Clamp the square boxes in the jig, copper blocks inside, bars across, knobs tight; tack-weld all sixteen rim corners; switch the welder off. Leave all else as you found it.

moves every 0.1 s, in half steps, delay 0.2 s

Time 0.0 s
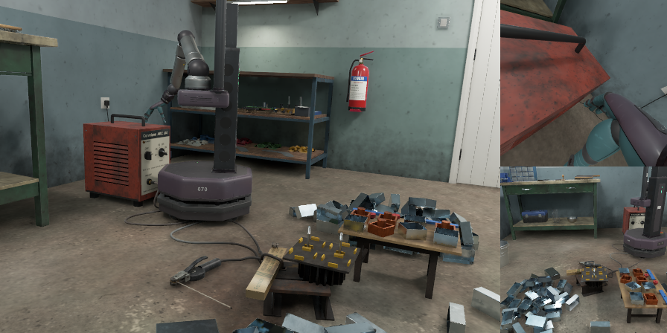C511 R346559916500600500400500497096t515488623i521606624m504606625r487607622l472604602e399432885

hold
R493488493500498500500
R486468479500494500500
R473434458498488500500
R461402438498482500500
R452380418498476500500
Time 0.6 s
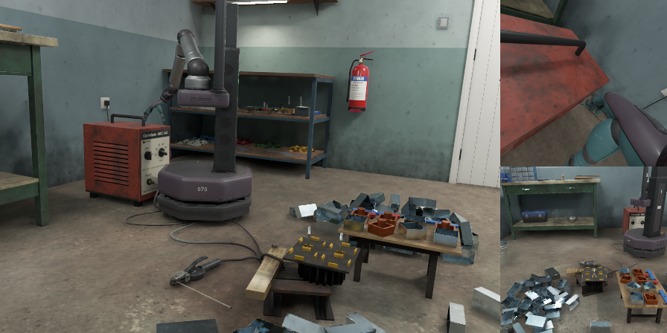C511 R345556915500600500400500495096t515488623i521606624m504606625r487607622l472604602e399430883

R447372401498472500500
R448380383496468501500
R449392369496464501500
R451408357494460501500
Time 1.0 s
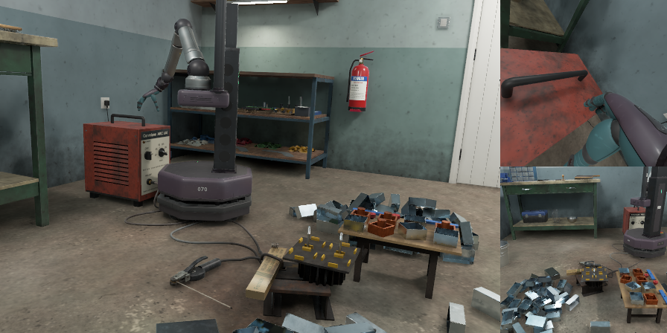C511 R337537901500600499402500482096t515488623i521606624m504606625r487607622l472604602e397418871

R451422347494458499500
R454434339494456499500
R457444336496456501500e497466426
R462452330496454501500
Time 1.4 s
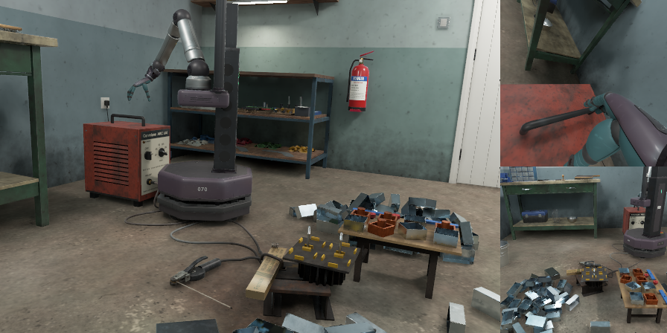C511 R329522878500600497408498461096t515488623i521606624m504606625r487607622l472604602e397407857

R468458329494454501500
R477462325494452501500
R485468324494452501500
R498474323494452501500
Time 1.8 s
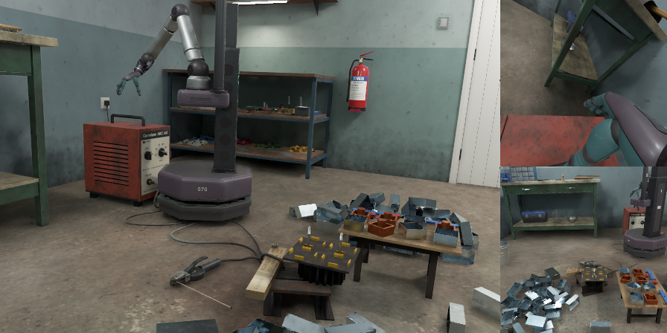C511 R323514851500600495420497440096t515488623i521606624m504606625r487607622l472604602e397402846

R508482323494450501500
R520488323494450501500
R530494325494450501500
R538496326494450501500
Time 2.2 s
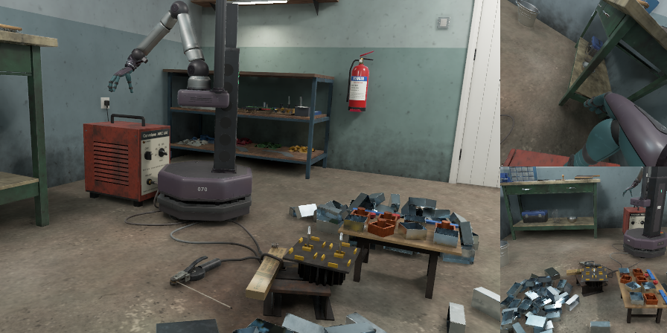C511 R322510822502600492440495420096t515488623i521606624m504606625r487607622l472604602e397400838

R546498327494450501500
R556500329494448501500
R564500331493448503500
R571502334494448501500
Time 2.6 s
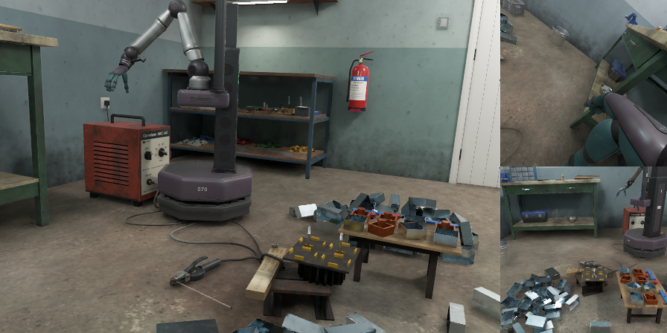C511 R328509794504599490464492407096t515488623i521606624m504606625r487607622l472604602e395399833

R578500339494448501500
R588500343494448501500
R595498349494448501500e472508454
R602500352494448501500
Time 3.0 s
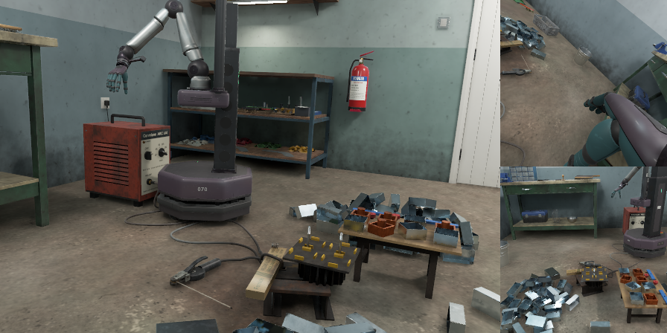C511 R339509767506599489493489401096t515488623i521606624m504606625r487607622l472604602e391400829

R609500359494448501500
R620500366494446501500
R629498375494446501500
R637498385494446501500
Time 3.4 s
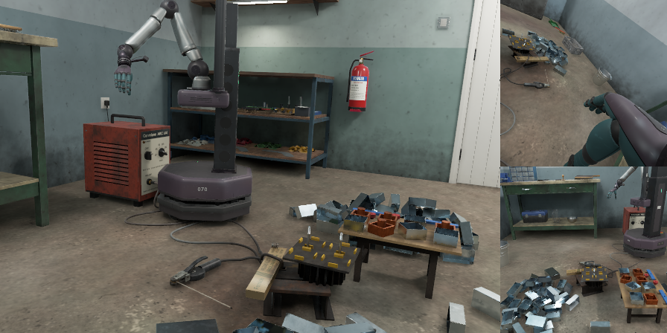C511 R356509743509599488522487403096t515488623i521606624m504606625r487607622l472604602e387401821

R644498392493446503500
R650500402494448501500
R655500408494448501500e488518423
R656500415494448501500
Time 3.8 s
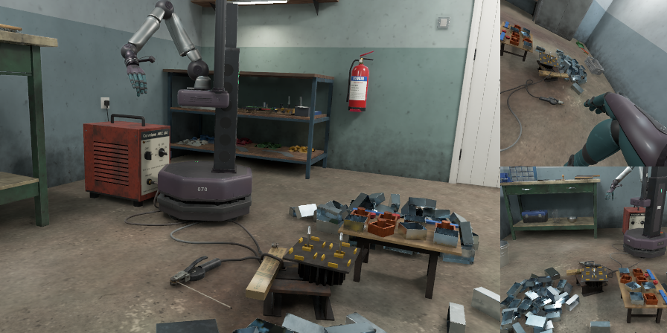C511 R378509723511599488550484415096t515488623i521606624m504606625r487607622l472604602e382404812

R655498419494448501500
R639498430496454501500
R612498445496464499500
R576498465496476499500
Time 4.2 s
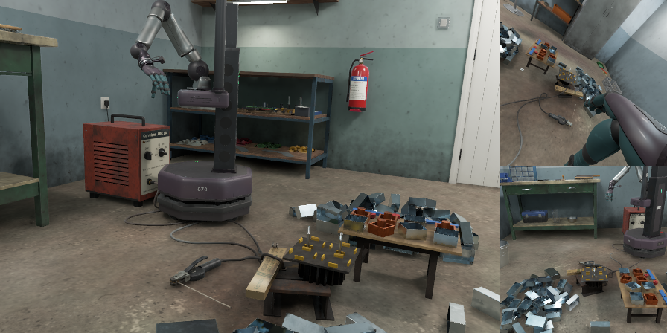C511 R403509709514598489572483433096t515488623i521606624m504606625r487607622l472604602e380407800

hold
hold
R502500498
hold
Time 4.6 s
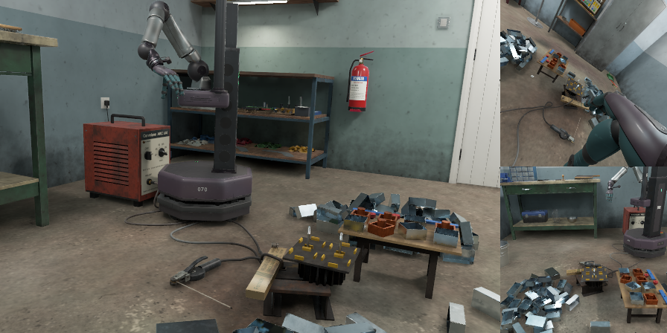C511 R415509703515598490581482444096t515488623i521606624m504606625r487607622l472604602e380409791

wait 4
R497498504
hold
hold
hold
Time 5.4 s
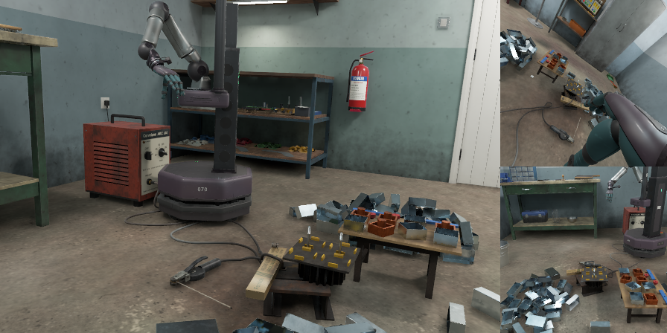C511 R415509703515598490581482444096t515488623i521606624m504606625r487607622l472604602e380410791

hold
B499502504
B498506514
B495512528
B493518543
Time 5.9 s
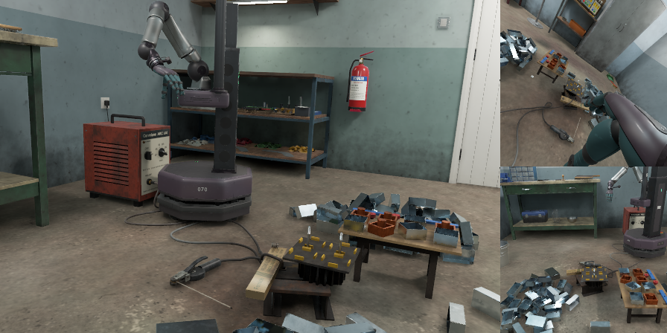C511 R415509703515598490581482444096t515488623i521606624m504606625r487607622l472604602e380410790

R500500500 B490523555
B488527565
B487531573
B487537584
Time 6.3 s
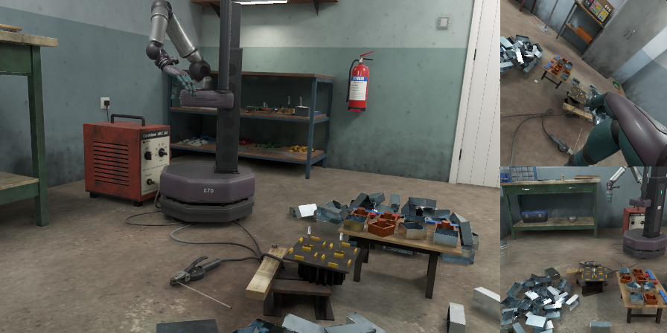C511 R431509694516598492587482453096t515488623i521606624m504606625r487607622l472604602e386410778

B491537584
B489531576
B487525570
B487520562
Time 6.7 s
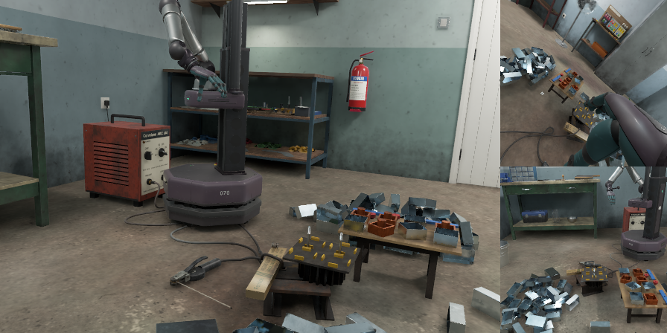C511 R464509681518598495595481473096t515488623i521606624m504606625r487607622l472604602e403410753

B489517551
B491513539
B494509525
B498504512
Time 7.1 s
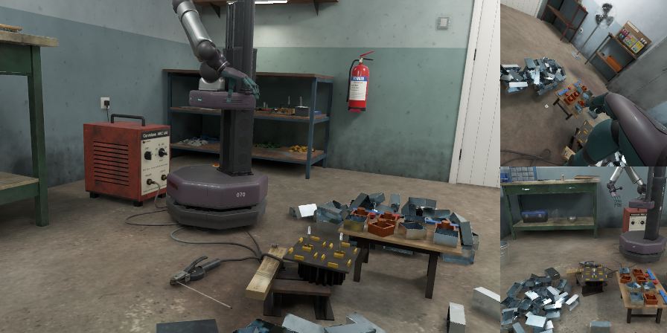C511 R495509678518598499598482492096t515488623i521606624m504606625r487607622l472604602e421410737

B501504508
B502507517
B503514532
B503520546
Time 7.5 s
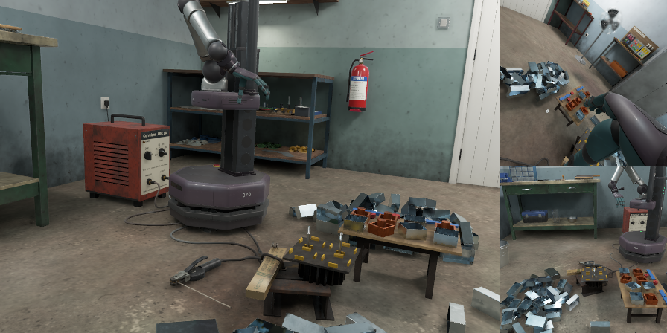C511 R503509678518598499598482497096t515488623i521606624m504606625r487607622l472604602e426410733

B504526557
B505529566
B505531573
B505532576
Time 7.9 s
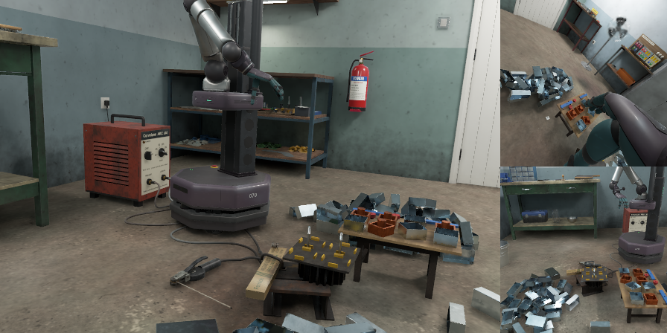C511 R520509676519598502598481509096t515488623i521606624m504606625r487607622l472604602e437410721

B504533576
B504532574
B504530568
B504526560
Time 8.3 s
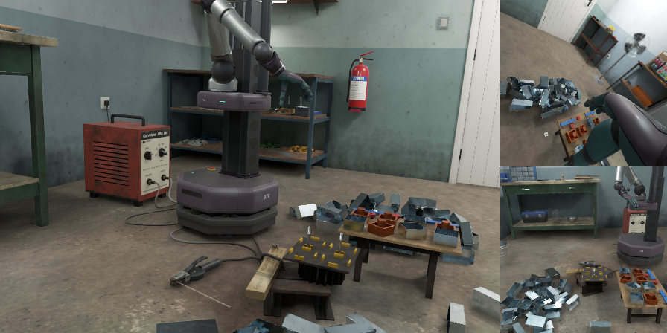C511 R549509679518598506594481530096t515488623i521606624m504606625r487607622l472604602e459410705

B504521550
B503515538
B502510524
B501505511
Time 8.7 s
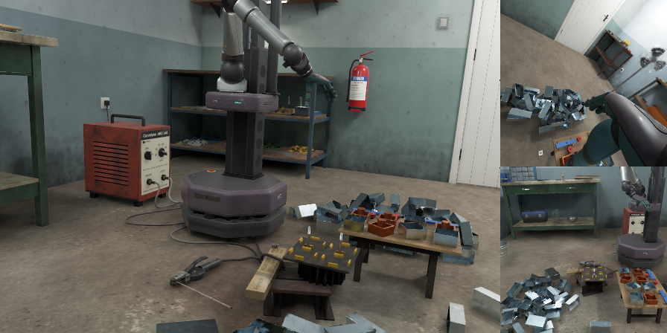C511 R573509686516598509587482546096t515488623i521606624m504606625r487607622l472604602e479410696

B503503509
B506505519
B510510534
B514516548
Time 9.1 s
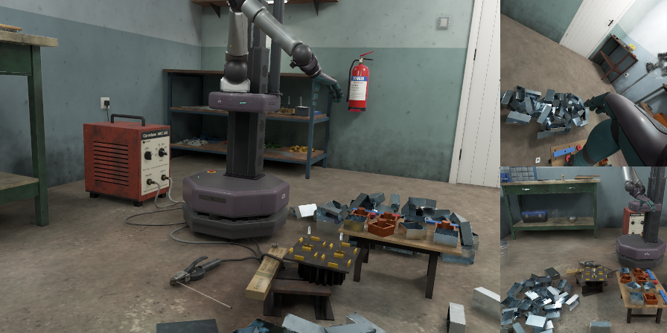C511 R579509689516598510584482551096t515488623i521606624m504606625r487607622l472604602e485410694

B518520559
B520522567
B521524573
B522525576
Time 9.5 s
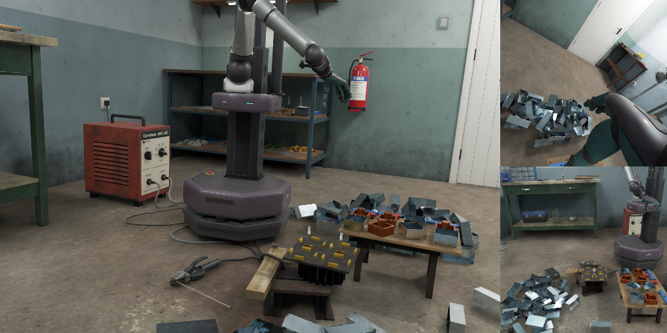C511 R591509694514598512577481561096t515488623i521606624m504606625r487607622l472604602e497410686

B522525576
B521524573
B519522567
B517519559
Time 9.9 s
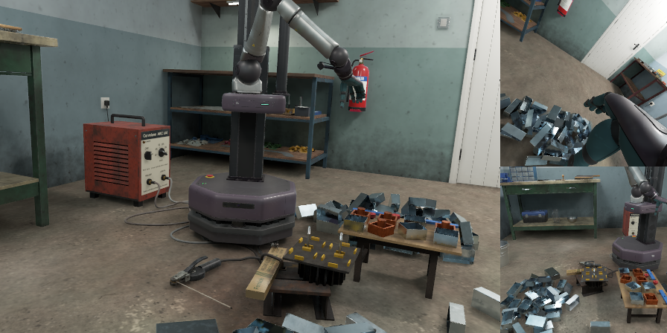C511 R610509707511598515562481576096t515488623i521606624m504606625r487607622l472604602e520410679

B514515548
B510511536
B506507522
B503503510
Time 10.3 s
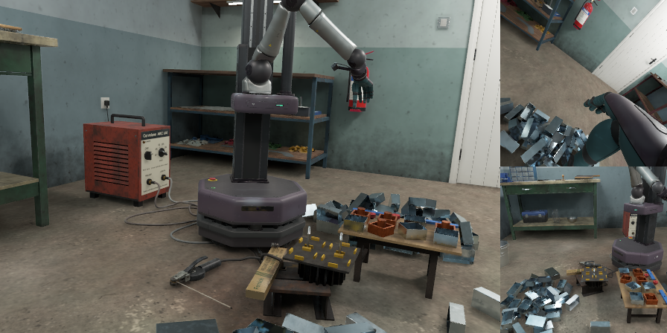C511 R622509720509598516547482586096t515488623i521606624m504606625r487607622l472604602e539410676

B504501510
B509501521
B516504537
B522506550
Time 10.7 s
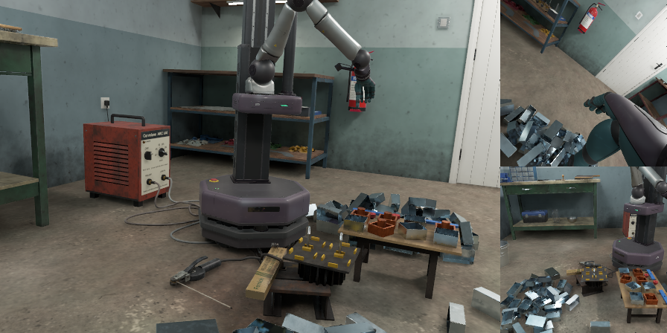C511 R625509724508598517543482588096t515488623i521606624m504606625r487607622l472604602e544410676

B526507560
B529508568
B531509574
B532510576
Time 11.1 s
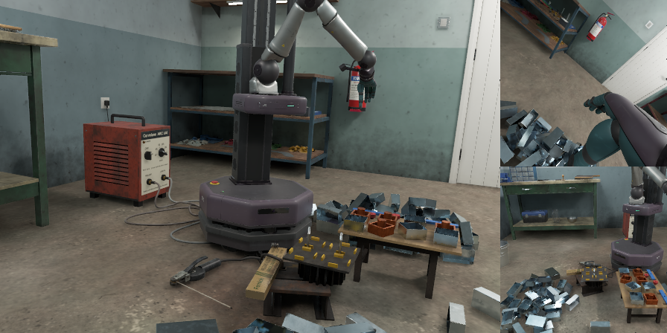C511 R629509732506598518531481593096t515488623i521606624m504606625r487607622l472604602e555410674

B532510575
B530509572
B527508566
B523506556
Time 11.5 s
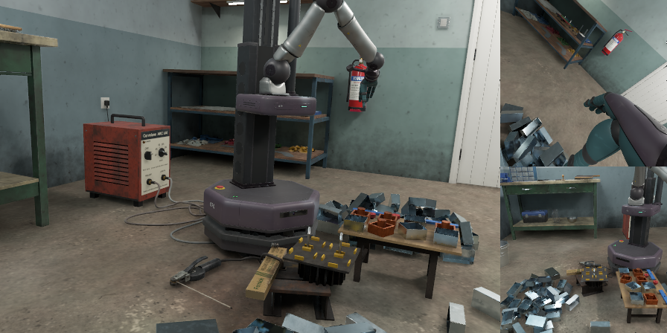C511 R633509746502598518510481598096t515488623i521606624m504606625r487607622l472604602e574410673

B519505544
B513503531
B507502517
hold
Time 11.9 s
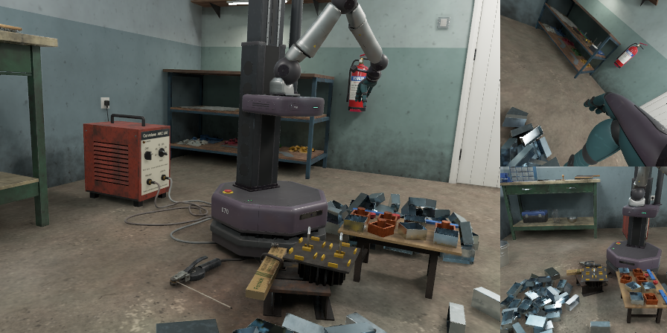C511 R634509758498598518493482598096t515488623i521606624m504606625r487607622l472604602e588410676

hold
hold
hold
R502496476500512500500
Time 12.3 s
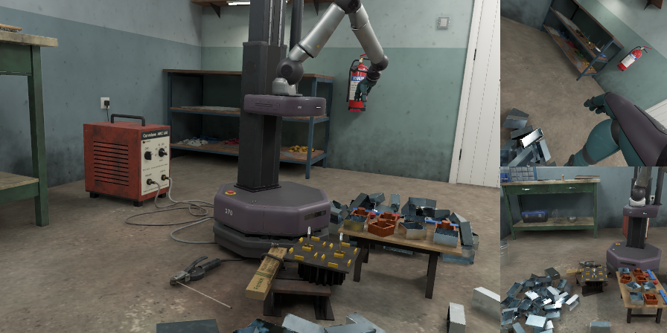C511 R634509760498598518490482598096t515488623i521606624m504606625r487607622l472604602e590410677

R505492448500524502500
R510486412497542504500
R513482386497556506500
R516478371497564506500
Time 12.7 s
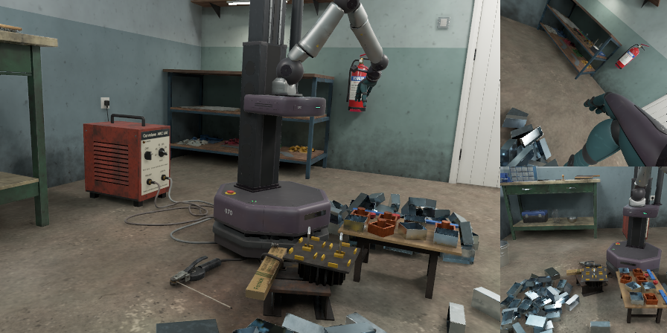C511 R635509757499598518495482598096t515488623i521606624m504606625r487607622l472604602e588409675

R517478363497568506500
R518478359495568505500
R516480359495568507500e407462520
R513480360495568507500e413464533
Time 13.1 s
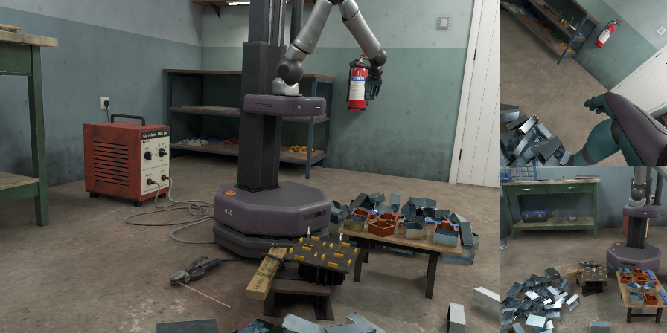C511 R637506738502599517527483595096t515488623i521606624m504606625r487607622l472604602e574402670

R507480363497568506500e421468540
R500478366497568506500e425472545
R494480367497570506500
R487480370495570505500
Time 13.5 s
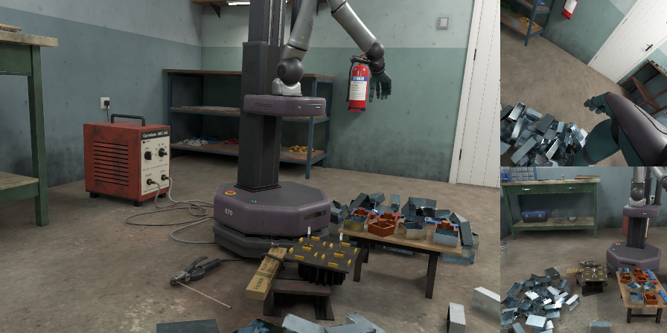C511 R640503715504599514561487578096t515488623i521606624m504606625r487607622l472604602e559396674

R479482370495568505500
R471482373495568507500
R464484373497568508500
R456484376497568508500
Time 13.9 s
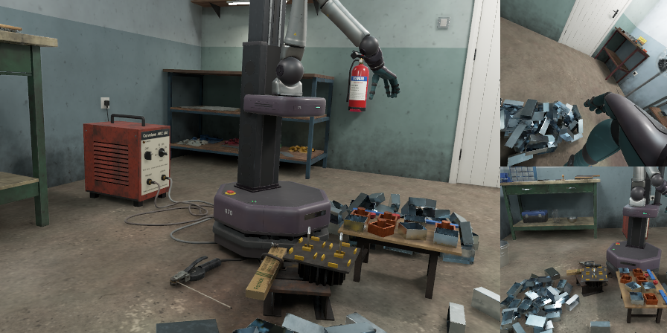C511 R639500694505599510586490549096t515488623i521606624m504606625r487607622l472604602e549393682

R449484379495568505500
R443484380495568505500
R436484383495568505500
R432486382497570508500
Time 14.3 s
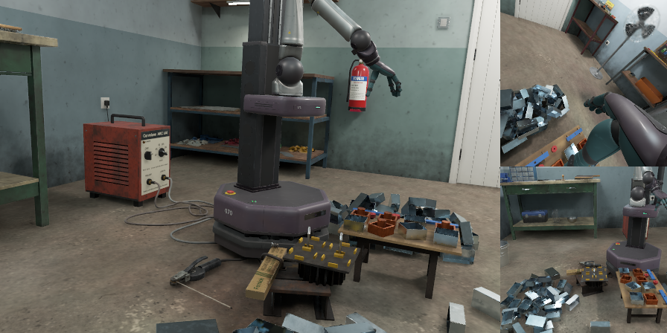C511 R632497673505600507599494514096t515488623i521606624m504606625r487607622l472604602e542391692

R432486384497570508500
R432488384495568507500
R433488386495566505500
R441488402495558505500
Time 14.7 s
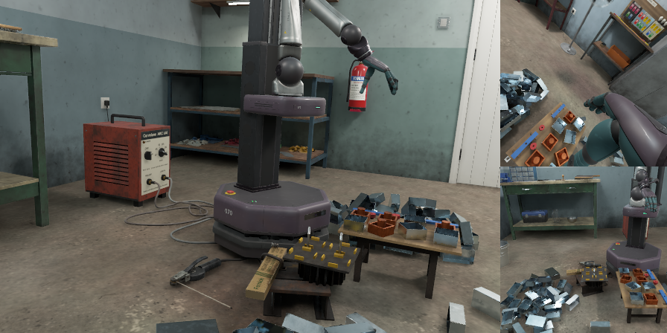C511 R622495654503600504597498475096t515488623i521606624m504606625r487607622l472604602e537392700

R454490420497546504500
R471492450497528504500
hold
hold
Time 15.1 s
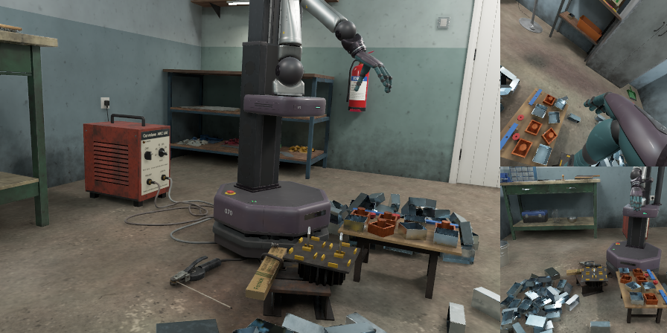C511 R612493638501600501583499445096t515488623i521606624m504606625r487607622l472604602e537392704

hold
R498500500
hold
hold
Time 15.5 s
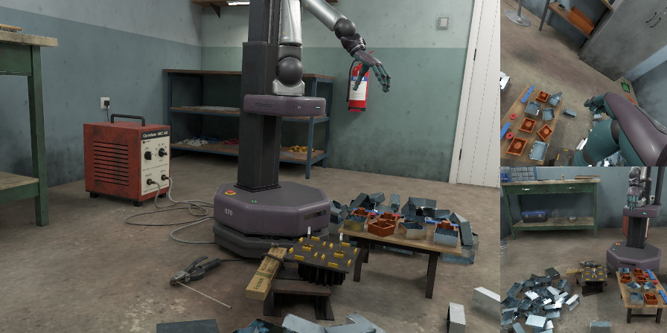C511 R610493635500600500580500440096t515488623i521606624m504606625r487607622l472604602e538392704

hold
R498500502
R497500504
hold
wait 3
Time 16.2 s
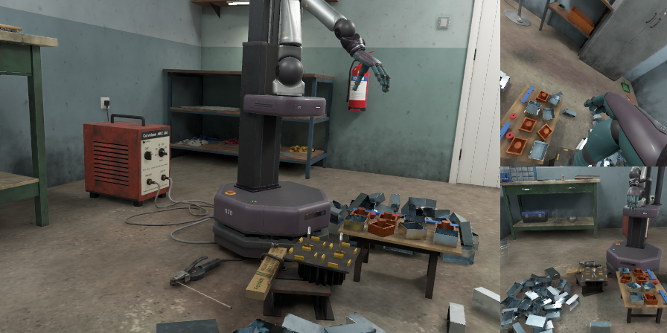C511 R610493635500600500580500440096t515488623i521606624m504606625r487607622l472604602e538392704

R498504500
R498510500e502510500
R498518500e502518500
R498526500e502530502
R500534500e500538502
R500544500e500548502
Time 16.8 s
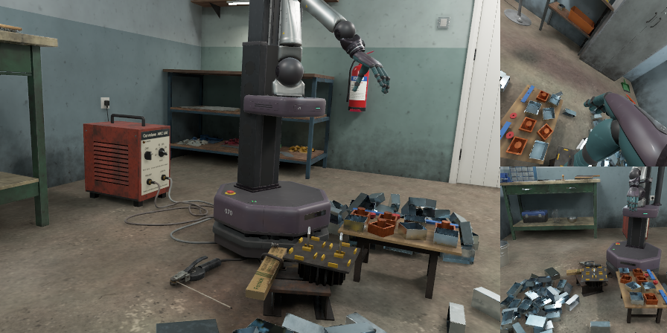C511 R610494635500600500580500440096t515488623i521606624m504606625r487607622l472604602e538393704

R500554500e500554500
R498562500e501556496
R498568500e502556490
R498566500e502556490
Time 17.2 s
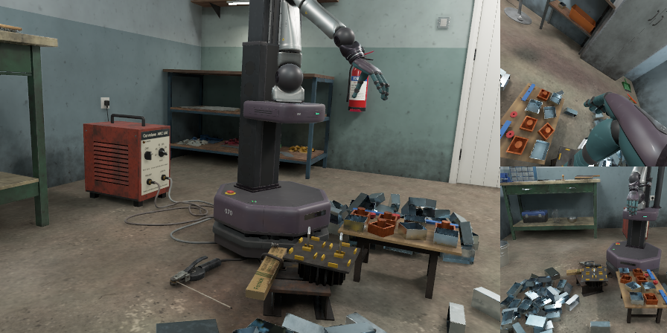C511 R610501635500600500580500440096t515488623i521606624m504606625r487607622l472604602e538400704

R500562500e501556494
R500556500e500556500
R500554500e500556502
R498554500e500556502
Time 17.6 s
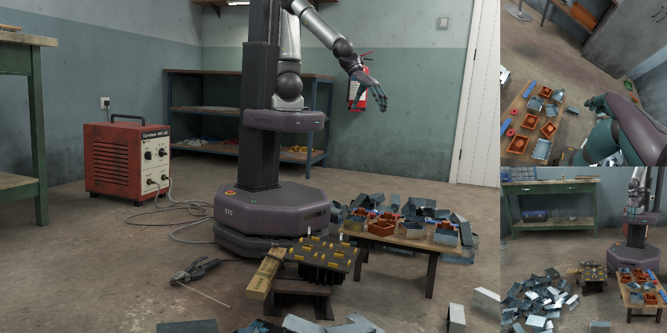C511 R610512635500600500580500440096t515488623i521606624m504606625r487607622l472604602e538409702

R498556500e500556500
R498556500e500556502
R498556500e500556500
R498554500e500556500
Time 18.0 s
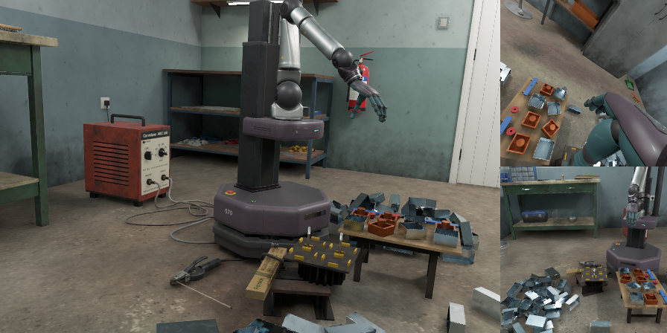C511 R610521635500600500580500440096t515488623i521606624m504606625r487607622l472604602e538418703

R498554500e500556502
R500556500e500556500
R500556500e500556500
R500554500e500556500
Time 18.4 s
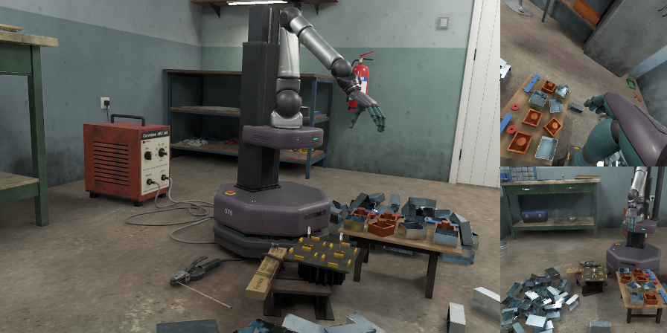C511 R610530635500600500580500440096t515488623i521606624m504606625r487607622l472604602e538427703

R498552500e500556502
R498556500e500556500
R498556500e500556500
R500556500e500556500
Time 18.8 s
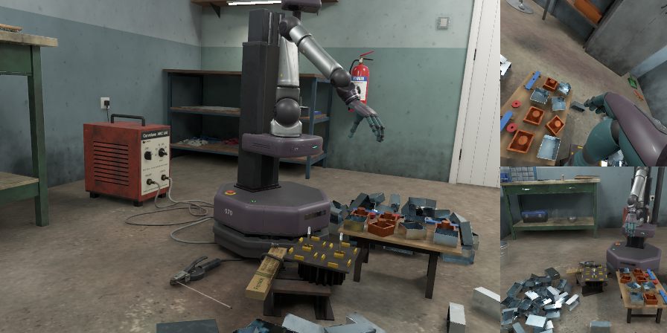C511 R610539635500600500580500440096t515488623i521606624m504606625r487607622l472604602e538436703

R500556500e500556500
R500554500e500556502
R498556500e500556500
R498554500e500556502
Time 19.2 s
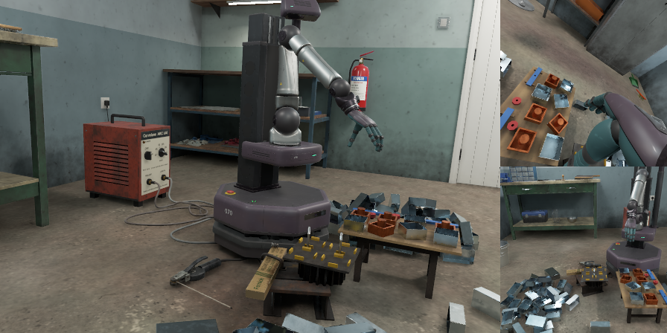C511 R610548635500600500580500440096t515488623i521606624m504606625r487607622l472604602e538445702

R498556500e500556500
R500556500e500556500
R500556500e500556500
R500554500e500556500
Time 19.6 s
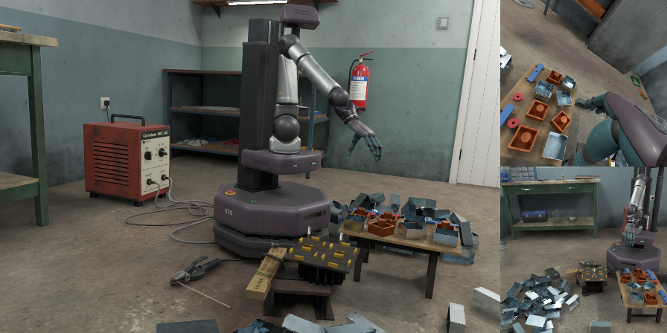C511 R610557635500600500580500440096t515488623i521606624m504606625r487607622l472604602e538454703

R500552500e500556502
R500554500e500556502
R498556500e500556500
R498556500e500556500
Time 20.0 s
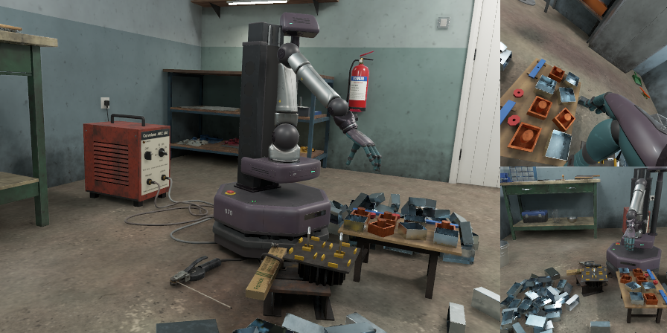C511 R610566635500600500580500440096t515488623i521606624m504606625r487607622l472604602e538463703

R498554500e498556502
R500556500e500556502
R500554500e500558502
R500550500e499558506
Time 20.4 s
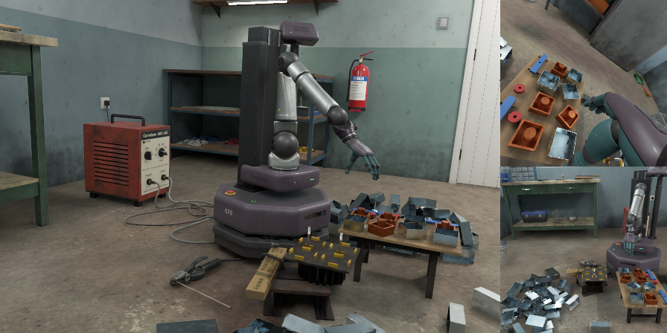C511 R610575635500600500580500440096t515488623i521606624m504606625r487607622l472604602e538472703

R500542502e496556511
R500532502e496546509
R498524500e499532506
hold
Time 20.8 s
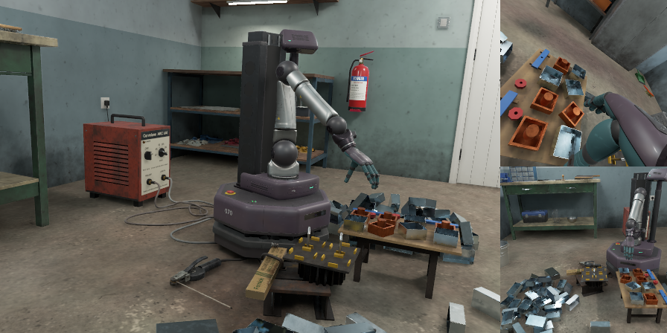C511 R610583635500600500580500440096t515488623i521606624m504606625r487607622l472604602e538481703

hold
hold
R500502500
hold
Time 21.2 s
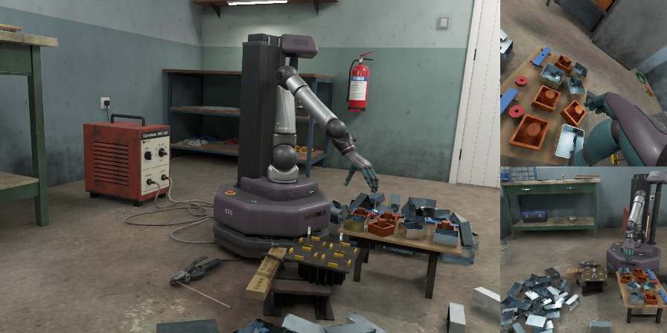C511 R610586635500600500580500440096t515488623i521606624m504606625r487607622l472604602e538485704

Ri501500500r500489501l500498501
Ri502500500m501500500r500458494l502476507
Ri502500500m502500500r502437467l506446496
Rm502500500r503451448l507440468
Rr502479458l505464455
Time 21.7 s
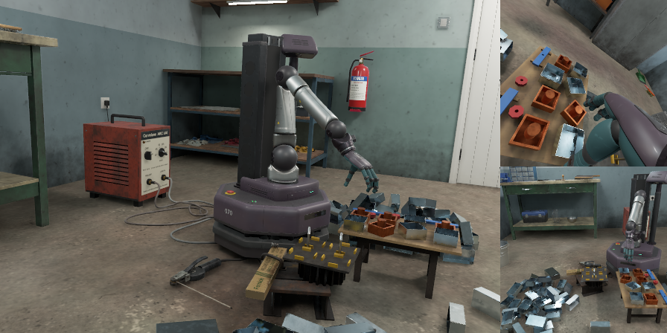C511 R610586635500600500580500440096t515488623i523605624m505606625r487575619l473587608e538485704

Rl501490466
hold
Rt500501500i500499500m500499500r500501495l500501494
R509504494500496500500t500505501i500492501m500495500
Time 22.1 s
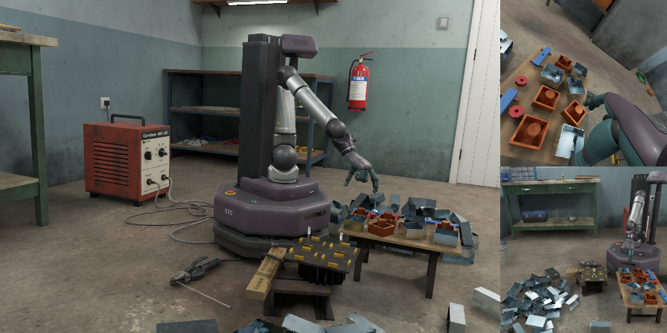C511 R610586635500600500580500440096t515488623i523606624m506606625r490539570l478538564e538485704

R527508485500488500500t500505501
R554516469500476500500t500507501i501494501m500495500
R584524454500464500500m500495500
R606532442500452500500t500502500i500499500m500499500
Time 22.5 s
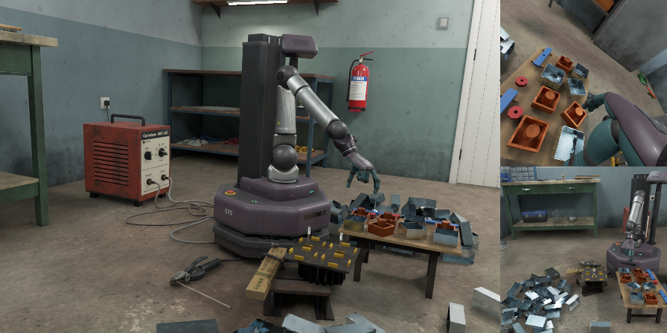C511 R612587634500600500582500443092t515493624i523598625m506602625r490540566l478539560e538485702

R622536435500446498500t500508501i500496500m500497500r500500499l500500499
R630538432500442498500t500501500i500501500m500499500r501500500l501500500
R633540429500442498500t500508501i500498500m500495500r500500499l501500499
R628542432498442498500t500497500i500501500m500499500r500500501l500500501
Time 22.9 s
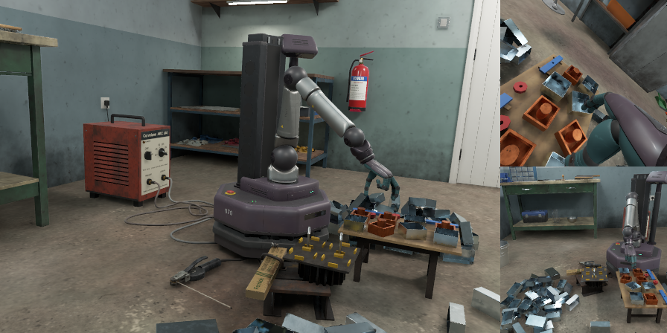C511 R629592625499600500594501466082t515500625i524594626m506598625r490540566l478539559e544486678

R620544435498446498500
R595546448498456498500
R563548465500472498500
R532540481
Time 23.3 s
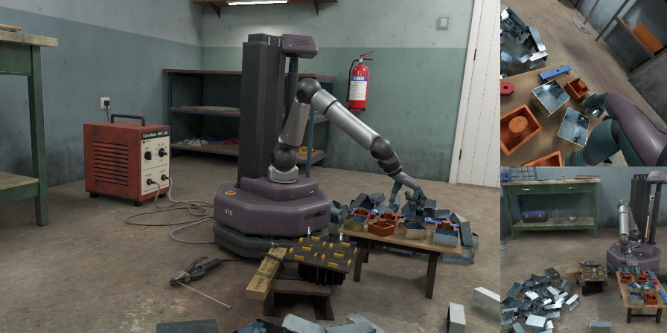C511 R649599614500600500600500497083t515498625i524596626m506596625r490540566l478539560e555498651

R514526492
R502510498498498500500
hold
hold
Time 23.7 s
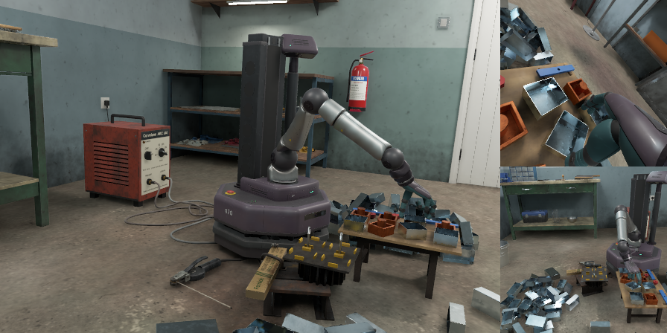C511 R655605610500600501600500505084t515497625i524596626m506596625r490540567l478539560e561507640

hold
R500500500
hold
R500510500
R498524500
R498540502500502500500
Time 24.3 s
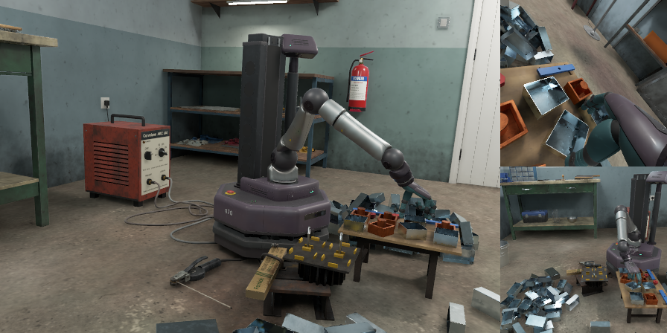C511 R655605610500600500600500506084t515497625i524596626m506596625r490540567l478539560e561507640

R496550501
R498550502
R498548500
R500536500
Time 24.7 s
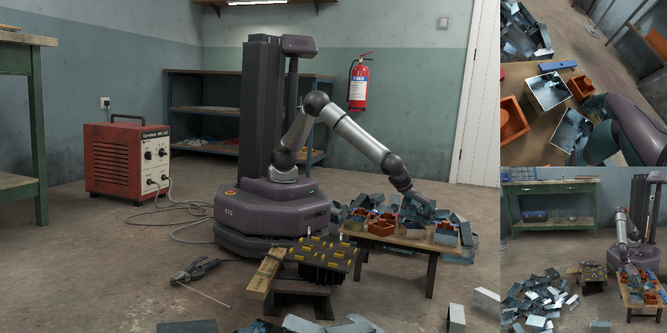C511 R655611610500600500600500505084t515497625i524596626m506596625r490540567l478539560e562509638

hold
hold
hold
hold
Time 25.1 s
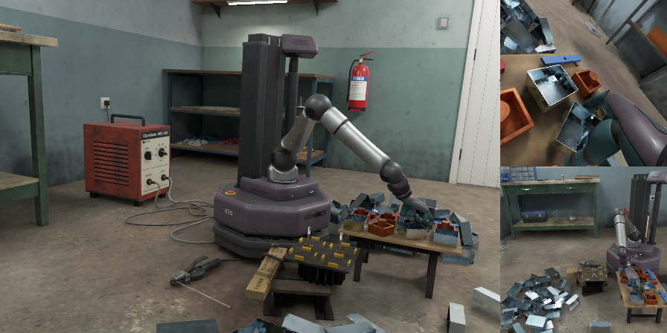C511 R655617610500600500600500505084t515497625i524596626m506596625r490540567l478539560e563513635

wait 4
Rt500502500i500496500m500495500
R500498500
Rm500495500
Rt500502499i500497499m500495500
Ri500497500m500495500
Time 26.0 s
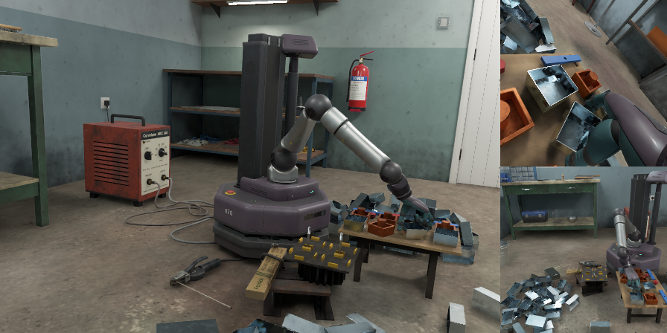C511 R655617610500600500600500505079t515499625i524593626m506593625r490540567l478539560e563513635

Rt500503500i500496500m500495500
Rt499500500i500494500m501500500
Rm500501500
Rt500506501i500499500m500498500r500500499l501500499
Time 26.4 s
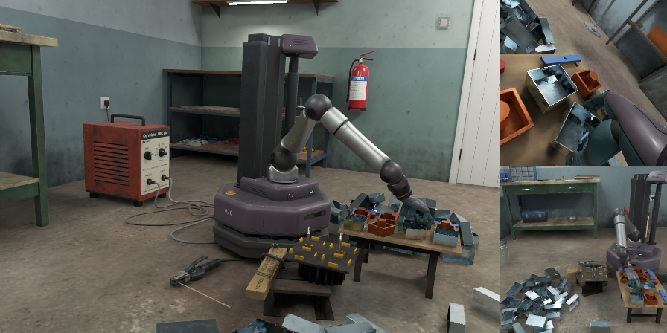C511 R655617610500600500600500505073t515500624i524588625m506588625r490540567l478539560e563513635

Rt501516500i499497500m500493499r500500497l501500497
Rt502524500i499492500m500489499
Rt502524499i499489500m500489498r500500497l501500497
R500496500i499488500m500487498r500500497l501500497
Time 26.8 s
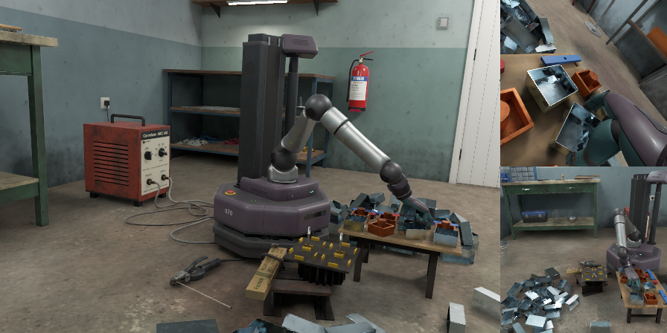C511 R655617610500600500600500505071t515502624i524588625m506588625r490540565l479539558e563513635

R500494500t501523499r500500497
R500486500r500500497l500500498
R500466500r500500497l500500498
R498440500
R494410497r500501497l500501498
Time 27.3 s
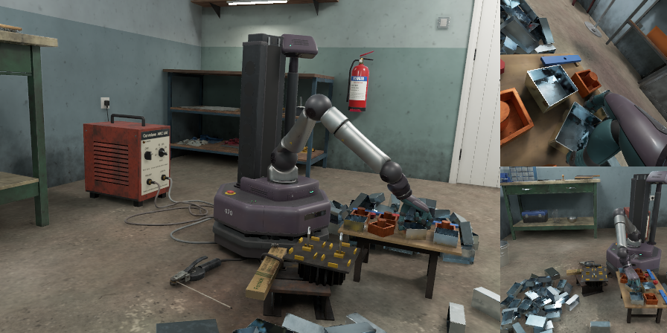C511 R655617610500600500600500505070t515503625i524587625m506587625r491540561l479539555e563513635

R479392492500504500500
R443400479500512500500
R405422464500520500500r499501499l500501499
R369454450502526500500
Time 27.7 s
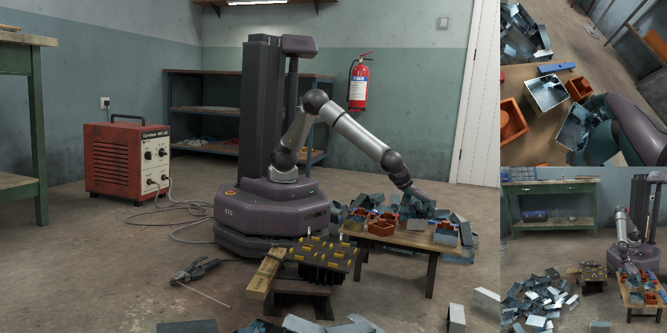C511 R654605610500600500600500505070t515503625i524587625m506587625r491541557l479540552e560507640

R350476442502528498500
R339492438500530500500r500502499l500501499
R335498437500532500500
R335498437500532500500
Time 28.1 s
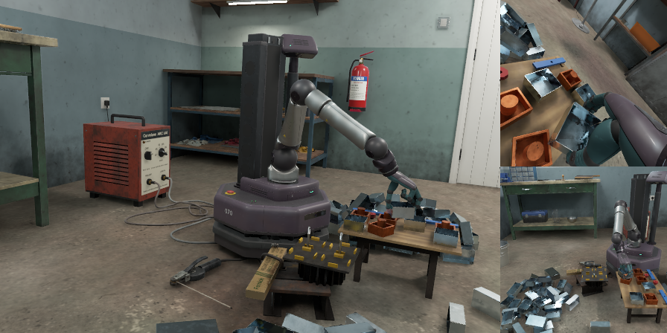C511 R636595603500600500600500492070t515503625i524587625m506587625r490541557l478541551e548499648

R335500437500532500500
R339504438500532500500
R348514444500530502500
R380542456500524502500
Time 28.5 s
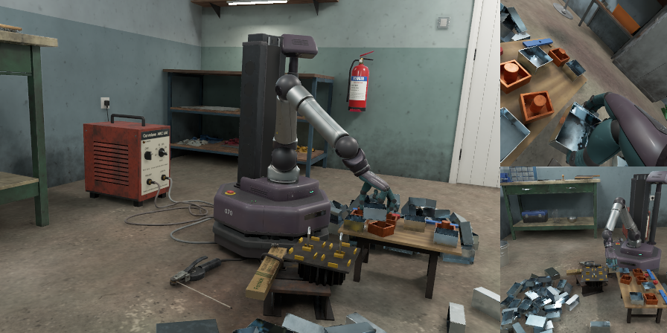C511 R610595593501600500597499475070t515503625i524587625m506587625r490543556l478542550e535495653

R416568468500516502500
R454578483
R477570492500504500500e487528459
R492548499e495520471
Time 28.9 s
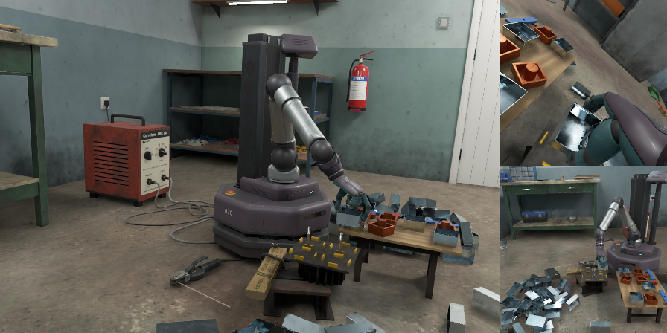C511 R589600585500600500592500461070t515503625i524587625m506587625r490543556l478542550e526496654

R498528500e499512482
Re499506492
hold
hold
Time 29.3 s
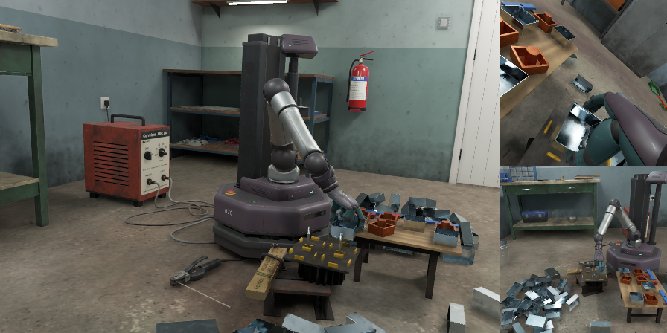C511 R586610584501600500591500459070t515503625i524587625m506587625r490543556l478542550e524500648

hold
R502518502502500500500
R501538504504500501500
R501554504
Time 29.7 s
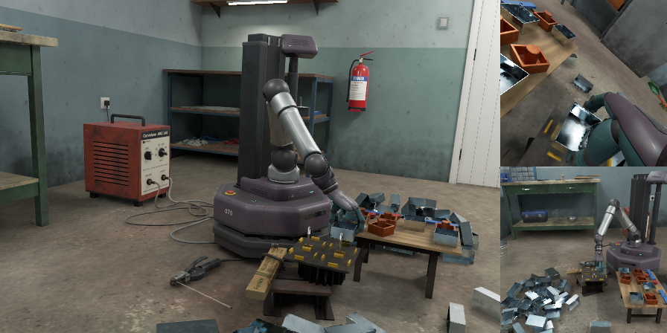C511 R586611584500600500591500459070t515503625i524587625m506587625r490543556l478542550e524500648

R502554502
R502548500
R502538500
R500522500
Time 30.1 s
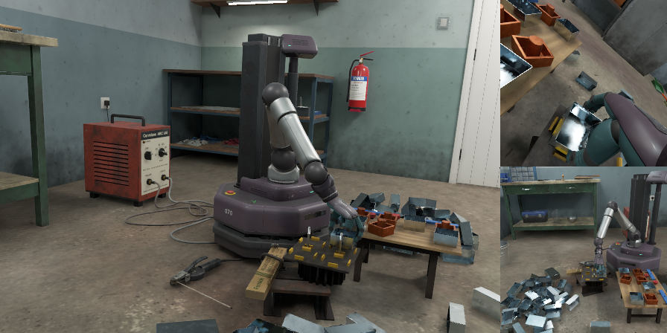C511 R586619585500600502591501459070t515503625i524587625m506587625r490543556l478542550e523504643

R500510502
hold
hold
hold
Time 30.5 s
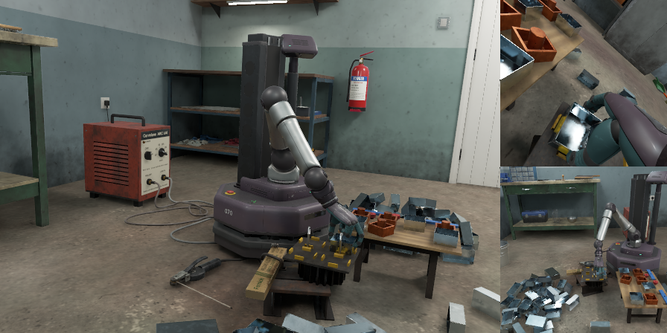C511 R587623585500600502591501459070t515503625i524587625m506587625r490543556l478542550e522507639

Rt500517500i500491500m500491499
R500498500t500506500i500497500m500497500
Rt500499500i500501500m500501500
Rt500497500i500503500m500503500
Rt500496500i500505500m500505500
Rt500495500i500508500m500508500r500498504l500498504
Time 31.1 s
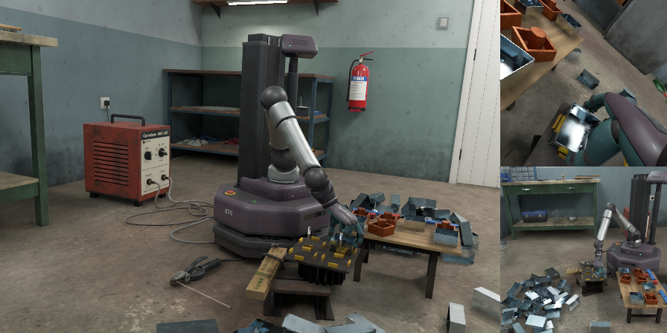C511 R587623585500600502591501459073t515500624i524589625m506589625r490543556l478542550e522507639

Rt500498500i500506500m500506500r500499504l500499503
Rr500498507l501498505
R500496500t500501500r500500504
R500474500r500500503l500500502
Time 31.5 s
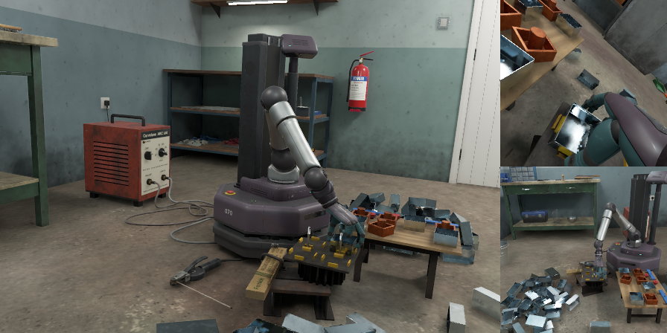C511 R587623585500600502591501459085t515496624i524596625m506596625r490542559l478541554e522507639

R500444500500498500500r500500502l500500502
R502410500500496500500r500500502
R508388501500490500500r500500502l500500502
R525392507500470500500l500500502
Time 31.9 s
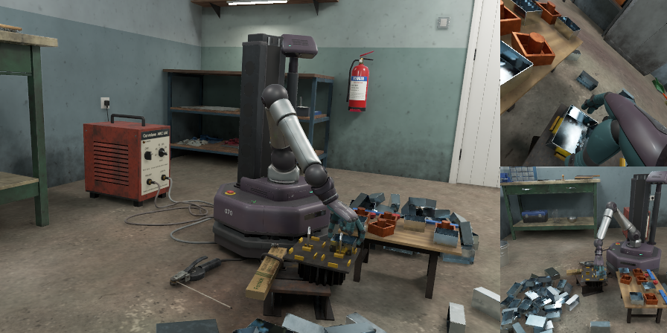C511 R587618585500600502592501460085t515497624i524596625m506596625r490541564l478540557e523505641

R545410510500450500500r500499501
R560442515500434500500
R566468518500426498500
R563488524500424498500
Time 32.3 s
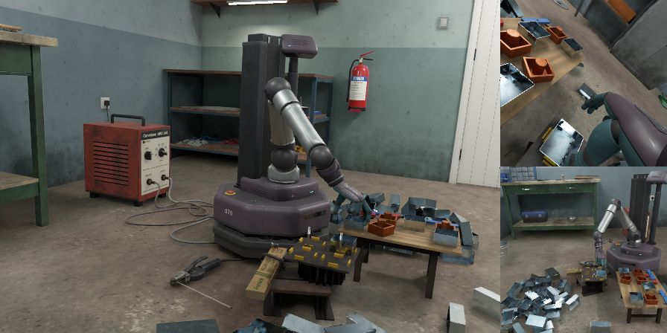C511 R591602586500600502597501476085t515497624i524596625m506596625r490541566l478539559e526499649

R559496531498422498500
R549498544498422500500
R540498558498424500500
R529498574500424500500
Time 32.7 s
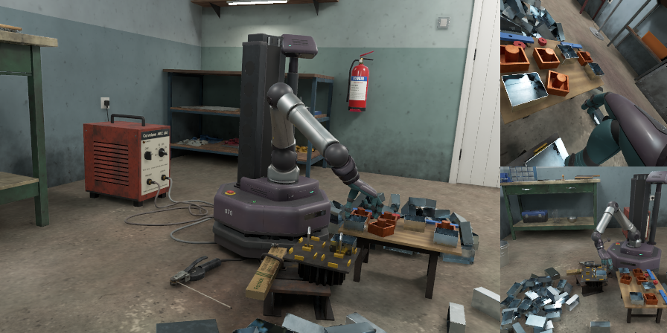C511 R601600589500600501598500519085t515497624i524596625m506596625r490540566l478539559e528504642

R520498589500424498500
R511498604500422498500
R504500613500424498500
R499500616500426500500
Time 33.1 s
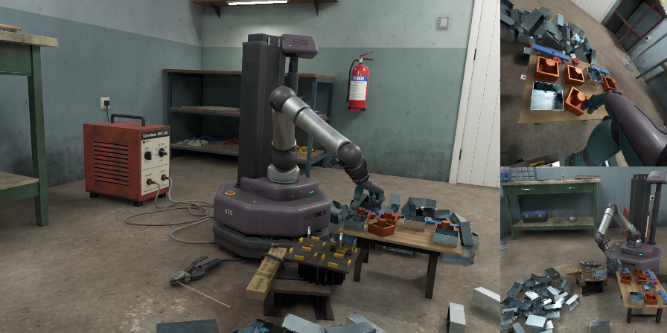C511 R606600601500600500582500558085t515497624i524596625m506596625r490540566l478539559e531507637

R496506611500430500500
R496520589500444500500
R497532560500462500500
R498528534502480500500
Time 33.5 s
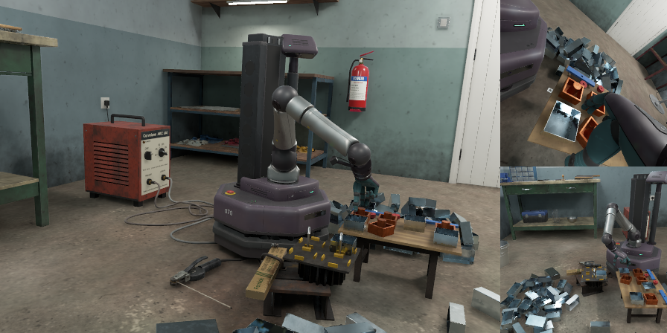C511 R607600619500600500552500586085t515497624i524596625m506596625r490540566l478539559e532506638

R499518516
hold
hold
hold
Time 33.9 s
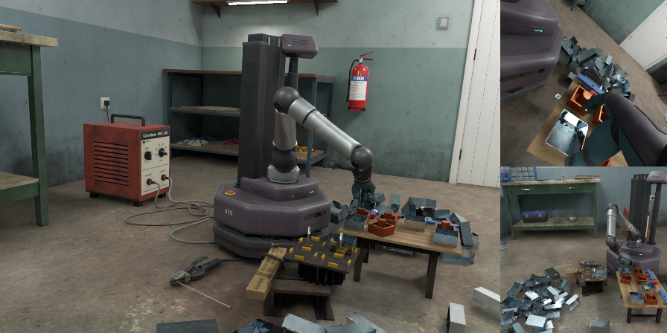C511 R606604625500600500541500591085t515497624i524596625m506596625r490540566l478539559e534507637

R500498500
R500508500
R500524502
R500540502
R500550502
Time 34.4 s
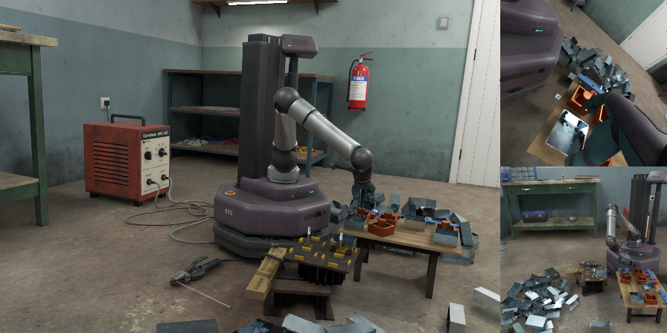C511 R606605625500600500541500591085t515497624i524596625m506596625r490540566l478539559e534508636

R500552502
R500550500
R500538502
hold
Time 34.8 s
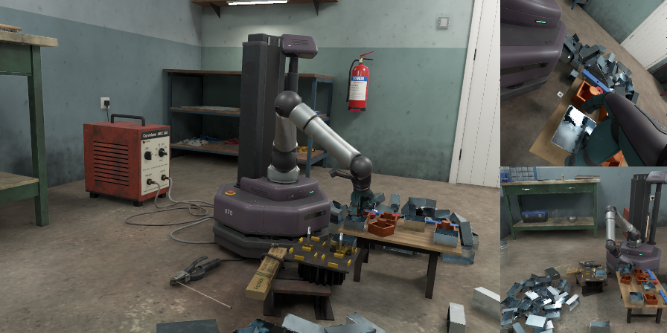C511 R606613625500600501541500591085t515497624i524596625m506596625r490540566l478539559e535511633

hold
hold
hold
Rt500505500i500495500m500495500
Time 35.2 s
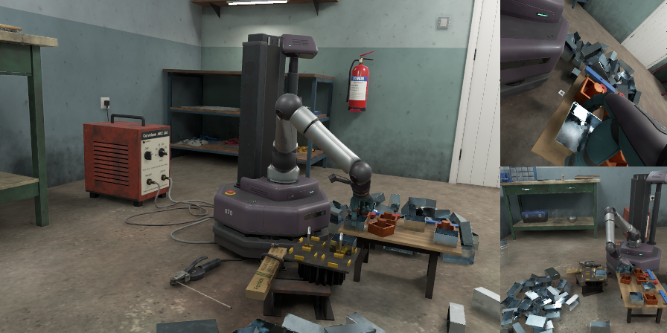C511 R606617626500600500541500591085t515497624i524596625m506596625r490540566l478539559e536513631

hold
Rt500505500i500495500m500495500
Rt500505500i500495500m500495500
Rt500505500i500495500m500495500
Rt500501500i499500500m500499500
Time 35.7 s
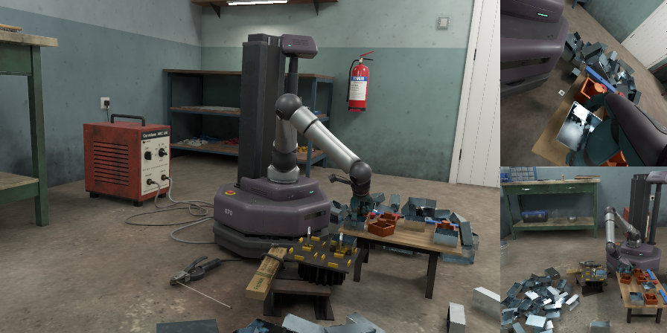C511 R606617626500600500541500591073t515502624i524590625m506591625r490540566l478539559e536513631

Rt500510500i499497500m500497499r500500499l501500499
Rt500519500i499493500m500493499r500500497l501500497
Rt501524499i500489500m500489499
R500496500r500500497l501500497
R500490500t501523499i500487500m500487499r500500497
R500468500i499487500r500500497l500500498
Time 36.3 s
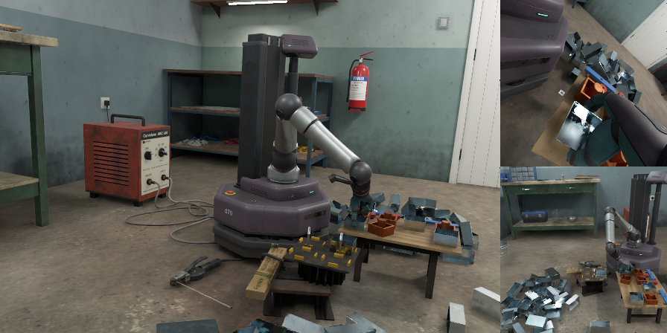C511 R606617626500600500541500591070t515505624i524590625m507590625r490540563l479539557e536513631

R498442498r500500497l500500498
R497410493500504500500
R495392483500510500500t501524498m499489499r500501497l500501498
R489400449500528500500
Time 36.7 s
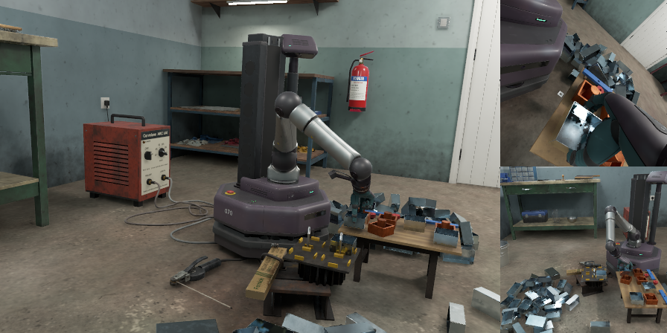C511 R606612625500600500541500591070t515504625i524589625m507589625r490540559l479540554e535511632

R480422411500546500500
R473452379500562500500r499501499l500501499
R468476364500570500500
R464490361500574500500
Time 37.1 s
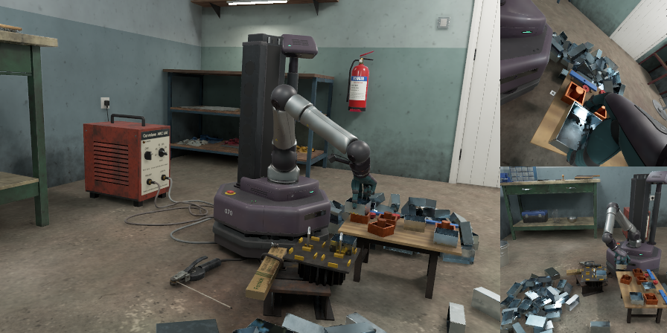C511 R604597616500600500555500583070t515504624i524589625m506589625r490541557l479541552e531505639

R462498365500576500500r500501499l500501499
R456498372498576500500
R453498380498576500500
R447498391498576500500
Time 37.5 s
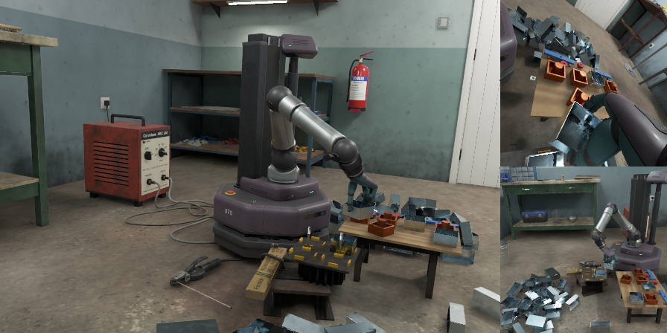C511 R599595595500600501584500555070t515504624i524589625m506589625r490542556l478542551e528507638

R443498400500576500500
R437498409500576500500
R434500417498576500500
R433504423498574502500
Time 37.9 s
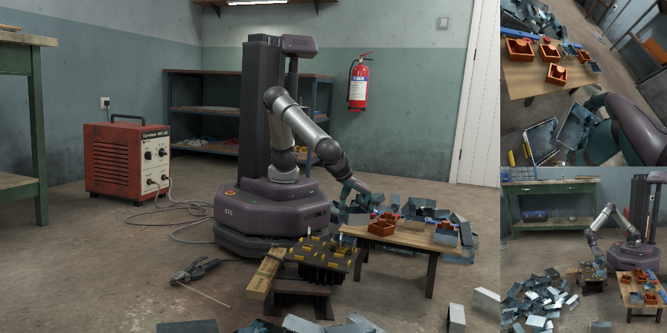C511 R590595577500600501599500515070t515504624i524589625m506589625r490542556l478542551e525507638

R436512429498570502500
R446538441500558500500
R459564456500544500500
R474576473500528500500
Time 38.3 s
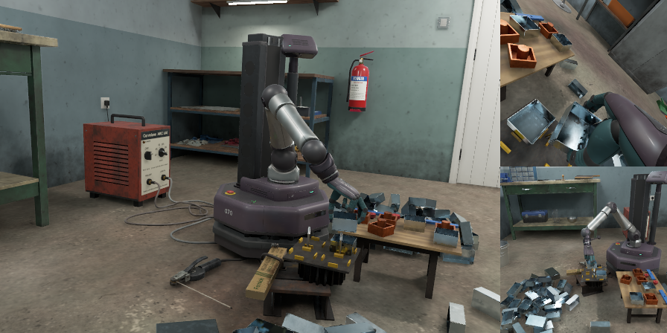C511 R580596564500600500597500475070t515504624i524589625m506589625r490542556l478542551e523506641

R488568488
R494550497
R500530500
R500514500
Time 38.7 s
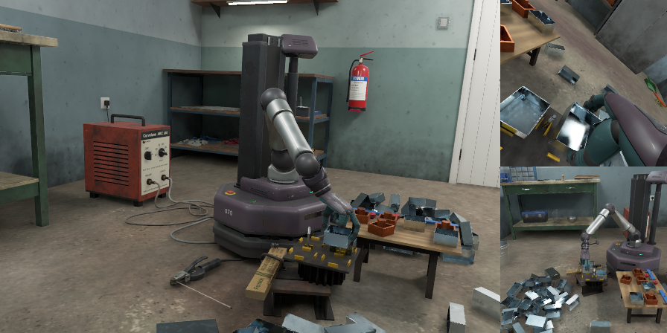C511 R575608560500600501591500460070t515504624i524589625m506589625r490542556l478542551e522509637

hold
hold
R500498502
hold
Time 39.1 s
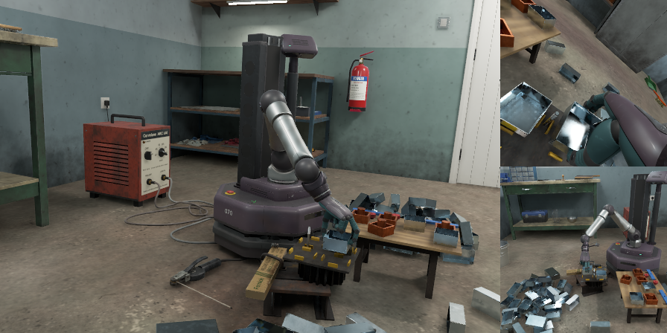C511 R575611560500600501591500459070t515504624i524589625m506589625r490542556l478542551e521511636

hold
R500518500498500500500
R500538500
R500554500
R498554500
R500546500
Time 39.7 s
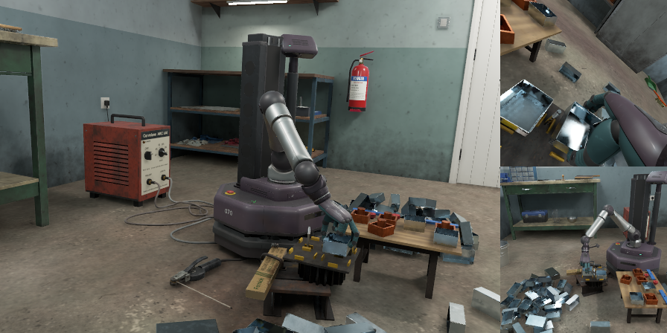C511 R575614560500600500591500459070t515504624i524589625m506589625r490542556l478542551e521512635

R500536502
R500522502
hold
hold
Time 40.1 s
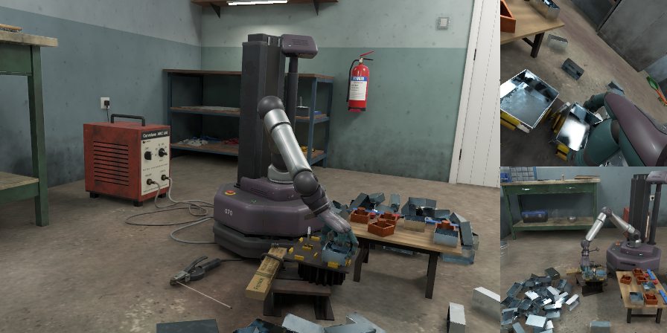C511 R575622560500600500591500459070t515504624i524589625m506589625r490542556l478542551e519516631

R500500500
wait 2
Rt501512500i500494500m500494499
Rt500500501i500499500m500499500
Rt500498500i500502500m500502500
Rt500497500i500504500m500504500
Rt500495500i500507500m500507500r500499502l500499501
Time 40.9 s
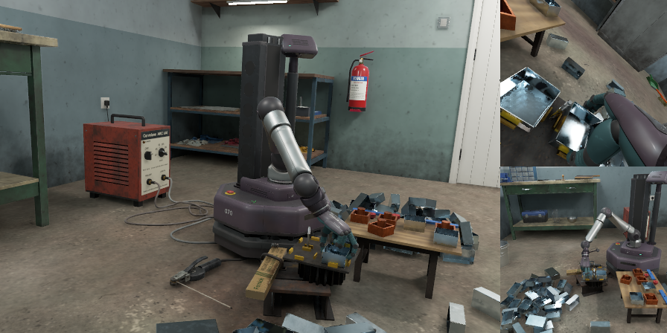C511 R575623560500600500591500459073t515502625i524589625m506589625r490542556l478542551e519517630

Rt500495500r500497503l501498505
Rt500497500m500503500r500499506l500499503
Rr500500504l501498505
R500486502t500501500r500500503l500500503
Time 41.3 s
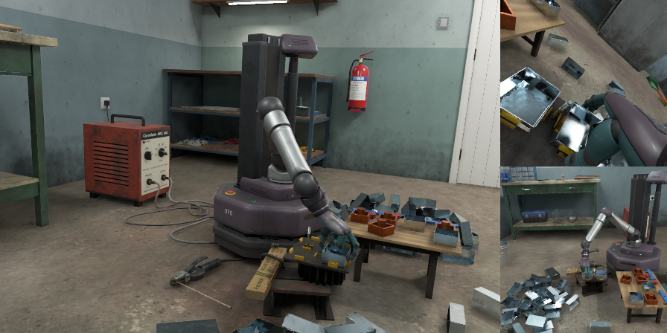C511 R575623560500600500591500459085t515497625i524596625m506596625r490540559l478541554e519517631

R500462500r500500502
R502430500r500500502l500500502
R504400501r500500502
R524390511r500500502
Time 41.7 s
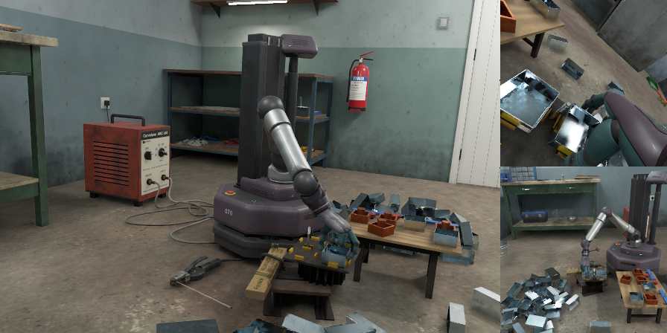C511 R575620560500600500591500459084t515498625i524597625m506596625r490540563l478540557e519516631

R559394523r500500502
R599420538l501499501
R633452551500502500500
R652478556
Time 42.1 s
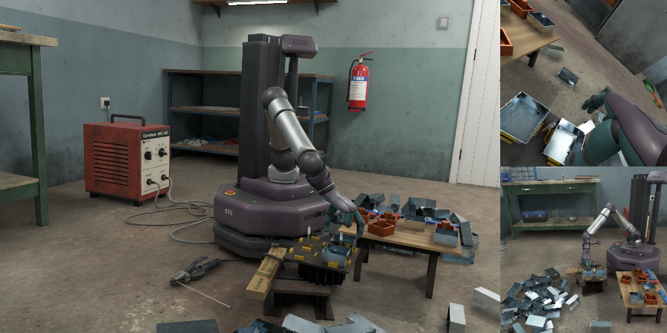C511 R580604562500600500591500459084t515498625i524597625m506596625r490540565l478540559e523508638

R662492560
R665496563500502498500
R665498563500504500500
R665498563
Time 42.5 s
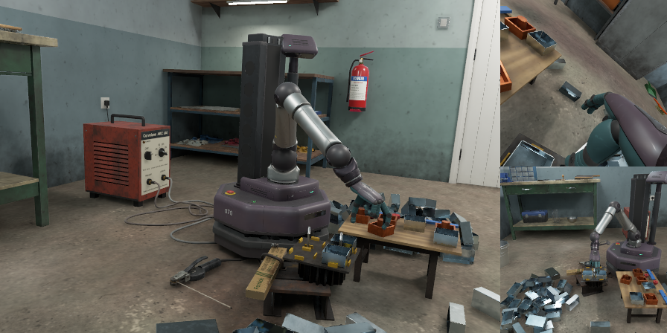C511 R604600570500600500591500459084t515498625i524597625m506596625r490540566l479539560e535503642

R667498563500504500500
R667498563
R667498563500504498500
R665498563
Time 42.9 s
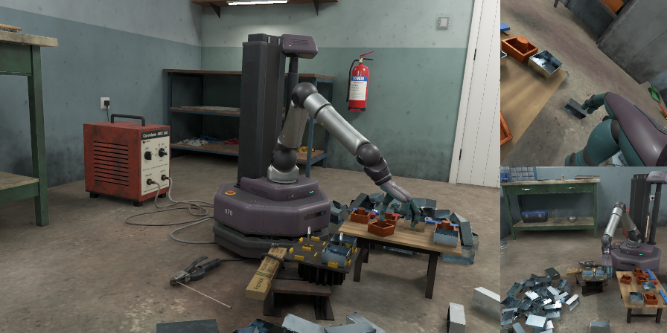C511 R631600580500600501590500457084t515498625i524597625m506596625r490540566l479539560e551502644

R665498563498504500500
R664498561
R660500560
R637510552498502500500
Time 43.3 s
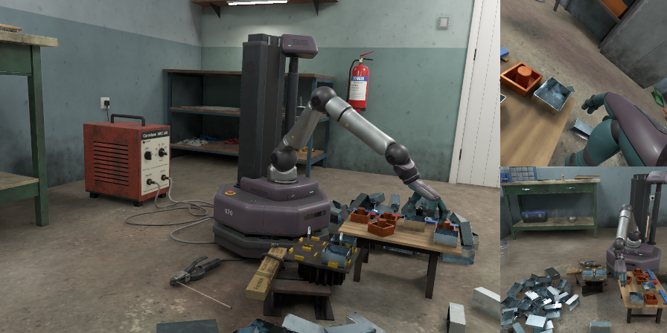C511 R658600589500600501589500455084t515498625i524597625m506596625r490540566l479539560e570505647

R597526538
R555532522
R524524511
hold
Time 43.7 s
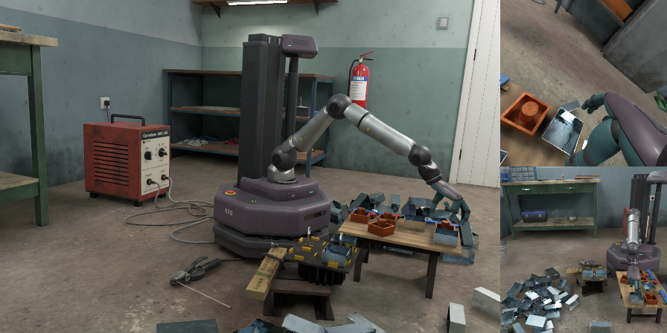C511 R679602597499600500589500454084t515498625i524597625m506596625r490540566l479539560e586512652

hold
hold
hold
R498514500
R496530499
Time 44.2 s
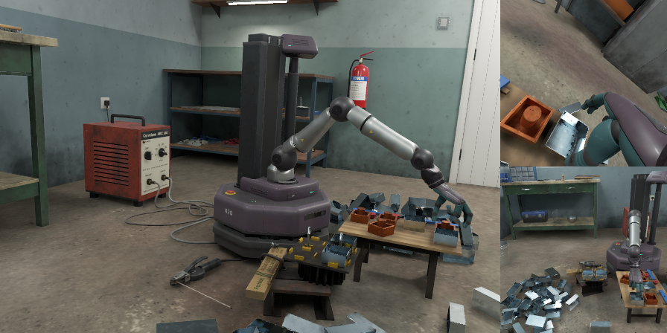C511 R681605598500600500589500454084t515498625i524597625m506596625r490540566l479539560e589514653

R496548499
R496552499
R498552502
R498544502
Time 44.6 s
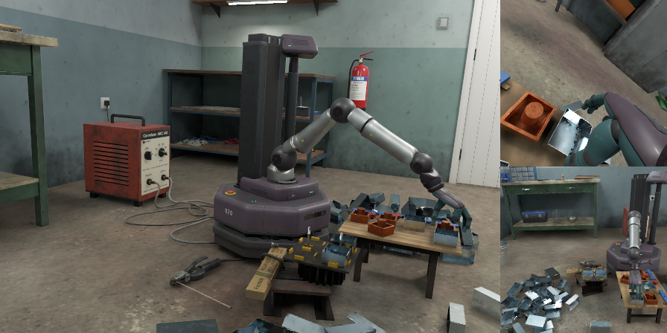C511 R681610597500600500589500454084t515498625i524597625m506596625r490540566l479539560e590515652

R498530500
R498516500
R498504500500502498500
R500500500
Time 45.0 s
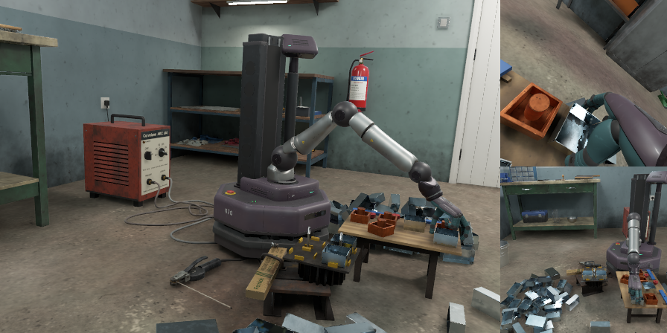C511 R680617598500600500589500454084t515498625i524597625m506596625r490540566l479539560e592518650

hold
R500498500500500500500
Rt500504500i500495500m500495500
hold
Rt500504500i500495500m500495500
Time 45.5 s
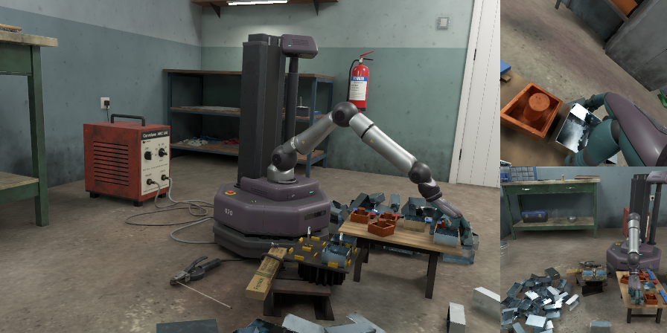C511 R680617597500600500588500453084t515498625i524597625m506596625r490540566l479539560e592519649

Rt500504500i500495500m500495500
Rt500504500i500495500m500495500
Rt500499500i500499500m500500499
Rt500508500i500497500m500497499r500500499l500500499
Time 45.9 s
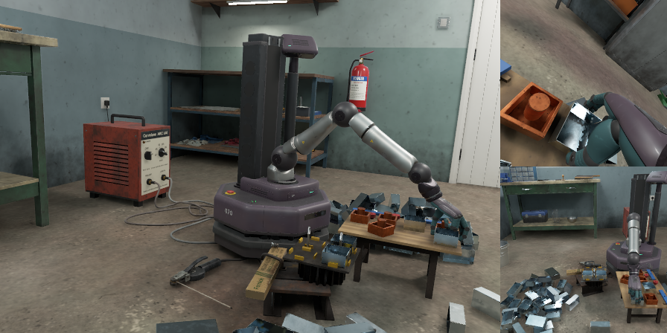C511 R680617598500600500588500453073t515502625i524590625m506590625r490540566l479539560e592519649

Rt500518500i500493500m500493499r500500497l500500498
Rt501524499i499490500m500490499l501500497
Rt501522499i499489500r500500497
R498496500t501523499i499487500m500488499r500500497l501501497
R498492500r500500497
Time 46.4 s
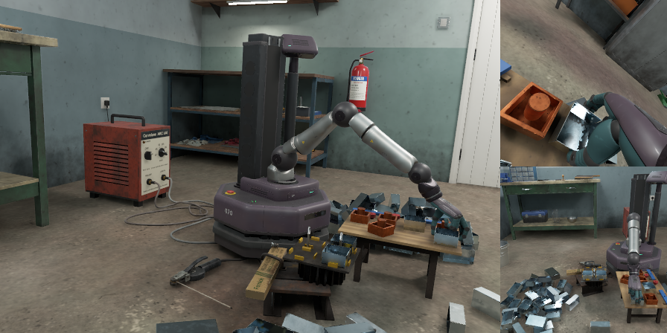C511 R680617598500600500588500453070t515504625i524589625m506589625r490540563l479539557e592519649

R498478500r500500497l500500498
R500454500r500500497l500500498
R496424499
R490396500
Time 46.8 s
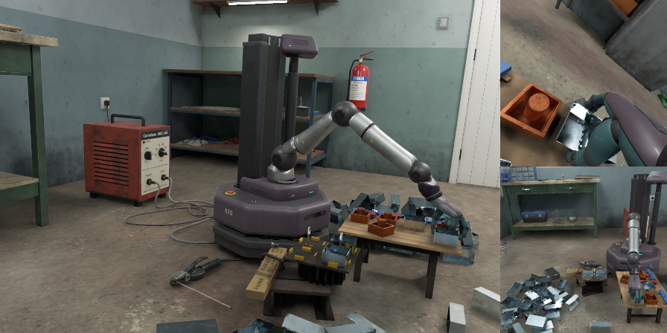C511 R680616598500600500588500453070t515504625i524588625m507589625r490540560l479539554e592518650

R462392499t502524499i499488500r500501498l500501498
R419408497e429432523
R374438497502498500500e403426517
R344466498r499502499l500501499
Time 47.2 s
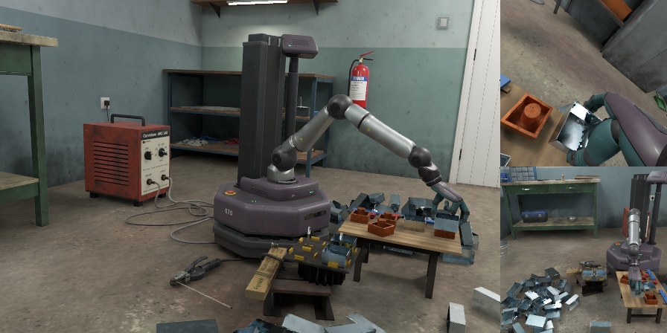C511 R677601597500600500588499453070t515504625i524588625m507589625r491540557l479540552e587512653

R328484497500496500500
R321494498
R320498497500496500500
R320498497
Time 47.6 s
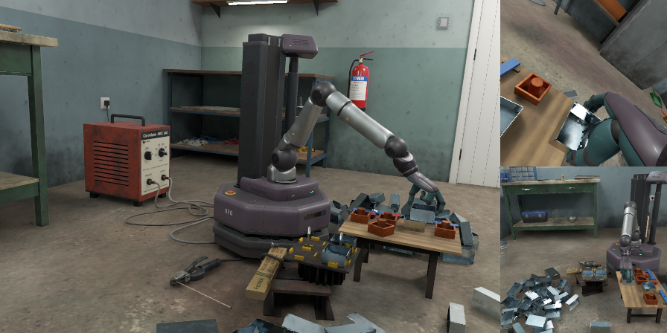C511 R653595597501600500589499454070t516504625i524589625m507589625r490542556l478541551e570500655

R320500497502496502500
R320498497
R320500497
R319500499500496500500
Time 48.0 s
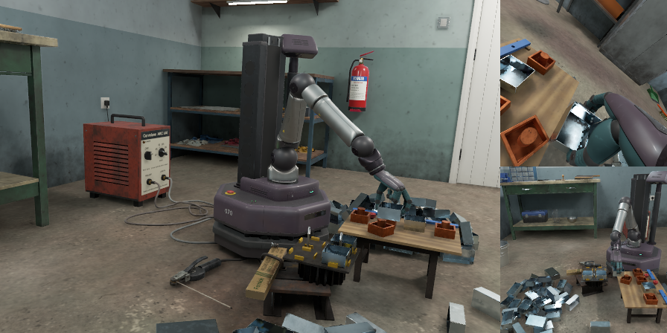C511 R624595597500600500590499456070t516504625i524589625m507589625r490542556l478541551e550494658

R320500497
R320498497500496500500
R320500497
R323504498502496500500
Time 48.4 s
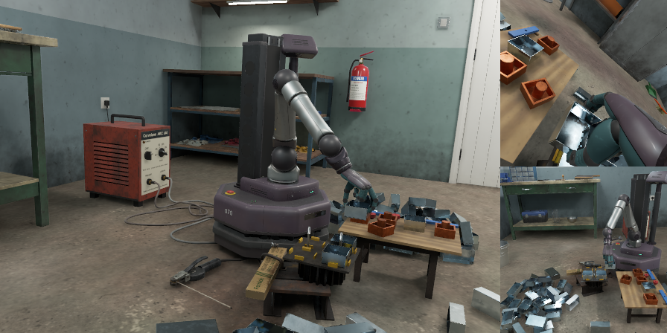C511 R595595597500600500591499458070t516504625i524589625m507589625r490542556l478541551e534490664

R344524498
R380554498
R423574500
R459578501
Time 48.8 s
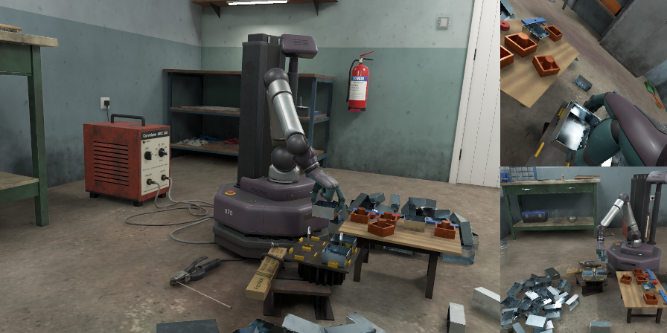C511 R568597596501600500591499459070t516504625i524589625m507589625r490542556l478541551e525489670

R484562501
R496542501
R500522500
hold
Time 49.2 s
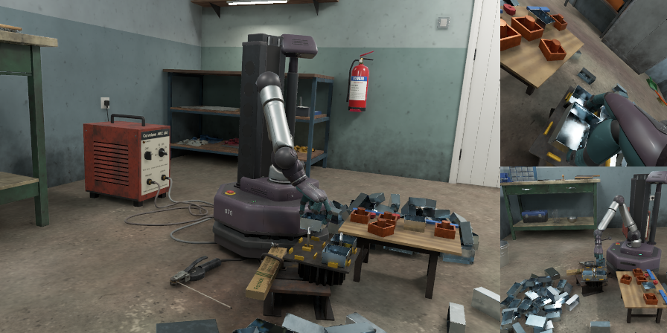C511 R561609596501600501591500459070t516504625i524589625m507589625r490542556l478541551e517494663

hold
hold
hold
R500518498500500502500
R500538498
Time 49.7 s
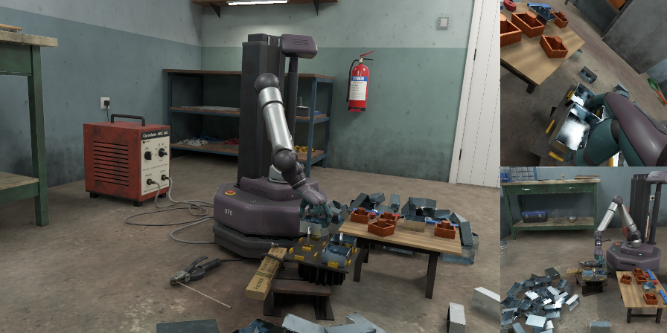C511 R561611596500600500591500459070t516504625i524589625m507589625r490542556l478541551e516495661

R500554498
R500554500500500502500
R500548500
R500538500
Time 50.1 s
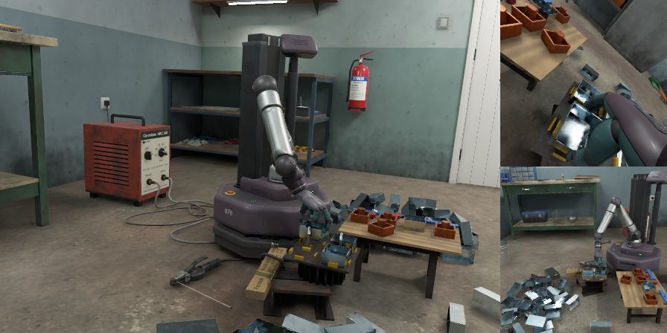C511 R561617596500600501591501459070t516504625i524589625m507589625r490542556l478541551e514497657

hold
hold
R500502500
Rt500523498r500501500
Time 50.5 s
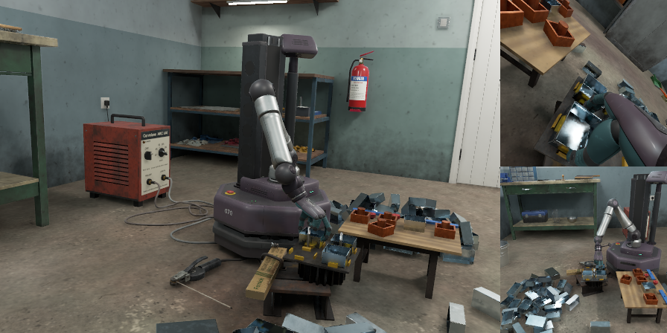C511 R561623596499600500591501459070t516504625i524589625m507589625r490542556l478541551e511501652

hold
hold
Rt500512500i500494500m500494500
Rt501500500i500501500m500499500r500499500
Rt501498500i500502500m500502500
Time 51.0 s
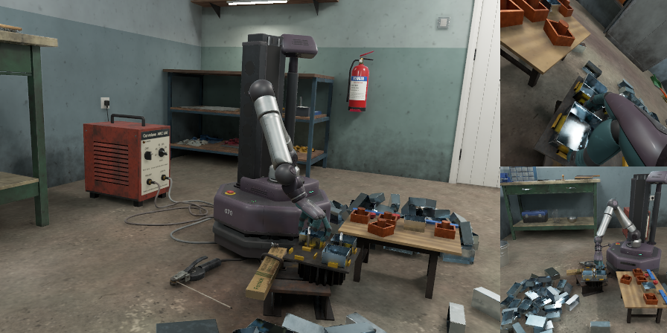C511 R561623596499600500591501459070t515504624i524589625m507589625r490543556l478541551e511502652

Rt500496500i500504500m500504500
Rt500495500i500507500m500507500r500499502l500499501
Rt500495500l500499503
Rt500498500i500503500r500499506l501497504
Rr500499504l501499506
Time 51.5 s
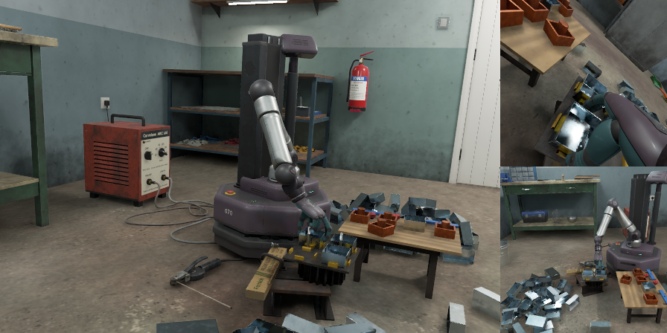C511 R561623596499600500591501459080t515499624i524594625m507593625r490542557l478541551e511502652

R500486500l500500504
R500460500r500500502l500500502
R502428500500498500500r500500502l500500502
R506396501r500500502
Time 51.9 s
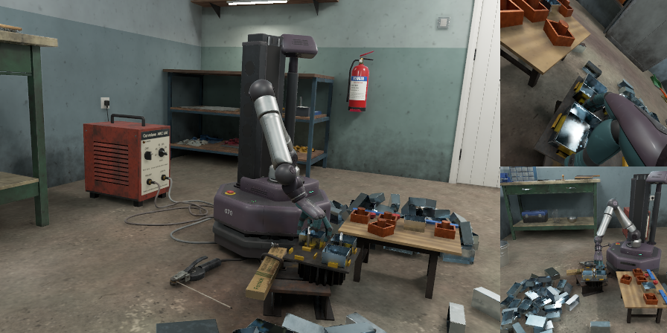C511 R561623596499600500591501459085t515497624i524597625m507597625r490540562l479539557e511501652

R530388503500488500500r500500502l501500502
R570398509500474500500r500500502
R613426515500458500500r500500502
R649456519500446498500
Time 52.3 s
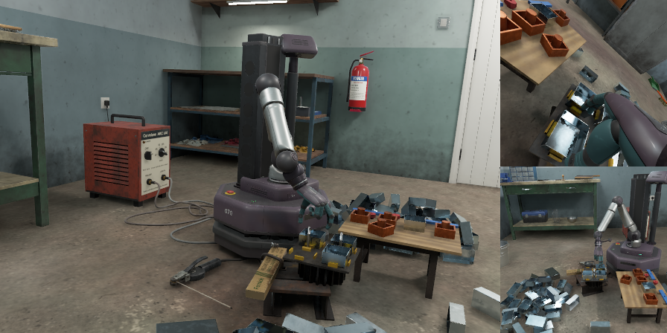C511 R562609596499600500592501461085t515497624i524597625m507597625r490540564l479539559e518494662

R669480523500438498500
R678494525500434498500
R680498529500432500500
R679498535500432500500
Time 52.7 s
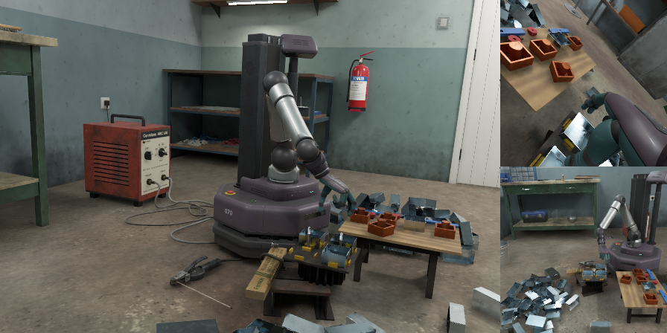C511 R583600598499600500599501487085t515497624i524597625m507597625r490540566l479539560e525493660

R677498545500430498500
R673498554500428498500
R667500565500426498500
R661500576500424498500e614558444
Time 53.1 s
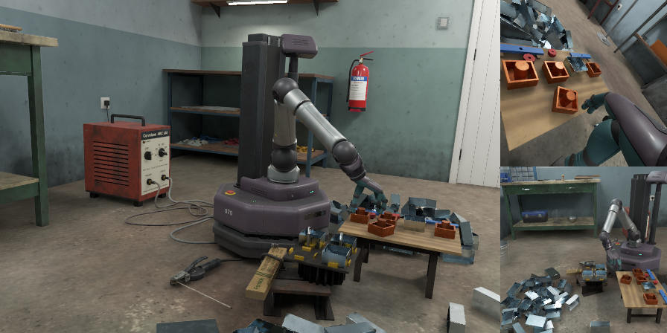C511 R612600603499600500597501525085t515497624i524597625m507597625r490540566l479539560e535500645

R653500587500424498500e620560457
R645498596500424498500
R638500601500424498500
R632502601500426500500
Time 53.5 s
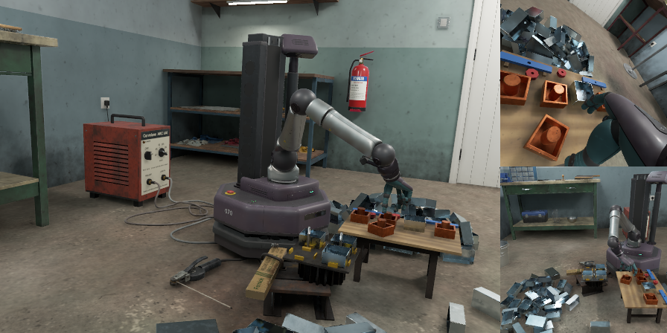C511 R638600614500600500578500562085t515497624i524597625m507597625r490540566l479539560e552509635

R612512588500436500500
R580526563500454500500
R548532537500472498500
R521524518
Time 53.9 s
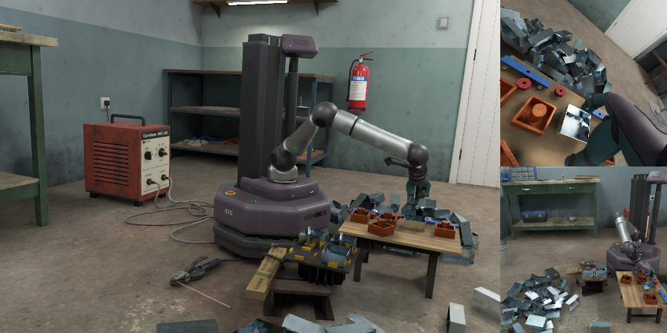C511 R660600629500600500547500588085t515497624i524597625m507597625r490540566l479539560e573521632

hold
R502502502
R500500502500500500500
hold
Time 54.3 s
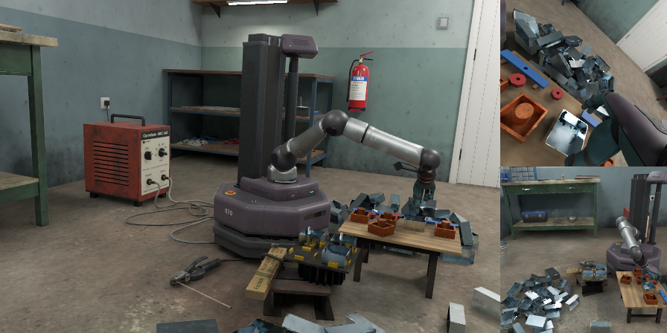C511 R666604634500600500536500593085t515497624i524597625m507597625r490540566l479539560e580526632

R498502500
R498514500
R498532500
R498546500
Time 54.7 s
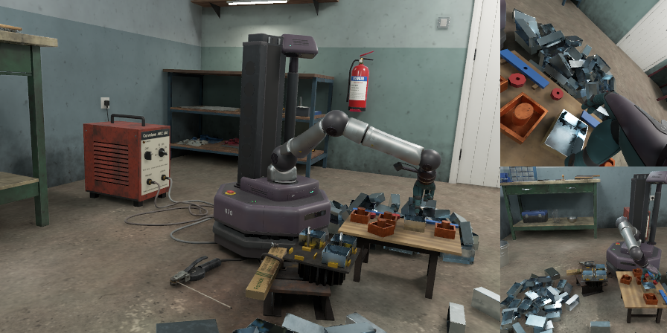C511 R666605634500600500536500593085t515497624i524597625m507597625r490540566l479539560e580526632

R498552500
R498550500
R498544500
R498530500
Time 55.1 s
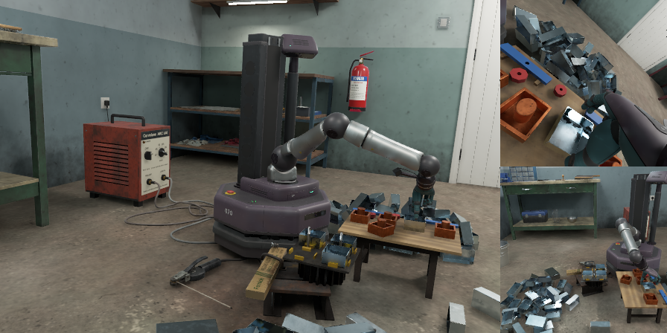C511 R666611634500600500536500593085t515497624i524597625m507597625r490540566l479539560e581529631

hold
hold
hold
hold
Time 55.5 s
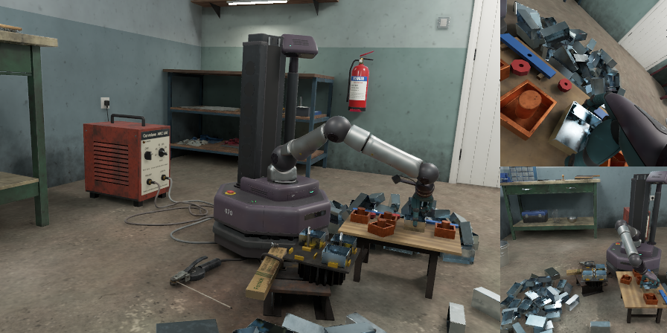C511 R666617634500600500536500593085t515497624i524597625m507597625r490540566l479539560e582532630

Rt500506500i500495500m500495500
hold
Rt500505500i500495500m500495500
Rt500505500i500495500m500495500
Rt499505500i500495500m500495500
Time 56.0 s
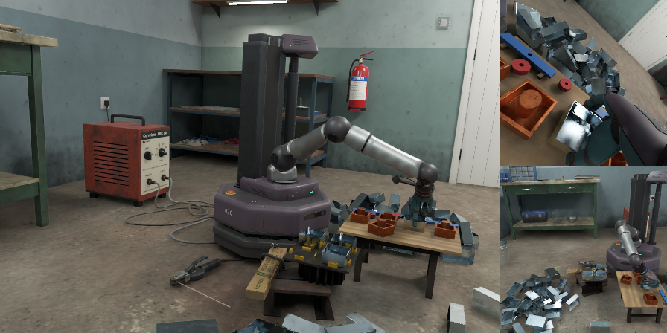C511 R666617634500600500536500593075t515502624i524592625m507592625r490540566l479539560e582532630

R500498500t500504500i500498500m500499500
Rt500512501i499495501m500495500r500500498l500500498
Rt501521499i499491500m499491499r500500497l500500497
Rt501523499i499489500m499489499r500500497
R500496500t501523499i499488500r500500497l501500497
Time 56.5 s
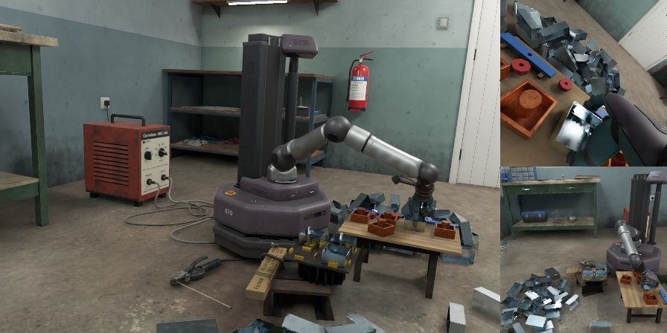C511 R666617634500600500536500593072t515504624i524590625m507590625r490540566l479539559e582532630

R500488500m500488499r500500497
R500466500r500500497l501501498
R498440500t501523498r500500497l500500498
R494410497500502500500
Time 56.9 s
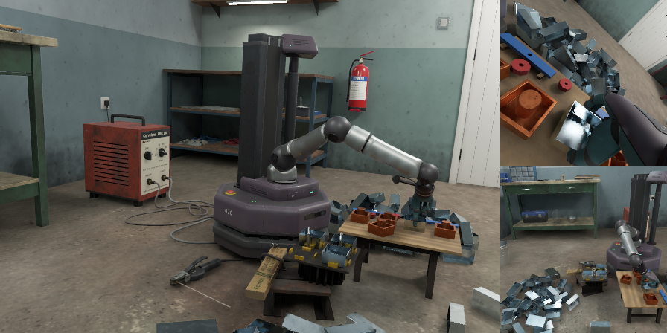C511 R666617634500600500536500593070t515505625i523590625m506590625r490540561l479539556e582532630

R484392489500508500500m500489499r500501497l500500498
R452398465500522500500
R415420440500538500500
R383452418500552500500r499501499l500501499
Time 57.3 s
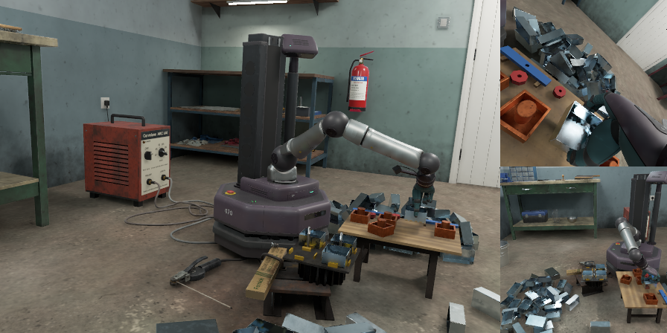C511 R665605634500600500537500593070t515505625i523590625m506590625r491540558l479539553e579526632

R365476404500560500500
R356492396500562500500
R355498394500564500500r500502499l500501499
R353500394500564500500
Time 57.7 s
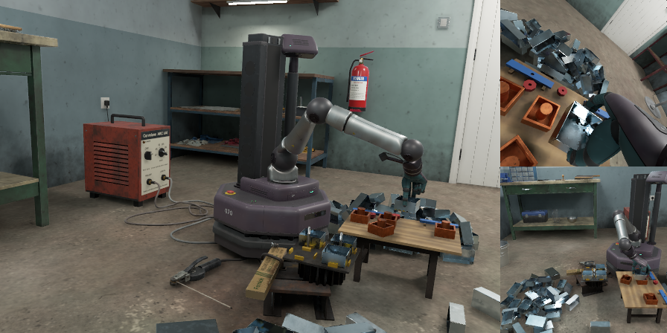C511 R650595622500600500558500581070t515505625i523590625m506590625r490541557l479540552e562514633

R355500394500562500500
R355498394500562502500
R355498394500560502500
R352498398500560502500
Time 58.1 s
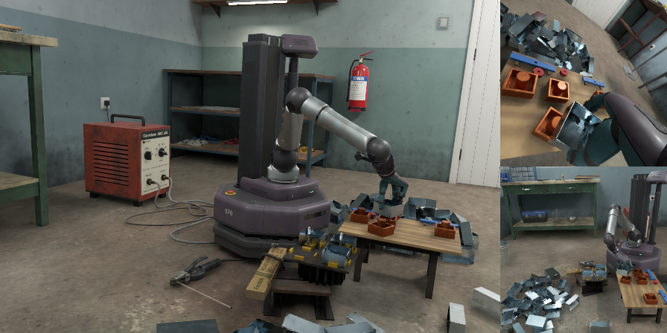C511 R626595605501600500583500556070t515505625i523590625m506590625r490543556l478541551e543507637

R347498403500562500500
R343498414500562500500
R337498423500562500500
R333500435500562500500
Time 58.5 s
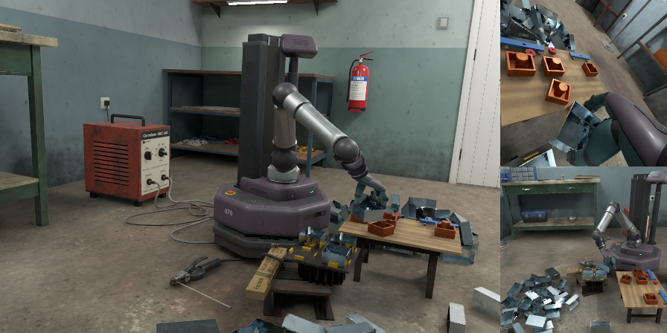C511 R603595589500600500597500525070t515505625i523590625m506590625r490543556l478541551e531503642

R329500444500562500500
R328502452500560502500
R337510460500558502500
R365538469500546502500
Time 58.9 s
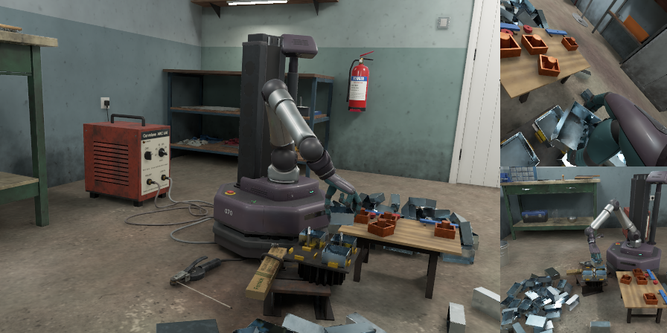C511 R576595577500600500600500490070t515505625i523590625m506590625r490543556l478541551e522500648

R404566478500534500500
R445578488
R474572495
R492550499
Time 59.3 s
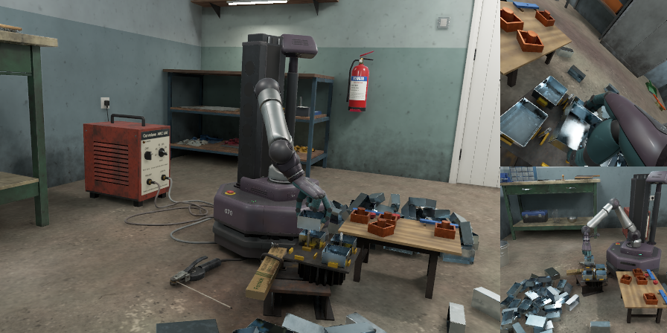C511 R553600572500600500593500463070t515505625i523590625m506590625r490543556l478541551e515500651

R498530500498502502500
hold
hold
R500500502500500500500
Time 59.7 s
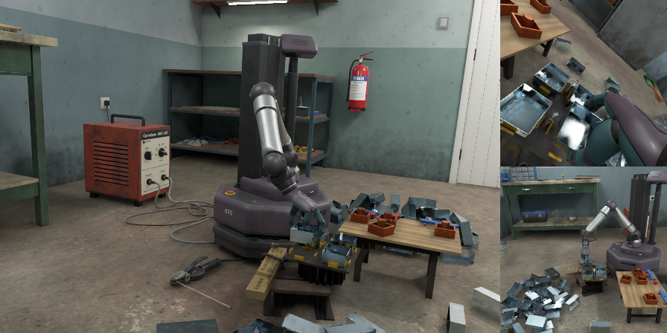C511 R550610571500600501592500460070t515505625i523590625m506590625r490543556l478541551e512504647

hold
hold
hold
R500516500
R498536498498500498500
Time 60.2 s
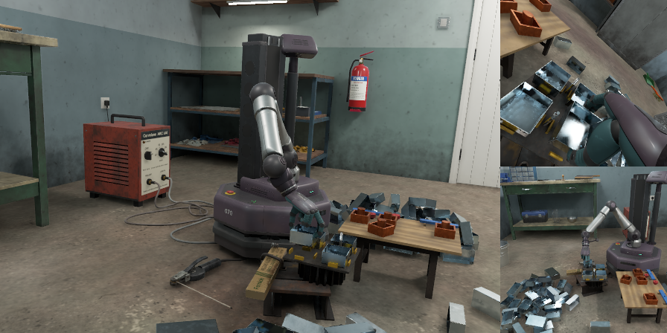C511 R550611571500600500591500459070t515505625i523590625m506590625r490543556l478541551e512505647

R498552500
R498556500
R500548500
R500538500
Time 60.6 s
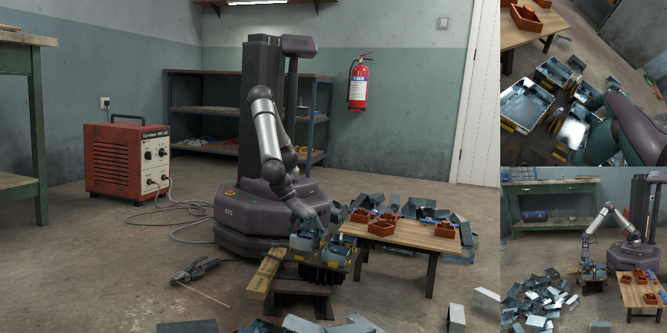C511 R550617571501600500591499459070t515505625i523590625m506590625r490543556l478541551e510507645

hold
R500510502
hold
Rt500523498i500488500
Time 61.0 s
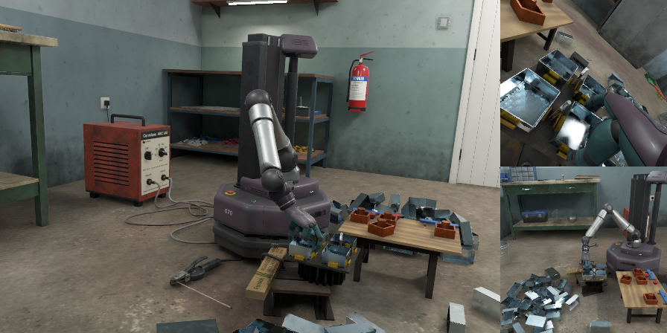C511 R550623571501600500591499459070t515505625i523590625m506590625r490543556l478541551e508511641

R500498500
hold
Rt500511500i500494500m500494500
Rt501500500i499500500m499500500
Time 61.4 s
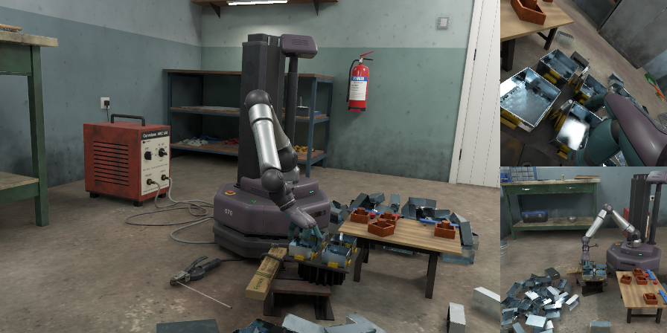C511 R550623571501600500591499459070t515505624i524589625m507590625r490543556l478541551e507511641

Rt501498500i500502500m500502500
Rt500497500i500504500m500504500
Rt500494500i500507500m500506500r500499502l500499501
Ri500505500r500496504l501497503
Rt500497500i500502500m500502500r500499505l501498505
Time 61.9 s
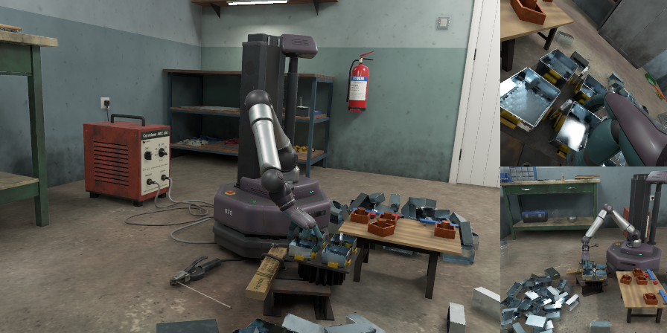C511 R550623571501600500591499459077t515501624i524593625m506593625r490543556l478541551e508511641

Rr500499503
R500484500r500500502l500500502
R500458500r500500502l500500502
R502424500r500500502
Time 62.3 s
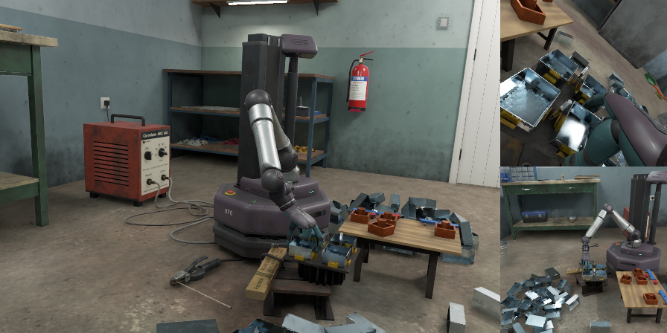C511 R550623571501600500591499459085t515497624i524597625m506596625r490541561l479539556e508511641

R506394501500498500500r500500502l501500502e538446550
R533388510500490500500r500500502
R574400520500474500500r500500502l500500502
R618428532500460500500r500500502
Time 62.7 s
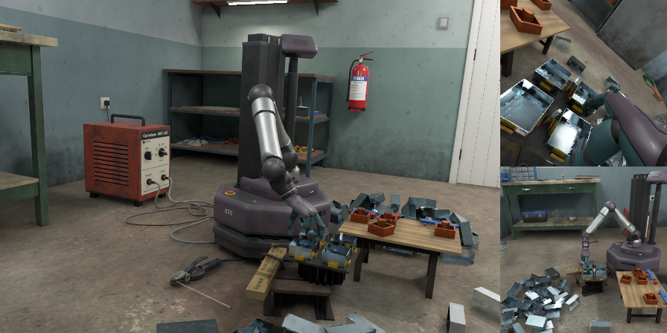C511 R550611571501600500592499460085t515497624i524597625m506596625r490541563l479539558e510506646

R652458538500448500500
R668482549500442500500
R674494558500438500500
R670498572500438500500
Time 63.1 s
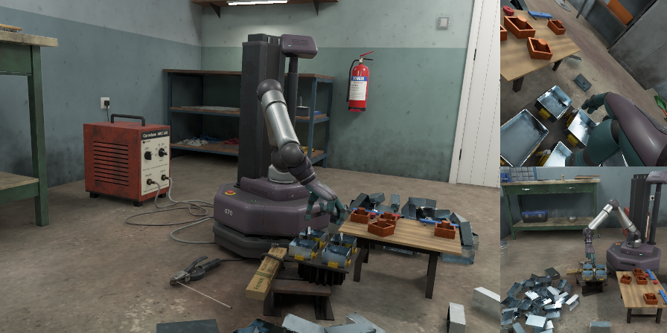C511 R569600575501600500598499481085t515497624i524597625m506596625r490541566l478539559e518501649

R665498585500436500500
R656498602500436500500
R646496614500438500500
R636498625500440500500
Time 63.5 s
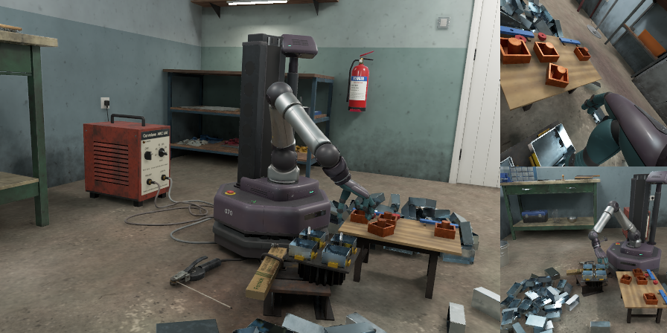C511 R596600586500600500599500515085t515497624i524597625m506596625r490541566l478539559e527503643

R629498629500440500500
R611504616500448500500
R587508591500458500500
R556512561500472500500
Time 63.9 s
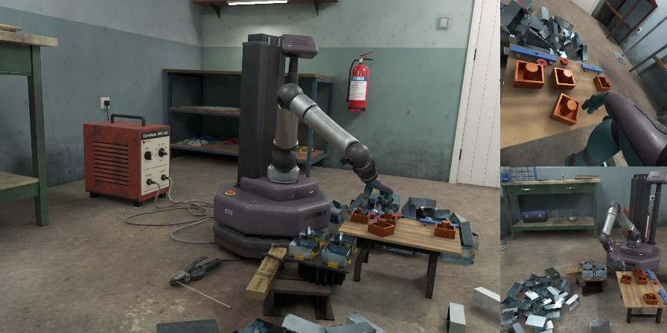C511 R618600606500600500588500548085t515497624i524597625m506596625r490541566l478539559e537504640

hold
R512504514
hold
hold
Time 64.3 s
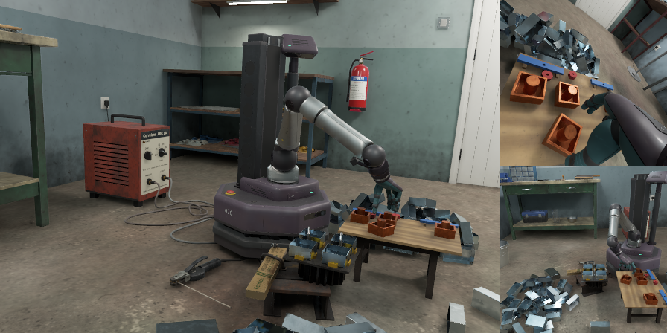C511 R628601615499600500579501561085t515497624i524597625m506596625r490541566l478539559e544506638

hold
Rt500506500i500494500m500494500
Rt500512500i500488500m500488500
Rt500512500i500489500m500488500
Rt500511500i500489500m500488500
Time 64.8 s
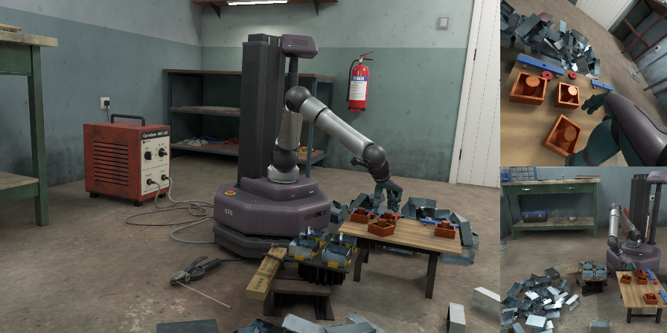C511 R628601616500600500579500561077t515501625i524593626m506593625r490541566l478539559e545506638

Rt500511500i500488500m500488500
Rt500510500i500489500m500489500
Rt500508500i500495500m500494500
Rt500502500i500497500
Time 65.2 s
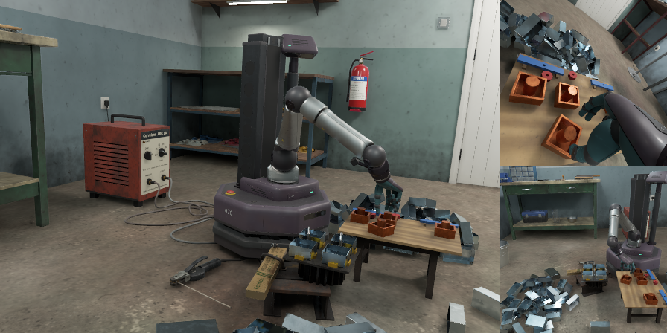C511 R628602616500600500579500561046t515515625i524577626m506576626r490541566l478539559e545506638

Rt500499500m500499500
Rt500504499i500496499m500497499
R500502500t500501500i500499500m500499500
R500516500t500502500m500501500
R500532502
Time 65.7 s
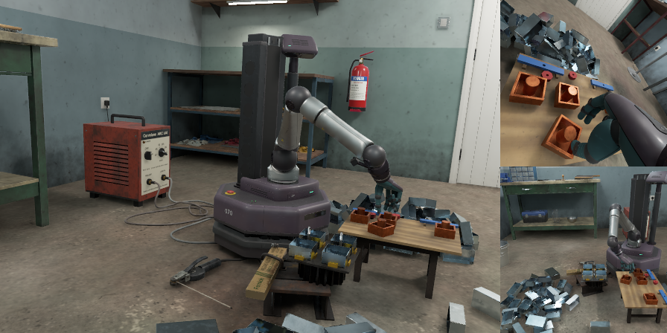C511 R628601616500600500579500561035t515521624i524571625m506571625r490541566l478539559e545506638

R500546502m500501500
R500552502
R498552502
R498546502
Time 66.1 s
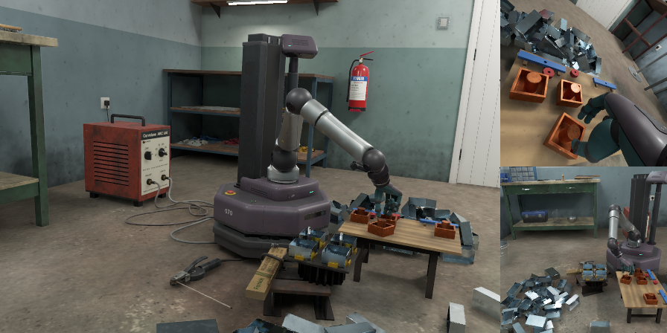C511 R628607616500600500579500561035t515522624i524572626m506572625r490541566l478539559e545508636

R498532502
R500516500
hold
Rt500499500
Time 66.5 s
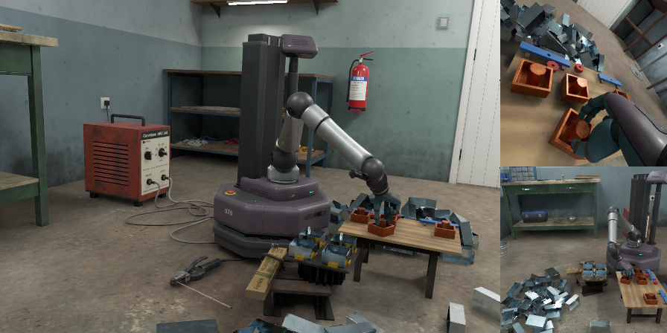C511 R628614616500600500579500561035t515522624i524572626m506572625r490541566l478539559e546511633

Ri500501500
hold
Rt500504500i500495500m500495500
hold
Rt500504500i500495500m500495500
Rt500499500i500495500m500495500
Ri500494500m500495500
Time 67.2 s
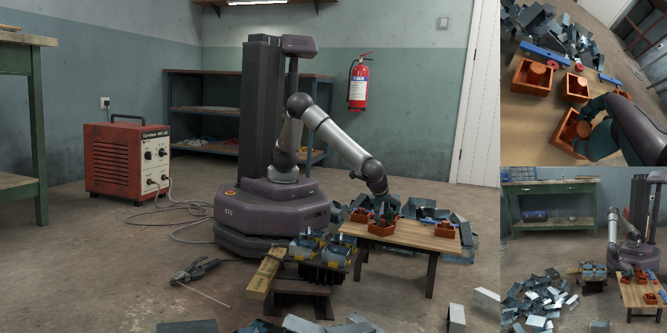C511 R628614616500600500579500561029t515524624i524567626m506568625r490541566l478539559e546512632

Ri500499500m500498500
Rt501515497i499494498m500496498r500500499l501500499
Rt502528491i498488495m499490495r500500497l501500497
Rt504536486i497483494m499485493
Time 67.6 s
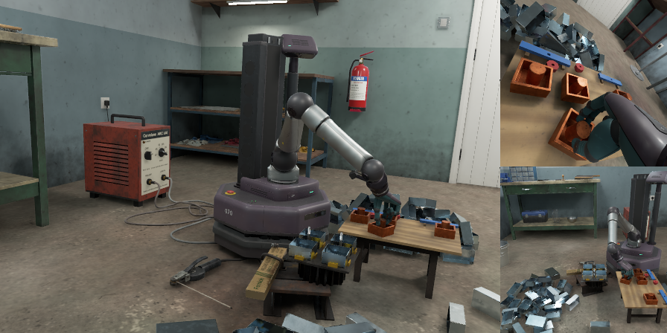C511 R628614616500600500579500561026t515523624i524565626m506564626r490541566l478539559e546512632

Ri497483494r500500497l501500497
Ri497482493m500484493r500500497l501501497
R502494500
R500488500r500500497l500500498
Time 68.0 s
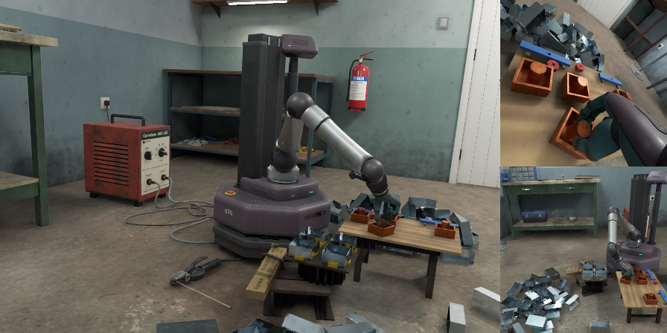C511 R628614616500600500579500561022t515527624i524564625m506563625r490541562l479539556e546512632

R500480500l500500498
R500464500r500501497
R500444500
R496420497500502498500l500501499
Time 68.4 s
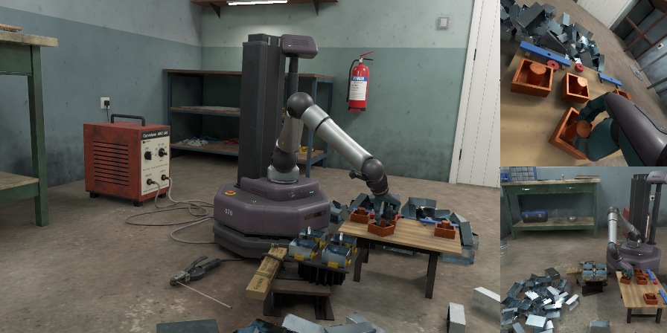C511 R628613616500600500579500561022t515527624i524564625m506563625r491541559l479539553e546512632

R492390490500504498500r499501499
R473388469498516498500
R445408435497534495500
R418442404497550493500r500501499l500501499
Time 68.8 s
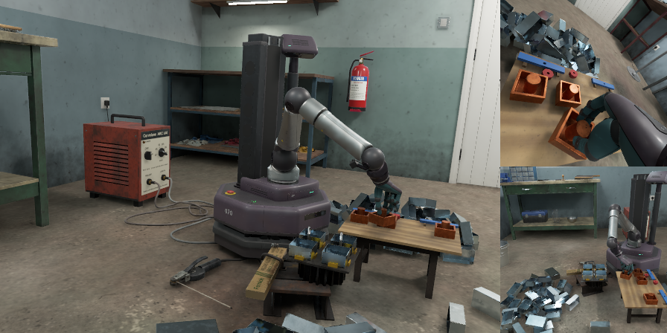C511 R627601615500600500580500560022t515527624i524564625m506563625r490542557l479540552e544507637

R399468384498560491500
R389484376496566489500
R383492373494568491500
R378494376494570491500
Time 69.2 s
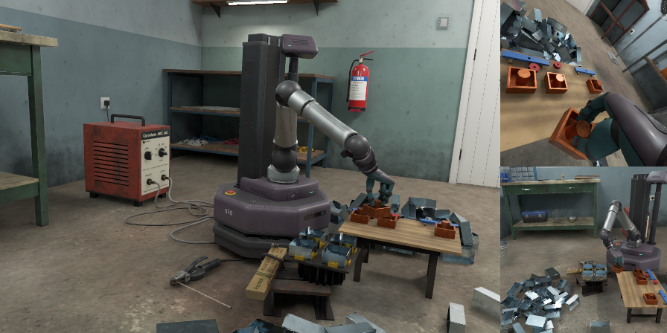C511 R615592600504600498593497537022t515527624i524564625m506563625r490543556l478541551e536501644

R378494378491570492500
R375496382491570492500
R375496384489570492500
R385512397491564494500
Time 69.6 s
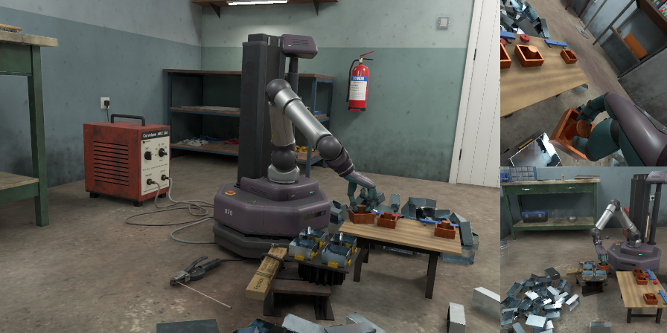C511 R596592580507599492600493499022t515527624i524564625m506563625r490543556l478541551e526500647

R406536416493552495500
R435556443494536497500
R465560469e481528468
R486550489e491522474
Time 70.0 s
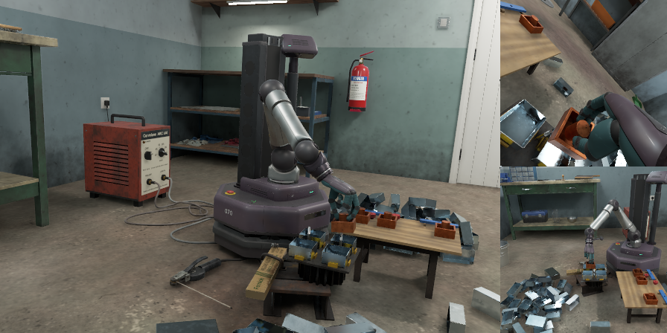C511 R578596564507599486593489466022t515527624i524564625m506563625r490543556l478541551e520501648

R496532497
R500516502
hold
hold
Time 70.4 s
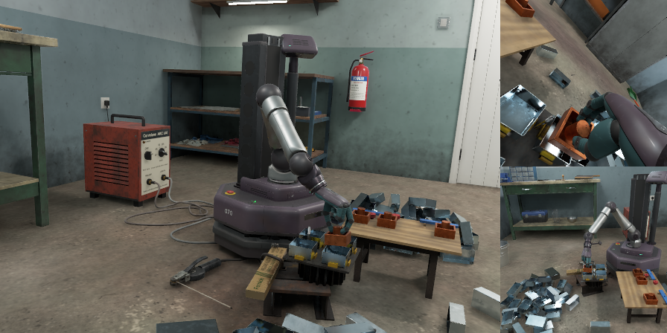C511 R575605561507599484591488461022t515527624i524564625m506563625r490543556l478541551e517505643

R500492502500502500500
R500492500
hold
hold
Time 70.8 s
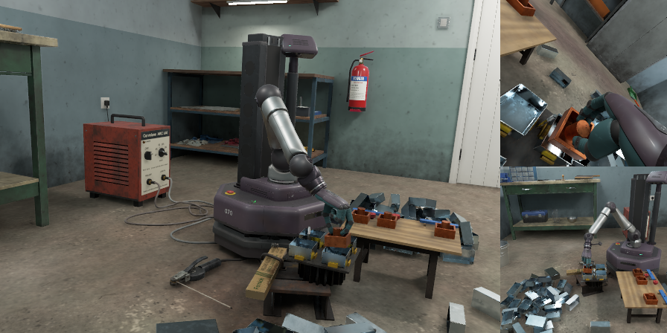C511 R575605561506599484591488461022t516527624i524564625m506563625r490543556l478541551e517506643

R502500500496496501500
R502506498495494503500
R500510500495494503500
R499510504
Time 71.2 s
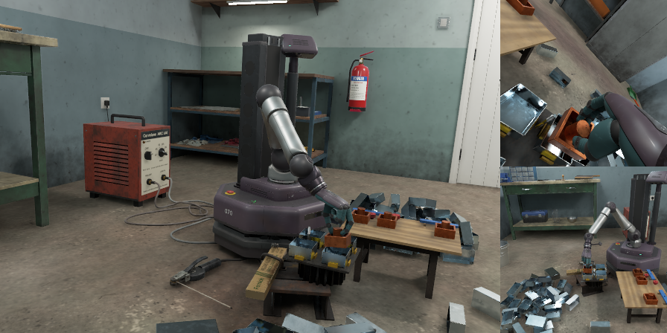C511 R575606561506598484591488461022t516527624i524564625m506563625r490543556l478541551e517506643

R496506509
R496502513
R497502508508500503500
R500502498517500507500
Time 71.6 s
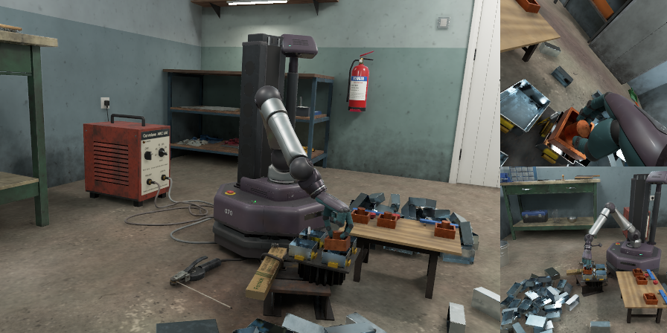C511 R575608561505598483592489463022t516527624i524564625m506563625r490543556l478541551e517507641

R504506491524500511500
R506508487526500511500
R504508489521500508500
R504506491
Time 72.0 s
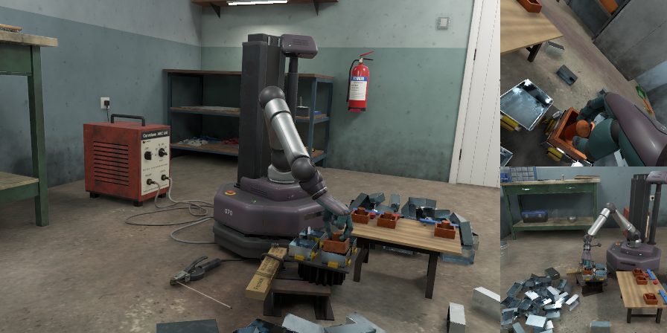C511 R575610561502600491593495463022t516527624i524564625m506563625r490543556l478541551e520507640

R503502494
hold
hold
hold
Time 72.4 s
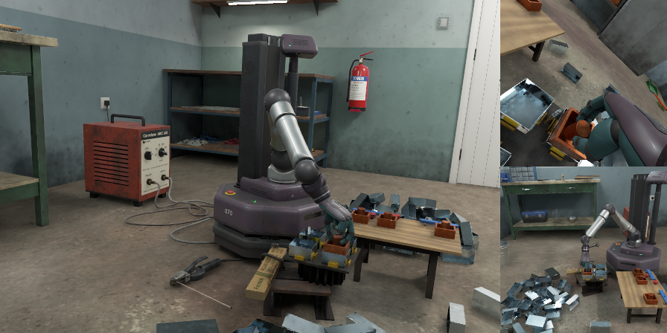C511 R575612560499600499593500463022t516527624i524564625m506563625r490543556l478541551e525509636

hold
R500508500
R500524500
R500534500
R500532500
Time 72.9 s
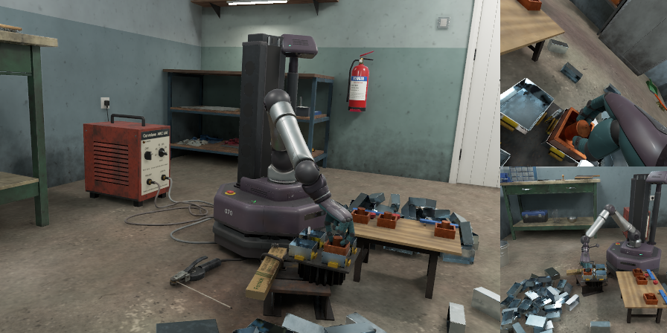C511 R575613560499600499593500462022t516527624i524564625m506563625r490543556l478541551e525510635

R500520500
hold
hold
hold
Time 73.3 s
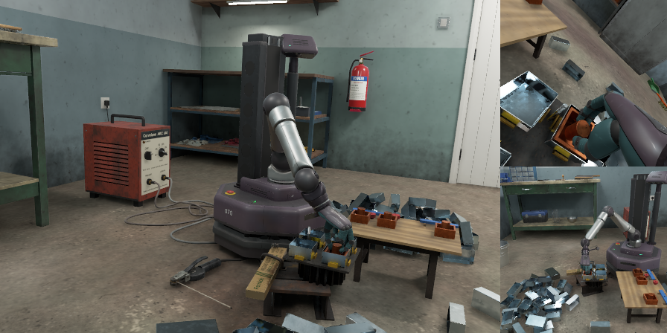C511 R575619560499600499593500463022t516527624i524564625m506563625r490543556l478541551e524513633

hold
R500498500t501518495i499491497m499492496
Rt500499500i500499500m500499500
Rt500498500i500502500m500502500
Rt500496500i499504500m501504500
Rt500495500i499507500m500508500r500499502l500499501
Rm500507500r500497503l501497503
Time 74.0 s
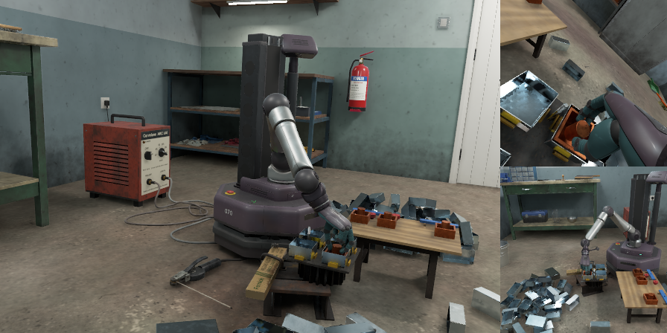C511 R575619560499600499593500462026t516524624i524565626m506564625r490543556l478541551e524513632

Rt500499500m500504500r500498506l501498505
Rr500499504
R500486502t499499500r500500503l500500502
R500460502r500500502l500500502
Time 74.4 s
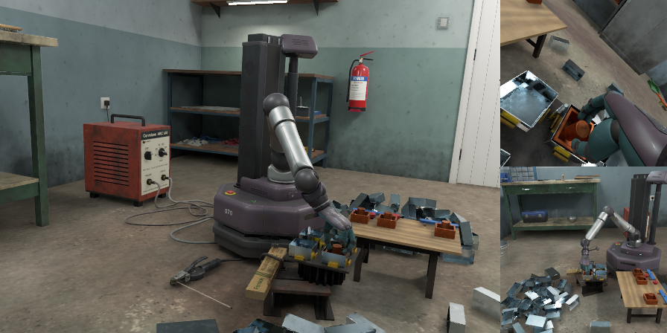C511 R575619560499600499593500462035t515522624i523571626m506571625r490540560l479539554e524513632

R505426505500496500500r500500502
R512396512500492500500r500500502l500500502
R535396533500476500500t500501500r500500502
R564418561500456500500r500500502l501500502
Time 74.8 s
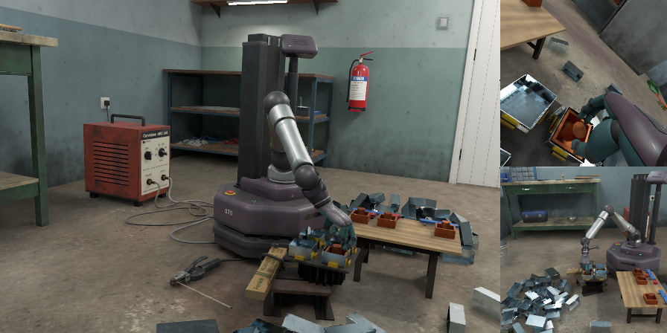C511 R575615560499600499593500463036t515521624i523572626m506572625r490540563l478539557e525511634

R588450585500438500500
R602476600500428500500
R604490611502424500500
R600496620502422500500
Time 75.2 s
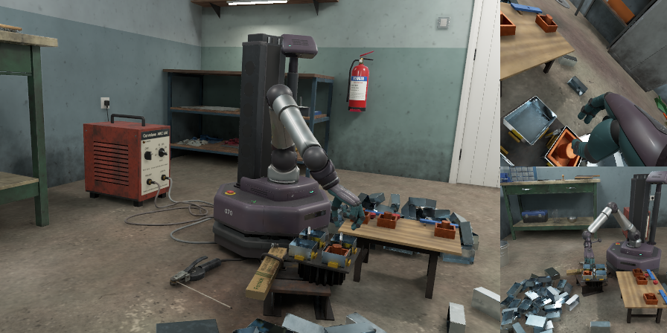C511 R584601567499600498598500481035t515522624i523572626m506572625r490540566l479539559e528505640

R592498633502422500500
R581498647502422498500
R568498659502424498500
R556498671502426500500
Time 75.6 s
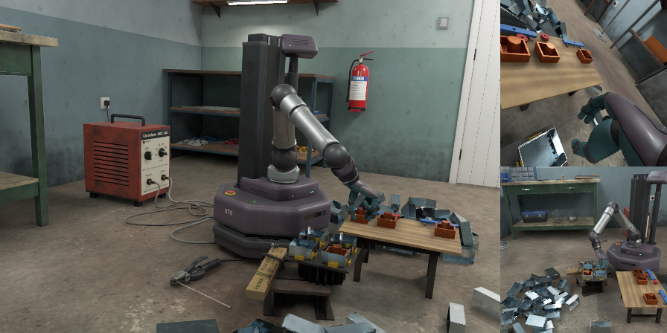C511 R600600586500600499597501524035t515522624i523572626m507572625r490540566l479539559e532505640

R547498677502428500500e529474532
R538498680502432500500
R532498681502434500500
R528500678502436500500
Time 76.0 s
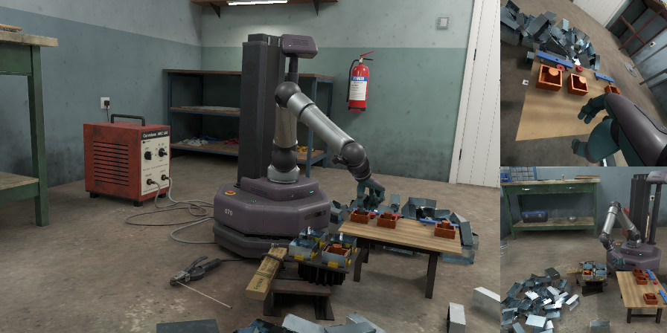C511 R611600612500600499579500561035t515522624i523572626m507572625r490540566l479539559e536502643

R524504659502444500500
R518510623502456500500
R511512581500470500500
hold
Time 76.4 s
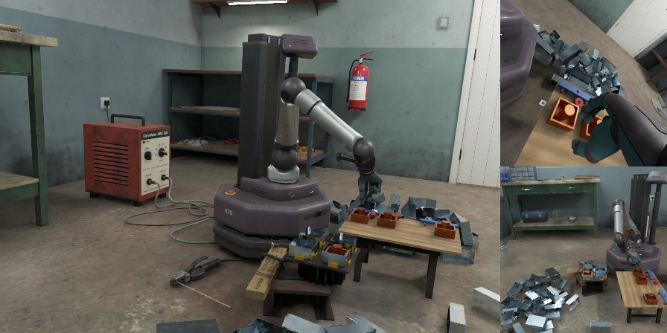C511 R616600640500600500552500585035t515522624i523572626m507572625r490540566l479539559e541498648

hold
hold
R500500502
hold
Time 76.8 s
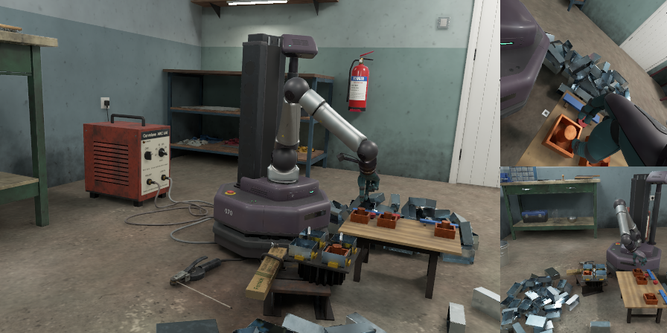C511 R618601650500600499541501591035t515522624i523572626m507572625r490540566l479539559e543498649

R500502500
R500516500
R500532500
R500546502
R500552502
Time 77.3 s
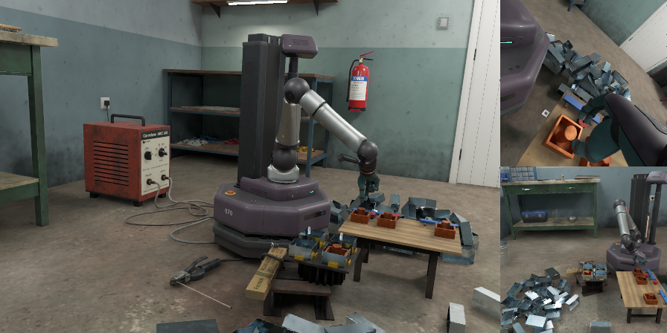C511 R618603650500600500541500591035t515522624i523572626m506572625r490540566l479539559e543498648

R500550500
R500546500
R500530500
hold
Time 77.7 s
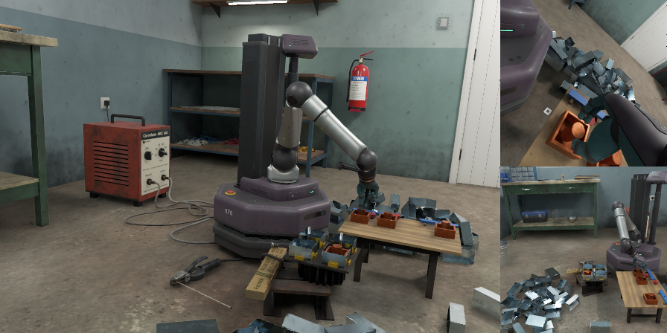C511 R618611650500600500541500591035t515522624i523572626m507572625r490540566l479539559e545502643

hold
hold
Rt500504500i500495500m500495500
hold
R498500500t500504500i500494500m500495500
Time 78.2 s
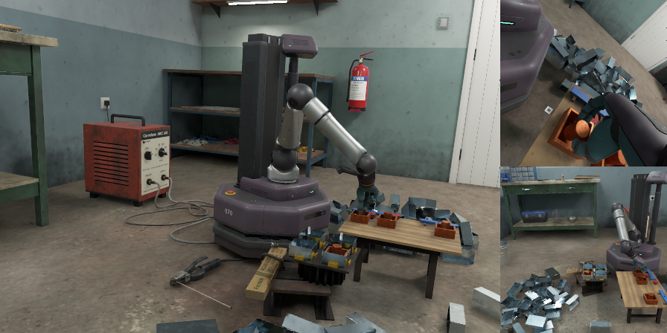C511 R618614650500600500541500591035t515522624i523571625m507572625r490540566l479539559e547504641

Rt500499500i500494500m500495500
Ri500494500m500495500
Ri500500499m500495500
R500500500t501506499i500495499m500497499
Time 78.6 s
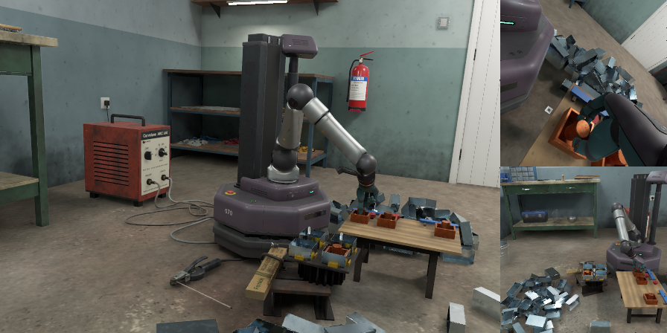C511 R618614650500600500541500591026t515524624i524565626m506565625r490540566l479539559e546504641

Rt502521495i499489497m499493497r500500498l500501498
Rt503527492i498486496m499490495r500500497l500500497
Rr500500497
Ri497485495m500490496r500500497l501500497
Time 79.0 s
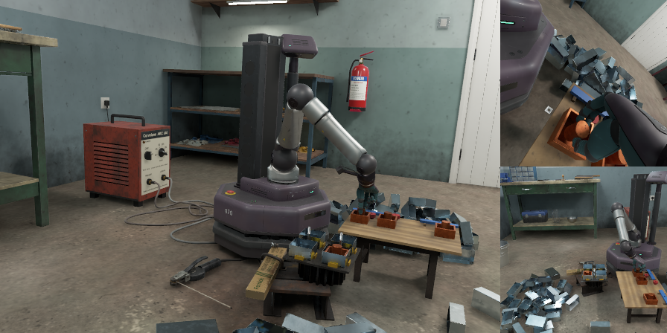C511 R618614650500600500541500591023t515525624i524563626m506562625r490540565l479539558e546504641

R500496502t503525492r500500497
R500494500r500500497l501501498
R500486500r500500497l500500498
R500476500t503527491m499489495l500500498
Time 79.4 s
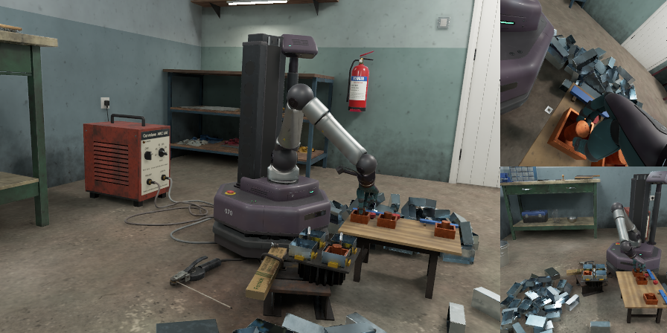C511 R618614650500600500541500591022t514526624i524563626m506561625r490540561l479539555e547504641

R500454500t504530489i498483494m499487494r500501497l500500498
R500432500t504533487i497481493m499486493l500501498
R500400490500504498500t504534486i497480492m500485492
R500386476500512498500r499501499l500501499
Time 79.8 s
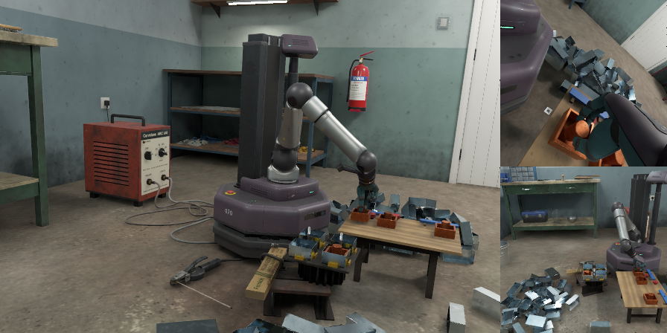C511 R618610650500600500541500591021t514526624i525564626m506562625r490541558l479540552e546503642

R500398433501528496500
R501426392501546496500
R502458356501562494500t505534486r500502499l500501500
R501478340499570492500
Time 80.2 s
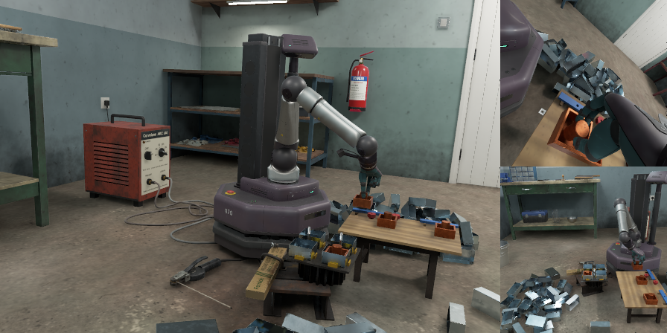C511 R618595645501600500548500587021t514527624i526563626m508562625r490542556l478541551e541497651

R495490336499572492500
R488494343498574491500
R477494360498574491500
R464494375498574491500
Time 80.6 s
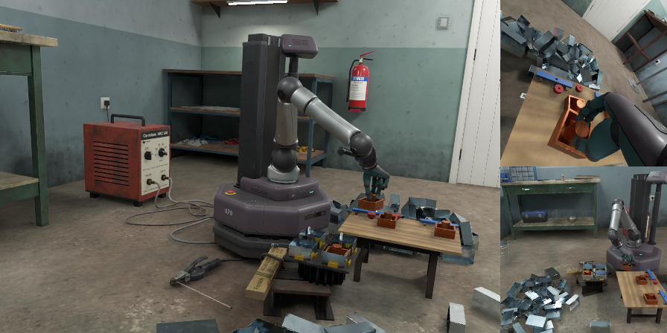C511 R618592620505600499577497563021t514527624i526563626m508562625r490543556l478542551e537498649

R448494395495574493500t507534486
R433494410495574493500
R417494430493574495500
R407494444493574495500
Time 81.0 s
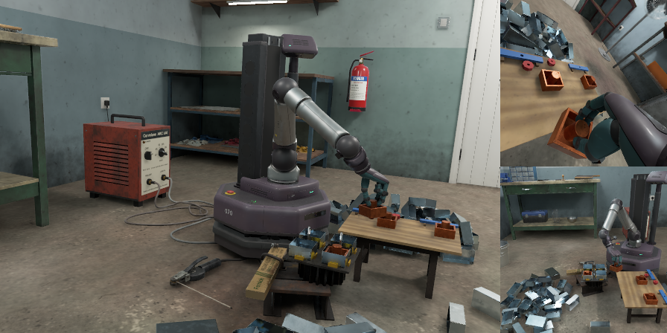C511 R612592600508600495596494527021t515527624i526563626m508562625r490543556l478542551e533499648

R400498455493574495500
R399504463493570495500
R410524469495562495500
R425546476496550497500
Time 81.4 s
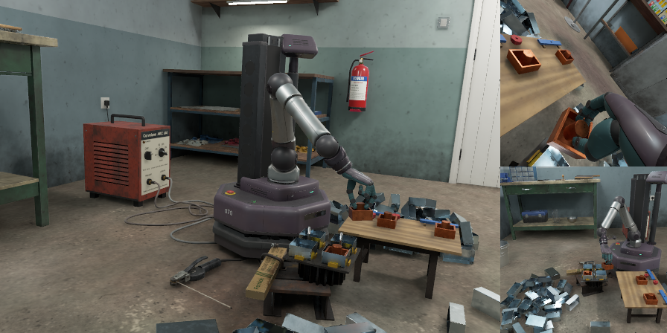C511 R598592590508599488599490487021t515527624i526563626m508562625r490543556l478542551e528494657

R452560487498532498500
R474558495
R492542501498506500500
R498524500
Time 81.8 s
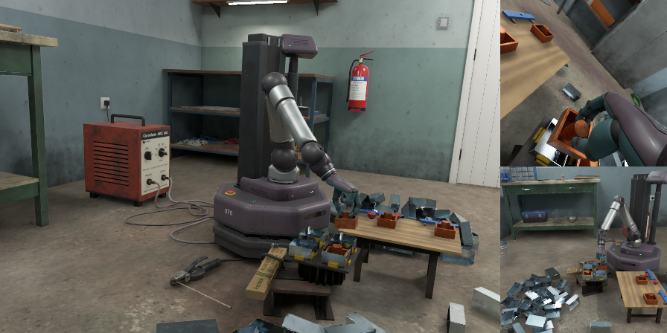C511 R586600586507599485592488462021t515526624i526563626m508562625r490543556l478542551e523494659

hold
hold
hold
R500494502
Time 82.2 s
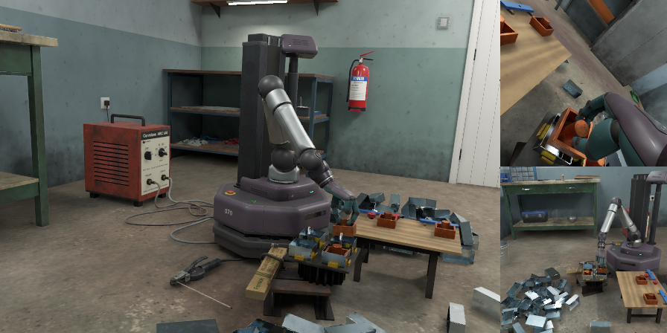C511 R586605586506599484591488460021t516526624i526563626m508562625r490543556l478542551e519497655

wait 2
R500500498500504500500
R499506496500506498500
R499510496
R498510500
R497506508498502500500
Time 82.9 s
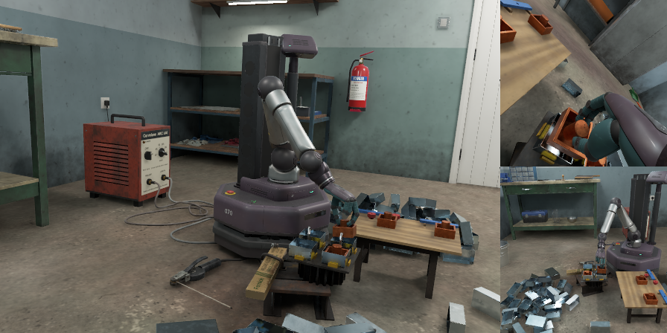C511 R586607586506599484590488459021t516526624i526563626m508562625r490543556l478542551e519498654

R496502513500500500500
R499502508508500503500t506535486i495479492
R500504498517500507500
R506506491524500511500e587488490
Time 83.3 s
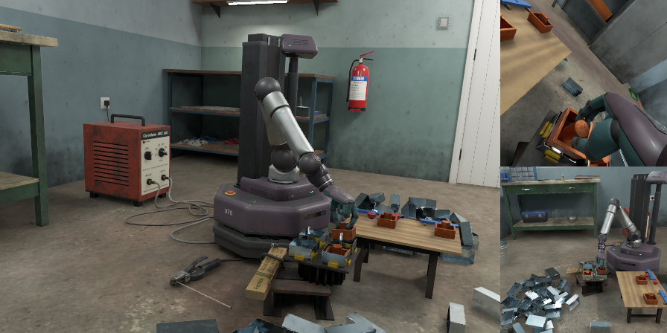C511 R585609586506599484590487458021t516526624i526563626m508562625r490543556l478542551e516499653

R506508487526500511500e584494483
R504508489519500508500e560500483
R501508492
R501504494
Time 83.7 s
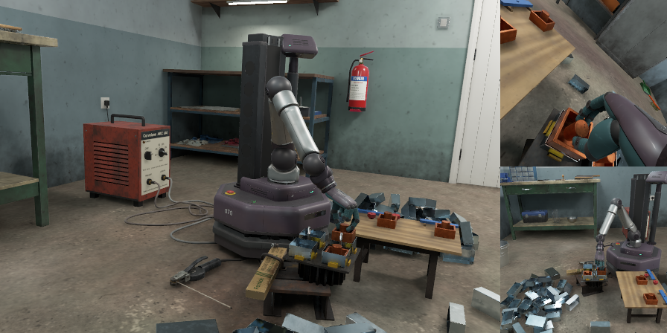C511 R586611585502600496590497457021t516527624i525564626m508562625r490543556l478542551e527498651

R500498498
hold
hold
R500508500
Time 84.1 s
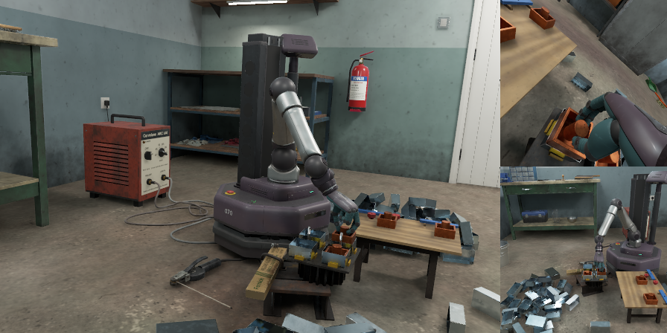C511 R586612585500600499590499457021t516527624i525564626m508562625r490543556l478542551e530498649

R500524498
R500536498
R500534500
R500520500
hold
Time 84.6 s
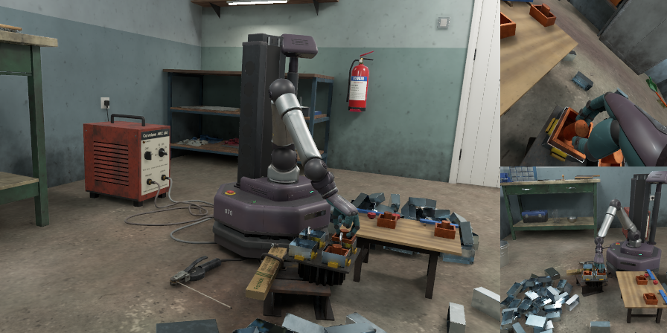C511 R586616584500600499590499457021t516527624i525564626m508562625r490543556l478542551e529500646

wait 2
R500500502t504527490i496484494m498489495
Rt501509498i499494499m499496499
Rt500499500i500501500m500501500
Rt500497500i501503500m501503500
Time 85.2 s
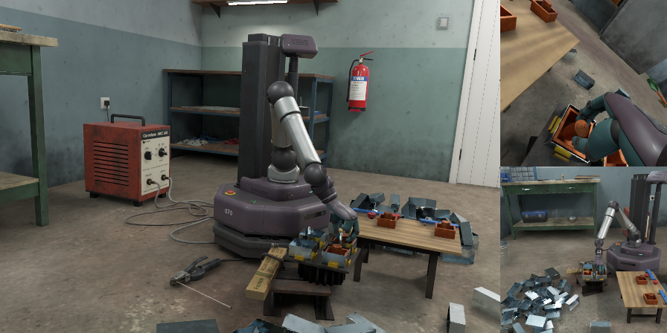C511 R586619584501600499590499457022t516526624i524564626m507562625r490543556l478542551e528502643

Rt501496500i500505500m501505500
Rt500494500i499509499m500510500r500498504l501498502
Rt499497500i499506499m499508500l500499503
Rt499499500i499502499m499504500r500498507l501498506
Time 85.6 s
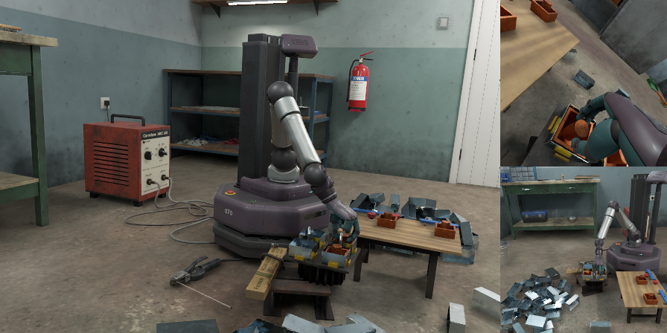C511 R586619584501600499590499457030t516522624i525569626m508566625r490543556l478542551e528502643

R500494500r500500504
R500474500t499499500r500500502l500500502
R502446500r500500502l500500502
R508414503500494500500
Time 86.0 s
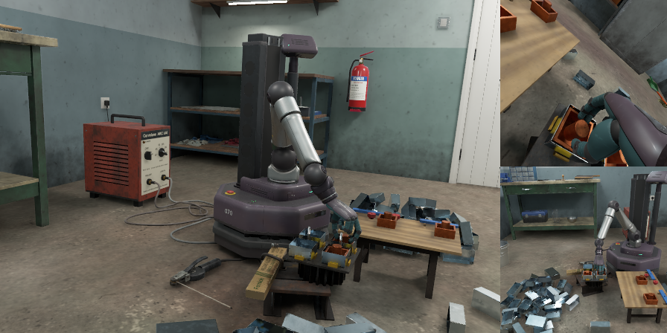C511 R586619584501600499590499457036t516522624i524572625m507572625r490541563l479539557e528502643

R521394510500486500500r500500502
R552406526500468500500r500500502l500500501
R584430542502448500500
R606462552502434500500r500499501
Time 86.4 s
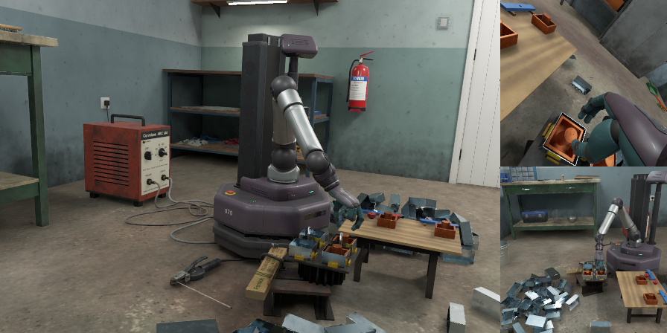C511 R588606585501600499592499460036t515521624i524572625m507572625r490541565l478539559e531497651

R615482558500426502500
R614494564500424500500
R611496569500424500500
R604498576500424500500
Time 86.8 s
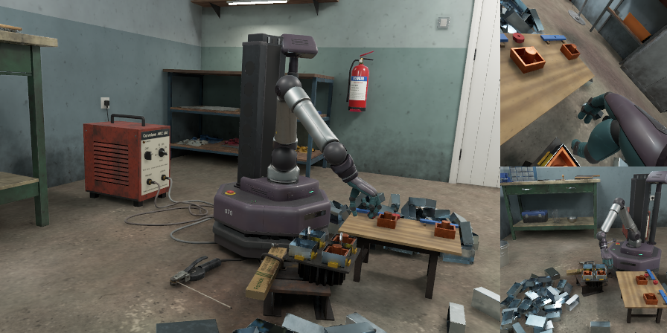C511 R605600593500600499600500495036t515521624i524572625m507572625r490540566l478539559e536496651

R598498585500424500500
R588498595500424500500
R580498604502426500500
R571498613502426498500
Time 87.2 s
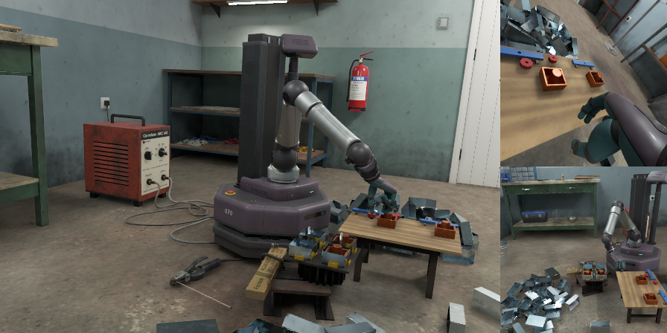C511 R622600605500600499593500537036t515521624i524572625m507572625r490540566l478539559e543501644

R565498620502426500500
R559500623500426498500
R556500618500428500500e562518497
R545506598500440500500e557518498
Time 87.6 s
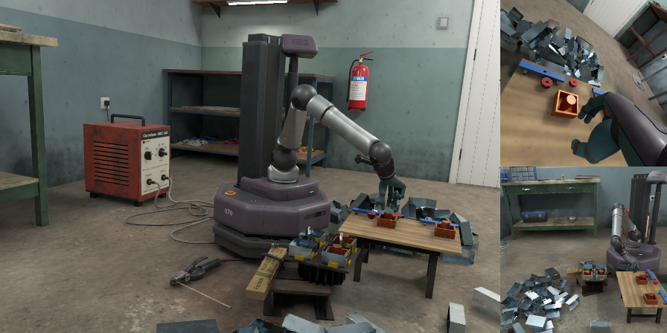C511 R633600623500600500570500571036t515521624i524572625m507572625r490540566l478539559e550504641

R533512573500456500500
R518512544500474500500
hold
hold
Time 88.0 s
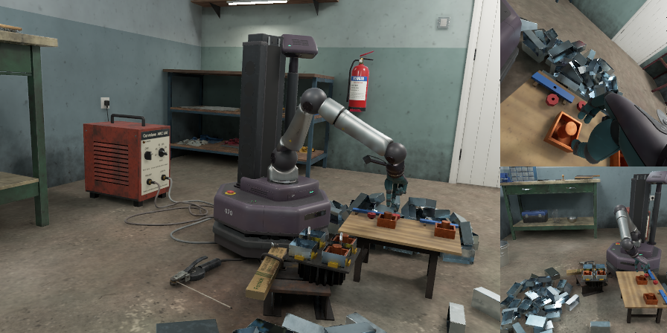C511 R641601638500600500544500590036t515521624i524572625m507572625r490540566l478539559e559507640

hold
hold
R500514500
R500532500
R500548500
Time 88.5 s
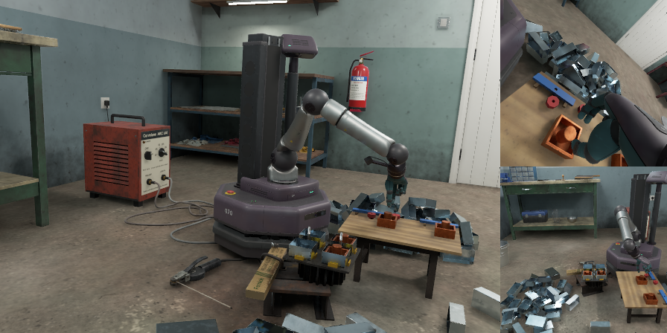C511 R641602640500600500541500591036t515521624i524572625m507572625r490540566l478539559e561508640

R498554500
R498552500
R498544500
R500530500
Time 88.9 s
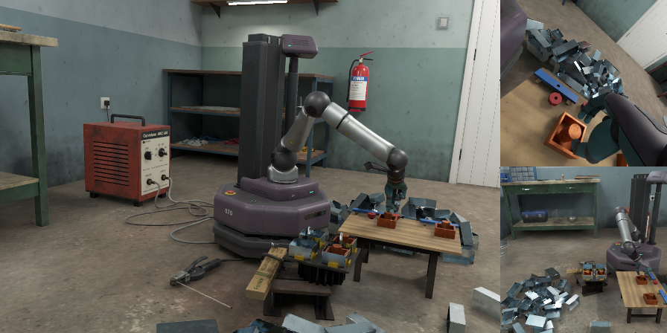C511 R642608640500600500541500591036t515521624i524572625m507572625r490540566l478539559e563511637

hold
hold
Rt500501500
hold
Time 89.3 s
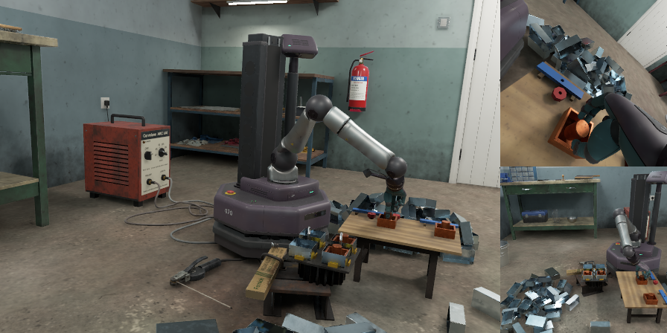C511 R641614640500600500541500591036t515521624i524572625m507572625r490540566l478539559e564513635

hold
Rt500504500i500496500m500495500
hold
Ri500496500m500494500
Rt500504500i500496500m500494500
Rt500504500i500496500m500494500
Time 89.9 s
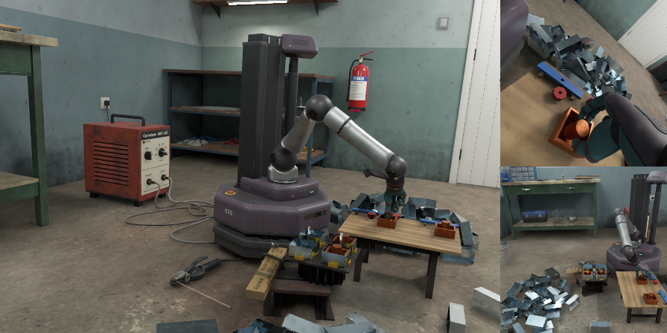C511 R641614639500600499541501591031t515523624i524569625m507568625r490540566l478539559e564513635

Rt500501500i500499500m500499499
Rt501510498i499496499m499495498r500500499
Rt502522493i498491497m499490495r500500497l501500498
Rt503531488i498486495m499485493
Ri498486495r500500497l501501497
Rt503530488i498484495m499484493r500500497
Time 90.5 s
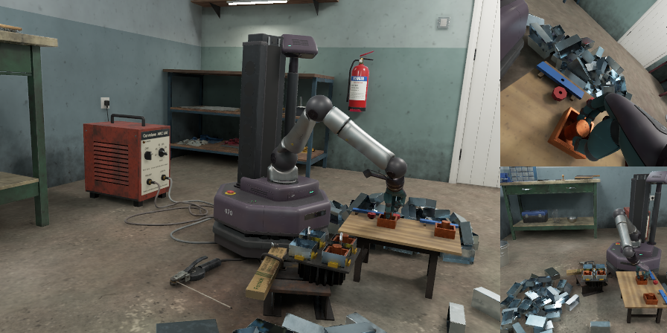C511 R641614640500600500541500591023t515527624i524566625m506563625r490540565l478539559e564513635

R500496502t503530488r500500497l500500498
R500490502r500500497l500500498
R500482500
R500466500t504532487i498483494r500501497l500501498
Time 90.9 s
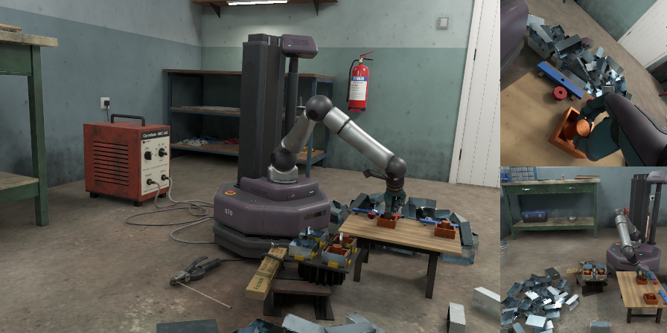C511 R641614640500600500541500591021t515528624i524566625m505563625r490540561l479540555e564513635

R500442500l500501498
R496418497l500501498
R492388488500504498500t503532487r499501499l500501498
R476388465500516498500
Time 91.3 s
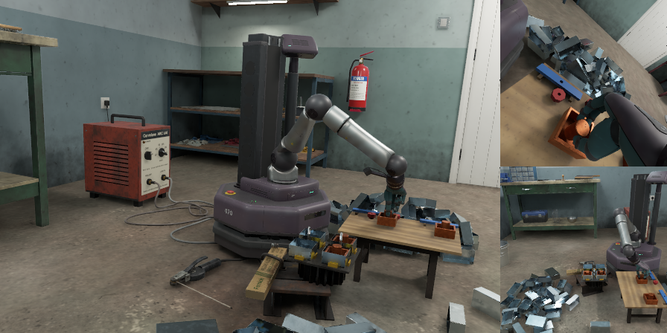C511 R641611640500600500541500591021t515528624i524566625m505563625r490541558l478541553e563512636

R452406428501532496500
R428440395501546496500r500501499
R412468372501556494500
R403484362499560494500
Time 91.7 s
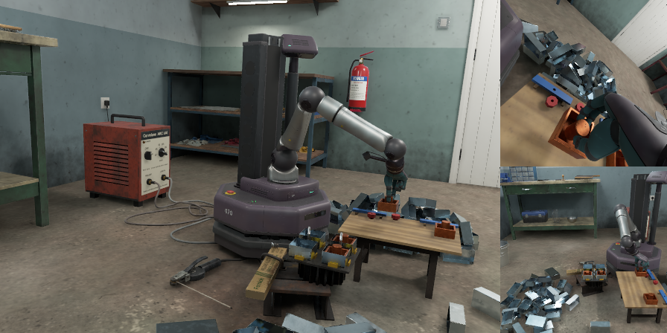C511 R639595635501600500547500588021t515528624i524566625m505563625r490541557l478542551e556505642

R398492359499564492500
R393494362499566492500
R384496369499566494500
R376494378497566493500
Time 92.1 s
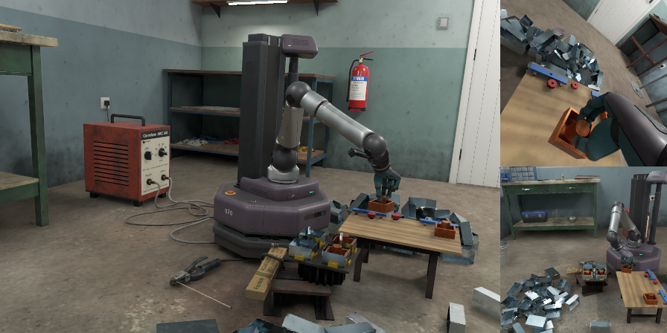C511 R624592614504600499572497569021t515528624i524566625m505563625r490542556l478542551e544502643

R366494390497568493500
R357494403495568493500
R349494415495568495500
R342494428495568495500e453478548
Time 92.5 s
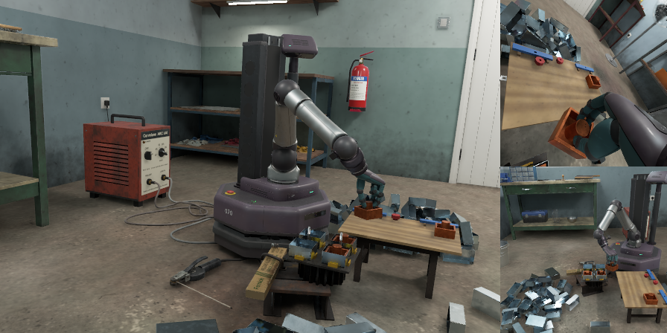C511 R605592594508600496592494538021t515528624i524566625m505563625r490542556l478542551e533500646

R338494440495566495500e458478551
R335496447495566495500
R336496452495566495500
R351510456494560497500
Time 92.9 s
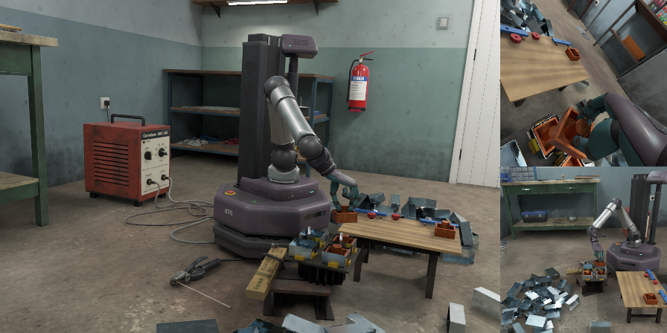C511 R580592581509599491600491501021t515528624i524566625m505563625r490542556l478542551e524497653

R376536465494550497500
R415556476496534497500
R451562489
R480550496
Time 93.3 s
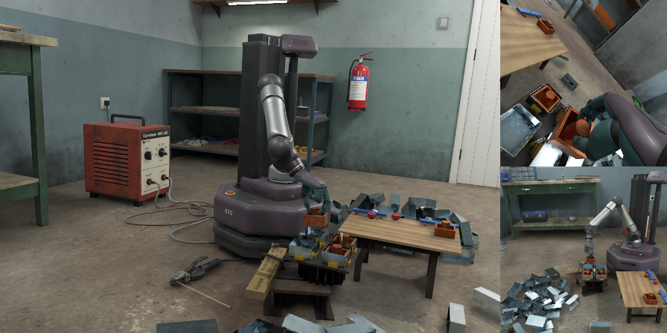C511 R556594573507599485594488468021t515528624i524566625m505563625r490542556l478542551e518496658

R494532501
R500514502
hold
hold
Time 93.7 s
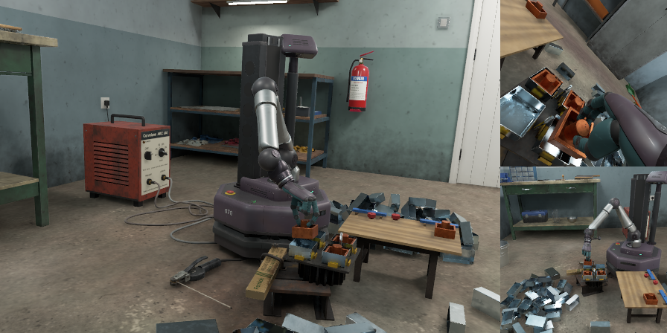C511 R550604572507599484591487461021t515528624i524566625m505563625r490542556l478542551e513499654

R500494500
hold
hold
R498500500i497482494r500501499
R496506497498498500500
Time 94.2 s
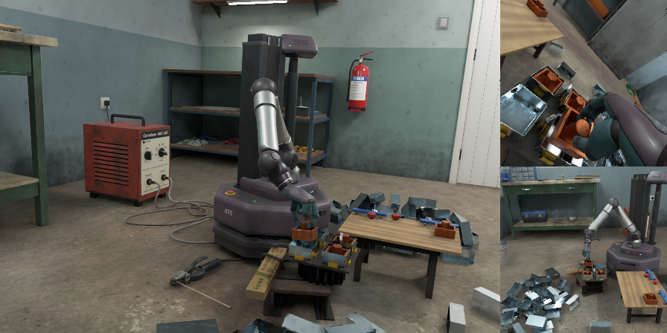C511 R550605572507599484591488461021t515528624i524566625m505563625r490542556l478542551e513500654

R496510499
R498510502
R496506509
R496502513500500500500
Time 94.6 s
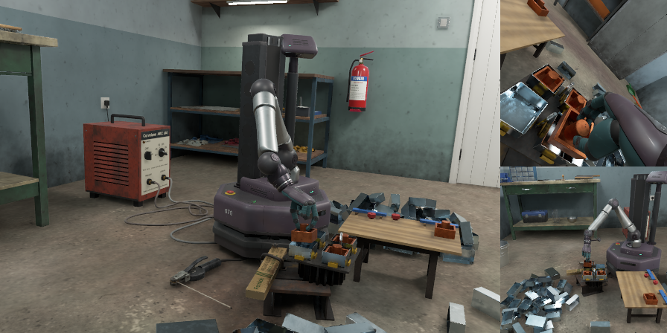C511 R549607571507598484591487461021t515528624i524565625m505563625r490543556l478542551e512501653

R497500508508500503500
R500502498517500507500
R504506491524500511500
R504508487526500511500
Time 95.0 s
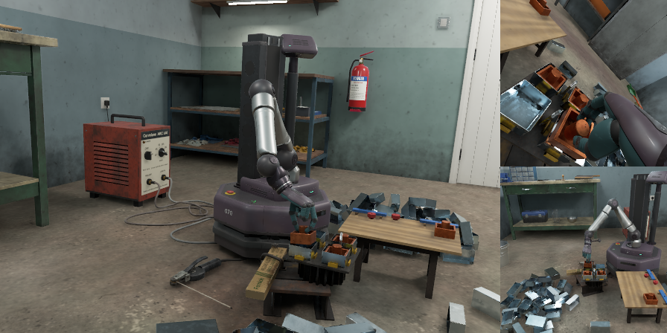C511 R549609573507599485591488461021t515528624i524565625m505563625r490543556l478542551e511501652

R504508489519500508500
R504508491
hold
hold
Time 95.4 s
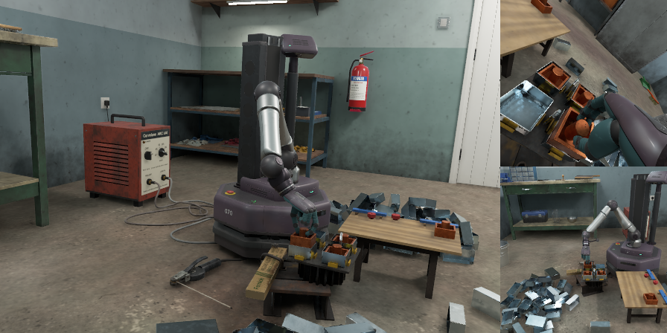C511 R549611571502600498592498461021t515528624i524565625m505563625r490543556l478542551e516503647

hold
hold
R502508498
R502524498
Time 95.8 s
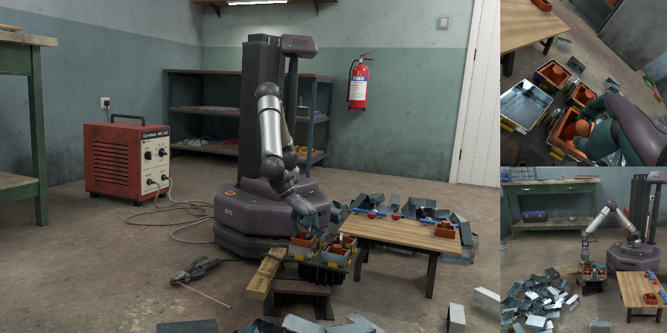C511 R549612571501600499592499460021t515528624i524565625m505563625r490543556l478542551e517504645

R502534498
R500532500
R500520500
hold
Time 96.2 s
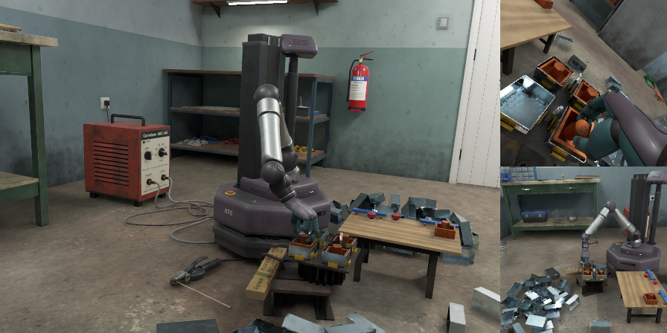C511 R550617570501600499592499460021t515528624i524565625m505563625r490543556l478542551e516506643

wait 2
R500500502t502525491i498486495m500489495
Rt500509498i499495499m500496499
Rt500499500i500501500m500501500
Rt500497500i500503500m500503500
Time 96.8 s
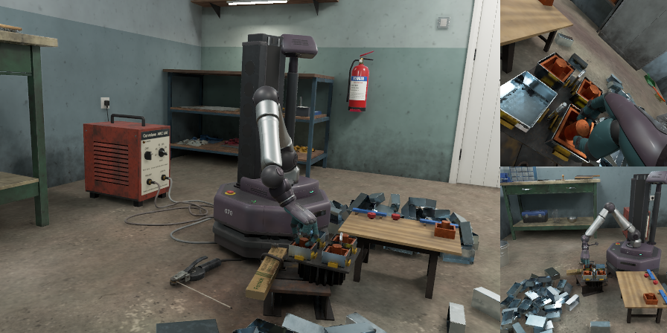C511 R550619570501600499592499460022t515528624i524565625m505563625r490543556l478542551e515507642

Rt500496500i500505500m500505500
Rt501495500i500507500m500508500r500498504l500498504
Ri500503500m501506500r500499503l500499503
Rr500498506l501498506
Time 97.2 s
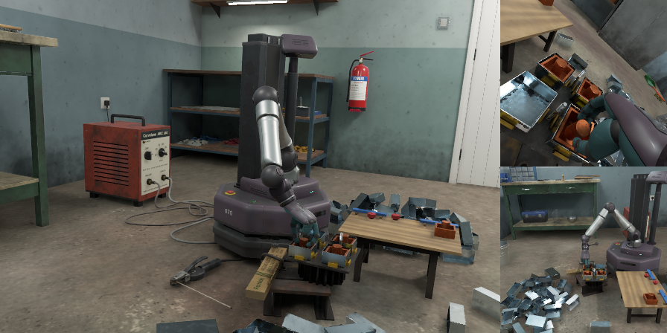C511 R550619570501600499592499460030t514524624i524570625m505568626r490543556l478542551e515507642

R500494500r500499504l501500503
R500474500l500500503
R500448500t500497501r500500502l500500502
R508414503t500499501r500500502
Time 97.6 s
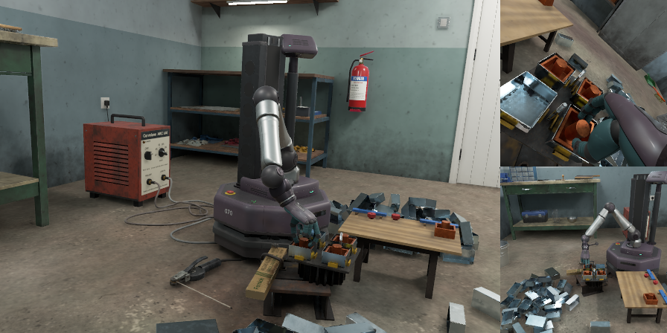C511 R550619570501600499592499461035t515523624i523572625m506572625r490540562l479540557e515507642

R523394506t500501500r500500502
R564404518r500500502l500500501
R606430530r500500502
R641462540502500500500
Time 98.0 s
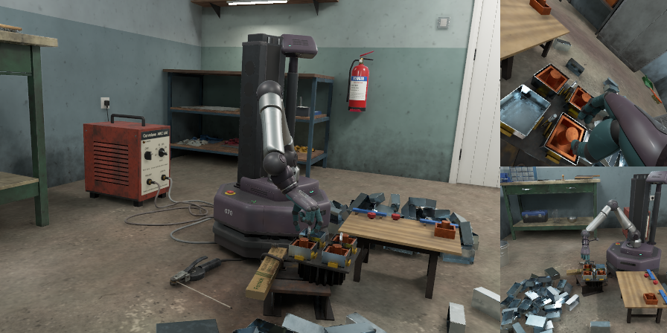C511 R552606571501600499592499460036t515521625i523572625m506572625r490540564l478540558e518502647

R660482548l501499501
R668492551
R669496553500502500500
R669498555
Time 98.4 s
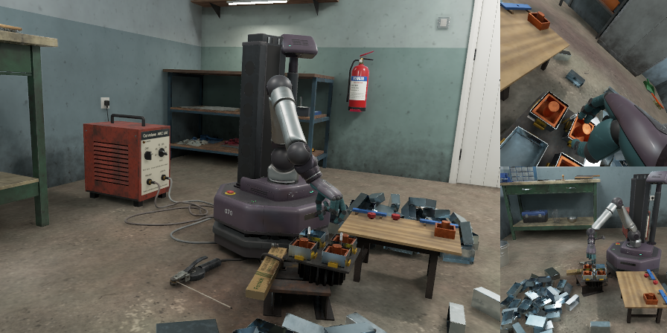C511 R573600577501600500592499460036t515522624i523572625m506572625r490540566l479539560e527497653

R668498559
R665498563
R665498567
R664498569
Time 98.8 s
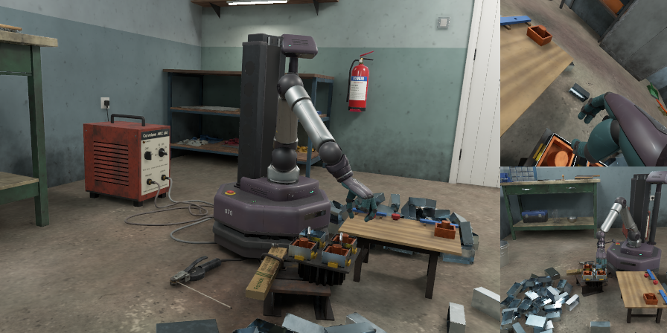C511 R601600585500600500591500460036t515522624i523572625m506572625r490540566l479539560e538495654

R664498569
R664498569
R662498568
R665496567
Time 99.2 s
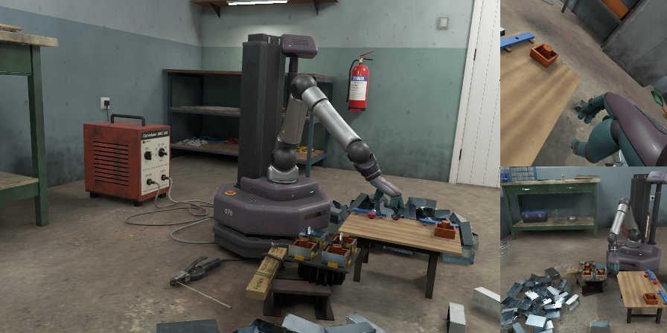C511 R627600596500600500591500460036t515522624i523572625m506572625r490540566l479539560e551495655

R665496567
R667496565
R665498563500502500500
R663498563e619546548
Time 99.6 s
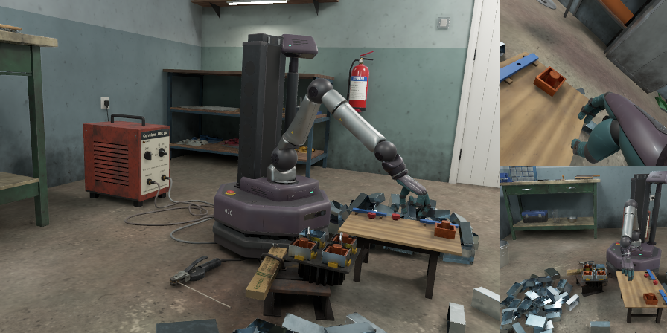C511 R654600606500600500591500460036t515522624i523572625m506572625r490540566l479539560e568498659

R656500559e613552547
R627504550e593550537
R593510535e567542524
R553510520e538528513
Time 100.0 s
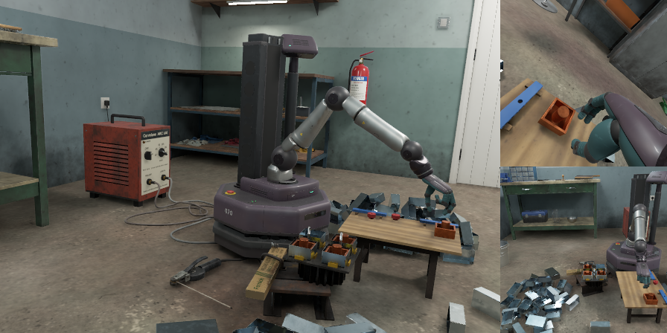C511 R680600615500600500591501459036t515522624i523572625m506572625r490540566l479539560e587504665

hold
hold
hold
hold
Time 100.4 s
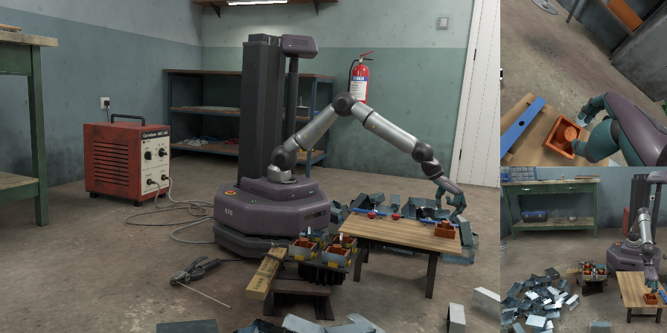C511 R689601618500600500591500459036t515522624i523572625m506572625r490540566l479539560e595510668

R498514500
R498532498
R498548498
R498552498
R498552500
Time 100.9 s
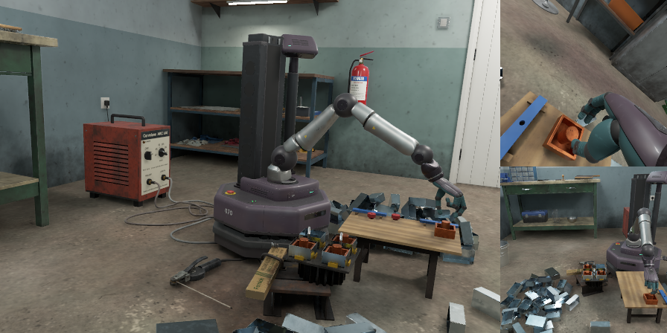C511 R689604618500600500591500459036t515522624i523572625m506572625r490540566l479539560e596511668

R498544500
R498530500
hold
R500504500
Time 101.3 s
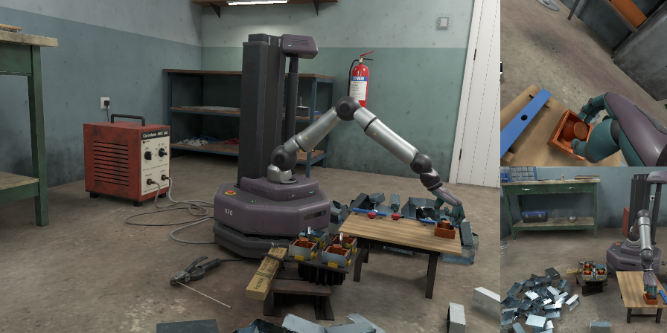C511 R689613618500600500591500459036t515522624i523572625m506572625r490540566l479539560e598514666

hold
hold
Rt500505500i500496500m500495500
Rt499500500
Ri500496500m500495500
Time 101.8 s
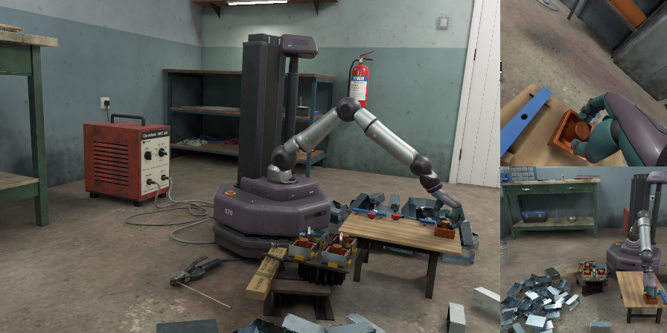C511 R689614618500600500591500459035t515522624i523571625m506572625r490540566l479539560e598515665

Rt500499500i500496500m500494500
Ri500496500m500495500
Ri500496500m500494500
Ri500496500m500494500
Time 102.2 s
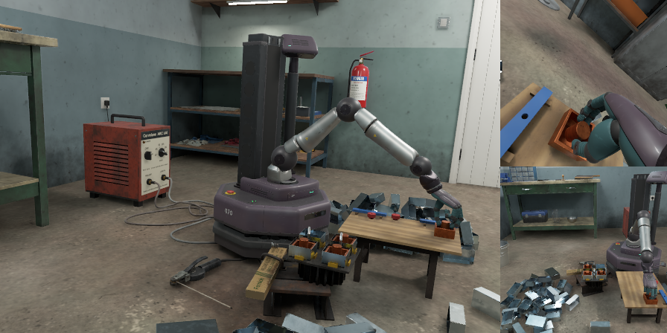C511 R689614618500600500591500459029t515521624i523565625m506564626r490540566l479539560e599515665

Ri500495500m500500499
Rt501509499i500497499m500496498l500500499
Rt502523494i499492497m499490495r500500497l500500498
Rt502527492i498490496m499487494l501500497
Rr500500497
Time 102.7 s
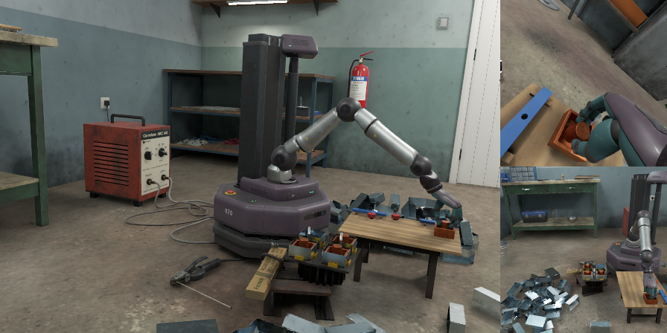C511 R689614618500600500591500459025t515522624i524562625m506562625r490540566l479539559e599515665

R500496500t503525493i498488496m500487495r500500497l501501497
R500494500r500500497
R500488500r500500497l500500498
R498480500r500500497l500500498
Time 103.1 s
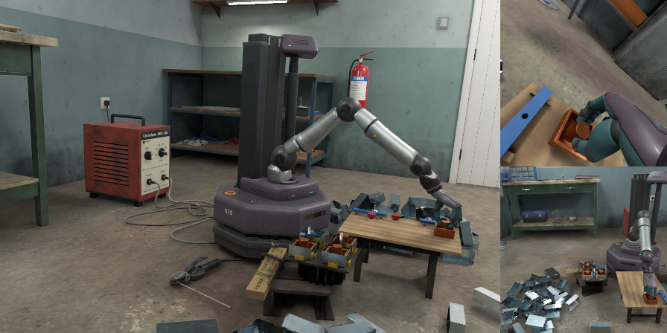C511 R689614618500600500591500459022t515524624i524561625m506561625r490540562l479539556e598515665

R500462500t502527491i498487495m499486493l500500498
R500438500t502530489i497485494m499484492r500501497l500501498
R494408497t503533487i497484493m499483491
R481382494t503535487i497483493m499482491l500501499
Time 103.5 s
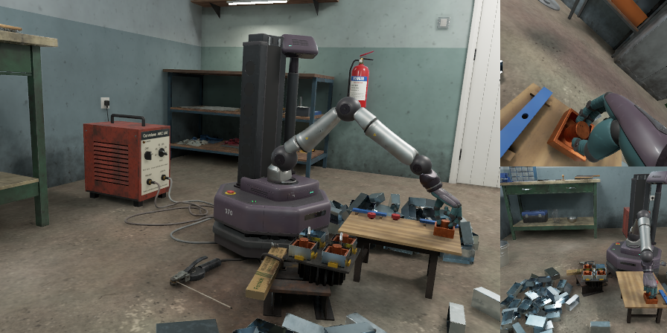C511 R689612618500600500591500459022t515524624i524562625m506561626r491540559l479540553e598514665

R445384488498500500500t503534487r499501499l500501499
R398410477496500499500
R355446469494500499500
R332474465494500497500r500502499
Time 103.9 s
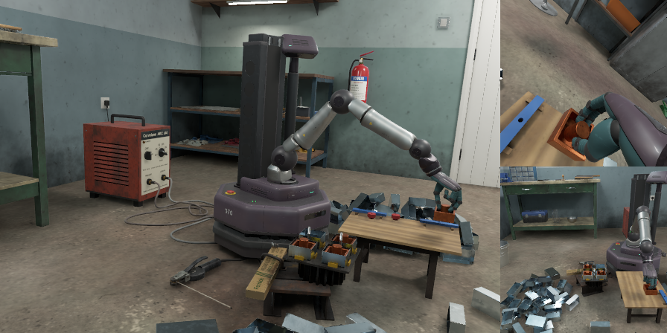C511 R684596617500600499591499459022t515525624i525562625m506561626r490541557l478541551e592507668

R322486463494498497500
R319492465494500497500
R317494464494500499500
R317494466494500499500
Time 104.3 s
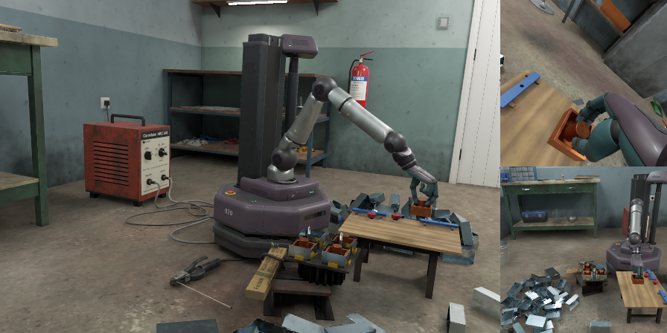C511 R658592611502600496591497459021t515525624i525562625m506561626r490543556l478541551e573496668

R317494468494500499500
R317494468492500499500
R314494470492500499500
R314496472492500499500
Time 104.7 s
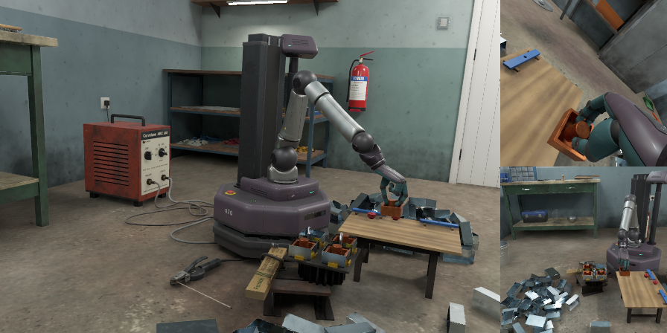C511 R629592606503600493591494459021t515525624i525562625m506561626r490543556l478541551e553490668

R312496474494500499500e441486546
R313496476494498497500e459490545
R313494476494498497500
R315496478492500497500
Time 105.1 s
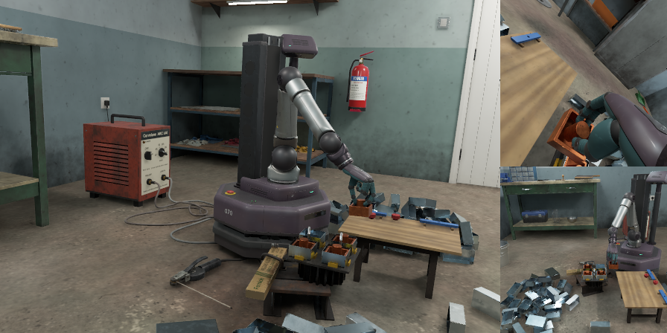C511 R600592602504599489591491459021t515525624i525562625m506560626r490543556l478541551e538487674

R331508481
R355534483494500499500
R396554489
R440564495
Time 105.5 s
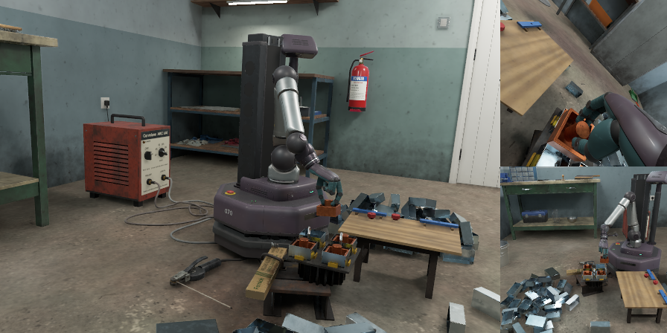C511 R571593598506599485591488460021t515525624i525562625m506560626r490543556l478541551e534486679

R474554499
R492538501
R498518500
R500506502
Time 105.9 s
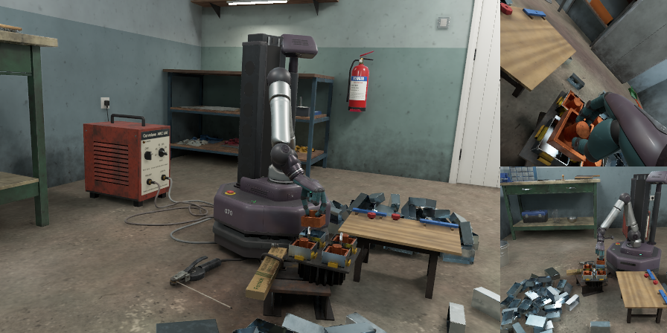C511 R561603597506599484591488460021t515525624i525562625m506560626r490543556l478541551e528489671

hold
hold
Rt502534487i496482493m500483492
hold
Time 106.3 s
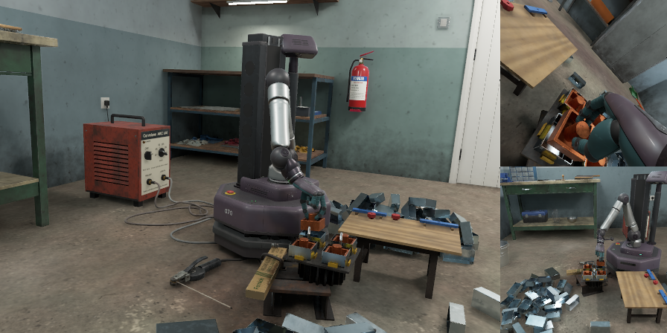C511 R561606597506599484591488460021t515525624i525562625m506560626r490543556l478541551e526490669

R500494500
R502498498496496501500
R505504497494494501500
R504508499494494501500
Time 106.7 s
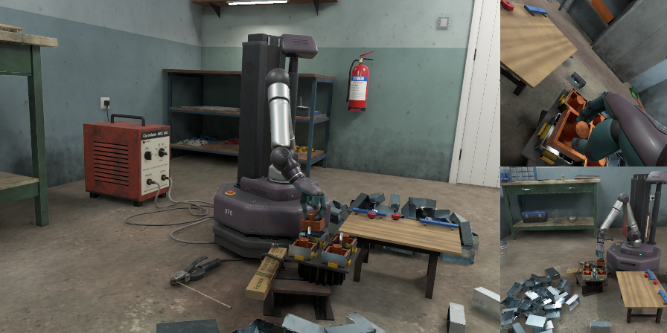C511 R561606597506599484591488460022t515524624i524562625m509561626r490543556l478541551e526490669

R502510502
R497506508
R494502511500500500500
R495502507508500503500
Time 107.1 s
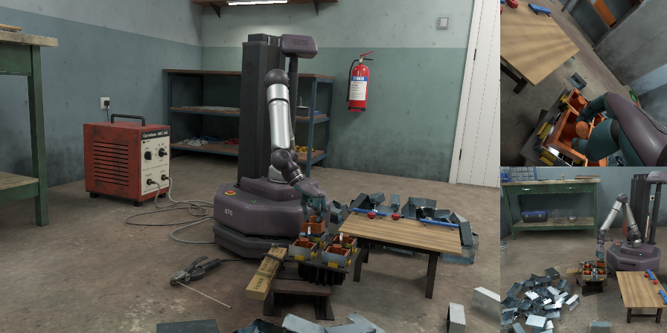C511 R561608597506598482592487463022t515524624i524562625m509561626r490543556l478541551e525491667

R500504498517500507500
R504508491524500511500
R504510487526500511500
R504512489521500508500
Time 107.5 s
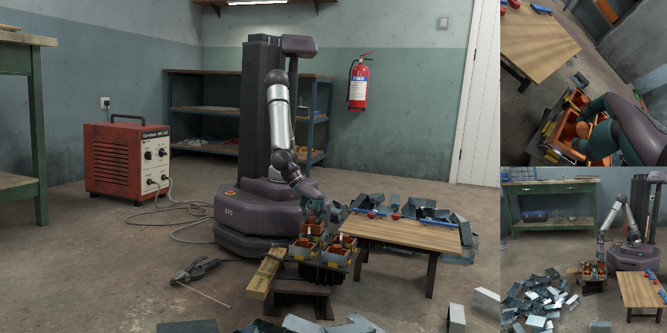C511 R561609597504599487592491463022t515525624i524562625m509561626r490543556l478541551e525491666

R504512491t503534487i497482493m496482490
R501512494
hold
Rt506534486m500482490
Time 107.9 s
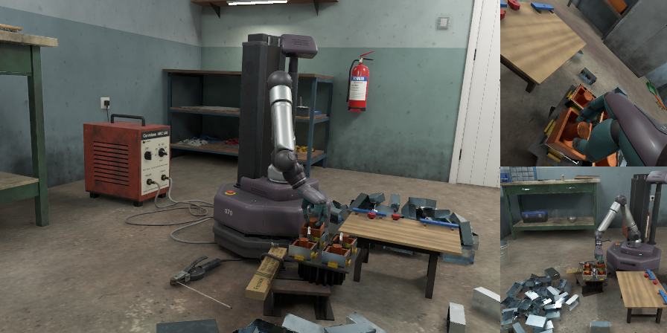C511 R561611596500600498593499462022t513525624i524561625m506561626r490543556l478541551e528492661

hold
hold
R502480502
R500464502498500502500
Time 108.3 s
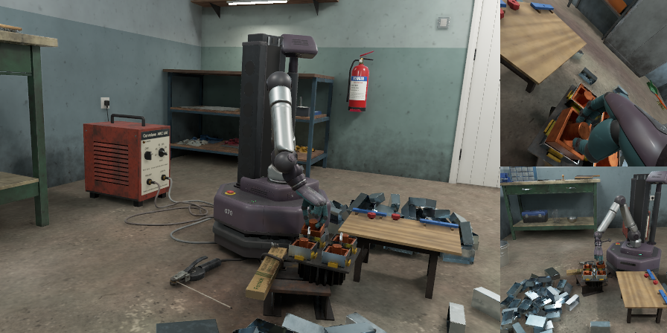C511 R561612596501600498593499462022t514525624i524561625m507561626r490543556l478541551e527493660

R499454504490500498500
R497456504481500494500
R499466508475500491500
R497476508475500491500
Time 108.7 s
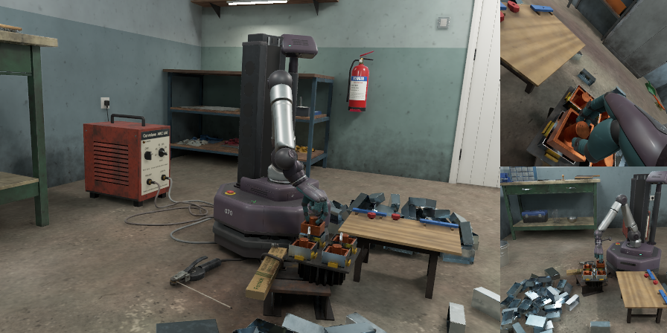C511 R561608596501600496593497462022t516525624i524562625m507560626r490543556l478541551e529492663

R497486506481500492500
R497490504
R498492502494500497500
hold
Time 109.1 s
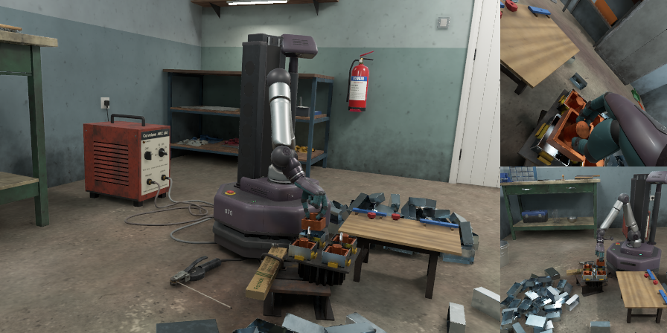C511 R561605596505598483592489463022t516525624i524562625m507560626r490543556l478541551e527490669

hold
hold
hold
R502504502496498501500t502534487m498483492
R501514504
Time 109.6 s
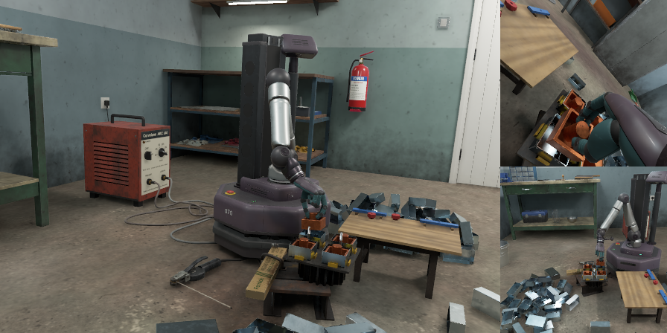C511 R561604596506598482592487463022t516525624i524562625m507560626r490543556l478541551e527490669

R501518506496496501500
R499514506
R496508509
R494502513
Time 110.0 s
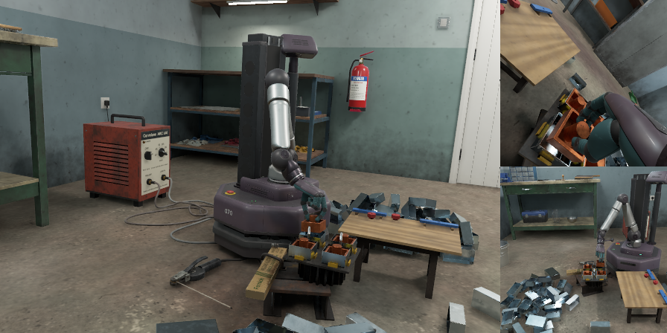C511 R561607597506598480593487465021t516525624i523562625m504560626r490543556l478541551e526490667

R497502508508500503500t501534487
R500504498517500507500
R504508491524500511500
R504510487526500511500
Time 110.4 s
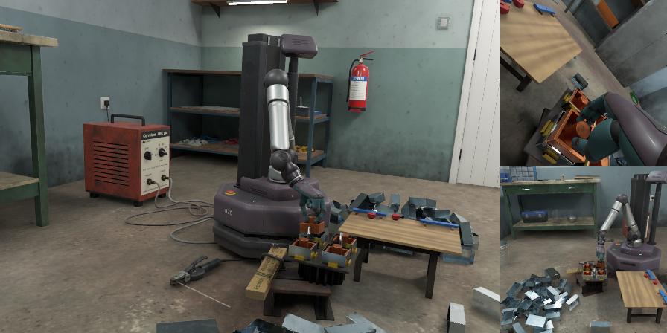C511 R561609598505598482593489465021t515525624i523562625m504560626r490543556l478541551e525491667

R504510489519502510500
R504508491
R503504494
R501500496502500500500
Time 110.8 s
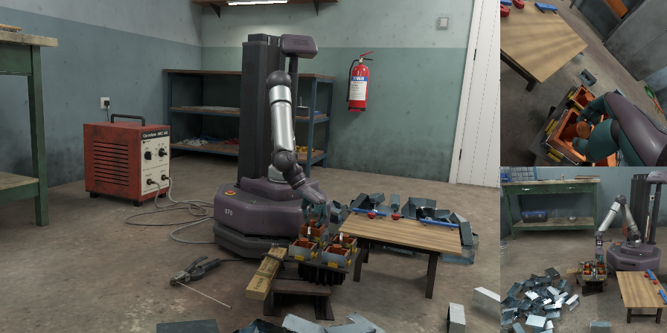C511 R561611597500600494593498464021t515525624i523562625m504560626r490543556l478541551e527492662

Rt501534487m501483491
hold
hold
R500508500
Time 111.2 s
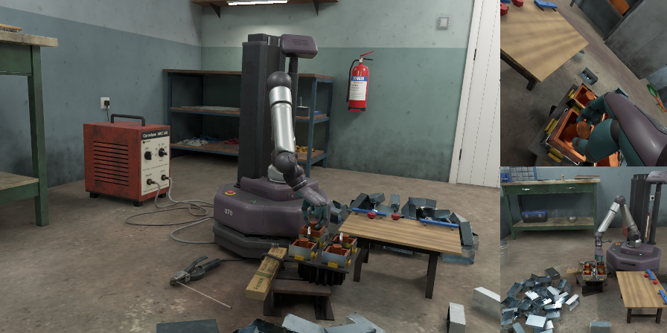C511 R562613596499600496593499464021t515525624i523562625m505560626r490543556l478541551e528493660

R500524500
R500534500
R500534500
R500520502
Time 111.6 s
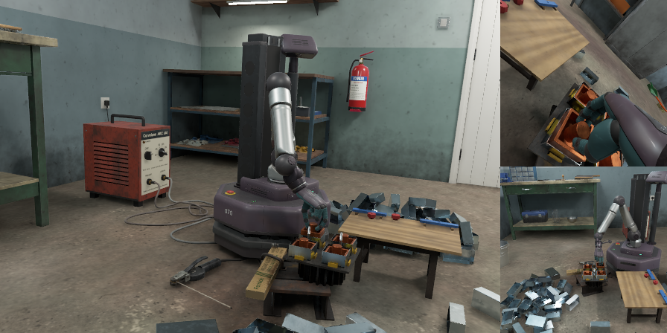C511 R562615596500600496593499464021t515525624i523562625m505560626r490543556l478541551e527494658

R500508502
hold
hold
hold
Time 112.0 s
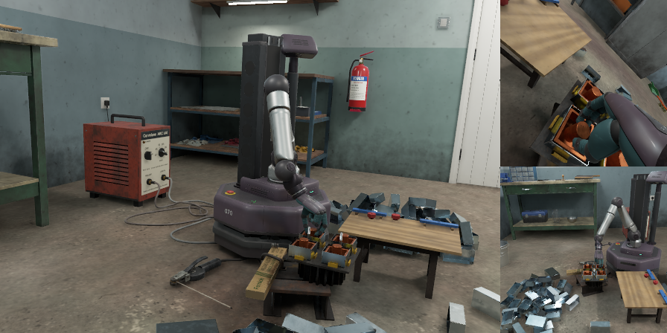C511 R562619596500600496593499464021t514525624i523562625m505560626r490543556l478541551e525496654

R500500500t500518495i499491497m500491496
Rt501500500i500499500m500499500
Rt500498500i500502500m500502500
Rt500497500i500504500m500504500
Rt500494499i500509499m500513499r500499502l500499502
Rt500496500i500509500m501512499r500496503l501497503
Rt500498500i500505500m501507499r500499505l500499505
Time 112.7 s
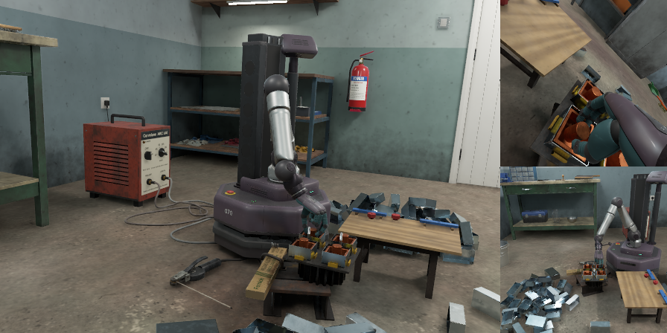C511 R562619596500600496593499464027t515521624i524564625m505562626r490543556l478541551e525496654

Rt500499501i500503501r500499503l500499503
R500486502m501502501r500500502
R500462500t501499501r500500502l501500502
R506430501i500502500r500500502
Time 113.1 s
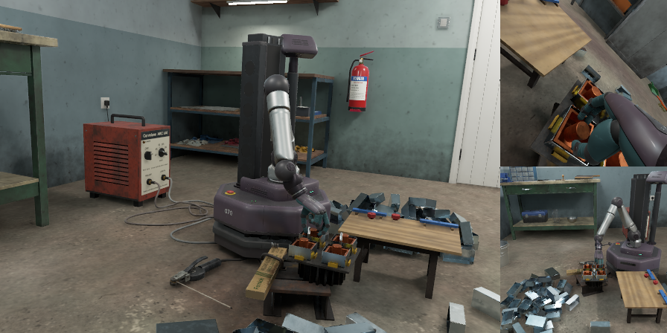C511 R562619596500600496593499464036t515520624i524570625m506571624r490541561l478539556e525496654

R514400501498496500500t500502500m500499500r500500502
R544396502500488500500i500499500r500500502l500500502
R589416502500476500500i500499500r500500502
R632446502502466500500t500501500r500500502
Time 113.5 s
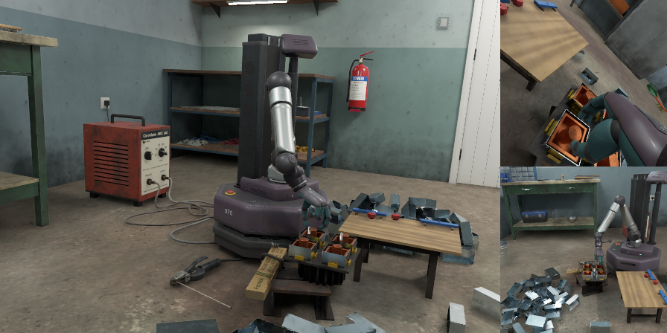C511 R562611596500600495593499464038t515520625i524573625m506573625r490541563l479539558e528492661

R660474505502458500500
R673488509502454500500r500500501
R678496514502452500500
R678498525500450498500
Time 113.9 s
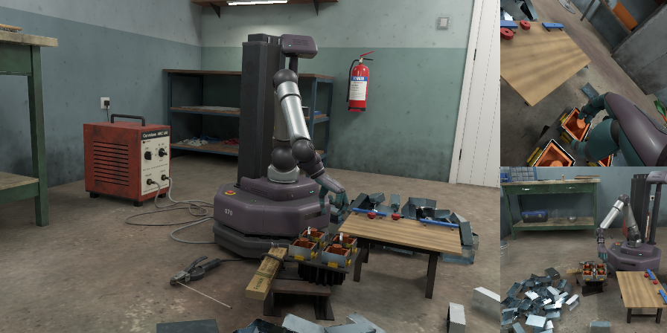C511 R580600596500600496598499480036t515521625i524572625m506572625r490541565l478539559e534491664

R676498536500448498500
R669498555502446498500
R661498574502444500500
R652498593502442500500
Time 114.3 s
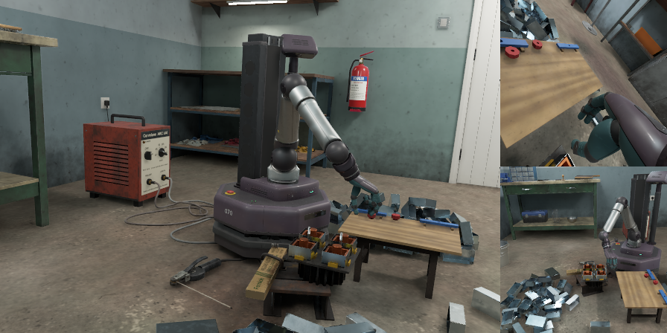C511 R608600599501600497600499507036t515521625i524572625m506572625r490541566l478539559e542495654

R645498606500442500500
R642498612500440500500
R645498610500440500500
R648498600502442500500e607554481
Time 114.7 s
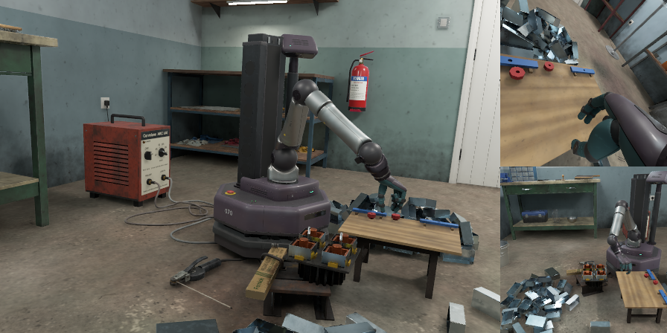C511 R634599612501600498592500538036t515521625i524572625m506572625r490541566l478539559e553500647

R654498589502442500500e621568482
R660498580502444500500e635584486
R664498573502444500500e645604494
R659504564500446500500
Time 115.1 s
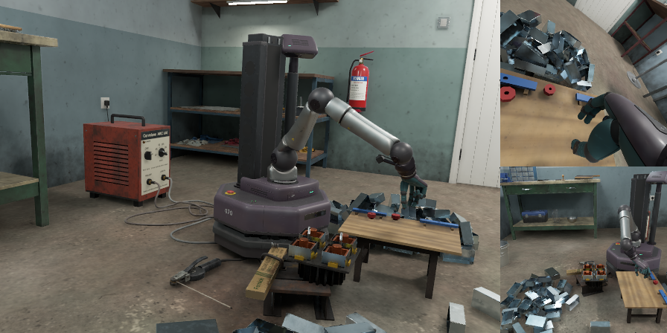C511 R658599628501600499575500566036t515521625i524572625m506572625r490541566l478539559e570508644

R646512555500450500500
R622526545500460500500
R580542531500474500500
R542550516
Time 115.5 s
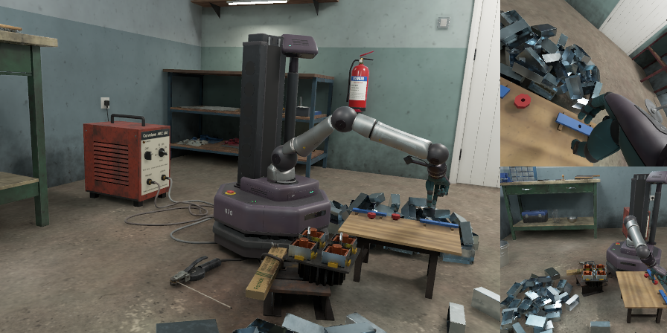C511 R683600638500600500551500586036t515521625i524572625m506572625r490541566l478539559e593526644

R515538505
hold
hold
R500500500
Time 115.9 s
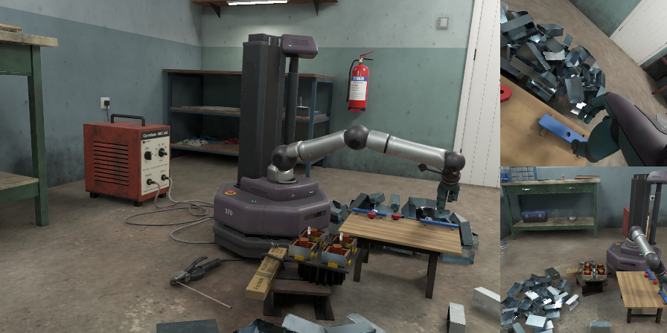C511 R694607642499600500541500591036t515521625i524572625m506572625r490541566l478539559e605540646

hold
Rt500499500i500502500m500501500
R498510500
R498526498i500501500m500501500
R498542498
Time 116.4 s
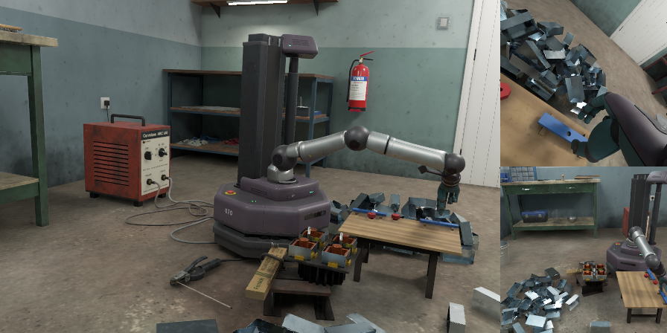C511 R694608642500600500541500591036t515521625i524572625m506572625r490541566l478539559e605541646

R500552498
R500552500
R498548500500498498500
R498534500
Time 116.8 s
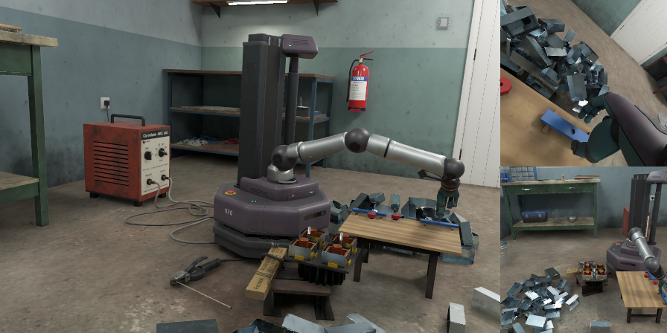C511 R694614642500600500541500591038t515520625i524573626m506573625r490541566l478539559e606543645

R498518500
R500506500500500500500
hold
hold
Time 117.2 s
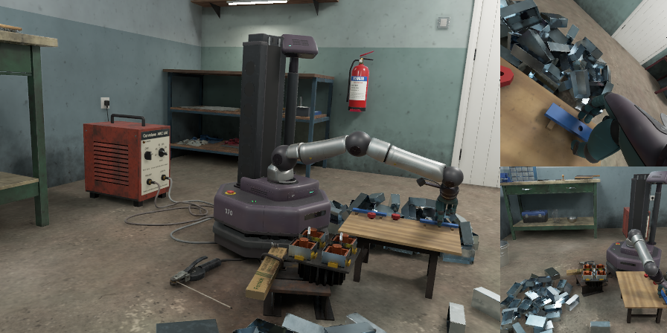C511 R694620642500600500540500592038t515520625i524573626m506573625r490541566l478539559e606546645

hold
Rt500506500i500495500m500495500
hold
Rt500506500i500494500m500495500
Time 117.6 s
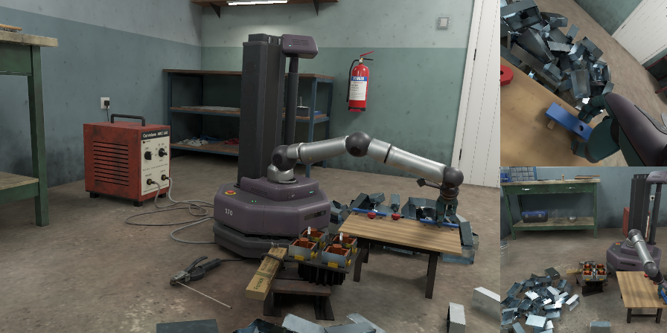C511 R694621642500600500540500591038t515521625i524573626m506573625r490541566l478539559e606547645

Rt500505500i500494500m500495500
Rt500505500i500494500m500495500
Rt500505500i500494500m500495500
Rt500503499i500498499m500499499
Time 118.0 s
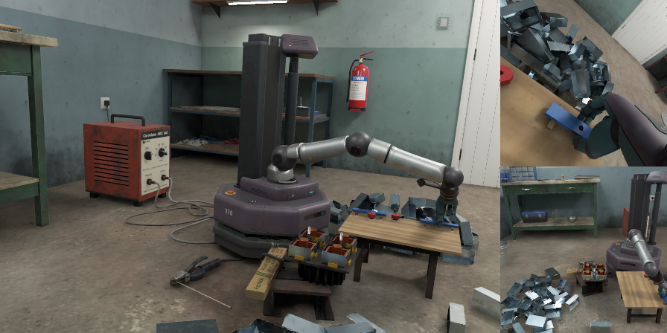C511 R694621642500600500540500591023t515528625i524565626m506566626r490541566l478539559e607547645

Rt501511497i499495498m500496498r500500499l500500499
Rt502519493i499492497m499492496r500500497l501500497
Rt502522492i498489497m499490496
Rr500500497l501501497
R500494500i498488496m500489496r500500497
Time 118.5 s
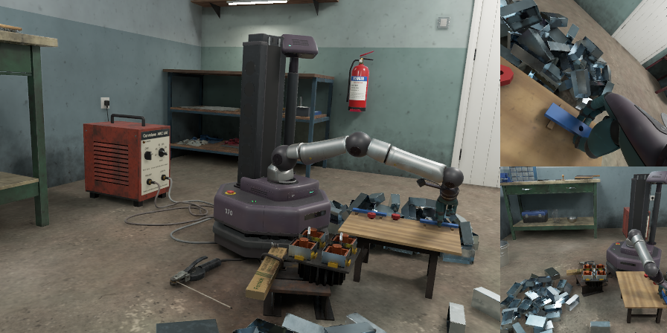C511 R694621642500600500541500591020t515530624i524564625m506564625r490541564l479539558e606547645

R500484500l500500498
R500462500r500500497l500500498
R496434499
R487404494500504500500t502521493m499490496r500501497l500501498
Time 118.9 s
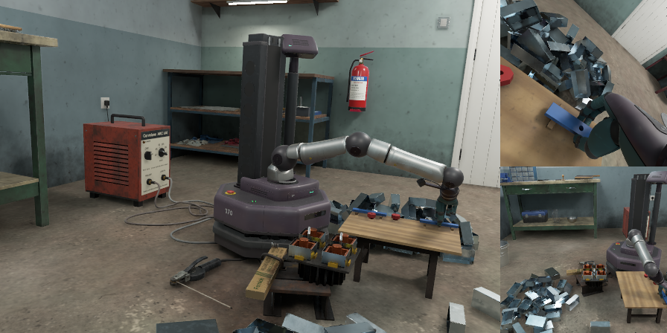C511 R694621642500600500541500591019t515530624i523564625m506564625r490541561l479540555e607547645

R469392480500512500500
R431408457500528500500
R394438434500542500500r499501499l500501499
R367468419500554500500
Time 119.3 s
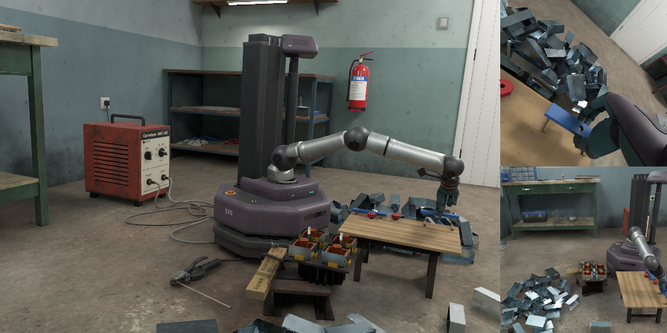C511 R692608641500600500542500591019t515530624i523564625m506564625r490541558l479541552e604539645

R354486410500558500500
R348496407500560500500r500501499
R346498407500560500500
R346498407500560500500e386428514
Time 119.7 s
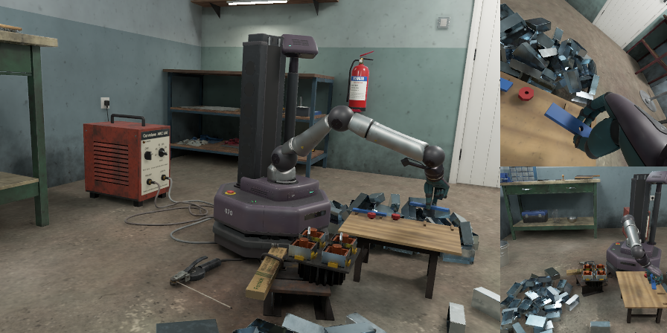C511 R674601630500600500564500577019t515530624i523564625m506564625r490542557l478542551e584520640

R346498407500560500500
R346498407500560500500
R346498407500560502500
R346498407500560502500
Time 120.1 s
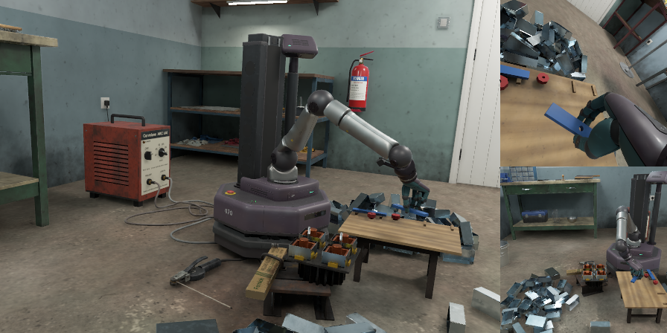C511 R650601615501600500586499551019t515530624i523564625m506564625r490543556l478542551e564507641

R348498407500560502500
R348498407500562500500
R348498407500562500500
R348498407500560500500
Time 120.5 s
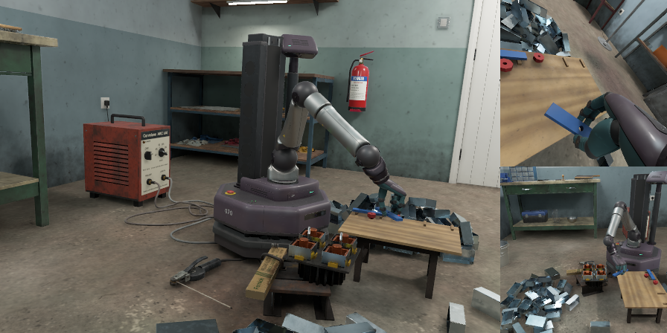C511 R625601600500600500598500520019t515530624i523564625m506564625r490543556l478542551e550501645

R348498407500560500500
R354500410500558500500
R367504417500554502500
R401514439500540502500
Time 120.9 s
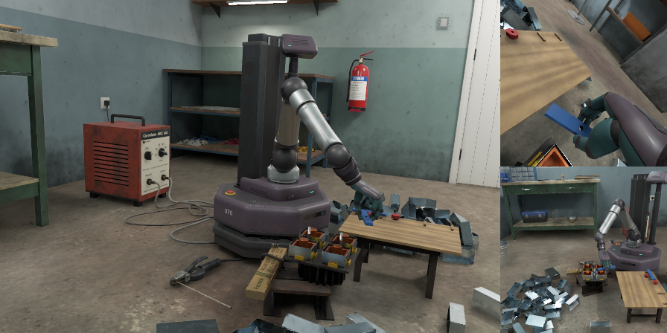C511 R601601585501600500599499486019t515530624i523564625m506564625r490543556l478542551e540498649

R436524462500524502500
R467522482500512500500
R485514491500506500500e502506490
R494506497
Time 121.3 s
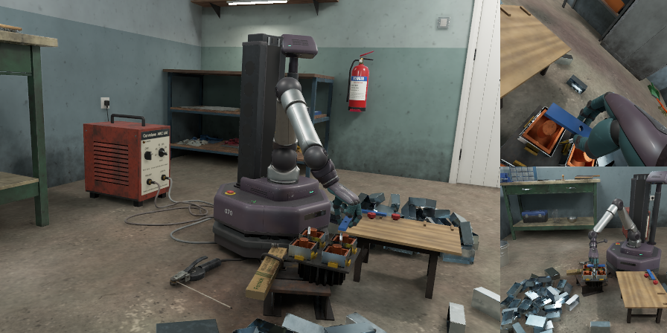C511 R583603574500600500592500462019t515530624i523564625m506564625r490543556l478542551e535499648

hold
hold
hold
R498506498498500500500
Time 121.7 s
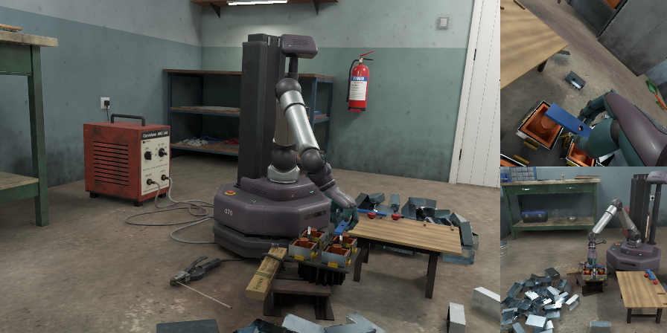C511 R581606573500600500591500460019t515530624i523564625m506564625r490543556l478542551e535499647

R497516495
R497522495
R499520496
hold
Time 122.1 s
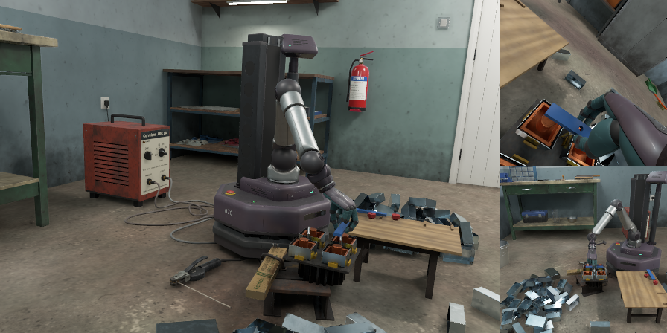C511 R581607572500600500591500460019t515530624i523564625m506564625r490543556l478542551e535500646

R500504500
hold
hold
R500508500
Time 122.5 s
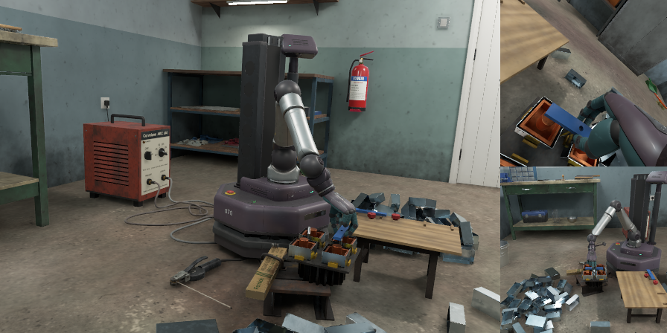C511 R580610572500600500591500459019t515530624i523564625m506564625r490543556l478542551e535501644

R500518500
R500528500
R500528502
R500520502
hold
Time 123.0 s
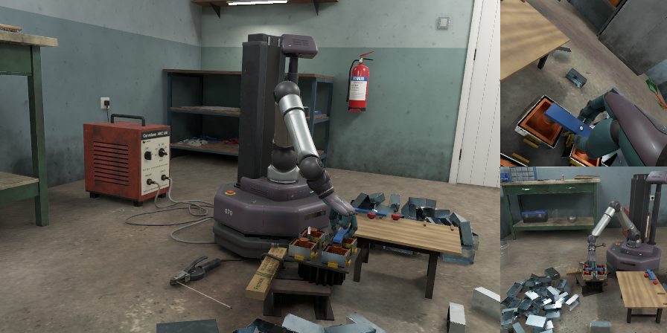C511 R580612572500600500591500459019t515530624i523564625m506564625r490543556l478542551e534502643

hold
hold
hold
R500498500t500511497i499494498m500495498
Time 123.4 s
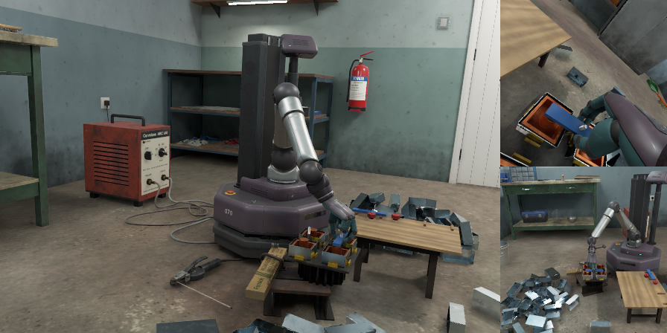C511 R580615572500600500591500460019t515530624i523564625m506564625r490543556l478542551e533503641

Rt500499500i500499500m500499500
Rt500498500i500502500m500502500
R500498500t500497500i500504500m500504500
Rt500492500i500509500m500509500r500499502l500499501
Rr500499504l500498504
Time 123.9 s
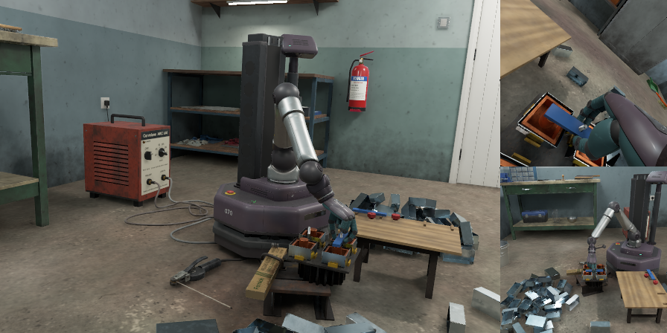C511 R581615572500600500591500460023t515527624i523565625m506565625r490543556l478542551e533504641

Rt500495500l500499503
Rt500499500r500499506l501499506
Rr500499505l501499504
Rr500499505l501499504
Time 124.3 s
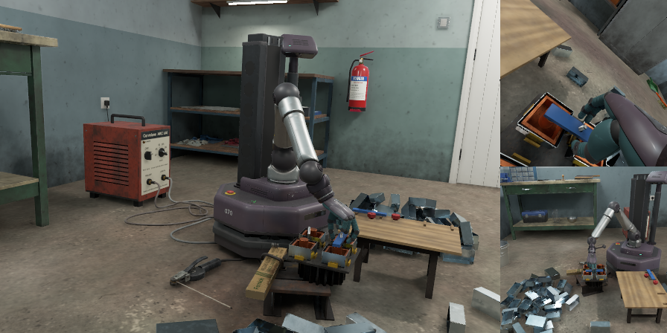C511 R581615572500600500591500460039t515520624i523573626m506573626r490542560l478540555e533504641

R500486500r500500502
R500460500r500500501
R511432508500494500500
R529412522500484500500
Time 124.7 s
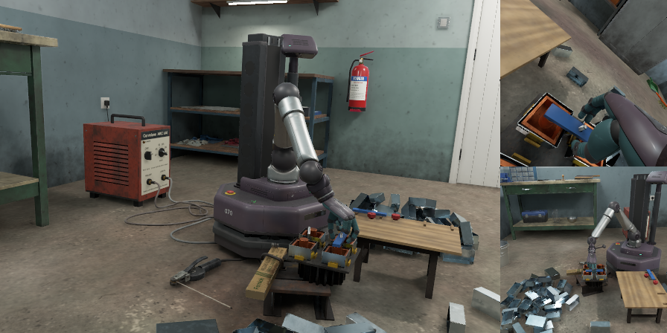C511 R581614572500600500591500460039t515520625i523573626m506574626r490540566l479539559e534503641

R561418544500466500500
R595442568500448500500
R620470589500436500500
R632488600500428500500
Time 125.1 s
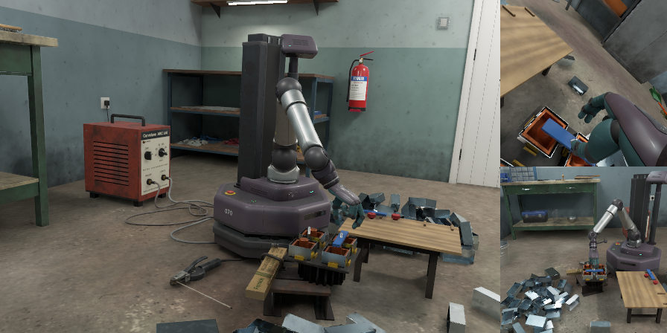C511 R586602576500600499595500470039t515520625i523573626m506574626r490540566l479539560e536499648

R630494609500426500500
R622496622500424500500
R607498638500424500500
R588498650502426500500e537496511
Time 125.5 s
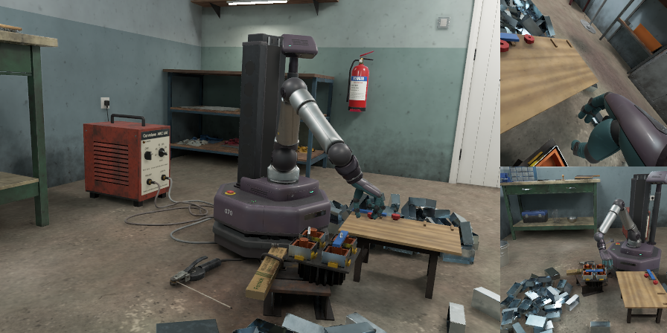C511 R607600591500600499600500508039t515520625i523573626m506574626r490540566l479539560e541498648

R570500661502430500500e533490520
R552498668502434498500e527484529
R537498676500436498500e520482534
R524498677500438498500
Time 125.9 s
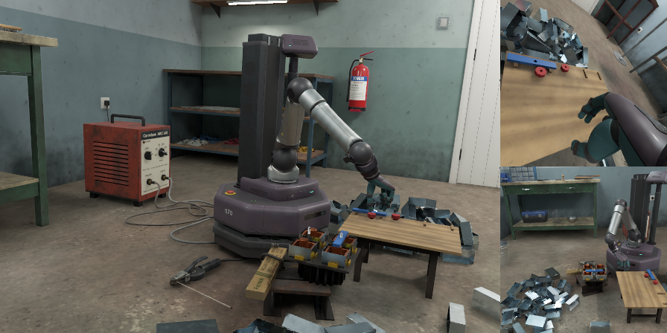C511 R622600615500600500588500547039t515520625i523573626m506574626r490540566l479539560e547498649

R518498680500440500500
R514498679502442500500
R513504675502444500500
R510516665502448500500
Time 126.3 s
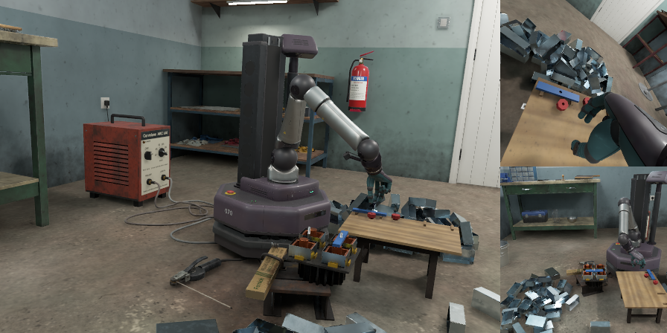C511 R626599643500600499567500574039t515520625i523573626m506574626r490540566l479539560e550495655

R506532631500458500500
R503548584500474500500
R501548541
R499534516
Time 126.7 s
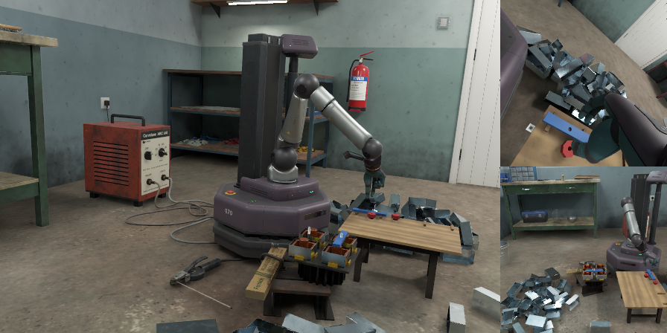C511 R628603668500600500544500590039t515520625i523573626m506574626r490540566l479539560e554494659

hold
hold
hold
hold
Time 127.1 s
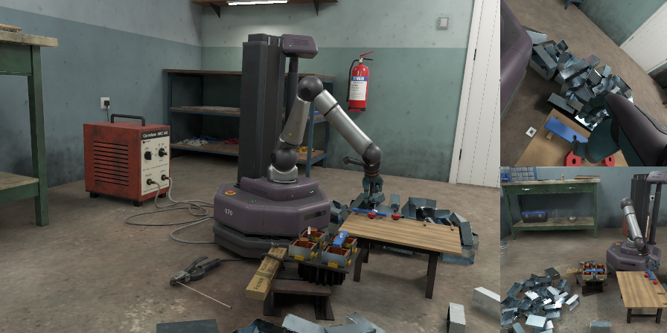C511 R628608672500600500541500591039t515520625i523573626m506574626r490540566l479539560e557496655

R500516498
R500534498500498500500
R500548500
R500552500
R500550502
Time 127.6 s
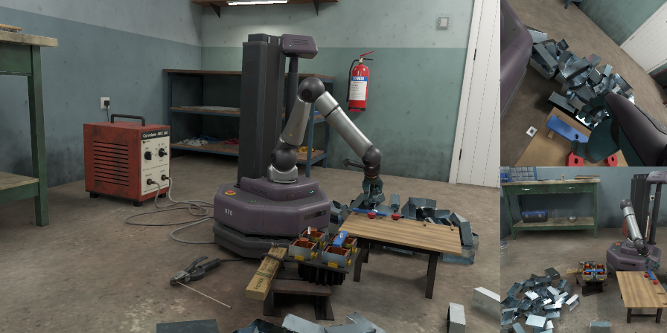C511 R629611671500600500541500591039t515520625i523573626m506574626r490540566l479539560e558497654

R500546500
R498532500
R498516500
hold
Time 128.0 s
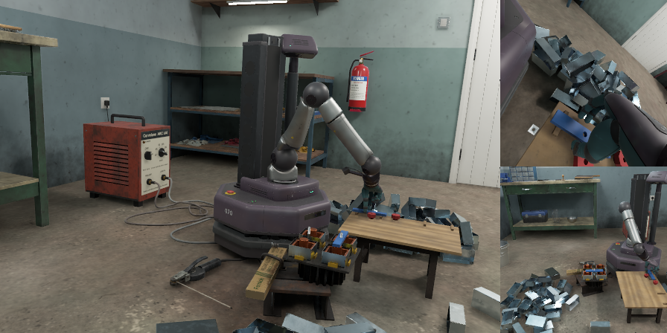C511 R629619672500600500541500591039t515520625i523573626m506574626r490540566l479539560e562502648

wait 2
Rt500506500i500495500m500495500
hold
Rt500505500i500494500m500495500
Rt500505500i500494500m500495500
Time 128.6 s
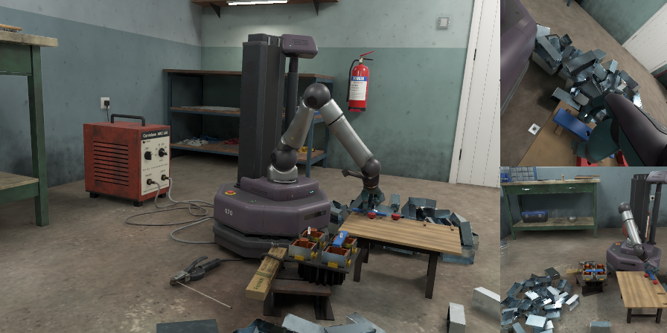C511 R629621672500600500541500591036t515522625i523572626m506572626r490540566l479539560e563503647

Rt500505500i500494500m500495500
Rt500505500i500494500m500494500
Rt500499500i500499500m500494500
Rt501506499i500497499m500498499
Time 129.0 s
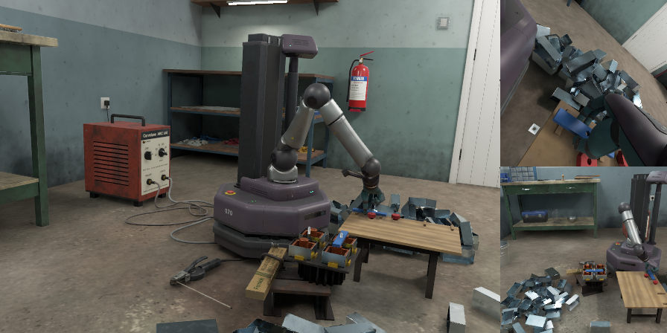C511 R629621672500600500541500591023t515528625i524565626m506565626r490540566l479539560e563503647

Rt502515496i499493498m500495497r500500498l500501498
Rt502524492i499490496m500492495r500500497l501500497
R500498500t502523492i498489496m500491496r500500497l501500497
R500494500t502523492i498488496m499490496r500500497l501500497
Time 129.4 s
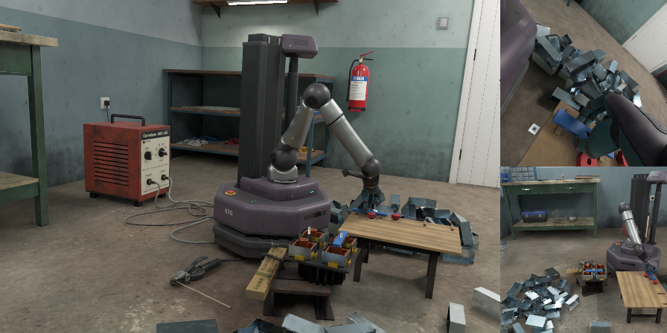C511 R629621672500600500541500591020t515528625i524563626m506563626r490540565l479539559e563503647

R500478500m499489496r500500497
R500456500r500500497l500500498
R501426494500502500500r500500497l500500498
R501402484500506500500
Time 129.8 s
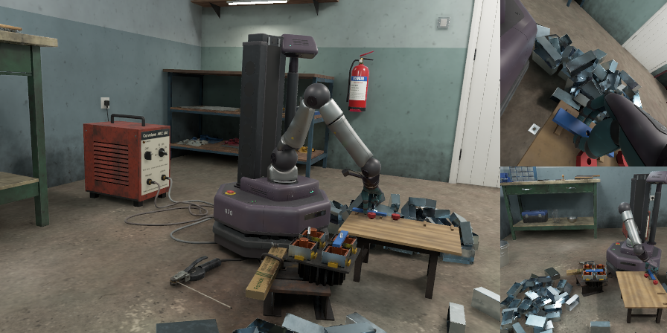C511 R629620672500600500541500591019t515530624i524563625m506564625r490540561l479539555e563502647

R503398450500516500500r500501498l500501498
R503420405500528500500
R505450363500542500500e473494503
R505476338500550500500r499501499l500501499e484508479
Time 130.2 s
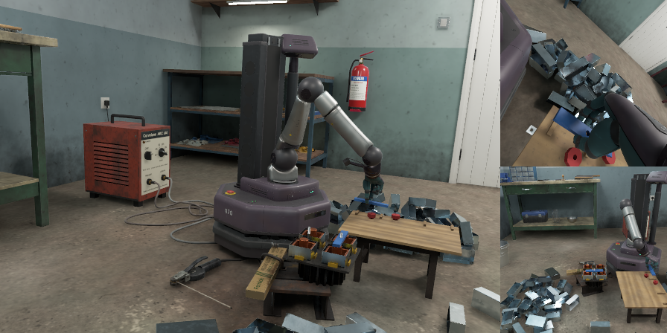C511 R629607669500600500543500590019t515530624i524563625m506564626r490540558l479540553e557496655

R499490327500554500500e488516467
R489496325500554498500e486520463
R471498326500556498500r500501499l500501499
R452498331498558500500
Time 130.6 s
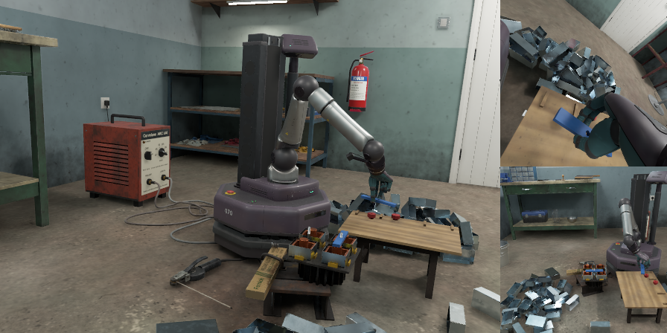C511 R630601646500600500564500577019t515530624i524563625m506564626r490542557l478541552e553496653

R430498337498558500500
R412498348498558500500
R393498360500558500500
R377498372500558500500
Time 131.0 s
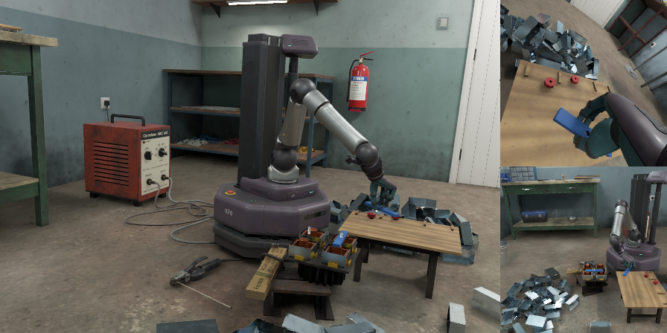C511 R623601618500600501585500553019t515530624i524563625m506564626r490542556l478542551e549499648

R362498387500560500500
R351498405498564500500
R340498430498566502500
R331498455498566502500
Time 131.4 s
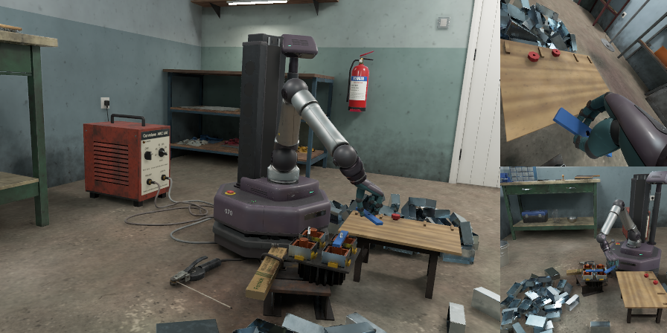C511 R605601597500600501597499523019t515530624i524563625m506564626r490542556l478542551e541499647

R327498476500566502500
R327500491500564500500
R354508498500554500500
R396520501500540500500
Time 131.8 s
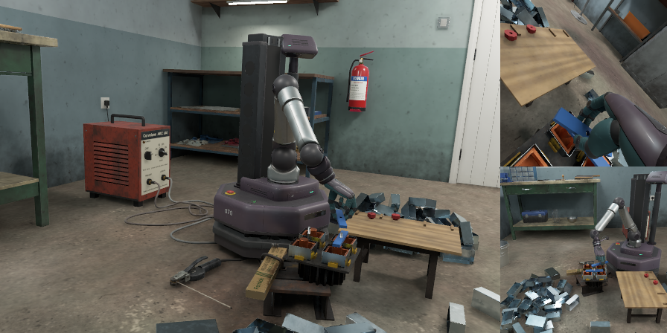C511 R578601587500600500599500486019t515530624i524563625m506564626r490542556l478542551e532495654

R441524501500524502500
R469520502t504522493m499488495r500501500
R486512501
hold
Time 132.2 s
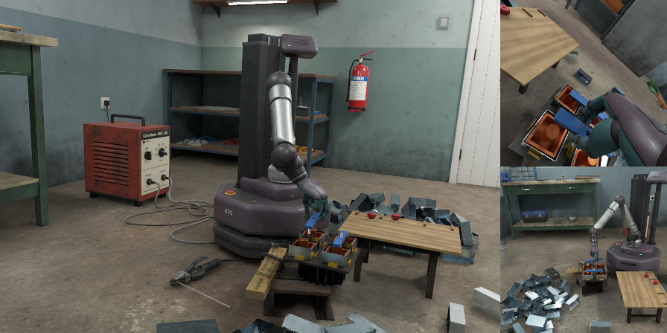C511 R559604587501600501592500461019t515530624i524563625m506564626r490542556l478542551e527493659

hold
hold
hold
R500506498498494500500
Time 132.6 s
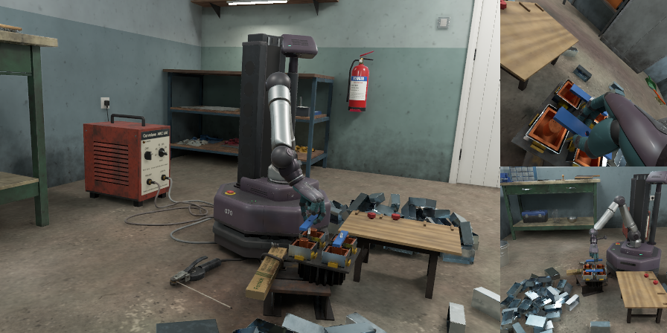C511 R557606587500600501592500460019t516530625i524563625m506563626r490543556l478542551e527494659

R499514496496490501500
R499520496496490501500t501523492m500490495
R499518496
R500512498
hold
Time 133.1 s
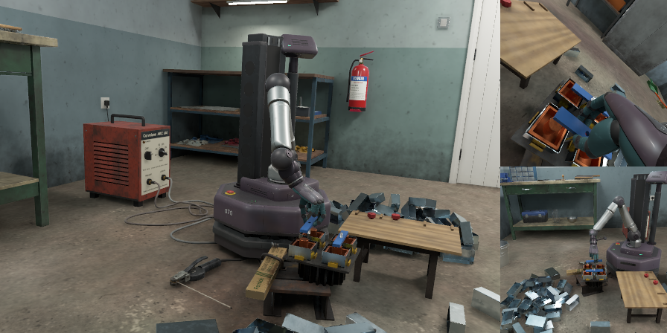C511 R557608587500600499593500463019t516530625i524563625m506563625r490543556l478542551e526495657

hold
hold
R500508502
R500518502
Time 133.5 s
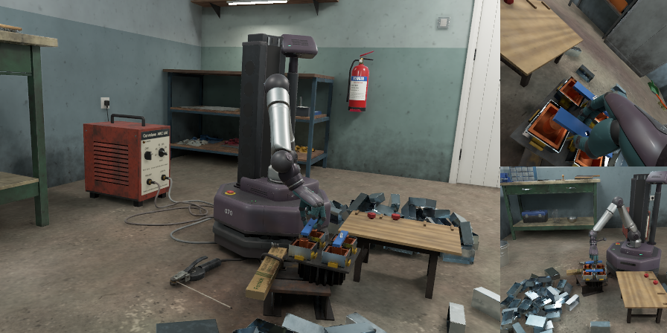C511 R557610587499600499593500464019t515530624i524563625m506563625r490543556l478542551e525496655

R500528502
R500528500
R500520500
hold
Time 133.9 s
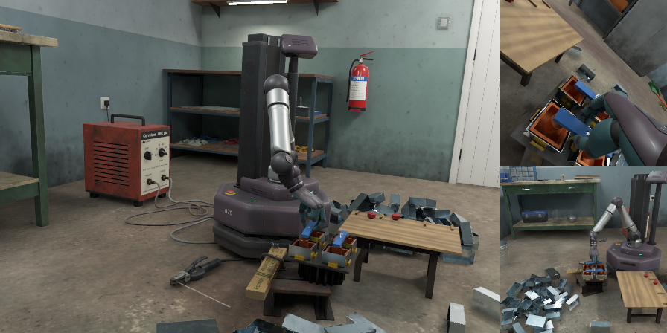C511 R557612587499600499593500464019t515530624i524563625m506563625r490543556l478542551e524497654

hold
hold
hold
R500500500t501512497i499494499m500494498
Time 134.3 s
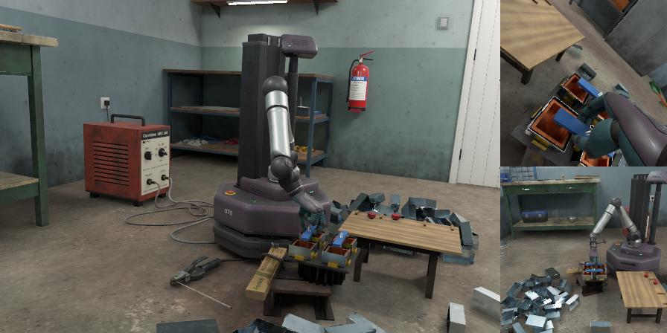C511 R557615587499600499593500464019t515530624i524563625m506563625r490543556l478542551e524498652

Rt500501500i500499500m500499500
Rt500498500i500502500m500502500
Rt500496500i500504500m500504500
Rt500491499i500510499m500510499r500499502l500499501
R500498502m500508500r500500504l501497503
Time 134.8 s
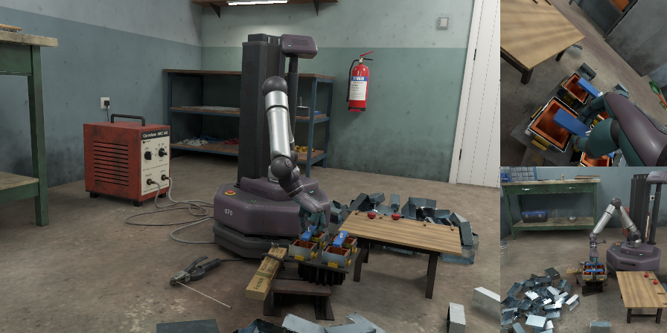C511 R557615587499600499593500464022t515528625i524564626m506565626r490543556l478542551e523498652

Rt500496500i500505500r500499504l500499504
Rm500501500l500499503
R500486500r500497504l501499505
R500460500r500498504
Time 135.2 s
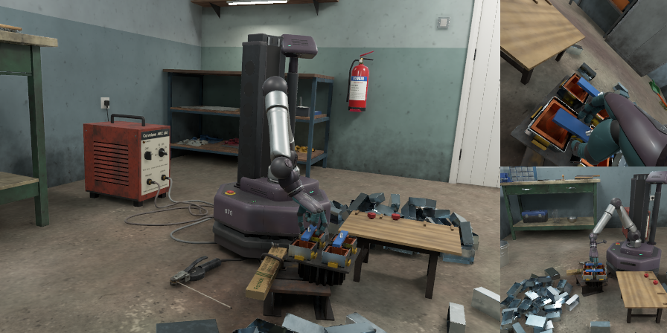C511 R557615587499600499593500464039t515520624i524574625m506573625r490543560l478540553e523498652

R514434501500496500500r500499504l501500504
R538412501500490500500
R579418502500482500500r500500502
R621442504500474500500
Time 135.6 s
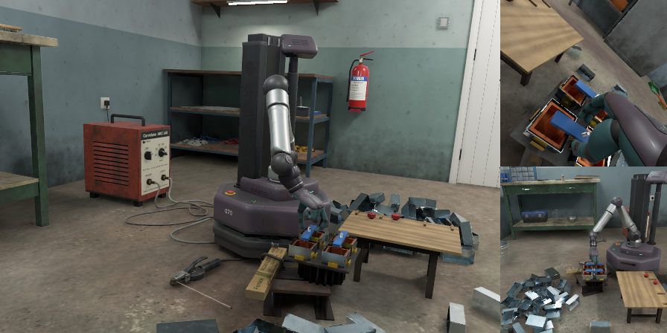C511 R558610587499600498594500465039t515520625i524574626m506573625r490540564l479539559e525496655

R653470508502466498500
R673488511502462498500
R677496522502460498500
R676498536500458500500
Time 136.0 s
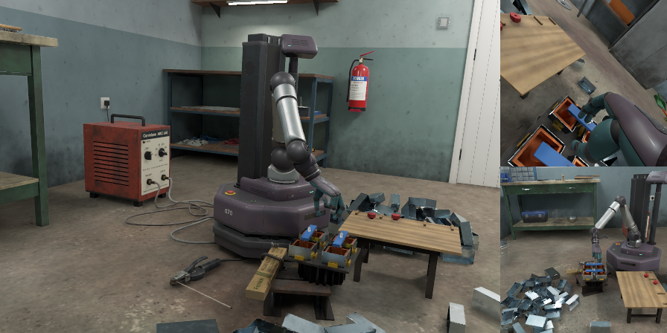C511 R574600587500600499597500477039t515520625i524574626m506573625r490540566l479539560e531494658

R670498558500458500500e564516471
R663498577498458500500
R654498593498458498500
R643498610500460498500
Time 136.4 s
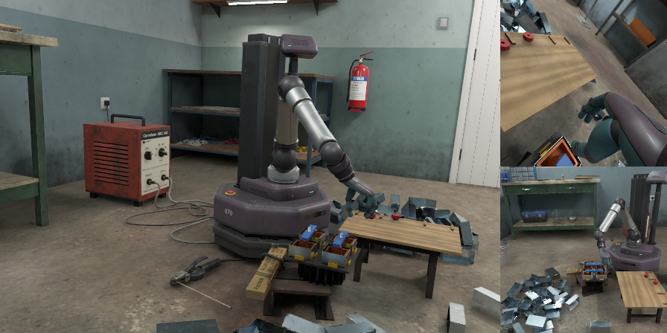C511 R602600591500600500600500499039t515520625i524574626m506573625r490540566l479539560e540497651

R634498622500460498500
R624498633500460500500
R614498641500458500500
R603498647500456500500
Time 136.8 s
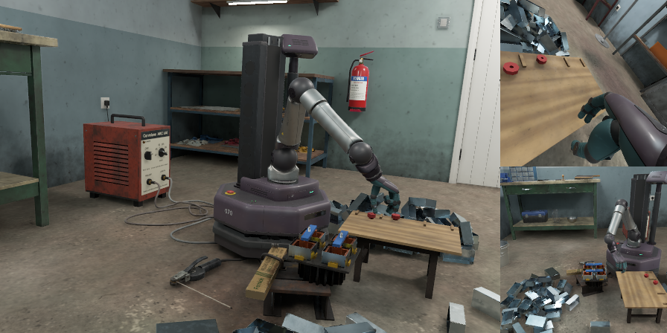C511 R626600607500600500598500522039t515520625i524574626m506573625r490540566l479539560e549498650

R593498655500454498500
R582498661502454498500
R570504659502454498500
R562516652502458500500
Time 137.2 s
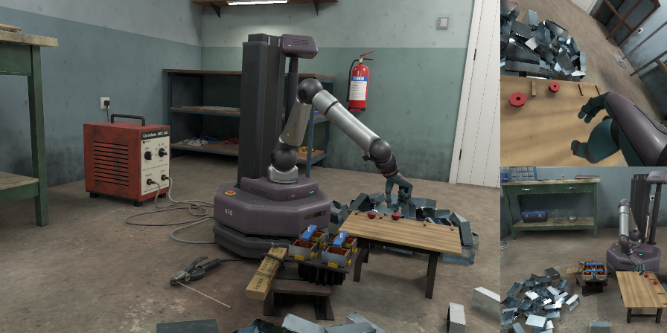C511 R644600630500600499589500545039t515520625i524574626m506573625r490540566l479539560e558499651

R547534622500466500500e556518504
R528552578500478500500
R512552537
R502536511
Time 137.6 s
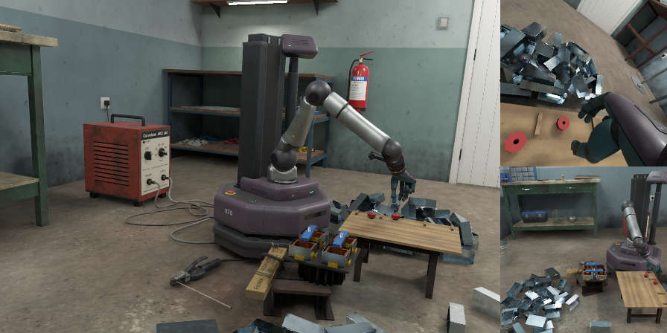C511 R655602654500600500576500565039t515520625i524574626m506573625r490540566l479539560e566500653

R500516502
hold
hold
hold
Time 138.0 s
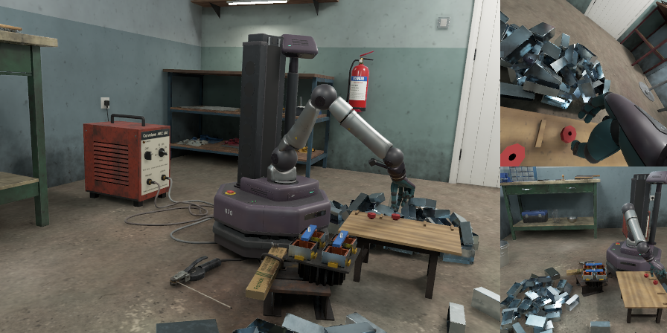C511 R657609659500600500573500568039t515520625i524574626m506573625r490540566l479539560e570503651

R500516500t500498500i500502500m500502500
R500532500
R500548500
R498552500
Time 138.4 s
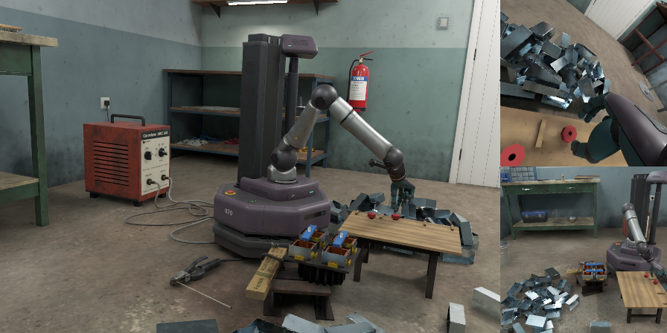C511 R657610659500600500573500568041t515519625i524575626m506575625r490540566l479539560e571503651

R500550500
R498546500
R500530500
R500516500
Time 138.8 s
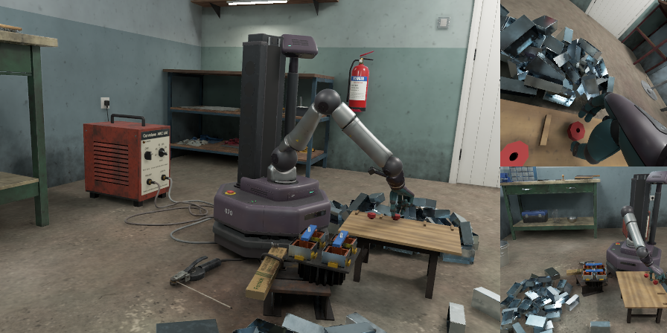C511 R657618659500600500573500568042t514518625i524575626m506575625r490540566l479539560e573508647

R500504500
hold
hold
Rt501506500i500494500m500495500
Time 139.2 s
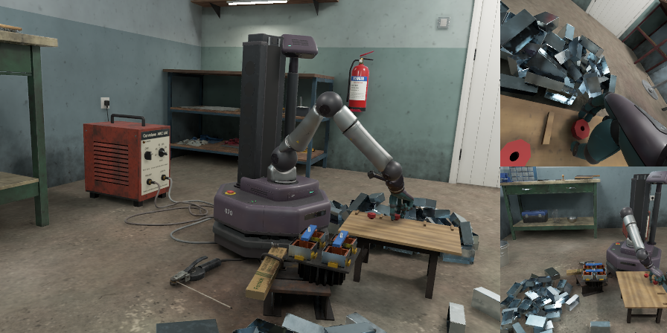C511 R657621659500600500573500568042t514518625i524575626m506575625r490540566l479539560e575510645

hold
Rt500506500i500494500m500495500
Rt500505500i500494500m500495500
Rt500505500i500494500m500495500
Rt500500499i500499500m500495500
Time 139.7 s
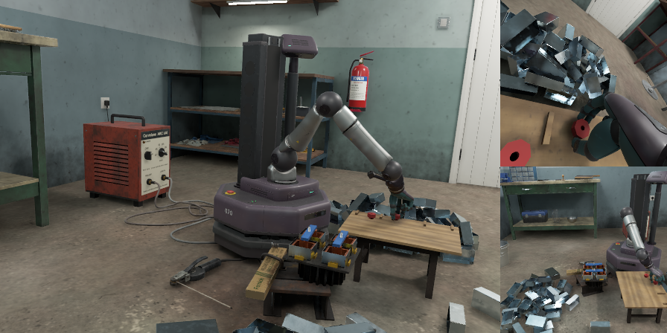C511 R657621659500600500573500568031t515524625i524569626m506570625r490540566l479539560e575510645

Rm500495500
Rt501513497i499493498m500496498r500500499l500500499
Rt502524494i498487497m499493497r500500497l500500497
Rt502524494m499492496
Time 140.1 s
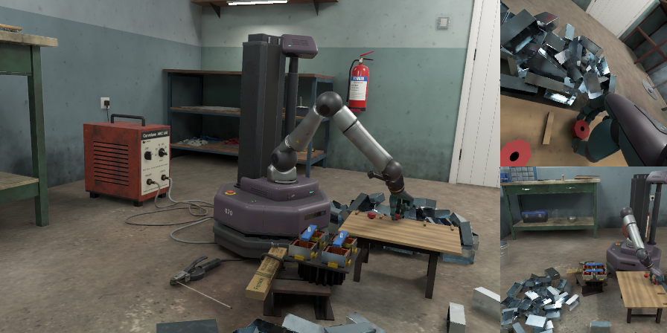C511 R657621659500600500573500568028t515523624i524567626m506565626r490540566l479539560e575510645

Rr500500497l501500497
R500496500i498487496r500500497
R500490500r500500497l501501498
R500468500t504522493m500491496r500500497l500500498
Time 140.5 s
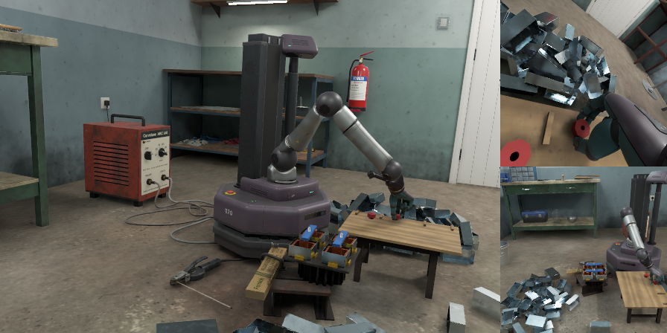C511 R657621659500600500573500568025t514527624i524567626m506566625r490540562l479539556e575510645

R498442500t504523493i498487496r500500497l500500498
R497410493i498486496l500500498
R489392484500504500500t504524493r500501498l500501498
R473398448500516500500t504525492m500490496
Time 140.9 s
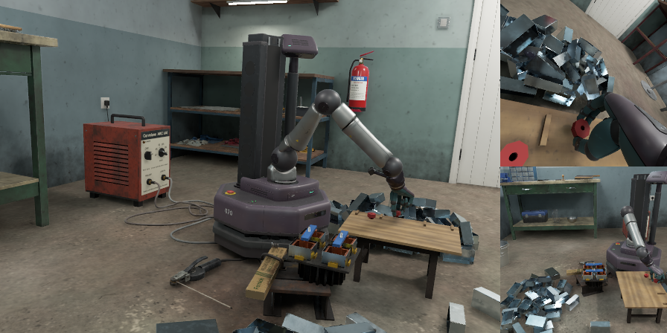C511 R657616659500600500573500568025t514527624i524567626m506565625r490540559l479540554e573508646

R451420412500528500500i498485495l500501499
R433452376500540500500r499501499l500501499e436468515
R421478355500546500500e442480504
R414492346500550500500r500501499l500501499e448488497
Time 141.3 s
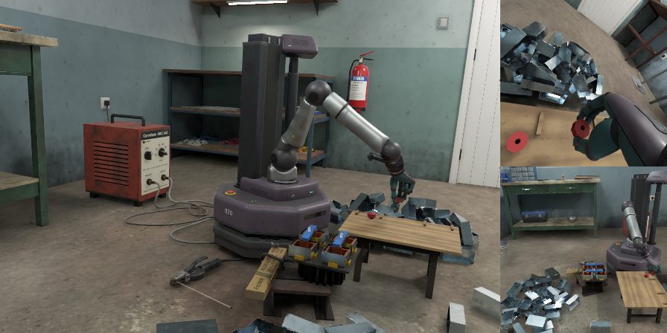C511 R652601650500600500579500561024t514527624i524566626m506565625r490541557l478541552e565500653

R410498345500550500500t505526491r500502499e451494491
R406498349500550500500e453496491
R399500351500552500500t505527491i497484495m499489496
R390498358500552500500t504527491
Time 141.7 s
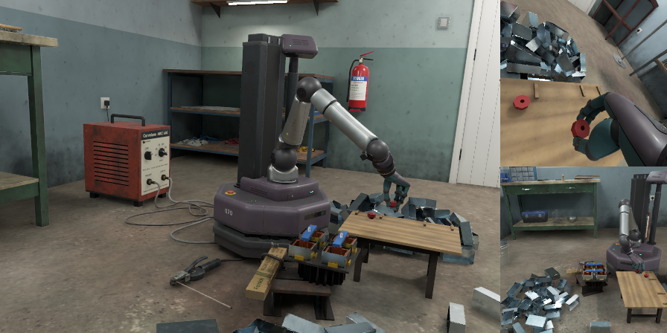C511 R638599626500600500593500538024t514527624i524566626m506565625r490543556l478542551e556497653

R383498365500552500500t504528490
R373498373500552500500
R367498380500552500500i498483494m500489495
R360500387500554502500
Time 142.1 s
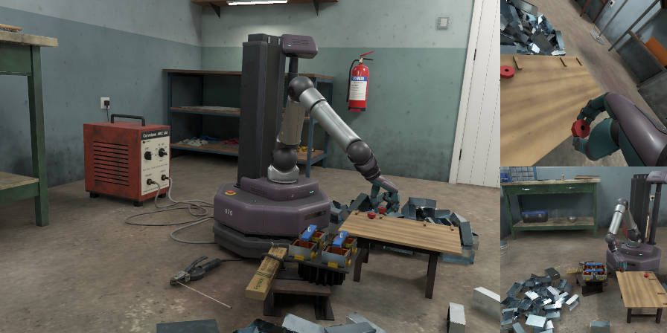C511 R621599603500600501600499510024t514527624i523567626m506565625r490543556l478542551e548497651

R357500392500552502500
R356502396498552502500
R365504404498548500500
R395514428500538500500
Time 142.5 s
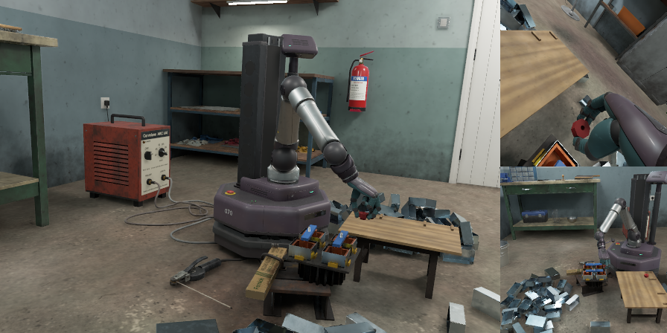C511 R599599585500600501598500480024t514527624i524566626m506565625r490543556l478542551e541496651

R431524453500524500500
R464524475
R484518489500506502500
R493508495
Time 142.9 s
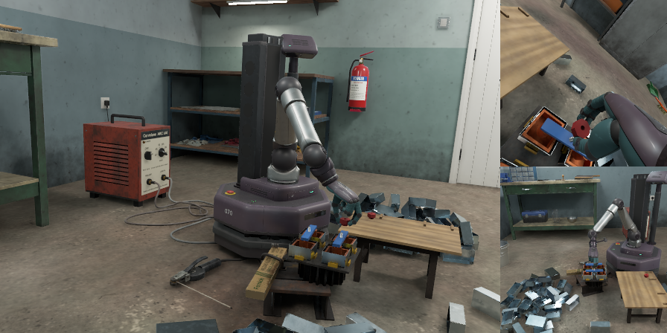C511 R582602574501600501592500461024t514527624i524566626m506565625r490543556l478542551e536498649

hold
R498500500498500500500
hold
hold
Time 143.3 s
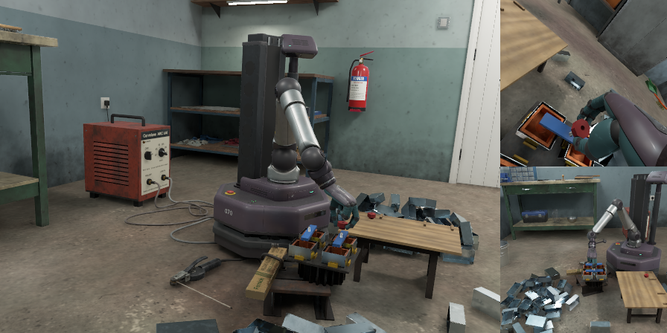C511 R581604573500600501591500460024t514527624i524566626m506565625r490543556l478542551e535499648

hold
R500510500502500500500
R498520498
R498524498
R498520498
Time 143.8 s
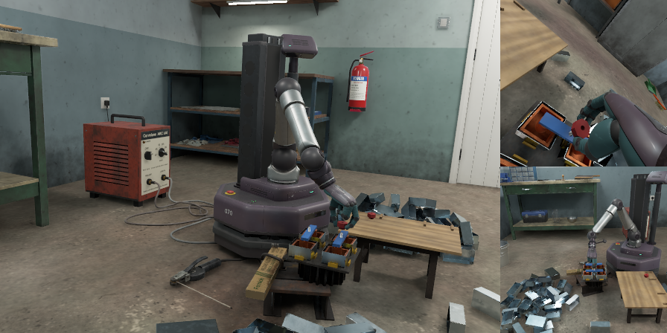C511 R581604573500600500592500460024t514527624i524566626m506565625r490543556l478542551e535499648

R500512500
hold
hold
hold
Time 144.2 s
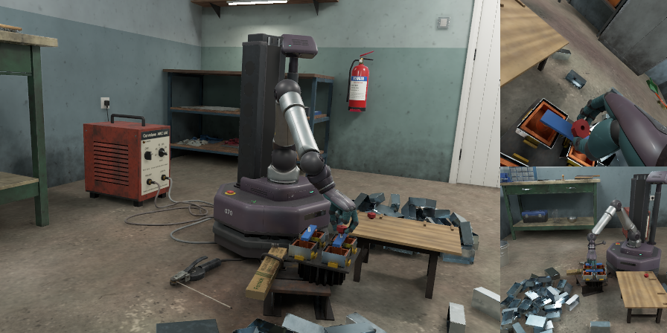C511 R580608572500600501591501460024t514527624i524566626m506565625r490543556l478542551e535500645

hold
R500506500
R500514500
hold
hold
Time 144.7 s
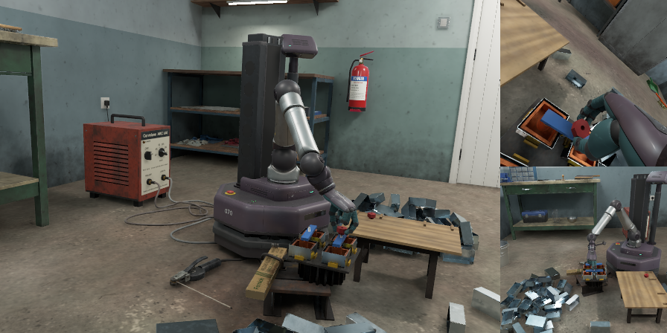C511 R581608572500600501592500460024t514527624i524566626m506565625r490543556l478542551e535501645

hold
hold
R500498502500522500500t504526491i498484495m500491496
R500498502500548500500t504524492i498485495m500492497
R500500502500580500500t504523493i498486496
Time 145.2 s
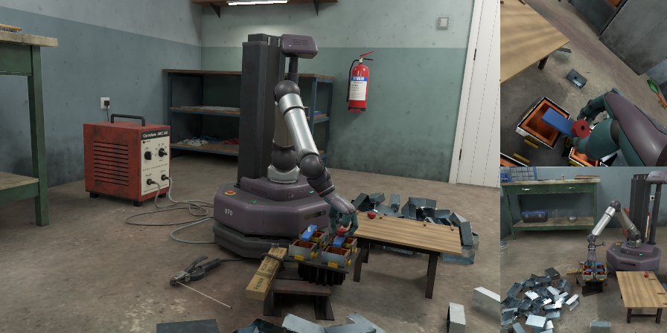C511 R581610572500600501591500460024t514527624i524566625m506565625r490543556l478542551e534501644

R498500502500600500500t504522493m500492497
R497500504500598500500t505521494m500493498
R497500504500588500500i498487496
R499500504500578502500t505520494
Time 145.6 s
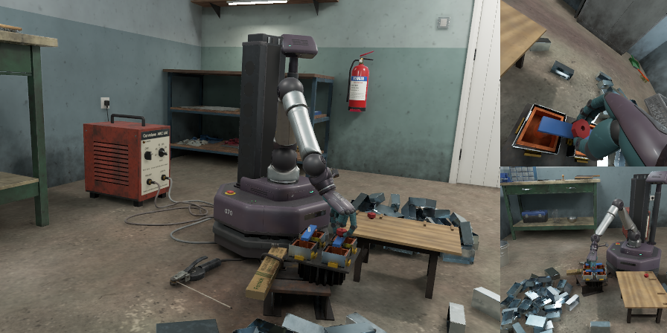C511 R581610572500600501572501431024t513527624i524566625m506565625r490543556l478542551e539498649

R499500504500572502500e625498549
R499500504500568502500
R500502502500566500500
R500500502500566500500e654538559
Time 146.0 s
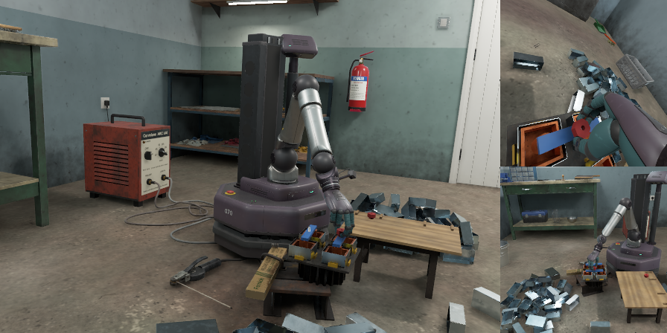C511 R580610572501600501533501406025t514527624i524567626m506566625r490543556l478542551e556495657

R499502504500574502500t504519495e671560566
R499502504500586502500
R499500504499600504500
R502498502499612504500
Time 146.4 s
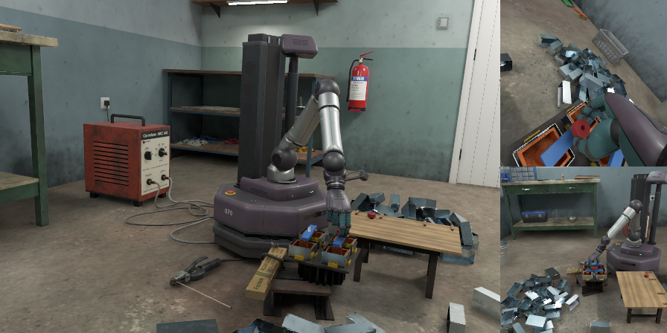C511 R580610572502600501497501400025t514527624i524567625m506566625r490543556l478542551e578499665

R504498503499620504500
R504498503500624502500
R504498503500624502500
R504500503500624502500
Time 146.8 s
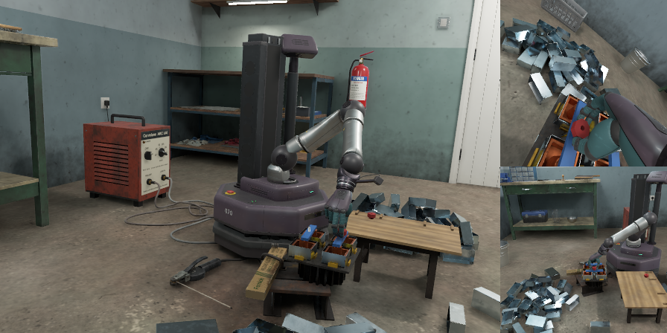C511 R580610573502600501443502418025t515526625i524566625m506565625r490543556l478542551e608521675

R504500503500626502500
R504500503502626502500
R504500501502626500500
R502500500502624500500e460550383
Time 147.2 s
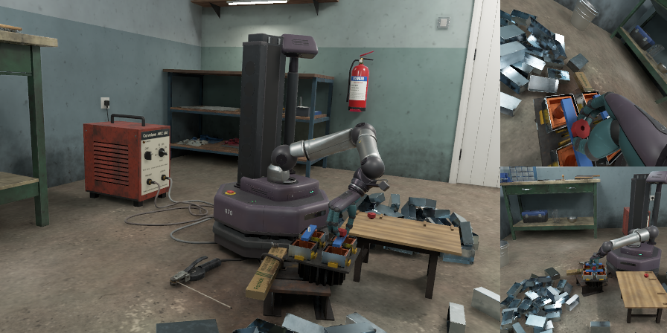C511 R581610573501600499404501473025t514526624i524566625m506565625r490543556l478542551e618542670

R502500500502610500500
R502498500502574500500
R502498500502540500500
hold
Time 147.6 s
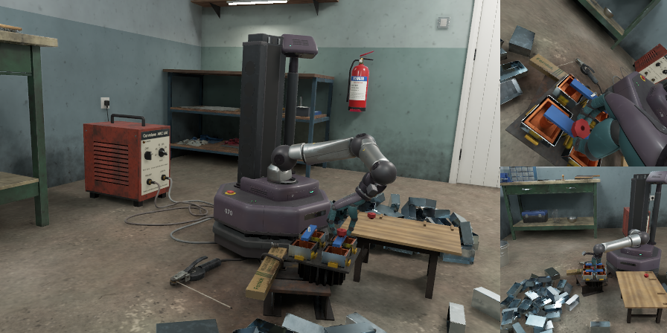C511 R581610573500600498408501539025t514526624i524567625m506565625r490543556l478542551e613550653

hold
hold
Rt503517496i498489497m500494498
Rt501507499i499495499m500498499
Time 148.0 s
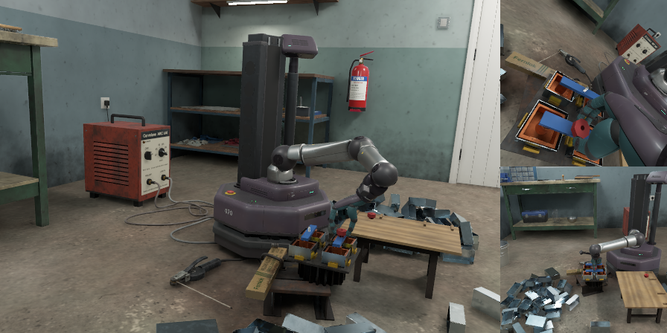C511 R581610573499600499416500554025t515526624i524567625m506565625r490543556l478542551e611551648

Rt500499500i500501500m500501500
R500500502t500497500i500503500m500503500
Rt500495500i500504500m500504500
Rt500493500i500506500m500507500r500499504l500498503
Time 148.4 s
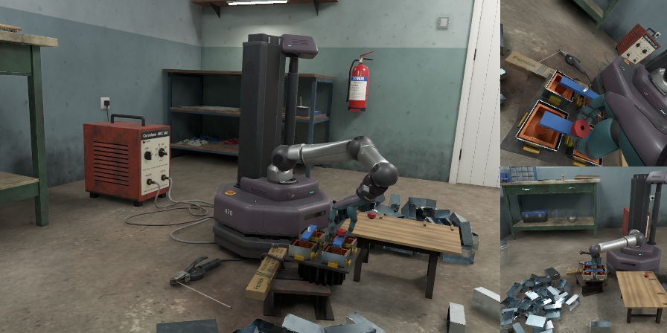C511 R581610573500600499416500554027t515526625i524568626m506567625r490543556l478542551e611551648

Rt500496500i500504500l500499503
Rm500503500r500498506l501498506
R500498500500498500500r500500504l501500503
R500498500500480500500r500501503l500500503
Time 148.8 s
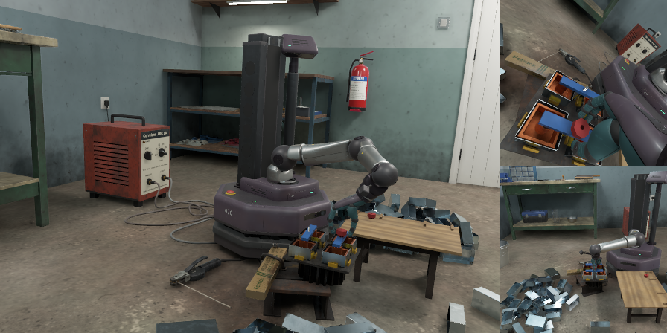C511 R581610573500600499416500554040t514519625i524574626m506573625r490542559l478541553e611551648

R500498500500454498500r500500502l500500502
R498498500500422498500e536484572
R498498500500394500500r500499501
R498498500500378502500t501501500r500499501l500500501
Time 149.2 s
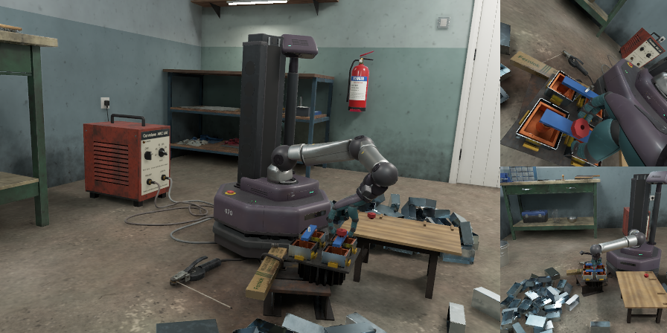C511 R581610573500600499412500547040t514519625i524574626m506574625r490542563l478540557e612551651

R500498500500368502500r500499501
R500496500500366502500r500499501
R498496502498364502500r500500501l501499501e479398582
R498498502498364502500
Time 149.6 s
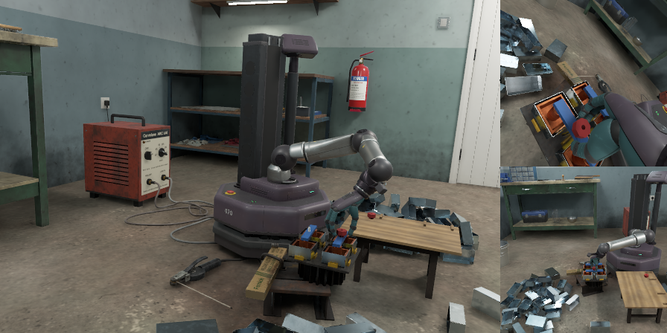C511 R581610573501600500401501487040t515520625i524574626m506574625r490540565l478540559e618544666

R498500502498366502500
R500500502498372502500
R498498502498382500500
R500496502496394499500
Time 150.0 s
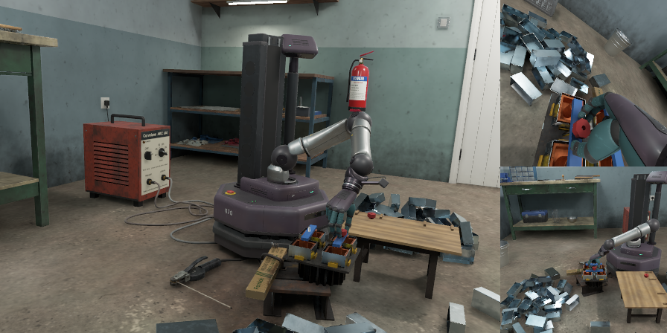C511 R581610573501600501436502423040t515520625i524574626m506574625r490540566l479539560e611526676

R502492500496408499500e307390432
R502488498496420499500e321424437
R502488498496428497500e336450441
R498490498498430498500e343468445
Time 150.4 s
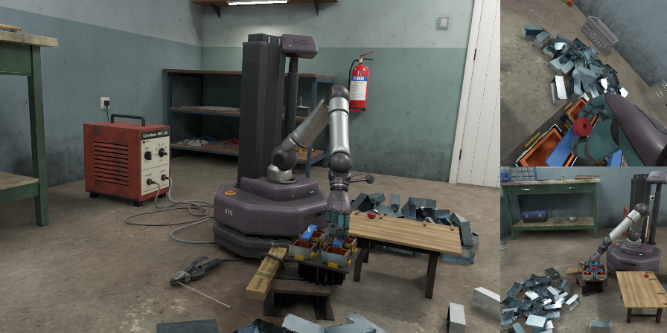C511 R581611573500600502492502400040t515520625i524574626m506574625r490540566l479539560e583502667

R498492498498428498500e357484447
R498492498498426498500e373496452
R500492498498422498500e390506455
R500494498498410498500e398518449
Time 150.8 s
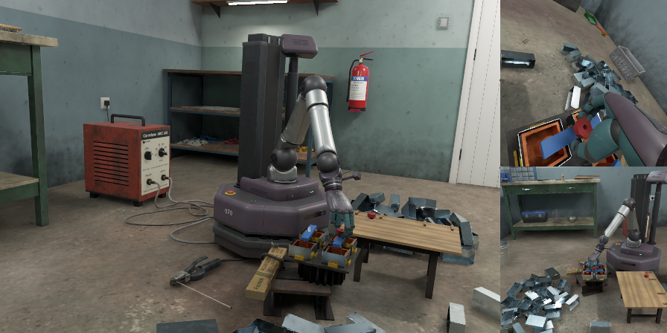C511 R581611573499600501532502405040t515520625i524574626m506574625r490540566l479539560e558495658

R500496498498392498500
R500496498498376498500
R498498500498368498500
R498498502500366498500
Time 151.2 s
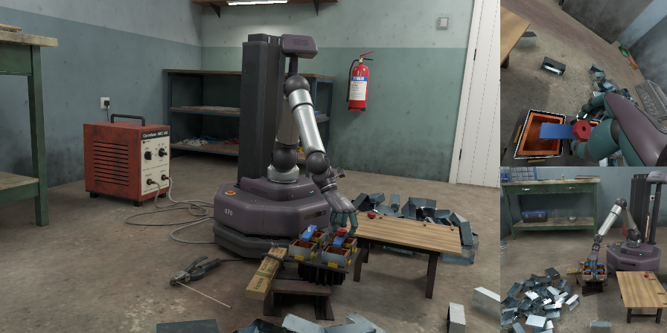C511 R581610573499600501572501431040t515520625i524574626m506574625r490540566l479539560e542497650

R496500501500366498500
R496500501502364500500
R496500501502364500500
R496500501502364500500
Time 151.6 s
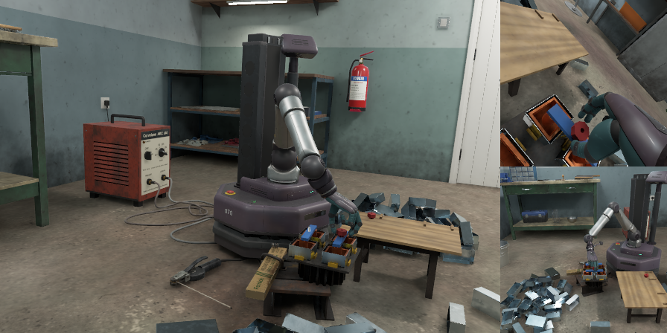C511 R581609572500600499600500496040t515520625i524574626m506574625r490540566l479539560e534506638

R496500501502366500500
R498500500502396500500
R498502500502436502500
hold
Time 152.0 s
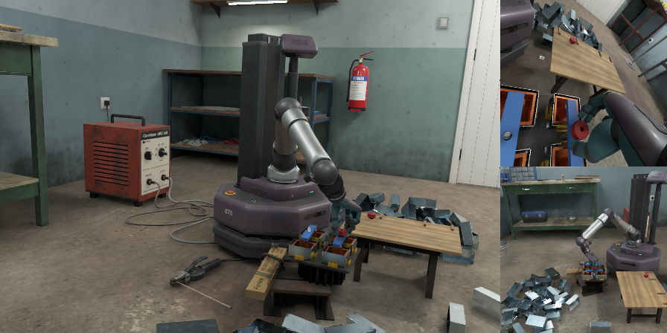C511 R581609572501600499575500566040t515520625i524574626m506574625r490540566l479539560e536519626

hold
R500500502
hold
hold
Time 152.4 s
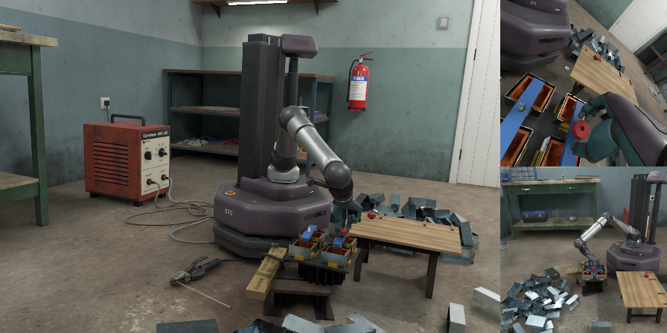C511 R581609572501600500554500584040t515520625i524574626m506574625r490540566l479539560e540524622

Rt500503500i500496500m500497500
Rt500506500i500494500m500495500
R502498500t500506500i500494500m500495500
Rt500505500i500494500m500495500
Rt499500500i500493500m500495500
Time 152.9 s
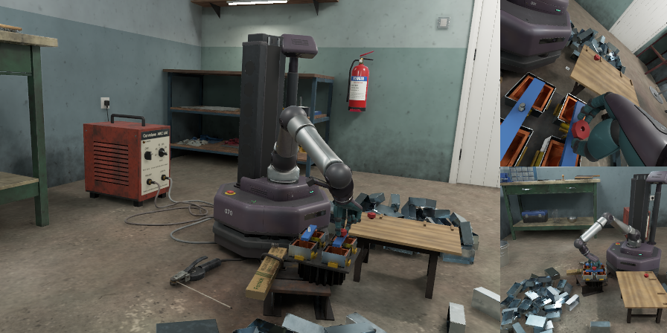C511 R581609572500600500554500584031t515524625i524570626m506570625r490540566l479539560e540524622

Rt500502499i500497499m500499499
Rt500510497i499495498m500497498r500500499l500500499
Rt501518495i498493497m500494497r500500497l500500497
Rt501521494i498490497m500492497l501500497
R500498502500518500500r500500497
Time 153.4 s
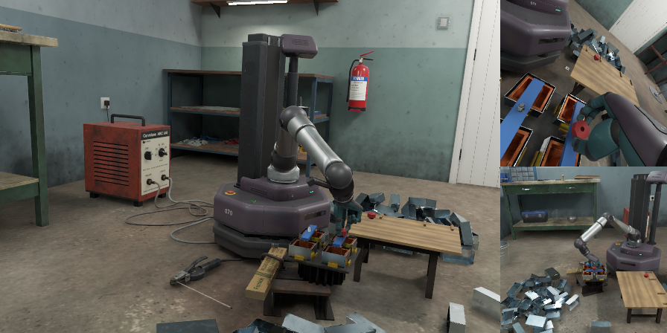C511 R581610572500600500554500584027t516525624i524567626m506567625r490540565l479539559e540524622

R500498502500542500500t501518495r500500497l501501497e487474518
R500498502500576500500t501514497i499492498m500495499
R502498500500602500500r500500497l500500498
R502498500500622500500r500500497l500500498
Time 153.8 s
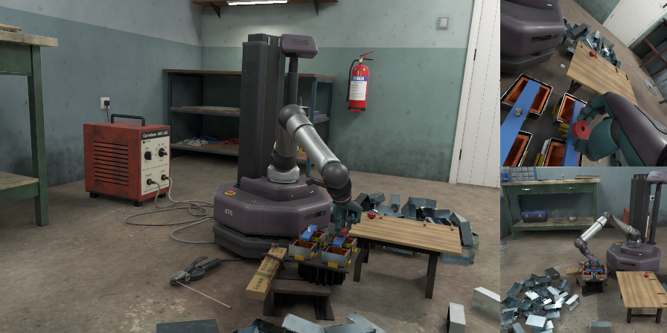C511 R581610572500600500564500576026t514526624i524567625m507567625r490540561l479540555e539523623

R500498500500630500500l500500498
R500498502498634500500t502516496r500501498l500501498
R500498502498634500500t503518495i499492498m499495498
R500498502498634500500t503520495m499494498l500501499
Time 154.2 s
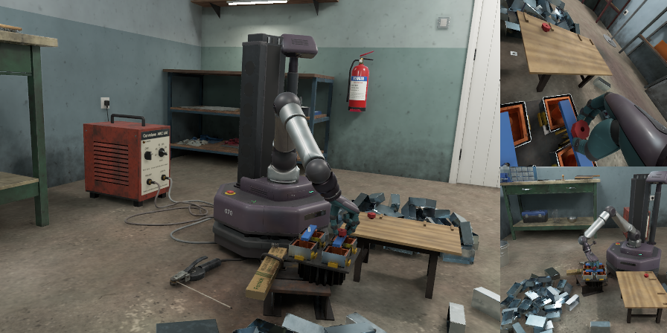C511 R581610572500600501598500521026t515525624i524566625m507566625r491540558l479540553e534512632

R500498502500634500500t503521494i498491497m499493497r499501499l500501499
R500498502500628500500
R500498502500620500500r499501499
R500498502498610500500t504520494m500494498r500502499
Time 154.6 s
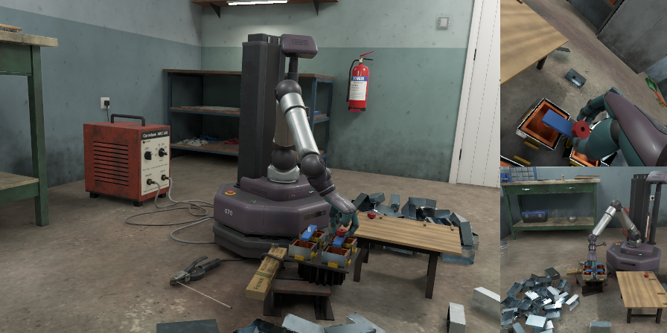C511 R581610572500600501586501449026t514526624i524566625m506566625r490541557l478541551e535501645

R500498502498594502500
R500500502498580502500e620494553
R502500500498570502500
R502500500500566500500e641518554
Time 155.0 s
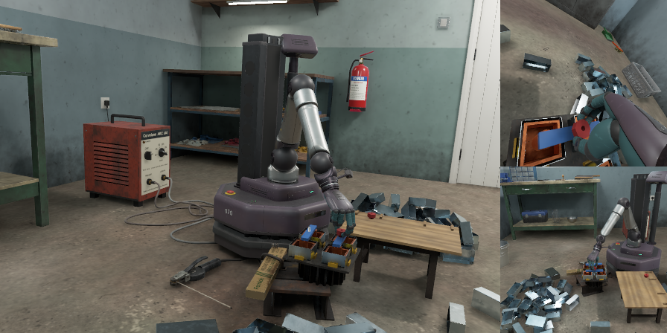C511 R581610573500600501543501410026t515527624i524567625m505567625r490543556l478541551e549495654

R502500500500568502500e658534559
R502498500500570502500
R502498500499572504500
R500500500499582504500e680602570
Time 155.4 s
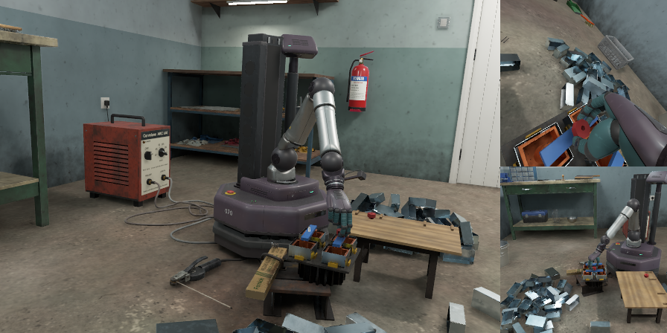C511 R581610573501600501505501400025t515527624i524567625m506567625r490543556l478541551e570497662

R500498500501600504500
R502498500502618502500
R504496501499628504500e640672524
R504496501499632504500
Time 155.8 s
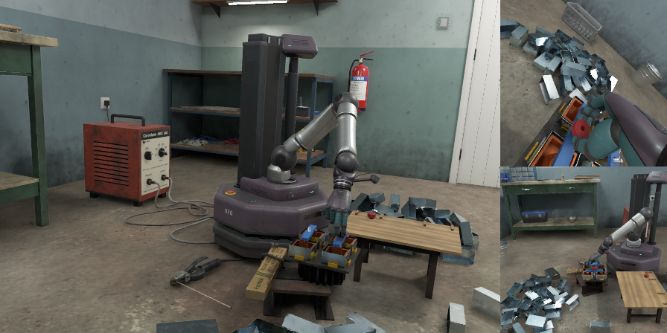C511 R580610572502600501459502409025t516527624i524567625m506566624r490543556l478541551e597510672

R502498500499634504500t501519495i499489498
R502498500501636504500
R502498502502636502500
R502498502504636503500
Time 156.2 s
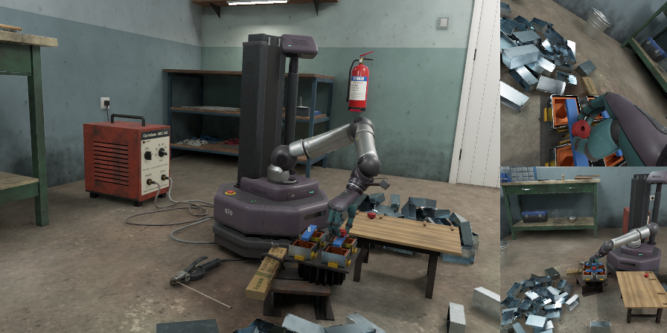C511 R581610572502600499409501460026t515526624i524567625m505567625r490543556l478541551e616535673

R502498502504634501500
R500498502504612501500e457544390
R500498502504572501500
hold
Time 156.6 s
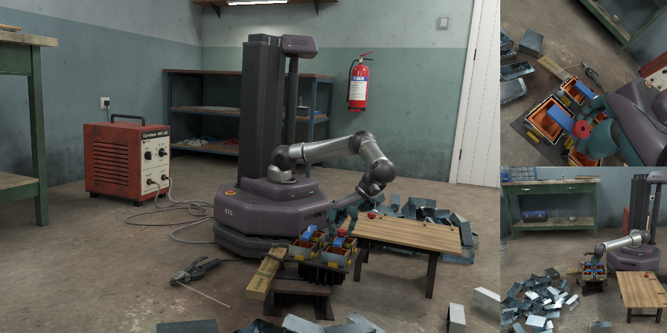C511 R581610572501600498406501533025t514527624i524567626m506567625r490543556l478541551e614547657

hold
Rt504513497i498492498m500495499
hold
Rt502510498i499493498m500496499
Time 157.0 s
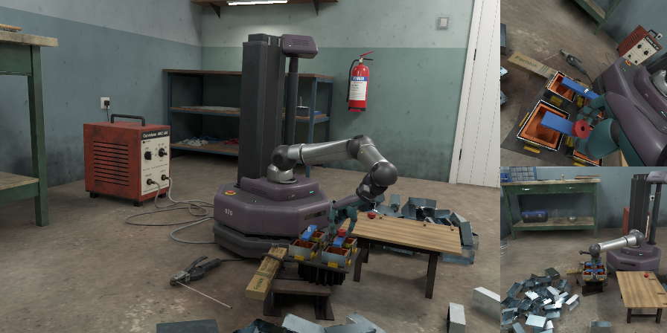C511 R581610572500600500415500553026t515527624i524567626m506567625r490543556l478541551e610550648

Rt500504499i500498499m500499499
Rt499499500i501501500m500501500
Rt499497500i500503500m500503500
Rt499496500i500505500m500505500
Rt499495500i499506500m500507500r500498503l500500503
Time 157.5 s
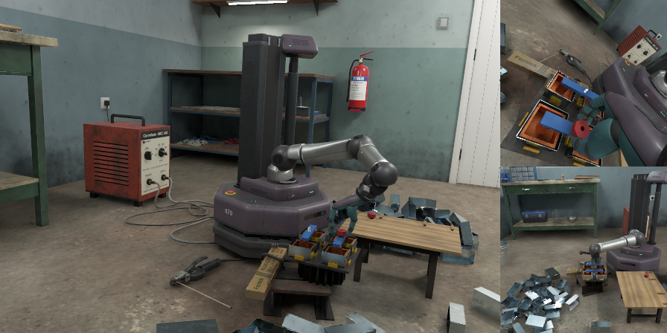C511 R581610572500600500415500553029t515525625i524569626m506568625r490543556l478541551e610550648

Ri500504500m500504500l500499503
Rt500498500r500498507l501498506
R500500500500496500500m501500500r500500504l500499503
R500500500500476500500i500499500r500500503l500500503
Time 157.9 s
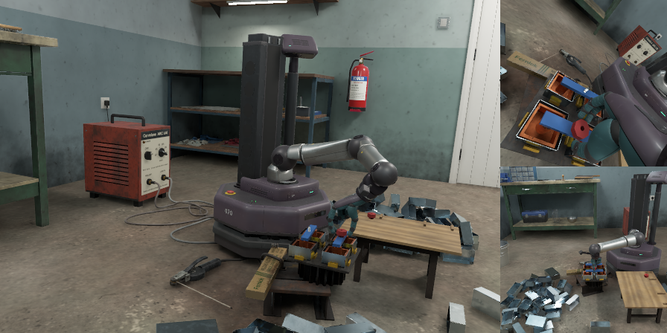C511 R581610573500600500415500553040t515520625i524574626m506574625r490541559l478541554e610550648

R500500500500450500500r500500502l500500502
R500498502500416500500
R500498502500392500500r500500502
R500498502500374500500r500500502l501500501e534450614
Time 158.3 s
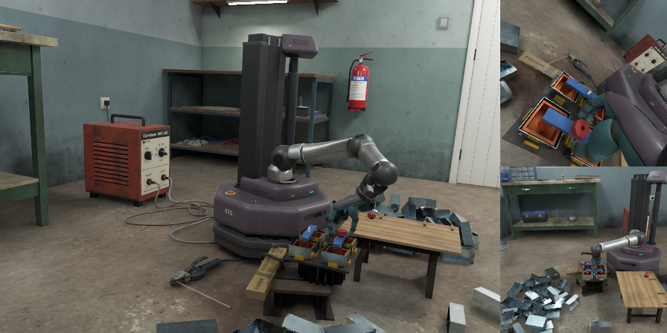C511 R581610572501600500408500539040t515519625i524574626m507574625r490541564l478540558e611550650

R500498502500368502500
R500498502498366502500r500499501
R500498502498366502500l500499501
R500500502498364502500
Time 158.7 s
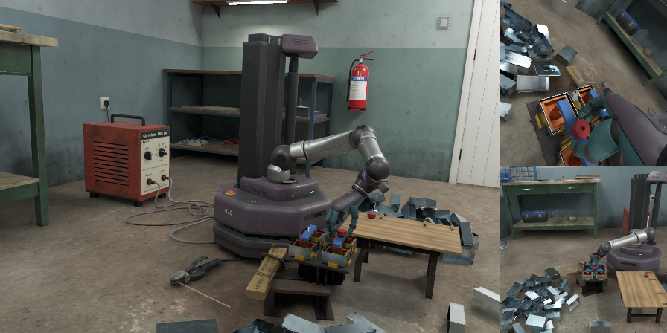C511 R581610572501600501404501473040t515519625i524573626m507574625r490541566l479540559e617542666

R498500502498366502500
R498500502498374500500
R500500502498384500500
R502496502496396499500e307374434
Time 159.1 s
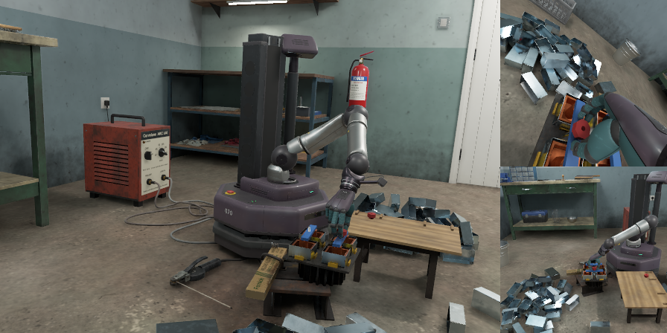C511 R581610572500600502447502415040t515519625i524573626m507574625r490540566l479539560e609522675

R502492500496412499500
R502490500496424497500e330436442
R500490498496430497500e339458444
R500492498498432498500e347474446
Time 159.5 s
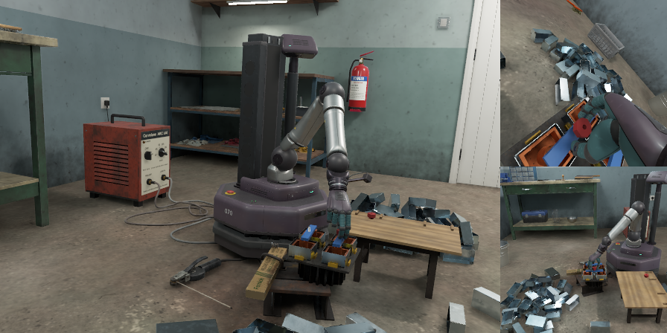C511 R581611573499600502500502400040t515519625i524573626m507574625r490540566l479539560e581501666

R500492498498430498500e357486449
R500492498498428498500e375498453
R500494498498426498500e392508458
R500496500498412498500
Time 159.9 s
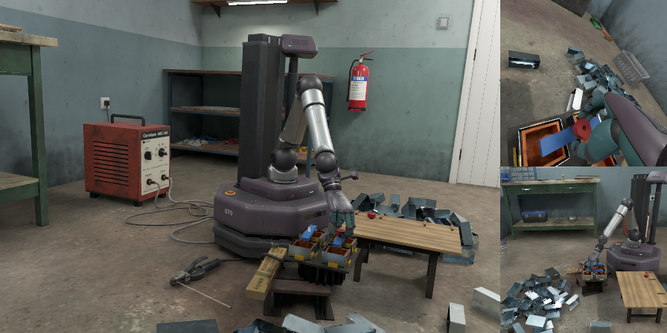C511 R581610573499600501538501407040t515519625i524573626m507574625r490540566l479539560e557495657

R500496500498394498500
R500496500498378498500
R498496500498370498500e449552425
R498498500500366498500
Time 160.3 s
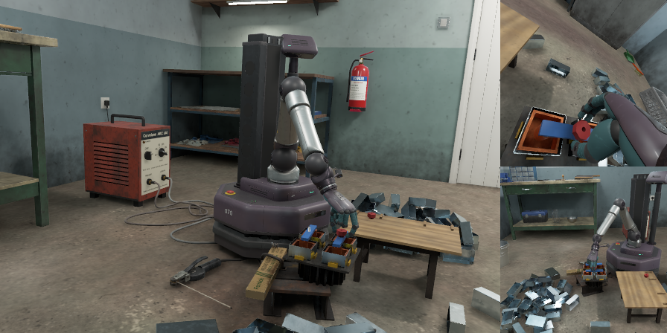C511 R581610573499600500578501437040t515519625i524573626m507574625r490540566l479539560e540497650

R496500501500366498500
R496502501502364500500
R496502501502366500500
R498502502502366500500
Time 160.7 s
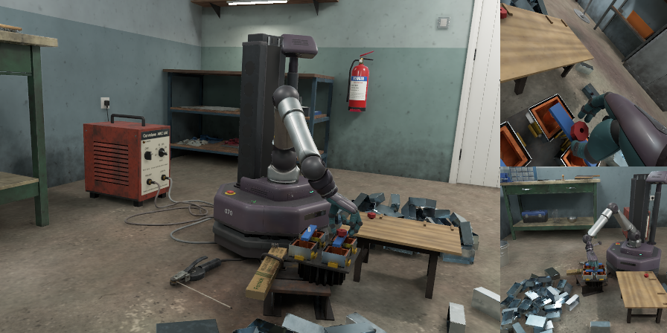C511 R581609572500600499600500505040t515519625i524573626m507574625r490540566l479539560e533506638

R498500502500368500500
R498500502500396500500
R500500500500436502500
R500500500502472502500
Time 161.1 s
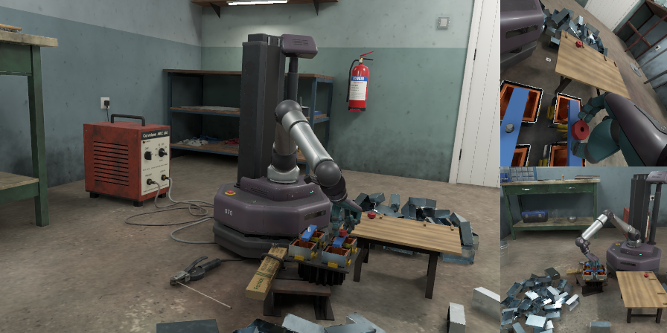C511 R581609572501600499570500571040t515519625i524573626m507574625r490540566l479539560e535519626

hold
hold
hold
Rt500506500i500494500m500495500
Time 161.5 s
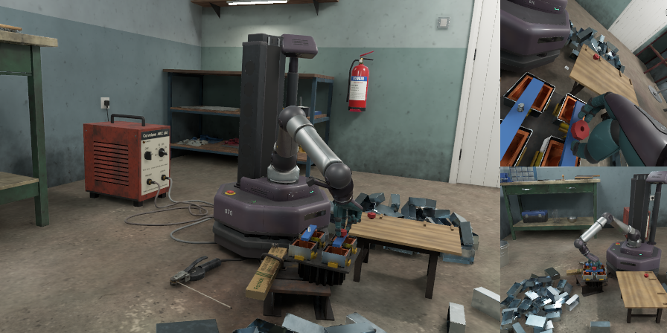C511 R581610572500600500555500583040t515519625i524573626m507574625r490540566l479539560e539524622

hold
Rt500505500i500493500m500495500
Ri500493500m500495500
Rt500500499i500498500m500495500
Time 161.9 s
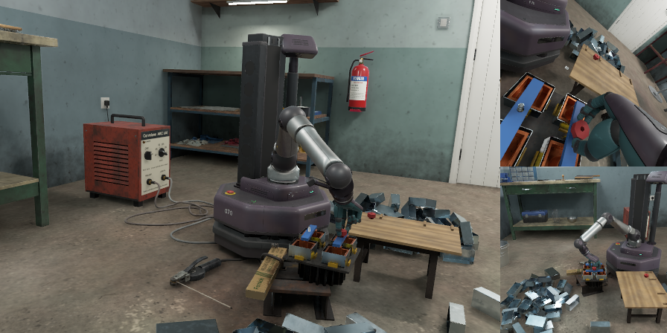C511 R581610572500600500555500583030t515524625i524568626m507570625r490540566l479539560e539524622

Rm500495500
R498500500t501507499i499494498m500498499l500500499
Rt501515498i499490498m499496498r500500497l501501498
Rt501518496i498489497m499494497l501500497
Rt501514497i498490498m500495498r500500497l501500497
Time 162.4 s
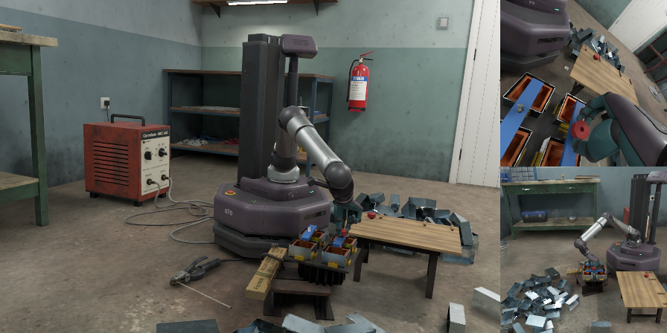C511 R581610573500600500555500583027t515524624i524566626m507566625r490540566l479539559e539524622

R500500502500506500500i498490497r500500497
R500500502500528500500t502514497m500494498r500500497l501500497
R500500500500558500500t502515496i499489497r500500497
R500498500500590500500t503516496r500500497l500500498
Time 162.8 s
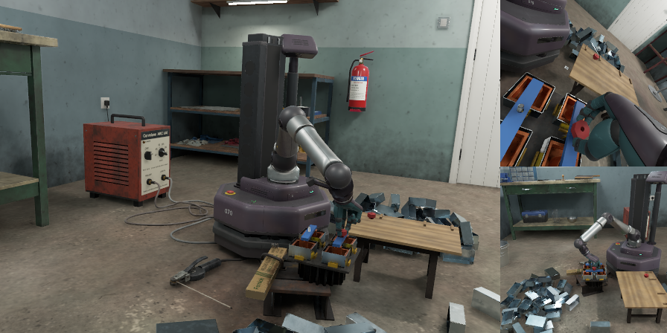C511 R581610573500600500557500582026t514525624i524566626m506566625r490540562l479539556e539524622

R500498500500614500500t504518495i498489497m500493497r500501497l500501498
R500498500500628500500t504519495i498488497m500492497e475420571
R500500502500632500500l500501499
R498500502500634500500r499501499l500501499
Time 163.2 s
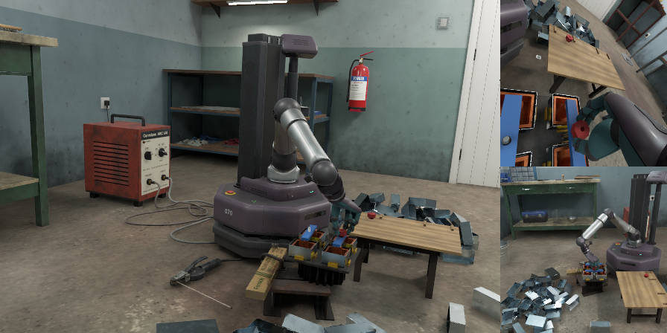C511 R581610572500600500589500546025t514525624i524565626m507566625r491540558l479540553e534517627

R498500502498634500500
R498500502498634500500
R498500502498632500500r500501499l500501499
R499500504500624500500
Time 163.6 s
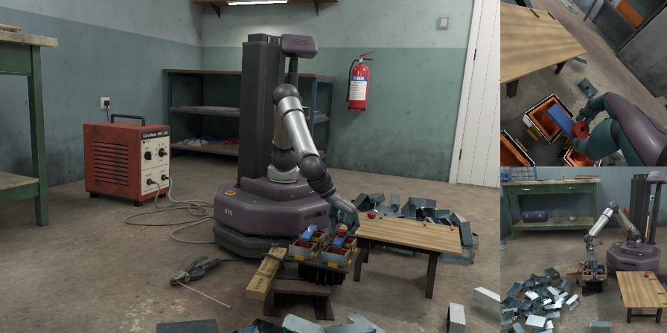C511 R581610572500600501597500474025t514525624i525565626m507565625r490541557l479541552e533505640

R499500504500616502500
R499500504500602502500t505519494i497488496r500502499
R499500504498586502500e620486555
R501500504498574500500
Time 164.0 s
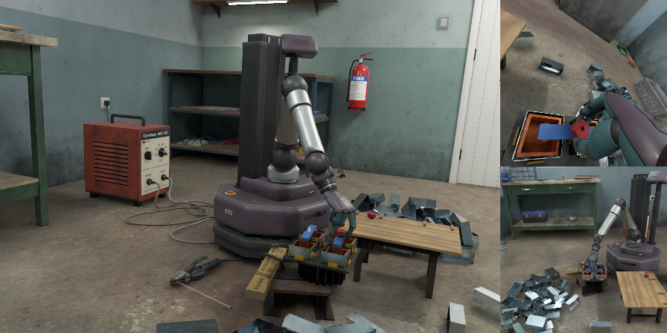C511 R581610572500600501558501419025t514526624i525565626m507566625r490542556l478542551e542497651

R502500502500568500500e637512554
R502500502500568500500
R502500502500570502500e663544563
R504500503500570502500
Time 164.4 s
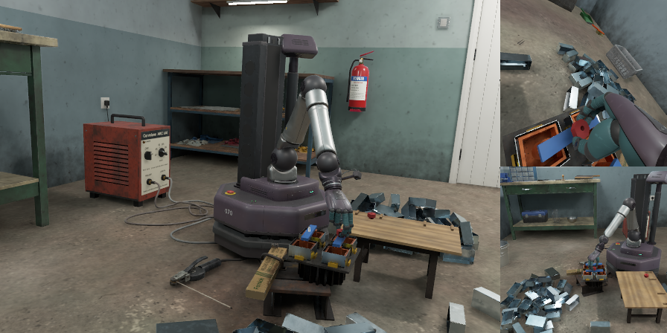C511 R580610572501600501519500402025t515526624i524566626m507566625r490543556l478542551e561495659

R502500502501576504500
R502500502502592502500t502518495i498486496
R504498503501610504500e686660563
R506498503499624504500
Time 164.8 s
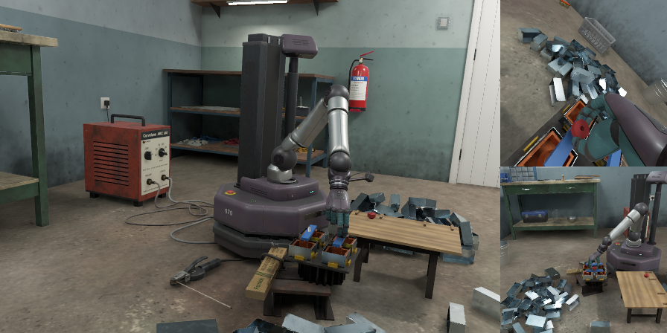C511 R580610572501600501479501402025t516526624i524566626m507565625r490543556l478542551e586503668

R506498501499630504500e615664505
R504498501499634504500
R504498503502634502500
R504498503502636502500
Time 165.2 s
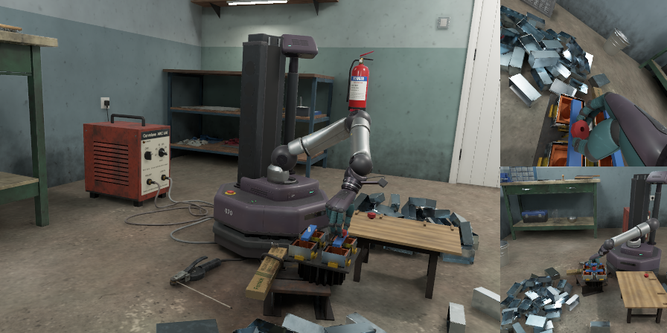C511 R580610572502600500423501437025t514525624i524565626m507565625r490543556l478542551e612527675

R504500503504636503500
R504500501504636503500
R502498500504628501500
R502498500504592501500e461534414
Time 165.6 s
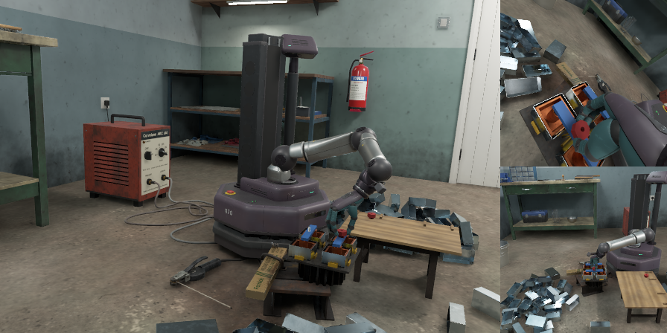C511 R580610572501600499400501507025t513525624i524565626m507565625r490543556l478542551e616544664

R502498502504552501500t506519495i498488496
hold
hold
R502498500
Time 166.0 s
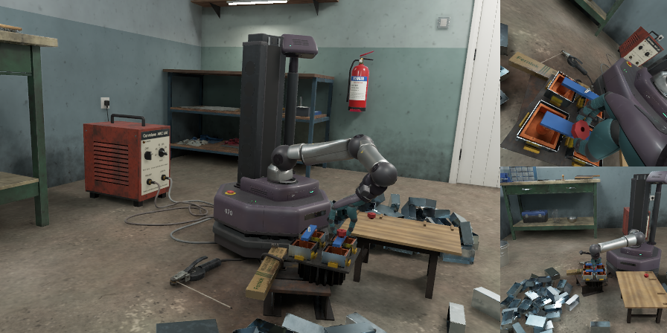C511 R580610572500600500415500553025t513525624i524565626m507566625r490543556l478542551e610550649

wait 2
Rt503510498i499494499m500496499
Rt500499500i500499500m500499500
Rt500498500i500502500m500502500
Rt500496500i500504500m500504500
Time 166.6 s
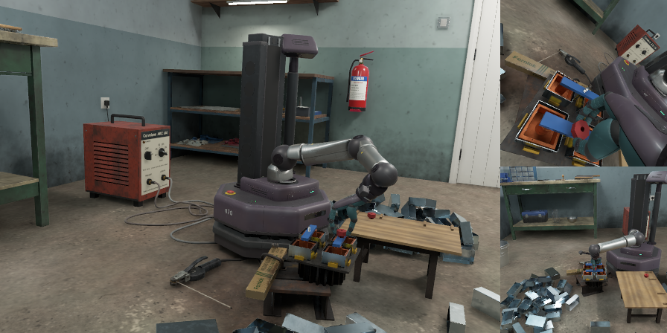C511 R581610573500600500416500554026t514525624i525566626m507566625r490543556l478542551e610550647

Rt501494500i499509499m500507500r500499502l500499501
Rt501496500m500507500r500496504l501497503
Rt501499500i499504500m500504500r500499505l500498505
Ri499500500m500501500r500499503l500499503
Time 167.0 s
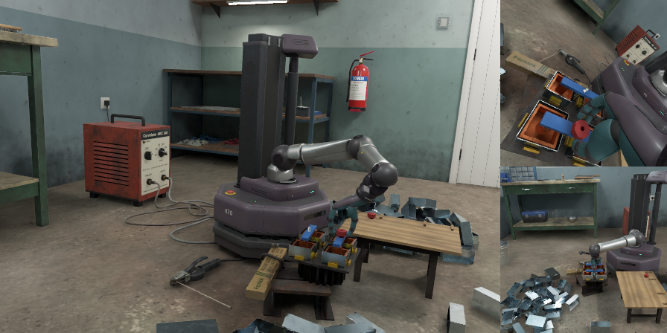C511 R581610572500600500416500554038t514520624i524573626m507572625r490542557l478541551e610550647

R500500500498486500500i500499500r500501504l500500502
R500500500498464500500r500500504l501500502
R500500500498432498500
R500498502500402500500r500500502l500500502
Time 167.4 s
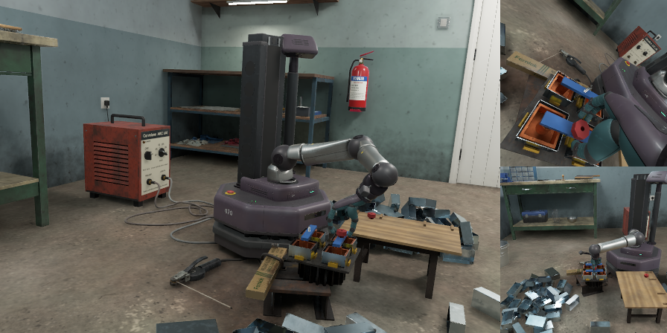C511 R581610572500600500414500551040t515520624i524574625m507574625r490541562l478539556e610550648

R500498502500382500500l500500502e537458608
R500498502500370502500r500499501
R500498502500366502500r500499501l500500502
R500498502500364502500
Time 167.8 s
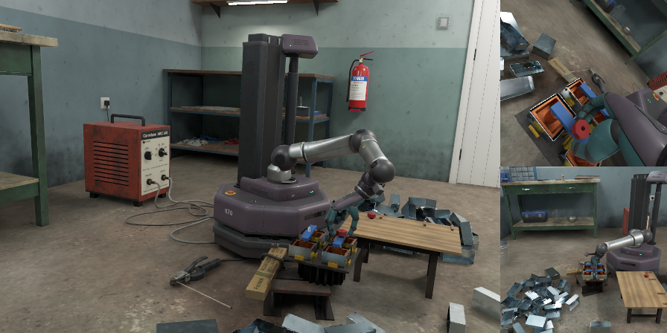C511 R581610572501600500400501502040t515520624i524574625m507574625r490541565l479539558e615546660

R500498502498364502500
R500500502498366502500
R499500504498370500500
R499500504498380500500
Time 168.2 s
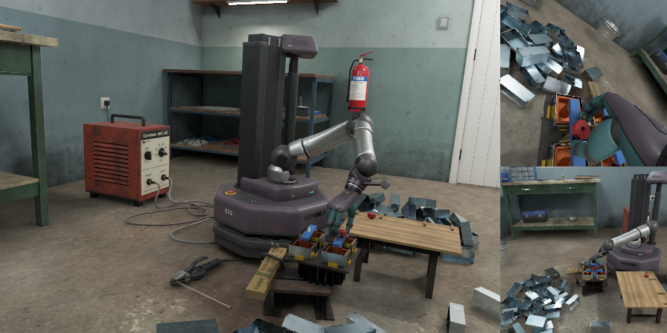C511 R581610572501600501426501433040t515520624i524574625m507574625r490540566l478539560e614531674

R500498502498390500500
R502494500496404499500e315390433
R502492498496416499500
R502490498496426497500e336446441
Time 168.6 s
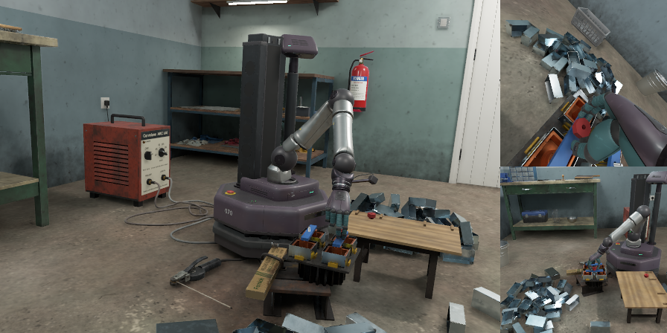C511 R580611573500600503482502402040t515520624i524574625m507574625r490540566l478539560e592507670

R500492498496432497500e343466445
R498492500498432498500e351482448
R498492500498430498500e362494452
R500492498498428498500e382504456
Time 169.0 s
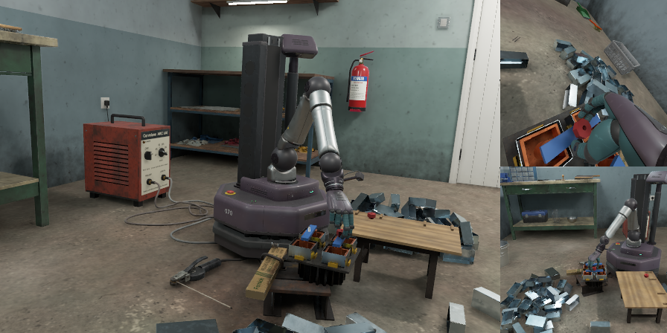C511 R581611573500600501523501403040t515520624i524574625m507574625r490540566l478539560e565496660

R500494498498424498500
R500496498498406498500
R500496498498388498500
R500496500498374498500
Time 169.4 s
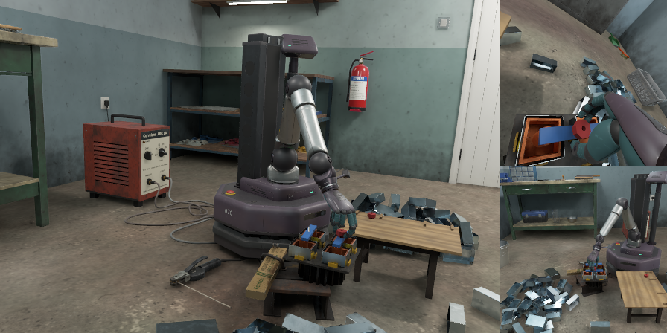C511 R581610573499600501560501420040t515520624i524574625m507574625r490540566l478539560e546496653

R498498500500368498500
R496500501500366498500
R496500501500366498500
R496500501500366500500e507580416
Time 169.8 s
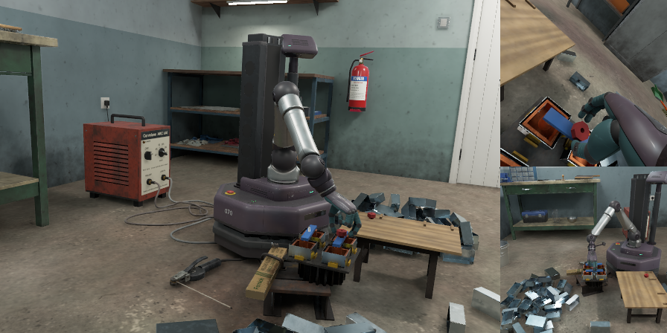C511 R581610572500600500597500475040t515520624i524574625m507574625r490540566l478539560e533502643

R496500501500366500500
R498502502502364502500
R498502502502374502500
R498502502502412502500
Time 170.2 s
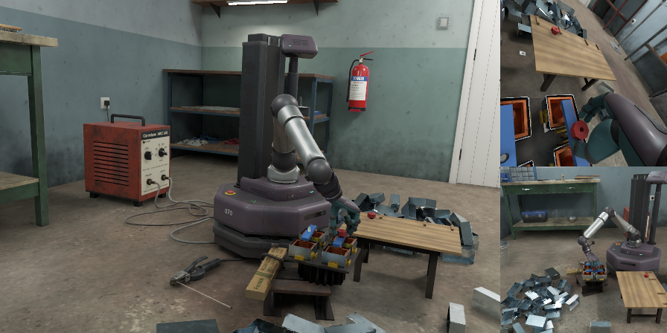C511 R581610572501600499588500548040t515520624i524574625m507574625r490540566l478539560e532514630

R500500500502452500500
hold
hold
hold
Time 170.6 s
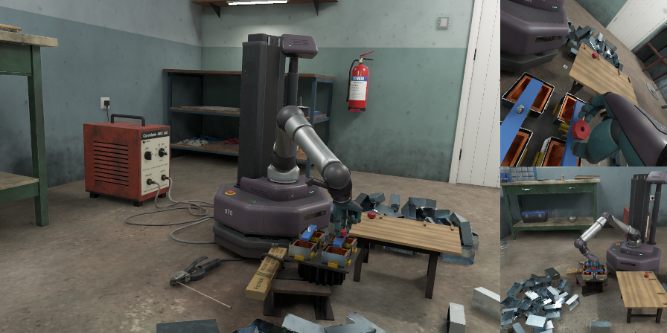C511 R581610572501600500556500583040t515520624i524574625m507574625r490540566l478539560e537524622

Rt500501500i500499500m500499500
Rt500505500i500495500m500495500
Ri500495500
Rt500504500i500495500m500495500
Rt500504500i500495500m500495500
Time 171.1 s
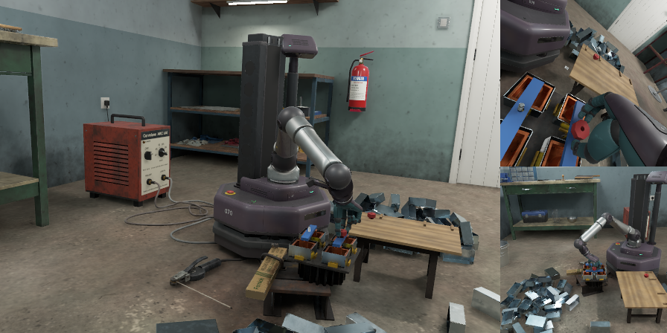C511 R581610572501600500555499583036t515521624i524573625m507573625r490540566l478539560e538525622

Rt500499500i500495500m500495500
Rt500500499i500499500m500499500
Rt501508499i499497499m499497499r500500499l501500499
Rt501516496i499494498m499494497r500500497l501500497
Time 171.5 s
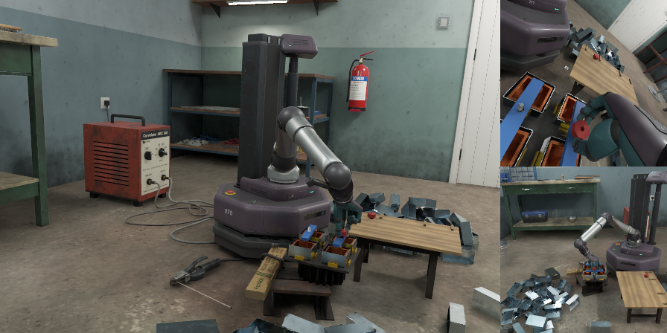C511 R581610572501600501555499583029t515523624i524567626m507567626r490540566l478539560e538525622

Rt502520495i499491497m499492496
Rm500492497r500500497l501500497
R500498502500514500500t502518495i499490497m500492497r500500497l501500497
R500498502500540502500r500500497
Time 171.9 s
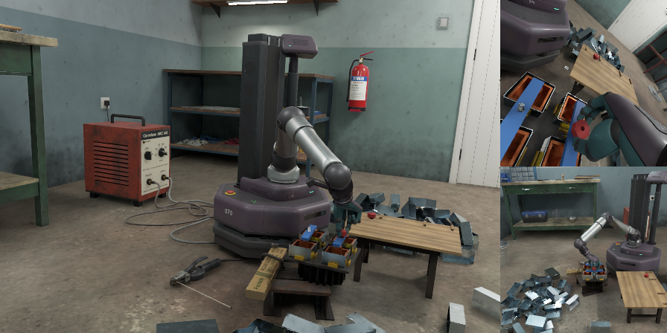C511 R581610572501600500556499583025t515526624i524566625m506566625r490540563l479539557e538525622

R500498502500572502500r500500497l500500498
R500498502500600500500i498491498r500500497l500500498
R500498502500620500500
R500498502500630500500r499501498l500501498e476418575
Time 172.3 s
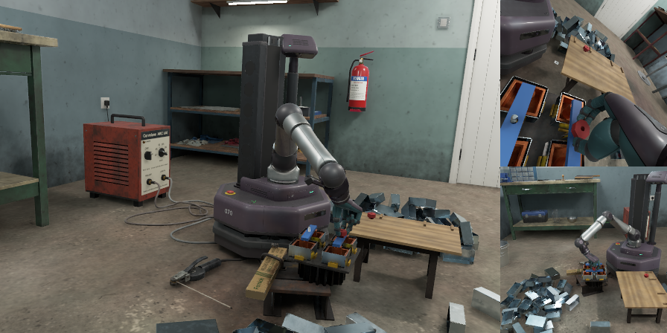C511 R581610572500600500573500568025t514526624i524566625m506566625r491540559l479539554e536522624

R500498502500634500500
R500498502498636500500
R500498502498636500500
R500498502498636500500t503519495m500493498r500502499l500501499
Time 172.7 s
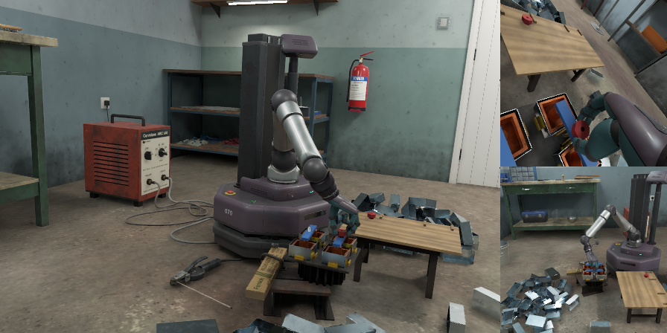C511 R581610572499600501600501505025t514526624i523566625m506566625r490541557l479540552e531510634

R500498502500632500500
R500498502500624500500
R500500502498612500500
R500500502498596500500e612478555
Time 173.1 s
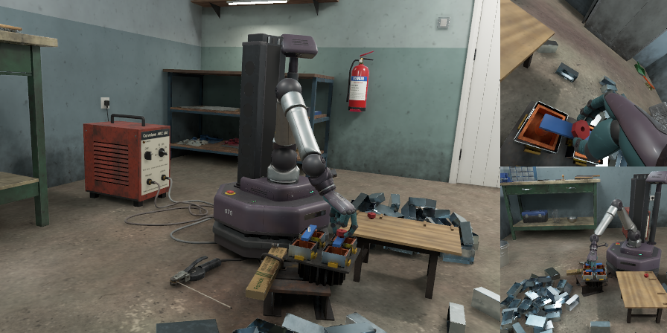C511 R581610572500600501577501436025t514526624i523566625m506566625r490542556l478541551e536499647

R500500502498580500500
R500500502498570500500e631502552
R502500502500566502500e644516557
R502500502500568502500
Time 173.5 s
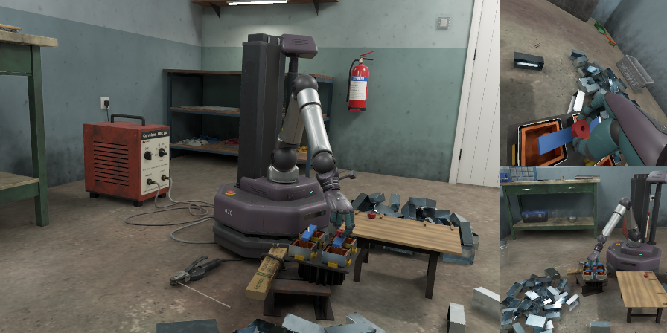C511 R581610572500600501534501406025t514526624i523566625m506566625r490542556l478541551e552495655

R502500502500570502500e665546565
R502500502500574502500
R500500502500582502500
R500500502500598502500e685630568
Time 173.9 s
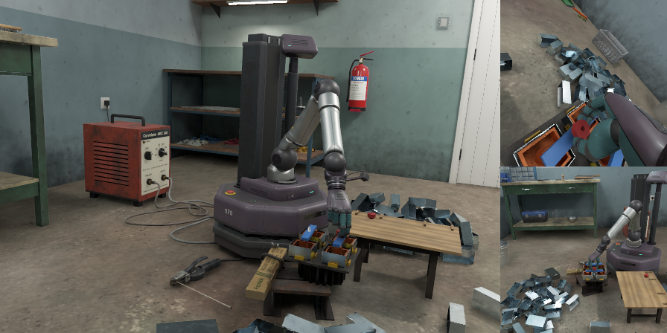C511 R581610572501600501497501400025t514526624i524566625m506566625r490542556l478541551e575498664

R502498500500616502500
R502498500499628504500
R504498501499634504500
R504498501499634504500
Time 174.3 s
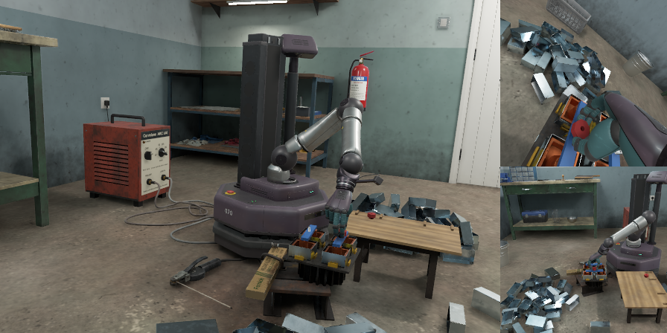C511 R580610572502600501446502416025t515526624i524566625m506566625r490542556l478541551e603515674

R502498502500636502500
R502498502500636502500
R502498502502636502500
R502500500502636502500
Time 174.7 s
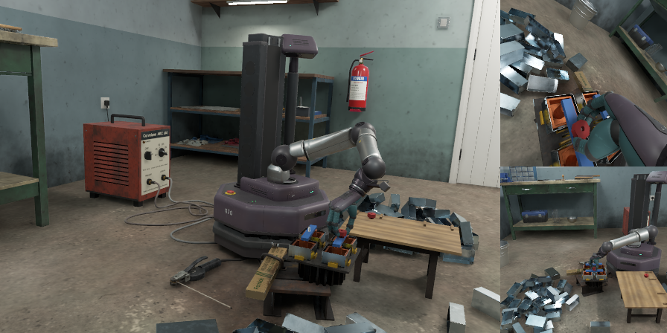C511 R581610572501600500403501475025t514526624i524566625m506566625r490542556l478541551e617539670

R500498500502620500500
R500498502502582500500
hold
hold
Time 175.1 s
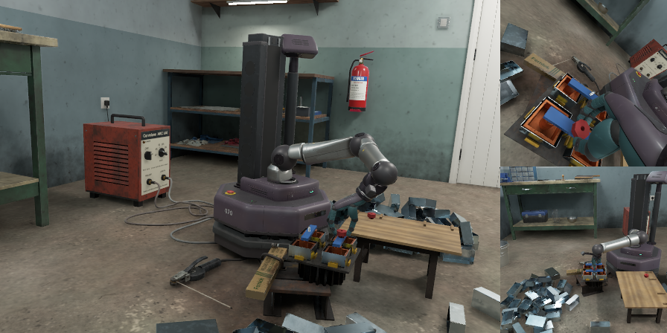C511 R581610572500600499410500544025t514526624i524566625m506566625r490542556l478541551e613549653

hold
hold
Rt502516496i499491498m500493498r500501500
Rt501507499i500496499m500497499
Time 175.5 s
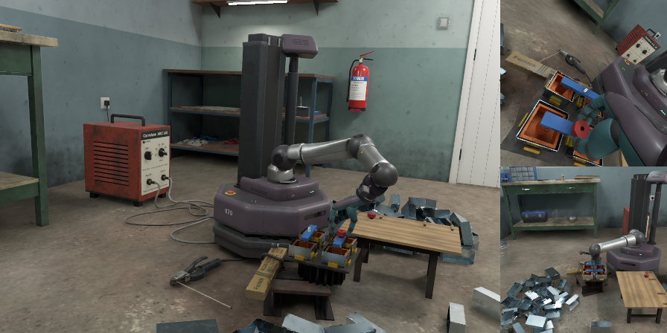C511 R581610573500600500416500554025t515526624i524566626m506566625r490542556l478541551e610550648

Rt500499500i500501500m500501500r500499500
Rt500497500i500503500m500503500r500499500
Rt500496500i499505500m500505500
Rt500491500i499510500m500511500r500500503l500500502
Rt500493500i500508500m500508500r500499504l500499503
Rt500496500r500497504l501498506
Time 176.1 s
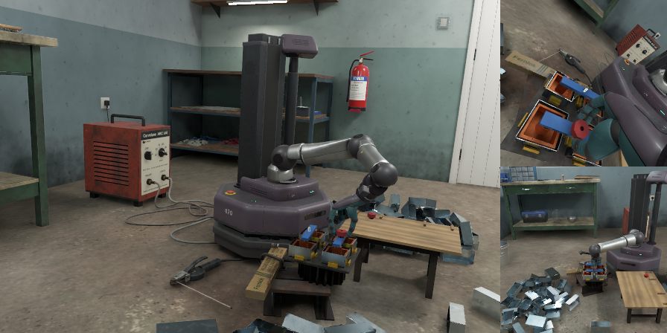C511 R581610573500600500416500554034t515522624i523571626m506570625r490542556l478541551e610549648

Rr500499506
Rl500500503
Rl500500502
R500490500r500500502l500500502e500504498
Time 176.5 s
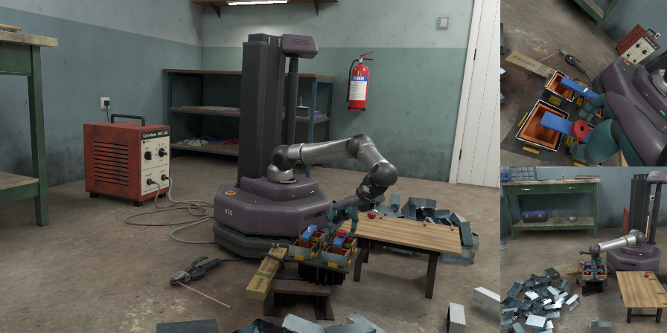C511 R581610573500600500416500554046t515516624i524578626m506577625r490540563l479539557e610549648

R500476500
R500466500
R500460500
R498470500
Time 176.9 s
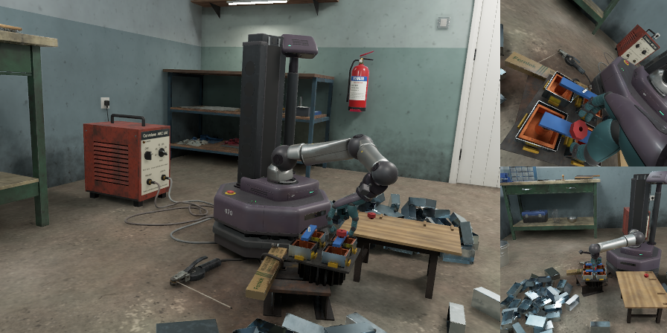C511 R581608573500600500416500554047t515516624i524578626m506577625r490540566l479539559e610550648

R498482500
hold
hold
hold
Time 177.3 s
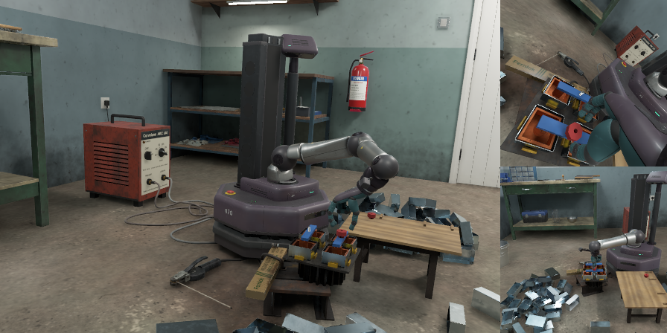C511 R581604573500600500416500554047t515516624i524578626m506577625r490540566l479539559e609547648

hold
Rt500498500i500503500m500498499
R500498500t500491501i498511501m499484490
Rt500481500i495520500m499474475
Rt500476498i494522498m500472462
Rt500481498i494516497m500484462
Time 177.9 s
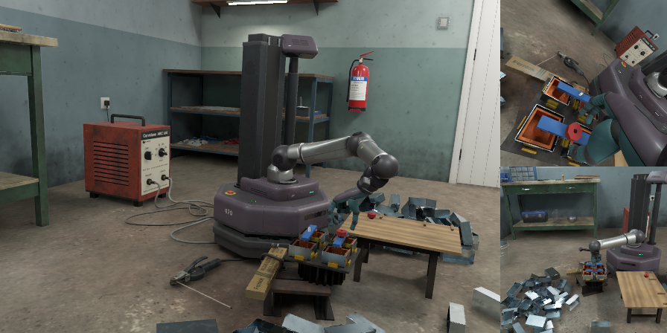C511 R581604573500600500416500554051t515510625i523586627m506565619r490540566l479539559e609547648

Rm501494480
Rm501499491
Ri499500500m500500496
R498500502500498500500t500506501i499497501
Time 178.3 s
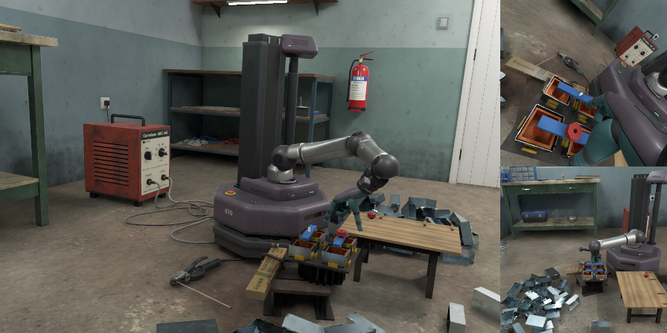C511 R581604572500600500416500554072t515488623i516606624m506544578r490540566l479539559e609547648

R498500502500480500500t500516502i500488502
R498502502500454500500t500515501
R500502500500422500500t500512500i500487500e536482572
R500504500500396500500t500509500i500490500
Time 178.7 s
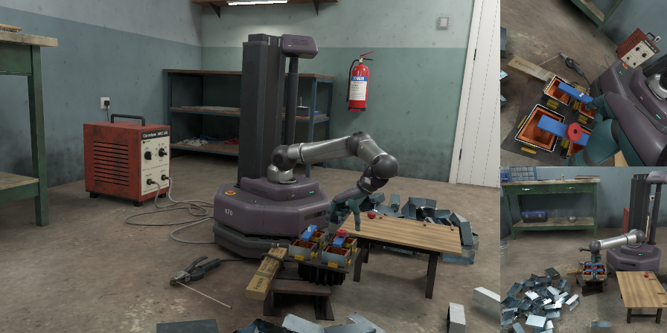C511 R581604573500600500413500550057t515499625i515597626m506544574r490540566l479539559e609547648

R500504500500378500500t500513500i500489500
R500504502500368500500t500513500i500489500e522440614
R498506502500366502500i500489500
R498506502498364502500t500502499i500497499
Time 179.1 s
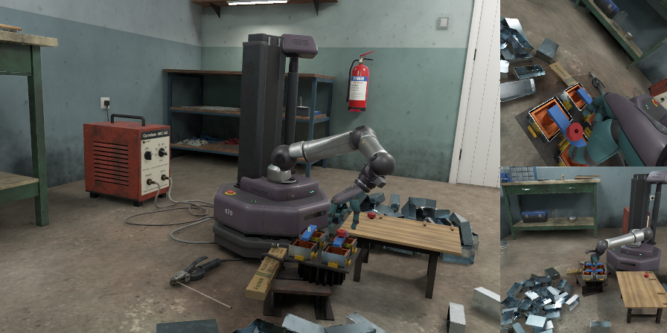C511 R581605572501600500400501496035t515514625i515583626m506544574r490540566l479539559e615542661

R498506502498366502500t500499500i500497500
R498506502498366500500t500501500i500495500
R498506502498374500500t501509499i501488499m500500497r500500498l500500498
R500506502498382500500t500502500i500498500m500500499r499500500l501500500
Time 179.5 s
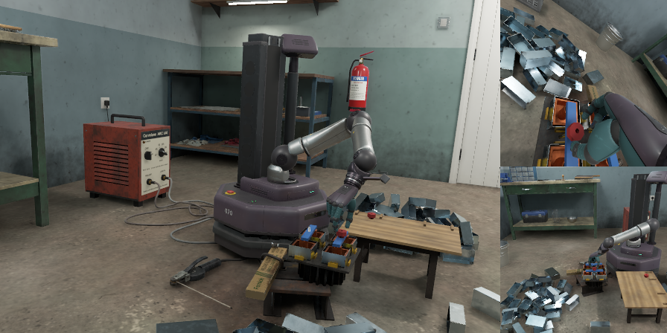C511 R580606572501600501429501430027t515518624i515576625m506544574r490540566l479539559e613528675

R502502500496392499500i499503500m500500501r500500501l500500501
R502498500496406499500e318402438
R502494498494418497500e330432440
R502494498496426497500t500499500
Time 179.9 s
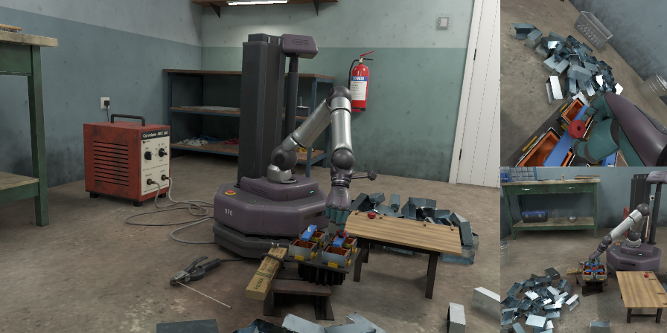C511 R580608573500600502486502401022t515521624i515572625m506543574r490540566l479539559e589504671

R500496498496430497500e352472444
R498496498498428500500e363486446
R500496498498424498500e381498450
R500498498498420498500
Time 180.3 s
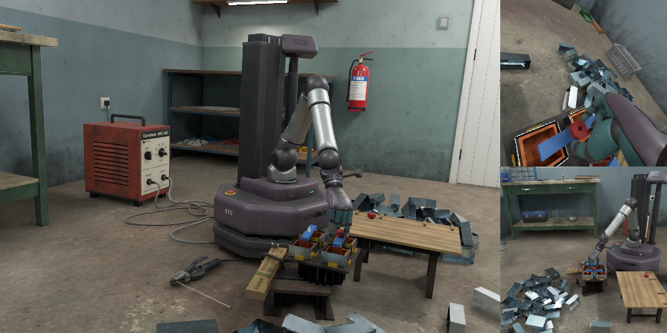C511 R580608573500600501527501404024t515520624i515574625m506544574r490540566l478539560e564495661

R501500496498404498500
R501502496498388498500
R500502498500374498500
R500504500500368498500
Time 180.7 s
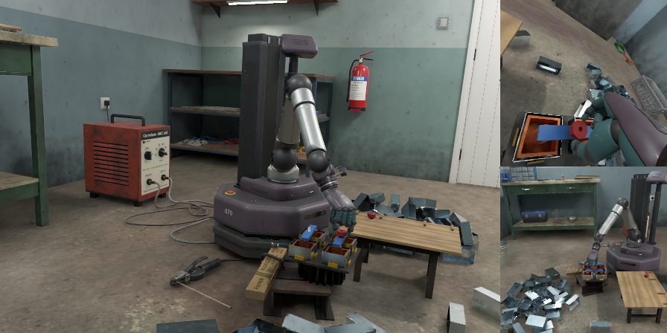C511 R581608572499600501568501427024t515520624i515574625m506544574r490540566l478539560e546495653

R500506502500366498500
R498508502500366498500
R498508502500366498500
R496506501502370500500
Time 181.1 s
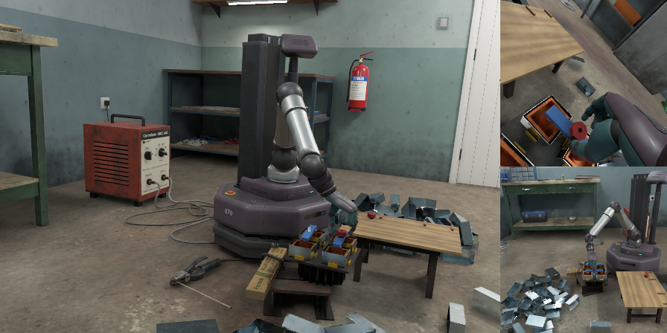C511 R581609572500600500599500490024t515520624i515574625m506544574r490540566l478539560e537503641

R498506502502404500500
R498502500502444500500
hold
hold
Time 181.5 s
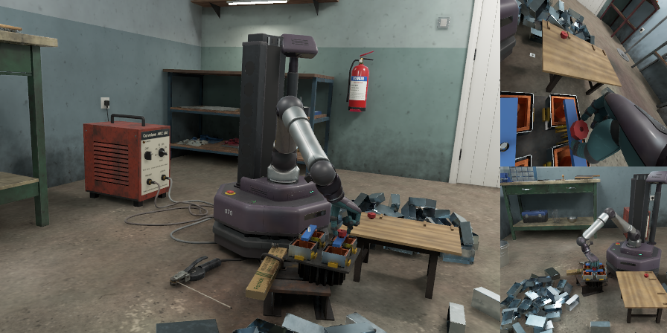C511 R581610572500600500585500552024t516520624i515574625m506544574r490540566l478539560e536515629

hold
hold
R500500502t499505500i500495500
hold
Rt500505500i500495500
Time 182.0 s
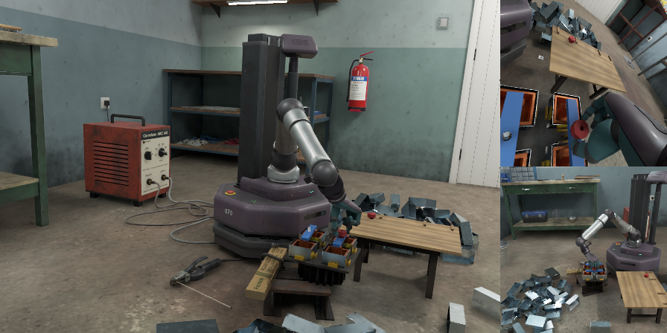C511 R581610572500600500582499557024t516520624i515574625m506544574r490540566l478539560e537517627

Rt500499500i500495500
Rt500499500i500495500
Rt501514497i502487497m500500499r500500499l501500499
Rt503530490i504473489m500500497r500500497l501500497
Rt505542482i507462480
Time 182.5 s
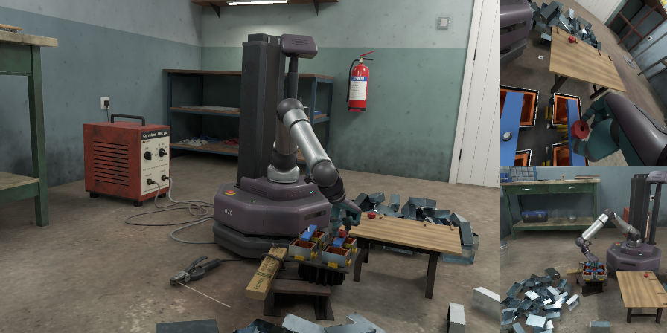C511 R581610572500600500582499557019t515523625i515568626m506544574r490540566l478539560e537517627

Rt504538484i507465483m500500497r500500497l501500497
Rt503530489i505472488m500500497r500500497
Rt502522493i503480493m500500497r500500497l500500498
Rt503520494i501481493m500500497r500500497l500500498
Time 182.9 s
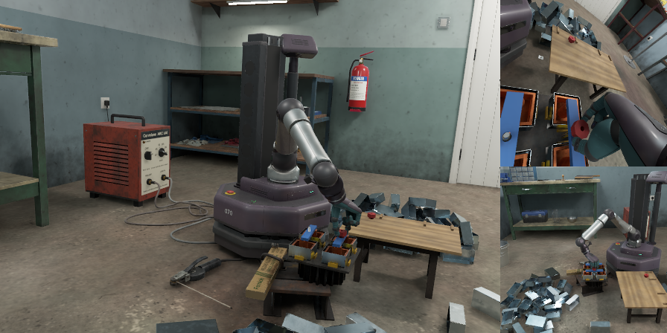C511 R581610572500600500582499557014t515526624i515566625m506544571r490540563l479539557e537517627

R500498502500510500500t506519494m500500497r500500497l500500498
R500498500500532500500t505518495i502483494m500500497l500501498
R500498500500560500500m500500497r499501498l500501498
R500498500500590500500i502483495m500500497l500501498
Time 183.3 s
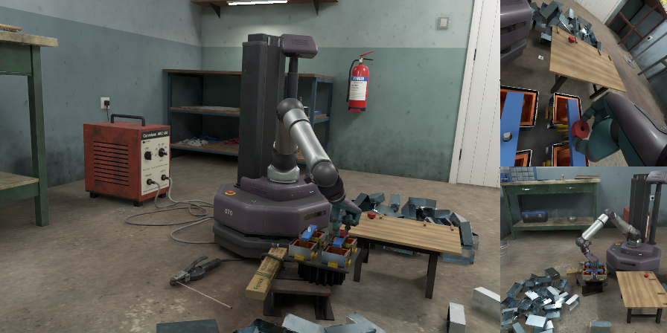C511 R581610572500600500583499556015t514526624i515567625m506544567r491540559l479540554e537517627

R500498500500610500500
R498498502500620500500t504521494i503481494m500501498r500501499l500501499
R498498502500624500500t503519495i502483495
R498498502500626500500t504523493i503480493r500501499
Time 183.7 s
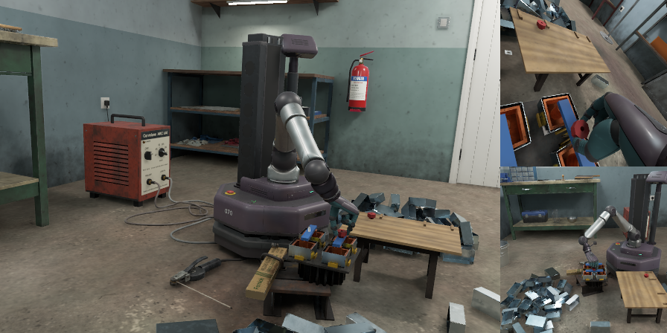C511 R581610572500600501598500518015t515525624i515566625m506544563r490541557l479541552e535510633

R498498502500626500500t504527491i503476491r500501499
R497498504498626502500t505531489i505472489r500502499
R497498504498618502500t506535486i506469486
R497498504498600502500t506538484i507465484
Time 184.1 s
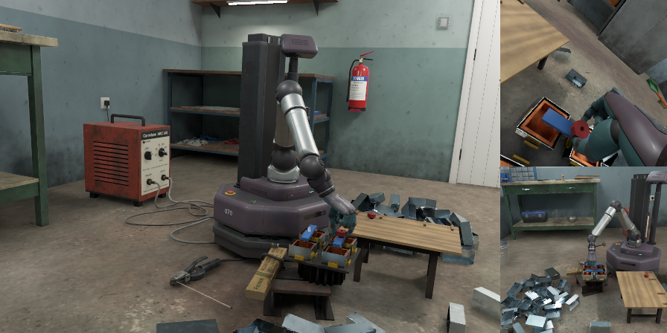C511 R581610572500600501587500451016t514525624i515566625m506545562r490542556l478542551e537500645

R499498504500582500500t506539483i507463482
R499500504500572500500e617496550
R500500502500568500500t506538483
R502500502500566502500e646522557
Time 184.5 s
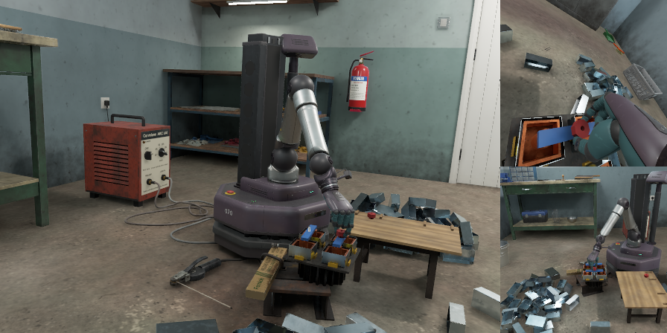C511 R580610572500600501545501411014t515527624i515567625m506545562r490543556l478542551e550495654

R502500502500564502500
R502500502500566502500e661552564
R499500504502576502500
R499500504502590502500e693618576
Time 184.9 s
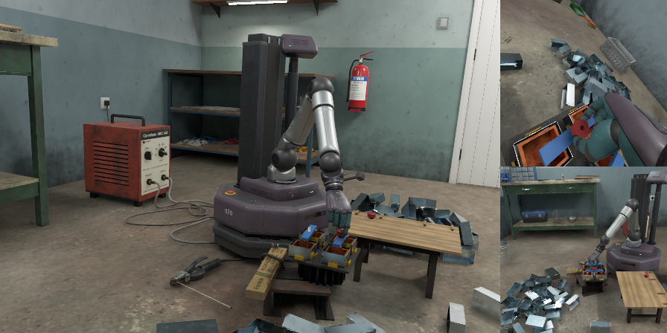C511 R580611572501600501509501400014t514527624i516567625m506545562r490543556l478542551e571497662

R502498502501604504500
R502498502499614504500
R503496505499600506500t509538483
R501498504499568504500
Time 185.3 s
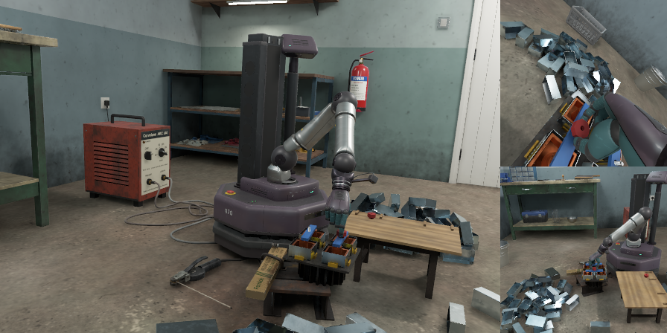C511 R580611572502600501464502407014t513527624i517566625m506545562r490543556l478542551e600512673

R501498504
Rt514538483
hold
hold
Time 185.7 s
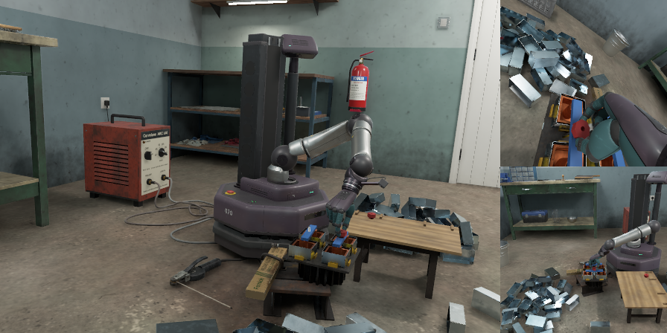C511 R581610572501600499428500431013t509527623i518566625m506545562r490543556l478542551e615531677

R499498504502516502500
R499498504502534500500t515538482
R501498504504558501500
R501498504504574501500
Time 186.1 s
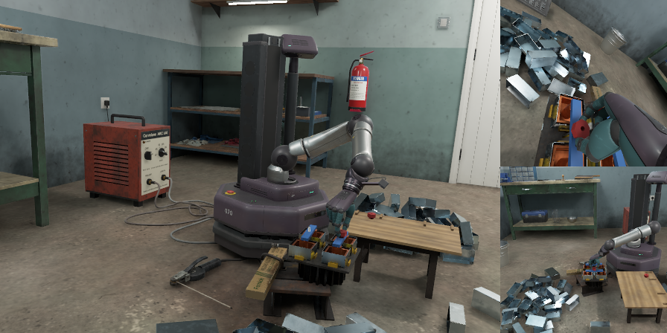C511 R581610572501600499426500433013t510527623i518566625m506545562r490543556l478542551e615532677

R501498504504584501500t516538482
R501498504502584502500
R501498504502562502500
Rt518538482i504464482
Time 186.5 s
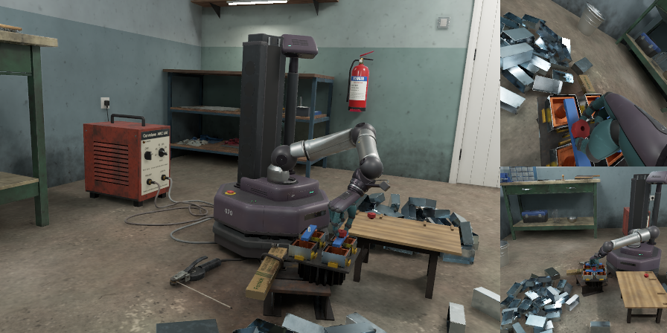C511 R581610572501600499407501462013t510528623i518566625m506545562r490543556l478542551e618541672

hold
Rt521538481
hold
hold
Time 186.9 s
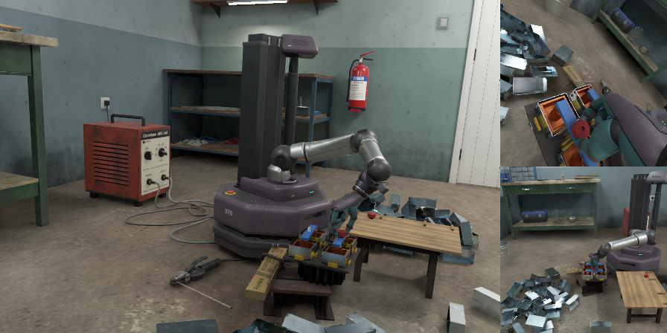C511 R581610572500600499401500487013t508528623i518566625m506545562r490543556l478542551e618546667

R501498504502520498500
R501498504502538498500
R501498504502558498500
R501498504502568500500e481528436
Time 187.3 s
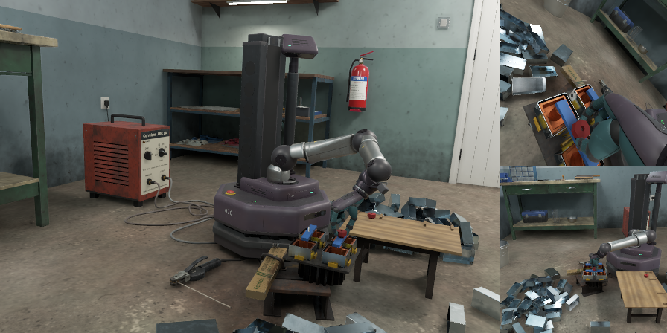C511 R581610572500600499401500489013t510528623i518566625m506545562r490543556l478542551e618546666

R501498504504556501500
hold
hold
R503498505502508498500
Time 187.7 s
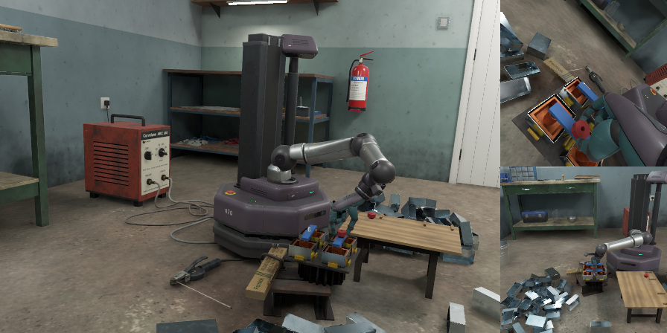C511 R581610572500600499402500519013t509528623i518566625m506545562r490543556l478542551e616550658

hold
hold
hold
R503498507502514498500
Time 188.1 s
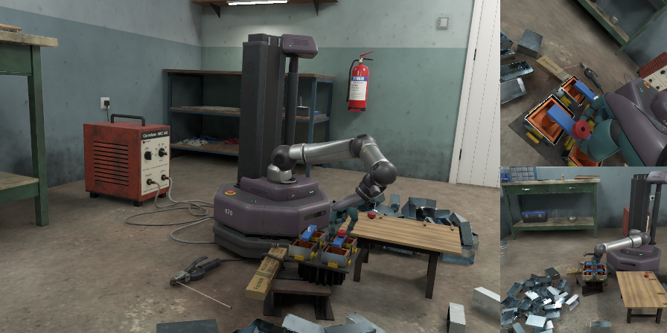C511 R581611572500600499403500525012t507528623i518566625m506545562r490543556l478542551e615550656

R503498507502526498500
R503498505502540498500
R503498505502546498500
R503498507502538498500
R505498507
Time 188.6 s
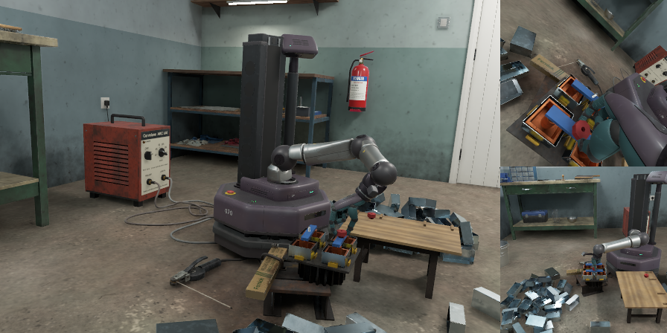C511 R580611572500600499406500533012t505528623i519565625m506545562r490543556l478542551e614551654

R507496507502514498500
Rt526539482
hold
hold
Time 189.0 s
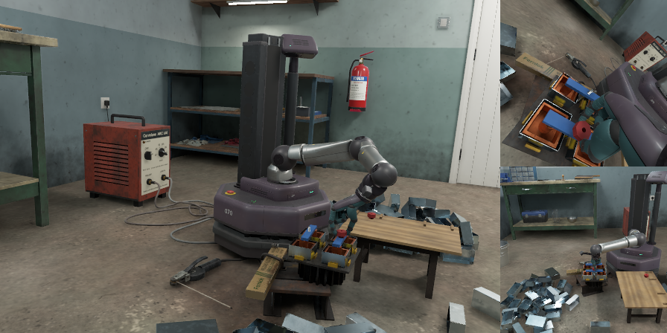C511 R580611572500600499412500547011t502529622i519564625m506545562r490543556l478542551e612552650

R503498505t516520495i500480493
R501494504t501500500i500499500
R501482504t501498500i500502500
R503468505t501496500i499504500e496494497
R503456505t505487501i499512501m500499503r500499502l500499501
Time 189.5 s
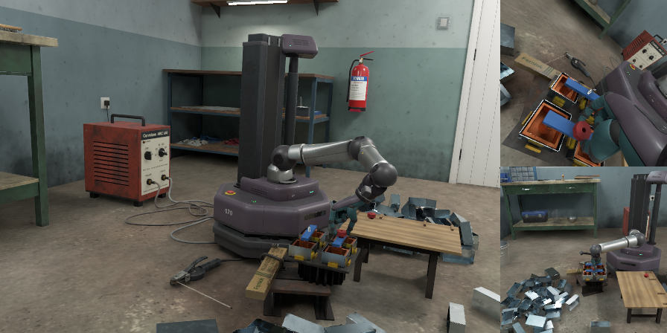C511 R580611572500600499412500548011t500528622i520564625m506545562r490543556l478542551e612552650

R502454502t509487501i498514500m500499507r500497503l501497503
R500468500t510492502i496510500m500498507r500499505l501498505
R498482500t508499501i496501499m500500506r500499503
Rt505501501m500500505r500500502l500500502
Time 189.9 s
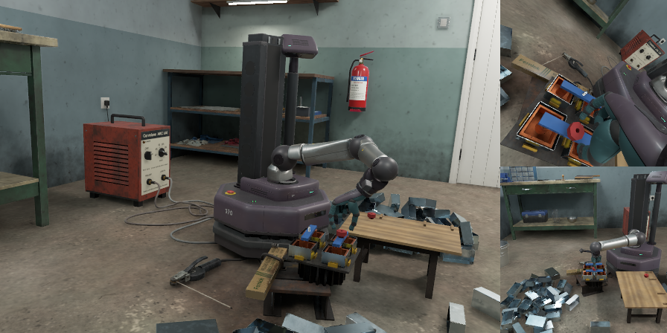C511 R581605573500600500413500549028t506517623i519576626m506544566r490542558l478540552e611550650

Ri499497500r500501503l500500502
Rm500500502r500501503
Rr500500502l500500502
Ri500502500m500500501
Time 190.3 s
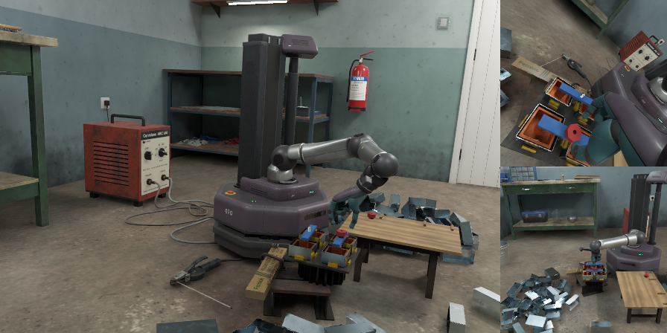C511 R581603572500600500413500549030t514516624i515577625m506543573r490541562l479539556e611549649

Rt500494501i501509501m499501512
Rt501484501i504516501m498511532r500499501
Rt501477499i505522499m499540546
Rt501479498i506519498m501559536r500500502l501500501
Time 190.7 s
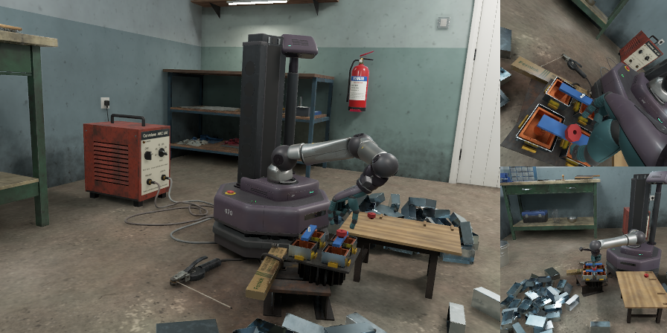C511 R580603572500600500413500549036t514512625i516583626m506543582r490541564l478539558e611549649

Ri505512498m502544516r500500502
Rm502525502
Rm500510500
hold
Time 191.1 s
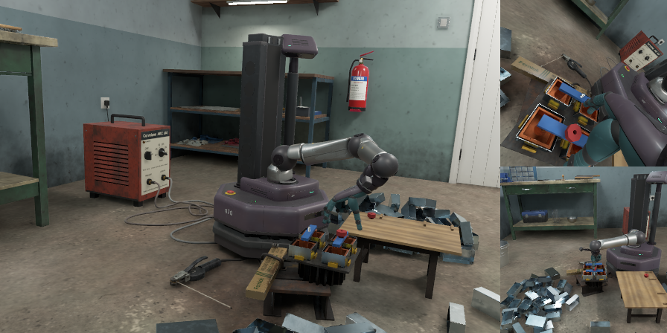C511 R580603572500600500413500549096t515489623i523606624m506599625r490541566l479539559e611549649

Rm500502500
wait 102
R502496502500498500500t500502501i500498501m500499500
R516486511500492500500t500516501i500485501m500488499
R536476525500484500500t500511501m500488500
R574478550500468500500t500512501i500489500m500488500
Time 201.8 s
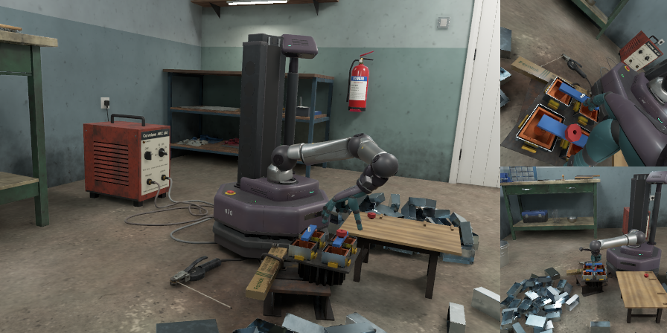C511 R581603572500600500413500549096t515488623i524606624m506606626r490541566l479539559e611549649

R608484575500452500500t500505500i500490499m500488500e550482617
R633492596500440500500i500488500m500488500e554486646
R641496609500434500500t500502498i500488500m500488500e546484661
R634498624500432500500t500509499i500495500m500490500e533484673
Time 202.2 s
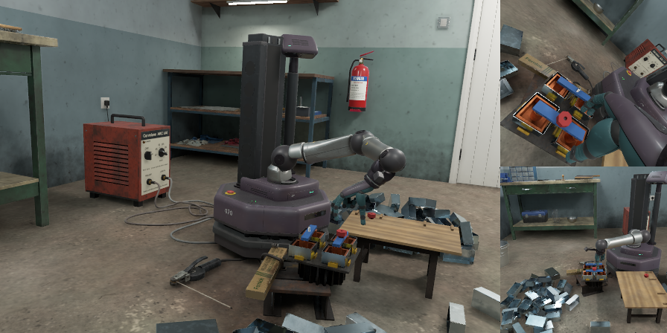C511 R590600579500600500407500536070t515504626i523588625m506590625r490541566l479539559e615546660

R623498638500432500500t500512500i500496500m500495500
R602498653500434500500t500506500i500499500m500499500
R584498664500438500500t500509500i500493500m500494499r500500499
R564498672500440500500t500503500i500499500m500499500e460474694
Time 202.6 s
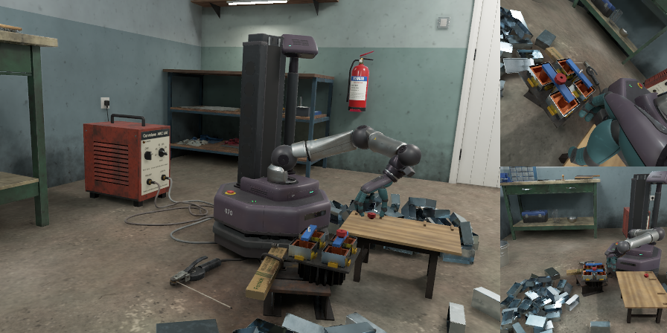C511 R612600597500600500400500499051t515512624i523577625m506577625r490541566l479539559e622543687

R551500678500444500500t500505500i500498500m500497500e441474690
R540500682502444500500t500501500i500503500m500502500e424478683
R534502681502446500500i500502500m500501500
R529510674502450500500
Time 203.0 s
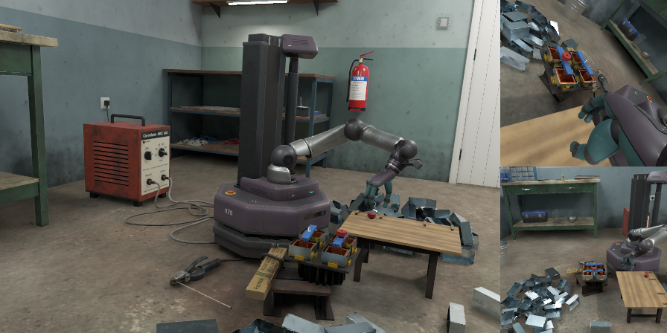C511 R625599624500600499406500466041t515518624i523574625m506574625r490541566l479539559e617539718

R526522657500454500500r500500501
R518542611500468500500
R509556563
R504546525
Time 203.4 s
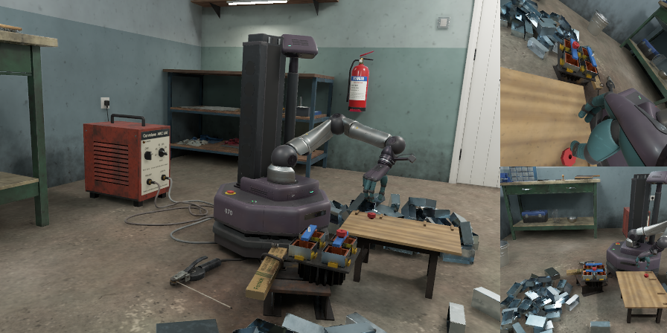C511 R630601652500600500420500441042t515519624i523575625m506575625r490541566l479539559e603536744

R501528508
hold
hold
hold
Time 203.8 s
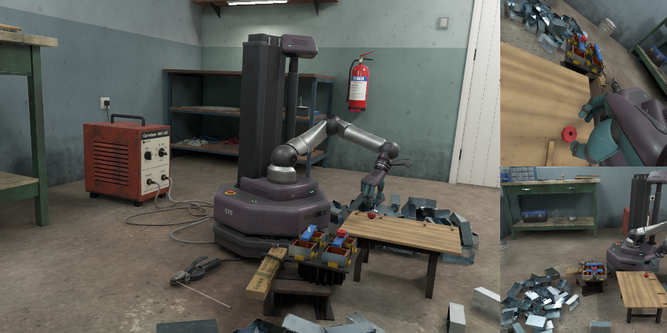C511 R632608660500600500424500435042t515519624i523576625m506575625r490541566l479539559e599538750

hold
R498516500500498500500
R498532500
R498548500500496500500e511528504
R498552498
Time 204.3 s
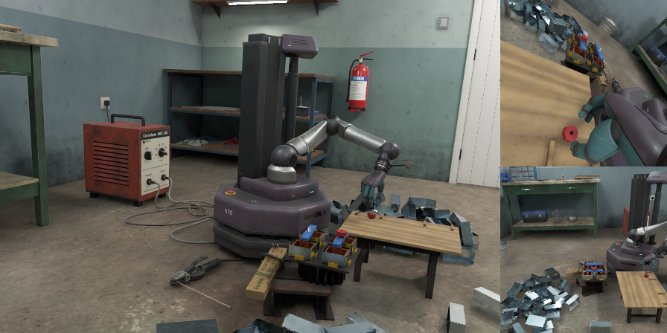C511 R632609660500600500425500434042t515519624i523576625m506575625r490541566l479539559e599538750

R500552500
R498546500
R500530500
hold
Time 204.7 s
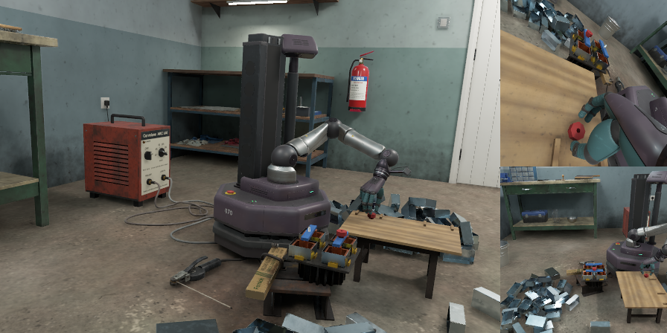C511 R632617660500600500426500433042t515519624i523576625m506575625r490541566l479539559e601543750

hold
hold
hold
Rt500505500i500495500m500495500
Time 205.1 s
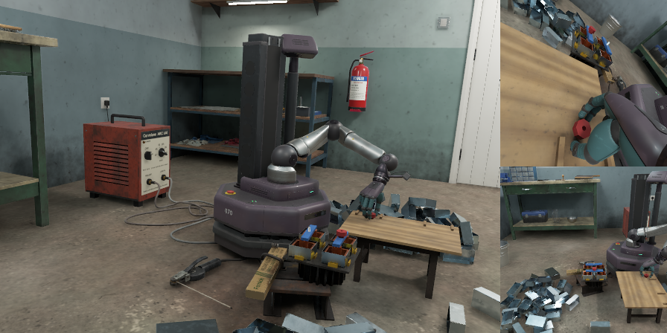C511 R632621660500600500426500433042t515519624i523576625m506575625r490541566l479539559e602544750

hold
Ri500495500m500495500
Rt499504500i500495500m500495500
Rt499504500i500495500m500495500
Rt500504500i500495500m500495500
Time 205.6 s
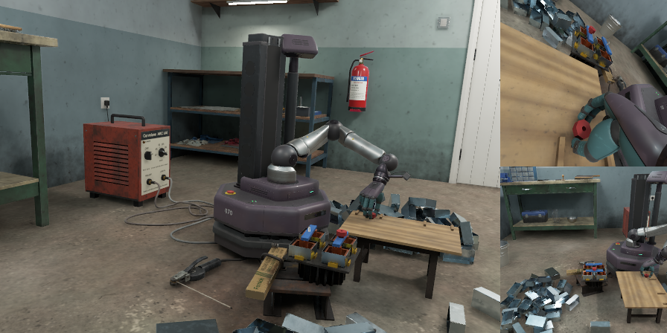C511 R632621660500600500426500433032t516523624i523570625m506570625r490541566l479539559e602544750

Rt500499500i500495500m500501500
Rt500507498i500497499m500497498r500500499
Rt501518495i499494498m500492497r500500497l500500498
Rt503527492i498490497m500488496
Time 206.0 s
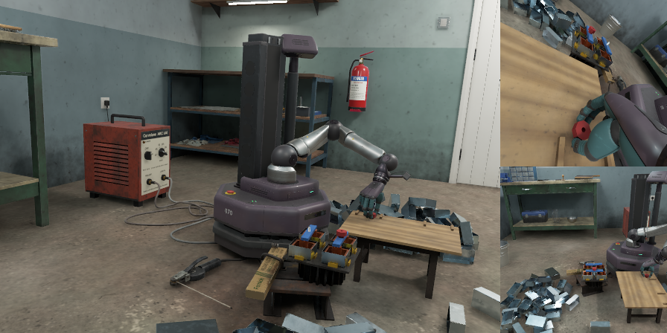C511 R632621660500600500426500433029t515523625i524565626m506568626r490541566l479539559e602544750

Rt502521494i499491497m500490496r500500497l501500497
R498496500i499490497m499489496r499500497
R498480500t501520494l501500498
R498456500t501521494r500500497l500500498
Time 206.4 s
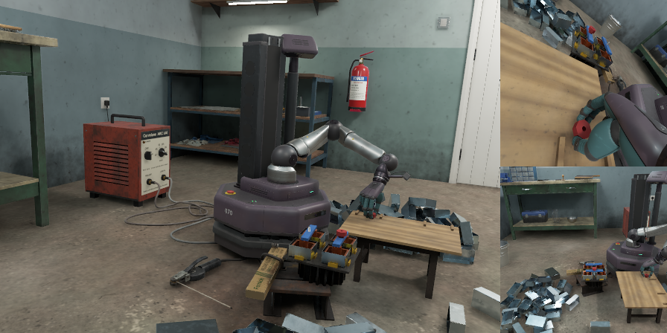C511 R632621660500600500426500433025t516526624i524565625m507567625r491540563l479539557e602544750

R500428498l500500498
R499402492t501522493i498490497m500488496r500501497l500500498
R498394465t501523493i498489497r500501497l500501498e496458477
R498408424500502500500
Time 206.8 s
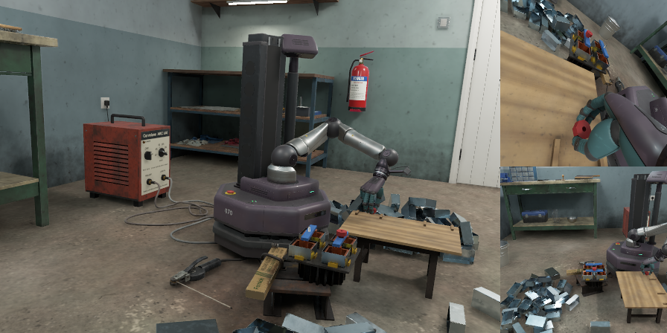C511 R632614659500600500426500433025t516526624i524565625m506567625r490540560l479539554e601541750

R495436381t502525492i498488496m500487495r500501498l500501499
R493464348500504500500t502528490i498487495m499486494l500501499
R488484333500504500500r499501499
R479494327500504500500i499487496r499501499l500501499
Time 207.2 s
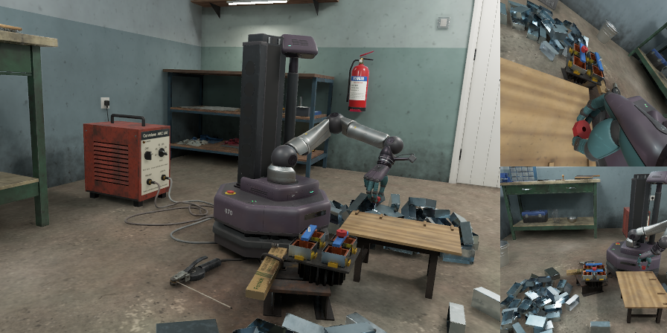C511 R631600647500600500425500434025t515526624i523565625m506567625r490542557l479540552e602535744

R462498328500504500500
R443500335e547504375
R421500343498504500500
R402500356498504500500
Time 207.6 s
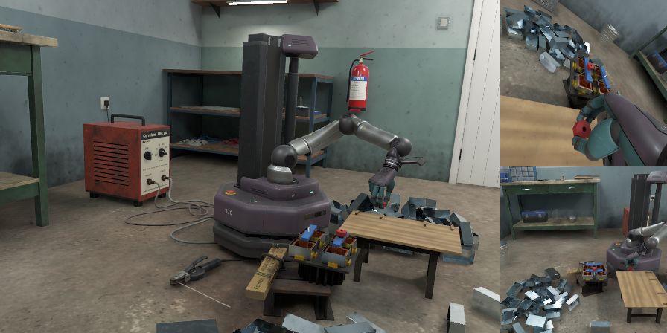C511 R627599620500600501424500435024t516527624i524565625m505567625r490542556l478542551e613534723

R384500369498504500500
R369500384498504498500
R354500400498504500500
R344498419498504500500e487474418
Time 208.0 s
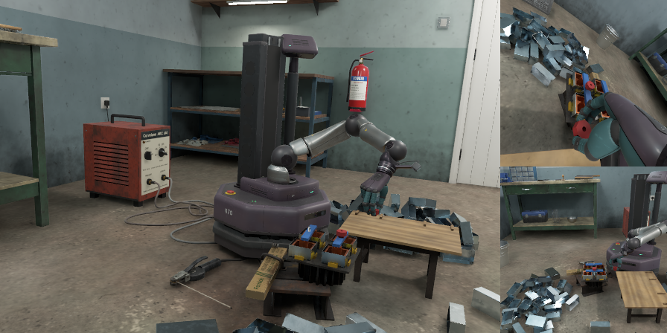C511 R612599597500600501422500437024t516527624i524565625m505567625r490543556l478542551e618533704

R334498441498504500500e482472430
R330498465500504500500e474464442
R326500484500504500500
R330502497500506500500
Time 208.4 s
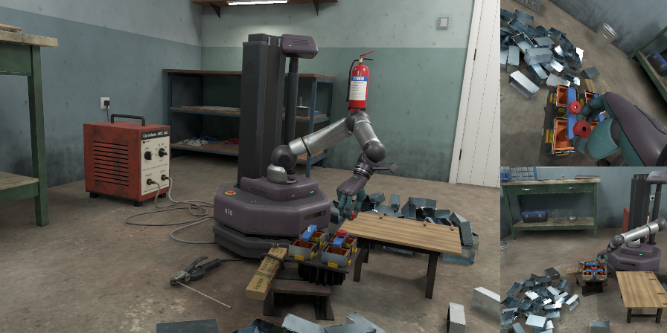C511 R587599584500600500421500439024t516527624i524565625m505567625r490543556l478542551e616529690

R355510504t501527490r500501500
R397522506
R440526503
R469522502
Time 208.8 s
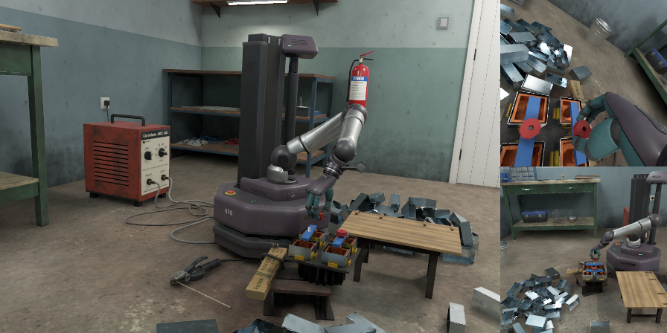C511 R561600583501600501419501441024t516527624i524565625m505567625r490543556l478542551e610521682

R486514501
hold
hold
hold
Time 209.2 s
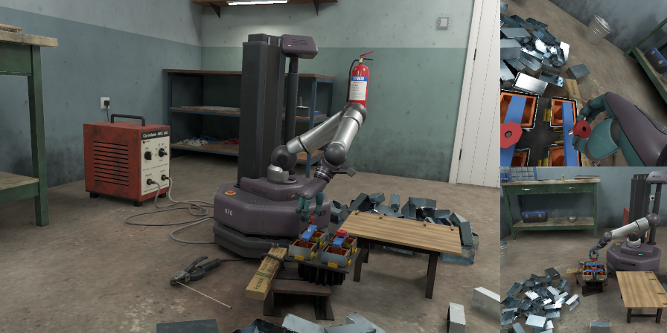C511 R556604584500600501419501441024t516527624i524565625m505567625r490543556l478542551e608520678

hold
R500508498
R503518496498500502500
R503524496
R500522498
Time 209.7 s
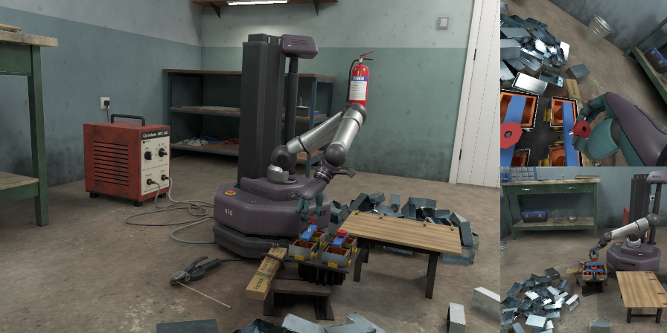C511 R556604584500600500419500441024t516527624i524565625m505567625r490543556l478542551e608520678

R498514500500500500500
hold
hold
Rt500527491i497487496m501486494
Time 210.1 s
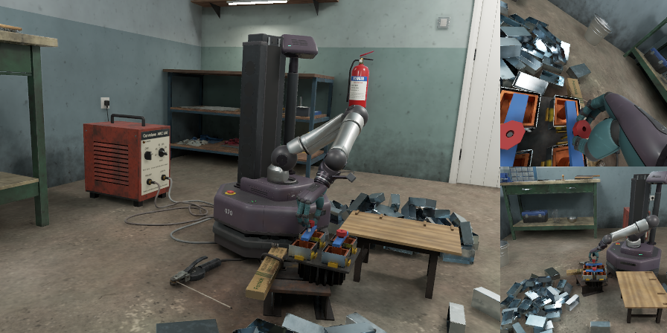C511 R556608583499600500419499441024t515527624i524565625m505567625r490543556l478542551e609522677

hold
hold
R500506500
R500514500
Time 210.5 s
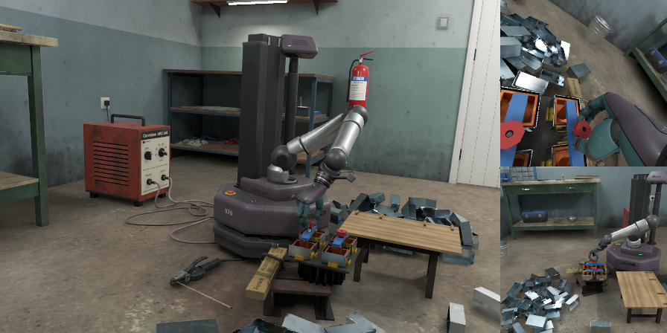C511 R556608583499600500419499441025t514527624i523565625m507567625r490543556l478542551e609522677

R500514500
hold
hold
hold
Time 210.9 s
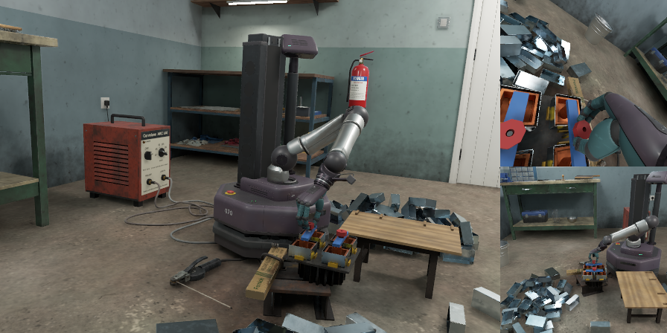C511 R556610583499600500419499441025t514527624i523565625m507567625r490543556l478542551e610523676

R500500502500524500500t503526491i499488496m499486495
R498500502500550500500t503524492i499489496m499487495
R498500500500584500500t502522493i498490497m499488496
R498500500500606500500t502521494
R498500502500620500500t502520494i498491497m499489496
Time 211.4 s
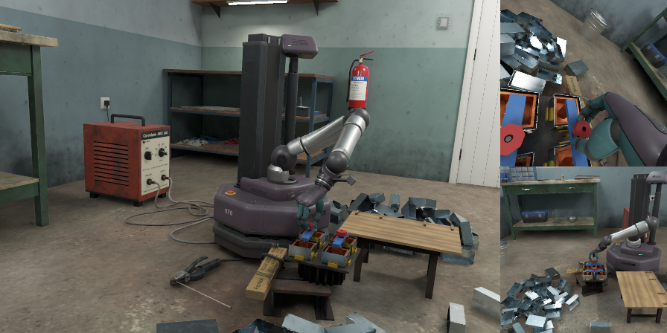C511 R556610583499600500414499449025t514527624i524565625m507567625r490543556l478542551e612527675

R498500502500626500500t502519494
R498500502502630500500e477566390
R497500504502630500500t501518495
R497500504502630498500
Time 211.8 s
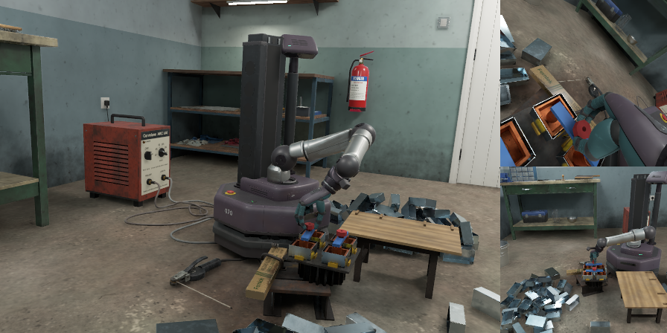C511 R556610583500600500400500508025t515527624i523565625m507567625r490543556l478542551e616542665

R497500504500622498500i499491498m499490496
R497500504500590498500i499492498
hold
hold
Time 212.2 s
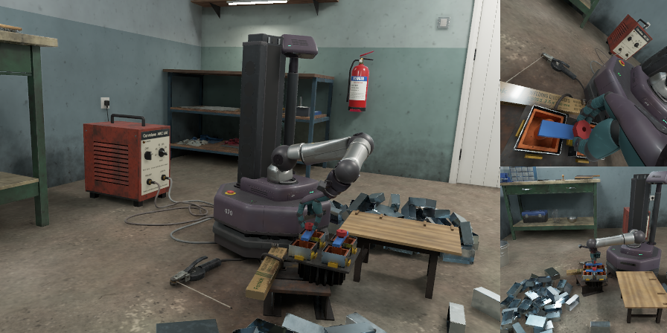C511 R555610583500600500430500572025t515526624i524565625m506567625r490543556l478542551e609548647

R500500502
hold
hold
Rt501510498i499496499m500495499
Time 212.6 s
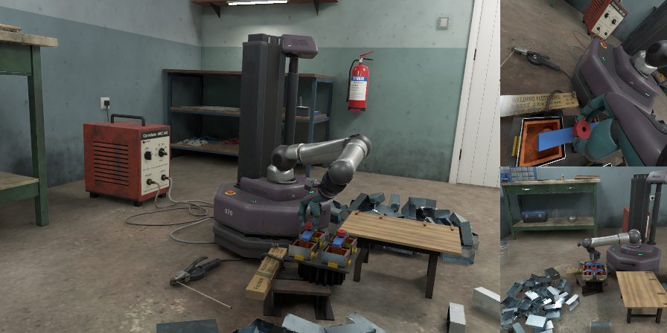C511 R555610583500600500448500585025t515526624i524565625m506566625r490543556l478542551e605549642

Rt500499500i500499500m500499500
Rt500498500i500502500m500502500
Rt500497500i500504500m500504500
Rt500495500i500508500m500507500r500499502l500499501
Ri500508500m500505500r500498505l501497503
Rt500498500i500504500r500499504l501498505
Rr500497504
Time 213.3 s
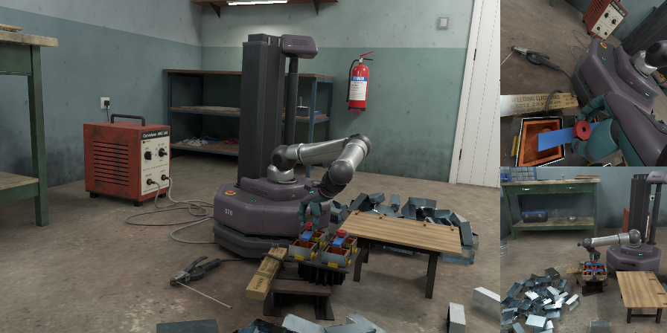C511 R555610584500600500448500585034t515521624i524569625m506571625r490543556l478541551e605549642

R500498500500488500500r500498504l500500502
R500498500500466500500l500501503
R500498500500434500500r500500502
R500498500500406500500r500500502l501500502
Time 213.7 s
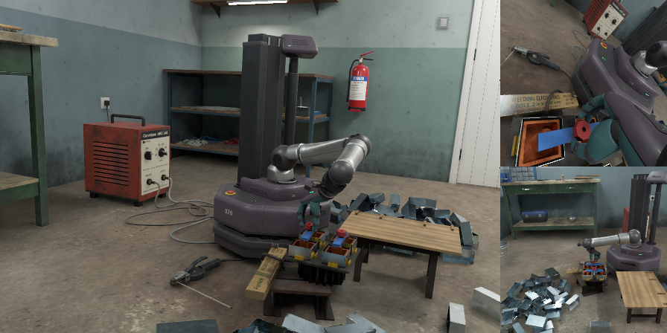C511 R555610584500600500447500585040t515519624i524573625m506574625r490540562l478539556e605549642

R502498500500386500500
R502498500500376500500r500501501l500500501
R502496502500372500500r500501501l500500501
R500496502498370502500
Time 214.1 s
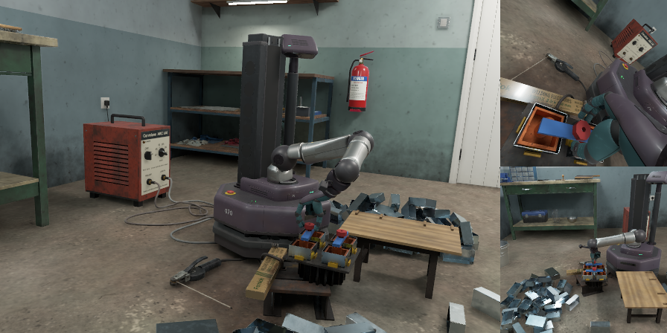C511 R555610583501600500416500554040t515519624i524573625m506574625r490539565l479539559e611545652

R500496502498370502500
R500498502498370502500
R502498502500370502500
R502498502500370500500
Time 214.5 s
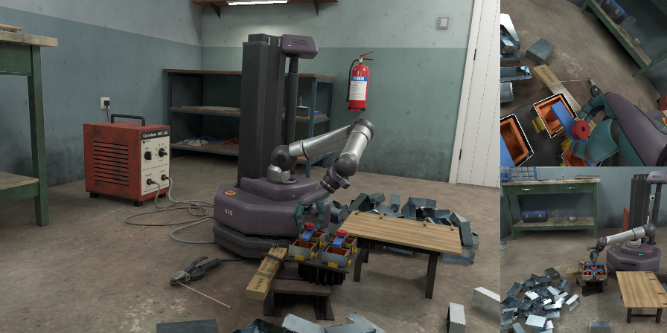C511 R555610584501600500401501486040t515519624i524573625m506574625r490540566l479539560e614534669

R502498502498378500500
R500498502498392500500
R502498502496406499500
R502494500496424499500
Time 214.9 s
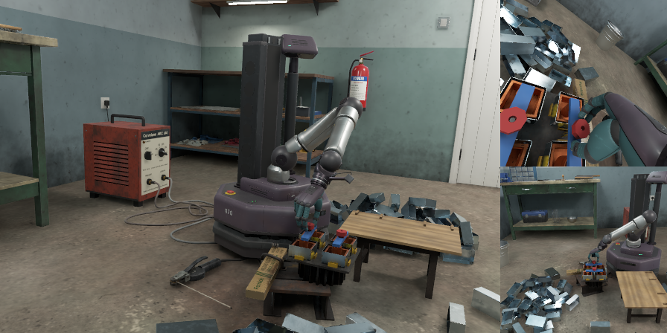C511 R555610584501600502434502425040t515519624i524573625m506574625r490540566l479539560e599511675

R502492498496452499500
R500492498
R500494498498492500500
hold
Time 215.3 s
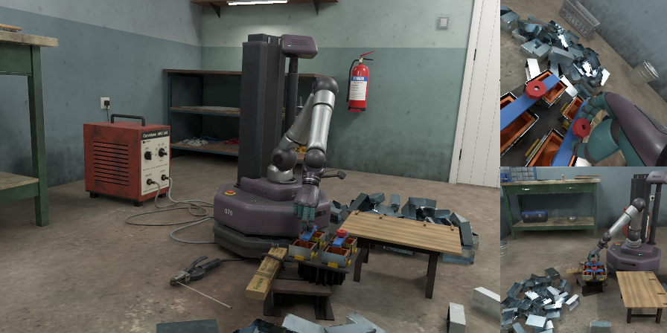C511 R556610584500600501474501404040t515519624i524573625m506574625r490540566l479539560e573495671

hold
Rt500505500i500496500m500496500
hold
Rt500505500i500495500m500495500
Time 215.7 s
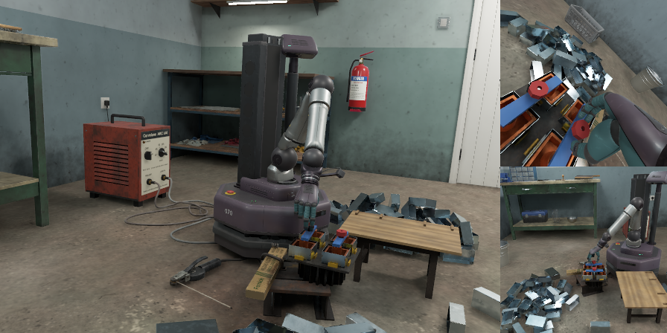C511 R556609584500600500477500403040t515519624i524573625m506574625r490540566l479539560e570494671

Rt500505500i500496500m500495500
Rt500504500i500495500m500495500
Rt500502500i500499500m500499500
Rt501509498i499496499m500496498r500500498l500500499
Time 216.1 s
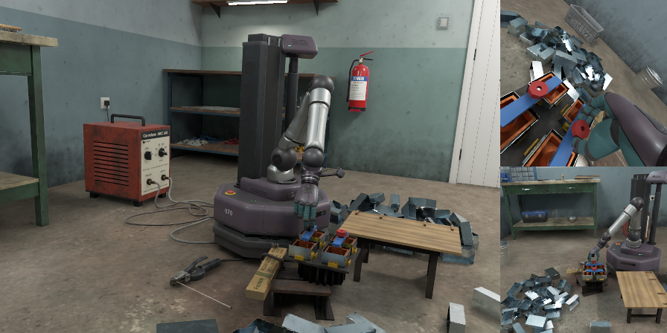C511 R556609584500600500477500403029t515525625i524569625m506569625r490540566l479539560e570494671

Rt501516495i499493498m500493497r500500497l501500497
R498500500500502500500t501518494i499491497m500491496r500500497
R498500500500520500500t501519495i499490498m500490497r500500497l501500497e559522509
R498500500500544500500r500500497
R498500502500572500500r500500497l500500498
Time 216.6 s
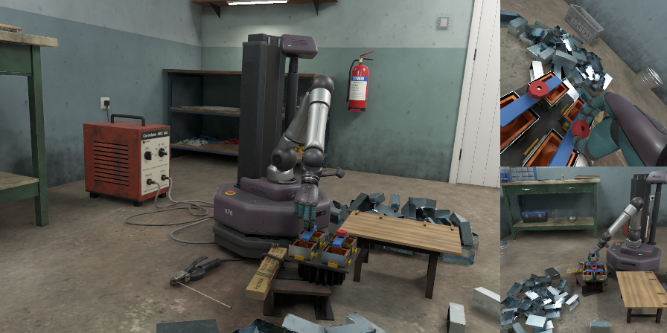C511 R556609584500600500477500403026t515527624i524567625m506568625r490540563l479539557e570494671

R500500500500592500500r500500497l500500498
R500498500500610502500
R500498500500620502500r500501497l500501498
R500498500500626502500
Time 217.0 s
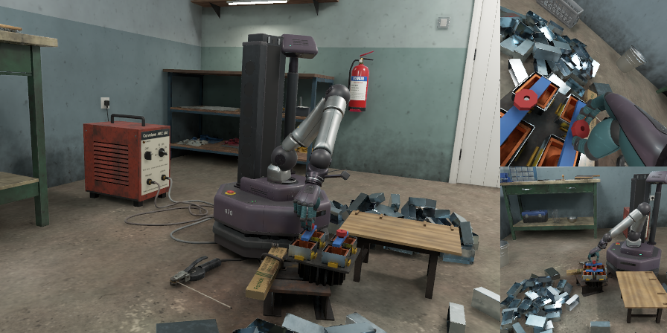C511 R555609584501600501448501415026t516527624i524566626m507567625r490540560l479540554e593505675

R500498500500628502500
R500500502500630502500t501520494r500501499l500501498
R500500502500630502500
R500500502502630502500
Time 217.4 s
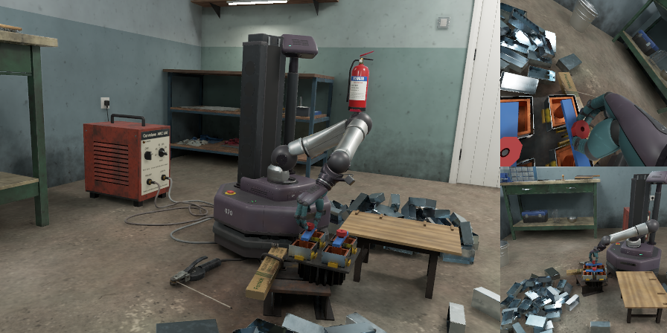C511 R556609583501600500406501465026t515526625i524566626m507567625r490541557l478541552e615532673

R500500502502630500500r499501499e468556386
R500500502502630500500
R500500502502628498500e439518389
R500500502502604498500e441498412
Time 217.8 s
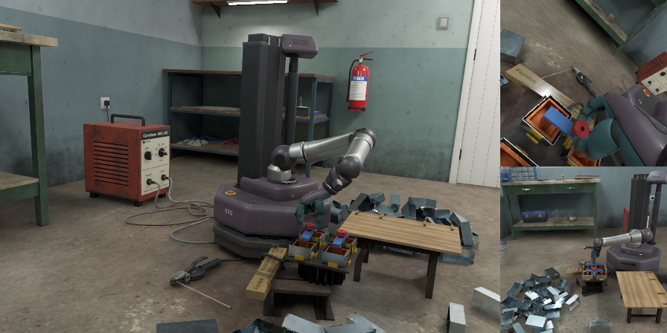C511 R556609583500600500407500536026t515527624i524566626m507567625r490542556l478541551e614546658

R500498500502566498500
hold
hold
R500498502
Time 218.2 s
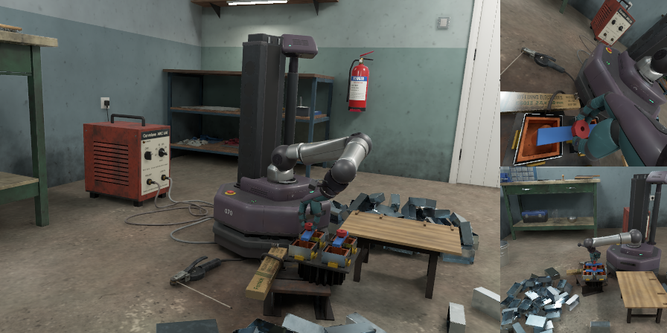C511 R556609583500600500443500582026t515527624i524566626m507567625r490542556l478541551e606547643

hold
Rt501514496i499494498m499494497r500501500
Rt500504499i500498499m500498499r500501500
Rt500499500i500501500m500501500r500499500
Rt500497500i500504500m500504500r500499500
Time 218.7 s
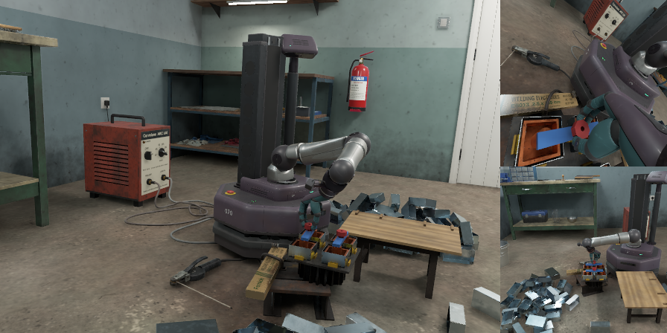C511 R556609584500600501447500585026t516526624i524566626m506567625r490542556l478541551e605547642

Rt500496500i500506500m500506500
Rt499494500i499507500m500506500r500499502l500499501
Rt499496500i499504500m500503500r500499506l501498505
Rt500498500r500499505l500499504
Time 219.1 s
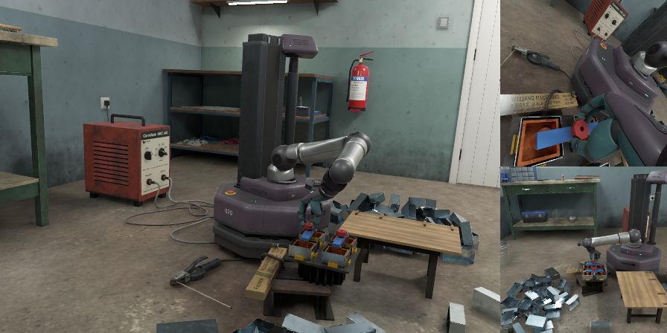C511 R556609584500600501447500585035t516522625i525572625m506572625r490542556l478541551e605547642

R498500500500494500500l501499506
R498500500500474500500t500501500r500500502
R500500500498448500500r500500502l501499504
R500500500498418500500r500500502l500500502
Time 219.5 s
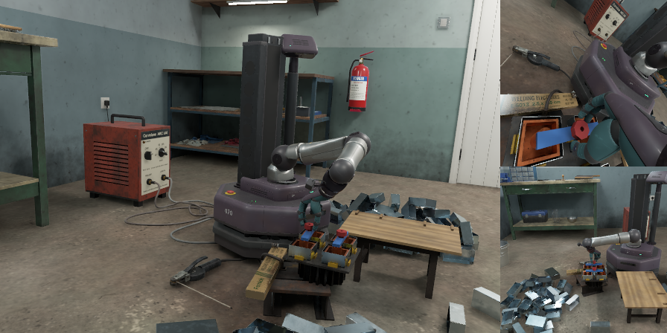C511 R556609584500600501446500584041t515519625i524574625m506574625r490540562l479539557e605547643

R500500500498396500500r500500502
R500498500500384502500r500500502
R500498500500378502500r500500502
R500498502500374502500
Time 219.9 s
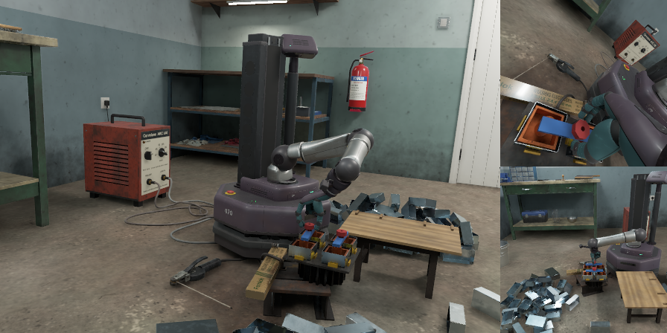C511 R555610583501600500415501553040t515520625i524574625m506574625r490540564l478539560e610544651

R500498502500374502500e504428598
R500498502500374502500
R500500502498374502500
R500500502498374502500
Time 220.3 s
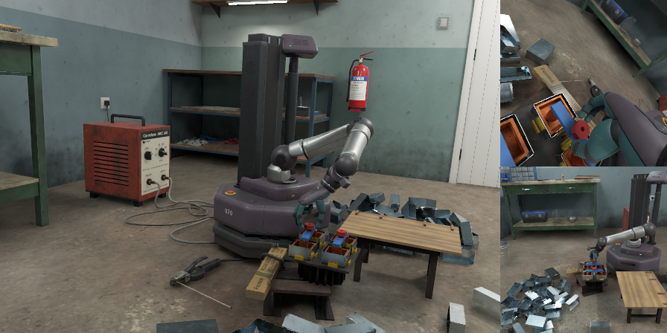C511 R555609583501600501401501487040t515520625i524574625m506574625r490540566l479539560e614535667

R500500502498376500500
R500500502498384500500
R500500502498392500500
R502496500496416499500
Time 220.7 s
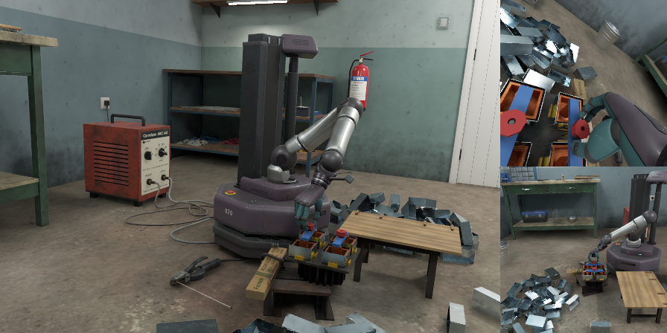C511 R555610584500600501432501426040t515520625i524574625m506574625r490540566l479539560e603515675

R502492498496446499500
hold
hold
hold
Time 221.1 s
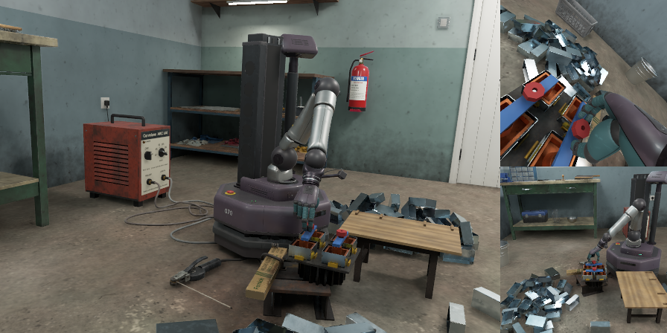C511 R556610584500600501470501405040t515520625i524574625m506574625r490540566l479539560e576496671

hold
Rt500505500i500495500m500495500
hold
Rt500505500i500495500m500495500
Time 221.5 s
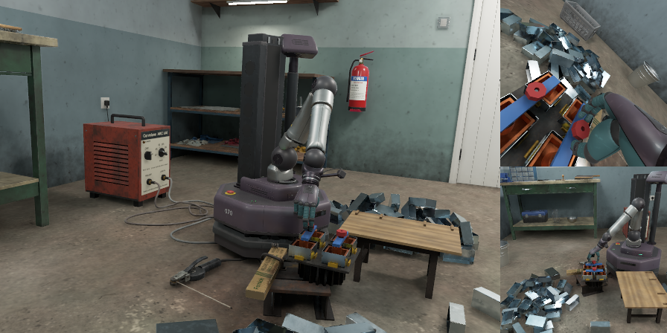C511 R556609584500600500472500404039t515520625i524574625m506574625r490540566l479539560e574495671

Rt500505500i500495500m500495500
Rt500502500i500495500m500495500
Rt500503499i500498499m500498499
R500498502t501511497i499496498m500496498r500500498l500500498
Rt501518495i499493498m500493497r500500497l501500497
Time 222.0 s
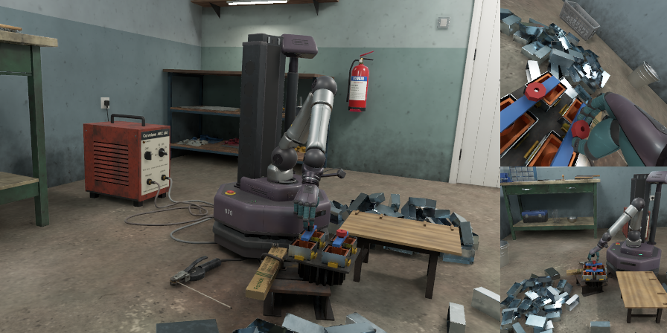C511 R556609583500600500472500404028t515525625i524568626m506568626r490540566l479539560e574495671

R500498502500504500500t501519495i499491498m499491497r500500497e519508506
R498500500500524500500i499490498r500500497l501501497e568532515
R498500500500550500500m499490497r500500497
R498498500500578500500r500500497l500500498
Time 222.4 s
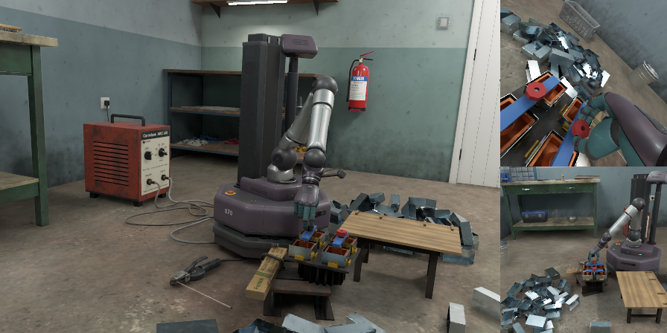C511 R556610584500600500471500404026t515527624i524568625m506568625r490540563l479539557e574495671

R500498500500600502500m500491497r500500497l500500498
R500496500500616502500
R500498500500624502500r500501497l500501498
R500498500500628502500
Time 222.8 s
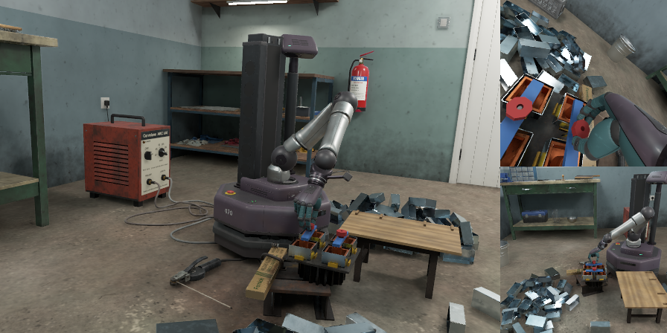C511 R556610584501600501435501424026t516527624i524567625m506567625r490540559l479540554e597509675

R500498500500630502500
R500498502500630502500r500501499l500501499
R500498502500630500500
R498498502502630500500
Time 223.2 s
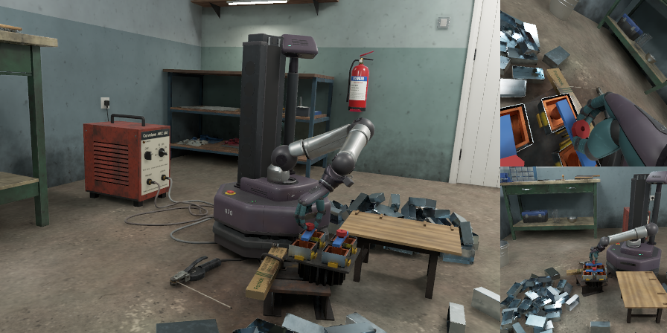C511 R556610583501600500401501484026t515527624i524567625m506568625r490541557l478541552e615535672

R498498502502630500500r499501499
R498498502502628500500
R500498502502624500500e434506394
R500498502502592498500
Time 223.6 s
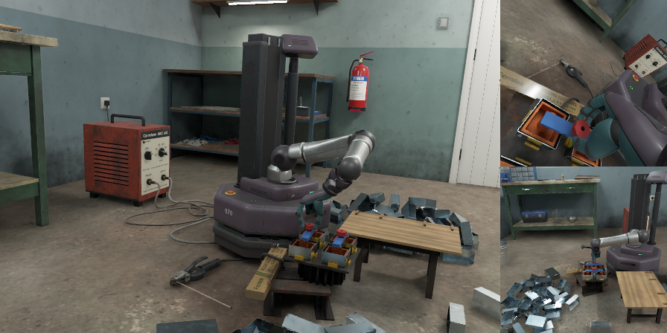C511 R556610583500600499415500553026t515527624i524567625m506568625r490542556l478542551e613546655

R500498502502554498500
hold
hold
hold
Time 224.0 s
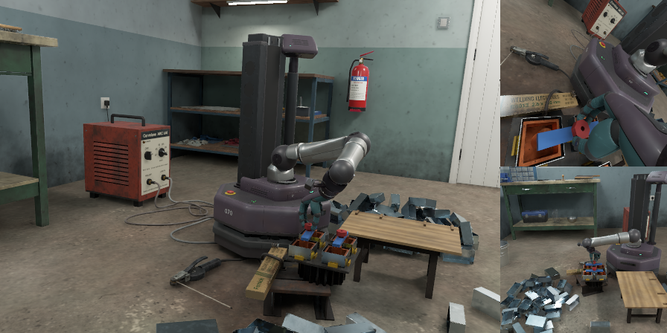C511 R556610583500600500450500587026t515527624i524567625m506567625r490542556l478542551e605547642

hold
Rt500510498i499495499m500495499
Rt500501500i500499500m500499500
Rt500498500i500502500m500502500
Rt500497500i500504500m500504500
Rt500494500i500507500m500507500r500499502l500499501
Rm500505500r500499504
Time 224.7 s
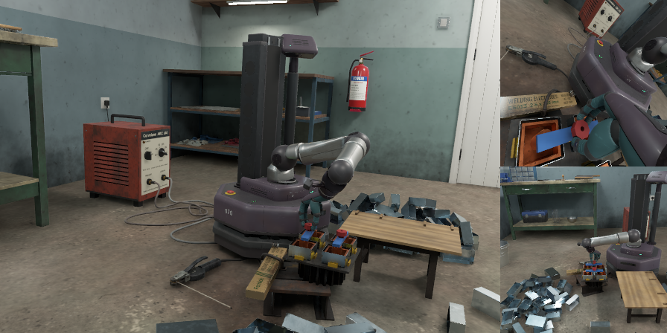C511 R556609584500600501451500587030t516524625i524569626m506569626r490542556l478542551e604547641

Rt499497500i499502500m500502500l501498505
Rr500499506l501499503
R498498500500490500500l500499502
R498498500500468500500r500499505l500500502
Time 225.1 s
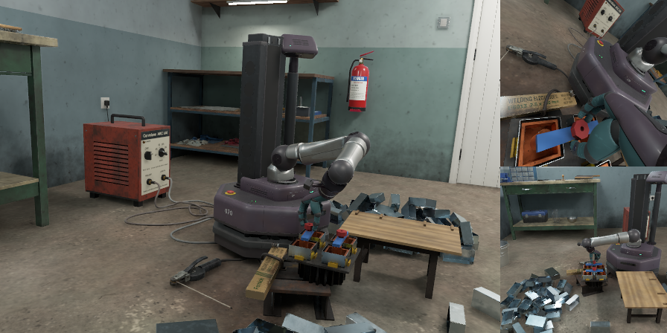C511 R556609584500600500451500587040t515519625i524574626m506574626r490541560l478540555e604547642

R500500500498438500500t500501500r500500502
R500500500498410500500r500500502
R500500500500390500500l501500502
R500498500500378500500
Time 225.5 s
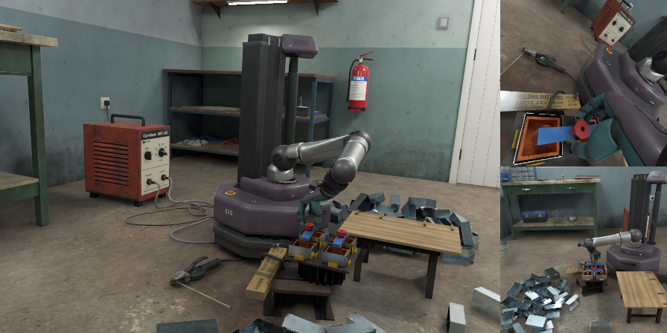C511 R555610584500600500435500576040t515519625i523574626m506574626r490540565l478539557e606546644

R500498502500374502500
R502498502500372502500l500500501
R502498502500372502500
R500498500500372502500
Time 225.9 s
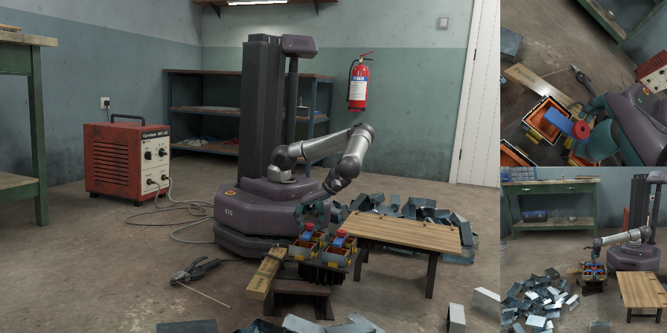C511 R555610583501600500402501520039t515520625i523574626m506574626r490540566l479539559e613539659

R500498500498372502500
R500500502498372500500
R500500502498376500500
R500502502498382500500
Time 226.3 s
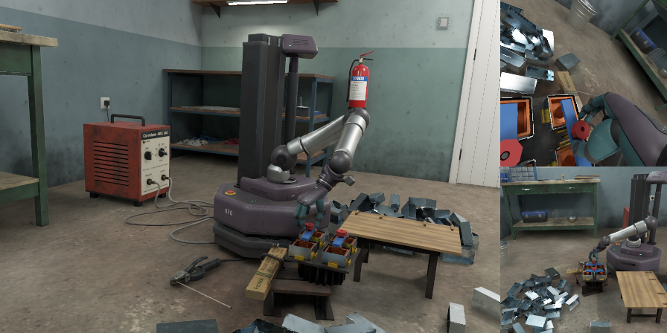C511 R555610583501600501412501452039t515520625i523574626m506574626r490540566l478539559e610525673

R500500502498394500500
R502494500496424499500
hold
hold
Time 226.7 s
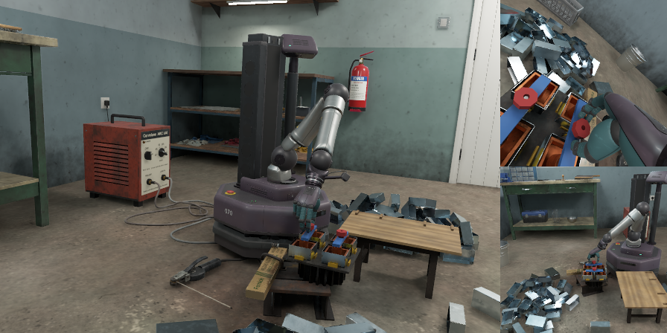C511 R555611584500600502458502409039t515520625i523574626m506574626r490540566l478539559e586502673

hold
hold
R498498500500500500500
hold
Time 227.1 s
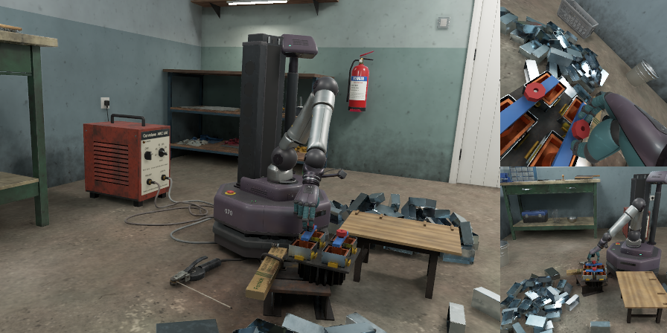C511 R556610584500600500470500405039t515520625i523574626m506574626r490540566l478539559e575496671

Rt500506500i500494500m500494500
R500498500
R500498500500514500500t500506500i500494500m500494500
R500500500500536500500t500506500i500494500m500494500
R500500500500566500500t500502499i500498499m500498499e648586527
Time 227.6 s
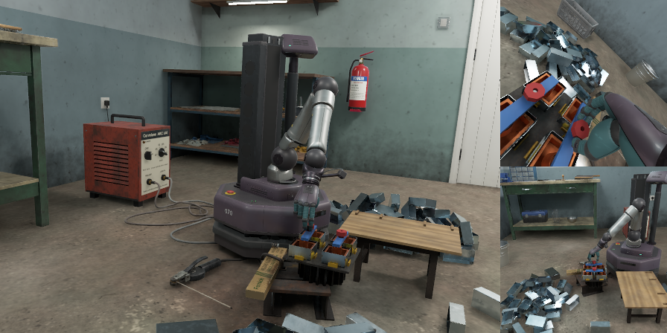C511 R556609584500600500470500405030t515524625i523569626m506569626r490540566l478539559e575495671

R500498500500592500500t501509498i499496499m500496498r500500499
R500498500500612500500t502516496i499493498m500494497r500500497l501500497
R502496500498624502500t502521494i499490497m500492497
R502496500498628502500r500500497
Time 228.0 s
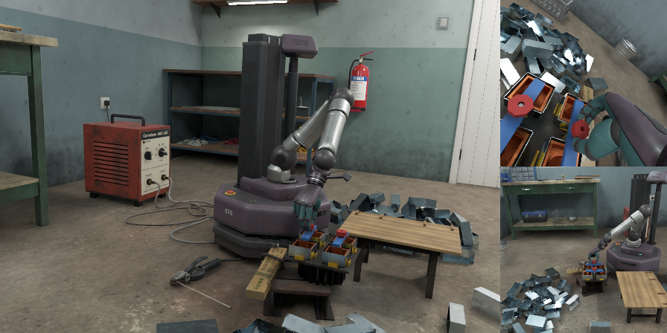C511 R555610584501600501438501422027t515525625i524567626m506567625r490540566l478539559e593505674

R502496500500628502500i499490497m500492497r500500497l501500498
R500496500500630502500t504520494m500491497l501500498
R500496500502630500500r500500497l500500498
R498498500502630500500t505519495l500500498
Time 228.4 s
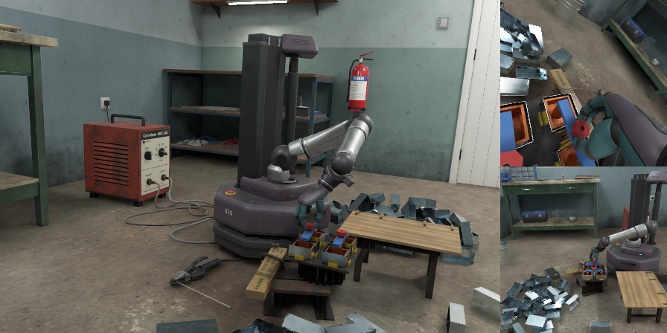C511 R556610584501600500402501480025t513527624i524567625m506567625r490540562l479539555e613531672

R498498500502630500500i498489497r500501497l500500498
R498498500502628500500e454544388
R498498500502628500500t505519494r500501498l500501498e439524391
R498496500502608498500e437500411
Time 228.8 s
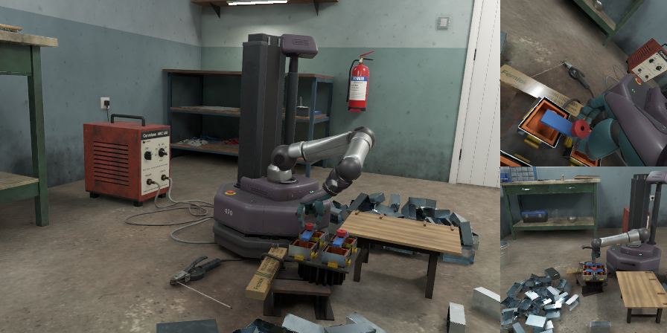C511 R556610584500600500413500549025t514527624i525567625m506567625r490540559l479540553e613543657

R498496500502570498500
Rr500501499l500501499
hold
Rt503514497i498492498m499494498r500501499
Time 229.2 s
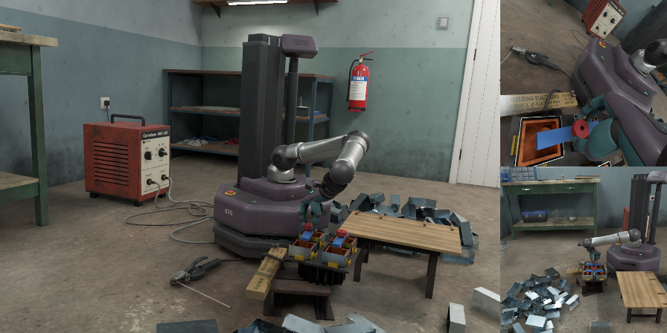C511 R556610584500600500451499587025t515527624i525567625m506566625r490541557l478541551e604545642

Rr499501499l500501500
Rt502511498i499494499m500496499
Rt501504499i500498499m501498499r500500501l501500500
Rt500499500i501501500m501501500r501499501l500499500
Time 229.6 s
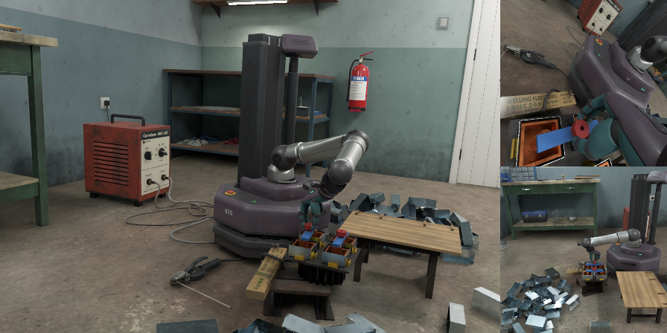C511 R556610584500600501453500588026t515526625i524567625m506566625r490542556l478542551e603545641

R498498500t500497500i500503500m500503500
Rt500496500i500505500m500505500
Rt500494500i500505500m500507500r500499502l501499504
Rt500496500i500503500r500499506l501499503
Ri499501500m500502500l501499506
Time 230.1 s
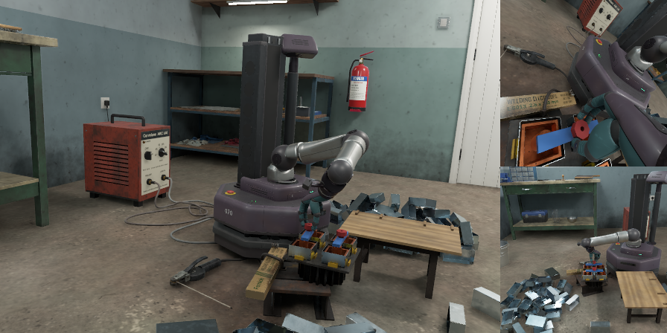C511 R556609584500600501453500588035t515522625i524572626m506571626r491541557l478541551e603545641

R500500500500498500500
R500500500498478500500r499500502l500500503
R500500500498452500500r499500502l500500502
R500498502498420500500r500500502
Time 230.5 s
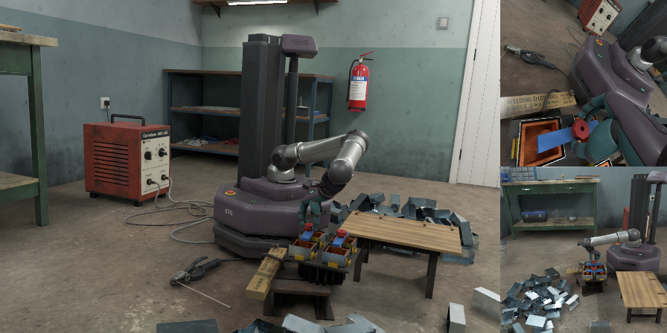C511 R555609583500600501452500588040t515519625i524574626m506575626r491540563l479540557e603545641

R500498502500396500500t500501500r500500502
R500498502500382500500l500499501
R500498500500376502500
R500498500500374502500
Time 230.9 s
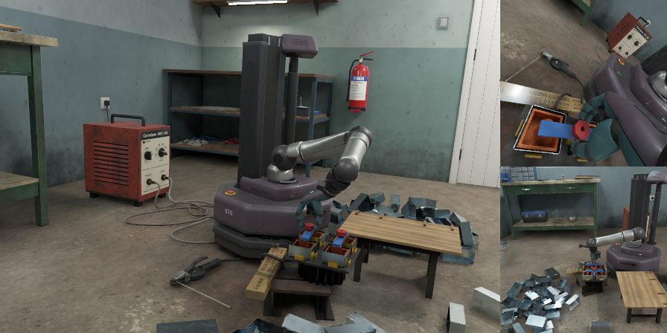C511 R555610584501600500420501560040t515520625i524574626m506574626r490540565l479539559e608542649

R500500500500372502500
R500500500500372502500
R500500502500372502500
R500500502498372502500
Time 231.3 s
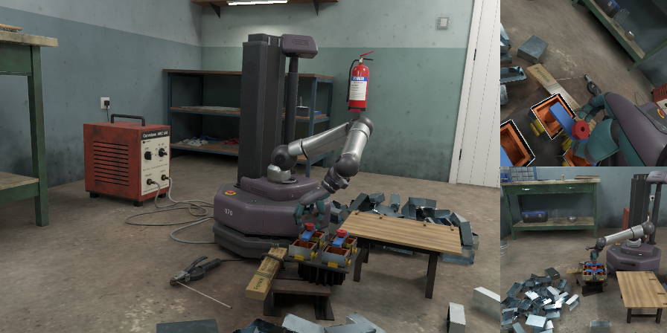C511 R555610583501600500400501495040t515520625i523574626m506574626r490540566l478539560e612533665

R502500502498374500500
R500500502498376500500
R500500502498382500500
R502496500496410499500
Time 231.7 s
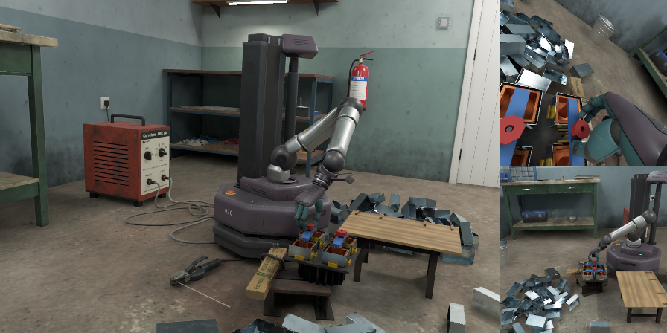C511 R555610583501600501427501431039t515520625i523574626m506574626r490540566l478539560e603515674

hold
R502492498
hold
hold
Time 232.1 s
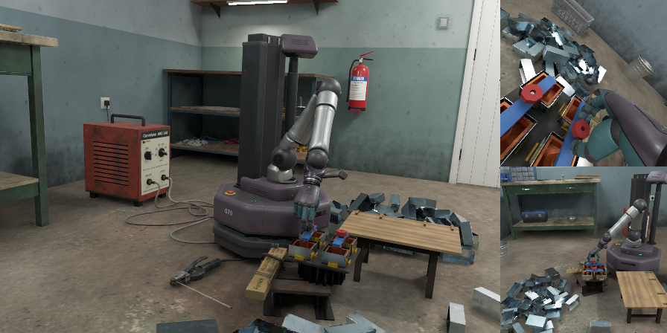C511 R556610584500600501466501406039t515520625i523574626m506574626r490540566l478539560e578497672

R498498500500500500500
Rt500506500i500494500m500494500
hold
R500498502500508500500t500506500i500494500m500494500
R500500502500530500500t500501500i500494500m500494500
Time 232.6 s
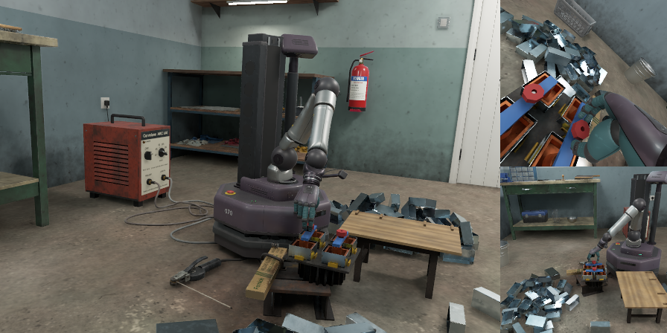C511 R556610583500600500467500406037t515521625i524572626m506573626r490540566l478539560e576496672

R498500502500560500500i500499500m500494500e628574525
R500500500500590500500t500508498i500497499m500497498
R500498500500610500500t501516496i499494498m499495497r500500497l501501498
R502496500500622502500t501521494i499491497m499493496l501501497
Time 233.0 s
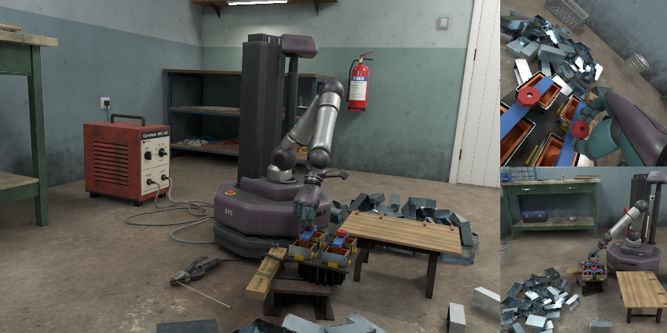C511 R555610583500600501455501411028t515524625i524567626m507567626r490540566l478539560e584500673

R502496500500626502500t502520494r500500497
R500496500500628502500t503520494i499491497m500492497r500500497l501500498
R500496500500628502500r500500497l501500498
R498496500500630502500i498490498r500500497l500500498
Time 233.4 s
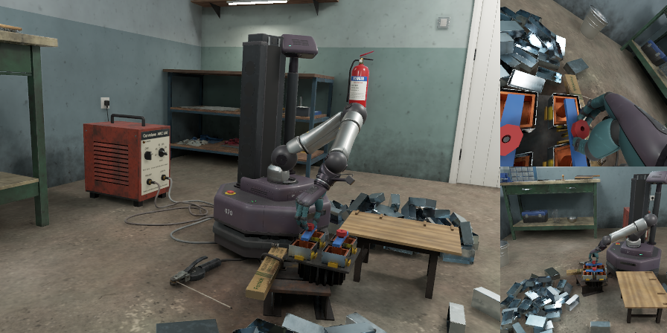C511 R556610584501600501411501454025t514526624i524567625m506566625r490540563l479540557e609523674

R498496500500630500500r500500497l500500498
R498496500500630500500
R498498500502630500500r500501498l500501498
R498498500502630498500
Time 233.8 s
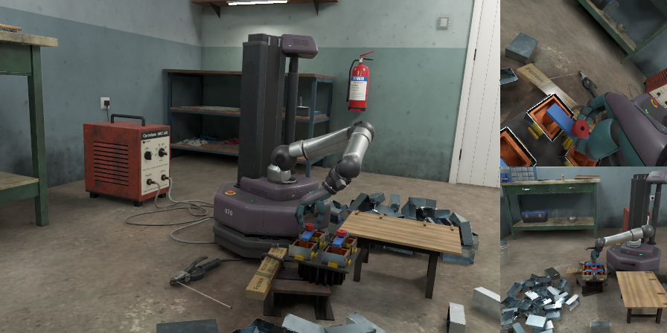C511 R556610584500600499403500523025t514527624i524567626m506566625r490540559l479540554e613539661

R498496500502614498500e434502407
R498496500502578498500r500501499l500501498
hold
hold
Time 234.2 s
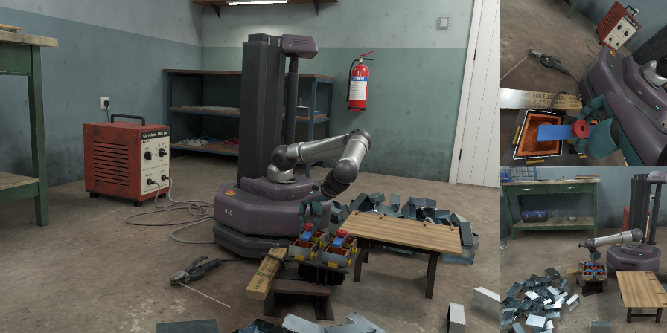C511 R556610584499600500441500581025t515527624i524567626m506566625r490541558l478541552e605544645

Rr499501499
hold
Rt503516496i499491498m500493498
Rt501507499i499496499m500497499
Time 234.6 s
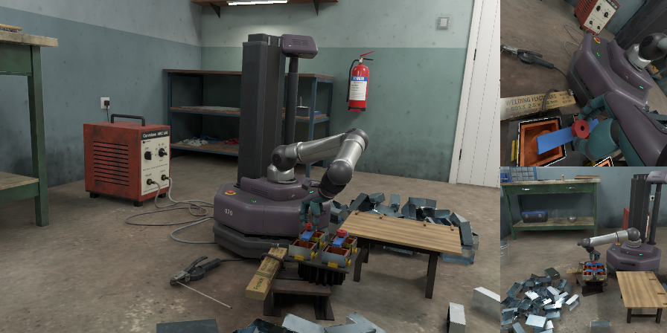C511 R556610584500600500456499590025t515527624i524567626m506566625r490542556l478541551e602543641

Rt500499500i500501500m500501500r501499500
Rt500498500i500503500m500503500
Rt500496500i500505500m500505500
Rt501494500i500506500m500507500r500499502l501498502
Rt501496500m500504500r500499506l501498505
Ri500502500l500499504
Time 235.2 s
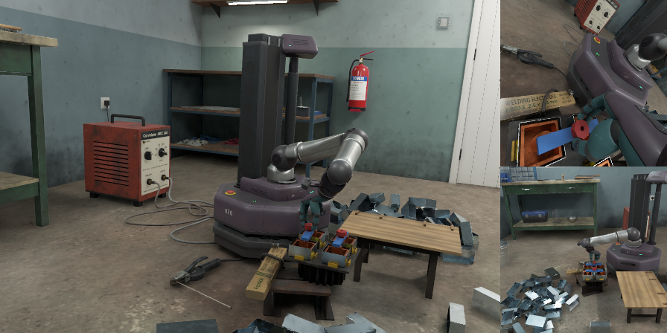C511 R556609584500600501456500590032t514523625i524570626m506570625r491541556l478541551e602543640

Rl500499503
R500500500500482500500r500500502l500500502
R498500500500458500500r499500502
R500500502498428500500l500500502
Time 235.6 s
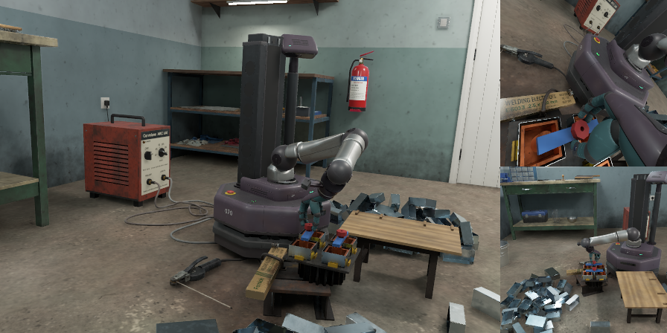C511 R556609584500600500456500590040t515520625i524574626m506574625r491540562l478539555e602543640

R500498502498404500500r500500502
R500498502500388500500r500500502l500500502
R500498500500380500500r500500502
R500498500500376502500l501500502
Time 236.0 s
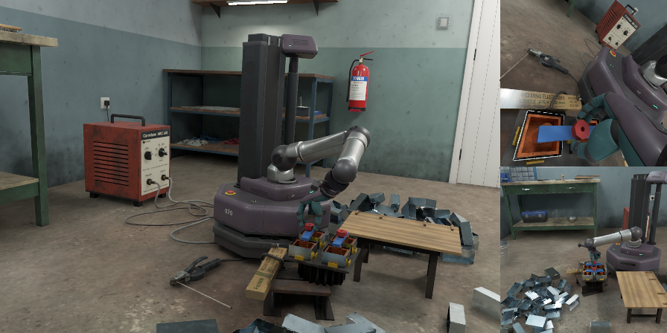C511 R555610584500600500430501572040t515520625i524574626m506574625r490540564l478539558e606541647

R502498500500376502500l501500501
R502500500500376502500e499430595
R500500500500376502500
R500500502498376500500
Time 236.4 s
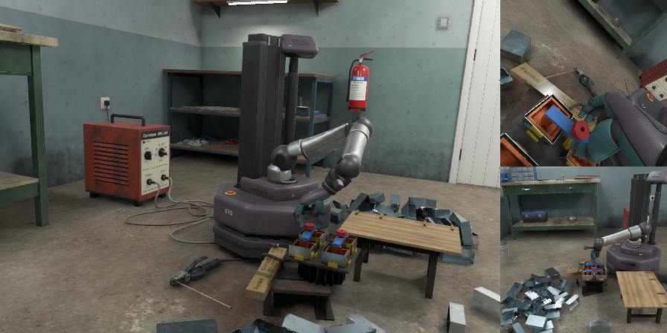C511 R555610583501600500401501513040t515519625i524574626m506574625r490540566l479539560e611532663

R500498502498376500500
R500500502498376500500
R500500502498378500500
R500498500498408502500
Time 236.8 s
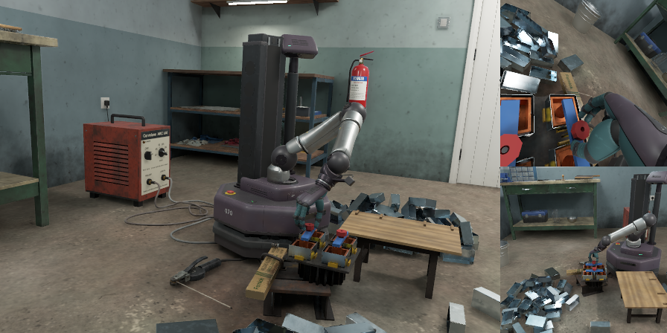C511 R555610583501600501415501447040t515519625i524574626m506574625r490540566l479539560e604517674

R502494500496444501500
hold
hold
hold
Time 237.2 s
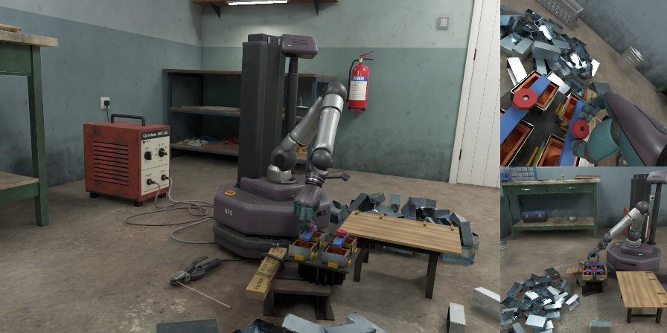C511 R555610584500600501455501411040t515519625i524574626m506574625r490540566l479539560e583500673

hold
Rt500506500i500493500m500495500
hold
Rt500505500i500493500m500495500
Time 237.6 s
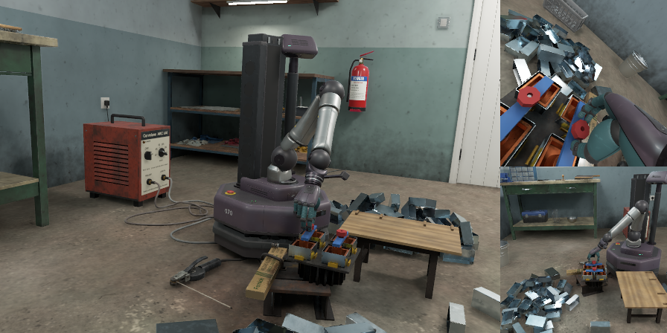C511 R556610584500600500459500409039t515520625i524574626m506574625r490540566l479539560e582499673

Rt499500500i500493500m500495500
Rt500499500i500498500m500495500
Rt500501500i500496499m500499500
Rt501509498i499494498m500498498r500500499l500500499
Rt501516496i499490497m500494497r500500497l500500497
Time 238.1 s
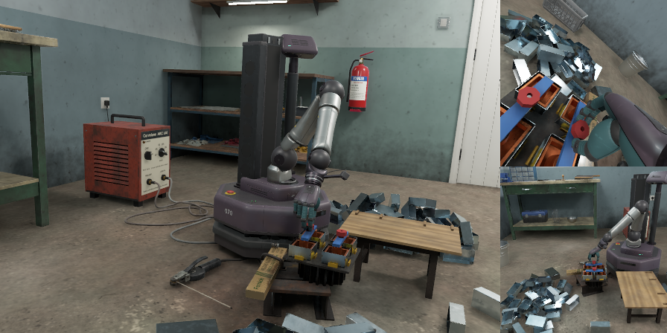C511 R555610583500600500458500409029t515523625i524567626m506567626r490540566l479539560e582499673

Rt501520494i498488496m500491496
Rr500500497l501500497
R500500500500508498500t502516496i498489497m499493498r500500497
R500500500500530498500t501512497i498491497m499495498l501501498
R500500500500556500500r500500497l500501498
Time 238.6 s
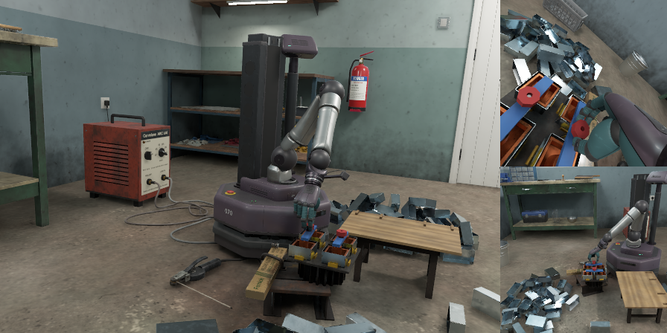C511 R555610584500600500458500409025t515526624i524566626m507566625r490540563l479539556e582499673

R500498500500586500500t502512497l500500498
R500498502500604500500t502515497i499490498m500494499r500501497l500500498
R500498502500616500500t502517496i499489497m500493498l500501498
R500498500500620502500t502515496i499490497m500494498r500501498
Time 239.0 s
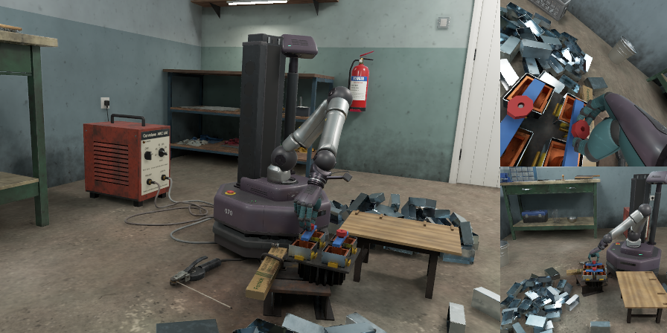C511 R555610583500600500437501422026t515525624i524566625m506566624r490540560l479540554e594507674

R500500500500622502500t502517496i498489497r500501498l500501499
R500500500500624500500t502519495i498488497m500493498l500501499
R500498500500624500500r499501499
R500498500502624500500r499501499
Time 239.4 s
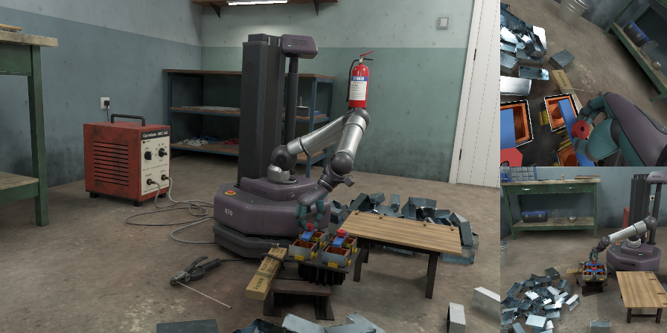C511 R555610583500600500403500476025t514525624i524565626m506565625r490541557l478541552e611527671

R500500500502622498500m500492497
R500500500502622498500
R500500500500622498500
R500498500500610498500
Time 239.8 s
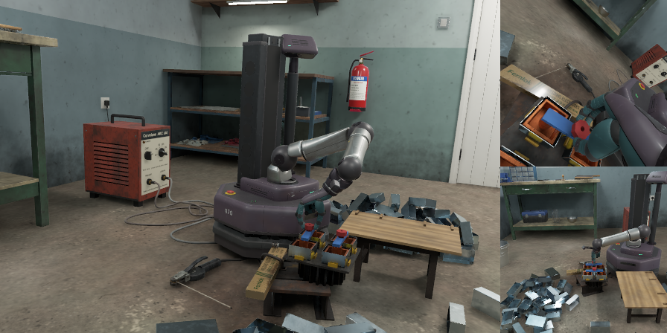C511 R556610584499600499410500543025t514526624i525565626m506566625r490542556l478542551e611539656

R500498500502574498500
Rt504518495r500501500
R500498500500514498500t504517496m500493498
Rt503513497i498490497m500495498
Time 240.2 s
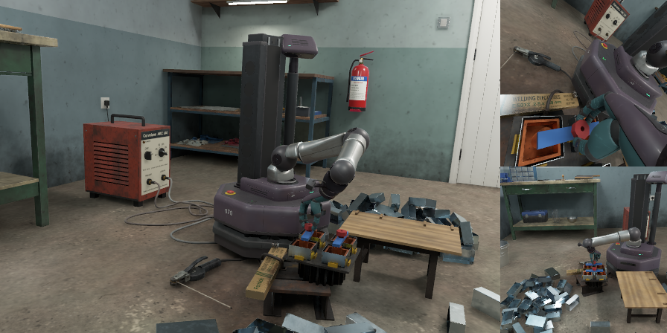C511 R556610584499600500450500587025t514526624i525565626m506566625r490542556l478542551e603543642

hold
R498500500t502512497i498491497
Rt501505499i499496499m500498499
Rt500499500i500501500m500501500
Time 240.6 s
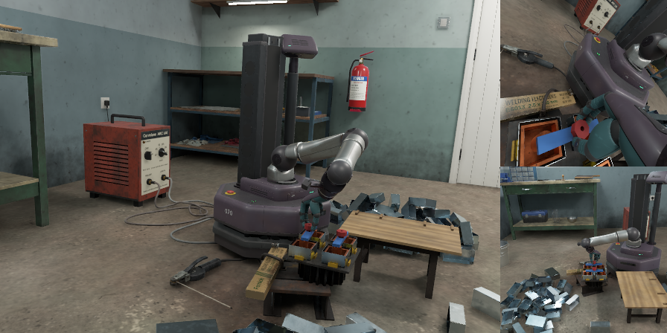C511 R556610584500600500456500590026t515525624i525566626m506566625r490543556l478542551e602543641

Rt500497500i500503500m500503500
Rt500496500i500504500m500504500
Rt500493500i500509499m500507500r500498503l501498502
Rt500497500i500506499r500497504l501497503
Ri499503500m500503500r500498507l500498505
R500498502500498500500
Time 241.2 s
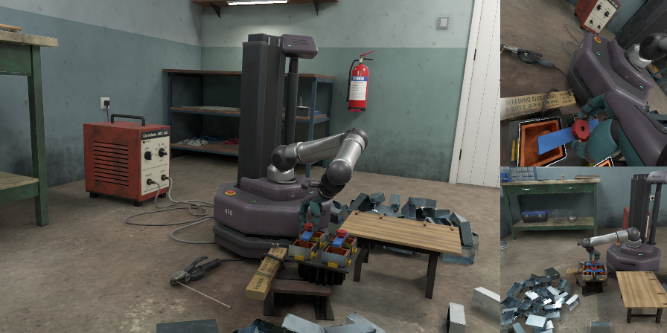C511 R556610583500600500456500590039t515519624i525573625m506573625r490542558l479540552e602543641

R500498500500482500500r500500504l500500502
R500498500500458500500i500499500l501500502e523498529
R500498500500428500500r500500502
R500498500500404500500r500500502l501500502
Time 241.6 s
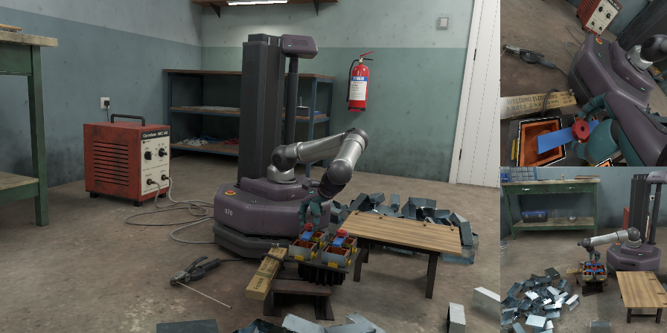C511 R555610584500600500452500588040t515519624i524575626m506574625r490540564l478539557e602543641

R500498502500388500500l500500502
R500498502500380500500e542462601
R500498502500378502500
R500498500500378502500
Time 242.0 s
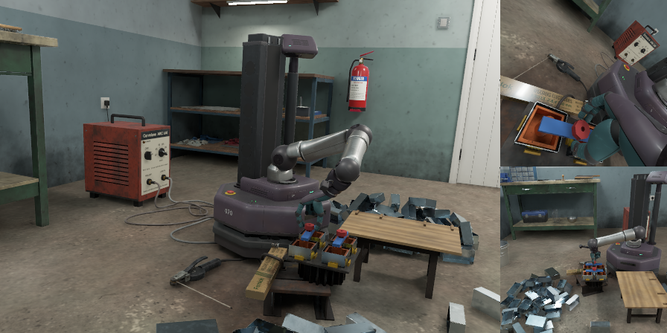C511 R555610583501600500415501552040t515519624i524574626m506574625r490540566l479539559e608540651

R500498500498378502500
R500498500498376502500
R502500502498376500500
R502500502498376500500
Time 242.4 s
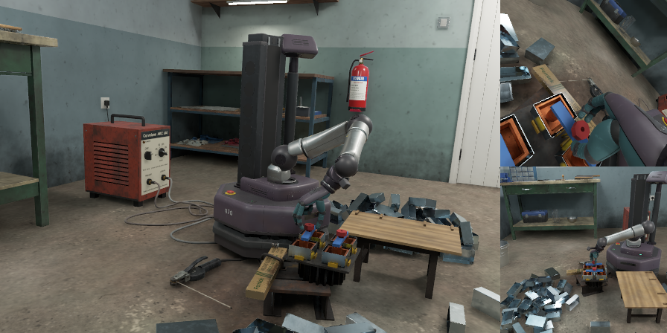C511 R555610583501600501401501488040t515519624i524574626m506574625r490540566l478539559e612531666

R500500502500378500500
R500500502498380500500
R500498500498408502500
R502494500496444501500
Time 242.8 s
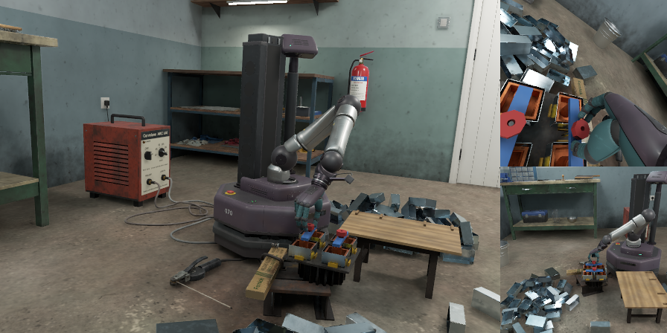C511 R555610584501600502431502428040t515519624i524574626m506574625r490540566l478539559e600512674

hold
hold
hold
hold
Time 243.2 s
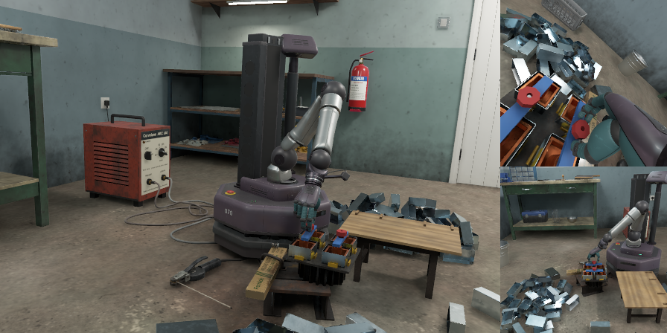C511 R556610584499600500458500409040t515519624i524574626m506574625r490540566l478539559e583499673

Rt500505500i500494500m500495500
hold
Rt500505500i500494500m500495500
Rt500504500i500494500m500495500
Rt500499500i500494500m500495500
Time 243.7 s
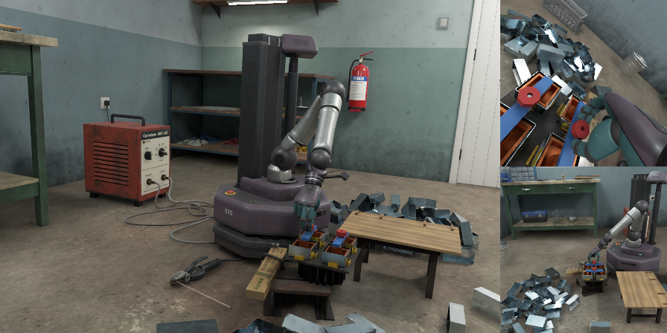C511 R556610584500600500458500409032t515523624i524569626m506570625r490540566l478539559e583499673

Ri500499499m500498500
Rt501507499i499496499m500498499r500500499
Rt501515497i499492498m500495498r500500497l501501498
Rt502520495i498489497m500492497
Rr500500497l501501497
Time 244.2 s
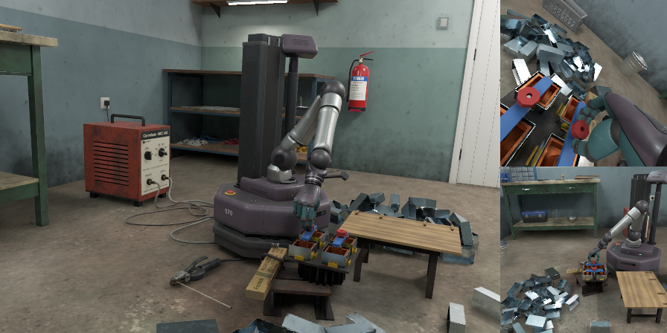C511 R556610583500600500458500409029t515523624i524567626m506567625r490540566l478539559e583499673

R498500500500508498500t502519495i498488497m499491497r500500497
R498500500500530498500r500500497l500500498
R498500500500556500500r500500497l500500498
R500500500500586500500
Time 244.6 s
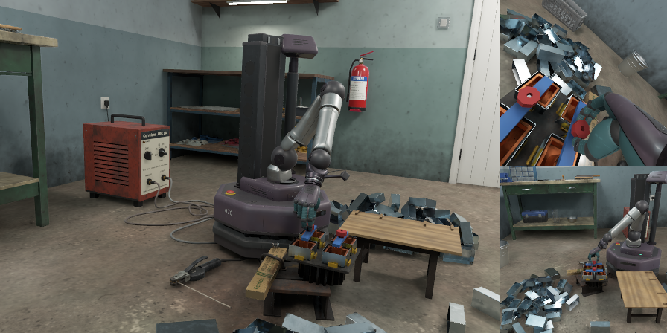C511 R556610584500600500457500410026t515525624i524566626m506566625r490540562l479540556e583499673

R500500500500606500500t501520495r500501497l500501498
R500500500500618500500
R500500500500622502500r500501498l500501498
R500500502500624502500
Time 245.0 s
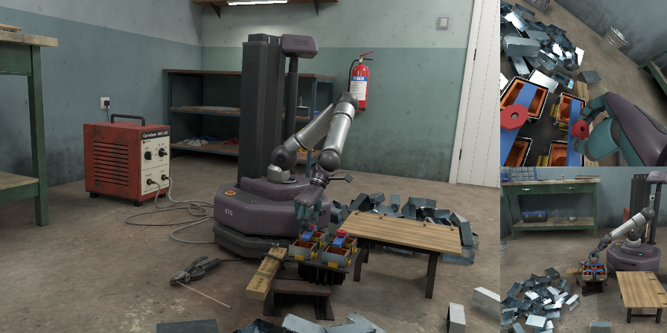C511 R555610583501600501426501433026t515525625i524565626m506565625r490540559l479540554e601513675

R500500502500624502500r500501498l500501498
R500500502500624500500
R500500500502624500500
R500500500502624500500
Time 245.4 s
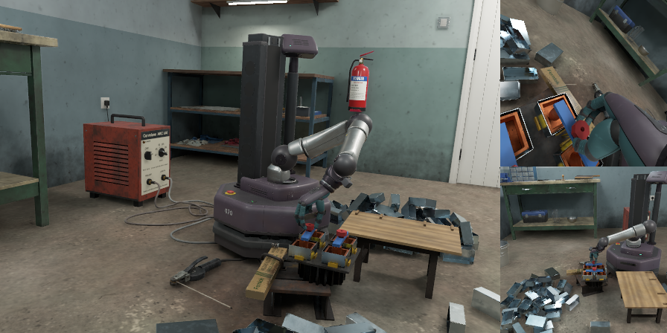C511 R555610583500600500400500493026t514525625i524565626m506565625r490541557l478542552e613532668

R500500500502624498500
R500500500502622498500
R500500500502608498500
R500500500502572498500
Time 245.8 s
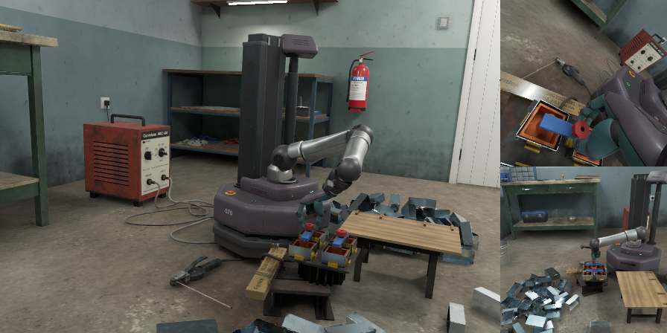C511 R555610583500600499419500558026t514525625i524565626m506566625r490542556l478542551e609541652

R500500500500538500500
hold
hold
hold
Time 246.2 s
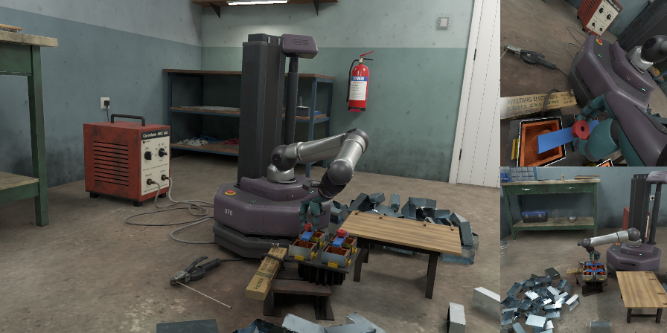C511 R555610583500600500454500589026t514525625i524565626m506566625r490542556l478542551e602544641

R500500502500500498500t502517496i499490497m500493498r499501500
Rt501507499i499496499m500497499r500501500
Rt500499500i500501500m500501500r500499500
R500500500t500498500i500503500m500503500r500499500
Rt500496500i500505500m500505500
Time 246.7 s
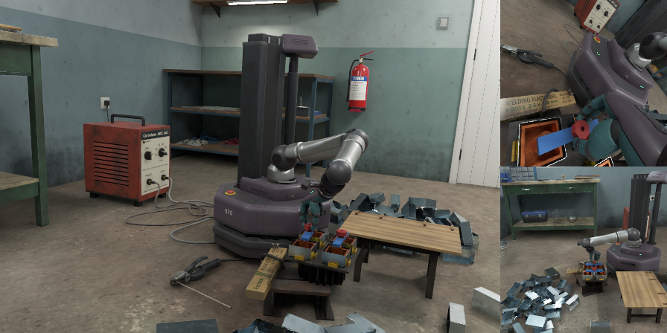C511 R555610584500600500456500590026t514525625i524565626m506566625r490543556l478542551e602544641

Rt500494500i499509500m500507500r500499502l500498503
Rt501496500i499507500m500505500r500499506l500499503
Rt501499500i500503500r500499505l500499503
R498498500500498500500l501498504
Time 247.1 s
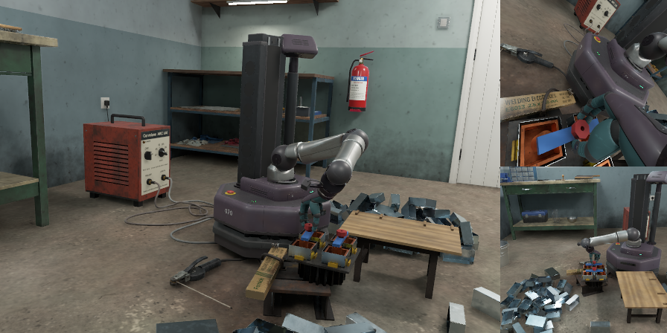C511 R556610584500600500456500590037t514520625i524572626m506571625r490541556l478542551e602544640

R498498500500482500500r500501504
R500498500500458500500i500499499l501499503
R500500502500428500500t500501500
R502500502500402500500r500500502l500500502
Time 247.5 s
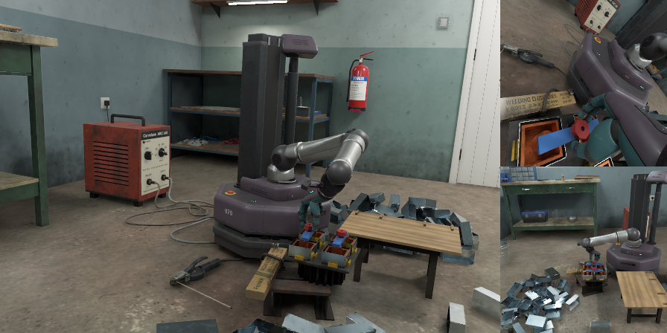C511 R555610583500600500454500589041t515519625i524575626m506574625r490540562l478539556e602544641

R500498502500386500500
R500498500500378500500r500499501
R500498500500376502500
R500498500498374502500
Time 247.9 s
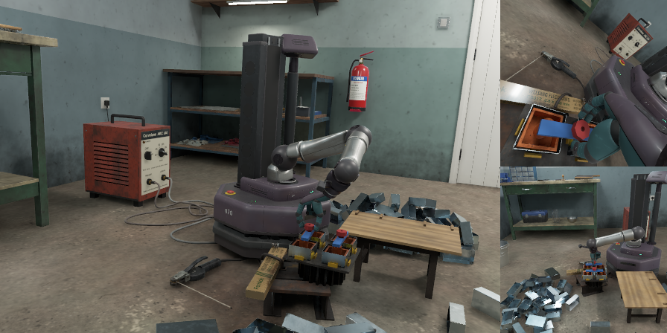C511 R555610584501600500419501559039t515520625i524574625m506574625r490541566l478539559e608540651

R502498500498374502500
R502498502498374500500
R502498502500374502500
R500500502498374502500
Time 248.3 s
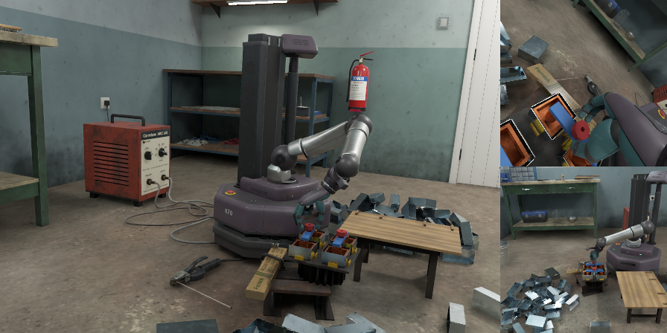C511 R555610583501600500400501494039t515520625i524574625m506574625r490540566l478539559e611530667

R500500502498376500500
R500502502498378500500
R502498500498406500500
hold
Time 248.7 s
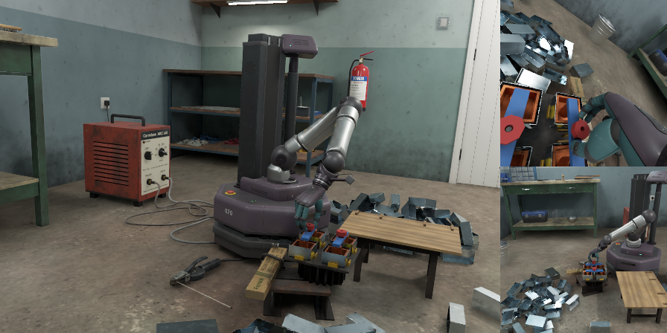C511 R555610584500600501427501432039t515520625i524574625m506574625r490540566l478539559e599511674

R502494498496476499500
R500496500498492500500
hold
hold
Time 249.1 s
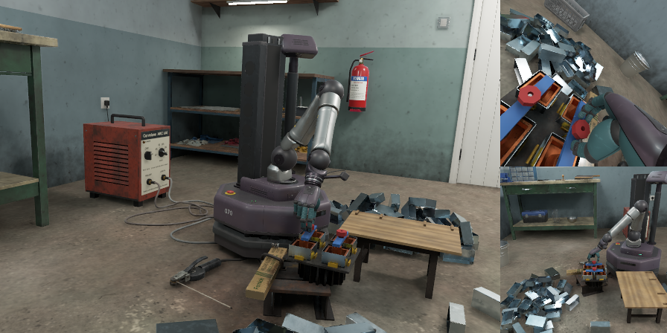C511 R556610584500600501460501408039t515520625i524574625m506574625r490540566l478539559e581498672

hold
R500498500t500506500i500496500m500495500
R500498500500504500500
R500498500500524500500t500506500i500496500m500495500
R500498500500548500500t500501500i500496501m500495500
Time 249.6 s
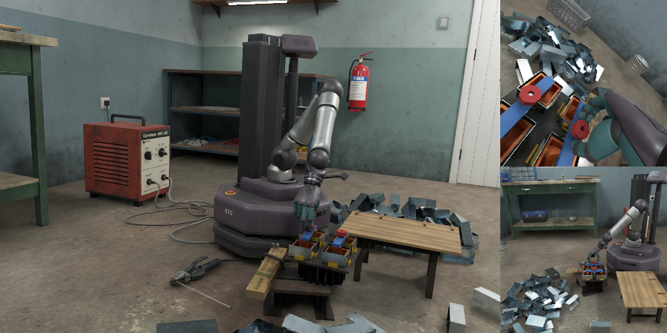C511 R555610584500600500461500408037t515521625i524573625m506573625r490540566l478539559e580498672

R500498500500580500500i500496500m500495500
R500498500500602500500i500494500m500499500
R502498500500616500500t501508498i500498499m500498499
R502498500500622502500t501515496i499496498m500495497r500500498l501501498
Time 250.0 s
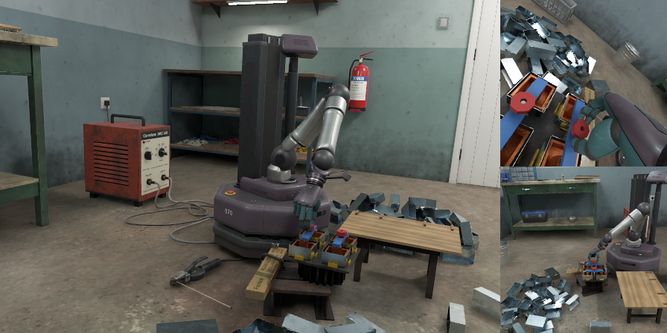C511 R555610584500600501442501418029t515524625i524568626m506567626r490540566l478539559e591504674

R502498500500624502500t502521494i498492497m500491496r500500497
R500498500500626502500t503520494r500500497l501501497
R500496500500626500500t503519495i499491498m500490497r500500497
R498498500500626500500r500500497l500500498
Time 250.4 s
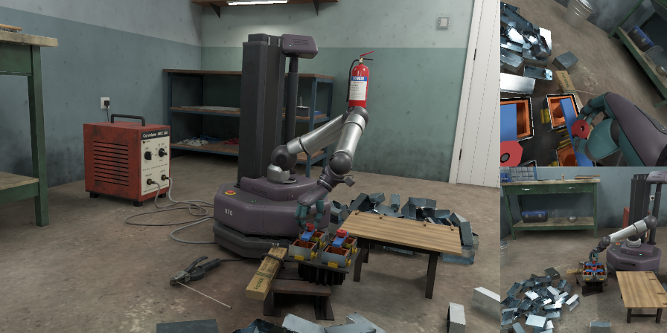C511 R556610584500600500405500470026t514526624i524567625m506567625r490540564l479540558e610526672

R498498500500626500500r500500497l500500498
R498498500502626500500t502518495r500500497l500500498
R498498500502626498500
R498498500502620498500m499490496r500501497l500501498
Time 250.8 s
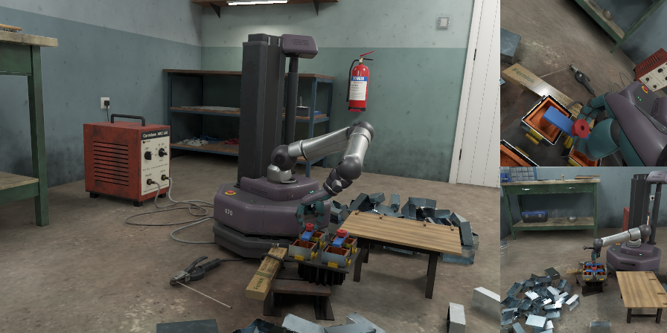C511 R556610584500600499408500539026t515527624i524567625m506567626r490540561l479540555e611539657

R498496500500588498500
hold
Rr499501499l500501499
hold
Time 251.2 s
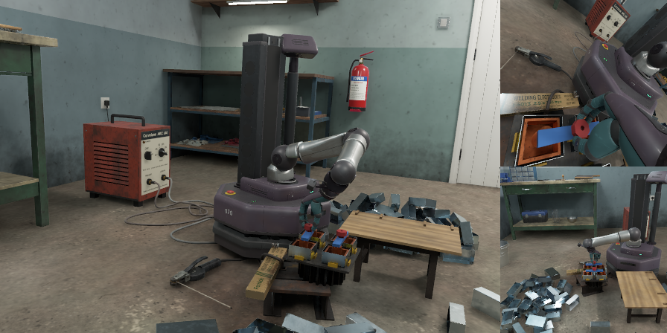C511 R556610583499600500450500587026t515527624i524567625m506567625r490541557l479541552e603543642

hold
Rr500502499
hold
hold
R498496502
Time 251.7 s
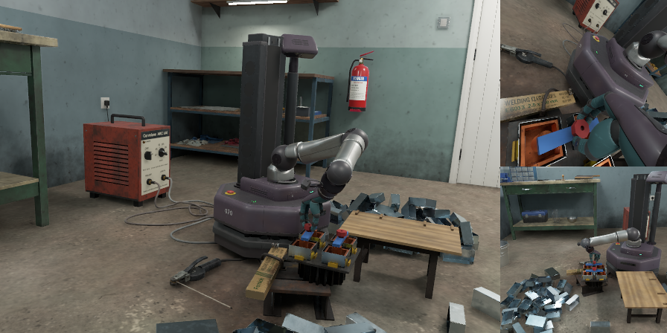C511 R556610583500600500457500590026t515527624i524567625m506567625r490543556l478542551e602543640

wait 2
Rt501510498i499496499m500495498
Rt500501500i500501500m500501500
Rt500498500i500502500m500502500
Rt500497500i500504500m500504500
Rt500495500i500506500m500506500r500499502l500499501
Rr500500504l500500503
Rr500499504l500499504
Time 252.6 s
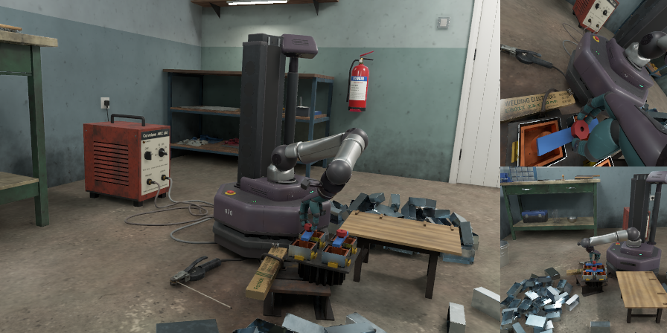C511 R556610584500600500457500590033t515523625i524570625m506570625r490543556l478542551e602543640

Rr500497504
R500500500500488500500r500497504l501497504
R500500500500468500500r500499505l501498503
R500498500500440500500l501499503
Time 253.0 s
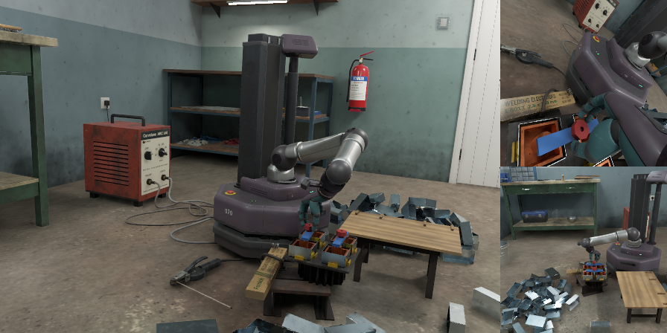C511 R556610584500600500457500590040t515519625i524574625m506574625r490540561l478541555e601543640

R500498500500412500500m501500500r500500502
R500498500500394500500r500500501l500500501
R500498502500384500500
R502498502500380500500
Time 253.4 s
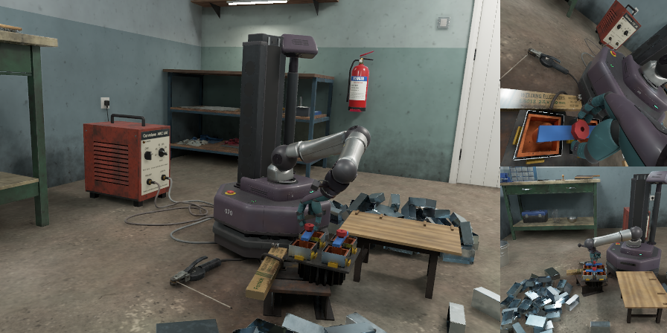C511 R555610583500600500430500571040t515519625i524574625m506574625r490540565l479539559e605541646

R502498502500380502500
R500500500500380502500
R500500500500380502500
R500500500500380502500
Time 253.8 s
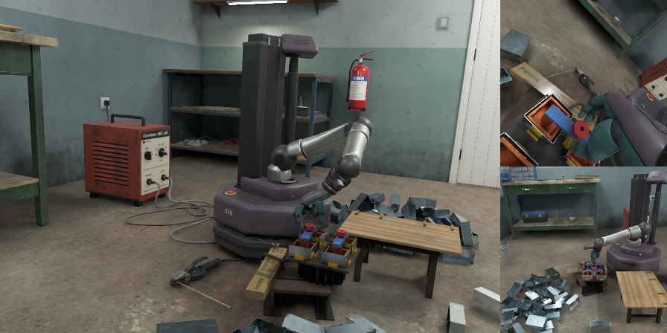C511 R556610584501600500401501514040t515519625i524574625m507574625r490540566l478539559e610533661

R500500502498380500500
R502498502498398500500
R502498502498434500500
R502498500498468502500
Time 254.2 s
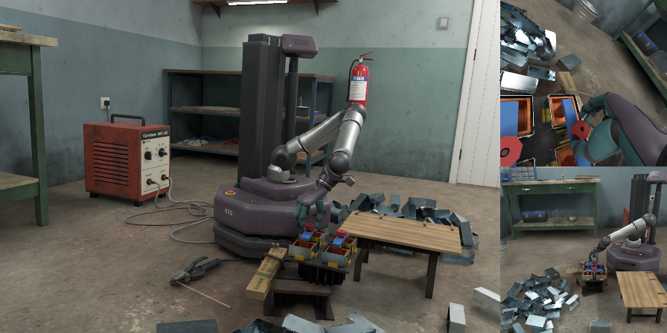C511 R555610584501600501413501450040t515519625i524574625m507574625r490540566l478539559e606520672

hold
hold
hold
Rt500506500i500495500m500495500
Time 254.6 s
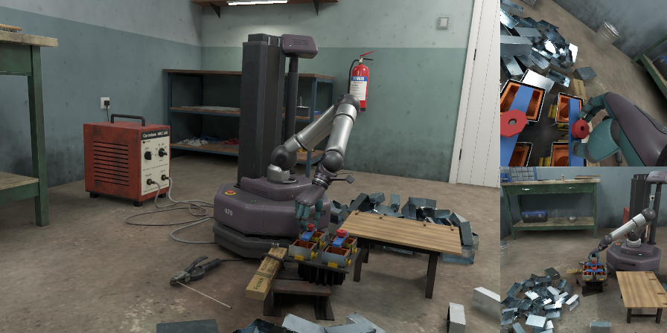C511 R556610584500600500426500433040t515519625i524574625m507574625r490540566l478539559e600512675

hold
R498500500t500506500i500495500m500494500
Rt500506500i500495500m500494500
Rt500501500i500495500m500494500
Ri500497500m500500499
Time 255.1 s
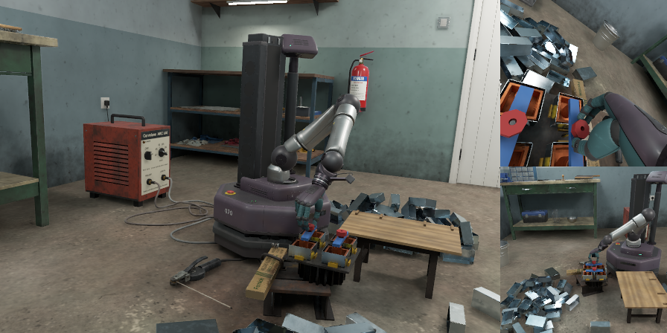C511 R556610584500600500426500433030t515524625i524569625m507569626r490540566l478539559e600512675

Rt501510497i499497499m499496498
Rt502518495i499495498m499493497r500500497l501501498
R500500500500504500500t502520495i499493498m499492497
R498498500500520500500t501515496i499494498m500493498r500500497l501501497
R498498500500544500500r500500497
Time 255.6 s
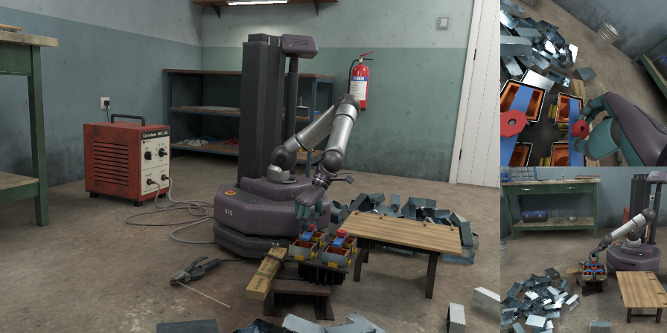C511 R556610584500600500426500433026t515526624i524567625m506567625r490540564l479539558e600512675

R498498500500572500500r500500497l500500498
R498498500500592500500t502517496i499493499r500500497l500500498
R498498500500606500500t502519495i499492498m500492497r500500497l500500498
R498498500500612500500t502521494i499491498m500491497l500501498
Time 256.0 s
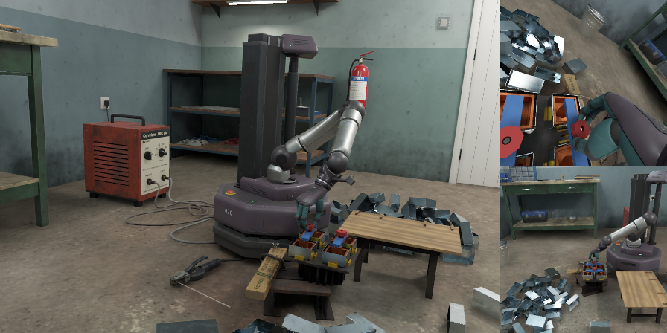C511 R556610584500600500411500454026t514526624i524567625m506566625r490540561l479540555e605518674

R498500500500614500500r500501498l500501498
R498500500500614500500l500501498
R498500500500614500500r500501498
R498500500502614500500
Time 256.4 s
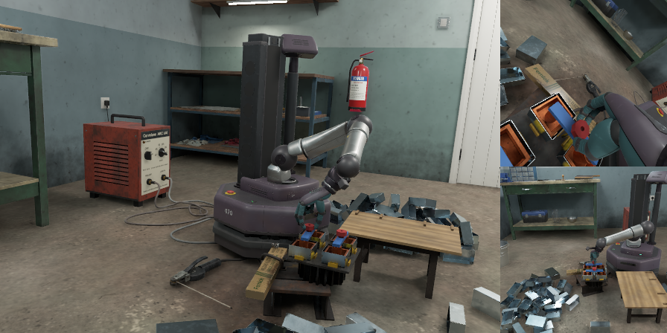C511 R556610583500600500401500513025t514526624i524566625m507566625r490541558l478541552e611532665

R498498500502614498500
R498498502502608498500t504520494r499502499l500501499e453534410
R498498502500580498500
hold
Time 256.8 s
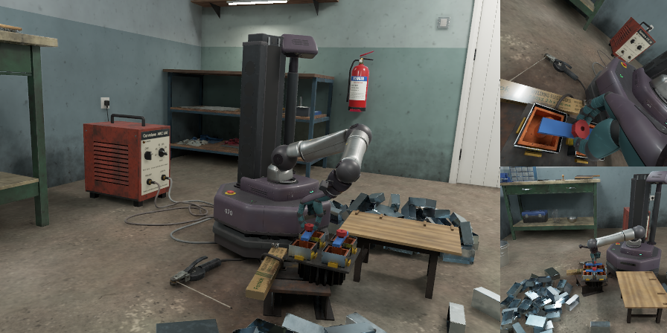C511 R556610583500600500427500569025t513526624i524566625m507567625r490541556l478541551e607540650

hold
hold
hold
Rt506521494
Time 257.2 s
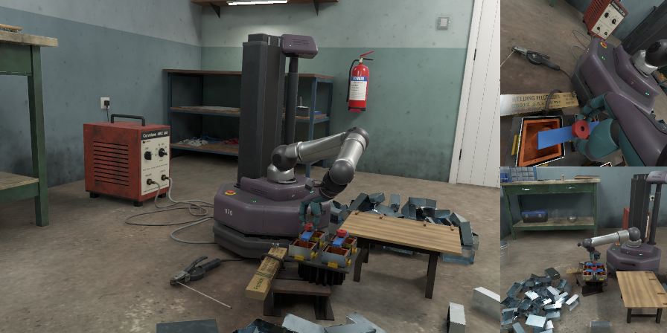C511 R556610583500600500448500585025t513526624i525566625m507566625r490543556l478542551e603542642

Rt503511498i499496499m499495499
Rt499500500i500499500m500499500
Rt500498500i500502500m500502500
Rt500497500i500504500m500504500
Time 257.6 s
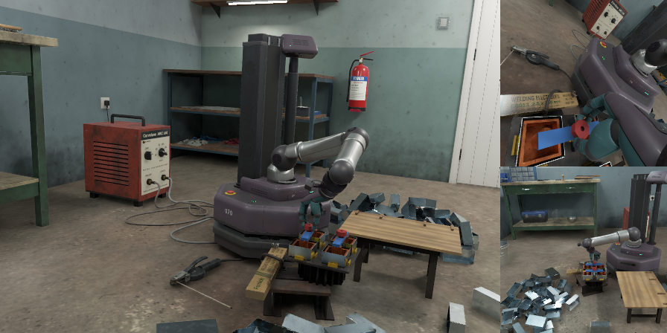C511 R556610584500600500448500586026t513525625i525566625m506567626r490543556l478542551e603542642

Rt501491500i500511500m500511500r500499502l500499501
Rt502491500r501497503l501497503
Rt502495500i499506500m500506500r500498506l500498504
Rr500499504l501499506
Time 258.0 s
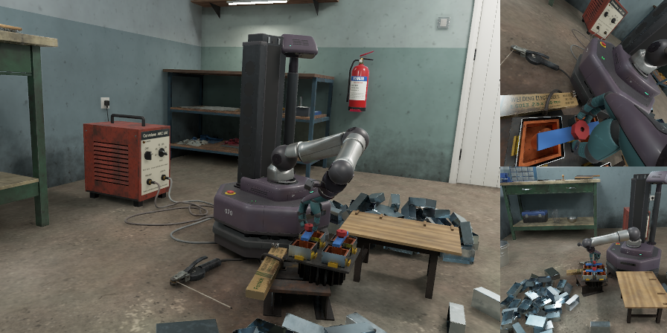C511 R555610584500600500448500586041t513518625i525574626m507575626r490542557l478541551e603542642

hold
Rt500501500r500500502l501499504
R500492500r500500502l500500502
R500480500r500500502
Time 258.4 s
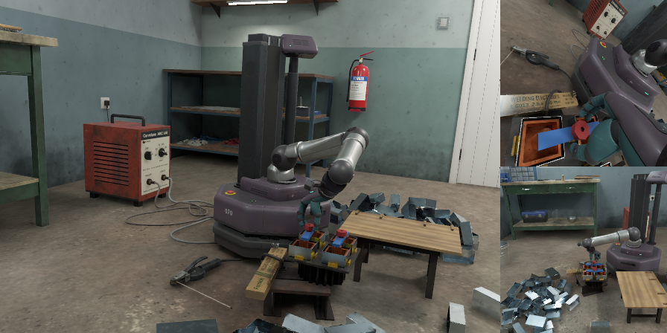C511 R555610584500600500448500586047t515516625i524577625m507578626r490540562l479540557e603542642

R500468500r500500502l500500501
R500462500r500500502
R500466500r500500502
hold
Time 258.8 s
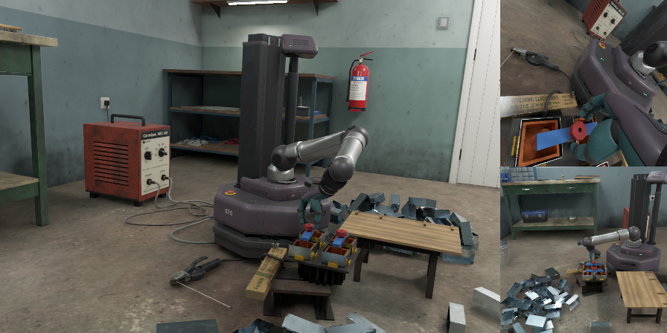C511 R555607583500600500448500586047t515516625i524577625m507578626r490540564l478539559e602541643

hold
hold
hold
hold
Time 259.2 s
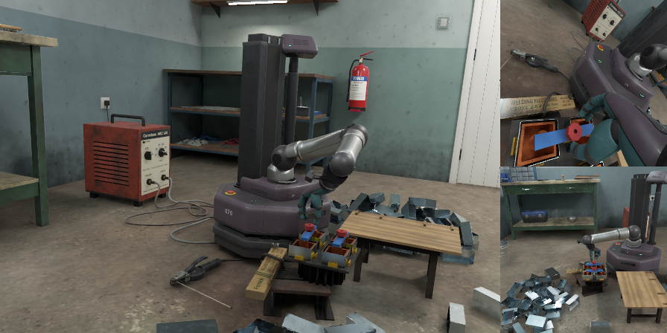C511 R556603583500600500448500586047t515516625i524577625m507578626r490540566l478539560e602539643

hold
hold
R500502500
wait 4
Rt500499500i500502500m500499499
Rt500493501i498509502m499490495
Rt500483501i495519501m498474479
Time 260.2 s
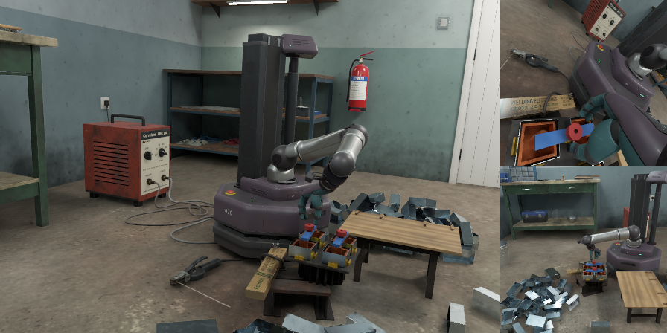C511 R556604583500600500448500586047t515516625i524577625m507578626r490540566l478539560e602539643

Rt500477499i493523498m499469460
Rt500480497i494517496m501481462
Rm501493476
Rm501499489
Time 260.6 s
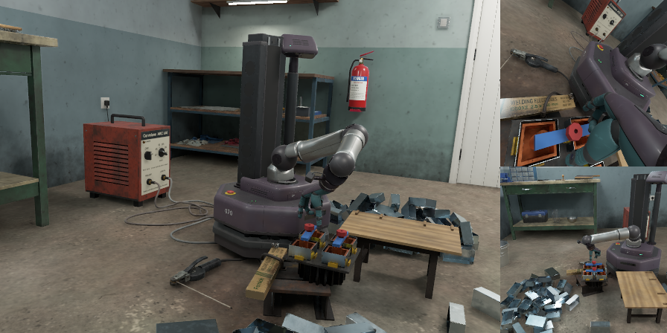C511 R556604583500600500448500586063t515496625i518600626m505546593r490540566l478539560e602539643

Rm500499494
hold
Rt500502501i499499501
R500500502500486500500t500517502i499481502
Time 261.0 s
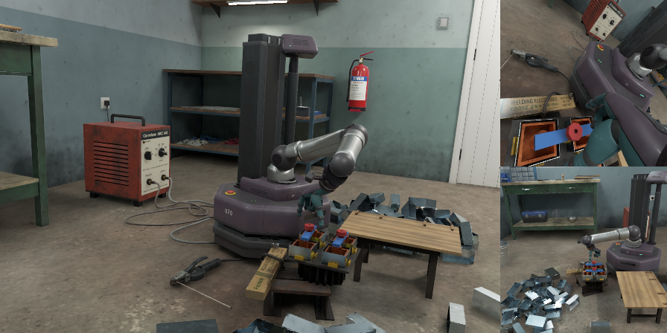C511 R556604583500600500448500586071t515488623i516605623m506544575r490540566l478539560e602539643

R500502502500460500500t500516501i500482502
R500506502500428500500t500512500i500487500
R500510502500398500500t500509500i500490500
R500512502500378500500t500514500i500488500e545468600
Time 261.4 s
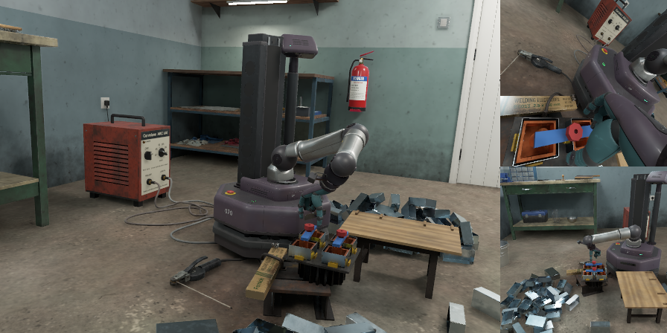C511 R555604583500600500439500579048t515503625i515588626m506543575r490540566l478539560e603539644

R500512502500368500500t500513500i500489500
R498512502500364502500t500509500i500495500
R498512502500362502500t500500499i500496500
R500512502498362502500t501506499i501490499m500500498r500500498l501500498
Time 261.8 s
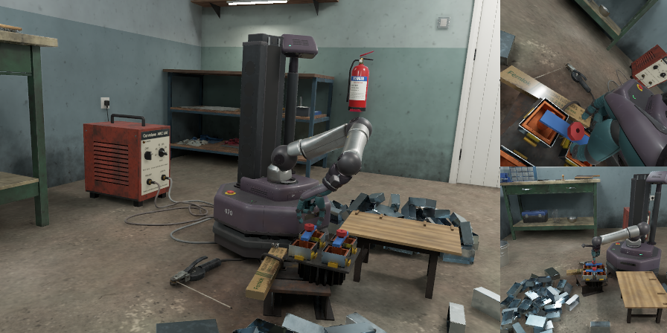C511 R555606584501600500403501526028t515517625i515576626m506543574r490540566l478539560e609534658

R500514502498362502500t500502499i500496499m501500500r500501500l501500500
R500514502498364502500t501510499i501492498m500500498r500500498l500500499
R500516502498364500500t500499501i500505501m500500501r500500501l500500501
R502510500498390500500t499497501i499505501
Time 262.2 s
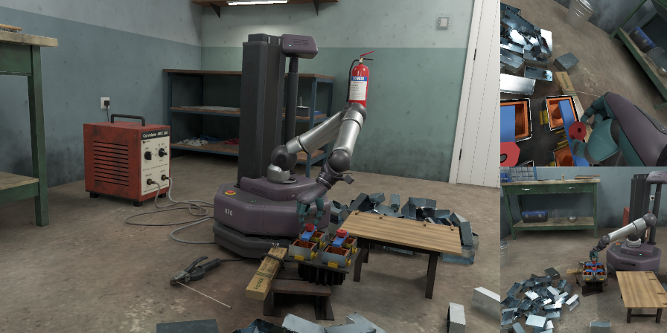C511 R555608584501600501412501452020t515521624i516569625m506543573r490540565l479539559e606520673

R502504500496430499500i499506501
Ri499502500
hold
hold
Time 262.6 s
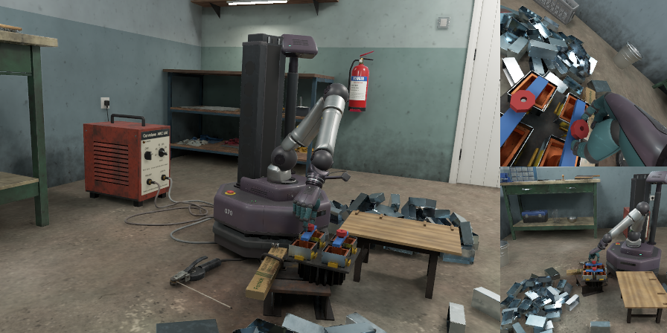C511 R555610584500600501451501413024t515520625i515574626m506543574r490540566l479539560e586501673

hold
R498498500500500500500t500506500i500494500
hold
Rt500506500i500494500
R500498500t500501500i500494500
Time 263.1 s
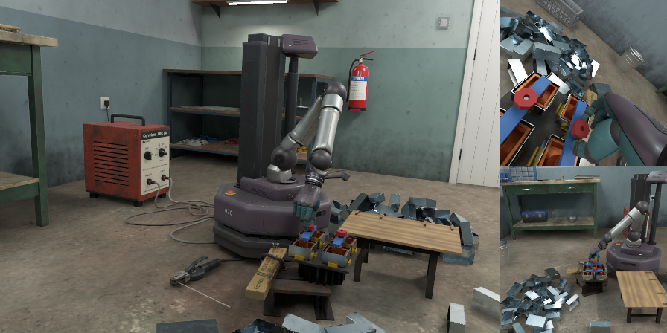C511 R555610584500600500453500412023t515521625i515573626m506543574r490540566l479539560e584500673

Ri500496500
Rt502518495i503483495m500500499r500500499l500500499
Rt503533488i505470487m500500497r500500497l500500497
Rt505542481i507461480l501500497
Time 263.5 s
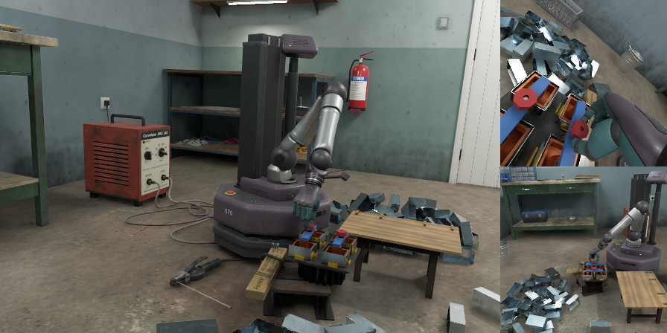C511 R555610584500600500453500412017t515524625i515568626m506543574r490540566l479539560e584500673

R502498500m500500497r500500497
Rt511539482m500500497r500500497l501501498
Rm500500497l500500498
Rt513539482m500500497r500500497l500500498
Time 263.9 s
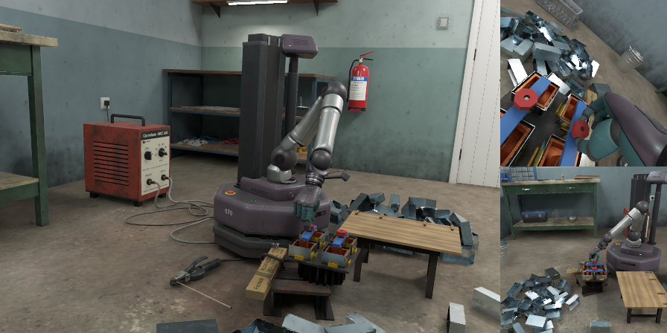C511 R556610583500600500453500412013t509527624i518566625m506543570r490540562l479539556e584500673

R498498502500504500500m500500497l500500498
R498498502500520500500m500500497r500501497l500501498
R500498502500542500500
R500498502500566500500m500501498l500501498
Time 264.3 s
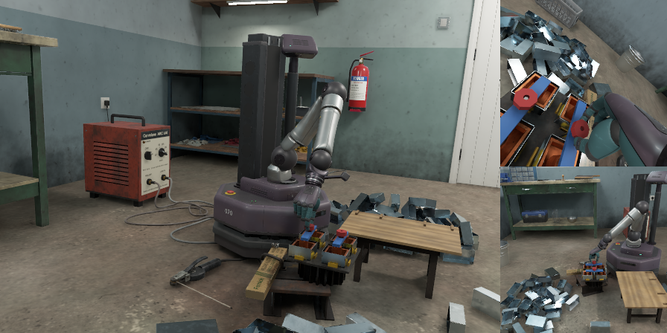C511 R555610584500600500453500412013t513527624i517566625m506543566r490540559l479540554e584500673

R500498502500584500500m500501498r499501498
R502498500500596500500
R502498500500600502500
R502498500500602502500t510540481m500501499r500502499l500501499
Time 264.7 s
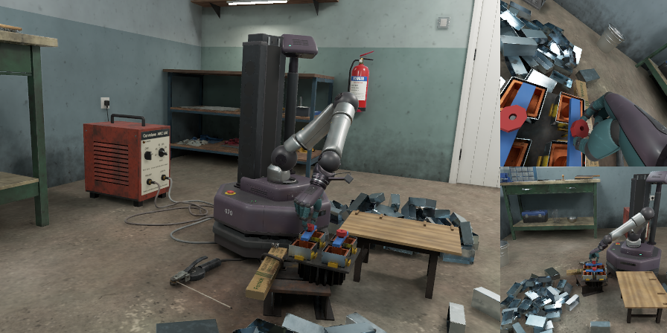C511 R555610584501600500425501434014t514527624i517566625m506544564r490541557l478541552e598510675

R502498502500594502500
R500498502500568500500
Rt514539481
hold
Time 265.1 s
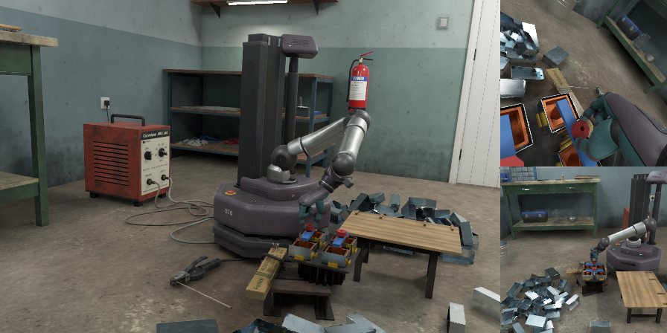C511 R556610584500600500402500482014t510527624i517566625m506545563r490543556l478542551e611527671

Rt516540481
hold
hold
R500498502502512500500
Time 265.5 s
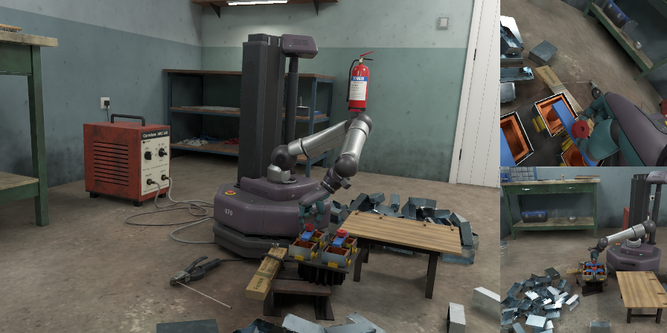C511 R555610584500600500400500492014t510527624i518566625m506545563r490543555l478542550e612530668

R500498502502530500500t517540481i505463481
R500498502500554500500
R500498502500576498500
R502498502500590498500
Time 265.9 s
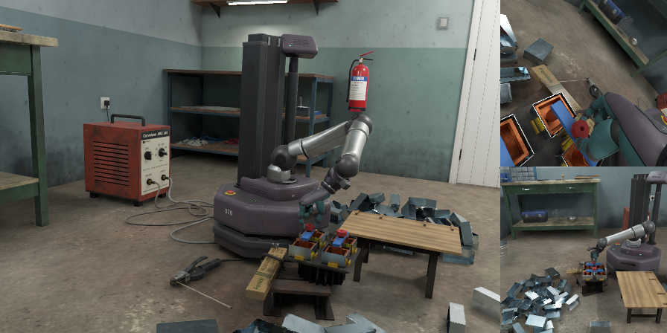C511 R556610584500600500400500500014t511527624i517566625m506545563r490543555l478542550e612531667

R502498500500596498500t517540480
R502498500502580500500
R502498502502552500500t520540480
hold
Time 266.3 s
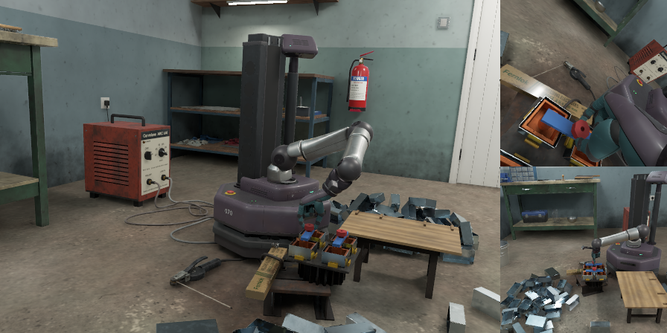C511 R555610584500600499411500545013t509528624i517566625m506545563r490543555l478542550e610538657

hold
hold
hold
R502498502500516498500
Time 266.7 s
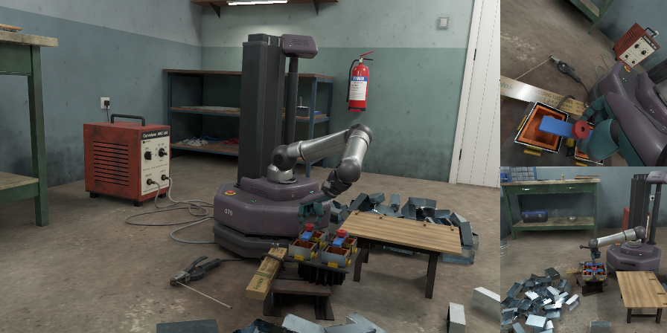C511 R555610584499600500419499558013t508528623i518566625m506545563r490543555l478542550e608540651

R502498502500530498500
R502498502500548498500
R504498503500556498500
R504498501500546498500
R504498501500530498500
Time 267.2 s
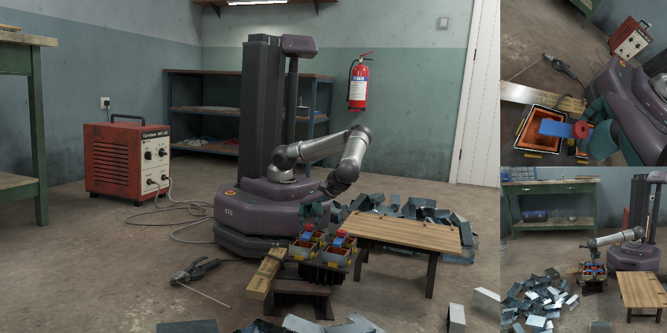C511 R555610584499600500426500567013t507528623i518566625m506545563r490543555l478542550e607541649

hold
hold
hold
hold
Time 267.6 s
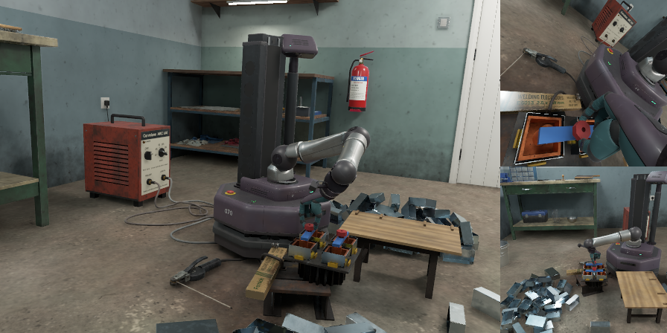C511 R555610584499600500439499579012t504529623i518565625m506545563r490543555l478542550e604542644

R504496501500522498500
R504496501500538498500
R504496501500538498500
hold
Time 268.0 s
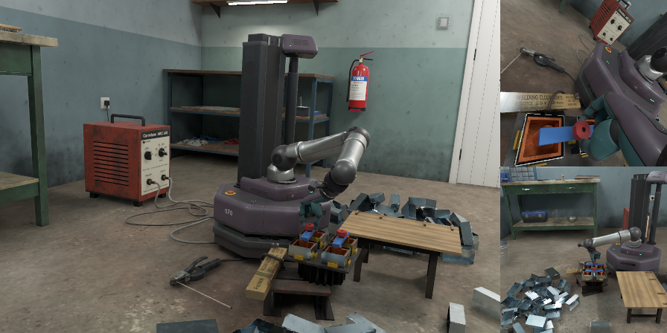C511 R555610584499600500443499582012t503529622i519565625m506545563r490543555l478542550e604542644

R504496501498514498500t527539481
hold
hold
hold
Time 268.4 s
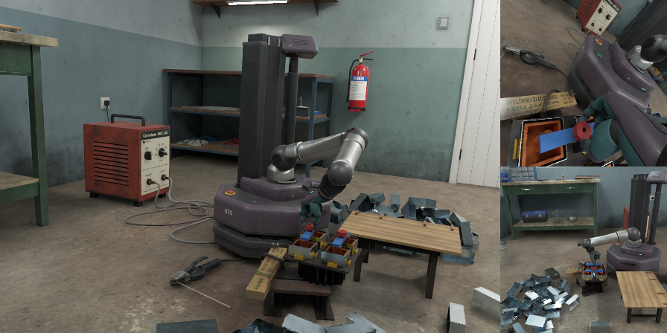C511 R555610584499600501454499589010t501530622i519564625m506545563r490543555l478542550e602543641

R502496500t516521494i500479492
R502494500t501500500i500499500
R502482500t500498500i500502500
R502466500t502496500i500504500
R502454502t506487501i499512500m500499503r500499502l500499501
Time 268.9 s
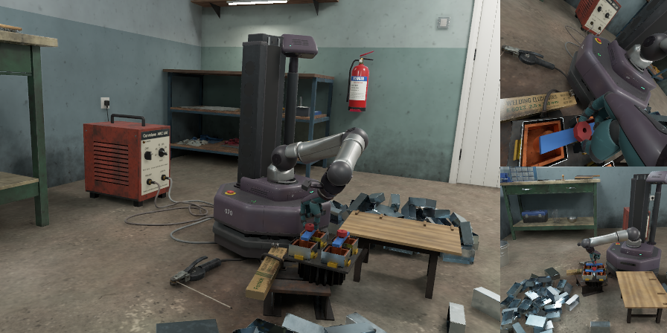C511 R555610584499600500455499589012t498529621i519565625m506545563r490543555l478542550e602543641

R500454502t511486502i498514500m500499506r500496504l501498505e485462505
R500468502t511492502i497510500r500499505l500499504e485468503
Rt508498501i497501500m500500506r500499503l501498504e488478500
Rt505501501i498497500m500500505r500501504l501499504
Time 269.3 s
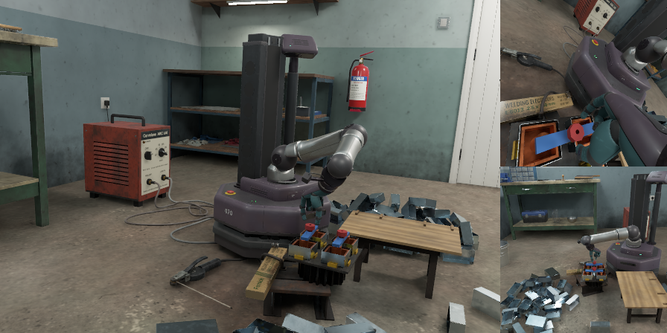C511 R556604584500600500456500590031t507516623i518579625m506544567r490540559l478540554e601539642

Rm500499505r500500504l501499504
hold
Rr500500502
Rt501500500i500502500m500500501l500500501
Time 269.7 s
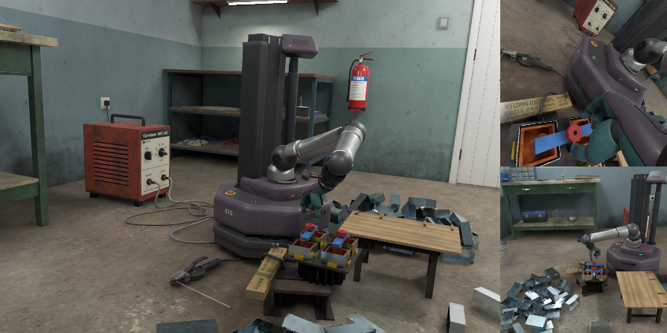C511 R556603584500600500456500590030t514516624i515577625m506543573r490541564l479539558e599536642

Rt501494501i501509502m499501512
Rt500484501i504517501m498514534
Rt500476499i507523499m499544547r500499501
Rt500479497i506519497m501557535
Ri504510498m502545515
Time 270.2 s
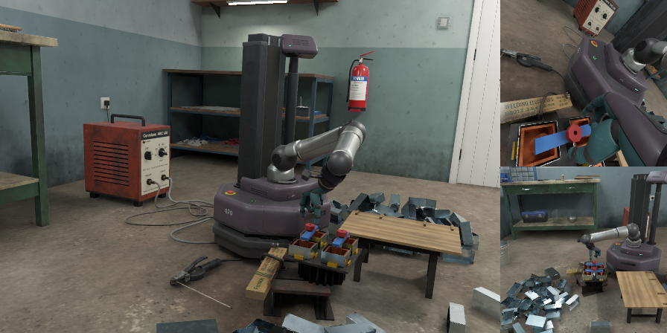C511 R556603584500600500456500590051t515505626i518591627m505550601r490541565l479539560e599536642

Ri502503499m502524501
hold
hold
Rm500501500
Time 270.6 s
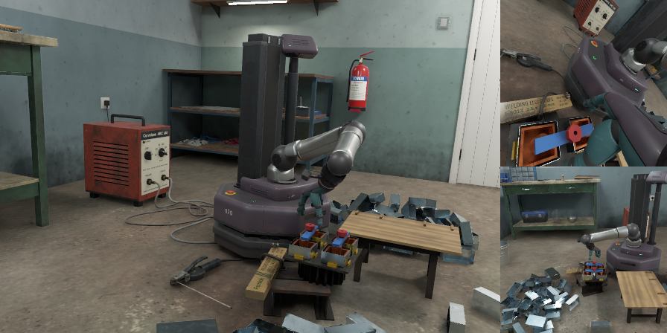C511 R556603584500600500456500590096t515488623i523605624m506605626r490540566l479539560e599536642

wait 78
R500474500t500513502i500493501m500493500
R496450497498500502500t500518502i500488501m500488500
R476432485487498506500t500516501i500489500m500489500
R452432473474496509500t500512500i500493499m500488500
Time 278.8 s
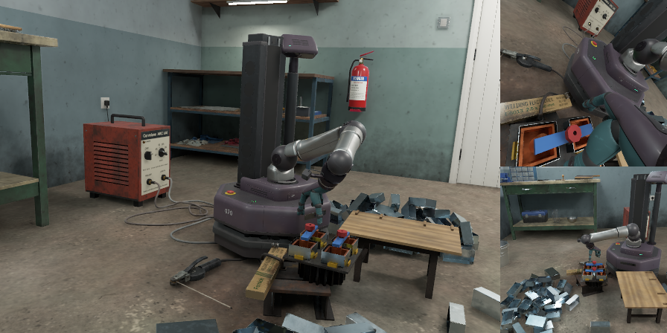C511 R556601584500600500456500590091t515495624i523600626m507602625r490540566l479539560e599536642

R420454461458492519500t500512500i500491499m500488500
R397478455445490524500t500513500i500489500m500488500
R378496453438488529500t500512500i500489500m500488500
R368502455435488533500t500509500i500488500m500488500e530514526
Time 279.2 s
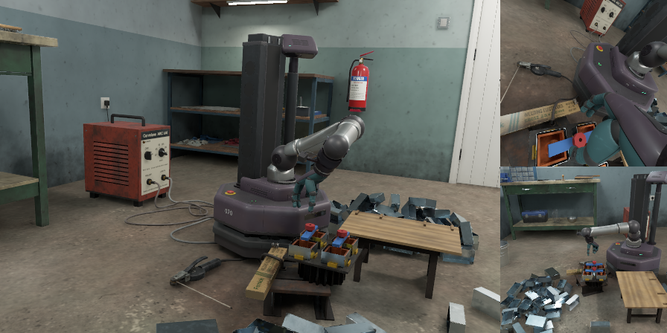C511 R547592579494599485453511588059t515513624i523587625m507586625r490540566l479539560e598531644

R361502458436488537500t500508500i500488500m500488500
R358504464436488541500t500502500i500488500m500494500
R353504469439488546500t500503500i500495500m500494500
R348504476438488548500t501503499m500497499
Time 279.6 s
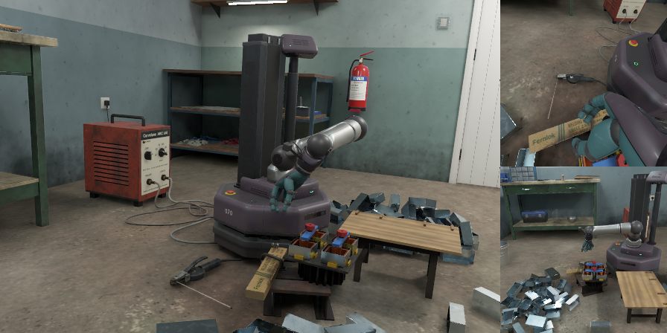C511 R526592570480585452444530577032t515525625i523572626m506571626r490540566l479539560e602532648

R345506482442488548500t501513497i500495499m500493498r500500498l500501498
R339506489444488551500t500503499i500497499m500498499r500501500l501500500
R336512496447488553500t501508498i500494499m500495499r500501498l500500498
R333520504449488556500t500494501i500502500m500502501r500500501l500500501
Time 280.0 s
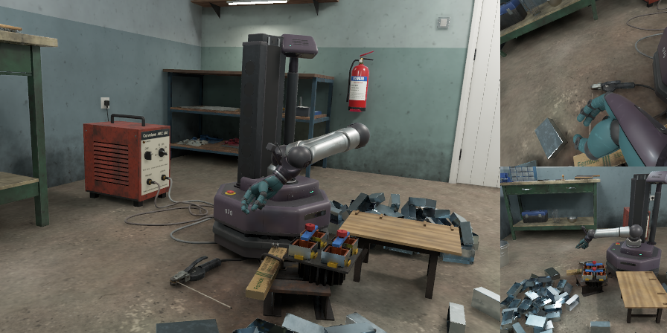C511 R501592565466558426430537561018t515532623i523565625m506565624r490540565l479539559e604538647

R335534512453488556500
R342542518455490555500t499494502i500503501e382534387
R370544521465492546500e391554399
R401542518473494536500
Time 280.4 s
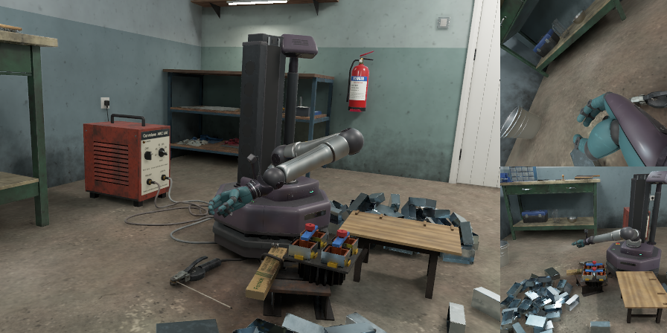C511 R475594564459524412416529547023t515528624i523566625m507566625r490540566l478539559e596543635

R441528512484496521500
R470516507
hold
hold
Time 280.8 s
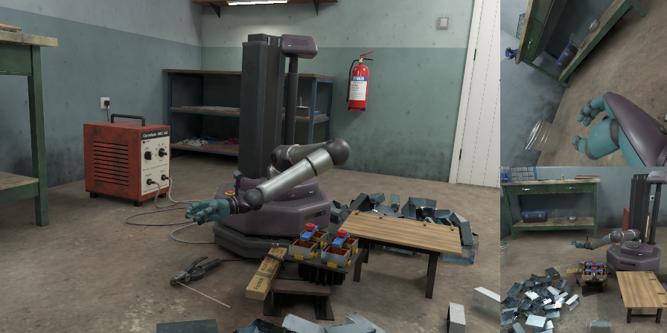C511 R459599567459504409410518541024t515527625i523566626m506566625r490540566l478539560e581551621

hold
R500500502
B500500498
B499500490
B497499479
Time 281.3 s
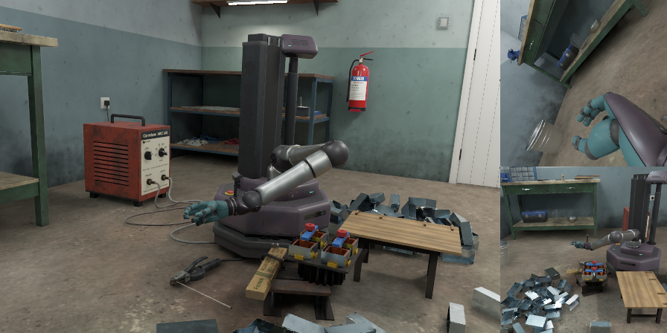C511 R459600567459503409410517541024t515527625i523566626m507566625r490540566l478539560e580553620

B496498467
B495498457
B494498448
B492497440
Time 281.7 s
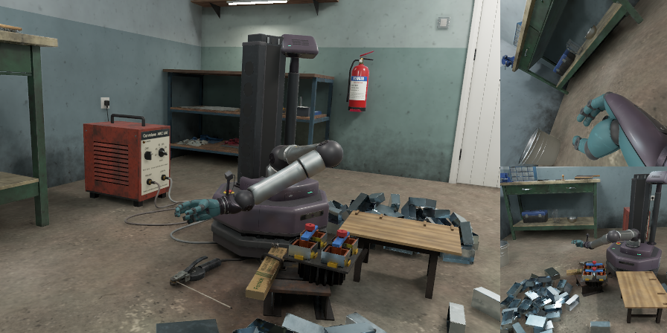C511 R448600573453503412413518547024t515527625i523566626m506566625r490540566l478539560e574553618

B491497433
B491497427
B490497422
B490497419
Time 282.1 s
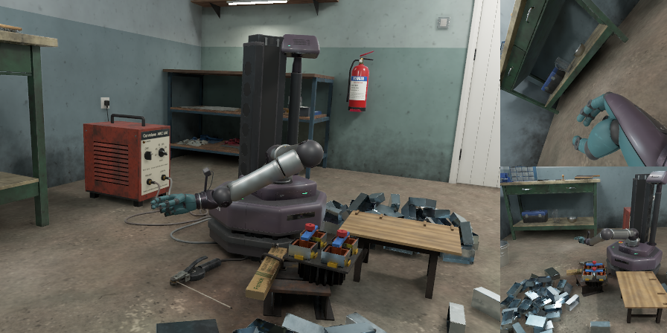C511 R422600592438503422423517562024t515527625i523566626m506566625r490540566l478539560e555553613

B490497418
B490497419
B490497421
B491497425
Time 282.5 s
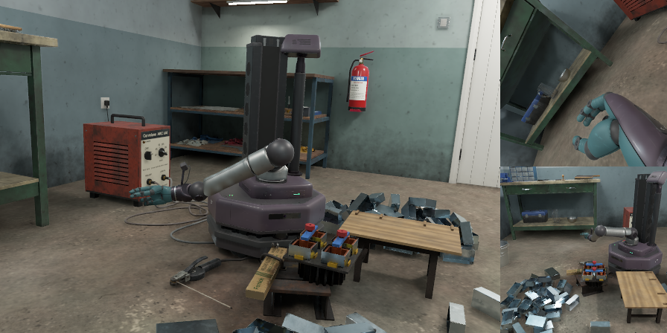C511 R394600623421503439440517578024t515527625i523566626m506566625r490540566l478539560e529553612

B492497430
B492497436
B493497444
B494498453
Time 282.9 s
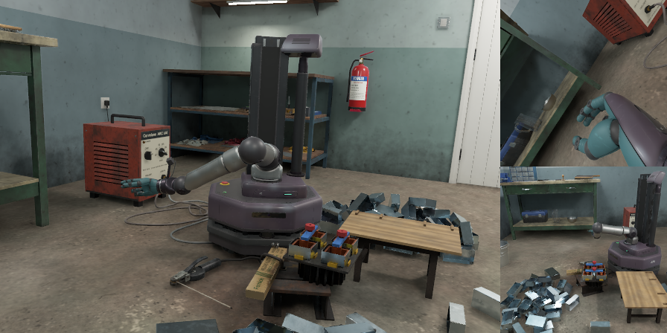C511 R376600656410503457458517589024t515527625i523566626m506566625r490540566l478539560e504553617

B496499463
B497499473
B498499485
B499499493
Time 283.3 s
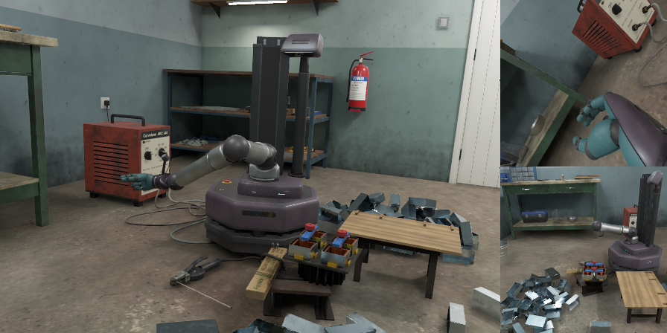C511 R369600678405503469470517594024t515527625i523566626m506566625r490540566l478539560e489553623

B499499492
B499498482
B499496470
B498495460
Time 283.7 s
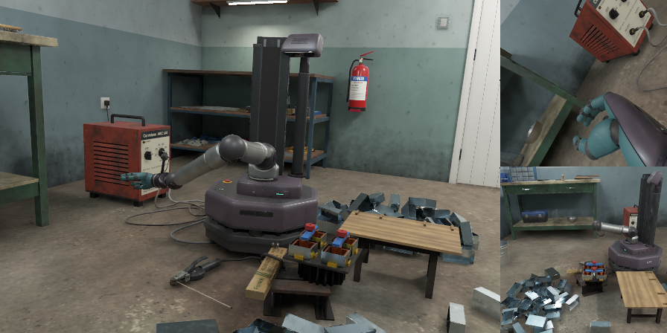C511 R367600683404503473473517595024t515527625i523566626m507566625r490540566l478539560e486553624

B498494450
B497493442
B497492434
B496491428
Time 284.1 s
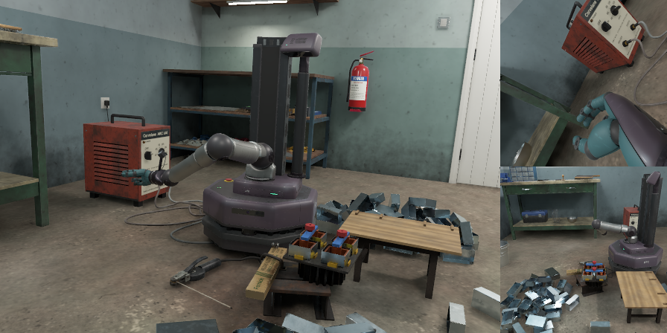C511 R362600704401503485486517597024t515527625i523566626m507566625r490540566l478539560e474553630

B496491423
B496491420
B496490419
B496490419
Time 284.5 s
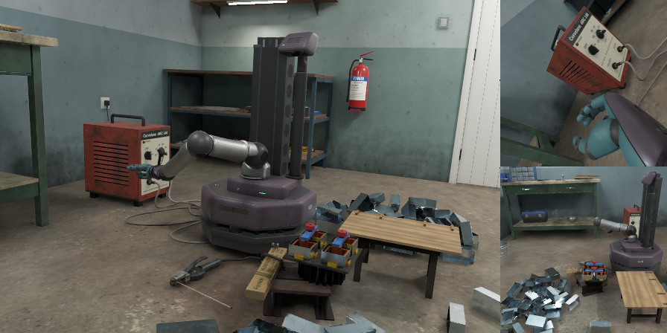C511 R359600740400503506507517598024t515527625i523566626m507566625r490540566l478539560e453553643

B496490420
B496491423
B496492428
B497492434
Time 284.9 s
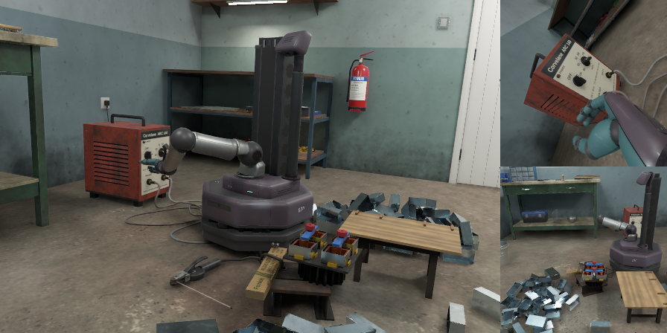C511 R365600780405503530530517594024t515527625i523566626m507566625r490540566l478539560e433553663

B497493441
B498494449
B498495459
B499496470
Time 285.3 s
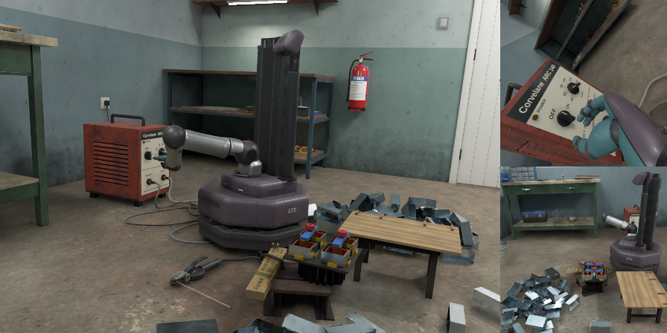C511 R376600810412503547547517587024t515527625i523566626m507566625r490540566l478539560e421553683

B499497481
B499499491
hold
hold
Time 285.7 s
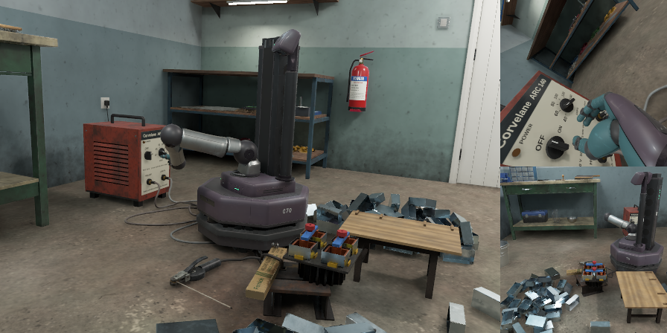C511 R382600822416503554554517583024t515527625i523566626m507566625r490540566l478539560e417553694

hold
hold
R476500510
R450500519500498500500
R421500530
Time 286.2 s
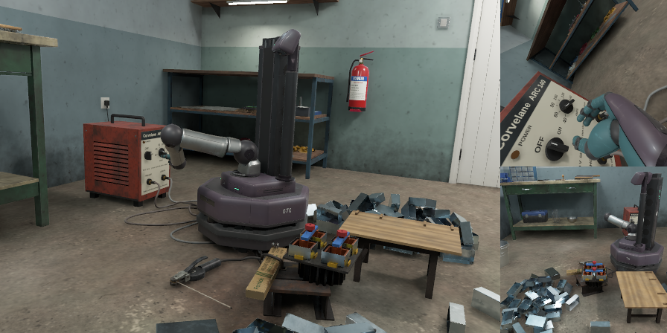C511 R383600822416503554554517582024t515527625i523566626m507566625r490540566l478539560e417553694

R406500536502498500500
R408500536502498500500e484566519
R419500530e487566518
R438500525e491558517
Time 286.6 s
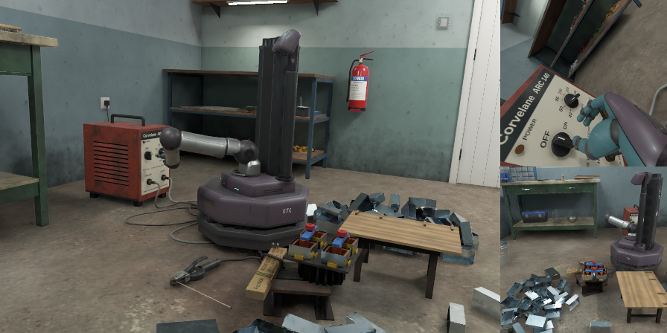C511 R373600826416503554553517583024t515527625i523566626m507566625r490540566l478539560e415558697

R452498520e494550513
R469500513e497534506
Re496518501
hold
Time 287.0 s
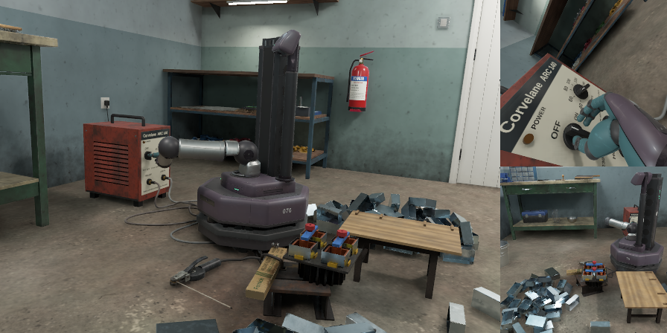C511 R361600830415502553553517583024t515527625i523566626m506566625r490540566l478539560e413568700

hold
hold
hold
R500498500489500506500
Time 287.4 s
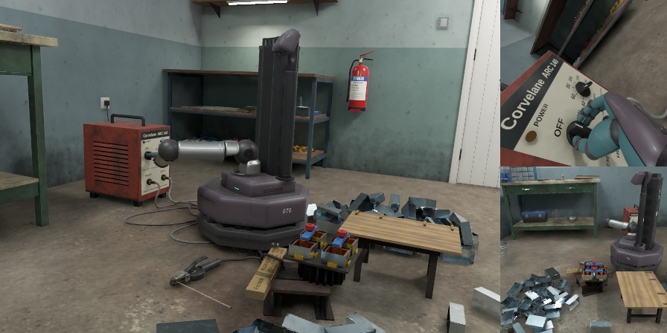C511 R359600831415502553553517583024t515527625i523566626m506566625r490540566l478539560e413570700

R502498502475500512500
R504498503457502523500
R502498502444502530500
R502498502432502536500
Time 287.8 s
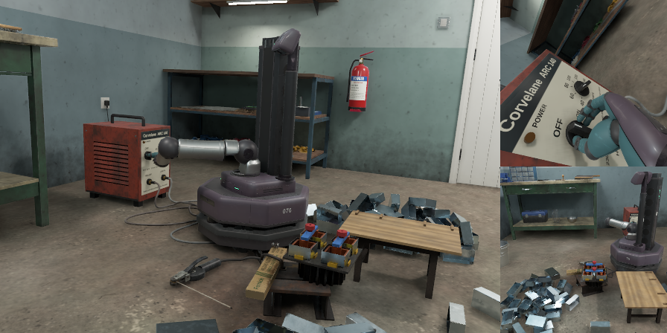C511 R359600831415503553552522582024t515527625i523566626m506566625r490540566l478539560e412565702

R500498500428504538500
R498496498426504539500
R498494498426504539500
R500494500426506539500t502501500
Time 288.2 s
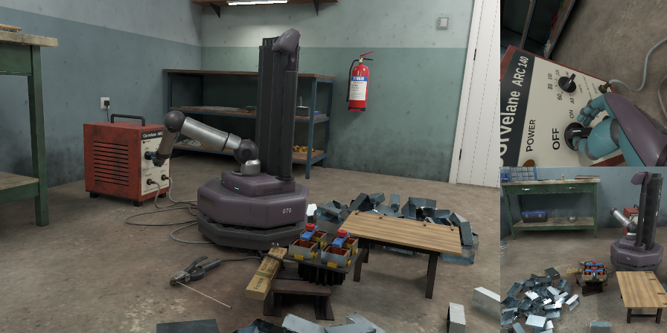C511 R360601832416505553546557568025t514526625i523566626m506566625r490540566l478539560e418536717

R498492500426506539500
R498494500424506537500t506503500
R498494500424506537500m499497500
R500494502422508535500t508504499
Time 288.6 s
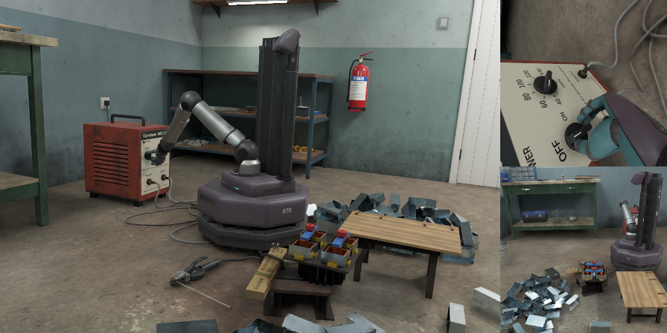C511 R360602832416508554532587537027t511525625i523566626m507568626r490540566l478539560e432516739

R500492502422508535500m498496499
R500494502421508534500t509504499
R500494502421508534500t509504500
R500494502421508534500t509503500m499495499
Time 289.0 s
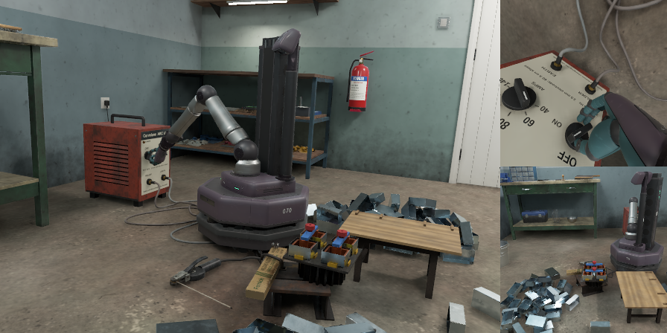C511 R360602832416514553515599496027t511526624i523566626m507569626r490540566l478539560e448510759

R499496504421508532500t509503500m499494499
R501498504421508532500m499493498
R501498504419508530500t508503499e538548572
R501500504419508530500m499493498
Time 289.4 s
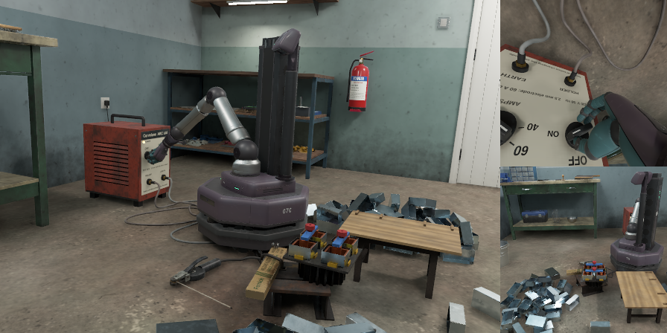C511 R359601831416521549496589455026t514527624i523566626m506569626r490540566l478539560e458512772

R501500504422506528500m499493498
R501500504434506525500m500492498
R501500504450504519500
R499498504467504512500t512504500m498489497
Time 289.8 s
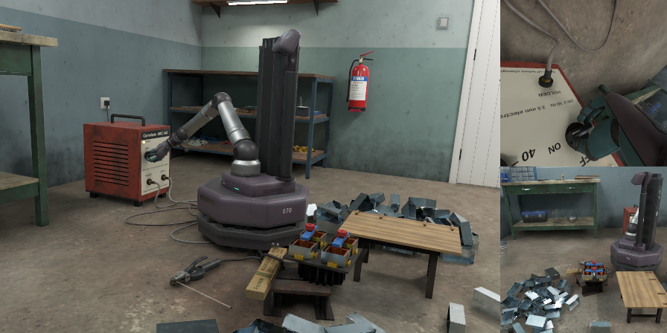C511 R359602831413528542482560422027t513526624i523566626m507570626r490540566l478539560e463519783

Rt514504500m497488496
R498498502489502504500t516504500m496486495
Rt518504500m495485495
Rt519505500m495484494
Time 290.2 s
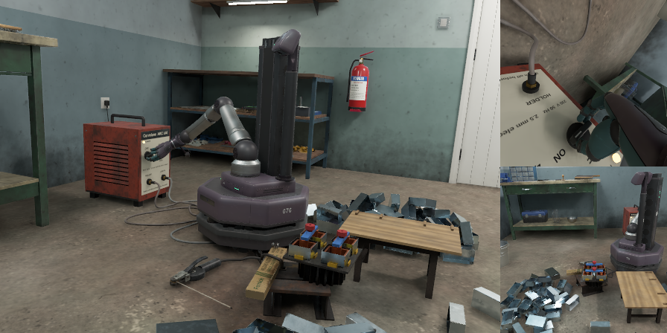C511 R360602831412529537477542412028t509527624i523566626m510572627r490540566l478539560e465524787

Rt520505500m495483493
R498498502500500502500t522505500m495482493
R498498500508500499500t523505499m495481492
R500498500521500494500t524506499m496480492
R500498498537500488500t525506498m496479491
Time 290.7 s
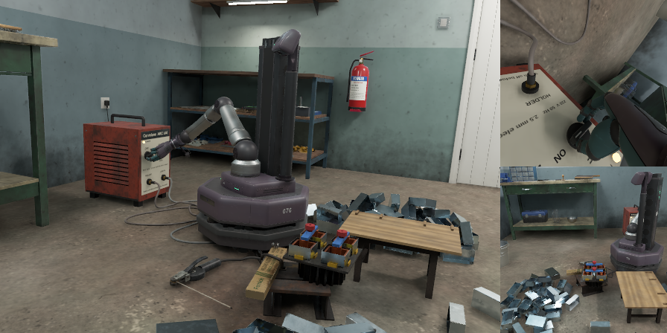C511 R360602831412529537477542412028t508527624i523566626m509572627r490540566l478539560e465524788

R505498497548498484500t525506498m496479490
R513498496554498481500t524507497m497479490
R535498488546498484500m498479490
R569498476530500489500t520509497
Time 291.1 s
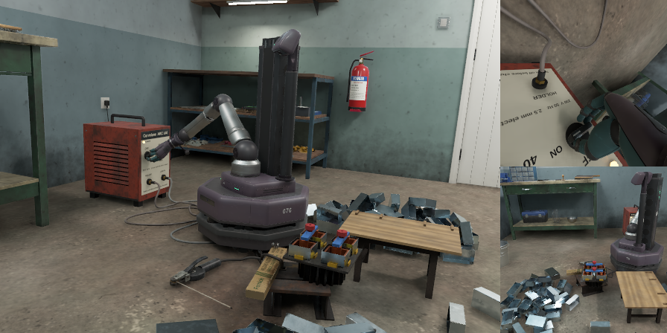C511 R360602831413527541481559422028t514526625i523566626m506570626r490540566l478539560e464519783

R591500468t516509497
R596502463t513510496m501479488
R566500471t494500501m501500500
R538506483t485495503m501514508
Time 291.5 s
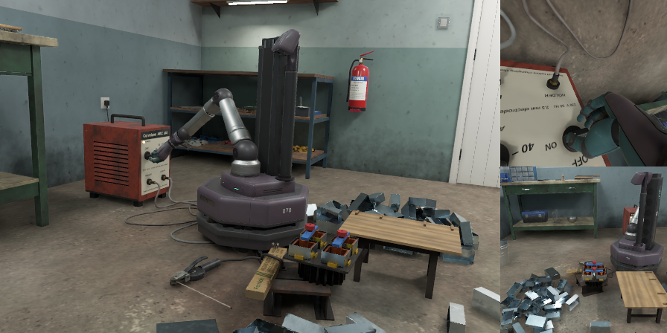C511 R366601829415524546487576436016t532530623i523566626m503556620r490540566l479539560e467511777

Rt485494502m501515508
R509500496t488497500m502510504
R504500499
hold
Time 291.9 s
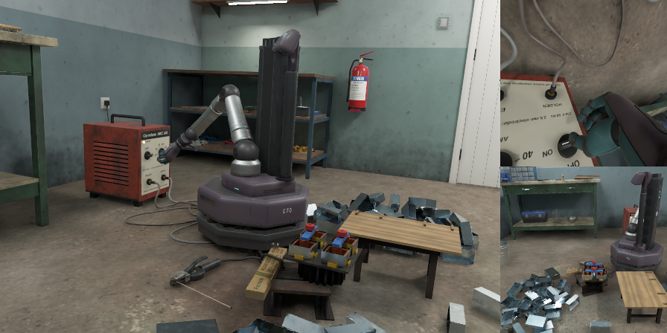C511 R375601825415524546486576436021t522529625i523566626m505562624r490540566l478539560e473508776

hold
hold
R505476495
R512450492
R521408486e512446433
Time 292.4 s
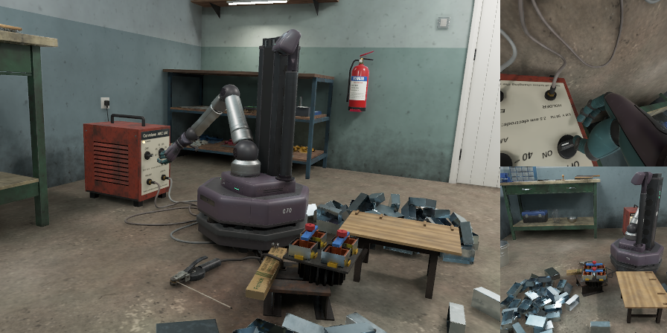C511 R375602825415524546487576436024t515528624i523566626m506566625r490540566l478539560e473508776

R528378481e515434405
R537358474
R545360468
R549396464
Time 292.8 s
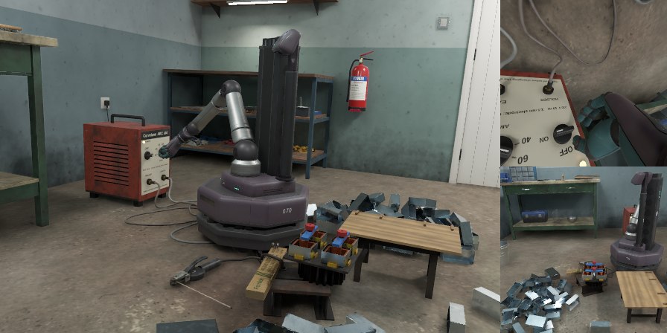C511 R378590823415524546487576436024t515528624i523566626m506566625r490540566l478539560e475501768

R549440464
R535478474
hold
R507498495
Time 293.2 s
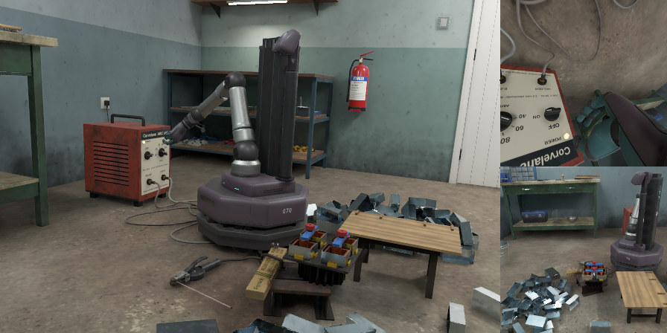C511 R385572818415524546487576436024t515528624i523566626m506566625r490540566l478539560e481492753

hold
hold
hold
hold
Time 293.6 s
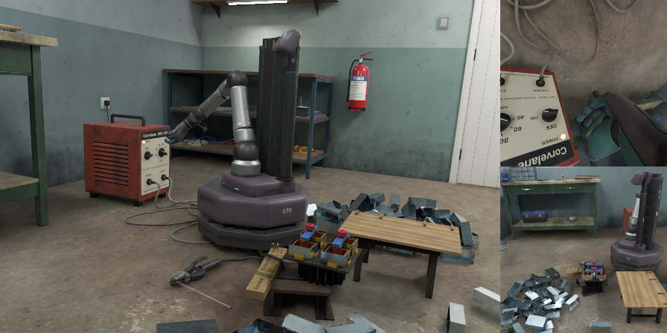C511 R388571816415524546487576436024t515528624i523566626m506566625r490540566l479539560e483491750

R494498497502496500500
R487496492506490501500
R477494484510484502500e486502499
R464492473514476503500
R452490465520468502500
R441486455524458504500
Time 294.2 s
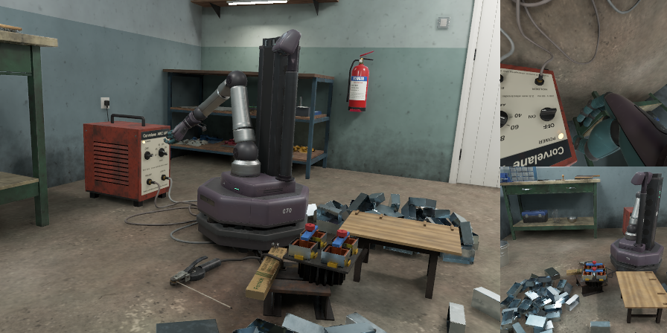C511 R386571815413523543489577437024t515528624i523566626m506566625r490540566l479539560e482491751

R431484443530450505500e471508505
R426484429533442508500e465510504
R418482416539434511500e459512501
R412480403542428514500e457514502
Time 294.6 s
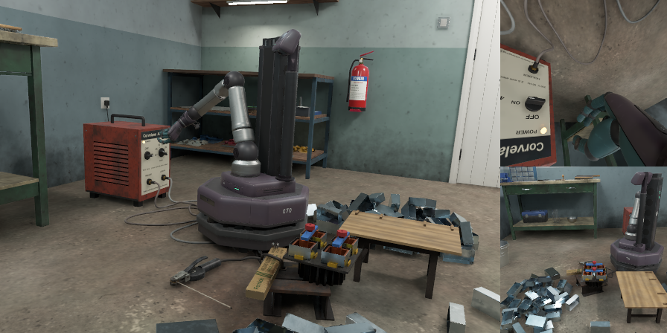C511 R377569808405517527500584446024t515528624i523566626m506566625r490540566l479539560e479492752

R409480388546422517500e453516502
R409478374549416521500e447518498
R412480358550408525500e442520493
R417480344551404530500e439522489
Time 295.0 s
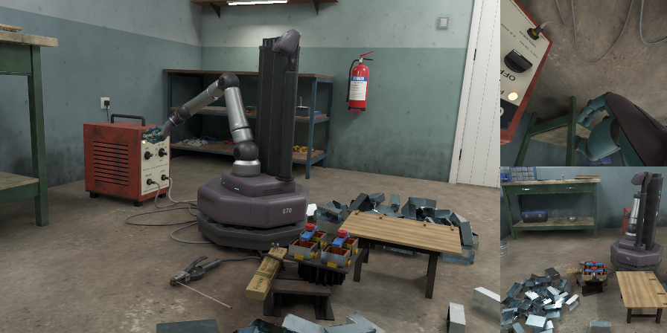C511 R363566792401509492511594468024t515528624i523566626m506566625r490540566l478539560e472494752

R423484331553398534500e435524486
R434486319554394540500e433526479
R446488309553390544500e432526473
R459492301550386550500e431528465
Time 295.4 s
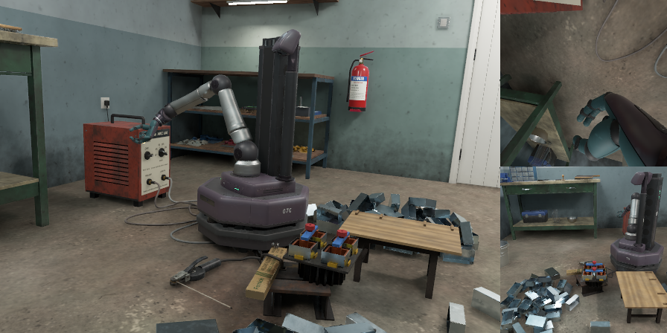C511 R349563766417504444504600501024t515528624i523566626m506566625r490540566l478539560e462497750

R474496298547384553500e430530459
R489500297542382559500e431532453
R503504297539380562500e433534445
R516508302535378565500e436536439
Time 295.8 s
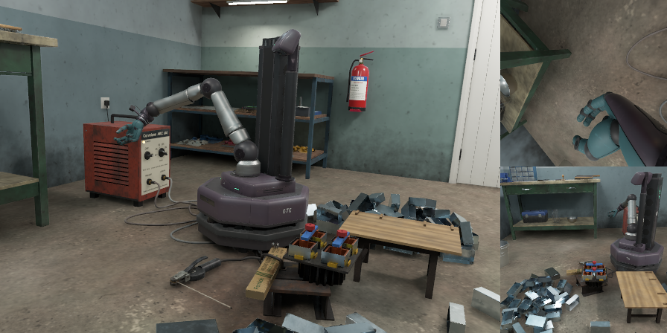C511 R343562734463511408471593522024t515528624i523566626m506566625r490540566l478539560e451502746

R528510306530378567500e439536432
R539514312524378567500e442536426
R547516320518378568500e449536422
R554520329512378567500e454538418
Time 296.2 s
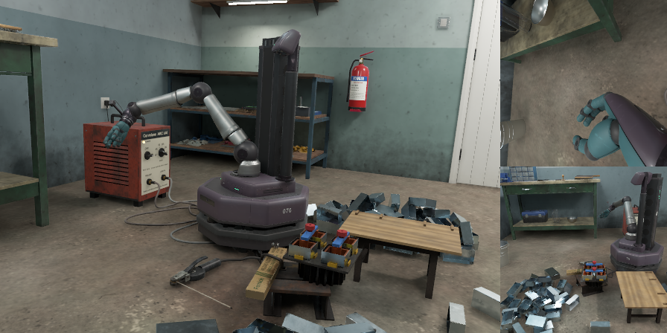C511 R346564702522529407431572506024t515528624i523566626m506566625r490540566l479539560e441507736

R560522340508380567500e461540415
R562524351503384564500e467540413
R566524360499388561500e473536412
R567524368494390556500e479538413
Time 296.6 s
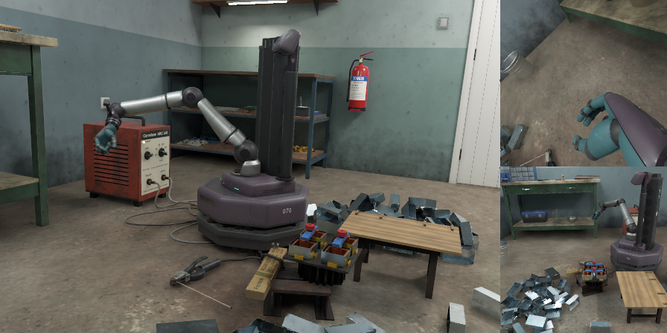C511 R355568674561552440421545458024t515528624i523566626m506566625r490540566l478539560e433513724

R565524378490394553500e485536414
R563524388489400549500e489536417
R562522395486406544500e496534420
R560520403485410540500e500534425
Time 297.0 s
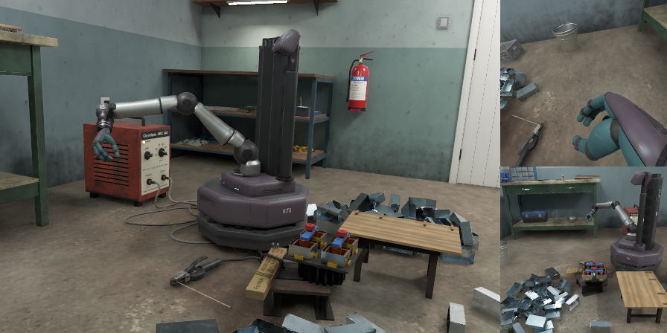C511 R366573654565573480450522416024t515528624i523566626m506566625r490540566l479539560e429519710

R557518413483416536500e502532431
R553518420484424532500e506528436
R549516430485432526500
R546514437486440522500
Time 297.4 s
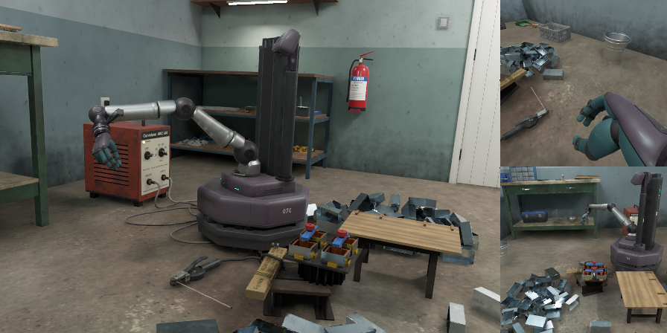C511 R374577639550587504495508400024t515528624i523566626m506566625r490540566l479539560e428524697

R540510446489448518500
R535508456489456516500
R527506466492466513500
R521504475492474509500
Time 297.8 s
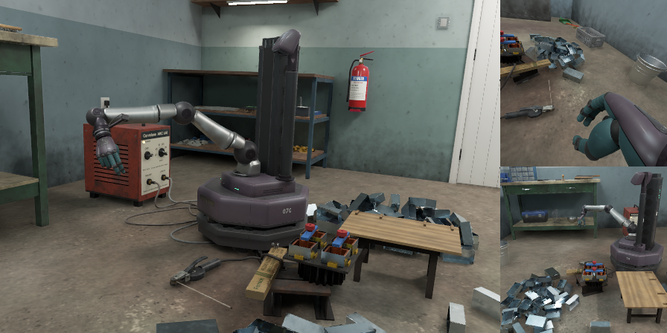C511 R381580628534593513529502404024t515528624i523566626m506566625r490540566l479539560e429528689

R513502484495484505500
R508500491
hold
hold
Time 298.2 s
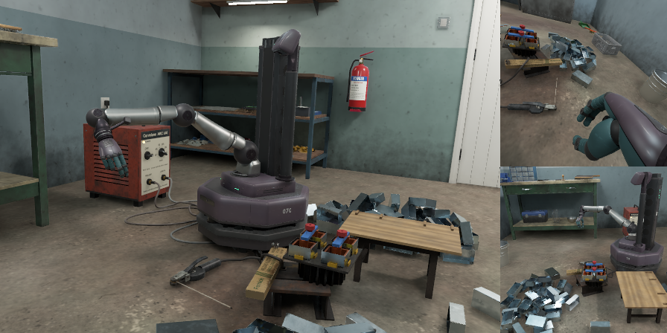C511 R385581623526595514545500411024t515528624i523566626m506566625r490540566l479539560e430529685

hold
B500500503
B500500514
B500500530
B500500546
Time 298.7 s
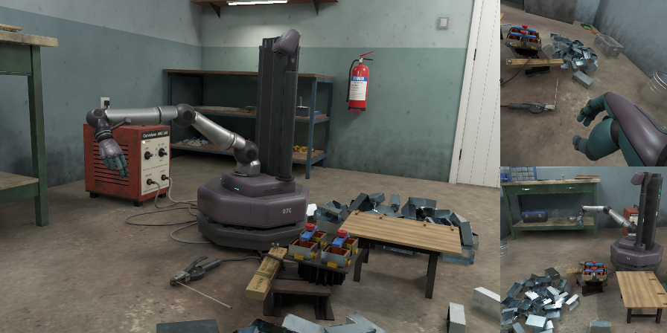C511 R385581623526596514546500411024t515528624i523566626m506566625r490540566l479539560e430530685

B500500558
B500500566
B500500571
B500500571
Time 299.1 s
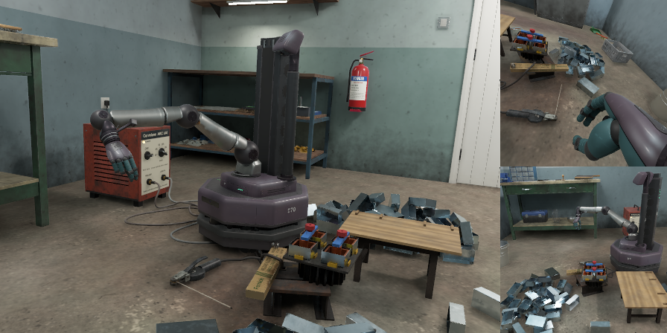C511 R399581608524596517557500418024t515528624i523566626m506566625r490540566l479539560e436530676

B500500567
B500500558
B500500545
B500500530
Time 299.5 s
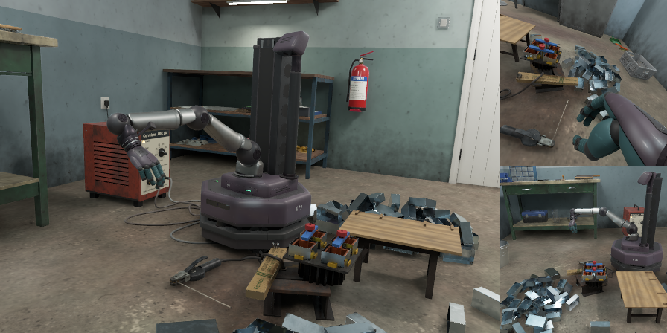C511 R426581588520596521572500431024t515528624i523566626m506566625r490540566l479539560e449530662

B500500513
hold
hold
Rt500499500i500502500 B500500501
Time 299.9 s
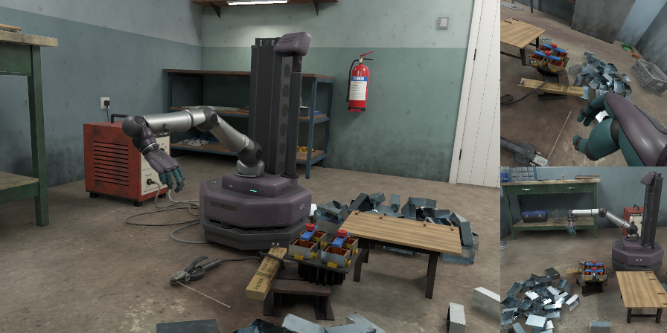C511 R441581581518596523579500438024t515528624i523566626m506566625r490540566l479539560e456530656

Rt500491502i500510502m500506501r500500503
Rt500478503i500523503m499518503r499499521l502496511
Rt500468500i498532499m498529502r497522548l500507536
Rt500470496i497525496m498530499r495550551l495538547
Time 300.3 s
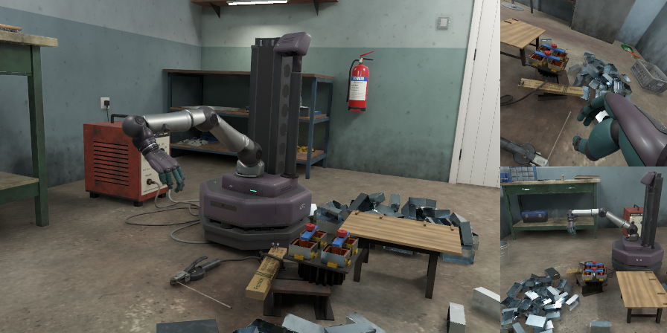C511 R441581581518596523579500438029t515525625i523570626m506567625r490540567l479539560e456530656

Rt500481496i498515496m499522497r498564529l491566528
Rr500538507l494550507
Rr502518498l499524494
Rr501508499l500510495
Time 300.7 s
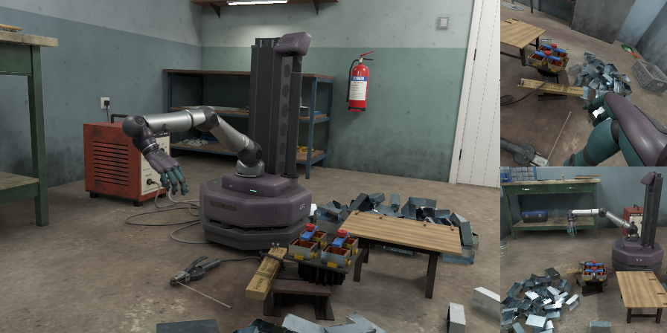C511 R441581581518596523579500438096t515490624i521600626m504602626r486586624l474576610e456530656

Rl500507496
Rl499506497
R502502502t500506501i500496501m500494500r500496500l500498501
R504520511502500498500i500495501l500497502
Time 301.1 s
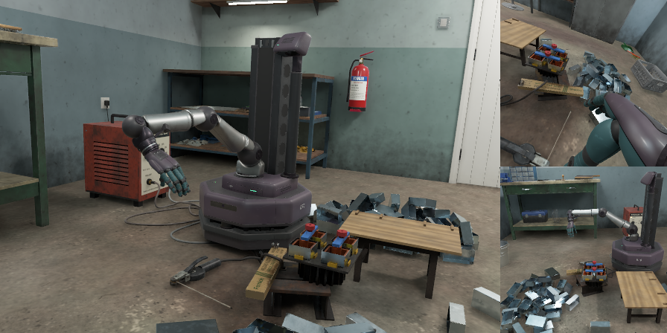C511 R441581581518596523579500438096t515487623i521606624m504606625r488606622l472603603e456530656

R508546522505500497500t500504501i500496501
R514584537507500495500r500498499l500499501
R518614548510500492500
R522634557512500490500
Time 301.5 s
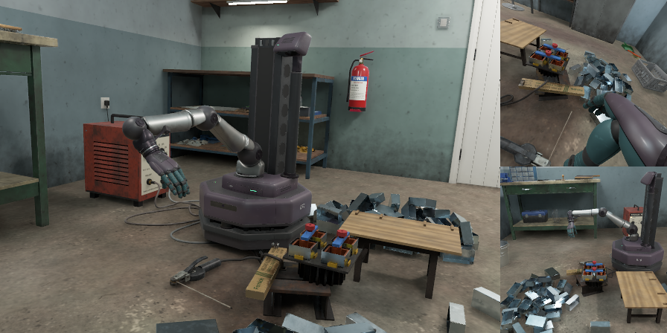C511 R441584582519595524579500438093t515493624i521601625m504601625r488602622l472601604e456529657

R523640561512498490500
R523644561512498490500
R523644563512500490500
R523646563514500490500e481546484
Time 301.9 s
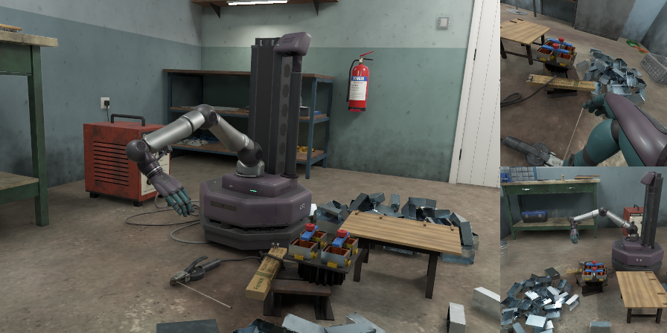C511 R444603590523593530579500438093t515493624i521601626m504600625r488600621l472600604e455528658

R523644563514500490500e481554482
R523646561512500490500e479564480
R523642561512500490500
R521624553510500492500
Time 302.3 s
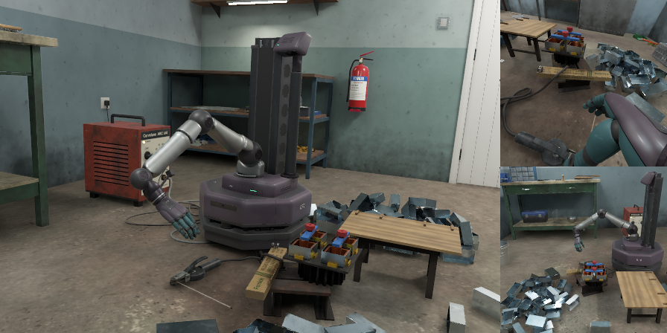C511 R448627600528589537579500439093t515493624i521601626m504600625r488600621l472600604e451534657

R517598542509500494500
R511562526
R505532515
hold
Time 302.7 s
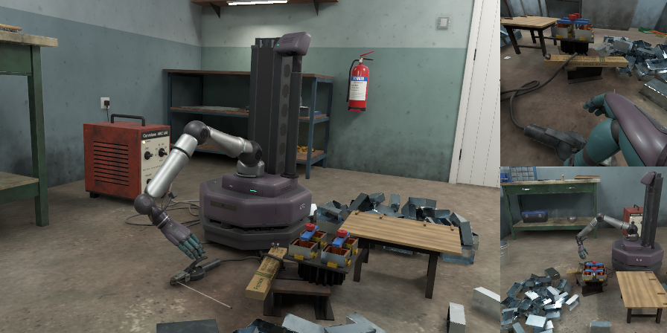C511 R452647609533585542579500439093t515493624i521601626m504600625r488600621l472600604e448545654

hold
hold
R505520507
R510540514
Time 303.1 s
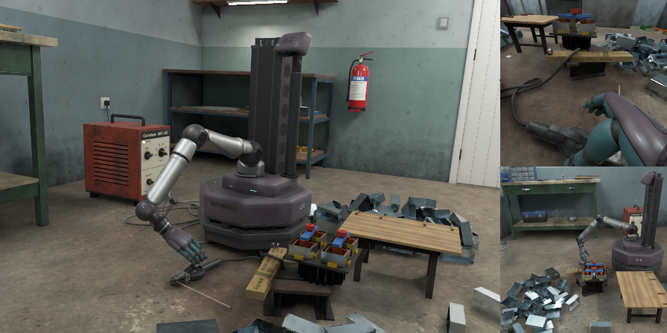C511 R453652611533584543579500439093t515493624i521601626m504600625r488600621l472600604e447548654

R514562523
R516570523
R513566519
R508556510
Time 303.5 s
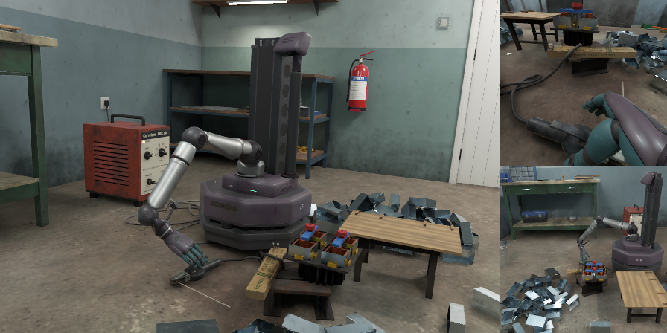C511 R454658614533584543579500439093t515493624i521601626m504600625r488600621l472600604e446550654

R503546505
R500540502
R500528500
hold
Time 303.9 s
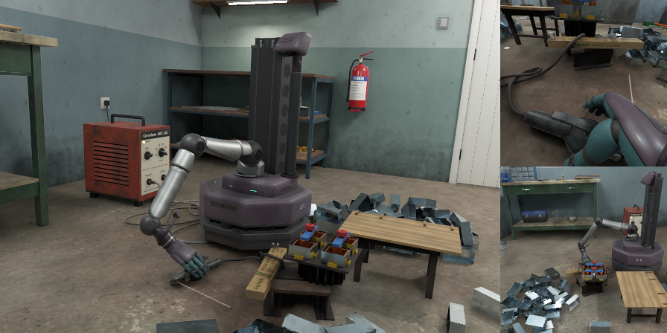C511 R455667615533584543579500439093t515493624i521601626m504600625r488600621l472600604e445557653

hold
R500500500
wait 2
Rt500506500i500495500m500494500r500494500l500498501
hold
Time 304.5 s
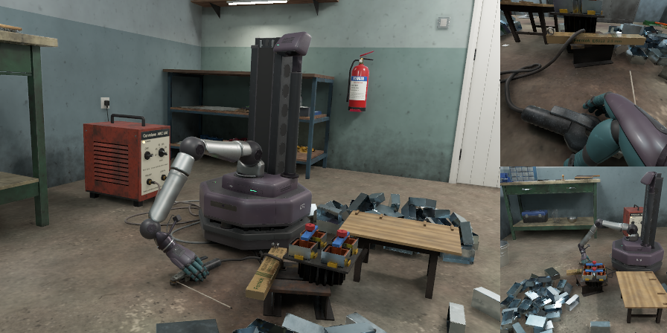C511 R455670615533584543579500439093t515493624i521601626m504600625r488600621l472600604e445560653

Rt500505500m500494500r500494500
Rt500505500i500496500m499494501r500494500l500499501
Rt500506500i500496500m499495500r500494500
Ri500496500m500495500r500494500l500497501
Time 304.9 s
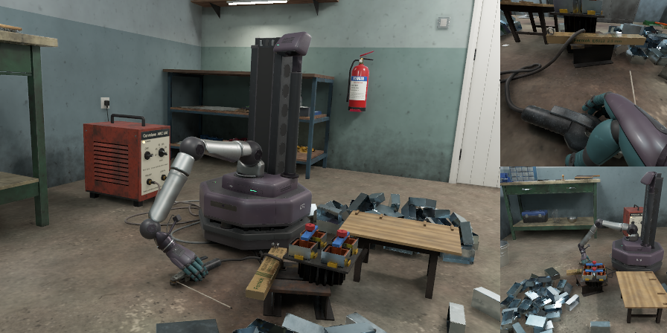C511 R455670615533584543579500439081t515499624i521595626m504594625r488594621l472599605e445560653

Rt500505500i500496500m501500500r500494500l500495502
Rt500505500i500496500m500501500r500500501l500495502
Rt500501500i500496500l500494501
Ri500496500r500501500l500495500
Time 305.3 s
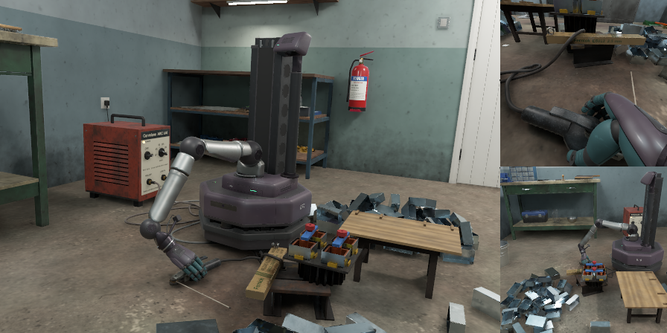C511 R455670615533584543579500439070t515505624i521590626m504590625r488588621l473591608e445560652

Rt500509500m500497500l500498500
Rt501527498i500489500m500493500r500497500l499502499
Rt503542492i499480499m500489499r500495500
Rt503543490i499477498m500488499r500494500l499504498
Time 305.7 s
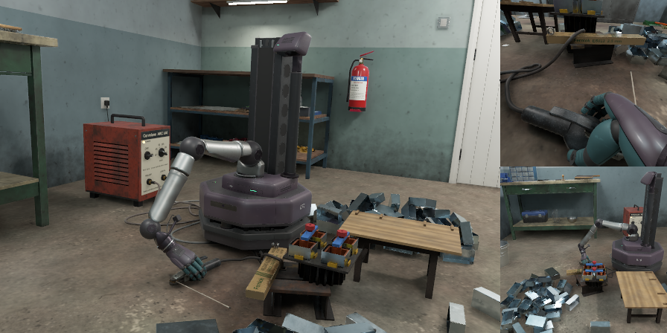C511 R455670615533584543579500439068t515506624i521588626m504590625r488589622l474583611e445560653

R500494500t503543489i499475497m500486498l499502498
R500486500r500493500
R500464500e508470499
R500430500e511442504
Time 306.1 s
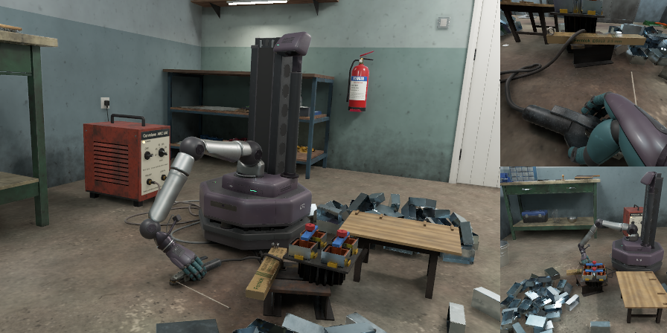C511 R455670615533584543579500439065t515509625i521588625m503589625r487589622l473584610e445560653

R500396498e516416511
R500372498500498500500e519400520
R504360499499496504500e528388523
R508354499497492508500e540382526
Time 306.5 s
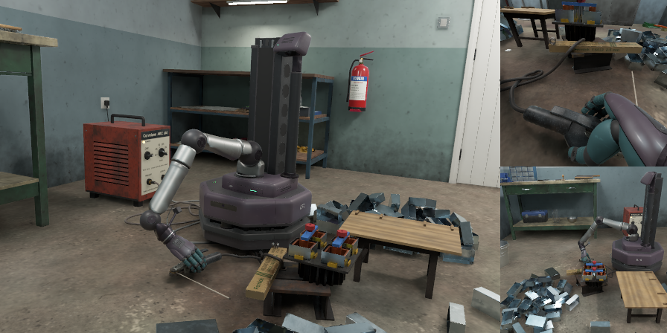C511 R455660615533584543579500439065t515509625i520588625m503589625r487589622l472585609e446552653

R516352501495484517500
R524352502491476527500
R534354504489468537500
R542360506488464541500
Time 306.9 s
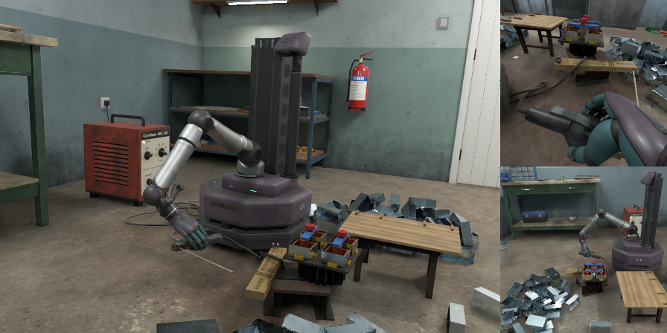C511 R457637615525587543582504443065t516509625i520588625m503589625r487588621l472585609e452533657

R548368505488460545500
R554374506487460546500t500543489i500474497m502486498r501493500
R560378507487460546500
R564380508487460546500
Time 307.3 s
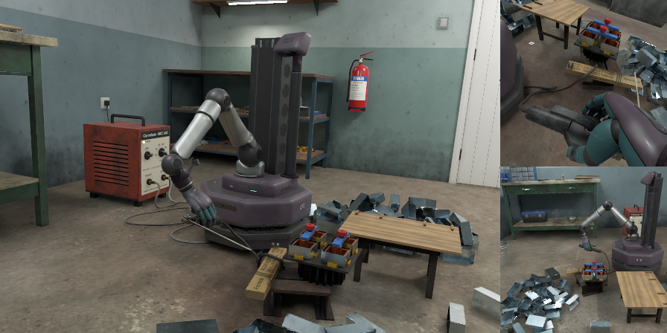C511 R462616616496592538589521459065t517509625i520589625m503589625r487588621l472585609e468512664

R568384508485458546500t498542488
R569388511485458546500
R573394511485460546500
R577398512487460546500
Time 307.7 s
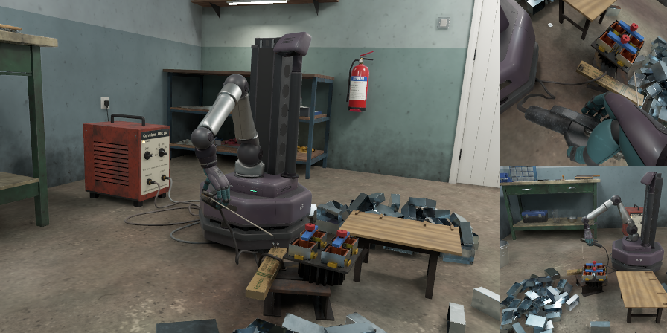C511 R471598616465590527588542476065t517509625i520588625m504589625r487588621l472585609e485497676

R579404511487460546500
R581408513487460546500
R585412514487460546500
R587418514487460548500t497542489i500474497r501493500
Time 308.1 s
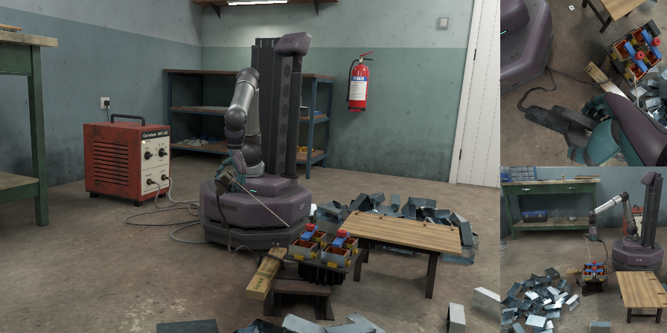C511 R482582617438578509578562491065t517510624i520589625m504589625r487588621l472585609e497489690

R589422514485460548500
R591426515485460548500
R593428515485458548500
R593432515487460548500
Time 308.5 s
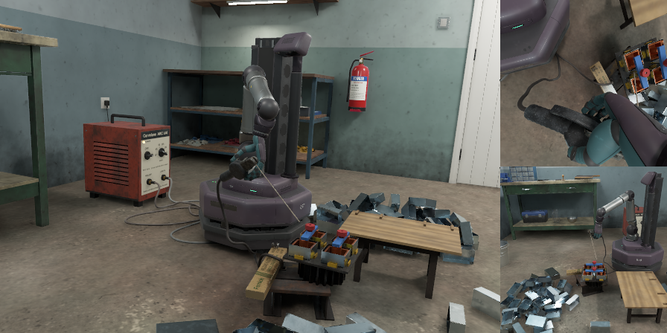C511 R495568618420559488560580501065t516510624i521589625m504589625r487588621l472585609e502486701

R595434515487460548500
R597436514487460548500
R597438514487460550500
R597440514487458550500t493541489i500472497r502493500
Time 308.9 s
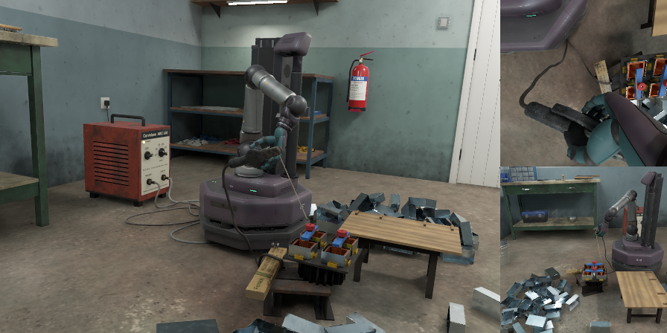C511 R510557620413536465537593504064t518510625i521589625m503590625r487588621l472585609e505486706

R589446514487462546500
R573452511488468541500t488539488i501470497m502484498
R552464507492478531500t486538488i501469497
R531474506496486524500
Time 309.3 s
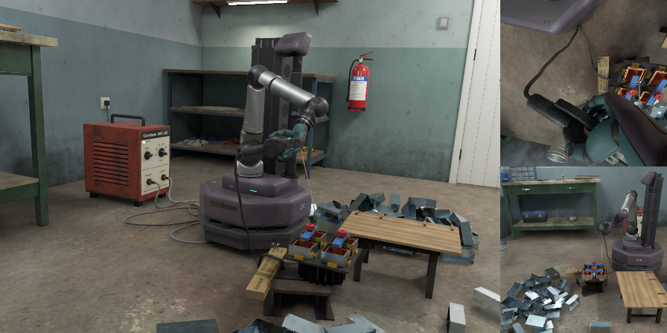C511 R526547621417512445513599502063t523513625i520592625m502591625r487588622l472585609e507486705

R516484503499492516500t483538488m503483498
hold
hold
hold
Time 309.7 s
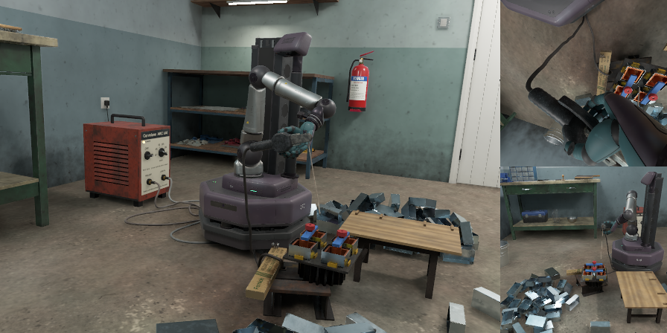C511 R531544621421502439504600498063t524514625i519592624m502591625r487588622l472585609e509486703

hold
Rt481532491i503472499m504486499r502497499
R498494500504498509500t481523498i502484501m502486500r501485500l500498500
hold
Rt481523498
Rm503487500r502488499
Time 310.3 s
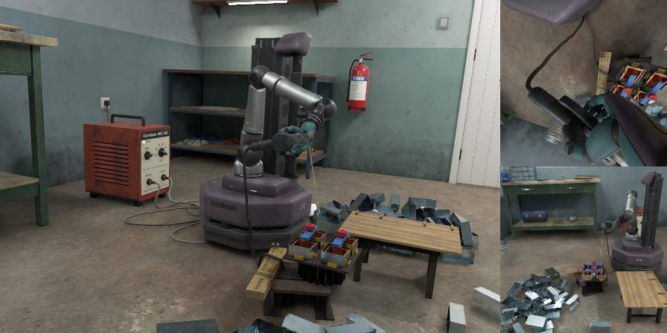C511 R532544621421502439504600498064t524514625i520593625m502592626r487588622l472584609e509486703

Rt480524497
hold
hold
hold
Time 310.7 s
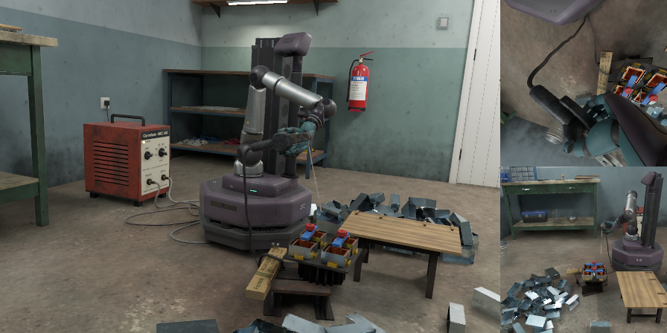C511 R532543621421501439503600499063t525514627i520593625m501591626r486586623l472583609e509486703

hold
R494506513505504505500
R489516526508510503500
R485526540510514502500
R481530547510518500500
R480532551510520500500
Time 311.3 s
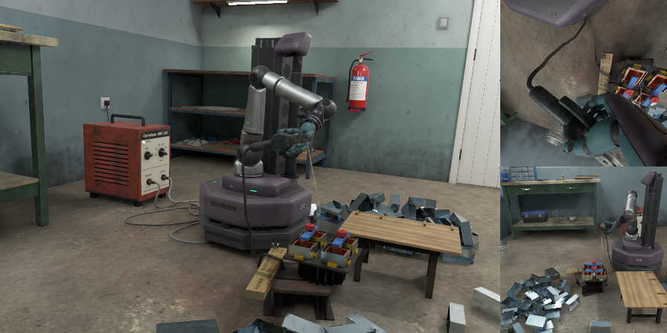C511 R531545622420502440503600500064t524513628i520592625m501591626r486586623l472583609e509486703

R478534551511520498500
R481532545511518498500
R485526538509516498500
R489518526506512499500
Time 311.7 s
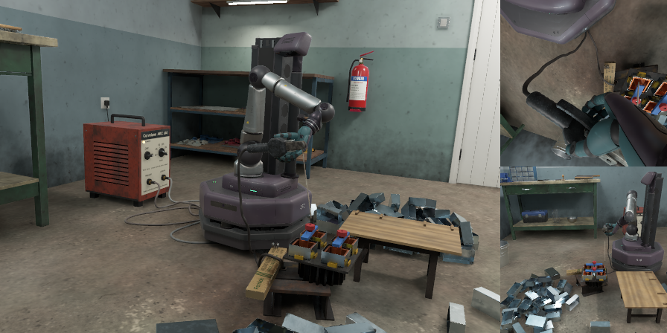C511 R528550630414507449505600504065t519512628i520591625m502591627r486587623l472583609e509486704

R493510517
hold
R497500506502502502500
R500498502503502505500
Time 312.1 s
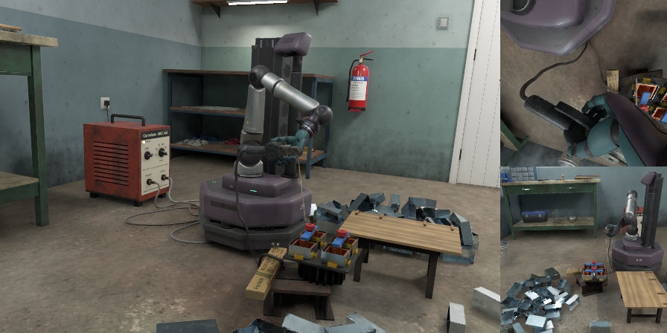C511 R526554636411510455508599507065t516511627i521590625m502591627r487588623l472583609e509486704

R500498502
hold
hold
R501488494
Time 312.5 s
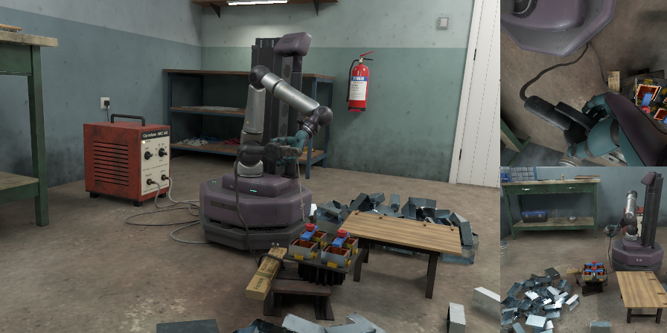C511 R526555636411510456507599508065t516511627i521590625m502591627r487588623l472583609e509486704

R503482484
R507482465
R511488451
R511496451
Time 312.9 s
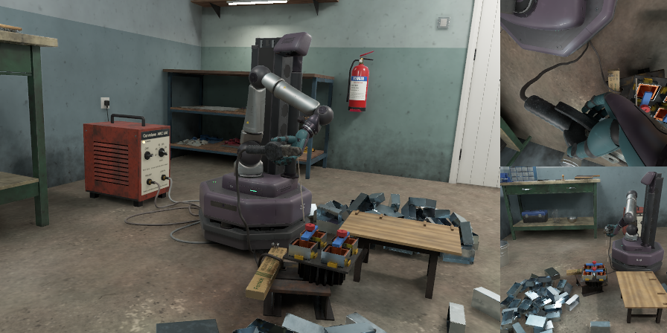C511 R526553635410510457507599508065t516511627i521590625m502591627r487588623l472583609e509486703

R509502461
R504502476
R503500486
hold
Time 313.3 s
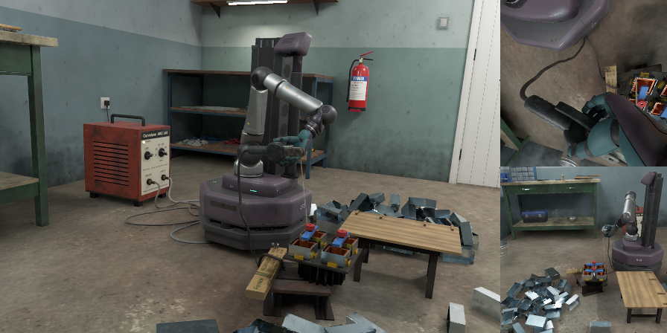C511 R528553627410510457507599508065t516511627i521590625m502591627r487588623l472583609e512487698

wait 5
R498496502
hold
hold
R496504501e506500503
R496512501
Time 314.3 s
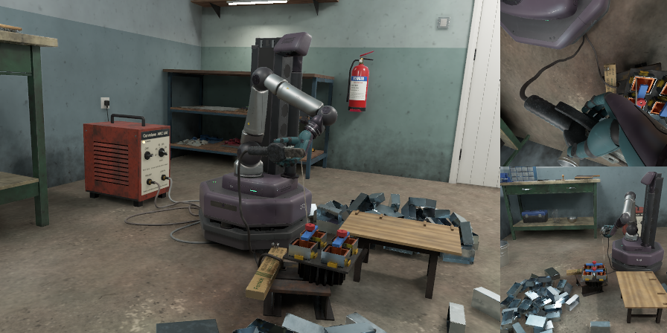C511 R528554626410510457507599508065t516511627i521590625m502591627r487588623l472583609e512488697

R498514502
R500512502
R500508502
hold
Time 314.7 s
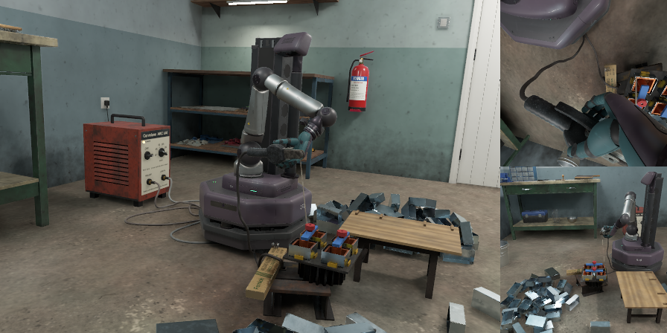C511 R527555626410510457507599508065t516511627i521590625m502591627r487588623l472583609e513488697

hold
hold
hold
hold
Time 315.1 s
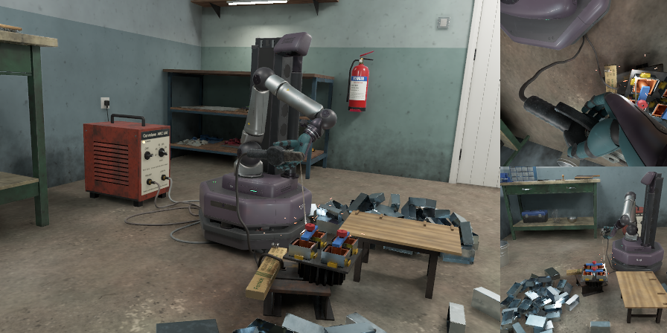C511 R527557626410510457507599508065t515511627i521590625m502591627r487588623l472583609e513488696

hold
R500498502
hold
hold
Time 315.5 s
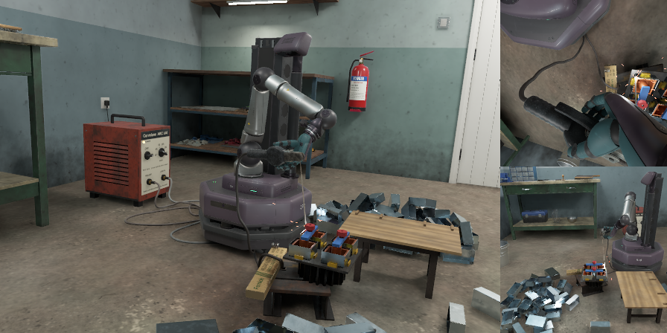C511 R527557626410510457507599508065t515511627i521590625m502591627r487588623l472583609e513488696

R500498500
R497490493
R491482482
R482480464
R475486447
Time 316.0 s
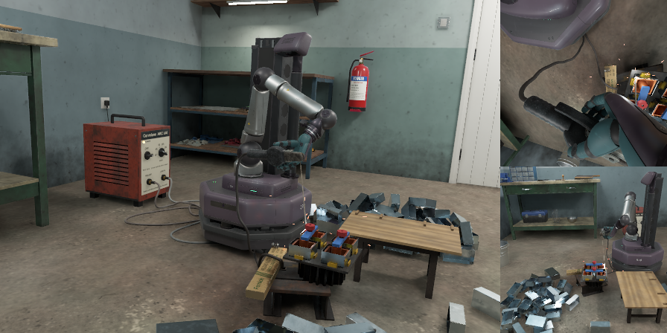C511 R527556626411510456507599508065t515511627i521590625m502591627r487588623l472583609e513488696

R471492436
R470496433
R474500444
R480502456
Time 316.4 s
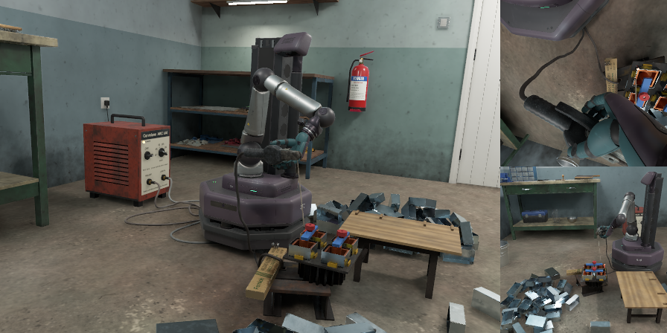C511 R524555618410510457507599508065t515511627i521590625m502591627r487588623l472583609e513489694

R487502473
R491500484
R495498493501498504500
hold
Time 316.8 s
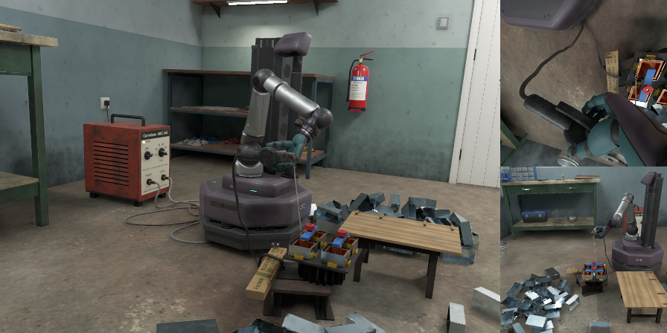C511 R520556610410510457507599508065t516511627i521590625m502591627r487588623l472583609e514490690

hold
hold
R501500506
R502504509
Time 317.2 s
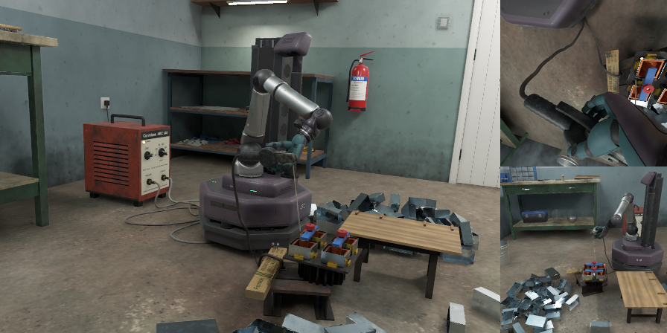C511 R520556610410509456507599508065t516511627i521590625m502591627r487588623l472583609e514490689

R504508509
R503508507
hold
hold
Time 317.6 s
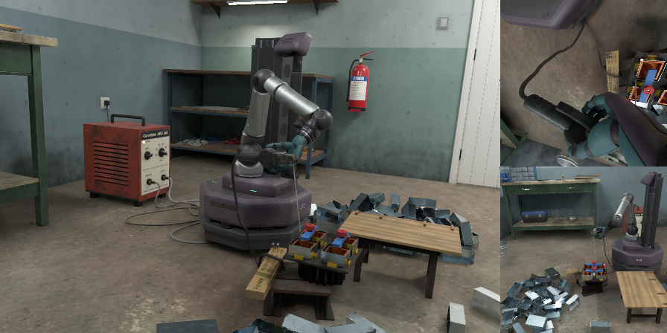C511 R520557611410509456506599508065t515511627i521590625m502591627r487588623l472583609e514490690

hold
hold
hold
R500498500
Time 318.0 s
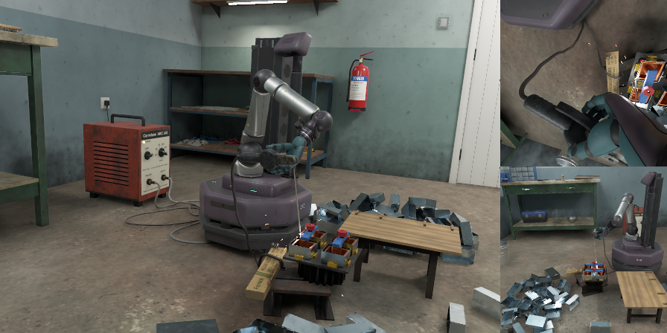C511 R521558611411509456506599508065t516511627i521590625m502591627r487588623l472583609e514490689

hold
R500498500
R500498502
R500498502
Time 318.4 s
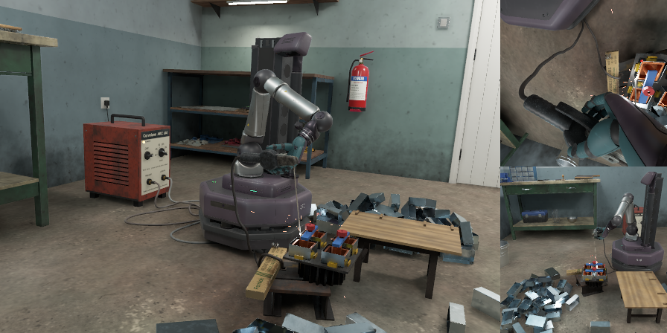C511 R521558611411509456506599508065t515511627i521590625m502591627r487588623l472583609e514490689

hold
R497488495
R492480488
R485480471
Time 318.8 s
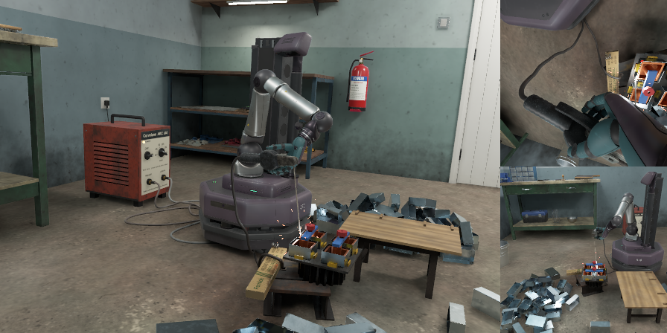C511 R521558611411509456506599508065t515511627i521590625m502591627r487588623l472583609e514490689

R479486460
R479496458
R482500464
R488502477
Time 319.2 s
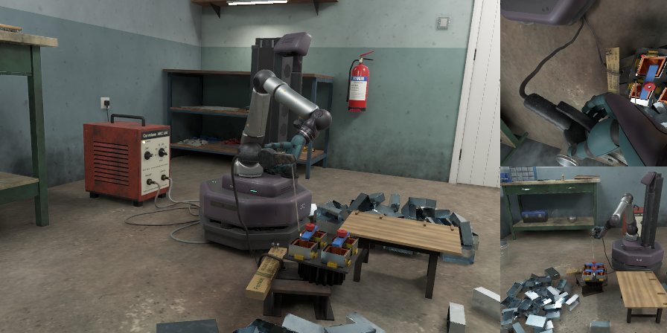C511 R519556606410509457507599508065t516511627i521590625m502591627r487588623l472583609e514491688

R492502486
hold
hold
hold
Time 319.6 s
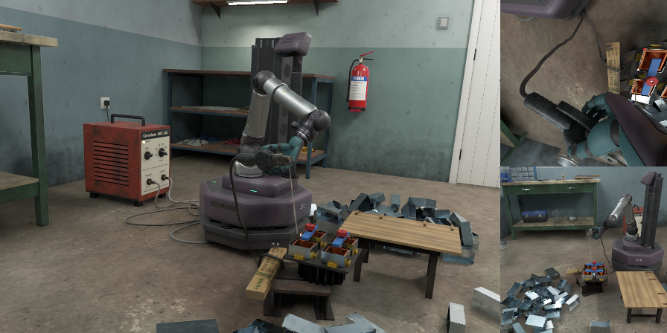C511 R517557602410510457507599508065t516511627i521590625m502591627r486588623l472583609e514492685

hold
R499496504
R501496508
hold
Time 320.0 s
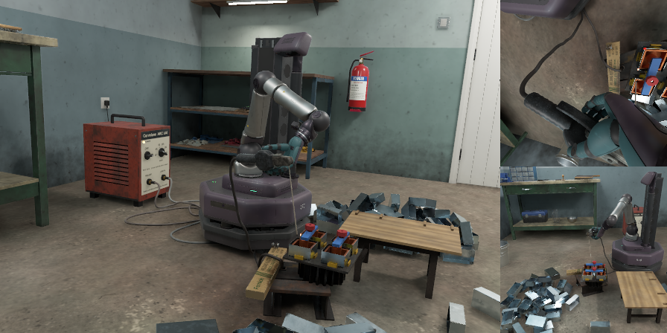C511 R517557602410510457507599508065t516511627i521590625m502591627r486588623l472583609e514492685

hold
R499496504
hold
hold
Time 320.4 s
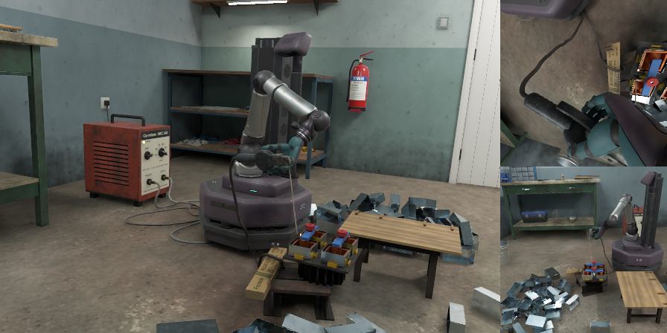C511 R517557603410509457507599508065t516511627i521590625m502591627r486588623l472583609e514492685

hold
R500502502
R500506502
R500510502
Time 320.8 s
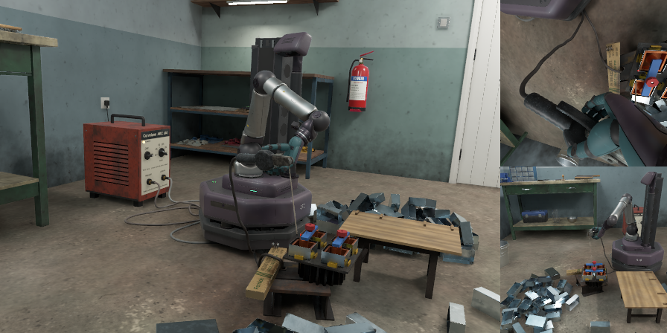C511 R517557603410509457507599508065t516511627i521590625m502591627r486588623l472583609e514492686

R500508502
hold
hold
hold
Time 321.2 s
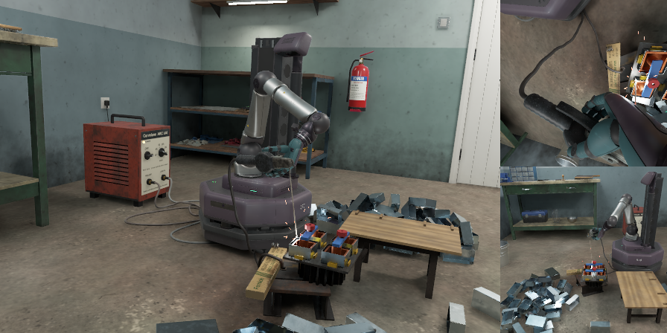C511 R517559603410509457506599508065t516511627i521590625m502590627r487588623l472583609e514492685

hold
R500498502
hold
hold
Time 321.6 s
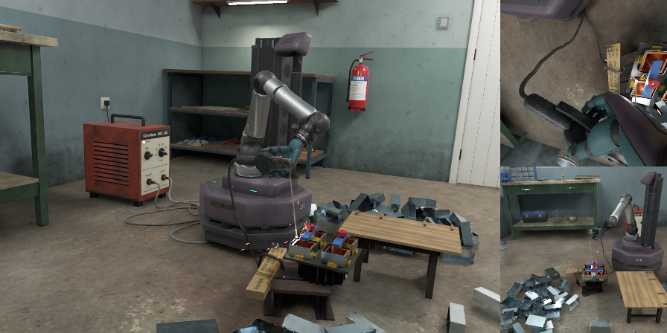C511 R517559603410509456507599508065t516511627i521590625m502591627r487588623l472583609e515492685

R500496500502498502500
R500498500
hold
R500498502
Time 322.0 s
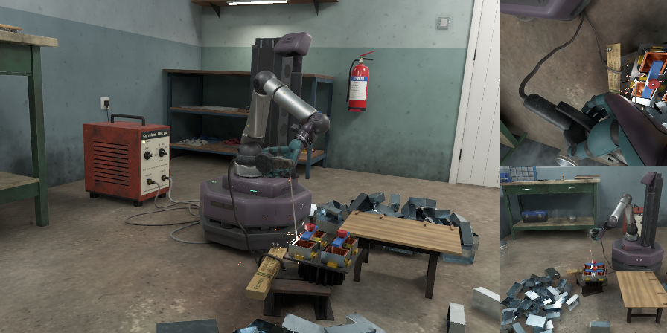C511 R517559603411509456506599508065t516511627i521590625m502591627r487588623l472583609e515492685

R500498502
hold
R497490495
R492482486
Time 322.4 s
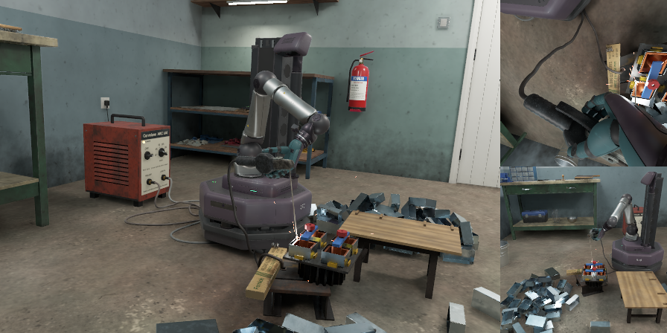C511 R517560603411510456507599508065t516511627i521590625m502591627r487588623l472583609e514492685

R485478471
R476484453
R470490440
R468494433
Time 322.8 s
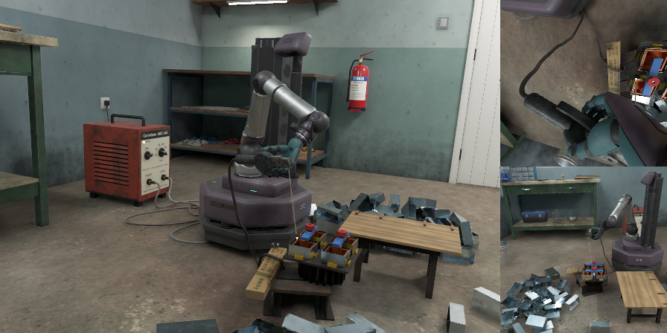C511 R516558600411510456507599508065t516511627i521590625m502591627r487588623l472583609e514492684

R470496440
R475500451
R482500466
R488500479
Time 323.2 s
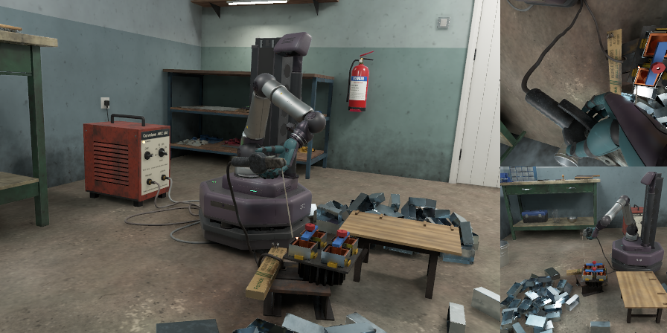C511 R511558590410510457507599508065t519511628i520591625m502591627r486587623l472583609e514495679

hold
R497496495
hold
hold
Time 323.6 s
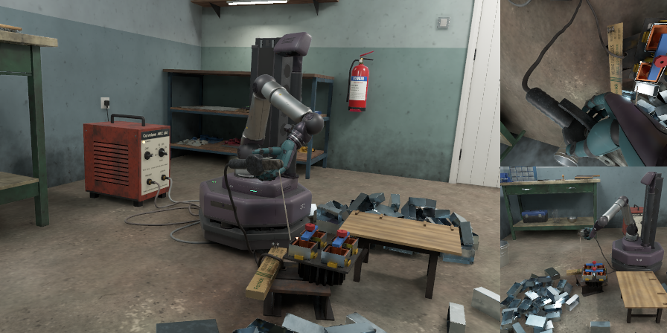C511 R509558587410510457507599508064t519512628i520591625m502591627r486587623l472583609e514496676

hold
R500496512
R498496522
R499500526
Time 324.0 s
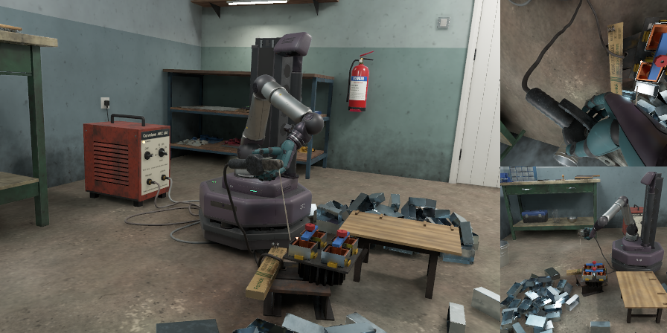C511 R509558587411510456507599508064t519512628i520591625m502591627r486587623l472583609e514496676

R498504522
R499504516
R498502510
R499500506
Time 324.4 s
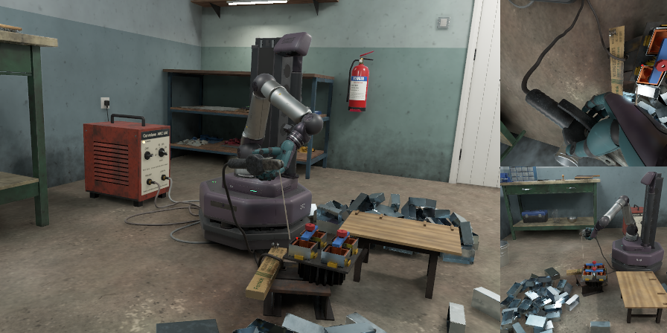C511 R509559590411510456507599508065t519512628i520591625m502591627r486587623l472583609e514495678

hold
hold
hold
R499500496
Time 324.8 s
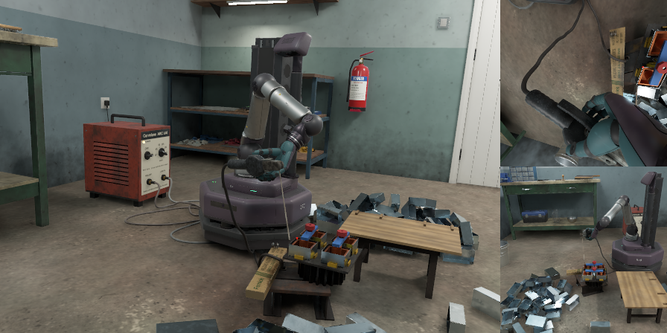C511 R509560591411510456507599508065t519511628i520591625m502591627r486587623l472583609e514495679

R498504491
R498508491
R499508496
hold
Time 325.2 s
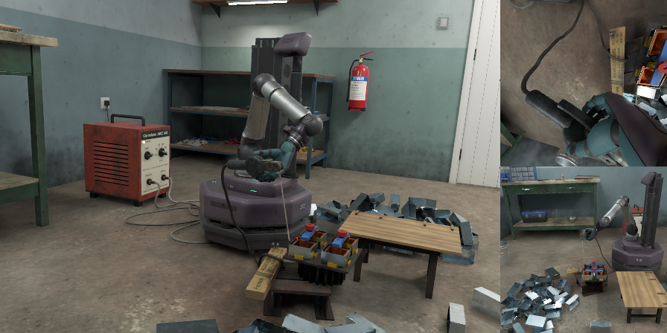C511 R509561590411510456507599508065t519511628i520591625m502591627r486587623l472583609e514495678

hold
hold
hold
hold
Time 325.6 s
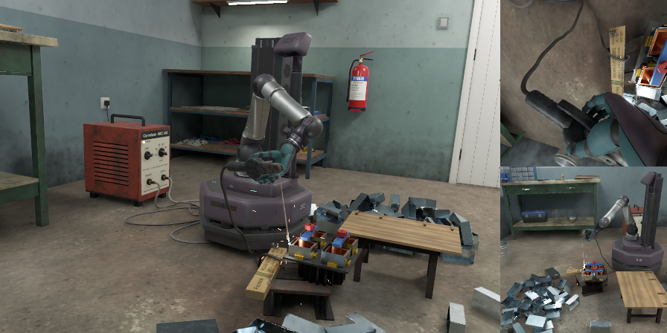C511 R509562590411510456507599508065t519511628i520591625m502591627r486587623l472583609e514496677

hold
hold
R500498502
hold
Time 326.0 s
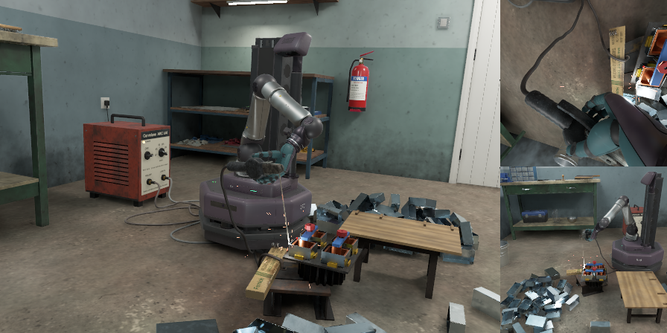C511 R509562590411510456507599508065t518511628i520591625m502591627r486587623l472583609e514496677

hold
R500496500
R507488497
R518480491
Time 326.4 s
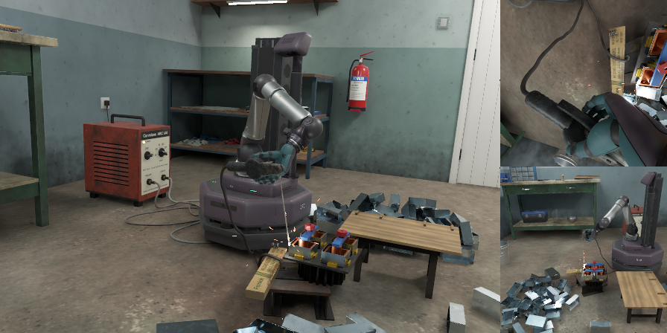C511 R509562590411510456507599508065t518511628i520591625m502591627r486587623l472583609e514496677

R535480484
R553486477
R562492471
R567496470
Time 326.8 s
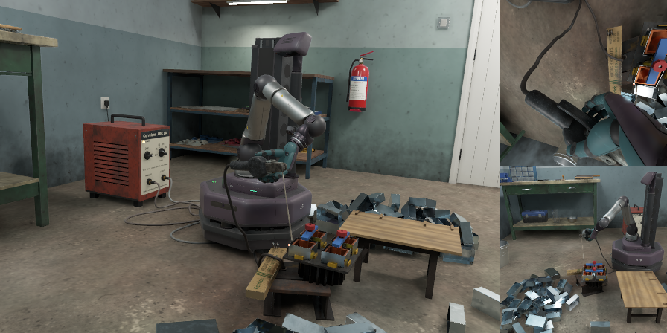C511 R512560588411510456507599508065t518511628i520591625m502591627r486587623l472583609e515496676

R558500474
R546502480
R529502487
R516500493
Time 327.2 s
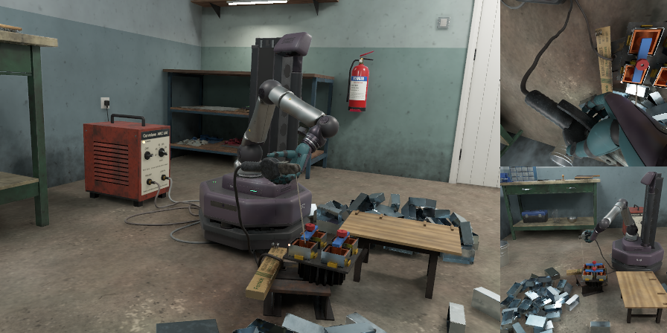C511 R522560583411510456507599508065t518511628i520591625m502591627r486587623l472583609e520501670

R507498497
hold
hold
hold
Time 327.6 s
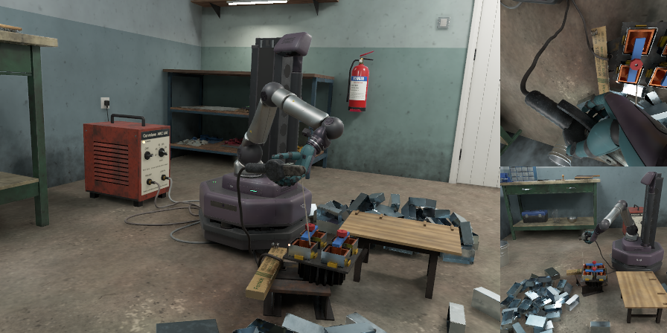C511 R525561582411510456507599508065t518511628i520591625m502591627r486587623l472583609e523503668

R500498498
R501502494
R501506494
R501506496
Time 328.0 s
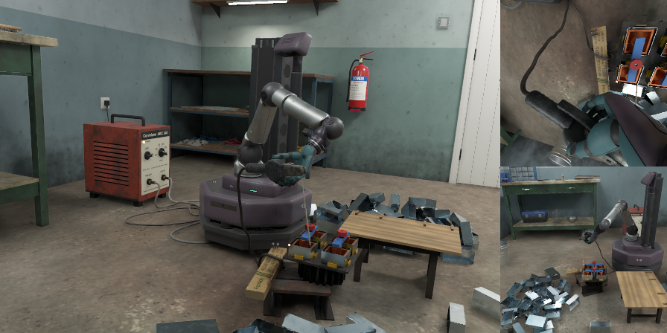C511 R525561581411510456507599508065t518511628i520591625m502591627r486587623l472583609e523503668

R500504500
hold
hold
hold
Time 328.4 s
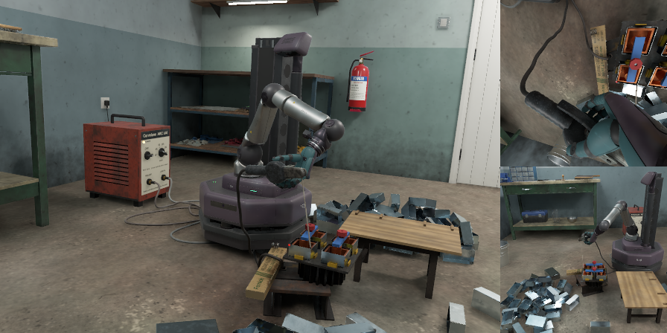C511 R525563581411510456507599508065t518511628i521591625m502591627r486587623l472583609e523504667

hold
hold
R500496502
R500498500
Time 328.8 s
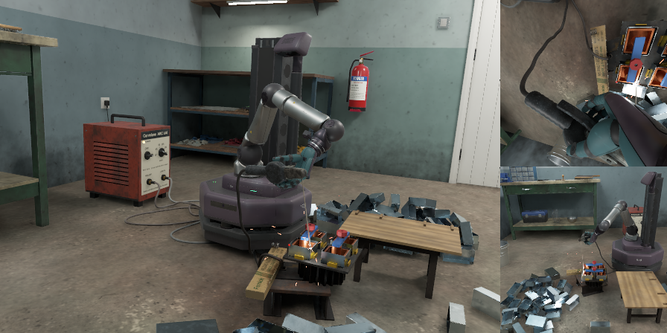C511 R525563581411510456507599508065t518511628i521591625m502591627r486588623l472583609e523504667

hold
R500498500
R502496502
R504488511
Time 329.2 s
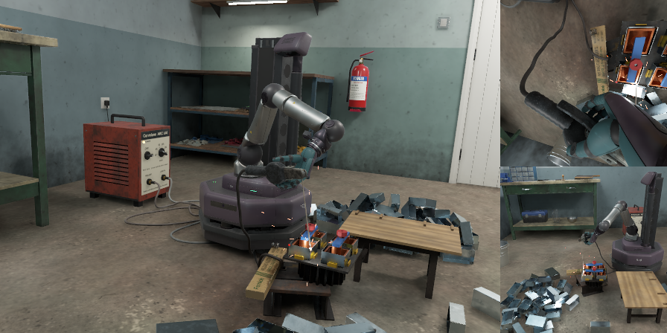C511 R526563581411510456507599508065t518511628i521591625m502591627r486588623l472583609e523504667

R508480522
R517480540
R525486553
R531492565
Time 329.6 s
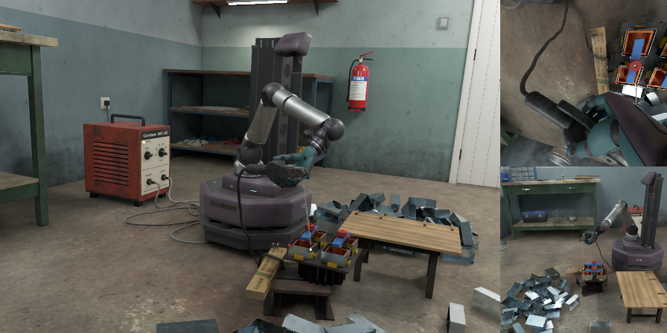C511 R526562582411509456506599508065t518511628i521591625m502591627r486588623l472583609e523504667

R530496567
R526500560
R520502546
R513502531
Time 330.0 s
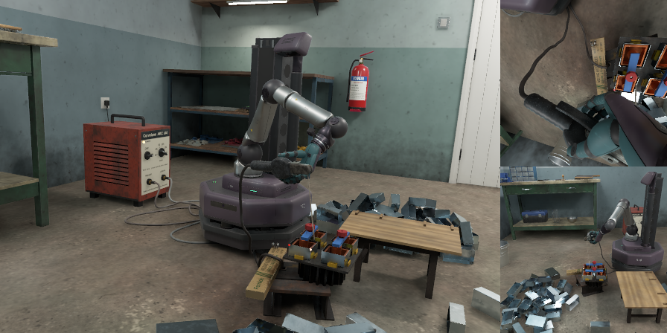C511 R531561592411509456506599508065t516511627i521590625m502591627r487588623l472583609e523500672

R507502518
R504500509
hold
hold
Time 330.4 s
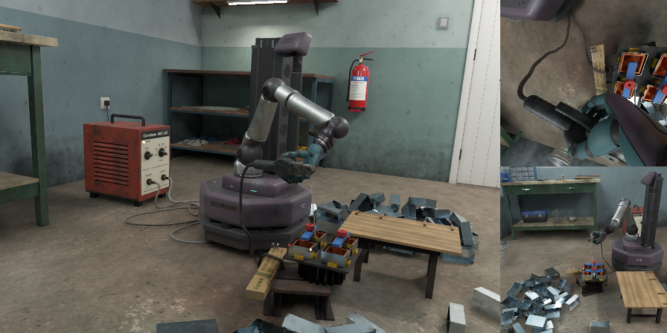C511 R533562597411509456506599509065t515511627i521590625m502591627r487588623l472583609e524499675

hold
R501486496
R500480490
R501482482
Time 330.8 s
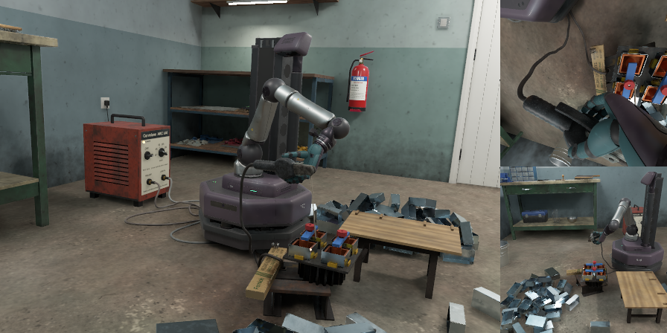C511 R534562597411509456506599509065t515510627i521590625m502591627r487588623l472583609e524499675

R502492480
R503498482500500502500
R502498488
hold
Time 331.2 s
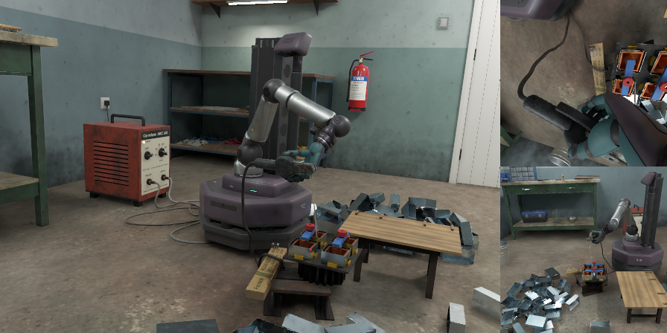C511 R534561594411510456506599509065t515511627i521590625m502591627r487588623l472583609e524500674

hold
hold
R500502502
R499506504
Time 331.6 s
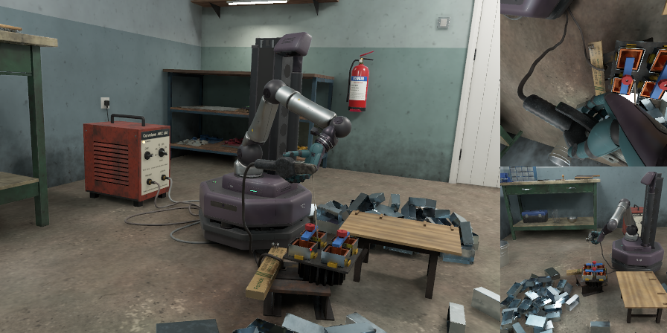C511 R534561593411509456506599508065t515511627i521590625m502591627r487588623l472583609e525501673

R501510504
R501508504
hold
R500500502
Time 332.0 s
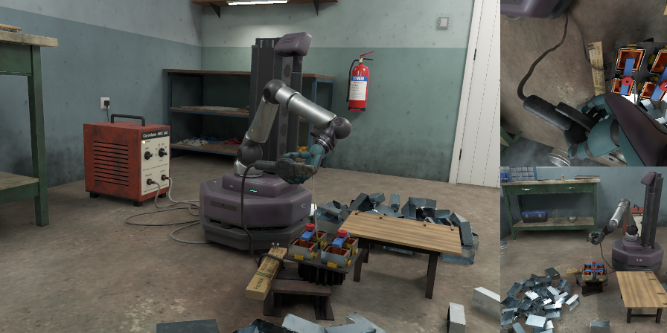C511 R534562593411509456506599508065t515510627i521590625m502591627r487588623l472583609e525501673

hold
hold
hold
R500498502
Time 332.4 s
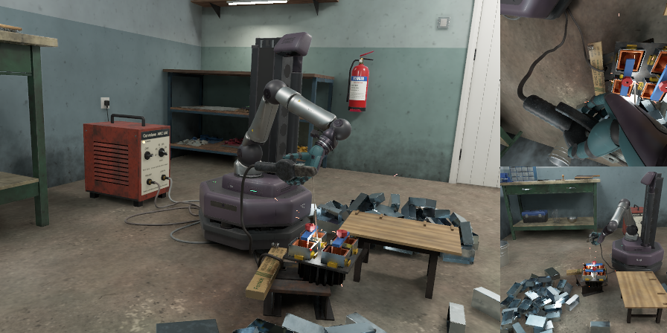C511 R534563593411509456506599508065t515510627i521590625m502591627r487588623l472583609e525501673

hold
hold
R500498502
hold
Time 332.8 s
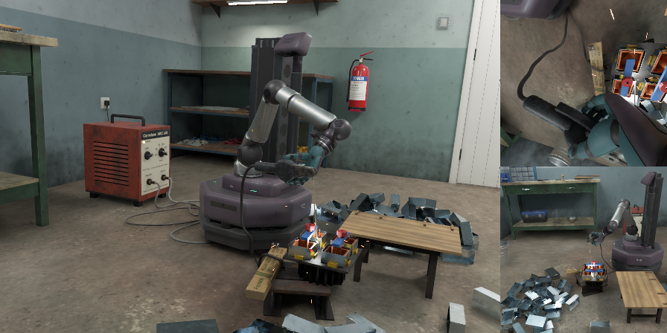C511 R534563594411509456506599508065t515510627i521590625m502591627r487588623l472583609e525501673

R501496504
R507488516
R513482531
R519484542
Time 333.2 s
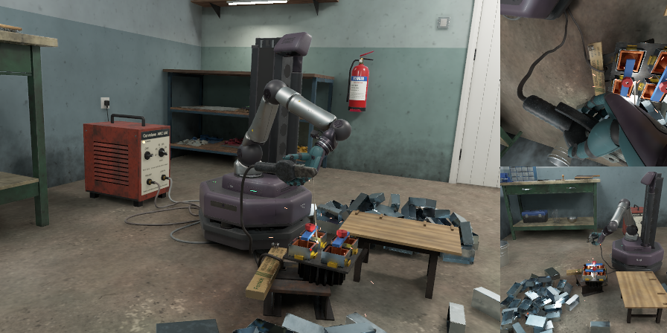C511 R534563594411509456506599508065t515510627i521590625m502591627r487588623l472583609e525501673

R520492546
R515498537
R512500525
R506500513
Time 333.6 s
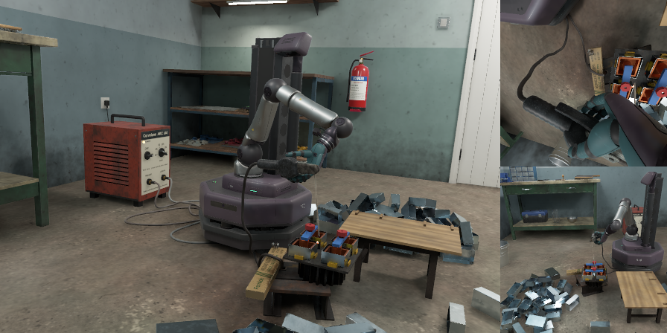C511 R537562600411509456506599508065t514510627i521590625m502591627r487588623l472583609e525499676

hold
hold
hold
R500498498
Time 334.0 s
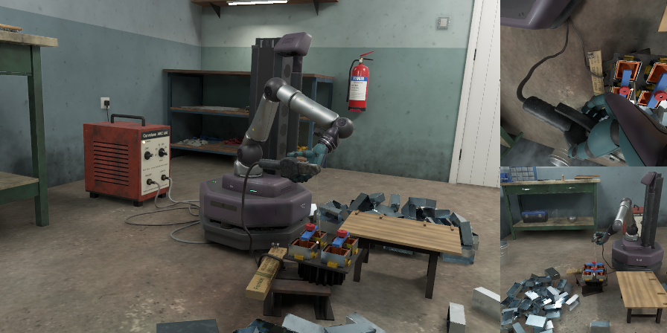C511 R538562602411509456506599508065t514510627i521589625m502591627r487588623l472583609e526499677

R501502494
R501504494
R501506496
R500504500
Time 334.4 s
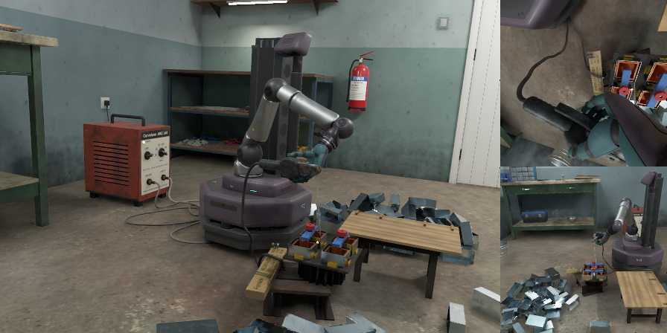C511 R539563601411509456506599508065t514510627i521589625m502591627r487588623l472583609e526499676

hold
hold
hold
hold
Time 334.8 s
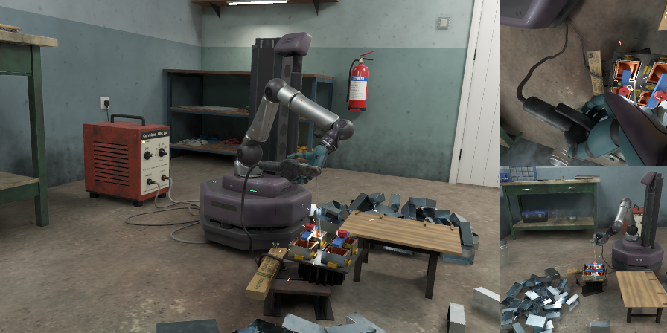C511 R539564601411509456506599508065t514510627i521589625m502590627r487588623l472583609e526499676

hold
R500498502
hold
hold
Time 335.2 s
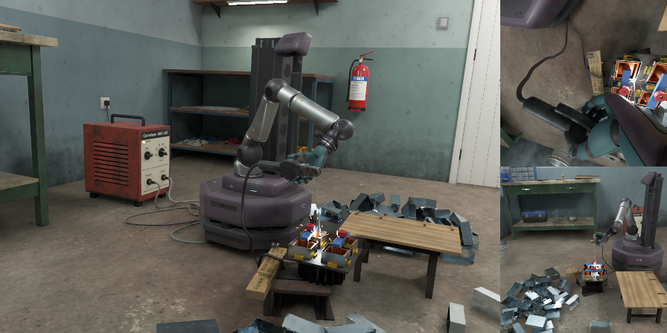C511 R539564601411509456506599508065t514510627i521589625m502590627r487588623l472583609e526499676

R502498500
R502498502
R504488509
R507478518
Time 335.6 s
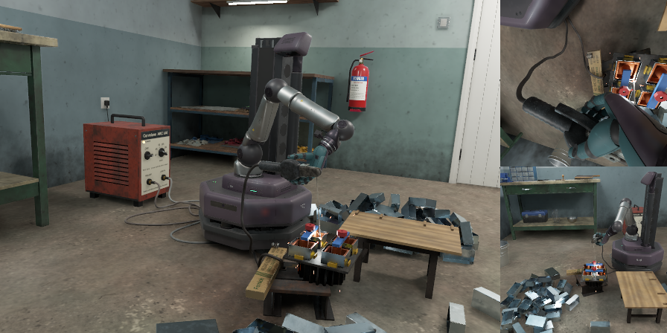C511 R539564601411509456506599508065t514510627i521589625m502590627r487588623l472583609e526499676

R516478535
R523484553
R529492566
R530496569
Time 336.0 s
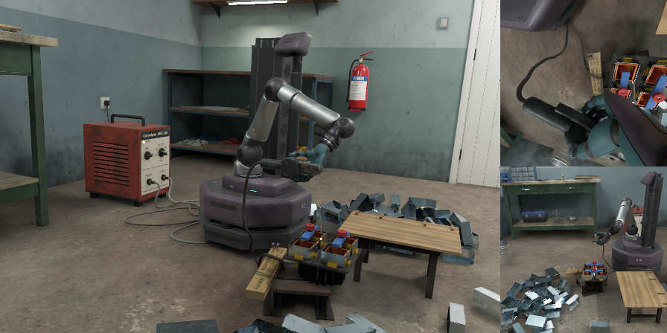C511 R540562604411509456506599508065t513510627i521589625m502590627r487588623l472583609e526499677

R526500560
R520502548
R513502531
R509502520
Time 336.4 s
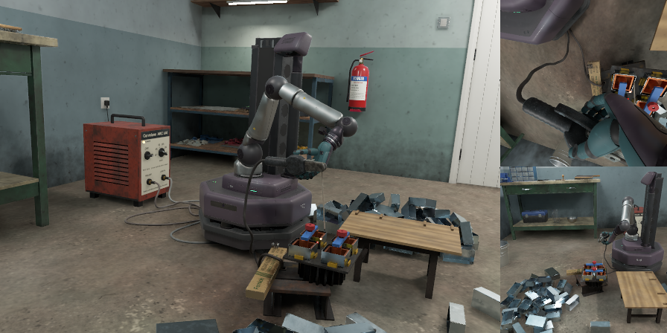C511 R545562614411509456506599508065t513510627i521589626m502590627r487588623l472583609e526497681

hold
hold
R500498502500502500500
hold
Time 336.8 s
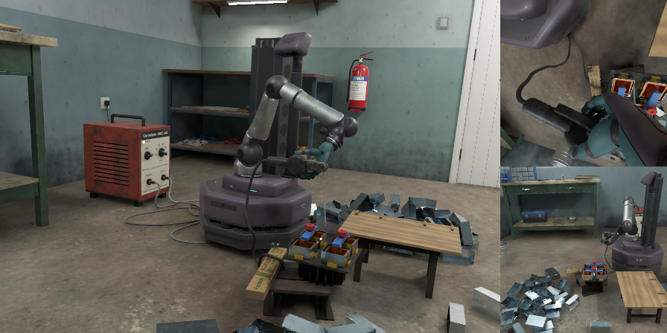C511 R547563617411509456506599508065t513510627i521589626m503590627r487589623l472583609e527496682

hold
hold
R501496496
R501496492
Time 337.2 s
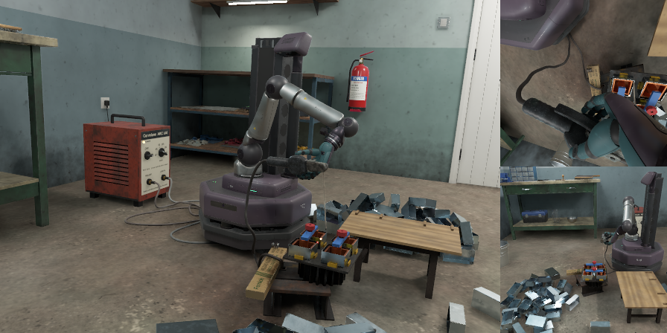C511 R547563617411509456507599508065t513510627i521589626m503590627r487589623l472583609e527496682

R502496490
hold
hold
R500496500
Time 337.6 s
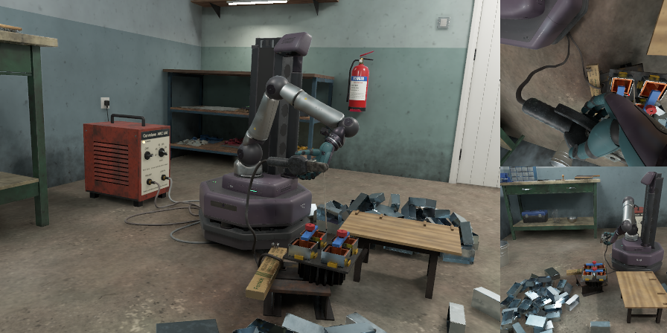C511 R547563616410510456507599508065t513510627i521589626m503590627r487589623l472583609e527497682

hold
hold
R500502502
R501506504
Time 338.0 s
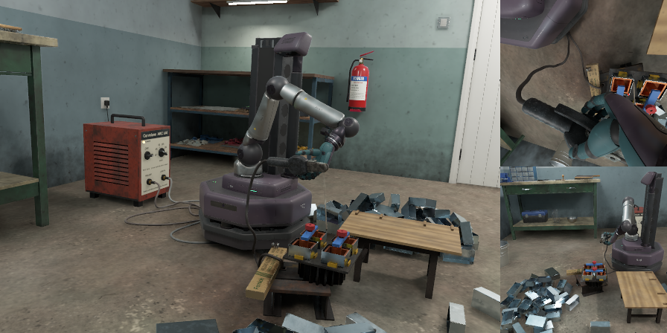C511 R547563616410509456507599508065t513510627i521589626m503590627r487589623l472583609e527497681

R501510504
R502508502
hold
R500502502
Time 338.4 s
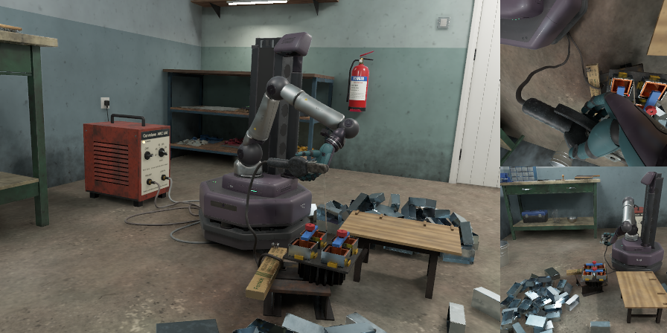C511 R547564616411509456507599508065t513510627i521589626m503590627r487589623l472583609e528497681

hold
R500498502
hold
hold
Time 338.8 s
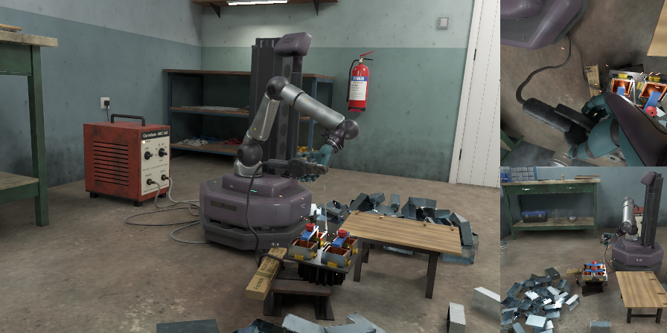C511 R547565616411509456507599508065t513510627i521589626m503590627r487589623l472583609e528497681

hold
R500498500
hold
R500500502
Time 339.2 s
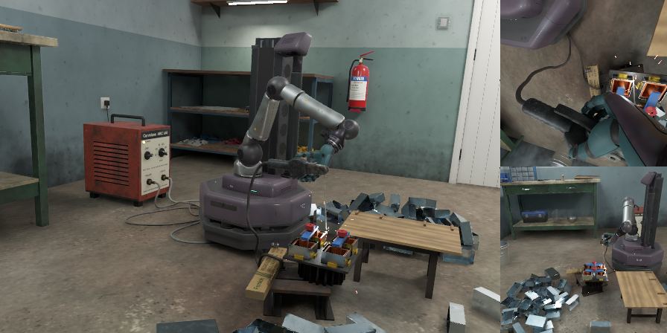C511 R547565616411509456507599508065t512510627i521589626m503590627r487589623l472583609e528497681

hold
R500498502
R506488499
R513480494
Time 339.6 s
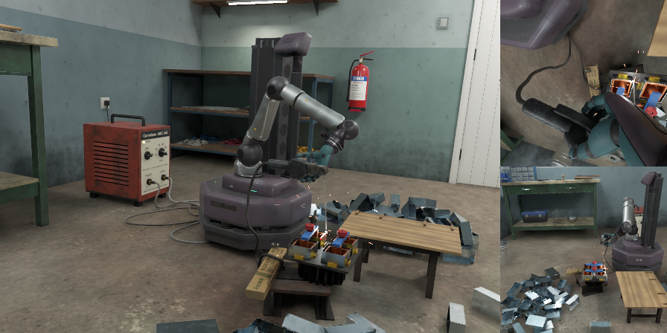C511 R547565616410509456507599508065t512510627i521589626m503590627r487589623l472583609e528497681

R531482487
R542488481
R544498482
R535502484
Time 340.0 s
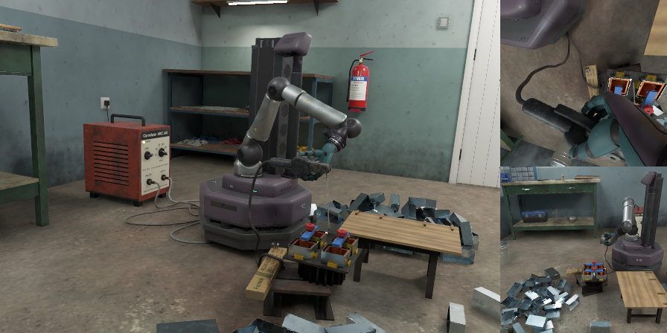C511 R550563615410510457507599508065t512510627i521589626m503590627r487589623l472583609e529498680

R522502490
R513500494
hold
hold
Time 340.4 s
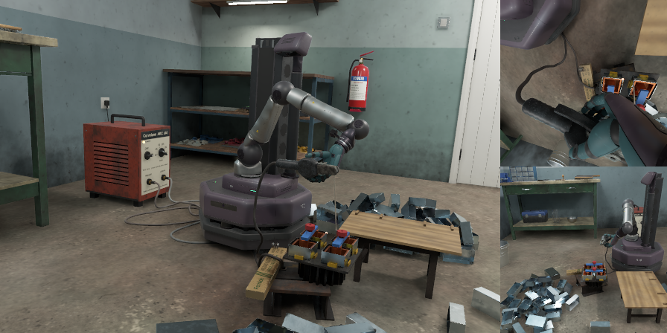C511 R556564612410510457507599508065t512510627i521589626m503590627r487589623l472583609e533501677

hold
R500498502
hold
hold
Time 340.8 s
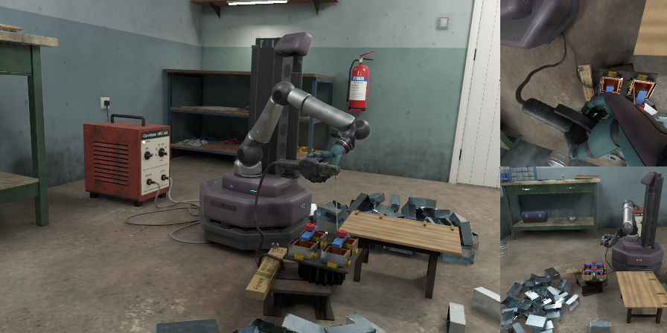C511 R556564612410509456507599508065t512510627i521589626m503590627r487589623l472583609e534502677

R500502502
R502506502
R502508502
R502508502
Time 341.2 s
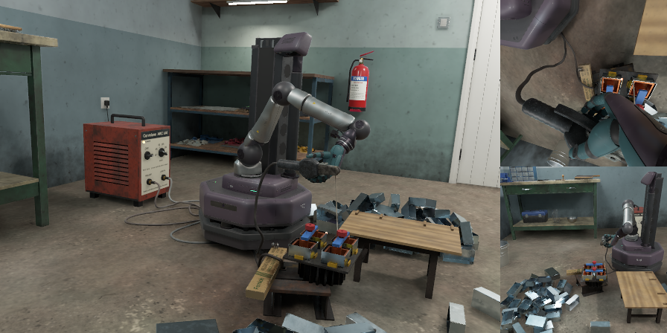C511 R556564612410509456507599508065t512510627i521589626m503590627r487589623l472583609e534502677

hold
R500502502
hold
hold
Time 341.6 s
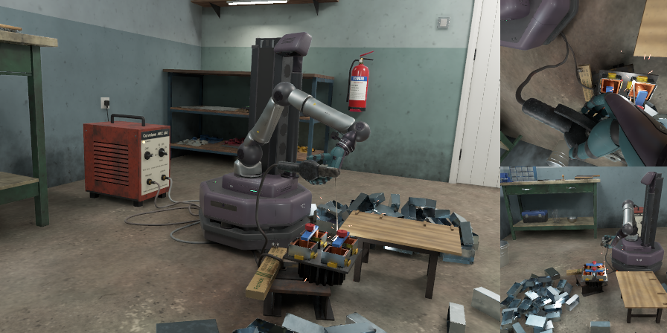C511 R557566612411509456507599508065t512510627i521589626m503590627r487589623l472583609e534502676

hold
hold
hold
hold
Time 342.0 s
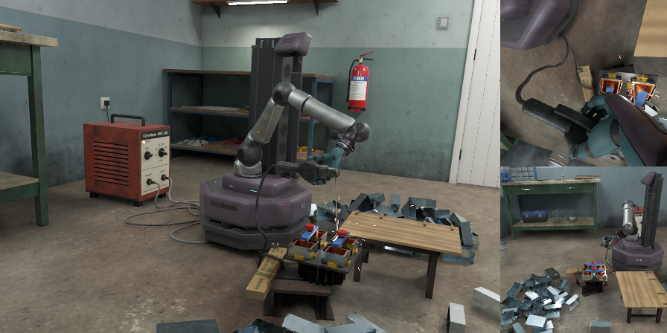C511 R557566612411509456507599508065t512510627i521589626m503590627r487589623l472583609e534502676

R500498502
hold
R500500502
R500498500
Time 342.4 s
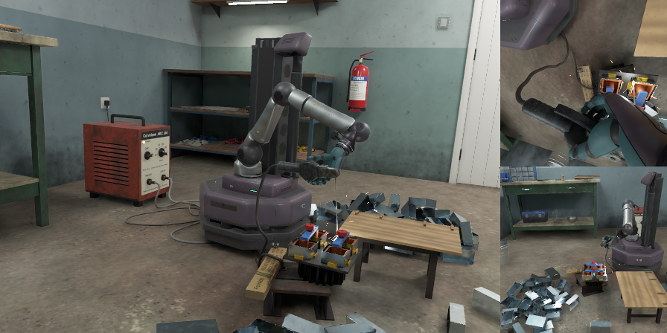C511 R557566613411509456507599508065t512510627i521589626m503590627r487589623l472583609e535503676

R495490493
R491480482
R480480464
R473484448
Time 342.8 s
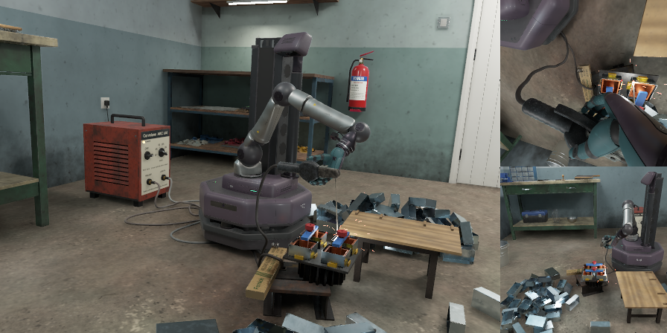C511 R556566612411509456507599508065t512510627i521589626m503590627r487589623l472583609e535503676

R467492435
R466494433
R470500442
R476502455
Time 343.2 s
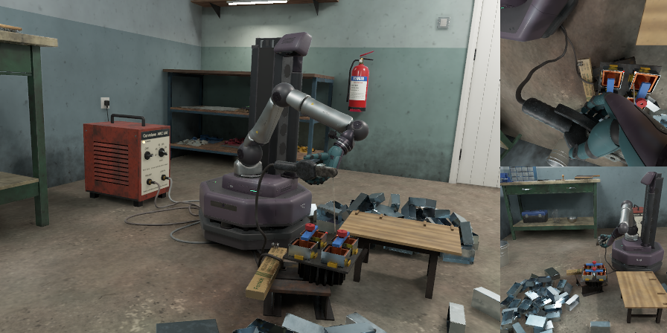C511 R552564604410510457507599508065t512510627i521589626m503590627r487589623l472583609e533503674

R485502471
R491500484
R495500493502498502500
R498498498
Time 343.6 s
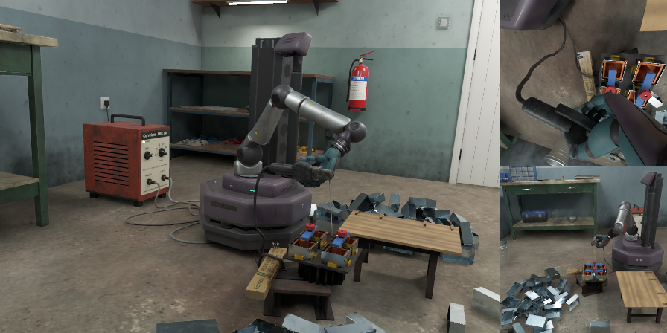C511 R548565597410510457507599508065t512510627i521589626m503590627r487589623l472583609e533505670

hold
hold
R501500504
R502504509
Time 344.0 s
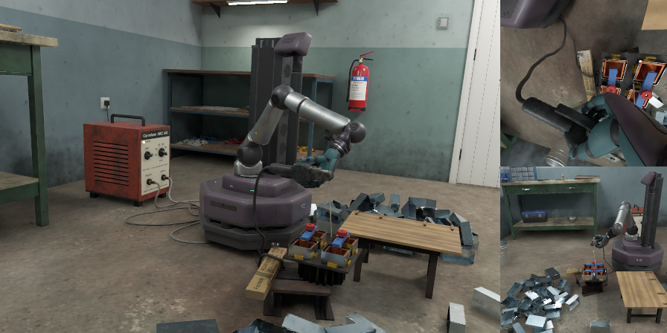C511 R548565596411510456507599508065t512510627i521589626m503590627r487589623l472583609e533506670

R502508509
R503508507
hold
hold
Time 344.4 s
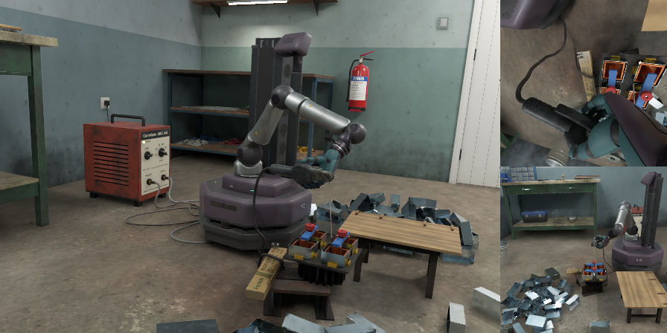C511 R549566597411510456507599508065t512510627i521589626m503590627r487589623l472583609e533506670

hold
hold
R500498500
hold
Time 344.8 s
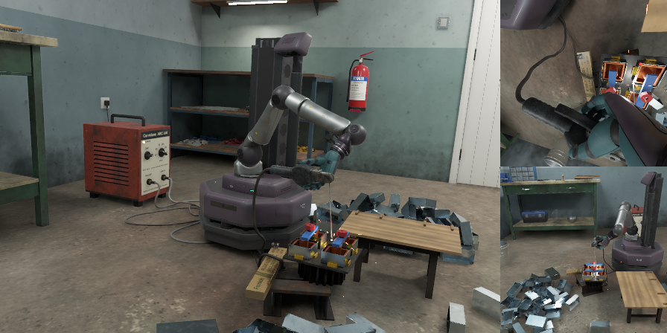C511 R549567597411510456507599508065t512510627i521589626m503590627r487589623l472583609e533506670

hold
R500498502
hold
R498498500
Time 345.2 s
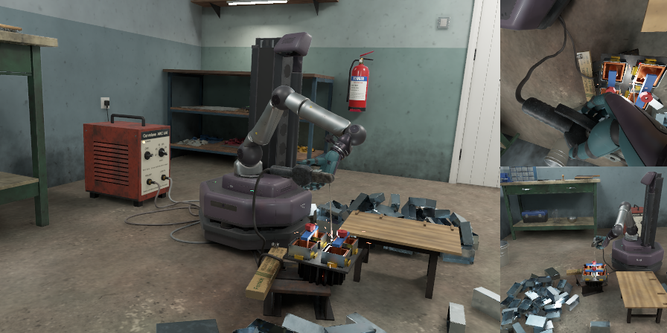C511 R549567597411510456506599508065t512510627i521589626m503590627r487589623l472583609e533506670

R492490486
R483482470
R477484459
R477492457
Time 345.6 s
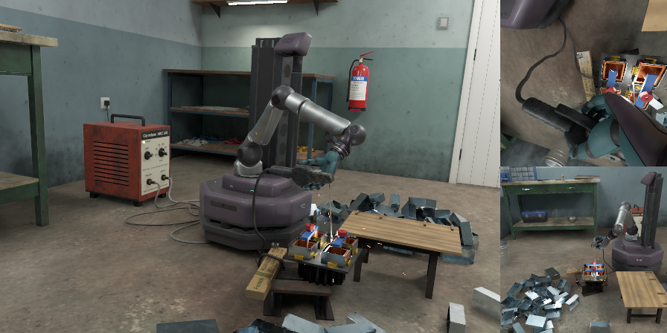C511 R548567596411510456507599508065t512510627i521589626m503590627r487589623l472583609e533506670

R482498466
R488500477
hold
R497498495
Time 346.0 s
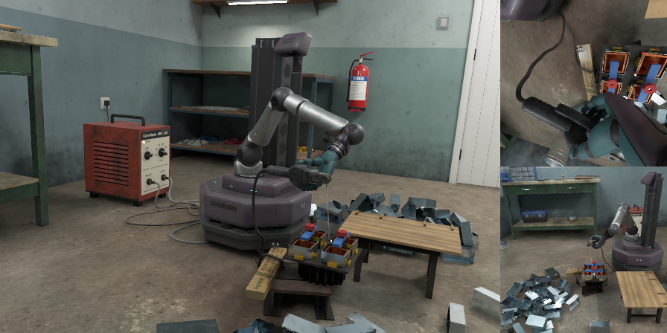C511 R545566589411510456507599508065t513510627i521589626m503590627r487589623l472583609e532508667

hold
hold
hold
hold
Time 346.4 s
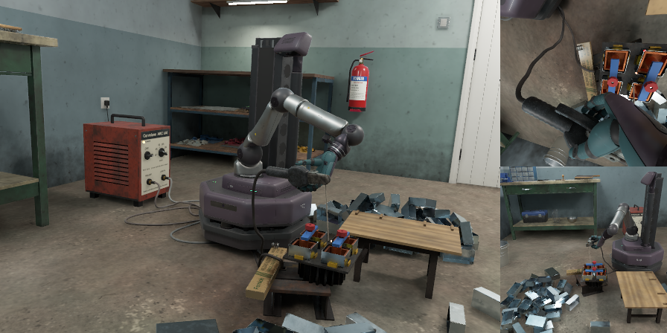C511 R544567588411510456507599508065t513510627i521589626m503590627r487589623l472583609e532508666

R501498504
R501502504
R501506504
R501508504
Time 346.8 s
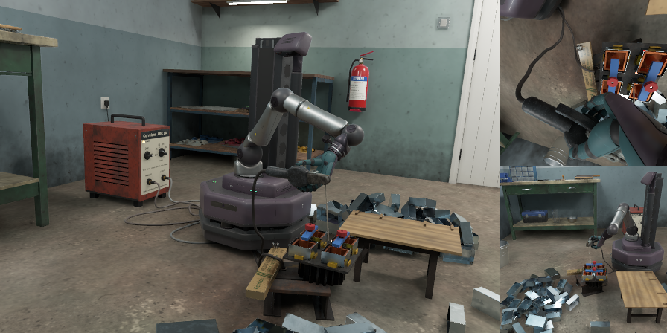C511 R544567588411510456507599508065t513510627i521589626m503590627r487589623l472583609e532508666

hold
hold
hold
hold
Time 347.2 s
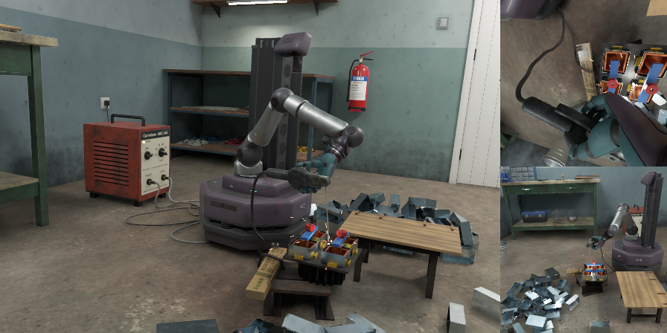C511 R545568589411510456507599508065t513510627i521589626m503590627r487589623l472583609e533509666

hold
hold
R500498500
hold
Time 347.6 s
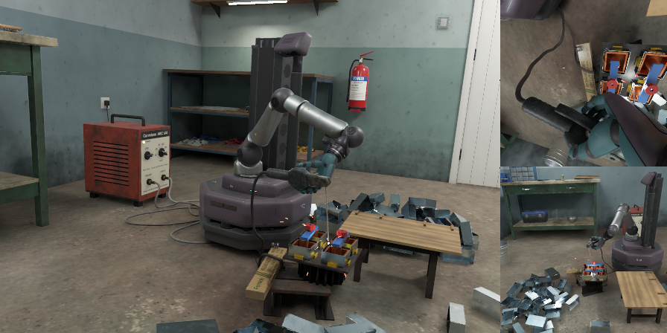C511 R545568589411510456507599508065t512510627i521589626m503590627r487589623l472583609e533509666

hold
hold
R495490493
R489482482
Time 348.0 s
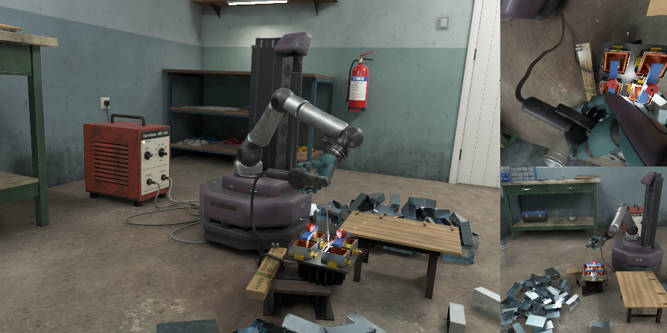C511 R545569589411510456507599508065t512510627i521589626m503590627r487589623l472583609e533509666

R480482464
R473486448
R469494437
R467496435
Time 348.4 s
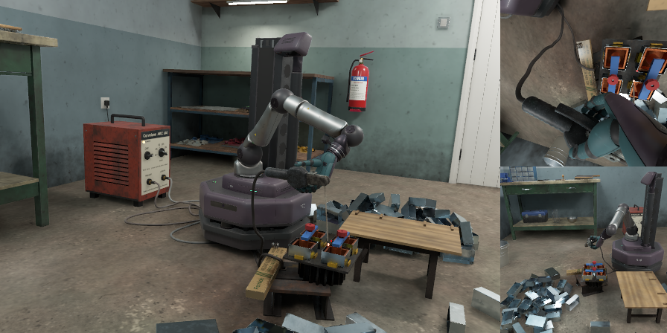C511 R543567585411510456507599508065t513510627i521589626m503590627r487589623l472583609e532509665

R472498444
R477500457
R485500471
R491500484
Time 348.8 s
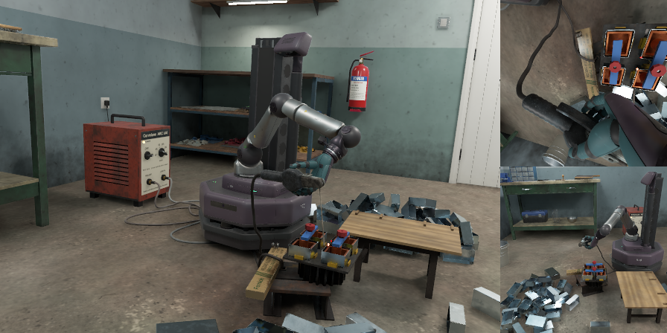C511 R538567575410510457507599508065t514510627i521589625m503590627r487588623l472583609e532513660

hold
hold
hold
R500496500501498504500
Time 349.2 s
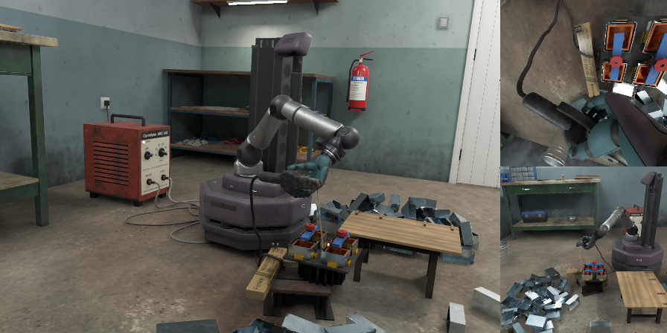C511 R537568572410510457507599508065t514510627i521589625m503590627r487588623l472583609e532515658

hold
hold
R500496510
R499498518
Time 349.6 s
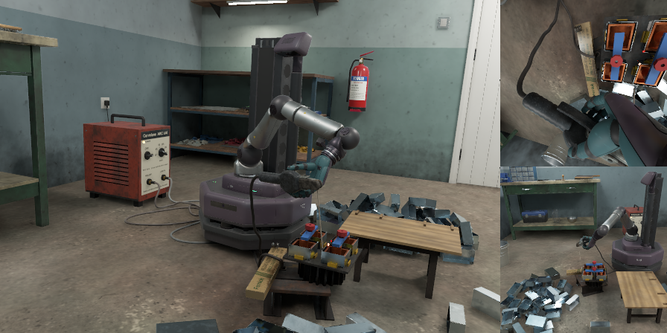C511 R537568572411509456507599508065t514510627i521589625m503590627r487588623l472583609e532515658

R498500520
R499500516
hold
hold
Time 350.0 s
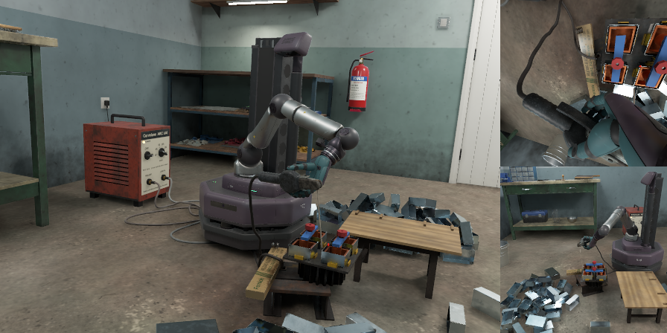C511 R537568574411509456506599508065t514510627i521589625m503590627r487588623l472583609e531514659

hold
hold
R500498500
R500502498
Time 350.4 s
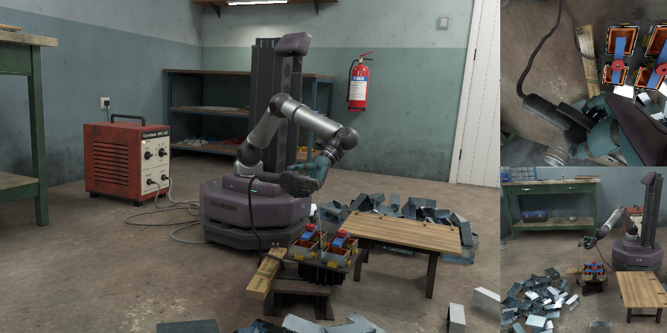C511 R537569575411509456506599508065t514510627i521589625m503590627r487588623l472583609e531513660

R500506498
R500506498
hold
hold
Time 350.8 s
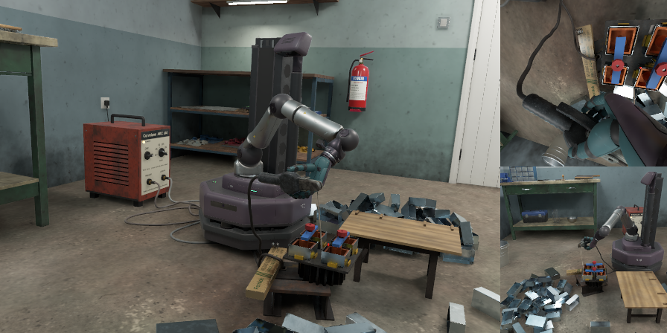C511 R537570575411509456506599508065t514510627i521589625m503590627r487588623l472583609e531514659

R500498502
hold
hold
hold
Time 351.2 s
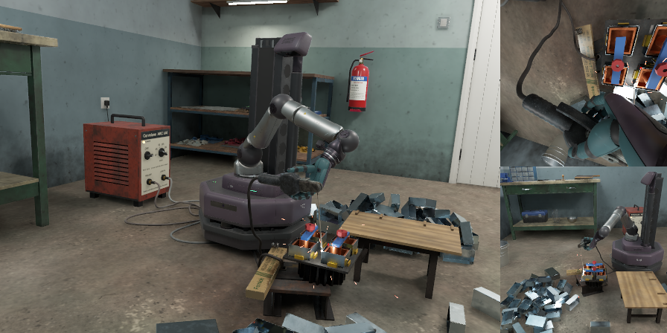C511 R537570575411509456506599508065t514510627i521589625m503590627r487588623l472583609e532514659

hold
hold
R500496500
R500498500
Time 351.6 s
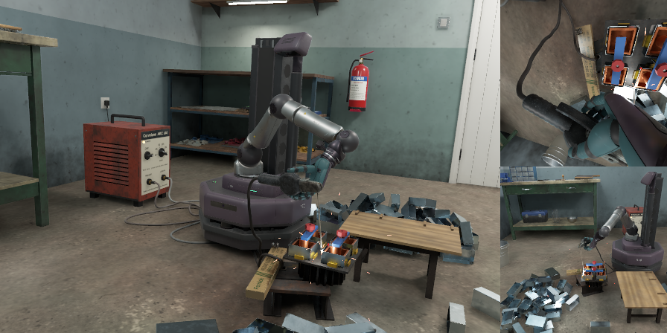C511 R537570575411509456506599508065t514510627i521589625m503590627r487588623l472583609e532514659

hold
R502496500
R509488498
R520482493
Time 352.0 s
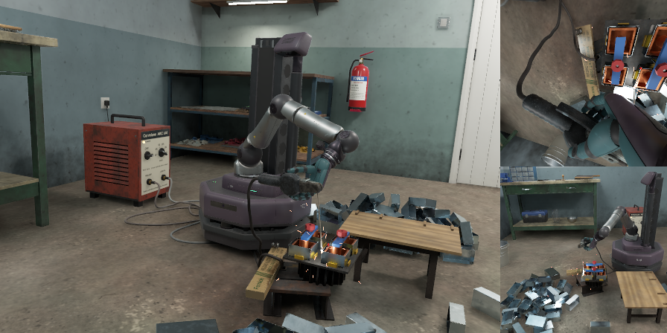C511 R537571575411509456506599508065t514510627i521589625m503590627r487588623l472583609e532514659

R537482485
R551488475
R563492469
R563496469
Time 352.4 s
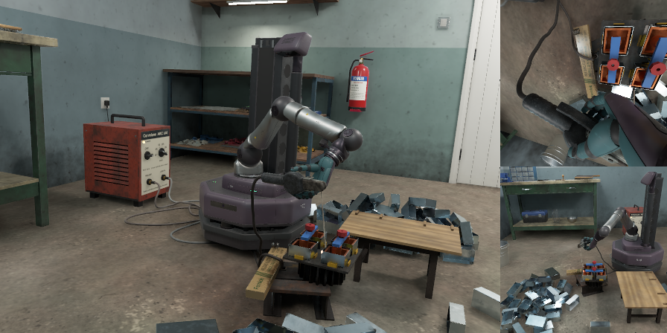C511 R541569573411509456506599508065t514510627i521589625m503590627r487588623l472583609e533516658

R555498476
R542502481
R526500489
R516500493
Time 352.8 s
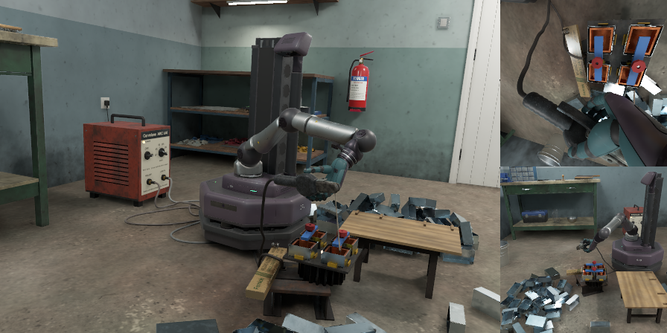C511 R550569568410510456507599508065t515510627i521589625m502590627r487588623l472583609e541527654

hold
hold
hold
hold
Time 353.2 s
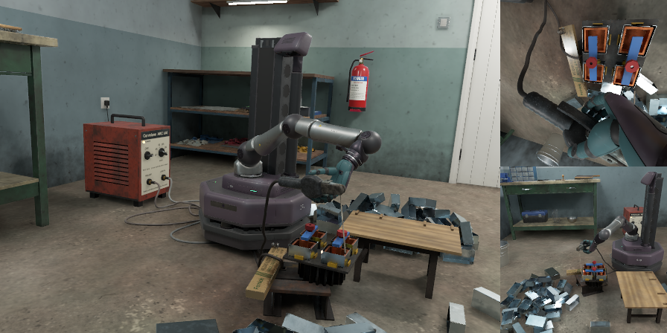C511 R553570567411510456507599508065t515510627i521590625m502590627r487588623l472583609e544533652

R499502506
R498508510
R500510512
R501510508
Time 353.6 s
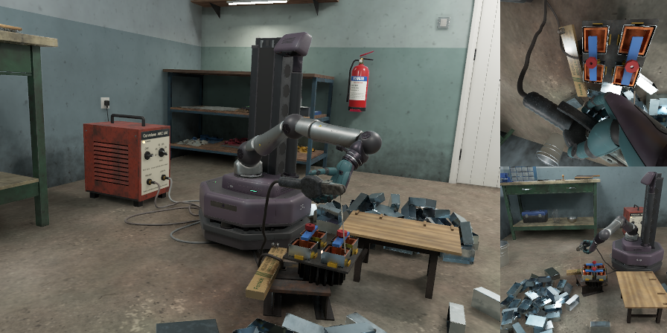C511 R553570567411509456507599508065t515510627i521590625m502590627r487588623l472583609e545533652

hold
hold
hold
hold
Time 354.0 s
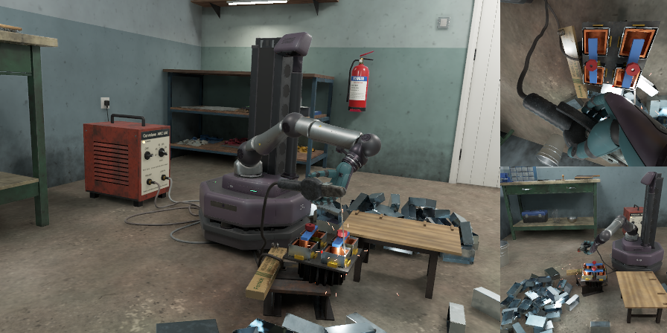C511 R553572568411509456506599508065t515510627i521589625m502590627r487588623l472583609e544531653

hold
hold
R500498502
hold
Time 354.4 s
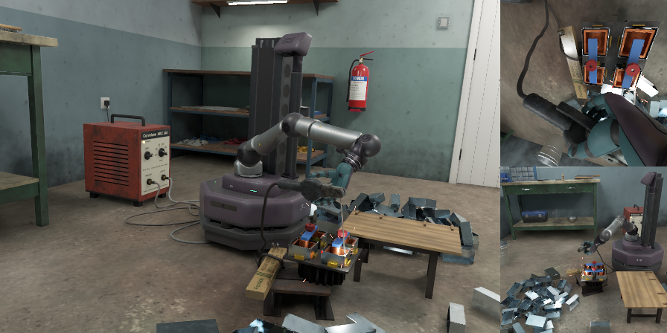C511 R553572568411509456506599508065t515510627i521589625m502590627r487588623l472583609e544532653

hold
hold
R501486506
R505476515
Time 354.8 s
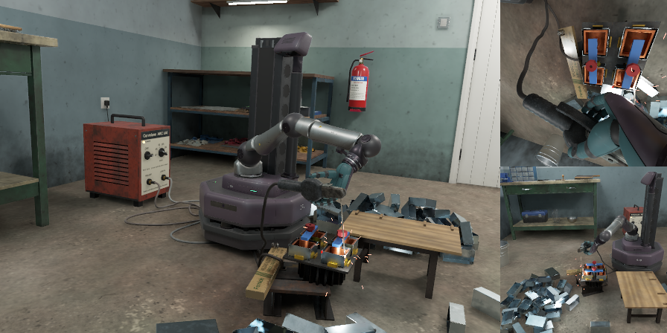C511 R554573568411509456506599508065t515510627i521589625m502590627r487588623l472583609e544532653

R514474533
R523482553
R529490566
R532494569
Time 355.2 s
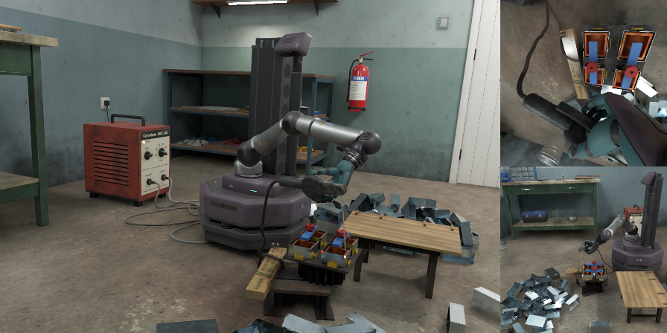C511 R555570571411509456506599508065t515510627i521589625m502590627r487588623l472583609e544530654

R528498560
R522502549e499482516
R514504533
R509502520
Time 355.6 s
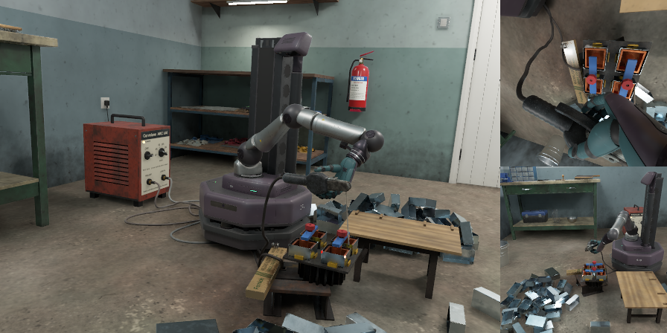C511 R560570581411509456506599508065t514510627i521589625m502590627r487588623l472583609e545523659

hold
hold
hold
R500496502
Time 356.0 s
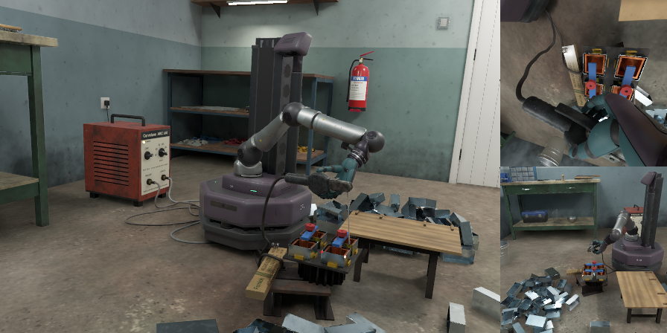C511 R561571584411509456506599508065t513510627i521589625m503590627r487588623l472583609e544522660

R500496502500500500500
hold
hold
R499496492
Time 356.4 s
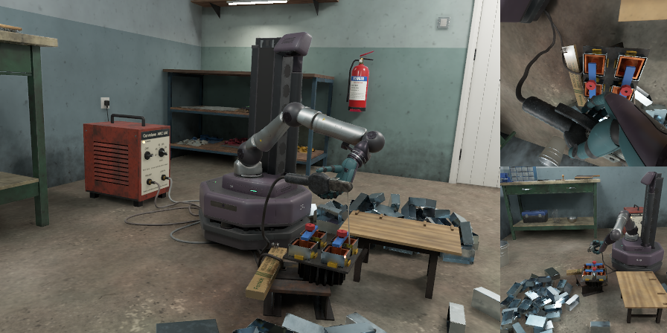C511 R561571584411509456506599508065t513510627i521589626m503590627r487588623l472583609e545522660

R499494484
R497494481
R498494487
hold
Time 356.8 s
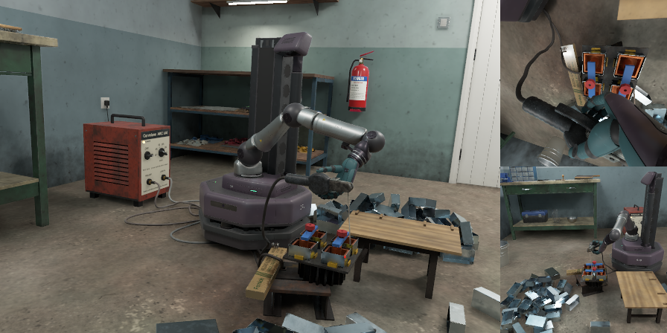C511 R561571582411510456507599508065t513510627i521589626m503590627r487588623l472583609e545522660

hold
hold
R500502502
R500506502
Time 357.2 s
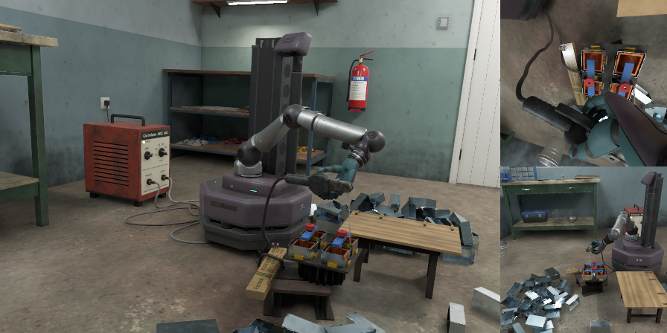C511 R561571581411510456507599508065t513510627i521589625m503590627r487588623l472583609e545524659

R500508502
R500508502
hold
hold
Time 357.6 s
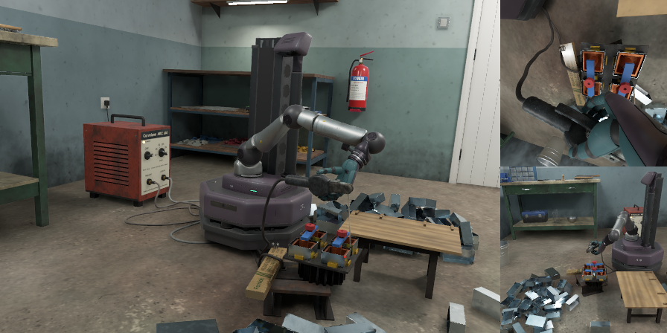C511 R561572581411510456507599508065t513510627i521589626m503590627r487588623l472583609e545524659

hold
hold
R500498502
hold
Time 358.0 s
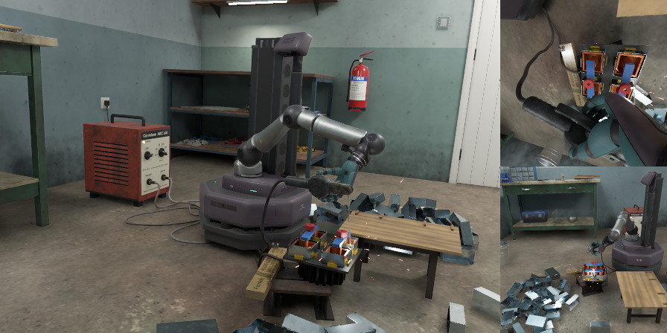C511 R561573581411510456507599508065t513510627i521589626m503590627r487588623l472583609e545524659

R500498502
hold
R502498502
hold
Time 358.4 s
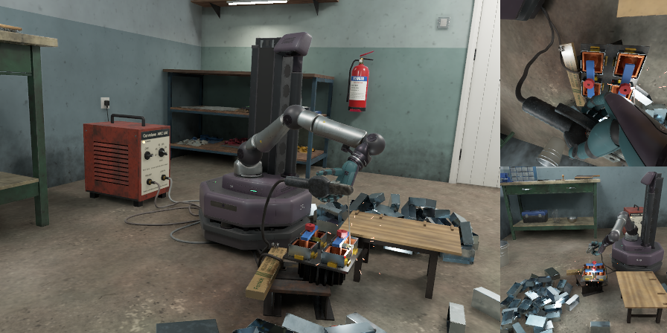C511 R561573581411510456507599508065t513510627i521589626m503590627r487588623l472583609e545524659

R503488505
R504478511
R509476526
R517484542
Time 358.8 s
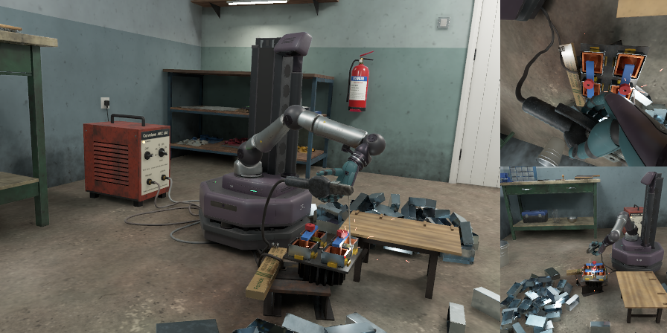C511 R562573581411510456506599508065t513510627i521589626m503590627r487588623l472583609e545524659

R518494544
R515500537
R510502524
R505500515
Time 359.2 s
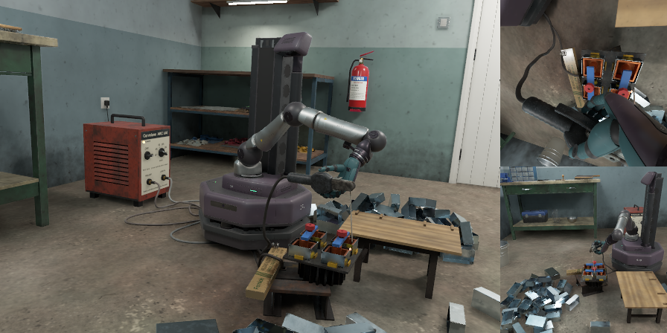C511 R564571587411509456506599508065t513510627i521589626m503590627r487588623l472583609e546521661

R503498507
hold
hold
hold
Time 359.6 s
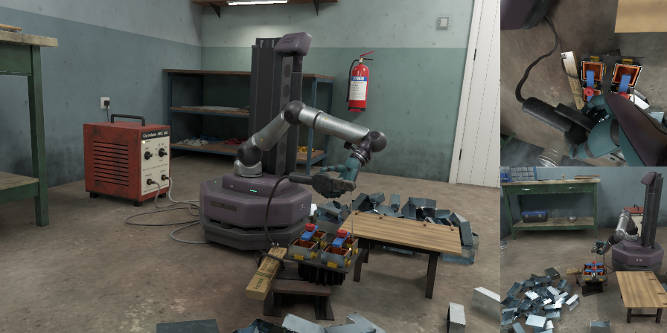C511 R565571589411509456506599508065t513510627i521589626m503590627r487588623l472583609e546520663

hold
R500502500
R498506498
R500510498
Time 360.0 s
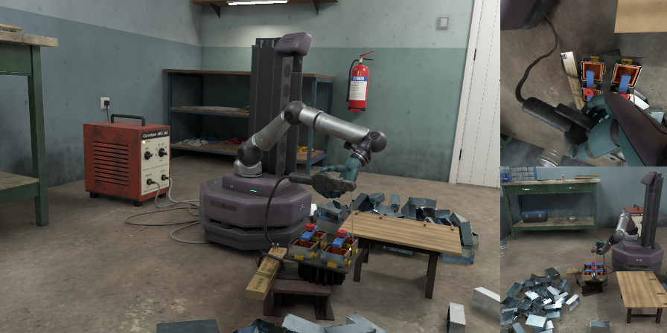C511 R565572589411509456506599508065t513510627i521589626m503590627r487588623l472583609e546520662

R500508500
hold
R500500502
hold
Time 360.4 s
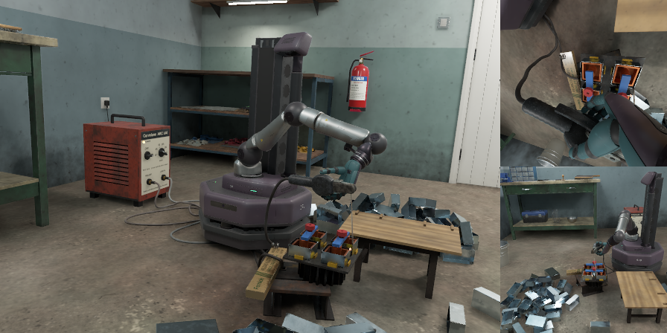C511 R565573589411509456506599508065t513510627i521589626m503590627r487588623l472583609e546521662

hold
hold
hold
hold
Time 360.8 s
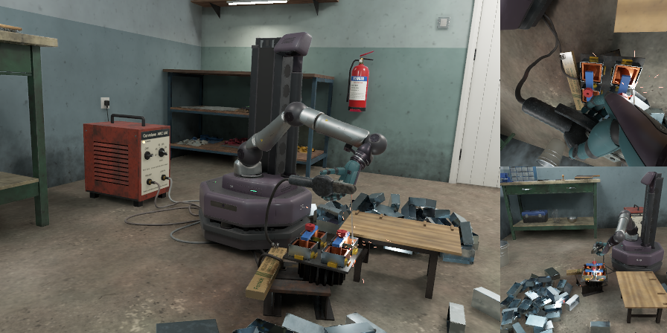C511 R565574589411509456506599508065t513510627i521589626m503590627r487589623l472583609e546521662

R500498502
hold
R500500500
hold
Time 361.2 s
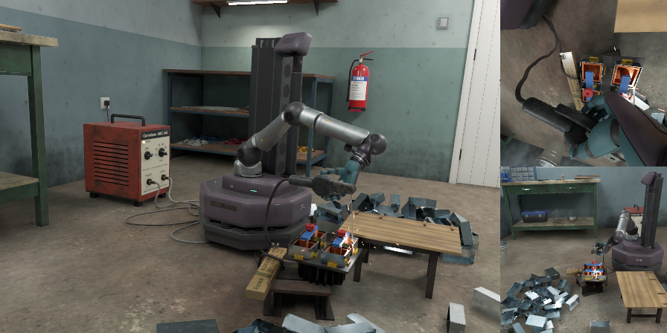C511 R565574589411509456506599508065t513510627i521589626m503590627r487589623l472583609e546521662

R500496502
R502486509
R507478518
R518478536
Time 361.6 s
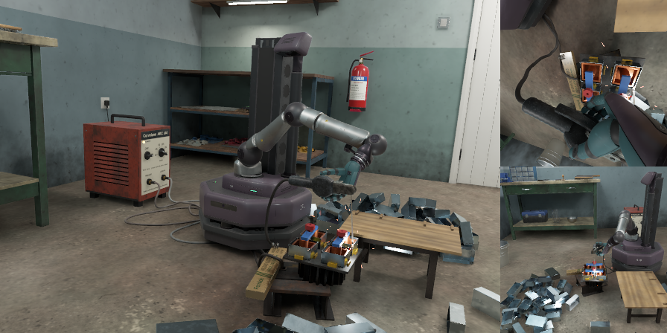C511 R565574589411509456506599508065t513510627i521589626m503590627r487589623l472583609e546522662

R525484553
R533492565
R532496569
R528500560
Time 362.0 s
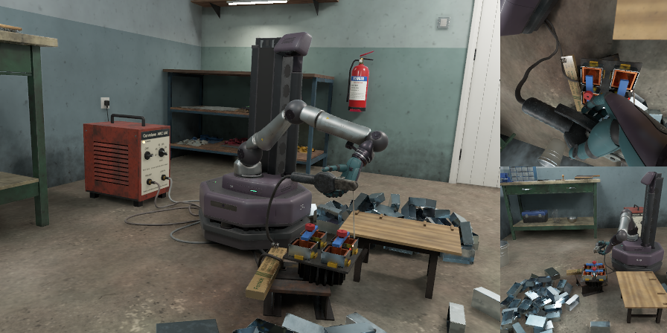C511 R568572594411510456507599508065t512510627i521589626m503590627r487589623l472583609e547519664

R522502547
R515502531
R509502518
hold
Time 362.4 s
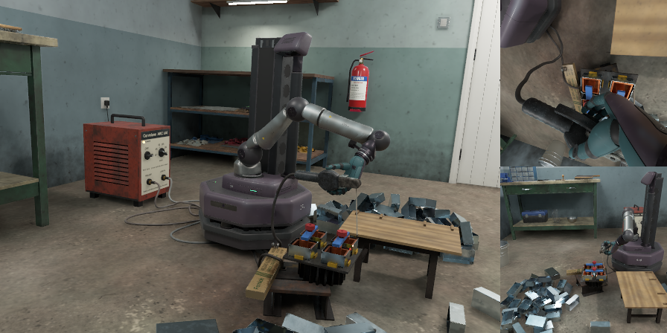C511 R573572603411509456506599508065t512510627i521589626m503590627r487589623l472583609e548517668

R501498504
hold
hold
hold
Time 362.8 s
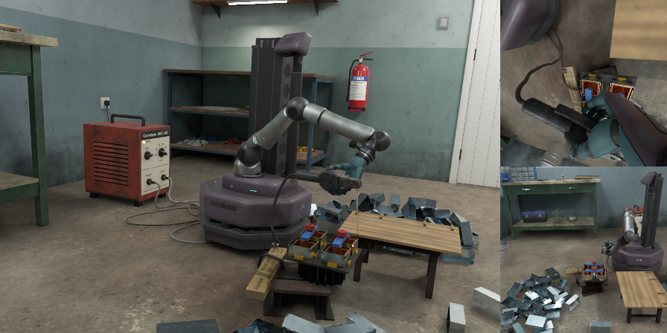C511 R574573605411509456506599508065t512510627i521589626m503590627r487589623l472583609e549517669

R500502500
R500506498
R500510498
R500508498
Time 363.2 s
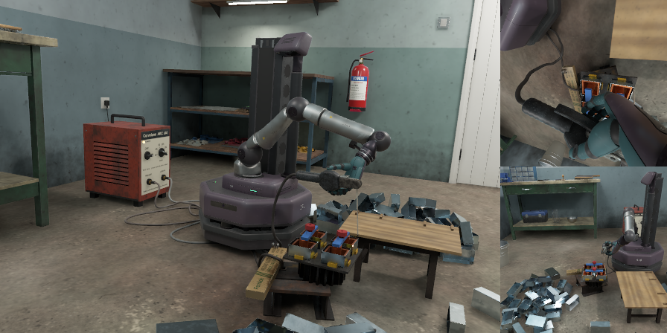C511 R574573605411509456506599508065t512510627i521589626m503590627r487589623l472583609e549517669

R500506500
hold
hold
hold
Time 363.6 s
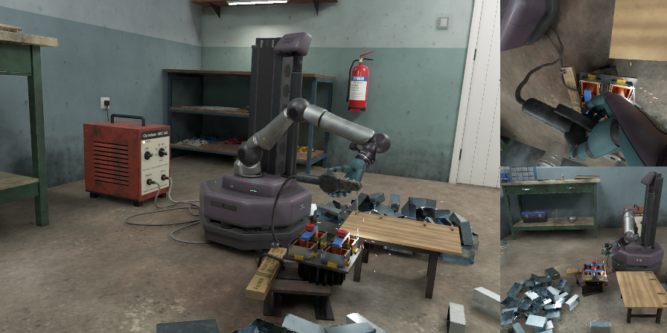C511 R574575604411509456506599508065t512510627i521589626m503590627r487589623l472583609e549518668

hold
hold
hold
R500498502
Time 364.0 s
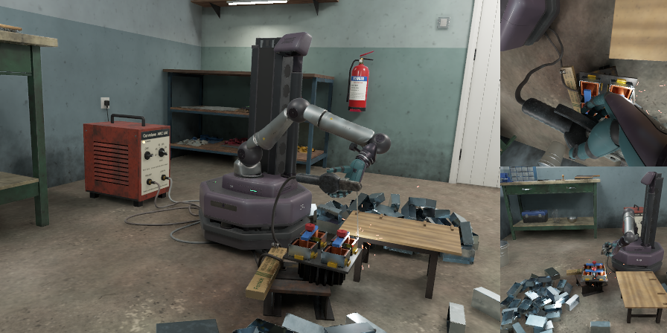C511 R574575605411509456506599508065t512510627i521589626m503590627r487589623l472583609e549518668

hold
hold
R500496500
R500480500
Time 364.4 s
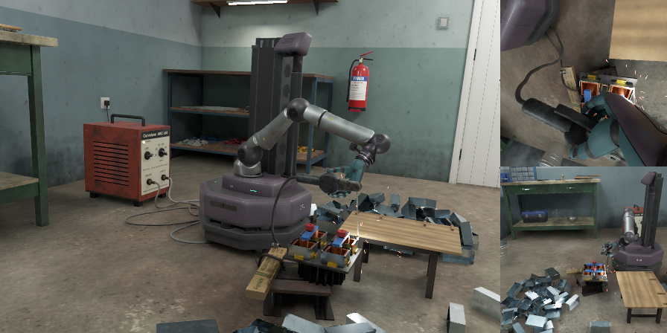C511 R574575605411509456506599508065t512510627i521589626m503590627r487589623l472583609e549518668

R498462500
R498448502
R498446502
R498460502
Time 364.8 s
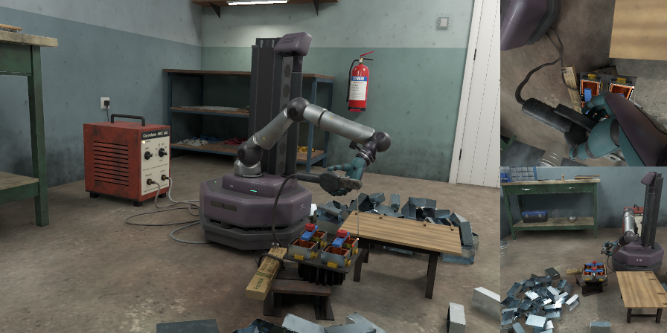C511 R574572604411509456506599508065t512510627i521589626m503590627r487589623l472583609e549517669

hold
R500488500
hold
hold
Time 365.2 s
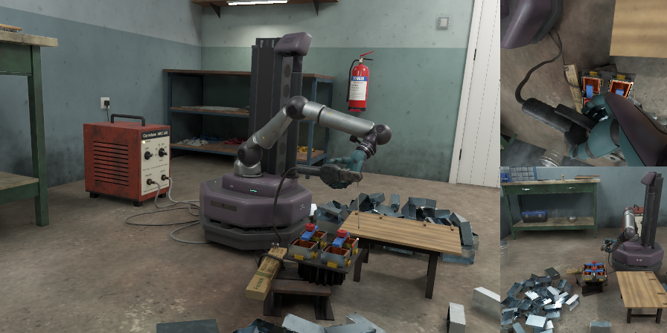C511 R574567604411510456507599508065t512510627i521589626m503590627r487589623l472583609e548516670

hold
R498492502
R496470501500502500500
R486450501501504496500
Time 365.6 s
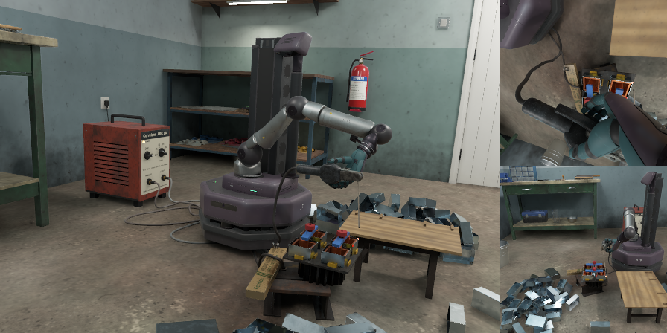C511 R574566604411509456507599508065t512510627i521589626m503590627r487589623l472583609e548516670

R445456500503514484500
R403480498505522472500
R366508498507530463500
R352526497506534456500
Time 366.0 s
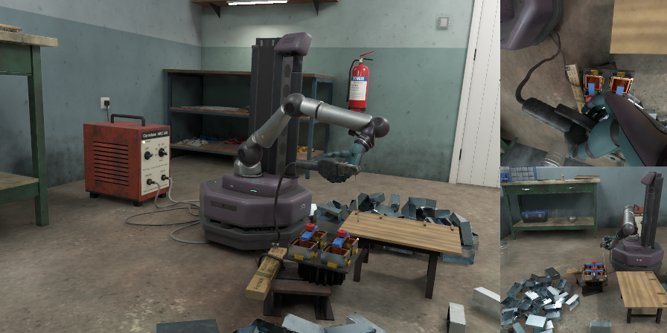C511 R570561604410514459512599508065t512510627i521589626m503590627r487589623l472583609e546513670

R348536498506536454500
R350544499506538454500
R352552499507538452500
R354560498507538452500
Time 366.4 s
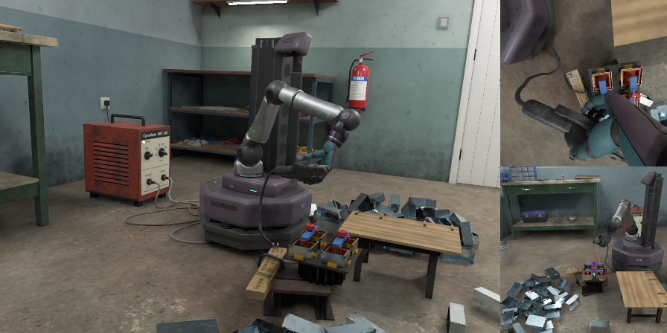C511 R546566604410537477536593507065t512510627i521589626m503590627r487589623l472583609e527501673

R358568498507536452500
R360574499507536452500
R364580499507538452500
R366584498507538452500
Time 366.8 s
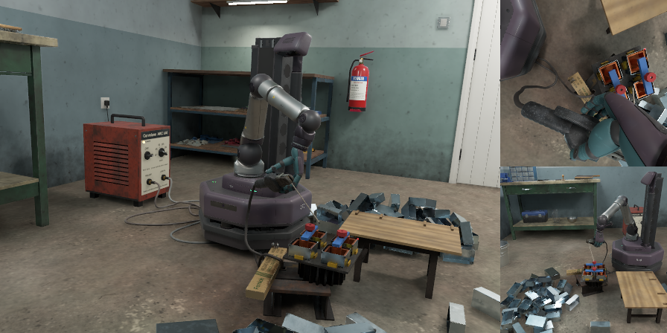C511 R523578605420560496560580500065t510509627i521588626m503590627r487589623l472583609e511495676

R370588497507538450500
R372588497507538450500
R376588498505540450500
R382590499505540450500
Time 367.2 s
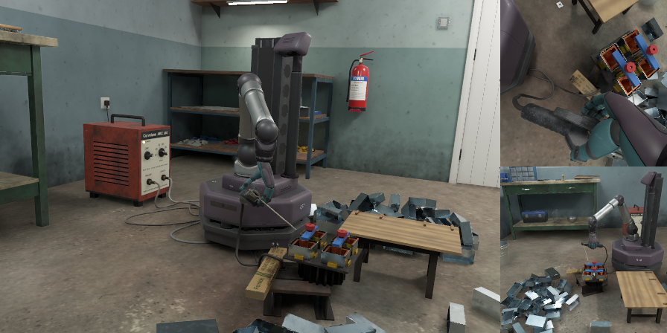C511 R503593605440579513578561489065t509509627i522587626m503590627r487589623l472583609e498495676

R391596498505538450500
R399602498507536450500
R411610500506536454500
R421618500506534456500
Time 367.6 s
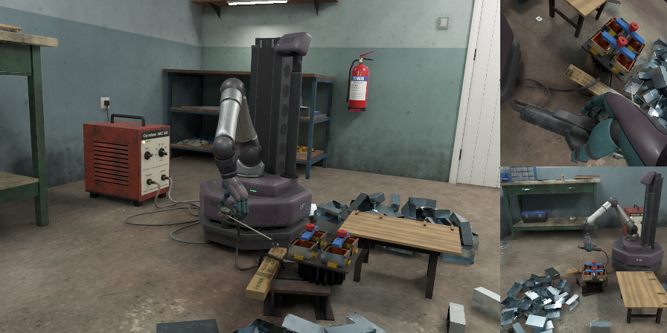C511 R485609605468591526588539472065t507508626i522587626m503589627r487589623l472583609e482501670

R435622500505532460500
R445626500503528462500
R451626503502526466500
R450624505503524470500
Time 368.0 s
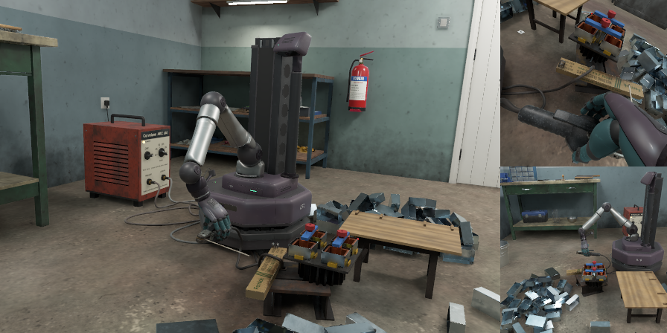C511 R474629606496594533588519457065t505507626i522586626m503589627r487589623l472583609e463515663

R445616512502520476500
R437606521502516480500t498528498i500489499m501488499
R427594531t498526499i500488499
R422582539499506494500i500488500
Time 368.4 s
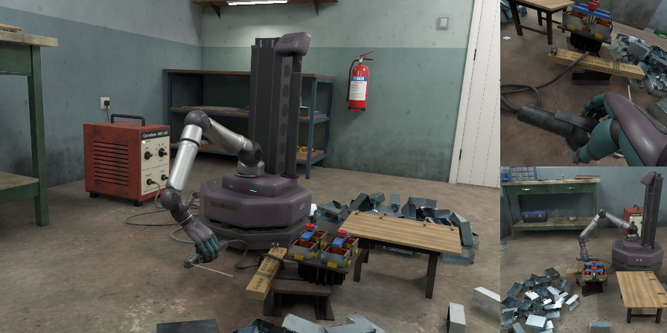C511 R466649607516593534584505446065t505507626i522585626m503589627r487589623l472583609e448534660

R433570534t500526500m501489500r500487499
R450560527t502527501i500491500r500488499
R473548515t503527501r500489499
R486538508
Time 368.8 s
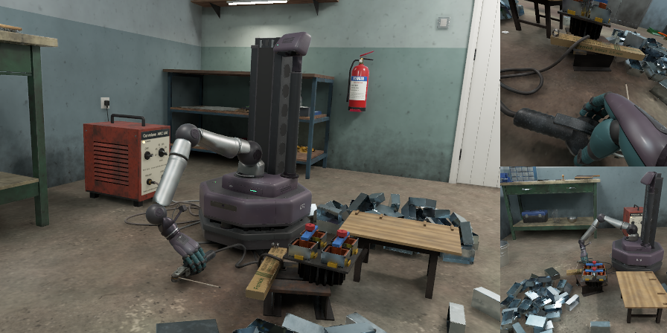C511 R455662612521592534582502443065t501504625i522581626m504586628r488587623l472583609e439548662

R495522503
hold
R500502500
hold
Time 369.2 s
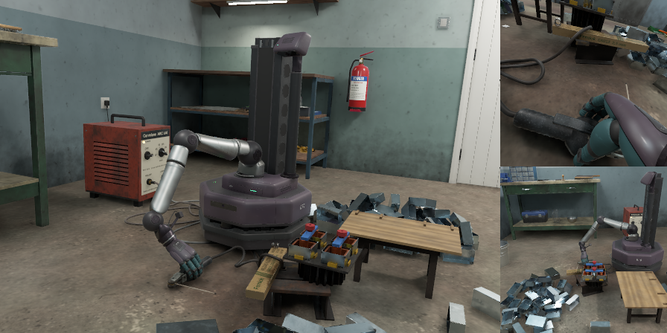C511 R452669614521592534582502443065t502503625i523581626m504586628r488586623l472583609e437554662

hold
R500502500498500498500t501521502i500494500m500493500r500492499
Rt500507501i500498500m500498500r500497500
Rt500499500i500501500m500501500r500501500l500501500
Rt499497500i500503500m500503500r500503500l500504500
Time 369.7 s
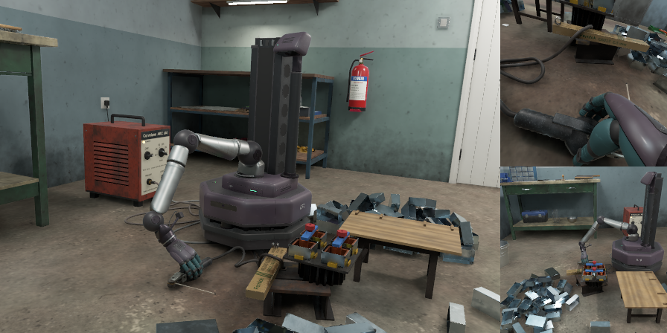C511 R452669614521592534582502443066t503503625i523581627m504586628r488586623l472583609e437554662

Ri500505500m500505500r500505500l500506500
Rt506492499i499517499m500514498r500511499l500514496
Rt510490499i499514499m500511498r500509499l500512496
Rt509491499i499508499m500506498
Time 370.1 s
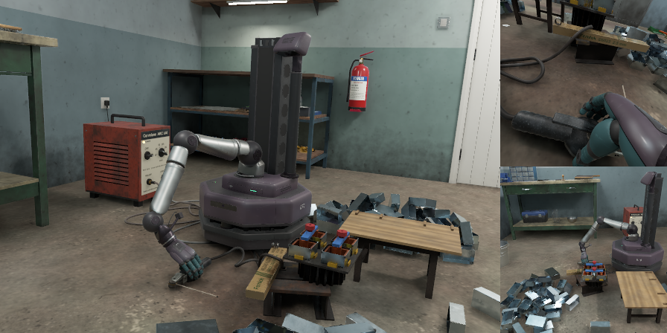C511 R452669614521592533582501443072t502500625i523585627m504589628r488590623l472587609e437555662

Rt506496500i499501499m500500499
Rt503502500l500500501
Rt502505501
hold
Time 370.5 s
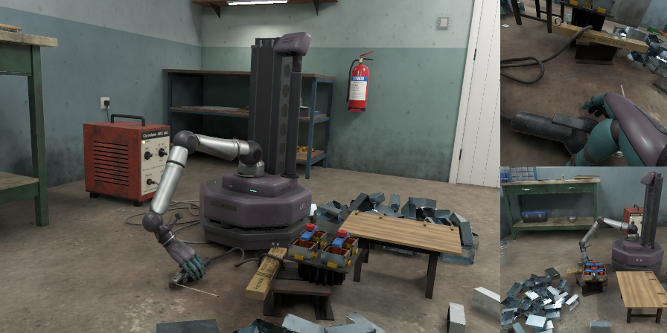C511 R452669614522592533582501443094t512490624i522598626m504599626r488598622l472599605e436555662

Rt501502500l500501500
hold
R500494500
R500478500
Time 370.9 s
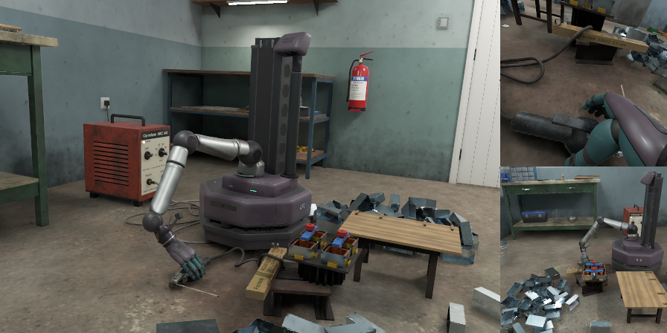C511 R452669614522592533582501443089t514495624i521598625m504599626r488599622l472597606e436555662

R500456500
R498432498
R495416493
R485400481
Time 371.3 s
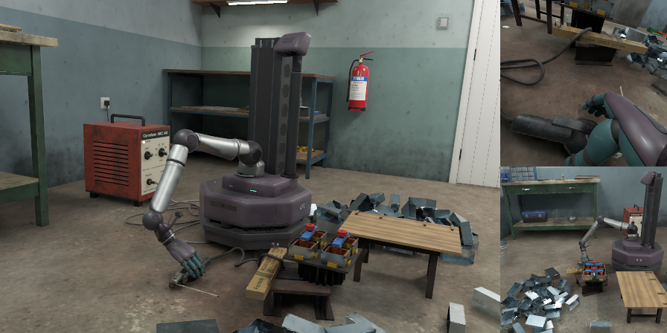C511 R452667614522592533582501443088t515496624i521598625m504599626r488599622l472599605e437553662

R476390467
R466382455
R463378448e523462494
R459376446
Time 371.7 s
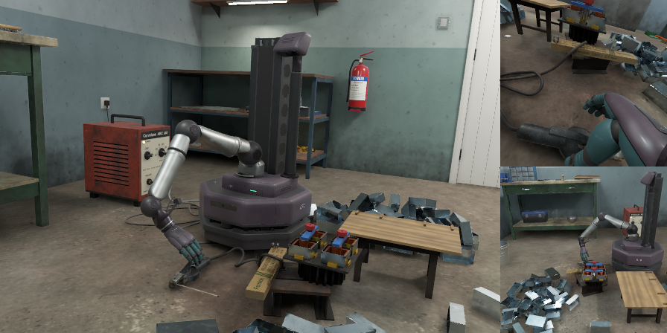C511 R450652611522592533582501443088t515496624i521598625m504599626r488599622l472599605e438543665

R461378448
R464394455
R472416462
R482446476
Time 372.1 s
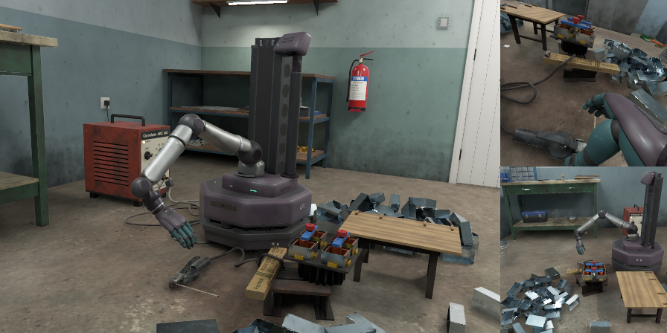C511 R444633603522592533582501443088t515496624i521598625m504599626r488599622l472599605e442538664

hold
hold
R500496500
hold
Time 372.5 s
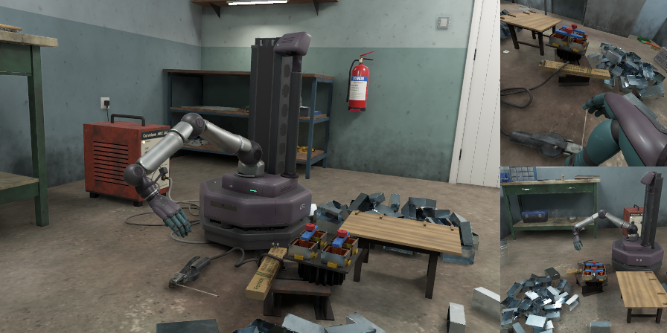C511 R440622598522592533582501443088t515496624i521598625m504599626r488599622l472599605e443537663

hold
R482484511499504504500t500512500i500487500m500489499r500489500l500493503
R461466525500508510500
R429438546499514516500t500511500i500488500m500488500r500489500l500493503
R405418564498518522500t500511500i500488500m500488500r500489500l501487502
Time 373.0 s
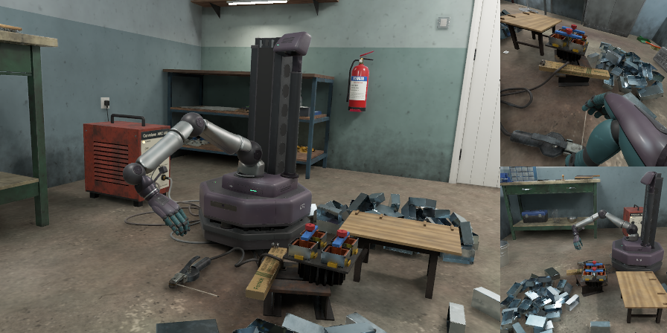C511 R439621599521592533582502443074t515502625i521590625m504592625r488592622l472595607e443537663

R386404577499522526500t500511500i500488500m500488500r500489500l501486501
R381402586501524529500t500510500i500488500m500488500r500488500l500489500
R377410595503524529500t500509500i500489500m500488500r500488500l500491499
R375420603504524531500t500509500i500495500m500495500r500494500l500491500
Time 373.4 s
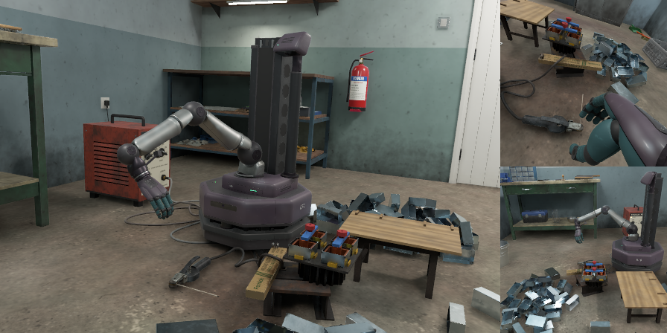C511 R424608609513594530575511435045t515516625i521575625m504577625r488578622l473579610e443526672

R375434613506524532500t500503500i500496500m500495500r500495500l500495500
R376446622510524532500t500504500l500497500
R381460629513522531500t500503499i500497499m500499499
R386470636515520531500t501512497i499494498m500497499
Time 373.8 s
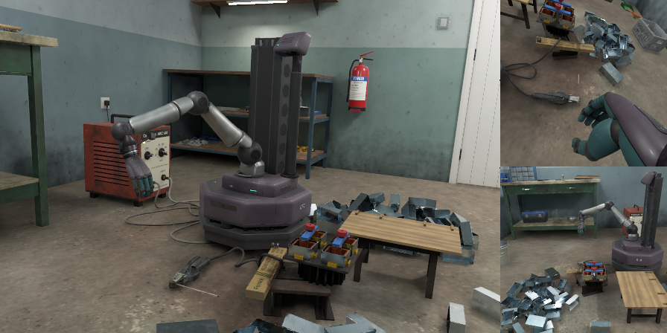C511 R403596625501595532562524426029t515524625i521567625m504568625r488568622l473570609e444516683

R393482641517518530500t500503499i500499500m500499500l500499500
R398490648521516528500t501506499i500498500m500498500
R405498651524514527500t500495502i500504501m500501501
R412500657524510525500e502490525
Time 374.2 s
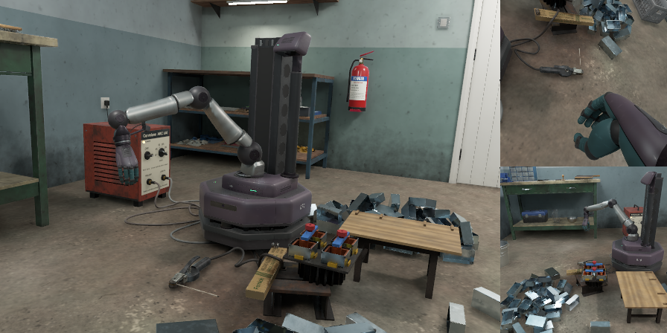C511 R385591647490591540548540422018t515531623i521563625m504566625r488567622l473569609e445511691

R420500660526508525500e502490525
R427500664526506523500e502492525
R436502669529502522500
R446502671529500520500
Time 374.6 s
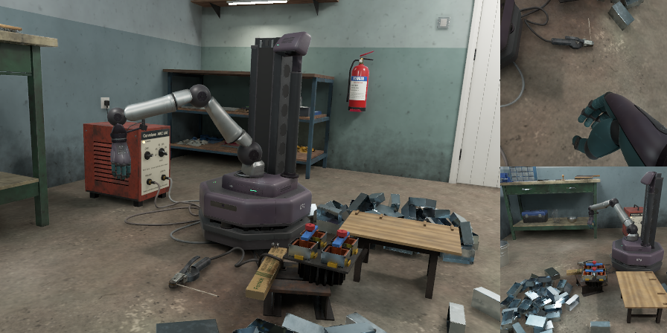C511 R370591673481583553537556426024t515527625i521566625m504566625r488567622l472569609e445509696

R456502675531496518500
R464502676532494516500
R471502678532492514500
R479502679532490514500
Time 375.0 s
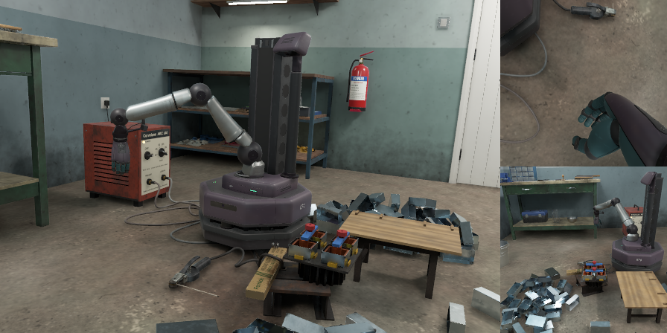C511 R361591701472571565530571436025t515527625i521566625m504566625r488567622l472569609e445508701

R489502681532486512500
R499502683532484512500
R510504681533480510500
R518506680533478510500
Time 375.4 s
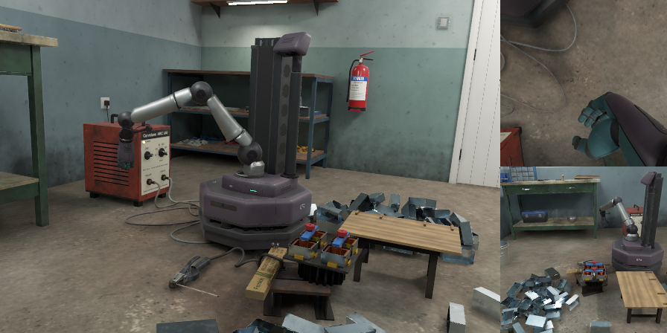C511 R358591731464556575528583451025t515527625i521566625m504566625r488567622l472569609e446506706

R528510680533476508500
R536516679533474508500
R544520679533474508500
R553522676533472508500
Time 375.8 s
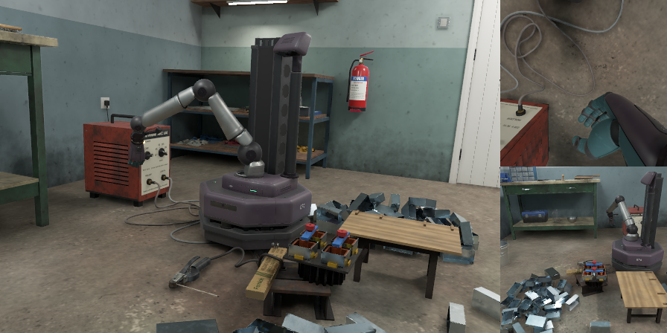C511 R360592760452540578528591471025t515527625i521566625m504566625r488567622l472569609e448503711

R562528674533470506500
R571530670533468506500
R575534666531468506500
R579536657530470505500
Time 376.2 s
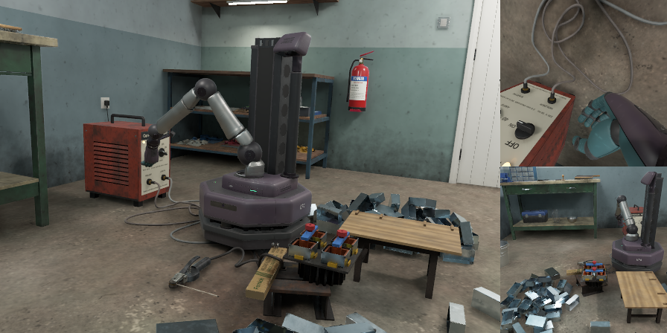C511 R368595789439523576527596493025t515527625i521566625m504566625r488567622l472569609e449502716

R570530631526474505500
R553520597520480504500e423580467
R532506557514486503500e450554483
R515500529e477528494
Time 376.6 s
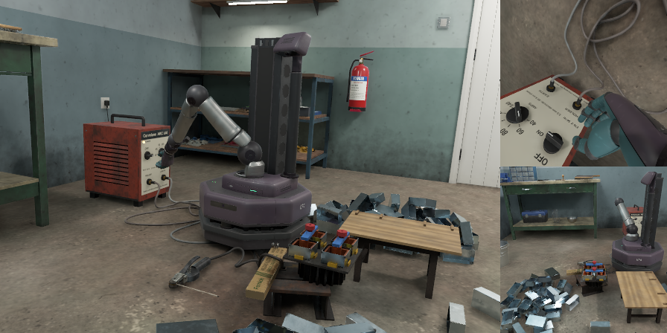C511 R379601812427510567524596512025t515527625i521566625m504566625r488567622l473569609e441510714

hold
hold
hold
hold
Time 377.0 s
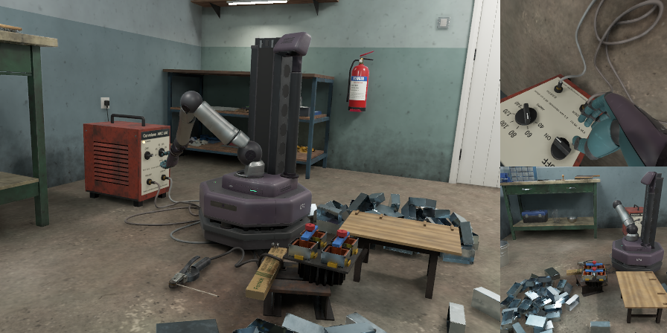C511 R382601818424506564523596518025t515527625i521566625m504566625r488567622l473569609e435516712

hold
hold
R502500498
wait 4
R484500509
R466500520500498500500
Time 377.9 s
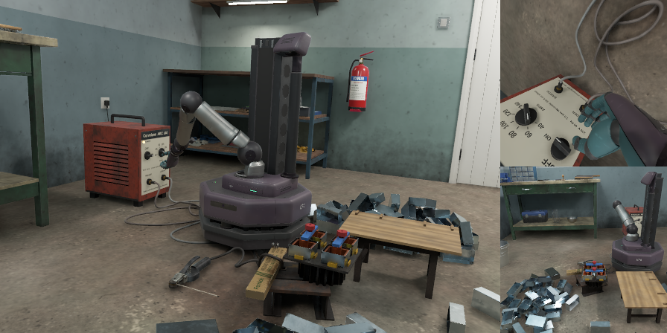C511 R382601818424506564523596518025t515527625i521566625m504566625r488567622l473569609e434517712

R443500536500494500500
R427500545500492500500
R420498548500492500500
R423498545500494500500
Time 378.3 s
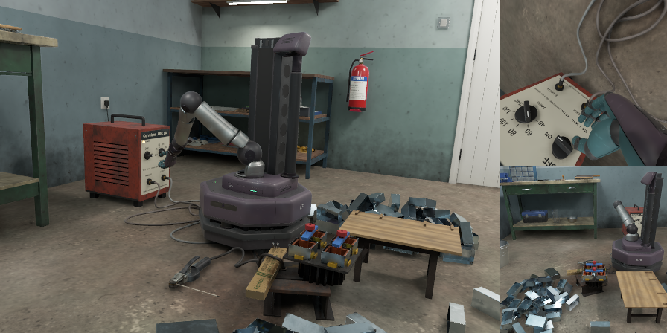C511 R378602820423506564523596518025t515527625i521566625m504566625r488567622l473569609e434517716

R434496537
R446496527
R458496519
R465496514
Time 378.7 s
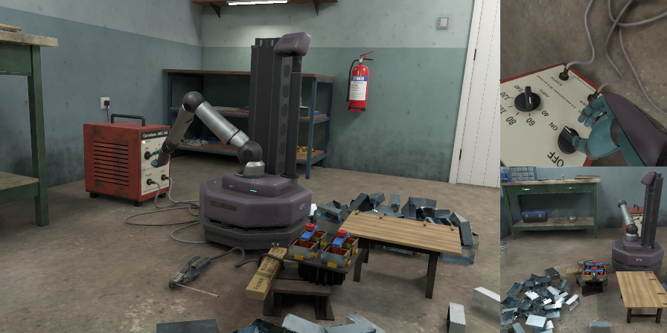C511 R366602827421507561523596519025t515527625i521566625m504566625r488567622l473569609e435517730

R476498510
hold
hold
hold
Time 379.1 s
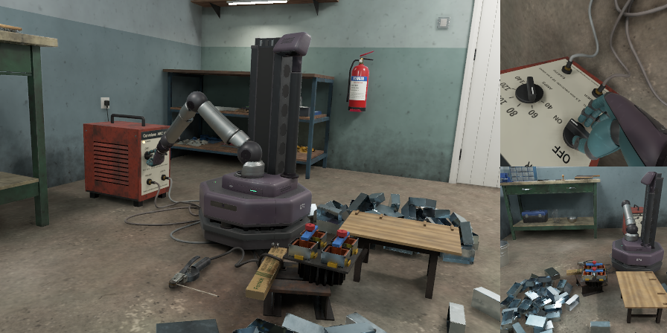C511 R359602830421507561522596519025t515527625i521566625m504566625r488567622l473569609e437517740

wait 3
Rt499500499
Re505496507
Re508494514
Re514492523
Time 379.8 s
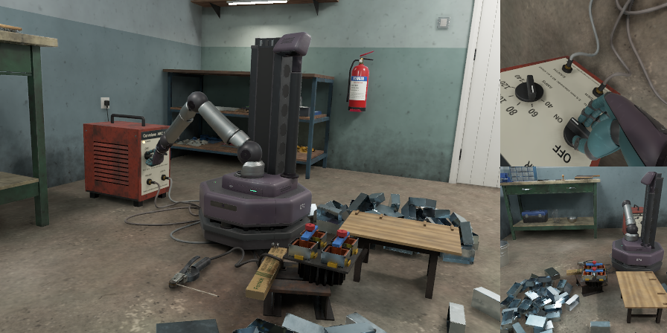C511 R359602830421507561522596519024t515527624i521566625m504566625r488567622l473569609e438517741

R502498500504500499500t500500501e506498511
R502500500515500495500e491506492
R502502500528500489500
R500504500548500484500
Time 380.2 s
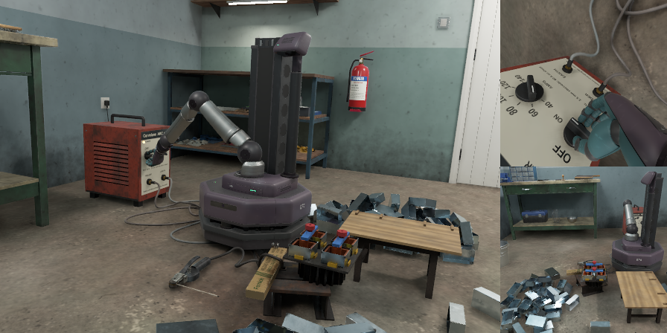C511 R359602831421506561523595520025t515527624i521566625m504566625r488567622l473569609e439517743

R500502500563498479500e462540475
R498502500571498477500
R498502500576498473500
R498502500578500474500
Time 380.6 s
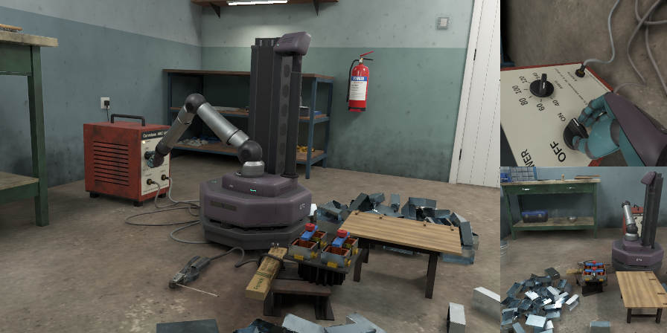C511 R359602831421498561532584543025t515527625i521566625m504566625r488567622l473569609e435520741

R500504500578500472500t499501499
R500504500578500472500e445598468
R502504502580500472500t495501499
R504502503580500472500t494501499i501498500
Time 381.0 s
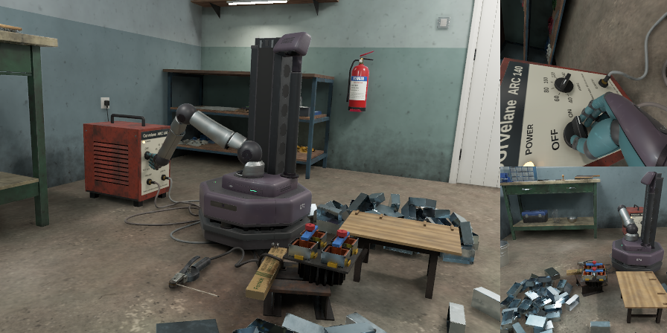C511 R359602831419486557542554573026t519526625i520568625m504566625r488567622l473569609e426532734

R503502505581500470500t493502499
R503502505581500470500t492502499i501497500e470622497
R503502505581500470500t491502499i501497500
R503502505580500472500
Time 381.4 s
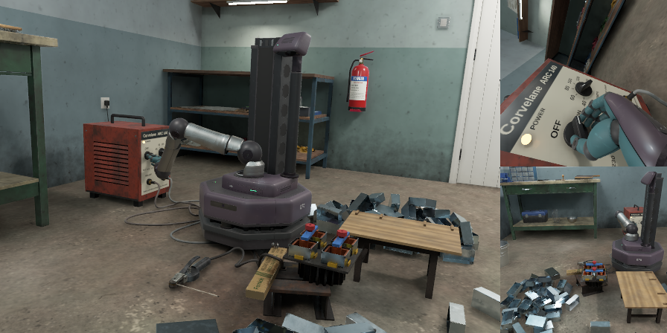C511 R359602832416476549547511587026t519526624i521568626m504566625r488567622l473569609e418549730

R503502505580500472500t491503499
R503502505580502472500i501497499e504614535
R503502507580502472500t491502499i501496499
R505502507578502472500t491502499
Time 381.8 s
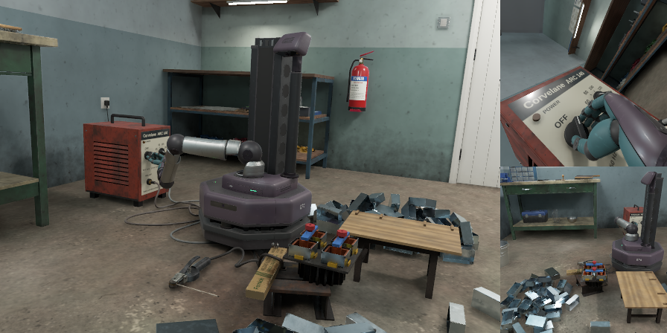C511 R359602832411471536545466582025t517527624i521568626m504566625r488567622l473569609e416568732

R505500507578502472500
R505500507578502472500i500495499
R504500509572502473500e531570563
R505500507561502479500i500494499
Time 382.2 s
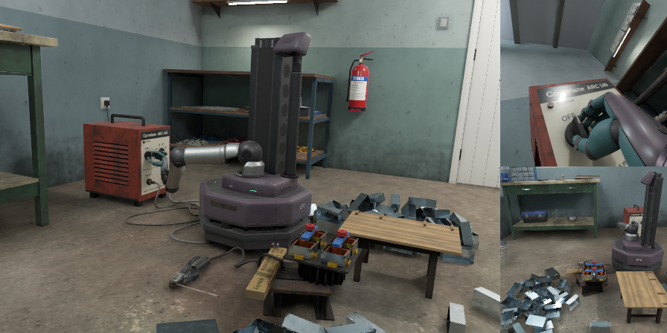C511 R359602832407472524537428559025t515528624i522568626m504566625r488567622l473569609e418584738

R503500505546502484500t489502499
Rt485503499i502492499
Rt483503498i502491498
Rt480504498i503490498
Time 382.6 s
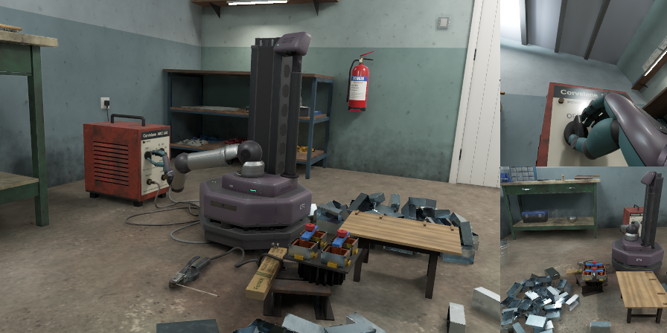C511 R359602832404477517528410535028t523526625i519570626m504566625r488567622l473569609e422593746

Rt479505497i504489498
Rt478505497i504488498
Rt476502496i503491497m500504500r500503500l500504500
R502498502500500500500t474491496i505501498m500513500r500511500l500513500
R504500503491500502500t473489495i505503498r500511500
R504500501474502509500t473488495i505504499r500508499
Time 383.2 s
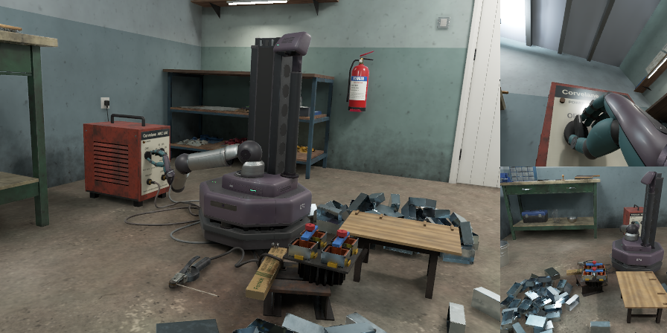C511 R359602832404477516527410533030t522525625i518571625m504569626r488569622l472571609e422594747

R508502499459502515500t473486496i506505501
R513504496450502519500t474485496i506507501
R521504494447502521500t478485497i506508502r500501500e478440453
R546500484458502517500t500495501i503506501
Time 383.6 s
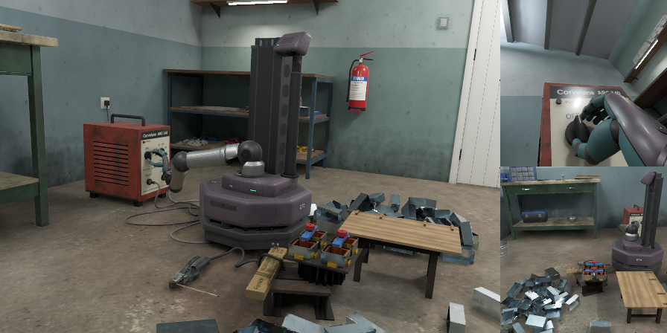C511 R359602832405475520532419549042t511519623i521572624m504579626r488579621l472582609e420591743

R572500473472502509500t516503504i497502501
R583500468t518505504i496500500
R574498473t513505502i496499500
R552498483
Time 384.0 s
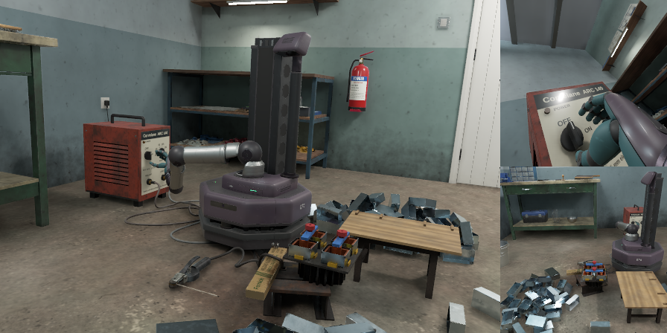C511 R367603829408472527539434565054t506511623i524580626m504579626r488580621l472582609e417582736

R532498490500500502500i499500500e499490496
Re500494502
hold
hold
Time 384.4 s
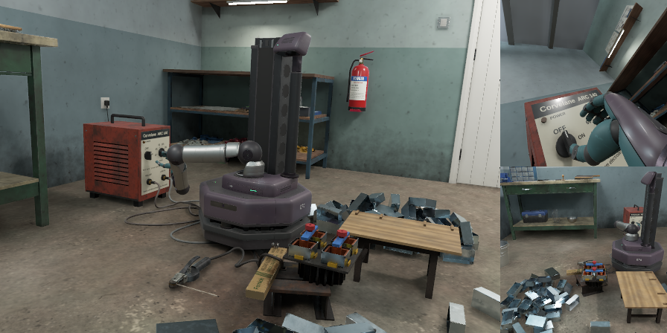C511 R375602826408472527539435566050t514514625i521579626m504579626r488580621l472582609e416580731

hold
R515490495t500497500i500503500m500504500r500503500l500504500
R528480491t500485500i500515500m500515500r500515500l500514497
R541470485t500483500i500516500m500516500r500516500l500514497
R546466484
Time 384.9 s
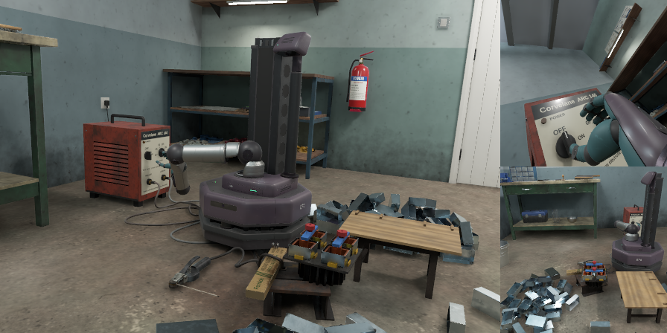C511 R376602826408472527539436566052t515514625i521580626m504580626r488581621l472583609e416579731

R546466484l500503499
R541468485
R528478489
hold
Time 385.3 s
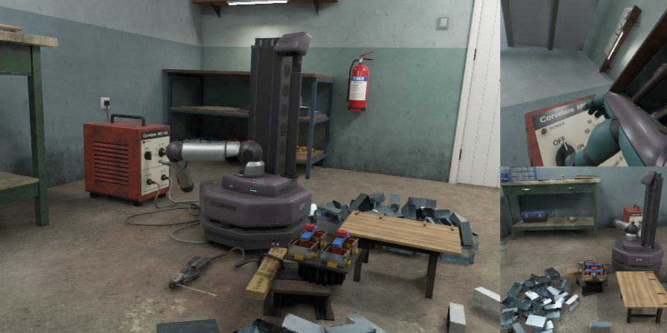C511 R383598824408472527539435566084t514497625i521596626m504596626r488596621l472597606e415576728

hold
R502498498
hold
hold
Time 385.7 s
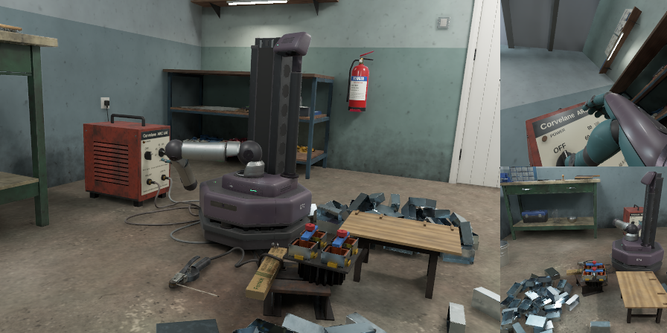C511 R386595822408472527539435566084t514497625i521596626m504596626r488596621l472597606e415574726

hold
hold
hold
hold
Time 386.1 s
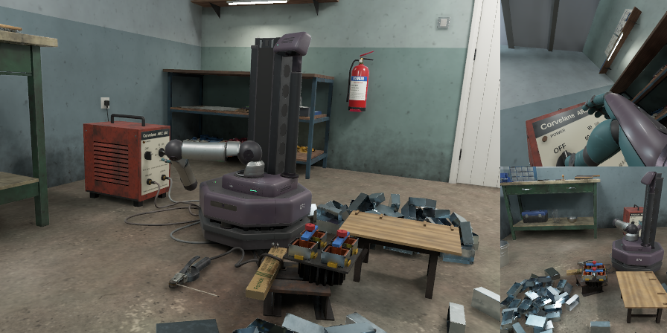C511 R386595822408472527539435566084t514497625i521596626m504596626r488596621l472597606e415574726

hold
hold
hold
hold
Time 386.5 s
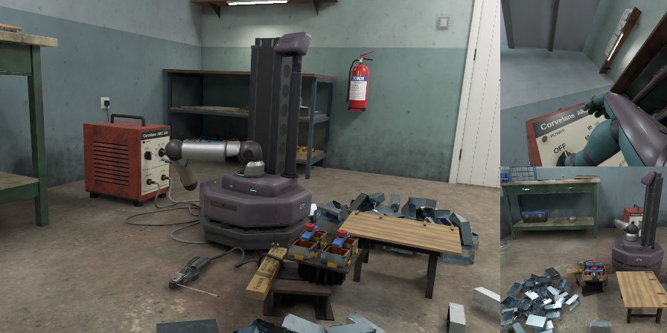C511 R386595822408472527539435566084t514497625i521596626m504596626r488596621l472597606e415574726

done
